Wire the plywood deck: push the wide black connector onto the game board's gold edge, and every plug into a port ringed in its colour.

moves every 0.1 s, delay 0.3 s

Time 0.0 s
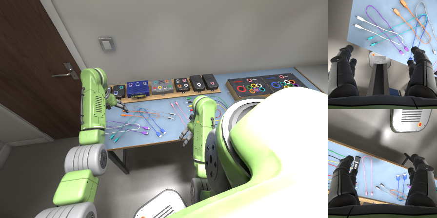C553 R539670334500600500415500447126t518426647i518574647m482574647r482426647e534632262 L430653356500600500585500553126t518574647i518426647m482426647r482574647e441608282 E468553

R500499499 L500499498
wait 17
R498499500 L499497498t500499500i500501500m500501500r500499500
R488499507502499500500t500506500i500494500m500494500r500506500 L495487495501498500500t500494500i500506500m500506500r500494500
R476499515503497499500t500512500i500489500m500489500r500511500e502498511 L488477491501495501500t500488500i500512500m500512500r500488500e498498499
R460498523504495499500t500511500i500489500m500489500r500511500 L473473482502490502500t500489500i500512500m500512500r500488500
R448496527505494500500t500509499i500490499m500490499r500511499 L458476473503486503500t500491500i500511500m500511500r500489500
R439494526506494501500t500506500i500489500m500489500r500511500 L449479466503484504500t500494500i500511500m500511500r500489500
R435492522506494502500t500505500i500489500m500489500r500511500 L447480462502483504500t500495500i500511500m500511500r500489500
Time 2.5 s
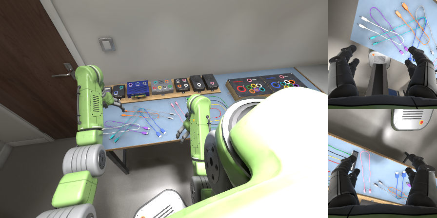C553 R532670339501600502417502445114t518435647i518565647m482565647r482435647e534633264 L427647354499600501582500557114t518565647i518435647m482435647r482565647e440608281 E468553

R434491515506494503500t500506500i500488500m500488500r500512500 L448482459502483504500t500495500i500511500m500511500r500489500
R434490509506494504500t500507500i500489498m500489498r500511498 L449484458502484505500t500493500i500511497m500511497r500489497
R433489503505494504500t500508500i500489493m500489493r500511493 L451485456501484505500t500492500i500511493m500511493r500489493
R433488499504495504500t500508500i500488487m500488487r500512487 L452486455501484504500t500491500i500512487m500512487r500488487
R434486494504495505500t500508497i500488486m500488486r500512486 L452488454501484504500t500491497i500512487m500512487r500488487
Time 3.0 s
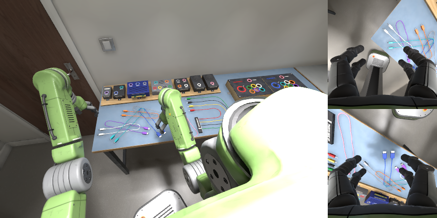C553 R501667351499599511423506437087t518446647i518549647m482549647r482452647e531634277 L402637337491599506563501578087t518555647i518452647m482452647r482548647e432609270 E468553

R434486489504495505500t500509494i500489491m500489491r500511491 L452489454501484505500t500491494i500511491m500511491r500489491
R435485484503495505500t500509491i500489496m500489496r500511496 L454489453501484505500t500491490i500511496m500511496r500489496
R437484479502495506500t500510488i500490499m500490499r500510499 L455489452501484505500t500490487i500509498m500509498r500491498
R439483475502495506500t500511489i500494499m500494499r500506499 L456490450501484505500t500489489i500506499m500506499r500494499
R441483471502495506500t500509493i500496499m500496499r500504499 L458490450500484505500t500491494i500504500m500504500r500496500
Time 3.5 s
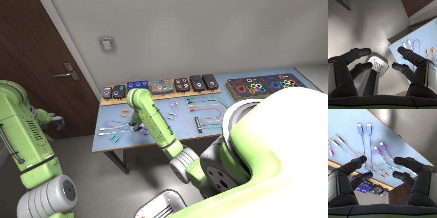C553 R467661349492598518428507430054t518459642i518530632m482530632r482471631e520634286 L377631315482598506538502592053t518540643i518471632m482471632r482529632e426607257 E468553

R444483467501495506500t500507498 L459490450500484505500t500494498
R448483466500495506500t500505500 L460490449500484505500t500495500
R458485469500496505500t500505500i500499500m500499500r500501500 L461490448501484505500t500495500i500501500m500501500r500499500
R470488475500497504500t500504499i500498499m500498499r500502499 L463490448500483505500i500502499m500502499r500498499
R485493486t500508497i500491496m500491496r500509496 L465490448500483505500t500493498i500508496m500508496r500492496
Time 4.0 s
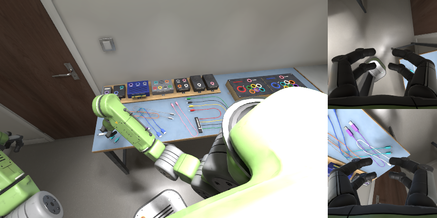C553 R436653336482596520434503425032t518474631i518521630m482521630r482479630e506631288 L354626290474596501511502599031t518526631i518479631m482479631r482521631e420607247 E468553

R496497495t500501499i500498499m500498499r500502499 L469490450500484506500t500499499i500502499m500502499r500498499
Rt500505498i500492497m500492497r500508497 L475492459500487505500t500500501i500498501m500498501r500502501
Rt500498502i500505503m500505503r500495503 L482495472499491503500
L491497485499496502500t500500501
hold
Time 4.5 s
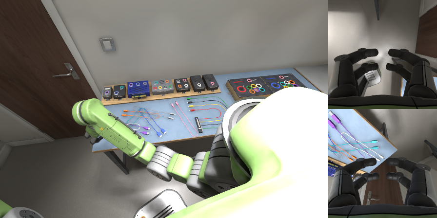C553 R425649328477595519437500423020t518481629i518516628m482516628r482484628e500629286 L336621264466594494482500598020t518520629i518483629m482483629r482517629e412608239 E468553

L501499499
Rr500499500
hold
hold
R502499499 L503499500
R503498499 L504498500
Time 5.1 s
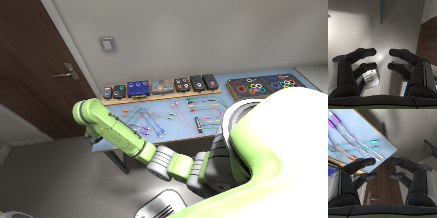C553 R425649328477595519437500423025t518479631i518521631m482521631r482480631e500629286 L331620258465593491477500597025t518520631i518480631m482480631r482520631e409608237 E468553

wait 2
R502500500
hold
B501498498
B505491492
B510481483
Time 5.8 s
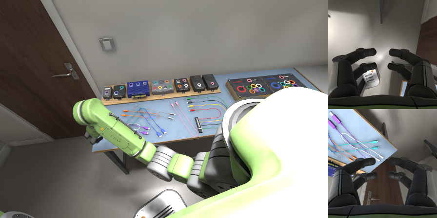C553 R426649328477595519437500423025t518479631i518521631m482521631r482480631e500629286 L332620258465593491477500597025t518520631i518480631m482480631r482520631e410608237 E468553

B516469473
B521458464
B525450457
B527444451
B529440447
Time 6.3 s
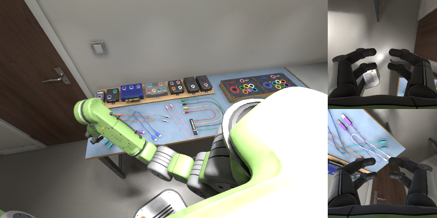C552 R427649329477595520437501423025t518479631i518521631m482521631r482480631e500629287 L333621260465593492477500597025t518520631i518480631m482480631r482520631e411608237 E468553

B529438446
B529439447
B527442449
B526447453
B522454460
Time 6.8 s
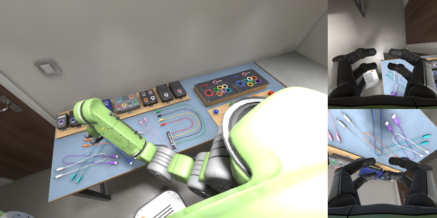C553 R426649327477595519437500423025t518479631i518521631m482521631r482480631e497629282 L332620258465593491477500597025t518520631i518480631m482480631r482520631e408608231 E468553

B519463468
B514474477
B508486487
hold
hold
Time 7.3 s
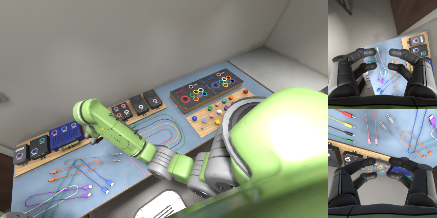C553 R425649326476595518437499423025t518479631i518521631m482521631r482480631e497629282 L332620257464593491477501597025t518520631i518480631m482480631r482520631e408608232 E468553

hold
hold
hold
hold
hold
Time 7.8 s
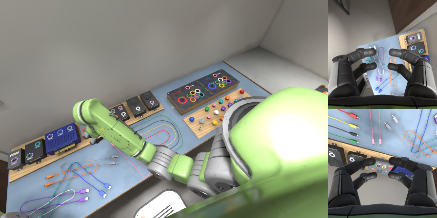C553 R426649328477595519437500423025t518479631i518521631m482521631r482480631e501629287 L332620258465593492477500597025t518520631i518480631m482480631r482520631e411608238 E468553

hold
hold
hold
hold
R502503500e499503501 L502503501e499504501
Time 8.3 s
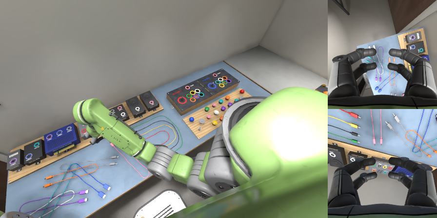C553 R426649327477595519437500423025t518479631i518521631m482521631r482480631e499629285 L332620258465593491477500597025t518520631i518480631m482480631r482520631e409608236 E468553

R502510501e499510501 L503509501e499510501
R502518501e499518501 L502517501e499518501
R501524500e500523500 L501523500e499524500
R501529499e501526500 L501529499e500528500
R501527499e501526500 L502527499e500527500
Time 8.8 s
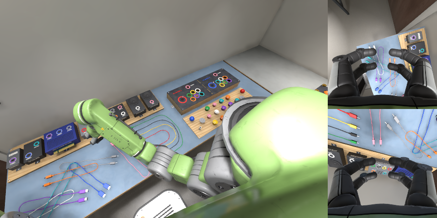C553 R426649328477595519437500423025t518479631i518521631m482521631r482480631e500628286 L332621259465593491477500597025t518520631i518480631m482480631r482520631e410607237 E468553

R502524500e500525501 L502524499e500525501
R502522500e499524501 L502521500e499524501
R502523500e499524501 L502522500e499524501
R501522500e499523501 L502521500e499523501
R501519500e498521501 L501519500e499520501
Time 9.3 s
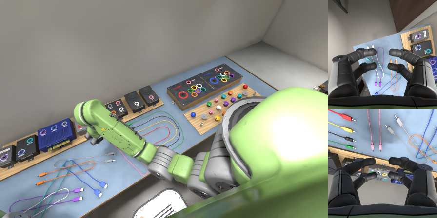C553 R426651328477595519437500423025t518479631i518521631m482521631r482480631e500628286 L332622258465593491477500597025t518520631i518480631m482480631r482520631e410608237 E468553

R501512499e498516501 L501512499e498514501
hold
hold
hold
R502500500
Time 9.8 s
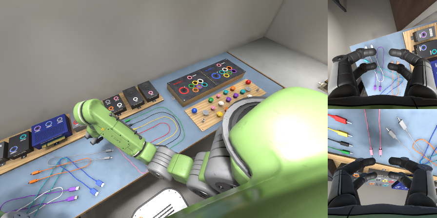C553 R426649328477595519437500423025t518479631i518521631m482521631r482480631e500629286 L332621258465593491477500597025t518520631i518480631m482480631r482520631e410608237 E468553

L502500500
E504501
E524505
E556512
E588519
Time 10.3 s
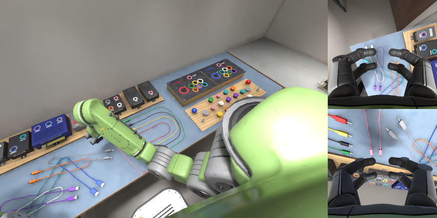C553 R426649328477595519437500423025t518479631i518521631m482521631r482480631e500629286 L332621258465593491477500597025t518520631i518480631m482480631r482520631e410608237 E468553

E606523
E603523
E578517
hold
hold
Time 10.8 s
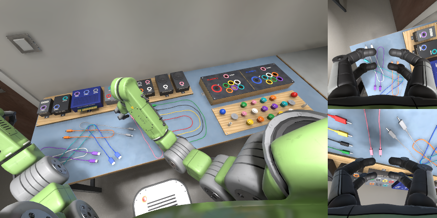C557 R462648348485595526414500449025t518479631i518521631m482521631r482480631e518628284 L350620315464593504511500599025t518520631i518480631m482480631r482520631e416607268 E488557

hold
hold
hold
hold
hold
Rm500489504r500511504
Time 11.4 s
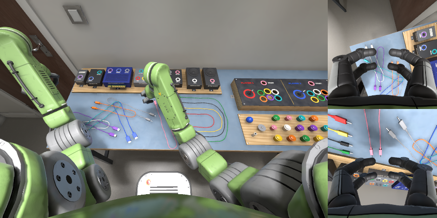C560 R487647354490595528405500468025t518479631i518521631m482521631r482480631e528627280 L371619345466593511532500595025t518520631i518480631m482480631r482520631e426606285 E500560

hold
Rm500489504r500511504
Rm500496505r500504505
Rm500501506r500499506
Rm500504506r500496506
Rm500506506r500494506
Rm500507506r500493506
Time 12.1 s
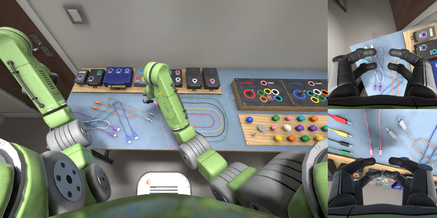C560 R487648354490595528405500468025t518479631i518521631m482510637r482490636e528627280 L371619345466593511532500595025t518520631i518480631m482480631r482520631e426606285 E500560

Rm500505504
Rr500497502
hold
hold
R503508498496500499500
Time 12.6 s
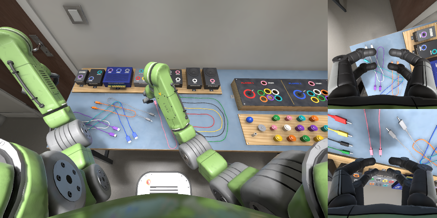C560 R487648354490595528405500468025t518479631i518521631m482519647r482481646e528627280 L371619345466593511532500595025t518520631i518480631m482480631r482520631e426606285 E500560

R505518498493501498500
R507529498491501497500
R507536498492501497500
R505534498495501498500
R502525499
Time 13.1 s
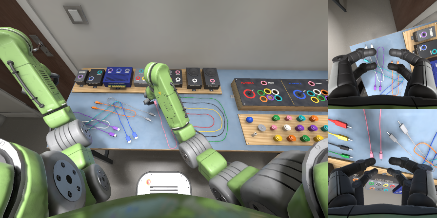C560 R488652354492597522405500469025t518479631i518521631m482519647r482481647e528627280 L371619345466593511532500595025t518520631i518480631m482480631r482520631e426606285 E500560

R501513499499500500500
hold
hold
hold
R501499499
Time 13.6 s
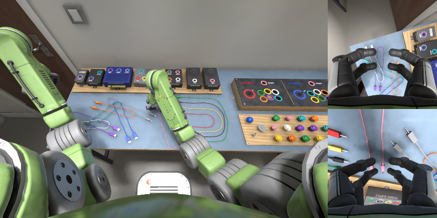C560 R490666353495599515405500469025t518479631i518521631m482519647r482481647e529630280 L371619345465593511532500595025t518520631i518480631m482480631r482520631e426606285 E500560

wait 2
R500506502503500501500
R498513505505501502500
R498517506508501503500
R498516507510501503500
R499517505508501502500
R499515504
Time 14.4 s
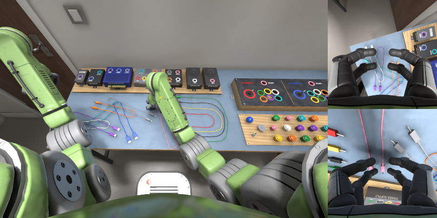C560 R489668354494598518405500470025t518479631i518521631m482519647r482481647e530631279 L371619345466593511532500595025t518520631i518480631m482480631r482520631e426606285 E500560

R499509502501500501500
hold
Rm500503501r500499501
Rm500504502
Rm500505502r500498502
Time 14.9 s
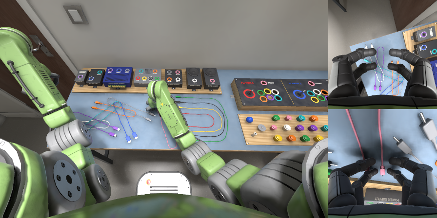C560 R488675358492596528404500471025t518479631i518521631m482518646r482481646e531635276 L371619345465593512532500595025t518520631i518480631m482480631r482520631e425606286 E500560

Rm500506502r500497502
Rm500507503r500496503
hold
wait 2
R501502498
R501499498
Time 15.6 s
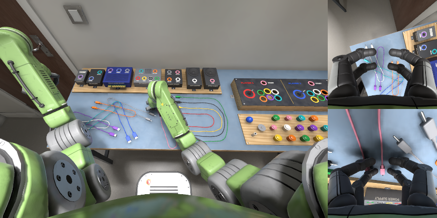C560 R488674358491595529404500471025t518479631i518521631m482520647r482481647e531635276 L371619345465593511532500595025t518520631i518480631m482480631r482520631e425606286 E500560

hold
R502499499m500496497r500500497
Rm500493495r500501496
Rm500493495r500502496
R501499498m500499500r500501500
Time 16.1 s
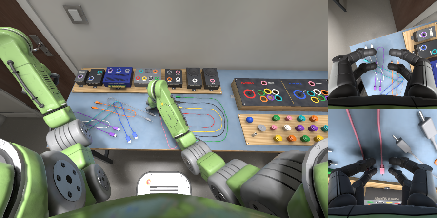C560 R488674358491596528404500471025t518479631i518521631m482523649r482479648e531635276 L371619345466593511532500595025t518520631i518480631m482480631r482520631e426606285 E500560

R502499497m500502502r500500502
R502499496m500503502r500499502
R502499497m500502501
hold
hold
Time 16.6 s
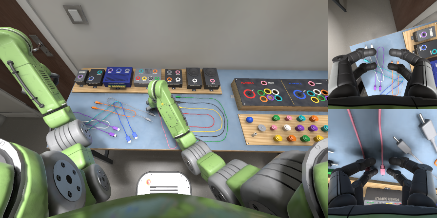C560 R488674357491596528404500471025t518480631i518521631m482518646r482481646e531635276 L371619345466593511532500595025t518520631i518480631m482480631r482520631e426606285 E500560

R501499499
Rm500490500r500508500
Rm500478493r500522492
hold
Rm500482491r500519491
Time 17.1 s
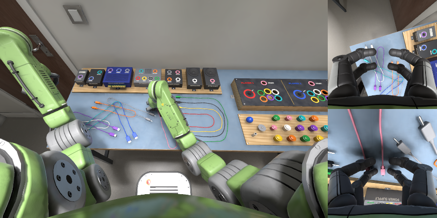C560 R488674357491596528404500471025t518480631i518521631m482519646r482480647e532635275 L371619345466593511532500595025t518520631i518480631m482480631r482520631e426606285 E500560

Rm500476487r500524487
hold
hold
hold
hold
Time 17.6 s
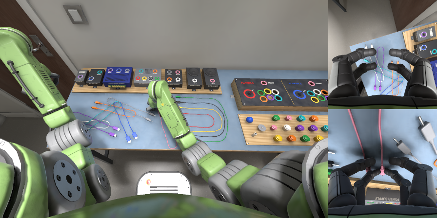C560 R488674357491596528404500471025t518479631i518521631m482511645r482488645e532635275 L371619345466593511532500595025t518520631i518480631m482480631r482520631e426606285 E500560

hold
R502485500
R504469502501498499500
R508454507506491493500
R513449511510483486500
R517453516512477481500
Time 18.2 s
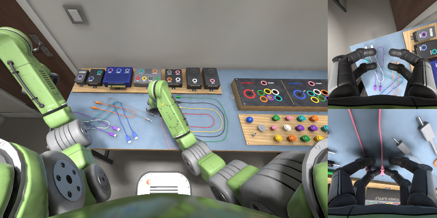C560 R489672357492596528404500471025t518479631i518521631m482511645r482489645e531635275 L371619345466593511532500595025t518520631i518480631m482480631r482520631e426606285 E500560

R520462519512475478500
R521471521512475476500
R520475522511475475500
R519479523509476474500
R519481524508476473500
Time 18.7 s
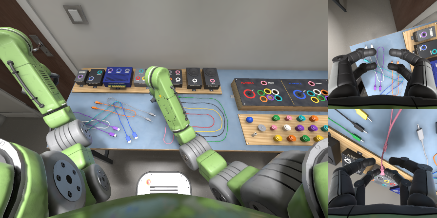C560 R496650364503591542420528447025t518479631i518521631m482511645r482489645e529629279 L371619345466593511532500595025t518520631i518480631m482480631r482520631e426606285 E500560

R519484524508477472500
R518486524507477472500
R517488524505478471500
R516489524504479470500
R514491523504479470500
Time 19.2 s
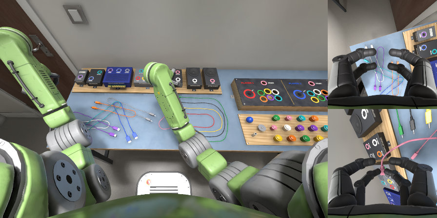C560 R506639377520577561470564429025t518479631i518521631m482511645r482489645e528627280 L371619345466593511532500595025t518520631i518480631m482480631r482520631e426606285 E500560

R513493523503480470500
R513494524502481469500
R512496524502481469500
R511499523501481468500
R510502522501482468500
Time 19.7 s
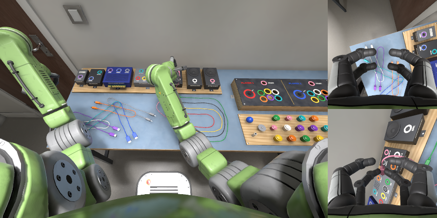C560 R513633390531559575533567434026t518479631i518521631m482511645r482489645e529627281 L371619345466593511532500595025t518520631i518480631m482480631r482520631e426606285 E500560

R510505523500484468500
R509509522500484468500
R509517523500486470500
R509526522500488475500
R507531516500493485500
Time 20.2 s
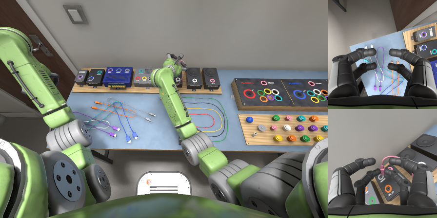C560 R519633403533540585582533453025t518479631i518521631m482511645r482489645e531628283 L371619345466593511532500595025t518520631i518480631m482480631r482520631e425606285 E500560

R505530508
R502520502
hold
hold
hold
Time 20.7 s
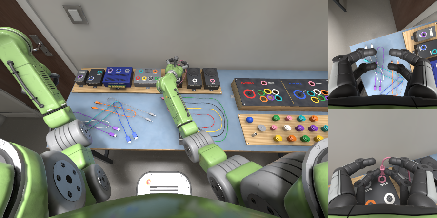C560 R522645413531529590594500467025t518479631i518521631m482511645r482489645e532630285 L371619345465593511532500595025t518520631i518480631m482480631r482520631e425606285 E500560

hold
hold
hold
hold
R501499499
hold
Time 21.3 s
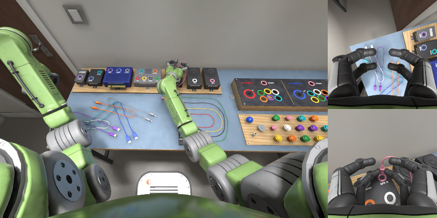C560 R522647413531529590594501467025t518479631i518521631m482511645r482489645e532630285 L371619345466593511532500595025t518520631i518480631m482480631r482520631e425606285 E500560

hold
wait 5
R500502500501500499500
R500504500502499499500
R500506500
R501506500
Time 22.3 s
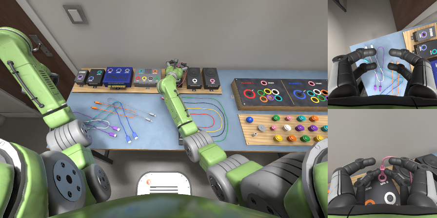C560 R522647413531529591594501467026t518479631i518521631m482511645r482489645e532630285 L371619345466593511532500595025t518520631i518480631m482480631r482520631e425606285 E500560

R501505499
R501505499
R501505499
R501505499
R502505499
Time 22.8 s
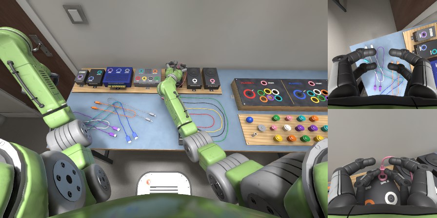C560 R521650414531527591595501468026t518479631i518521631m482511645r482489645e532630285 L371619345466593511532500595025t518520631i518480631m482480631r482520631e425606285 E500560

R502505499
hold
hold
hold
hold
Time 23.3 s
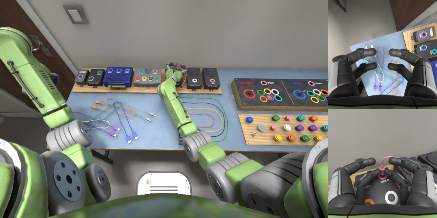C560 R522652414531527591595501468026t518479631i518521631m482510645r482489645e532630286 L371619345466593512532500595025t518520631i518480631m482480631r482520631e426606285 E500560

hold
hold
hold
R502500500497501500500
R502499501495500501500
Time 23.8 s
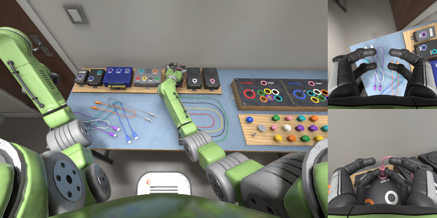C560 R522652414531527591595501468026t518479631i518521631m482510645r482489645e532630286 L371619345466593511532500595025t518520631i518480631m482480631r482520631e426606285 E500560

R501500501
R501502500
R502506499
R502509499
hold
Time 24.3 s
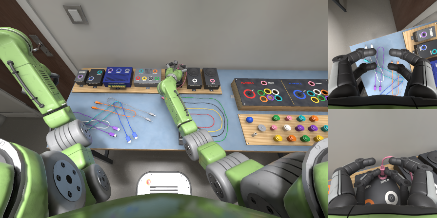C560 R522652415530531590595500468026t518479631i518521631m482510645r482489645e532629286 L371619345466593511532500595025t518520631i518480631m482480631r482520631e426606285 E500560

hold
R503505500
R503503500
hold
hold
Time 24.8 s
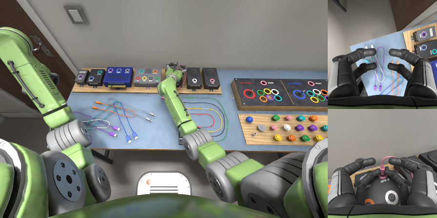C560 R522653415530531590595500468026t518479631i518521631m482510645r482489645e532629288 L371619345466593512532500595025t518520631i518480631m482480631r482520631e426607286 E500560

hold
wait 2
R502501499
R502499499
hold
hold
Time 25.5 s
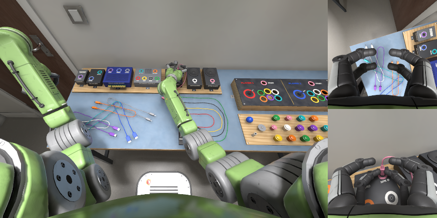C560 R522653415530531590595500468026t518479631i518521631m482510645r482489645e532629287 L371619345466593512532500595025t518520631i518480631m482480631r482520631e426606286 E500560

hold
Rm500497497r500503497
Rm500513499r500486499
Rm500512497r500487498
Rm500513497r500486498
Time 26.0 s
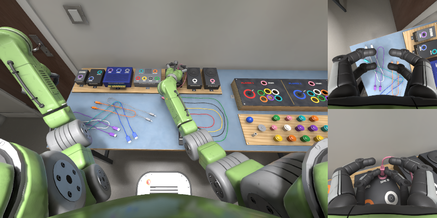C560 R522653415530531590595500468026t518479631i518521631m482510645r482488645e532629287 L371619345466593511532500595025t518520631i518480631m482480631r482520631e426606285 E500560

Rm500505501r500496501
Rm500500504r500502503
Rm500497504r500506503
Rr500505502
Rm500497501
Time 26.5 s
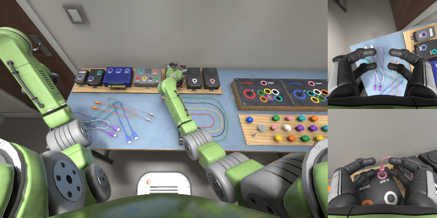C560 R522653415530531590595500468026t518479631i518521631m482524643r482474643e532629286 L371619345466593511532500595025t518520631i518480631m482480631r482520631e425606285 E500560

hold
hold
hold
R501495500
R501492500
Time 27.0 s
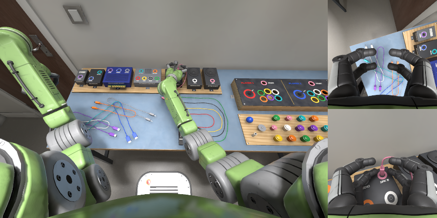C560 R522653415530531590595500468025t518480631i518521631m482520646r482480646e532629286 L371619345466593511532500595025t518520631i518480631m482480631r482520631e425606285 E500560

R502489501
R502490501
hold
hold
R501499499
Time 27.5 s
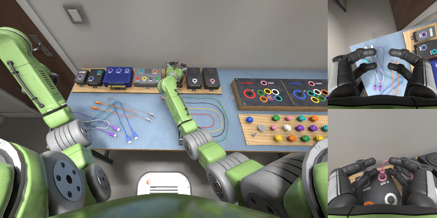C560 R522650415530531590595500468025t518479631i518521631m482520646r482480646e532629287 L371619345466593511532500595025t518520631i518480631m482480631r482520631e425606285 E500560

hold
Rm500491500r500509500
Rm500478493r500522493
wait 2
Rm500481489r500521488
Rm500479487r500523486
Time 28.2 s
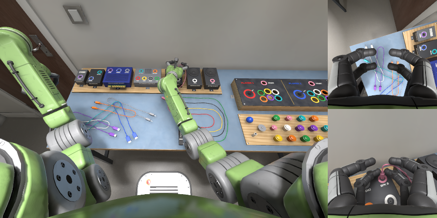C560 R522649416530531590595500468025t518479631i518521631m482508644r482491644e532629287 L371619345466593511532500595025t518520631i518480631m482480631r482520631e425606285 E500560

Rr500523487
Rm500480488r500522488
hold
hold
hold
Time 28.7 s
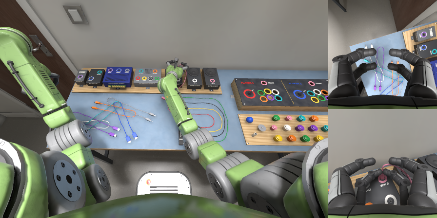C560 R522649416530531590595500468026t518479631i518521631m482508644r482492643e532629287 L371619345466593511532500595025t518520631i518480631m482480631r482520631e425606285 E500560

hold
R500499498
R500499498500501500500
R501500498
R501503499
R501507499
R502510499
R502513498
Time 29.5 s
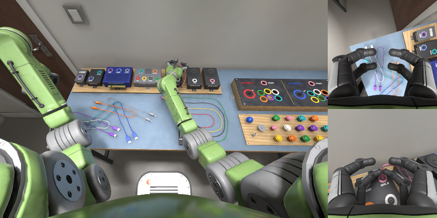C560 R522649415531531590594500467026t518479631i518521631m482508644r482492643e532628287 L371619345466593511532500595025t518520631i518480631m482480631r482520631e425606285 E500560

R503516499
R503518499
R503515499
R503515499498500500500
R503513499
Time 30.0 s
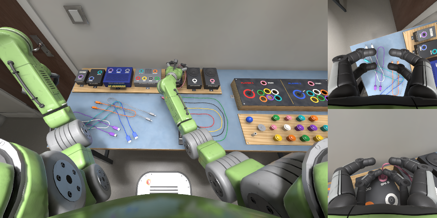C560 R522651416531530590595500467026t518479631i518521631m482507643r482494643e532629289 L371619345466593512532500595025t518520631i518480631m482480631r482520631e426607286 E500560

R503511499
hold
hold
hold
hold
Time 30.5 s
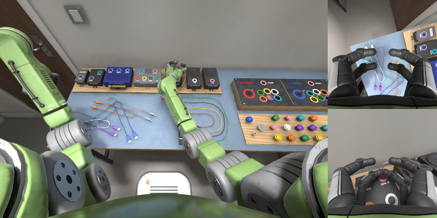C560 R522651417531530590595500468026t518479631i518521631m482507643r482494643e532629289 L371619346466593512532500595025t518520631i518480631m482480631r482520631e426607286 E500560

hold
Rm500516501r500484501
Rm500514499r500486499
R503511499m500513499r500487499
Rm500518502r500484501
Rm500507503r500495503
Rm500501504r500500504
Rm500496503
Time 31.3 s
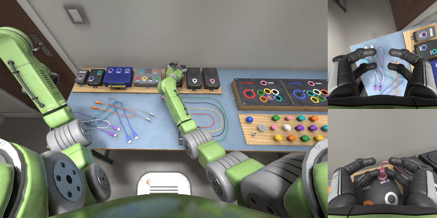C560 R522654416531532590595500467026t518479631i518521631m482517641r482483642e532629288 L371619345466593511532500595025t518520631i518480631m482480631r482520631e426606286 E500560

Rm500495502r500504502
Rr500502501
hold
hold
hold
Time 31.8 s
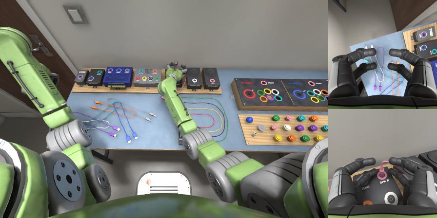C560 R522653415531531590595500467026t518479631i518521631m482522646r482479646e532629288 L371619345466593512532500595025t518520631i518480631m482480631r482520631e425606285 E500560

R498490489
R495481478500501502500
R493474468499506509500
R492474465497511518500
R492478466496516525500
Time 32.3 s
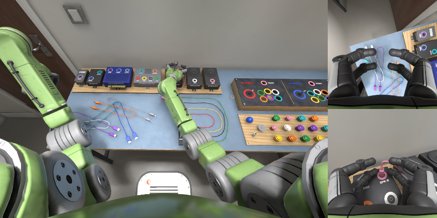C560 R522653414531531590595500467026t518480631i518521631m482520646r482480646e532629286 L371619345465593511532500595025t518520631i518480631m482480631r482520631e425606285 E500560

R493486470495518528500
R495491475494520529500
R496495477493520530500
R496497477493521530500
R496500477492521529500
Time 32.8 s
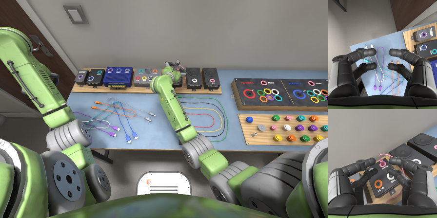C560 R518642398535546581582526450026t518479631i518521631m482520646r482480646e531629280 L371619345466593511532500595025t518520631i518480631m482480631r482520631e425606285 E500560

R496501478491521529500
R496504479491520529500
R496507479490520529500
R496509479489521528500
R496510480487521528500
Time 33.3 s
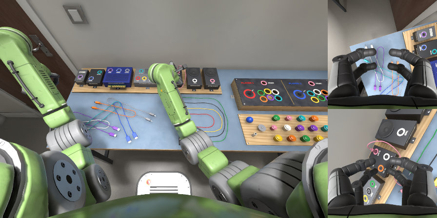C560 R515642386530572562539550423026t518479631i518521631m482520646r482480646e529625283 L371619345466593511532500595025t518520631i518480631m482480631r482520631e426606285 E500560

R495513480487520527500
R495517481486519527500
R495521480484518526500
R496527481483518526500
R496531483484516524500
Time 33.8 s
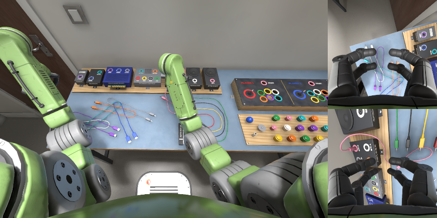C560 R512648376507592539485540409026t518479631i518521631m482520646r482480646e533624286 L371619345466593511532500595025t518520631i518480631m482480631r482520631e425606285 E500560

R497533488489510516500
R498529493495504507500
R500519496498501502500
hold
hold
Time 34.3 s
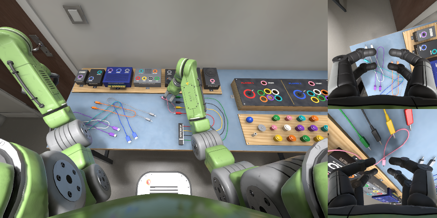C560 R508662367476596517450503413026t518479631i518521631m482520646r482480646e539628285 L371619345466593511532500595025t518520631i518480631m482480631r482520631e425606285 E500560

hold
hold
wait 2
R493500502
R487501505500501500500
R485505506
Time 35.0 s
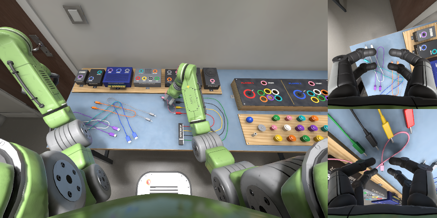C560 R508667366475596515449500414026t518479631i518521631m482520646r482480646e540630284 L371619345466593511532500595025t518520631i518480631m482480631r482520631e425606285 E500560

R487509505500501500500
R492513503
R498515501501501501500
R503511499
R506504497
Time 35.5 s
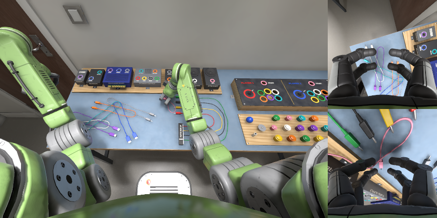C560 R502669368475596515449500414026t518479631i518521631m482520646r482480646e538629287 L371619345466593511532500595025t518520631i518480631m482480631r482520631e425606285 E500560

R507500497500500500500
R507500497
R507500498
R507500498
R505500498
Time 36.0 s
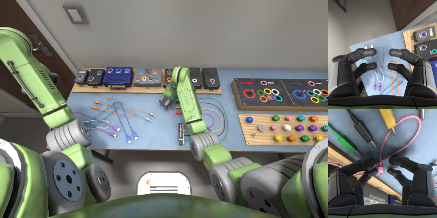C560 R503674368475596516448500415026t518479631i518521631m482520646r482480646e538630285 L371619345465593511532500595025t518520631i518480631m482480631r482520631e425606285 E500560

hold
hold
hold
hold
hold
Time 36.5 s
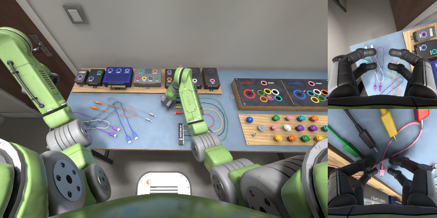C560 R505674368475596515448500415026t518479631i518521631m482520646r482480646e539631285 L371619345466593511532500595025t518520631i518480631m482480631r482520631e425606285 E500560

hold
hold
hold
R502499500
hold
R502500500
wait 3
Rm500481495r500520494
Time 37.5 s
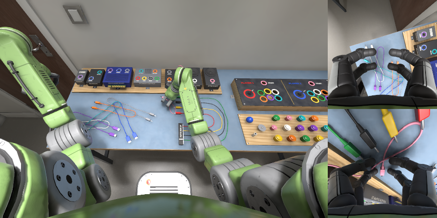C560 R505674368475596515448500415026t518479631i518521631m482520646r482480646e539631285 L371619345466593511532500595025t518520631i518480631m482480631r482520631e425606285 E500560

Rm500478493r500522493
hold
Rm500477489r500522489
Rm500477488r500523487
hold
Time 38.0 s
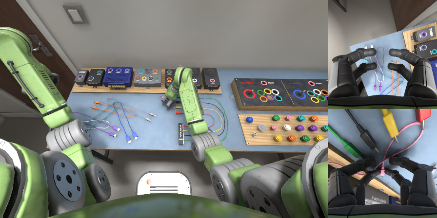C560 R505674368475596515448500415026t518479631i518521631m482512645r482489645e539631285 L371619345466593511532500595025t518520631i518480631m482480631r482520631e425606285 E500560

hold
Rr500523488
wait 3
R502486499
R505471499501499499500
R514456500506496495500
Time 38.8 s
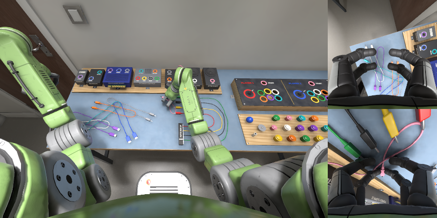C560 R505674368475596515448500415026t518479631i518521631m482511645r482489644e539631285 L371619345466593511532500595025t518520631i518480631m482480631r482520631e425606285 E500560

R524450500511491490500
R533450502515487485500
R540455503517484481500
R543463506518482477500
R543469507517482475500
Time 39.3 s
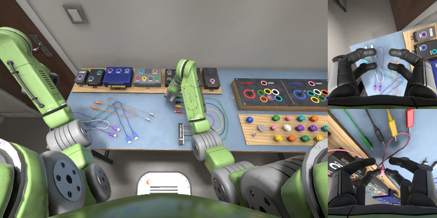C560 R510659368480596522453510412026t518479631i518521631m482511645r482489644e539628285 L371619345466593511532500595025t518520631i518480631m482480631r482520631e425606285 E500560

R542474508515482474500
R542478509514482473500
R541482511513482472500
R539485511512483472500
R536488511510483471500
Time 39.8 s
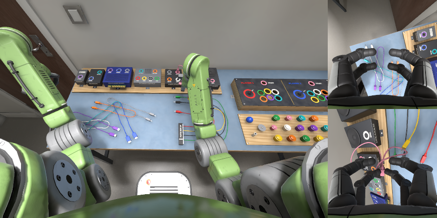C560 R531641373505588547492547412026t518479631i518521631m482511645r482489644e542627279 L371619345466593511532500595025t518520631i518480631m482480631r482520631e425606285 E500560

R534490512509484470500
R533492513508485470500
R532495513507485469500
R530499513505485469500
R527502514505486469500
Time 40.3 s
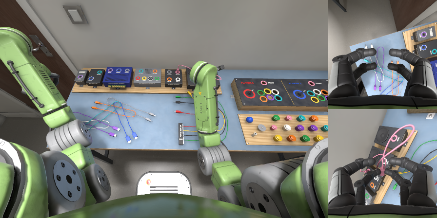C560 R551633380527569568544553428026t518479631i518521631m482511645r482489644e544631272 L371619345466593511532500595025t518520631i518480631m482480631r482520631e425606285 E500560

R525506515504487468500
R524511516504488468500
R523520517503489472500
R519529517502491477500
R513532512501495487500
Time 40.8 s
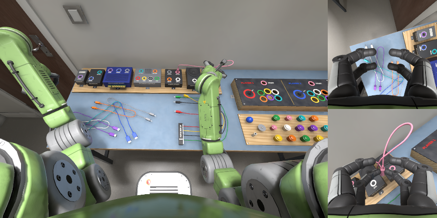C560 R566632388539544581583522448026t518479631i518521631m482511645r482489644e547635266 L371619345466593511532500595025t518520631i518480631m482480631r482520631e425606285 E500560

R507530506
R503519501
R501508499500500500500
R500500499
hold
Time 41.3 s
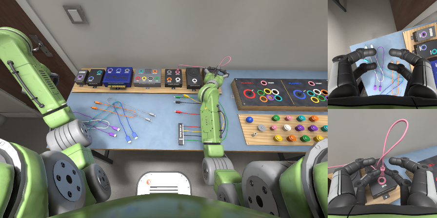C560 R574644395540528587591495460026t518479631i518521631m482511645r482489644e548638264 L371619345465593511532500595025t518520631i518480631m482480631r482520631e425606285 E500560

hold
hold
hold
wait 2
R500502499501500500500
R500506500
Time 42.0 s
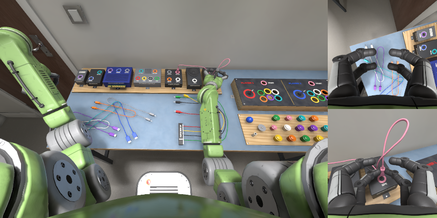C560 R574646395540528587591494460026t518479631i518521631m482511645r482489644e549639264 L371619345465593511532500595025t518520631i518480631m482480631r482520631e425606285 E500560

R500507500
R501506500
R501506499
R501506499
R500505499
R500506499
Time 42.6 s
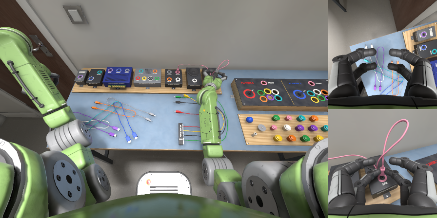C560 R574649396540528587591495459026t518479631i518521631m482511645r482489644e549639264 L371619345465593511532500595025t518520631i518480631m482480631r482520631e425606285 E500560

R501509499
R502511499
R502512499
R502514499
hold
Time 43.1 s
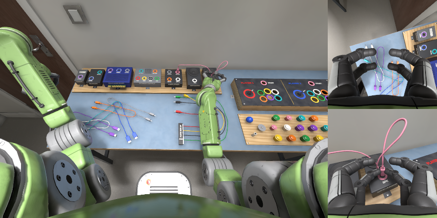C560 R574651396540527587591495460026t518479631i518521631m482511645r482489644e549639264 L371619345466593511532500595025t518520631i518480631m482480631r482520631e425606286 E500560

hold
R502508499499500501500
R502506499
hold
hold
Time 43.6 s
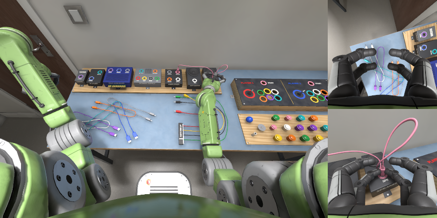C560 R574653396540527588591495460026t518479631i518521631m482511645r482490644e549640265 L371619346466593512532500595025t518520631i518480631m482480631r482520631e426607286 E500560

R502506499
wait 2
Rm500512500r500486500
Rm500513499r500488498
Rm500512498r500488497
Rm500508500r500492500
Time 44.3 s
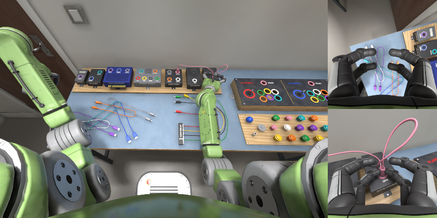C560 R574653396540527588591495460026t518479631i518521631m482512645r482489644e549640264 L371619345466593512532500595025t518520631i518480631m482480631r482520631e426606286 E500560

Rm500500502r500499503
Rm500497503r500502504
Rm500496502r500504503
Rm500497501
hold
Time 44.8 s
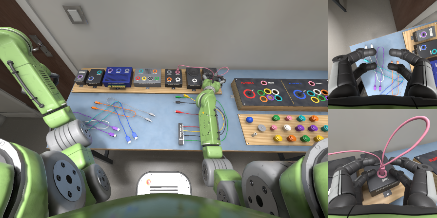C560 R574654395540528587591495460026t518479631i518521631m482524645r482477644e549640263 L371619345465593511532500595025t518520631i518480631m482480631r482520631e425606285 E500560

hold
hold
hold
R500490490 L508501499503494498500
R500479481500501500500e500501493 L518503501506488496500e508501496
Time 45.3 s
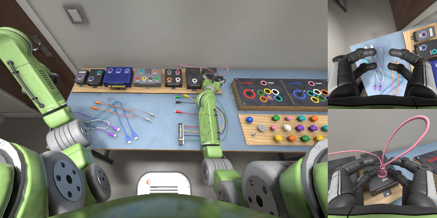C560 R574655395540528587591495460025t518480631i518521631m482520646r482480646e549640263 L371619345465593511532500595025t518520631i518480631m482480631r482520631e425606285 E500560

R506468470497506500500e499502485 L533508509509480494500e515501496
R514460464493512499500e499497492 L547512516511475492500
R524458463487520500500 L556514519512472491500
R532460465484526502500 L560515518511471490500
R537463467482529505500 L561516514510470489500
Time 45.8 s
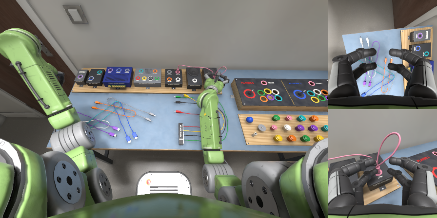C560 R576645387545530584589494455026t518479631i518521631m482520646r482480646e549640259 L380621348469594513512490599025t518520631i518480631m482480631r482520631e429607284 E500560

R540468468481529509500 L562516509509470488500
R544471468482528514500 L562515504509470488500
R547474468483526518500 L563514501508469488500
R551477467486524522500 L563514498506469488500
R553480467490522525500 L563514496505469488500
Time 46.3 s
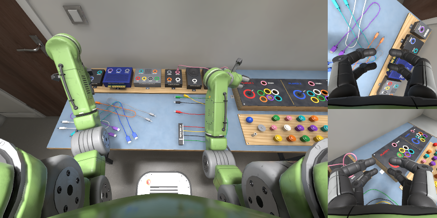C560 R593628369570555546564482425026t518479631i518521631m482520646r482480646e548633270 L411630355478596517459475587025t518520631i518480631m482480631r482520631e439613283 E500560

R553484466496520527500 L563515494504470489500
R550488467501516527500 L563515492503469489500
R539493473504511522500 L562513489502469489500
R527495480504506515500 L561512486501469490500
R512497489503503507500 L560509484501468490500
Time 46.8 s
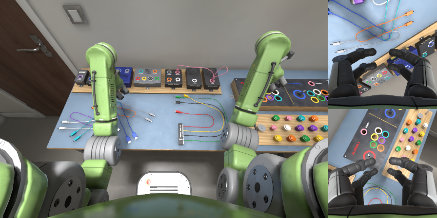C560 R618619351550586511538489408026t518479631i518521631m482520646r482480646e562614287 L443637354487598517416480550025t518520631i518480631m482480631r482520631e449616278 E500560

R503498496 L559506482500467490500
L559504480499467491500
L559504477498467492500
L558505474498467492500
L557507472498466493500
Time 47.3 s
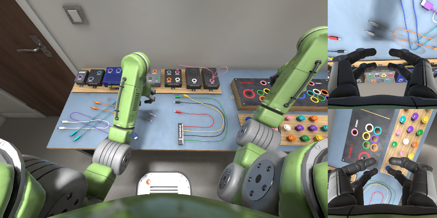C560 R627618345534593512532501405026t518479631i518521631m482520646r482480646e573607286 L475642347494599514400494496025t518520631i518480631m482480631r482520631e457617273 E500560

L555511470497466494500
L553515468497466495500
L550519466496465495500
L547520465496465496500
L541523464496466497500
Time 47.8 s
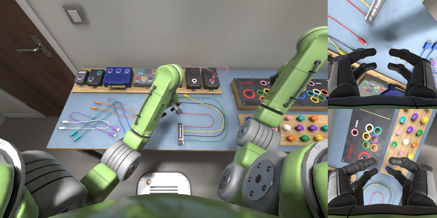C560 R627618345535593512532501405026t518479631i518521631m482520646r482480646e573607286 L505647333498600507419503441025t518520631i518480631m482480631r482520631e465616270 E500560

Re497491496 L535526466497468498500
L525527476498478499500
R499499498500500500500 L515524488499490499500
L507515497
hold
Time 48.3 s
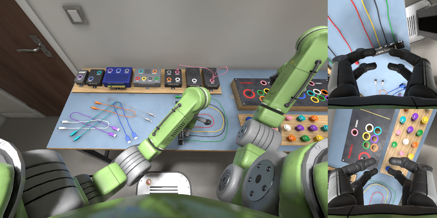C560 R627618345535593512532500405026t518479631i518521631m482520646r482480646e572605285 L526659315499600501466500406025t518520631i518480631m482480631r482520631e472623267 E500560

L499500500500500499500
R498498499
hold
Lt500506506i500494506m500494506r500506506
Lt500521514i500477515m500477515r500523515
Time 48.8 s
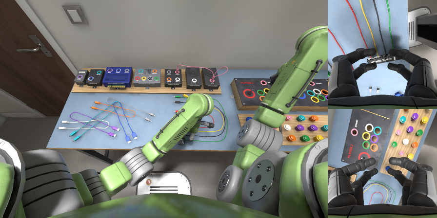C560 R627618345535593512532500405026t518479631i518521631m482520646r482480646e572604284 L529664314500600500470500405025t518520631i518480631m482480631r482520631e474629267 E500560

Lt500541516i500459516m500459516r500541516
Lt500542509i500455509m500455509r500545509
Lt500532501i500468501m500468501r500532501
hold
hold
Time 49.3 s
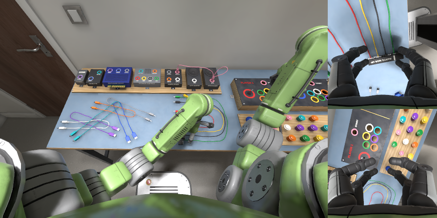C560 R627618345535593512532500405026t518479631i518521631m482520646r482480646e572604284 L529664314500600500470500405085t518551648i518450648m482450648r482550647e474629267 E500560

hold
Li500506500r500494500
Li500513502r500487502
Li500530506r500470506
Li500529504r500471504
Li500529501r500471501
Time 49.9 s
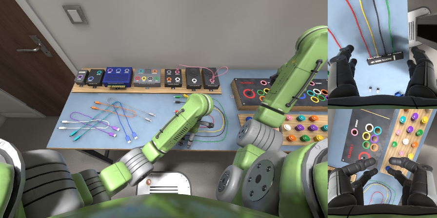C560 R627618345535593512532500405026t518479631i518521631m482520646r482480646e572604284 L529664314500600500470500405126t518574646i518428647m482427646r482572647e474629267 E500560

Li500529498r500471498
Li500526496r500472495
Li500523496r500473493
Li500515497r500474490
Lr500475487
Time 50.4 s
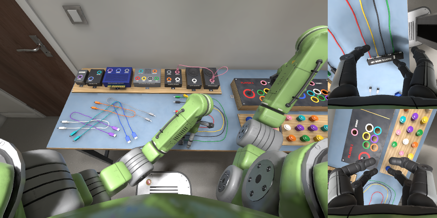C560 R627618345535593512532500405026t518479631i518521631m482520646r482480646e572604284 L529664314500600500470500405090t518574646i518468651m482427646r482532650e474629267 E500560

Lr500477485
Lr500481485
Li500501500r500488487
Lr500493489
L498499499r500496490
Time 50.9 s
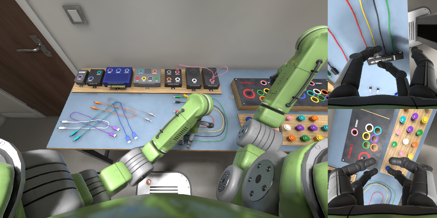C560 R627618345535593512532500405026t518479631i518521631m482520646r482480646e572604284 L529664314500600500470500405067t518574646i518491647m482427646r482492635e474629267 E500560

Lt500501500r500497491
L498500499r500498491
Lt500500501r500499491
Lt500499500r500499491
L499499500t500499500r500500491
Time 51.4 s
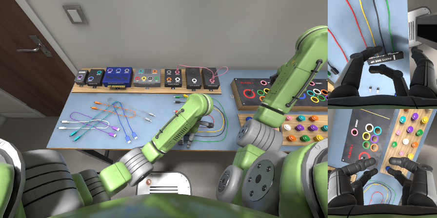C560 R627618345535593512532500405026t518479631i518521631m482520646r482480646e572604284 L529664314500600500470500405066t518574646i518492647m482427646r482479617e474629267 E500560

L495500500r500500491
L487503500r500501491
L482507499e489503494
L482512499e488506493
L486516499e490507495
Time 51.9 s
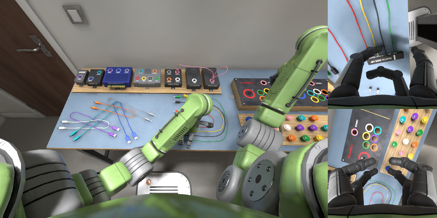C560 R627618345535593512532500405026t518479631i518521631m482520646r482480646e572604284 L528665314500600500470500405066t518574646i518492647m482427646r482477603e473629267 E500560

L491519499
L496515500
L496508500
L496502500
hold
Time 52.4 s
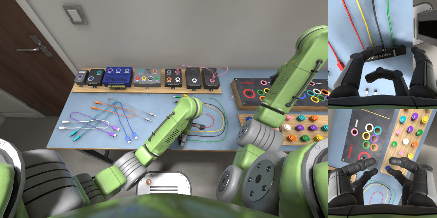C560 R627618345535593512532500405026t518479631i518521631m482520646r482480646e572604284 L522671314500600500470500405066t518574646i518492647m482427646r482478597e468632264 E500560

Li500499501
Li500498501
hold
Lt500492500i500497501m500507500
Lt500489502m500513502
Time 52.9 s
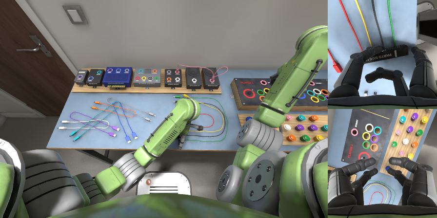C560 R627618345535593512532500405026t518479631i518521631m482520646r482480646e572604284 L521673315500600500470500405066t518574646i518492646m482427646r482478597e467633263 E500560

Lt500488502i500496502m500514502
R499499499 Lt500487501m500514501
Lm500515501
Li500496502m500519501
Lm500523502
hold
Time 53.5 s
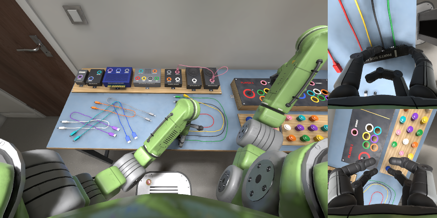C560 R627618345535593512532500405026t518479631i518521631m482520646r482480646e572604285 L521673314500600500470500405056t519564648i518492647m482437648r482478597e467633264 E500560

Lm500520502
Lt499488502i500495502
hold
hold
L498490507
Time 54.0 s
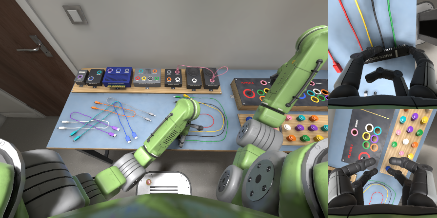C560 R627618345535593512532500405026t518479631i518521631m482520646r482480646e572604285 L521673315500600500470500405057t519565646i518492647m482440647r482478597e467633264 E500560

L496480516
L492476530500504500500i500502499
L487479539500509500500
L482482544500516500500
L478486544501521500500
L473490542501524500500
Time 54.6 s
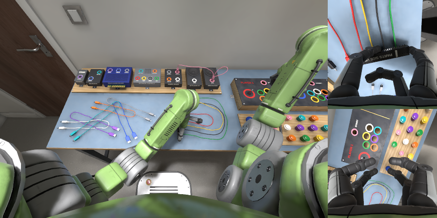C560 R627618345535593512532500405026t518479631i518521631m482520646r482480646e572604285 L518666323500600500466500406059t519565646i518490648m482440647r482478597e469630268 E500560

L470491540501527500500
L467493537501528500500
L464494535501529500500
L461496533500530500500
L459497531500530500500
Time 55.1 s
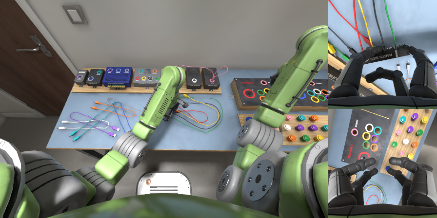C560 R627618345535593512532500405026t518479631i518521631m482520646r482480646e572604284 L506660345500600500432500427058t519565646i518492647m482440647r482478597e469622280 E500560

L457498528501528500500
L455499525501527500500
L454499523501527500500
L453500520501525500500
L452500518501523500500
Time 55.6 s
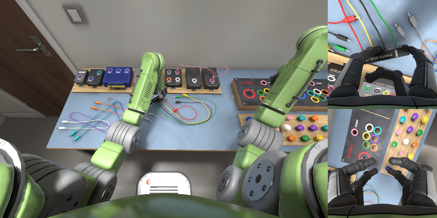C560 R627618345535593512532500405026t518479631i518521631m482520646r482480646e572604284 L486659361500600500405500469058t519565646i518492647m482440647r482478597e464616289 E500560

L451501516501522501500
L450501514500519501500
L450502512500516500500
L449502510501512500500
L449504507501509501500
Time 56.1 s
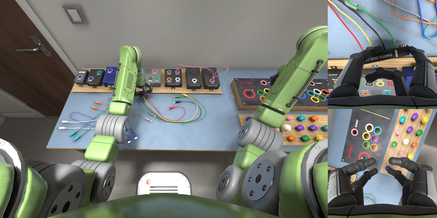C560 R627618345535593512532500405026t518479631i518521631m482520646r482480646e572604284 L462660372500600500401500511058t519565646i518492647m482440647r482478597e455612296 E500560

L449504506500505501500e480490508
L451505506e480490510
L459505507e482493511
L470506507e486495510
L484502506
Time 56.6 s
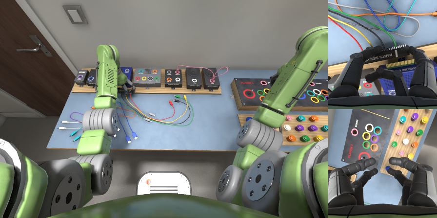C560 R627619345535593512532500405026t518479631i518521631m482520646r482480646e572605284 L436663377500600499404501528058t519565646i518492647m482440647r482478597e445610300 E500560

hold
L499499499
L500499498
hold
hold
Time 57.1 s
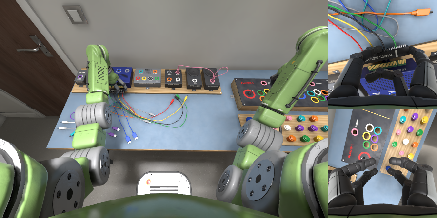C560 R627618345535593512532500405026t518479631i518521631m482520646r482480646e572604284 L426665380500600499404500528058t519565646i518492647m482440647r482478597e439606304 E500560

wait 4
L500499499
hold
L500499499
hold
L500499500
L500501505498501499500
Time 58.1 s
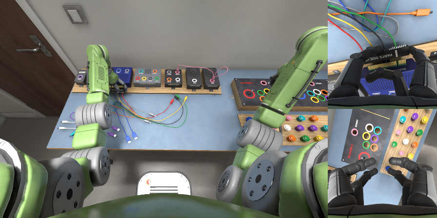C560 R627618345535593512532500405026t518479631i518521631m482520646r482480646e572604284 L426665380500600500404500528058t519565646i518492647m482440647r482478597e439606304 E500560

L501501509496502499500
L500500510497502499500
L500499508
L500499506
L500499505
L500498506
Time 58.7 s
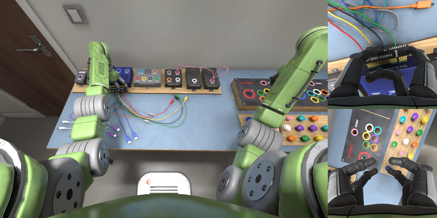C560 R627618345535593512532500405026t518479631i518521631m482520646r482480646e572604284 L426665383501600495405502530058t519565646i518492647m482440647r482478597e438602309 E500560

L500499508
L500499511
L501499511i500501500
hold
Li500503499
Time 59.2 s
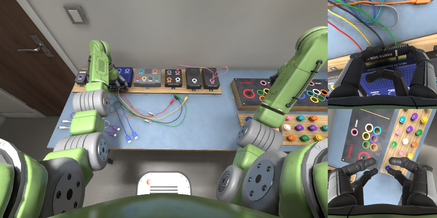C560 R627618345535593512532500405026t518479631i518521631m482520646r482480646e572605285 L426665387501600495405503530057t520565647i518492647m482440647r482478597e438600314 E500560

L501499505i500504499
L501498502i500505499
L501498501
hold
Li500500499
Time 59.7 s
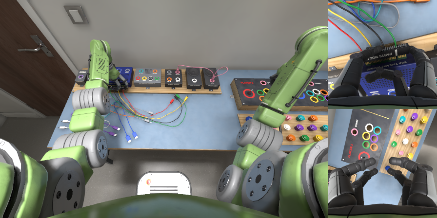C560 R627618346535593512532500405026t518479631i518521631m482520646r482480646e572604286 L426665387501600495404503530057t520565647i518491647m482440647r482478597e438599316 E500560

hold
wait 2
Li500501500
Li500502501
hold
hold
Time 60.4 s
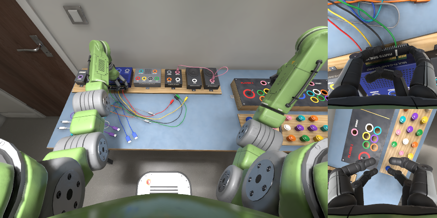C560 R627618345535593512532500405026t518479631i518521631m482520646r482480646e572604285 L426665386501600495404503529057t520565647i518492647m482440647r482478597e438600313 E500560

L501499505
L501499508
L501499510i500500499
L501499512
Li500501498
Li500503498
L501498508i500505498
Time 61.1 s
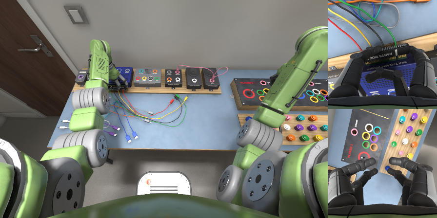C560 R627618346535593512532501405026t518479631i518521631m482520646r482480646e572605286 L426666388501600494404503529058t520565647i518491647m482440647r482478597e438599316 E500560

L501498505i500506499
L501498503
L501498501
hold
hold
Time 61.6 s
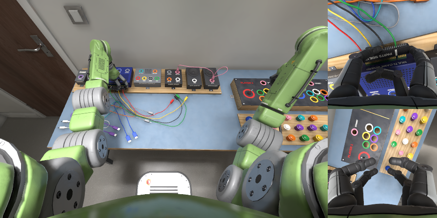C560 R627618346535593512532500405026t518479631i518521631m482520646r482480646e572605286 L426665388501600495405503530058t520564647i518491646m482440647r482478597e438599316 E500560

Li500501500
hold
Li500501501
Li500502501
L501499502i500503500
hold
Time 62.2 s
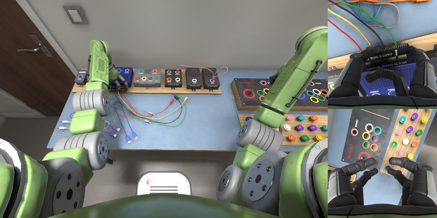C560 R627618345535593512532500405026t518479631i518521631m482520646r482480646e572604285 L426665387501600495404503529058t520565647i518491647m482440647r482478597e438600314 E500560

hold
L501499501
L500499499502500500500
L500500498505500500500
L500500498508500500500i500500499
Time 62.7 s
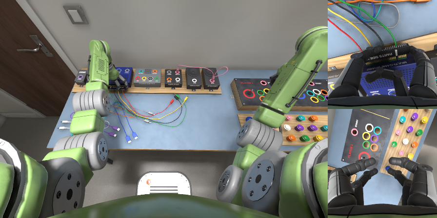C560 R627618345535593512532500405026t518479631i518521631m482520646r482480646e572604285 L426665386501600495404503529057t520565647i518492647m482440647r482478597e438600314 E500560

L500500498510500500500i500500498
L500499498510500500500
L501500498510500500500
L501500498510500500500i500501499
L501499498507500500500i500501500
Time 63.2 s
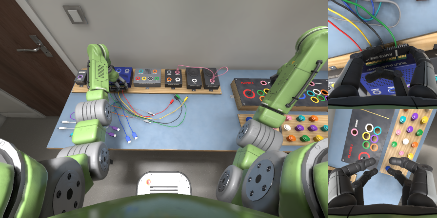C560 R627618345535593512532500405026t518479631i518521631m482520646r482480646e572604284 L426665386501600506404499529057t519565647i518492646m482440647r482478597e439606307 E500560

L500499499
L500499500
hold
hold
hold
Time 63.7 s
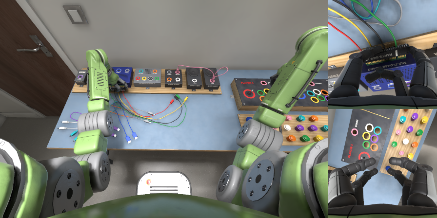C560 R627618345535593512532500405026t518479631i518521631m482520646r482480646e572604284 L426666385501599516404496529058t519565647i518492646m482440647r482478597e439613299 E500560

hold
L501499500503500500500
L501499499505500501500
L501499499506499501500
L501499500506499501500
L500498502
L500498505
L500498508
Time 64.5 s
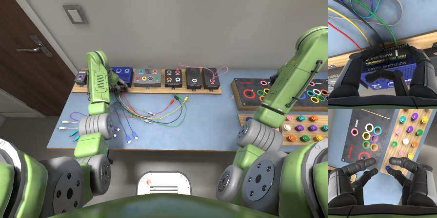C560 R627618345535593512532500405026t518479631i518521631m482520646r482480646e572604284 L426666385500598521404494528058t519566646i518492646m482440647r482478597e440615297 E500560

L501498510i500501501
L501498512
L501497513i500503501
Li500505500
L501496512i500507499
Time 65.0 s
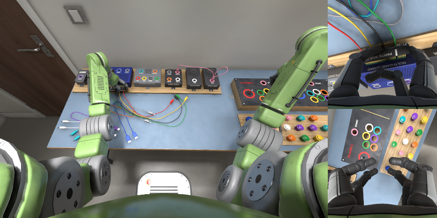C560 R627618346535593512532500405026t518479631i518521631m482520646r482480646e572604285 L426666387500597523404494528058t519565647i518491646m482440647r482478597e440616298 E500560

Li500509497
hold
L501496510
L501496508
L501496506
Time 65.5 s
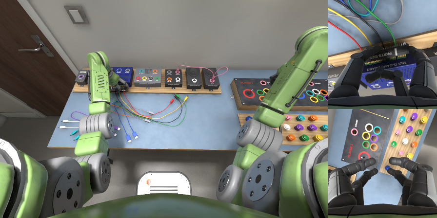C560 R627618346535593512532501405026t518479631i518521631m482520646r482480646e572605286 L426667388500598522404494528058t520564647i518490648m482439647r482478597e440615300 E500560

L501496505
L501496505
L501496505
hold
hold
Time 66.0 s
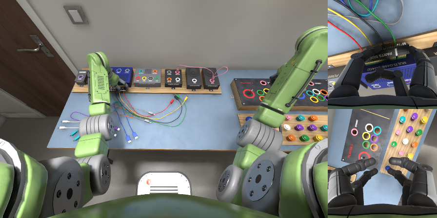C560 R627618346535593512532500405026t518479631i518521631m482520646r482480646e572605285 L426666387500597523404494528058t520565647i518491648m482440647r482478597e440616298 E500560

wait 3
L501496506500500500500
L501496506499500500500i500502497
L501496507498500500500i500502496
L501496507498501501500
L501495508498501501500i500505495
L501495508498500500500i500507495
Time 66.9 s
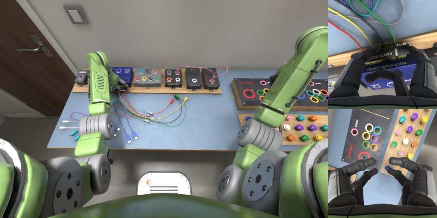C560 R627618346535593512532500405026t518479631i518521631m482520646r482480646e572605285 L426666387500598521404495527058t519565647i518491648m482440647r482478597e440615299 E500560

L501495507498500500500i500509496
L501497506498500500500
L501497505498500500500
L501497505498500500500
L501497505498500501500
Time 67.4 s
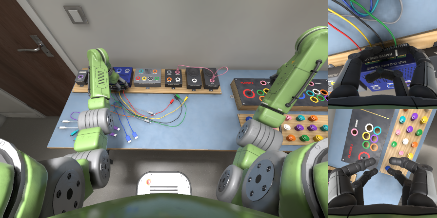C560 R627618346535593512532500405026t518479631i518521631m482520646r482480646e572605285 L426666388500599516404496528058t519565646i518491645m482440647r482478597e439611303 E500560

L501497505498500501500
L501497505497500500500
L501496505497500500500
L501496505498500500500
L501497504498500501500
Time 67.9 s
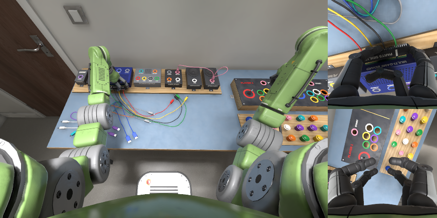C560 R627618345535593512532500405026t518479631i518521631m482520646r482480646e572605285 L426666388500599510404497529058t519565646i518491645m482440647r482478597e439609306 E500560

hold
hold
hold
L501496504501500500500
hold
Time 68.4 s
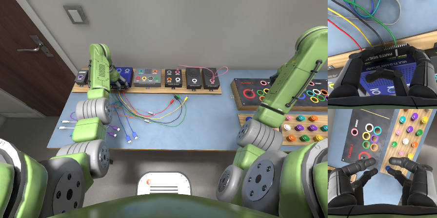C560 R627618345535593512532500405026t518479631i518521631m482520646r482480646e572604285 L426666388500600504404499529058t519565646i518491645m482440647r482478597e439605309 E500560

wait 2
L501498500
L500499497
Li500500502
Li500500503
Li500500504
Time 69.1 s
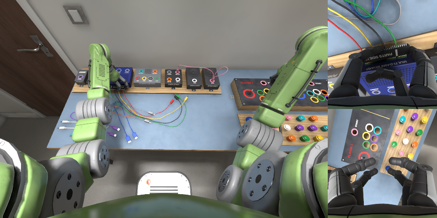C560 R627618345535593512532500405026t518479631i518521631m482520646r482480646e572604285 L426666387500600505404499529058t519565646i518492645m482440647r482478597e439606308 E500560

hold
hold
Li500500499
hold
hold
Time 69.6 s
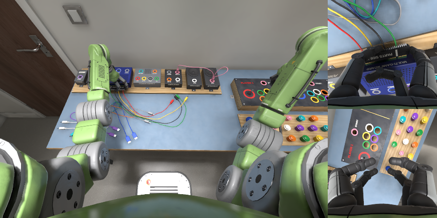C560 R627618345535593512532500405026t518479631i518521631m482520646r482480646e572604284 L426666386500600505404499529058t519566646i518492649m482440647r482478597e439606307 E500560

Lt500504500i500500496m500497502
Lt500506500i500499496m500501503
Lt500507500i500499496m500504504
L500499499t500503500i500500498m500501503
Lt500498500i500501501m500497501
Lt500496500i500501503m500489497
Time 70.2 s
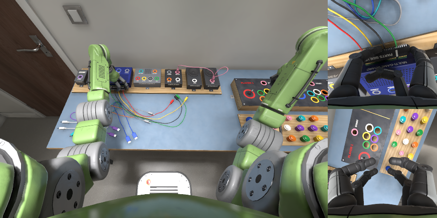C560 R627618345535593512532500405026t518479631i518521631m482520646r482480646e572604284 L426666386500600505404499529063t519570646i518492645m482439649r482478597e439606307 E500560

Li500506502m500486495
Li500508501m500490496
Lt500499500i500507501m500496498
Li500504501
Li500501500m500501500
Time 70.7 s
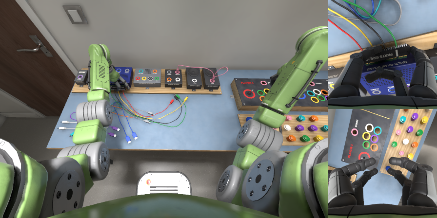C560 R627618345535593512532500405026t518479631i518521631m482520646r482480646e572604284 L426666386500600505404498529060t519569646i518493647m482428648r482478597e439606307 E500560

Li500497498
L499498498t500498501i500491498
L500490494i500488498
L500480489t500499500i500488498
L500474482i500499500
L499472478t500503500i500505501m500499500
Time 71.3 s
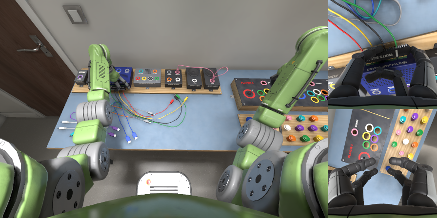C560 R627618345535593512532500405026t518479631i518521631m482520646r482480646e572604284 L426666386500600505404498529059t519568647i518493647m482427647r482478597e439606306 E500560

L499475477t500505500i500508501
L499479479t500505500
L499488486t500503500
Re500501501 Lt500502500e500494498
hold
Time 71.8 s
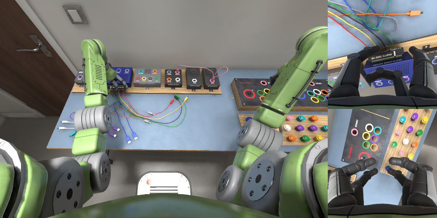C560 R627618345535593512532500405026t518479631i518521631m482520646r482480646e572604284 L426654378500600506404498529065t519570647i518489647m482426647r482478597e439606300 E500560

hold
Lr500500501
Li500491504r500505515
Li500470507r500529543
Li500448504r500570551
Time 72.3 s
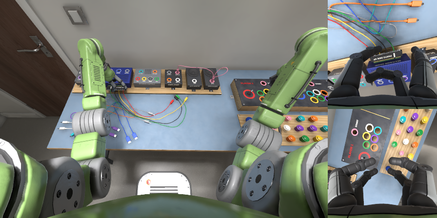C560 R627619345535593512532500405026t518479631i518521631m482520646r482480646e572605284 L426652375500600505404498529066t519574647i518492646m482426647r482478597e440605297 E500560

Li500445497r500589533
Li500461493r500570508
Lr500538495
hold
Lr500505498
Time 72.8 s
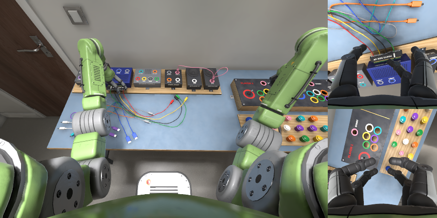C560 R627619345535593512532500405026t518479631i518521631m482520646r482480646e572605284 L426652375500600505404498529112t519574647i518445653m482426647r482536652e440605297 E500560

Lt500506497i500493497m500503499r500498499
Lt500517490i500481490
Lt500520488i500479488m500504500r500495500
Lm500507500r500493500
Lm500506500
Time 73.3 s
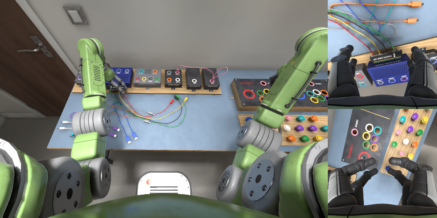C560 R627619345535593512532500405026t518479631i518521631m482520646r482480646e572605284 L426652375500600505404498529126t519575646i518425646m482427647r482573647e440605297 E500560

Li500497498
hold
hold
hold
hold
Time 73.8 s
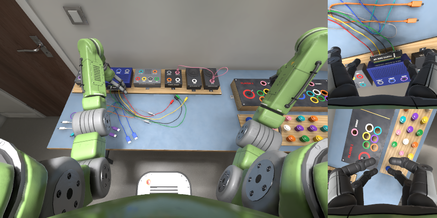C560 R627619345535593512532500405026t518479631i518521631m482520646r482480646e572605284 L426652375500600505404498529126t519595634i518403634m482436647r482564647e440605297 E500560

L502507495499493500500
L505516492498485499500
L507523491497481499500
L506524493497482499500
L503525495497488500500
L501525497499495500500
L500524499
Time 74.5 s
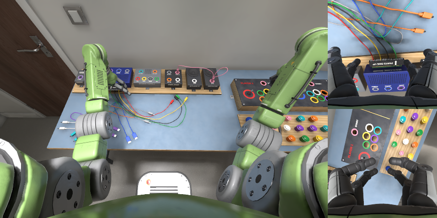C560 R627619345535593512532500405026t518479631i518521631m482520646r482480646e572605284 L428659372500600502400500509126t519595634i518404634m482436646r482564647e441609296 E500560

L500522499
L500513499
hold
hold
hold
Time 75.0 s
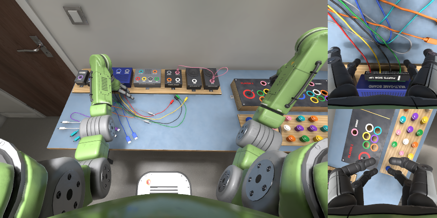C560 R627619345535593512532500405026t518479631i518521631m482520646r482480646e572605284 L429671372500600500400500502126t519595634i518404634m482436646r482564647e441614295 E500560

Lm500510500r500490500
Lm500525502r500476502
Lm500529502r500471502
Lm500522502r500477502
Lm500520501r500479501
Lm500519500r500480499
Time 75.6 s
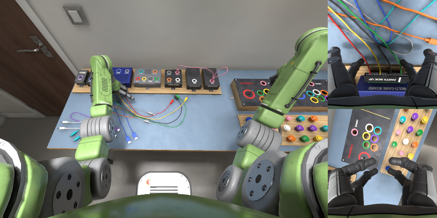C560 R627619345535593512532500405026t518479631i518521631m482520646r482480646e572605284 L429671372500600500400500502126t519595634i518404634m482451648r482549648e441615295 E500560

Lm500520499r500479498
Lm500519497r500481497
hold
Lm500508498
hold
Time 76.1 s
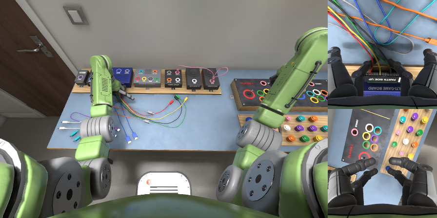C560 R627619345535593512532500405026t518479631i518521631m482520646r482480646e572605284 L429671372500600500400500502126t519595634i518404634m482481649r482519649e441615295 E500560

hold
Lt500501500
Lt500502499
L501498496500499500500
L503497492500498500500
L504496490500498500500
L504496490500497500500
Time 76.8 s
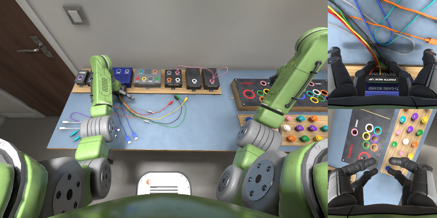C560 R627619345535593512532500405026t518479631i518521631m482520646r482480646e572605284 L429671372500600500400500502126t519596634i518404634m482490647r482510647e441615295 E500560

L503496490
L503497491500498500500
L502497494
L500498497500499500500
hold
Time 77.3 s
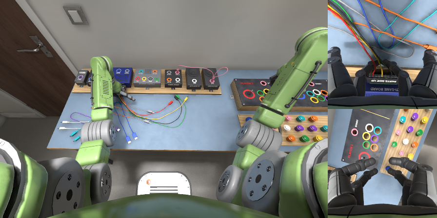C560 R627619345535593512532500405026t518479631i518521631m482520646r482480646e572605284 L431670368500600500400500498126t519597633i518404634m482491647r482509647e442616291 E500560

hold
hold
Lr500499500
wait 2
Lm500505498r500496498
Lr500496497
Lm500504498
hold
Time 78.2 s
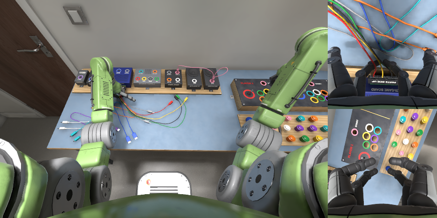C560 R627619345535593512532500405026t518479631i518521631m482520646r482480646e572605284 L431669366500600500400500496126t519597633i518404634m482491647r482509647e443617290 E500560

Lr500498499
hold
Lt500501500
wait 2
L506490493t500499500
L513480486500499499500
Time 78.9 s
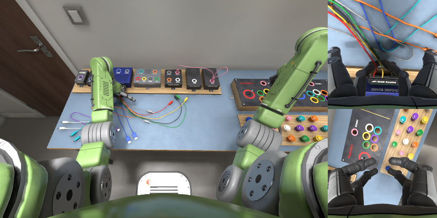C560 R627619345535593512532500405026t518479631i518521631m482520646r482480646e572605284 L431669366500600500400500496126t519598633i518404634m482494645r482506645e443617290 E500560

L520475481500497500500
L525476479500494500500
L530479479500491500500
L533482481500489499500
L534485483499488499500
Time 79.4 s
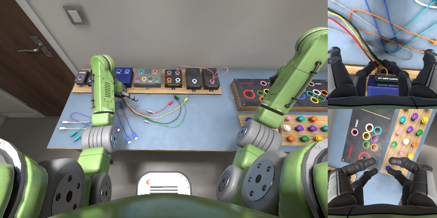C560 R627619345535593512532500405026t518479631i518521631m482520646r482480646e572605284 L437662361500600501400500493126t519597633i518404634m482494645r482507645e445616286 E500560

L535486485499487500500
L537488486499487500500
L538490488500486499500
L539492491500486499500
L540494494499486499500
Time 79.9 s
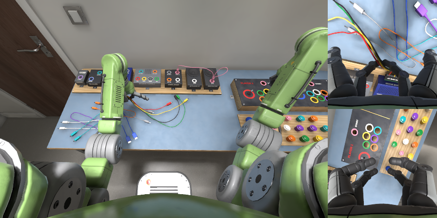C560 R627619345535593512532500405026t518479631i518521631m482520646r482480646e572605284 L454654353499600501404500473126t519597633i518404634m482494645r482507645e450615279 E500560

L540496497499486499500
L540497500500487500500
L540500503500488500500
L539502507500489499500
L537506512500492499500
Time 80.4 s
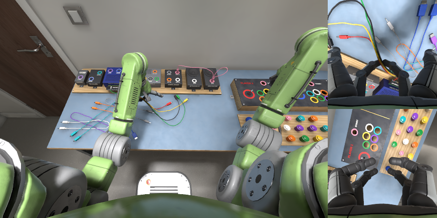C560 R627619345535593512532500405026t518479631i518521631m482520646r482480646e572605284 L475651350500600500414500449126t519597633i518404634m482494645r482507645e457615279 E500560

L534509516501495499500
L530514520
L524518522501499499500
L518524523
L512529521
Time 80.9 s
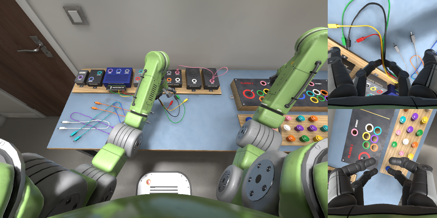C560 R627619345535593512532500405026t518479631i518521631m482520646r482480646e572605284 L494654356500600500422500437126t519597633i518404634m482494645r482507645e466617287 E500560

L505531516
L501529509
L498518504
hold
hold
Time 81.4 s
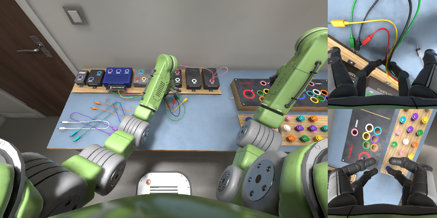C560 R627619345535593512532500405026t518479631i518521631m482520646r482480646e572605284 L501668366500600499423499437126t519597633i518404634m482494645r482507645e471620296 E500560

L499500498
hold
hold
hold
hold
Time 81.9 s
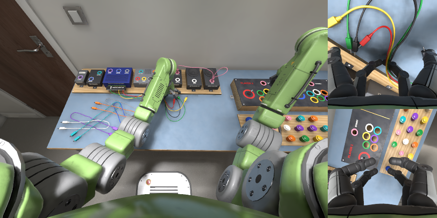C560 R627619345535593512532500405026t518479631i518521631m482520646r482480646e572605284 L501671367500600500422500437126t519597633i518404634m482494645r482507645e471621296 E500560

L498499499
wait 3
Lm500484501r500517501
Lm500483502r500518502
Lm500482502r500519502
Lm500481501r500520501
Lm500481500r500518500
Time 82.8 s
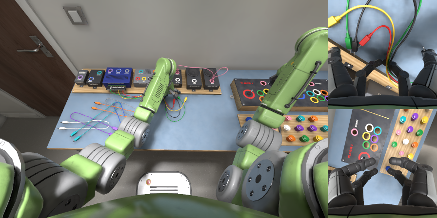C560 R627619345535593512532500405026t518479631i518521631m482520646r482480646e572605284 L501671367500600500422500437126t519597633i518404634m482492645r482509645e471621296 E500560

Lm500485499
Lt500499500
Lt500498501
hold
hold
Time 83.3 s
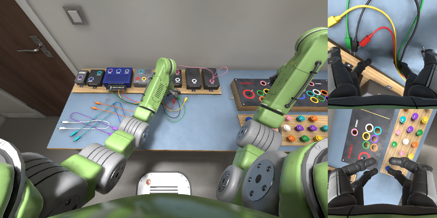C560 R627619345535593512532500405026t518479631i518521631m482520646r482480646e572605284 L501671367500600500422500437126t519597633i518404634m482463647r482539647e471621296 E500560

L499489498
L499478497
L499471495
L499471492
L499470490
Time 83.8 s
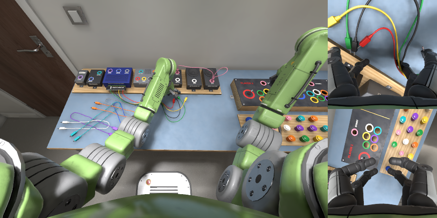C560 R627619345535593512532500405026t518479631i518521631m482520646r482480646e572605284 L501670366500600500422500437126t519595634i518404634m482459646r482541647e471621296 E500560

L499471487
L498474486
L498479486
L499488490
hold
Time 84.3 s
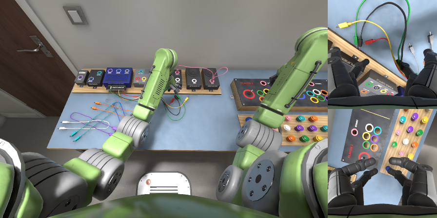C560 R627619345535593512532500405026t518479631i518521631m482520646r482480646e572605284 L501655363501600501422501437126t519595634i518404634m482459646r482541647e471617295 E500560

L499499499
hold
hold
hold
hold
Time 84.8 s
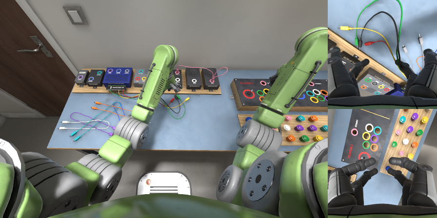C560 R627619345535593512532500405026t518479631i518521631m482520646r482480646e572605284 L501650359500600501422501437126t519595634i518404634m482459646r482541647e471615293 E500560

Lt500480512i500522512m500480502r500519502
Lt500479512m500467500r500533499
Lt500483510r500529499
hold
hold
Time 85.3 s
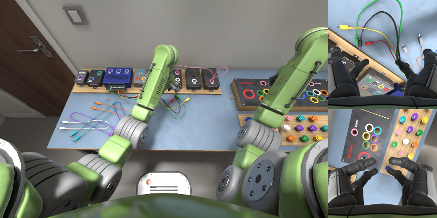C560 R627619345535593512532500405026t518479631i518521631m482520646r482480646e572605284 L501650359500600500422500437126t519591637i518407637m482455647r482545648e471614293 E500560

hold
hold
hold
hold
R495501499503506502500 L494487498501504500500t500497500i500504501m500503500r500497500
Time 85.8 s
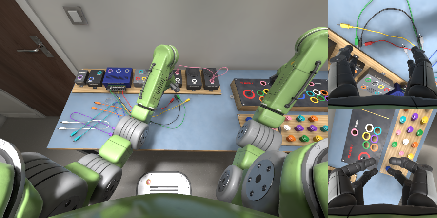C560 R627619345535593512532500405026t518479631i518521631m482520646r482480646e572605284 L501650359500600500422500437126t519574647i518425646m482427647r482574647e471614293 E500560

R490502499506514504500 L487476498501510501500t500491500i500510501m500509500r500491500
R481505499508522506500 L472472499502520502500t500489500i500513501m500512500r500489500
R474507499510528507500 L456475500503528503500t500490500i500511500m500511500r500490500
R467510500511532509500 L445479500504533503500t500492499i500510499m500511499r500490499
R464510502511533509500 L440483500503534504500t500494499i500510499m500511499r500490499
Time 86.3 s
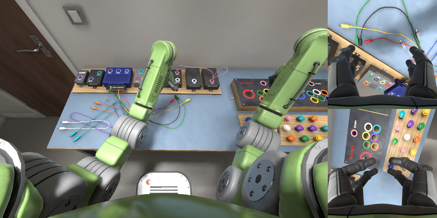C560 R625620345533594512519506402026t518479631i518521631m482520646r482480646e571606284 L498644359499600502417500445120t519568647i518432647m482433647r482568647e469611292 E500560

R461512503510533509500 L438485499502535506500t500495500i500511500m500512500r500490500
R460513503510533509500 L437485497502535508500t500494500i500512500m500513497r500488500
R459514503509534509500 L437486496502534508500t500493500i500512495m500513492r500488496
R458515503508534510500 L436486495501534509500t500492500i500512491m500513488r500488493
R456515505507534509500 L436487494499533510500t500491499i500512485m500512487r500488486e482496493
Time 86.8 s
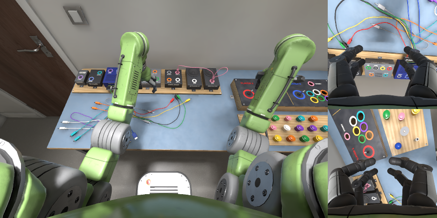C560 R608626346526596514462523410026t518479631i518521631m482520646r482480646e565610281 L470634360496600509400496500091t519556647i518449647m482451646r482552647e459604286 E500560

R455516505507535509500e491502499 L436488493498533510500t500491496i500511488m500511491r500488487e483502497
R454516506506535509500e492501498 L436489493498533510500t500491492i500511493m500511496r500489491e483504499
R454516507506535509500e492499498 L436489492497533511500t500491489i500510498m500506499r500490497e483503499
R453517507505535508500e492499498 L437490491496533512500t500488488i500506499m500505500r500494499e483501500
R453517508505535508500e492500498 L437490489494533512500t500490492i500505500m500504500r500495500e482499501
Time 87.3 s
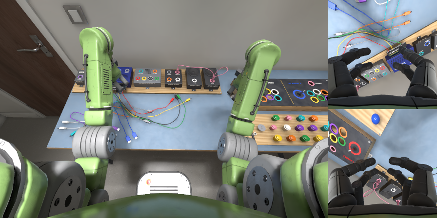C560 R585633349519597513415523453026t518479631i518521631m482520646r482480646e557612278 L437627357488598514419482556057t519542644i518469632m482471631r482531632e449600280 E500560

R453518508504535507500e488496500 L438489488493533512500t500491496i500504500r500496500e481499503
R454519509503536507500e488500504 L438490488492533512500t500492499i500503500e482499504
R454520510503536507500e488506508 L440491487491532512500t500498500i500501500r500499500e481497502
R454521511503536507500e493506507 L442492486490532512500t500493496i500510495m500510495r500490495e482496502
R455521512503536506500e493502505 L446491485489531511500t500499500i500501500m500501500r500499500e483496502
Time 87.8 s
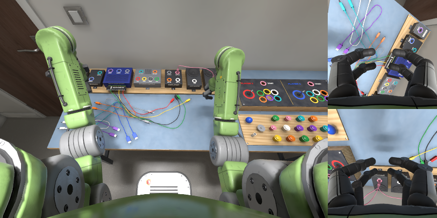C560 R561644354514598510402513512026t518479631i518521631m482520646r482480646e550613277 L405623353478596515468478592032t518526631i518479631m482479630r482522631e440602280 E500560

R456523512502536506500e493500505 L451491485489529511500t500497499i500505499m500505499r500495499e483497502
R459526511501536505500 L462494488491522508500t500500501i500495502m500495502r500504502
R463529511501533505500 L473496492494514505500
R474529509501523503500 L486498496497507503500t500500501
R484527505501511502500
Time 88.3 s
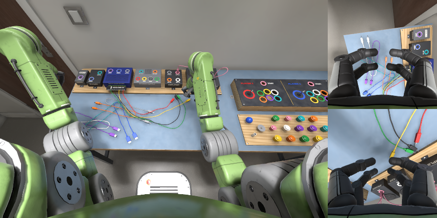C560 R538655360509599507427502568026t518479631i518521631m482520646r482480646e544614281 L376619346468594512523495597021t518521630i518484629m482484629r482517629e431599280 E500560

R494516501
R499505499501501501500
hold
hold
hold
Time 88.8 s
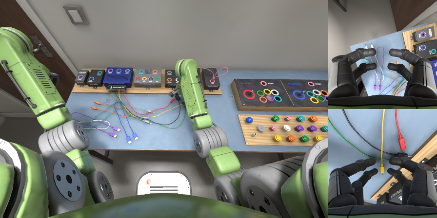C560 R528667363508600505449500586026t518479631i518521631m482520646r482480646e540619286 L371618344466593511532500595025t518521631i518479630m482479630r482520630e428598280 E500560

hold
hold
hold
L501498498
hold
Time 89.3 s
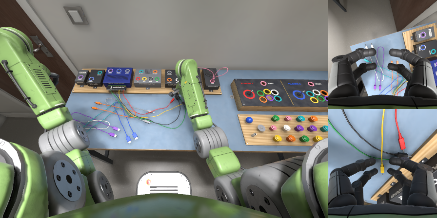C560 R528667363508600505449500586026t518479631i518521631m482520646r482480646e540619286 L371618345466593511532500595025t518521631i518479630m482479630r482520630e428599281 E500560

R501500499
hold
L502499499
L503499500
L503499499
hold
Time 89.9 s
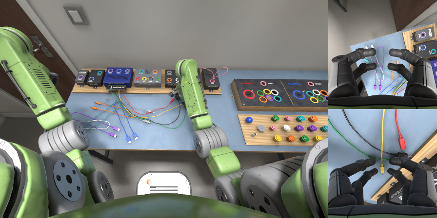C560 R528667363507600505449500586026t518479631i518521631m482520646r482480646e540619286 L371618345466593512532500595025t518521631i518479630m482479630r482520630e428598281 E500560

hold
L501499499
R503502500
R507509502500499500500
R509515503
R509517503
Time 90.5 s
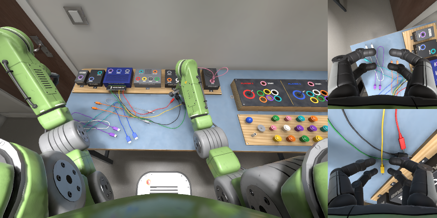C560 R528667363507600505449500586026t518479631i518521631m482520646r482480646e540619286 L371618345466593512532500595025t518521631i518479630m482479630r482520630e428599281 E500560

R507513502
R504507501
hold
hold
hold
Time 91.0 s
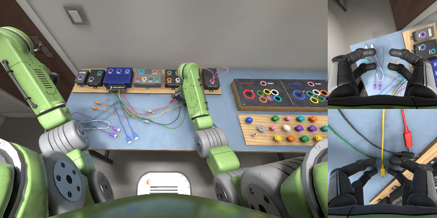C560 R531674364507600505448500586026t518479631i518521631m482520646r482480646e541621286 L371618345466593512532500595025t518521631i518479630m482479630r482520630e428598280 E500560

hold
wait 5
Rm500481495r500520494
Rm500478493r500522493
R501499499m500481493
Rm500478489r500522490
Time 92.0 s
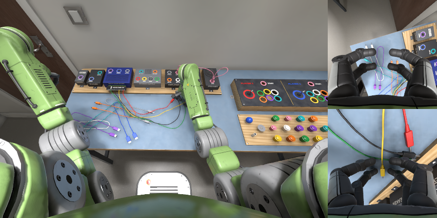C560 R531674365508600505448500586026t518479631i518521631m482520646r482481646e541622286 L371618345466593512532500595025t518521631i518479630m482479630r482520630e428598281 E500560

Rm500477488r500523488
R500499499500499500500
hold
hold
hold
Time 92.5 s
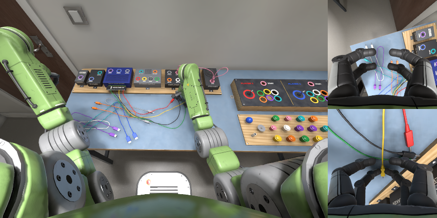C560 R531674365508600505448500586026t518479631i518521631m482512645r482490645e541622286 L371618345466593512532500595025t518521631i518479630m482479630r482520630e428598281 E500560

R502484499
R503467498500500498500
R507451498500501495500
R511443497499503491500
R516438498499506487500
R519438497499509484500
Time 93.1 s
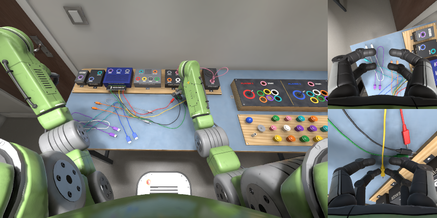C560 R532668365508600505447500585026t518479631i518521631m482512645r482490645e541619286 L371618345466593511532500595025t518521631i518479630m482479630r482520630e428598280 E500560

R518438497500513481500
R516442497502518480500
R510462498505525486500
R506488498508530495500
R510521497509528507500e510503500
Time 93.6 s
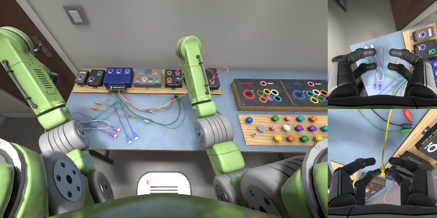C560 R540638364531595502459511591026t518479631i518521631m482512645r482490645e538601290 L371618345466593512532500595025t518521631i518479630m482479630r482520630e428598281 E500560

R517545497508522517500
R519559497506514520500e524540489
R517561496504508518500
R512563497503504514500
R507560498502501511500
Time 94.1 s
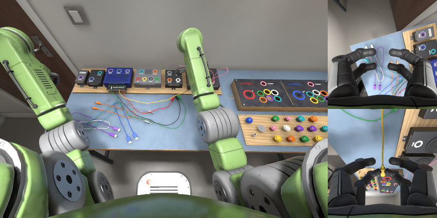C560 R545638363532595497503502600026t518479631i518521631m482512645r482490645e540597291 L372619345466593512532500595025t518521631i518479630m482479630r482520630e429599280 E500560

R503553499501500506500
R501540499501500503500
R500522499
R501507499
R501500499
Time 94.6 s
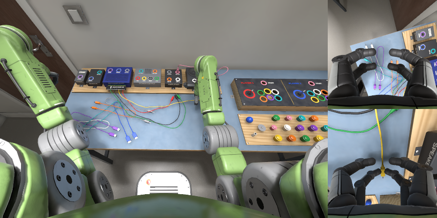C560 R549667362509600498511501599026t518479631i518521631m482512645r482490645e547616287 L371617345466593512532500595025t518521631i518479630m482479630r482520630e428598281 E500560

hold
hold
hold
R503498501
R506497503
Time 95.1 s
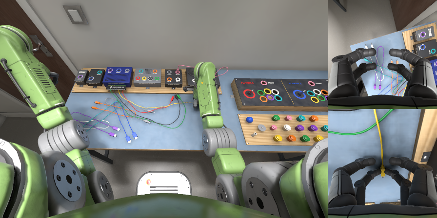C560 R549673362508600499511500599026t518479631i518521631m482512645r482490645e547619286 L371617345466593512532500595025t518521631i518479630m482479630r482520630e428598281 E500560

R509497504
R510499503
R508501502
R506501502
hold
hold
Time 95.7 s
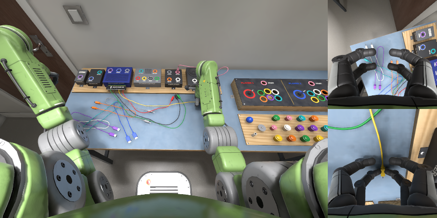C560 R552673364508600499511500599026t518479631i518521631m482512645r482490645e548619287 L371617345466593512532500595025t518521631i518479630m482479630r482520630e428598281 E500560

hold
Rm500498498r500502498
R501500499m500514499r500487499
Rm500512498r500488497
Rm500514498r500488497
Rm500504501r500495501
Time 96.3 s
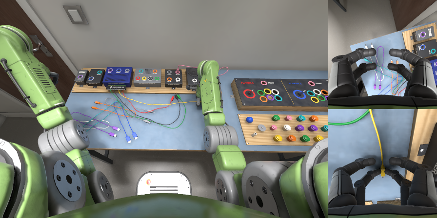C560 R554673365508600499511500599026t518479631i518521631m482513645r482489644e548619288 L371617345466593512532500595025t518521631i518479630m482479630r482520630e428598281 E500560

Rm500498503r500500504
Rm500495503r500503504
Rm500495502
Rr500503501
hold
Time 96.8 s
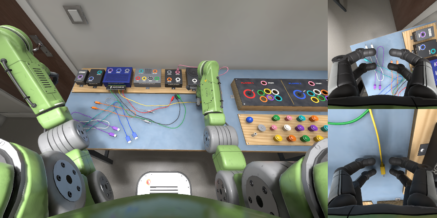C560 R554673365508600499511500599026t518479631i518521631m482524645r482477645e549619288 L371617345466593512532500595025t518521631i518479630m482479630r482520630e428598281 E500560

hold
hold
R497488498501496500500
R493475498501491499500
R482466497502482498500
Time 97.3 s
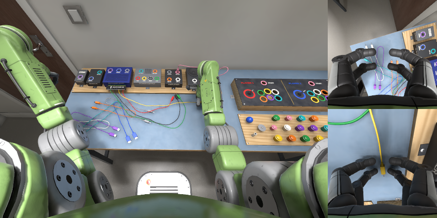C560 R554673365508600499511500599026t518480631i518521631m482520646r482480646e549619288 L371617345466593512532500595025t518521631i518479630m482479630r482520630e428598281 E500560

R471465495502474496500
R461470494503469495500
R457477495503468495500
R456486495502468495500
R456491496503467495500
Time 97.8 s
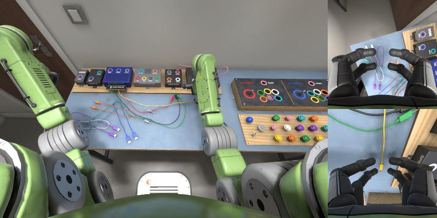C560 R545660364512599505482497598026t518479631i518521631m482520646r482481646e545615286 L371617345466593511532500595025t518521631i518479630m482479630r482520630e428598281 E500560

R456499496503467495500
R456505496503467495500e487501489
R460516496503469494500
R464523497504471495500
R475528498503480497500
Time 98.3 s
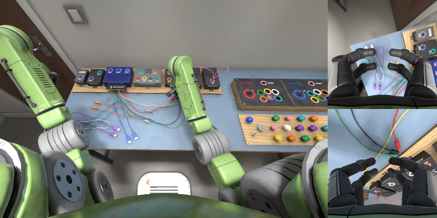C560 R522655362515597519431497572026t518479631i518521631m482520646r482481646e538614280 L371617345466593511532500595025t518521631i518479630m482479630r482520630e428598281 E500560

R487526499501491499500
R497516500
R500506500500500501500
R501500499
hold
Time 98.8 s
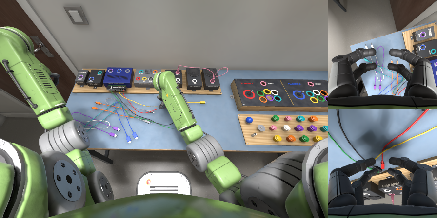C560 R508668362514595527410501543026t518479631i518521631m482520646r482481646e534619277 L372618345466593512532500595025t518521631i518479630m482479630r482520630e428599281 E500560

hold
hold
hold
hold
hold
hold
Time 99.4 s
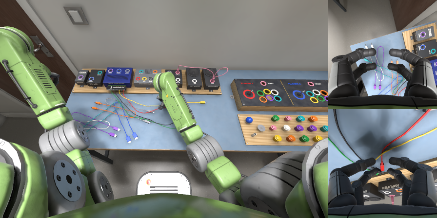C560 R508668362513595527410500544026t518479631i518521631m482520646r482481646e534620276 L372618345466593512532500595025t518521631i518479630m482479630r482520630e428598281 E500560

R502499500
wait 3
R503505505e499506505
R505510511500499500500e499506509
R505516510e500504508
R502515506e500502504
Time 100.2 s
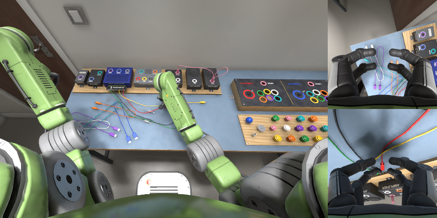C560 R508668362513595527410500544026t518479631i518521631m482520646r482481646e534620277 L372618345466593512532500595025t518521631i518479630m482479630r482520630e428598281 E500560

R498512500
R493503498
R490499497
R489499497
R490500498
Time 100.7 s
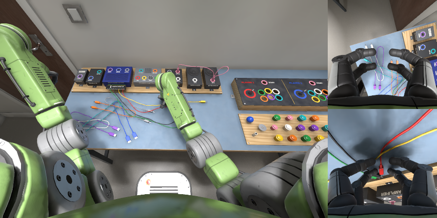C560 R509673366513596526410500543026t518479631i518521631m482520646r482481646e533620279 L372616345466593511532500595025t518521631i518479630m482479630r482520630e428597281 E500560

R490499498
R490499497
R491499497
R496496498
R500494499
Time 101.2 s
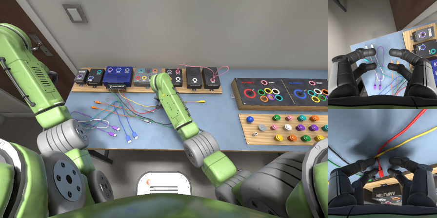C560 R504673365513596527410500543026t518479631i518521631m482520646r482481646e531619280 L372616345466593512532500595025t518521631i518479630m482479630r482520630e428597281 E500560

R502495500
hold
hold
R501499499
hold
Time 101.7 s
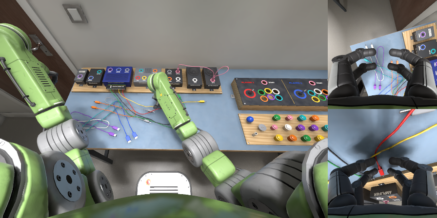C560 R501672365513596527410500543026t518479631i518521631m482520646r482481646e530619280 L372616345466593512532500595025t518521631i518479630m482479630r482520630e428597281 E500560

R501497499
R503488498500497501500
R506476498499493501500
R515468498497484500500
R523467498497475500500
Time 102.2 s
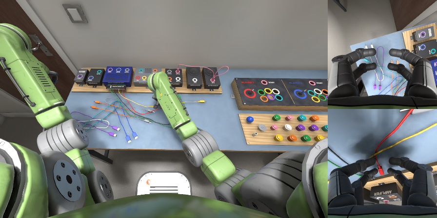C560 R501671365513596527410500543026t518479631i518521631m482520646r482481646e530619280 L372616345466593512532500595025t518521631i518479630m482479630r482520630e428597281 E500560

R530478497497469500500
R532490498499467501500
R533504499501467500500
R530514499503470500500
R523521499502478500500
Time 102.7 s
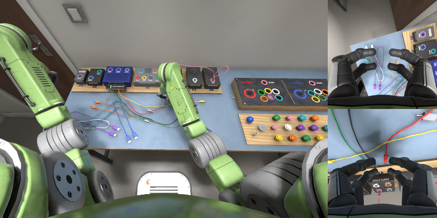C560 R509658364503596526401500512026t518479631i518521631m482520646r482481646e536615278 L372616345466593512532500595025t518521631i518479630m482479630r482520630e428597281 E500560

R514522499502487500500
R506514500501494500500
hold
hold
hold
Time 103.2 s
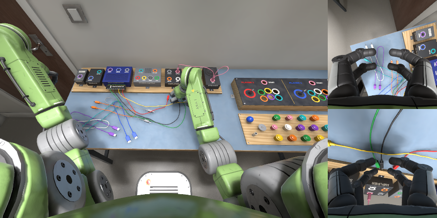C560 R521665364490596527405500468026t518479631i518521631m482520646r482481646e543619273 L371616345466593512532500595025t518521631i518479630m482479630r482520630e428597281 E500560

hold
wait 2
R500506503501501500500
R498513507501502500500
R498516507
R498514506
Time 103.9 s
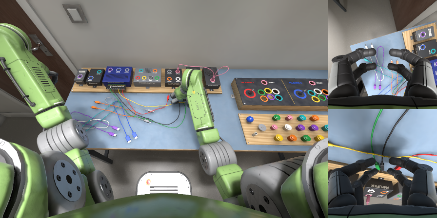C560 R522666365490596527406500466026t518479631i518521631m482520646r482481646e543619273 L371616345466593512532500595025t518521631i518479630m482479630r482520630e428597281 E500560

R499509503
R500508499r500497503
Rr500493505
hold
Rr500492505
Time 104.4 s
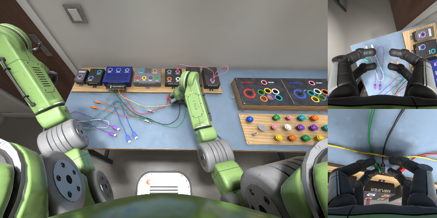C560 R521671369491595529405501468026t518479631i518521631m482520646r482483644e542621276 L371616345466593512532500595025t518521631i518479630m482479630r482520630e428597282 E500560

Rr500490505
Rr500488505
Rr500485505
Rr500483505
Rr500481504
R501509499497500500500r500480504
R501508500490500498500r500479504
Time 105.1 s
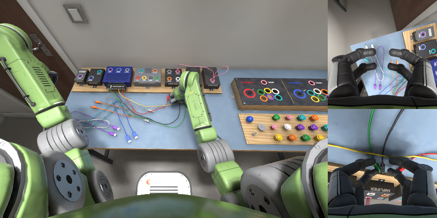C560 R521671369491595530405501468026t518479631i518521631m482520646r482483646e543621276 L372616345466593512532500595025t518521631i518479630m482479630r482520630e428597282 E500560

R502507500485500496500
R502507500487500497500r500483504
Rr500485504
Rr500488504
Rr500491504
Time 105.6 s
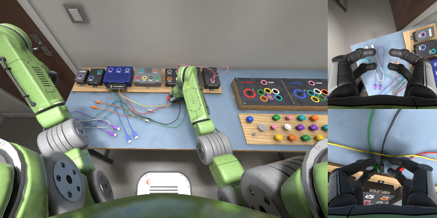C560 R520670369494598519405501468026t518479631i518521631m482520646r482479646e541618281 L372616345466593512532500595025t518521631i518479630m482479630r482520630e428597282 E500560

Rm500491500r500494503
Rm500478493r500502502
Rr500520495
hold
R500508496m500494497
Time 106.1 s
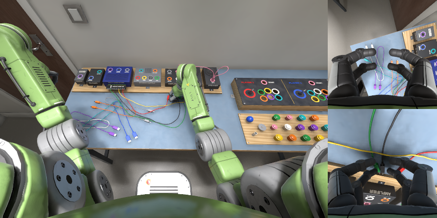C560 R521670369495598517405501468026t518479631i518521631m482516646r482480646e541616284 L372616345466593512532500595025t518521631i518479630m482479630r482520630e428597282 E500560

Rr500509498
hold
hold
hold
hold
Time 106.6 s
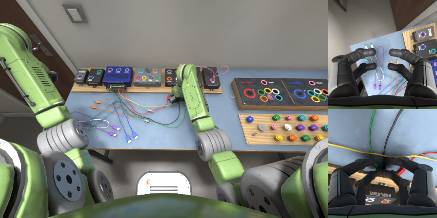C560 R521671368495598517405500468026t518479631i518521631m482504642r482493643e541616283 L372616345466593512532500595025t518521631i518479630m482479630r482520630e428597281 E500560

Rm500510505r500490504
Rm500515505r500487503
hold
Rm500524505r500480504
Rm500527506r500475504
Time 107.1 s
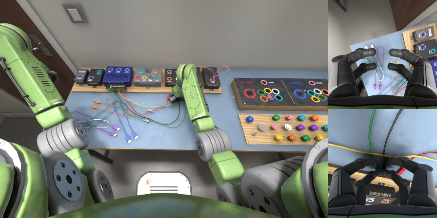C560 R521671369495598516405500468026t518479631i518521631m482506643r482492644e541616283 L372616345466593512532500595025t518521631i518479630m482479630r482520630e428597282 E500560

Rm500527506r500472505
Rm500513503r500475504
Rm500493499r500479504
Rm500486498r500484504
Rm500487498r500489505
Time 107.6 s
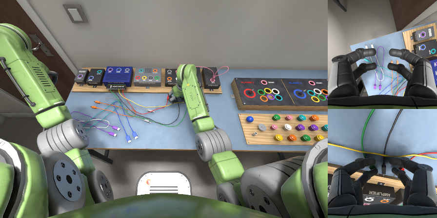C560 R520671369494598517405500468026t518479631i518521631m482534649r482480645e541616283 L372616345466593512532500595025t518521631i518479630m482479630r482520630e428597282 E500560

Rm500492498r500493504
Rm500496499r500496504
R502504498r500497504
R501495498r500497505
R501484496499500501500r500494505
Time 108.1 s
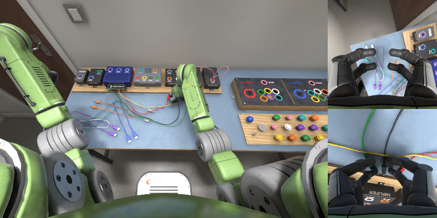C560 R521671369495598517405500468026t518479631i518521631m482521647r482481645e541616283 L372616345466593512532500595025t518521631i518479630m482479630r482520630e428597282 E500560

R503475492505500502500r500491503e504496486
R505474487510500503500r500498499e507502474
R505492487509500503500r500502497e507508473
R504510491506500503500r500504497
R502514496r500503498
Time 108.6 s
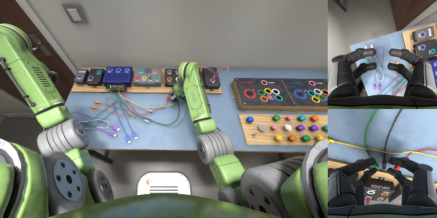C560 R521665366493598521405500468026t518479631i518521631m482520647r482476650e541616280 L372617345466593511532500595025t518521631i518479630m482479630r482520630e428598280 E500560

hold
hold
hold
hold
hold
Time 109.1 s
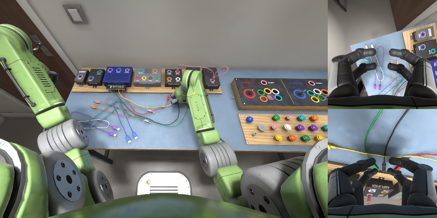C560 R522667364490596528405500468026t518479631i518521631m482520647r482480647e543619272 L371617345466593511531500595025t518521631i518479630m482479630r482520630e428597281 E500560

hold
hold
hold
hold
R497507503500501500500
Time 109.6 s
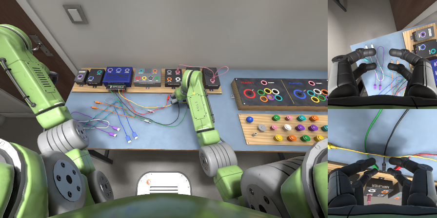C560 R522666364490596528405500468026t518480631i518521631m482520647r482480647e543619272 L371617345466593512532500595025t518521631i518479630m482479630r482520630e428597281 E500560

R494513506
R494517507500501500500
R496516506
R499511503501501500500
hold
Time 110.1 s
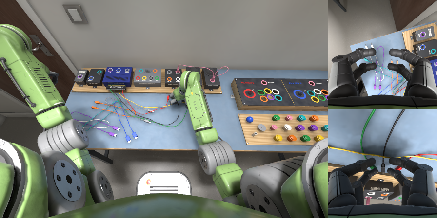C560 R520670366490596528405500469026t518479631i518521631m482520647r482480647e543620273 L371617345466593512532500595025t518521631i518479630m482479630r482520630e428597281 E500560

R501501499500500500500r500496501
Rr500495502
Rr500494502
Rr500494502
Rr500496501
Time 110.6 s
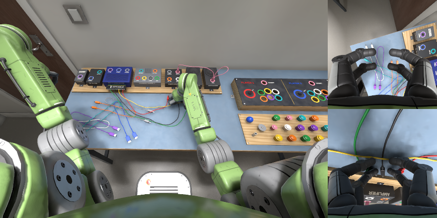C560 R519674367491596528405500469026t518479631i518521631m482520647r482481646e542621275 L371617345466593512532500595025t518521631i518479630m482479630r482520630e428597281 E500560

Rr500498500
Rr500501499
Rr500503498
Rr500505498
hold
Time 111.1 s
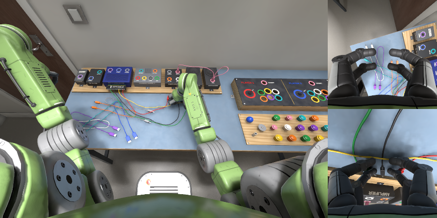C560 R519674367491596528405500469026t518479631i518521631m482520647r482478647e542621275 L372617345466593512532500595025t518521631i518479630m482479630r482520630e428597281 E500560

Rr500501500
Rr500499501
Rm500491500r500510501
Rm500478492r500521493
Rm500476490r500521492
Rm500476487r500519489
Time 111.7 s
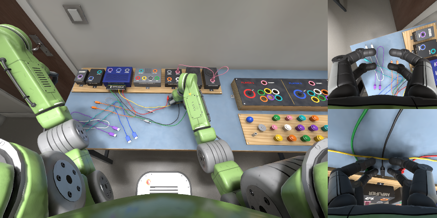C560 R519674367491596528405500469026t518479631i518521631m482519647r482482646e542621275 L371617345466593512532500595025t518521631i518479630m482479630r482520630e428597281 E500560

Rm500476487r500524487
Rm500476487
hold
hold
hold
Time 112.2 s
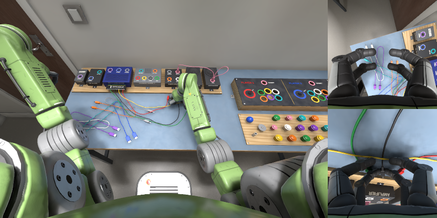C560 R519674367491596528405500469026t518479631i518521631m482511645r482489645e542621275 L371617345466593512532500595025t518521631i518479630m482479630r482520630e428597281 E500560

hold
R502485499500500499500
R506470499500500498500
R517457498500502495500
R529453497500503492500
R537451496500507491500
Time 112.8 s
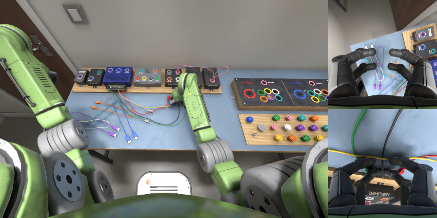C560 R520672367491596528405500469026t518479631i518521631m482511645r482489645e542621275 L371617345466593512532500595025t518521631i518479630m482479630r482520630e428597281 E500560

R541454496499510490500
R543455496499514489500
R543454496500517488500
R542454496502520488500e501482509
R541454496504523488500e500486512
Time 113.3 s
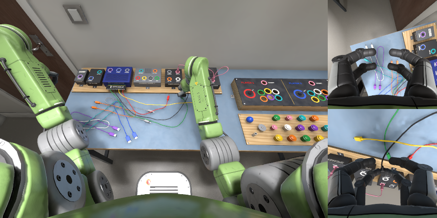C560 R534650366506596528403512478026t518479631i518521631m482511645r482489645e543613276 L371617345466593512532500595025t518521631i518479630m482479630r482520630e428597281 E500560

R537454497506527488500e497487515
R531457498508531488500e495486518
R518466500510533489500e492486517 Le500501501
R507476501512533491500
R499486502513533495500
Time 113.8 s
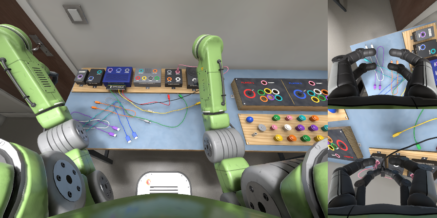C560 R555626364534591525406531514026t518479631i518521631m482511645r482489645e544604280 L371617345466593512532500595025t518521631i518479630m482479630r482520630e428597281 E500560

R496493503514533498500
R497500504514533501500
R500506504514532504500
R504512504514532507500
R507518504513532510500
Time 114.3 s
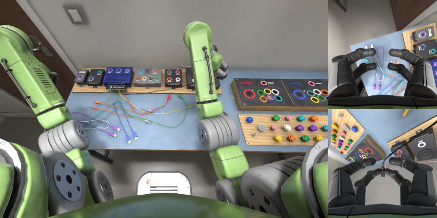C560 R559616365556581515435532569026t518479631i518521631m482511645r482489645e539599288 L372617345466593512532500595025t518521631i518479630m482479630r482520630e428598281 E500560

R510525504511531514500
R513533503510529517500
R515544502508526519500
R516553501506523519500
R515558501503515518500
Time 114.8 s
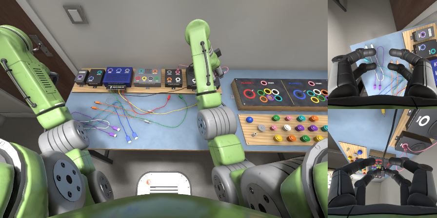C560 R561623368550586502483507598026t518479631i518521631m482511645r482489645e541599295 L372617345466593512532500595025t518521631i518479630m482479630r482520630e428598281 E500560

R513559500502508515500
R509560499501503511500
R506558498501501508500
R503550498
R501538498502499502500
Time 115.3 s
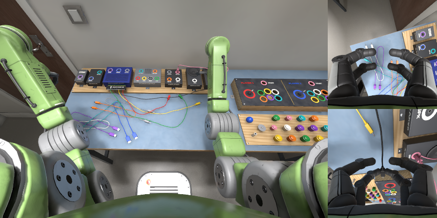C560 R567651369521598497516500599026t518479631i518521631m482511645r482489645e550616298 L371617345466593512532500595025t518521631i518479630m482479630r482520630e428598281 E500560

R500521499
R500507499
hold
hold
hold
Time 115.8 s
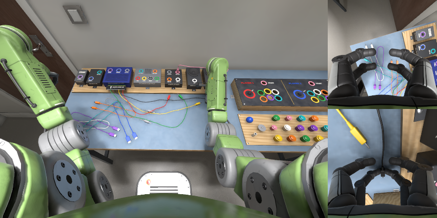C560 R568673368514599497517500598026t518479631i518521631m482511645r482489645e553627294 L371617345466593512532500595025t518521631i518479630m482479630r482520630e428598281 E500560

hold
R500499499
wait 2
Rm500512500r500486500
Rm500513499r500488498
Rm500512497r500488497
Rm500508500r500492500
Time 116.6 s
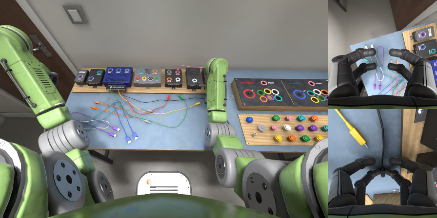C560 R568673369514599498517500599026t518479631i518521631m482511645r482489645e553627294 L371617345466593512532500595025t518521631i518479630m482479630r482520630e428598281 E500560

Rm500500502r500499502
Rm500497503r500502503
Rm500496502r500504502
Rm500497501
Rm500498501r500502501
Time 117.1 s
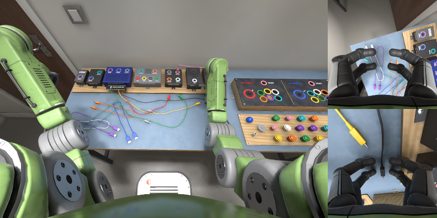C560 R568673369514599498517500599026t518479631i518521631m482524644r482476644e553627294 L371617345466593512532500595025t518521631i518479630m482479630r482520630e428598281 E500560

hold
hold
hold
R496486498500496500500
R488473496500490499500
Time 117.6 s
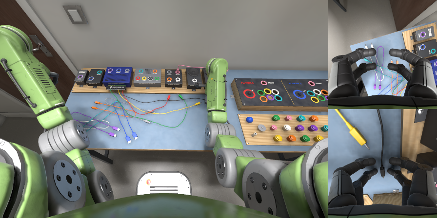C560 R568673369514599498517500599026t518480631i518521631m482520647r482480646e553627294 L371617345466593512532500595025t518521631i518479630m482479630r482520630e428598281 E500560

R473465495501479498500
R457466493501470498500
R446470493502465497500
R441477493502464497500
R439486492501464496500
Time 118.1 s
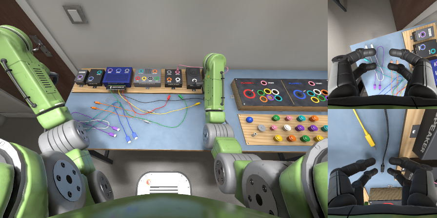C560 R560663367516599502496498600026t518479631i518521631m482519647r482480647e550626293 L371617345466593511532500595025t518521631i518479630m482479630r482520630e428598281 E500560

R439492493502464496500
R439499494502464497500
R440505494502464497500
R443514495503465496500
R448523495503467496500
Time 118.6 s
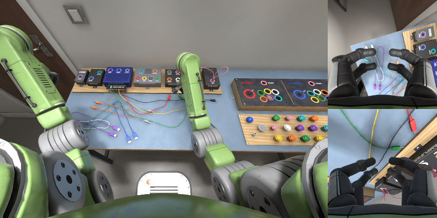C560 R530654365517597517437497578026t518479631i518521631m482519647r482480647e539626287 L372617345466593511532500595025t518521631i518479630m482479630r482520630e428598281 E500560

R463527497503478498500
R480527498502489500500
R493518499
R500507499500499501500
hold
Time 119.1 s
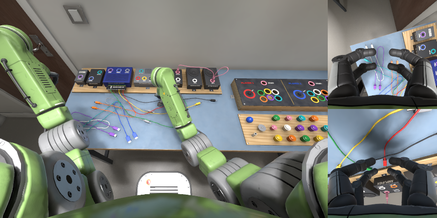C560 R505664364512595528407501537026t518479631i518521631m482519647r482480647e531630282 L372617345466593512532500595025t518521631i518479630m482479630r482520630e428598281 E500560

R502499499
hold
hold
hold
hold
hold
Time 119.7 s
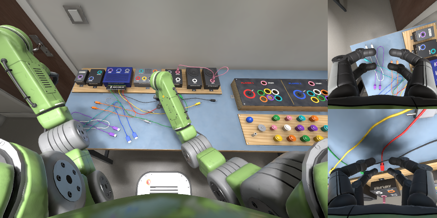C560 R503667364510595528406500535026t518479631i518521631m482519647r482480647e531631281 L372617345466593512532500595025t518521631i518479630m482479630r482520630e428598281 E500560

hold
hold
R502499499
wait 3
R503506504
R505512509
R505516511
R504515508
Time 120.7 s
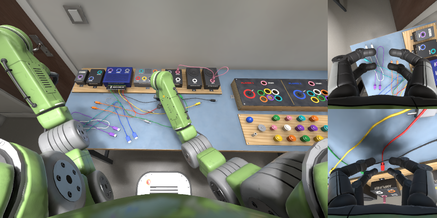C560 R504667364510595528406500535026t518479631i518521631m482519647r482480647e531631281 L372617345466593512532500595025t518521631i518479630m482479630r482520630e428598281 E500560

R503510504
hold
hold
hold
hold
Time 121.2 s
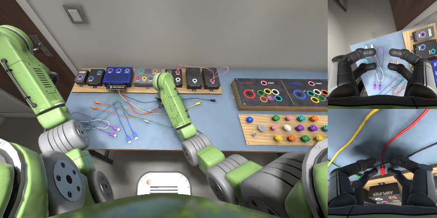C560 R505674368511596527406500535026t518479631i518521631m482519647r482480647e531632282 L372617345466593511532500595025t518521631i518479630m482479630r482520630e428598281 E500560

hold
hold
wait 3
R501499499m500480494r500520494
Rm500478492r500522492
hold
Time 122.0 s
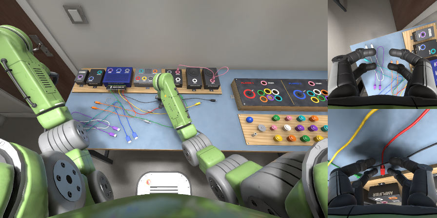C560 R505674368510595528406500535026t518479631i518521631m482519647r482480647e531632282 L372617345466593512532500595025t518521631i518479630m482479630r482520630e428598281 E500560

Rm500477489r500523489
Rm500476487r500523488
hold
hold
Rm500477488
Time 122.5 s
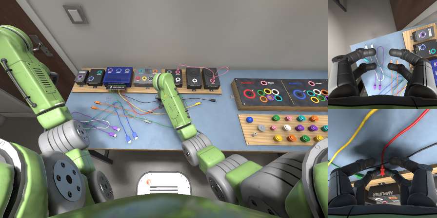C560 R505674368510595528406500535026t518479631i518521631m482511645r482489645e531632282 L372617345466593512532500595025t518521631i518479630m482479630r482520630e428598281 E500560

hold
hold
R507491501504507499500
R513484503508514497500
R520484504512522493500
R524489506513527491500
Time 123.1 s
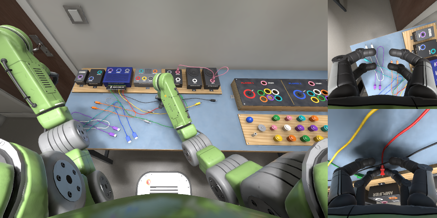C560 R506674368511595528407500536026t518479631i518521631m482511645r482489645e531632282 L372617345466593512532500595025t518521631i518479630m482479630r482520630e428598281 E500560

R529490508513530489500
R531486511511531489500
R529479516507531493500
R524472520503531497500
R516469519500528499500
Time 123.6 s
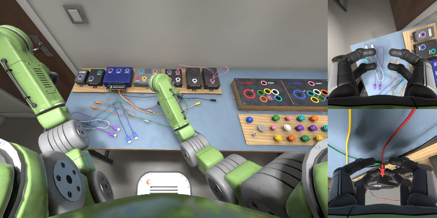C560 R518667372538585536430500572026t518479631i518521631m482511645r482489645e530632282 L372617345466593512532500595025t518521631i518479630m482479630r482520630e428598281 E500560

R508471514500523500500
R503482507500513500500
R502492501
hold
hold
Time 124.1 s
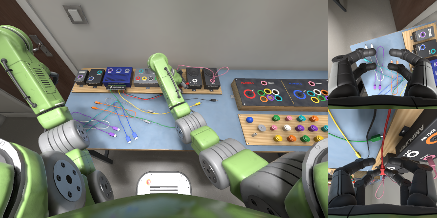C560 R527654380555582517471500596026t518479631i518521631m482511645r482489645e524618299 L372617345466593511532500595025t518521631i518479630m482479630r482520630e428598280 E500560

hold
hold
hold
hold
hold
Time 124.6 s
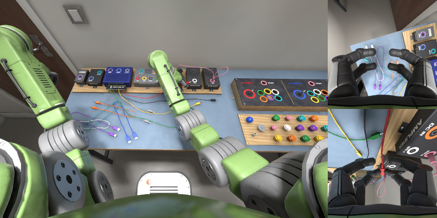C560 R527653380555582516472500596026t518479631i518521631m482511645r482489645e524617301 L372617345466593512532500595025t518521631i518479630m482479630r482520630e428598281 E500560

R501501487500507506500
R501504475499515513500
R501512466498519517500
R501520464498520517500
R501531469498518515500e516515485
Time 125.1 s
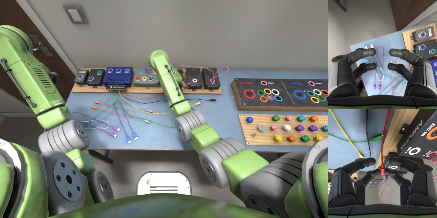C560 R527654377552585513478499598026t518479631i518521631m482511645r482489645e525617300 L372617345466593512532500595025t518521631i518479630m482479630r482520630e428598281 E500560

R501537478499514512500e513515487
R500536487499509507500
R501529493
R505516498500501501500
R509506498
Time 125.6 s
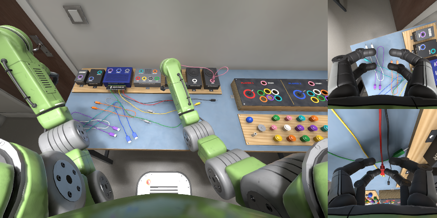C560 R526668363531595498508499600026t518479631i518521631m482511645r482489645e532624293 L371617345466593512532500595025t518521631i518479630m482479630r482520630e428598281 E500560

hold
hold
R502500499
hold
Rm500497497r500503497
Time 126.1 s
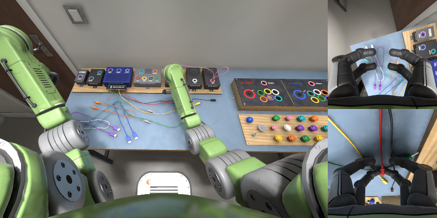C560 R528674362529596498510500600026t518479631i518521631m482511645r482489645e534627291 L372617345466593512532500595025t518521631i518479630m482479630r482520630e428598281 E500560

Rm500513498r500487498
Rm500512497r500488497
Rm500512497r500488497
Rm500506502r500495502
Rm500500504r500501504
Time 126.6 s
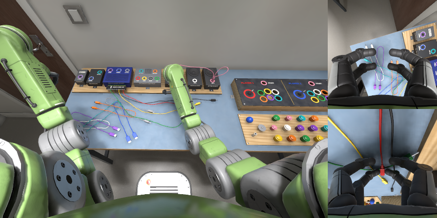C560 R528674362529596497510500600026t518479631i518521631m482516643r482484643e534627291 L372617345466593512532500595025t518521631i518479630m482479630r482520630e428598281 E500560

Rm500496504r500504504
Rm500496503r500504503
Rm500497501r500503501
hold
Rm500499500r500502500
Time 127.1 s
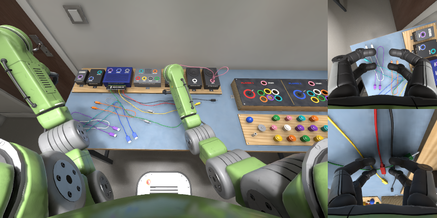C560 R528674362529596497510500600026t518479631i518521631m482522645r482478646e534627291 L372617345466593512532500595025t518521631i518479630m482479630r482520630e428598281 E500560

hold
hold
hold
R502488499500499501500
R504476498500496501500
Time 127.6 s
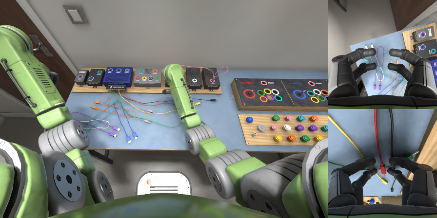C560 R528674362529596497510500600026t518480631i518521631m482520646r482479647e534627291 L372617345466593512532500595025t518521631i518479630m482479630r482520630e428598281 E500560

R511465495500488501500
R518463491500480501500
R526478488500474501500
R529499488500472500500
R523516491499478500500
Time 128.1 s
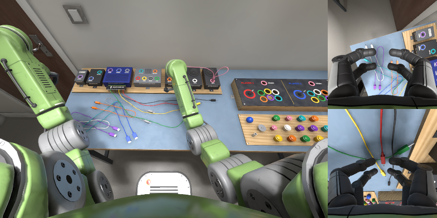C560 R531664361528596501498500600026t518479631i518521631m482520646r482480647e535625290 L372617345466593511532500595025t518521631i518479630m482479630r482520630e428598281 E500560

R514521495500487500500
R506515498
R502506499500499499500
hold
hold
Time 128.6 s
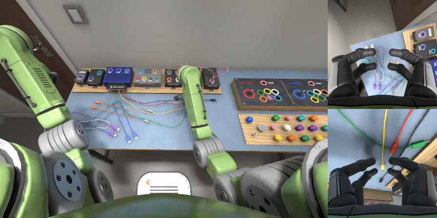C560 R541666357525596511463499593026t518479631i518521631m482520646r482480647e541631280 L371617345466593512532500595025t518521631i518479630m482479630r482520630e428598281 E500560

hold
hold
hold
R505507501500501500500
R510514503500501499500
R511518503501501499500
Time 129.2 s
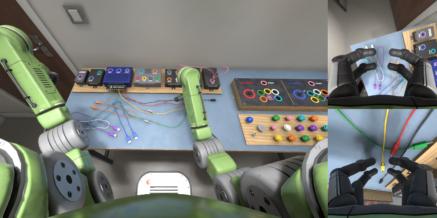C560 R541667357526596510463500593026t518479631i518521631m482520646r482480647e541631279 L371617345466593512532500595025t518521631i518479630m482479630r482520630e428598281 E500560

R509516503
R505510501
hold
R501499499500500500500
R501499499
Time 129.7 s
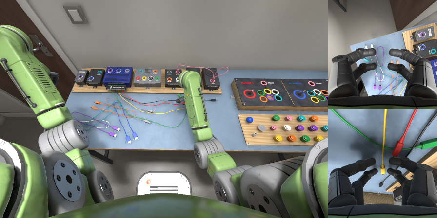C560 R544673359527596510465500594026t518479631i518521631m482520646r482480647e542634279 L371617345466593512532500595025t518521631i518479630m482479630r482520630e428598281 E500560

hold
hold
hold
hold
Rm500481495r500519495
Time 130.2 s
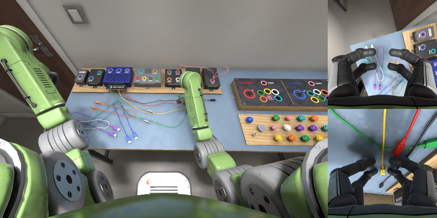C560 R545674359527596510465500594026t518479631i518521631m482520646r482480647e542634279 L371617345466593512532500595025t518521631i518479630m482479630r482520630e428598281 E500560

Rm500478493r500522492
Rm500481493r500519493
Rm500477489r500523489
Rm500476487r500524487
hold
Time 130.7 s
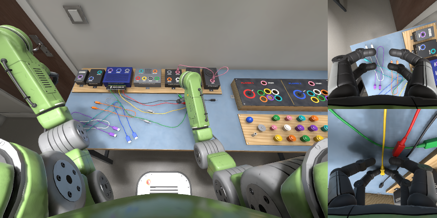C560 R545674359527596510465500594026t518479631i518521631m482511645r482488645e542634279 L371617345466593512532500595025t518521631i518479630m482479630r482520630e428598281 E500560

hold
hold
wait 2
R501486499
R502470499500500499500
R504453499500501496500
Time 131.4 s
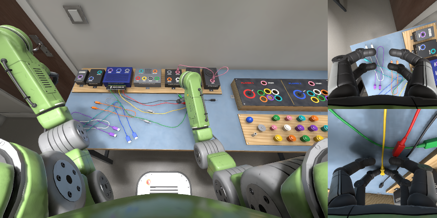C560 R545674359527596510465500594026t518479631i518521631m482511645r482489645e542634279 L371617345466593512532500595025t518521631i518479630m482479630r482520630e428598281 E500560

R505445498499501493500
R507439498498503489500
R508439497498505486500
R506438497498509482500
R503443496499513481500
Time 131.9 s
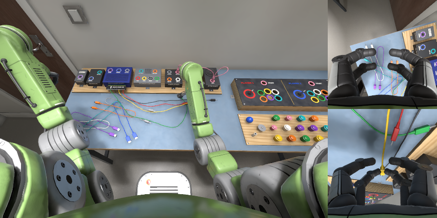C560 R546658359532594510465502594026t518479631i518521631m482511645r482489645e541628282 L371617345466593512532500595025t518521631i518479630m482479630r482520630e428598281 E500560

R500463495503519487500
R501490495506524496500
R508523494506522507500e508495501
R515546494506515515500
R516559495505508518500e519536488 Le500499501
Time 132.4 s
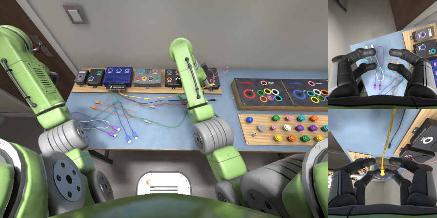C560 R549630357556583501485509599026t518479631i518521631m482511645r482489645e536600286 L372617345466593512532500595025t518521631i518479630m482479630r482520630e428598281 E500560

R513559496504504516500
R509560497503502513500
R506558498502501509500
R502550498502500505500
R500538499e502516495
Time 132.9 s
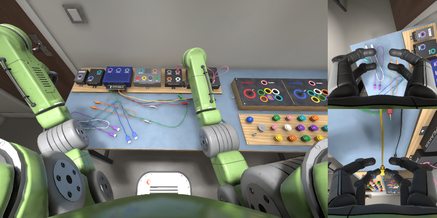C560 R553651355537593495509501600026t518479631i518521631m482511645r482489645e542608283 L371616345466593512532500595025t518521631i518479630m482479630r482520630e428597281 E500560

R500521499501499501500e501506498
Re500501500
hold
hold
hold
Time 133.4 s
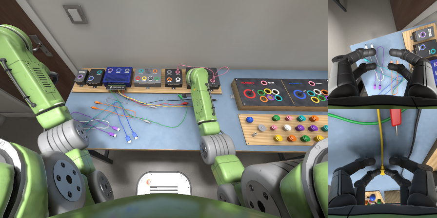C560 R554674355529596497510500599026t518479631i518521631m482511645r482489645e545620280 L371617345466593511531500595025t518521631i518479630m482479630r482520630e428598281 E500560

Rm500497497r500503497
Rm500513498r500487498
Rm500512497r500488497
Rm500512497r500488497
Rm500506502r500495502
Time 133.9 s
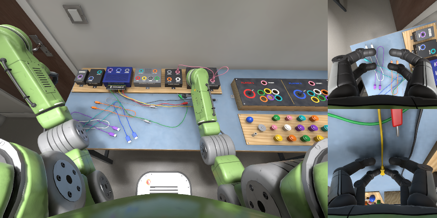C560 R554674355529596497510500600026t518479631i518521631m482512644r482488644e545620280 L371617345466593512532500595025t518521631i518479630m482479630r482520630e428598281 E500560

Rm500500504r500501504
Rm500496504r500504504
Rm500495502r500504502
Rm500497501r500503501
hold
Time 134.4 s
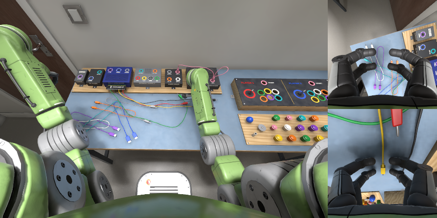C560 R554674355529596497510500600026t518479631i518521631m482524645r482477645e545620280 L371617345466593512532500595025t518521631i518479630m482479630r482520630e428598281 E500560

hold
hold
Lm500511504r500489504
hold
Lm500511504r500489504
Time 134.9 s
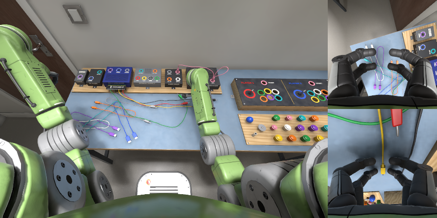C560 R554674355529596497510500600025t518480631i518521631m482520646r482480646e545620280 L371617345466593512532500595025t518521631i518479630m482479630r482520630e428598281 E500560

Lm500505505r500496505
Lm500500505r500501505
Lm500497506r500504506
Lm500494506r500506506
Lm500494506r500506506
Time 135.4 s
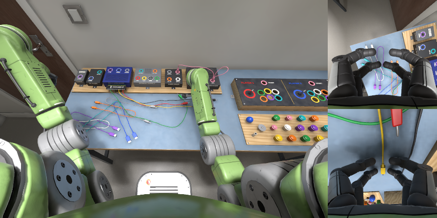C560 R554674355529596497510500600026t518479631i518521631m482520646r482481646e545620280 L371617345466593512532500595025t518521631i518479630m482490637r482510637e428598281 E500560

Lm500494505r500506505
hold
hold
R502485499499498500500 L512503500501500497500
R504468498498494501500 L526507501503500493500
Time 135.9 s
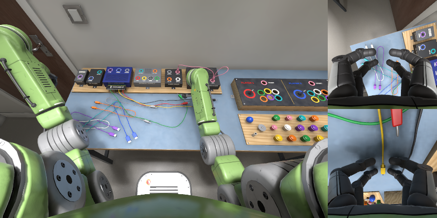C560 R554674355529596497510500600026t518479631i518521631m482520646r482481646e545620280 L371617345466593512532500595025t518521631i518479630m482482646r482519646e428598281 E500560

R510453497496483501500 L541511503503500490500
R516449495493472501500 L552515505503500488500
R521450496491466501500 L558518506502499487500
R524458497490464501500 L560519506501498487500
R526467497490464501500 L560520507500498488500
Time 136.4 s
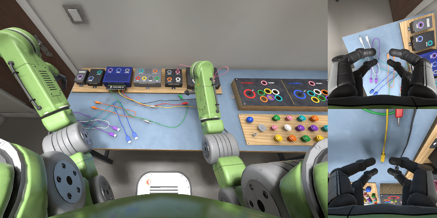C560 R557660354529596498494503600026t518479631i518521631m482520646r482481646e546616280 L383621346475596514531494595025t518521631i518479630m482481647r482520647e431599279 E500560

R526474496491464500500e508489499 L560522507499498488500e508506499
R526479495491464500500 L559523507498498488500
R527483494491464499500 L558522506498498488500
R528485494491464499500 L558523506497498488500
R529487495491464499500 L558524506496497488500e511510503
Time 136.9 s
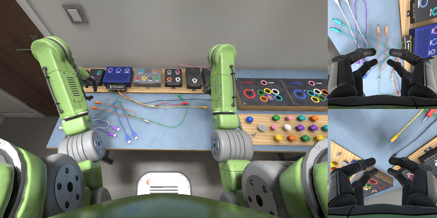C560 R569642353527596501436517575026t518479631i518521631m482520646r482481646e549603278 L414631350495599514526487596025t518521631i518479630m482481647r482520647e439603276 E500560

R529488495491464499500e505493500 L557525506496497489500e511507503
R529489496492464498500 L557526506495497489500e511509506
R529491495492464498500 L556530506494496490500
R529490496492464497500 L554530507494496490500
R529490496491464497500 L550534507493496491500
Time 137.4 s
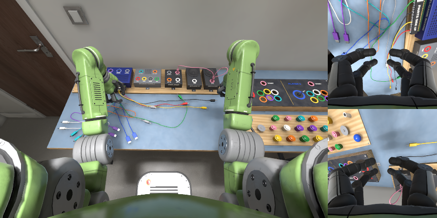C560 R583636351527596503405526519026t518479631i518521631m482520646r482481646e553599277 L444645353514599508519489598025t518521631i518479630m482481647r482520647e445610277 E500560

R529489495491464496500 L544536506493497492500
R529488495491464496500 L532534504496498495500
R528487495491465496500 L518527501499499497500
R527486495491465496500 L507515500
R527486495491464495500
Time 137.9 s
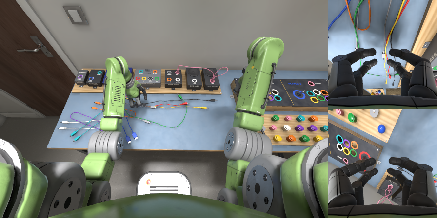C560 R598631349528596506415528455026t518479631i518521631m482520646r482481646e558599276 L470662356528596496512500599025t518521631i518479630m482481647r482520647e450618282 E500560

R527487495491464495500
R526489495490465495500
R525489496490465494500
R524489496490465494500
R523490495490465494500
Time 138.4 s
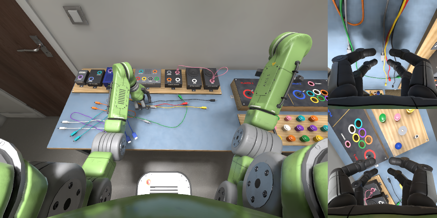C560 R613625347530595509461521411026t518479631i518521631m482520646r482481646e563596277 L473668357529596497512500599025t518521631i518479630m482481647r482520647e451622283 E500560

R521490494490467494500
R517492495492474495500
R513495496494482496500
R507497498497491498500
R502499499499497499500 L499500499
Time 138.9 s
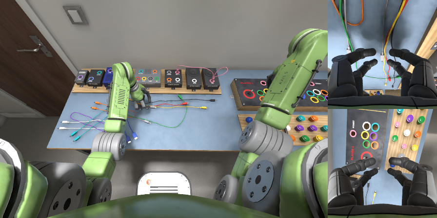C560 R625620345533594511520504402026t518479631i518521631m482520646r482481646e567593278 L473668357529596497512500599025t518521631i518479630m482481647r482520647e451622283 E500560

hold
R498499499
hold
hold
hold
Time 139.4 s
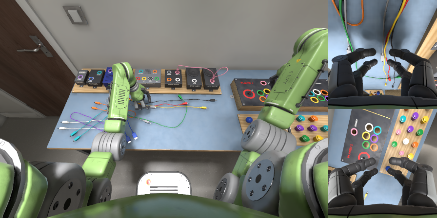C560 R628619345534593511532500405026t518479631i518521631m482520646r482481646e568592278 L473668357529596497512500599025t518521631i518479630m482481647r482520647e451622283 E500560

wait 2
R498499498 L498500499
R497499498
hold
L499499499
hold
L500499499
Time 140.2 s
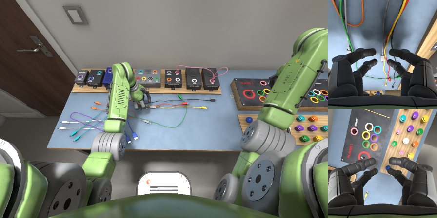C560 R627619345534593511531500405026t518479631i518521631m482520646r482481646e568593278 L473668357529596497512500599025t518521631i518479630m482481647r482520647e451622283 E500560

L507498495501500502500
L515496491501500505500
L522496488501500511500
L524498487501500515500
L523502487502500516500
L520508488502500513500
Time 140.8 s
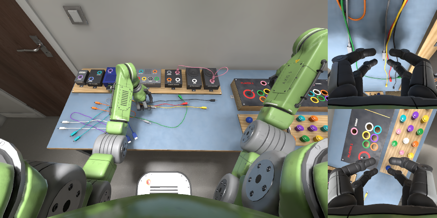C560 R627619345534593511531500405026t518479631i518521631m482520646r482481646e568593278 L477667355525597498512500599025t518521631i518479630m482481647r482520647e452622281 E500560

L515513492501500507500
L509517495
L504512502500500500500
L501505507
L501500511
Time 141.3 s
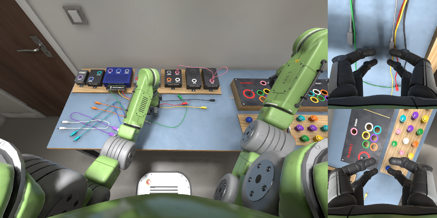C560 R627619345534593511531500405026t518479631i518521631m482520646r482481646e568593278 L486671350504600500512500599025t518521631i518479630m482481647r482520647e459623278 E500560

L500499511
L495499509500500497500
L488500506499500493500
L485501503499500490500
L484501503499500490500
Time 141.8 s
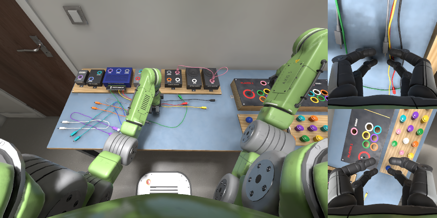C560 R627619345534593511531500405026t518479631i518521631m482520646r482481646e568593278 L487673354504600500512500599025t518521631i518479630m482481647r482520647e461623281 E500560

L485501502500500491500
L487500501500500493500
L489501499500500494500
L489500500499500494500
L489501500499500494500
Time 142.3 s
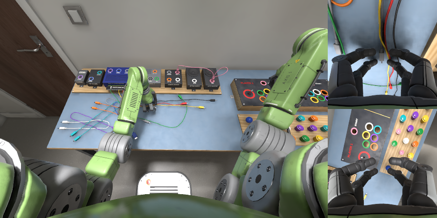C560 R627619345534593511531500405026t518479631i518521631m482520646r482481646e568593278 L481674356519598498512500599025t518521631i518479630m482481647r482520647e456624282 E500560

L489501500499499495500
L492502499500500497500
L496502499
hold
hold
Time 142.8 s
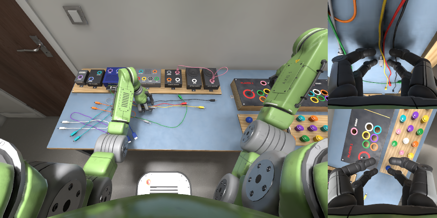C560 R627619345534593511531500405026t518479631i518521631m482520646r482481646e568593278 L476675357529596497511500599025t518521631i518479630m482481647r482520647e452625282 E500560

Lr500499500
Lm500499500
hold
Lr500499499
hold
hold
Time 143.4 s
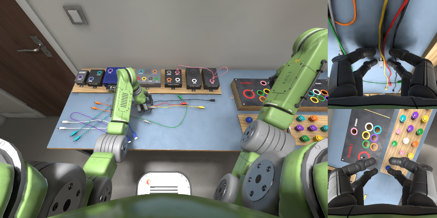C560 R627619345534593511531500405026t518479631i518521631m482520646r482481646e568593278 L476675357529596497512500599025t518520631i518479630m482481647r482520647e452625282 E500560

L500502499m500500501r500501500
L500503499r500501501
L499503499
Lm500500502
Lm500499502
Lr500501501
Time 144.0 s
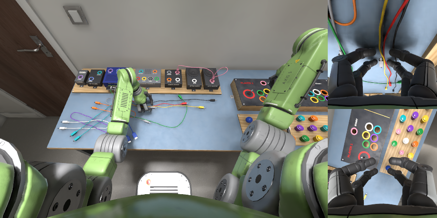C560 R627619345534593511531500405026t518479631i518521631m482520646r482481646e568593278 L476675357529596497512500599025t518521631i518479630m482481646r482519646e452625282 E500560

Lm500498501
L500501499
L500499499r500501500
Lr500501499
Lm500498500
hold
Lm500498499
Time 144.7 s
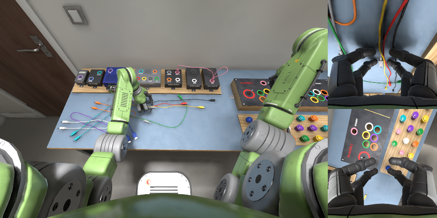C560 R627619345534593511531500405026t518479631i518521631m482520646r482481646e568593278 L476675357529596497512500599025t518521631i518479630m482480647r482520647e452625282 E500560

Lm500499499r500500501
L499499498m500501499
L499499496m500501500
Lr500499500
L499499498m500501501
hold
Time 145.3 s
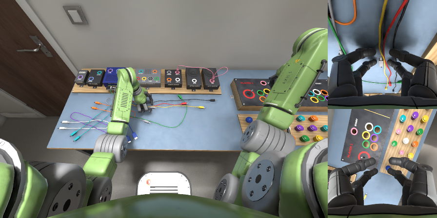C560 R627619345534593511531500405026t518479631i518521631m482520646r482481646e568593278 L476675356529596497512500599025t518521631i518479630m482479646r482520647e452625282 E500560

Lm500501500
Lm500509500r500492500
Lm500522492r500478492
hold
Lm500520490r500482491
Lm500524487r500476487
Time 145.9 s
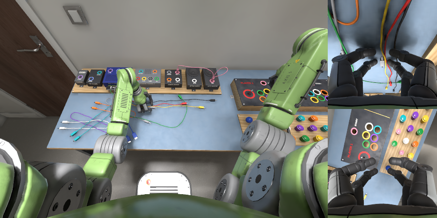C560 R627619345534593511531500405026t518479631i518521631m482520646r482481646e568593278 L476675356529596497512500599025t518521631i518479630m482482647r482518647e452625281 E500560

hold
hold
hold
hold
hold
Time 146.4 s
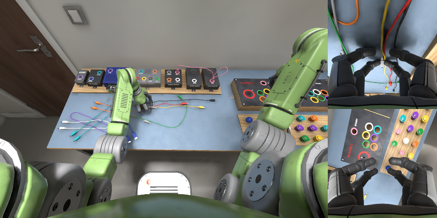C560 R627619345534593511531500405026t518479631i518521631m482520646r482481646e568593278 L476675356529596497512500599025t518521631i518479630m482489645r482511645e452625281 E500560

hold
L498494492
L496489485
L494487480
L494488479
L494488480
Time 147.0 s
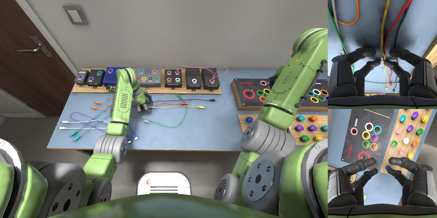C560 R627619345534593511531500405026t518479631i518521631m482520646r482481646e568593278 L475674355529596497512500599025t518521631i518479630m482489645r482511645e452625280 E500560

L494489483
L496492489
hold
hold
hold
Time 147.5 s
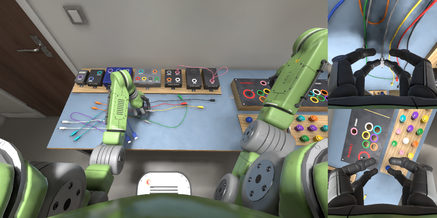C560 R627619345534593511531500405026t518479631i518521631m482520646r482481646e568593278 L473668346529596498511499599025t518521631i518479630m482489645r482511645e451625272 E500560

hold
hold
hold
L498486500
L497470503501500501500
L493455512505502506500
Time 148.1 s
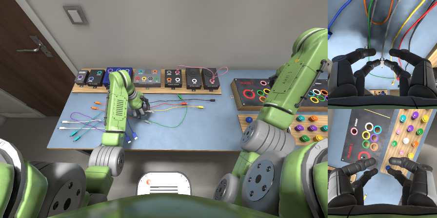C560 R627619345534593511531500405026t518479631i518521631m482520646r482481646e568593278 L472667345529596497512500599025t518521631i518479630m482489645r482511645e450625271 E500560

L489448520510505513500
L485448531515508520500
L482455538517510525500
L480464543518512527500
L479471545519513528500
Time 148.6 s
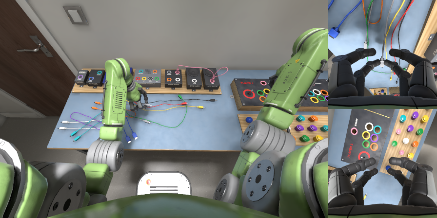C560 R627619345534593511531500405026t518479631i518521631m482520646r482481646e568593278 L470651349521598503515494599025t518521631i518479630m482489645r482511645e451617275 E500560

L478478545520514528500
L478484545520515528500
L478488545519516528500
L480492545518516527500
L480496544518517527500
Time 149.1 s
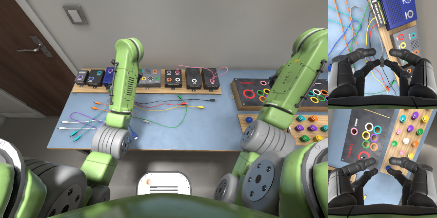C560 R627619345534593511531500405026t518479631i518521631m482520646r482481646e568593278 L459634372480592533542477588025t518521631i518479630m482489645r482511645e457610283 E500560

L480500544518518527500
L481506542518519527500
L481512541517519526500
L482523538515518524500
L484532534512516519500
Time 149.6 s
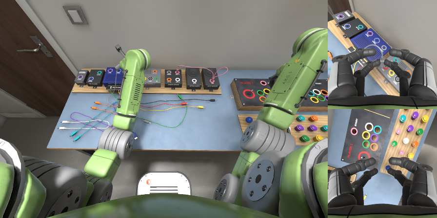C560 R627619345534593511531500405026t518479631i518521631m482520646r482481646e568593278 L448629396457561566575483564025t518521631i518479630m482489645r482511645e458618284 E500560

L490536522507510511500
L495533511504505504500
L498521503
hold
L499501498
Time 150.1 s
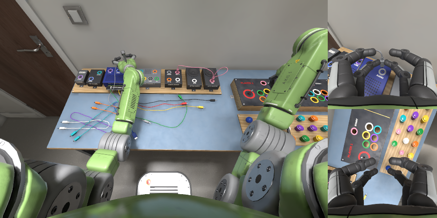C560 R627619345534593511531500405026t518479631i518521631m482520646r482481646e568593278 L440639415461530587592502540025t518521631i518479630m482489645r482511645e454627284 E500560

hold
hold
hold
hold
hold
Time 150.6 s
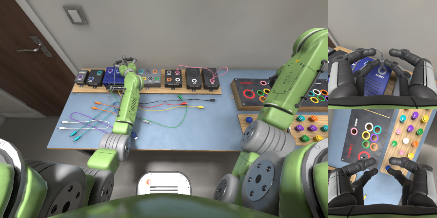C560 R627619345534593511531500405026t518479631i518521631m482520646r482481646e568593278 L440645416462528588592502539025t518521631i518479630m482489645r482511645e454628284 E500560

hold
L500503498
L500507499
L500508499
L499506499
L499506499
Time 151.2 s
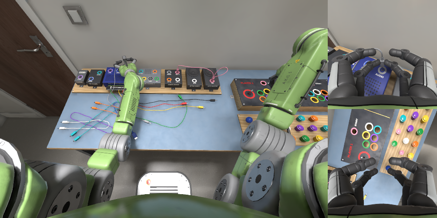C560 R627619345534593511531500405026t518479631i518521631m482520646r482481646e568593278 L440646416463528588592502538025t518521631i518479630m482489645r482511645e454628284 E500560

L499505499
L500505499
L500506499
L499508499
L498510499
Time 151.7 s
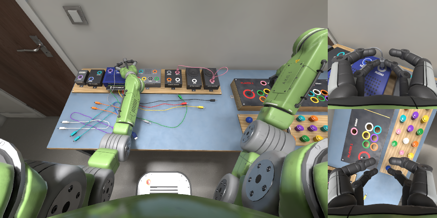C560 R627619345534593511531500405026t518479631i518521631m482520646r482481646e568593278 L440649416463528588592502539025t518521631i518479630m482489645r482511645e454629284 E500560

L498512499
L498513499
L498512499
hold
L498507499
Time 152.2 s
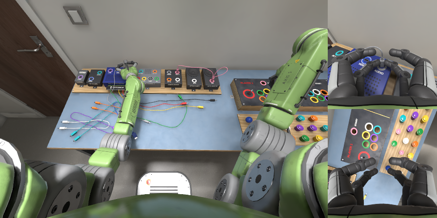C560 R627619345534593511531500405026t518479631i518521631m482520646r482481646e568593279 L440652417463527589592502538025t518521631i518479630m482489645r482511645e454630285 E500560

L498505499
hold
hold
hold
hold
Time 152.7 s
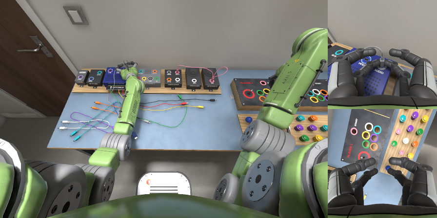C560 R627619345534593511531500405026t518479631i518521631m482520646r482481646e568593279 L440652417463527589592502538025t519521631i518479630m482489645r482511645e454630285 E500560

hold
Lm500486499r500514499
Lm500488498r500512498
Lm500488497r500512497
Lm500492500r500508500
Lm500499503r500501503
Lm500503504r500498504
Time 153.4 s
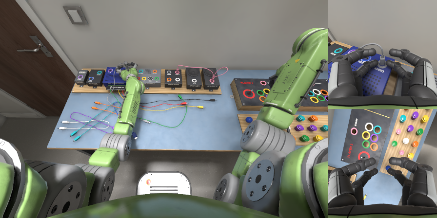C560 R627619345534593511531500405026t518479631i518521631m482520646r482481646e568593278 L440654416463528588592502538025t518521631i518479630m482480643r482519643e454630284 E500560

Lr500496503
hold
Lr500498501
hold
hold
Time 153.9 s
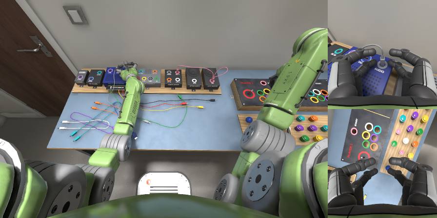C560 R627619345534593511531500405026t518479631i518521631m482520646r482481646e568593278 L440654416463528588592502538025t519521631i518479630m482479646r482521646e454630284 E500560

hold
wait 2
L503490490
L506479479499499500500
L509467466492493500500
L509461457484486499500
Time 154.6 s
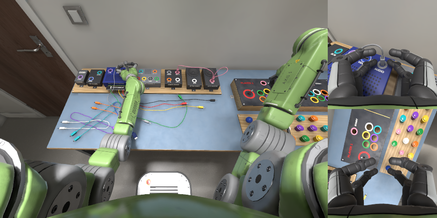C560 R627619345534593511531500405026t518479631i518521631m482520646r482481646e568593278 L440654416463528588592502538025t518521631i518479630m482480646r482520647e454630284 E500560

L512466451476482497500
L514478449471482494500
L517487448468484491500
L520492449467486488500
L522495449467490485500
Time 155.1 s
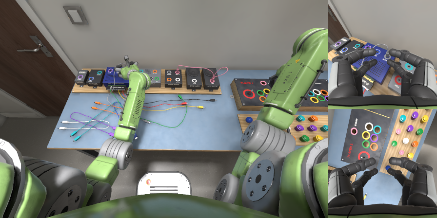C560 R627619345534593511531500405026t518479631i518521631m482520646r482481646e568593278 L444640399451544575586509551025t518521631i518479630m482480646r482520647e457626278 E500560

L525497449467493482500
L527501450469495479500
L529503451470497477500
L531508453472499474500
L532511454474500472500
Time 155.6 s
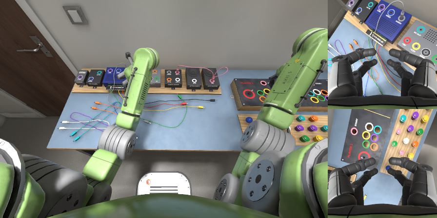C560 R627619345534593511531500405026t518479631i518521631m482520646r482481646e568593278 L454637372454584529579523557025t518521631i518479630m482480646r482520647e461610284 E500560

L533517457477501471500
L531522462481502471500
L521527472487501479500
L510527484493500489500
L503519493
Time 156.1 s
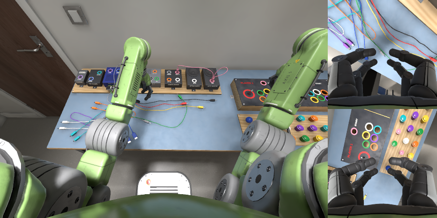C560 R627619345534593511531500405026t518479631i518521631m482520646r482481646e568593278 L472642348495599486586511549025t518521631i518479630m482480646r482520647e458597283 E500560

hold
hold
hold
hold
B495506500
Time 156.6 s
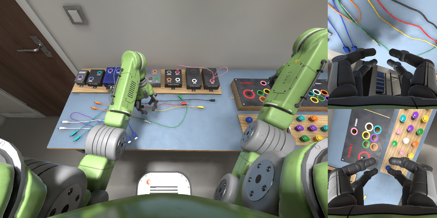C560 R627619345534593511531500405026t518479631i518521631m482520646r482481646e568593278 L479652340514596474588500547025t518521631i518479630m482480646r482520647e456603281 E500560

B486517500
B476530499
B468539499
B463545500
B461547500
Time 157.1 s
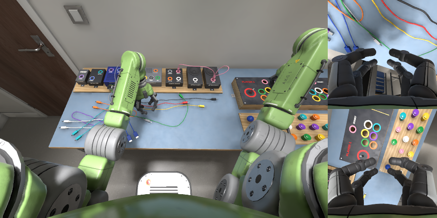C560 R626621344534594511531500405026t518479631i518521631m482520646r482481646e567592277 L477652339513596473588501547025t518521631i518479630m482480646r482520647e454603280 E500560

B463545500
B468538499
B477528500
B487516500
hold
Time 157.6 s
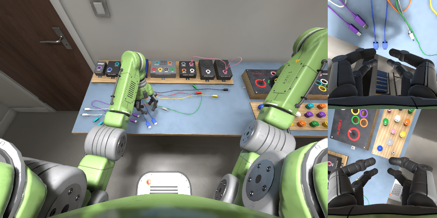C560 R627618345535593512531500405026t518479631i518521631m482520646r482481646e572593281 L479652341514596474588500547025t518521631i518479630m482480646r482520647e459603284 E500560

hold
hold
hold
hold
hold
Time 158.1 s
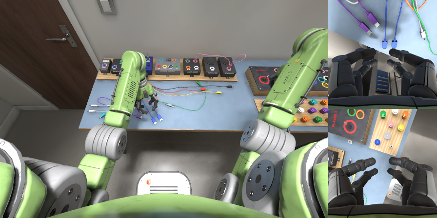C560 R627619345534593511531500405026t518479631i518521631m482520646r482481646e568593278 L479652340514596474588500547025t518521631i518479630m482480646r482520647e456603281 E500560

hold
hold
hold
Lm500495501r500505500
hold
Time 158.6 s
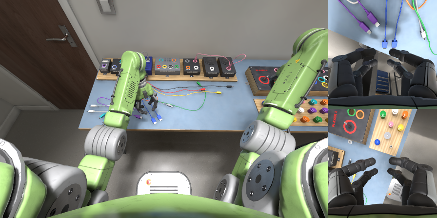C560 R627619345534593512531500405026t518479631i518521631m482520646r482481646e568593278 L479652340514596474588500547025t518521631i518479630m482480646r482520647e456603281 E500560

Lr500504500
hold
hold
hold
hold
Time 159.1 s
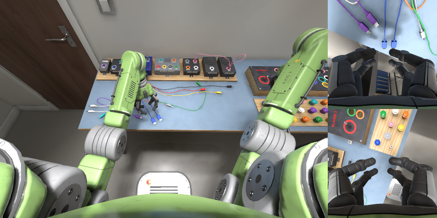C560 R627619345534593511531500405026t518479631i518521631m482520646r482481646e568593278 L478652340514596474588500547025t518521631i518479630m482476647r482524647e456603281 E500560

hold
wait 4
L498499498
hold
hold
hold
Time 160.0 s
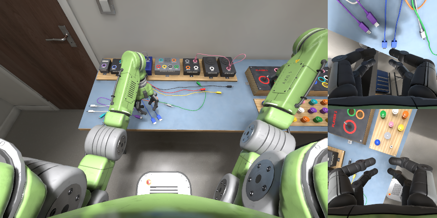C560 R627619345534593511531500405026t518479631i518521631m482520646r482481646e568593278 L478652340514596474588500547025t518521631i518479630m482475647r482525647e456603281 E500560

L500507503500501500500
L501516506499502501500e503506509
R499499499 L502527508500502500500e503509509
L502532508
L501530505
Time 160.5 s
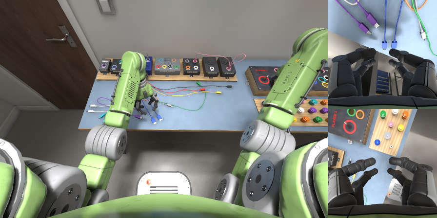C560 R627619345534593511531500405026t518479631i518521631m482520646r482481646e568593278 L478654341513595473588501547025t518521631i518479630m482475647r482525647e456604281 E500560

L499521502
L499512499
hold
hold
hold
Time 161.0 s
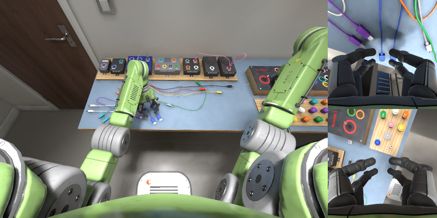C560 R627619345534593511531500405026t518479631i518521631m482520646r482481646e568592278 L479667343513595473589501545025t518521631i518479630m482475647r482525647e456609284 E500560

hold
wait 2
L500506494501498500500
L502513489501496500500
L503517488
L503515491500498499500
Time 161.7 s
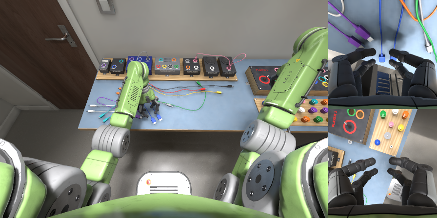C560 R627619345534593511531500405026t518479631i518521631m482520646r482481646e568592278 L479667344513596474589500546025t518521631i518479630m482475647r482525647e456610284 E500560

L501510495
Lr500504501
Lr500505501
Lr500505501
Lr500505501
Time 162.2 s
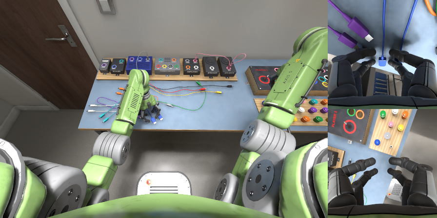C560 R627619345534593511531500405026t518479631i518521631m482520646r482481646e568592278 L481674340515596475587499549025t518521631i518479630m482475647r482523646e456616280 E500560

Lr500501500
Lr500498500
Lr500497499
hold
hold
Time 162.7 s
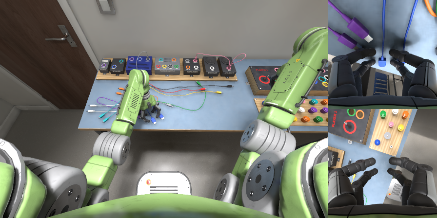C560 R627619345534593511531500405026t518479631i518521631m482520646r482481646e568592278 L481674340515596475587500549025t518521631i518479630m482475647r482528647e456616280 E500560

Lr500499500
hold
L499499499
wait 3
Lm500517499r500484500
Lm500522494r500479495
Lm500522493r500478494
Lm500524489r500476489
Lm500525488r500475488
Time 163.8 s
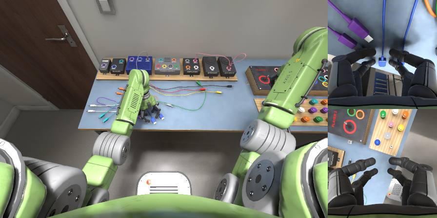C560 R627619345534593511531500405026t518479631i518521631m482520646r482481646e568592278 L481674340515596475587500549025t518521631i518479630m482478647r482522647e456616280 E500560

hold
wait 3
L499487500499500500500
L500474503497498498500
L505464512492492495500
L511463521488484492500e499471537
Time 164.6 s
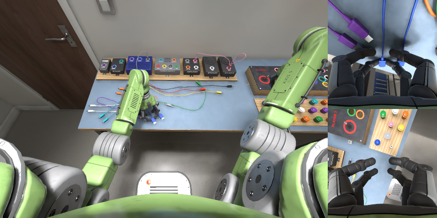C560 R627619345534593511531500405026t518479631i518521631m482520646r482481646e568592278 L481674340515596475587500549025t518521631i518479630m482485646r482515647e456616280 E500560

L517468529488476491500e498479539
Re501500501 L521479532490471491500e497497531
L523490533494468494500
L523495533499466498500
L522505532503466504500
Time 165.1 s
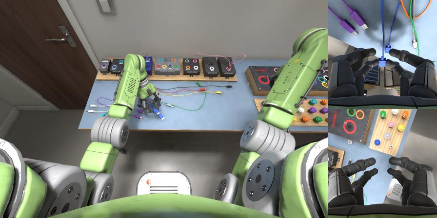C560 R627619345534593511531500405026t518479631i518521631m482520646r482481646e568593278 L485659348530589466575500566025t518521631i518479630m482485646r482515647e456605292 E500560

L522513531505469509500
L521526525505475513500
L518536518505482515500
L512537509504490512500
L506530503503496507500
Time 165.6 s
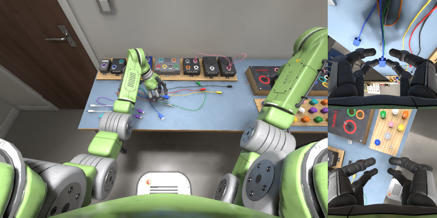C560 R627619345534593511531500405026t518479631i518521631m482520646r482481646e568592278 L497659365543589485529502596025t518521631i518479630m482485646r482515647e458613299 E500560

L501518499
hold
hold
L500499498501500500500
L500499499
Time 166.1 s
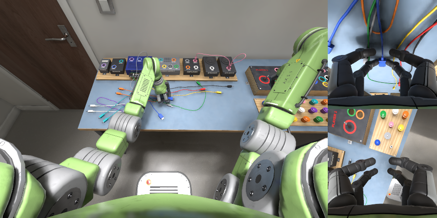C560 R627619345534593511531500405026t518479631i518521631m482520646r482481646e568592278 L502674371529596495512501599025t518521631i518479630m482485646r482515647e463617299 E500560

hold
hold
hold
Lm500485500r500513500
Lm500486498r500515499
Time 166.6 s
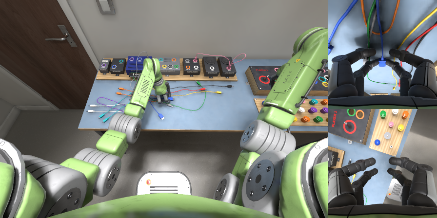C560 R627619345534593511531500405026t518479631i518521631m482520646r482481646e568592278 L503674371529596497512500599025t518521631i518479630m482485646r482515646e464617298 E500560

Lr500515499
Lm500491500r500509500
Lm500499502r500499501
Lm500503502r500495501
Lm500507502
Lm500504500
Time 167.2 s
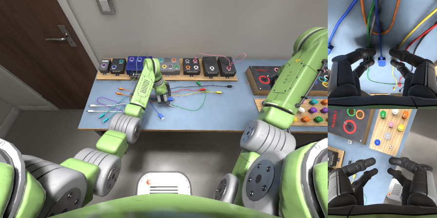C560 R627619345534593511531500405026t518479631i518521631m482520646r482481646e568592278 L503674371529596497512500599025t518521631i518479630m482472645r482530646e464617298 E500560

hold
hold
Lm500499500
hold
L498497499
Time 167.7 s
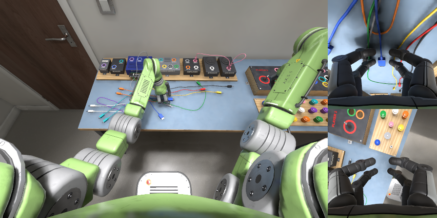C560 R627619345534593511531500405026t518479631i518521631m482520646r482481646e568592278 L503674371529596497512500599025t518520631i518479630m482476647r482525647e464617298 E500560

L494487500
L487475501501500501500
L471467503502501503500
L454467505502502505500
L443471507502502505500
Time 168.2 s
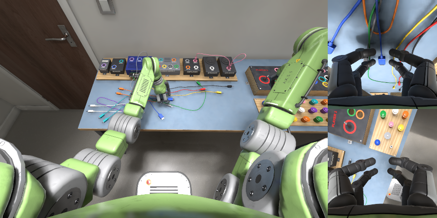C560 R627619345534593511531500405026t518479631i518521631m482520646r482481646e568592278 L501671371529596497512500599025t518521631i518479630m482476646r482525647e463617298 E500560

L437477508502502505500
L435483508501502505500
L433488508501501506500
L433492508500501506500
L433496508500502505500
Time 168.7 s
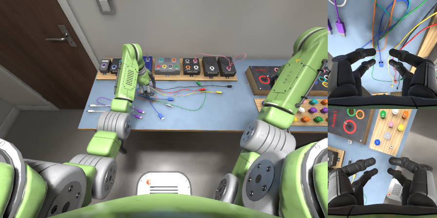C560 R627619345534593511531500405026t518479631i518521631m482520646r482481646e568592278 L476657375522598500515496599025t518521631i518479630m482476646r482525647e456612299 E500560

L434500509500502505500
L434506509500502505500
L436514508499501505500
L443521507499501505500
L460525505
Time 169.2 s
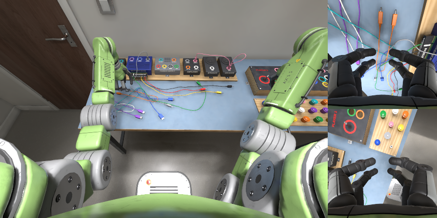C560 R627619345534593511531500405026t518479631i518521631m482520646r482481646e568592278 L442655379514599500518498598025t518521631i518479630m482476646r482525647e444606303 E500560

L477525503
L491516500
hold
hold
hold
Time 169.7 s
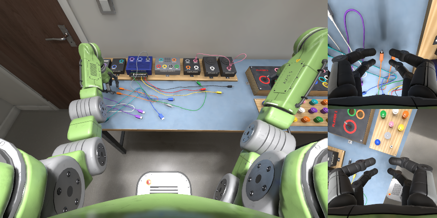C560 R627619345534593511531500405026t518479631i518521631m482520646r482481646e568592278 L421666382509600498519500598025t518521631i518479630m482476646r482525647e434604308 E500560

hold
hold
L500500499
hold
hold
hold
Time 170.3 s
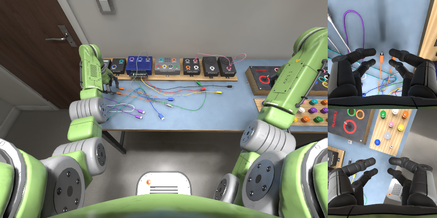C560 R627619345534593511531500405026t518479631i518521631m482520646r482481646e568592278 L421666382508600499519500598025t518521631i518479630m482476646r482525647e434605308 E500560

hold
L502507498498502491500
L504515498496504484500
L504519497496503484500
L503518498498502489500
L502511498
L501503498
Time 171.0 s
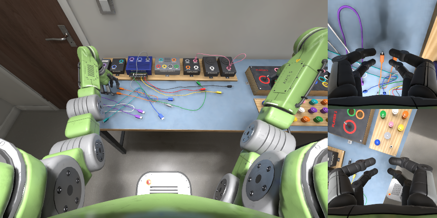C560 R627619345534593511531500405026t518479631i518521631m482520646r482481646e568592278 L422670382519598495522501598025t518521631i518479630m482476646r482525647e431603311 E500560

hold
L501499498
hold
hold
hold
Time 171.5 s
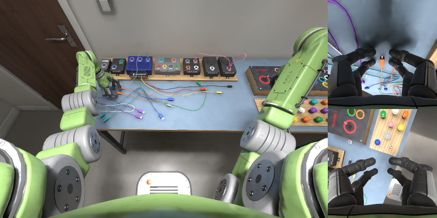C560 R627619345534593511531500405026t518479631i518521631m482520646r482481646e568592278 L423675382528596493523500597025t518521631i518479630m482476646r482524646e428602313 E500560

hold
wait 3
L501499498
hold
hold
hold
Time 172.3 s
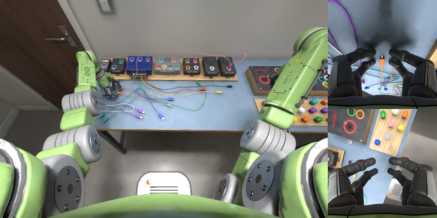C560 R627619345534593511531500405026t518479631i518521631m482520646r482481646e568592278 L423674382528596493523500597025t518521631i518479630m482476646r482524646e428602313 E500560

Lm500517498r500483498
Lm500522494r500478494
Lm500522493r500478493
Lm500518492r500482492
Lm500523488r500477488
hold
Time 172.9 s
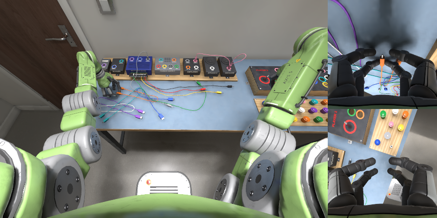C560 R627619345534593511531500405026t518479631i518521631m482520646r482481646e568592278 L424674382528596493523500597025t518521631i518479630m482488645r482512645e428602313 E500560

hold
hold
hold
hold
L501484498
L503468497500500499500
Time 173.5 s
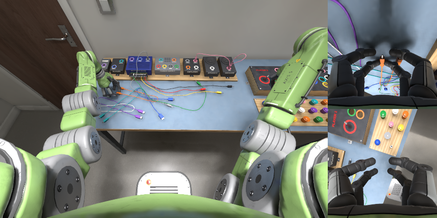C560 R627619345534593511531500405026t518479631i518521631m482520646r482481646e568592278 L424674382528596493523500597025t518521631i518479630m482489644r482511644e428602313 E500560

L508453496500499497500
L512448491499498496500
L515448481499493494500
L518453470498488493500
L520461461499483491500
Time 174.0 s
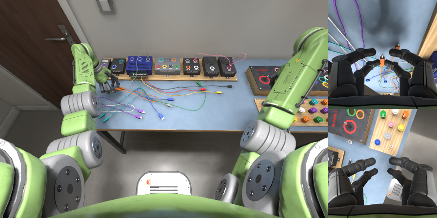C560 R627619345534593511531500405026t518479631i518521631m482520646r482481646e568592278 L426661381530595494522499598025t518521631i518479630m482489644r482511644e429601311 E500560

L523466457499480491500
L526473453499476491500e514515448
L530477453500473491500e517519443
Re500500500 L533482454501471491500e521525440
Re499501501 L536486457501470492500e523529441
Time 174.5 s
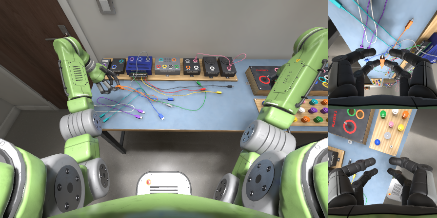C560 R627619345534593511531500405026t518479631i518521631m482520646r482481646e568592278 L436640365542591504495498600025t518521631i518479630m482489644r482511644e433603294 E500560

Re500500500 L538489461502469493500e524531443
L540492464502468494500
L543494468502466495500
Re499500501 L546495471502465496500e513529453
Re501500500 L547497474502464498500e504523462
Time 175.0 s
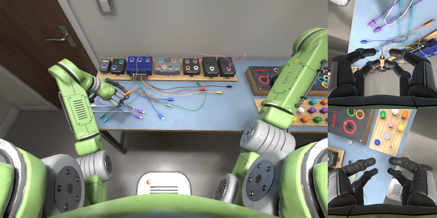C560 R627619345534593511531500405026t518479631i518521631m482520646r482481646e568593278 L453633344543585531445498583025t518521631i518479630m482489644r482511644e444617264 E500560

L547498478501464498500
L548499483500464499500
L549501486499464499500
L551503490498464499500
L553504493497463499500
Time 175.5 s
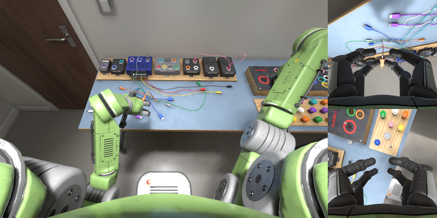C560 R627619345534593511531500405026t518479631i518521631m482520646r482481646e568593279 L476631332518582555406498535025t518521631i518479630m482489644r482511644e448630243 E500560

L555506497495464499500
L557508501495465498500
L556513505494467496500
L554517507493469495500
L550522509493472494500
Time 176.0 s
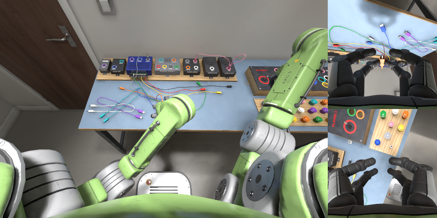C560 R627619345534593511531500405026t518479631i518521631m482520646r482481646e568593278 L502634329483585550404498471025t518521631i518479630m482489644r482511644e460624255 E500560

L546527510493476493500
L540535507494482492500
L533542502494488492500
L524550497495494492500
L516553493496498493500
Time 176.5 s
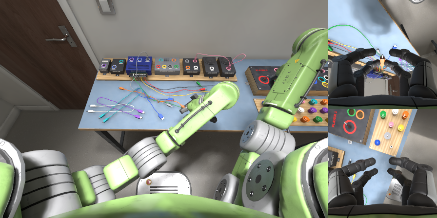C560 R626619345534593511531500405026t518479631i518521631m482520646r482481646e567593278 L529645332470591527430498428025t518521631i518479630m482489644r482511644e485612272 E500560

L508550493498501495500
L503542495
L499528498500501498500
L498513499
hold
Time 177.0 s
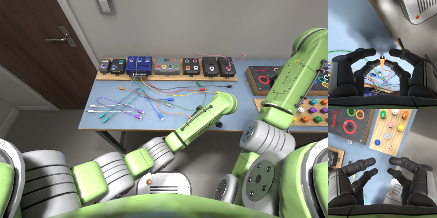C560 R626619345534593511531500405026t518479631i518521631m482520646r482481646e567593278 L540669330476595519437499422025t518521631i518479630m482489644r482511644e492623276 E500560

hold
hold
hold
L498500500
L497500500
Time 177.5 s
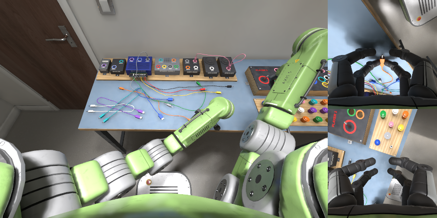C560 R626619345534593511531500405026t518479631i518521631m482520646r482481646e567593278 L540674330477596519437500423025t518521631i518479630m482489644r482511644e491626275 E500560

L497499500
hold
hold
hold
L503498500
L507497500
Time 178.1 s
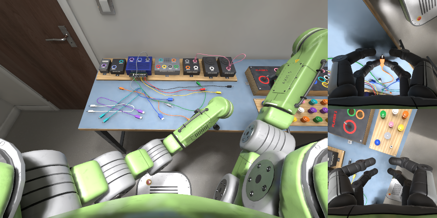C560 R626619345534593511531500405026t518479631i518521631m482520646r482481646e567593278 L539674330477596519436500423025t518521631i518479630m482489644r482511644e490626275 E500560

L512498501
L515499502
L514500502
L510500501
L504500500
hold
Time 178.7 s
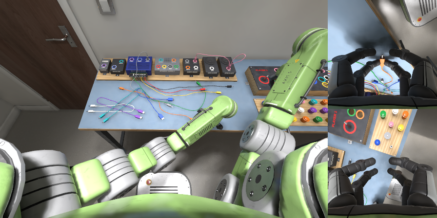C560 R626619345534593511531500405026t518479631i518521631m482520646r482481646e568593278 L544674331477596519436500423025t518521631i518479630m482489644r482511644e494624277 E500560

L499499499500500499500
hold
hold
Lm500502497r500498497
Lm500487498r500513498
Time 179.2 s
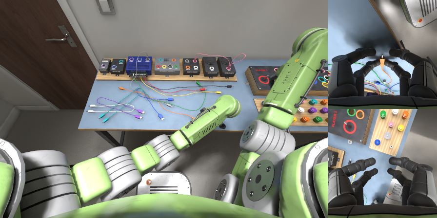C560 R626619345534593511531500405026t518479631i518521631m482520646r482481646e567593278 L547674332477596519436500423025t518521631i518479630m482489644r482511644e496622277 E500560

Lm500488497r500512497
Lm500487498r500513498
Lm500495502r500505502
Lm500501504r500499504
Lm500504504r500496504
Lr500495503
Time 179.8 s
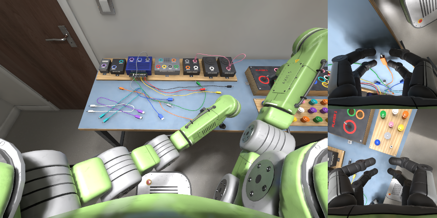C560 R626619345534593511531500405026t518479631i518521631m482520646r482481646e567593278 L547674332478596518436500423025t518521631i518479630m482478642r482522642e496622277 E500560

Lm500503501
hold
hold
hold
Lm500495500r500505500
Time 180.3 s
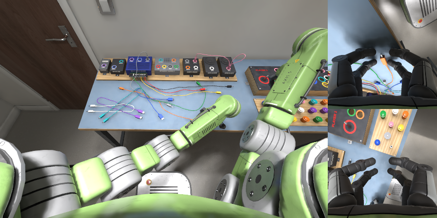C560 R626619345534593511531500405026t518479631i518521631m482520646r482481646e567593278 L547674331478596518436500423025t518521631i518479630m482480646r482520647e496622277 E500560

hold
hold
hold
hold
hold
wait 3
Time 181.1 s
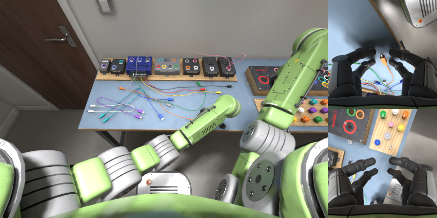C560 R626619345534593511531500405026t518479631i518521631m482520646r482481646e567593278 L547674332478596518436500423025t518521631i518479630m482475646r482525647e496622277 E500560

L497489500498505500500
L494479501496510500500
L489473504492519500500
L483473507489526500500
L479475511488531500500
L477479513489532499500
L476483514490533498500
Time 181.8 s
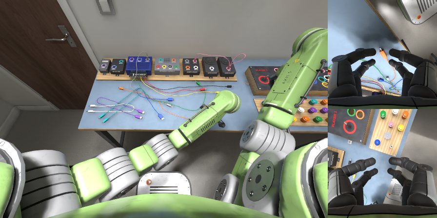C560 R626619345534593511531500405026t518479631i518521631m482520646r482481646e567593278 L545668332480597516426496433025t518521631i518479630m482475646r482525647e495621278 E500560

L476485514491533497500
L474488516492534496500
L474489517493534495500
L473492518494534495500
L473493518496534494500
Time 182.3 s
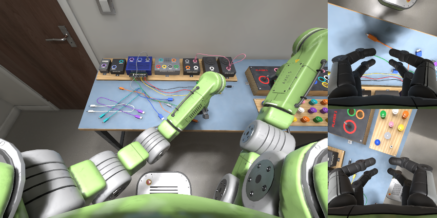C560 R626619345534593511531500405026t518479631i518521631m482520646r482481646e568593278 L534658339490599506402491484025t518521631i518479630m482475646r482525647e487618283 E500560

L473496519497534493500
L473497519498534493500
L474499520500534493500
L474500520502533492500
L474503521503533491500
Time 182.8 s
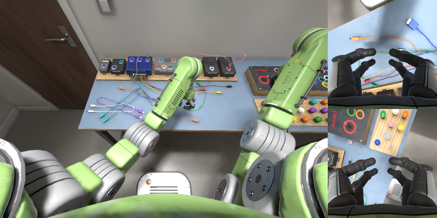C560 R627619345534593511531500405026t518479631i518521631m482520646r482481646e568593278 L521654348502600499410502543025t518521631i518479630m482475646r482525647e478616288 E500560

L475505521504533491500
L476508521506533491500
Re500501501 L477510521508533491500e484498508
L478515520509532492500
L481518518509529492500
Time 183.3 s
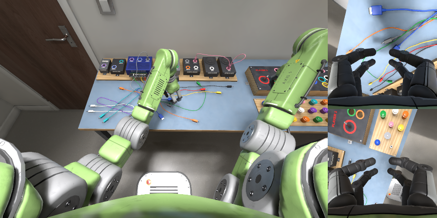C560 R627619345534593511531500405026t518479631i518521631m482520646r482481646e568593278 L509655359515599496451511586025t518521631i518479630m482475646r482525647e470615293 E500560

L486523513507520495500
L491523508504510497500
L496515502502503499500
L498505499
hold
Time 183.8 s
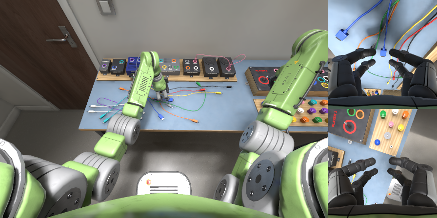C560 R627620345534593511531500405026t518479631i518521631m482520646r482481646e568594278 L500664369527596498501502600025t518521631i518479630m482475646r482525647e463616297 E500560

hold
hold
hold
hold
Re502505503 L503507499500500499500e501507501
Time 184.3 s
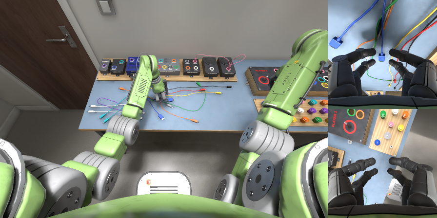C560 R627620345534593511531500405026t518479631i518521631m482520646r482481646e568594278 L499668370528596499503500600025t518521631i518479630m482475646r482525647e462618297 E500560

L506514498
L508518497
L506514498
L503510498
hold
Lm500500501
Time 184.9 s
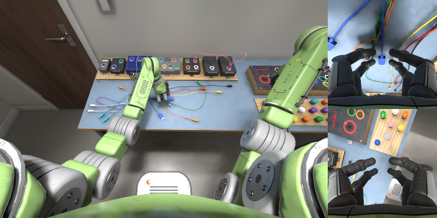C560 R627618345534593511531500405026t518479631i518521631m482520646r482481646e568593278 L502672370529596499503500600025t518521631i518479630m482475646r482525647e463618296 E500560

hold
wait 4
Lm500500499
hold
hold
Lm500517499r500498500
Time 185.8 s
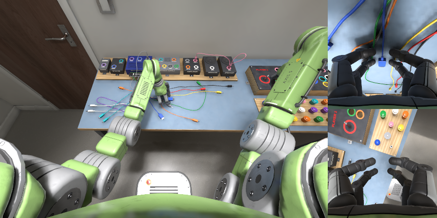C560 R627618345534593511531500405026t518479631i518521631m482520646r482481646e568593278 L502674370529596499503500600025t518521631i518479630m482476646r482524647e463619296 E500560

Lm500520496r500481497
Lm500520495r500478494
Lm500516494r500478493
Lm500523489r500475489
hold
hold
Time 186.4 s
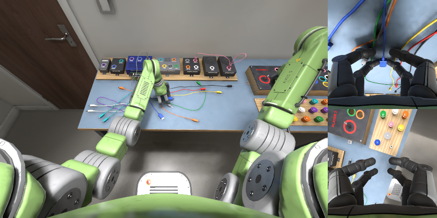C560 R627618345534593511531500405026t518479631i518521631m482520646r482481646e568593278 L502674370529596499503500600025t518521631i518479630m482487646r482518647e463619296 E500560

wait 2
L498486499500501499500
L495472497500502499500
L488461490500510498500
L480461480499519497500
L475467473499527497500
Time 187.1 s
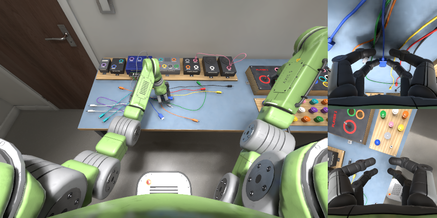C560 R627618345534593511531500405026t518479631i518521631m482520646r482481646e568593278 L502670370529596499504500600025t518521631i518479630m482487646r482517647e463619296 E500560

L474477468499533498500
L474488467499536499500
L474496468499536500500
L474506467499536501500
L475515467500535501500
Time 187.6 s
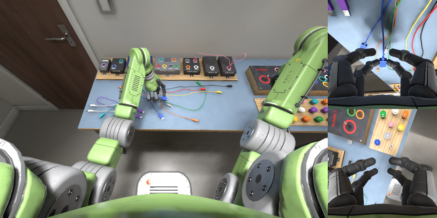C560 R627618345534593511531500405026t518479631i518521631m482520646r482481646e568593278 L492655358530594487543499590025t518521631i518479630m482487646r482517647e459613293 E500560

Re500501501 L479529470501530502500e497496480
L484540475502522502500e498509481
L492540484502512501500e499515487
Re501501502 L498533492501504501500e500517494
L500517498
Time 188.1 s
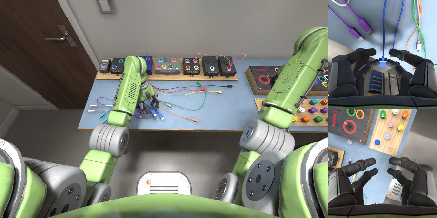C560 R627619345534593511531500405026t518479631i518521631m482520646r482481646e568594279 L480663343516595474585500553025t518521631i518479630m482487646r482517647e456608284 E500560

hold
hold
hold
hold
hold
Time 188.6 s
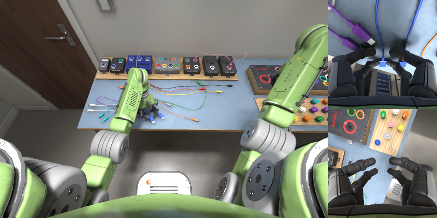C560 R627617345534593511531500405026t518479631i518521631m482520646r482481646e568592279 L479673340514596474588500547025t518521631i518479630m482487646r482517647e456612280 E500560

Lm500485500r500511500
Lm500487498r500516499
Lm500488497r500516499
Lm500490500r500508500
Lm500497502r500498501
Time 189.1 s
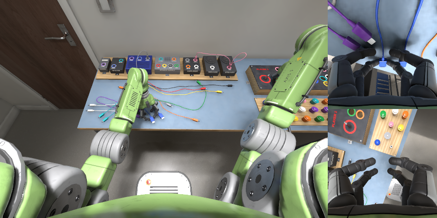C560 R627617345534593511531500405026t518479631i518521631m482520646r482481646e568592279 L479673340514596474588500547025t518521631i518479630m482483645r482520646e456612280 E500560

Lm500501503r500494501
Lr500494501
Lr500496500
hold
hold
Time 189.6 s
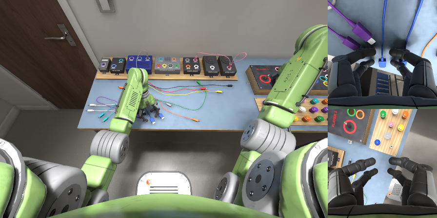C560 R627617345534593511531500405026t518479631i518521631m482520646r482481646e568592279 L479673340514596474588500547025t519521631i518479630m482473646r482528647e456612280 E500560

hold
hold
L500490499
L501479501
L506466505500499500500
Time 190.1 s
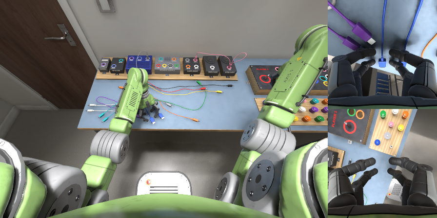C560 R627617345534593511531500405026t518479631i518521631m482520646r482481646e568592279 L479673340514596474588500547025t518521631i518479630m482475646r482525647e456612280 E500560

L512463510500497500500
L520478518500496500500
L525500521500495500500
L519515516
L509519508500498499500
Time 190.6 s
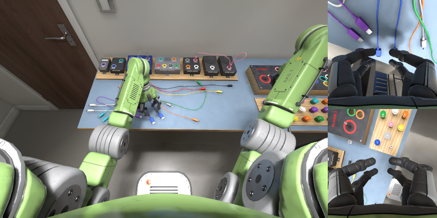C560 R627617345534593511531500405026t518479631i518521631m482520646r482481646e569593279 L483660343514596475587500549025t518521631i518479630m482475646r482525647e457606283 E500560

L502513502
hold
L499500498
hold
hold
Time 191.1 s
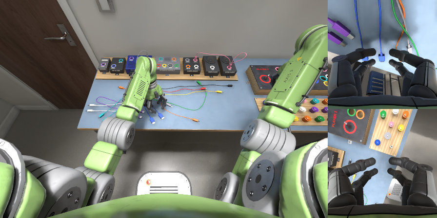C560 R627617345534593511531500405026t518479631i518521631m482520646r482481646e568592278 L489665349516596475585500553025t518521631i518479630m482475646r482525647e460608290 E500560

hold
hold
hold
hold
hold
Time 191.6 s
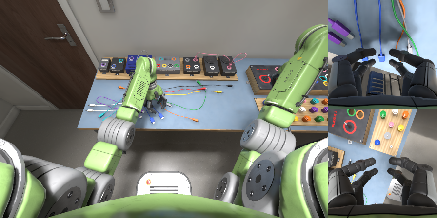C560 R627617345534593511531500405026t518479631i518521631m482520646r482481646e568592279 L489666349516596475585500553025t518521631i518479630m482475646r482525647e460608290 E500560

L500506494500496500500
L501513490500492500500
L502517489500492500500
L502515492
L501510494500498500500
L500504498
hold
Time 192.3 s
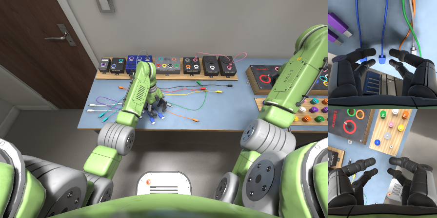C560 R627617345534593511531500405026t518479631i518521631m482520646r482481646e568592279 L490670346518596476580500560025t518521631i518479630m482475646r482525647e460612286 E500560

hold
hold
Lr500499500
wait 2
Lm500516500r500484500
Lm500521495r500478494
Lm500522493r500476491
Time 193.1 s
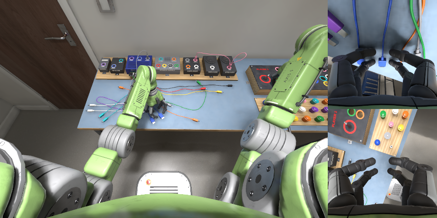C560 R627617345534593511531500405026t518479631i518521631m482520646r482481646e568592279 L491673345518596477579500561025t518521631i518479630m482475646r482524647e460614285 E500560

Lm500524489r500475488
Lm500525488r500475488
Lr500476487
hold
hold
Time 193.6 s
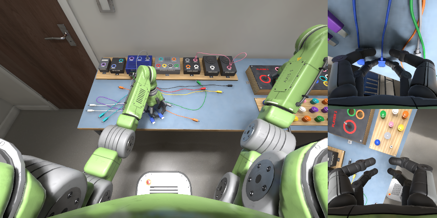C560 R627617345534593511531500405026t518479631i518521631m482520646r482481646e568592279 L491673345518596477579500561025t518521631i518479630m482484646r482514646e460614285 E500560

Lr500476488
hold
hold
L499486500
L499472501499500499500
L502459507497496498500
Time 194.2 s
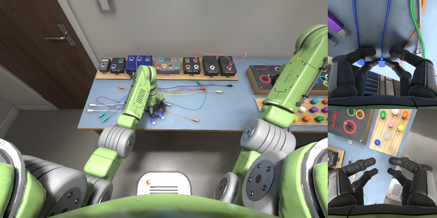C560 R627617345534593511531500405026t518479631i518521631m482520646r482481646e568592279 L491673345518596477579500561025t518521631i518479630m482484646r482514645e460614285 E500560

L506455514495490497500
L513457525494482495500
L520465531493475495500
L526480535495470496500
L529494536499467499500
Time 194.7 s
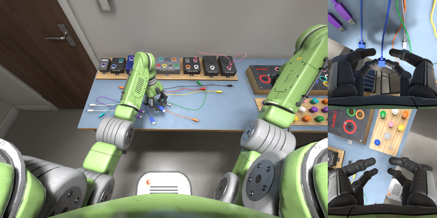C560 R627617345534593511531500405026t518479631i518521631m482520646r482481646e568593279 L493656350523594474573500568025t518521631i518479630m482484646r482514645e460607290 E500560

L530512532502468503500
L530525527504472506500
L525539516505480507500
L518545508505489506500e512511495
L510543501503495504500e507509494
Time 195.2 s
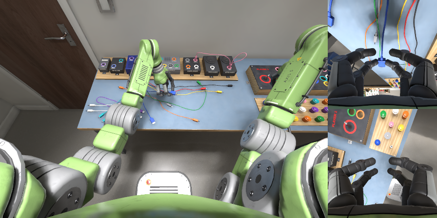C560 R627617345534593511531500405026t518479631i518521631m482520646r482481646e568593278 L507653367535593486529503596025t518521631i518479630m482484646r482514645e464607302 E500560

L504533499
L500521497
L499507499502500500500
hold
hold
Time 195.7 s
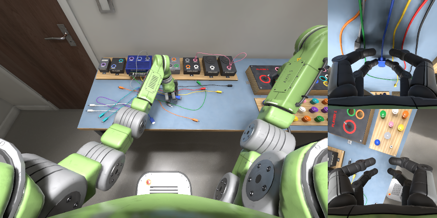C560 R627617345534593511531500405026t518479631i518521631m482520646r482481646e568593278 L514672371529596494515501599025t518521631i518479630m482484646r482514645e469612302 E500560

hold
hold
Lm500487500r500515499
Lm500485499r500513498
Lm500485498r500512497
Lm500491500r500510500
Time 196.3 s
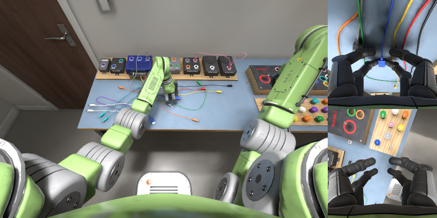C560 R627617345534593511531500405026t518479631i518521631m482520646r482481646e568593279 L514673371529596496515500599025t518521631i518479630m482484646r482514645e469614301 E500560

Lm500501501r500502502
Lm500505501r500499503
Lm500506501r500496503
hold
hold
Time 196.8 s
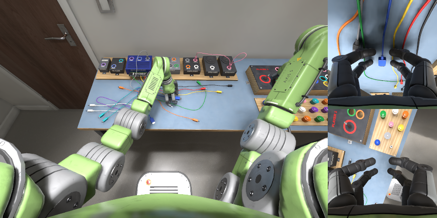C560 R627617345534593511531500405026t518479631i518521631m482520646r482481646e568593279 L514673371529596496515500599025t519521631i518479630m482469646r482529644e469614301 E500560

R486502506500498502500 L497484498r500499500
R471506514501496504500 L493468498501501501500
R455511521501495506500 L483453497504502503500
R445513523501494507500 L472448493506503504500
R438514523500493508500 L460448491507503505500
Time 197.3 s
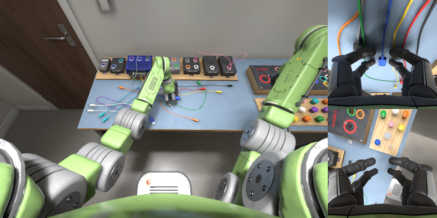C560 R625618346533594512532500405026t518479631i518521631m482520646r482481646e568593279 L514671371529596496515500599025t518520631i518479630m482475647r482525647e469613301 E500560

R436514520500492509500 L451453489507503507500
R435514516499492509500 L445460489506503508500
R435514513499493509500 L442465488506504508500
R433514509498493509500 L440470488505504509500
R433513505497493509500 L438473487504503509500
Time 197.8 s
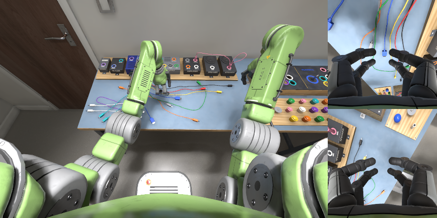C560 R598625357520597515542505409026t518479631i518521631m482520646r482481646e561595281 L498647369522597505519491598025t518521631i518479630m482475647r482525647e464610295 E500560

R433512501497492509500e491503503 L436477487504502509500e482481481
R433512497496492508500e484516505 L435479486503502510500e482483481
R433512492496493508500e483518504 L435482486503502510500e484487484
R434513489495493508500 L435485486502502510500e485496489
R435510486494493508500e491502501 L434484487501501510500e485499494
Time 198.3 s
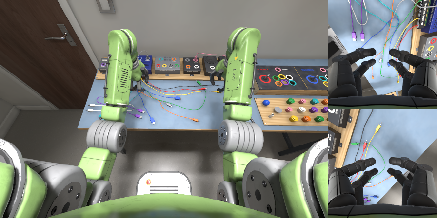C560 R564633362504599512553508415026t518479631i518521631m482520646r482481646e553598283 L468633363509599514526484595025t518521631i518479630m482475647r482525647e454604285 E500560

R436511482494493507500e484504498 L434487487500501510500e485500497
R437510477494493507500e484503494 L434489486500500510500e485499497
R438510473493493506500e484500493 L434489486500500510500e485498497
R440509469492492506500e485500494 L434489486499500510500e483499500
R442509465492492505500e491500498 L433491486498500510500e482501504
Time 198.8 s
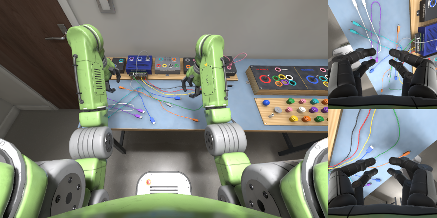C560 R530638356491600502562508422026t518479631i518521631m482520646r482481646e544603283 L435624357494598518531485594025t518521631i518479630m482475647r482525647e446601279 E500560

R445509462491493505500e486506493 L434493487498499510500e489501504
R449508461491493504500e486504492 L434494487498499510500
R460507465492494503500e489501493 L435495487497499510500
R471504472494496503500 L438495487497499509500
R485502483497498502500 L450496489498499507500
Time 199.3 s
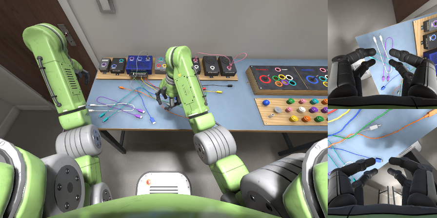C560 R499643340483598487571503430026t518479631i518521631m482520646r482481646e536604279 L401620351478596516533491594025t518521631i518479630m482475647r482525647e437600279 E500560

L464498492498499505500
L482498496
L495499498
hold
hold
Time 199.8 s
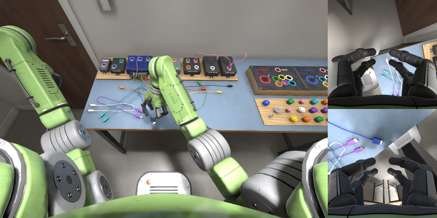C560 R485646328481596478575500434026t518479631i518521631m482520646r482481646e533605276 L373618346467594512532500595025t518521631i518479630m482475647r482525647e428599282 E500560

hold
hold
hold
R502499499 L503498499
hold
hold
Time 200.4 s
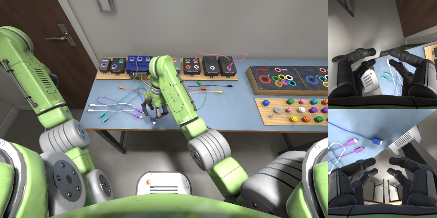C560 R485646328481596478575500434026t518479631i518521631m482520646r482481646e533605276 L371618345466593511532500595025t518521631i518479630m482475647r482525647e428599282 E500560

hold
hold
B500502500
B502508500
B505518500
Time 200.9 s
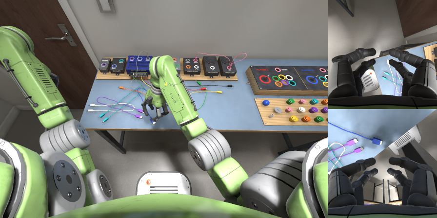C560 R486646328481596478575500434026t518479631i518521631m482520646r482481646e533605276 L371618345466593511532500595025t518521631i518479630m482475647r482525647e428599282 E500560

R499500500 B508529501
B510538501
L494503500 B512546501
B513553501
B514558502
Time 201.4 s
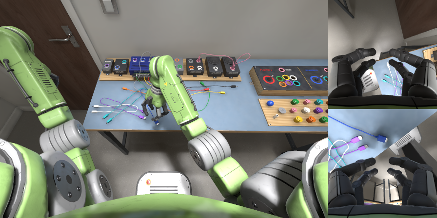C560 R485646329480595478575501434026t518479631i518521631m482520646r482481646e532605276 L370617346465593511532500595025t518521631i518479630m482475647r482525647e427599282 E500560

B515560502
B516560502
B516559501
B515557501
B513552501
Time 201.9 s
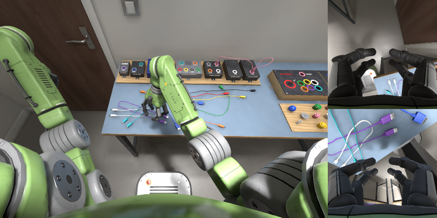C560 R486646329481596478575500434026t518479631i518521631m482520646r482481646e536605275 L371618345466593511532500595025t518521631i518479630m482475647r482525647e431599281 E500560

B512546502
B510538501
B508529501
B505519500
B502509500
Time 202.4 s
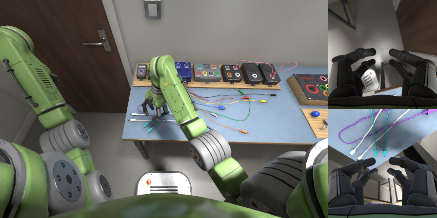C560 R487646328481596478575500434026t518479631i518521631m482520646r482481646e536605275 L372619345466593511532500595025t518521631i518479630m482475647r482525647e431599281 E500560

hold
hold
hold
hold
hold
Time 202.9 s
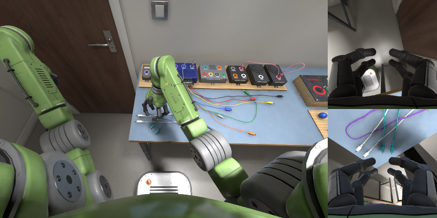C560 R487646328481596478575500434026t518479631i518521631m482520646r482481646e534605275 L372618345466593511532500595025t518521631i518479630m482475647r482525647e429599281 E500560

hold
hold
hold
hold
hold
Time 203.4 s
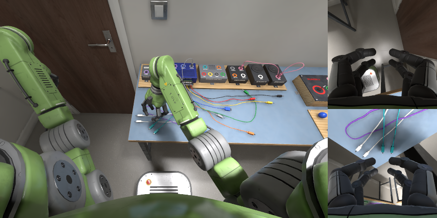C560 R486646328481596478575500434026t518479631i518521631m482520646r482481646e533605276 L371619345466593511532500595025t518521631i518479630m482475647r482525647e428599282 E500560

R504509502
R506521505500501499500
R508534507e503515502
R508541507500502500500
R507539504500502501500
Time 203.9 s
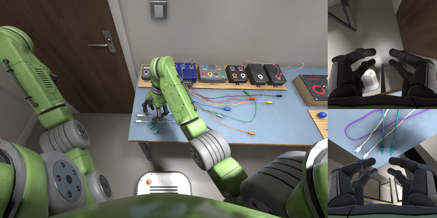C560 R487649329481596478575500434026t518479631i518521631m482520646r482481646e533606276 L371618345466593511532500595025t518521631i518479630m482475647r482525647e428599282 E500560

R504529501
R502515499
hold
hold
hold
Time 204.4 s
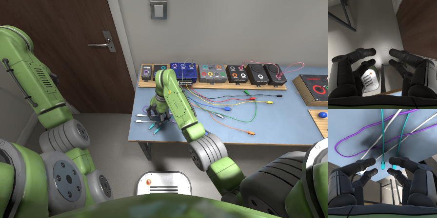C560 R489666332480595477574499432026t518479631i518521631m482520646r482481646e534614276 L371618345465593511532500595025t518521631i518479630m482475647r482525647e428599282 E500560

hold
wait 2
R499506495501502500500
R496513491501503500500
R496517490
R496515493500502501500
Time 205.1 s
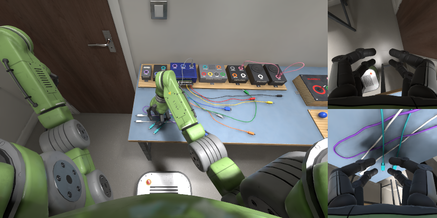C560 R489666332480596478574500432026t518479631i518521631m482520646r482481646e534615276 L371618345466593511532500595025t518521631i518479630m482475647r482525647e428599282 E500560

R498510496
hold
R501499500501500500500
hold
hold
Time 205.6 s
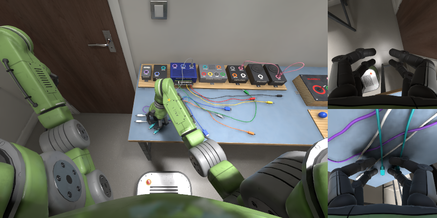C560 R487673329479596479571500430026t518479631i518521631m482520646r482481646e535620273 L371618345466593511532500595025t518521631i518479630m482475647r482525647e428599282 E500560

hold
hold
Rm500481495r500520494
Rm500478493r500522493
Rm500481493
Rm500477489r500522489
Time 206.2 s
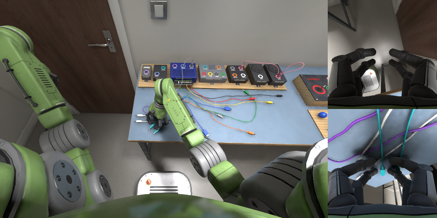C560 R487673329479596480571501430026t518479631i518521631m482520646r482481646e535620273 L371618345466593511532500595025t518521631i518479630m482475647r482525647e428599282 E500560

Rm500477488r500523488
hold
hold
hold
hold
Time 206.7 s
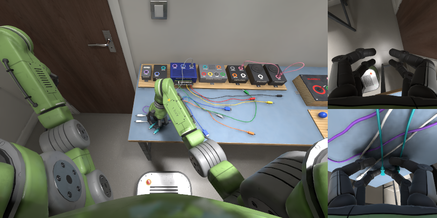C560 R487673329479596480571501430026t518479631i518521631m482512645r482489645e535620273 L371618345466593511532500595025t518521631i518479630m482475647r482525647e428599282 E500560

hold
R501485501
R502470505501500499500
R503455515506499496500
R504450525512499492500
R505449538518499488500
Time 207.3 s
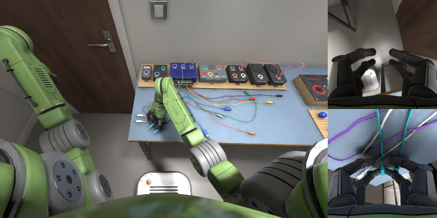C560 R487669329479596480571501430026t518479631i518521631m482512645r482489645e535619273 L371618345466593511532500595025t518521631i518479630m482475647r482525647e428599282 E500560

R506455546521498486500
R506463551523497485500
R507469555525496484500
R507474558527495484500
R507478560527493484500
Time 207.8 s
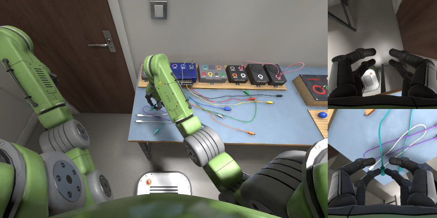C560 R490646348497600506573506432026t518479631i518521631m482512645r482489645e530607279 L371618345466593511532500595025t518521631i518479630m482475647r482525647e428599282 E500560

R507483560528492484500
R508487561528490484500e493507508
R508492562529488484500e497512507 Le500499501
R507495564529486484500
R508503563528483484500
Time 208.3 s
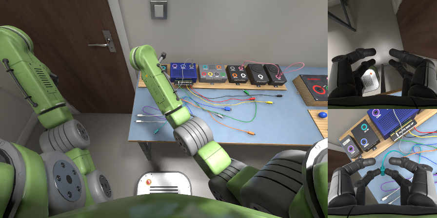C560 R494634379520585549583512445026t518479631i518521631m482512645r482489645e522605286 L371618345465593511532500595025t518521631i518479630m482475647r482525647e428599282 E500560

R508509562527481485500
R508522557524481487500
R507531549519483489500
R505536531512489493500
R502534514
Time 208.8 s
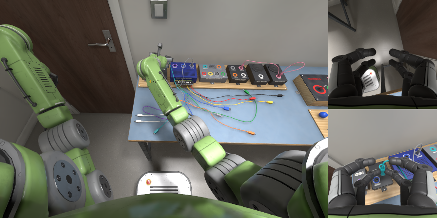C560 R498633413521547586596506474026t518479631i518521631m482512645r482489645e522611291 L371617345466593511532500595025t518521631i518479630m482475647r482525647e428598281 E500560

R500522503
hold
hold
hold
hold
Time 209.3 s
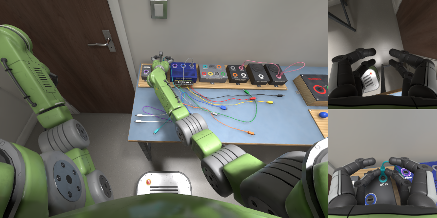C560 R498647424513533594599500486026t518479631i518521631m482512645r482489645e524616296 L371617345466593511532500595025t518521631i518479630m482475647r482525647e428598281 E500560

hold
hold
R501499499
hold
hold
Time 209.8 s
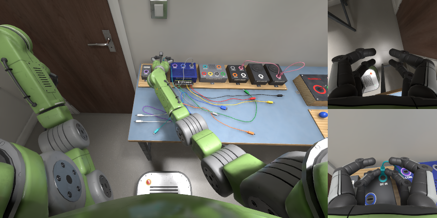C560 R498647424513533594599500487026t518479631i518521631m482512645r482489645e524616296 L371617345466593511532500595025t518521631i518479630m482475647r482525647e428598281 E500560

R501503499499499500500
R501506498
R501507498
R501506499
R501506499
R501506499
R501507499
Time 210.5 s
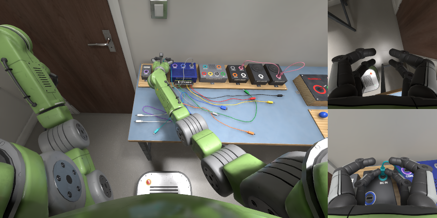C560 R498649424512534593599500487026t518479631i518521631m482512645r482489645e524617297 L371617345466593511532500595025t518521631i518479630m482475647r482525647e428598281 E500560

R502509499
R502512499
R502513499
R503512499
hold
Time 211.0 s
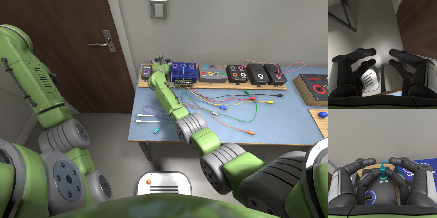C560 R498652425512533594599500487026t518479631i518521631m482511645r482489644e524617298 L371617345466593511532500595025t518521631i518479630m482475647r482525647e428598282 E500560

R503509499
R503507499
hold
hold
hold
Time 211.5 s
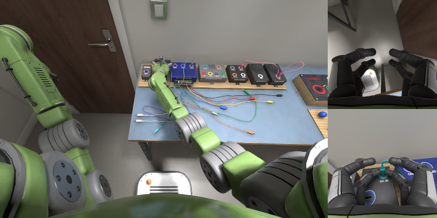C560 R498653426512533594599500488026t518479631i518521631m482511644r482489644e524617299 L371617346466593511532500595025t518521631i518479630m482475647r482525647e428598283 E500560

hold
hold
R502503498
R502499498
R502499499
R502499499
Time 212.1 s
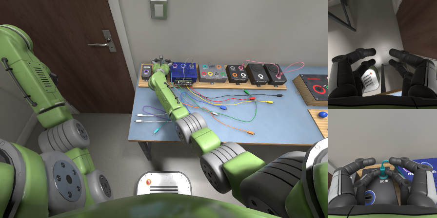C560 R498652425512533594599500488026t518479631i518521631m482511644r482489644e524617299 L371617345466593511532500595025t518521631i518479630m482475647r482525647e428598282 E500560

hold
hold
Rm500514499r500486499
Rm500512497r500488497
hold
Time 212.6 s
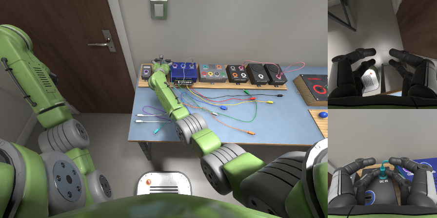C560 R498652425512534593599500487026t518479631i518521631m482511644r482489644e524617297 L371617345466593511532500595025t518521631i518479630m482475647r482525647e428598281 E500560

Rm500508501r500492501
Rm500501503r500499503
Rm500498504r500502504
Rm500496503
Rr500503502
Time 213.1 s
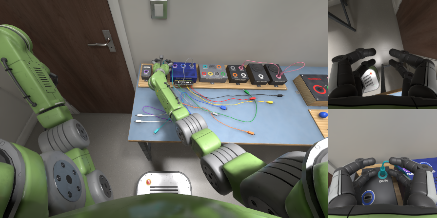C560 R499652424512534593599500487026t518479631i518521631m482522642r482478642e524617297 L371617345466593511532500595025t518521631i518479630m482475647r482525647e428598281 E500560

hold
hold
hold
hold
R502495499
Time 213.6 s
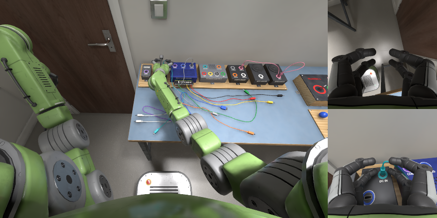C560 R499652425512534593599500487026t518479631i518521631m482520646r482480647e524617297 L371617345466593511532500595025t518521631i518479630m482475647r482525647e428598281 E500560

R502491500
R502489500
R502489500
R502493499
hold
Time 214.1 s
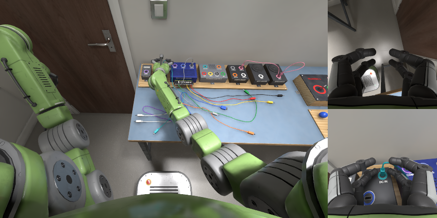C560 R499651425512534593599500487026t518479631i518521631m482520646r482480647e524617297 L371617345466593511532500595025t518521631i518479630m482475647r482525647e428598281 E500560

hold
hold
R501498500
R501498501
hold
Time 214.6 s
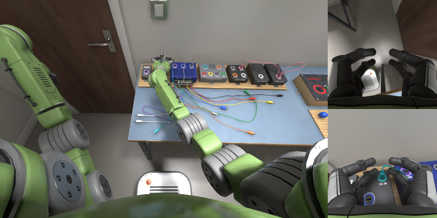C560 R499648425512534593599500487026t518479631i518521631m482520646r482480647e525616297 L371617345466593511532500595025t518521631i518479630m482475647r482525647e428598281 E500560

hold
hold
Rm500481495r500519495
Rm500478493r500522492
Rm500481493
Rm500484492r500516492
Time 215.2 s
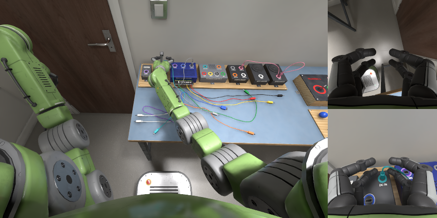C560 R499648425512534593599500487026t518479631i518521631m482520646r482480647e524616297 L371617345466593511532500595025t518521631i518479630m482475647r482525647e428598281 E500560

Rm500478488r500523487
hold
hold
hold
hold
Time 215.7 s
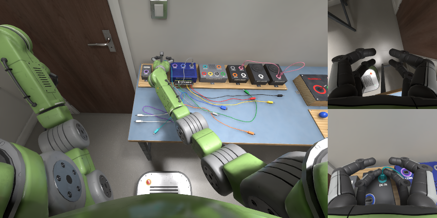C560 R499648425512534593599500487026t518479631i518521631m482508644r482492644e524616297 L371617345466593511532500595025t518521631i518479630m482475647r482525647e428598281 E500560

R500499499
R500499499500501500500
R500499499
R500500499
R501503499
R501507499
R502510499
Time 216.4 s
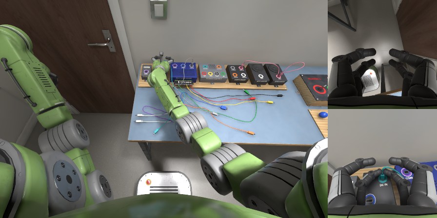C560 R499648426513534593599500487026t518479631i518521631m482508644r482492644e524615298 L371617345466593511532500595025t518521631i518479630m482475647r482525647e428598281 E500560

R502514499
R503517499
R504519498
R504519498
hold
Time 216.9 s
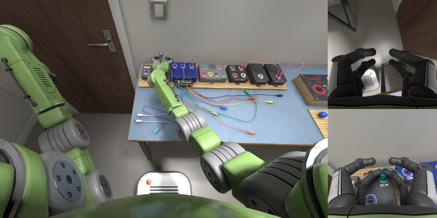C560 R498649427513532594599500487026t518479631i518521631m482508643r482492644e523615300 L371617345466593511532500595025t518521631i518479630m482475647r482525647e428598282 E500560

R503513497
R503511496
hold
hold
hold
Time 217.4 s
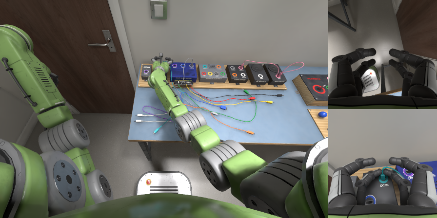C560 R498650427512532594599500487026t518479631i518521631m482508643r482492644e523615300 L371617346466593511532500595025t518521631i518479630m482475647r482525647e428598283 E500560

hold
hold
R502506497
R502502496
R502501497
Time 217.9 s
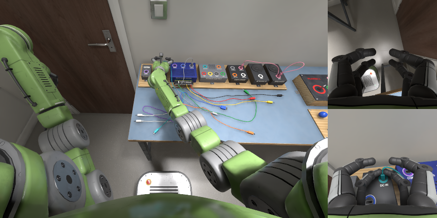C560 R498650427513532594599500487026t518479631i518521631m482508643r482492644e523615300 L371617345466593511532500595025t518521631i518479630m482475647r482525647e428598282 E500560

hold
hold
hold
Rm500514499r500486499
Rm500512498r500488498
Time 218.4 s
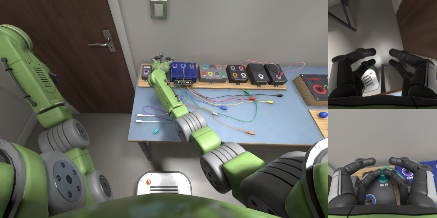C560 R499649426513534593599500487026t518479631i518521631m482508643r482492644e524615298 L371617345466593511532500595025t518521631i518479630m482475647r482525647e428598281 E500560

Rm500512497r500488497
Rm500510501r500490501
Rm500504504r500497504
Rm500500505r500500505
Rr500503503
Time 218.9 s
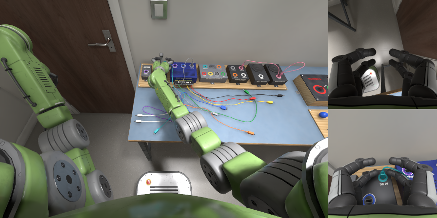C560 R499650426513534593599500487026t518479631i518521631m482519641r482481641e524616298 L371617345466593511532500595025t518521631i518479630m482475647r482525647e428598281 E500560

Rm500498502
hold
hold
hold
hold
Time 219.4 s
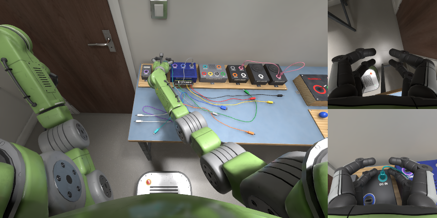C560 R499650426513534593599500486026t518479631i518521631m482520646r482480646e524616298 L371617345466593511532500595025t518521631i518479630m482475647r482525647e428598281 E500560

R504490489 L514502501501501498500
R509481478 L529506504503503495500
R521473468499504499500 L546511507503504493500
R533470462498510498500 L558513509503504492500
R542471461497516497500 L565515510503504491500
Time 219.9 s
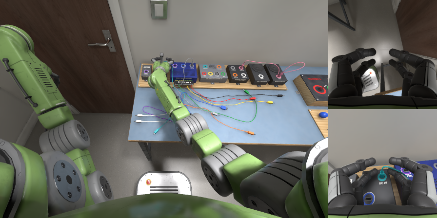C560 R500648423513534593599500487026t518479631i518521631m482519647r482480646e525616296 L375618345468594512532499595025t518521631i518479630m482475647r482525647e429598281 E500560

R546474463495520496500 L566516508502504491500
R549477465494523497500 L566517505501503490500
R551479467493524498500 L566517504500503490500
R553482468491524499500 L566517502500503490500
R555482468490524500500 L567516500499503491500
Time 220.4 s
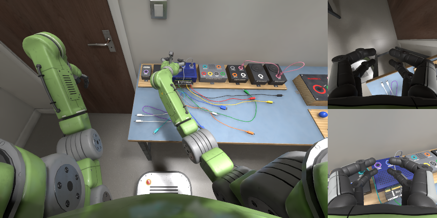C560 R518635405534538586594494465026t518479631i518521631m482519647r482480646e530620283 L404626351482597518538490592025t518521631i518479630m482475647r482525647e437604277 E500560

R556484469490523502500 L567514498499503491500
R557485469490522503500 L568513497498502491500
R558487470490521505500 L568512495497502491500
R558487471490520507500e507490506 L568511494496502491500e513501498
R558489471490518509500e517486509 L567511493496502491500e513500500
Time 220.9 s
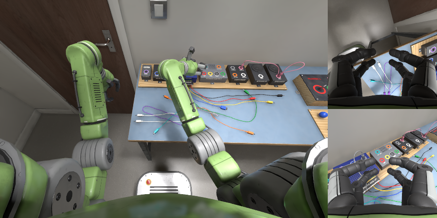C560 R546626388562550560574487434026t518479631i518521631m482519647r482480646e534615281 L439634351498598518540484590025t518521631i518479630m482475647r482525647e446609273 E500560

R559489471491517510500e519483506 L567512492495502492500
R560491470492516511500e512489504 L566513490495501492500e514501503
R560492470493515512500e513497506 L566514489494501492500e514501503
R560492470494514514500 L565517487494501493500e515505506
R561492470495513515500 L564520487493501494500
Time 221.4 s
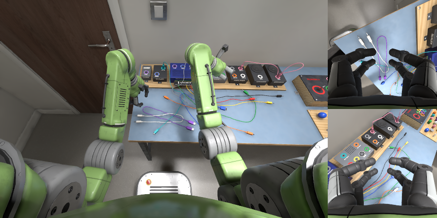C560 R575623373567567530553484417026t518479631i518521631m482519647r482480646e542610283 L473642348511599510541486590025t518521631i518479630m482475647r482525647e453612272 E500560

R560493469497511515500 L563522486493501494500
R559495469499509515500 L561524484492501494500
R558495469501508516500 L558528483492500495500
R555496470503507515500e532481492 L553530483492500495500
R544497475503505511500e525484491 L539530488494500497500
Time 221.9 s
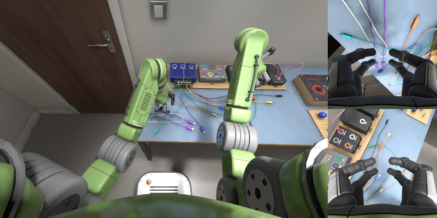C560 R604620357552585511539488408026t518479631i518521631m482519647r482480646e555605284 L506651341521598498542493591025t518521631i518479630m482475647r482525647e462615275 E500560

R531498481503503507500 L523527494
R515499490 L509517499500500498500
hold
L498500500
hold
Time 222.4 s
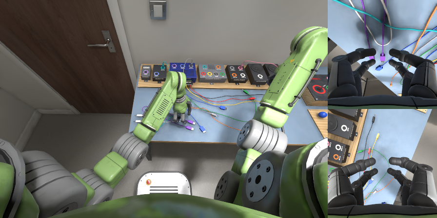C560 R626619345534593511532500405026t518479631i518521631m482519647r482480646e568598281 L526666335525596487542501591025t518521631i518479630m482475647r482525647e469621279 E500560

hold
hold
hold
R499498499
hold
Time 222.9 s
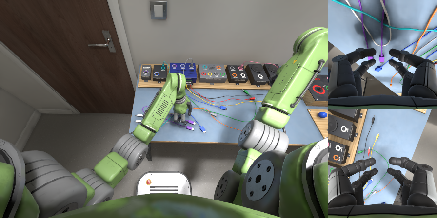C560 R627619345535593511532500405026t518479631i518521631m482519647r482480646e570598281 L527666335527596488542500591025t518521631i518479630m482475647r482525647e470622278 E500560

hold
hold
hold
hold
R498499499 L498499500
hold
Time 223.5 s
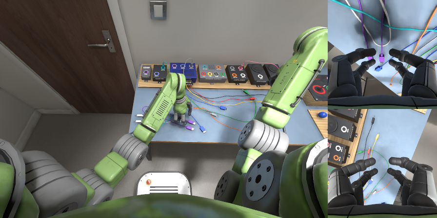C560 R627619345535593511532500405026t518479631i518521631m482519647r482480646e570598281 L527666335527596488542500591025t518521631i518479630m482475647r482525647e470622278 E500560

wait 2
L503507496500499500500
L507513493
L507517493500499500500
L506515495
L503510497
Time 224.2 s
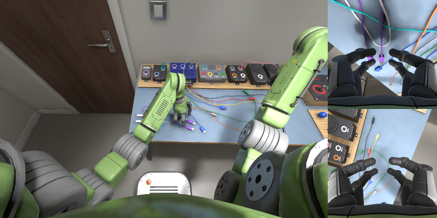C560 R627619345535593511532500405026t518479631i518521631m482519647r482480646e569598281 L527667335527596488541500591025t518521631i518479630m482475647r482525647e470622278 E500560

R498499499
hold
hold
hold
hold
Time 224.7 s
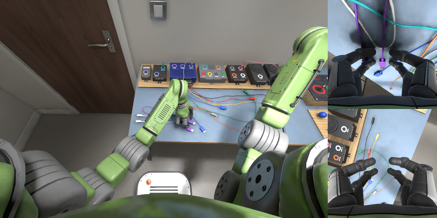C560 R627619345535593511532500405026t518479631i518521631m482519647r482480646e569598281 L530673333527596488540500591025t518521631i518479630m482476646r482525647e470624277 E500560

hold
Lm500517498r500484499
Lm500522494r500478494
Lm500522493r500477492
Lm500522490r500476488
Lm500524487r500476487
Lr500476487
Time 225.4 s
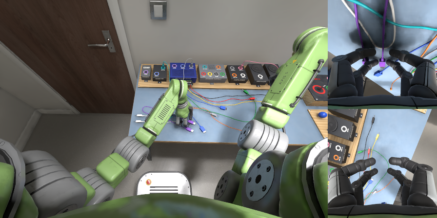C560 R627619345535593511532500405026t518479631i518521631m482519647r482480646e569598281 L530673333527596488540500591025t518521631i518479630m482486645r482515646e470624277 E500560

hold
hold
hold
hold
hold
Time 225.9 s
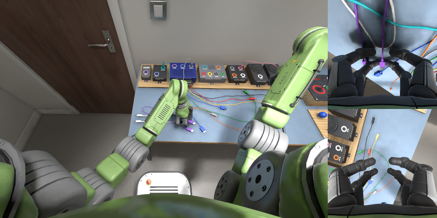C560 R627619345535593511532500405026t518479631i518521631m482519647r482480646e569598281 L530673333527596488540500591025t518521631i518479630m482487645r482513645e470624277 E500560

L497486501
L494471504501500500500
L487457511506503500500
L478452518512507500500
L470452527517510501500
L464459533520512502500
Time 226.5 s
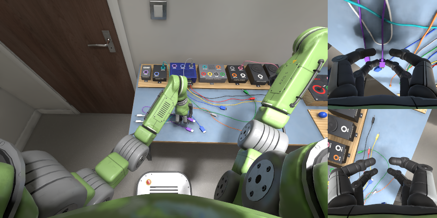C560 R627619345535593511532500405026t518479631i518521631m482519647r482480646e569598281 L528666334527596489541499591025t518521631i518479630m482487645r482513645e470623278 E500560

L461465538523514504500
L460470541524514506500
L460474543525514507500
L460477544525514509500
L460480545526515511500
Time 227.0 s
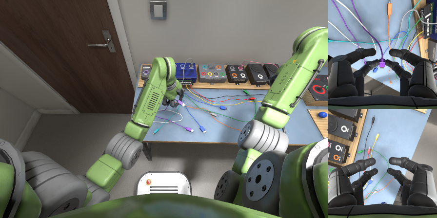C560 R627619345535593511532500405026t518479631i518521631m482519647r482480646e569598281 L512645351524596517558472576025t518521631i518479630m482487645r482513645e466617278 E500560

L461483546527514513500
L462487547527514515500
L463489548528514517500
L465493548528513519500
L467497547527512520500
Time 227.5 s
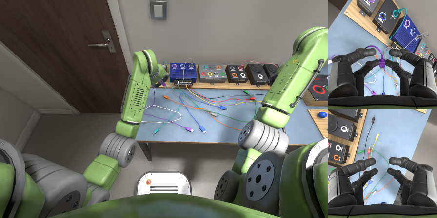C560 R627619345535593511532500405026t518479631i518521631m482519647r482480646e570598281 L492634376517584552581458542025t518521631i518479630m482487645r482513645e460618279 E500560

L471503545526511522500
L475510543526510523500
L480521540523508521500
L484530535518505518500
L491533524511503511500
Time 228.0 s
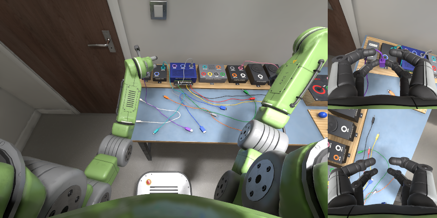C560 R627619345535593511532500405026t518479631i518521631m482519647r482480646e570598281 L475632401507557582598480506025t518521631i518479630m482487645r482513645e457624280 E500560

L497531512
L499520503
hold
hold
hold
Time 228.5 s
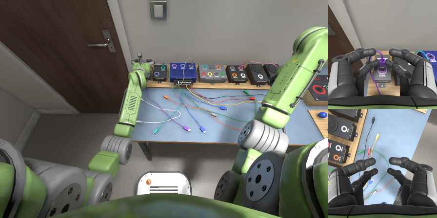C560 R627619345535593511532500405026t518479631i518521631m482519647r482480646e570598280 L470646415502540592600501497025t518521631i518479630m482487645r482513645e455629281 E500560

hold
hold
hold
hold
hold
hold
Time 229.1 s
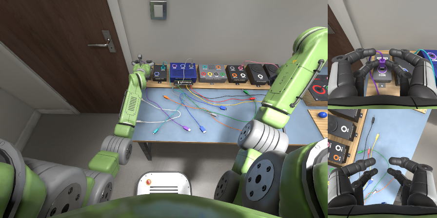C560 R627619345535593511532500405026t518479631i518521631m482519647r482480646e570598281 L470646415502540592600501497025t518521631i518479630m482487645r482513645e455629282 E500560

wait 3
L500503499
L500507499
L500508499
L499506500
L499505499
L499505499
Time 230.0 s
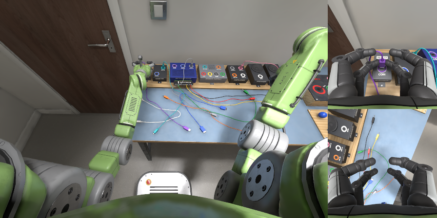C560 R627619345535593511532500405026t518479631i518521631m482519647r482480646e570598281 L470648415502540592600501497025t518521631i518479630m482487645r482513645e455630281 E500560

L499505499
L499506499
L499509499
L499512499
L498515499
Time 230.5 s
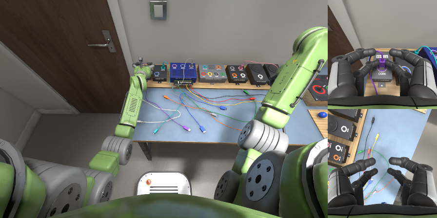C560 R627619345535593511532500405026t518479631i518521631m482519647r482480646e570598281 L470651415502539592600501497025t518521631i518479630m482487645r482513645e455630282 E500560

L498515499
L498515499
hold
L498511499
L498509499
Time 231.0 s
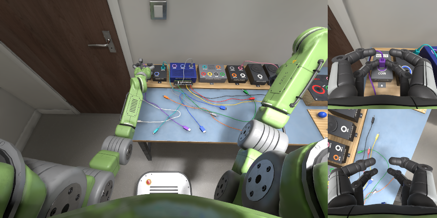C560 R627619346535593511532500405026t518479631i518521631m482519647r482480646e569598282 L470652416502538592600501497025t518521631i518479630m482487644r482513644e455631283 E500560

hold
hold
hold
hold
hold
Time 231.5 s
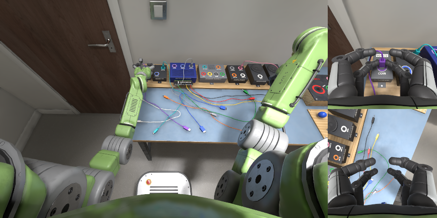C560 R627619346535593511532500405026t518479631i518521631m482519647r482480646e569598282 L470652416502539592600501497025t518521631i518479630m482487644r482513644e455630283 E500560

L498504498
L498501498
L498500499
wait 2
Lm500503497r500497497
Lm500487498r500514499
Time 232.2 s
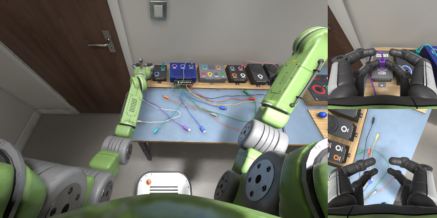C560 R627619345535593511532500405026t518479631i518521631m482519647r482480646e570598281 L470652416502540592600501497025t518521631i518479630m482487644r482513644e455630282 E500560

Lm500489497r500513498
L499500499m500488497r500514498
Lm500492502r500506501
Lm500498504r500499503
Lm500502505r500496504
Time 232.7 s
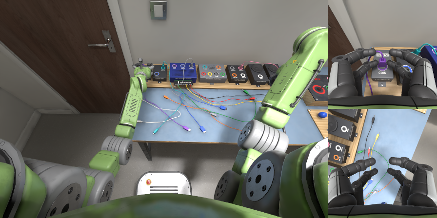C560 R627619345535593511532500405026t518479631i518521631m482519647r482480646e570598281 L470653415502540592600501497025t518521631i518479630m482480642r482522643e455630282 E500560

Lm500503503r500495503
hold
hold
L499495499
L499490499
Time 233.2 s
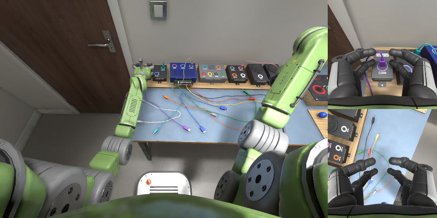C560 R627619345535593511532500405026t518479631i518521631m482519647r482480646e570598281 L470652415502540592600501497026t519521631i518479630m482476646r482525646e455630282 E500560

L499487499
L499488499
L499492499
hold
hold
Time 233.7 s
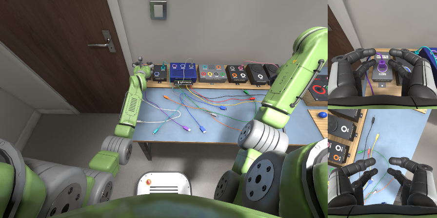C560 R627619345535593511532500405026t518479631i518521631m482519647r482480646e570598281 L470649415502540592600501497026t519521631i518479630m482477646r482523647e455630282 E500560

hold
L499498498
L499496498
hold
hold
hold
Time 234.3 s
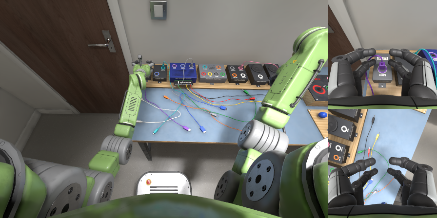C560 R627619345535593511532500405026t518479631i518521631m482519647r482480646e570598281 L470647415502540592600501497026t519521631i518479630m482477646r482523647e455629282 E500560

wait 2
Lm500517499r500482498
Lm500521494r500477493
Lm500522493r500478492
Lm500514494
Lm500518491r500484492
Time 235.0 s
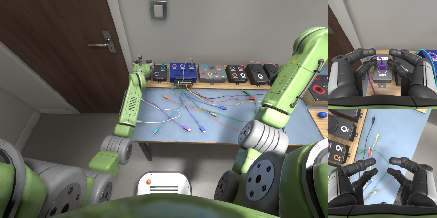C560 R627619345535593511532500405026t518479631i518521631m482519647r482480646e570598281 L470647415502540592600501497025t518520631i518479630m482484646r482515646e455629282 E500560

Lm500522488r500479488
hold
Lm500521489
hold
hold
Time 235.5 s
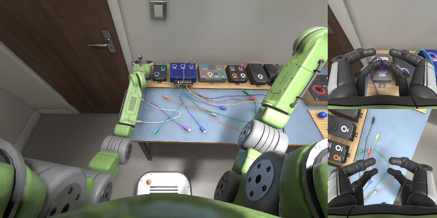C560 R627619345535593511532500405026t518479631i518521631m482519647r482480646e570598281 L470647415502540592600501497026t518521631i518479630m482493643r482507643e455629282 E500560

Lm500501498r500499498
Lm500487499r500513499
Lm500488498r500512498
Lm500487498r500514499
Lm500489502r500511503
Lm500494504r500506504
Lm500498505r500502504
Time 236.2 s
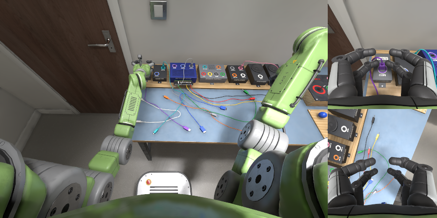C560 R627619345535593511532500405026t518479631i518521631m482519647r482480646e570598281 L470647415502540592600501497026t518521631i518479630m482483642r482516642e455629282 E500560

Lr500499502
hold
hold
L498501499
L497502499
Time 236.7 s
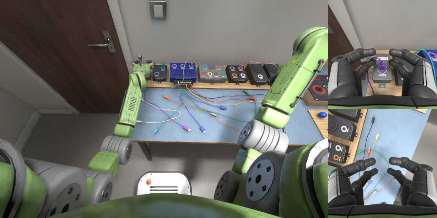C560 R627619345535593511532500405026t518479631i518521631m482519647r482480646e570598281 L470647415502540592600501497026t519521631i518479630m482477646r482523646e455629282 E500560

hold
L498500499
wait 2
Lm500519497r500483499
Lm500522493r500479494
Lm500521493r500478493
Lm500513494r500485493
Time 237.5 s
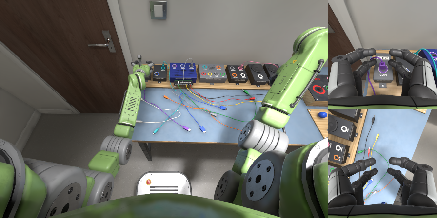C560 R627619345535593511532500405026t518479631i518521631m482519647r482480646e570598281 L469648415502540592600501497026t519521631i518479630m482478646r482523646e455630282 E500560

Lm500519490r500478488
Lm500522488r500477487
hold
hold
hold
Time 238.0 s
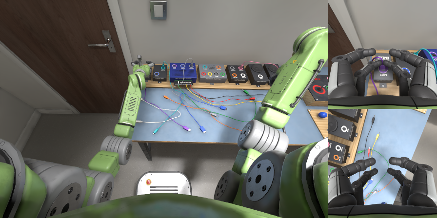C560 R627619345535593511532500405026t518479631i518521631m482519647r482480646e570598281 L469648415502540592600501497026t518521631i518479630m482493643r482509644e455630281 E500560

hold
L501499499
L503499500
L502501500
L500502500
L499506499
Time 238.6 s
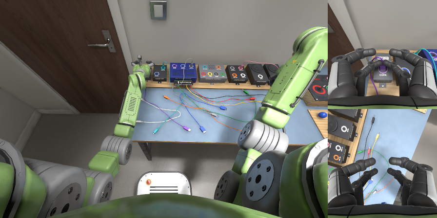C560 R627619345535593511532500405026t518479631i518521631m482519647r482480646e570598281 L469648415502540592600501497026t518521631i518479630m482493643r482509644e455630281 E500560

L499509499
L499512499
L498516499
L498519499
L498521498
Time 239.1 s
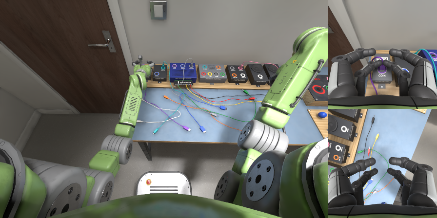C560 R627619345535593511532500405026t518479631i518521631m482519647r482480646e570598281 L470648416502538592600501497026t518521631i518479630m482493643r482509644e455630283 E500560

hold
hold
L498514498
L498513498
hold
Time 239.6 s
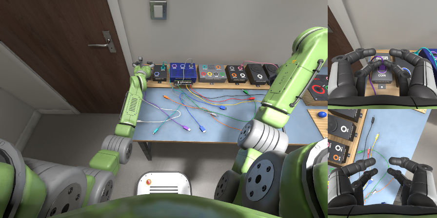C560 R627619346535593511532500405026t518479631i518521631m482519647r482480646e569598282 L470650417503537593600501497026t518521631i518479630m482493643r482509643e455630283 E500560

hold
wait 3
Lm500485501r500514499
Lm500487499r500512497
L499512498m500488498r500512497
Lm500484500r500515499
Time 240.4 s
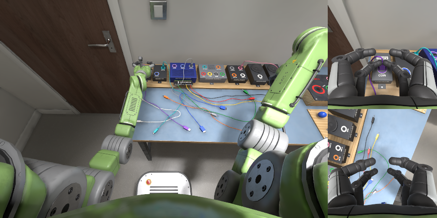C560 R627619346535593511532500405026t518479631i518521631m482519647r482480646e570598282 L470650417503538593600501497026t518521631i518479630m482493643r482509643e455630283 E500560

Lm500484502r500508503
Lm500493505r500503505
Lm500500505r500497505
Lm500504503r500497503
Lm500504501
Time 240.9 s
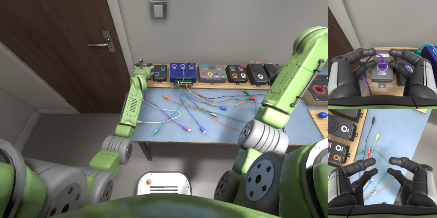C560 R627619345535593511532500405026t518479631i518521631m482519647r482480646e570598280 L470653415502540592600501497026t518521631i518479630m482474642r482526642e455630281 E500560

Lr500499501
hold
Lm500500501
R497500498501501501500 L498498497
R489505496502506504500 L496490490
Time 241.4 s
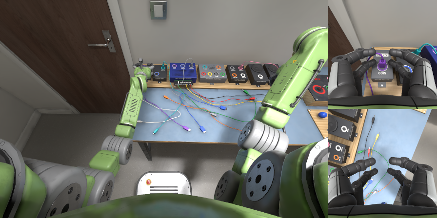C560 R627619345535593511532500405026t518479631i518521631m482519647r482480646e570598281 L470653416502540592600501497025t518521631i518479630m482477646r482523646e455630282 E500560

R478512495504511509500 L492482480500499500500
R462523494505518513500 L482473470498497501500
R449531492505522516500 L471468463495494503500
R443537491503524516500 L462466462491489504500
R444539492501524516500 L458469463488485505500
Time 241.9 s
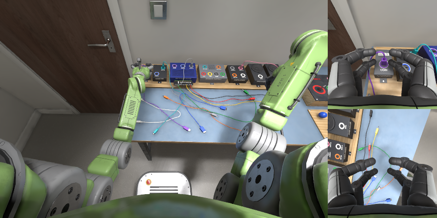C560 R621622344528595512521506402026t518479631i518521631m482519647r482480646e568599279 L468648410502540592600501498025t518521631i518479630m482477647r482523646e454631278 E500560

R445543493499523515500e484520486 L454472465486482505500e499492498
R448546494498523514500 L452475466484480504500e498484505
R452550494497522513500 L450477467484479502500e498479510
R459550495497519511500e490520488 L449479467484478501500e498486507
R471546496497513508500 L447482467485477499500
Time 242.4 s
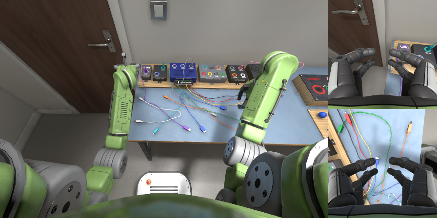C560 R593642341507600507478509403026t518479631i518521631m482519647r482480646e560610273 L447633392479555581598509519025t518521631i518479630m482477647r482523646e452629270 E500560

R484535497 L446482469486476497500
R494520498500502502500 L445484469487476495500
R498507499 L445486469488475493500
L444487468490475491500
L444489468492475490500
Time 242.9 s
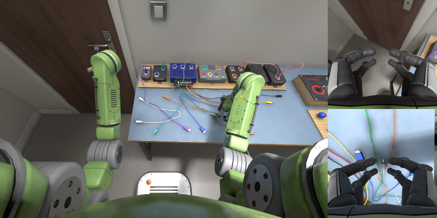C560 R577665339494600503455500411026t518479631i518521631m482519647r482480646e556621267 L420625375455573552585516551025t518521631i518479630m482477647r482523646e450621276 E500560

L443490467495475489500
L443491467497475487500
L445493467500475486500
L448495468502476487500
L458497473503482490500
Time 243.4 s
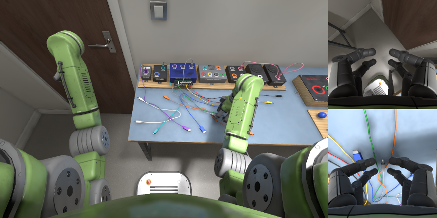C560 R577666339494600503454500411026t518479631i518521631m482519647r482480646e556622266 L392620358454586521559512580025t518521631i518479630m482477647r482523646e440609283 E500560

L470497480503488494500
Re500501501 L485498489e492494497
L495499495500498500500
hold
L501500499500500500500
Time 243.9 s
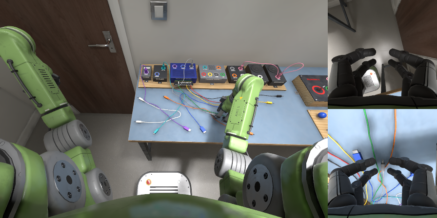C560 R577666339494600503454500411026t518479631i518521631m482519647r482480646e556622266 L371618345465593512532500595025t518521631i518479630m482477647r482523646e428602283 E500560

hold
hold
hold
L501499499
hold
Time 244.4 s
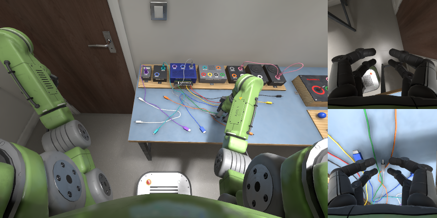C560 R577666339494600503454500411026t518479631i518521631m482519647r482480646e556623266 L371619345465593511531500595025t518521631i518479630m482477647r482523646e427602282 E500560

R502500499 L502499499
L502499499
hold
L501499499
hold
R500500499
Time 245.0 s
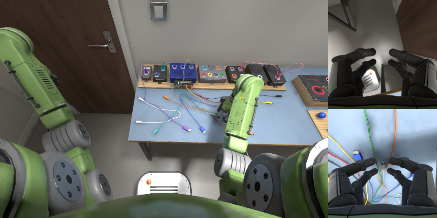C560 R578666339494600503454500411026t518479631i518521631m482519647r482480646e556623267 L371619345465593511532500595025t518521631i518479630m482477647r482523646e427602282 E500560

R498506500500499500500
R495512501
R495516501500499500500
R496515500
R498509499
hold
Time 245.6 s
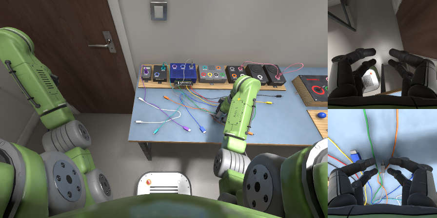C560 R576670339494600503455500411026t518479631i518521631m482519647r482480646e556624267 L371619345465593511532500595025t518521631i518479630m482477647r482523646e427602283 E500560

hold
hold
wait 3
Rm500480494r500521494
Rm500478492r500522493
hold
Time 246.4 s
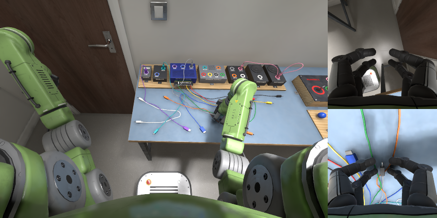C560 R575673340494600503456500410026t518479631i518521631m482519647r482480646e555626266 L371619345465593511532500595025t518521631i518479630m482477647r482523646e427602282 E500560

Rm500477489r500522489
Rm500477488r500523488
hold
hold
hold
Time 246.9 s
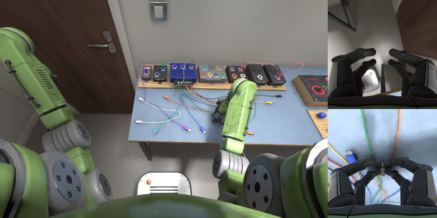C560 R575673340494600503456500410026t518479631i518521631m482511645r482489645e555626266 L371619345465593511532500595025t518521631i518479630m482477647r482523646e427602282 E500560

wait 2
R496487496501505501500
R490474492502511502500
R477468486504520505500
R464471482507528509500
R454478481509533510500
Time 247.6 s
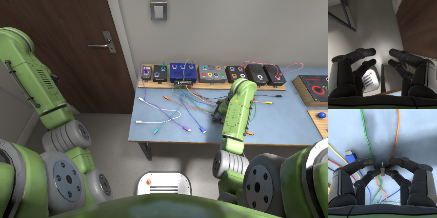C560 R575671339493600503453500411026t518479631i518521631m482511645r482489645e555625265 L371619345465593511532500595025t518521631i518479630m482477647r482523646e427602282 E500560

R449484481511534510500
R446490484512532509500
R443493486512530508500
R442495490511529506500
R441497492509529504500
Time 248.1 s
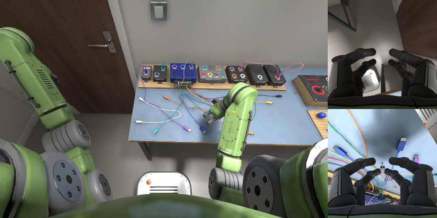C560 R557658332487597522418502443026t518479631i518521631m482511645r482489645e549630250 L371619345465593511532500595025t518521631i518479630m482477647r482523646e427602283 E500560

R441499496505529503500
R441500499502529502500
R441501502498530502500
R440501504494531502500
R441503507490532504500
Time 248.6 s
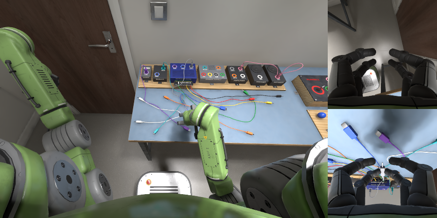C560 R527656328498590543400501492026t518479631i518521631m482511645r482489645e551636238 L371619345465593511532500595025t518521631i518479630m482477647r482523646e427602283 E500560

R442504509488533506500
R446508512488533508500
R450512514488532510500
R454520515489531512500
R459526516491529512500
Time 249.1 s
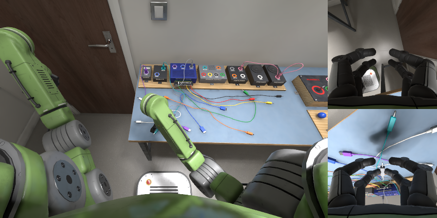C560 R497658331515595528412501547026t518479631i518521631m482511645r482489645e535632262 L371619345465593511532500595025t518521631i518479630m482477647r482523646e427602283 E500560

R470529513494521508500
R482526509498512505500
R492516503500505503500
R499506500
R502500500501500502500
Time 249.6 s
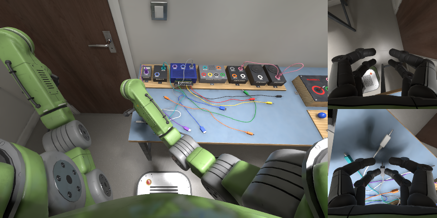C560 R474669337509600504446501584026t518479631i518521631m482511645r482489645e518629280 L372619345465593511532500595025t518521631i518479630m482477647r482523646e428602282 E500560

hold
R502500500
hold
hold
hold
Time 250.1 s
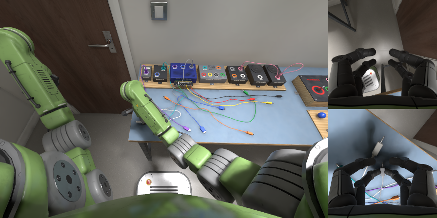C560 R472673339506600504450500587026t518479631i518521631m482511645r482489645e518630281 L371619345465593511532500595025t518521631i518479630m482477647r482523646e428602282 E500560

R502499499
hold
R502499499
hold
hold
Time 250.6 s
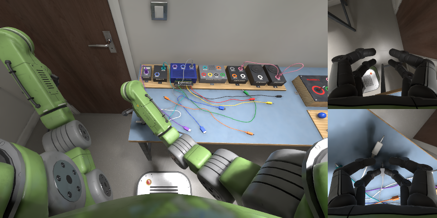C560 R472673339506600504450500587026t518479631i518521631m482511645r482489645e518630280 L371619345466593511532500595025t518521631i518479630m482477647r482523646e428602282 E500560

hold
Rm500512500r500486499
Rm500513498r500488497
Rm500512497
Rm500508501r500492501
Rm500500503r500499503
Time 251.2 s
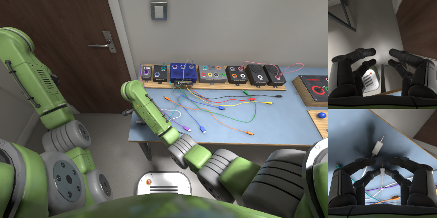C560 R472673339506600504450500587026t518479631i518521631m482514644r482486643e518630280 L371619345466593511532500595025t518521631i518479630m482477647r482523646e428602282 E500560

Rm500497504r500502504
Rr500504503
Rm500497501
hold
hold
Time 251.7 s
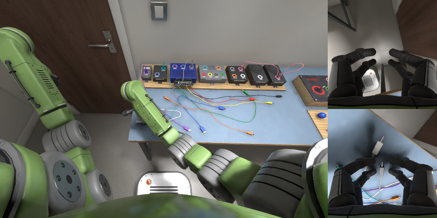C560 R472673339506600504450500587026t518479631i518521631m482522646r482478645e518630280 L371619345466593511532500595025t518521631i518479630m482477647r482523646e428602282 E500560

hold
hold
R503488499499495501500
R506477501499489501500
R511471504499480502500
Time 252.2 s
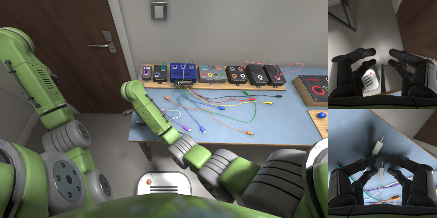C560 R472673339506600504450500587026t518480631i518521631m482520647r482480647e518630280 L371619345466593511532500595025t518521631i518479630m482477647r482523646e428602282 E500560

R516472506499472503500
R521475509499468504500
R523479511500466503500
R525483512501466503500
R525487513502465503500
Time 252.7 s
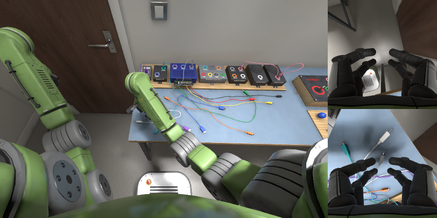C560 R477662341501600504426498567026t518479631i518521631m482520647r482480647e520628281 L372619345466593511532500595025t518521631i518479630m482477647r482523646e428602282 E500560

R526490514504465504500
R526492515505466503500
R527495516505466503500
R527498516506466502500
R527500517507467502500
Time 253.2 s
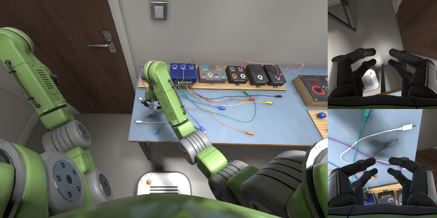C560 R489655348492600506401491512026t518479631i518521631m482520647r482480647e527624283 L371619345466593511532500595025t518521631i518479630m482477647r482523646e428602282 E500560

R526502518508467502500
R526506518509467502500
R525510518510467501500
R524516518511468500500
R522520517511471500500
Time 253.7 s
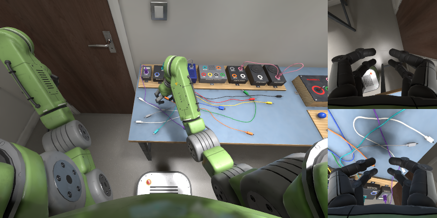C560 R502655357483598510412489453026t518479631i518521631m482520647r482480647e535625284 L371619345466593511532500595025t518521631i518479630m482477647r482523646e427602282 E500560

R516524512508480500500
R510523506505490500500
R505516502
hold
hold
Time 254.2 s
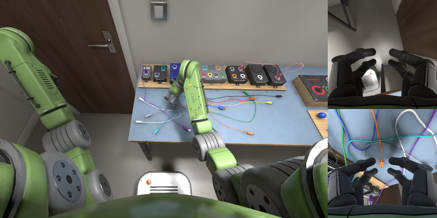C560 R511665366477596515443499418026t518479631i518521631m482520647r482480647e541628284 L371619345465593511532500595025t518521631i518479630m482477647r482523646e427602282 E500560

R500499498
hold
hold
hold
R497506501500502501500
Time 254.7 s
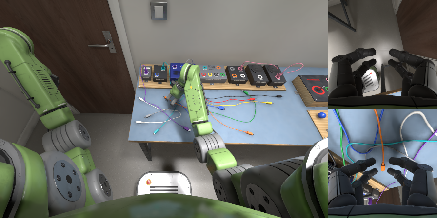C560 R512667366477596516444500417026t518479631i518521631m482520647r482480647e541629283 L371619345466593511532500595025t518521631i518479630m482477647r482523646e427602282 E500560

R493512502500503501500
R491516502500503501500
R493515502
R497510501
R500503500
hold
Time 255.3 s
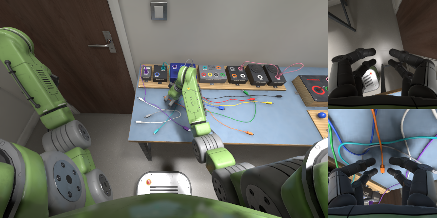C560 R509672367476596517441500419026t518479631i518521631m482520647r482480647e540630283 L371619345465593511532500595025t518521631i518479630m482477647r482523646e427602282 E500560

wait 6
R501498499
hold
hold
hold
Rm500481495r500519495
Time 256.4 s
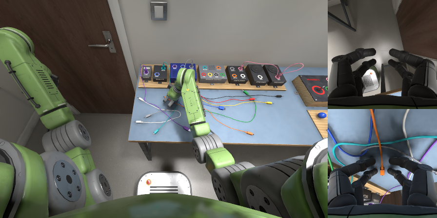C560 R509674368476596517441500419026t518479631i518521631m482520647r482480647e540631283 L371619345466593511532500595025t518521631i518479630m482477647r482523646e427602282 E500560

Rm500478492r500522492
Rm500481493r500519493
Rm500477488r500523488
Rm500476487r500524487
hold
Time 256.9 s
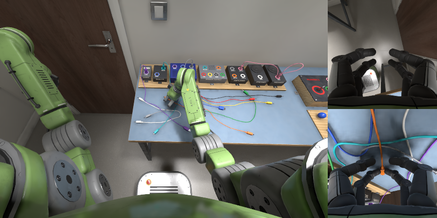C560 R509674368476596517441500419026t518479631i518521631m482512645r482488645e540631283 L371619345466593511532500595025t518521631i518479630m482477647r482523646e427602282 E500560

hold
hold
hold
hold
R502485498
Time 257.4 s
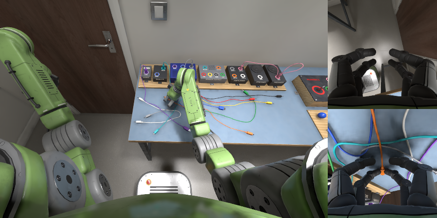C560 R509674368476596517441500419026t518479631i518521631m482511645r482489645e540631283 L371619345466593511532500595025t518521631i518479630m482477647r482523646e427602282 E500560

R505468495
R511451490502499498500
R518444484503498497500
R524441480505496495500
R530443477507494492500
R535447476508492490500
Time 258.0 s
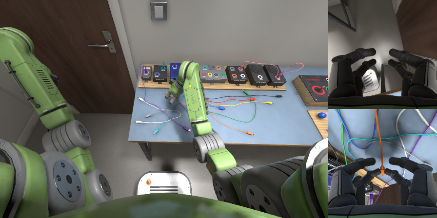C560 R511660365477596519442502419026t518479631i518521631m482511645r482489645e541629283 L371619345466593511532500595025t518521631i518479630m482477647r482523646e427602282 E500560

R539449476508491489500
R543452477509490487500
R546455478510490485500
R550459481510489483500
R554462485510487480500
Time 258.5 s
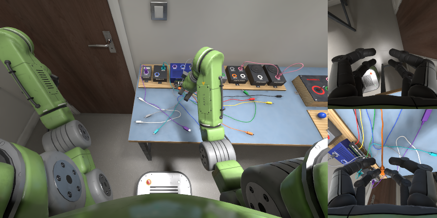C560 R528632354488595530454522414026t518479631i518521631m482511645r482489645e544621276 L371619345466593511532500595025t518521631i518479630m482477647r482523646e427602282 E500560

R558467492510485477500
R560472499510484474500
R559480510509483471500
R557487520508482469500e506509501
R551495532507482468500
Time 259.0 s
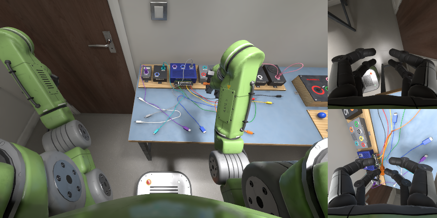C560 R555613348510588547486548413026t518479631i518521631m482511645r482489645e548613265 L371619345466593511532500595025t518521631i518479630m482477647r482523646e427602283 E500560

R544503541506482468500
R535510550505483468500
R528516555504484469500
R520520559503485470500
R514523561502486471500
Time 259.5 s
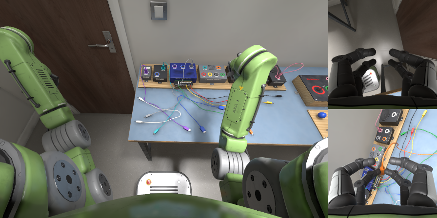C560 R581609363534569564540551423026t518479631i518521631m482511645r482489645e551617267 L371619345465593511532500595025t518521631i518479630m482477647r482523646e427601283 E500560

R508526561501488473500
R503529560501489475500
R500531559500489477500
R499534557500490479500
R499539553500493485500
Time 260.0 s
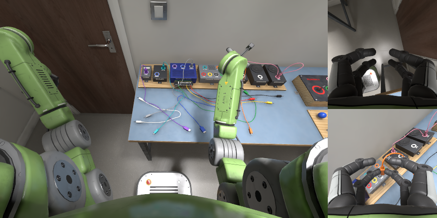C560 R589620394547548574575522438026t518479631i518521631m482511645r482489645e552623277 L371619345465593511532500595025t518521631i518479630m482477647r482523646e427601282 E500560

R499544545500495491500
R500541529
R500535514
R500520503501499500500
R500507499
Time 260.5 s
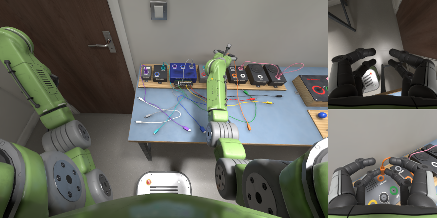C560 R589639421549537579585500447026t518479631i518521631m482511645r482489645e552622293 L371619345465593511532500595025t518521631i518479630m482477647r482523646e427601282 E500560

hold
R501500499
hold
hold
hold
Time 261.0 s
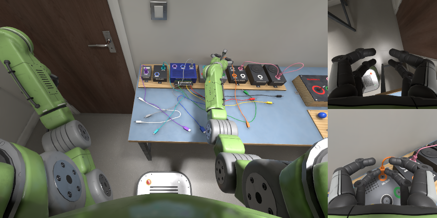C560 R589646423548536580585500448026t518479631i518521631m482511645r482489645e552622296 L371618345465593511532500595025t518521631i518479630m482477647r482523646e427601282 E500560

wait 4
R500499499
hold
hold
hold
R500502499501500499500
R499506498502500498500
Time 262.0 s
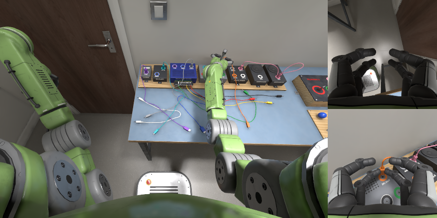C560 R589646423548536580586500448026t518479631i518521631m482511645r482489645e553622296 L371619345465593511532500595025t518521631i518479630m482477647r482523646e427601282 E500560

R499508498
R500506499
R500505499
R501505499
R501504499
R502503499
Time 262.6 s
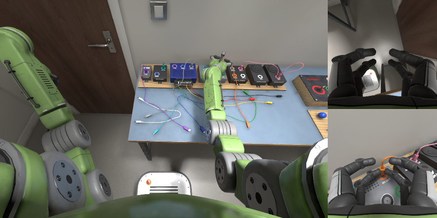C560 R589649423549534580586499448026t518479631i518521631m482511645r482489645e552624295 L371619345465593511532500595025t518521631i518479630m482477647r482523646e427601282 E500560

R501503498
hold
hold
hold
hold
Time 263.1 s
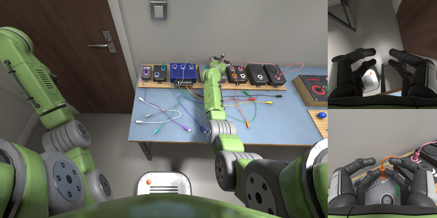C560 R589651423549533580586499448026t518479631i518521631m482511645r482489645e552624296 L371619345465593511532500595025t518521631i518479630m482477647r482523646e427601282 E500560

hold
hold
Rm500514499r500486499
Rm500512497r500488497
Rm500512497r500488497
Rm500508501r500492501
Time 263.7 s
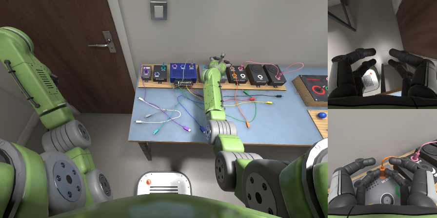C560 R589651423549533580586499448026t518479631i518521631m482511645r482489644e552624296 L371619345465593511532500595025t518521631i518479630m482477647r482523646e427601282 E500560

Rm500501504r500499504
Rm500498504r500503504
Rm500496503
Rm500496501r500503501
Rr500502501
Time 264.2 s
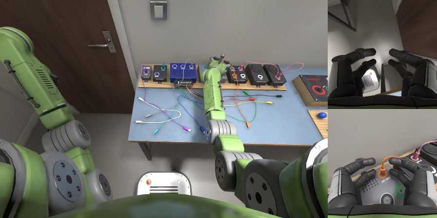C560 R589651423549534580586499448026t518479631i518521631m482524644r482476644e552624295 L371619345465593511532500595025t518521631i518479630m482477647r482523646e427601282 E500560

hold
hold
hold
R501495499
R501490499
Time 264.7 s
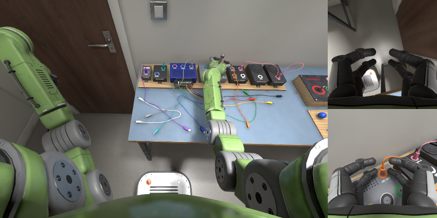C560 R589651423549534580586499448025t518480631i518521631m482520646r482480647e552624295 L371619345465593511532500595025t518521631i518479630m482477647r482523646e427601282 E500560

R501487499
R501488499
R501492499
hold
hold
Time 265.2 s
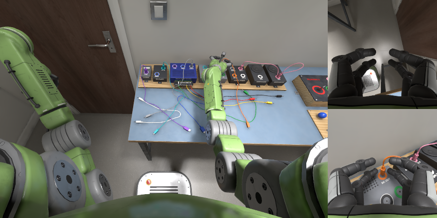C560 R589648423549534580586499448026t518479631i518521631m482519646r482481647e552623295 L371619345465593511532500595025t518521631i518479630m482477647r482523646e427601282 E500560

hold
hold
hold
hold
hold
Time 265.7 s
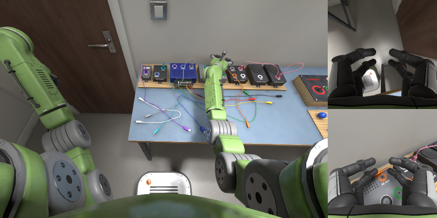C560 R589647423549534580586499448026t518479631i518521631m482519646r482481647e552623295 L371619345465593511532500595025t518521631i518479630m482477647r482523646e427601282 E500560

hold
hold
hold
R499490489 L512501503499504498500
R498479477499501500500 L525503509498508496500
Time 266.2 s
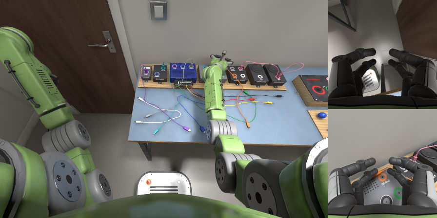C560 R589647423549534580586499448026t518479631i518521631m482519646r482481647e552623295 L371619345465593511532500595025t518521631i518479630m482477647r482523646e427601282 E500560

R501470463496506499500 L540507516498512495500
R507465453493513499500 L550510522498514494500
R514465447488519500500 L558512523497515493500
R521468446485524502500 L561511520496515493500
R527472446483526505500 L562511516495515494500
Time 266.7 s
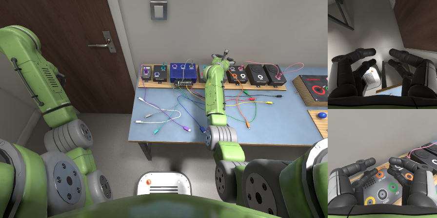C560 R589640415551535578584498446026t518479631i518521631m482519646r482481647e552625289 L380620349471595512541501591025t518521631i518479630m482477647r482523646e430601282 E500560

R530475446482526509500 L563510512495515494500
R533478445483525513500 L564510509495514493500
R536481445485523517500 L564510505495514493500
R538484444488521521500 L565510502495514494500
R539487444491518524500 L565509500495515494500
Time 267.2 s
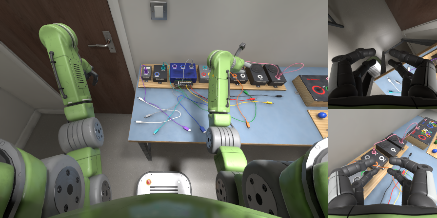C560 R600625387572554543559485421026t518479631i518521631m482519646r482481647e551618288 L411626359484598511563502577025t518521631i518479630m482477647r482523646e439599285 E500560

R539490444496515526500 L564509497494515494500
R538493445501512527500 L564509495494514495500
R531495454504508522500 L564509492494513495500
R522497466504505515500 L563509489494513495500
R511498482502502507500 L562509487493514495500
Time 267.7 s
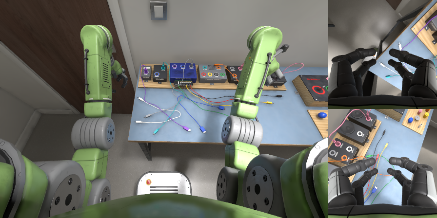C560 R618619359555583510537487408026t518479631i518521631m482519646r482481647e562604289 L444632360496600503581502559025t518521631i518479630m482477647r482523646e449598286 E500560

R503499493 L561510485493514496500
R499499499500500500500e500501501 L560510482493514496500e521493503
Re500502501 L560510479492514496500e522492502
L559508476492513496500
L558507472492513497500
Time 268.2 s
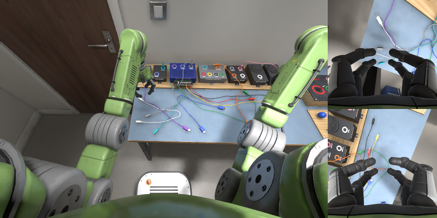C560 R627618345535593512532500405026t518479631i518521631m482519646r482481647e570601283 L477637355502600492593502537025t518521631i518479630m482477647r482523646e459596288 E500560

L555505469492514498500
L550505469492514498500
L537510477494509498500e518500501
L523515488497505498500e512507502
L509512496
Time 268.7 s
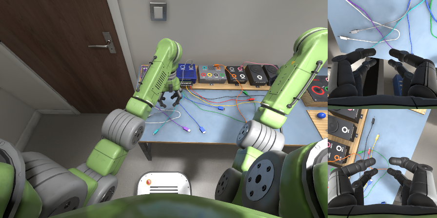C560 R627619345535593511532500405026t518479631i518521631m482519646r482481647e571602282 L508642341502597477599501513025t518521631i518479630m482477647r482523646e471594288 E500560

L501505498500500499500
L498499499
hold
hold
hold
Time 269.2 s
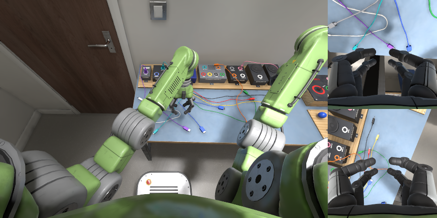C560 R627618345535593511532500405026t518479631i518521631m482519646r482481647e570601283 L519647335501596471600500503025t518521631i518479630m482477647r482523646e476594288 E500560

L498500500
R498500499 L497500500
hold
hold
hold
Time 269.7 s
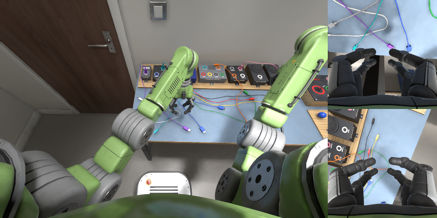C560 R627618345535593511532500405026t518479631i518521631m482519646r482481647e571602283 L519647335501596471600500504025t518521631i518479630m482477647r482523646e476594289 E500560

hold
B500496500
L499499499 B500489500
B500480500
B499471500
B499464500
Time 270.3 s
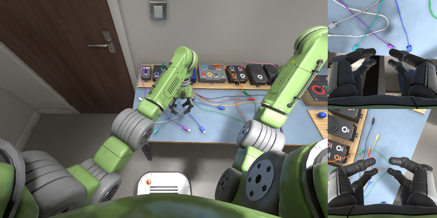C560 R627618345535593511532500405026t518479631i518521631m482519646r482481647e571602283 L519647335501596471600500504025t518521631i518479630m482477647r482523646e477594288 E500560

B499457500
R502500498 B499451500
B499446500
B499442500
B499440500
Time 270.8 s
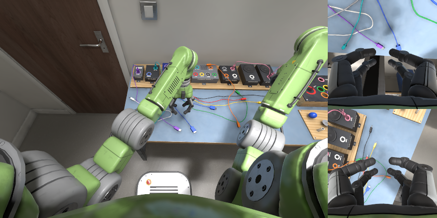C560 R627618345535593511532500405026t518479631i518521631m482519646r482481647e571602283 L519647335501596471600500504025t518521631i518479630m482477647r482523646e477594289 E500560

B498438500
B498438500
B498438500
B499440500
B499444500
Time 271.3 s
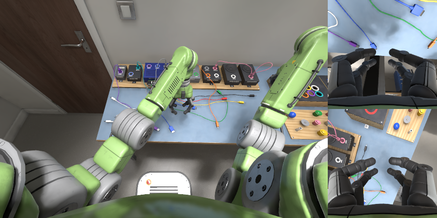C560 R627618345535593511532500405026t518479631i518521631m482519646r482481647e571602282 L519647335501596471600500504025t518521631i518479630m482477647r482523646e476594288 E500560

B499449500
B499454500
B499460500
B500466500
B500474500
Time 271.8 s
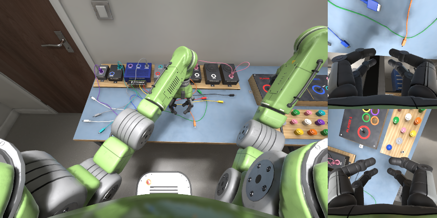C560 R626618345535593511532500405026t518479631i518521631m482519646r482481647e569602283 L518647335501596471600500504025t518521631i518479630m482477647r482523646e475594288 E500560

B500483500
B499492500
hold
hold
hold
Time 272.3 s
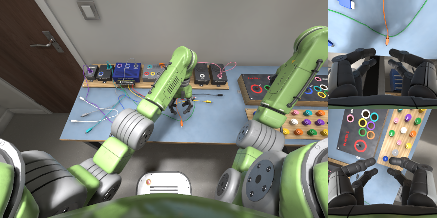C560 R626619345535593511532500405026t518479631i518521631m482519646r482481647e569602283 L518647335501596471600500504025t518521631i518479630m482477647r482523646e474594288 E500560

hold
hold
R501500499 L506509502500501501500
L509520505500503501500
L510534507
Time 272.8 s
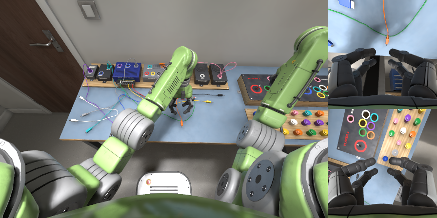C560 R627618345535593511532500405026t518479631i518521631m482519646r482481647e571602283 L519647335501596471600500504025t518521631i518479630m482477647r482523646e477594289 E500560

L509541508
L506539504501500499500
L503530501501500498500
L500516499
L499505499
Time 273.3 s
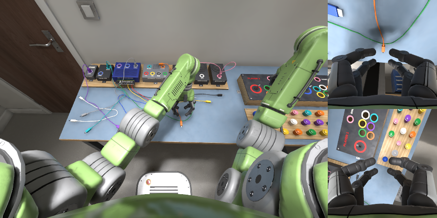C560 R627618345535593511532500405026t518479631i518521631m482519646r482481647e570602283 L522659338499595470600502501025t518521631i518479630m482477647r482523646e480601293 E500560

hold
hold
hold
hold
hold
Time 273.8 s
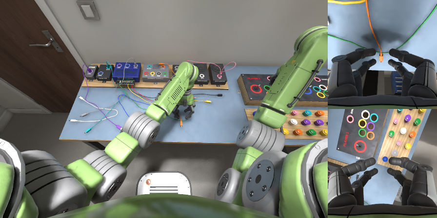C560 R627618345535593511532500405026t518479631i518521631m482519646r482481647e570602283 L524667339500596471600500501025t518521631i518479630m482477647r482523646e480607293 E500560

hold
L498506494
L497513490
L496517489
L497515492
L498510495
hold
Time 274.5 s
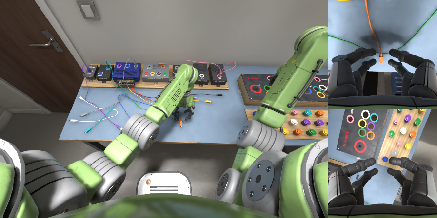C560 R627618345535593511532500405026t518479631i518521631m482519646r482481647e570602282 L523670337500596471600500501025t518521631i518479630m482477647r482523646e479609291 E500560

hold
hold
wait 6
Lm500518497r500481497
Lm500523493r500478494
Lm500522492r500478493
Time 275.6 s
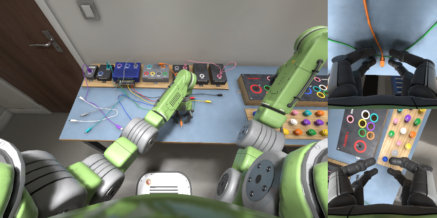C560 R627618345535593511532500405026t518479631i518521631m482519646r482481647e570602282 L523674335500596471600500501025t518521631i518479630m482477647r482523646e479611289 E500560

Lm500521490r500479490
Lm500524487r500476487
hold
hold
hold
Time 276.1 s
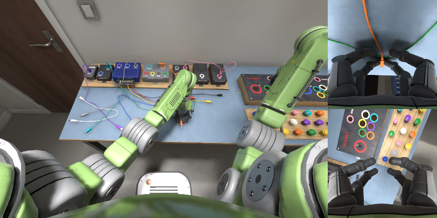C560 R627618345535593511532500405026t518479631i518521631m482519646r482481647e570602282 L523674335500596471600500501026t518521631i518479630m482489645r482511645e479611289 E500560

hold
hold
L499485500
L498470502501500500500
L497454508506500501500
L495447514511501501500
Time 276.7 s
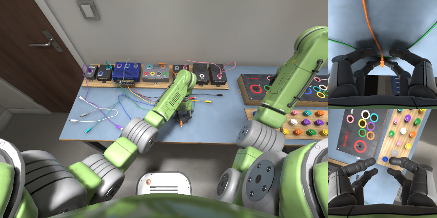C560 R627618345535593511532500405026t518479631i518521631m482519646r482481647e570602282 L523674335500596471600500501026t518521631i518479630m482489645r482511645e479611289 E500560

L494441520517501501500
L492442523522501502500
L490443527525500503500
L490445529526500503500
L490446530527499502500
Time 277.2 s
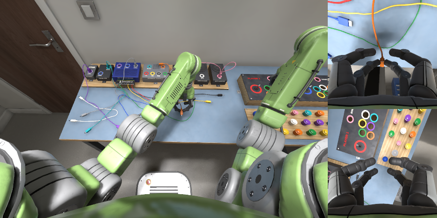C560 R627618345535593511532500405026t518479631i518521631m482519646r482481647e570602282 L521649343499599489600501500026t518521631i518479630m482489645r482511645e478602288 E500560

L490448531528498502500
L489448532528498503500
L489448532528497503500
L489448532528497502500
L489449533527496502500
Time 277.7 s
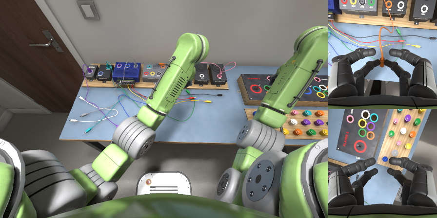C560 R627618345535593511532500405026t518479631i518521631m482519646r482481647e570602283 L516621360495593536600504503026t518521631i518479630m482489645r482511645e477598283 E500560

L488449533526496502500
L489449532525495502500
L489448531524495502500
L490447531523495502500
L490446530521495502500
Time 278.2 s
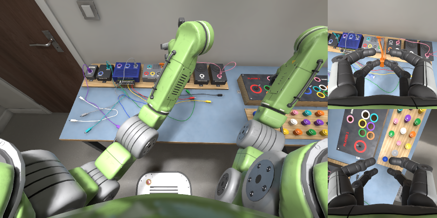C560 R627618345535593511532500405026t518479631i518521631m482519646r482481647e570602283 L511594379488567573599504512026t518521631i518479630m482489645r482511645e479599284 E500560

L490445528519496501500
L491444526515497501500
L491443525512497501500
L492441523
L493439520
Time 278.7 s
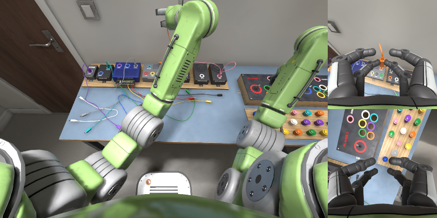C560 R627618345535593511532500405026t518479631i518521631m482519646r482481647e570602282 L506566395480537591598501521026t518521631i518479630m482489645r482511645e483594290 E500560

L495437515
L496440510
L496448505
L497461501
L498478499
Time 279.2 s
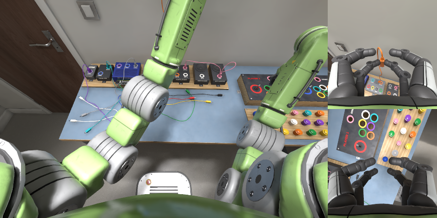C560 R627618345535593511532500405026t518479631i518521631m482519646r482481647e570602282 L503535405477529593597500524026t518521631i518479630m482489645r482511645e487574301 E500560

hold
hold
L499500499
L499499498501500500500
L499499498
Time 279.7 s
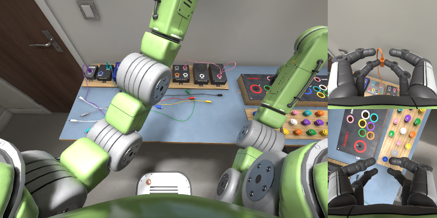C560 R627618345535593511532500405026t518479631i518521631m482519646r482481647e570602282 L503522407477530593597500524026t518521631i518479630m482489645r482511645e487559304 E500560

hold
hold
hold
hold
hold
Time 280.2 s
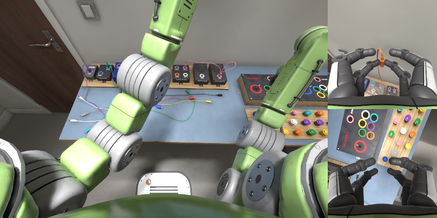C560 R627618345535593511532500405026t518479631i518521631m482519646r482481647e570602282 L503522407477529593597500523026t518521631i518479630m482489645r482511645e488560304 E500560

hold
hold
hold
hold
hold
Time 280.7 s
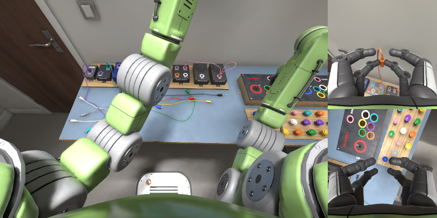C560 R627618345535593511532500405026t518479631i518521631m482519646r482481647e570602282 L503522407477529593597500523026t518521631i518479630m482489645r482511645e488560304 E500560

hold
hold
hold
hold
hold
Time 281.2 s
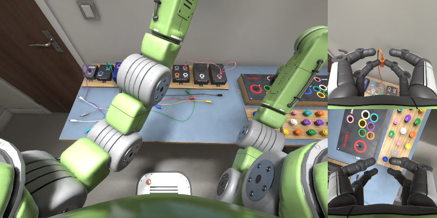C560 R627618345535593511532500405026t518479631i518521631m482519646r482481647e570602282 L503522407477529593597500523026t518521631i518479630m482489645r482511645e488560304 E500560

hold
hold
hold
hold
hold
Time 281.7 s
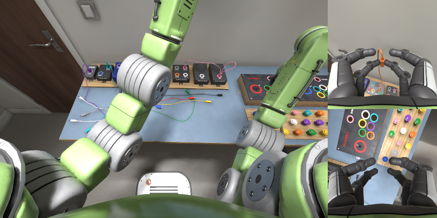C560 R627618345535593511532500405026t518479631i518521631m482519646r482481647e570602282 L503522407477529593597500523026t518521631i518479630m482489645r482511645e488560304 E500560

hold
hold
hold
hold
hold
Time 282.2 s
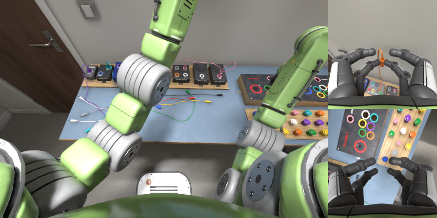C560 R627618345535593511532500405026t518479631i518521631m482519646r482481647e570602282 L503522407477529593597500523026t518521631i518479630m482489645r482511645e488560304 E500560

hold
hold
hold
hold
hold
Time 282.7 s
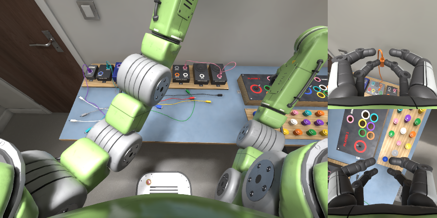C560 R627618345535593511532500405026t518479631i518521631m482519646r482481647e570602282 L503522407477529593597500523026t518521631i518479630m482489645r482511645e488560304 E500560

L501499490501500500500
L504500481502500501500
L508500471504499502500
L510500465506499503500
L512500459508499503500
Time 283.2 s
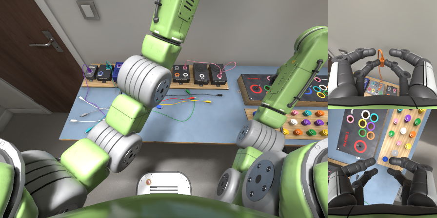C560 R627618345535593511532500405026t518479631i518521631m482519646r482481647e570602282 L503522405478528593597500523026t518521631i518479630m482489645r482511645e488561303 E500560

L513500455510499504500
L513501453511498504500
L513502453512498504500
L513501453514499504500
L513501453515500504500
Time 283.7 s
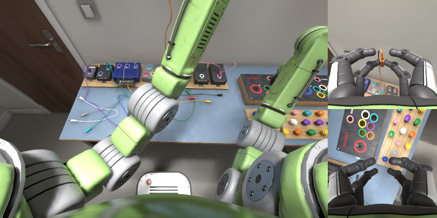C560 R627618345535593511532500405026t518479631i518521631m482519646r482481647e570602282 L509522386476514596597503524026t518521631i518479630m482489645r482511645e492572293 E500560

L513502453515500504500
L513502453515500503500
L514502453514500502500
L514502454514501502500
L513502456512501502500
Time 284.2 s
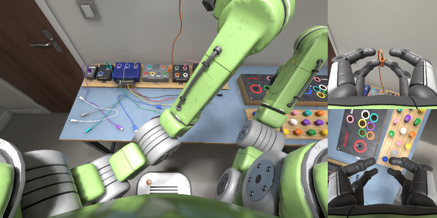C560 R627618345535593511532500405026t518479631i518521631m482519646r482481647e570602283 L517522363475489596597503525026t518521631i518479630m482489645r482511645e494589278 E500560

L511502460510501501500
L508500467508500501500
L506502475506500501500
L503515487
L500531497500501501500
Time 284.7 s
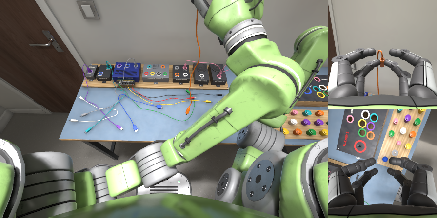C560 R627618345535593511532500405026t518479631i518521631m482519646r482481647e570602283 L524523341478469593597501523026t518521631i518479630m482489645r482511645e493601265 E500560

L497546506499501503500
L494556512498501504500
L492559519497501505500
L490558525496502505500
L489555530496502505500
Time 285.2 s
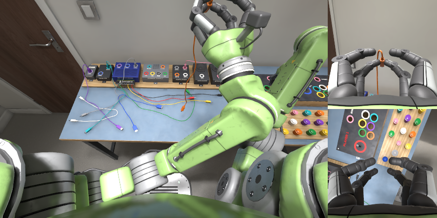C560 R626618345535593511532500405026t518479631i518521631m482519646r482481647e570602283 L525537338481466592598504522026t518521631i518479630m482489645r482511645e487610261 E500560

L488553533495502505500
L487549537493503505500
L486547539492503504500
L485545542492503503500
L485544543491503502500
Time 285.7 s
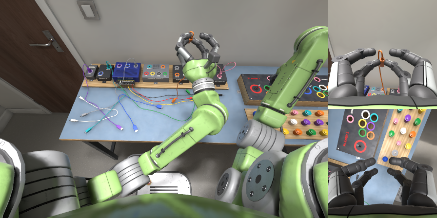C560 R627618345535593511532500405026t518479631i518521631m482519646r482481647e570602283 L520566353487471595597514517026t518521631i518479630m482489645r482511645e472622259 E500560

L485542545490502501500
L484540546489502501500
L484538547489502500500
L484537547488502498500
L484537547487501496500
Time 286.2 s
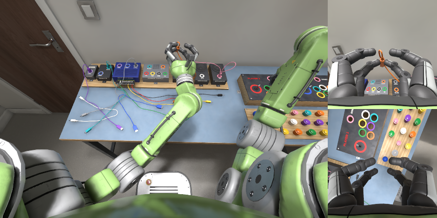C560 R627618345535593511532500405026t518479631i518521631m482519646r482481647e571602283 L513590376492486599597520511026t518521631i518479630m482489645r482511645e467625263 E500560

L484537547487501495500
L484537547487500494500
L484539547486499492500
L484540545486498490500
L485543541487497490500
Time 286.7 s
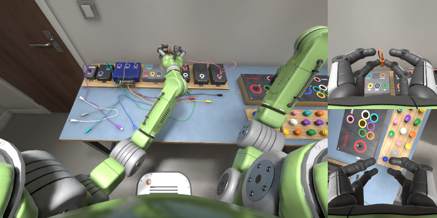C560 R627618345535593512532500405026t518479631i518521631m482519646r482481647e571602283 L506610401494507600598517505026t518521631i518479630m482489645r482511645e468623274 E500560

L488547535490497491500
L490549527493498493500
L494543516
L497533507
L499517501
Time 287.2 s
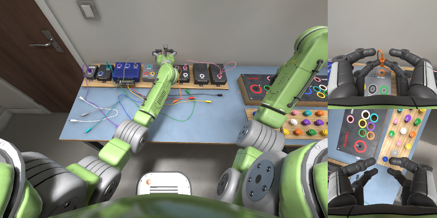C560 R627618345535593511532500405026t518479631i518521631m482519646r482481647e570602282 L498634422492529595600502507026t518521631i518479630m482489645r482511645e470617290 E500560

hold
L500498499500500500500
hold
hold
hold
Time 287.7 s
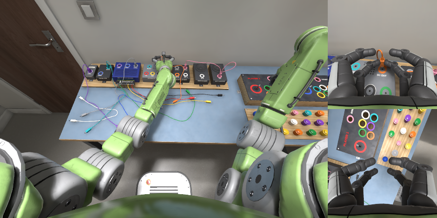C560 R627618345535593511532500405026t518479631i518521631m482519646r482481647e570602282 L497646425493531595600501507026t518521631i518479630m482489645r482511645e471618295 E500560

hold
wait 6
L499502498
L499506498500500499500
L499508499
L499506499
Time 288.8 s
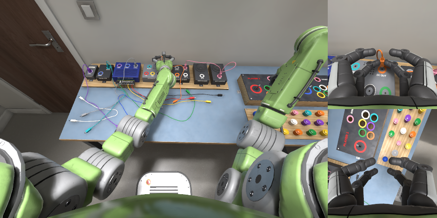C560 R627618345535593511532500405026t518479631i518521631m482519646r482481647e570602282 L497646425493531595600501508026t518521631i518479630m482489645r482511645e471617295 E500560

L499506499
L499506499
L498506499
L498509498
L498512499
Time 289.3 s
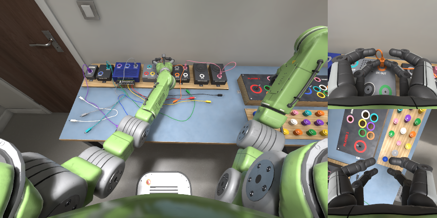C560 R627618345535593511532500405026t518479631i518521631m482519646r482481647e570602282 L498650425493531595600500508026t518521631i518479630m482489645r482511645e471618296 E500560

L498514499
L497514499
L497512499
L497510499
L497508499
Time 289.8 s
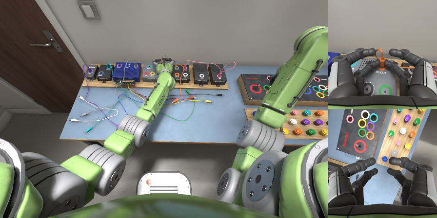C560 R627618345535593512532500405026t518479631i518521631m482519646r482481647e571602284 L498652426493530595600500507026t518521631i518479630m482489644r482511644e471619298 E500560

hold
L497508499
hold
hold
hold
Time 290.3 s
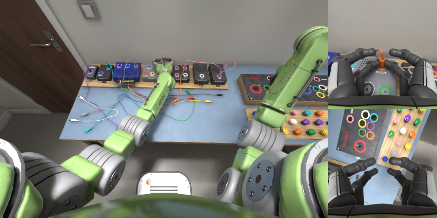C560 R627618345535593512532500405026t518479631i518521631m482519646r482481647e571602283 L498652426493530595600500507026t518521631i518479630m482489644r482511644e471619297 E500560

L497503499
L497499498
hold
L498499499
hold
hold
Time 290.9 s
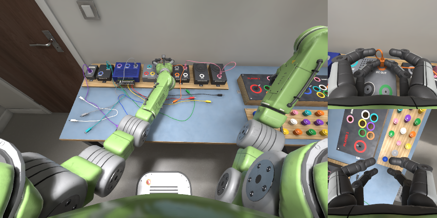C560 R627618345535593511532500405026t518479631i518521631m482519646r482481647e570602283 L497651426493531595600500507026t518521631i518479630m482489644r482511644e471618296 E500560

Lm500486499r500514499
Lm500488497r500512497
hold
Lm500492501r500508501
Lm500499503r500501503
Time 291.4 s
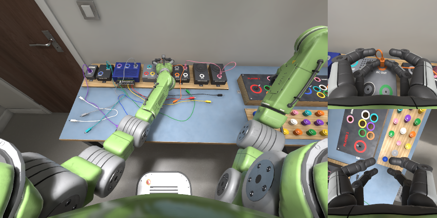C560 R627618345535593511532500405026t518479631i518521631m482519646r482481647e570602282 L497651426493531595600500508026t518521631i518479630m482486643r482514643e471618296 E500560

Lm500502504r500498504
Lm500504503r500496503
hold
Lr500498501
hold
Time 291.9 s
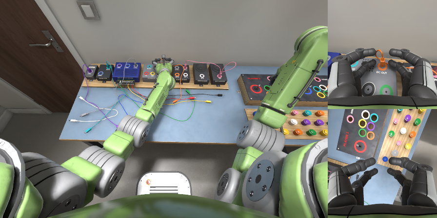C560 R627618345535593511532500405026t518479631i518521631m482519646r482481647e570602282 L497651425493531595600500508026t519521631i518479630m482478645r482522645e471618296 E500560

Lr500499500
hold
hold
L499495499
L499492499
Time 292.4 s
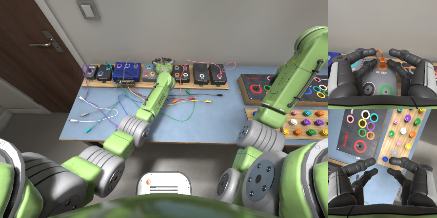C560 R627618345535593511532500405026t518479631i518521631m482519646r482481647e570602282 L497651425493531595600500508025t518520631i518479630m482480646r482520647e471618296 E500560

L499490500
L499490500
hold
hold
L499499498
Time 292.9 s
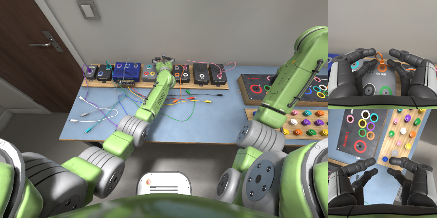C560 R627618345535593511532500405026t518479631i518521631m482519646r482481647e570602282 L497648426493531595600500508025t518521631i518479630m482480646r482520647e471618296 E500560

hold
Lm500509500r500491500
Lm500522493r500478492
Lr500479492
hold
Lm500520488r500481489
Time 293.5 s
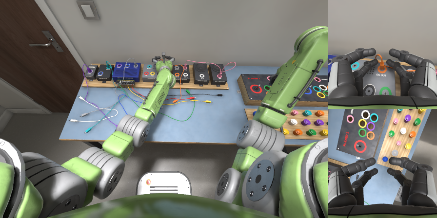C560 R627618345535593511532500405026t518479631i518521631m482519646r482481647e570602282 L497647426493531595600500508025t518521631i518479630m482484646r482516647e471617296 E500560

Lm500523486r500477486
Lr500477487
hold
hold
hold
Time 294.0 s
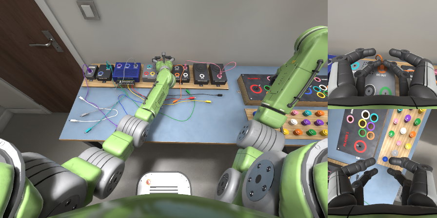C560 R627618345535593511532500405026t518479631i518521631m482519646r482481647e570602282 L497647426493531595600500508026t518521631i518479630m482492643r482508643e471617296 E500560

hold
L499499500
L500499500
L500500500
L500501499
L499504499
L498508499
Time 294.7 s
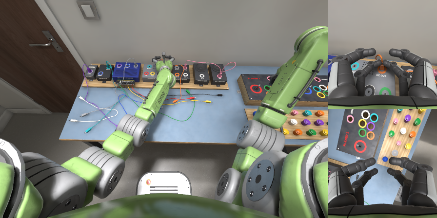C560 R627618345535593511532500405026t518479631i518521631m482519646r482481647e571602282 L498647426493531595600500508026t518521631i518479630m482492643r482508643e471617296 E500560

L498511499
L498515499
L498518498
L497521498
hold
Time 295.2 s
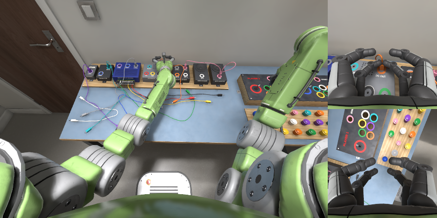C560 R627618345535593512532500405026t518479631i518521631m482519646r482481647e571602283 L498648427493530595600500507026t519521631i518479630m482492643r482508643e471617298 E500560

hold
L497515497
L498513497
hold
hold
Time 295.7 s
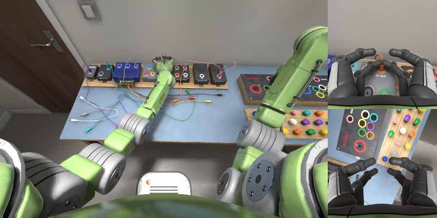C560 R627618346535593512532500405026t518479631i518521631m482519646r482481647e571602284 L498649428493529595600500507026t518521631i518479630m482492643r482508643e472618299 E500560

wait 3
L498507498
L498502497
L498501498
hold
hold
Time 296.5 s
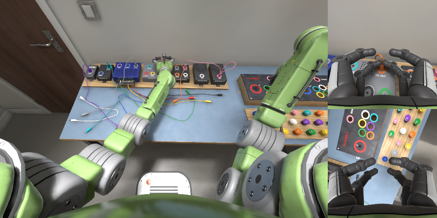C560 R627618345535593512532500405026t518479631i518521631m482519646r482481647e571602284 L498649428493530595600500507026t518521631i518479630m482492643r482508643e472617298 E500560

hold
Lm500502498r500498498
Lm500485500r500515500
Lm500487498r500513498
Lm500486498r500514498
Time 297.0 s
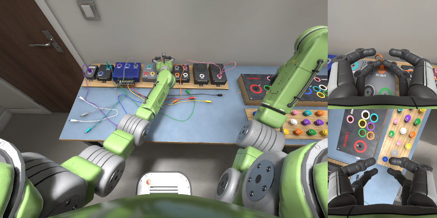C560 R627618345535593512532500405026t518479631i518521631m482519646r482481647e571602283 L498649427493531595600500508026t518521631i518479630m482492643r482508643e471617297 E500560

Lm500492502r500508502
Lm500499504r500501504
Lm500502504r500498504
Lm500504502r500496502
Lm500503501r500497501
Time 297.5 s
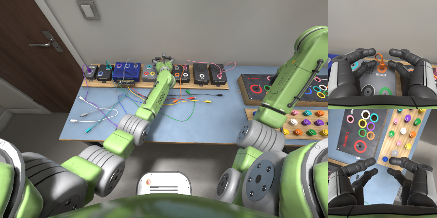C560 R627618345535593511532500405026t518479631i518521631m482519646r482481647e570602282 L497650426493531595600500508026t519521631i518479630m482477642r482523642e471617297 E500560

Lm500502501
hold
hold
R487501503501498502500 L495491489
R473505508501496504500 L490482479500499500500
R459509516501494505500 L479474468499495501500
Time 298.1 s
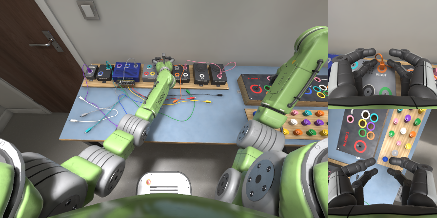C560 R627618345535593511532500405026t518479631i518521631m482519646r482481647e570602282 L497649426493531595600500508025t518521631i518479630m482480646r482520646e471617297 E500560

R449511524501494506500 L469470462498490502500
R442514526500493507500 L460471460497484503500
R440515523500493508500e483500505 L455474463495480504500e496502487
R439515518500493509500 L452478465493477504500
R437514514500493509500e483499499 L450480465492476503500e499499497
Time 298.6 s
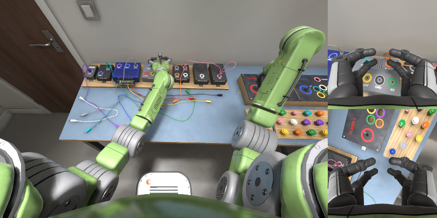C560 R612622352528595515538503408026t518479631i518521631m482519646r482481647e566603283 L490641415487532594599502514025t518521631i518479630m482481647r482520646e467620286 E500560

R436513509499492509500 L448481466491475501500
R435512505498492508500 L447482467491475500500
R435512501497493508500 L445484468490476499500
R435512498497493509500 L444486469489477497500
R436512494496493509500 L443486469489478495500
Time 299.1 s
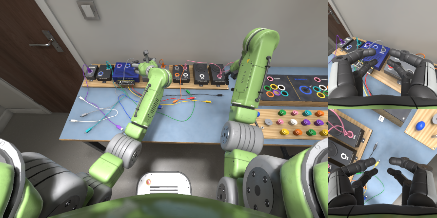C560 R580630361512598516549508413026t518479631i518521631m482519646r482481647e557603284 L465630397453541578587510548025t518521631i518479630m482481647r482520646e464621279 E500560

R437511490496493508500 L443488469489480493500
R437511486495493507500 L443489469490481492500
R437510482495493507500 L442489470490481490500
R438510478494493507500 L441490469491482489500
R441510475493494507500 L441491469492484487500
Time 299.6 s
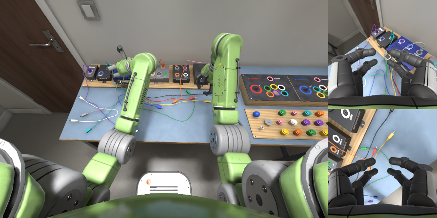C560 R547636360497599510558510419026t518479631i518521631m482519646r482481647e548606283 L437624381433557547565516574025t518521631i518479630m482481647r482520646e459615281 E500560

R442510471492494506500 L441492469494486486500
R444509467492493506500 L441492469496487485500
R446507463492493505500 L442494469497488485500
R449504460491493505500 L442494468499489484500
R454500456491493504500 L443495468501491483500
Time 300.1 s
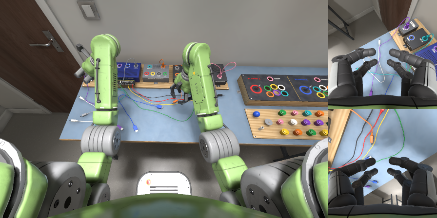C560 R516642348486599498566508425026t518479631i518521631m482519646r482481647e541608279 L408620365438576519546516587025t518521631i518479630m482481647r482520646e449607284 E500560

R460497456491494503500 L446496469503493484500
R470503466493496502500 L457498475503495488500
R481511481496497502500e495504497 L471499482503497493500
R492511493 L486499491
R499504499499500501500 L496499496
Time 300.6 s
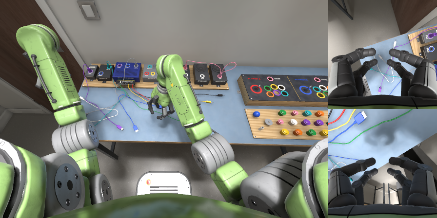C560 R490644327481596481574502433026t518479631i518521631m482519646r482481647e535607273 L379618349460591510534505594025t518521631i518479630m482481647r482520646e433600283 E500560

L501498499
hold
hold
hold
R501500499 L502500498
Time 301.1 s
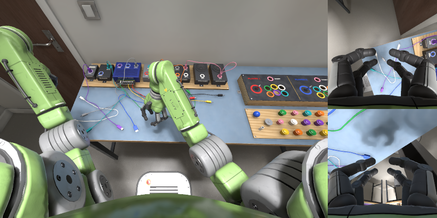C560 R485647323480595477576500435026t518479631i518521631m482519646r482481647e534608272 L371618345465593511532500595025t518521631i518479630m482481647r482520646e428599281 E500560

hold
hold
hold
hold
hold
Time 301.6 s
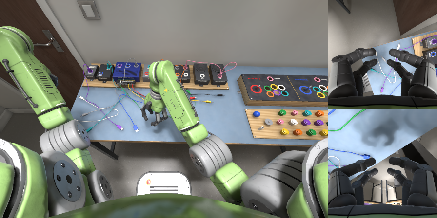C560 R485647323480595477576500435026t518479631i518521631m482519646r482481647e534608272 L371618345465593511532501595025t518521631i518479630m482481647r482520646e428599281 E500560

B500502500
B500508500
L501499499 B500517500
B500527500
L496501499500500499500 B501535500
B501543500
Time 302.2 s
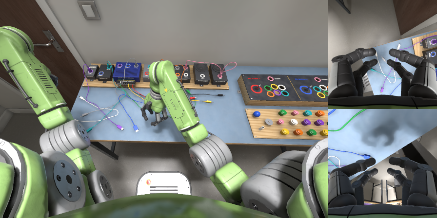C560 R485647323480595477576500435026t518479631i518521631m482519646r482481647e533608272 L371618345465593511531501595025t518521631i518479630m482481647r482520646e427599281 E500560

B501549500
B501554500
B501558500
B501561500
B500562499
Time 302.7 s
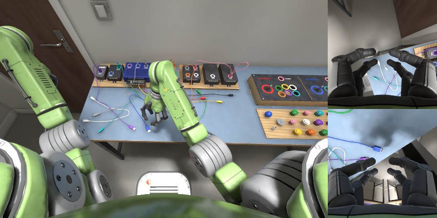C560 R485647323480595477576500435026t518479631i518521631m482519646r482481647e534608272 L371618345465593511531501595025t518521631i518479630m482481647r482520646e427599281 E500560

B501562499
B501561500
B501559500
B501554500
B501548500
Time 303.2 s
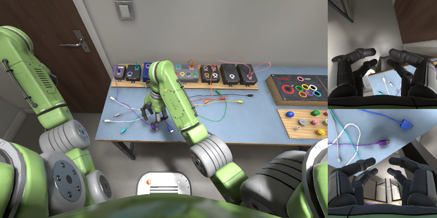C560 R485647323480595477576500435026t518479631i518521631m482519646r482481647e534608272 L371618345466593511532500595025t518521631i518479630m482481647r482520646e428599281 E500560

B501541500
B500534500
B500526500
B500517500
hold
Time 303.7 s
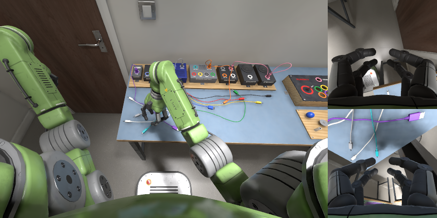C560 R486647323480595477576500435026t518479631i518521631m482519646r482481647e536608272 L372618345466593511532500595025t518521631i518479630m482481647r482520646e430599281 E500560

hold
hold
hold
hold
hold
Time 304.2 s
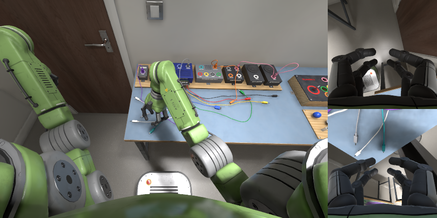C560 R486647323480595477576500435026t518479631i518521631m482519646r482481647e536608272 L372618345466593511532500595025t518521631i518479630m482481647r482520646e430599281 E500560

hold
hold
hold
hold
hold
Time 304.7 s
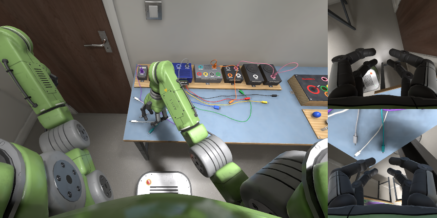C560 R485647323480595477576500435026t518479631i518521631m482519646r482481647e534608272 L371618345466593511532500595025t518521631i518479630m482481647r482520646e428599281 E500560

hold
hold
hold
hold
hold
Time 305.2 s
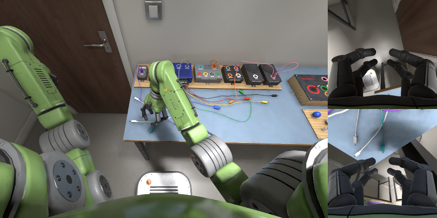C560 R485647323480595477576500435026t518479631i518521631m482519646r482481647e534608272 L371618345466593511532501595025t518521631i518479630m482481647r482520646e428599281 E500560

hold
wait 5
R502499499
hold
hold
hold
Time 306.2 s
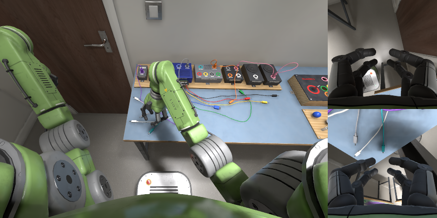C560 R485647323480595477576500435026t518479631i518521631m482519646r482481647e534608272 L371618345466593511532501595025t518521631i518479630m482481647r482520646e428599281 E500560

R505510502
R508521504500501499500e502509501
R510534506e504516500 L501499499e500499501
R509541506500502501500e502510500 Le500500501
R507539504
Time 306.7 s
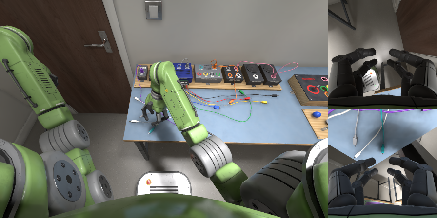C560 R486650324480595477576500435026t518479631i518521631m482519646r482481647e534608272 L371618345466593511532500595025t518521631i518479630m482481647r482520646e428599282 E500560

R504528501
R502516499
Re500516499
Re500513500
hold
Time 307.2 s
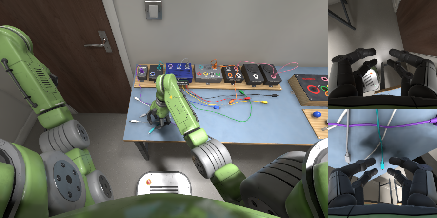C560 R489667326480595477574500433026t518479631i518521631m482519646r482481647e536614271 L371618345466593511532501595025t518521631i518479630m482481647r482520646e428599281 E500560

hold
hold
hold
R498506495501501499500
R495512492
R494516491501501499500
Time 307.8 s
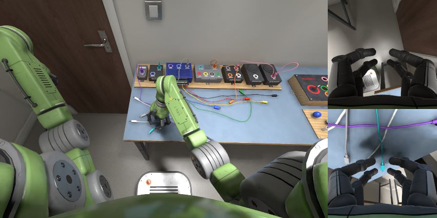C560 R489667326479595477574500433026t518479631i518521631m482519646r482481647e536617271 L371618345466593511532501595025t518521631i518479630m482481647r482520646e428599281 E500560

R496515493
R498510495
R500503498
hold
hold
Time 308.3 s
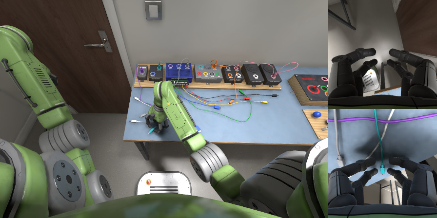C560 R487673323481596479573500432026t518479631i518521631m482519646r482481647e536621269 L371618345466593511532500595025t518521631i518479630m482481647r482520646e428599281 E500560

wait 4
R501499499
hold
hold
hold
Rm500480494r500520494
Rm500478493r500522492
hold
Rm500477489r500523489
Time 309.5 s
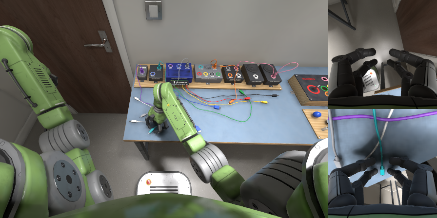C560 R487674323480596479573500432026t518479631i518521631m482519646r482481647e536621269 L371618345466593511532501595025t518521631i518479630m482481647r482520646e428599281 E500560

Rm500477488r500524487
hold
hold
hold
hold
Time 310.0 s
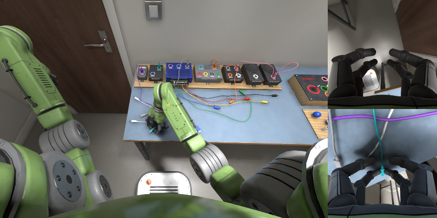C560 R487674323480596479573500432026t518479631i518521631m482511645r482489645e536621269 L371618345466593511532500595025t518521631i518479630m482481647r482520646e428599281 E500560

hold
R502485500
R505470502501500500500
R513455507504501498500
R521448511507501496500
R529446517511502493500
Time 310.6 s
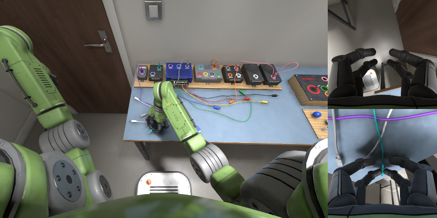C560 R487670323480596479573500432026t518479631i518521631m482510645r482492643e536620269 L371618345466593511532501595025t518521631i518479630m482481647r482520646e428599281 E500560

R535450521514502491500e504477499
R539456527516502489500e503486501
R541461531518502488500e501492503
R542466535518502487500e501498506 Le500500501
R543470537519501486500
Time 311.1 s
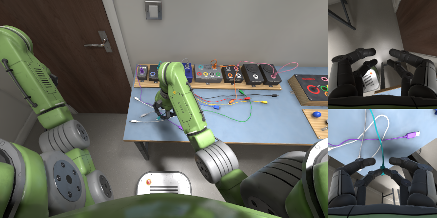C560 R500645332490599497571505430026t518479631i518521631m482510645r482493643e538609268 L371618345466593511532500595025t518521631i518479630m482481647r482520646e428599282 E500560

R543474540519501485500
R543477543520500485500
R542481546520500485500
R540486548520499485500
R538490550521498484500
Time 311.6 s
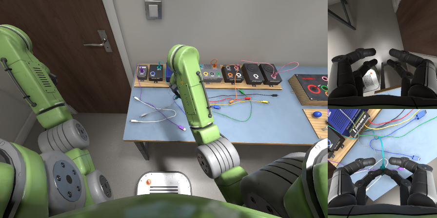C560 R522629352512595528572511431026t518479631i518521631m482510645r482493643e539607271 L371617345466593511532501595025t518521631i518479630m482481647r482520646e428598281 E500560

R536493552521497483500
R534497554520496483500
R532501556520495483500
R529506557520493483500
R527511558519492482500
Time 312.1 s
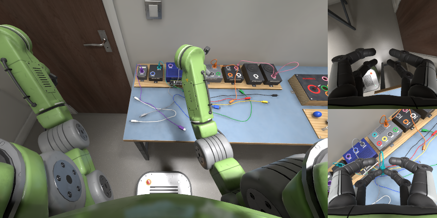C560 R541623378534574558577513438026t518479631i518521631m482510645r482493643e539615277 L371617345466593511532500595025t518521631i518479630m482481647r482520646e428598281 E500560

R523517557518491482500
R520523556516491483500
R517533551512492487500
R513540543509493491500
R508540527505495495500
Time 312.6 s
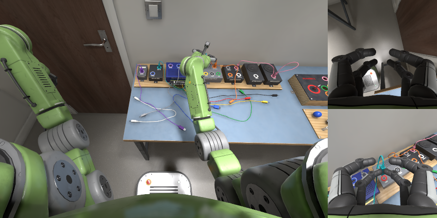C560 R555627408544541580587505450026t518479631i518521631m482510645r482493643e541622284 L371617345466593511532500595025t518521631i518479630m482481647r482520646e428598281 E500560

R504533513
R501519503
hold
hold
R501500499
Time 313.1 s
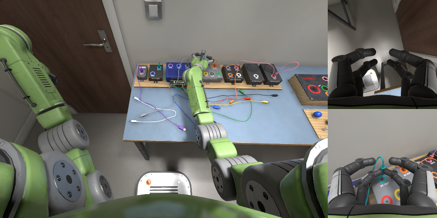C560 R560645424541528587590499457026t518479631i518521631m482510645r482493643e543625292 L371617344466593511532501595025t518521631i518479630m482481647r482520646e428598281 E500560

hold
hold
hold
hold
hold
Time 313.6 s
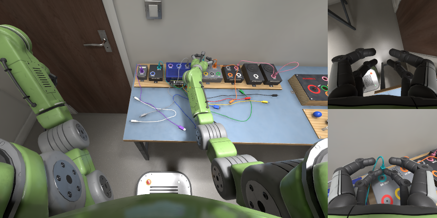C560 R560645424541528587590499457026t518479631i518521631m482510645r482493643e543625293 L371617345466593511532501595025t518521631i518479630m482481647r482520646e428598281 E500560

R500502498503500497500
R499505498505500493500
R498508497505499492500
R497507498505499492500
R498505498
R499503498
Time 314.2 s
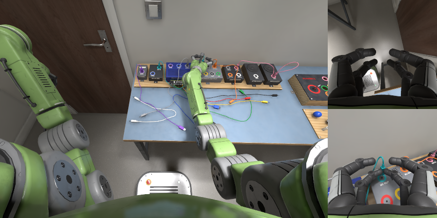C560 R560646424542523588590497457026t518479631i518521631m482510645r482493643e543626292 L371617345466593511532500595025t518521631i518479630m482481647r482520646e428598281 E500560

R501502498
R501503499
R501503499
R501503499
R501503499
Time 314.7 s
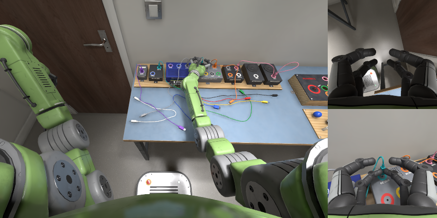C560 R559649423543517589590492458026t518479631i518521631m482510645r482493643e542628291 L371617344466593511532501595025t518521631i518479630m482481647r482520646e428598281 E500560

hold
R501502499500500500500
hold
hold
R501500498501500500500
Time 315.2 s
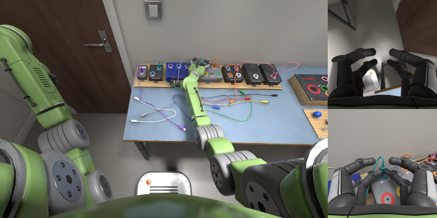C560 R559650424543516589590492458026t518479631i518521631m482510645r482493643e542628292 L371617345466593511532500595025t518521631i518479630m482481647r482520646e428598281 E500560

R501499498502500500500
hold
R501501499
R502504499
R502508499
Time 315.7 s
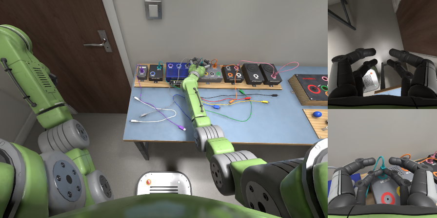C560 R559650423543515589590492458026t518479631i518521631m482510645r482493643e542629292 L371617345466593511532501595025t518521631i518479630m482481647r482520646e428598281 E500560

hold
hold
R503501499
R503498499
R503497499
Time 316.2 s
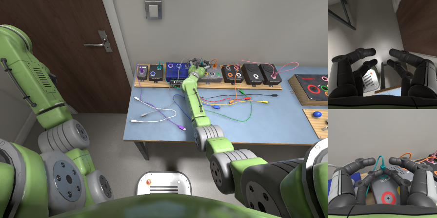C560 R559652424543514589590493458026t518479631i518521631m482510645r482494642e542629293 L371617345466593511531500595025t518521631i518479630m482481647r482520646e428598282 E500560

hold
hold
hold
hold
hold
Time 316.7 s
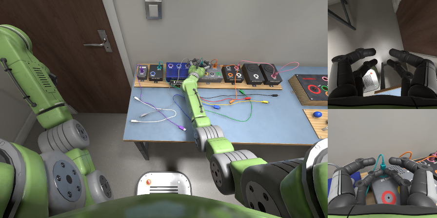C560 R559652423543515589590493458026t518479631i518521631m482510645r482494642e542629292 L371617344466593511532501595025t518521631i518479630m482481647r482520646e428598281 E500560

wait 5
R503499499
R503500499
hold
hold
Rm500499498r500497501
Rm500514499r500483502
Rm500512497r500484501
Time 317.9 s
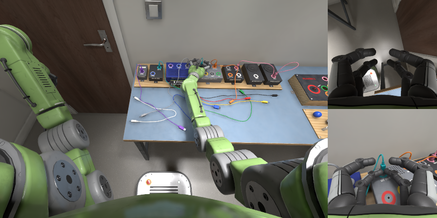C560 R559652423543514589590493458026t518479631i518521631m482510645r482494642e543629292 L371617345466593511532500595025t518521631i518479630m482481647r482520646e428598281 E500560

Rm500515499r500483501
Rm500504501r500492502
Rm500499503r500499503
Rm500496503r500503503
hold
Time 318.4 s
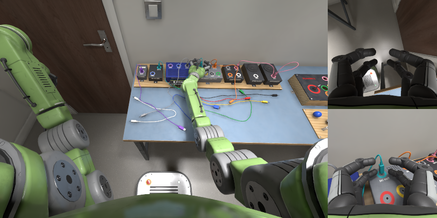C560 R559652423543515589590493458026t518479631i518521631m482523643r482478643e542629292 L371617345466593511532501595025t518521631i518479630m482481647r482520646e428598281 E500560

hold
Rr500501500
hold
hold
R501494501
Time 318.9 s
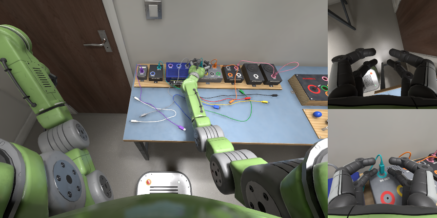C560 R559652423543514589590492458026t518479631i518521631m482520646r482480646e542629292 L371617345466593511532501595025t518521631i518479630m482481647r482520646e428598281 E500560

R501488504
R501485505
R502486505
hold
R501496500
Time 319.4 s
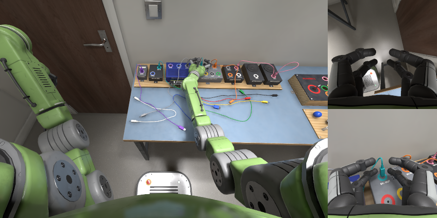C560 R559649425543514589590492458026t518479631i518521631m482520646r482480646e542628293 L371617345466593511532501595025t518521631i518479630m482481647r482520646e428598281 E500560

hold
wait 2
Rm500491500r500509500
Rm500478493r500522493
hold
hold
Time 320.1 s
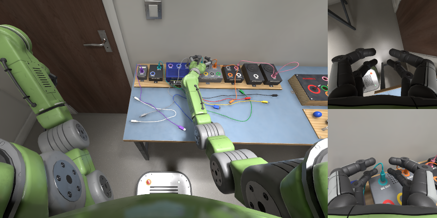C560 R559646426543514589590492458026t518479631i518521631m482520646r482480646e542627294 L371617344466593511532501595025t518521631i518479630m482481647r482520646e428598281 E500560

Rm500481489r500519489
Rm500477487r500522487
Rm500478487
hold
hold
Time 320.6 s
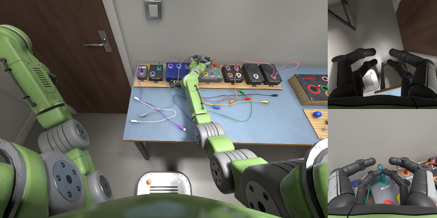C560 R559646426543514589590492458026t518479631i518521631m482508644r482492644e542627294 L371617344466593511532501595025t518521631i518479630m482481647r482520646e428598281 E500560

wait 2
R502499497
R502499495
R502500496
R501501498
R501504499
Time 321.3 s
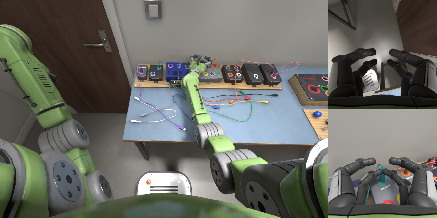C560 R559646426543514589590492458026t518479631i518521631m482508644r482492644e542627293 L371617344466593511532501595025t518521631i518479630m482481647r482520646e428598281 E500560

R501508498
R502511498
R502514498
R502515499
R502515499
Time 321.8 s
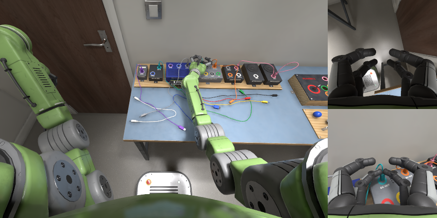C560 R560647425543514589590493458026t518479631i518521631m482508644r482492643e543627293 L371617345466593511532500595025t518521631i518479630m482481647r482520646e428598281 E500560

hold
hold
R503513499
R503511499
hold
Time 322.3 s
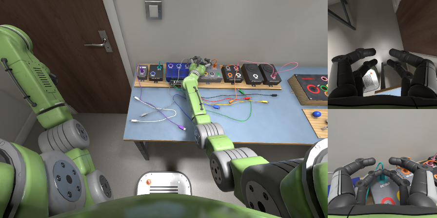C560 R560649426543512589590493458026t518479631i518521631m482506643r482494643e543628296 L371617345466593511532500595025t518521631i518479630m482481647r482520646e428598283 E500560

hold
hold
hold
hold
R503506499
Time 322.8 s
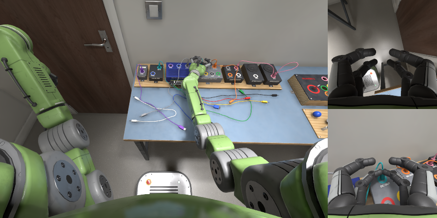C560 R560648426543513589590493458026t518479631i518521631m482506643r482494643e543627295 L371617345466593511532500595025t518521631i518479630m482481647r482520646e428598283 E500560

R503502499
R502501499
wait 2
Rm500501499r500499499
Rm500514500r500486500
Rm500512498r500488498
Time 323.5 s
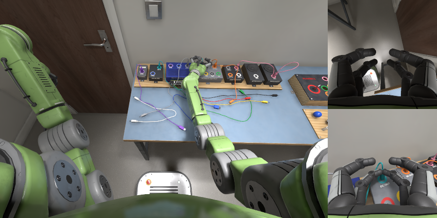C560 R560648425543514589590493458026t518479631i518521631m482506643r482493643e543627293 L371617345466593511532501595025t518521631i518479630m482481647r482520646e428598281 E500560

R502501499m500513498r500488497
Rm500513502r500483500
Rm500509504r500490504
Rm500504505r500496505
Rr500501504
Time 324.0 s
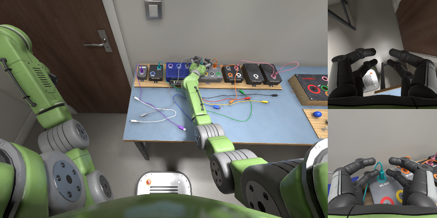C560 R560649425543515589590492458026t518479631i518521631m482517641r482483641e543628293 L371617345466593511532501595025t518521631i518479630m482481647r482520646e428598281 E500560

Rm500499502
Rr500500502
hold
hold
R498491489
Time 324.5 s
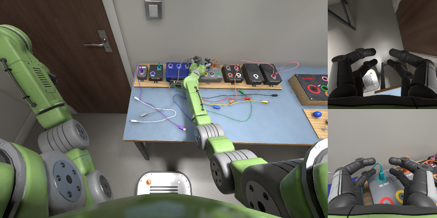C560 R560649425543514589590492458026t518479631i518521631m482525646r482476646e543628293 L371617345466593511532500595025t518521631i518479630m482481647r482520646e428598281 E500560

R497482478501500501500
R498478468504505509500
R501478465507511517500
R503484468510515524500
R505489472512518527500
R506493476514519528500
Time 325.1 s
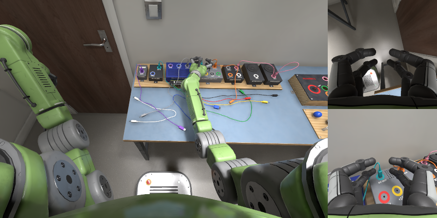C560 R559643418544515589590497456026t518479631i518521631m482525646r482475647e543630285 L371617344466593511532501595025t518521631i518479630m482481647r482520646e428598281 E500560

R506495477515520528500
R506497477515520527500
R505498476515520527500
R505499477516520526500
R505500478516521526500
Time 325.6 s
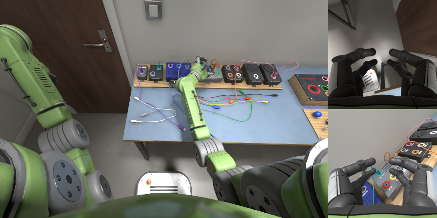C560 R561638403560521577564545438026t518479631i518521631m482525646r482475647e541632280 L371617345466593511532501595025t518521631i518479630m482481647r482520646e428598281 E500560

R505502479517522525500
R504502480517523524500
R504503480517523524500
R503503481518523523500
R503504481518523522500
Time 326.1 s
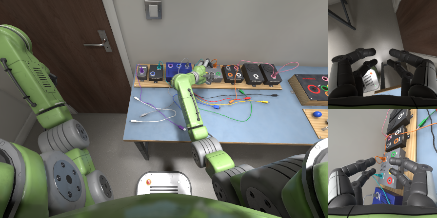C560 R563638392572533561513581442026t518479631i518521631m482525646r482475647e539632280 L371617345466593511532500595025t518521631i518479630m482481647r482520646e428598281 E500560

R502504482517524522500
R502505482517524521500
R502505483517525520500
R502506484517526519500
R501506485517526519500
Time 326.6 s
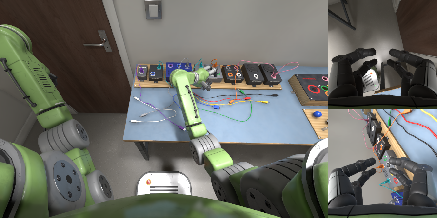C560 R565641382577547544460588475026t518479631i518521631m482525646r482475647e538630283 L371617345466593511532500595025t518521631i518479630m482481647r482520646e428598281 E500560

R501506485516526518500
R501506486516527518500
R501506486516528517500
R501506487515528517500
R502506488515528516500
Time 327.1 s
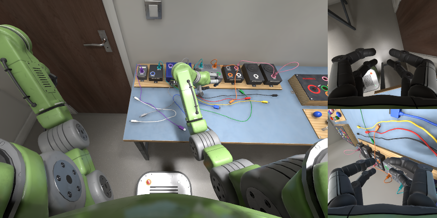C560 R565645374574562526433569525026t518479631i518521631m482525646r482475647e538629286 L371617345466593511532501595025t518521631i518479630m482481647r482520646e428598281 E500560

R502507488514529515500
R502508488513530515500
R503508489513530515500
R504509490512530514500
R504510490511531513500e510494504
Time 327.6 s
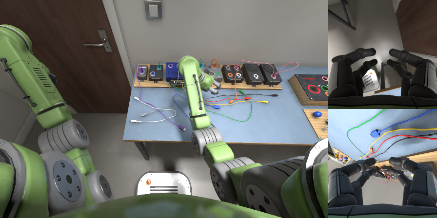C560 R564649367563577511443537573026t518479631i518521631m482525646r482475647e540627289 L371617345466593511532500595025t518521631i518479630m482481647r482520646e428598281 E500560

R505511491510532513500
R505512491509532513500
R506516491508532513500
R506518491507530511500
R505523492505521508500
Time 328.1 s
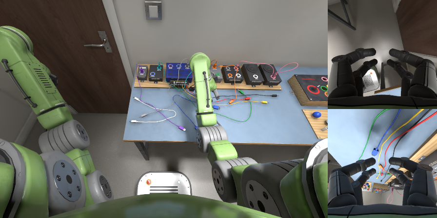C560 R565655362545589498486509599026t518479631i518521631m482525646r482475647e544626291 L371618345466593511532500595025t518521631i518479630m482481647r482520646e428599281 E500560

R503524494503510504500
R502517496
R501506497500500500500
hold
hold
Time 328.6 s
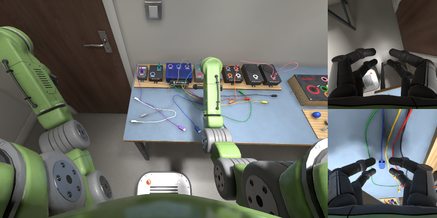C560 R567666358528596493528499596026t518479631i518521631m482525646r482475647e549629289 L371618345466593511532500595025t518521631i518479630m482481647r482520646e428599281 E500560

hold
hold
hold
R505506499
R508512498
R509516497
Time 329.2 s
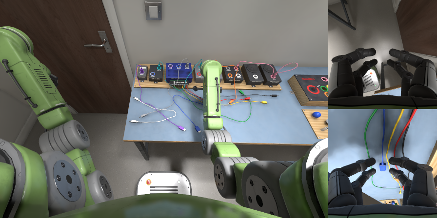C560 R567668358528596493528500596026t518479631i518521631m482525646r482475647e549630288 L371618345466593511532501595025t518521631i518479630m482481647r482520646e428599281 E500560

R508515497
R505509498
hold
hold
hold
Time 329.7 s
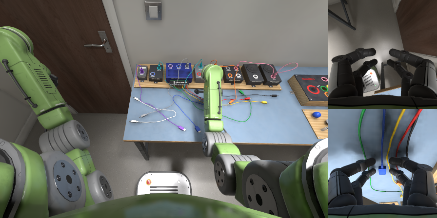C560 R570674357528596492528500596026t518479631i518521631m482525646r482475647e550633287 L371618345466593511532501595025t518521631i518479630m482481647r482520646e428599281 E500560

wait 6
Rm500484500r500516499
Rm500479495r500521495
Rm500478494r500522494
Rm500476490r500523491
Rm500475488r500524488
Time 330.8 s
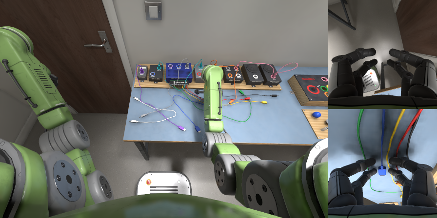C560 R571674357528596493528500596026t518479631i518521631m482518647r482482647e550633287 L371618345466593511532501595025t518521631i518479630m482481647r482520646e428599281 E500560

Rr500524488
hold
hold
hold
R499484499
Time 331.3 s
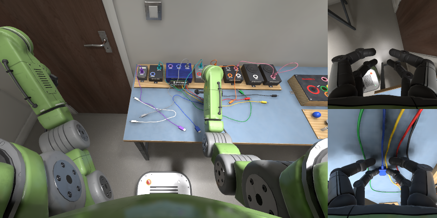C560 R571674357528596493528500596026t518479631i518521631m482515647r482485646e550633287 L371618345466593511532501595025t518521631i518479630m482481647r482520646e428599281 E500560

R496470499500499499500
R489459499498493498500
R483458497496485496500
R477457497495478495500
R473460497494471493500
R470465499493468492500
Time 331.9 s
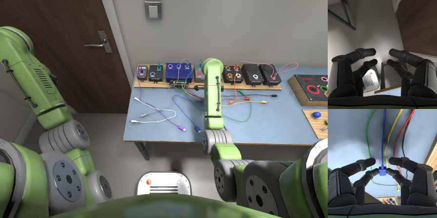C560 R567662357530595493521501598026t518479631i518521631m482515647r482485646e549629288 L371618344465593511531501595025t518521631i518479630m482481647r482520646e428599281 E500560

R470471499492467491500
R470475500491467491500
R470478501490467490500
R470480502490467490500
R471483502490468490500
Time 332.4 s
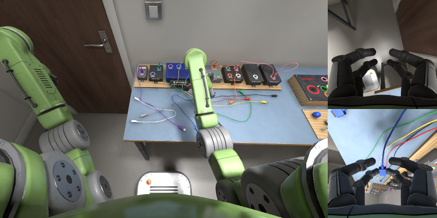C560 R554645357544590502470513594026t518479631i518521631m482515647r482485646e542615285 L371618345466593511531501595025t518521631i518479630m482481647r482520646e428599281 E500560

R472485503490468489500
R473487504490468488500
R474488506490468488500
R474488507490469488500
R475490508490469487500
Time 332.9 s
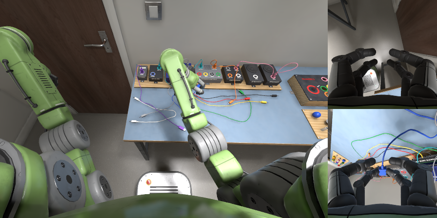C560 R539636359556581516429538559026t518479631i518521631m482515647r482485646e534610282 L371618345466593511532501595025t518521631i518479630m482481647r482520646e428599281 E500560

R475491508489470486500
R476492509489470485500
R477492511490470484500
R478494512490470484500
R478494513490470483500
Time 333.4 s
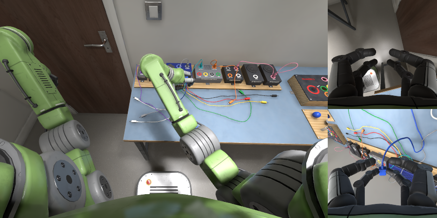C560 R525630364561572533422563506026t518479631i518521631m482515647r482485646e527608281 L371618345466593511532501595025t518521631i518479630m482481647r482520646e428599281 E500560

R478495514490471482500
R478497514491471482500
R479497515492471481500
R480498516492472480500
R480499517492473479500
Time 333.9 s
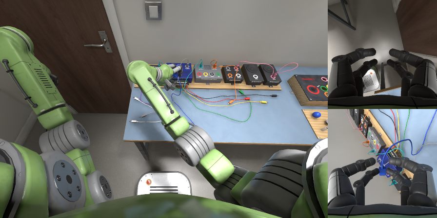C560 R513627372559561552455579459026t518479631i518521631m482515647r482485646e523608280 L371618345466593511532501595025t518521631i518479630m482481647r482520646e428599281 E500560

R480499518493473479500
R481500519494473478500
R482502519494473477500
R482503519495473477500
R483504519496474476500
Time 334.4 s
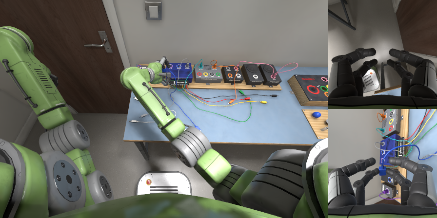C560 R502626381549551571511577437026t518479631i518521631m482515647r482485646e520609279 L371618345466593511532500595025t518521631i518479630m482481647r482520646e428599281 E500560

R484506519497475475500
R484506520497475475500
R485508521498475475500
R487510521500475474500
R488512520501475474500
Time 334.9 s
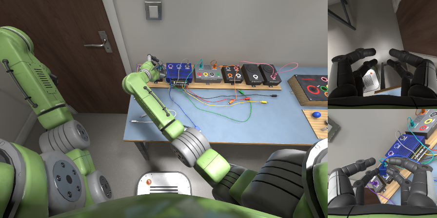C560 R491628392533539586567554449026t518479631i518521631m482515647r482485646e520611279 L371618345466593511532500595025t518521631i518479630m482481647r482520646e428599281 E500560

R490515520502476474500
R492521522503479477500
R494530524503483481500
R496535520502489488500
R499535513
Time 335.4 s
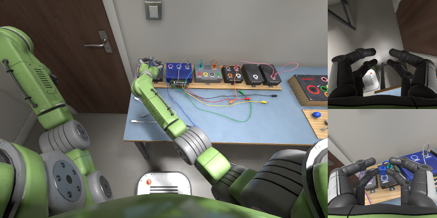C560 R483634404510529595598514485026t518479631i518521631m482515647r482485646e522612281 L371618345466593511532500595025t518521631i518479630m482481647r482520646e428599281 E500560

R501524506
R503511501
hold
hold
hold
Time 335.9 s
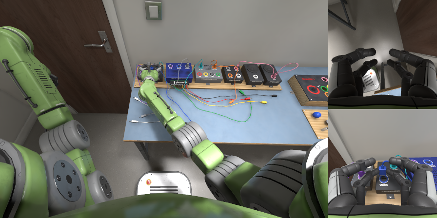C560 R481649411502526596600500498026t518479631i518521631m482515647r482485646e521616287 L371618344466593511532501595025t518521631i518479630m482481647r482520646e428599281 E500560

hold
hold
hold
hold
hold
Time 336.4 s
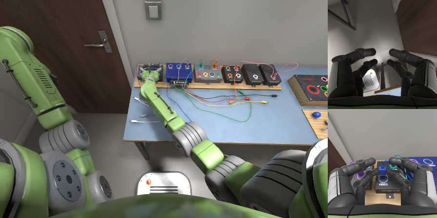C560 R481649411502526596600500498026t518479631i518521631m482515647r482485646e521616288 L371618345466593511532500595025t518521631i518479630m482481647r482520646e428599281 E500560

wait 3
R501503498500501499500
R501506498499501498500
R501507498499501499500
R501505499
R501505498
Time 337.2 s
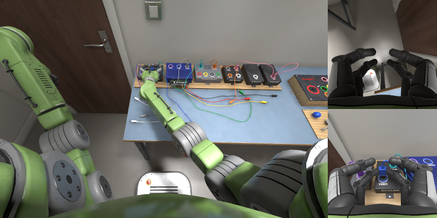C560 R481651411503527596600499497026t518479631i518521631m482515647r482485646e521616288 L371618345466593511532501595025t518521631i518479630m482481647r482520646e428599281 E500560

R501505498
R501506499
R502509499
R502512499
R503514499
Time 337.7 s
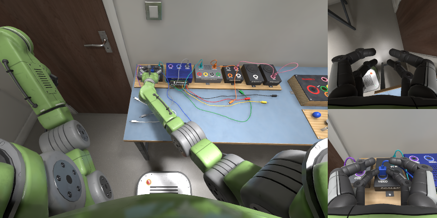C560 R481653411503527596600498497026t518479631i518521631m482515646r482485646e521617288 L371618345466593511532500595025t518521631i518479630m482481647r482520646e428599281 E500560

R503514500
hold
R502503500
hold
hold
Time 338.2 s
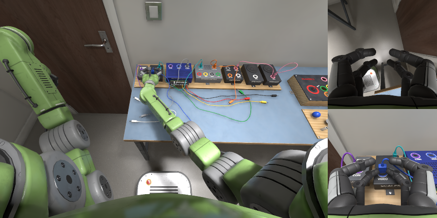C560 R481657412503527596600499497026t518479631i518521631m482515646r482485646e520618290 L371618345466593511532500595025t518521631i518479630m482481647r482520646e428599282 E500560

hold
hold
hold
hold
hold
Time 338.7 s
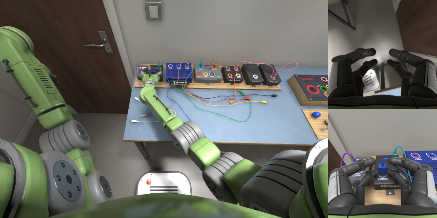C560 R481657412503527596600499497026t518479631i518521631m482515646r482485646e520618289 L371618345466593511532500595025t518521631i518479630m482481647r482520646e428599281 E500560

hold
hold
hold
hold
hold
hold
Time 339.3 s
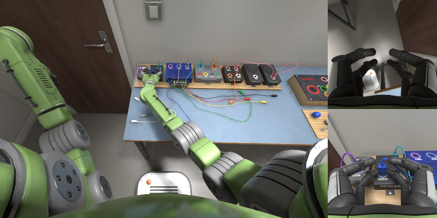C560 R481657412503527596600499497026t518479631i518521631m482515646r482485646e520618289 L371618345466593511532500595025t518521631i518479630m482481647r482520646e428599281 E500560

hold
hold
hold
hold
hold
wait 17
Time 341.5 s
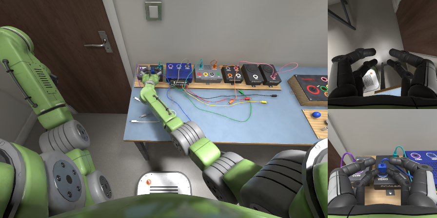C560 R481657412503527596600499497026t518479631i518521631m482515646r482485646e520618289 L371618345466593511532500595025t518521631i518479630m482481647r482520646e428599281 E500560

Rt500498502i500498501
Rt500494515i500489504
Rt500501515i500489504
Rt500502511i500491504
Ri500498505
Ri500502506
Ri500504506
Ri500506506
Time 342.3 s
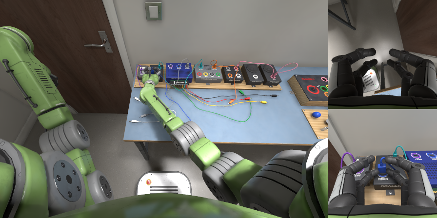C560 R481657412503527596600499497019t518478646i518513636m482515646r482485646e520618289 L371618345466593511532500595025t518521631i518479630m482481647r482520646e428599281 E500560

hold
hold
hold
hold
hold
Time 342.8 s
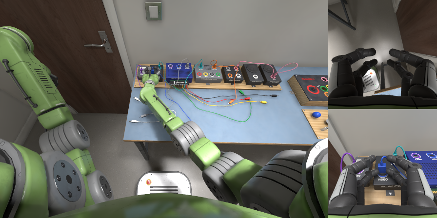C560 R481657412503527596600499497024t518478647i518518645m482515646r482485646e520618289 L371618345466593511532500595025t518521631i518479630m482481647r482520646e428599281 E500560

R502502500502500501500
R502503501505500501500
R502506501504500501500
R502508500
R502510500
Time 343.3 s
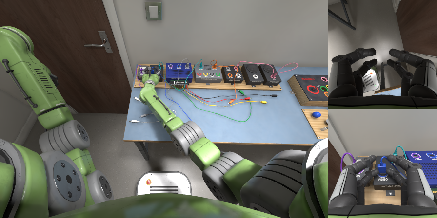C560 R481657412503526597600499497025t518478647i518519646m482515646r482485646e520618289 L371618345466593511532500595025t518521631i518479630m482481647r482520646e428599281 E500560

R501511500
R501508500
hold
R502504498
R502502498
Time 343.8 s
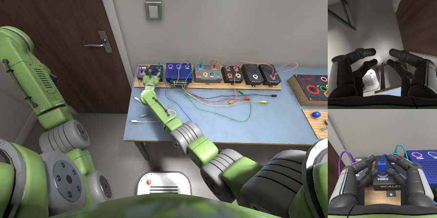C560 R481659413503522597600500497026t518478647i518520646m482512645r482488645e520620290 L371618345466593511532500595025t518521631i518479630m482481647r482520646e428599282 E500560

R502500498
R502499498
hold
hold
hold
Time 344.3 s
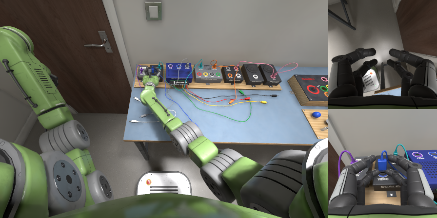C560 R481659412503522597600500497026t518478647i518520646m482512645r482488645e520620290 L371618345466593511532500595025t518521631i518479630m482481647r482520646e428599281 E500560

hold
R501499499
hold
hold
R501501500
R501502500
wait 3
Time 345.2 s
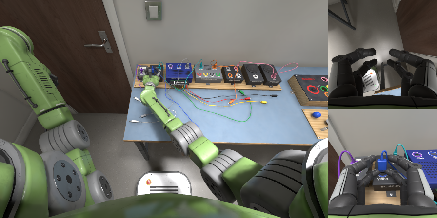C560 R481659412503523597600500497026t518478647i518520646m482512645r482488645e520620290 L371618345466593511532500595025t518521631i518479630m482481647r482520646e428599281 E500560

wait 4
R502502501
hold
R502502501
hold
hold
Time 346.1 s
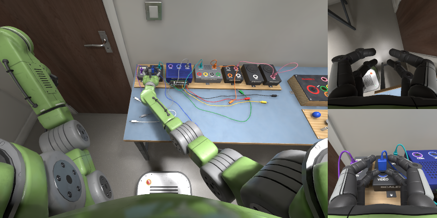C560 R481659413503522597600500497026t518478647i518520646m482512645r482488645e520620291 L371618345466593511532500595025t518521631i518479630m482481647r482520646e428599281 E500560

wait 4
Rt500515499i500486500
hold
Rt500512499
Rt500517496i500485496
Rt500523492i500482494
Rt499528488
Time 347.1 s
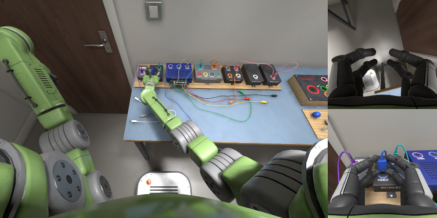C560 R481659413503522597600500497015t519486648i518516648m482512645r482488645e520620291 L371618345466593511532500595025t518521631i518479630m482481647r482520646e428599282 E500560

hold
Rt498503497
Rt497501495
Rt496502493
Rt497507492i500485494
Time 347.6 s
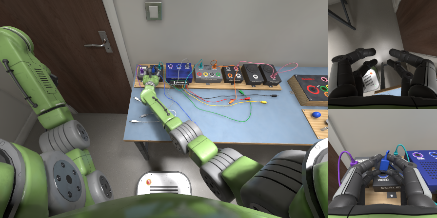C560 R481659413503522597600500497007t520494647i518517650m482513645r482489644e520620291 L371618345466593511532500595025t518521631i518479630m482481647r482520646e428599281 E500560

Rt498514492i500489496
Rt499516493i500491497
Ri499492497m500499498r500500498
Rt500514494i499490496m500514499r500487498
Ri499489496m500512497r500488497
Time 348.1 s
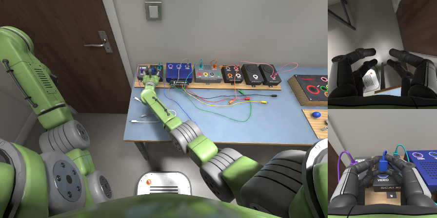C560 R481659413503522597600500497009t516488644i518512648m482513645r482488644e520620291 L371618345466593511532500595025t518521631i518479630m482481647r482520646e428599281 E500560

R502502499t500511495i498487496m500513498r500487498
Rt500509496i498485495m500515499r500482501
Ri498485495m500514502r500476504
Ri496490496m500505503r500475504
hold
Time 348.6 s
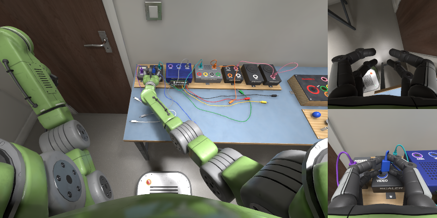C560 R482659413503523597600500497008t516493643i518517650m482524643r482483640e519620291 L371618345466593511532501595025t518521631i518479630m482481647r482520646e428599281 E500560

Rt500507496m500486501r500511502
Rt500509495m500488500r500513503
Rt500510494m500491500
Rm500494499r500504502
Rm500492498r500499502
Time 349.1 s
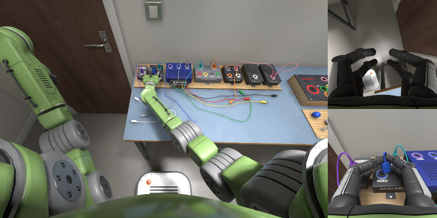C560 R481658414503522597600501497000t516497641i518513649m482532645r482468644e519620291 L371618345466593511532500595025t518521631i518479630m482481647r482520646e428599282 E500560

R503503498499500499500t500507496i499490496m500489497r500496502
R502502497493501500500
R501500496487501500500
R500498495484500500500
R500497494483500500500m500499500r500503501e499478505
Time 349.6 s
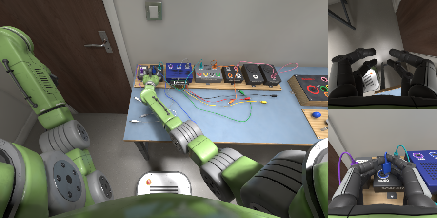C560 R481658413503523597600500497000t516499640i518513649m482526646r482475648e520620291 L371618345466593511532500595025t518521631i518479630m482481647r482520646e428599282 E500560

R500495495483500500500m500499500r500506501
R500494496483500500500m500502500r500508501e498481510
R500493496483500501500r500508501e497483512
R499493497483500501500r500508500e496484514
R500492497483500501500t500506497i500489496m500498499r500508500e496482516
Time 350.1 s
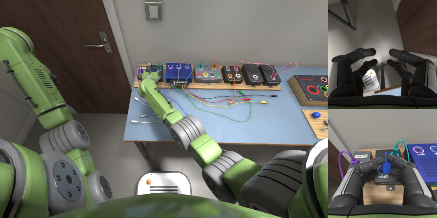C560 R481659411503547588600500496000t516500640i518513649m482524645r482475649e519610292 L371619345466593511531500595025t518521631i518479630m482481647r482520646e428599281 E500560

R500493497483500500500e495481519
R500493497483500500500e494479521
R500494497484500501500e494481521 Le499500502
R500495498489500501500
R501497498
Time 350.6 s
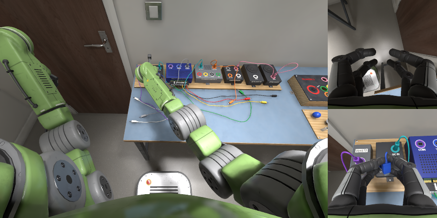C560 R480656409503571571600500496000t516500640i518514649m482525645r482485650e518601299 L371618345466593511532500595025t518521631i518479630m482481647r482520646e428599281 E500560

hold
hold
hold
hold
hold
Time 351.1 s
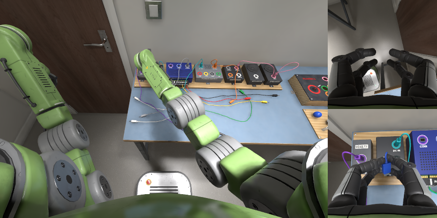C560 R480654408502581559600500497000t516500640i518514649m482525645r482486650e516595304 L371617344466593511532501595025t518521631i518479630m482481647r482520646e428598281 E500560

R501500499
R501502499
R501503499
R501505499
R501507499
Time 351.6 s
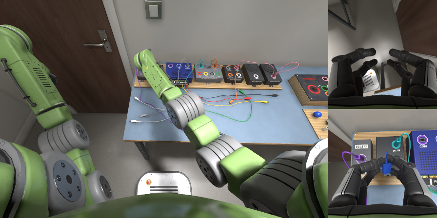C560 R480654408502581559600500496000t516500640i518514649m482525645r482486650e516595304 L371617344466593511532501595025t518521631i518479630m482481647r482520646e428598281 E500560

R501509498
R501508499
R502511498m500497501r500499501
R503514498m500496501r500497501
R504514498m500495500r500495502
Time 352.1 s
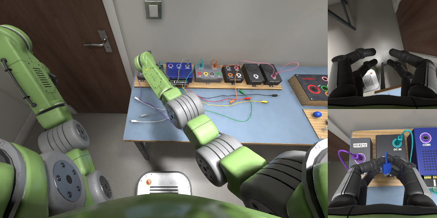C560 R480657409502581559600500496000t516500640i518514649m482525645r482487650e516596304 L371617344466593511532500595025t518521631i518479630m482481647r482520646e428598281 E500560

Ri500490496m500494499r500494502
R504512498m500494498r501493503
R504510498i500489496m500495497r500497502
hold
hold
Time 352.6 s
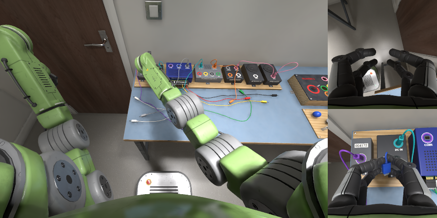C560 R479657410501580560600501497000t516500640i518514649m482523646r482489649e516596306 L371617345466593511532500595025t518521631i518479630m482481647r482520646e428598282 E500560

hold
hold
hold
R504506498
R504502498
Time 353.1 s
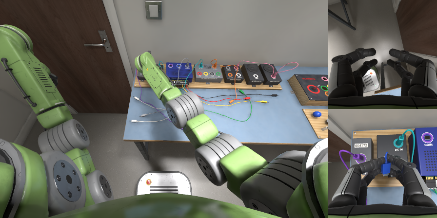C560 R479657410501580559600501497000t516500640i518514649m482522644r482489649e516596306 L371617345466593511532500595025t518521631i518479630m482481647r482520646e428598282 E500560

R504502498m500502501
R503502498m500503502r500499501
Rm500503502r500501500
Rm500500501
Rt500490502i500508500m500498501r500490500
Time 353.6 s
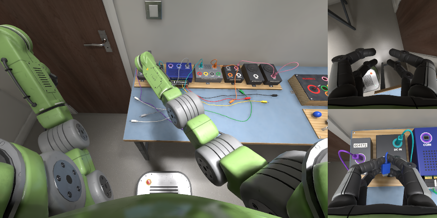C560 R480657409502581559600501497000t516500640i518514649m482523645r482487650e516596305 L371617345466593511532501595025t518521631i518479630m482481647r482520646e428598281 E500560

Rt501473502i500514500m500495501r500483500
Rt501476500i500516500m500494500
Rt500480500i500508501m500498500r500480501
Rt500498502i500499500m500501499r500491500
Rt500505503i500494500m500503499r500502500
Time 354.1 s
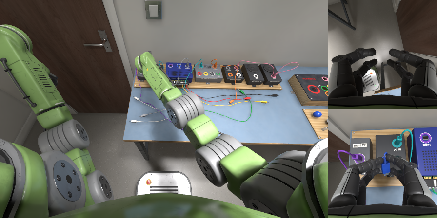C560 R480657409502581559600500496013t516490641i518519649m482525647r482483649e516596305 L371617345466593511532500595025t518521631i518479630m482481647r482520646e428598281 E500560

Rt500508501m500504498r500508500
Rt500505500m500504499r500514500
Rm500503500r500510500
Rt500501500i500499500m500500501r500502500
Rm500498501r500497500
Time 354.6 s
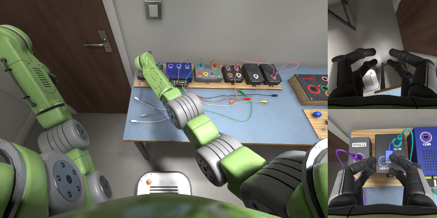C560 R480658408502581559600500496028t516479643i518523649m482525646r482473650e516596304 L371617344466593511532501595025t518521631i518479630m482481647r482520646e428598281 E500560

Rr500493500
Rr500491499
R501499499m500498500r500490499
R502493500501500500500m500498501r500498500
R503488502503501500500m500497501r500503501
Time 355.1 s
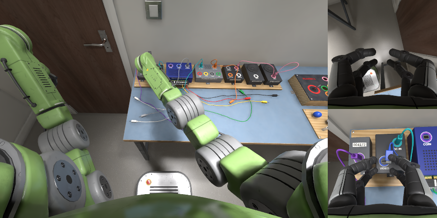C560 R480658409502581559600500496024t516481643i518521649m482526646r482479650e516596304 L371617344466593511532500595025t518521631i518479630m482481647r482520646e428598281 E500560

R505485505505503500500t501499501i500500499m500499500r500505500
R507488507507505500500t501498502i500501498m500501499r500503498
R508493509508506500500t502497503
R509497511508506499500i500502499r500500498
R508501511506504499500m500501500
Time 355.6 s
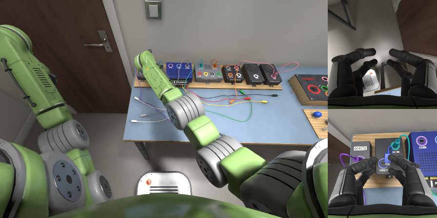C560 R481654410503579561600500495024t516481643i518521649m482523647r482475650e517596304 L371617344466593511532501595025t518521631i518479630m482481647r482520646e428598281 E500560

R508506510503502500500r500499499
R506510507501501500500
R504511503
R502507499
hold
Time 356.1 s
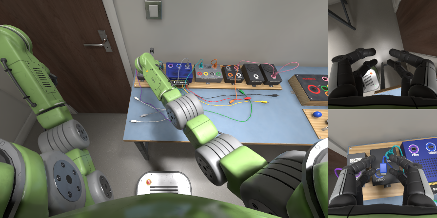C560 R485654416509572569599500487029t518478646i518523647m482524646r482476647e516598305 L371617344466593511532500595025t518521631i518479630m482481647r482520646e428598281 E500560

Rt500499500
R501499499
hold
hold
hold
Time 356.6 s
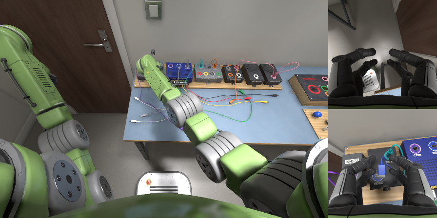C560 R485657417510572569599500486029t518478646i518523647m482524646r482476647e516598306 L371617344466593511532500595025t518521631i518479630m482481647r482520646e428598281 E500560

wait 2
Rm500490501r500508500
Rm500480496r500521495
Rm500479495r500521495
Rm500479493r500521493
Rm500476489r500523490
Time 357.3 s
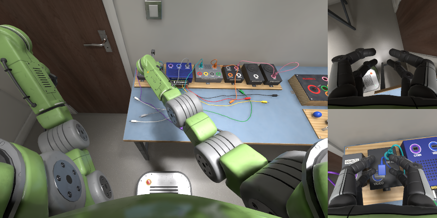C560 R485657417509572569599500486030t518477646i518523647m482523647r482477647e516598306 L371617344466593511532500595025t518521631i518479630m482481647r482520646e428598281 E500560

Rm500476488r500524489
hold
hold
hold
R502484496
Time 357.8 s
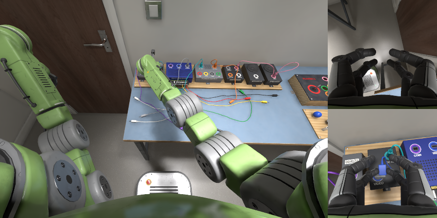C560 R485657417509572569599500486030t518477646i518523647m482515646r482485646e516598306 L371617344466593511532501595025t518521631i518479630m482481647r482520646e428598281 E500560

R505469493500501501500
R511459486500506504500
R518461479498513508500
R522467475497522513500
R524476474496529517500
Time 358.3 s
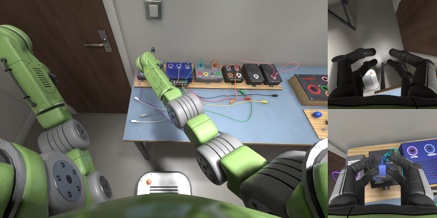C560 R486651416509572569599500486030t518477646i518523647m482515646r482485646e517597304 L371617344466593511532501595025t518521631i518479630m482481647r482520646e428598280 E500560

R526484473496532519500
R526487473496533519500
R527491473496533518500
R527493473497533517500
R526496472497533517500
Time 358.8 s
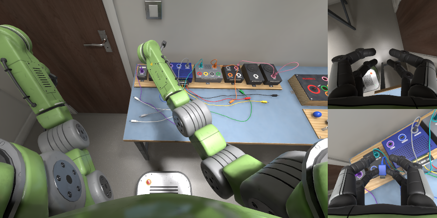C560 R496637404516578561584521451030t518477646i518523647m482515646r482485646e522597298 L371617345466593511531500595025t518521631i518479630m482481647r482520646e428598281 E500560

R526497472497534517500
R526499472497534517500
R525500472497534516500
R525501472497535516500
R524502472498535515500
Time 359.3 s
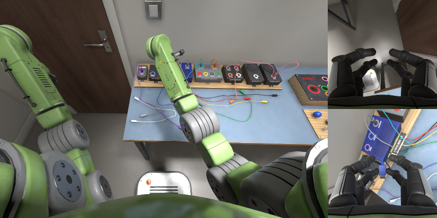C560 R509634390521586546535537414030t518477646i518523647m482515646r482485646e527598293 L371617345466593511532500595025t518521631i518479630m482481647r482520646e428598281 E500560

R524503473498535515500
R523504473497534515500
R523504474497534514500
R523505474497535514500
R522505475497536514500
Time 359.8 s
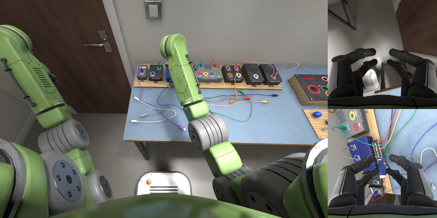C560 R520634376518593531470536411030t518477646i518523647m482515646r482485646e534602288 L371617345466593511532501595025t518521631i518479630m482481647r482520646e428598281 E500560

R521506476497535513500
R521506476496535513500
R521506477496535513500
R521506478496535513500
R520508479495535512500e512504488
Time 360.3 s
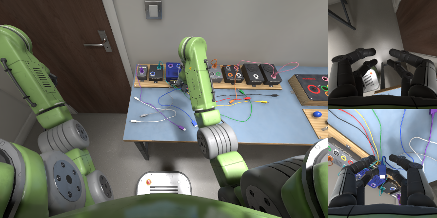C560 R531637364509598519419519445030t518477646i518523647m482515646r482485646e540605282 L371617345466593511532500595025t518521631i518479630m482481647r482520646e428598281 E500560

R520508480495534512500e512502488
R520507481495534513500e512502487
R520507482494534513500
R520507483494534512500e510505489
R520509484493534512500e509506489
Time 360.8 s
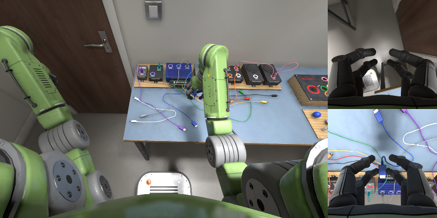C560 R540641353496599510400496503030t518477646i518523647m482515646r482485646e547610275 L371618345466593511531501595025t518521631i518479630m482481647r482520646e428598281 E500560

R520509485493534512500e509505487
R520510485492533513500e509506489
R521509486492533513500e508506489
R522511487492533513500e508508491 Le500499501
R522512488491533513500
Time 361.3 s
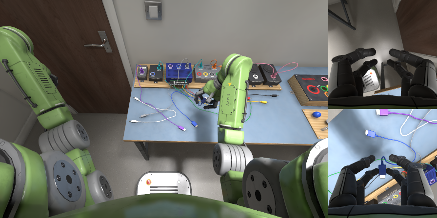C560 R550645345479597508423478560030t518477646i518523647m482515646r482485646e552612269 L371618345466593511532501595025t518521631i518479630m482481647r482520646e428598281 E500560

R523514489490532513500
R523514490490532514500
R522516490490532515500
R522519490490531515500
R522525491490528514500
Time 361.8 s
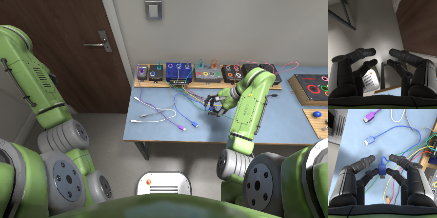C560 R560651339461592511475478594030t518477646i518523647m482515646r482485646e556617264 L371617345466593511531500595025t518521631i518479630m482481647r482520646e428598281 E500560

R522529492491524512500e506515496 Le500499501
R516532494494515508500
R509530495
R503518497500501500500
R501506498
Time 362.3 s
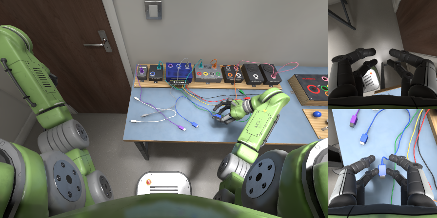C560 R571662335447582519529497596030t518477646i518523647m482515646r482485646e560626262 L371617345466593511531501595025t518521631i518479630m482481647r482520646e428597281 E500560

hold
hold
hold
Rm500499498r500502498
Rm500515499r500484499
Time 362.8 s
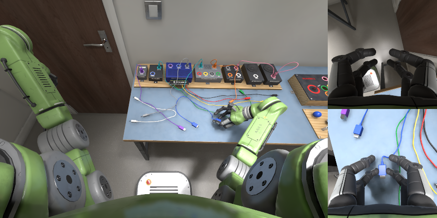C560 R573670334445581521534499594030t518477646i518523647m482515646r482485646e560629261 L371617345466593511532501595025t518521631i518479630m482481647r482520646e428597281 E500560

Rm500514498r500485499
Rm500515498r500483499
Rm500505501r500496501
Rm500498502r500503501
Rm500495502r500507501
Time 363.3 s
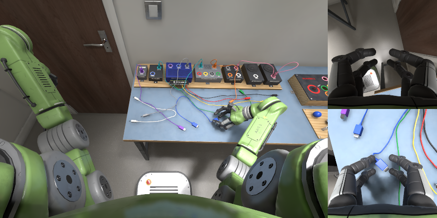C560 R573670334445581521534499594030t518477646i518523647m482526645r482473645e560629261 L371617345465593511532501595025t518521631i518479630m482481647r482520646e428597281 E500560

Rm500495501
hold
hold
R499486500497500497500t500484495i500516492m500513493r500487493
R497472501493498492500t500488489i500510484m500508485r500492485
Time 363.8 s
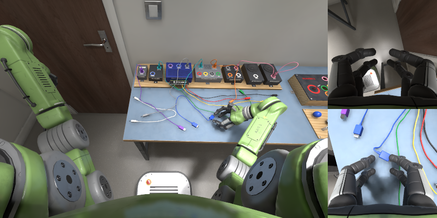C560 R573670334445581521534499594030t518477646i518523647m482526646r482475646e560629261 L371617345465593511532501595025t518521631i518479630m482481647r482520646e428597281 E500560

R493468504487497483500t500495485i500507485m500505485r500495485
R489474505483496476500t500505489i500497491m500496491r500504491
R486485505483496470500t500506495i500491497m500491497r500509497
R486497504486497466500i500493499m500493499r500506499
R487508502490498464500t500502499i500495500m500494500r500505500
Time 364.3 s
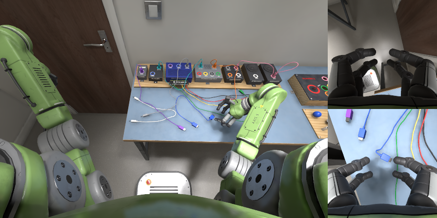C560 R571661335459591508532506594048t518467634i518531632m482531632r482469632e559623264 L371617345465593511531501595025t518521631i518479630m482481647r482520646e428597281 E500560

R488515502495499466500t500505499i500496500m500496500r500504500
R491518501499499473500t500503500i500499500m500499500r500501500
R495518501502500482500t500509497i500489495m500489495r500511495
R498512500502500491500t500501500i500498500m500499500r500502500
Rt500502499i500496499m500496499r500504499
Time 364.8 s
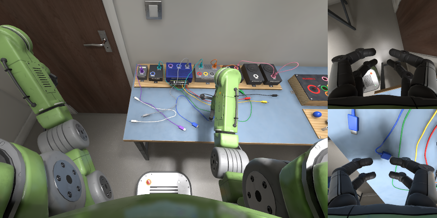C560 R566663336516598489533505594032t518475631i518522631m482522631r482478631e551618268 L371617345465593511531501595025t518521631i518479630m482481647r482520646e428597281 E500560

Rt500510496i500486493m500486493r500514493
Rt500501501i500503501m500503501r500497501
hold
hold
hold
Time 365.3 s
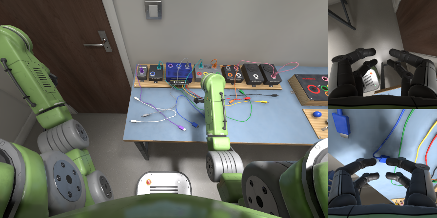C560 R565667336528596491533499594011t518484628i518511626m482511626r482489626e548622266 L371617345466593511532501595025t518521631i518479630m482481647r482520646e428597281 E500560

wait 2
Rm500490504r500510504
hold
Rm500493505r500507505
Rm500501506r500500506
Rm500504506r500496506
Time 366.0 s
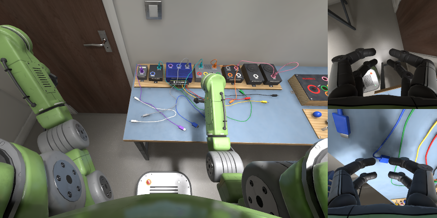C560 R565667336527596491533499594025t518479631i518521630m482519632r482481631e548622266 L371617345466593511532501595025t518521631i518479630m482481647r482520646e428597281 E500560

Rm500506506r500494506
Rm500507506r500493506
Rm500507505r500493505
Rm500505504r500494504
hold
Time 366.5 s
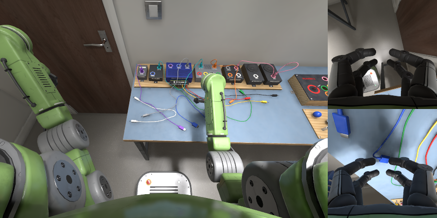C560 R565667336527596491533499594025t518479631i518521630m482517641r482483641e548622266 L371617345466593511532501595025t518521631i518479630m482481647r482520646e428597281 E500560

hold
hold
R500489498499495501500
R499480497498490503500
R497477495498481506500
R495482493497474508500
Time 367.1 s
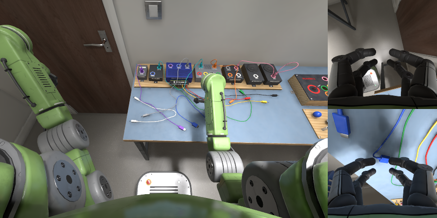C560 R565667336527596491533499594026t518479631i518521630m482524647r482476646e548622266 L371617345466593511532501595025t518521631i518479630m482481647r482520646e428597281 E500560

R494489493497469509500
R495495493497467509500
R495501493498467508500
R495505493500467507500
R496509493501468506500
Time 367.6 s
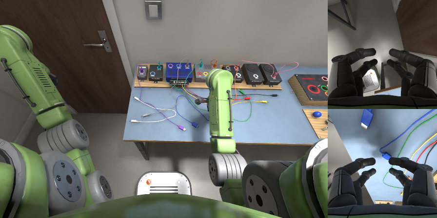C560 R563658334520598496497505600026t518479631i518521630m482524647r482476646e549617263 L371617345466593511531501595025t518521631i518479630m482481647r482520646e428597281 E500560

R497512494501470506500e500504486
R498513495501476504500e500503489
R499512496501484503500e500503492
R500508498501492501500
hold
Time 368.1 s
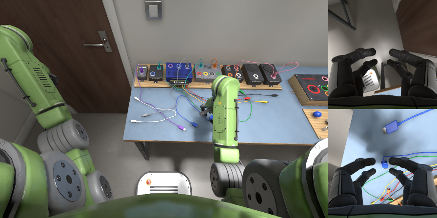C560 R560661332508600503443502582026t518479631i518521630m482524647r482476646e549619255 L371617345466593511532501595025t518521631i518479630m482481647r482520646e428597281 E500560

R500500499500500500500
hold
hold
hold
hold
R504506502
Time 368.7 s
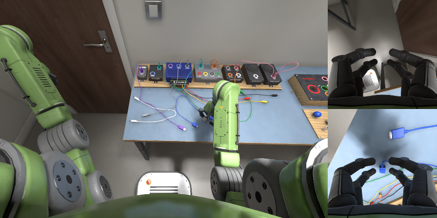C560 R560665331505600505431500573026t518479631i518521630m482524647r482476646e549619253 L371617345466593511532501595025t518521631i518479630m482481647r482520646e428597281 E500560

R508514505501500499500
R508518506
R506517505
R504510502
hold
hold
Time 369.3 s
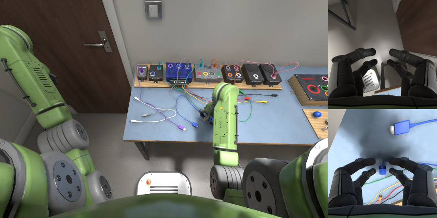C560 R562670333506600505431500573026t518479631i518521630m482524647r482476646e549622254 L371617345466593511532501595025t518521631i518479630m482481647r482520646e428597281 E500560

hold
hold
hold
hold
hold
hold
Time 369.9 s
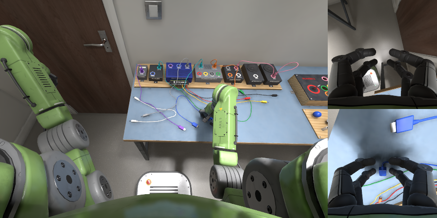C560 R563672334506600506431500573026t518479631i518521630m482524647r482476646e550623255 L371617345466593511532500595025t518521631i518479630m482481647r482520646e428597281 E500560

R501499499
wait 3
Rm500482498r500517499
Rm500479495r500521496
Rm500478494r500521494
Rm500477489r500524489
Rm500476488r500525488
hold
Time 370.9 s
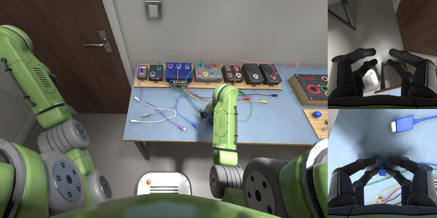C560 R563672334506600506431500573025t518480631i518521630m482515647r482484647e550623255 L371617345466593511532501595025t518521631i518479630m482481647r482520646e428597281 E500560

hold
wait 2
R499485500
R497469502500499500500
R490455506501491496500
R483450510502481492500
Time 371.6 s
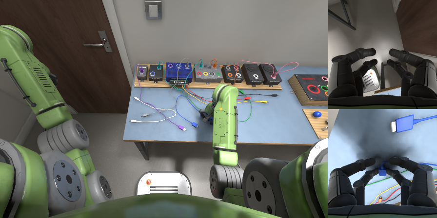C560 R563671333506600506431500573026t518479631i518521630m482515646r482484646e550623255 L371617345466593511532501595025t518521631i518479630m482481647r482520646e428597281 E500560

R477452514502473489500e495483513
R474460515501469487500e493490514
R472469517501468486500e491495515
R471473518501468486500e489495514
R470478518500468485500e488496514
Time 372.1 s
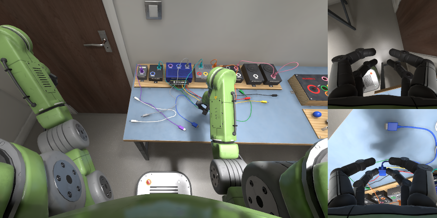C560 R555649339516598511414508550026t518479631i518521630m482515646r482484646e548614259 L371617345465593511531501595025t518521631i518479630m482481647r482520646e428597281 E500560

R470480519500468485500e487497513
R470483519500467485500e486498512
R471484520500468484500e486497511
R471486521500468483500
R471488522499469483500
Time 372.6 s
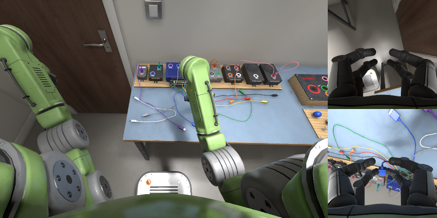C560 R540636349531592525405532497026t518479631i518521630m482515646r482484646e543611266 L371617345465593511532501595025t518521631i518479630m482481647r482520646e428597281 E500560

R471490522499469482500
R471491522500469482500
R472492522500469482500
R473494523499470481500
R473495524499471480500
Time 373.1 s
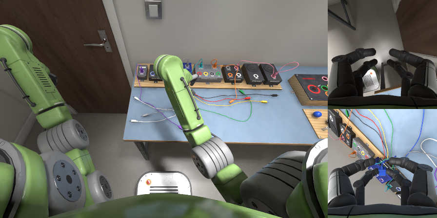C560 R525630361539581543436558449026t518479631i518521630m482515646r482485646e535609271 L371617345466593511532501595025t518521631i518479630m482481647r482520646e428597281 E500560

R473496524500471479500
R474497524501471479500
R475499524501471479500
R476500523501472478500
R476501524501472477500
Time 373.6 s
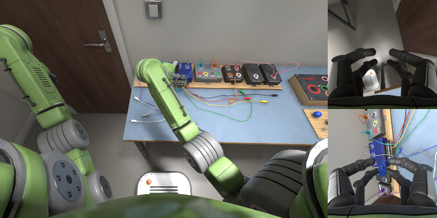C560 R511626374539568562493569428026t518479631i518521630m482515646r482485646e529609275 L371617345466593511532501595025t518521631i518479630m482481647r482520646e428597281 E500560

R477502524502473477500
R479504524502473477500
R480505523503473476500
R481507523504474475500
R482509523505475475500
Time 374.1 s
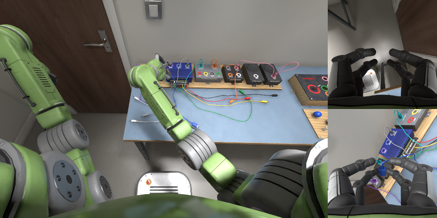C560 R497626387529553579553560440026t518479631i518521630m482515646r482485646e525610277 L371617345466593511532500595025t518521631i518479630m482481647r482520646e428597281 E500560

R484512523505475475500
R486515523506475475500
R489518523507476475500
R491527524507480479500
R494534524506485485500
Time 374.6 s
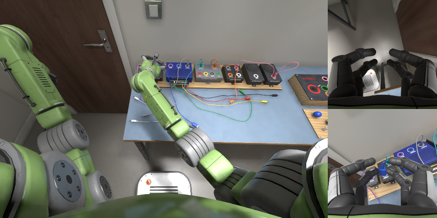C560 R486630400511539592593528477026t518479631i518521630m482515646r482484646e524612280 L371617345466593511532500595025t518521631i518479630m482481647r482520646e428597281 E500560

R497537518503492492500
R501533510501497497500
R503521503
hold
hold
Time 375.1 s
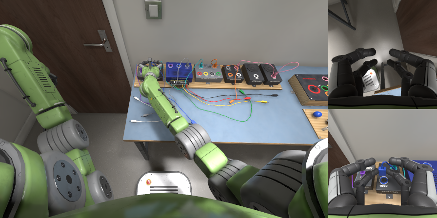C560 R481645411497529596600500503026t518479631i518521630m482515646r482484646e524616285 L371617345466593511532501595025t518521631i518479630m482481647r482520646e428597281 E500560

hold
hold
hold
hold
R501499499
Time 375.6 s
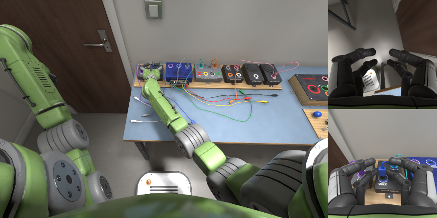C560 R481648412496529596600501504026t518479631i518521630m482515646r482485646e524617287 L371617345466593511531500595025t518521631i518479630m482481647r482520646e428597281 E500560

hold
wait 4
R501503499500499500500
R502507499
R502507499
R502504499
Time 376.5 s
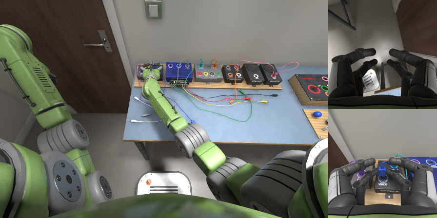C560 R481649412496529596600501504026t518479631i518521630m482515646r482485646e524617287 L371617345466593511532501595025t518521631i518479630m482481647r482520646e428597281 E500560

R501503499
R501502499
R501502499
R501503499
R501503499
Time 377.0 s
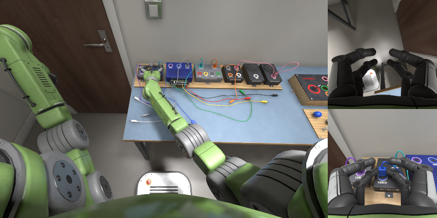C560 R482652412496529595600501504026t518479631i518521630m482515646r482485646e524618287 L371617345466593511532501595025t518521631i518479630m482481647r482520646e428597281 E500560

R501504499
hold
hold
hold
hold
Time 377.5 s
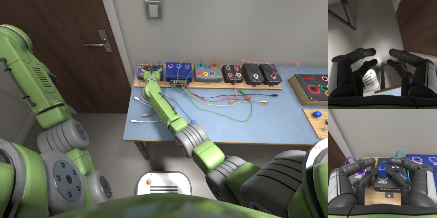C560 R481652412496529596600501504026t518479631i518521630m482515646r482485646e524619288 L371617345466593511531500595025t518521631i518479630m482481647r482520646e428597281 E500560

hold
R502501499
R502500499
R502500499
hold
R502502498
R502503499
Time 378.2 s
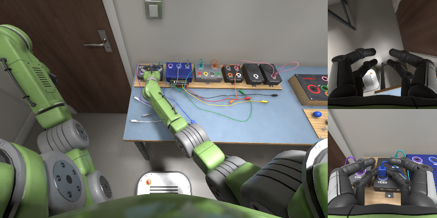C560 R481652412496529596600501504026t518479631i518521630m482515646r482485646e524619288 L371617345466593511532500595025t518521631i518479630m482481647r482520646e428597281 E500560

R502503499
hold
hold
hold
hold
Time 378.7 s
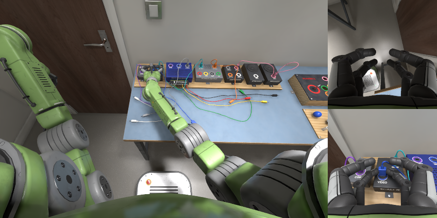C560 R482652412496529596600501504026t518479631i518521630m482515646r482485646e524619288 L371617345466593511532500595025t518521631i518479630m482481647r482520646e428597281 E500560

R502505499
R502506499
R502507499
R502508499
hold
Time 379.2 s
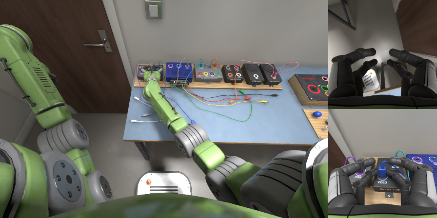C560 R482653412495529596600501504026t518479631i518521630m482515646r482485646e524619288 L371617345466593511532500595025t518521631i518479630m482481647r482520646e428597281 E500560

hold
hold
hold
hold
hold
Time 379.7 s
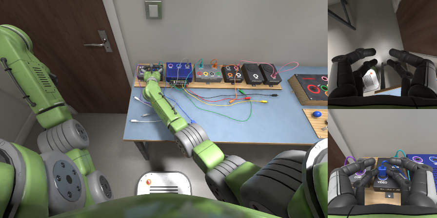C560 R481653413495529596600501504026t518479631i518521630m482515646r482485646e523619288 L371617345466593511532500595025t518521631i518479630m482481647r482520646e428597282 E500560

hold
R502509498
R502510498
R502511498
R502512499499500500500
R502511499
R502504500
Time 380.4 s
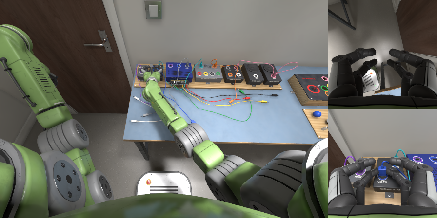C560 R481653413495528596600501504026t518479631i518521630m482515646r482485646e523619288 L371617345466593511532500595025t518521631i518479630m482481647r482520646e428597282 E500560

hold
hold
hold
hold
hold
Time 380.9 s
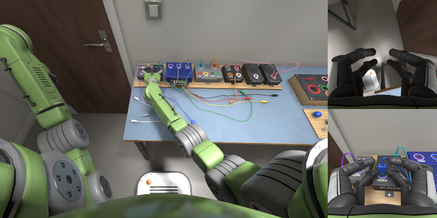C560 R482655412495529596600501504026t518479631i518521630m482515646r482485646e524620288 L371617345466593511532501595025t518521631i518479630m482481647r482520646e428597281 E500560

hold
hold
hold
hold
hold
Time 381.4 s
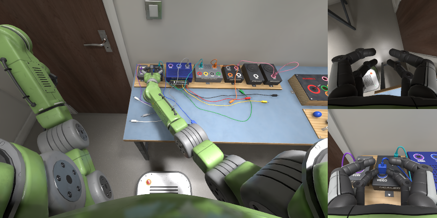C560 R482655412495529596600501504026t518479631i518521630m482515646r482485646e524620288 L371617345466593511532500595025t518521631i518479630m482481647r482520646e428597281 E500560

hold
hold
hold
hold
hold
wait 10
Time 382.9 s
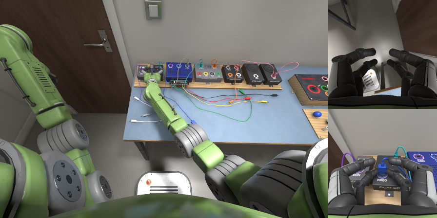C560 R482655412495529596600501504026t518479631i518521630m482515646r482485646e524620288 L371617345466593511532500595025t518521631i518479630m482481647r482520646e428597281 E500560

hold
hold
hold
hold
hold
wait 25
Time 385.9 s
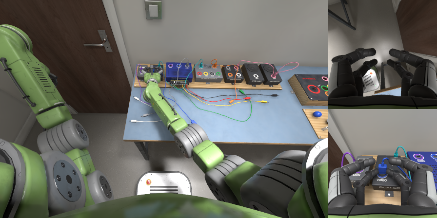C560 R482655412496529596600501504026t518479631i518521630m482515646r482485646e524620288 L371617345466593511532500595025t518521631i518479630m482481647r482520646e428597281 E500560

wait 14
Rt500519505i500489504
Rt500511513
Rt500501512i500489504
Rt500489508i500497505
Rt500490504i500501505
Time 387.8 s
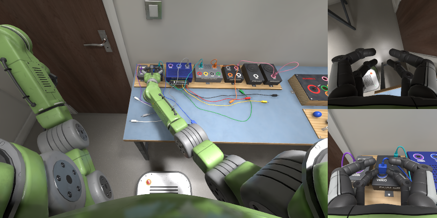C560 R482655412496529596600501504020t518483633i518519632m482515646r482485646e524620288 L371617345466593511532500595025t518521631i518479630m482481647r482520646e428597281 E500560

Ri500504506
Ri500506506
Ri500507506
Ri500506505
hold
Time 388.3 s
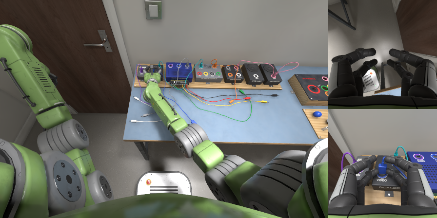C560 R482655412496529596600501504017t518480646i518513640m482515646r482485646e524620288 L371617345466593511532500595025t518521631i518479630m482481647r482520646e428597281 E500560

hold
hold
R501503499502500500500
R501504498505500500500
R500505498507500500500
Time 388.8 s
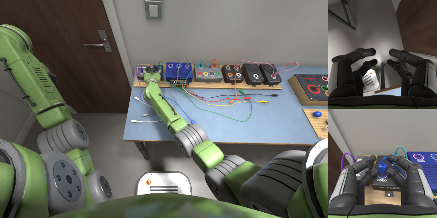C560 R482655412496529596600501504026t518479647i518521647m482515646r482485646e524620288 L371617345466593511532500595025t518521631i518479630m482481647r482520646e428597281 E500560

R500506499507500500500
R500506499506500500500
R500506499505500500500
R500506499504500500500
hold
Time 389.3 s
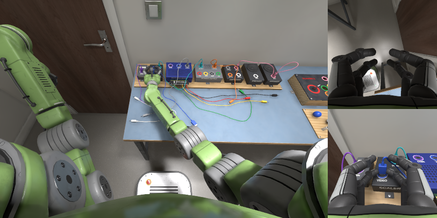C560 R481656412496521598600500504026t518479647i518521647m482515646r482485646e523624288 L371617345466593511532500595025t518521631i518479630m482481647r482520646e428597282 E500560

hold
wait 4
R501503500
R501502500
hold
hold
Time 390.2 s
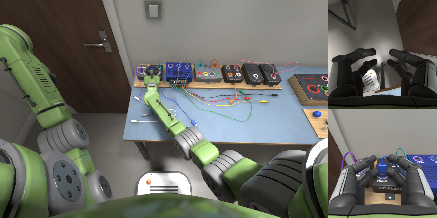C560 R481656412496515599600500504026t518479647i518521647m482515646r482485646e523626288 L371617345466593511532500595025t518521631i518479630m482481647r482520646e428597282 E500560

hold
Rt500515499i500485499
hold
hold
hold
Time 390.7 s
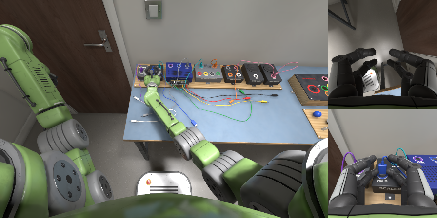C560 R481656412496515599600500504026t518479647i518521647m482515646r482485646e523626287 L371617345466593511532500595025t518521631i518479630m482481647r482520646e428597282 E500560

hold
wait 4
Rt500492500i500506499
hold
hold
hold
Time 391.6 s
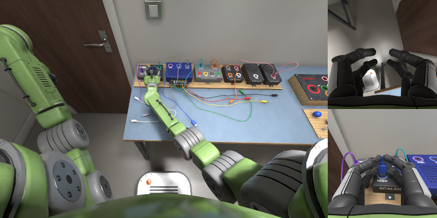C560 R481656412496515599600500504002t518492646i518510647m482515645r482485646e523626287 L371617345466593511532500595025t518521631i518479630m482481647r482520646e428597282 E500560

hold
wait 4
Rm500506500r500497500
Rm500509500r500496500
Rm500510499r500495500
Rm500506500
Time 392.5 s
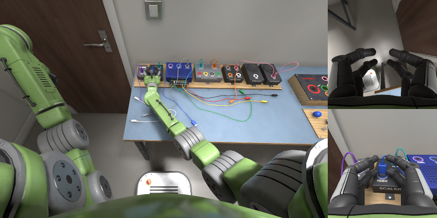C560 R481656412496515599600500504015t518484646i518516646m482515645r482485646e523626287 L371617345466593511532500595025t518521631i518479630m482481647r482520646e428597281 E500560

R501498498m500498500r500500501
Rm500495501r500502500
Rm500495501r500502500
Rm500497501
Rm500498501
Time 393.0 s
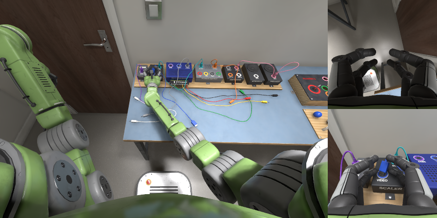C560 R482657412496515599600500504016t518484646i518516646m482522645r482480647e523626286 L371617344466593511532501595025t518521631i518479630m482481647r482520646e428597281 E500560

hold
hold
hold
hold
hold
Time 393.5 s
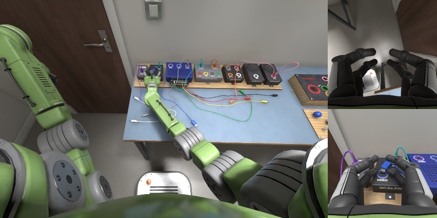C560 R481657412496515599600500504016t518484646i518516646m482518647r482482646e523626286 L371617345466593511532501595025t518521631i518479630m482481647r482520646e428597281 E500560

R501499499501500500500
R501500499503499500500
R500500498504499500500
R500500498504500501500
R501500498504500501500
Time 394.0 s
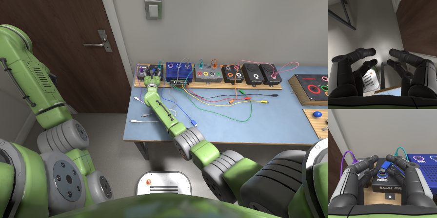C560 R481657412496514599600500504016t518484646i518516646m482518647r482482646e523626287 L371617345466593511532500595025t518521631i518479630m482481647r482520646e428597281 E500560

R501500499503500500500
R501500499502500500500
hold
Rr500500501
hold
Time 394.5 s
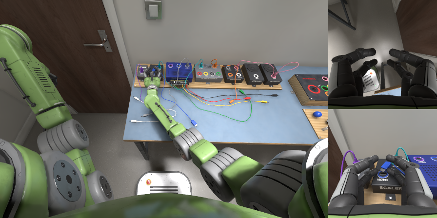C560 R481657412495508600600500505016t518484646i518516646m482518647r482482646e523628287 L371617345466593511532500595025t518521631i518479630m482481647r482520646e428597281 E500560

hold
hold
Rr500499500
Rr500499499
Rr500498499
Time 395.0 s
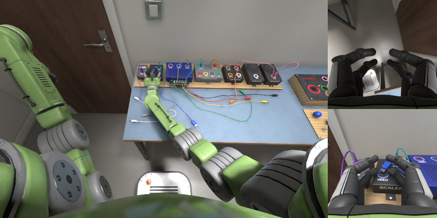C560 R481657412495508600600501505016t518484646i518516646m482518647r482483647e523628287 L371617345466593511532500595025t518521631i518479630m482481647r482520646e428597281 E500560

hold
R501498499499501500500r500497500
R502492499492504500500r500496500
R502486500484507501500r500496501
R501483502477509501500r500499501
R501485504472510502500r500502501
R502487506470510502500r500503500
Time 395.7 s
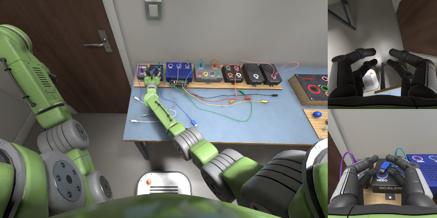C560 R482655412499515599600501501016t518484646i518516646m482518647r482480646e523627286 L371617345466593511532501595025t518521631i518479630m482481647r482520646e428597281 E500560

R503489508471510502500
R504492511479507501500
R505495514
R505501509
R503499503
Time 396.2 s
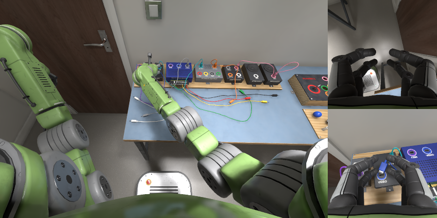C560 R483650415513558581599501483016t518484646i518516646m482518647r482482647e516606297 L371617345466593511532500595025t518521631i518479630m482481647r482520646e428597281 E500560

hold
hold
R501499499t500495500i500505500m500506500r500494500
hold
hold
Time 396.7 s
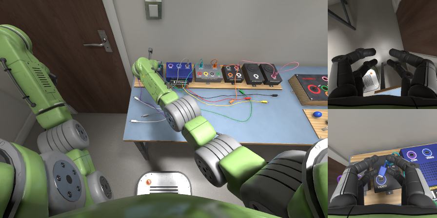C560 R484650418514561578598500482016t518484646i518516646m482518647r482482647e514599303 L371617344466593511532500595025t518521631i518479630m482481647r482520646e428597281 E500560

hold
hold
hold
hold
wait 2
R501503499
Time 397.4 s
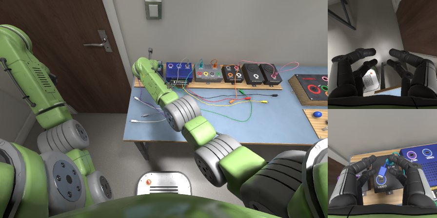C560 R484650418514561578598500482026t518479646i518521646m482524647r482476647e514599304 L371617344466593511532500595025t518521631i518479630m482481647r482520646e428597281 E500560

R501507500
R501509500
R501508500
R501508500
R502508499
R502505499
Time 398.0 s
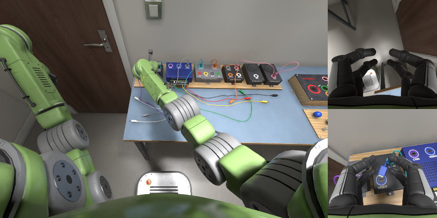C560 R484653419514561578598500482026t518479646i518521646m482524647r482476647e514599304 L371617344466593511532500595025t518521631i518479630m482481647r482520646e428597281 E500560

hold
hold
hold
Re500505500 Le499499501
hold
hold
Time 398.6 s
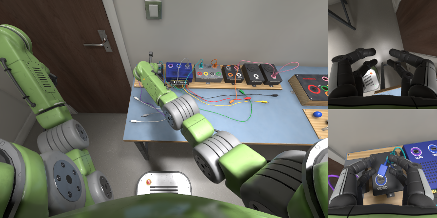C560 R484657419514561578598500482026t518479646i518521646m482524647r482476647e514600305 L371617344466593511532501595025t518521631i518479630m482481647r482520646e428597281 E500560

hold
hold
Rm500491500r500509500
Rm500478494r500521494
Rm500478494r500522494
Rm500478491r500522492
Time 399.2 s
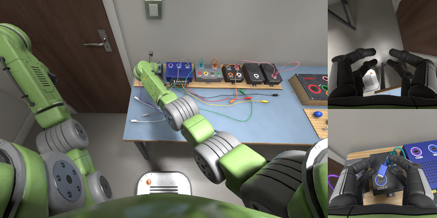C560 R484656419514561578598500482026t518479646i518521646m482524647r482476647e514601305 L371616344466593511532500595025t518521631i518479630m482481647r482520646e429596280 E500560

Rm500476488r500523489
Rm500475488r500523489
hold
hold
hold
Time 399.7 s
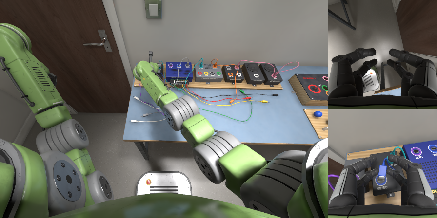C560 R484656419514561578598500482026t518479646i518521646m482516646r482485646e514601305 L371616344466593511532501595025t518521631i518479630m482481647r482520646e429596280 E500560

R502484497
R505470495500501501500
R514459495499506504500
R526461494497513508500
R540469497496519512500
R551484498495524515500
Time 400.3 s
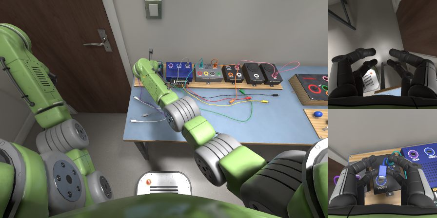C560 R484650418514561578598500482026t518479646i518521646m482516646r482485646e515600303 L371616344466593511532501595025t518521631i518479630m482481647r482520646e429596280 E500560

R557495496495527516500
R557499491496529517500
R556500486496531517500
R555500483496531517500
R553500480496532516500
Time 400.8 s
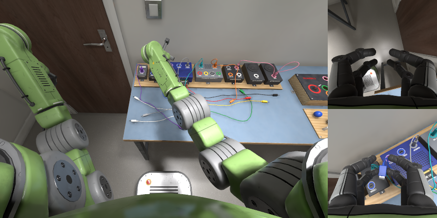C560 R505638416524570567585518450026t518479646i518521646m482516646r482485646e522597304 L371616345466593511532500595025t518521631i518479630m482481647r482520646e428596281 E500560

R551501477496533516500
R548500475497533515500
R546501474497533515500
R543502473497533515500
R541501471497534514500
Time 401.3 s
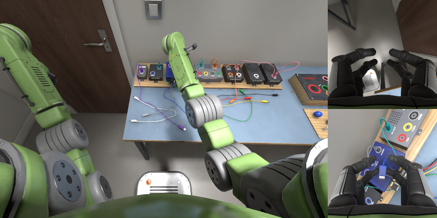C560 R531639407532583546539533414026t518479646i518521646m482516646r482485646e532597304 L371616344466593511532500595025t518521631i518479630m482481647r482520646e428596281 E500560

R537501469496534513500
R533501469496534513500
R530501469496534513500
R528501468496534513500
R526501468496534512500
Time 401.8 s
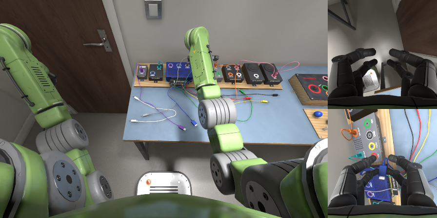C560 R552640393530593524476531408026t518479646i518521646m482516646r482485646e542597302 L371616344466593511532500595025t518521631i518479630m482481647r482520646e428596280 E500560

R523500468496535512500
R520500468495535511500
R518500468494534511500
R516500469494534511500
R513500469494534511500e515491489 Le500501501
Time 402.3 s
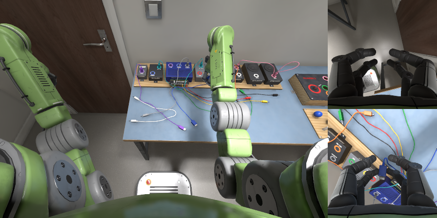C560 R565641377516599504423515438026t518479646i518521646m482516646r482485646e551597299 L371616344466593511532501595025t518521631i518479630m482481647r482520646e428596281 E500560

R511500470493534511500
R509500471492534511500
R507502472492534512500
R506501474492534512500
R505504475491533512500
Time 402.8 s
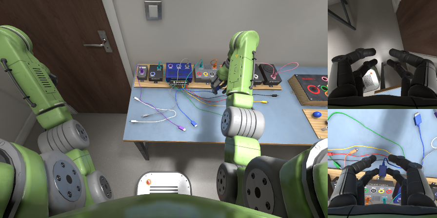C560 R571642361494599492401494492026t518479646i518521646m482516646r482485646e559597292 L371618345465593511532500595025t518521631i518479630m482481647r482520646e428598281 E500560

R503507476490532512500
R502510477489532512500
R502511479489532512500
R501511481489532513500
R501512482488531514500
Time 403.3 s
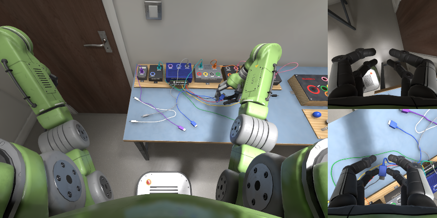C560 R573644348467594489417477551026t518479646i518521646m482516646r482485646e564597285 L371618345466593511532501595025t518521631i518479630m482481647r482520646e428598281 E500560

R501514483488530514500
R500516483487530515500
R500518485487529516500
R500520486487528516500
R500526489487526516500
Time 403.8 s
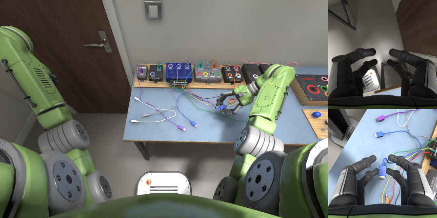C560 R573650339442581496463478590026t518479646i518521646m482516646r482485646e568603277 L371618345466593511532501595025t518521631i518479630m482481647r482520646e428598281 E500560

R501531490488523515500
R502532494493514509500e501527493
R503529496
R502518498
hold
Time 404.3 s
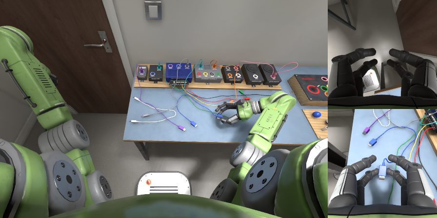C560 R572662334424563512514497599026t518479646i518521646m482516646r482485646e569618269 L371618345466593511532500595025t518521631i518479630m482481647r482520646e428598281 E500560

hold
R500499499
hold
hold
hold
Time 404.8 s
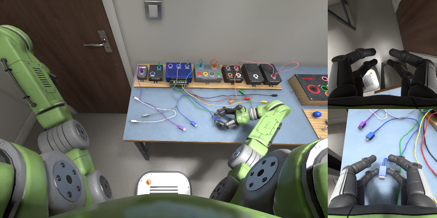C560 R573669333422561514518500598026t518479646i518521646m482516646r482485646e569622268 L371617345465593511532501595025t518521631i518479630m482481647r482520646e428598281 E500560

hold
R499499499
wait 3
Rm500512500r500485500
Rm500515499r500486498
hold
Rr500491500
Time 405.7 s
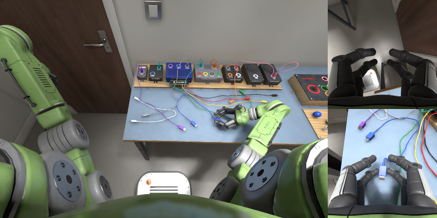C560 R573669333423562514518500598026t518479646i518521646m482516646r482485646e569622268 L371617345465593511532501595025t518521631i518479630m482481647r482520646e428598281 E500560

Rm500500501r500500502
Rm500496501r500503502
Rm500495501
hold
Rr500502500
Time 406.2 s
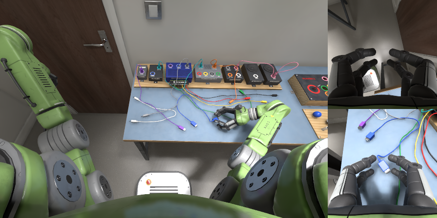C560 R573669333423562514518500598026t518479646i518521646m482530645r482470645e569622268 L371617345465593511532501595025t518521631i518479630m482481647r482520646e428598281 E500560

hold
hold
R508495508t500482495i500518493m500514493r500487493
R518490519t500486490i500512486m500508486r500492486
R530487532t500493485i500508486m500505486r500495486
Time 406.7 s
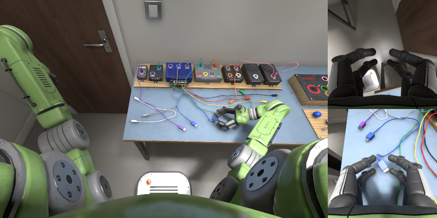C560 R573669333423562514518500598026t518479646i518521646m482525646r482475646e569622268 L371617345465593511532501595025t518521631i518479630m482481647r482520646e428598281 E500560

R536488540t500504489i500497491m500496491r500504491
R534486543500498496500t500505494i500492496m500492496r500508496
R524484540501494490500i500491499m500491499r500506499
R503484528502488481500t500502499i500494499m500494499r500505500
R482487515502484474500t500505500i500496500m500496500r500505500
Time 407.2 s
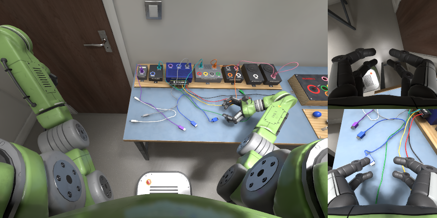C560 R583665345422561514518500598046t518469632i518530632m482530632r482470632e580617280 L371617345466593511532500595025t518521631i518479630m482481647r482520646e428598281 E500560

R470492507503482470500t500503500i500499500m500499500r500501500
R468495505505482469500t500509497i500489495m500489495r500510495
R468500504507482470500t500501500i500499500m500499500r500501500
R468504500508483471500t500502499i500496499m500496499r500504499
R469506481507486476500t500500501i500504502m500504502r500497502e461516464 Le500501501
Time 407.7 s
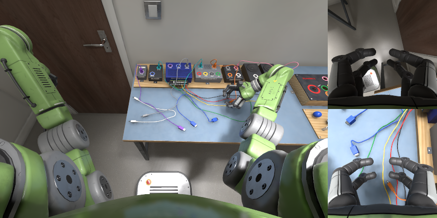C560 R583660357445584501495495600030t518475631i518521631m482522631r482478631e577609291 L371617344465593511531501595025t518521631i518479630m482481647r482520646e427598281 E500560

R470507459506490481500i500503501
R475506443505493487500
R480507440504495491500
R487507450502497495500
R492508464500498498500
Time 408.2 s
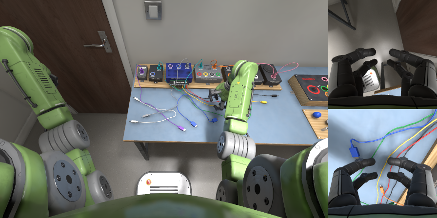C560 R569663351489599504466492594024t518479630i518519630m482519630r482481630e557617275 L371618344465593511532501595025t518521631i518479630m482481647r482520646e428599280 E500560

R497506481
R499503493
hold
hold
hold
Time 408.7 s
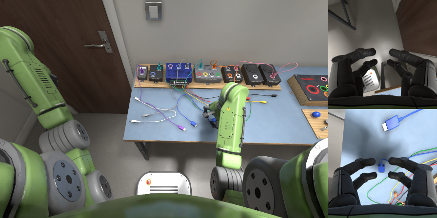C560 R563665331498600508460492591025t518479630i518520630m482520630r482480630e550622253 L371618345466593511531500595025t518521631i518479630m482481647r482520646e428599282 E500560

hold
hold
hold
hold
hold
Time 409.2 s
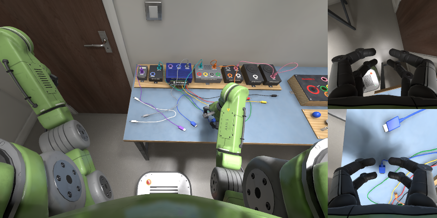C560 R563666330498600507460492591025t518479630i518520630m482520630r482480630e550622252 L371618345466593511532500595025t518521631i518479630m482481647r482520646e428599281 E500560

Rm500489504r500511504
Rm500491504r500510504
Rm500493504r500507504
Rm500501505r500499505
Rm500504506r500496506
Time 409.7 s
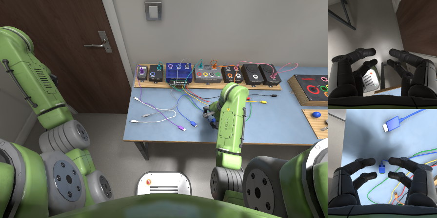C560 R563666330498600507460492591025t518479630i518520630m482519632r482481631e550622252 L371618345466593511532501595025t518521631i518479630m482481647r482520646e428599281 E500560

Rm500505506r500495506
Rm500506506r500494506
Rm500507505r500493505
Rm500506504r500493504
Rm500504503r500496503
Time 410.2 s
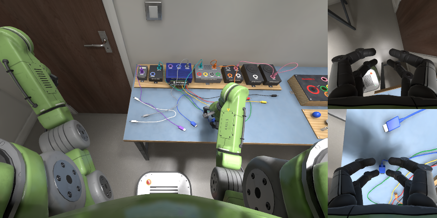C560 R563666330498600507460492591025t518479630i518520630m482516640r482484640e550622252 L371618345466593511532501595025t518521631i518479630m482481647r482520646e428599281 E500560

hold
hold
R498507499
R496513498
R496517498
R498515499
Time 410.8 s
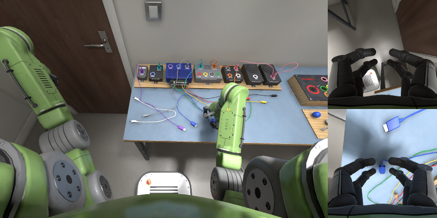C560 R563666330498600507460492591025t518479630i518520630m482525647r482475647e550622252 L371618345466593511532501595025t518521631i518479630m482481647r482520646e428599281 E500560

R500510499
hold
hold
hold
hold
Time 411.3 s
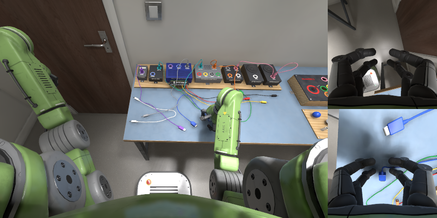C560 R561673330498600507460492591025t518479630i518520630m482525647r482476647e549625251 L371618345466593511532501595025t518521631i518479630m482481647r482520646e428599281 E500560

hold
hold
R500498499
R500498498
R500498498
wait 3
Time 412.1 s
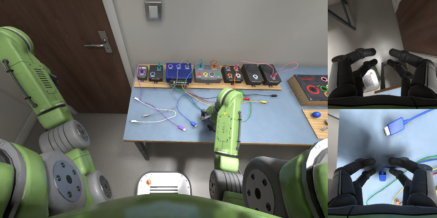C560 R561672330498600507460492591025t518479630i518520630m482525647r482476647e549625251 L371618345466593511532501595025t518521631i518479630m482481647r482520646e428599281 E500560

Rm500483499r500517499
Rm500477493r500522493
Rm500477492r500523492
Rm500485493r500515493
Rm500490496r500512495
Rm500492496r500509496
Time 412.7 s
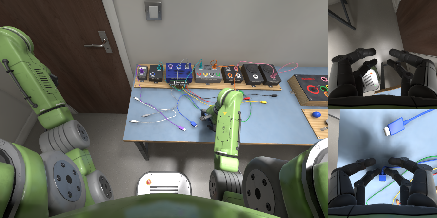C560 R561672330498600507460492591025t518480631i518520630m482508644r482492644e549625251 L371618345466593511532501595025t518521631i518479630m482481647r482520646e428599281 E500560

Rm500492496r500508496
Rr500508496
hold
hold
Rm500515504r500484504
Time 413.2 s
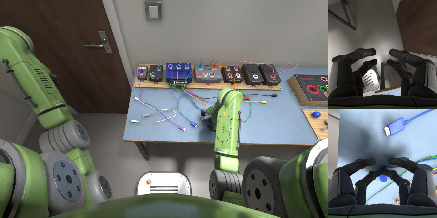C560 R561672330498600507460492591025t518479630i518520630m482506643r482495642e549625251 L371618345466593511532501595025t518521631i518479630m482481647r482520646e428599281 E500560

hold
hold
hold
hold
hold
hold
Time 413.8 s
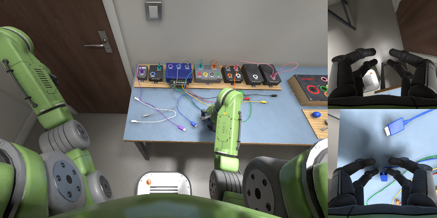C560 R561672330498600507460492591025t518479630i518520630m482519646r482481646e549625251 L371618345466593511532501595025t518521631i518479630m482481647r482520646e428599281 E500560

hold
hold
R501501499
R500502499
hold
hold
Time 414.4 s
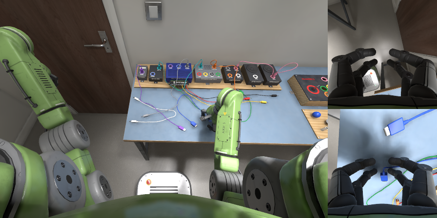C560 R561672330498600507460492591025t518479630i518520630m482521647r482479646e549625251 L371618345466593511532501595025t518521631i518479630m482481647r482520646e428599281 E500560

R501500499
hold
hold
hold
R501499500499496501500
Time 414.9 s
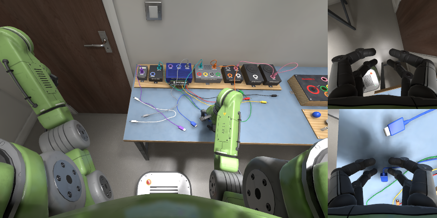C560 R561673330498600507460492591025t518479630i518520630m482521647r482479646e549625251 L371618345466593511532501595025t518521631i518479630m482481647r482520646e428599281 E500560

R502499501499492501500
R502499501499493501500
hold
hold
Rm500491500r500510500
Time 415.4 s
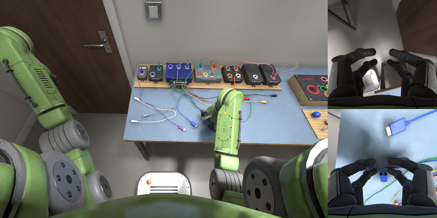C560 R561673330496600506455493589025t518479630i518520630m482521647r482479646e550625252 L371618345466593511532500595025t518521631i518479630m482481647r482520646e428599281 E500560

Rm500484498r500517498
hold
hold
Rm500492497r500507497
Rm500488495r500511496
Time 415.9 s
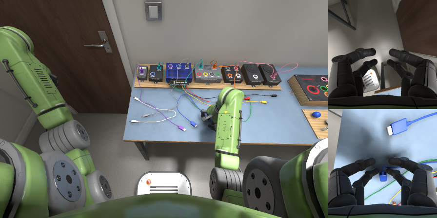C560 R561673330496600506453493588025t518479630i518520630m482514647r482486646e550625252 L371618345466593511532501595025t518521631i518479630m482481647r482520646e428599281 E500560

Rm500484493r500515494
Rm500481491r500518492
Rm500477488r500521489
Rm500476487r500523487
hold
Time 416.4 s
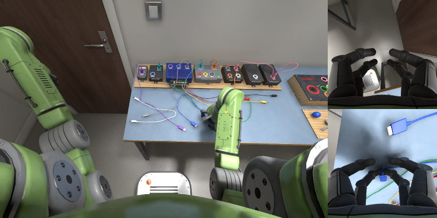C560 R561673330496600506453493588025t518479630i518520630m482509646r482492646e550625252 L371618345466593511532501595025t518521631i518479630m482481647r482520646e428599281 E500560

hold
R501493502
R501485504
R501481505
R500482505
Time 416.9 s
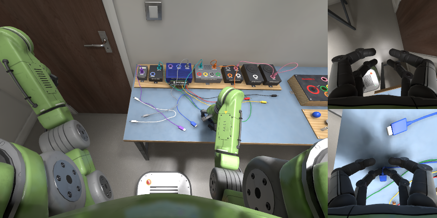C560 R561673330496600506453493588025t518479630i518520630m482508646r482492646e550625252 L371618345466593511532501595025t518521631i518479630m482481647r482520646e428599281 E500560

R500489503
hold
R501499499
hold
hold
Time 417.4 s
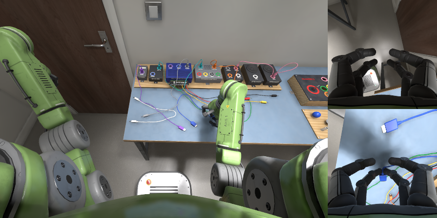C560 R561665333496600506453493588025t518479630i518520630m482508646r482492646e550622256 L371618345466593511532501595025t518521631i518479630m482481647r482520646e428599281 E500560

hold
hold
R498485500
R495470503501498499500
R486459508501490495500
R477458513501480489500
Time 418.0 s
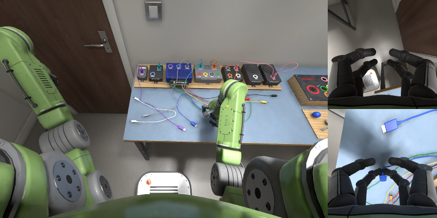C560 R561665333496600505453493588025t518479630i518520630m482508646r482492646e550622256 L371618345466593511532501595025t518521631i518479630m482481647r482520646e428599281 E500560

R470462517501473485500e492484519
R468471519501469483500e489493521
R468479520501468483500e486496521
R469483521500468483500e485494519
R470487521499468482500
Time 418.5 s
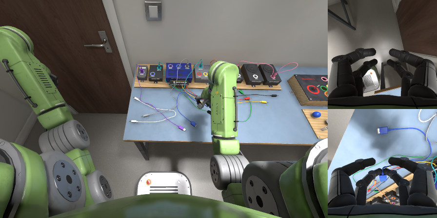C560 R552645339510599508429501570025t518479630i518520630m482508646r482492646e548612261 L371618345466593511532501595025t518521631i518479630m482481647r482520646e428598282 E500560

R471488521499468482500
R471490521498468482500e481497515
R472490521498469482500
R472491522497469481500
R473492523497469481500
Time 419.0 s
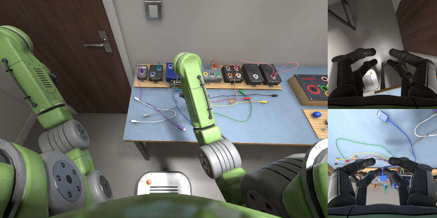C560 R536638351534592519407530521025t518479630i518520630m482508646r482492646e540609270 L371618345465593511532501595025t518521631i518479630m482481647r482520646e428598281 E500560

R474493523497470481500
R475493522497470480500
R475494522496470479500
R476494523496470479500
R477495524496471478500
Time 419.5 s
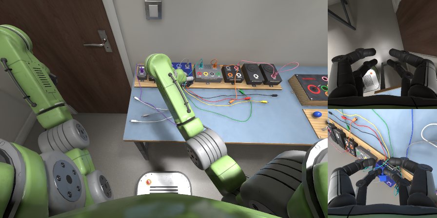C560 R523633363549580536425559471025t518479630i518520630m482508646r482492646e531607277 L371617345466593511532501595025t518521631i518479630m482481647r482520646e428598281 E500560

R477495524496471478500
R478496523497472477500
R478496523497472477500
R479497523497473476500
R480497523497473476500
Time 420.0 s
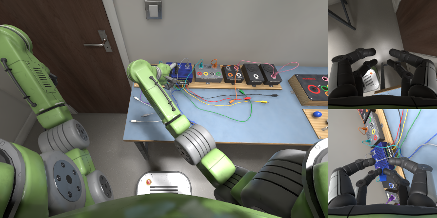C560 R510629376553563557477575438025t518479630i518520630m482508646r482492646e523606280 L371617345466593511532501595025t518521631i518479630m482481647r482520646e428598281 E500560

R480499523497473475500e496501502
R480500523498474475500e498501502
R481501522499475474500e499503502
R482502521499475474500e501505502
R484503521500475473500e503505502
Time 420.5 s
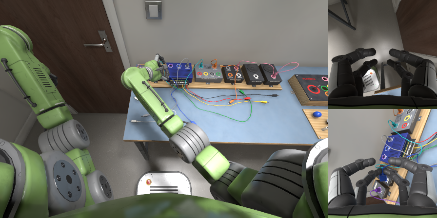C560 R498628389545545577541566437025t518479630i518520630m482508646r482492646e519607282 L371618345466593511532501595025t518521631i518479630m482481647r482520646e428598281 E500560

R485504522501475473500
R486509521501476472500
R487511521502477473500
R490520522503480476500
R492528523503484481500
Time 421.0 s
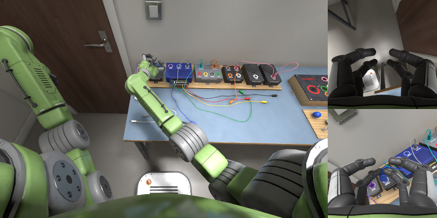C560 R487629401526529592588533465025t518479630i518520630m482508646r482492646e519608283 L371618345466593511532500595025t518521631i518479630m482481647r482520646e428598281 E500560

R497533518501490489500
R501531510
R503521503
hold
hold
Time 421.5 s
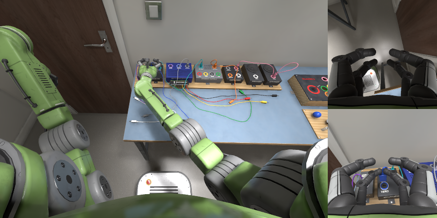C560 R481641412508520598600501491025t518479630i518520630m482508646r482492646e519611288 L371618345466593511532501595025t518521631i518479630m482481647r482520646e428598281 E500560

hold
hold
hold
hold
hold
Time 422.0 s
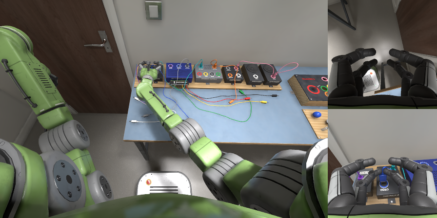C560 R481645413508520598600502492025t518479630i518520630m482508646r482492646e519613289 L371618345466593511532500595025t518521631i518479630m482481647r482520646e428598281 E500560

hold
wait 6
R502499499
hold
hold
hold
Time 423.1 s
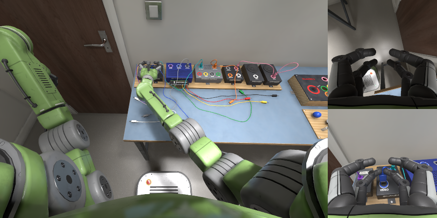C560 R481645413508520598600502491025t518479630i518520630m482508646r482492646e519613289 L371618345466593511532501595025t518521631i518479630m482481647r482520646e428598281 E500560

R502503498503500500500
R503506497504500500500
R502508497
R501505498501500500500
hold
hold
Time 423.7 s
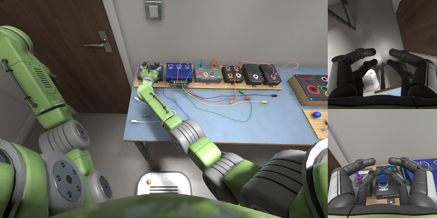C560 R482646412508518598600502491025t518479630i518520630m482508646r482492646e519615289 L371618345466593511532500595025t518521631i518479630m482481647r482520646e428598281 E500560

hold
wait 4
R501499500
R501500500
R501501500
R501502499
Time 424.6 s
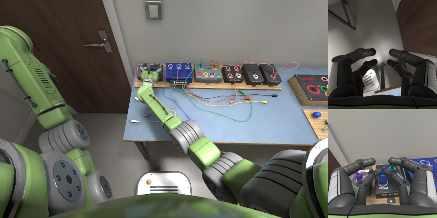C560 R482648412508517598600502492025t518479630i518520630m482508646r482492646e519616289 L371618345466593511532501595025t518521631i518479630m482481647r482520646e428598281 E500560

R501502499
R501503498
R501504498
R502504498500500500500
R502504499
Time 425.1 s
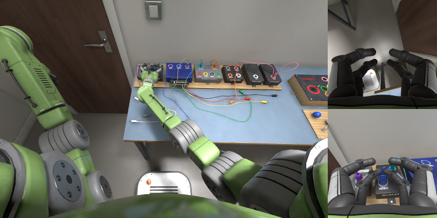C560 R482649413508517598600502492025t518479630i518520630m482508646r482492646e519616290 L371618345466593511532500595025t518521631i518479630m482481647r482520646e428598281 E500560

hold
hold
hold
hold
hold
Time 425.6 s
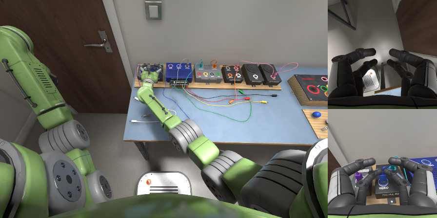C560 R482649413508516598600502492025t518479630i518520630m482508646r482492646e519616290 L371618345466593511532500595025t518521631i518479630m482481647r482520646e428598281 E500560

hold
R502506498
R501508498
R501511498
R502512498
R503512497
Rm500494498r500505498
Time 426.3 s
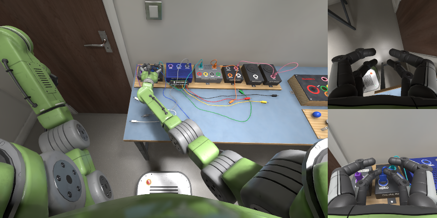C560 R481649413508516598600502492025t518479630i518520630m482508646r482492646e518616291 L371618345466593511532500595025t518521631i518479630m482481647r482520646e428598282 E500560

Rm500491496r500508497
Rm500488494r500511495
R502509498m500484492r500515493
Rm500481489r500519490
Rm500478487r500522488
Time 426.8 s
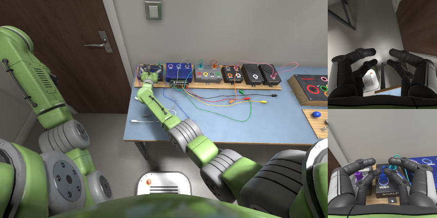C560 R481650413508515598600503492025t518479630i518520630m482509646r482491646e518616291 L371618345466593511532500595025t518521631i518479630m482481647r482520646e428598282 E500560

hold
hold
R503512498
R503515498
R503518497
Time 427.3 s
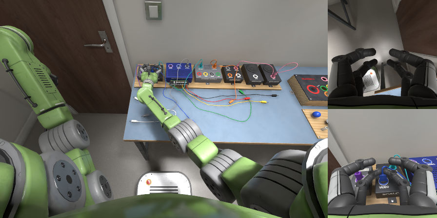C560 R481650413508516598600502492025t518479630i518520630m482508645r482492645e518616291 L371618345466593511532500595025t518521631i518479630m482481647r482520646e428598282 E500560

R503520497m500494499r500507498
R503520497m500490498r500510497
Rm500487496r500513495
Rm500482494r500516493
Rm500479491r500519491
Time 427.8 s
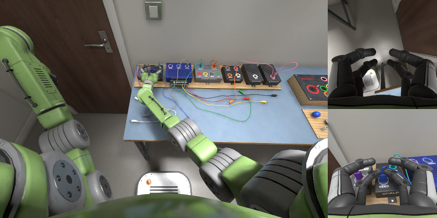C560 R481652414508515599600503492025t518479630i518520630m482509645r482492645e517617293 L371618345466593511531500595025t518521631i518479630m482481647r482520646e428598282 E500560

Rm500477489r500522489
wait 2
R503513498
R503509498
R503506498
R502503498
R502500498
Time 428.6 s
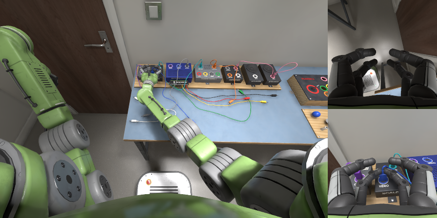C560 R481652414508515599600503491025t518479630i518520630m482508647r482492646e517617293 L371618345466593511532500595025t518521631i518479630m482481647r482520646e428598283 E500560

R502497498
R502497498
hold
Rm500494496r500507496
Rm500491493r500510493
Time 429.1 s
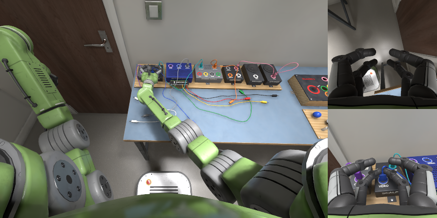C560 R482651412508517598600502492025t518479630i518520630m482508646r482492646e518616290 L371618345466593511532501595025t518521631i518479630m482481647r482520646e428598281 E500560

Rr500513492
Rm500487491r500517490
Rm500484491r500521489
Rm500481490r500522488
hold
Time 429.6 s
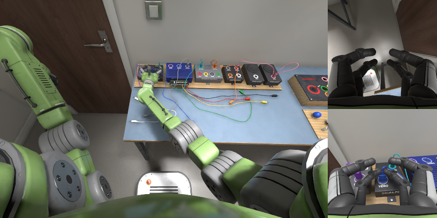C560 R482651412508517598600502492025t518479630i518520630m482508645r482491645e519617289 L371618344466593511532501595025t518521631i518479630m482481647r482520646e428598281 E500560

hold
Rm500510500r500490500
Rm500512498r500488498
Rm500512497r500488497
Rm500515500r500485499
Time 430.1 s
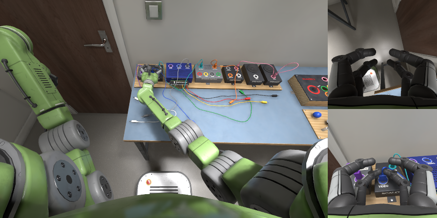C560 R482651412508517598600502492025t518479630i518520630m482508644r482492644e519617289 L371618344466593511532501595025t518521631i518479630m482481647r482520646e428598281 E500560

Rm500508503r500493503
Rm500503504r500497504
R501499499m500499503r500502503
Rm500498502
hold
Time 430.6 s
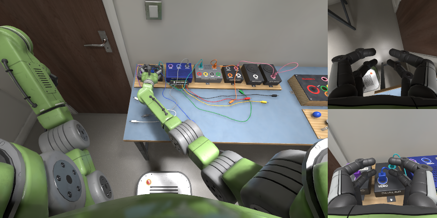C560 R482651412508517598600502492025t518479630i518520630m482524643r482475643e519617290 L371618345466593511532500595025t518521631i518479630m482481647r482520646e428598281 E500560

hold
R500490488r500500501
R497480475500501501500
R493470460498507507500
R489466451495514513500
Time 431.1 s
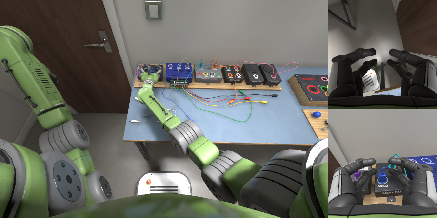C560 R482651412508517598600502491025t518479630i518520630m482523647r482477646e519617290 L371618345466593511532500595025t518521631i518479630m482481647r482520646e428598281 E500560

R486468449491520519500
R486474451488524523500
R486480455485524525500
R487484458482523525500
R488487460479521525500
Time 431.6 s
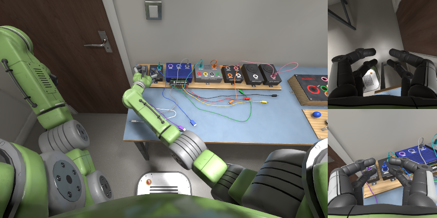C560 R477636391523528593594520471025t518479630i518520630m482523647r482477647e518614278 L371618345466593511531500595025t518521631i518479630m482481647r482520646e428598281 E500560

R489489462477519525500
R489493463475516525500
R489495464474513526500
R489499465473510526500
R490502467472508525500
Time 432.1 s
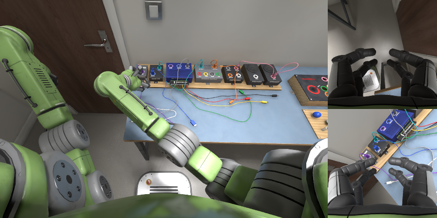C560 R471631370531568566562538432025t518479630i518520630m482523647r482477647e510601278 L372618345466593511532501595025t518521631i518479630m482481647r482520646e429598281 E500560

R490506468471505525500
R490510469471502525500e516498512 Le499501501
R490517471471499525500
R491524473472498523500
R494528480480498516500
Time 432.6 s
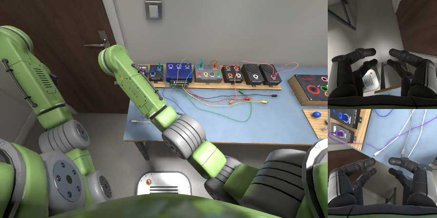C560 R464634352501597523538521410025t518479630i518520630m482523647r482477647e514594283 L372618345466593511532500595025t518521631i518479630m482481647r482520646e428598281 E500560

R497527487490499509500
R499519493496499504500
hold
hold
hold
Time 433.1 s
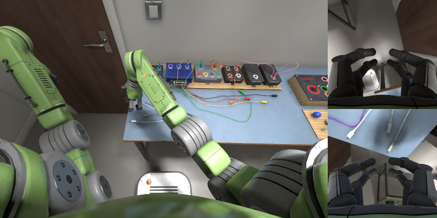C560 R459646341473596490537501407025t518479630i518520630m482523647r482477647e520601285 L371618345466593511532501595025t518521631i518479630m482481647r482520646e428599281 E500560

B500499500
B501490500
B503475500
B504462501
B505458500
B504465500
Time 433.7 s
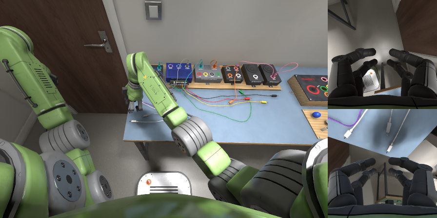C560 R460647341473596489538500407025t518479630i518520630m482523647r482477647e522602286 L372618345466593511532500595025t518521631i518479630m482481647r482520646e429599281 E500560

B502481500
hold
hold
hold
hold
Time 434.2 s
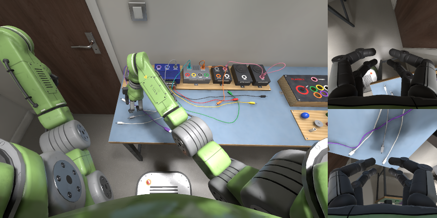C560 R457646341471595489538501407025t518479630i518520630m482523647r482477647e516602285 L370616345464593511532501595025t518521631i518479630m482481647r482520646e423599281 E500560

hold
hold
hold
hold
hold
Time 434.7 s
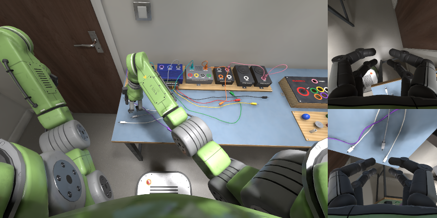C560 R460647341473596489538500407025t518479630i518520630m482523647r482477647e523602286 L372619345466593511532500595025t518521631i518479630m482481647r482520646e430599281 E500560

hold
R505509501500501500500
R512520504
R516534505500502500500
R514541505500502500500
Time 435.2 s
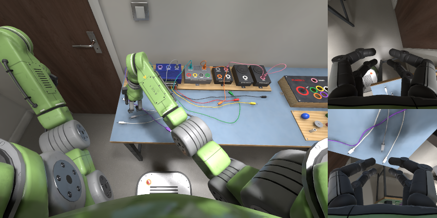C560 R459647341473596489538500407025t518479630i518520630m482523647r482477647e521602286 L371618345466593511532500595025t518521631i518479630m482481647r482520646e429599281 E500560

R509539503 L501499499
R504529501
R501515500
R501505499
hold
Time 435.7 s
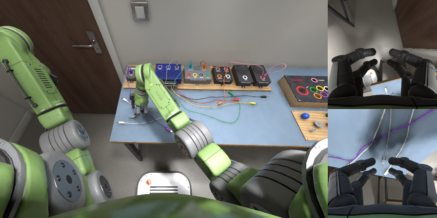C560 R464663343473596489535500406025t518479630i518520630m482523647r482477647e523609285 L371618345465593511532501595025t518521631i518479630m482481647r482520646e428599281 E500560

hold
hold
hold
hold
R499506494500507500500
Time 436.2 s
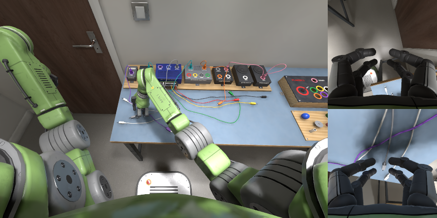C560 R465667343473596490535500406025t518479630i518520630m482523647r482477647e524611285 L371618345466593511532500595025t518521631i518479630m482481647r482520646e428599281 E500560

R498512490500513500500
R497517490500511500500
R496515494501506500500
R497510497
R499504499500501500500
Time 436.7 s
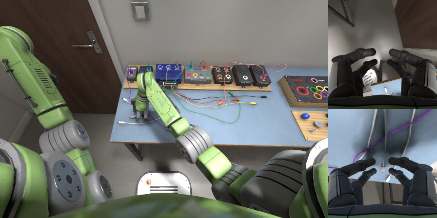C560 R464671341472596493525500403025t518479630i518520630m482523647r482477647e525614282 L371618345466593511532501595025t518521631i518479630m482481647r482520646e428599281 E500560

hold
hold
hold
Rr500500499
hold
R501499499
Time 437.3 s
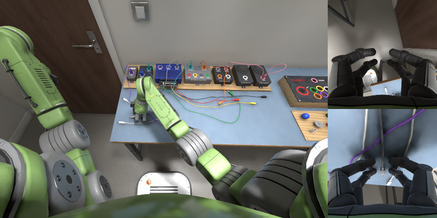C560 R462674341472596494521500402025t518479630i518520630m482523647r482477647e524616281 L371618345466593511532501595025t518521631i518479630m482481647r482520646e428599281 E500560

hold
Rr500500501
hold
hold
hold
R502499499
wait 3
Rm500482498r500519496
Rm500478494r500523493
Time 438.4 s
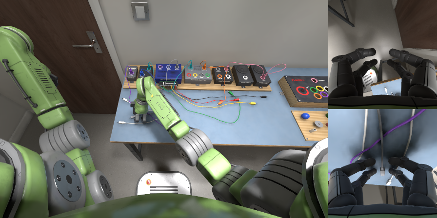C560 R463674341472596494521500402025t518479630i518520630m482523647r482477647e525616281 L371618345466593511532501595025t518521631i518479630m482481647r482520646e428599281 E500560

Rm500478492r500522492
Rm500479489r500519491
Rm500476487r500524487
Rm500476487
hold
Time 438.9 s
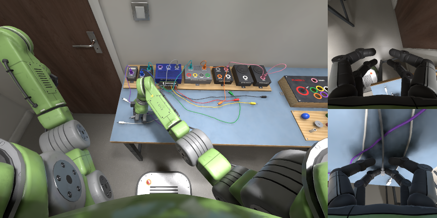C560 R463674341472596494521500402025t518479630i518520630m482512645r482489645e525616281 L371618345466593511532501595025t518521631i518479630m482481647r482520646e428599281 E500560

Rr500523487
hold
hold
R504485500
R510471500
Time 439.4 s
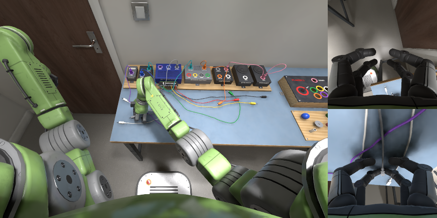C560 R463674341472596494521500402025t518479630i518520630m482512645r482490644e525616281 L371618345466593511532501595025t518521631i518479630m482481647r482520646e428599281 E500560

R523462502502500500500
R535463503503499500500
R546467505505499499500
R551474505507498498500
R554481506508497497500
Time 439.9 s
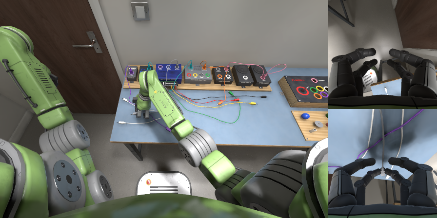C560 R469663341472596496521502402025t518479630i518520630m482512645r482490644e527614280 L372618345466593511532501595025t518521631i518479630m482481647r482520646e428599281 E500560

R555485507508497497500
R556489508508498497500
R557491508508498497500
R558493508508497496500
R558494509509497496500
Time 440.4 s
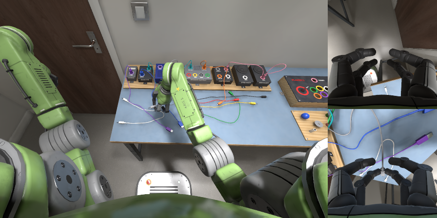C560 R495652345474596507525514404025t518479630i518520630m482512645r482490644e537612272 L371618345466593511532500595025t518521631i518479630m482481647r482520646e428599281 E500560

R557496509509497495500
R557496509509497495500
R557497510509497495500
R556498511509497494500
R556498512509497493500
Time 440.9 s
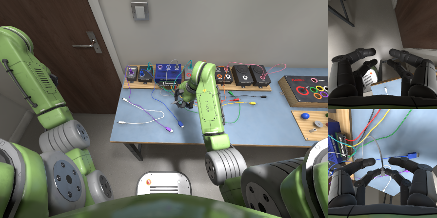C560 R523649351479596521531526409025t518479630i518520630m482512645r482490644e545613265 L371618345466593511532500595025t518521631i518479630m482481647r482520646e428599281 E500560

R556498512510497493500
R556498513510497493500
R555498514510497493500
R554498515510497491500
R554498516511497490500
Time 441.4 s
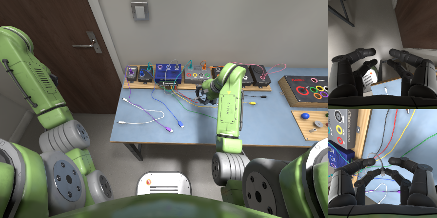C560 R552648357487593535539537416025t518479630i518520630m482512645r482490644e550614263 L371618345466593511532500595025t518521631i518479630m482481647r482520646e428599281 E500560

R553497519511496489500
R552496521512496488500
R550496524512495486500
R547495526512495485500
R539493527512495484500
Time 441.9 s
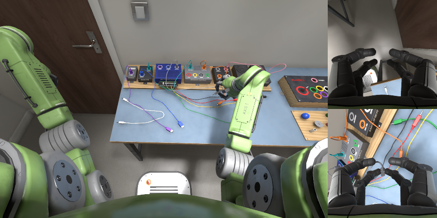C560 R580646367498586551551544426025t518479630i518520630m482512645r482490644e555616265 L371618345466593511532500595025t518521631i518479630m482481647r482520646e428599281 E500560

R529493524511496485500
R515495515507498491500
hold
R500498500501500499500
hold
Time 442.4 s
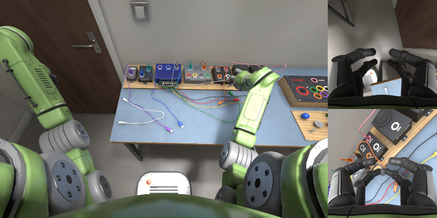C560 R600644380513574566568542439025t518479630i518520630m482512645r482490644e560619271 L371618345466593511532501595025t518521631i518479630m482481647r482520646e428599281 E500560

hold
hold
R515502499501501497500
R530504499501501492500
R544507502502500485500
R543507505504500478500
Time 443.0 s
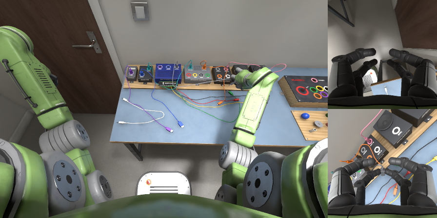C560 R600643381514573567568542440025t518479630i518520630m482512645r482490644e560620272 L371618345466593511532500595025t518521631i518479630m482481647r482520646e428599281 E500560

R508505510506498476500
R466500515507496477500
R440497520507495480500
R436494525507495483500
R447493537506494486500
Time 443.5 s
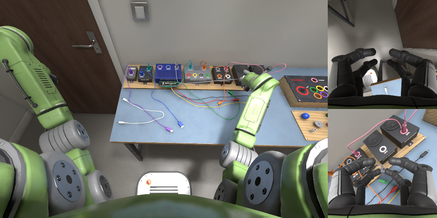C560 R615646383533563571578524442025t518479630i518520630m482512645r482490644e561624271 L371618345465593511532501595025t518521631i518479630m482481647r482520646e427599281 E500560

R462493549505493489500
R481496559504494492500
R495501560503496494500
R504506550502497497500
R508510534501498499500
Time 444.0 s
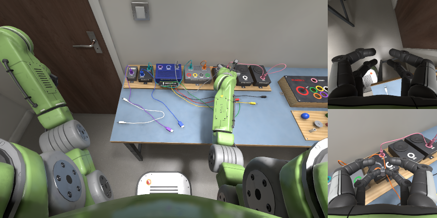C560 R589643400541544580587506452025t518479630i518520630m482512645r482490644e553627275 L371618345466593511532500595025t518521631i518479630m482481647r482520646e428599282 E500560

R507507516
hold
hold
hold
hold
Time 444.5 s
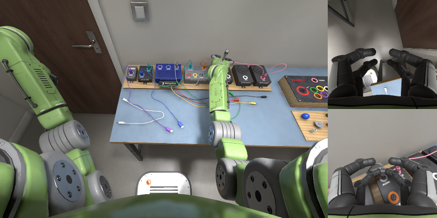C560 R588646422540539583590501456025t518479630i518520630m482512645r482490644e554621293 L371618344465593511532501595025t518521631i518479630m482481647r482520646e428599280 E500560

hold
hold
hold
hold
hold
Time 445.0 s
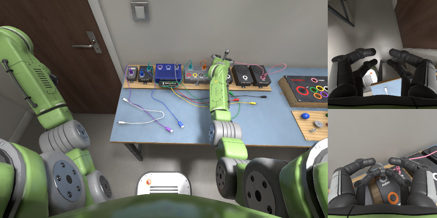C560 R589646422540540583590502456025t518479630i518520630m482512645r482490644e554621293 L371618345466593511532501595025t518521631i518479630m482481647r482520646e428599281 E500560

hold
R500500494500500499500
R500502491500499498500
R500506492500499498500
R500508497
R500507503
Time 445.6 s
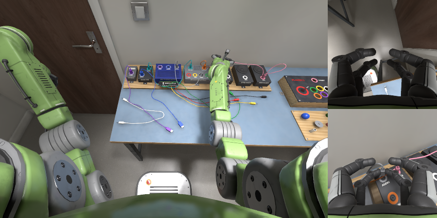C560 R589646422540539583590501456025t518479630i518520630m482512645r482490644e554621293 L371618344466593511532501595025t518521631i518479630m482481647r482520646e428599281 E500560

R500503508
R500499511
R500500510
R500499510
R500498510
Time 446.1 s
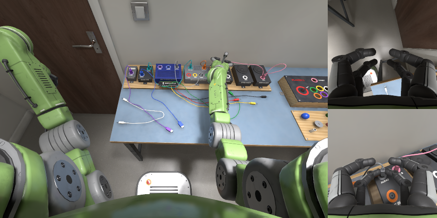C560 R589649422540539583590500457025t518479630i518520630m482512645r482490644e554622293 L371618345466593511532500595025t518521631i518479630m482481647r482520646e428599281 E500560

R500498510
R500499509
R500499504
R501498498
R501498493
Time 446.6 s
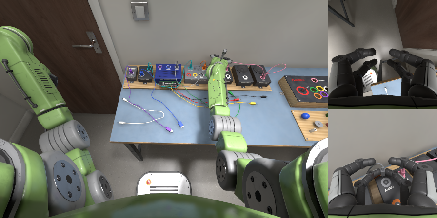C560 R588649428540539583590500457025t518479630i518520630m482512645r482490644e555619299 L371618344466593511532500595025t518521631i518479630m482481647r482520646e428599281 E500560

R501498489
R501499488
R501498488
R501498489
R501499489
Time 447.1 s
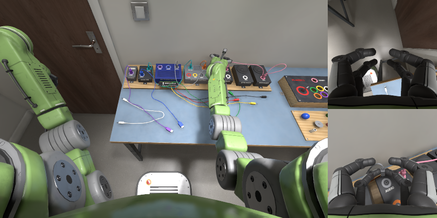C560 R588649427540539583590500457025t518479630i518520630m482512645r482490644e555619298 L371618344466593511532501595025t518521631i518479630m482481647r482520646e428599281 E500560

R501498493
hold
hold
R500499499
hold
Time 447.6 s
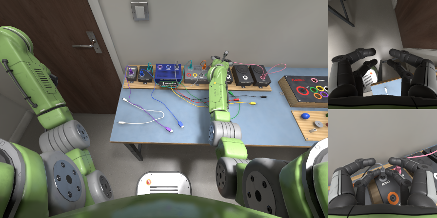C560 R589649422540539583590500457025t518479630i518520630m482512645r482490644e554622293 L371618345466593511532501595025t518521631i518479630m482481647r482520646e428599281 E500560

hold
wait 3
R501500499
R500502499
R500504499
R500506499
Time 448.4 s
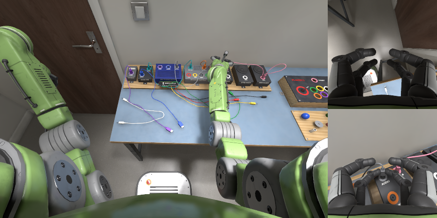C560 R589648422540539583590500457025t518479630i518520630m482512645r482490644e554622293 L371618345466593511532501595025t518521631i518479630m482481647r482520646e428599281 E500560

R501507499
R501508499
R501508499
R501510498
R501511498
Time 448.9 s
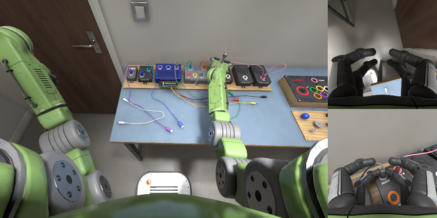C560 R589651422540539583590500457025t518479630i518520630m482512645r482490644e554622293 L371618345466593511532501595025t518521631i518479630m482481647r482520646e428599281 E500560

R501512499
R501511499
hold
R501505498
R501503498
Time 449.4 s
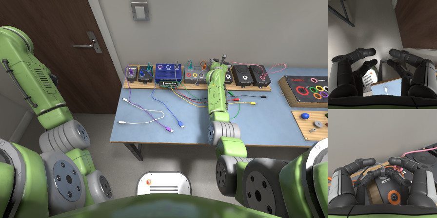C560 R589654423540538584590500457025t518479630i518520630m482512645r482490644e555623294 L371618345466593511532500595025t518521631i518479630m482481647r482520646e428599282 E500560

hold
hold
hold
hold
hold
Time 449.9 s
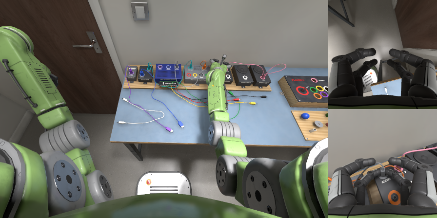C560 R589654423540538583590500457025t518479630i518520630m482512645r482490644e555623294 L371618345466593511532500595025t518521631i518479630m482481647r482520646e428599281 E500560

Rm500512500r500486500
Rm500513498r500488497
Rm500512497r500488497
Rm500508500r500492500
Rm500500503r500499504
Rm500497504r500502504
Rr500504503
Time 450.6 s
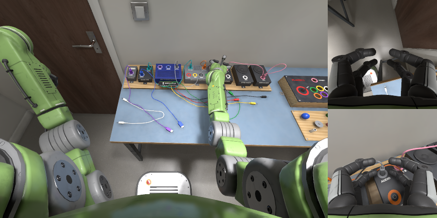C560 R589655422540539583590500457025t518479630i518520630m482522642r482479641e554623294 L371618345465593511532501595025t518521631i518479630m482481647r482520646e428599281 E500560

Rm500497501
Rr500502501
Rm500499500
hold
hold
R498491489e498510491 Le500499501
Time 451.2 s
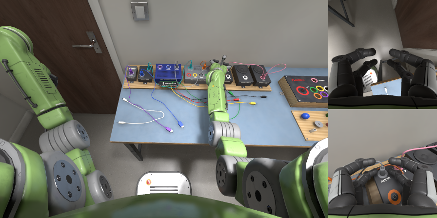C560 R589655422540539583590500457025t518479630i518520630m482520646r482480646e554623294 L371618345466593511532501595025t518521631i518479630m482481647r482520646e428599281 E500560

R496482479499501500500
R494474467493505501500
R495469460485510503500
R497475459478514505500
R499483463473516508500
R502491468470516511500
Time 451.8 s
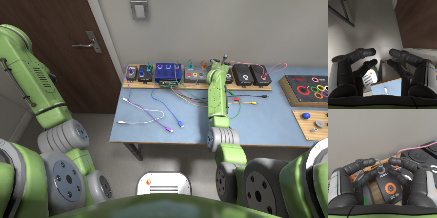C560 R587648415542542581589499455025t518479630i518520630m482520646r482481646e553625287 L371617344465593511532501595025t518521631i518479630m482481647r482520646e428597281 E500560

R504496470470515513500
R506500471471513516500
R507503471472512519500
R508507470474511522500
R509512470476510524500
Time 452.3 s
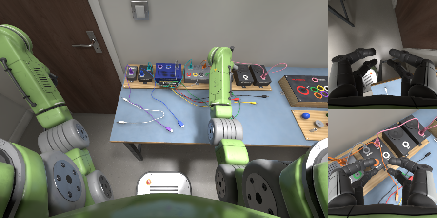C560 R588642396548576543577486438025t518479630i518520630m482520646r482481646e552612294 L371617345466593511532501595025t518521631i518479630m482481647r482520646e428598281 E500560

R509517471478509527500
R509522472481509529500
R509531473485508530500
R508537475489507528500
R505536482494505519500
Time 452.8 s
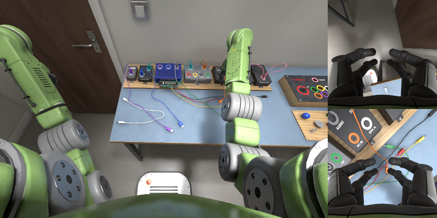C560 R590648381517599498571486431025t518479630i518520630m482520646r482481646e562595307 L371617344466593511532500595025t518521631i518479630m482481647r482520646e428598281 E500560

R502529489
R500517495500501501500
hold
hold
hold
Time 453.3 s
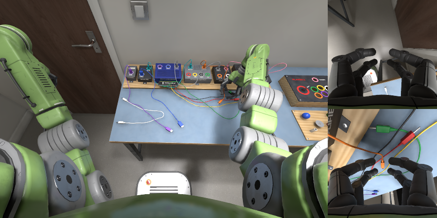C560 R591665370478596481566500425025t518479630i518520630m482520646r482481646e575594311 L371617344465593511532501595025t518521631i518479630m482481647r482520646e427598281 E500560

hold
hold
hold
hold
hold
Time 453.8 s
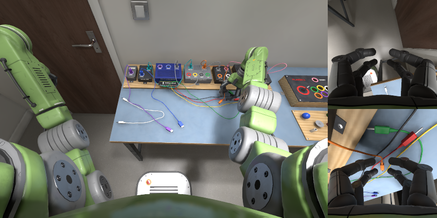C560 R592666370479596481566500425025t518479630i518520630m482520646r482481646e576595311 L371617344466593511532501595025t518521631i518479630m482481647r482520646e428598281 E500560

hold
R499499498
hold
R499499498
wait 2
R496506496
R492513494500499501500
R491517492
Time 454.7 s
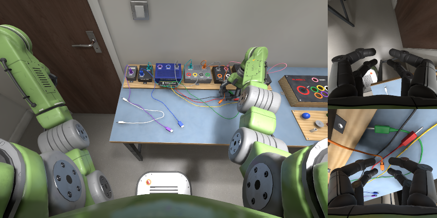C560 R591666370479596481566500425025t518479630i518520630m482520646r482481646e575595311 L371617344465593511532501595025t518521631i518479630m482481647r482520646e428598281 E500560

R494515494
R497510495
hold
hold
hold
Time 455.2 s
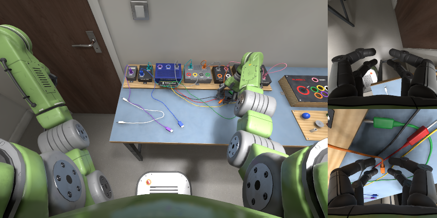C560 R589672368478596481567500425025t518479630i518520630m482520646r482481646e574599309 L371617344465593511532501595025t518521631i518479630m482481647r482520646e428598281 E500560

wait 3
Rm500481495r500520494
Rm500478493r500522493
Rm500481493
Rm500477489r500522489
Rm500477488r500523487
hold
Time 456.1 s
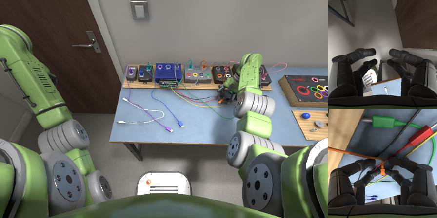C560 R588673368478596481567500425025t518479630i518520630m482512645r482489645e574600309 L371617344465593511532501595025t518521631i518479630m482481647r482520646e428598281 E500560

hold
hold
hold
R499486499
R498471501500500498500
R495455505502500489500e486495496
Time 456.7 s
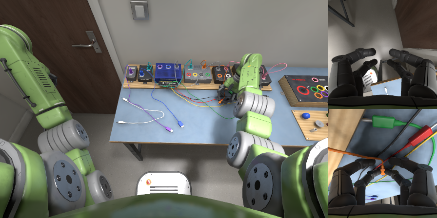C560 R588673368478596481567500425025t518479630i518520630m482512645r482490644e574600309 L371617344465593511532501595025t518521631i518479630m482481647r482520646e428598281 E500560

R491448508503501480500e475497496
R488449511505502473500e467496494 Le500500501
R487456515508501469500e464496495 Le500501501
R488466517512500467500
R490472519515499468500
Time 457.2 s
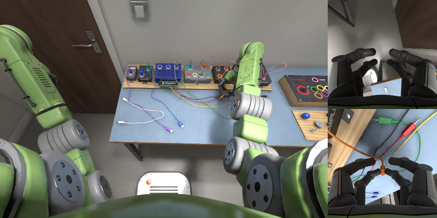C560 R587658370491598483566493425025t518479630i518520630m482512645r482490644e568598307 L371617344465593511531501595025t518521631i518479630m482481647r482520646e427598281 E500560

R492478519517497471500
R494481520519495473500
R496485520522492475500
R498487521525490477500
R501491521526487480500
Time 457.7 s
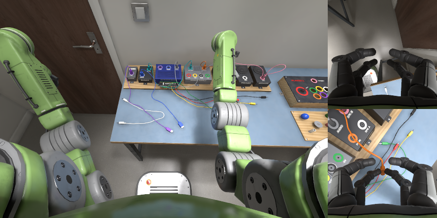C560 R583642380543590505557477421025t518479630i518520630m482512645r482490644e552604301 L371619344466593511532501595025t518521631i518479630m482481647r482520646e428599281 E500560

R503495521526484483500
R506501522526480486500
R508507523525478489500
R511519523521478493500
R512529522516480496500
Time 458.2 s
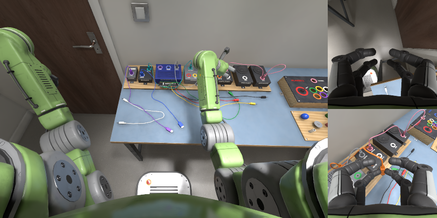C560 R583635392567557547564487425025t518479630i518520630m482512645r482490644e546620288 L371619345466593511532501595025t518521631i518479630m482481647r482520646e428599281 E500560

R510533515510487498500
R506530507
R503519502
hold
hold
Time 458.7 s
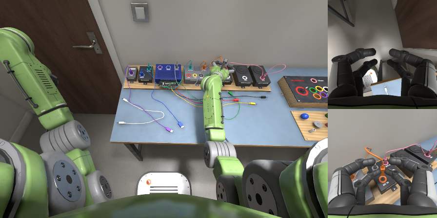C560 R587644405551530581585499447025t518479630i518520630m482512645r482490644e550632277 L371619345466593511532500595025t518521631i518479630m482481647r482520646e428599281 E500560

R501500498
hold
hold
hold
hold
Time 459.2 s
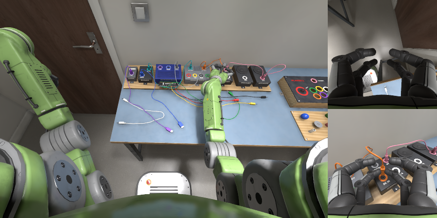C560 R587649405550529582585500448025t518479630i518520630m482512645r482490644e551633277 L371619345466593511532500595025t518521631i518479630m482481647r482520646e428599281 E500560

hold
hold
hold
R502499500
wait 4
R500503498e500506500
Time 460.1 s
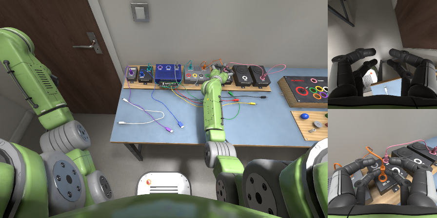C560 R588649406550529582585500448025t518479630i518520630m482512645r482490644e551632277 L371619345466593511532501595025t518521631i518479630m482481647r482520646e428599281 E500560

R500507499500499499500
R500508499
R500505500
R500506499
R501506499
R501507498
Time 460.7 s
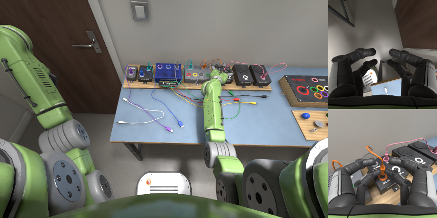C560 R588650406550528582586499448025t518479630i518520630m482512645r482490644e551633277 L371617345465593511531500595025t518521631i518479630m482481647r482520646e428598281 E500560

R501509498
R501511499
R502512499
R502511499
hold
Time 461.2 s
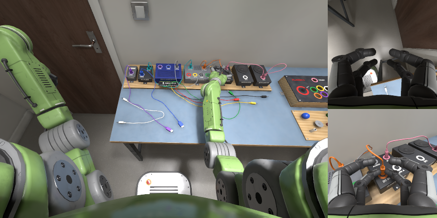C560 R588653406550528582586499448025t518479630i518520630m482512645r482490644e551633277 L371617345466593511532500595025t518521631i518479630m482481647r482520646e428598281 E500560

R501505499
R502503498
hold
hold
hold
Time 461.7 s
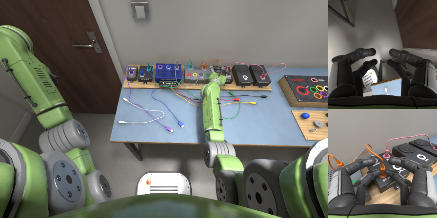C560 R588654406550528582586499448025t518479630i518520630m482512645r482490644e551634278 L371618345466593511532500595025t518521631i518479630m482481647r482520646e428599282 E500560

hold
hold
R501500499
R501497499
hold
hold
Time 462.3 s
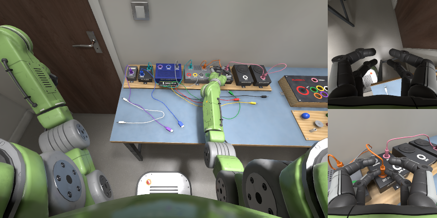C560 R588654406550528582586499448025t518479630i518520630m482512645r482490644e551634278 L371618345466593511532500595025t518521631i518479630m482481647r482520646e428598282 E500560

hold
hold
hold
hold
hold
Rm500515499r500486499
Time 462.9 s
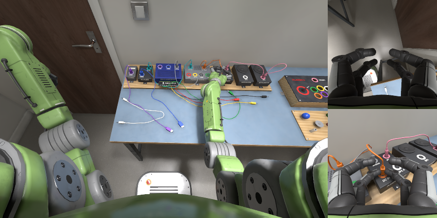C560 R588654406550528582586499448025t518479630i518520630m482512645r482490644e551633277 L371617344466593511532501595025t518521631i518479630m482481647r482520646e428598281 E500560

Rm500512497r500488497
Rr500488497
Rm500511501r500487501
Rm500505503r500494503
Rm500501504r500498504
Rr500502503
hold
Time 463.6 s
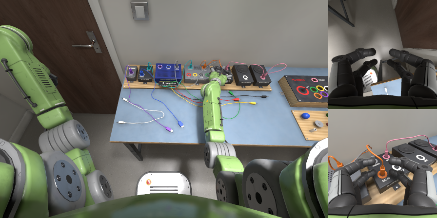C560 R588653406550528582586499448025t518479630i518520630m482526643r482475642e551633277 L371617345466593511532500595025t518521631i518479630m482481647r482520646e428598281 E500560

hold
hold
Lm500495500r500505500
hold
hold
hold
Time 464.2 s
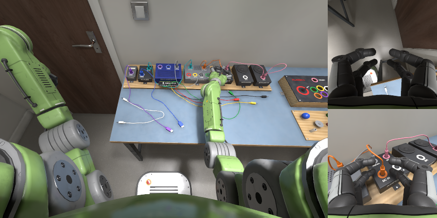C560 R588654406550528582586499448025t518479630i518520630m482525646r482475646e551633277 L371617345466593511532501595025t518521631i518479630m482480647r482520646e428598281 E500560

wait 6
L501499499
L502499500
hold
hold
hold
R499490490 L512502501500503498500
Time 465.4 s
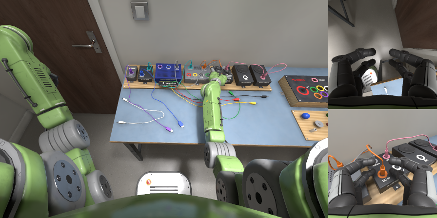C560 R588654406550528582586499448025t518479630i518520630m482525646r482475646e551633277 L372617345466593511532501595025t518521631i518479630m482476647r482524646e428598281 E500560

R498480480499501500500 L526506503500506495500
R501469469497506500500 L542511507500509493500
R506461462494512499500 L552515510499511492500
R514459459490519500500 L559516510499511492500
R521461459485524501500e498491504 L561517508498511491500e517511497
R527464460483527505500 L562517506498510492500
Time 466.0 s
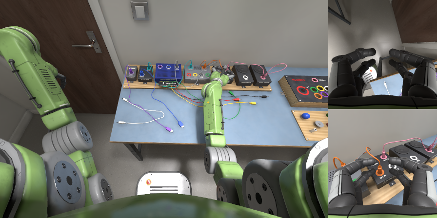C560 R588647399552530580584498446025t518479630i518520630m482525646r482475646e550634271 L381620347472595513538499592025t518521631i518479630m482476647r482524646e431599280 E500560

R530467460481528509500 L562517505497510492500
R534469460482527514500 L562516503497510492500
R538473458484525519500 L563516500496510492500
R541477457487522524500 L563515498496509492500
R543480456490519527500 L564513497495509492500
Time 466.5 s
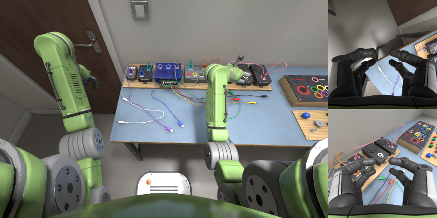C560 R599628377574549545558485420025t518479630i518520630m482525646r482475646e550625277 L412628351487598514555496584025t518521631i518479630m482476647r482524646e440603277 E500560

R544485456496514529500 L563511496495509493500
R542489458501510529500 L563511495495509494500
R532493466504506523500e530477490 L563511493494509494500
R521495475505503515500e520486490 L563512492494509494500
R510498487503501508500e510494494 L562513492494508494500
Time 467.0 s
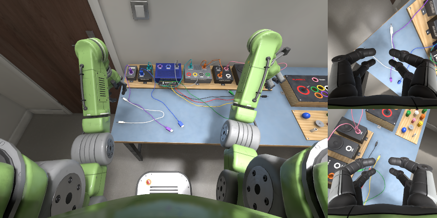C560 R618619355556583509535487407025t518479630i518520630m482525646r482475646e562607287 L445636351501600507567494574025t518521631i518479630m482476647r482524646e448604276 E500560

R502499495e504499500 L560516491493508494500e516503509
Re501499502 L559517490493509495500e517498508
L559520489493509495500
L558523487493508496500
R500499498 L557525486493508496500
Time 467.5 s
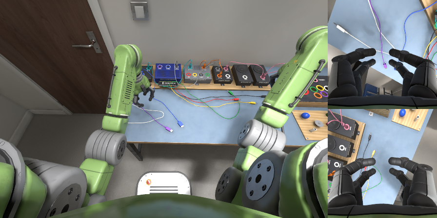C560 R627618345534593512532501405025t518479630i518520630m482525646r482475646e571602283 L477644347510599494577496563025t518521631i518479630m482476647r482524646e456606279 E500560

L554528484493508496500
L548530485493507497500
L534530490495504498500
L520526496
L507516499
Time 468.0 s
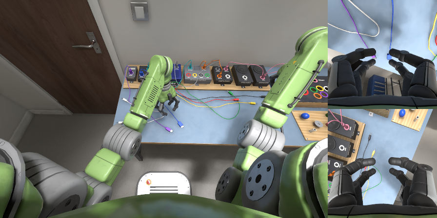C560 R627619345534593512532500405025t518479630i518520630m482525646r482475646e571603283 L507657340513597479586499551025t518521631i518479630m482476647r482525646e466611284 E500560

hold
L498499499501500499500
hold
R499499499
hold
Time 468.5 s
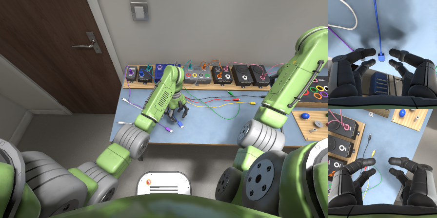C560 R627619345534593512532500405025t518479630i518520630m482525646r482475646e571602283 L517667337514596474588500548025t518521631i518479630m482476647r482525646e471616286 E500560

hold
hold
hold
R497499498 L498499499
L497499499
hold
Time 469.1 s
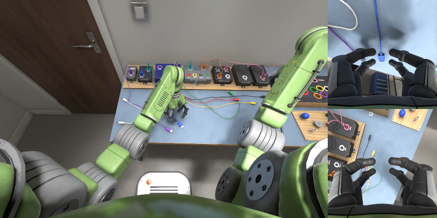C560 R627619345534593512532500405025t518479630i518520630m482525646r482475646e571602283 L517667337514596474588500548025t518521631i518479630m482476647r482525646e471616286 E500560

hold
hold
L500507495500496500500
L501514491500492500500
L501518489500493500500
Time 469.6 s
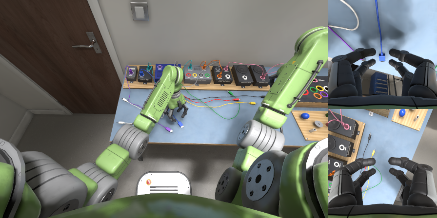C560 R627619345534593512532500405025t518479630i518520630m482525646r482475646e571603283 L517667337514596474588500548025t518521631i518479630m482476647r482525646e471616286 E500560

L501516491500496500500
L501511494
hold
hold
hold
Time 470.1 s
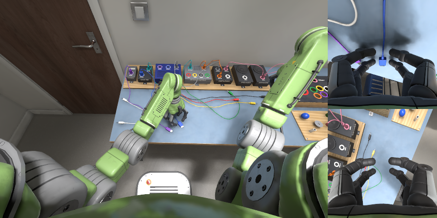C560 R627619345534593512532500405025t518479630i518520630m482525646r482475646e571603283 L518674333516596475583500555025t518521631i518479630m482476647r482525646e469621282 E500560

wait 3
L499499500
L500499500m500501500
hold
Lm500500501
Lm500499500
hold
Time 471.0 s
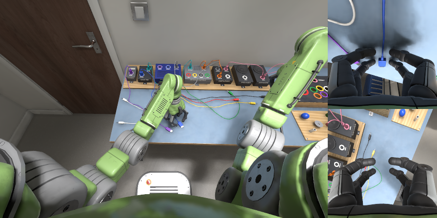C560 R627619345534593512532500405025t518479630i518520630m482525646r482475646e571603283 L518675333516596475583500555026t518521631i518479630m482476647r482524646e470621282 E500560

L499500499m500509500r500490500
Lm500521495r500479496
Lm500522494r500479495
Lm500523491r500480493
Lm500525488r500476489
Lm500524488
hold
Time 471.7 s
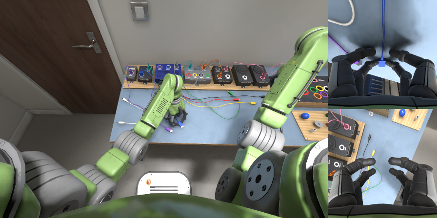C560 R627619345534593512532500405025t518479630i518520630m482525646r482475646e571603283 L518675334516596475583500555025t518521631i518479630m482484646r482515646e470621282 E500560

hold
hold
hold
L501486498501495501500
L504472498501488503500
L508466499502479505500
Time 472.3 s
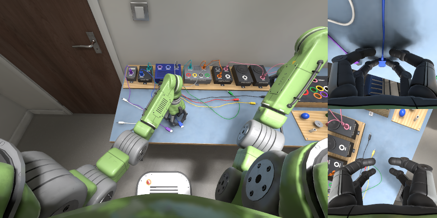C560 R627619345534593512532500405025t518479630i518520630m482525646r482475646e571603283 L518675333516596475583500555026t518521631i518479630m482485646r482515646e470622282 E500560

L510469501501471507500
L510477504501466507500
L509484506502465507500
L506490508502465506500
L503493510502465505500
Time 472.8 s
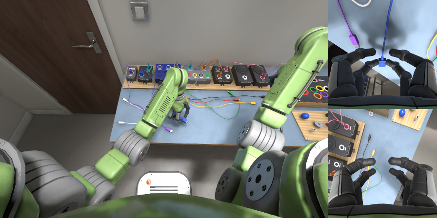C560 R627619345534593512532500405025t518479630i518520630m482525646r482475646e571603283 L522662334516597483560504580026t518521631i518479630m482485646r482515646e471619281 E500560

L499494512503465504500
L496495514503465504500
L492496516503465503500
L488497518503465502500
L483498520504465501500
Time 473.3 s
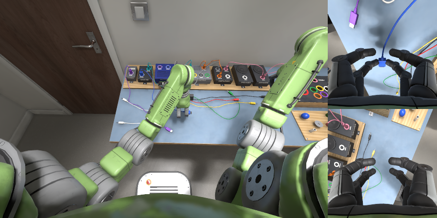C560 R627619345534593512532500405025t518479630i518520630m482525646r482475646e571603283 L524658340513599496502504600026t518521631i518479630m482485646r482515646e474620282 E500560

L479498522504465501500
L474499523504465500500
L469499525505465500500
L462500526505465499500
L457501528505466498500
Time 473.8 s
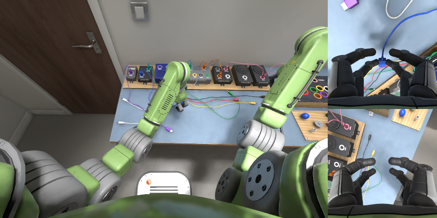C560 R627619345534593512532500405025t518479630i518520630m482525646r482475646e571603283 L516657351508599508443498582026t518521631i518479630m482485646r482515646e473623284 E500560

L453502528505468498500
L452502526505471498500
L450504525505474497500
L450505526505476497500
L451507527505479498500
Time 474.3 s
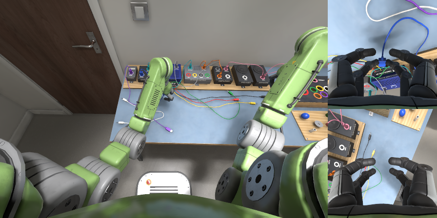C560 R627619345534593512532500405025t518479630i518520630m482525646r482475646e571603283 L496657365502598520407495536026t518521631i518479630m482485646r482515646e467626287 E500560

L453509527504482498500
L455515527504485498500
L460521526503488498500
L472525519502492499500
L485523511502496500500
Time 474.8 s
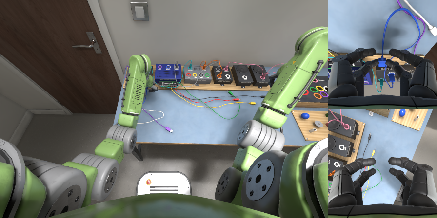C560 R627619345534593512532500405025t518479630i518520630m482525646r482475646e571603283 L471661380498596527400499498026t518521631i518479630m482485646r482515646e459627291 E500560

L495515504
hold
hold
R499499499
hold
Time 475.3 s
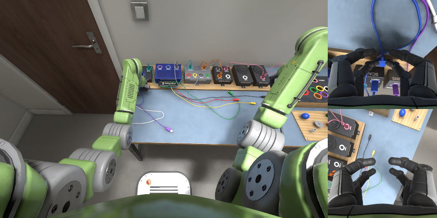C560 R627619345534593512532500405025t518479630i518520630m482525646r482475646e571603282 L461671387497596529401500488026t518521631i518479630m482485646r482515646e455628294 E500560

hold
hold
hold
hold
hold
L502490498
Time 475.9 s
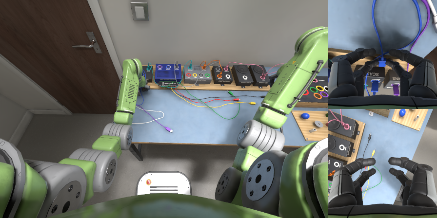C560 R627619345534593512532500405025t518479630i518520630m482525646r482475646e571603283 L461671387496596529401500488026t518521631i518479630m482485646r482515646e455628294 E500560

L507481498500501500500
L516477497500503500500
L524482496499504500500
L529490497500505500500
L530499498500505500500
L524509499500505500500
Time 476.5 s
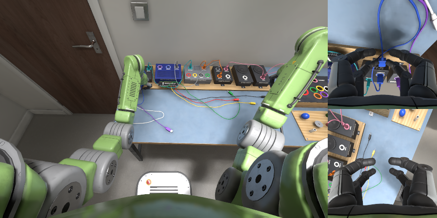C560 R627619345534593512532500405025t518479630i518520630m482525646r482475646e571603283 L466665387497596530400500490026t518521631i518479630m482485646r482515646e456626294 E500560

L515513500
L506510500
hold
L499500499
hold
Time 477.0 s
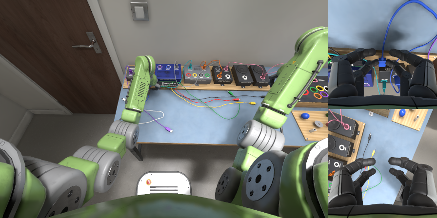C560 R627619345534593512532500405025t518479630i518520630m482525646r482475646e571603283 L478667387499596529400499497026t518521631i518479630m482485646r482515646e461625295 E500560

hold
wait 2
L494502499500503499500
L490505499500506499500
L490509499500506500500
L494510499
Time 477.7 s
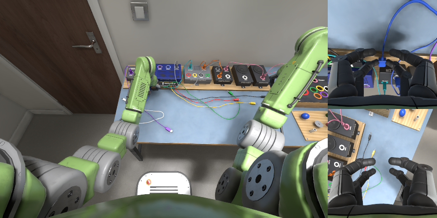C560 R627619345534593512532500405025t518479630i518520630m482525646r482475646e571603283 L478668387499596529400500498026t518521631i518479630m482485646r482515646e461626295 E500560

L496507499500502500500
hold
hold
hold
Lm500502498r500498498
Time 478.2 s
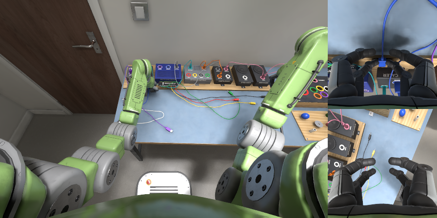C560 R627619345534593512532500405025t518479630i518520630m482525646r482475646e571603283 L475672387502596529400500505026t518521631i518479630m482485646r482515646e459627294 E500560

Lm500485499r500516500
Lm500487498r500515499
Lm500485498r500516499
Lm500495500r500514499
Lm500501502r500501501
Lm500505503r500494502
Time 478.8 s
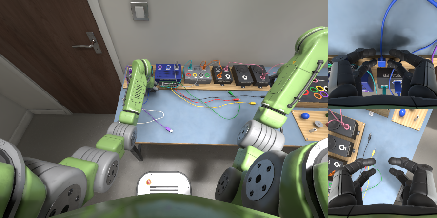C560 R627619345534593512532500405025t518479630i518520630m482525646r482475646e571603283 L475672387502596529400500505026t518521631i518479630m482476645r482524646e459627294 E500560

Lr500490501
Lr500485501
L500500499r500483499
Lr500484499
Lr500491499
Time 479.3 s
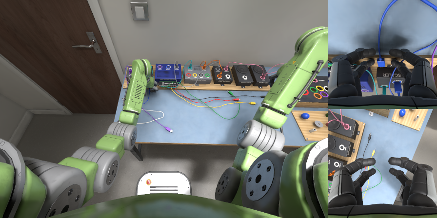C560 R627619345534593512532500405025t518479630i518520630m482525646r482475646e571603283 L475672387502596529400500505026t519521631i518479630m482474646r482529647e459627294 E500560

Lr500503500
Lr500510501
Lr500511501
Lr500509500
Lr500512500
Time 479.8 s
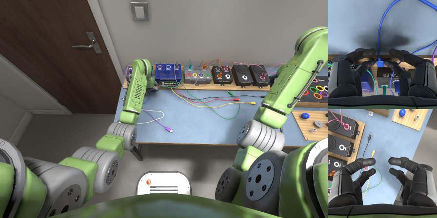C560 R627619345534593512532500405025t518479630i518520630m482525646r482475646e571603283 L475672387502596529400500505025t518521631i518479630m482476646r482512646e459627294 E500560

L499500498500498500500r500513500
L500499496499495500500r500512500
L500499494498493499500r500506500
L501499493498493499500r500497501
L501499494498494499500r500492500
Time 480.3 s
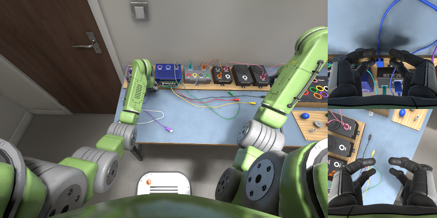C560 R627619345534593512532500405025t518479630i518520630m482525646r482475646e571603283 L475672387501596529400500504025t518521631i518479630m482475646r482528646e459627294 E500560

L500500495497497500500r500491500
L500501495497499500500
L499501495498500500500
L499501496498500500500
hold
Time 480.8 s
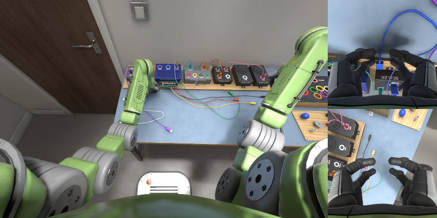C560 R627619345534593512532500405025t518479630i518520630m482525646r482475646e571603283 L475672384500597525400501494025t518521631i518479630m482475647r482528647e459627294 E500560

hold
hold
L501500499500501500500
L502500498500502500500
L503500498500502500500
L503500499500502500500
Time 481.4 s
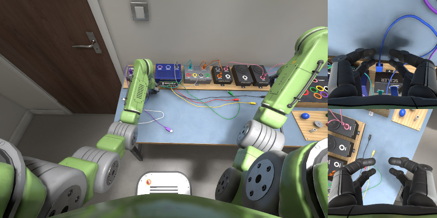C560 R627619345534593512532500405025t518479630i518520630m482525646r482475646e571603283 L475672383499597523400501494025t518521631i518479630m482475647r482525646e460626294 E500560

hold
hold
hold
L500500501500501500500
L501500502
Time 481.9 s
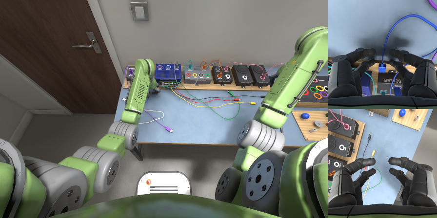C560 R627619345534593512532500405025t518479630i518520630m482525646r482475646e571603283 L477673383500597522400500497025t518521631i518479630m482475647r482525646e460626294 E500560

L501500502
hold
hold
hold
L498499500m500498501
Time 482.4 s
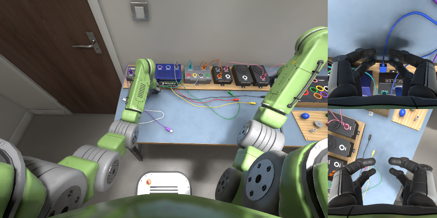C560 R627619345534593512532500405025t518479630i518520630m482525646r482475646e571603283 L478673384500597522400500498025t518521631i518479630m482476646r482525646e460626295 E500560

L497499501
Lm500498501
L498499501501500500500
hold
Lm500501500
Lm500499500r500492500
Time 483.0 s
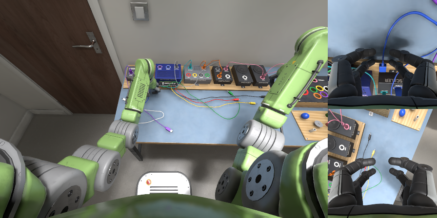C560 R627619345534593512532500405025t518479630i518520630m482525646r482475646e571603283 L477673384500597522400500498026t518521631i518479630m482475647r482525646e460626296 E500560

Lm500507500r500483499
Lm500518498r500482498
Lr500486498
hold
Lm500509499
Lr500496498
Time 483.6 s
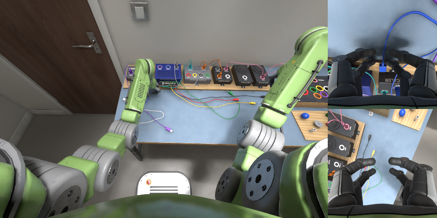C560 R627619345534593512532500405025t518479630i518520630m482525646r482475646e571603283 L477673384500597523400501499025t518521631i518479630m482479647r482512646e460626296 E500560

Lr500494497
Lr500491496
Lr500490495
Lr500488494
Lr500487493
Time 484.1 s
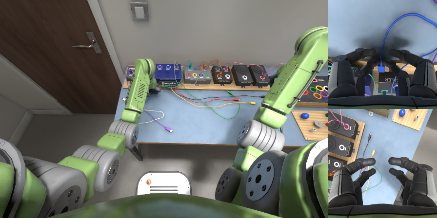C560 R627619345534593512532500405025t518479630i518520630m482525646r482475646e571603283 L477673384500597523400501499026t518521631i518479630m482489647r482507645e460626296 E500560

Lr500487492
Lr500487492
L499498499r500487493
L499496498r500490496
L499495498m500509497r500496500
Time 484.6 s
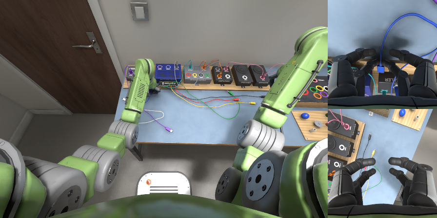C560 R627619345534593512532500405025t518479630i518520630m482525646r482475646e571603283 L477673384500597523400501498025t518521631i518479630m482488647r482504644e460626296 E500560

L499494497
L499491494
L499488492r500505502
L499487492r500505502
L499486493
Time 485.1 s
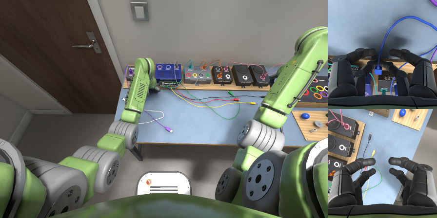C560 R627619345534593512532500405025t518479630i518520630m482525646r482475646e571603282 L477671383500597523400500498026t518521631i518479630m482489648r482499642e460626295 E500560

L499487492
L499487493
L499492495
hold
hold
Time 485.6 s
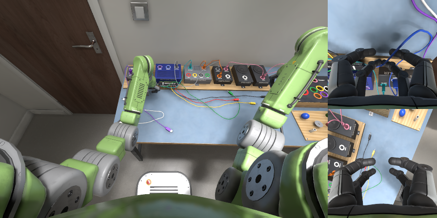C560 R627619345534593512532500405025t518479630i518520630m482525646r482475646e571603283 L477665380500597523400501498025t518521631i518479630m482492646r482505644e460626293 E500560

hold
hold
hold
hold
L497499502
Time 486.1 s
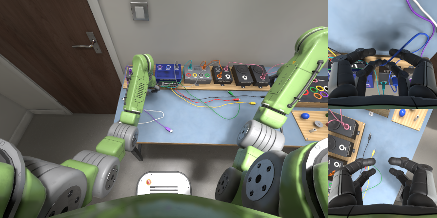C560 R627619345534593512532500405025t518479630i518520630m482525646r482475646e571603283 L477663379500597523400500498025t518521631i518479630m482493646r482506645e460626293 E500560

L495498505
L494498506
L494498506
L495498506
L495498506
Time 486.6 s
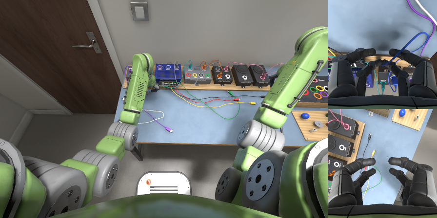C560 R627619345534593512532500405025t518479630i518520630m482525646r482475646e571603283 L476663380500597523400500498026t518521631i518479630m482493646r482506645e460625294 E500560

L496501503
L498503500
L499505498
L499505498
L500506497
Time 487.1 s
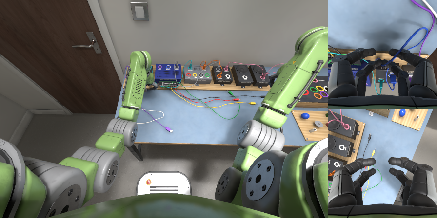C560 R627619345534593512532500405025t518479630i518520630m482525646r482475646e571603283 L474662383500597523400500498026t518521631i518479630m482493646r482506645e459624296 E500560

L500507496
L500508495
L500507495
L500506495
L500506495
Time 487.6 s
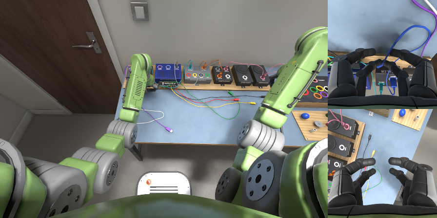C560 R627619345534593512532500405025t518479630i518520630m482525646r482475646e571603283 L474666383500597523400500498025t518521631i518479630m482493646r482506645e459625295 E500560

L500505495
L500505496
L500505496
L500505496
hold
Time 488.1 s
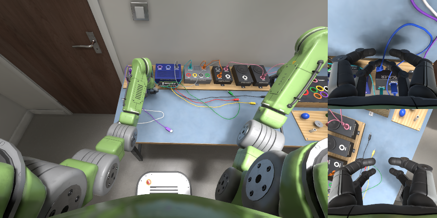C560 R627619345534593512532500405025t518479630i518520630m482525646r482475646e571603283 L475669381500597523400500498025t518521631i518479630m482493646r482506645e459627293 E500560

L499501498
hold
hold
hold
hold
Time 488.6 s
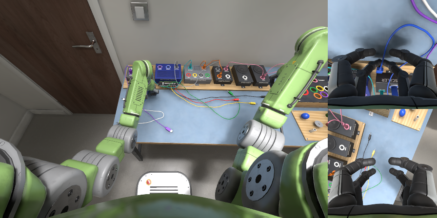C560 R627619345534593512532500405025t518479630i518520630m482525646r482475646e571603283 L475671380500597523400500498025t518521631i518479630m482493646r482506645e459628292 E500560

hold
L499498496
L499498494
L499498493
L499498493
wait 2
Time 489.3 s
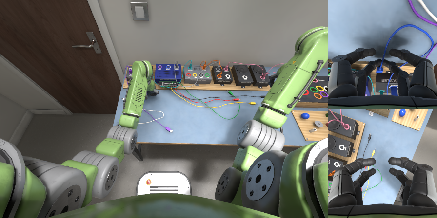C560 R627619345534593512532500405025t518479630i518520630m482525646r482475646e571603283 L475671378500597523400500498025t518521631i518479630m482493646r482506645e459629291 E500560

hold
hold
hold
hold
hold
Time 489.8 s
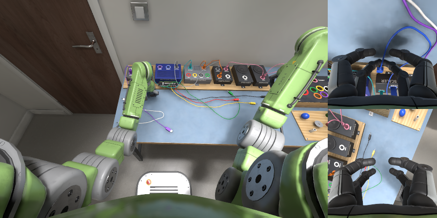C560 R627619345534593512532500405025t518479630i518520630m482525646r482475646e571603283 L475671377500597523400500498025t518521631i518479630m482493646r482506645e459629289 E500560

L500501499
L500504500
L499505500
L499505500
hold
L499501499
hold
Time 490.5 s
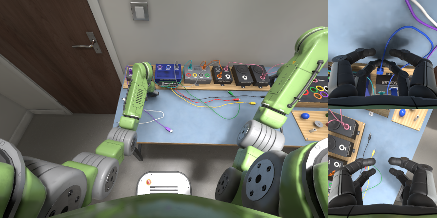C560 R627619345534593512532500405025t518479630i518520630m482525646r482475646e571603283 L475672377500597523400500498025t518521631i518479630m482493646r482506645e459629289 E500560

hold
Lm500488500r500514502
hold
hold
hold
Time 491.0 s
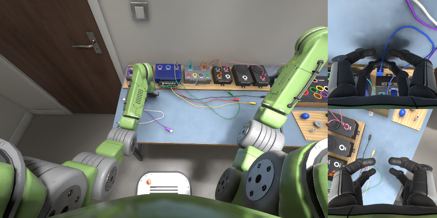C560 R627619345534593512532500405025t518479630i518520630m482525646r482475646e571603283 L475673377500597523400500498025t518521631i518479630m482493646r482506645e459630289 E500560

hold
hold
hold
hold
hold
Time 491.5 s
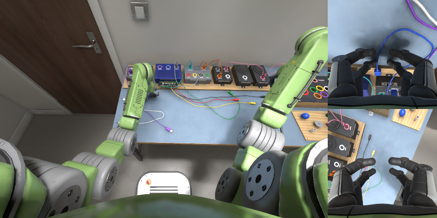C560 R627619345534593512532500405025t518479630i518520630m482525646r482475646e571603283 L475673377500597523400500498025t518521631i518479630m482481646r482520647e459630289 E500560

L501499502
L503499505
L505498507501499500500
L505498507
L505498506501499500500
L504499506501499500500
hold
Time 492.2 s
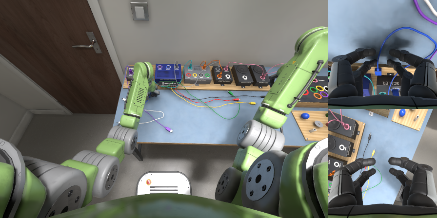C560 R627619345534593512532500405025t518479630i518520630m482525646r482475646e571603283 L476673379500597523400500498025t518521631i518479630m482481646r482520647e459629291 E500560

L500499500
hold
hold
hold
hold
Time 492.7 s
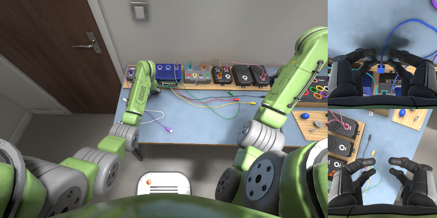C560 R627619345534593512532500405025t518479630i518520630m482525646r482475646e571603283 L478673382499597524400500496025t518521631i518479630m482481646r482520647e461627293 E500560

hold
L500499502
L501499505499501500500
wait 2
Lm500499501
Lm500498501
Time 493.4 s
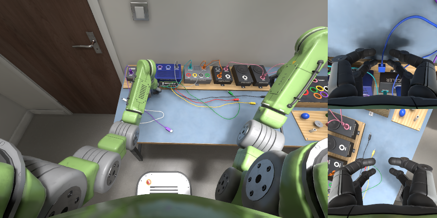C560 R627619345534593512532500405025t518479630i518520630m482525646r482475646e571603283 L479673384499597523400500497025t518521631i518479630m482481646r482520647e461626294 E500560

Lr500491500
L499499500m500513500r500488500
Lm500514501
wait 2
Lr500498499
Lm500503499r500496498
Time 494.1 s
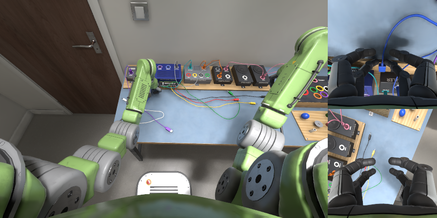C560 R627619345534593512532500405025t518479630i518520630m482525646r482475646e571603283 L479673384500597523400500497025t518521631i518479630m482488648r482510647e461626295 E500560

Lr500495498
Lr500494497
Lr500493497
Lr500493497
Lr500493498
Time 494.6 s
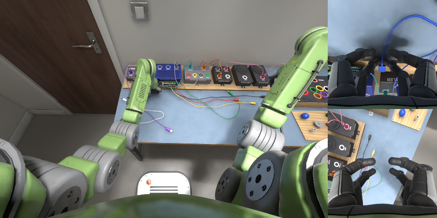C560 R627619345534593512532500405025t518479630i518520630m482525646r482475646e571603283 L479672384500597523400500498025t518521631i518479630m482491649r482509647e461626295 E500560

hold
Lr500494499
L499500498r500495499
L499500496r500496499
L499500495r500497498
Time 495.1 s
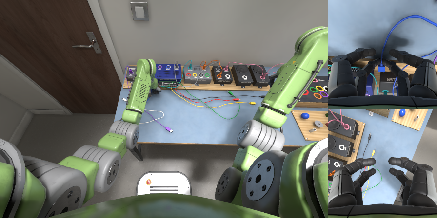C560 R627619345534593512532500405025t518479630i518520630m482525646r482475646e571603283 L479672384500597523400500497025t518521631i518479630m482490649r482507646e461626295 E500560

L499499495r500498498
L499499496r500499498
Lr500499498
Lr500499499
Lr500499499
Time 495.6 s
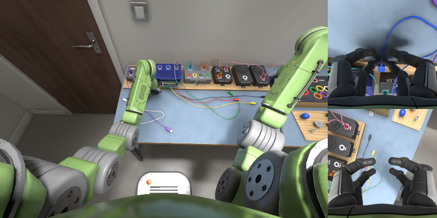C560 R627619345534593512532500405025t518479630i518520630m482525646r482475646e571603283 L479673382499597523400500497025t518521631i518479630m482490649r482507647e461627294 E500560

hold
hold
hold
Lm500497500r500506500
Lm500495500r500508500
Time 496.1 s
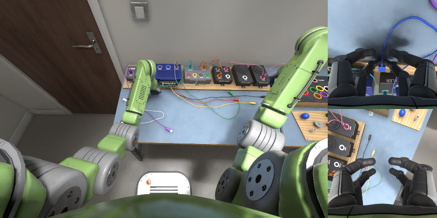C560 R627619345534593512532500405025t518479630i518520630m482525646r482475646e571603283 L479673382499597523400500497025t518521631i518479630m482491649r482509646e461627293 E500560

Lm500494500r500509500
Lm500498499r500502500
Lr500498501
Lr500496501
Lm500500499
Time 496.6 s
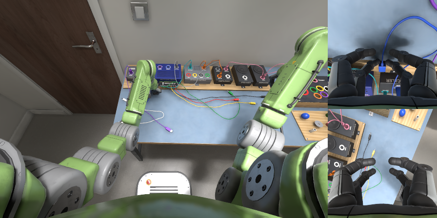C560 R627619345534593512532500405025t518479630i518520630m482525646r482475646e571603283 L479673382499597523400500497025t518521631i518479630m482487648r482517646e461627294 E500560

hold
hold
hold
L499498500
hold
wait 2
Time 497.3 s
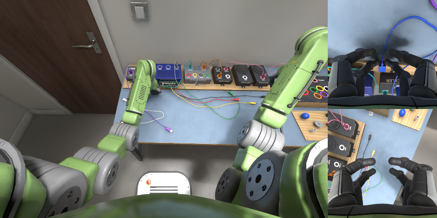C560 R627619345534593512532500405025t518479630i518520630m482525646r482475646e571603283 L479673382499597523400500497025t518521631i518479630m482487647r482513647e461627294 E500560

hold
hold
L499500500
hold
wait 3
Lm500508498r500491498
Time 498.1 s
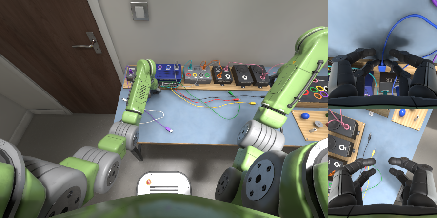C560 R627619345534593512532500405025t518479630i518520630m482525646r482475646e571603283 L479672383499597523400500497025t518521631i518479630m482487647r482513647e461626294 E500560

hold
Lm500507498r500493498
Lm500509497r500492497
Lm500513494r500488494
Lm500517492r500484492
Lm500520489r500481490
Lm500523487r500478488
Lm500524486r500476486
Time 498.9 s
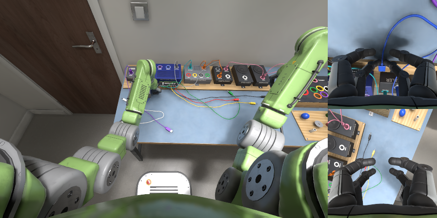C560 R627619345534593512532500405025t518479630i518520630m482525646r482475646e571603283 L479672382499597523400500497026t518521631i518479630m482491646r482509646e461626294 E500560

hold
hold
L499498498
L499496497
L500494497
L500493497
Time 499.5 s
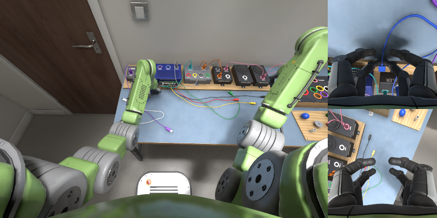C560 R627619345534593512532500405025t518479630i518520630m482525646r482475646e571603283 L479672382499597523400500497026t518521631i518479630m482492646r482508645e461626294 E500560

L499490496
L498486495
L499483494
L499484493
L499489496
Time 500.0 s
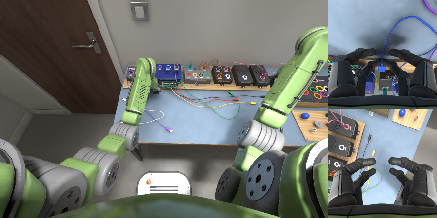C560 R627619345534593512532500405025t518479630i518520630m482525646r482475646e571603283 L479669381499597524400500497026t518521631i518479630m482492646r482508645e461626293 E500560

L499496498
L499499499
hold
hold
hold
hold
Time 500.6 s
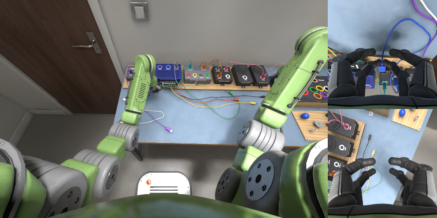C560 R627619345534593512532500405025t518479630i518520630m482525646r482475646e571603283 L479664380499597523400500497026t518521631i518479630m482492646r482508645e461626293 E500560

L500485499
L501470500500502500500
L503459502503511506500
L505458504506520513500
L507462506508526518500
L507470507508528519500
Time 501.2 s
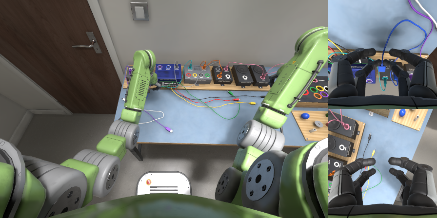C560 R627619345534593512532500405025t518479630i518520630m482525646r482475646e571603283 L479656380499597524400499500026t518521631i518479630m482492646r482508645e461624294 E500560

L507477509507528520500
L508481511507528521500
L508484512507528522500
L508485513507528522500
L508487514506528522500
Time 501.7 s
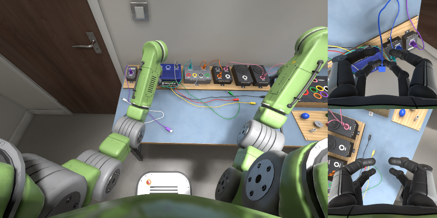C560 R627619345534593512532500405025t518479630i518520630m482525646r482475646e571603283 L482640385484590540416467542026t518521631i518479630m482492646r482508645e467619295 E500560

L509488514505527523500
L509489515505526524500
L509490515505526524500
L509491516505526524500
L510493516505525525500
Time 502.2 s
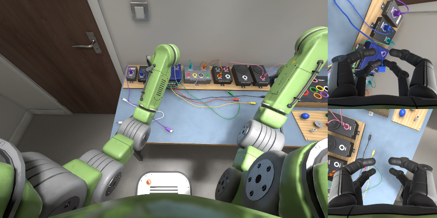C560 R627619345534593512532500405025t518479630i518520630m482525646r482475646e571603283 L487633393475577559464436568026t518521631i518479630m482492646r482508645e472619293 E500560

L510493516505524525500
L511494516505524526500
L511495517506524526500
L511497517506524526500
L510498517505523527500
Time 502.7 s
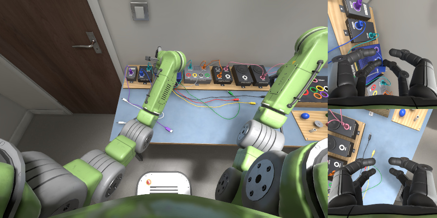C560 R627619345534593512532500405025t518479630i518520630m482525646r482475646e571603283 L492629402474560576526429565026t518521631i518479630m482492646r482508645e474620292 E500560

L510499517506522527500
L510501517507522527500
L510504516507522528500
L509505516507521528500
L509509517508520528500
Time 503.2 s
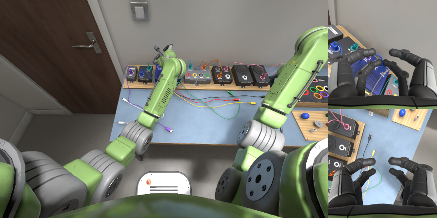C560 R627619345534593512532500405025t518479630i518520630m482525646r482475646e571603283 L499627412484542589578450537026t518521631i518479630m482492645r482508645e474622291 E500560

L508517518508518525500
L507525518507515521500
L504530513504509512500
L500529508
L498519503500501500500
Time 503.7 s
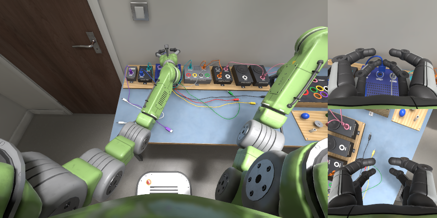C560 R627619345534593512532500405025t518479630i518520630m482525646r482475646e571603283 L505632422500526597600492502026t518521631i518479630m482492645r482508645e471623291 E500560

hold
hold
L499499498
hold
hold
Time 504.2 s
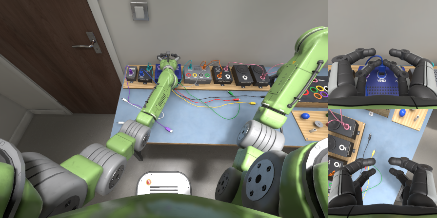C560 R627619345534593512532500405025t518479630i518520630m482525646r482475646e571603282 L506642425504524597600500496026t518521631i518479630m482492645r482508645e471624294 E500560

hold
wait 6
L499502499
L499506498501500501500
L499507498
L499505499
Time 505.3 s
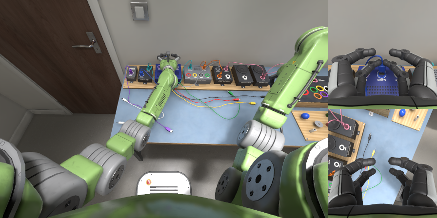C560 R627619345534593512532500405025t518479630i518520630m482525646r482475646e571603283 L506642425504524597600500496026t518521631i518479630m482492645r482508645e471624294 E500560

hold
L498501499
hold
hold
hold
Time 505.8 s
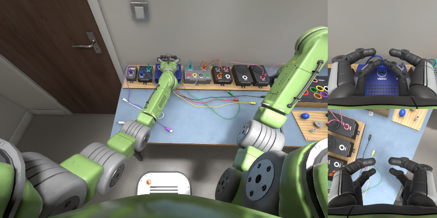C560 R627619345534593512532500405025t518479630i518520630m482525646r482475646e571603283 L506645425503523597600501496026t518521631i518479630m482492645r482508645e471624294 E500560

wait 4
L499501499
L499502499
L499502499
L499503498
L499504498
L499505498
hold
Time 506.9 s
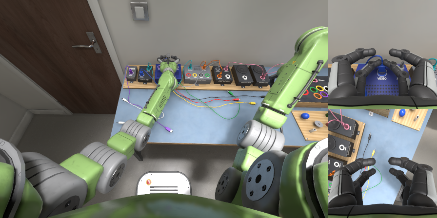C560 R627619345534593512532500405025t518479630i518520630m482525646r482475646e571603283 L506646425503523597600500496026t518521631i518479630m482492645r482508645e471624294 E500560

hold
hold
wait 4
L498507499
L498509499
L498511498
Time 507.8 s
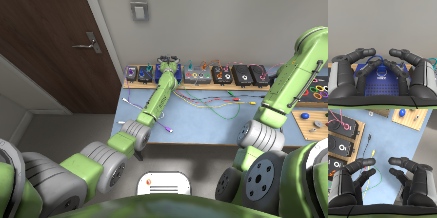C560 R627619345534593512532500405025t518479630i518520630m482525646r482475646e571603283 L506646425503523597600500496026t518521631i518479630m482492645r482508645e471624294 E500560

L497513498
L497513498
Lm500507498r500493498
Lm500510496r500490497
Lm500513494r500487495
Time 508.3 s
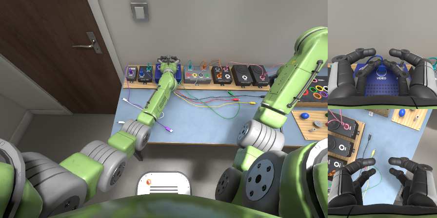C560 R627619345534593512532500405025t518479630i518520630m482525646r482475646e571603284 L506647426504522598600500496026t518521631i518479630m482492645r482508645e472624295 E500560

Lm500517492r500483493
Lm500520490r500480490
Lm500523488r500477488
hold
hold
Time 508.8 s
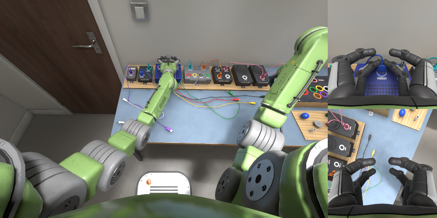C560 R627619345534593512532500405025t518479630i518520630m482525646r482475646e571603284 L506647426504522598600500496025t518521631i518479630m482491646r482508646e472624295 E500560

L497511496
L497512495
L497513495
L497515496498499500500
L497516496
L497518496m500505498r500495498
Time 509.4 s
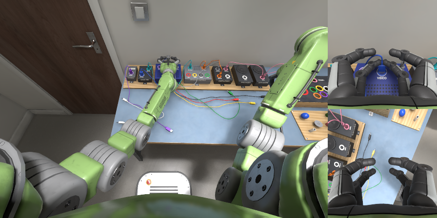C560 R627619345534593512532500405025t518479630i518520630m482525646r482475646e571603284 L506647426504522598600500496025t518521631i518479630m482492646r482508646e471624295 E500560

L497519496m500509496r500492496
L497520497m500512494r500489494
L496520497m500516492r500485492
Lm500520490r500482490
L497516496m500522489r500479489
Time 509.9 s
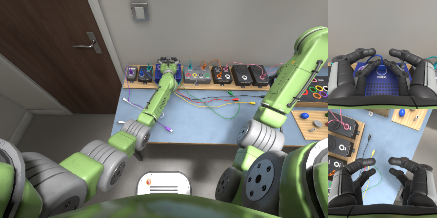C560 R627619345534593512532500405025t518479630i518520630m482525646r482475646e571603284 L506648426503521598600500497026t518521631i518479630m482491646r482508646e472625296 E500560

hold
hold
hold
hold
L497513496
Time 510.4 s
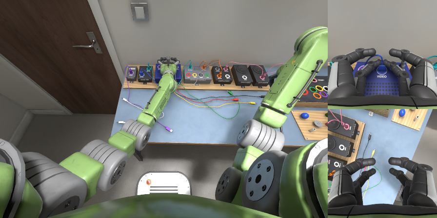C560 R627619345534593512532500405025t518479630i518520630m482525646r482475646e571603284 L506648426503521598600500497026t518521631i518479630m482492645r482508645e472625296 E500560

L497509497
L498506497
L498502498
L498499498
L499496498
L499496498
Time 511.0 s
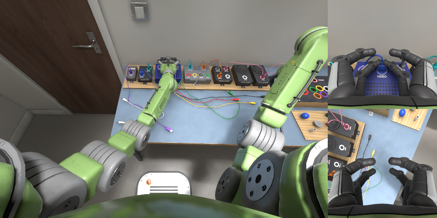C560 R627619345534593512532500405025t518479630i518520630m482525646r482475646e571603283 L506648425503522597600500497026t518521631i518479630m482492645r482508645e472624295 E500560

hold
hold
hold
hold
Lm500486499r500514499
Lm500488498r500512498
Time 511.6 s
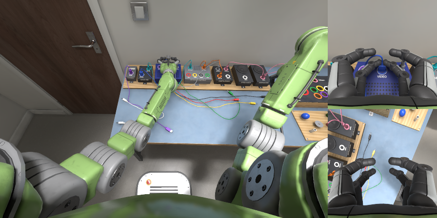C560 R627619344534593512532500405025t518479630i518520630m482525646r482475646e571602282 L506648424503524597600500497025t518521631i518479630m482492645r482508645e471624293 E500560

Lm500488497r500512497
Lm500487500r500513500
Lm500493503r500506503
Lm500496504r500503504
Lm500500503r500499503
Lm500501501r500498501
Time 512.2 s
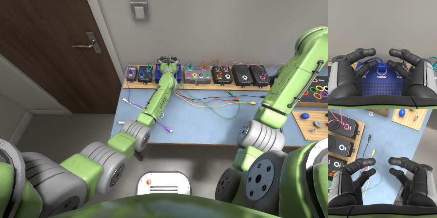C560 R627618345534593512532500405025t518479630i518520630m482525646r482475646e571603283 L506647425503523597600500497026t518521631i518479630m482480643r482521643e471624294 E500560

hold
hold
hold
hold
L499491488
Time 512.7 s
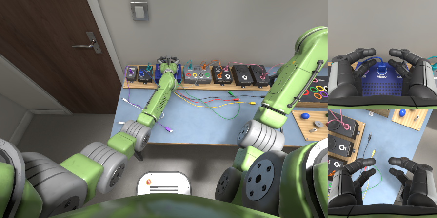C560 R627619345534593512532500405025t518479630i518520630m482525646r482475646e571603283 L506647425503523597600500497025t518520631i518479630m482477646r482523647e471624294 E500560

L498482475500499500500
L497476458496495497500
L496474446492489494500
L496477439486483491500
L495483437481479488500
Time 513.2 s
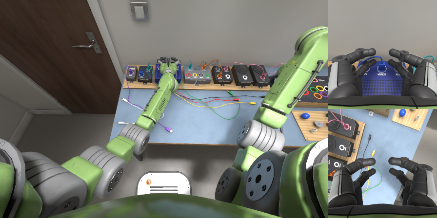C560 R627619345534593511532500405025t518479630i518520630m482525646r482475646e571602282 L506644420502524597600500497025t518521631i518479630m482477646r482523647e470627289 E500560

L495490439478477486500
L494496441475477485500
L493501443473478485500
L492504443472480484500
L492508444472483483500
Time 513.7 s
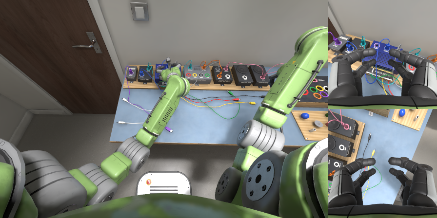C560 R627619345534593512532500405025t518479630i518520630m482525646r482475646e571603283 L503636391483549586595487527025t518521631i518479630m482477646r482523647e471628277 E500560

L492512446471484482500
L492517447470486481500
L492520449470488480500
L492525450470490479500
L492530452470491479500
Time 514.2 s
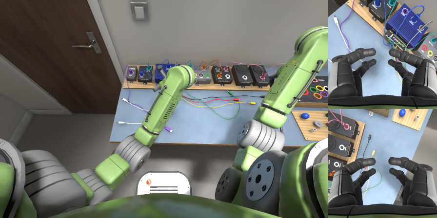C560 R627619345534593512532500405025t518479630i518520630m482525646r482475646e571603283 L500640361481586547577483562025t518521631i518479630m482477646r482523647e471621276 E500560

L493537454471493479500
L494542459474494480500
L495540470483496486500
L497533482492498494500
L499519492
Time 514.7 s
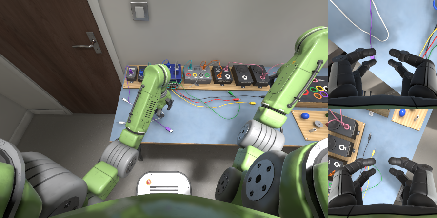C560 R627619345534593512532500405025t518479630i518520630m482525646r482475646e571603283 L498654335511599498561494579025t518521631i518479630m482477646r482523647e461621272 E500560

L499507497
L499500500500500500500
hold
hold
hold
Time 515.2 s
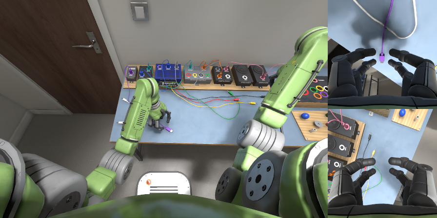C560 R627619345534593512532500405025t518479630i518520630m482525646r482475646e571603283 L497667326524596483558500581025t518521631i518479630m482477646r482523647e457630267 E500560

hold
L501507496
L504514494e500506495
L505517494e500506494
L504515495
L502510497500499500500
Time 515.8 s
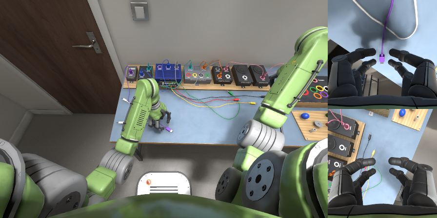C560 R627619345534593512532500405025t518479630i518520630m482525646r482475646e571603283 L497669326524596483558500581025t518521631i518479630m482477646r482523647e457630267 E500560

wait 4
Lr500501501
hold
Lr500502501
hold
hold
hold
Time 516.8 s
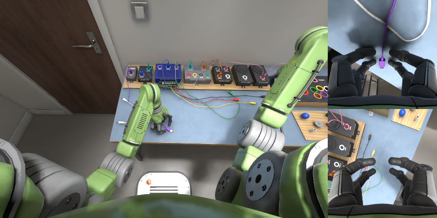C560 R627618345534593512532500405025t518479630i518520630m482525646r482475646e571602283 L499674325524596483557500582026t518521631i518479630m482477646r482523647e457633265 E500560

Lr500503500
hold
L499499499r500503499
Lr500502499
Lr500499500
hold
Lm500510500r500491501
Lm500522494r500478494
Lm500522493r500478493
Lm500518492r500480492
Lm500524487r500476489
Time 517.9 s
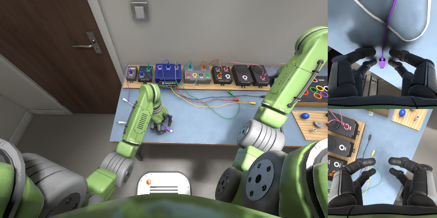C560 R627618345534593512532500405025t518479630i518520630m482525646r482475646e571602283 L499674325524596483557500582026t518521631i518479630m482482647r482520647e457633265 E500560

Lr500476488
hold
hold
hold
hold
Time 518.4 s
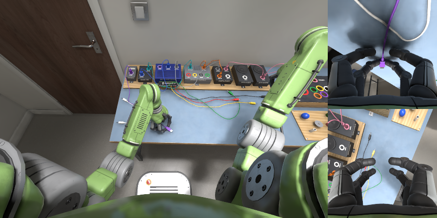C560 R627618345534593512532500405025t518479630i518520630m482525646r482475646e571602283 L499674325524596483557500582026t518521631i518479630m482488645r482514645e457633265 E500560

hold
L499485500
L498470503
L497454510504502501500
L495446518508505504500
L493443528513508507500
L491447535516509509500
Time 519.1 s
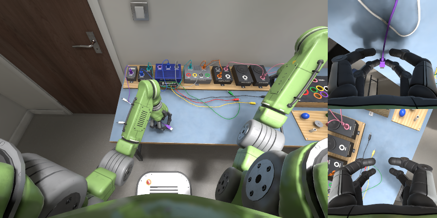C560 R627618345534593512532500405025t518479630i518520630m482525646r482475646e571602283 L499666326524596484558500582026t518521631i518479630m482488645r482514645e457630266 E500560

L491453543520511510500
L491459548522512511500
L491465553523513512500
L491470556525513512500
L492476558526514512500
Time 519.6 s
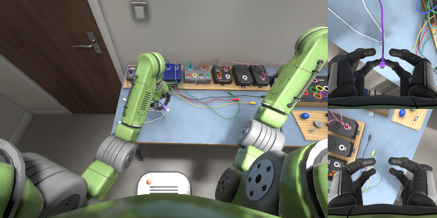C560 R627618345534593512532500405025t518479630i518520630m482525646r482475646e571602283 L495640344509599508570488570026t518521631i518479630m482488645r482514645e461613275 E500560

L493481559527514512500
L495486560528515513500
L496491561530515513500
L498497562531516513500
L499502562531517512500
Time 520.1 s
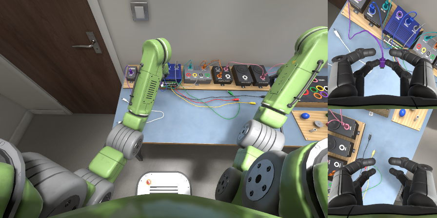C560 R627618345534593512532500405025t518479630i518520630m482525646r482475646e571602283 L491627375495588548588481544026t518521631i518479630m482488645r482514645e466613285 E500560

L501509560531517512500
L502517557530516511500
L502529552526513509500
L502539544520510507500
L502540527512507503500
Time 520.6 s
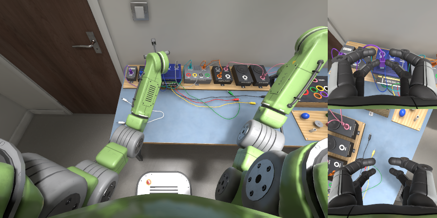C560 R627618345534593512532500405025t518479630i518520630m482525646r482475646e571602283 L491627408498552585599490509026t518521631i518479630m482488645r482514645e466622287 E500560

L501534512
L499520502
hold
L499501498
hold
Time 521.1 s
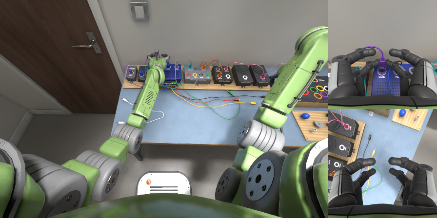C560 R627619345534593512532500405025t518479630i518520630m482525646r482475646e571602282 L492643424505532595600498495026t518521631i518479630m482488645r482514645e464626291 E500560

hold
hold
hold
hold
hold
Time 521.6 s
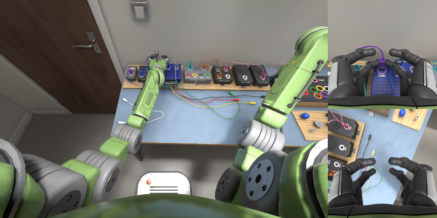C560 R627618345534593512532500405025t518479630i518520630m482525646r482475646e571602283 L492644424506531595600498495026t518521631i518479630m482488645r482514645e464627291 E500560

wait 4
L499502499500499501500
L499506499
L499507499
L499506499
L499505499
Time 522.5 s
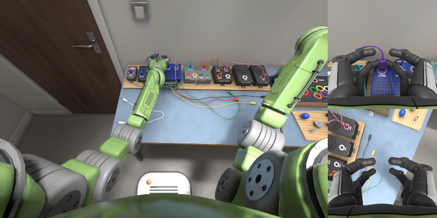C560 R627618345534593512532500405025t518479630i518520630m482525646r482475646e571602283 L492645424505532595600499496026t518521631i518479630m482488645r482514645e464627291 E500560

L499505499
L499505499
L499505499
L498506499
L498506499
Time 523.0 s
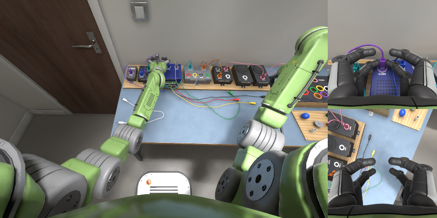C560 R627618345534593512532500405025t518479630i518520630m482525646r482475646e571602283 L492648424504531595600499496026t518521631i518479630m482488645r482514645e464627291 E500560

hold
L498505499
hold
hold
L498503499
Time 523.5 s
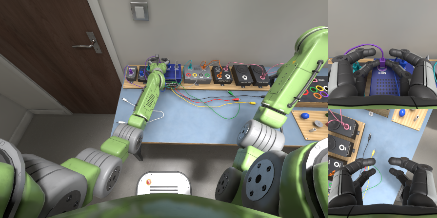C560 R627618345534593512532500405025t518479630i518520630m482525646r482475646e571602283 L492650425505531595600499496026t518521631i518479630m482488645r482514645e464627292 E500560

hold
hold
L498501499
L498499499
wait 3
Lm500503497r500497497
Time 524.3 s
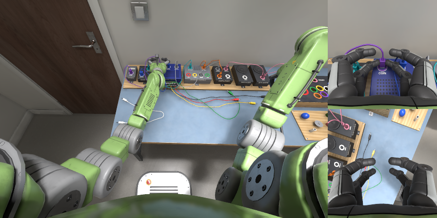C560 R627618345534593512532500405025t518479630i518520630m482525646r482475646e571602283 L492649425505531595600499496026t518521631i518479630m482488645r482514645e464627292 E500560

Lm500487499r500514499
Lm500488497r500513498
Lm500487497r500514498
Lm500493501r500505501
Lm500499504r500499503
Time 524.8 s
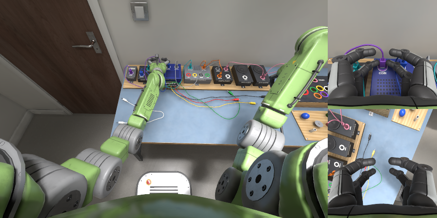C560 R627618345534593512532500405025t518479630i518520630m482525646r482475646e571602283 L492650424504532595600499496026t518521631i518479630m482483643r482519644e464627291 E500560

Lr500496503
Lm500503503r500496502
Lr500497501
hold
Lm500501500
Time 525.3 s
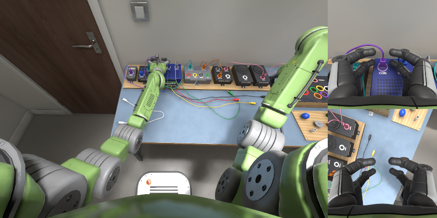C560 R627618345534593512532500405025t518479630i518520630m482525646r482475646e571602283 L492650424504532595600499496026t519521631i518479630m482475646r482525646e464627291 E500560

hold
L499498499
L499495500
L500492500
L500490500
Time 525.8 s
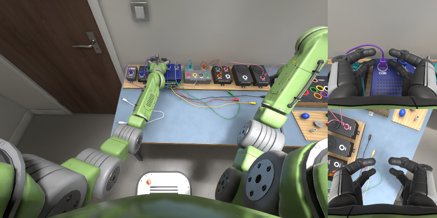C560 R627618345534593512532500405025t518479630i518520630m482525646r482475646e571602283 L492649424504532595600499496025t518520631i518479630m482477647r482523646e464627291 E500560

L500490500
L500493500
hold
hold
hold
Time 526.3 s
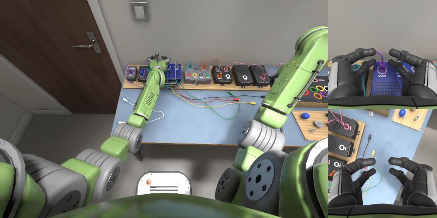C560 R627618345534593512532500405025t518479630i518520630m482525646r482475646e571602283 L492646425504532595600499496025t518521631i518479630m482477647r482523646e465626292 E500560

Lm500518498r500481497
Lm500522494r500478494
Lm500522493r500478493
Lm500514493r500487494
Lm500522488r500480489
Lm500523486r500478487
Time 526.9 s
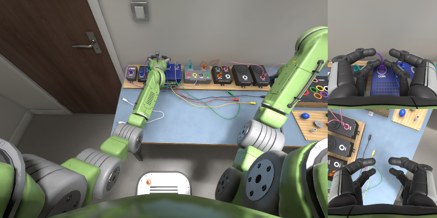C560 R627618345534593512532500405025t518479630i518520630m482525646r482475646e571602283 L492646425504532595600499496025t518521631i518479630m482491644r482508644e465626292 E500560

hold
hold
Lm500522487r500479488
hold
hold
hold
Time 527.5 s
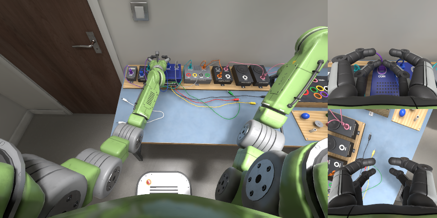C560 R627618345534593512532500405025t518479630i518520630m482525646r482475646e571602283 L492646425504532595600499496026t518521631i518479630m482492644r482508643e465626292 E500560

hold
L499501499
L499503499
L499506498
L498509498
L498513499
L498515499
L498518499
L497521498
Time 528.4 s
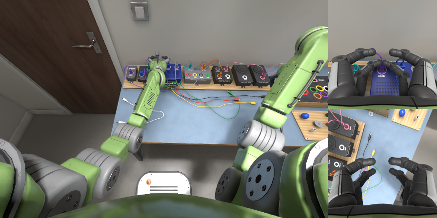C560 R627618345534593512532500405025t518479630i518520630m482525646r482475646e571603283 L492646426505531595600499496026t518521631i518479630m482492644r482508643e465626293 E500560

hold
hold
L497513499
L497512499
L497511499
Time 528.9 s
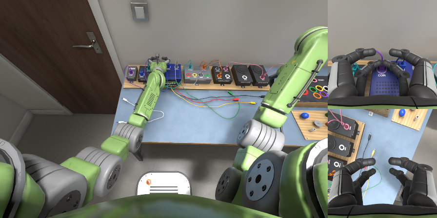C560 R627618345534593512532500405025t518479630i518520630m482525646r482475646e571603284 L492648426505529595600499495026t518521631i518479630m482493643r482507643e465627294 E500560

hold
hold
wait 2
Lm500485501r500515501
Lm500487499r500513499
Lm500488498r500512498
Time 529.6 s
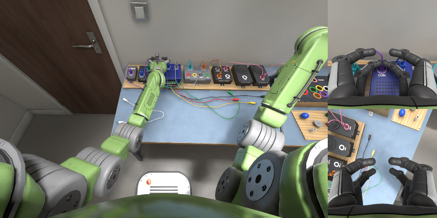C560 R627618345534593512532500405025t518479630i518520630m482525646r482475646e571603284 L492648426505530595600499495026t518521631i518479630m482493643r482507643e465626294 E500560

Lm500485500r500516500
Lm500480503r500510502
Lm500489504r500504503
Lm500499505r500499504
Lm500505504
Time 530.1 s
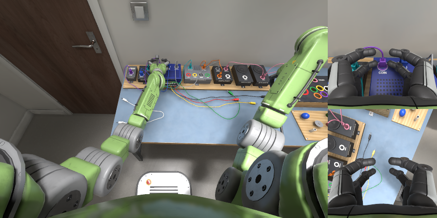C560 R627619345534593512532500405025t518479630i518520630m482525646r482475646e571602283 L492651425504532595600499496026t518521631i518479630m482479641r482523641e464627292 E500560

Lm500506502r500498502
hold
hold
hold
hold
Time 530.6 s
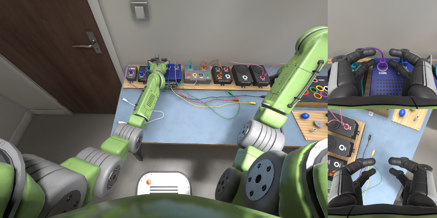C560 R627618345534593512532500405025t518479630i518520630m482525646r482475646e571602283 L492651425504532595600499496026t519521631i518479630m482476646r482523646e464627292 E500560

R497499498502507501500 L495490488
R495499498505515502500 L489480477
R492500499508523504500e497499500 L477472467498496502500e494508485
R488501499510529505500e495496499 L466468462496491504500e491510473
R485502500510532505500 L457468459493485505500
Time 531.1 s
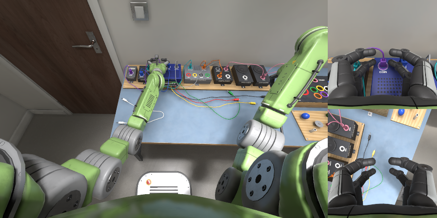C560 R626619344534593511526502403025t518479630i518520630m482525646r482475646e571602282 L491649422504532595600499496026t519521631i518479630m482477646r482523646e464627290 E500560

R484503500510533505500e493499499 L452473460491480506500e497504489
R482503502510533505500 L449475463489477506500
R481504503510534505500 L447478465488476505500
R480504503510534505500 L445479466487476503500
R479504503510534504500 L443480466486476501500
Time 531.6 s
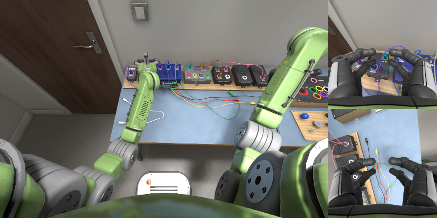C560 R620620345532594510473519406025t518479630i518520630m482525646r482475646e569602283 L472635404482541589598507517026t519521631i518479630m482477646r482523646e460632278 E500560

R478504503510534504500 L442482466486476499500
R477504504510534504500 L441484467486476498500
R476505505509534504500 L441486467487477496500
R476506506509534504500 L440487468488477494500
R476506506509534503500 L439488468489478492500
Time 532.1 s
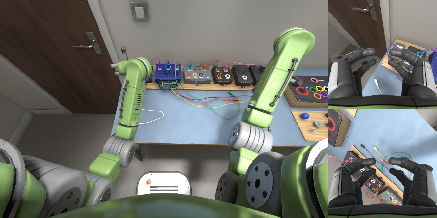C560 R610623347530595508424529442025t518479630i518520630m482525646r482475646e565605283 L443626386450558564584517551026t519521631i518479630m482477646r482523646e458628280 E500560

R476506507509534503500 L439489468490478490500
R475507508509534503500 L438490467492479488500
R475507508509534503500 L438491467494480487500
R475507509509534503500 L438492466496481486500
R476507509509535502500 L439493466498482485500
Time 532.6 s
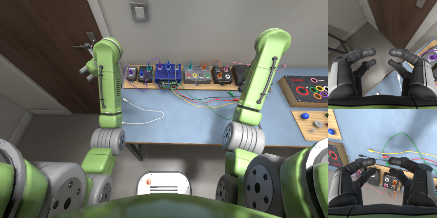C560 R598626351529596506404529501025t518479630i518520630m482525646r482475646e560606284 L413621369441575530563519575026t519521631i518479630m482477646r482523646e451619286 E500560

R477509510510535502500 L440494466501482484500
R477510511510534502500 L443496467503484484500
R477510512509534502500 L454497472504488488500
R478511512509534501500 L467498479504493493500
R480512512509535501500 L483498489502496497500
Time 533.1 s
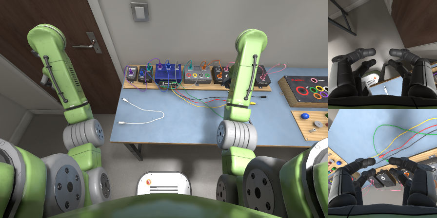C560 R586631356528596504423520560025t518479630i518520630m482525646r482475646e556606286 L382618352457590511540508591026t518521631i518479630m482477646r482523646e434609288 E500560

R481514512509534501500
R483517512509534501500 L501499499
R484520512509532500500
R488523508507522500500
R492523504504511500500
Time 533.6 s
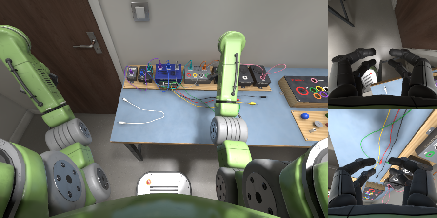C560 R575637363529596501471508595025t518479630i518520630m482525646r482475646e553609292 L371618345466593511531500595026t518521631i518479630m482477646r482523646e425605286 E500560

R496515500
R499505499501501501500
hold
R501499499
hold
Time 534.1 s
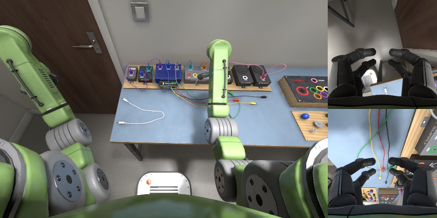C560 R570647366529596501498500600025t518479630i518520630m482525646r482475646e550617295 L371618345465593511531501595026t519521631i518479630m482477646r482523646e425606285 E500560

L501499499
R501499499
R502499499
hold
hold
hold
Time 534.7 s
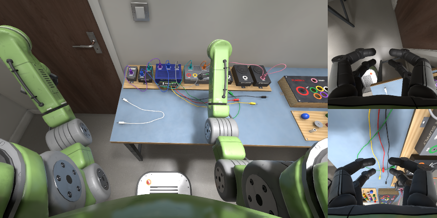C560 R570647367528596501498500600025t518479630i518520630m482525646r482475646e550617295 L371618345465593511531501595026t519521631i518479630m482477646r482523646e425606285 E500560

B500497500
B500489500
B499478500
R504501499500500500500 B499466500
B499455499
B499446499
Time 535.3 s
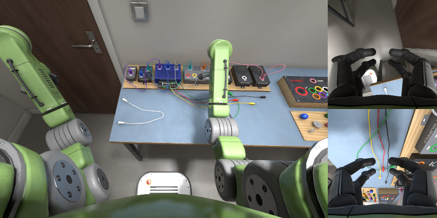C560 R571647367529596501498500600025t518479630i518520630m482525646r482475646e551617295 L371619345466593511531500595026t519521631i518479630m482477646r482523646e426606285 E500560

B498439500
B498435500
B498433500
B499434500
B499435500
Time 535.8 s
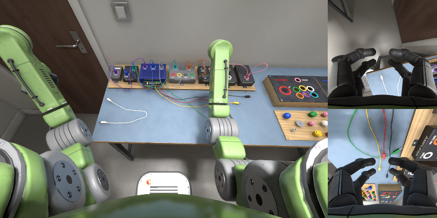C560 R571647367529596501498500600025t518479630i518520630m482525646r482475646e547617295 L371618345465593511531501595026t518521631i518479630m482477646r482523646e422605285 E500560

R500499499 B498440500
B498447500
B499456500
B499465500
B499477500
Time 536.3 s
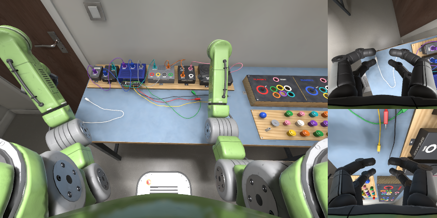C560 R570647367529596501498500600025t518479630i518520630m482525646r482475646e547617295 L370618345465593511531501595026t518521631i518479630m482477646r482523646e421606285 E500560

B500489500
hold
hold
hold
hold
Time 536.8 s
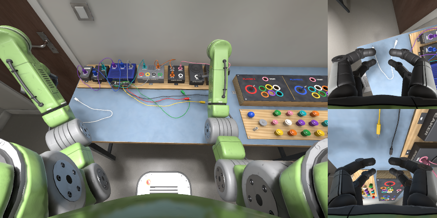C560 R570647367528596501498500600025t518479630i518520630m482525646r482475646e548617295 L370617345465593511531501595026t519521631i518479630m482477646r482523646e423606286 E500560

hold
R504507506499500506500
R504515514498500512500e512496516
R504529521499501517500
R503540521501502518500e518504513
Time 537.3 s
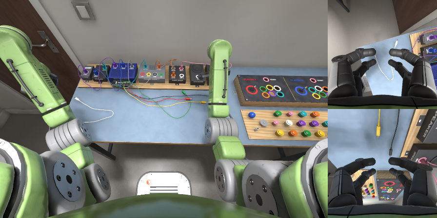C560 R571647367528596501498500600025t518479630i518520630m482525646r482475646e550617295 L371618345465593511531501595026t518521631i518479630m482477646r482523646e425606285 E500560

R502539515502502513500
R501530506502502507500
R501516500502501503500
R500506498
hold
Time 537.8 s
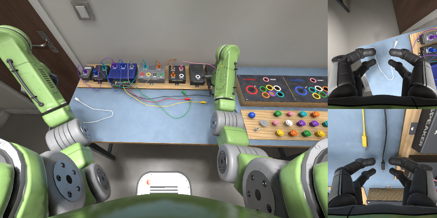C560 R571664376504600499500501600025t518479630i518520630m482525646r482475646e557618301 L371618345465593511531501595026t519521631i518479630m482477646r482523646e425606285 E500560

R500500499
hold
hold
hold
hold
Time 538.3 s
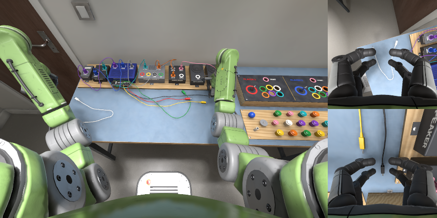C560 R571667376503600500501500600025t518479630i518520630m482525646r482475646e558620301 L371618345465593511531501595026t519521631i518479630m482477646r482523646e425606285 E500560

hold
hold
hold
R499499499
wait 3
R503506498
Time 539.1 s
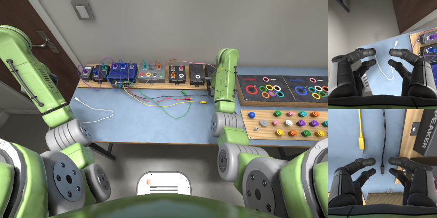C560 R571666376503600500501500600025t518479630i518520630m482525646r482475646e557620301 L371618345465593511531501595026t519521631i518479630m482477646r482523646e425606285 E500560

R506513498500499499500
R506517498
R506514499
R504509499
hold
hold
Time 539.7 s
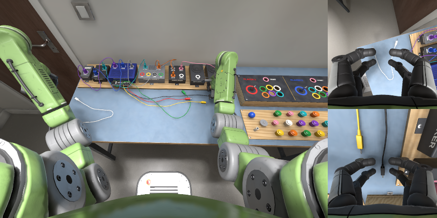C560 R572671376504600500500500600025t518479630i518520630m482525646r482475646e558621301 L371618345465593511531501595026t519521631i518479630m482477646r482523646e425606285 E500560

hold
hold
R500499499
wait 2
Rm500484500r500515500
Rm500478495r500521495
Rm500478493r500522494
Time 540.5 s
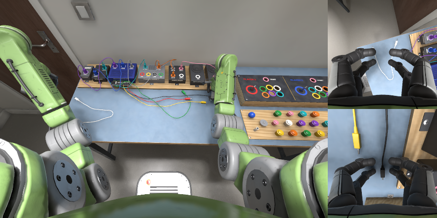C560 R573673376504600500500500600025t518479630i518520630m482525646r482475646e558621300 L371618345465593511531501595026t519521631i518479630m482477646r482523646e425606285 E500560

Rm500484493r500517493
Rm500476487r500523488
Rr500524487
Rm500476487
hold
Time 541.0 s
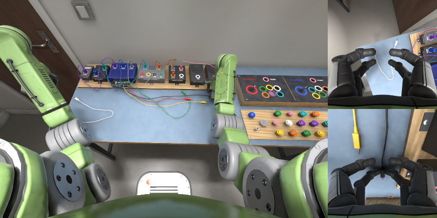C560 R573673376503600500500500600025t518479630i518520630m482511645r482488645e558621300 L371618345465593511531501595026t519521631i518479630m482477646r482523646e425606285 E500560

Rr500523488
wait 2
R499485499
R496469499500499499500
R488457498500491495500
R479454496500482491500
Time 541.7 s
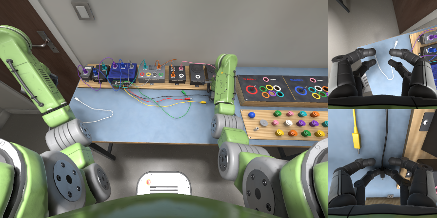C560 R573673376503600500500500600025t518479630i518520630m482511645r482489644e558621300 L371618345465593511531501595026t519521631i518479630m482477646r482523646e425606285 E500560

R473458496500474487500
R471466495499470484500
R471474495498468483500
R472478496497468483500
R473483497496469483500
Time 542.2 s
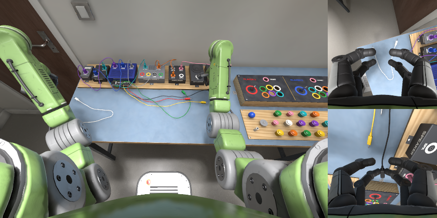C560 R565653375517598504473501596025t518479630i518520630m482511645r482489644e552617300 L371618345465593511531501595026t519521631i518479630m482477646r482523646e425606285 E500560

R473485498496469482500
R473487499495469482500
R474488499495470482500
R475489500494470482500
R475490501494471481500
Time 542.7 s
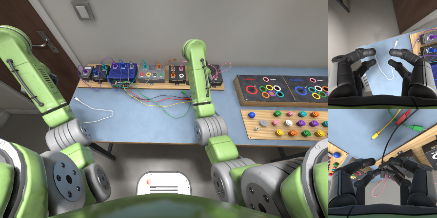C560 R551643374542590515429521567025t518479630i518520630m482511645r482489644e540615295 L371618345465593511531501595026t519521631i518479630m482477646r482523646e425606285 E500560

R476491502493471480500
R476492502493472480500
R477492503493472480500
R477493504493472479500
R478493505493473478500
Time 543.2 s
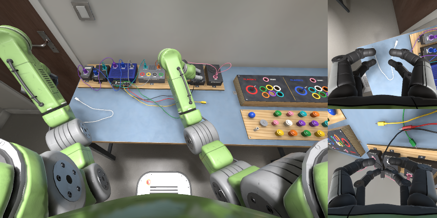C560 R538637376557575532418554520025t518479630i518520630m482511645r482489644e531616289 L371618345465593511531501595026t519521631i518479630m482477646r482523646e425606286 E500560

R477493506493474478500
R478494507492474477500
R478494507492474476500
R478494508493475475500
R478494509494476475500
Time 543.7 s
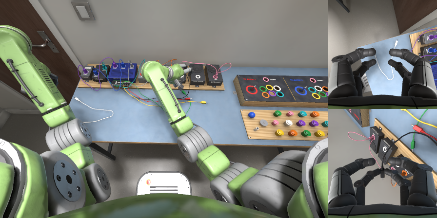C560 R526633380563558553445580477025t518479630i518520630m482511645r482489644e526618284 L371618345465593511531501595026t519521631i518479630m482477646r482523646e425606286 E500560

R478496509493476475500
R478497509493476474500
R478497510494477474500
R478497511495478473500
R478497512496478472500
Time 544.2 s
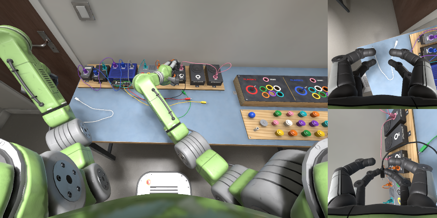C560 R514630385557539572501588452025t518479630i518520630m482511645r482489644e524620279 L371618345465593511531501595026t519521631i518479630m482477646r482523646e426606286 E500560

R479498512496478472500
R479500512497479472500
R480501512498479471500
R480502513499480470500
R481504514499480470500
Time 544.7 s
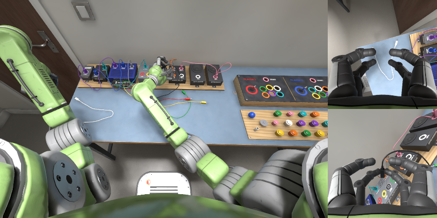C560 R502629392540522589559568456025t518479630i518520630m482511645r482489644e524622276 L371618345465593511531501595026t519521631i518479630m482477646r482523646e426606286 E500560

R482506514500481470500
R483510514501481471500
R484518517502484475500
R486526519502487481500
R492531515501493489500
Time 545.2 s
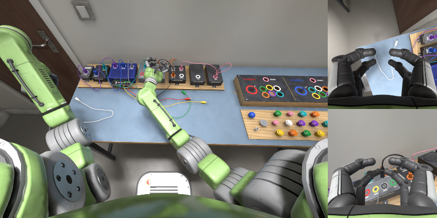C560 R490631400516509598596524482025t518479630i518520630m482511645r482489644e526624276 L371618345465593511531501595026t518521631i518479630m482477646r482523646e425606286 E500560

R498530509500497496500
R501518503
hold
hold
hold
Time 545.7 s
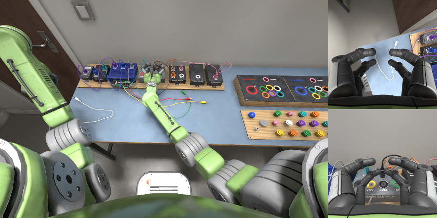C560 R484644407503505600600500497025t518479630i518520630m482511645r482489644e525626281 L371618345465593511531501595026t519521631i518479630m482477646r482523646e426606285 E500560

R501499499
hold
hold
hold
hold
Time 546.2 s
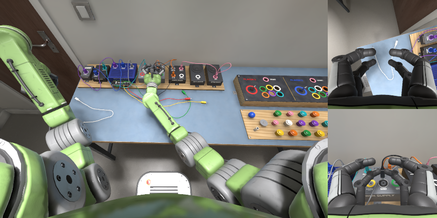C560 R484645407502505600600501498025t518479630i518520630m482511645r482489644e525626281 L371618345465593511531500595026t519521631i518479630m482477646r482523646e425606286 E500560

hold
hold
R502499499
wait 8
R501503499
R501507499500500499500
R502508499
R501506499
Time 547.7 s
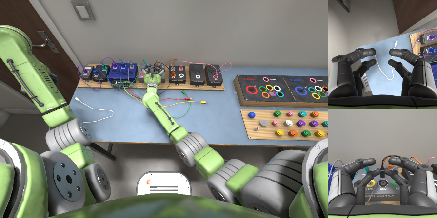C560 R485645407502505600600501498025t518479630i518520630m482511645r482489644e525626281 L371618345465593511531501595026t518521631i518479630m482477646r482523646e425606286 E500560

R501506499
R501506499
R501505499
R501505499
R502508499
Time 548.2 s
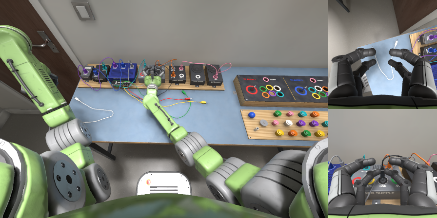C560 R485649407502505600600500498025t518479630i518520630m482511645r482489644e525627282 L371618345465593511531501595026t519521631i518479630m482477646r482523646e425606286 E500560

R502510499
R502511499
R502512499
R503512499
hold
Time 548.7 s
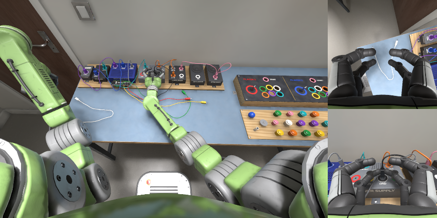C560 R485651408502505600600500498025t518479630i518520630m482511645r482489644e524627283 L371618345465593511531500595026t519521631i518479630m482477646r482523646e425606286 E500560

R502506499
R502504499
hold
R502504499
hold
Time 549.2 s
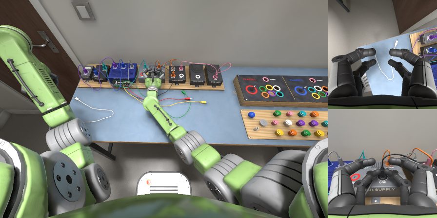C560 R485653408502504600600500498025t518479630i518520630m482511645r482489644e524627284 L371618346465593511531500595026t518521631i518479630m482477646r482523646e425606286 E500560

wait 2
R502502499
R502500499
R502498499
R502497499
hold
R502497499
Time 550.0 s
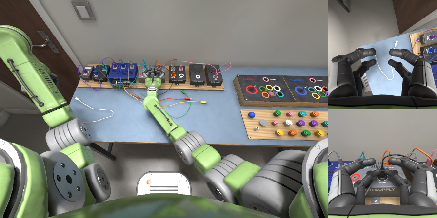C560 R485652408502505600600500498025t518479630i518520630m482511645r482489644e524627283 L371618345465593511531500595026t519521631i518479630m482477646r482523646e425606286 E500560

hold
hold
hold
Rm500514499r500488499
R501497499m500512497r500487498
Rr500488497
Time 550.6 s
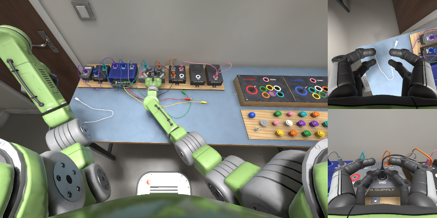C560 R485652407502506600600500498025t518479630i518520630m482511645r482489644e525627282 L371618345465593511531501595026t519521631i518479630m482477646r482523646e426606285 E500560

R501500498m500509501r500491501
Rm500501503r500500503
Rm500498504r500503504
Rm500496503r500505503
hold
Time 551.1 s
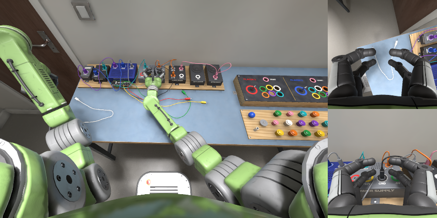C560 R485651408503505600600500497025t518479630i518520630m482523643r482475643e525627283 L371618345465593511531500595026t519521631i518479630m482477646r482523646e425606286 E500560

hold
R504490488
R508481478500501502500r500501500
R514478472501505510500
R520479473501511520500
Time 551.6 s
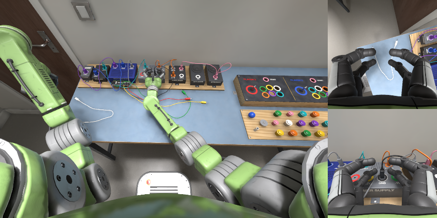C560 R485651407503505600600500497025t518479630i518520630m482520646r482480647e525627282 L371618345465593511531501595026t519521631i518479630m482477646r482523646e426606285 E500560

R523485476502515527500
R523489481502517531500
R523493484504518532500
R522495485504519532500
R522497484505519532500
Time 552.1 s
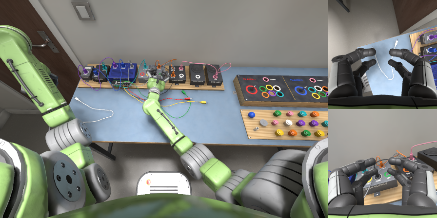C560 R494642395516507599594529483025t518479630i518520630m482520646r482480647e530630272 L371618345465593511531500595026t518521631i518479630m482477646r482523646e425606286 E500560

R522497484506519532500
R522499485507520531500
R520500486508521531500
R519501487509521530500
R519502487509521529500
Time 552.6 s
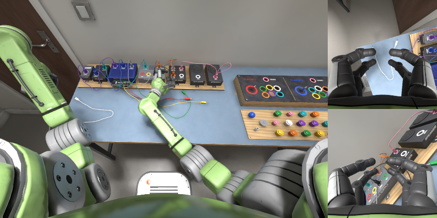C560 R505641387540515590556574463025t518479630i518520630m482520646r482480647e529630270 L371618345465593511531501595026t519521631i518479630m482477646r482523646e425606286 E500560

R519502488510521529500
R518503488510522529500
R518504488510523528500
R517503488510523527500
R516504489511523526500
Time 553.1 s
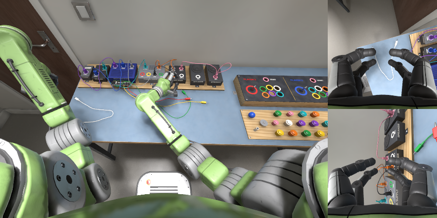C560 R515642380559528576497595468025t518479630i518520630m482520646r482480647e527629272 L371618345465593511531501595026t518521631i518479630m482477646r482523646e426606286 E500560

R516504490511524526500
R516505491511525525500
R515504491511525524500
R515505491512526523500
R515505492511526523500
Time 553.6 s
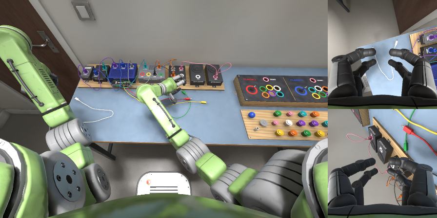C560 R524645374568546557445584498025t518479630i518520630m482520646r482480647e526627276 L371618345465593511531501595026t519521631i518479630m482477646r482523646e425606286 E500560

R515505493511527522500
R515505494511528521500
R516505494510528520500
R516505495510529520500
R516505495510529519500
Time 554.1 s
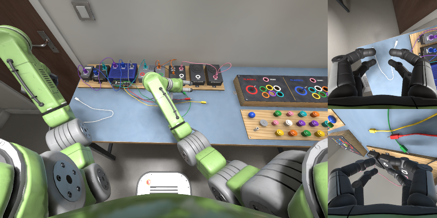C560 R531649370567564536427552544025t518479630i518520630m482520646r482480647e527625282 L371618345465593511531501595026t519521631i518479630m482477646r482523646e425606286 E500560

R516506496509530518500
R517508496508531518500
R518509497508531518500
R519510497507531517500
R519511497506532516500
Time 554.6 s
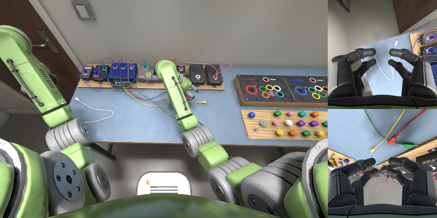C560 R538653367556581516449519584025t518479630i518520630m482520646r482480647e531623288 L371618345465593511531500595026t518521631i518479630m482477646r482523646e425606286 E500560

R518514498505532515500e517497511
R518517498504530514500e517498509
R515522497502521510500e514503502
R511525496501510505500e508509498
R506517497e503509498 Le500499502
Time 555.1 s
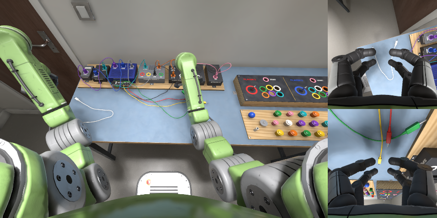C560 R546660366535594500500500600025t518479630i518520630m482520646r482480647e538623293 L371618345465593511531500595026t519521631i518479630m482477646r482523646e425606285 E500560

hold
hold
R500499499500500500500
hold
hold
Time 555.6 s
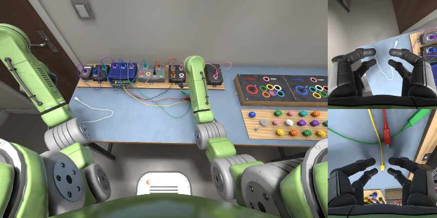C560 R549666365528596496514500599025t518479630i518520630m482520646r482480647e542624293 L371617345465593511531501595026t519521631i518479630m482477646r482523646e425604285 E500560

hold
R504506498
R507513497500499500500
R509517497
R507515498
R504509499
hold
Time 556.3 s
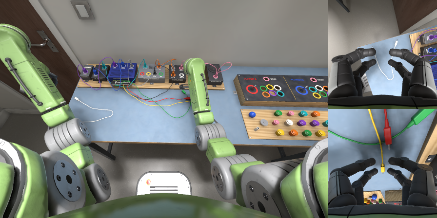C560 R551670365529596496514500599025t518479630i518520630m482520646r482480647e543625292 L371617345465593511531501595026t518521631i518479630m482477646r482523646e425605285 E500560

hold
hold
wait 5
R501500499
hold
hold
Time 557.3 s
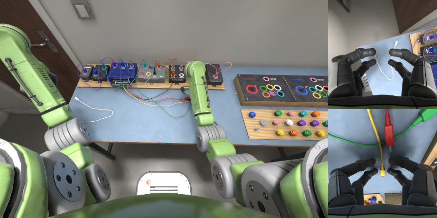C560 R552674365529596496513500599025t518479630i518520630m482520646r482480647e543627292 L371617345465593511531501595026t519521631i518479630m482477646r482523646e425605285 E500560

hold
Rm500481495r500519495
Rm500478492r500522492
Rm500481493
Rm500477489r500523488
Rm500476487r500524487
hold
Rm500477488
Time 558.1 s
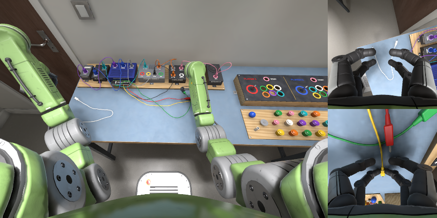C560 R552674365529596496513500599025t518479630i518520630m482512645r482489645e543627292 L371617345465593511531501595026t518521631i518479630m482477646r482523646e425605285 E500560

hold
hold
R499485499
R496470499500498499500
R489458498499489497500
R482456496497479495500
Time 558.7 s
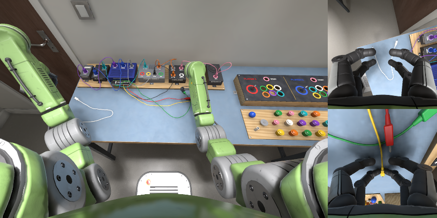C560 R552674365529596496513500599025t518479630i518520630m482511645r482489645e543627292 L371617345465593511531501595026t519521631i518479630m482477646r482523646e425605285 E500560

R477459496495472493500
R475467496494468491500
R475475496493466490500
R475480497492466490500
R476483498492467489500
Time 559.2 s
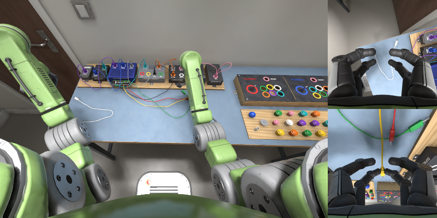C560 R546655364535594501488503599025t518479630i518520630m482511645r482489645e539620291 L371617345465593511531501595026t518521631i518479630m482477646r482523646e425605285 E500560

R477485500492467489500
R477486500492467488500
R477487501491467488500
R478488502491468487500
R479489504491469486500
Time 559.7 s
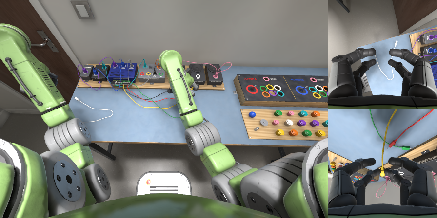C560 R533644364547587514437522574025t518479630i518520630m482511645r482489645e532615287 L371617345465593511531501595026t519521631i518479630m482477646r482523646e425605285 E500560

R480490505491469486500
R480491506491469485500
R480491507491469484500
R480491507491470484500
R480491509491470483500
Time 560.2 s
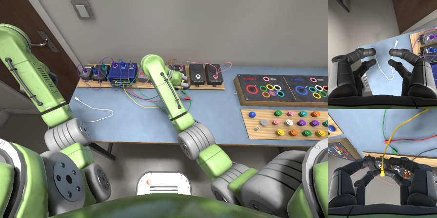C560 R522638367554578530416549525025t518479630i518520630m482511645r482489645e526613284 L371617345465593511531501595026t519521631i518479630m482477646r482523646e425605286 E500560

R481492510491471482500
R481493511491471481500
R481493512491471481500
R481493513491472480500
R481493513492472479500
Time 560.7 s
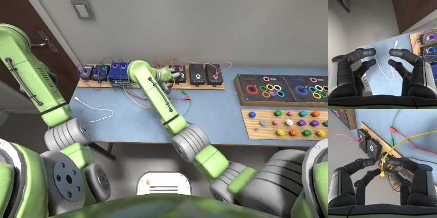C560 R511634372556568547436572472025t518479630i518520630m482511645r482489645e521612283 L371617345465593511531501595026t519521631i518479630m482477646r482523646e426605286 E500560

R481494514493473479500
R481496514493473478500
R481495515493473477500
R481496516493474477500
R481496517494474476500
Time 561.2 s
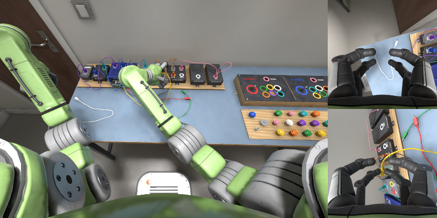C560 R500631380551557564487579440025t518479630i518520630m482511645r482489645e518611282 L371617345465593511531501595026t519521631i518479630m482477646r482523646e426605286 E500560

R482497517495475476500
R482498517496475475500
R483500517497475474500
R483501518497476473500
R484503518498477473500
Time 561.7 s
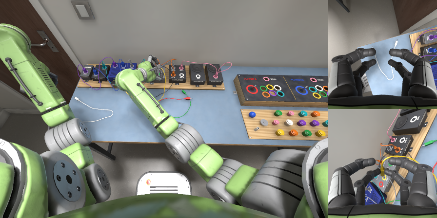C560 R490629389540547579547563439025t518479630i518520630m482511645r482489645e516610282 L371617345465593511531501595026t519521631i518479630m482477646r482523646e426605286 E500560

R485505519499477473500
R486510519500477474500
R488517521501480477500
R490526521501485482500
R495530517501491490500e494488515 Le499501501
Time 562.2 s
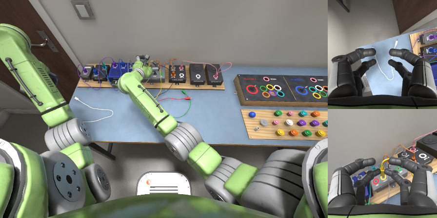C560 R480630399524536590590526466025t518479630i518520630m482511645r482489645e516610284 L371617345465593511531501595026t518521631i518479630m482477646r482523646e426605286 E500560

R499529510e494490513
R502519503500499500500
hold
hold
hold
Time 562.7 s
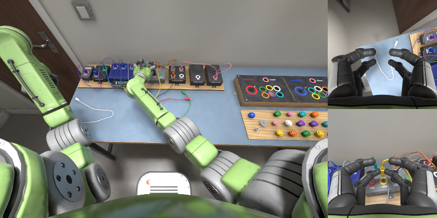C560 R474643409512530595599500487025t518479630i518520630m482511645r482489645e514610289 L371619345465593511531501595026t518521631i518479630m482477646r482523646e426606285 E500560

hold
hold
hold
R501499499
hold
hold
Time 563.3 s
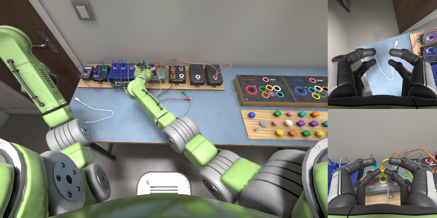C560 R475645409512530595599500487025t518479630i518520630m482511645r482489645e514610290 L371618345465593511531501595026t518521631i518479630m482477646r482523646e426606286 E500560

hold
R501503499
R502507499499500499500
R502508499
R501505499500500500500
R501505499
R501505498
R501505499
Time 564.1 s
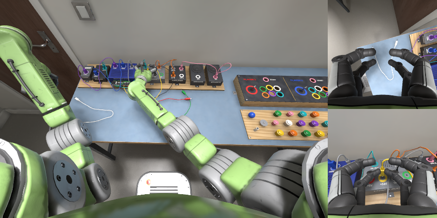C560 R475648409512531594599499487025t518479630i518520630m482511645r482489645e514610290 L371618345465593511531501595026t519521631i518479630m482477646r482523646e426606286 E500560

R501506498
R502508499
R502510499
R502511500
R503514499
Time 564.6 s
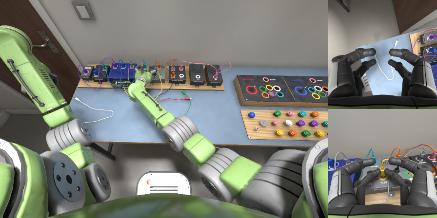C560 R475651409512530594599500487025t518479630i518520630m482511645r482489645e513611291 L371618345465593511531500595026t519521631i518479630m482477646r482523646e425606286 E500560

hold
hold
R502506499
R502504499
hold
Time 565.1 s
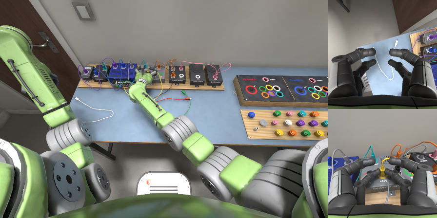C560 R475653410512530595599500487025t518479630i518520630m482511644r482489645e513612292 L371618346465593511531500595026t519521631i518479630m482477646r482523646e425606287 E500560

hold
hold
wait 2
R502500499
R502497499
R502497499
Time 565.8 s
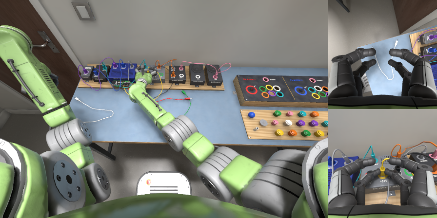C560 R475653409512530595599500487025t518479630i518520630m482511644r482489645e513612292 L371618346465593511531500595026t519521631i518479630m482477646r482523646e425606286 E500560

hold
hold
hold
hold
hold
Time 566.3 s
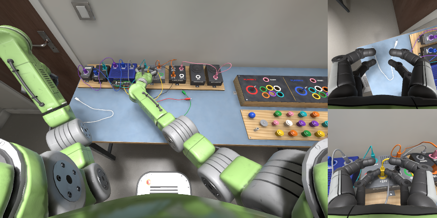C560 R475652409512531594599500487025t518479630i518520630m482511644r482489645e514612291 L371618345465593511531501595026t519521631i518479630m482477646r482523646e426606285 E500560

Rm500514499r500486499
Rm500512497r500488497
Rr500488497
Rm500508501r500492501
Rm500501503r500499503
Rm500498504r500503504
Rm500496503
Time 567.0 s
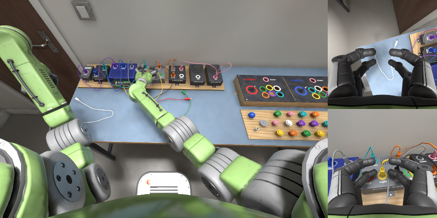C560 R475652409512530594599500487025t518479630i518520630m482522642r482478642e513612291 L371618345465593511531501595026t519521631i518479630m482477646r482523646e426606286 E500560

hold
Rr500502501
hold
hold
hold
R503490489
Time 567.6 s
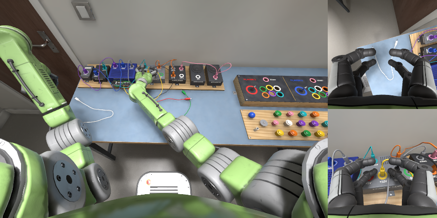C560 R475652409512531594599500487025t518479630i518520630m482520647r482480646e513612291 L371618345465593511531501595026t519521631i518479630m482477646r482523646e426606286 E500560

R505481479500501502500
R511477473500507509500
R517479474501513518500
R520484477501518525500
R520489481502520528500
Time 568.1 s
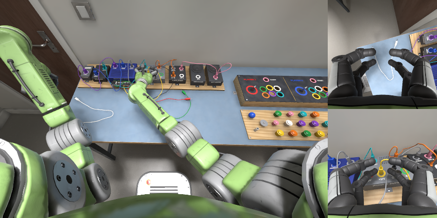C560 R476648404513531594599502486025t518479630i518520630m482520647r482480647e516612287 L371618345465593511531501595026t519521631i518479630m482477646r482523646e426606285 E500560

R520493485502522529500
R520495486503523529500
R519496485503523529500
R519497485504523528500
R519499486505524527500
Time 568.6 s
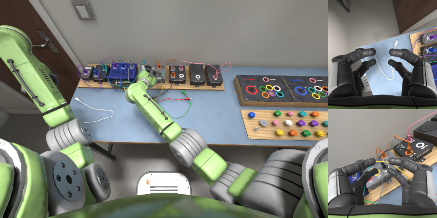C560 R486641394527538589579544457025t518479630i518520630m482520647r482480647e520614280 L371618345465593511531501595026t519521631i518479630m482477646r482523646e425606286 E500560

R518500487505524527500
R517501487505525526500
R517502487506525526500
R516503488507525525500
R515503488507525524500
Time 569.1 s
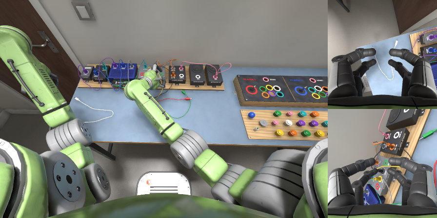C560 R495641387540548578527575440025t518479630i518520630m482520647r482480647e520615279 L371618345465593511531501595026t519521631i518479630m482477646r482523646e425606286 E500560

R515502488507526524500
R514503489507527523500
R513504490507527523500
R513504490507527522500
R513504490507528521500
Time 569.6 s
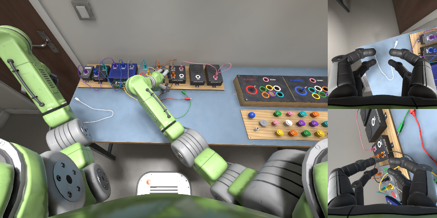C560 R503643381549559565466581452025t518479630i518520630m482520647r482480647e521616280 L371618345465593511531501595026t519521631i518479630m482477646r482523646e425606286 E500560

R512504491508528520500
R512505492508529520500
R512506492508529519500
R511505493507530519500
R511506494507530518500
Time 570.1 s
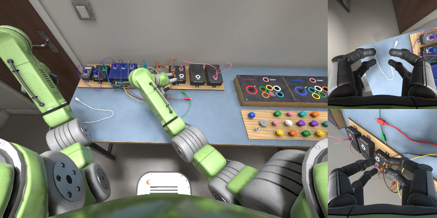C560 R509646376552570549423563490025t518479630i518520630m482520647r482480647e521615283 L371618345465593511531501595026t519521631i518479630m482477646r482523646e425606286 E500560

R512506495507530517500e504496511
R512507495507531516500e505496511
R512506495507532515500e505496511
R512507496506532515500
R513508497506532514500
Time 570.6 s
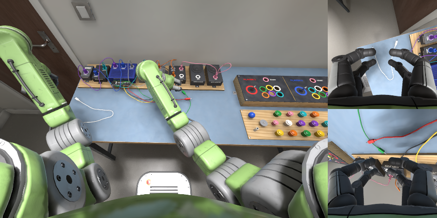C560 R514650372549581532416534542025t518479630i518520630m482520647r482480647e523615287 L371618345465593511531501595026t519521631i518479630m482477646r482523646e425606286 E500560

R513510498505532513500
R513511498505533512500
R514512499505533512500
R514515499504533511500
R514518499503531510500
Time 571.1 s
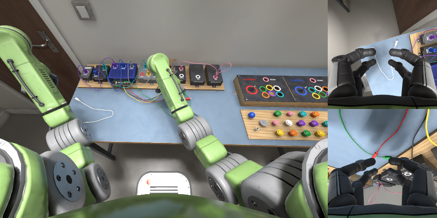C560 R520655371541590514448510585025t518479630i518520630m482520647r482480647e526614292 L371618345465593511531500595026t519521631i518479630m482477646r482523646e425606286 E500560

R511522498502521507500
R509524498501510503500
R505517498500503501500
hold
hold
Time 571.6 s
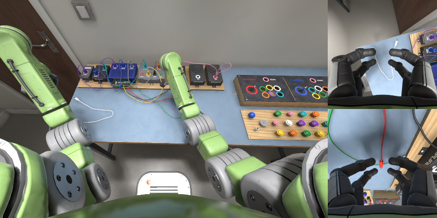C560 R525665370530595502494500600025t518479630i518520630m482520647r482480647e531617297 L371618345465593511531501595026t519521631i518479630m482477646r482523646e425606285 E500560

hold
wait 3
R506506498500502500500
R510512498500503501500
R511516498500503501500
R509515499
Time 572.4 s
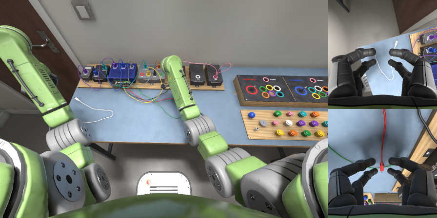C560 R526668370530595502495500600025t518479630i518520630m482520647r482480647e532619296 L371618345465593511531501595026t518521631i518479630m482477646r482523646e425606286 E500560

R506510499
hold
R501499499501500500500
hold
hold
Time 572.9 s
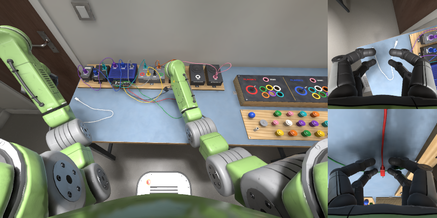C560 R530675370529596500499500600025t518479630i518520630m482520647r482480647e534622296 L371618345465593511531501595026t519521631i518479630m482477646r482523646e425606285 E500560

hold
hold
hold
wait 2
Rm500481495r500519495
Rm500478492r500522492
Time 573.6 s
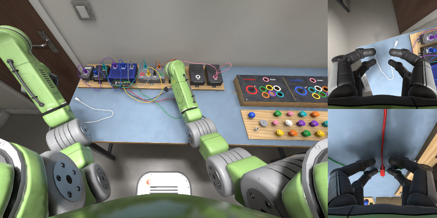C560 R530675370529596501499499600025t518479630i518520630m482520647r482480647e534622295 L371618345465593511531501595026t519521631i518479630m482477646r482523646e425606286 E500560

R501499499m500481493
Rm500477489r500523488
Rm500476487r500524487
hold
Rm500477488
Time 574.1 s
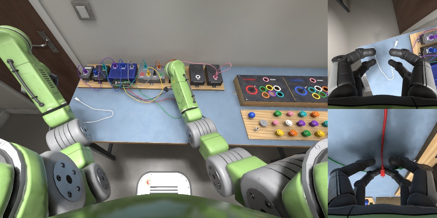C560 R530675370529596501499499600025t518479630i518520630m482512645r482489645e534622295 L371618345465593511531501595026t519521631i518479630m482477646r482523646e425606286 E500560

hold
hold
R499485499
R497470498500498500500
R490458498499490497500
R485455496498481493500
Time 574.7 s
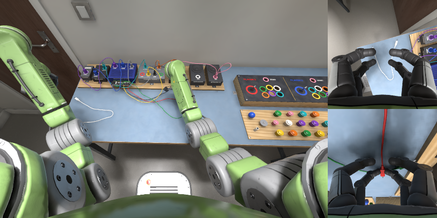C560 R530674370529596501499500600025t518479630i518520630m482511645r482489645e534622295 L371618345465593511531501595026t518521631i518479630m482477646r482523646e425606286 E500560

R479459496498473490500
R478468495497469488500
R478476496495467487500
R479480497495467487500
R480483499495468486500
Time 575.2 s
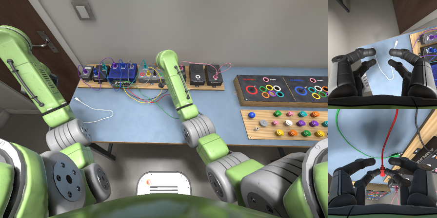C560 R523654369537592509470503595025t518479630i518520630m482511645r482489645e529616295 L371618345465593511531501595026t518521631i518479630m482477646r482523646e425606286 E500560

R480485499494469485500
R480486500494469485500
R481488501494469484500
R482489502494470483500
R483490503493470482500
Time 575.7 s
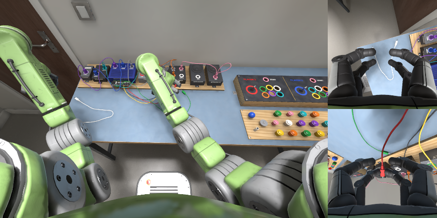C560 R512645369549583525426525563025t518479630i518520630m482511645r482489645e522612290 L371618345465593511531501595026t518521631i518479630m482477646r482523646e425606286 E500560

R483491504493471482500
R483491505493471482500
R484491506493472481500
R484492507493473480500
R484492508493473479500
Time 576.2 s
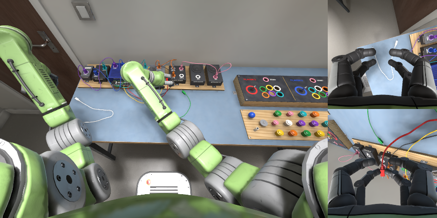C560 R503639372555571544417554515025t518479630i518520630m482511645r482489645e517611286 L371618345465593511531501595026t519521631i518479630m482477646r482523646e425606286 E500560

R484493508493473478500
R485493509493474477500
R485493510493474477500
R485493512494475476500
R485494512494475476500
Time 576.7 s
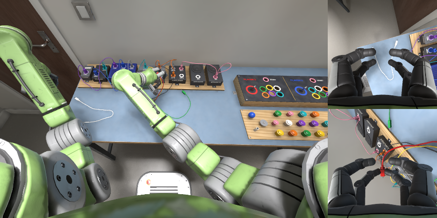C560 R494635377553558562447580471025t518479630i518520630m482511645r482489645e514611283 L371618345465593511531501595026t519521631i518479630m482477646r482523646e426606286 E500560

R485494512494476475500
R485494512495477475500
R484495513496477474500
R485496514496477473500
R485497514496478473500
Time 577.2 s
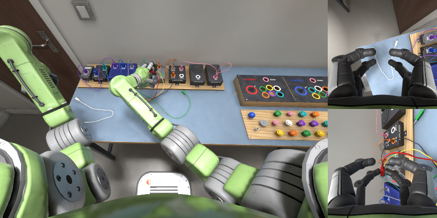C560 R485632384545545577503586449025t518479630i518520630m482511645r482489645e513611282 L371618345465593511531501595026t519521631i518479630m482477646r482523646e426606286 E500560

R486498514497479473500
R486498514498479472500
R486500514499479471500
R486502515499480471500
R487504515500480471500
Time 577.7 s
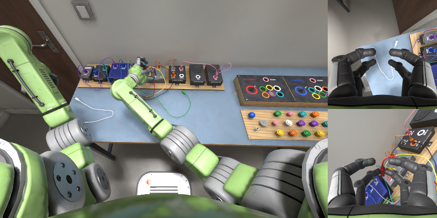C560 R477630392531532589560566455025t518479630i518520630m482511645r482489645e512611282 L371618345465593511531501595026t519521631i518479630m482477646r482523646e426606286 E500560

R487505516501481471500
R488509516502482472500
R490517519502484475500
R492526519502487481500
R495530515501493489500e492492518
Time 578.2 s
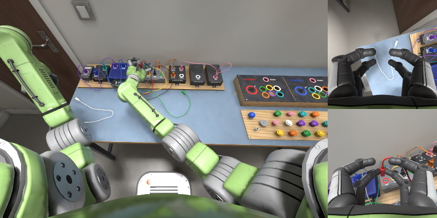C560 R468632401513521597596523482025t518479630i518520630m482511645r482489645e513611283 L371618345465593511531501595026t518521631i518479630m482477646r482523646e426606286 E500560

R499529509e492493515
R501517503500499500500e495497509
R502507499
hold
hold
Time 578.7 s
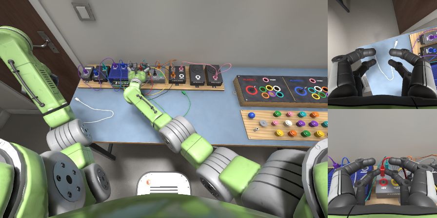C560 R465646408503518598600500497025t518479630i518520630m482511645r482489645e511610290 L371618345465593511531501595026t519521631i518479630m482477646r482523646e426606285 E500560

hold
hold
hold
hold
hold
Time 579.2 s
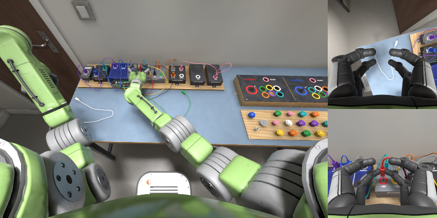C560 R465646408502518598600500497025t518479630i518520630m482511645r482489645e511610291 L371618345465593511531501595026t519521631i518479630m482477646r482523646e425606286 E500560

hold
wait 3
R502503499501505500500
R502507499501509500500
R500508499500507500500e486497509
R500506498
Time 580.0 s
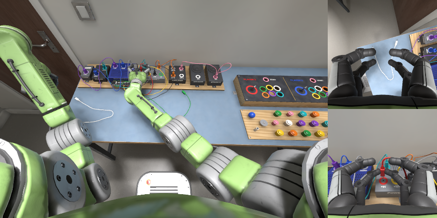C560 R465646408503518598600500497025t518479630i518520630m482511645r482489645e511610290 L371618345465593511531501595026t519521631i518479630m482477646r482523646e426606286 E500560

R502505498
R502504499
R502505499
R502505499
R502507498
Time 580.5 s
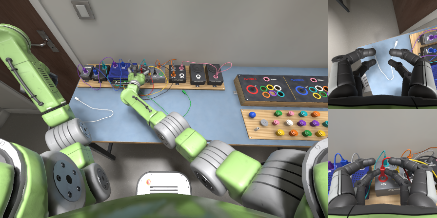C560 R465649408511517598599500489025t518479630i518520630m482511645r482489645e507609293 L371617345465593511531501595026t519521631i518479630m482477646r482523646e426605286 E500560

R502509499
R502512499
R503512499
R503511498
hold
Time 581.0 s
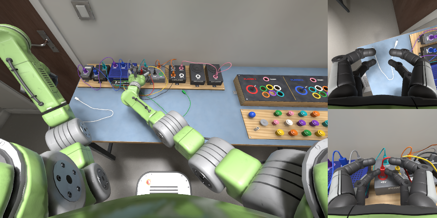C560 R465651409511517598599501489025t518479630i518520630m482511645r482489645e505609295 L371617345465593511531500595026t519521631i518479630m482477646r482523646e425605286 E500560

R503502499
R503501499
hold
R502501499
hold
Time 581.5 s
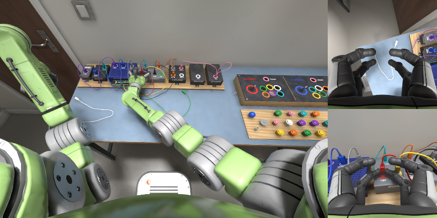C560 R465653409511517598599501489025t518479630i518520630m482511645r482489644e505609295 L371617346465593511531500595026t518521631i518479630m482477646r482523646e425605286 E500560

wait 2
Rm500514499r500486499
Rm500512497r500488497
hold
Rm500508501r500492501
Rm500501503r500499503
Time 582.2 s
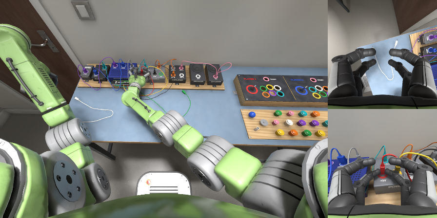C560 R465654409511517598599500489025t518479630i518520630m482514643r482486643e505609295 L371617345465593511531500595026t519521631i518479630m482477646r482523646e426605286 E500560

Rm500498504r500502504
R502498498m500493504r500504503
Rm500495503
Rm500498501
Rm500500499
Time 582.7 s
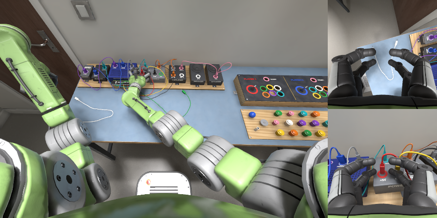C560 R465654409511517598599500489025t518479630i518520630m482522646r482478645e505609295 L371617345465593511531500595026t519521631i518479630m482477646r482523646e426605286 E500560

Rm500501499
hold
R501497498
R501492498
R501486499
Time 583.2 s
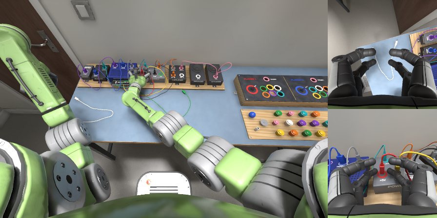C560 R465654409511517598599500489025t518480631i518520630m482519647r482480646e505609295 L371617345465593511531501595026t519521631i518479630m482477646r482523646e426605286 E500560

R501482499
R502482499
R502488498
hold
hold
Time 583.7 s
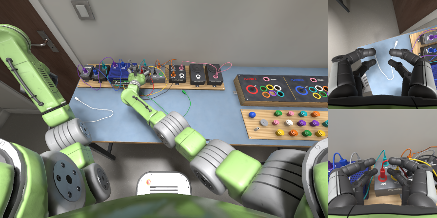C560 R465648409511517598599500489025t518479630i518520630m482519647r482480646e506609294 L371617345465593511531501595026t519521631i518479630m482477646r482523646e426605286 E500560

hold
R501500500
hold
R501499500
hold
hold
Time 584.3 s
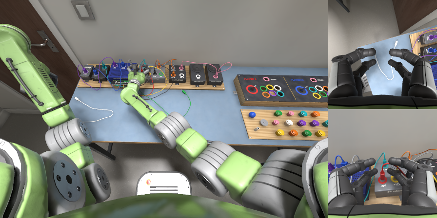C560 R465647409511517598599500489025t518479630i518520630m482519647r482480646e507609293 L371617345465593511531501595026t519521631i518479630m482477646r482523646e426605286 E500560

hold
hold
Rm500491500r500509500
Rm500478492r500522492
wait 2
Rm500480489r500521489
Rm500477486r500523487
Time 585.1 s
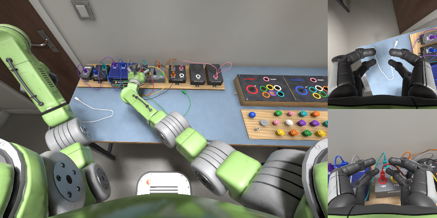C560 R465647409511517598599500489025t518479630i518520630m482511646r482488645e507608293 L371617345465593511531501595026t518521631i518479630m482477646r482523646e426605286 E500560

hold
Rr500522488
hold
hold
hold
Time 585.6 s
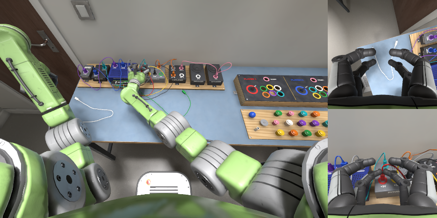C560 R465647409511517598599500489025t518479630i518520630m482508644r482492643e507608293 L371617345465593511531501595026t519521631i518479630m482477646r482523646e426605286 E500560

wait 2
R501500499
R501503499
R501506499
R502510498500501500500
R503513498
R503516499
R504518499
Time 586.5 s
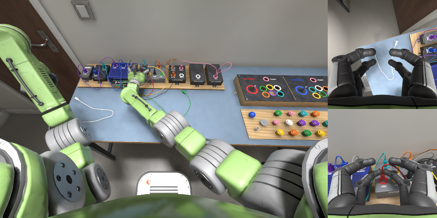C560 R465647410511517598599501489025t518479630i518520630m482508644r482492643e506608295 L371617345465593511531500595026t519521631i518479630m482477646r482523646e425605286 E500560

R503515499
hold
R503512499
R504510499
hold
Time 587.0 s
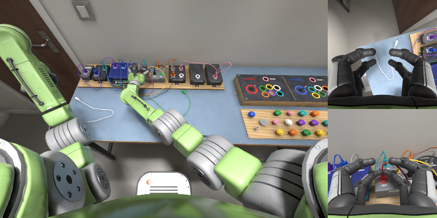C560 R464649411512515598599501488025t518479630i518520630m482507643r482493643e504608297 L371617346465593511531500595026t518521631i518479630m482477646r482523646e425605288 E500560

hold
hold
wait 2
Rm500516501r500484501
Rm500514499r500486499
Rm500513499r500487499
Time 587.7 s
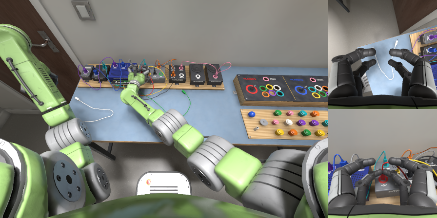C560 R465649411511516598599501488025t518479630i518520630m482507643r482493643e504608297 L371617346465593511531500595026t519521631i518479630m482477646r482523646e425605287 E500560

Rm500518501r500488500
Rm500509503r500496502
R501497497m500502505r500500503
Rm500492504r500503503
Rm500488503r500503502
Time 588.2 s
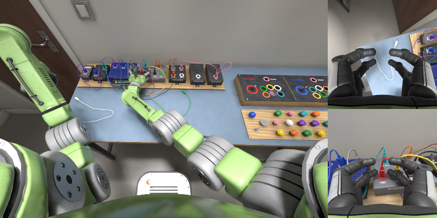C560 R465652409512517598599500488025t518479630i518520630m482521641r482479642e505609295 L371617345465593511531501595026t519521631i518479630m482477646r482523646e426605286 E500560

Rm500490502
Rm500500501
Rm500505500
hold
Rm500504500
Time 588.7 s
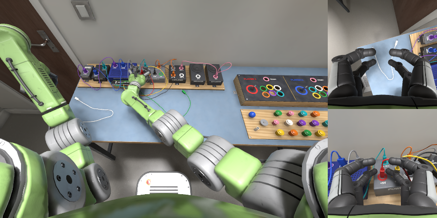C560 R465652409512517598599500488025t518479630i518520630m482514647r482479646e505609295 L371617345465593511531500595026t519521631i518479630m482477646r482523646e425605286 E500560

hold
R502495492
R503489480
R509481468500502503500e518517468
R518475460500507507500
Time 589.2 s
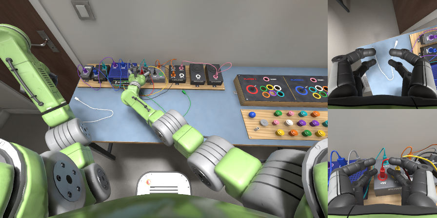C560 R465652409512517598599500488025t518479630i518520630m482519647r482480646e505609295 L371617345465593511531500595026t519521631i518479630m482477646r482523646e426605286 E500560

R526475460499514514500
R530482468498521520500
R530487478497526524500
R530491484497527525500
R530493487497527526500
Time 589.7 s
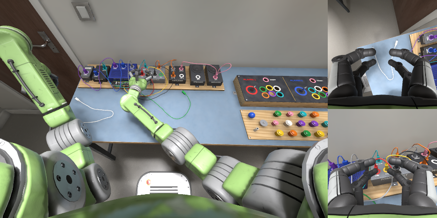C560 R471644395518520596597510479025t518479630i518520630m482519647r482480646e514616281 L371618345465593511531501595026t519521631i518479630m482477646r482523646e426606286 E500560

R532495488497527526500
R533496489497527527500
R534498489497526527500
R533500490497525528500
R533502492497525528500
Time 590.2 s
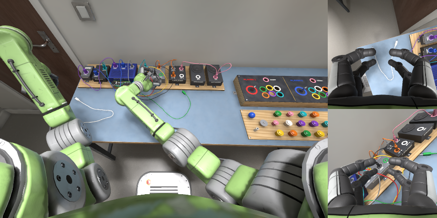C560 R487640385545539580567545441025t518479630i518520630m482519647r482480646e514613280 L371619345465593511531501595026t519521631i518479630m482477646r482523646e426606286 E500560

R533504493497524528500
R533505493497523529500
R534506493497522530500
R535508493496521530500
R535511494496519530500
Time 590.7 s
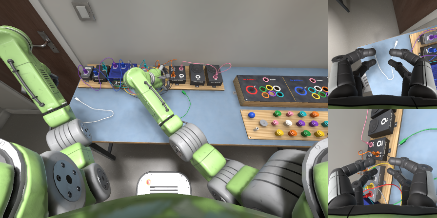C560 R503642380548567557509560421025t518479630i518520630m482519647r482480646e520611284 L371618345465593511531501595026t519521631i518479630m482477646r482523646e425606286 E500560

R535513495497518531500
R535517495497517532500
R535521495497516532500
R535526495497514533500e532516491
R535532496497511534500e531516487
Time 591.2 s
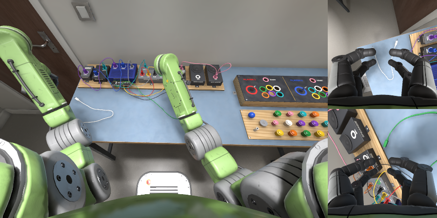C560 R519648377522589539451545425025t518479630i518520630m482519647r482480646e533614284 L371618345465593511531501595026t519521631i518479630m482477646r482523646e425606286 E500560

R529534497499508527500e524515488
R519533497500505516500e514515492 Le500499501
R509524498
R503512499500500501500
hold
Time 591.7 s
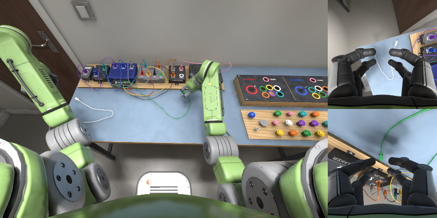C560 R535661375479592534421504439025t518479630i518520630m482519647r482480646e548622279 L371618345465593511531500595026t519521631i518479630m482477646r482523646e425606286 E500560

hold
hold
hold
hold
hold
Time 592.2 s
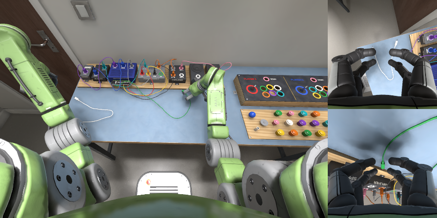C560 R537667375475591534420500440025t518479630i518520630m482519647r482480646e550624278 L371617345465593511531501595026t518521631i518479630m482477646r482523646e425605286 E500560

hold
hold
R500500499
R499500499
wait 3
R498505503494501496500
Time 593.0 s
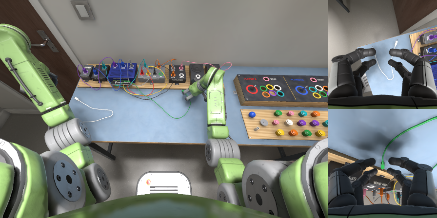C560 R537667375475591534420500440025t518479630i518520630m482519647r482480646e550624277 L371617345465593511531501595026t519521631i518479630m482477646r482523646e425605286 E500560

R495511506489501492500
R494514506491501493500
R496514504
R499508501
R500502499500500500500
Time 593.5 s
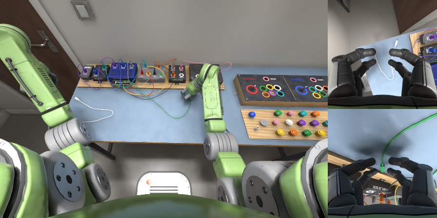C560 R535670377481595525420500440025t518479630i518520630m482519647r482480646e548622283 L371617345465593511531501595026t519521631i518479630m482477646r482523646e425605286 E500560

hold
R501499499
hold
hold
hold
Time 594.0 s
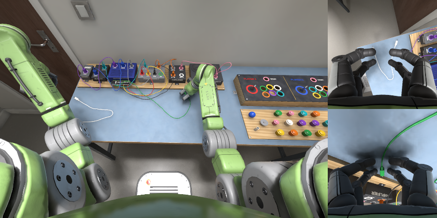C560 R535674377483596524419500441025t518479630i518520630m482519647r482480646e548621285 L371617345465593511531500595026t519521631i518479630m482477646r482523646e425605286 E500560

hold
hold
Rm500480494r500519496
Rm500478492r500521493
Rr500519493
Rm500478488r500523488
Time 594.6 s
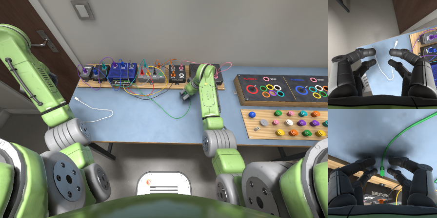C560 R535674377483596524419500441025t518479630i518520630m482519647r482480646e548621285 L371617345465593511531501595026t519521631i518479630m482477646r482523646e425605286 E500560

Rm500476487
Rr500523488
hold
hold
hold
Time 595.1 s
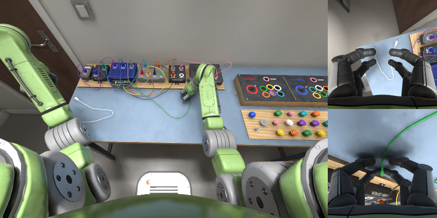C560 R535674377483596524419500441025t518479630i518520630m482510644r482488645e548621285 L371617345465593511531501595026t519521631i518479630m482477646r482523646e425605286 E500560

R499486496
R498472493502498499500
R494463492506489493500
R491464492511479486500
R489468494514474483500
R488474495514472482500
R487479498513472481500
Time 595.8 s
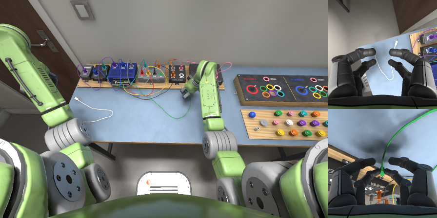C560 R534665375485595526423505436025t518479630i518520630m482510644r482488645e547620283 L371617345465593511531501595026t519521631i518479630m482477646r482523646e425605285 E500560

R487482500513473480500
R487486501513474480500
R486487501513474480500
R485489501513474480500
R485489502513474479500
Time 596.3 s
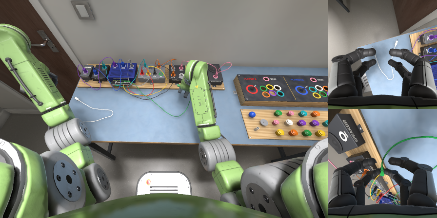C560 R528651375498589545468542415025t518479630i518520630m482510644r482488645e543620275 L371617345465593511531501595026t518521631i518479630m482477646r482523646e425605286 E500560

R485491503512474479500
R485492504512475478500
R484494505513475477500
R483495505514476477500
R483495505514476478500
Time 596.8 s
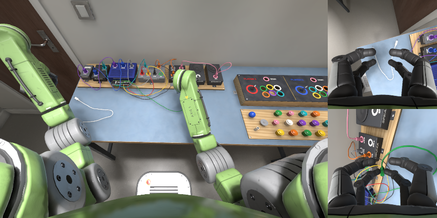C560 R520645377504577564527561426025t518479630i518520630m482510644r482488645e541622267 L371617345465593511531501595026t518521631i518479630m482477646r482523646e425605286 E500560

R484496506513477477500
R483497507514478476500
R483499508515478476500
R482501509515478476500
R483502511515479476500
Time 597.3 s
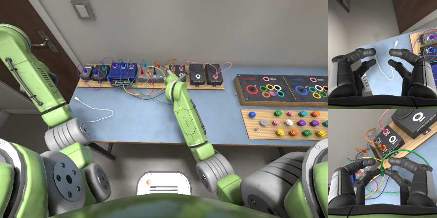C560 R511642381500559581576552462025t518479630i518520630m482510644r482488645e542626262 L371617345465593511531501595026t518521631i518479630m482477646r482523646e425605286 E500560

R483504514516480476500
R483505520516481477500
R484506534511487484500
R487506547506493492500
R492503546
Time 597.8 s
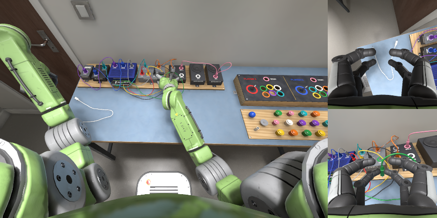C560 R501643387489538592598517505025t518479630i518520630m482510644r482488645e542629260 L371617345465593511531501595026t519521631i518479630m482477646r482523646e425605286 E500560

R497501536
R501499519
hold
R502498498500500500500
hold
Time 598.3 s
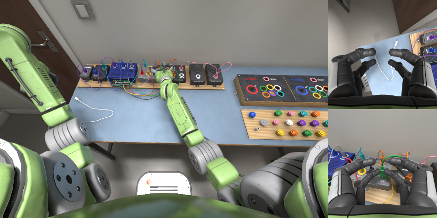C560 R495645406482530594598499519025t518479630i518520630m482510644r482488645e536626276 L371617345465593511531501595026t518521631i518479630m482477646r482523646e425605285 E500560

R501499500
hold
hold
hold
hold
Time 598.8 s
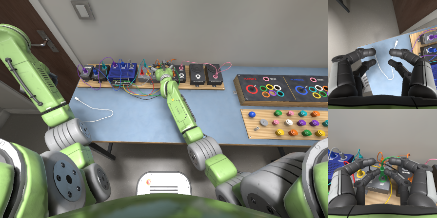C560 R495645408482530594598500519025t518479630i518520630m482510644r482488645e535626278 L371617345465593511531500595026t518521631i518479630m482477646r482523646e425605286 E500560

hold
hold
hold
hold
hold
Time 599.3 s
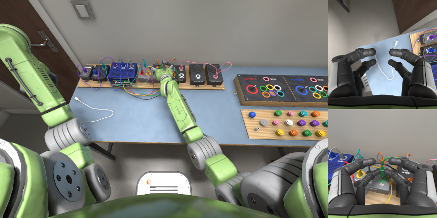C560 R495645408482530594598500519025t518479630i518520630m482510644r482488645e536626278 L371617345465593511531501595026t519521631i518479630m482477646r482523646e425605286 E500560

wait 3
R502502498
R502504498
R502506499
R501505499
R501506499
R501505499
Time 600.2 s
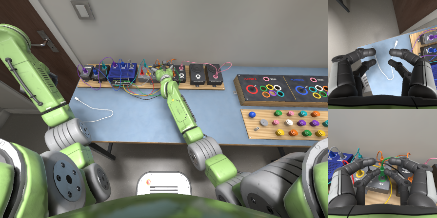C560 R495646408482531594598500519025t518479630i518520630m482510644r482488645e536626278 L371617345465593511531501595026t518521631i518479630m482477646r482523646e425605286 E500560

R501505499
R501506499
R501509499
R502512499
R502514499
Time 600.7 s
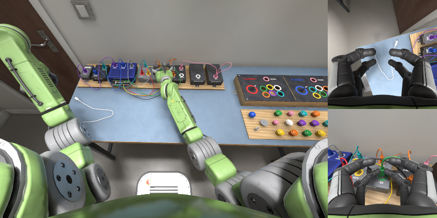C560 R495648408482530594598500519025t518479630i518520630m482510644r482488645e536627278 L371617345465593511531501595026t519521631i518479630m482477646r482523646e425605286 E500560

R502514500
R502514500499501500500
hold
R502508500
R502502499
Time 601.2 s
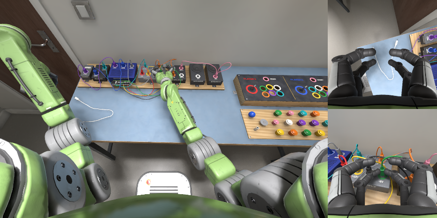C560 R495650409482529594598500519025t518479630i518520630m482510644r482488644e535627279 L371617346465593511531500595026t519521631i518479630m482477646r482523646e425605287 E500560

R502501499
R502501499500500500500
hold
hold
hold
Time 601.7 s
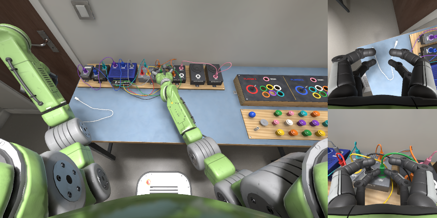C560 R495652409483530594598500518025t518479630i518520630m482510644r482488645e536628278 L371617345465593511531501595026t519521631i518479630m482477646r482523646e425605286 E500560

Rm500514500r500488500
Rm500512497r500487498
Rr500488497
Rm500509500r500491500
Rm500502504r500500503
Rm500499504r500504504
Rm500497503
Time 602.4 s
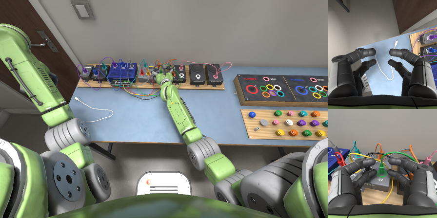C560 R495653408483530594598500518025t518479630i518520630m482520641r482477642e536628278 L371617345465593511531501595026t518521631i518479630m482477646r482523646e425605286 E500560

Rr500504501
hold
Rm500499501
hold
hold
R500494499
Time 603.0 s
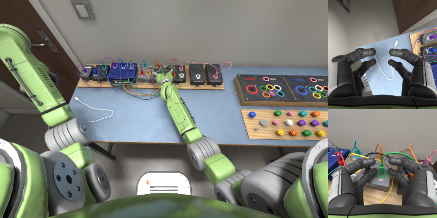C560 R495653408483530594598500518025t518479630i518520630m482520646r482480646e536628278 L371617345465593511531501595026t519521631i518479630m482477646r482523646e425605286 E500560

R500488500
R499484501
R500485501
R500489500
hold
hold
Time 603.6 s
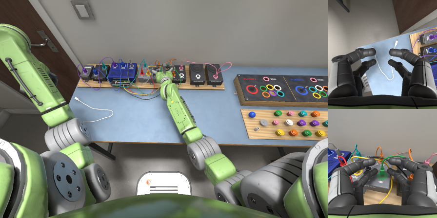C560 R495649409483530594598499518025t518479630i518520630m482519647r482480646e535627278 L371617345465593511531501595026t519521631i518479630m482477646r482523646e425605286 E500560

hold
R501499500
R501499501
R501499501
hold
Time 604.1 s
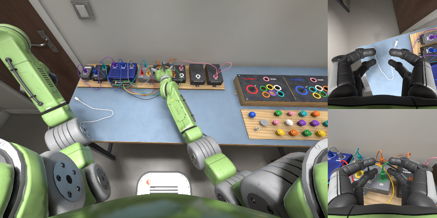C560 R495647409483530594598500518025t518479630i518520630m482519647r482480646e535626278 L371617345465593511531501595026t519521631i518479630m482477646r482523646e425605286 E500560

hold
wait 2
Rm500491500r500508500
Rm500478492r500522493
hold
Rr500516493
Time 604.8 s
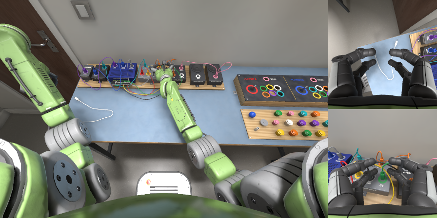C560 R495647410483530594598500518025t518479630i518520630m482519647r482480646e535626279 L371617345465593511531501595026t519521631i518479630m482477646r482523646e425605286 E500560

Rr500524487
hold
Rr500523487
hold
hold
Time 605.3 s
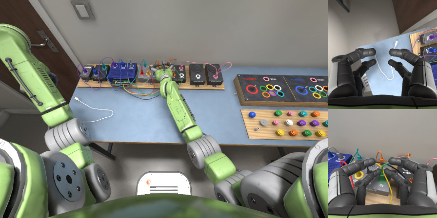C560 R495647410483530594598500518025t518479630i518520630m482511645r482491644e535626279 L371617345465593511531501595026t519521631i518479630m482477646r482523646e425605286 E500560

hold
Rm500479490
Rm500476487
hold
R501500498
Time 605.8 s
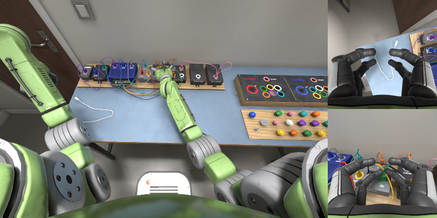C560 R495647410483530594598500518025t518479630i518520630m482512645r482495642e535626279 L371617345465593511531501595026t519521631i518479630m482477646r482523646e426605285 E500560

R500499497
R500500497
R501501497
R502504498
R502508498
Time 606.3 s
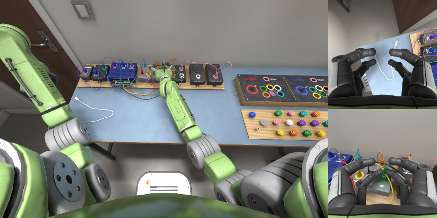C560 R494647409483530594598500518025t518479630i518520630m482511645r482495642e535626279 L371617345465593511531501595026t519521631i518479630m482477646r482523646e425605285 E500560

R502511498
R502514498
R503517498
R503519498
R503519497498500500500
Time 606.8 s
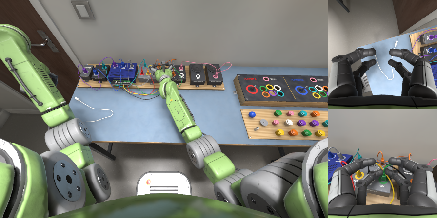C560 R494647410483528594598499518025t518479630i518520630m482511645r482495642e535626280 L371617345465593511531500595026t519521631i518479630m482477646r482523646e425605286 E500560

hold
R503517497
R503515497
hold
hold
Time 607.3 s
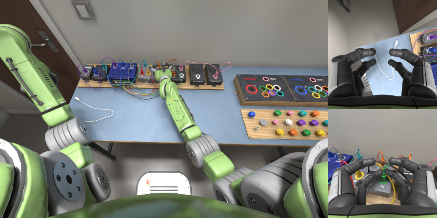C560 R494648411482527595598499519025t518479630i518520630m482511644r482495642e535627281 L371617346465593511531500595026t519521631i518479630m482477646r482523646e425605287 E500560

hold
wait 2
Rm500514499r500483502
Rm500512498
Rm500512497r500483502
Rm500509499r500481502
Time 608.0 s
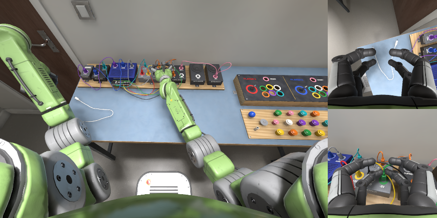C560 R494648411482527594598499519025t518479630i518520630m482511644r482495642e535626281 L371617346465593511531500595026t519521631i518479630m482477646r482523646e425605287 E500560

Rm500501503r500495502
Rm500498504r500502503
Rm500495503r500509503
Rr500510503
Rm500498501r500504501
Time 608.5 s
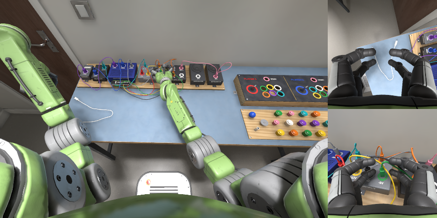C560 R495652409483530594598500518026t518479630i518521631m482525643r482475644e535627279 L371617345465593511531501595026t519521631i518479630m482477646r482523646e425605285 E500560

Rr500500499
Rr500497499
hold
hold
hold
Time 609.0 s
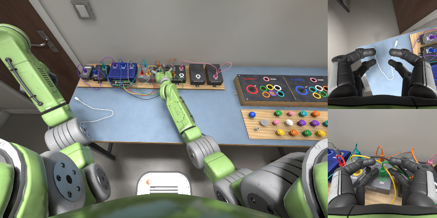C560 R494652410483530594598500518025t518480631i518521631m482520646r482483647e535627279 L371617345465593511531501595026t519521631i518479630m482477646r482523646e425605286 E500560

R502495498
R502490497
R502487496
R501488496
R501491497
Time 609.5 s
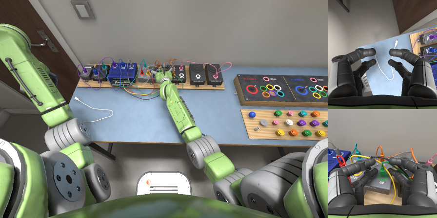C560 R495651409482530594598500518026t518479630i518521631m482520646r482481647e535627279 L371617345465593511531501595026t519521631i518479630m482477646r482523646e425605286 E500560

hold
hold
hold
hold
hold
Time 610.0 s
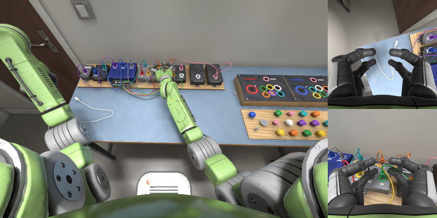C560 R495646408483530594598500518026t518479630i518521631m482520646r482480647e535626278 L371617345465593511531501595026t519521631i518479630m482477646r482523646e425605286 E500560

R502499499
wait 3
R501500500
hold
R501500500
hold
hold
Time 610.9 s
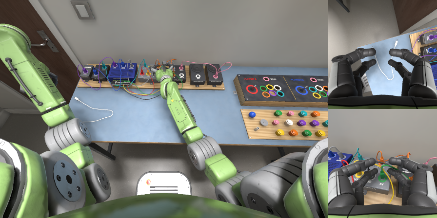C560 R495647409483530594598500518026t518479630i518521631m482520646r482480647e536626278 L371617345465593511531501595026t519521631i518479630m482477646r482523646e425605286 E500560

hold
Rm500481495r500519495
Rm500478493r500522492
Rm500481493
Rr500518490
Rm500478488r500523486
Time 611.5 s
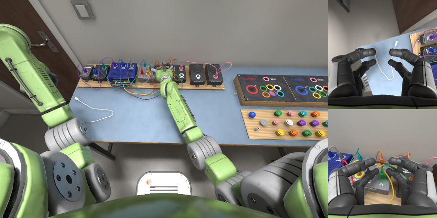C560 R495647409483530594598500518026t518479630i518521631m482512645r482489645e535626278 L371617345465593511531501595026t519521631i518479630m482477646r482523646e425605286 E500560

R501499499m500476487
Rm500476486r500521488
hold
hold
hold
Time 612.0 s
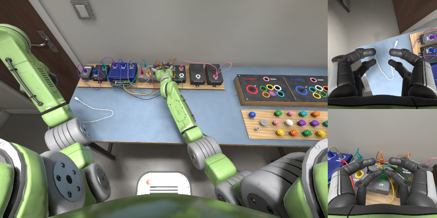C560 R495647409483530594598500518026t518479630i518521631m482509644r482493643e535626278 L371617345465593511531501595026t519521631i518479630m482477646r482523646e425605286 E500560

hold
R502499499
R502500500
R501501499
R501505499
R501508499
R502512499
R502515499
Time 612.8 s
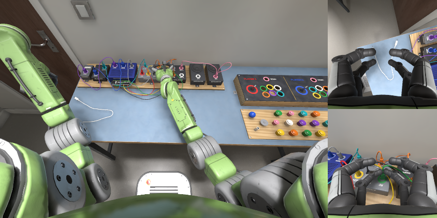C560 R495647409483529594598500518026t518479630i518521631m482509644r482493643e535626279 L371617345465593511531501595026t518521631i518479630m482477646r482523646e425605286 E500560

R502519499
R502521498
R502521498
hold
R503514498
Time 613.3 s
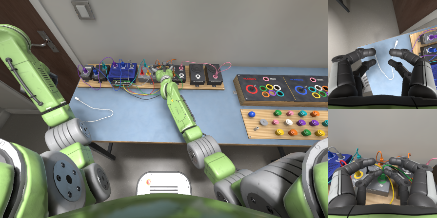C560 R495648411482527595598499519026t518479630i518521631m482509644r482493643e535627280 L371617346465593511531500595026t519521631i518479630m482477646r482523646e425605287 E500560

R503513498
hold
hold
hold
hold
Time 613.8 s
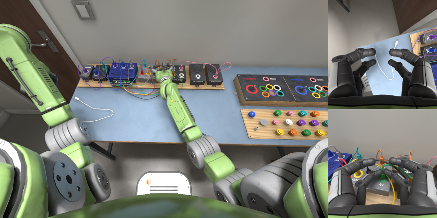C560 R495649411482528594598500519026t518479630i518521631m482509644r482493643e535627280 L371617346465593511531500595026t518521631i518479630m482477646r482523646e425605287 E500560

hold
R503508498
R503504498
R503499498
R503496498
R503496498
hold
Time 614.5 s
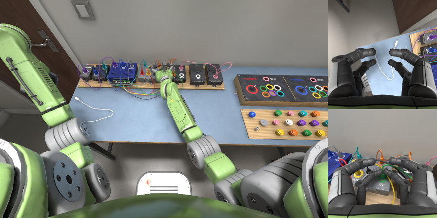C560 R495648410482529594598500519026t518479630i518521631m482509644r482493643e535626280 L371617346465593511531501595026t518521631i518479630m482477646r482523646e425605286 E500560

hold
R502496499
hold
hold
hold
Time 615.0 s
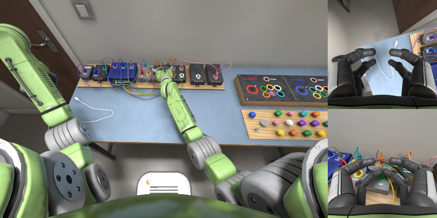C560 R495648409482530594598500518026t518479630i518521631m482508644r482493643e536626278 L371617345465593511531501595026t519521631i518479630m482477646r482523646e426605285 E500560

hold
Rm500514499r500484501
Rm500512497r500486499
Rm500512497r500487498
Rm500510502r500489501
Rm500503504r500497503
Rm500500505r500501504
hold
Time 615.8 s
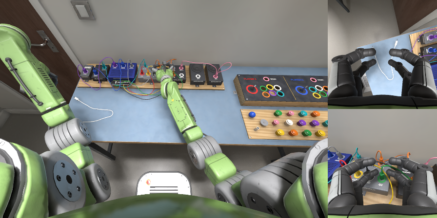C560 R495647409483530594598500518026t518479630i518521631m482518641r482481642e535626279 L371617345465593511531501595026t519521631i518479630m482477646r482523646e425605286 E500560

hold
Rr500502501
Rm500499501
hold
hold
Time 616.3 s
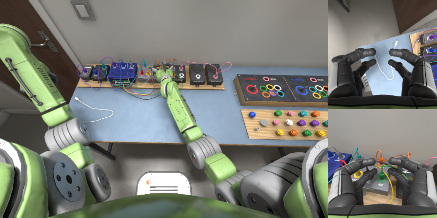C560 R495647409483530594598500518026t518479630i518521631m482520646r482480646e535626279 L371617345465593511531501595026t519521631i518479630m482477646r482523646e425605286 E500560

R502494487 L501500499502493499500
R504488473 L500502499504486498500e500499502
R508480458 L500505500507477497500
R511473450500502499500 L499507500509471497500
R516472449495510495500 L500510501511468497500
R521470455489520492500 L500510503511467497500
R527472463485527491500 L501513505511467496500
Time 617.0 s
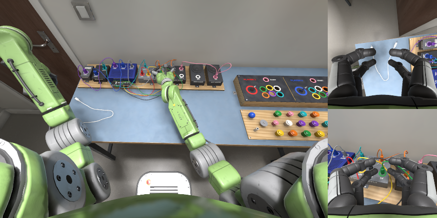C560 R497644400482530594598500518025t518479630i518521631m482520647r482480647e538628270 L371620345466593509514495599026t519521631i518479630m482477646r482523646e425606286 E500560

R531476470484530492500 L501514506511467496500
R536479476483532495500 L501515506512467496500
R540481478482532497500 L502514505512467497500
R547483479482532501500 L503515505512467497500
R552485480482532504500 L504515505512467496500
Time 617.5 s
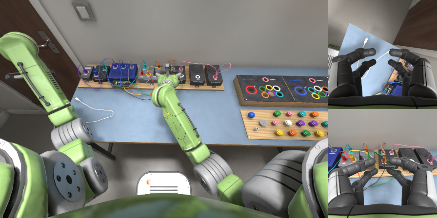C560 R509632379517547587599489487025t518479630i518521631m482520647r482481647e539623262 L370626348467594508457478587026t518521631i518479630m482477646r482523646e424612290 E500560

R558486481484531507500 L505516506512467496500
R561488482486529509500 L505517507512467496500
R564490482489527511500 L504518508512467496500
R565491483492525512500 L504517508512467496500
R565492484495522513500 L504518509512467495500
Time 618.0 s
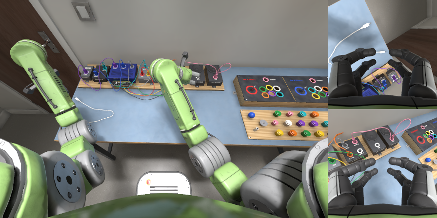C560 R534624368552569550580481443025t518479630i518521631m482520647r482481647e535610273 L371635351469595509415468543026t519521631i518479630m482477646r482523646e423620291 E500560

R566493484497520512500 L504519509512467495500
R566495484499518511500 L504520510512467495500
R565496484500516511500 L504521510513467494500
R565496484502513510500 L504522511513467494500
R565497484503511509500 L504524511512467494500
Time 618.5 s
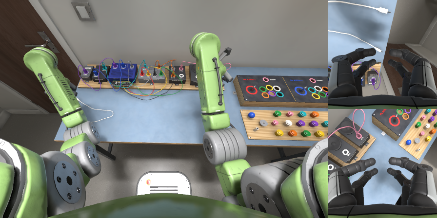C560 R565621359549585519555487417025t518479630i518521631m482520647r482481647e544601278 L373645356471595510405473482026t519521631i518479630m482477646r482523646e424625292 E500560

R565498484503510507500 L503526511512468494500
R565498485503508505500 L503528510511470493500
R564498486502505503500 L502529507508479495500
R561499487e530513513 L501526504505489498500e502504497
R552499488 L500517501
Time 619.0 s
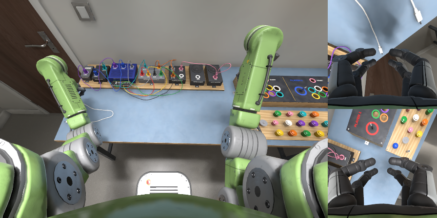C560 R598620351536592512536498407025t518479630i518521631m482520647r482481647e557599278 L374657362474596514430491429026t519521631i518479630m482477646r482523646e425627291 E500560

R540499491 L500506500501499500500
R522499494
hold
hold
hold
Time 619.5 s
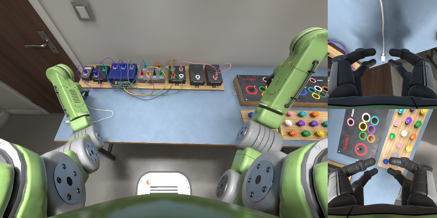C560 R626620345534593511532500405025t518479630i518521631m482520647r482481647e570602282 L374668365475596516446500416026t519521631i518479630m482477646r482523646e425629290 E500560

L500499499
hold
hold
hold
hold
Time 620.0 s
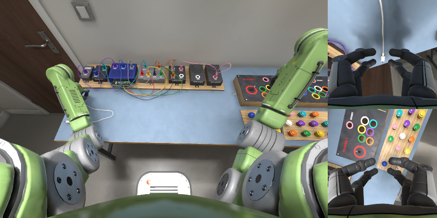C560 R628619345535593512532500405025t518479630i518521631m482520647r482481647e572602282 L375668365475596516446500416026t519521631i518479630m482477646r482523646e426629290 E500560

hold
hold
hold
R499499499
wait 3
L496506500
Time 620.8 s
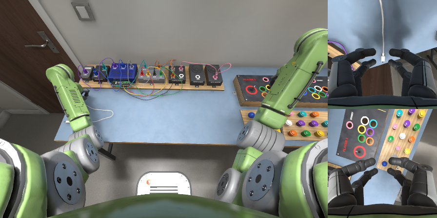C560 R628619345535593512532500405025t518479630i518521631m482520647r482481647e571602282 L374668365475596516446500416026t518521631i518479630m482477646r482523646e425629290 E500560

L492514501
L492518502
L494516502
L496509501
hold
hold
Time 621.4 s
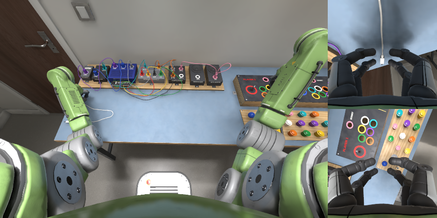C560 R627619345535593512532500405025t518479630i518521631m482520647r482481647e571602282 L372672366476596516446500416026t519521631i518479630m482477646r482523646e424629290 E500560

hold
hold
hold
hold
hold
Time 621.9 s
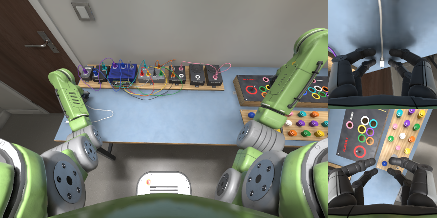C560 R627619345535593512532500405025t518479630i518521631m482520647r482481647e571602282 L371675366475596516446500416026t518521631i518479630m482477646r482523646e424628290 E500560

hold
hold
Lm500518498r500482498
Lm500521494r500479494
Lm500522493r500478493
Lm500520491r500480491
Lm500524487r500476487
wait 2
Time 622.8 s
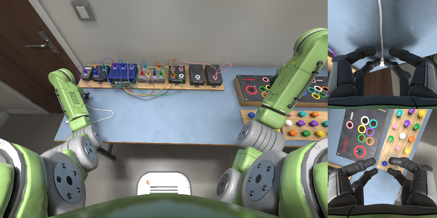C560 R627619345535593512532500405025t518479630i518521631m482520647r482481647e571602282 L371675366475596516446500416025t518520631i518479630m482488645r482511645e424629290 E500560

hold
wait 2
L503484498
L507469496500502501500
L519457491499507503500
L531454486497513505500
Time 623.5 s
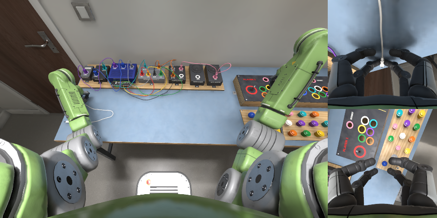C560 R627619345535593512532500405025t518479630i518521631m482520647r482481647e571602282 L371675366475596516446500416026t518521631i518479630m482489644r482511645e424628290 E500560

L544457482495520509500
L552463481494526512500
L558470482493529513500
L559474484493530514500
L561479487492531515500
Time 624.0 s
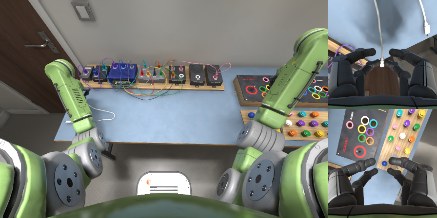C560 R627619345535593512532500405025t518479630i518521631m482520647r482481647e571602282 L382656361471594518433493427026t518521631i518479630m482489644r482511645e430631287 E500560

L561482489492532515500
L561484491492531515500
L560486494492531516500
L560488497492531516500
L558488500492531516500
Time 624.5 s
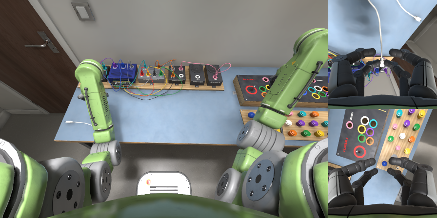C560 R627619345535593512532500405025t518479630i518521631m482520647r482481647e571602282 L412643354459587526410466472026t518521631i518479630m482489644r482511645e445636278 E500560

L557489502493530517500
L555490504493530517500
L554492506493529518500
L552492509494529518500
L551492511494529518500
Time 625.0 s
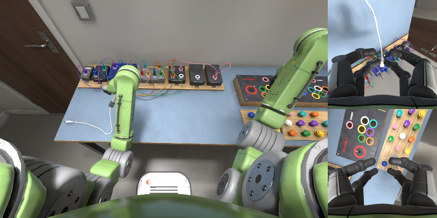C560 R627619345535593512532500405025t518479630i518521631m482520647r482481647e571602282 L442636354452578539424440525026t518521631i518479630m482489644r482511645e456636272 E500560

L550492513494529519500
L549493515495528520500
L547494517496528520500
L545495518496528520500
L544496520496528521500
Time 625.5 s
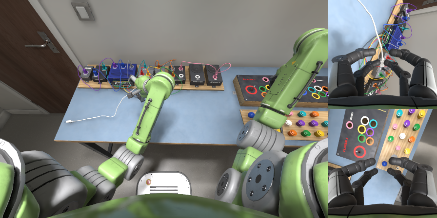C560 R627619345535593512532500405025t518479630i518521631m482520647r482481647e571602282 L469632360452567556470427562026t518521631i518479630m482489644r482511645e465635272 E500560

L542497521497528522500
L540497523498527522500
L538498524499527522500
L536499525499527523500
L533501526500527523500
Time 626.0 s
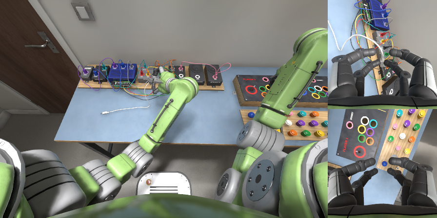C560 R627619345535593512532500405025t518479630i518521631m482520647r482481647e570602282 L493630370460555573530433568026t518521631i518479630m482489644r482511645e474633274 E500560

L531502528501526523500
L528504529502526523500
L525505530503526524500
L522509530504525525500
L519513531505524524500
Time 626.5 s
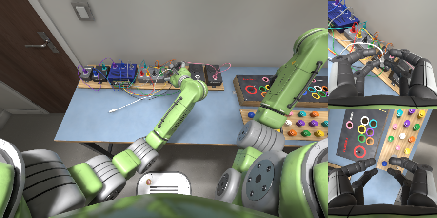C560 R627619345534593512532500405025t518479630i518521631m482520647r482481647e570602282 L513629384476543587580458543026t518521631i518479630m482489644r482511645e478631277 E500560

L514523533504519518500
L509532533503514512500
L503534524502507506500
L499531513
L497519504
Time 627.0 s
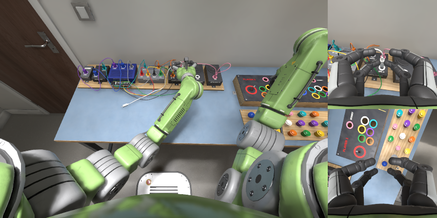C560 R627619345534593512532500405025t518479630i518521631m482520647r482481647e570602282 L526635400498533594600495504026t518521631i518479630m482489644r482511645e479629282 E500560

hold
hold
hold
hold
hold
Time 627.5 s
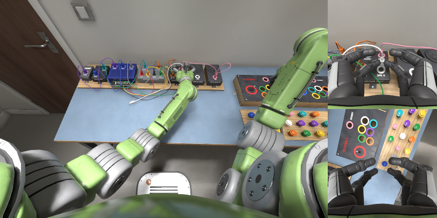C560 R627620345534593512532500405025t518479630i518521631m482520647r482481647e570602282 L527648407502531595600501498026t518521631i518479630m482489644r482511645e479628285 E500560

hold
hold
hold
hold
hold
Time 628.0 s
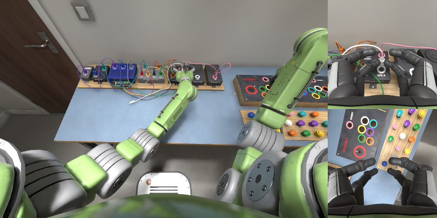C560 R627620345534593512532500405025t518479630i518521631m482520647r482481647e570602282 L527648407502531595600501498026t518521631i518479630m482489644r482511645e479628286 E500560

L498499499
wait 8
L498502500
L498506500
L498507500
L499506500500501500500
L499505499
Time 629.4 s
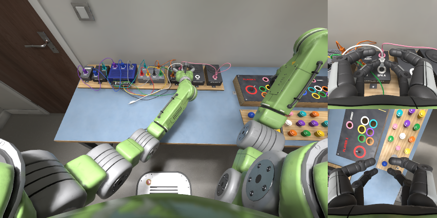C560 R627619345534593512532500405025t518479630i518521631m482520647r482481647e570602282 L527648407502531595600501498026t518521631i518479630m482489644r482511645e479628286 E500560

L499505499
L499505499
L498506499
L498509499
L498511499
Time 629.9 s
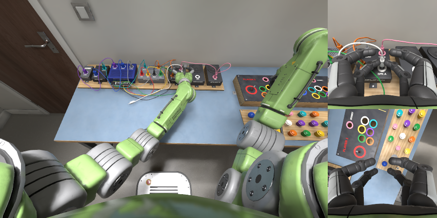C560 R627619345534593512532500405025t518479630i518521631m482520647r482481647e570602282 L527651408503531595600501497026t518521631i518479630m482489644r482511644e479628286 E500560

L497514500
L497514500
L497514499
hold
L498504500
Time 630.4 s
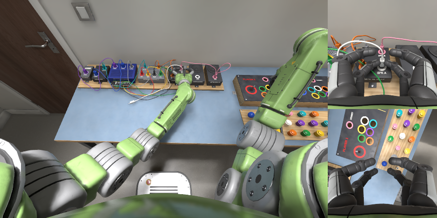C560 R627619345534593512532500405025t518479630i518521631m482520647r482481647e571602283 L527653408503530595600501497026t518521631i518479630m482489644r482511644e479628287 E500560

L498499500
L498498499
hold
hold
L498500499
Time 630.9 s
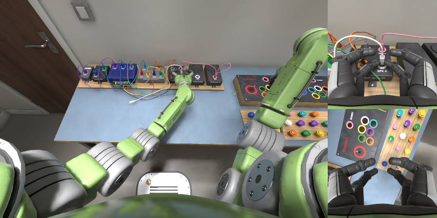C560 R627620345534593512532500405025t518479630i518521631m482520647r482481647e570602282 L527656408503531595600501497026t518521631i518479630m482489644r482511644e479628286 E500560

hold
hold
hold
hold
hold
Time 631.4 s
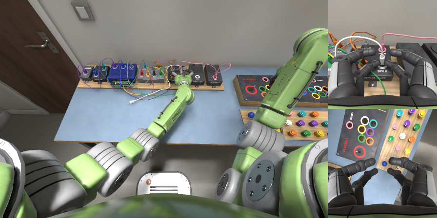C560 R627619345534593512532500405025t518479630i518521631m482520647r482481647e570602282 L526656408503531595600501497026t518521631i518479630m482489644r482511644e479628286 E500560

hold
hold
hold
hold
hold
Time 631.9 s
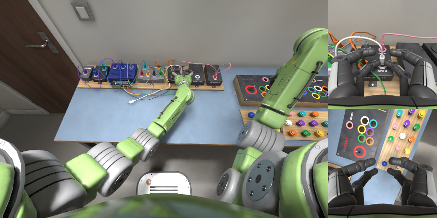C560 R627619345534593512532500405025t518479630i518521631m482520647r482481647e570602282 L526656408503531595600501497026t518521631i518479630m482489644r482511644e479628286 E500560

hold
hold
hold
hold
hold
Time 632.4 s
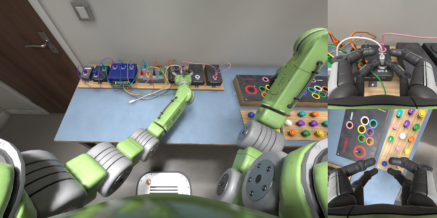C560 R627619345534593512532500405025t518479630i518521631m482520647r482481647e570602282 L526656408503531595600501497026t518521631i518479630m482489644r482511644e479628286 E500560

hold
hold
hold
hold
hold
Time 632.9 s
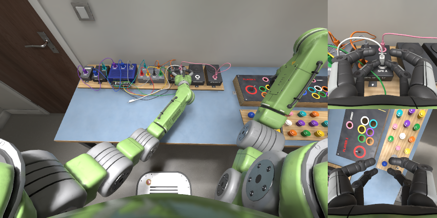C560 R627619345534593512532500405025t518479630i518521631m482520647r482481647e570602282 L526656408503531595600501497026t518521631i518479630m482489644r482511644e479628286 E500560

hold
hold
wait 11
L499500499500501502500
L500501500499501505500
L500501500499501504500
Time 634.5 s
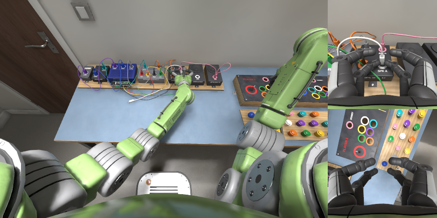C560 R627619345534593512532500405025t518479630i518521631m482520647r482481647e570602282 L526656408503531595600501497026t518521631i518479630m482489644r482511644e479628286 E500560

hold
hold
hold
hold
hold
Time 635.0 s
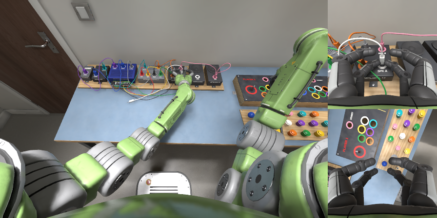C560 R627619345534593512532500405025t518479630i518521631m482520647r482481647e570602282 L527656408503532595600505496026t518521631i518479630m482489644r482511644e479628287 E500560

L498501499
hold
hold
hold
Lm500486499r500514499
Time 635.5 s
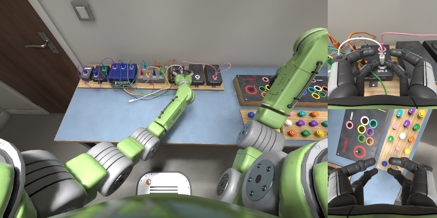C560 R627619345534593512532500405025t518479630i518521631m482520647r482481647e570602282 L527656408503532595600505495026t518521631i518479630m482489644r482511644e479628287 E500560

Lm500488498r500512498
Lm500488497r500512497
Lm500492501r500508501
R499499498 Lm500499503r500501503
Lm500502504r500497504
Lm500504503
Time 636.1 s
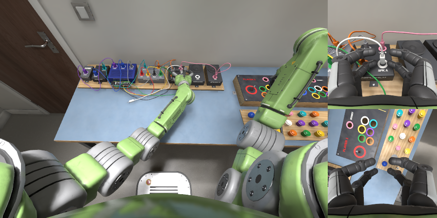C560 R627619345534593512532500405025t518479630i518521631m482520647r482481647e570602282 L527657408503532595600505496026t518521631i518479630m482479642r482521642e479628287 E500560

Lr500496502
Lm500502501r500498501
hold
hold
L499499499
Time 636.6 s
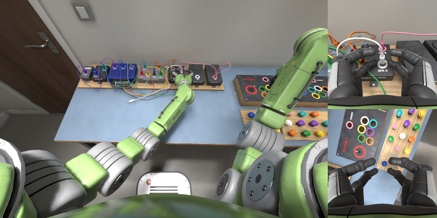C560 R627620345534593512532500405025t518479630i518521631m482520647r482481647e570602282 L527657408503532595600505496026t519521631i518479630m482479646r482521646e479628287 E500560

L499498499
L499494499
L499490499
L499487499
L499487499
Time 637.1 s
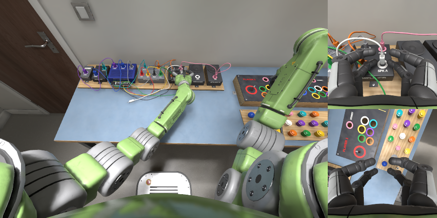C560 R627620345534593512532500405025t518479630i518521631m482520647r482481647e570602282 L527657408503532595600505496025t518520631i518479630m482480647r482520647e479628287 E500560

L499486500
L500487500
hold
L499496499
hold
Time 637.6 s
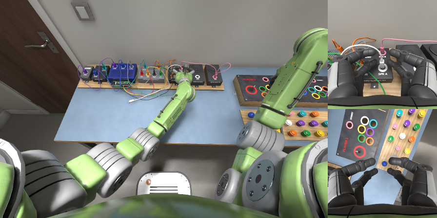C560 R627620345534593512532500405025t518479630i518521631m482520647r482481647e570602282 L527651408503532595600505495025t518521631i518479630m482480647r482520647e479628286 E500560

hold
hold
L498499499
L498499500
L498499500
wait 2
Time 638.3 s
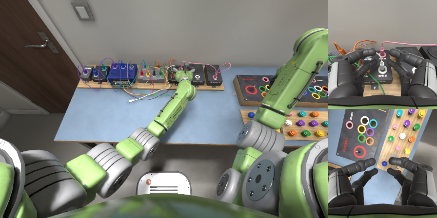C560 R627620345534593512532500405025t518479630i518521631m482520647r482481647e570602282 L527649408503532595600505496025t518521631i518479630m482480647r482520647e479627287 E500560

Lm500519495r500481495
Lm500522492r500478492
Lm500519493r500481493
Lm500516492r500484492
Lm500522488r500477487
hold
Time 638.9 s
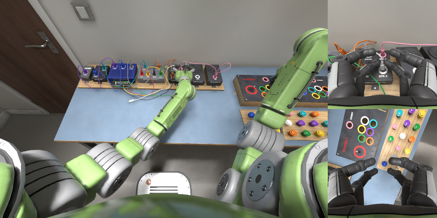C560 R627620345534593512532500405025t518479630i518521631m482520647r482481647e570602282 L527649409503532595600505496025t518521631i518479630m482491644r482509644e479627287 E500560

hold
Lr500478488
hold
hold
L500499499
hold
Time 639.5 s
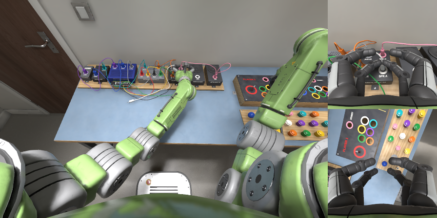C560 R627620345534593512532500405025t518479630i518521631m482520647r482481647e570602282 L527649409503532595600505496026t518521631i518479630m482492644r482508644e479627287 E500560

L500500499
L500502499
L499506499
L498509499
L498512499
L498515499
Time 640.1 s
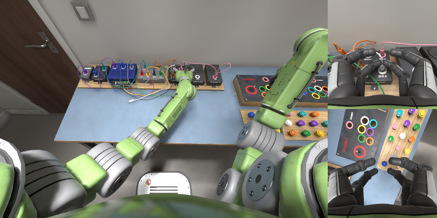C560 R627620345534593512532500405025t518479630i518521631m482520647r482481647e570602282 L527649409503532595600505496026t518521631i518479630m482492644r482508644e479627287 E500560

L497518499
L496520498
L496521498
L496520498
L496518498
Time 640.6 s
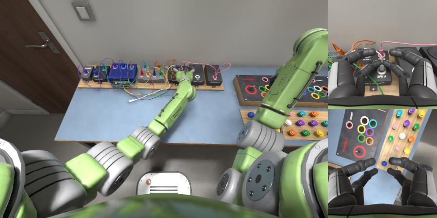C560 R627619345535593512532500405025t518479630i518521631m482520647r482481647e571602283 L528650410503530595600505495026t519521631i518479630m482492644r482508644e480627289 E500560

L496516498
hold
hold
hold
hold
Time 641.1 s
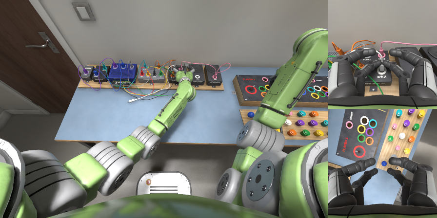C560 R627620346534593512532500405025t518479630i518521631m482520647r482481647e571602284 L528651410503530595600505495026t518521631i518479630m482492644r482508644e480627289 E500560

hold
Lm500486500r500516501
Lm500488497r500514499
Lr500513499
Lm500490499r500513500
Lm500496504r500504503
Lm500500505r500499504
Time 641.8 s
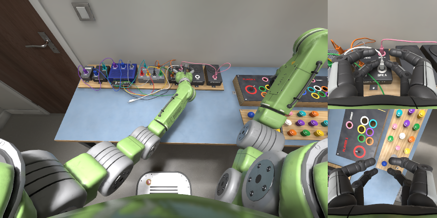C560 R627620345534593512532500405025t518479630i518521631m482520647r482481647e571602283 L527655409503532595600505496026t518521631i518479630m482485643r482516643e480627288 E500560

Lm500503504r500495503
hold
hold
hold
hold
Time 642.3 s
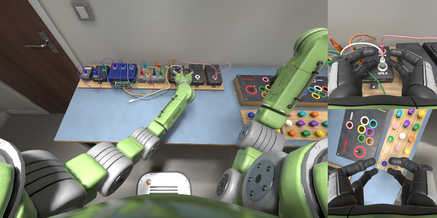C560 R627619345534593512532500405025t518479630i518521631m482520647r482481647e570602282 L527655409503532595600505496026t519521631i518479630m482478646r482522646e479627287 E500560

hold
L499494498
L500489498
L500487498
L500489498
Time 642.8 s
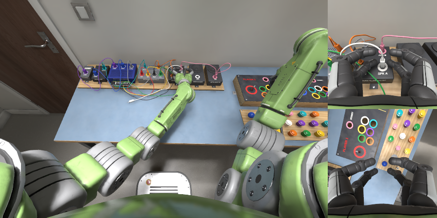C560 R627620345534593512532500405025t518479630i518521631m482520647r482481647e570602282 L527655409503532595600505496026t519521631i518479630m482480646r482520647e479627287 E500560

L499492498
hold
hold
hold
hold
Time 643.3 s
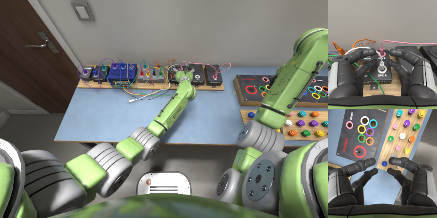C560 R627620345534593512532500405025t518479630i518521631m482520647r482481647e570602282 L527650408503532595600505495026t519521631i518479630m482480646r482520647e479627287 E500560

L499500500
L498501500
L498500500
hold
hold
Lm500519495r500481495
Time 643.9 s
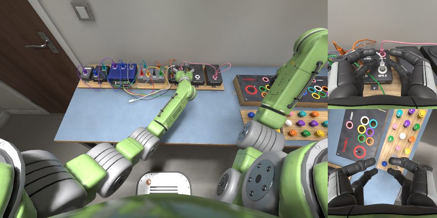C560 R627620345534593512532500405025t518479630i518521631m482520647r482481647e570602282 L527650409503532595600505496026t519521631i518479630m482480646r482520647e479627287 E500560

Lm500522493r500478492
Lr500481493
Lm500516493r500483492
Lm500522489r500478488
hold
hold
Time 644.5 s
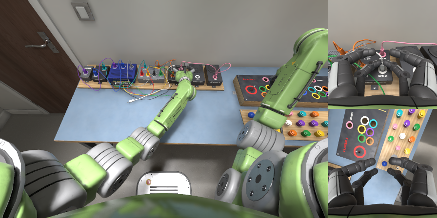C560 R627620345534593512532500405025t518479630i518521631m482520647r482481647e570602282 L527650409503532595600505496025t518520631i518479630m482492644r482509644e479627287 E500560

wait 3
L499499498
L499502498
L499506499
L499510499
L498513499
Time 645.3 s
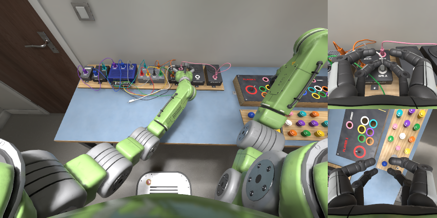C560 R627620345534593512532500405025t518479630i518521631m482520647r482481647e570602282 L527650409503532595600505496026t518521631i518479630m482493644r482509644e479627287 E500560

L498516499
L497518499
L497517498
hold
L497515498
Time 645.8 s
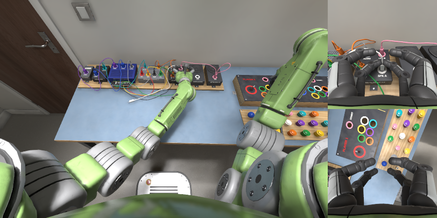C560 R627619345535593512532500405025t518479630i518521631m482520647r482481647e571602283 L527651410503531595600505495026t518521631i518479630m482492644r482508644e480627288 E500560

L497514498
L497513499
hold
hold
hold
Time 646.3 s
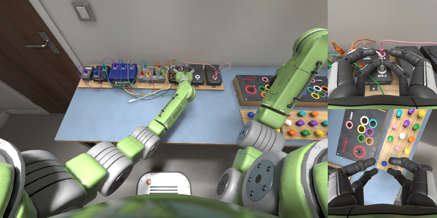C560 R627620346534593512532500405025t518479630i518521631m482520647r482481647e571602284 L528651410503530595600505495026t518521631i518479630m482492644r482508644e480627289 E500560

hold
Lm500486499r500514499
Lm500489498r500512498
L497513498m500488497r500512497
Lm500489499r500512499
Lm500496503r500504503
Lm500500505r500499505
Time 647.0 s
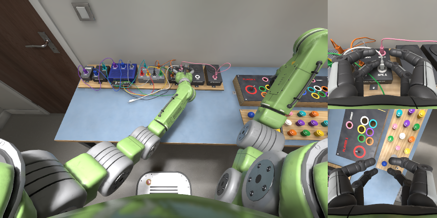C560 R627620345534593512532500405025t518479630i518521631m482520647r482481647e571602283 L527655409503532595600505496026t518521631i518479630m482485642r482515642e480627288 E500560

hold
Lm500503502r500496502
Lm500502501r500498501
Lr500499501
hold
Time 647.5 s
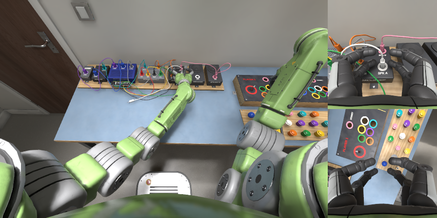C560 R627619345534593512532500405025t518479630i518521631m482520647r482481647e570602282 L527655409503532595600505496026t519521631i518479630m482478645r482521645e479627287 E500560

hold
L497493486
L494487473
L486481461500497497500
L479477458499494493500e482520469
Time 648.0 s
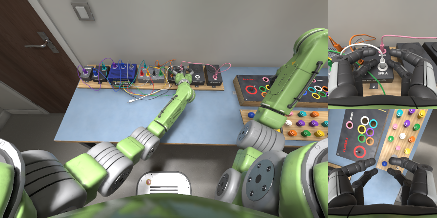C560 R627620345534593512532500405025t518479630i518521631m482520647r482481647e570602282 L527655409503532595600505496025t518521631i518479630m482480646r482520646e479627287 E500560

L475480463498487485500e487515477
L475485473497481478500e495507488
Re501499501 L476489481497477474500e500502495
L477492484497476473500
L477494485498475473500
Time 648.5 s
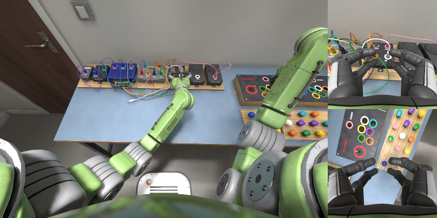C560 R627619345534593512532500405025t518479630i518521631m482520647r482481647e571602283 L519646392498534594600495504025t518521631i518479630m482480646r482519646e472635274 E500560

L477494485499475473500
L478495486500474474500
L479497487501474475500
L480497488502474475500
L480499489503473475500
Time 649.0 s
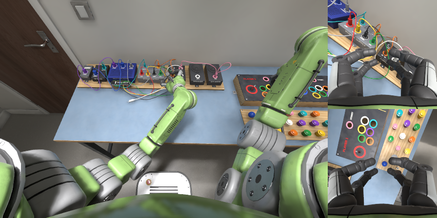C560 R627619345534593512532500405025t518479630i518521631m482520647r482481647e570601282 L507642383479543588578453542025t518521631i518479630m482480646r482519646e471635272 E500560

L481499489504473476500
L482500489504472477500
L482500490505472478500
L483501490505472478500
L484502491506472479500
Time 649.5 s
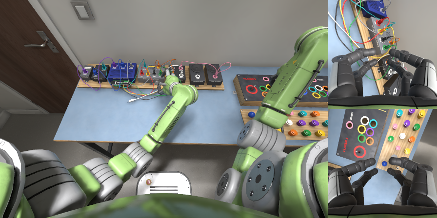C560 R627619345534593512532500405025t518479630i518521631m482520647r482481647e571601282 L497642377463553576525427563025t518521631i518479630m482480646r482519646e473634274 E500560

L485501491507472479500
L485502492507472480500
L486503492507471481500
L486503494507470482500
L487503494508470483500
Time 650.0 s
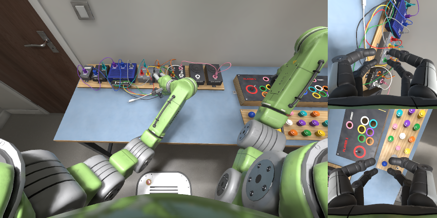C560 R627619345534593512532500405025t518479630i518521631m482520647r482481647e571601282 L489643372452563561465422553025t518521631i518479630m482480646r482519646e474632278 E500560

L487503495508470483500
L488503495508470484500
L488503496508470484500
L489503497509470485500
L488504498509469486500
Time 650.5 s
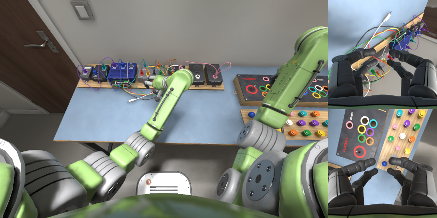C560 R627619345534593512532500405025t518479630i518521631m482520647r482481647e571601282 L482645369446572544424436512025t518521631i518479630m482480646r482519646e475629283 E500560

L488504499508468487500
L488504500508468488500
L488505500508468488500
L487506500508468489500
L487505501508468489500
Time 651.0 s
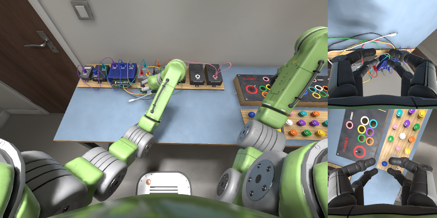C560 R627619345534593512532500405025t518479630i518521631m482520647r482481647e571601282 L476647367447581526418460459025t518521631i518479630m482480646r482519646e474626289 E500560

L487506501508467490500
L486506502508467491500
L485507503507466492500
L485508503507466492500
L485510503507466492500
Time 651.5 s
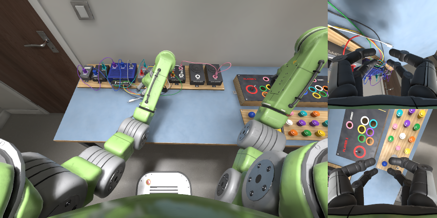C560 R627619345534593512532500405025t518479630i518521631m482520647r482481647e571601282 L471651368454588509450483415025t518521631i518479630m482480646r482519646e470620295 E500560

L485512503506466493500
L484514503505466494500e488496510
L484517503505469495500
L487523502504479497500
L491525500502491498500
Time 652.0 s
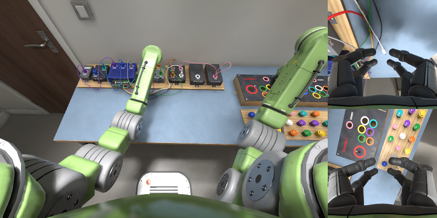C560 R627619345534593512532500405025t518479630i518521631m482520647r482481647e571601282 L464656370465594494507497400025t518521631i518479630m482480646r482519646e465616301 E500560

L495517498501498499500
L498506498
hold
hold
hold
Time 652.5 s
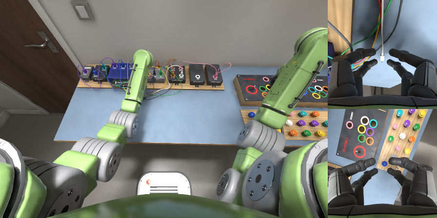C560 R627619345535593512532500405025t518479630i518521631m482520647r482481647e571602282 L459667371473596489538500407025t518521631i518479630m482480646r482519646e461620303 E500560

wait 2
L495506498
L492512496500501500500
L491516495
L493514496
L495509497
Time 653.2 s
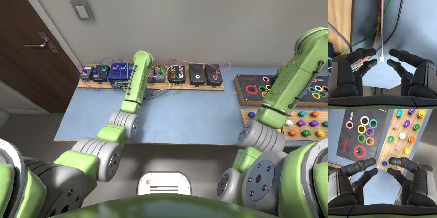C560 R627619345534593512532500405025t518479630i518521631m482520647r482481647e571602282 L459668371473596489537500407025t518521631i518479630m482480646r482519646e460621302 E500560

L498503498
hold
hold
hold
hold
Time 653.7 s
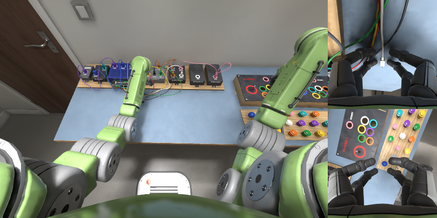C560 R627619345534593512532500405025t518479630i518521631m482520647r482481647e571602282 L456674369473596489537500407025t518521631i518479630m482480646r482519646e459623300 E500560

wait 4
Lm500520494r500480494
Lm500522493r500478493
Lr500482493
Lm500522489r500477489
Lm500523488r500476487
hold
hold
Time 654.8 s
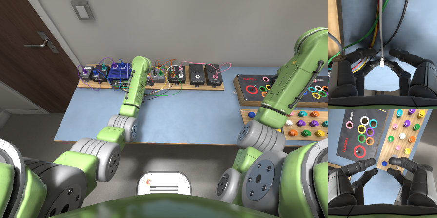C560 R627619345534593512532500405025t518479630i518521631m482520647r482481647e571602282 L456674369473596489536500407025t518521631i518479630m482489645r482511645e459623300 E500560

Lr500477488
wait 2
L501484498
L505468497500502500500
L513457495499511501500
L521455491497522503500
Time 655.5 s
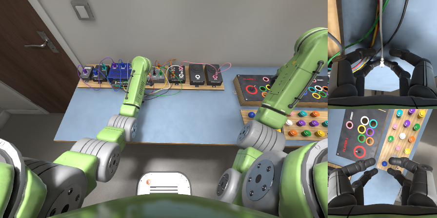C560 R627619345534593512532500405025t518479630i518521631m482520647r482481647e571602282 L456674369473596489536500407026t518521631i518479630m482489645r482511645e459623300 E500560

L527459488496530504500
L529466487495534505500
L529474488494535506500
L528478490494535506500
L527481491494535507500
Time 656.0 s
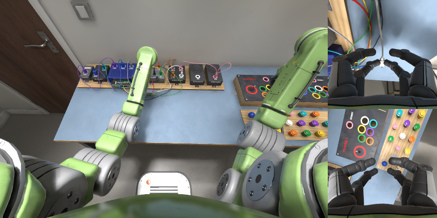C560 R627619345534593512532500405025t518479630i518521631m482520647r482481647e571601282 L464656367468594495511499401026t518521631i518479630m482489645r482511645e464616298 E500560

L527483492494535507500
L527485493493535508500
L526486494493534509500
L525487495493534510500
L524489496493534510500
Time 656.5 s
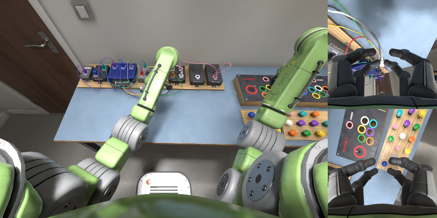C560 R627619345534593512532500405025t518479630i518521631m482520647r482481647e571601282 L478644362458590510451487414026t518521631i518479630m482489645r482511645e471610290 E500560

L523490498493534510500
L523490499494534511500
L522491500494533512500
L522492501494533513500
L522492503494533514500
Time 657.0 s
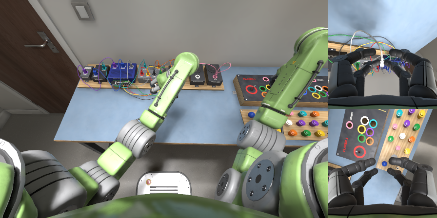C560 R627619345534593512532500405025t518479630i518521631m482520647r482481647e570601282 L491638361454585526415466460026t518521631i518479630m482489645r482511645e477608285 E500560

L521492505494533515500
L521493506495532515500
L521493507495532516500
L520494508496532517500
L520494509496531517500
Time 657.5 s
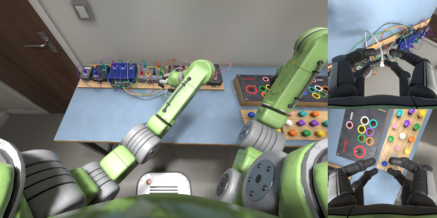C560 R627619345534593512532500405025t518479630i518521631m482520647r482481647e570601282 L503634364455577544419444516026t518521631i518479630m482489645r482511645e481608281 E500560

L520495510496531518500
L520495512497531519500
L520495513498530520500
L520495514499530520500
L521496514499530521500
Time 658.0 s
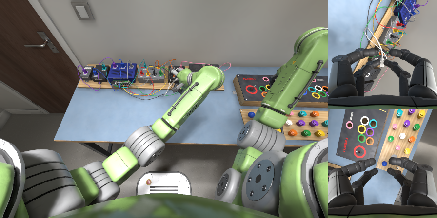C560 R627619345534593512532500405025t518479630i518521631m482520647r482481647e570602282 L515631369462569561461428557026t518521631i518479630m482489645r482511645e484608279 E500560

L520497514500529521500
L520497515501529522500
L520498516502529522500
L520499516503528523500
L519500517504527523500
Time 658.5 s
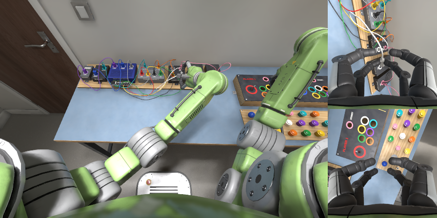C560 R627619345534593512532500405025t518479630i518521631m482520647r482481647e570601282 L526629377475560576522427564026t518521631i518479630m482489645r482511645e486608279 E500560

L519500517505527524500
L518501518505527524500
L518503518507526524500
L517506518508525524500
L516508517509525525500
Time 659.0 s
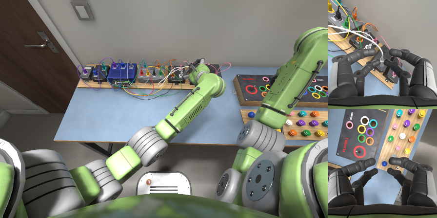C560 R627619345534593512532500405025t518479630i518521631m482520647r482481647e570601282 L538629386493549587576446537026t518521631i518479630m482489645r482511645e486609280 E500560

L515510518510524524500
L514519521510521521500
L512527523508516516500
L507532518505509509500
L503530510502504503500
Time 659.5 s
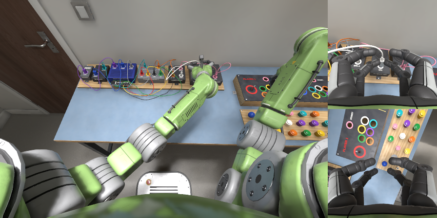C560 R627619345534593512532500405025t518479630i518521631m482520647r482481647e570602282 L548632396513538592598485492026t518521631i518479630m482489645r482511645e485609283 E500560

L500519503
L498506500
hold
hold
hold
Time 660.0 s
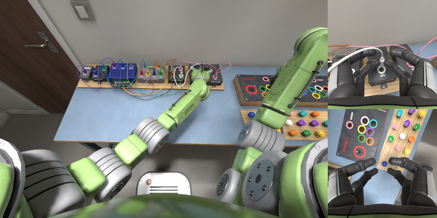C560 R627619345534593512532500405025t518479630i518521631m482520647r482481647e570601282 L553645403522533592597501476026t518521631i518479630m482489645r482511645e488611289 E500560

hold
hold
hold
hold
hold
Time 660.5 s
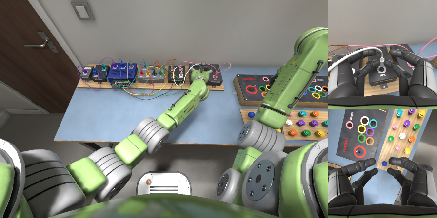C560 R627619345534593512532500405025t518479630i518521631m482520647r482481647e570601282 L552646404522533592597501476026t518521631i518479630m482489645r482511645e488611289 E500560

hold
hold
L499503499499500500500
L498507500
L498507500
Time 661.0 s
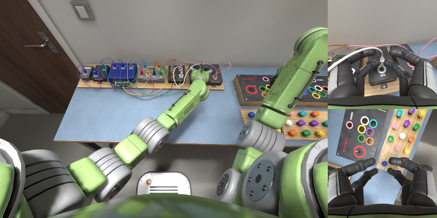C560 R627619345534593512532500405025t518479630i518521631m482520647r482481647e570601282 L552646404522533592597501477026t518521631i518479630m482489645r482511645e488611289 E500560

L499505499
L499505498
L499505498
L499505499
L499506499
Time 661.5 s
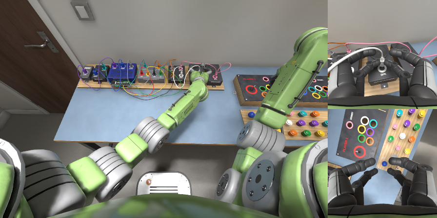C560 R627619345534593512532500405025t518479630i518521631m482520647r482481647e570601282 L552648404522534591597501477026t518521631i518479630m482489645r482511645e488611290 E500560

L498508499
L498511499
L498514499499500501500
L498513500
L497513499
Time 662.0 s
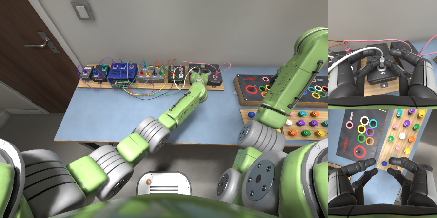C560 R627619345535593512532500405025t518479630i518521631m482520647r482481647e570602282 L553651404522534592597501476026t518521631i518479630m482489645r482511645e489612291 E500560

hold
L498501499
L498499499
L498499498
hold
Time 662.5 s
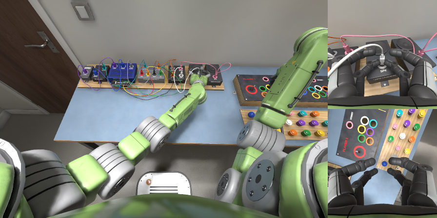C560 R627619345534593512532500405025t518479630i518521631m482520647r482481647e570602282 L552654404522534591597501476026t518521631i518479630m482489645r482511645e489613291 E500560

hold
hold
hold
hold
hold
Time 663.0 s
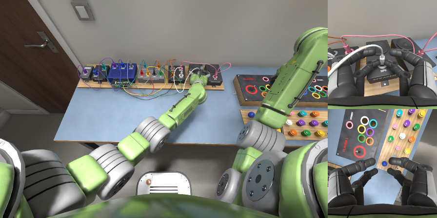C560 R627619345534593512532500405025t518479630i518521631m482520647r482481647e570601282 L552654404522535591597501476026t518521631i518479630m482489645r482511645e489613291 E500560

hold
hold
hold
hold
hold
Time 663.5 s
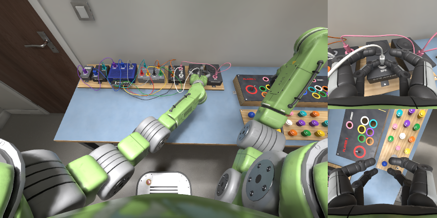C560 R627619345534593512532500405025t518479630i518521631m482520647r482481647e570601282 L552654404522535591597501476026t518521631i518479630m482489645r482511645e489613291 E500560

hold
hold
L498500499
L498501499
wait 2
Lm500503497r500497497
Lm500487498r500513498
Lm500488497r500512497
Lm500487498r500512497
Lm500495502r500505502
Lm500501504r500499504
Lm500504504r500496504
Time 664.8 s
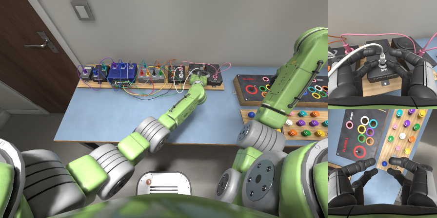C560 R627619345534593512532500405025t518479630i518521631m482520647r482481647e570601282 L552655404522535591597501476026t518521631i518479630m482481642r482519643e489613291 E500560

Lr500496502
Lm500503501r500497501
hold
L499499499
hold
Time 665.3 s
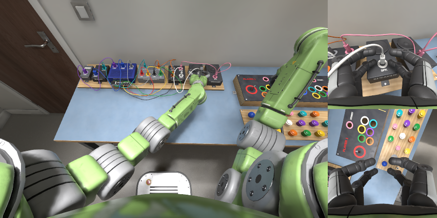C560 R627619345534593512532500405025t518479630i518521631m482520647r482481647e570601282 L552655404522535591597501476026t519521631i518479630m482479646r482521646e489613291 E500560

L499499499501500499500
L499497498504500498500
L498496498508500498500
L498493497510500497500
L499490497511500497500
L499487497509500497500
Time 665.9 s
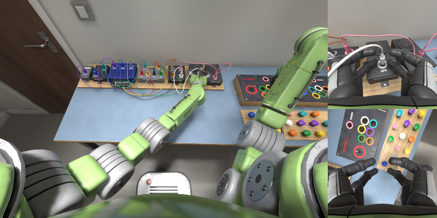C560 R627619345534593512532500405025t518479630i518521631m482520647r482481647e570601282 L552654404522531592597501476025t518521631i518479630m482480646r482520646e488614290 E500560

L499487498507500498500
L499489499
L499492499
L499494499
hold
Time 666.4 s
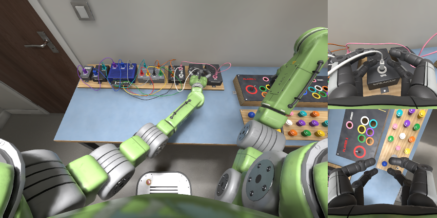C560 R627619345534593512532500405025t518479630i518521631m482520647r482481647e570601282 L552649404523516596597500477025t518521631i518479630m482480646r482520646e487620288 E500560

hold
hold
hold
hold
hold
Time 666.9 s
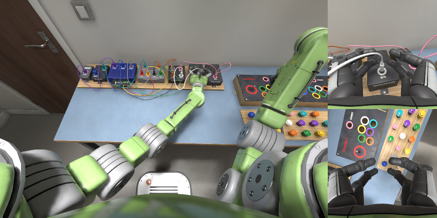C560 R627619345534593512532500405025t518479630i518521631m482520647r482481647e570601282 L552648404523516596597500477025t518521631i518479630m482480646r482520646e487620288 E500560

L498498498
hold
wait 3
Lm500510500r500491500
Lm500522493r500478493
hold
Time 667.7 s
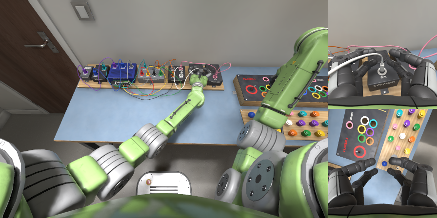C560 R627619345534593512532500405025t518479630i518521631m482520647r482481647e570601282 L552647404523516596597500477025t518521631i518479630m482480646r482520646e487620287 E500560

hold
Lm500520488r500480488
Lm500522487r500478487
hold
Lm500521488
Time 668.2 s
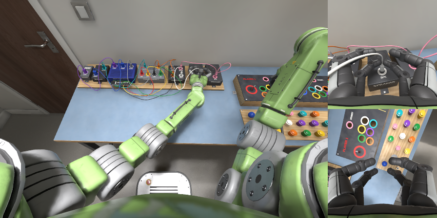C560 R627619345534593512532500405025t518479630i518521631m482520647r482481647e570601282 L552648404523516596597500477025t518521631i518479630m482492644r482508644e487620287 E500560

hold
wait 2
L499499500
L500499501
L500500500
L500502499
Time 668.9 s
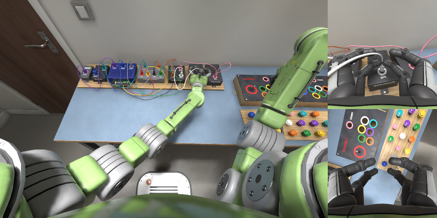C560 R627619345534593512532500405025t518479630i518521631m482520647r482481647e570601282 L552648404523516596597500477026t518521631i518479630m482492644r482508644e487620287 E500560

L499505499
L498508499
L497512499
L497515499
L496517499
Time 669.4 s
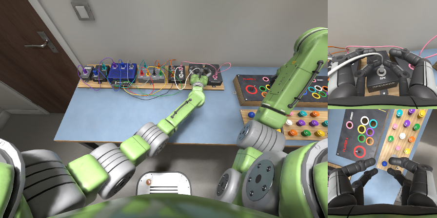C560 R627619345534593512532500405025t518479630i518521631m482520647r482481647e570602282 L553648405523515596597500477026t518521631i518479630m482492644r482508644e487620289 E500560

L496519498
hold
L496518498
hold
hold
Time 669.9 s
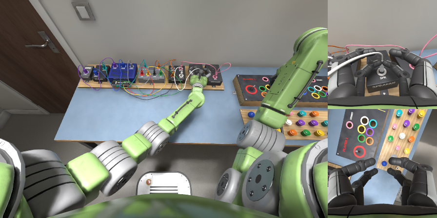C560 R627619346535593512532500405025t518479630i518521631m482520647r482481647e571602284 L553649406523514596597500477026t518521631i518479630m482492644r482507643e489620291 E500560

hold
hold
hold
hold
L497511499
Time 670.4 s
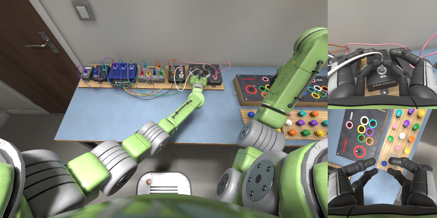C560 R627619346535593512532500405025t518479630i518521631m482520647r482481647e571602284 L553650406523514596597500477026t518521631i518479630m482492644r482507643e489620291 E500560

L498508499
L498504499
L498501499
L499498499
L499495499
hold
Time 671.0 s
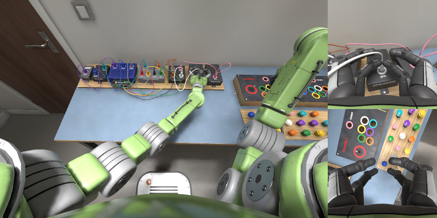C560 R627619345534593512532500405025t518479630i518521631m482520647r482481647e571602283 L553650405523515596597500477026t518521631i518479630m482492644r482507643e488620290 E500560

hold
L499496500r500482490
Lm500519490r500481489
hold
hold
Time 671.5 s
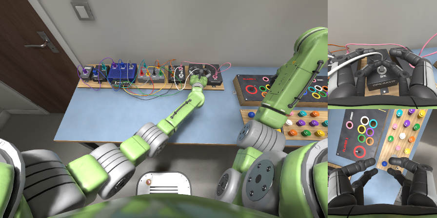C560 R627619345534593512532500405025t518479630i518521631m482520647r482481647e570601282 L552649404523517596597500477026t518521631i518479630m482494643r482506643e487620288 E500560

hold
Lt500525513i500503506m500484501r500516501
Li500490506m500487499r500513499
Lt500521510i500486506m500488498r500513498
Lt500510503i500483505m500487501r500513501
Lt500505502i500487505m500494504r500506504
Lt500506501i500490504m500498504r500502504
Lt500506501i500491504m500502503r500498503
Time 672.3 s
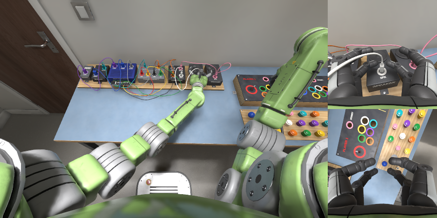C560 R627619345534593512532500405025t518479630i518521631m482520647r482481647e570601282 L552649404523516596597500477060t519546644i518470637m482482641r482518641e487619288 E500560

Li500491504r500498502
Li500491503
Li500491502
Li500491501
Li500491501
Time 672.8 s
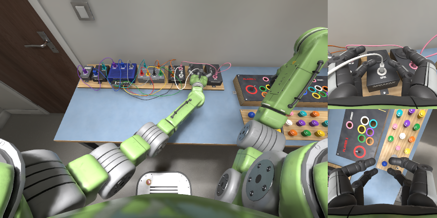C560 R627619345534593512532500405025t518479630i518521631m482520647r482481647e570601282 L552649404523516596597500477085t519554646i518453644m482478646r482522646e487620288 E500560

L499499496i500493501
L499499486
L500499472
L504499455
L508497444
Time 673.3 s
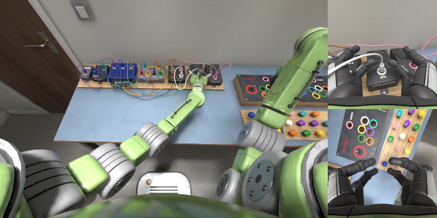C560 R627619345534593512532500405025t518479630i518521631m482520647r482481647e570601282 L552649404523516596597500477098t519554647i518440646m482478646r482522647e487620288 E500560

L513494439
L516491439
L518485442
L517481446
L513479456
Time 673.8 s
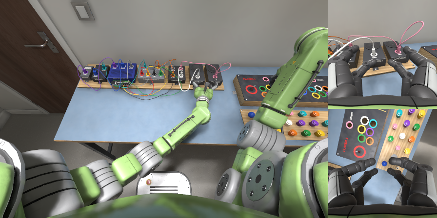C560 R627619345534593512532500405025t518479630i518521631m482520647r482481647e570601282 L557647379523516596597500476099t519554647i518439647m482479646r482522647e482627273 E500560

L508482468
L504489483
hold
hold
L499499500
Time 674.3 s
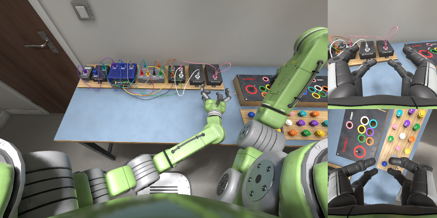C560 R627619345534593512532500405025t518479630i518521631m482520647r482481647e570601283 L563639357523516596597500476099t519554647i518439647m482479646r482522647e480628262 E500560

hold
hold
hold
hold
hold
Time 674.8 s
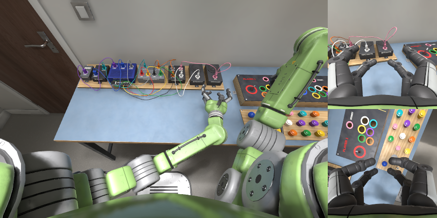C560 R627619345534593512532500405025t518479630i518521631m482520647r482481647e570601282 L564639357523516596597500477099t519554647i518439647m482479646r482522647e480628262 E500560

hold
hold
hold
hold
hold
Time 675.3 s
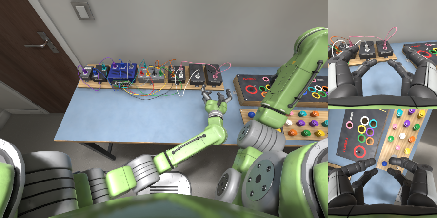C560 R627619345534593512532500405025t518479630i518521631m482520647r482481647e570602282 L564639357523516596597500477099t519554647i518439647m482479646r482522647e480628262 E500560

hold
hold
hold
hold
hold
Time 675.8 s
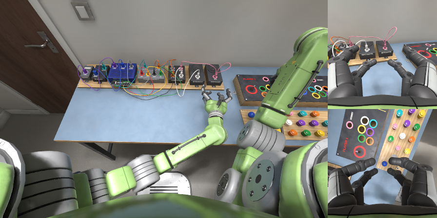C560 R627619345534593512532500405025t518479630i518521631m482520647r482481647e570602282 L564639357523516596597500477099t519554647i518439647m482479646r482522647e480628262 E500560

hold
hold
hold
hold
hold
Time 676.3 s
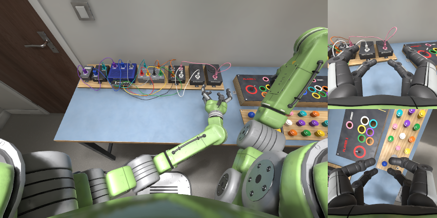C560 R627619345534593512532500405025t518479630i518521631m482520647r482481647e570602282 L564639357523516596597500477099t519554647i518439647m482479646r482522647e480628262 E500560

done
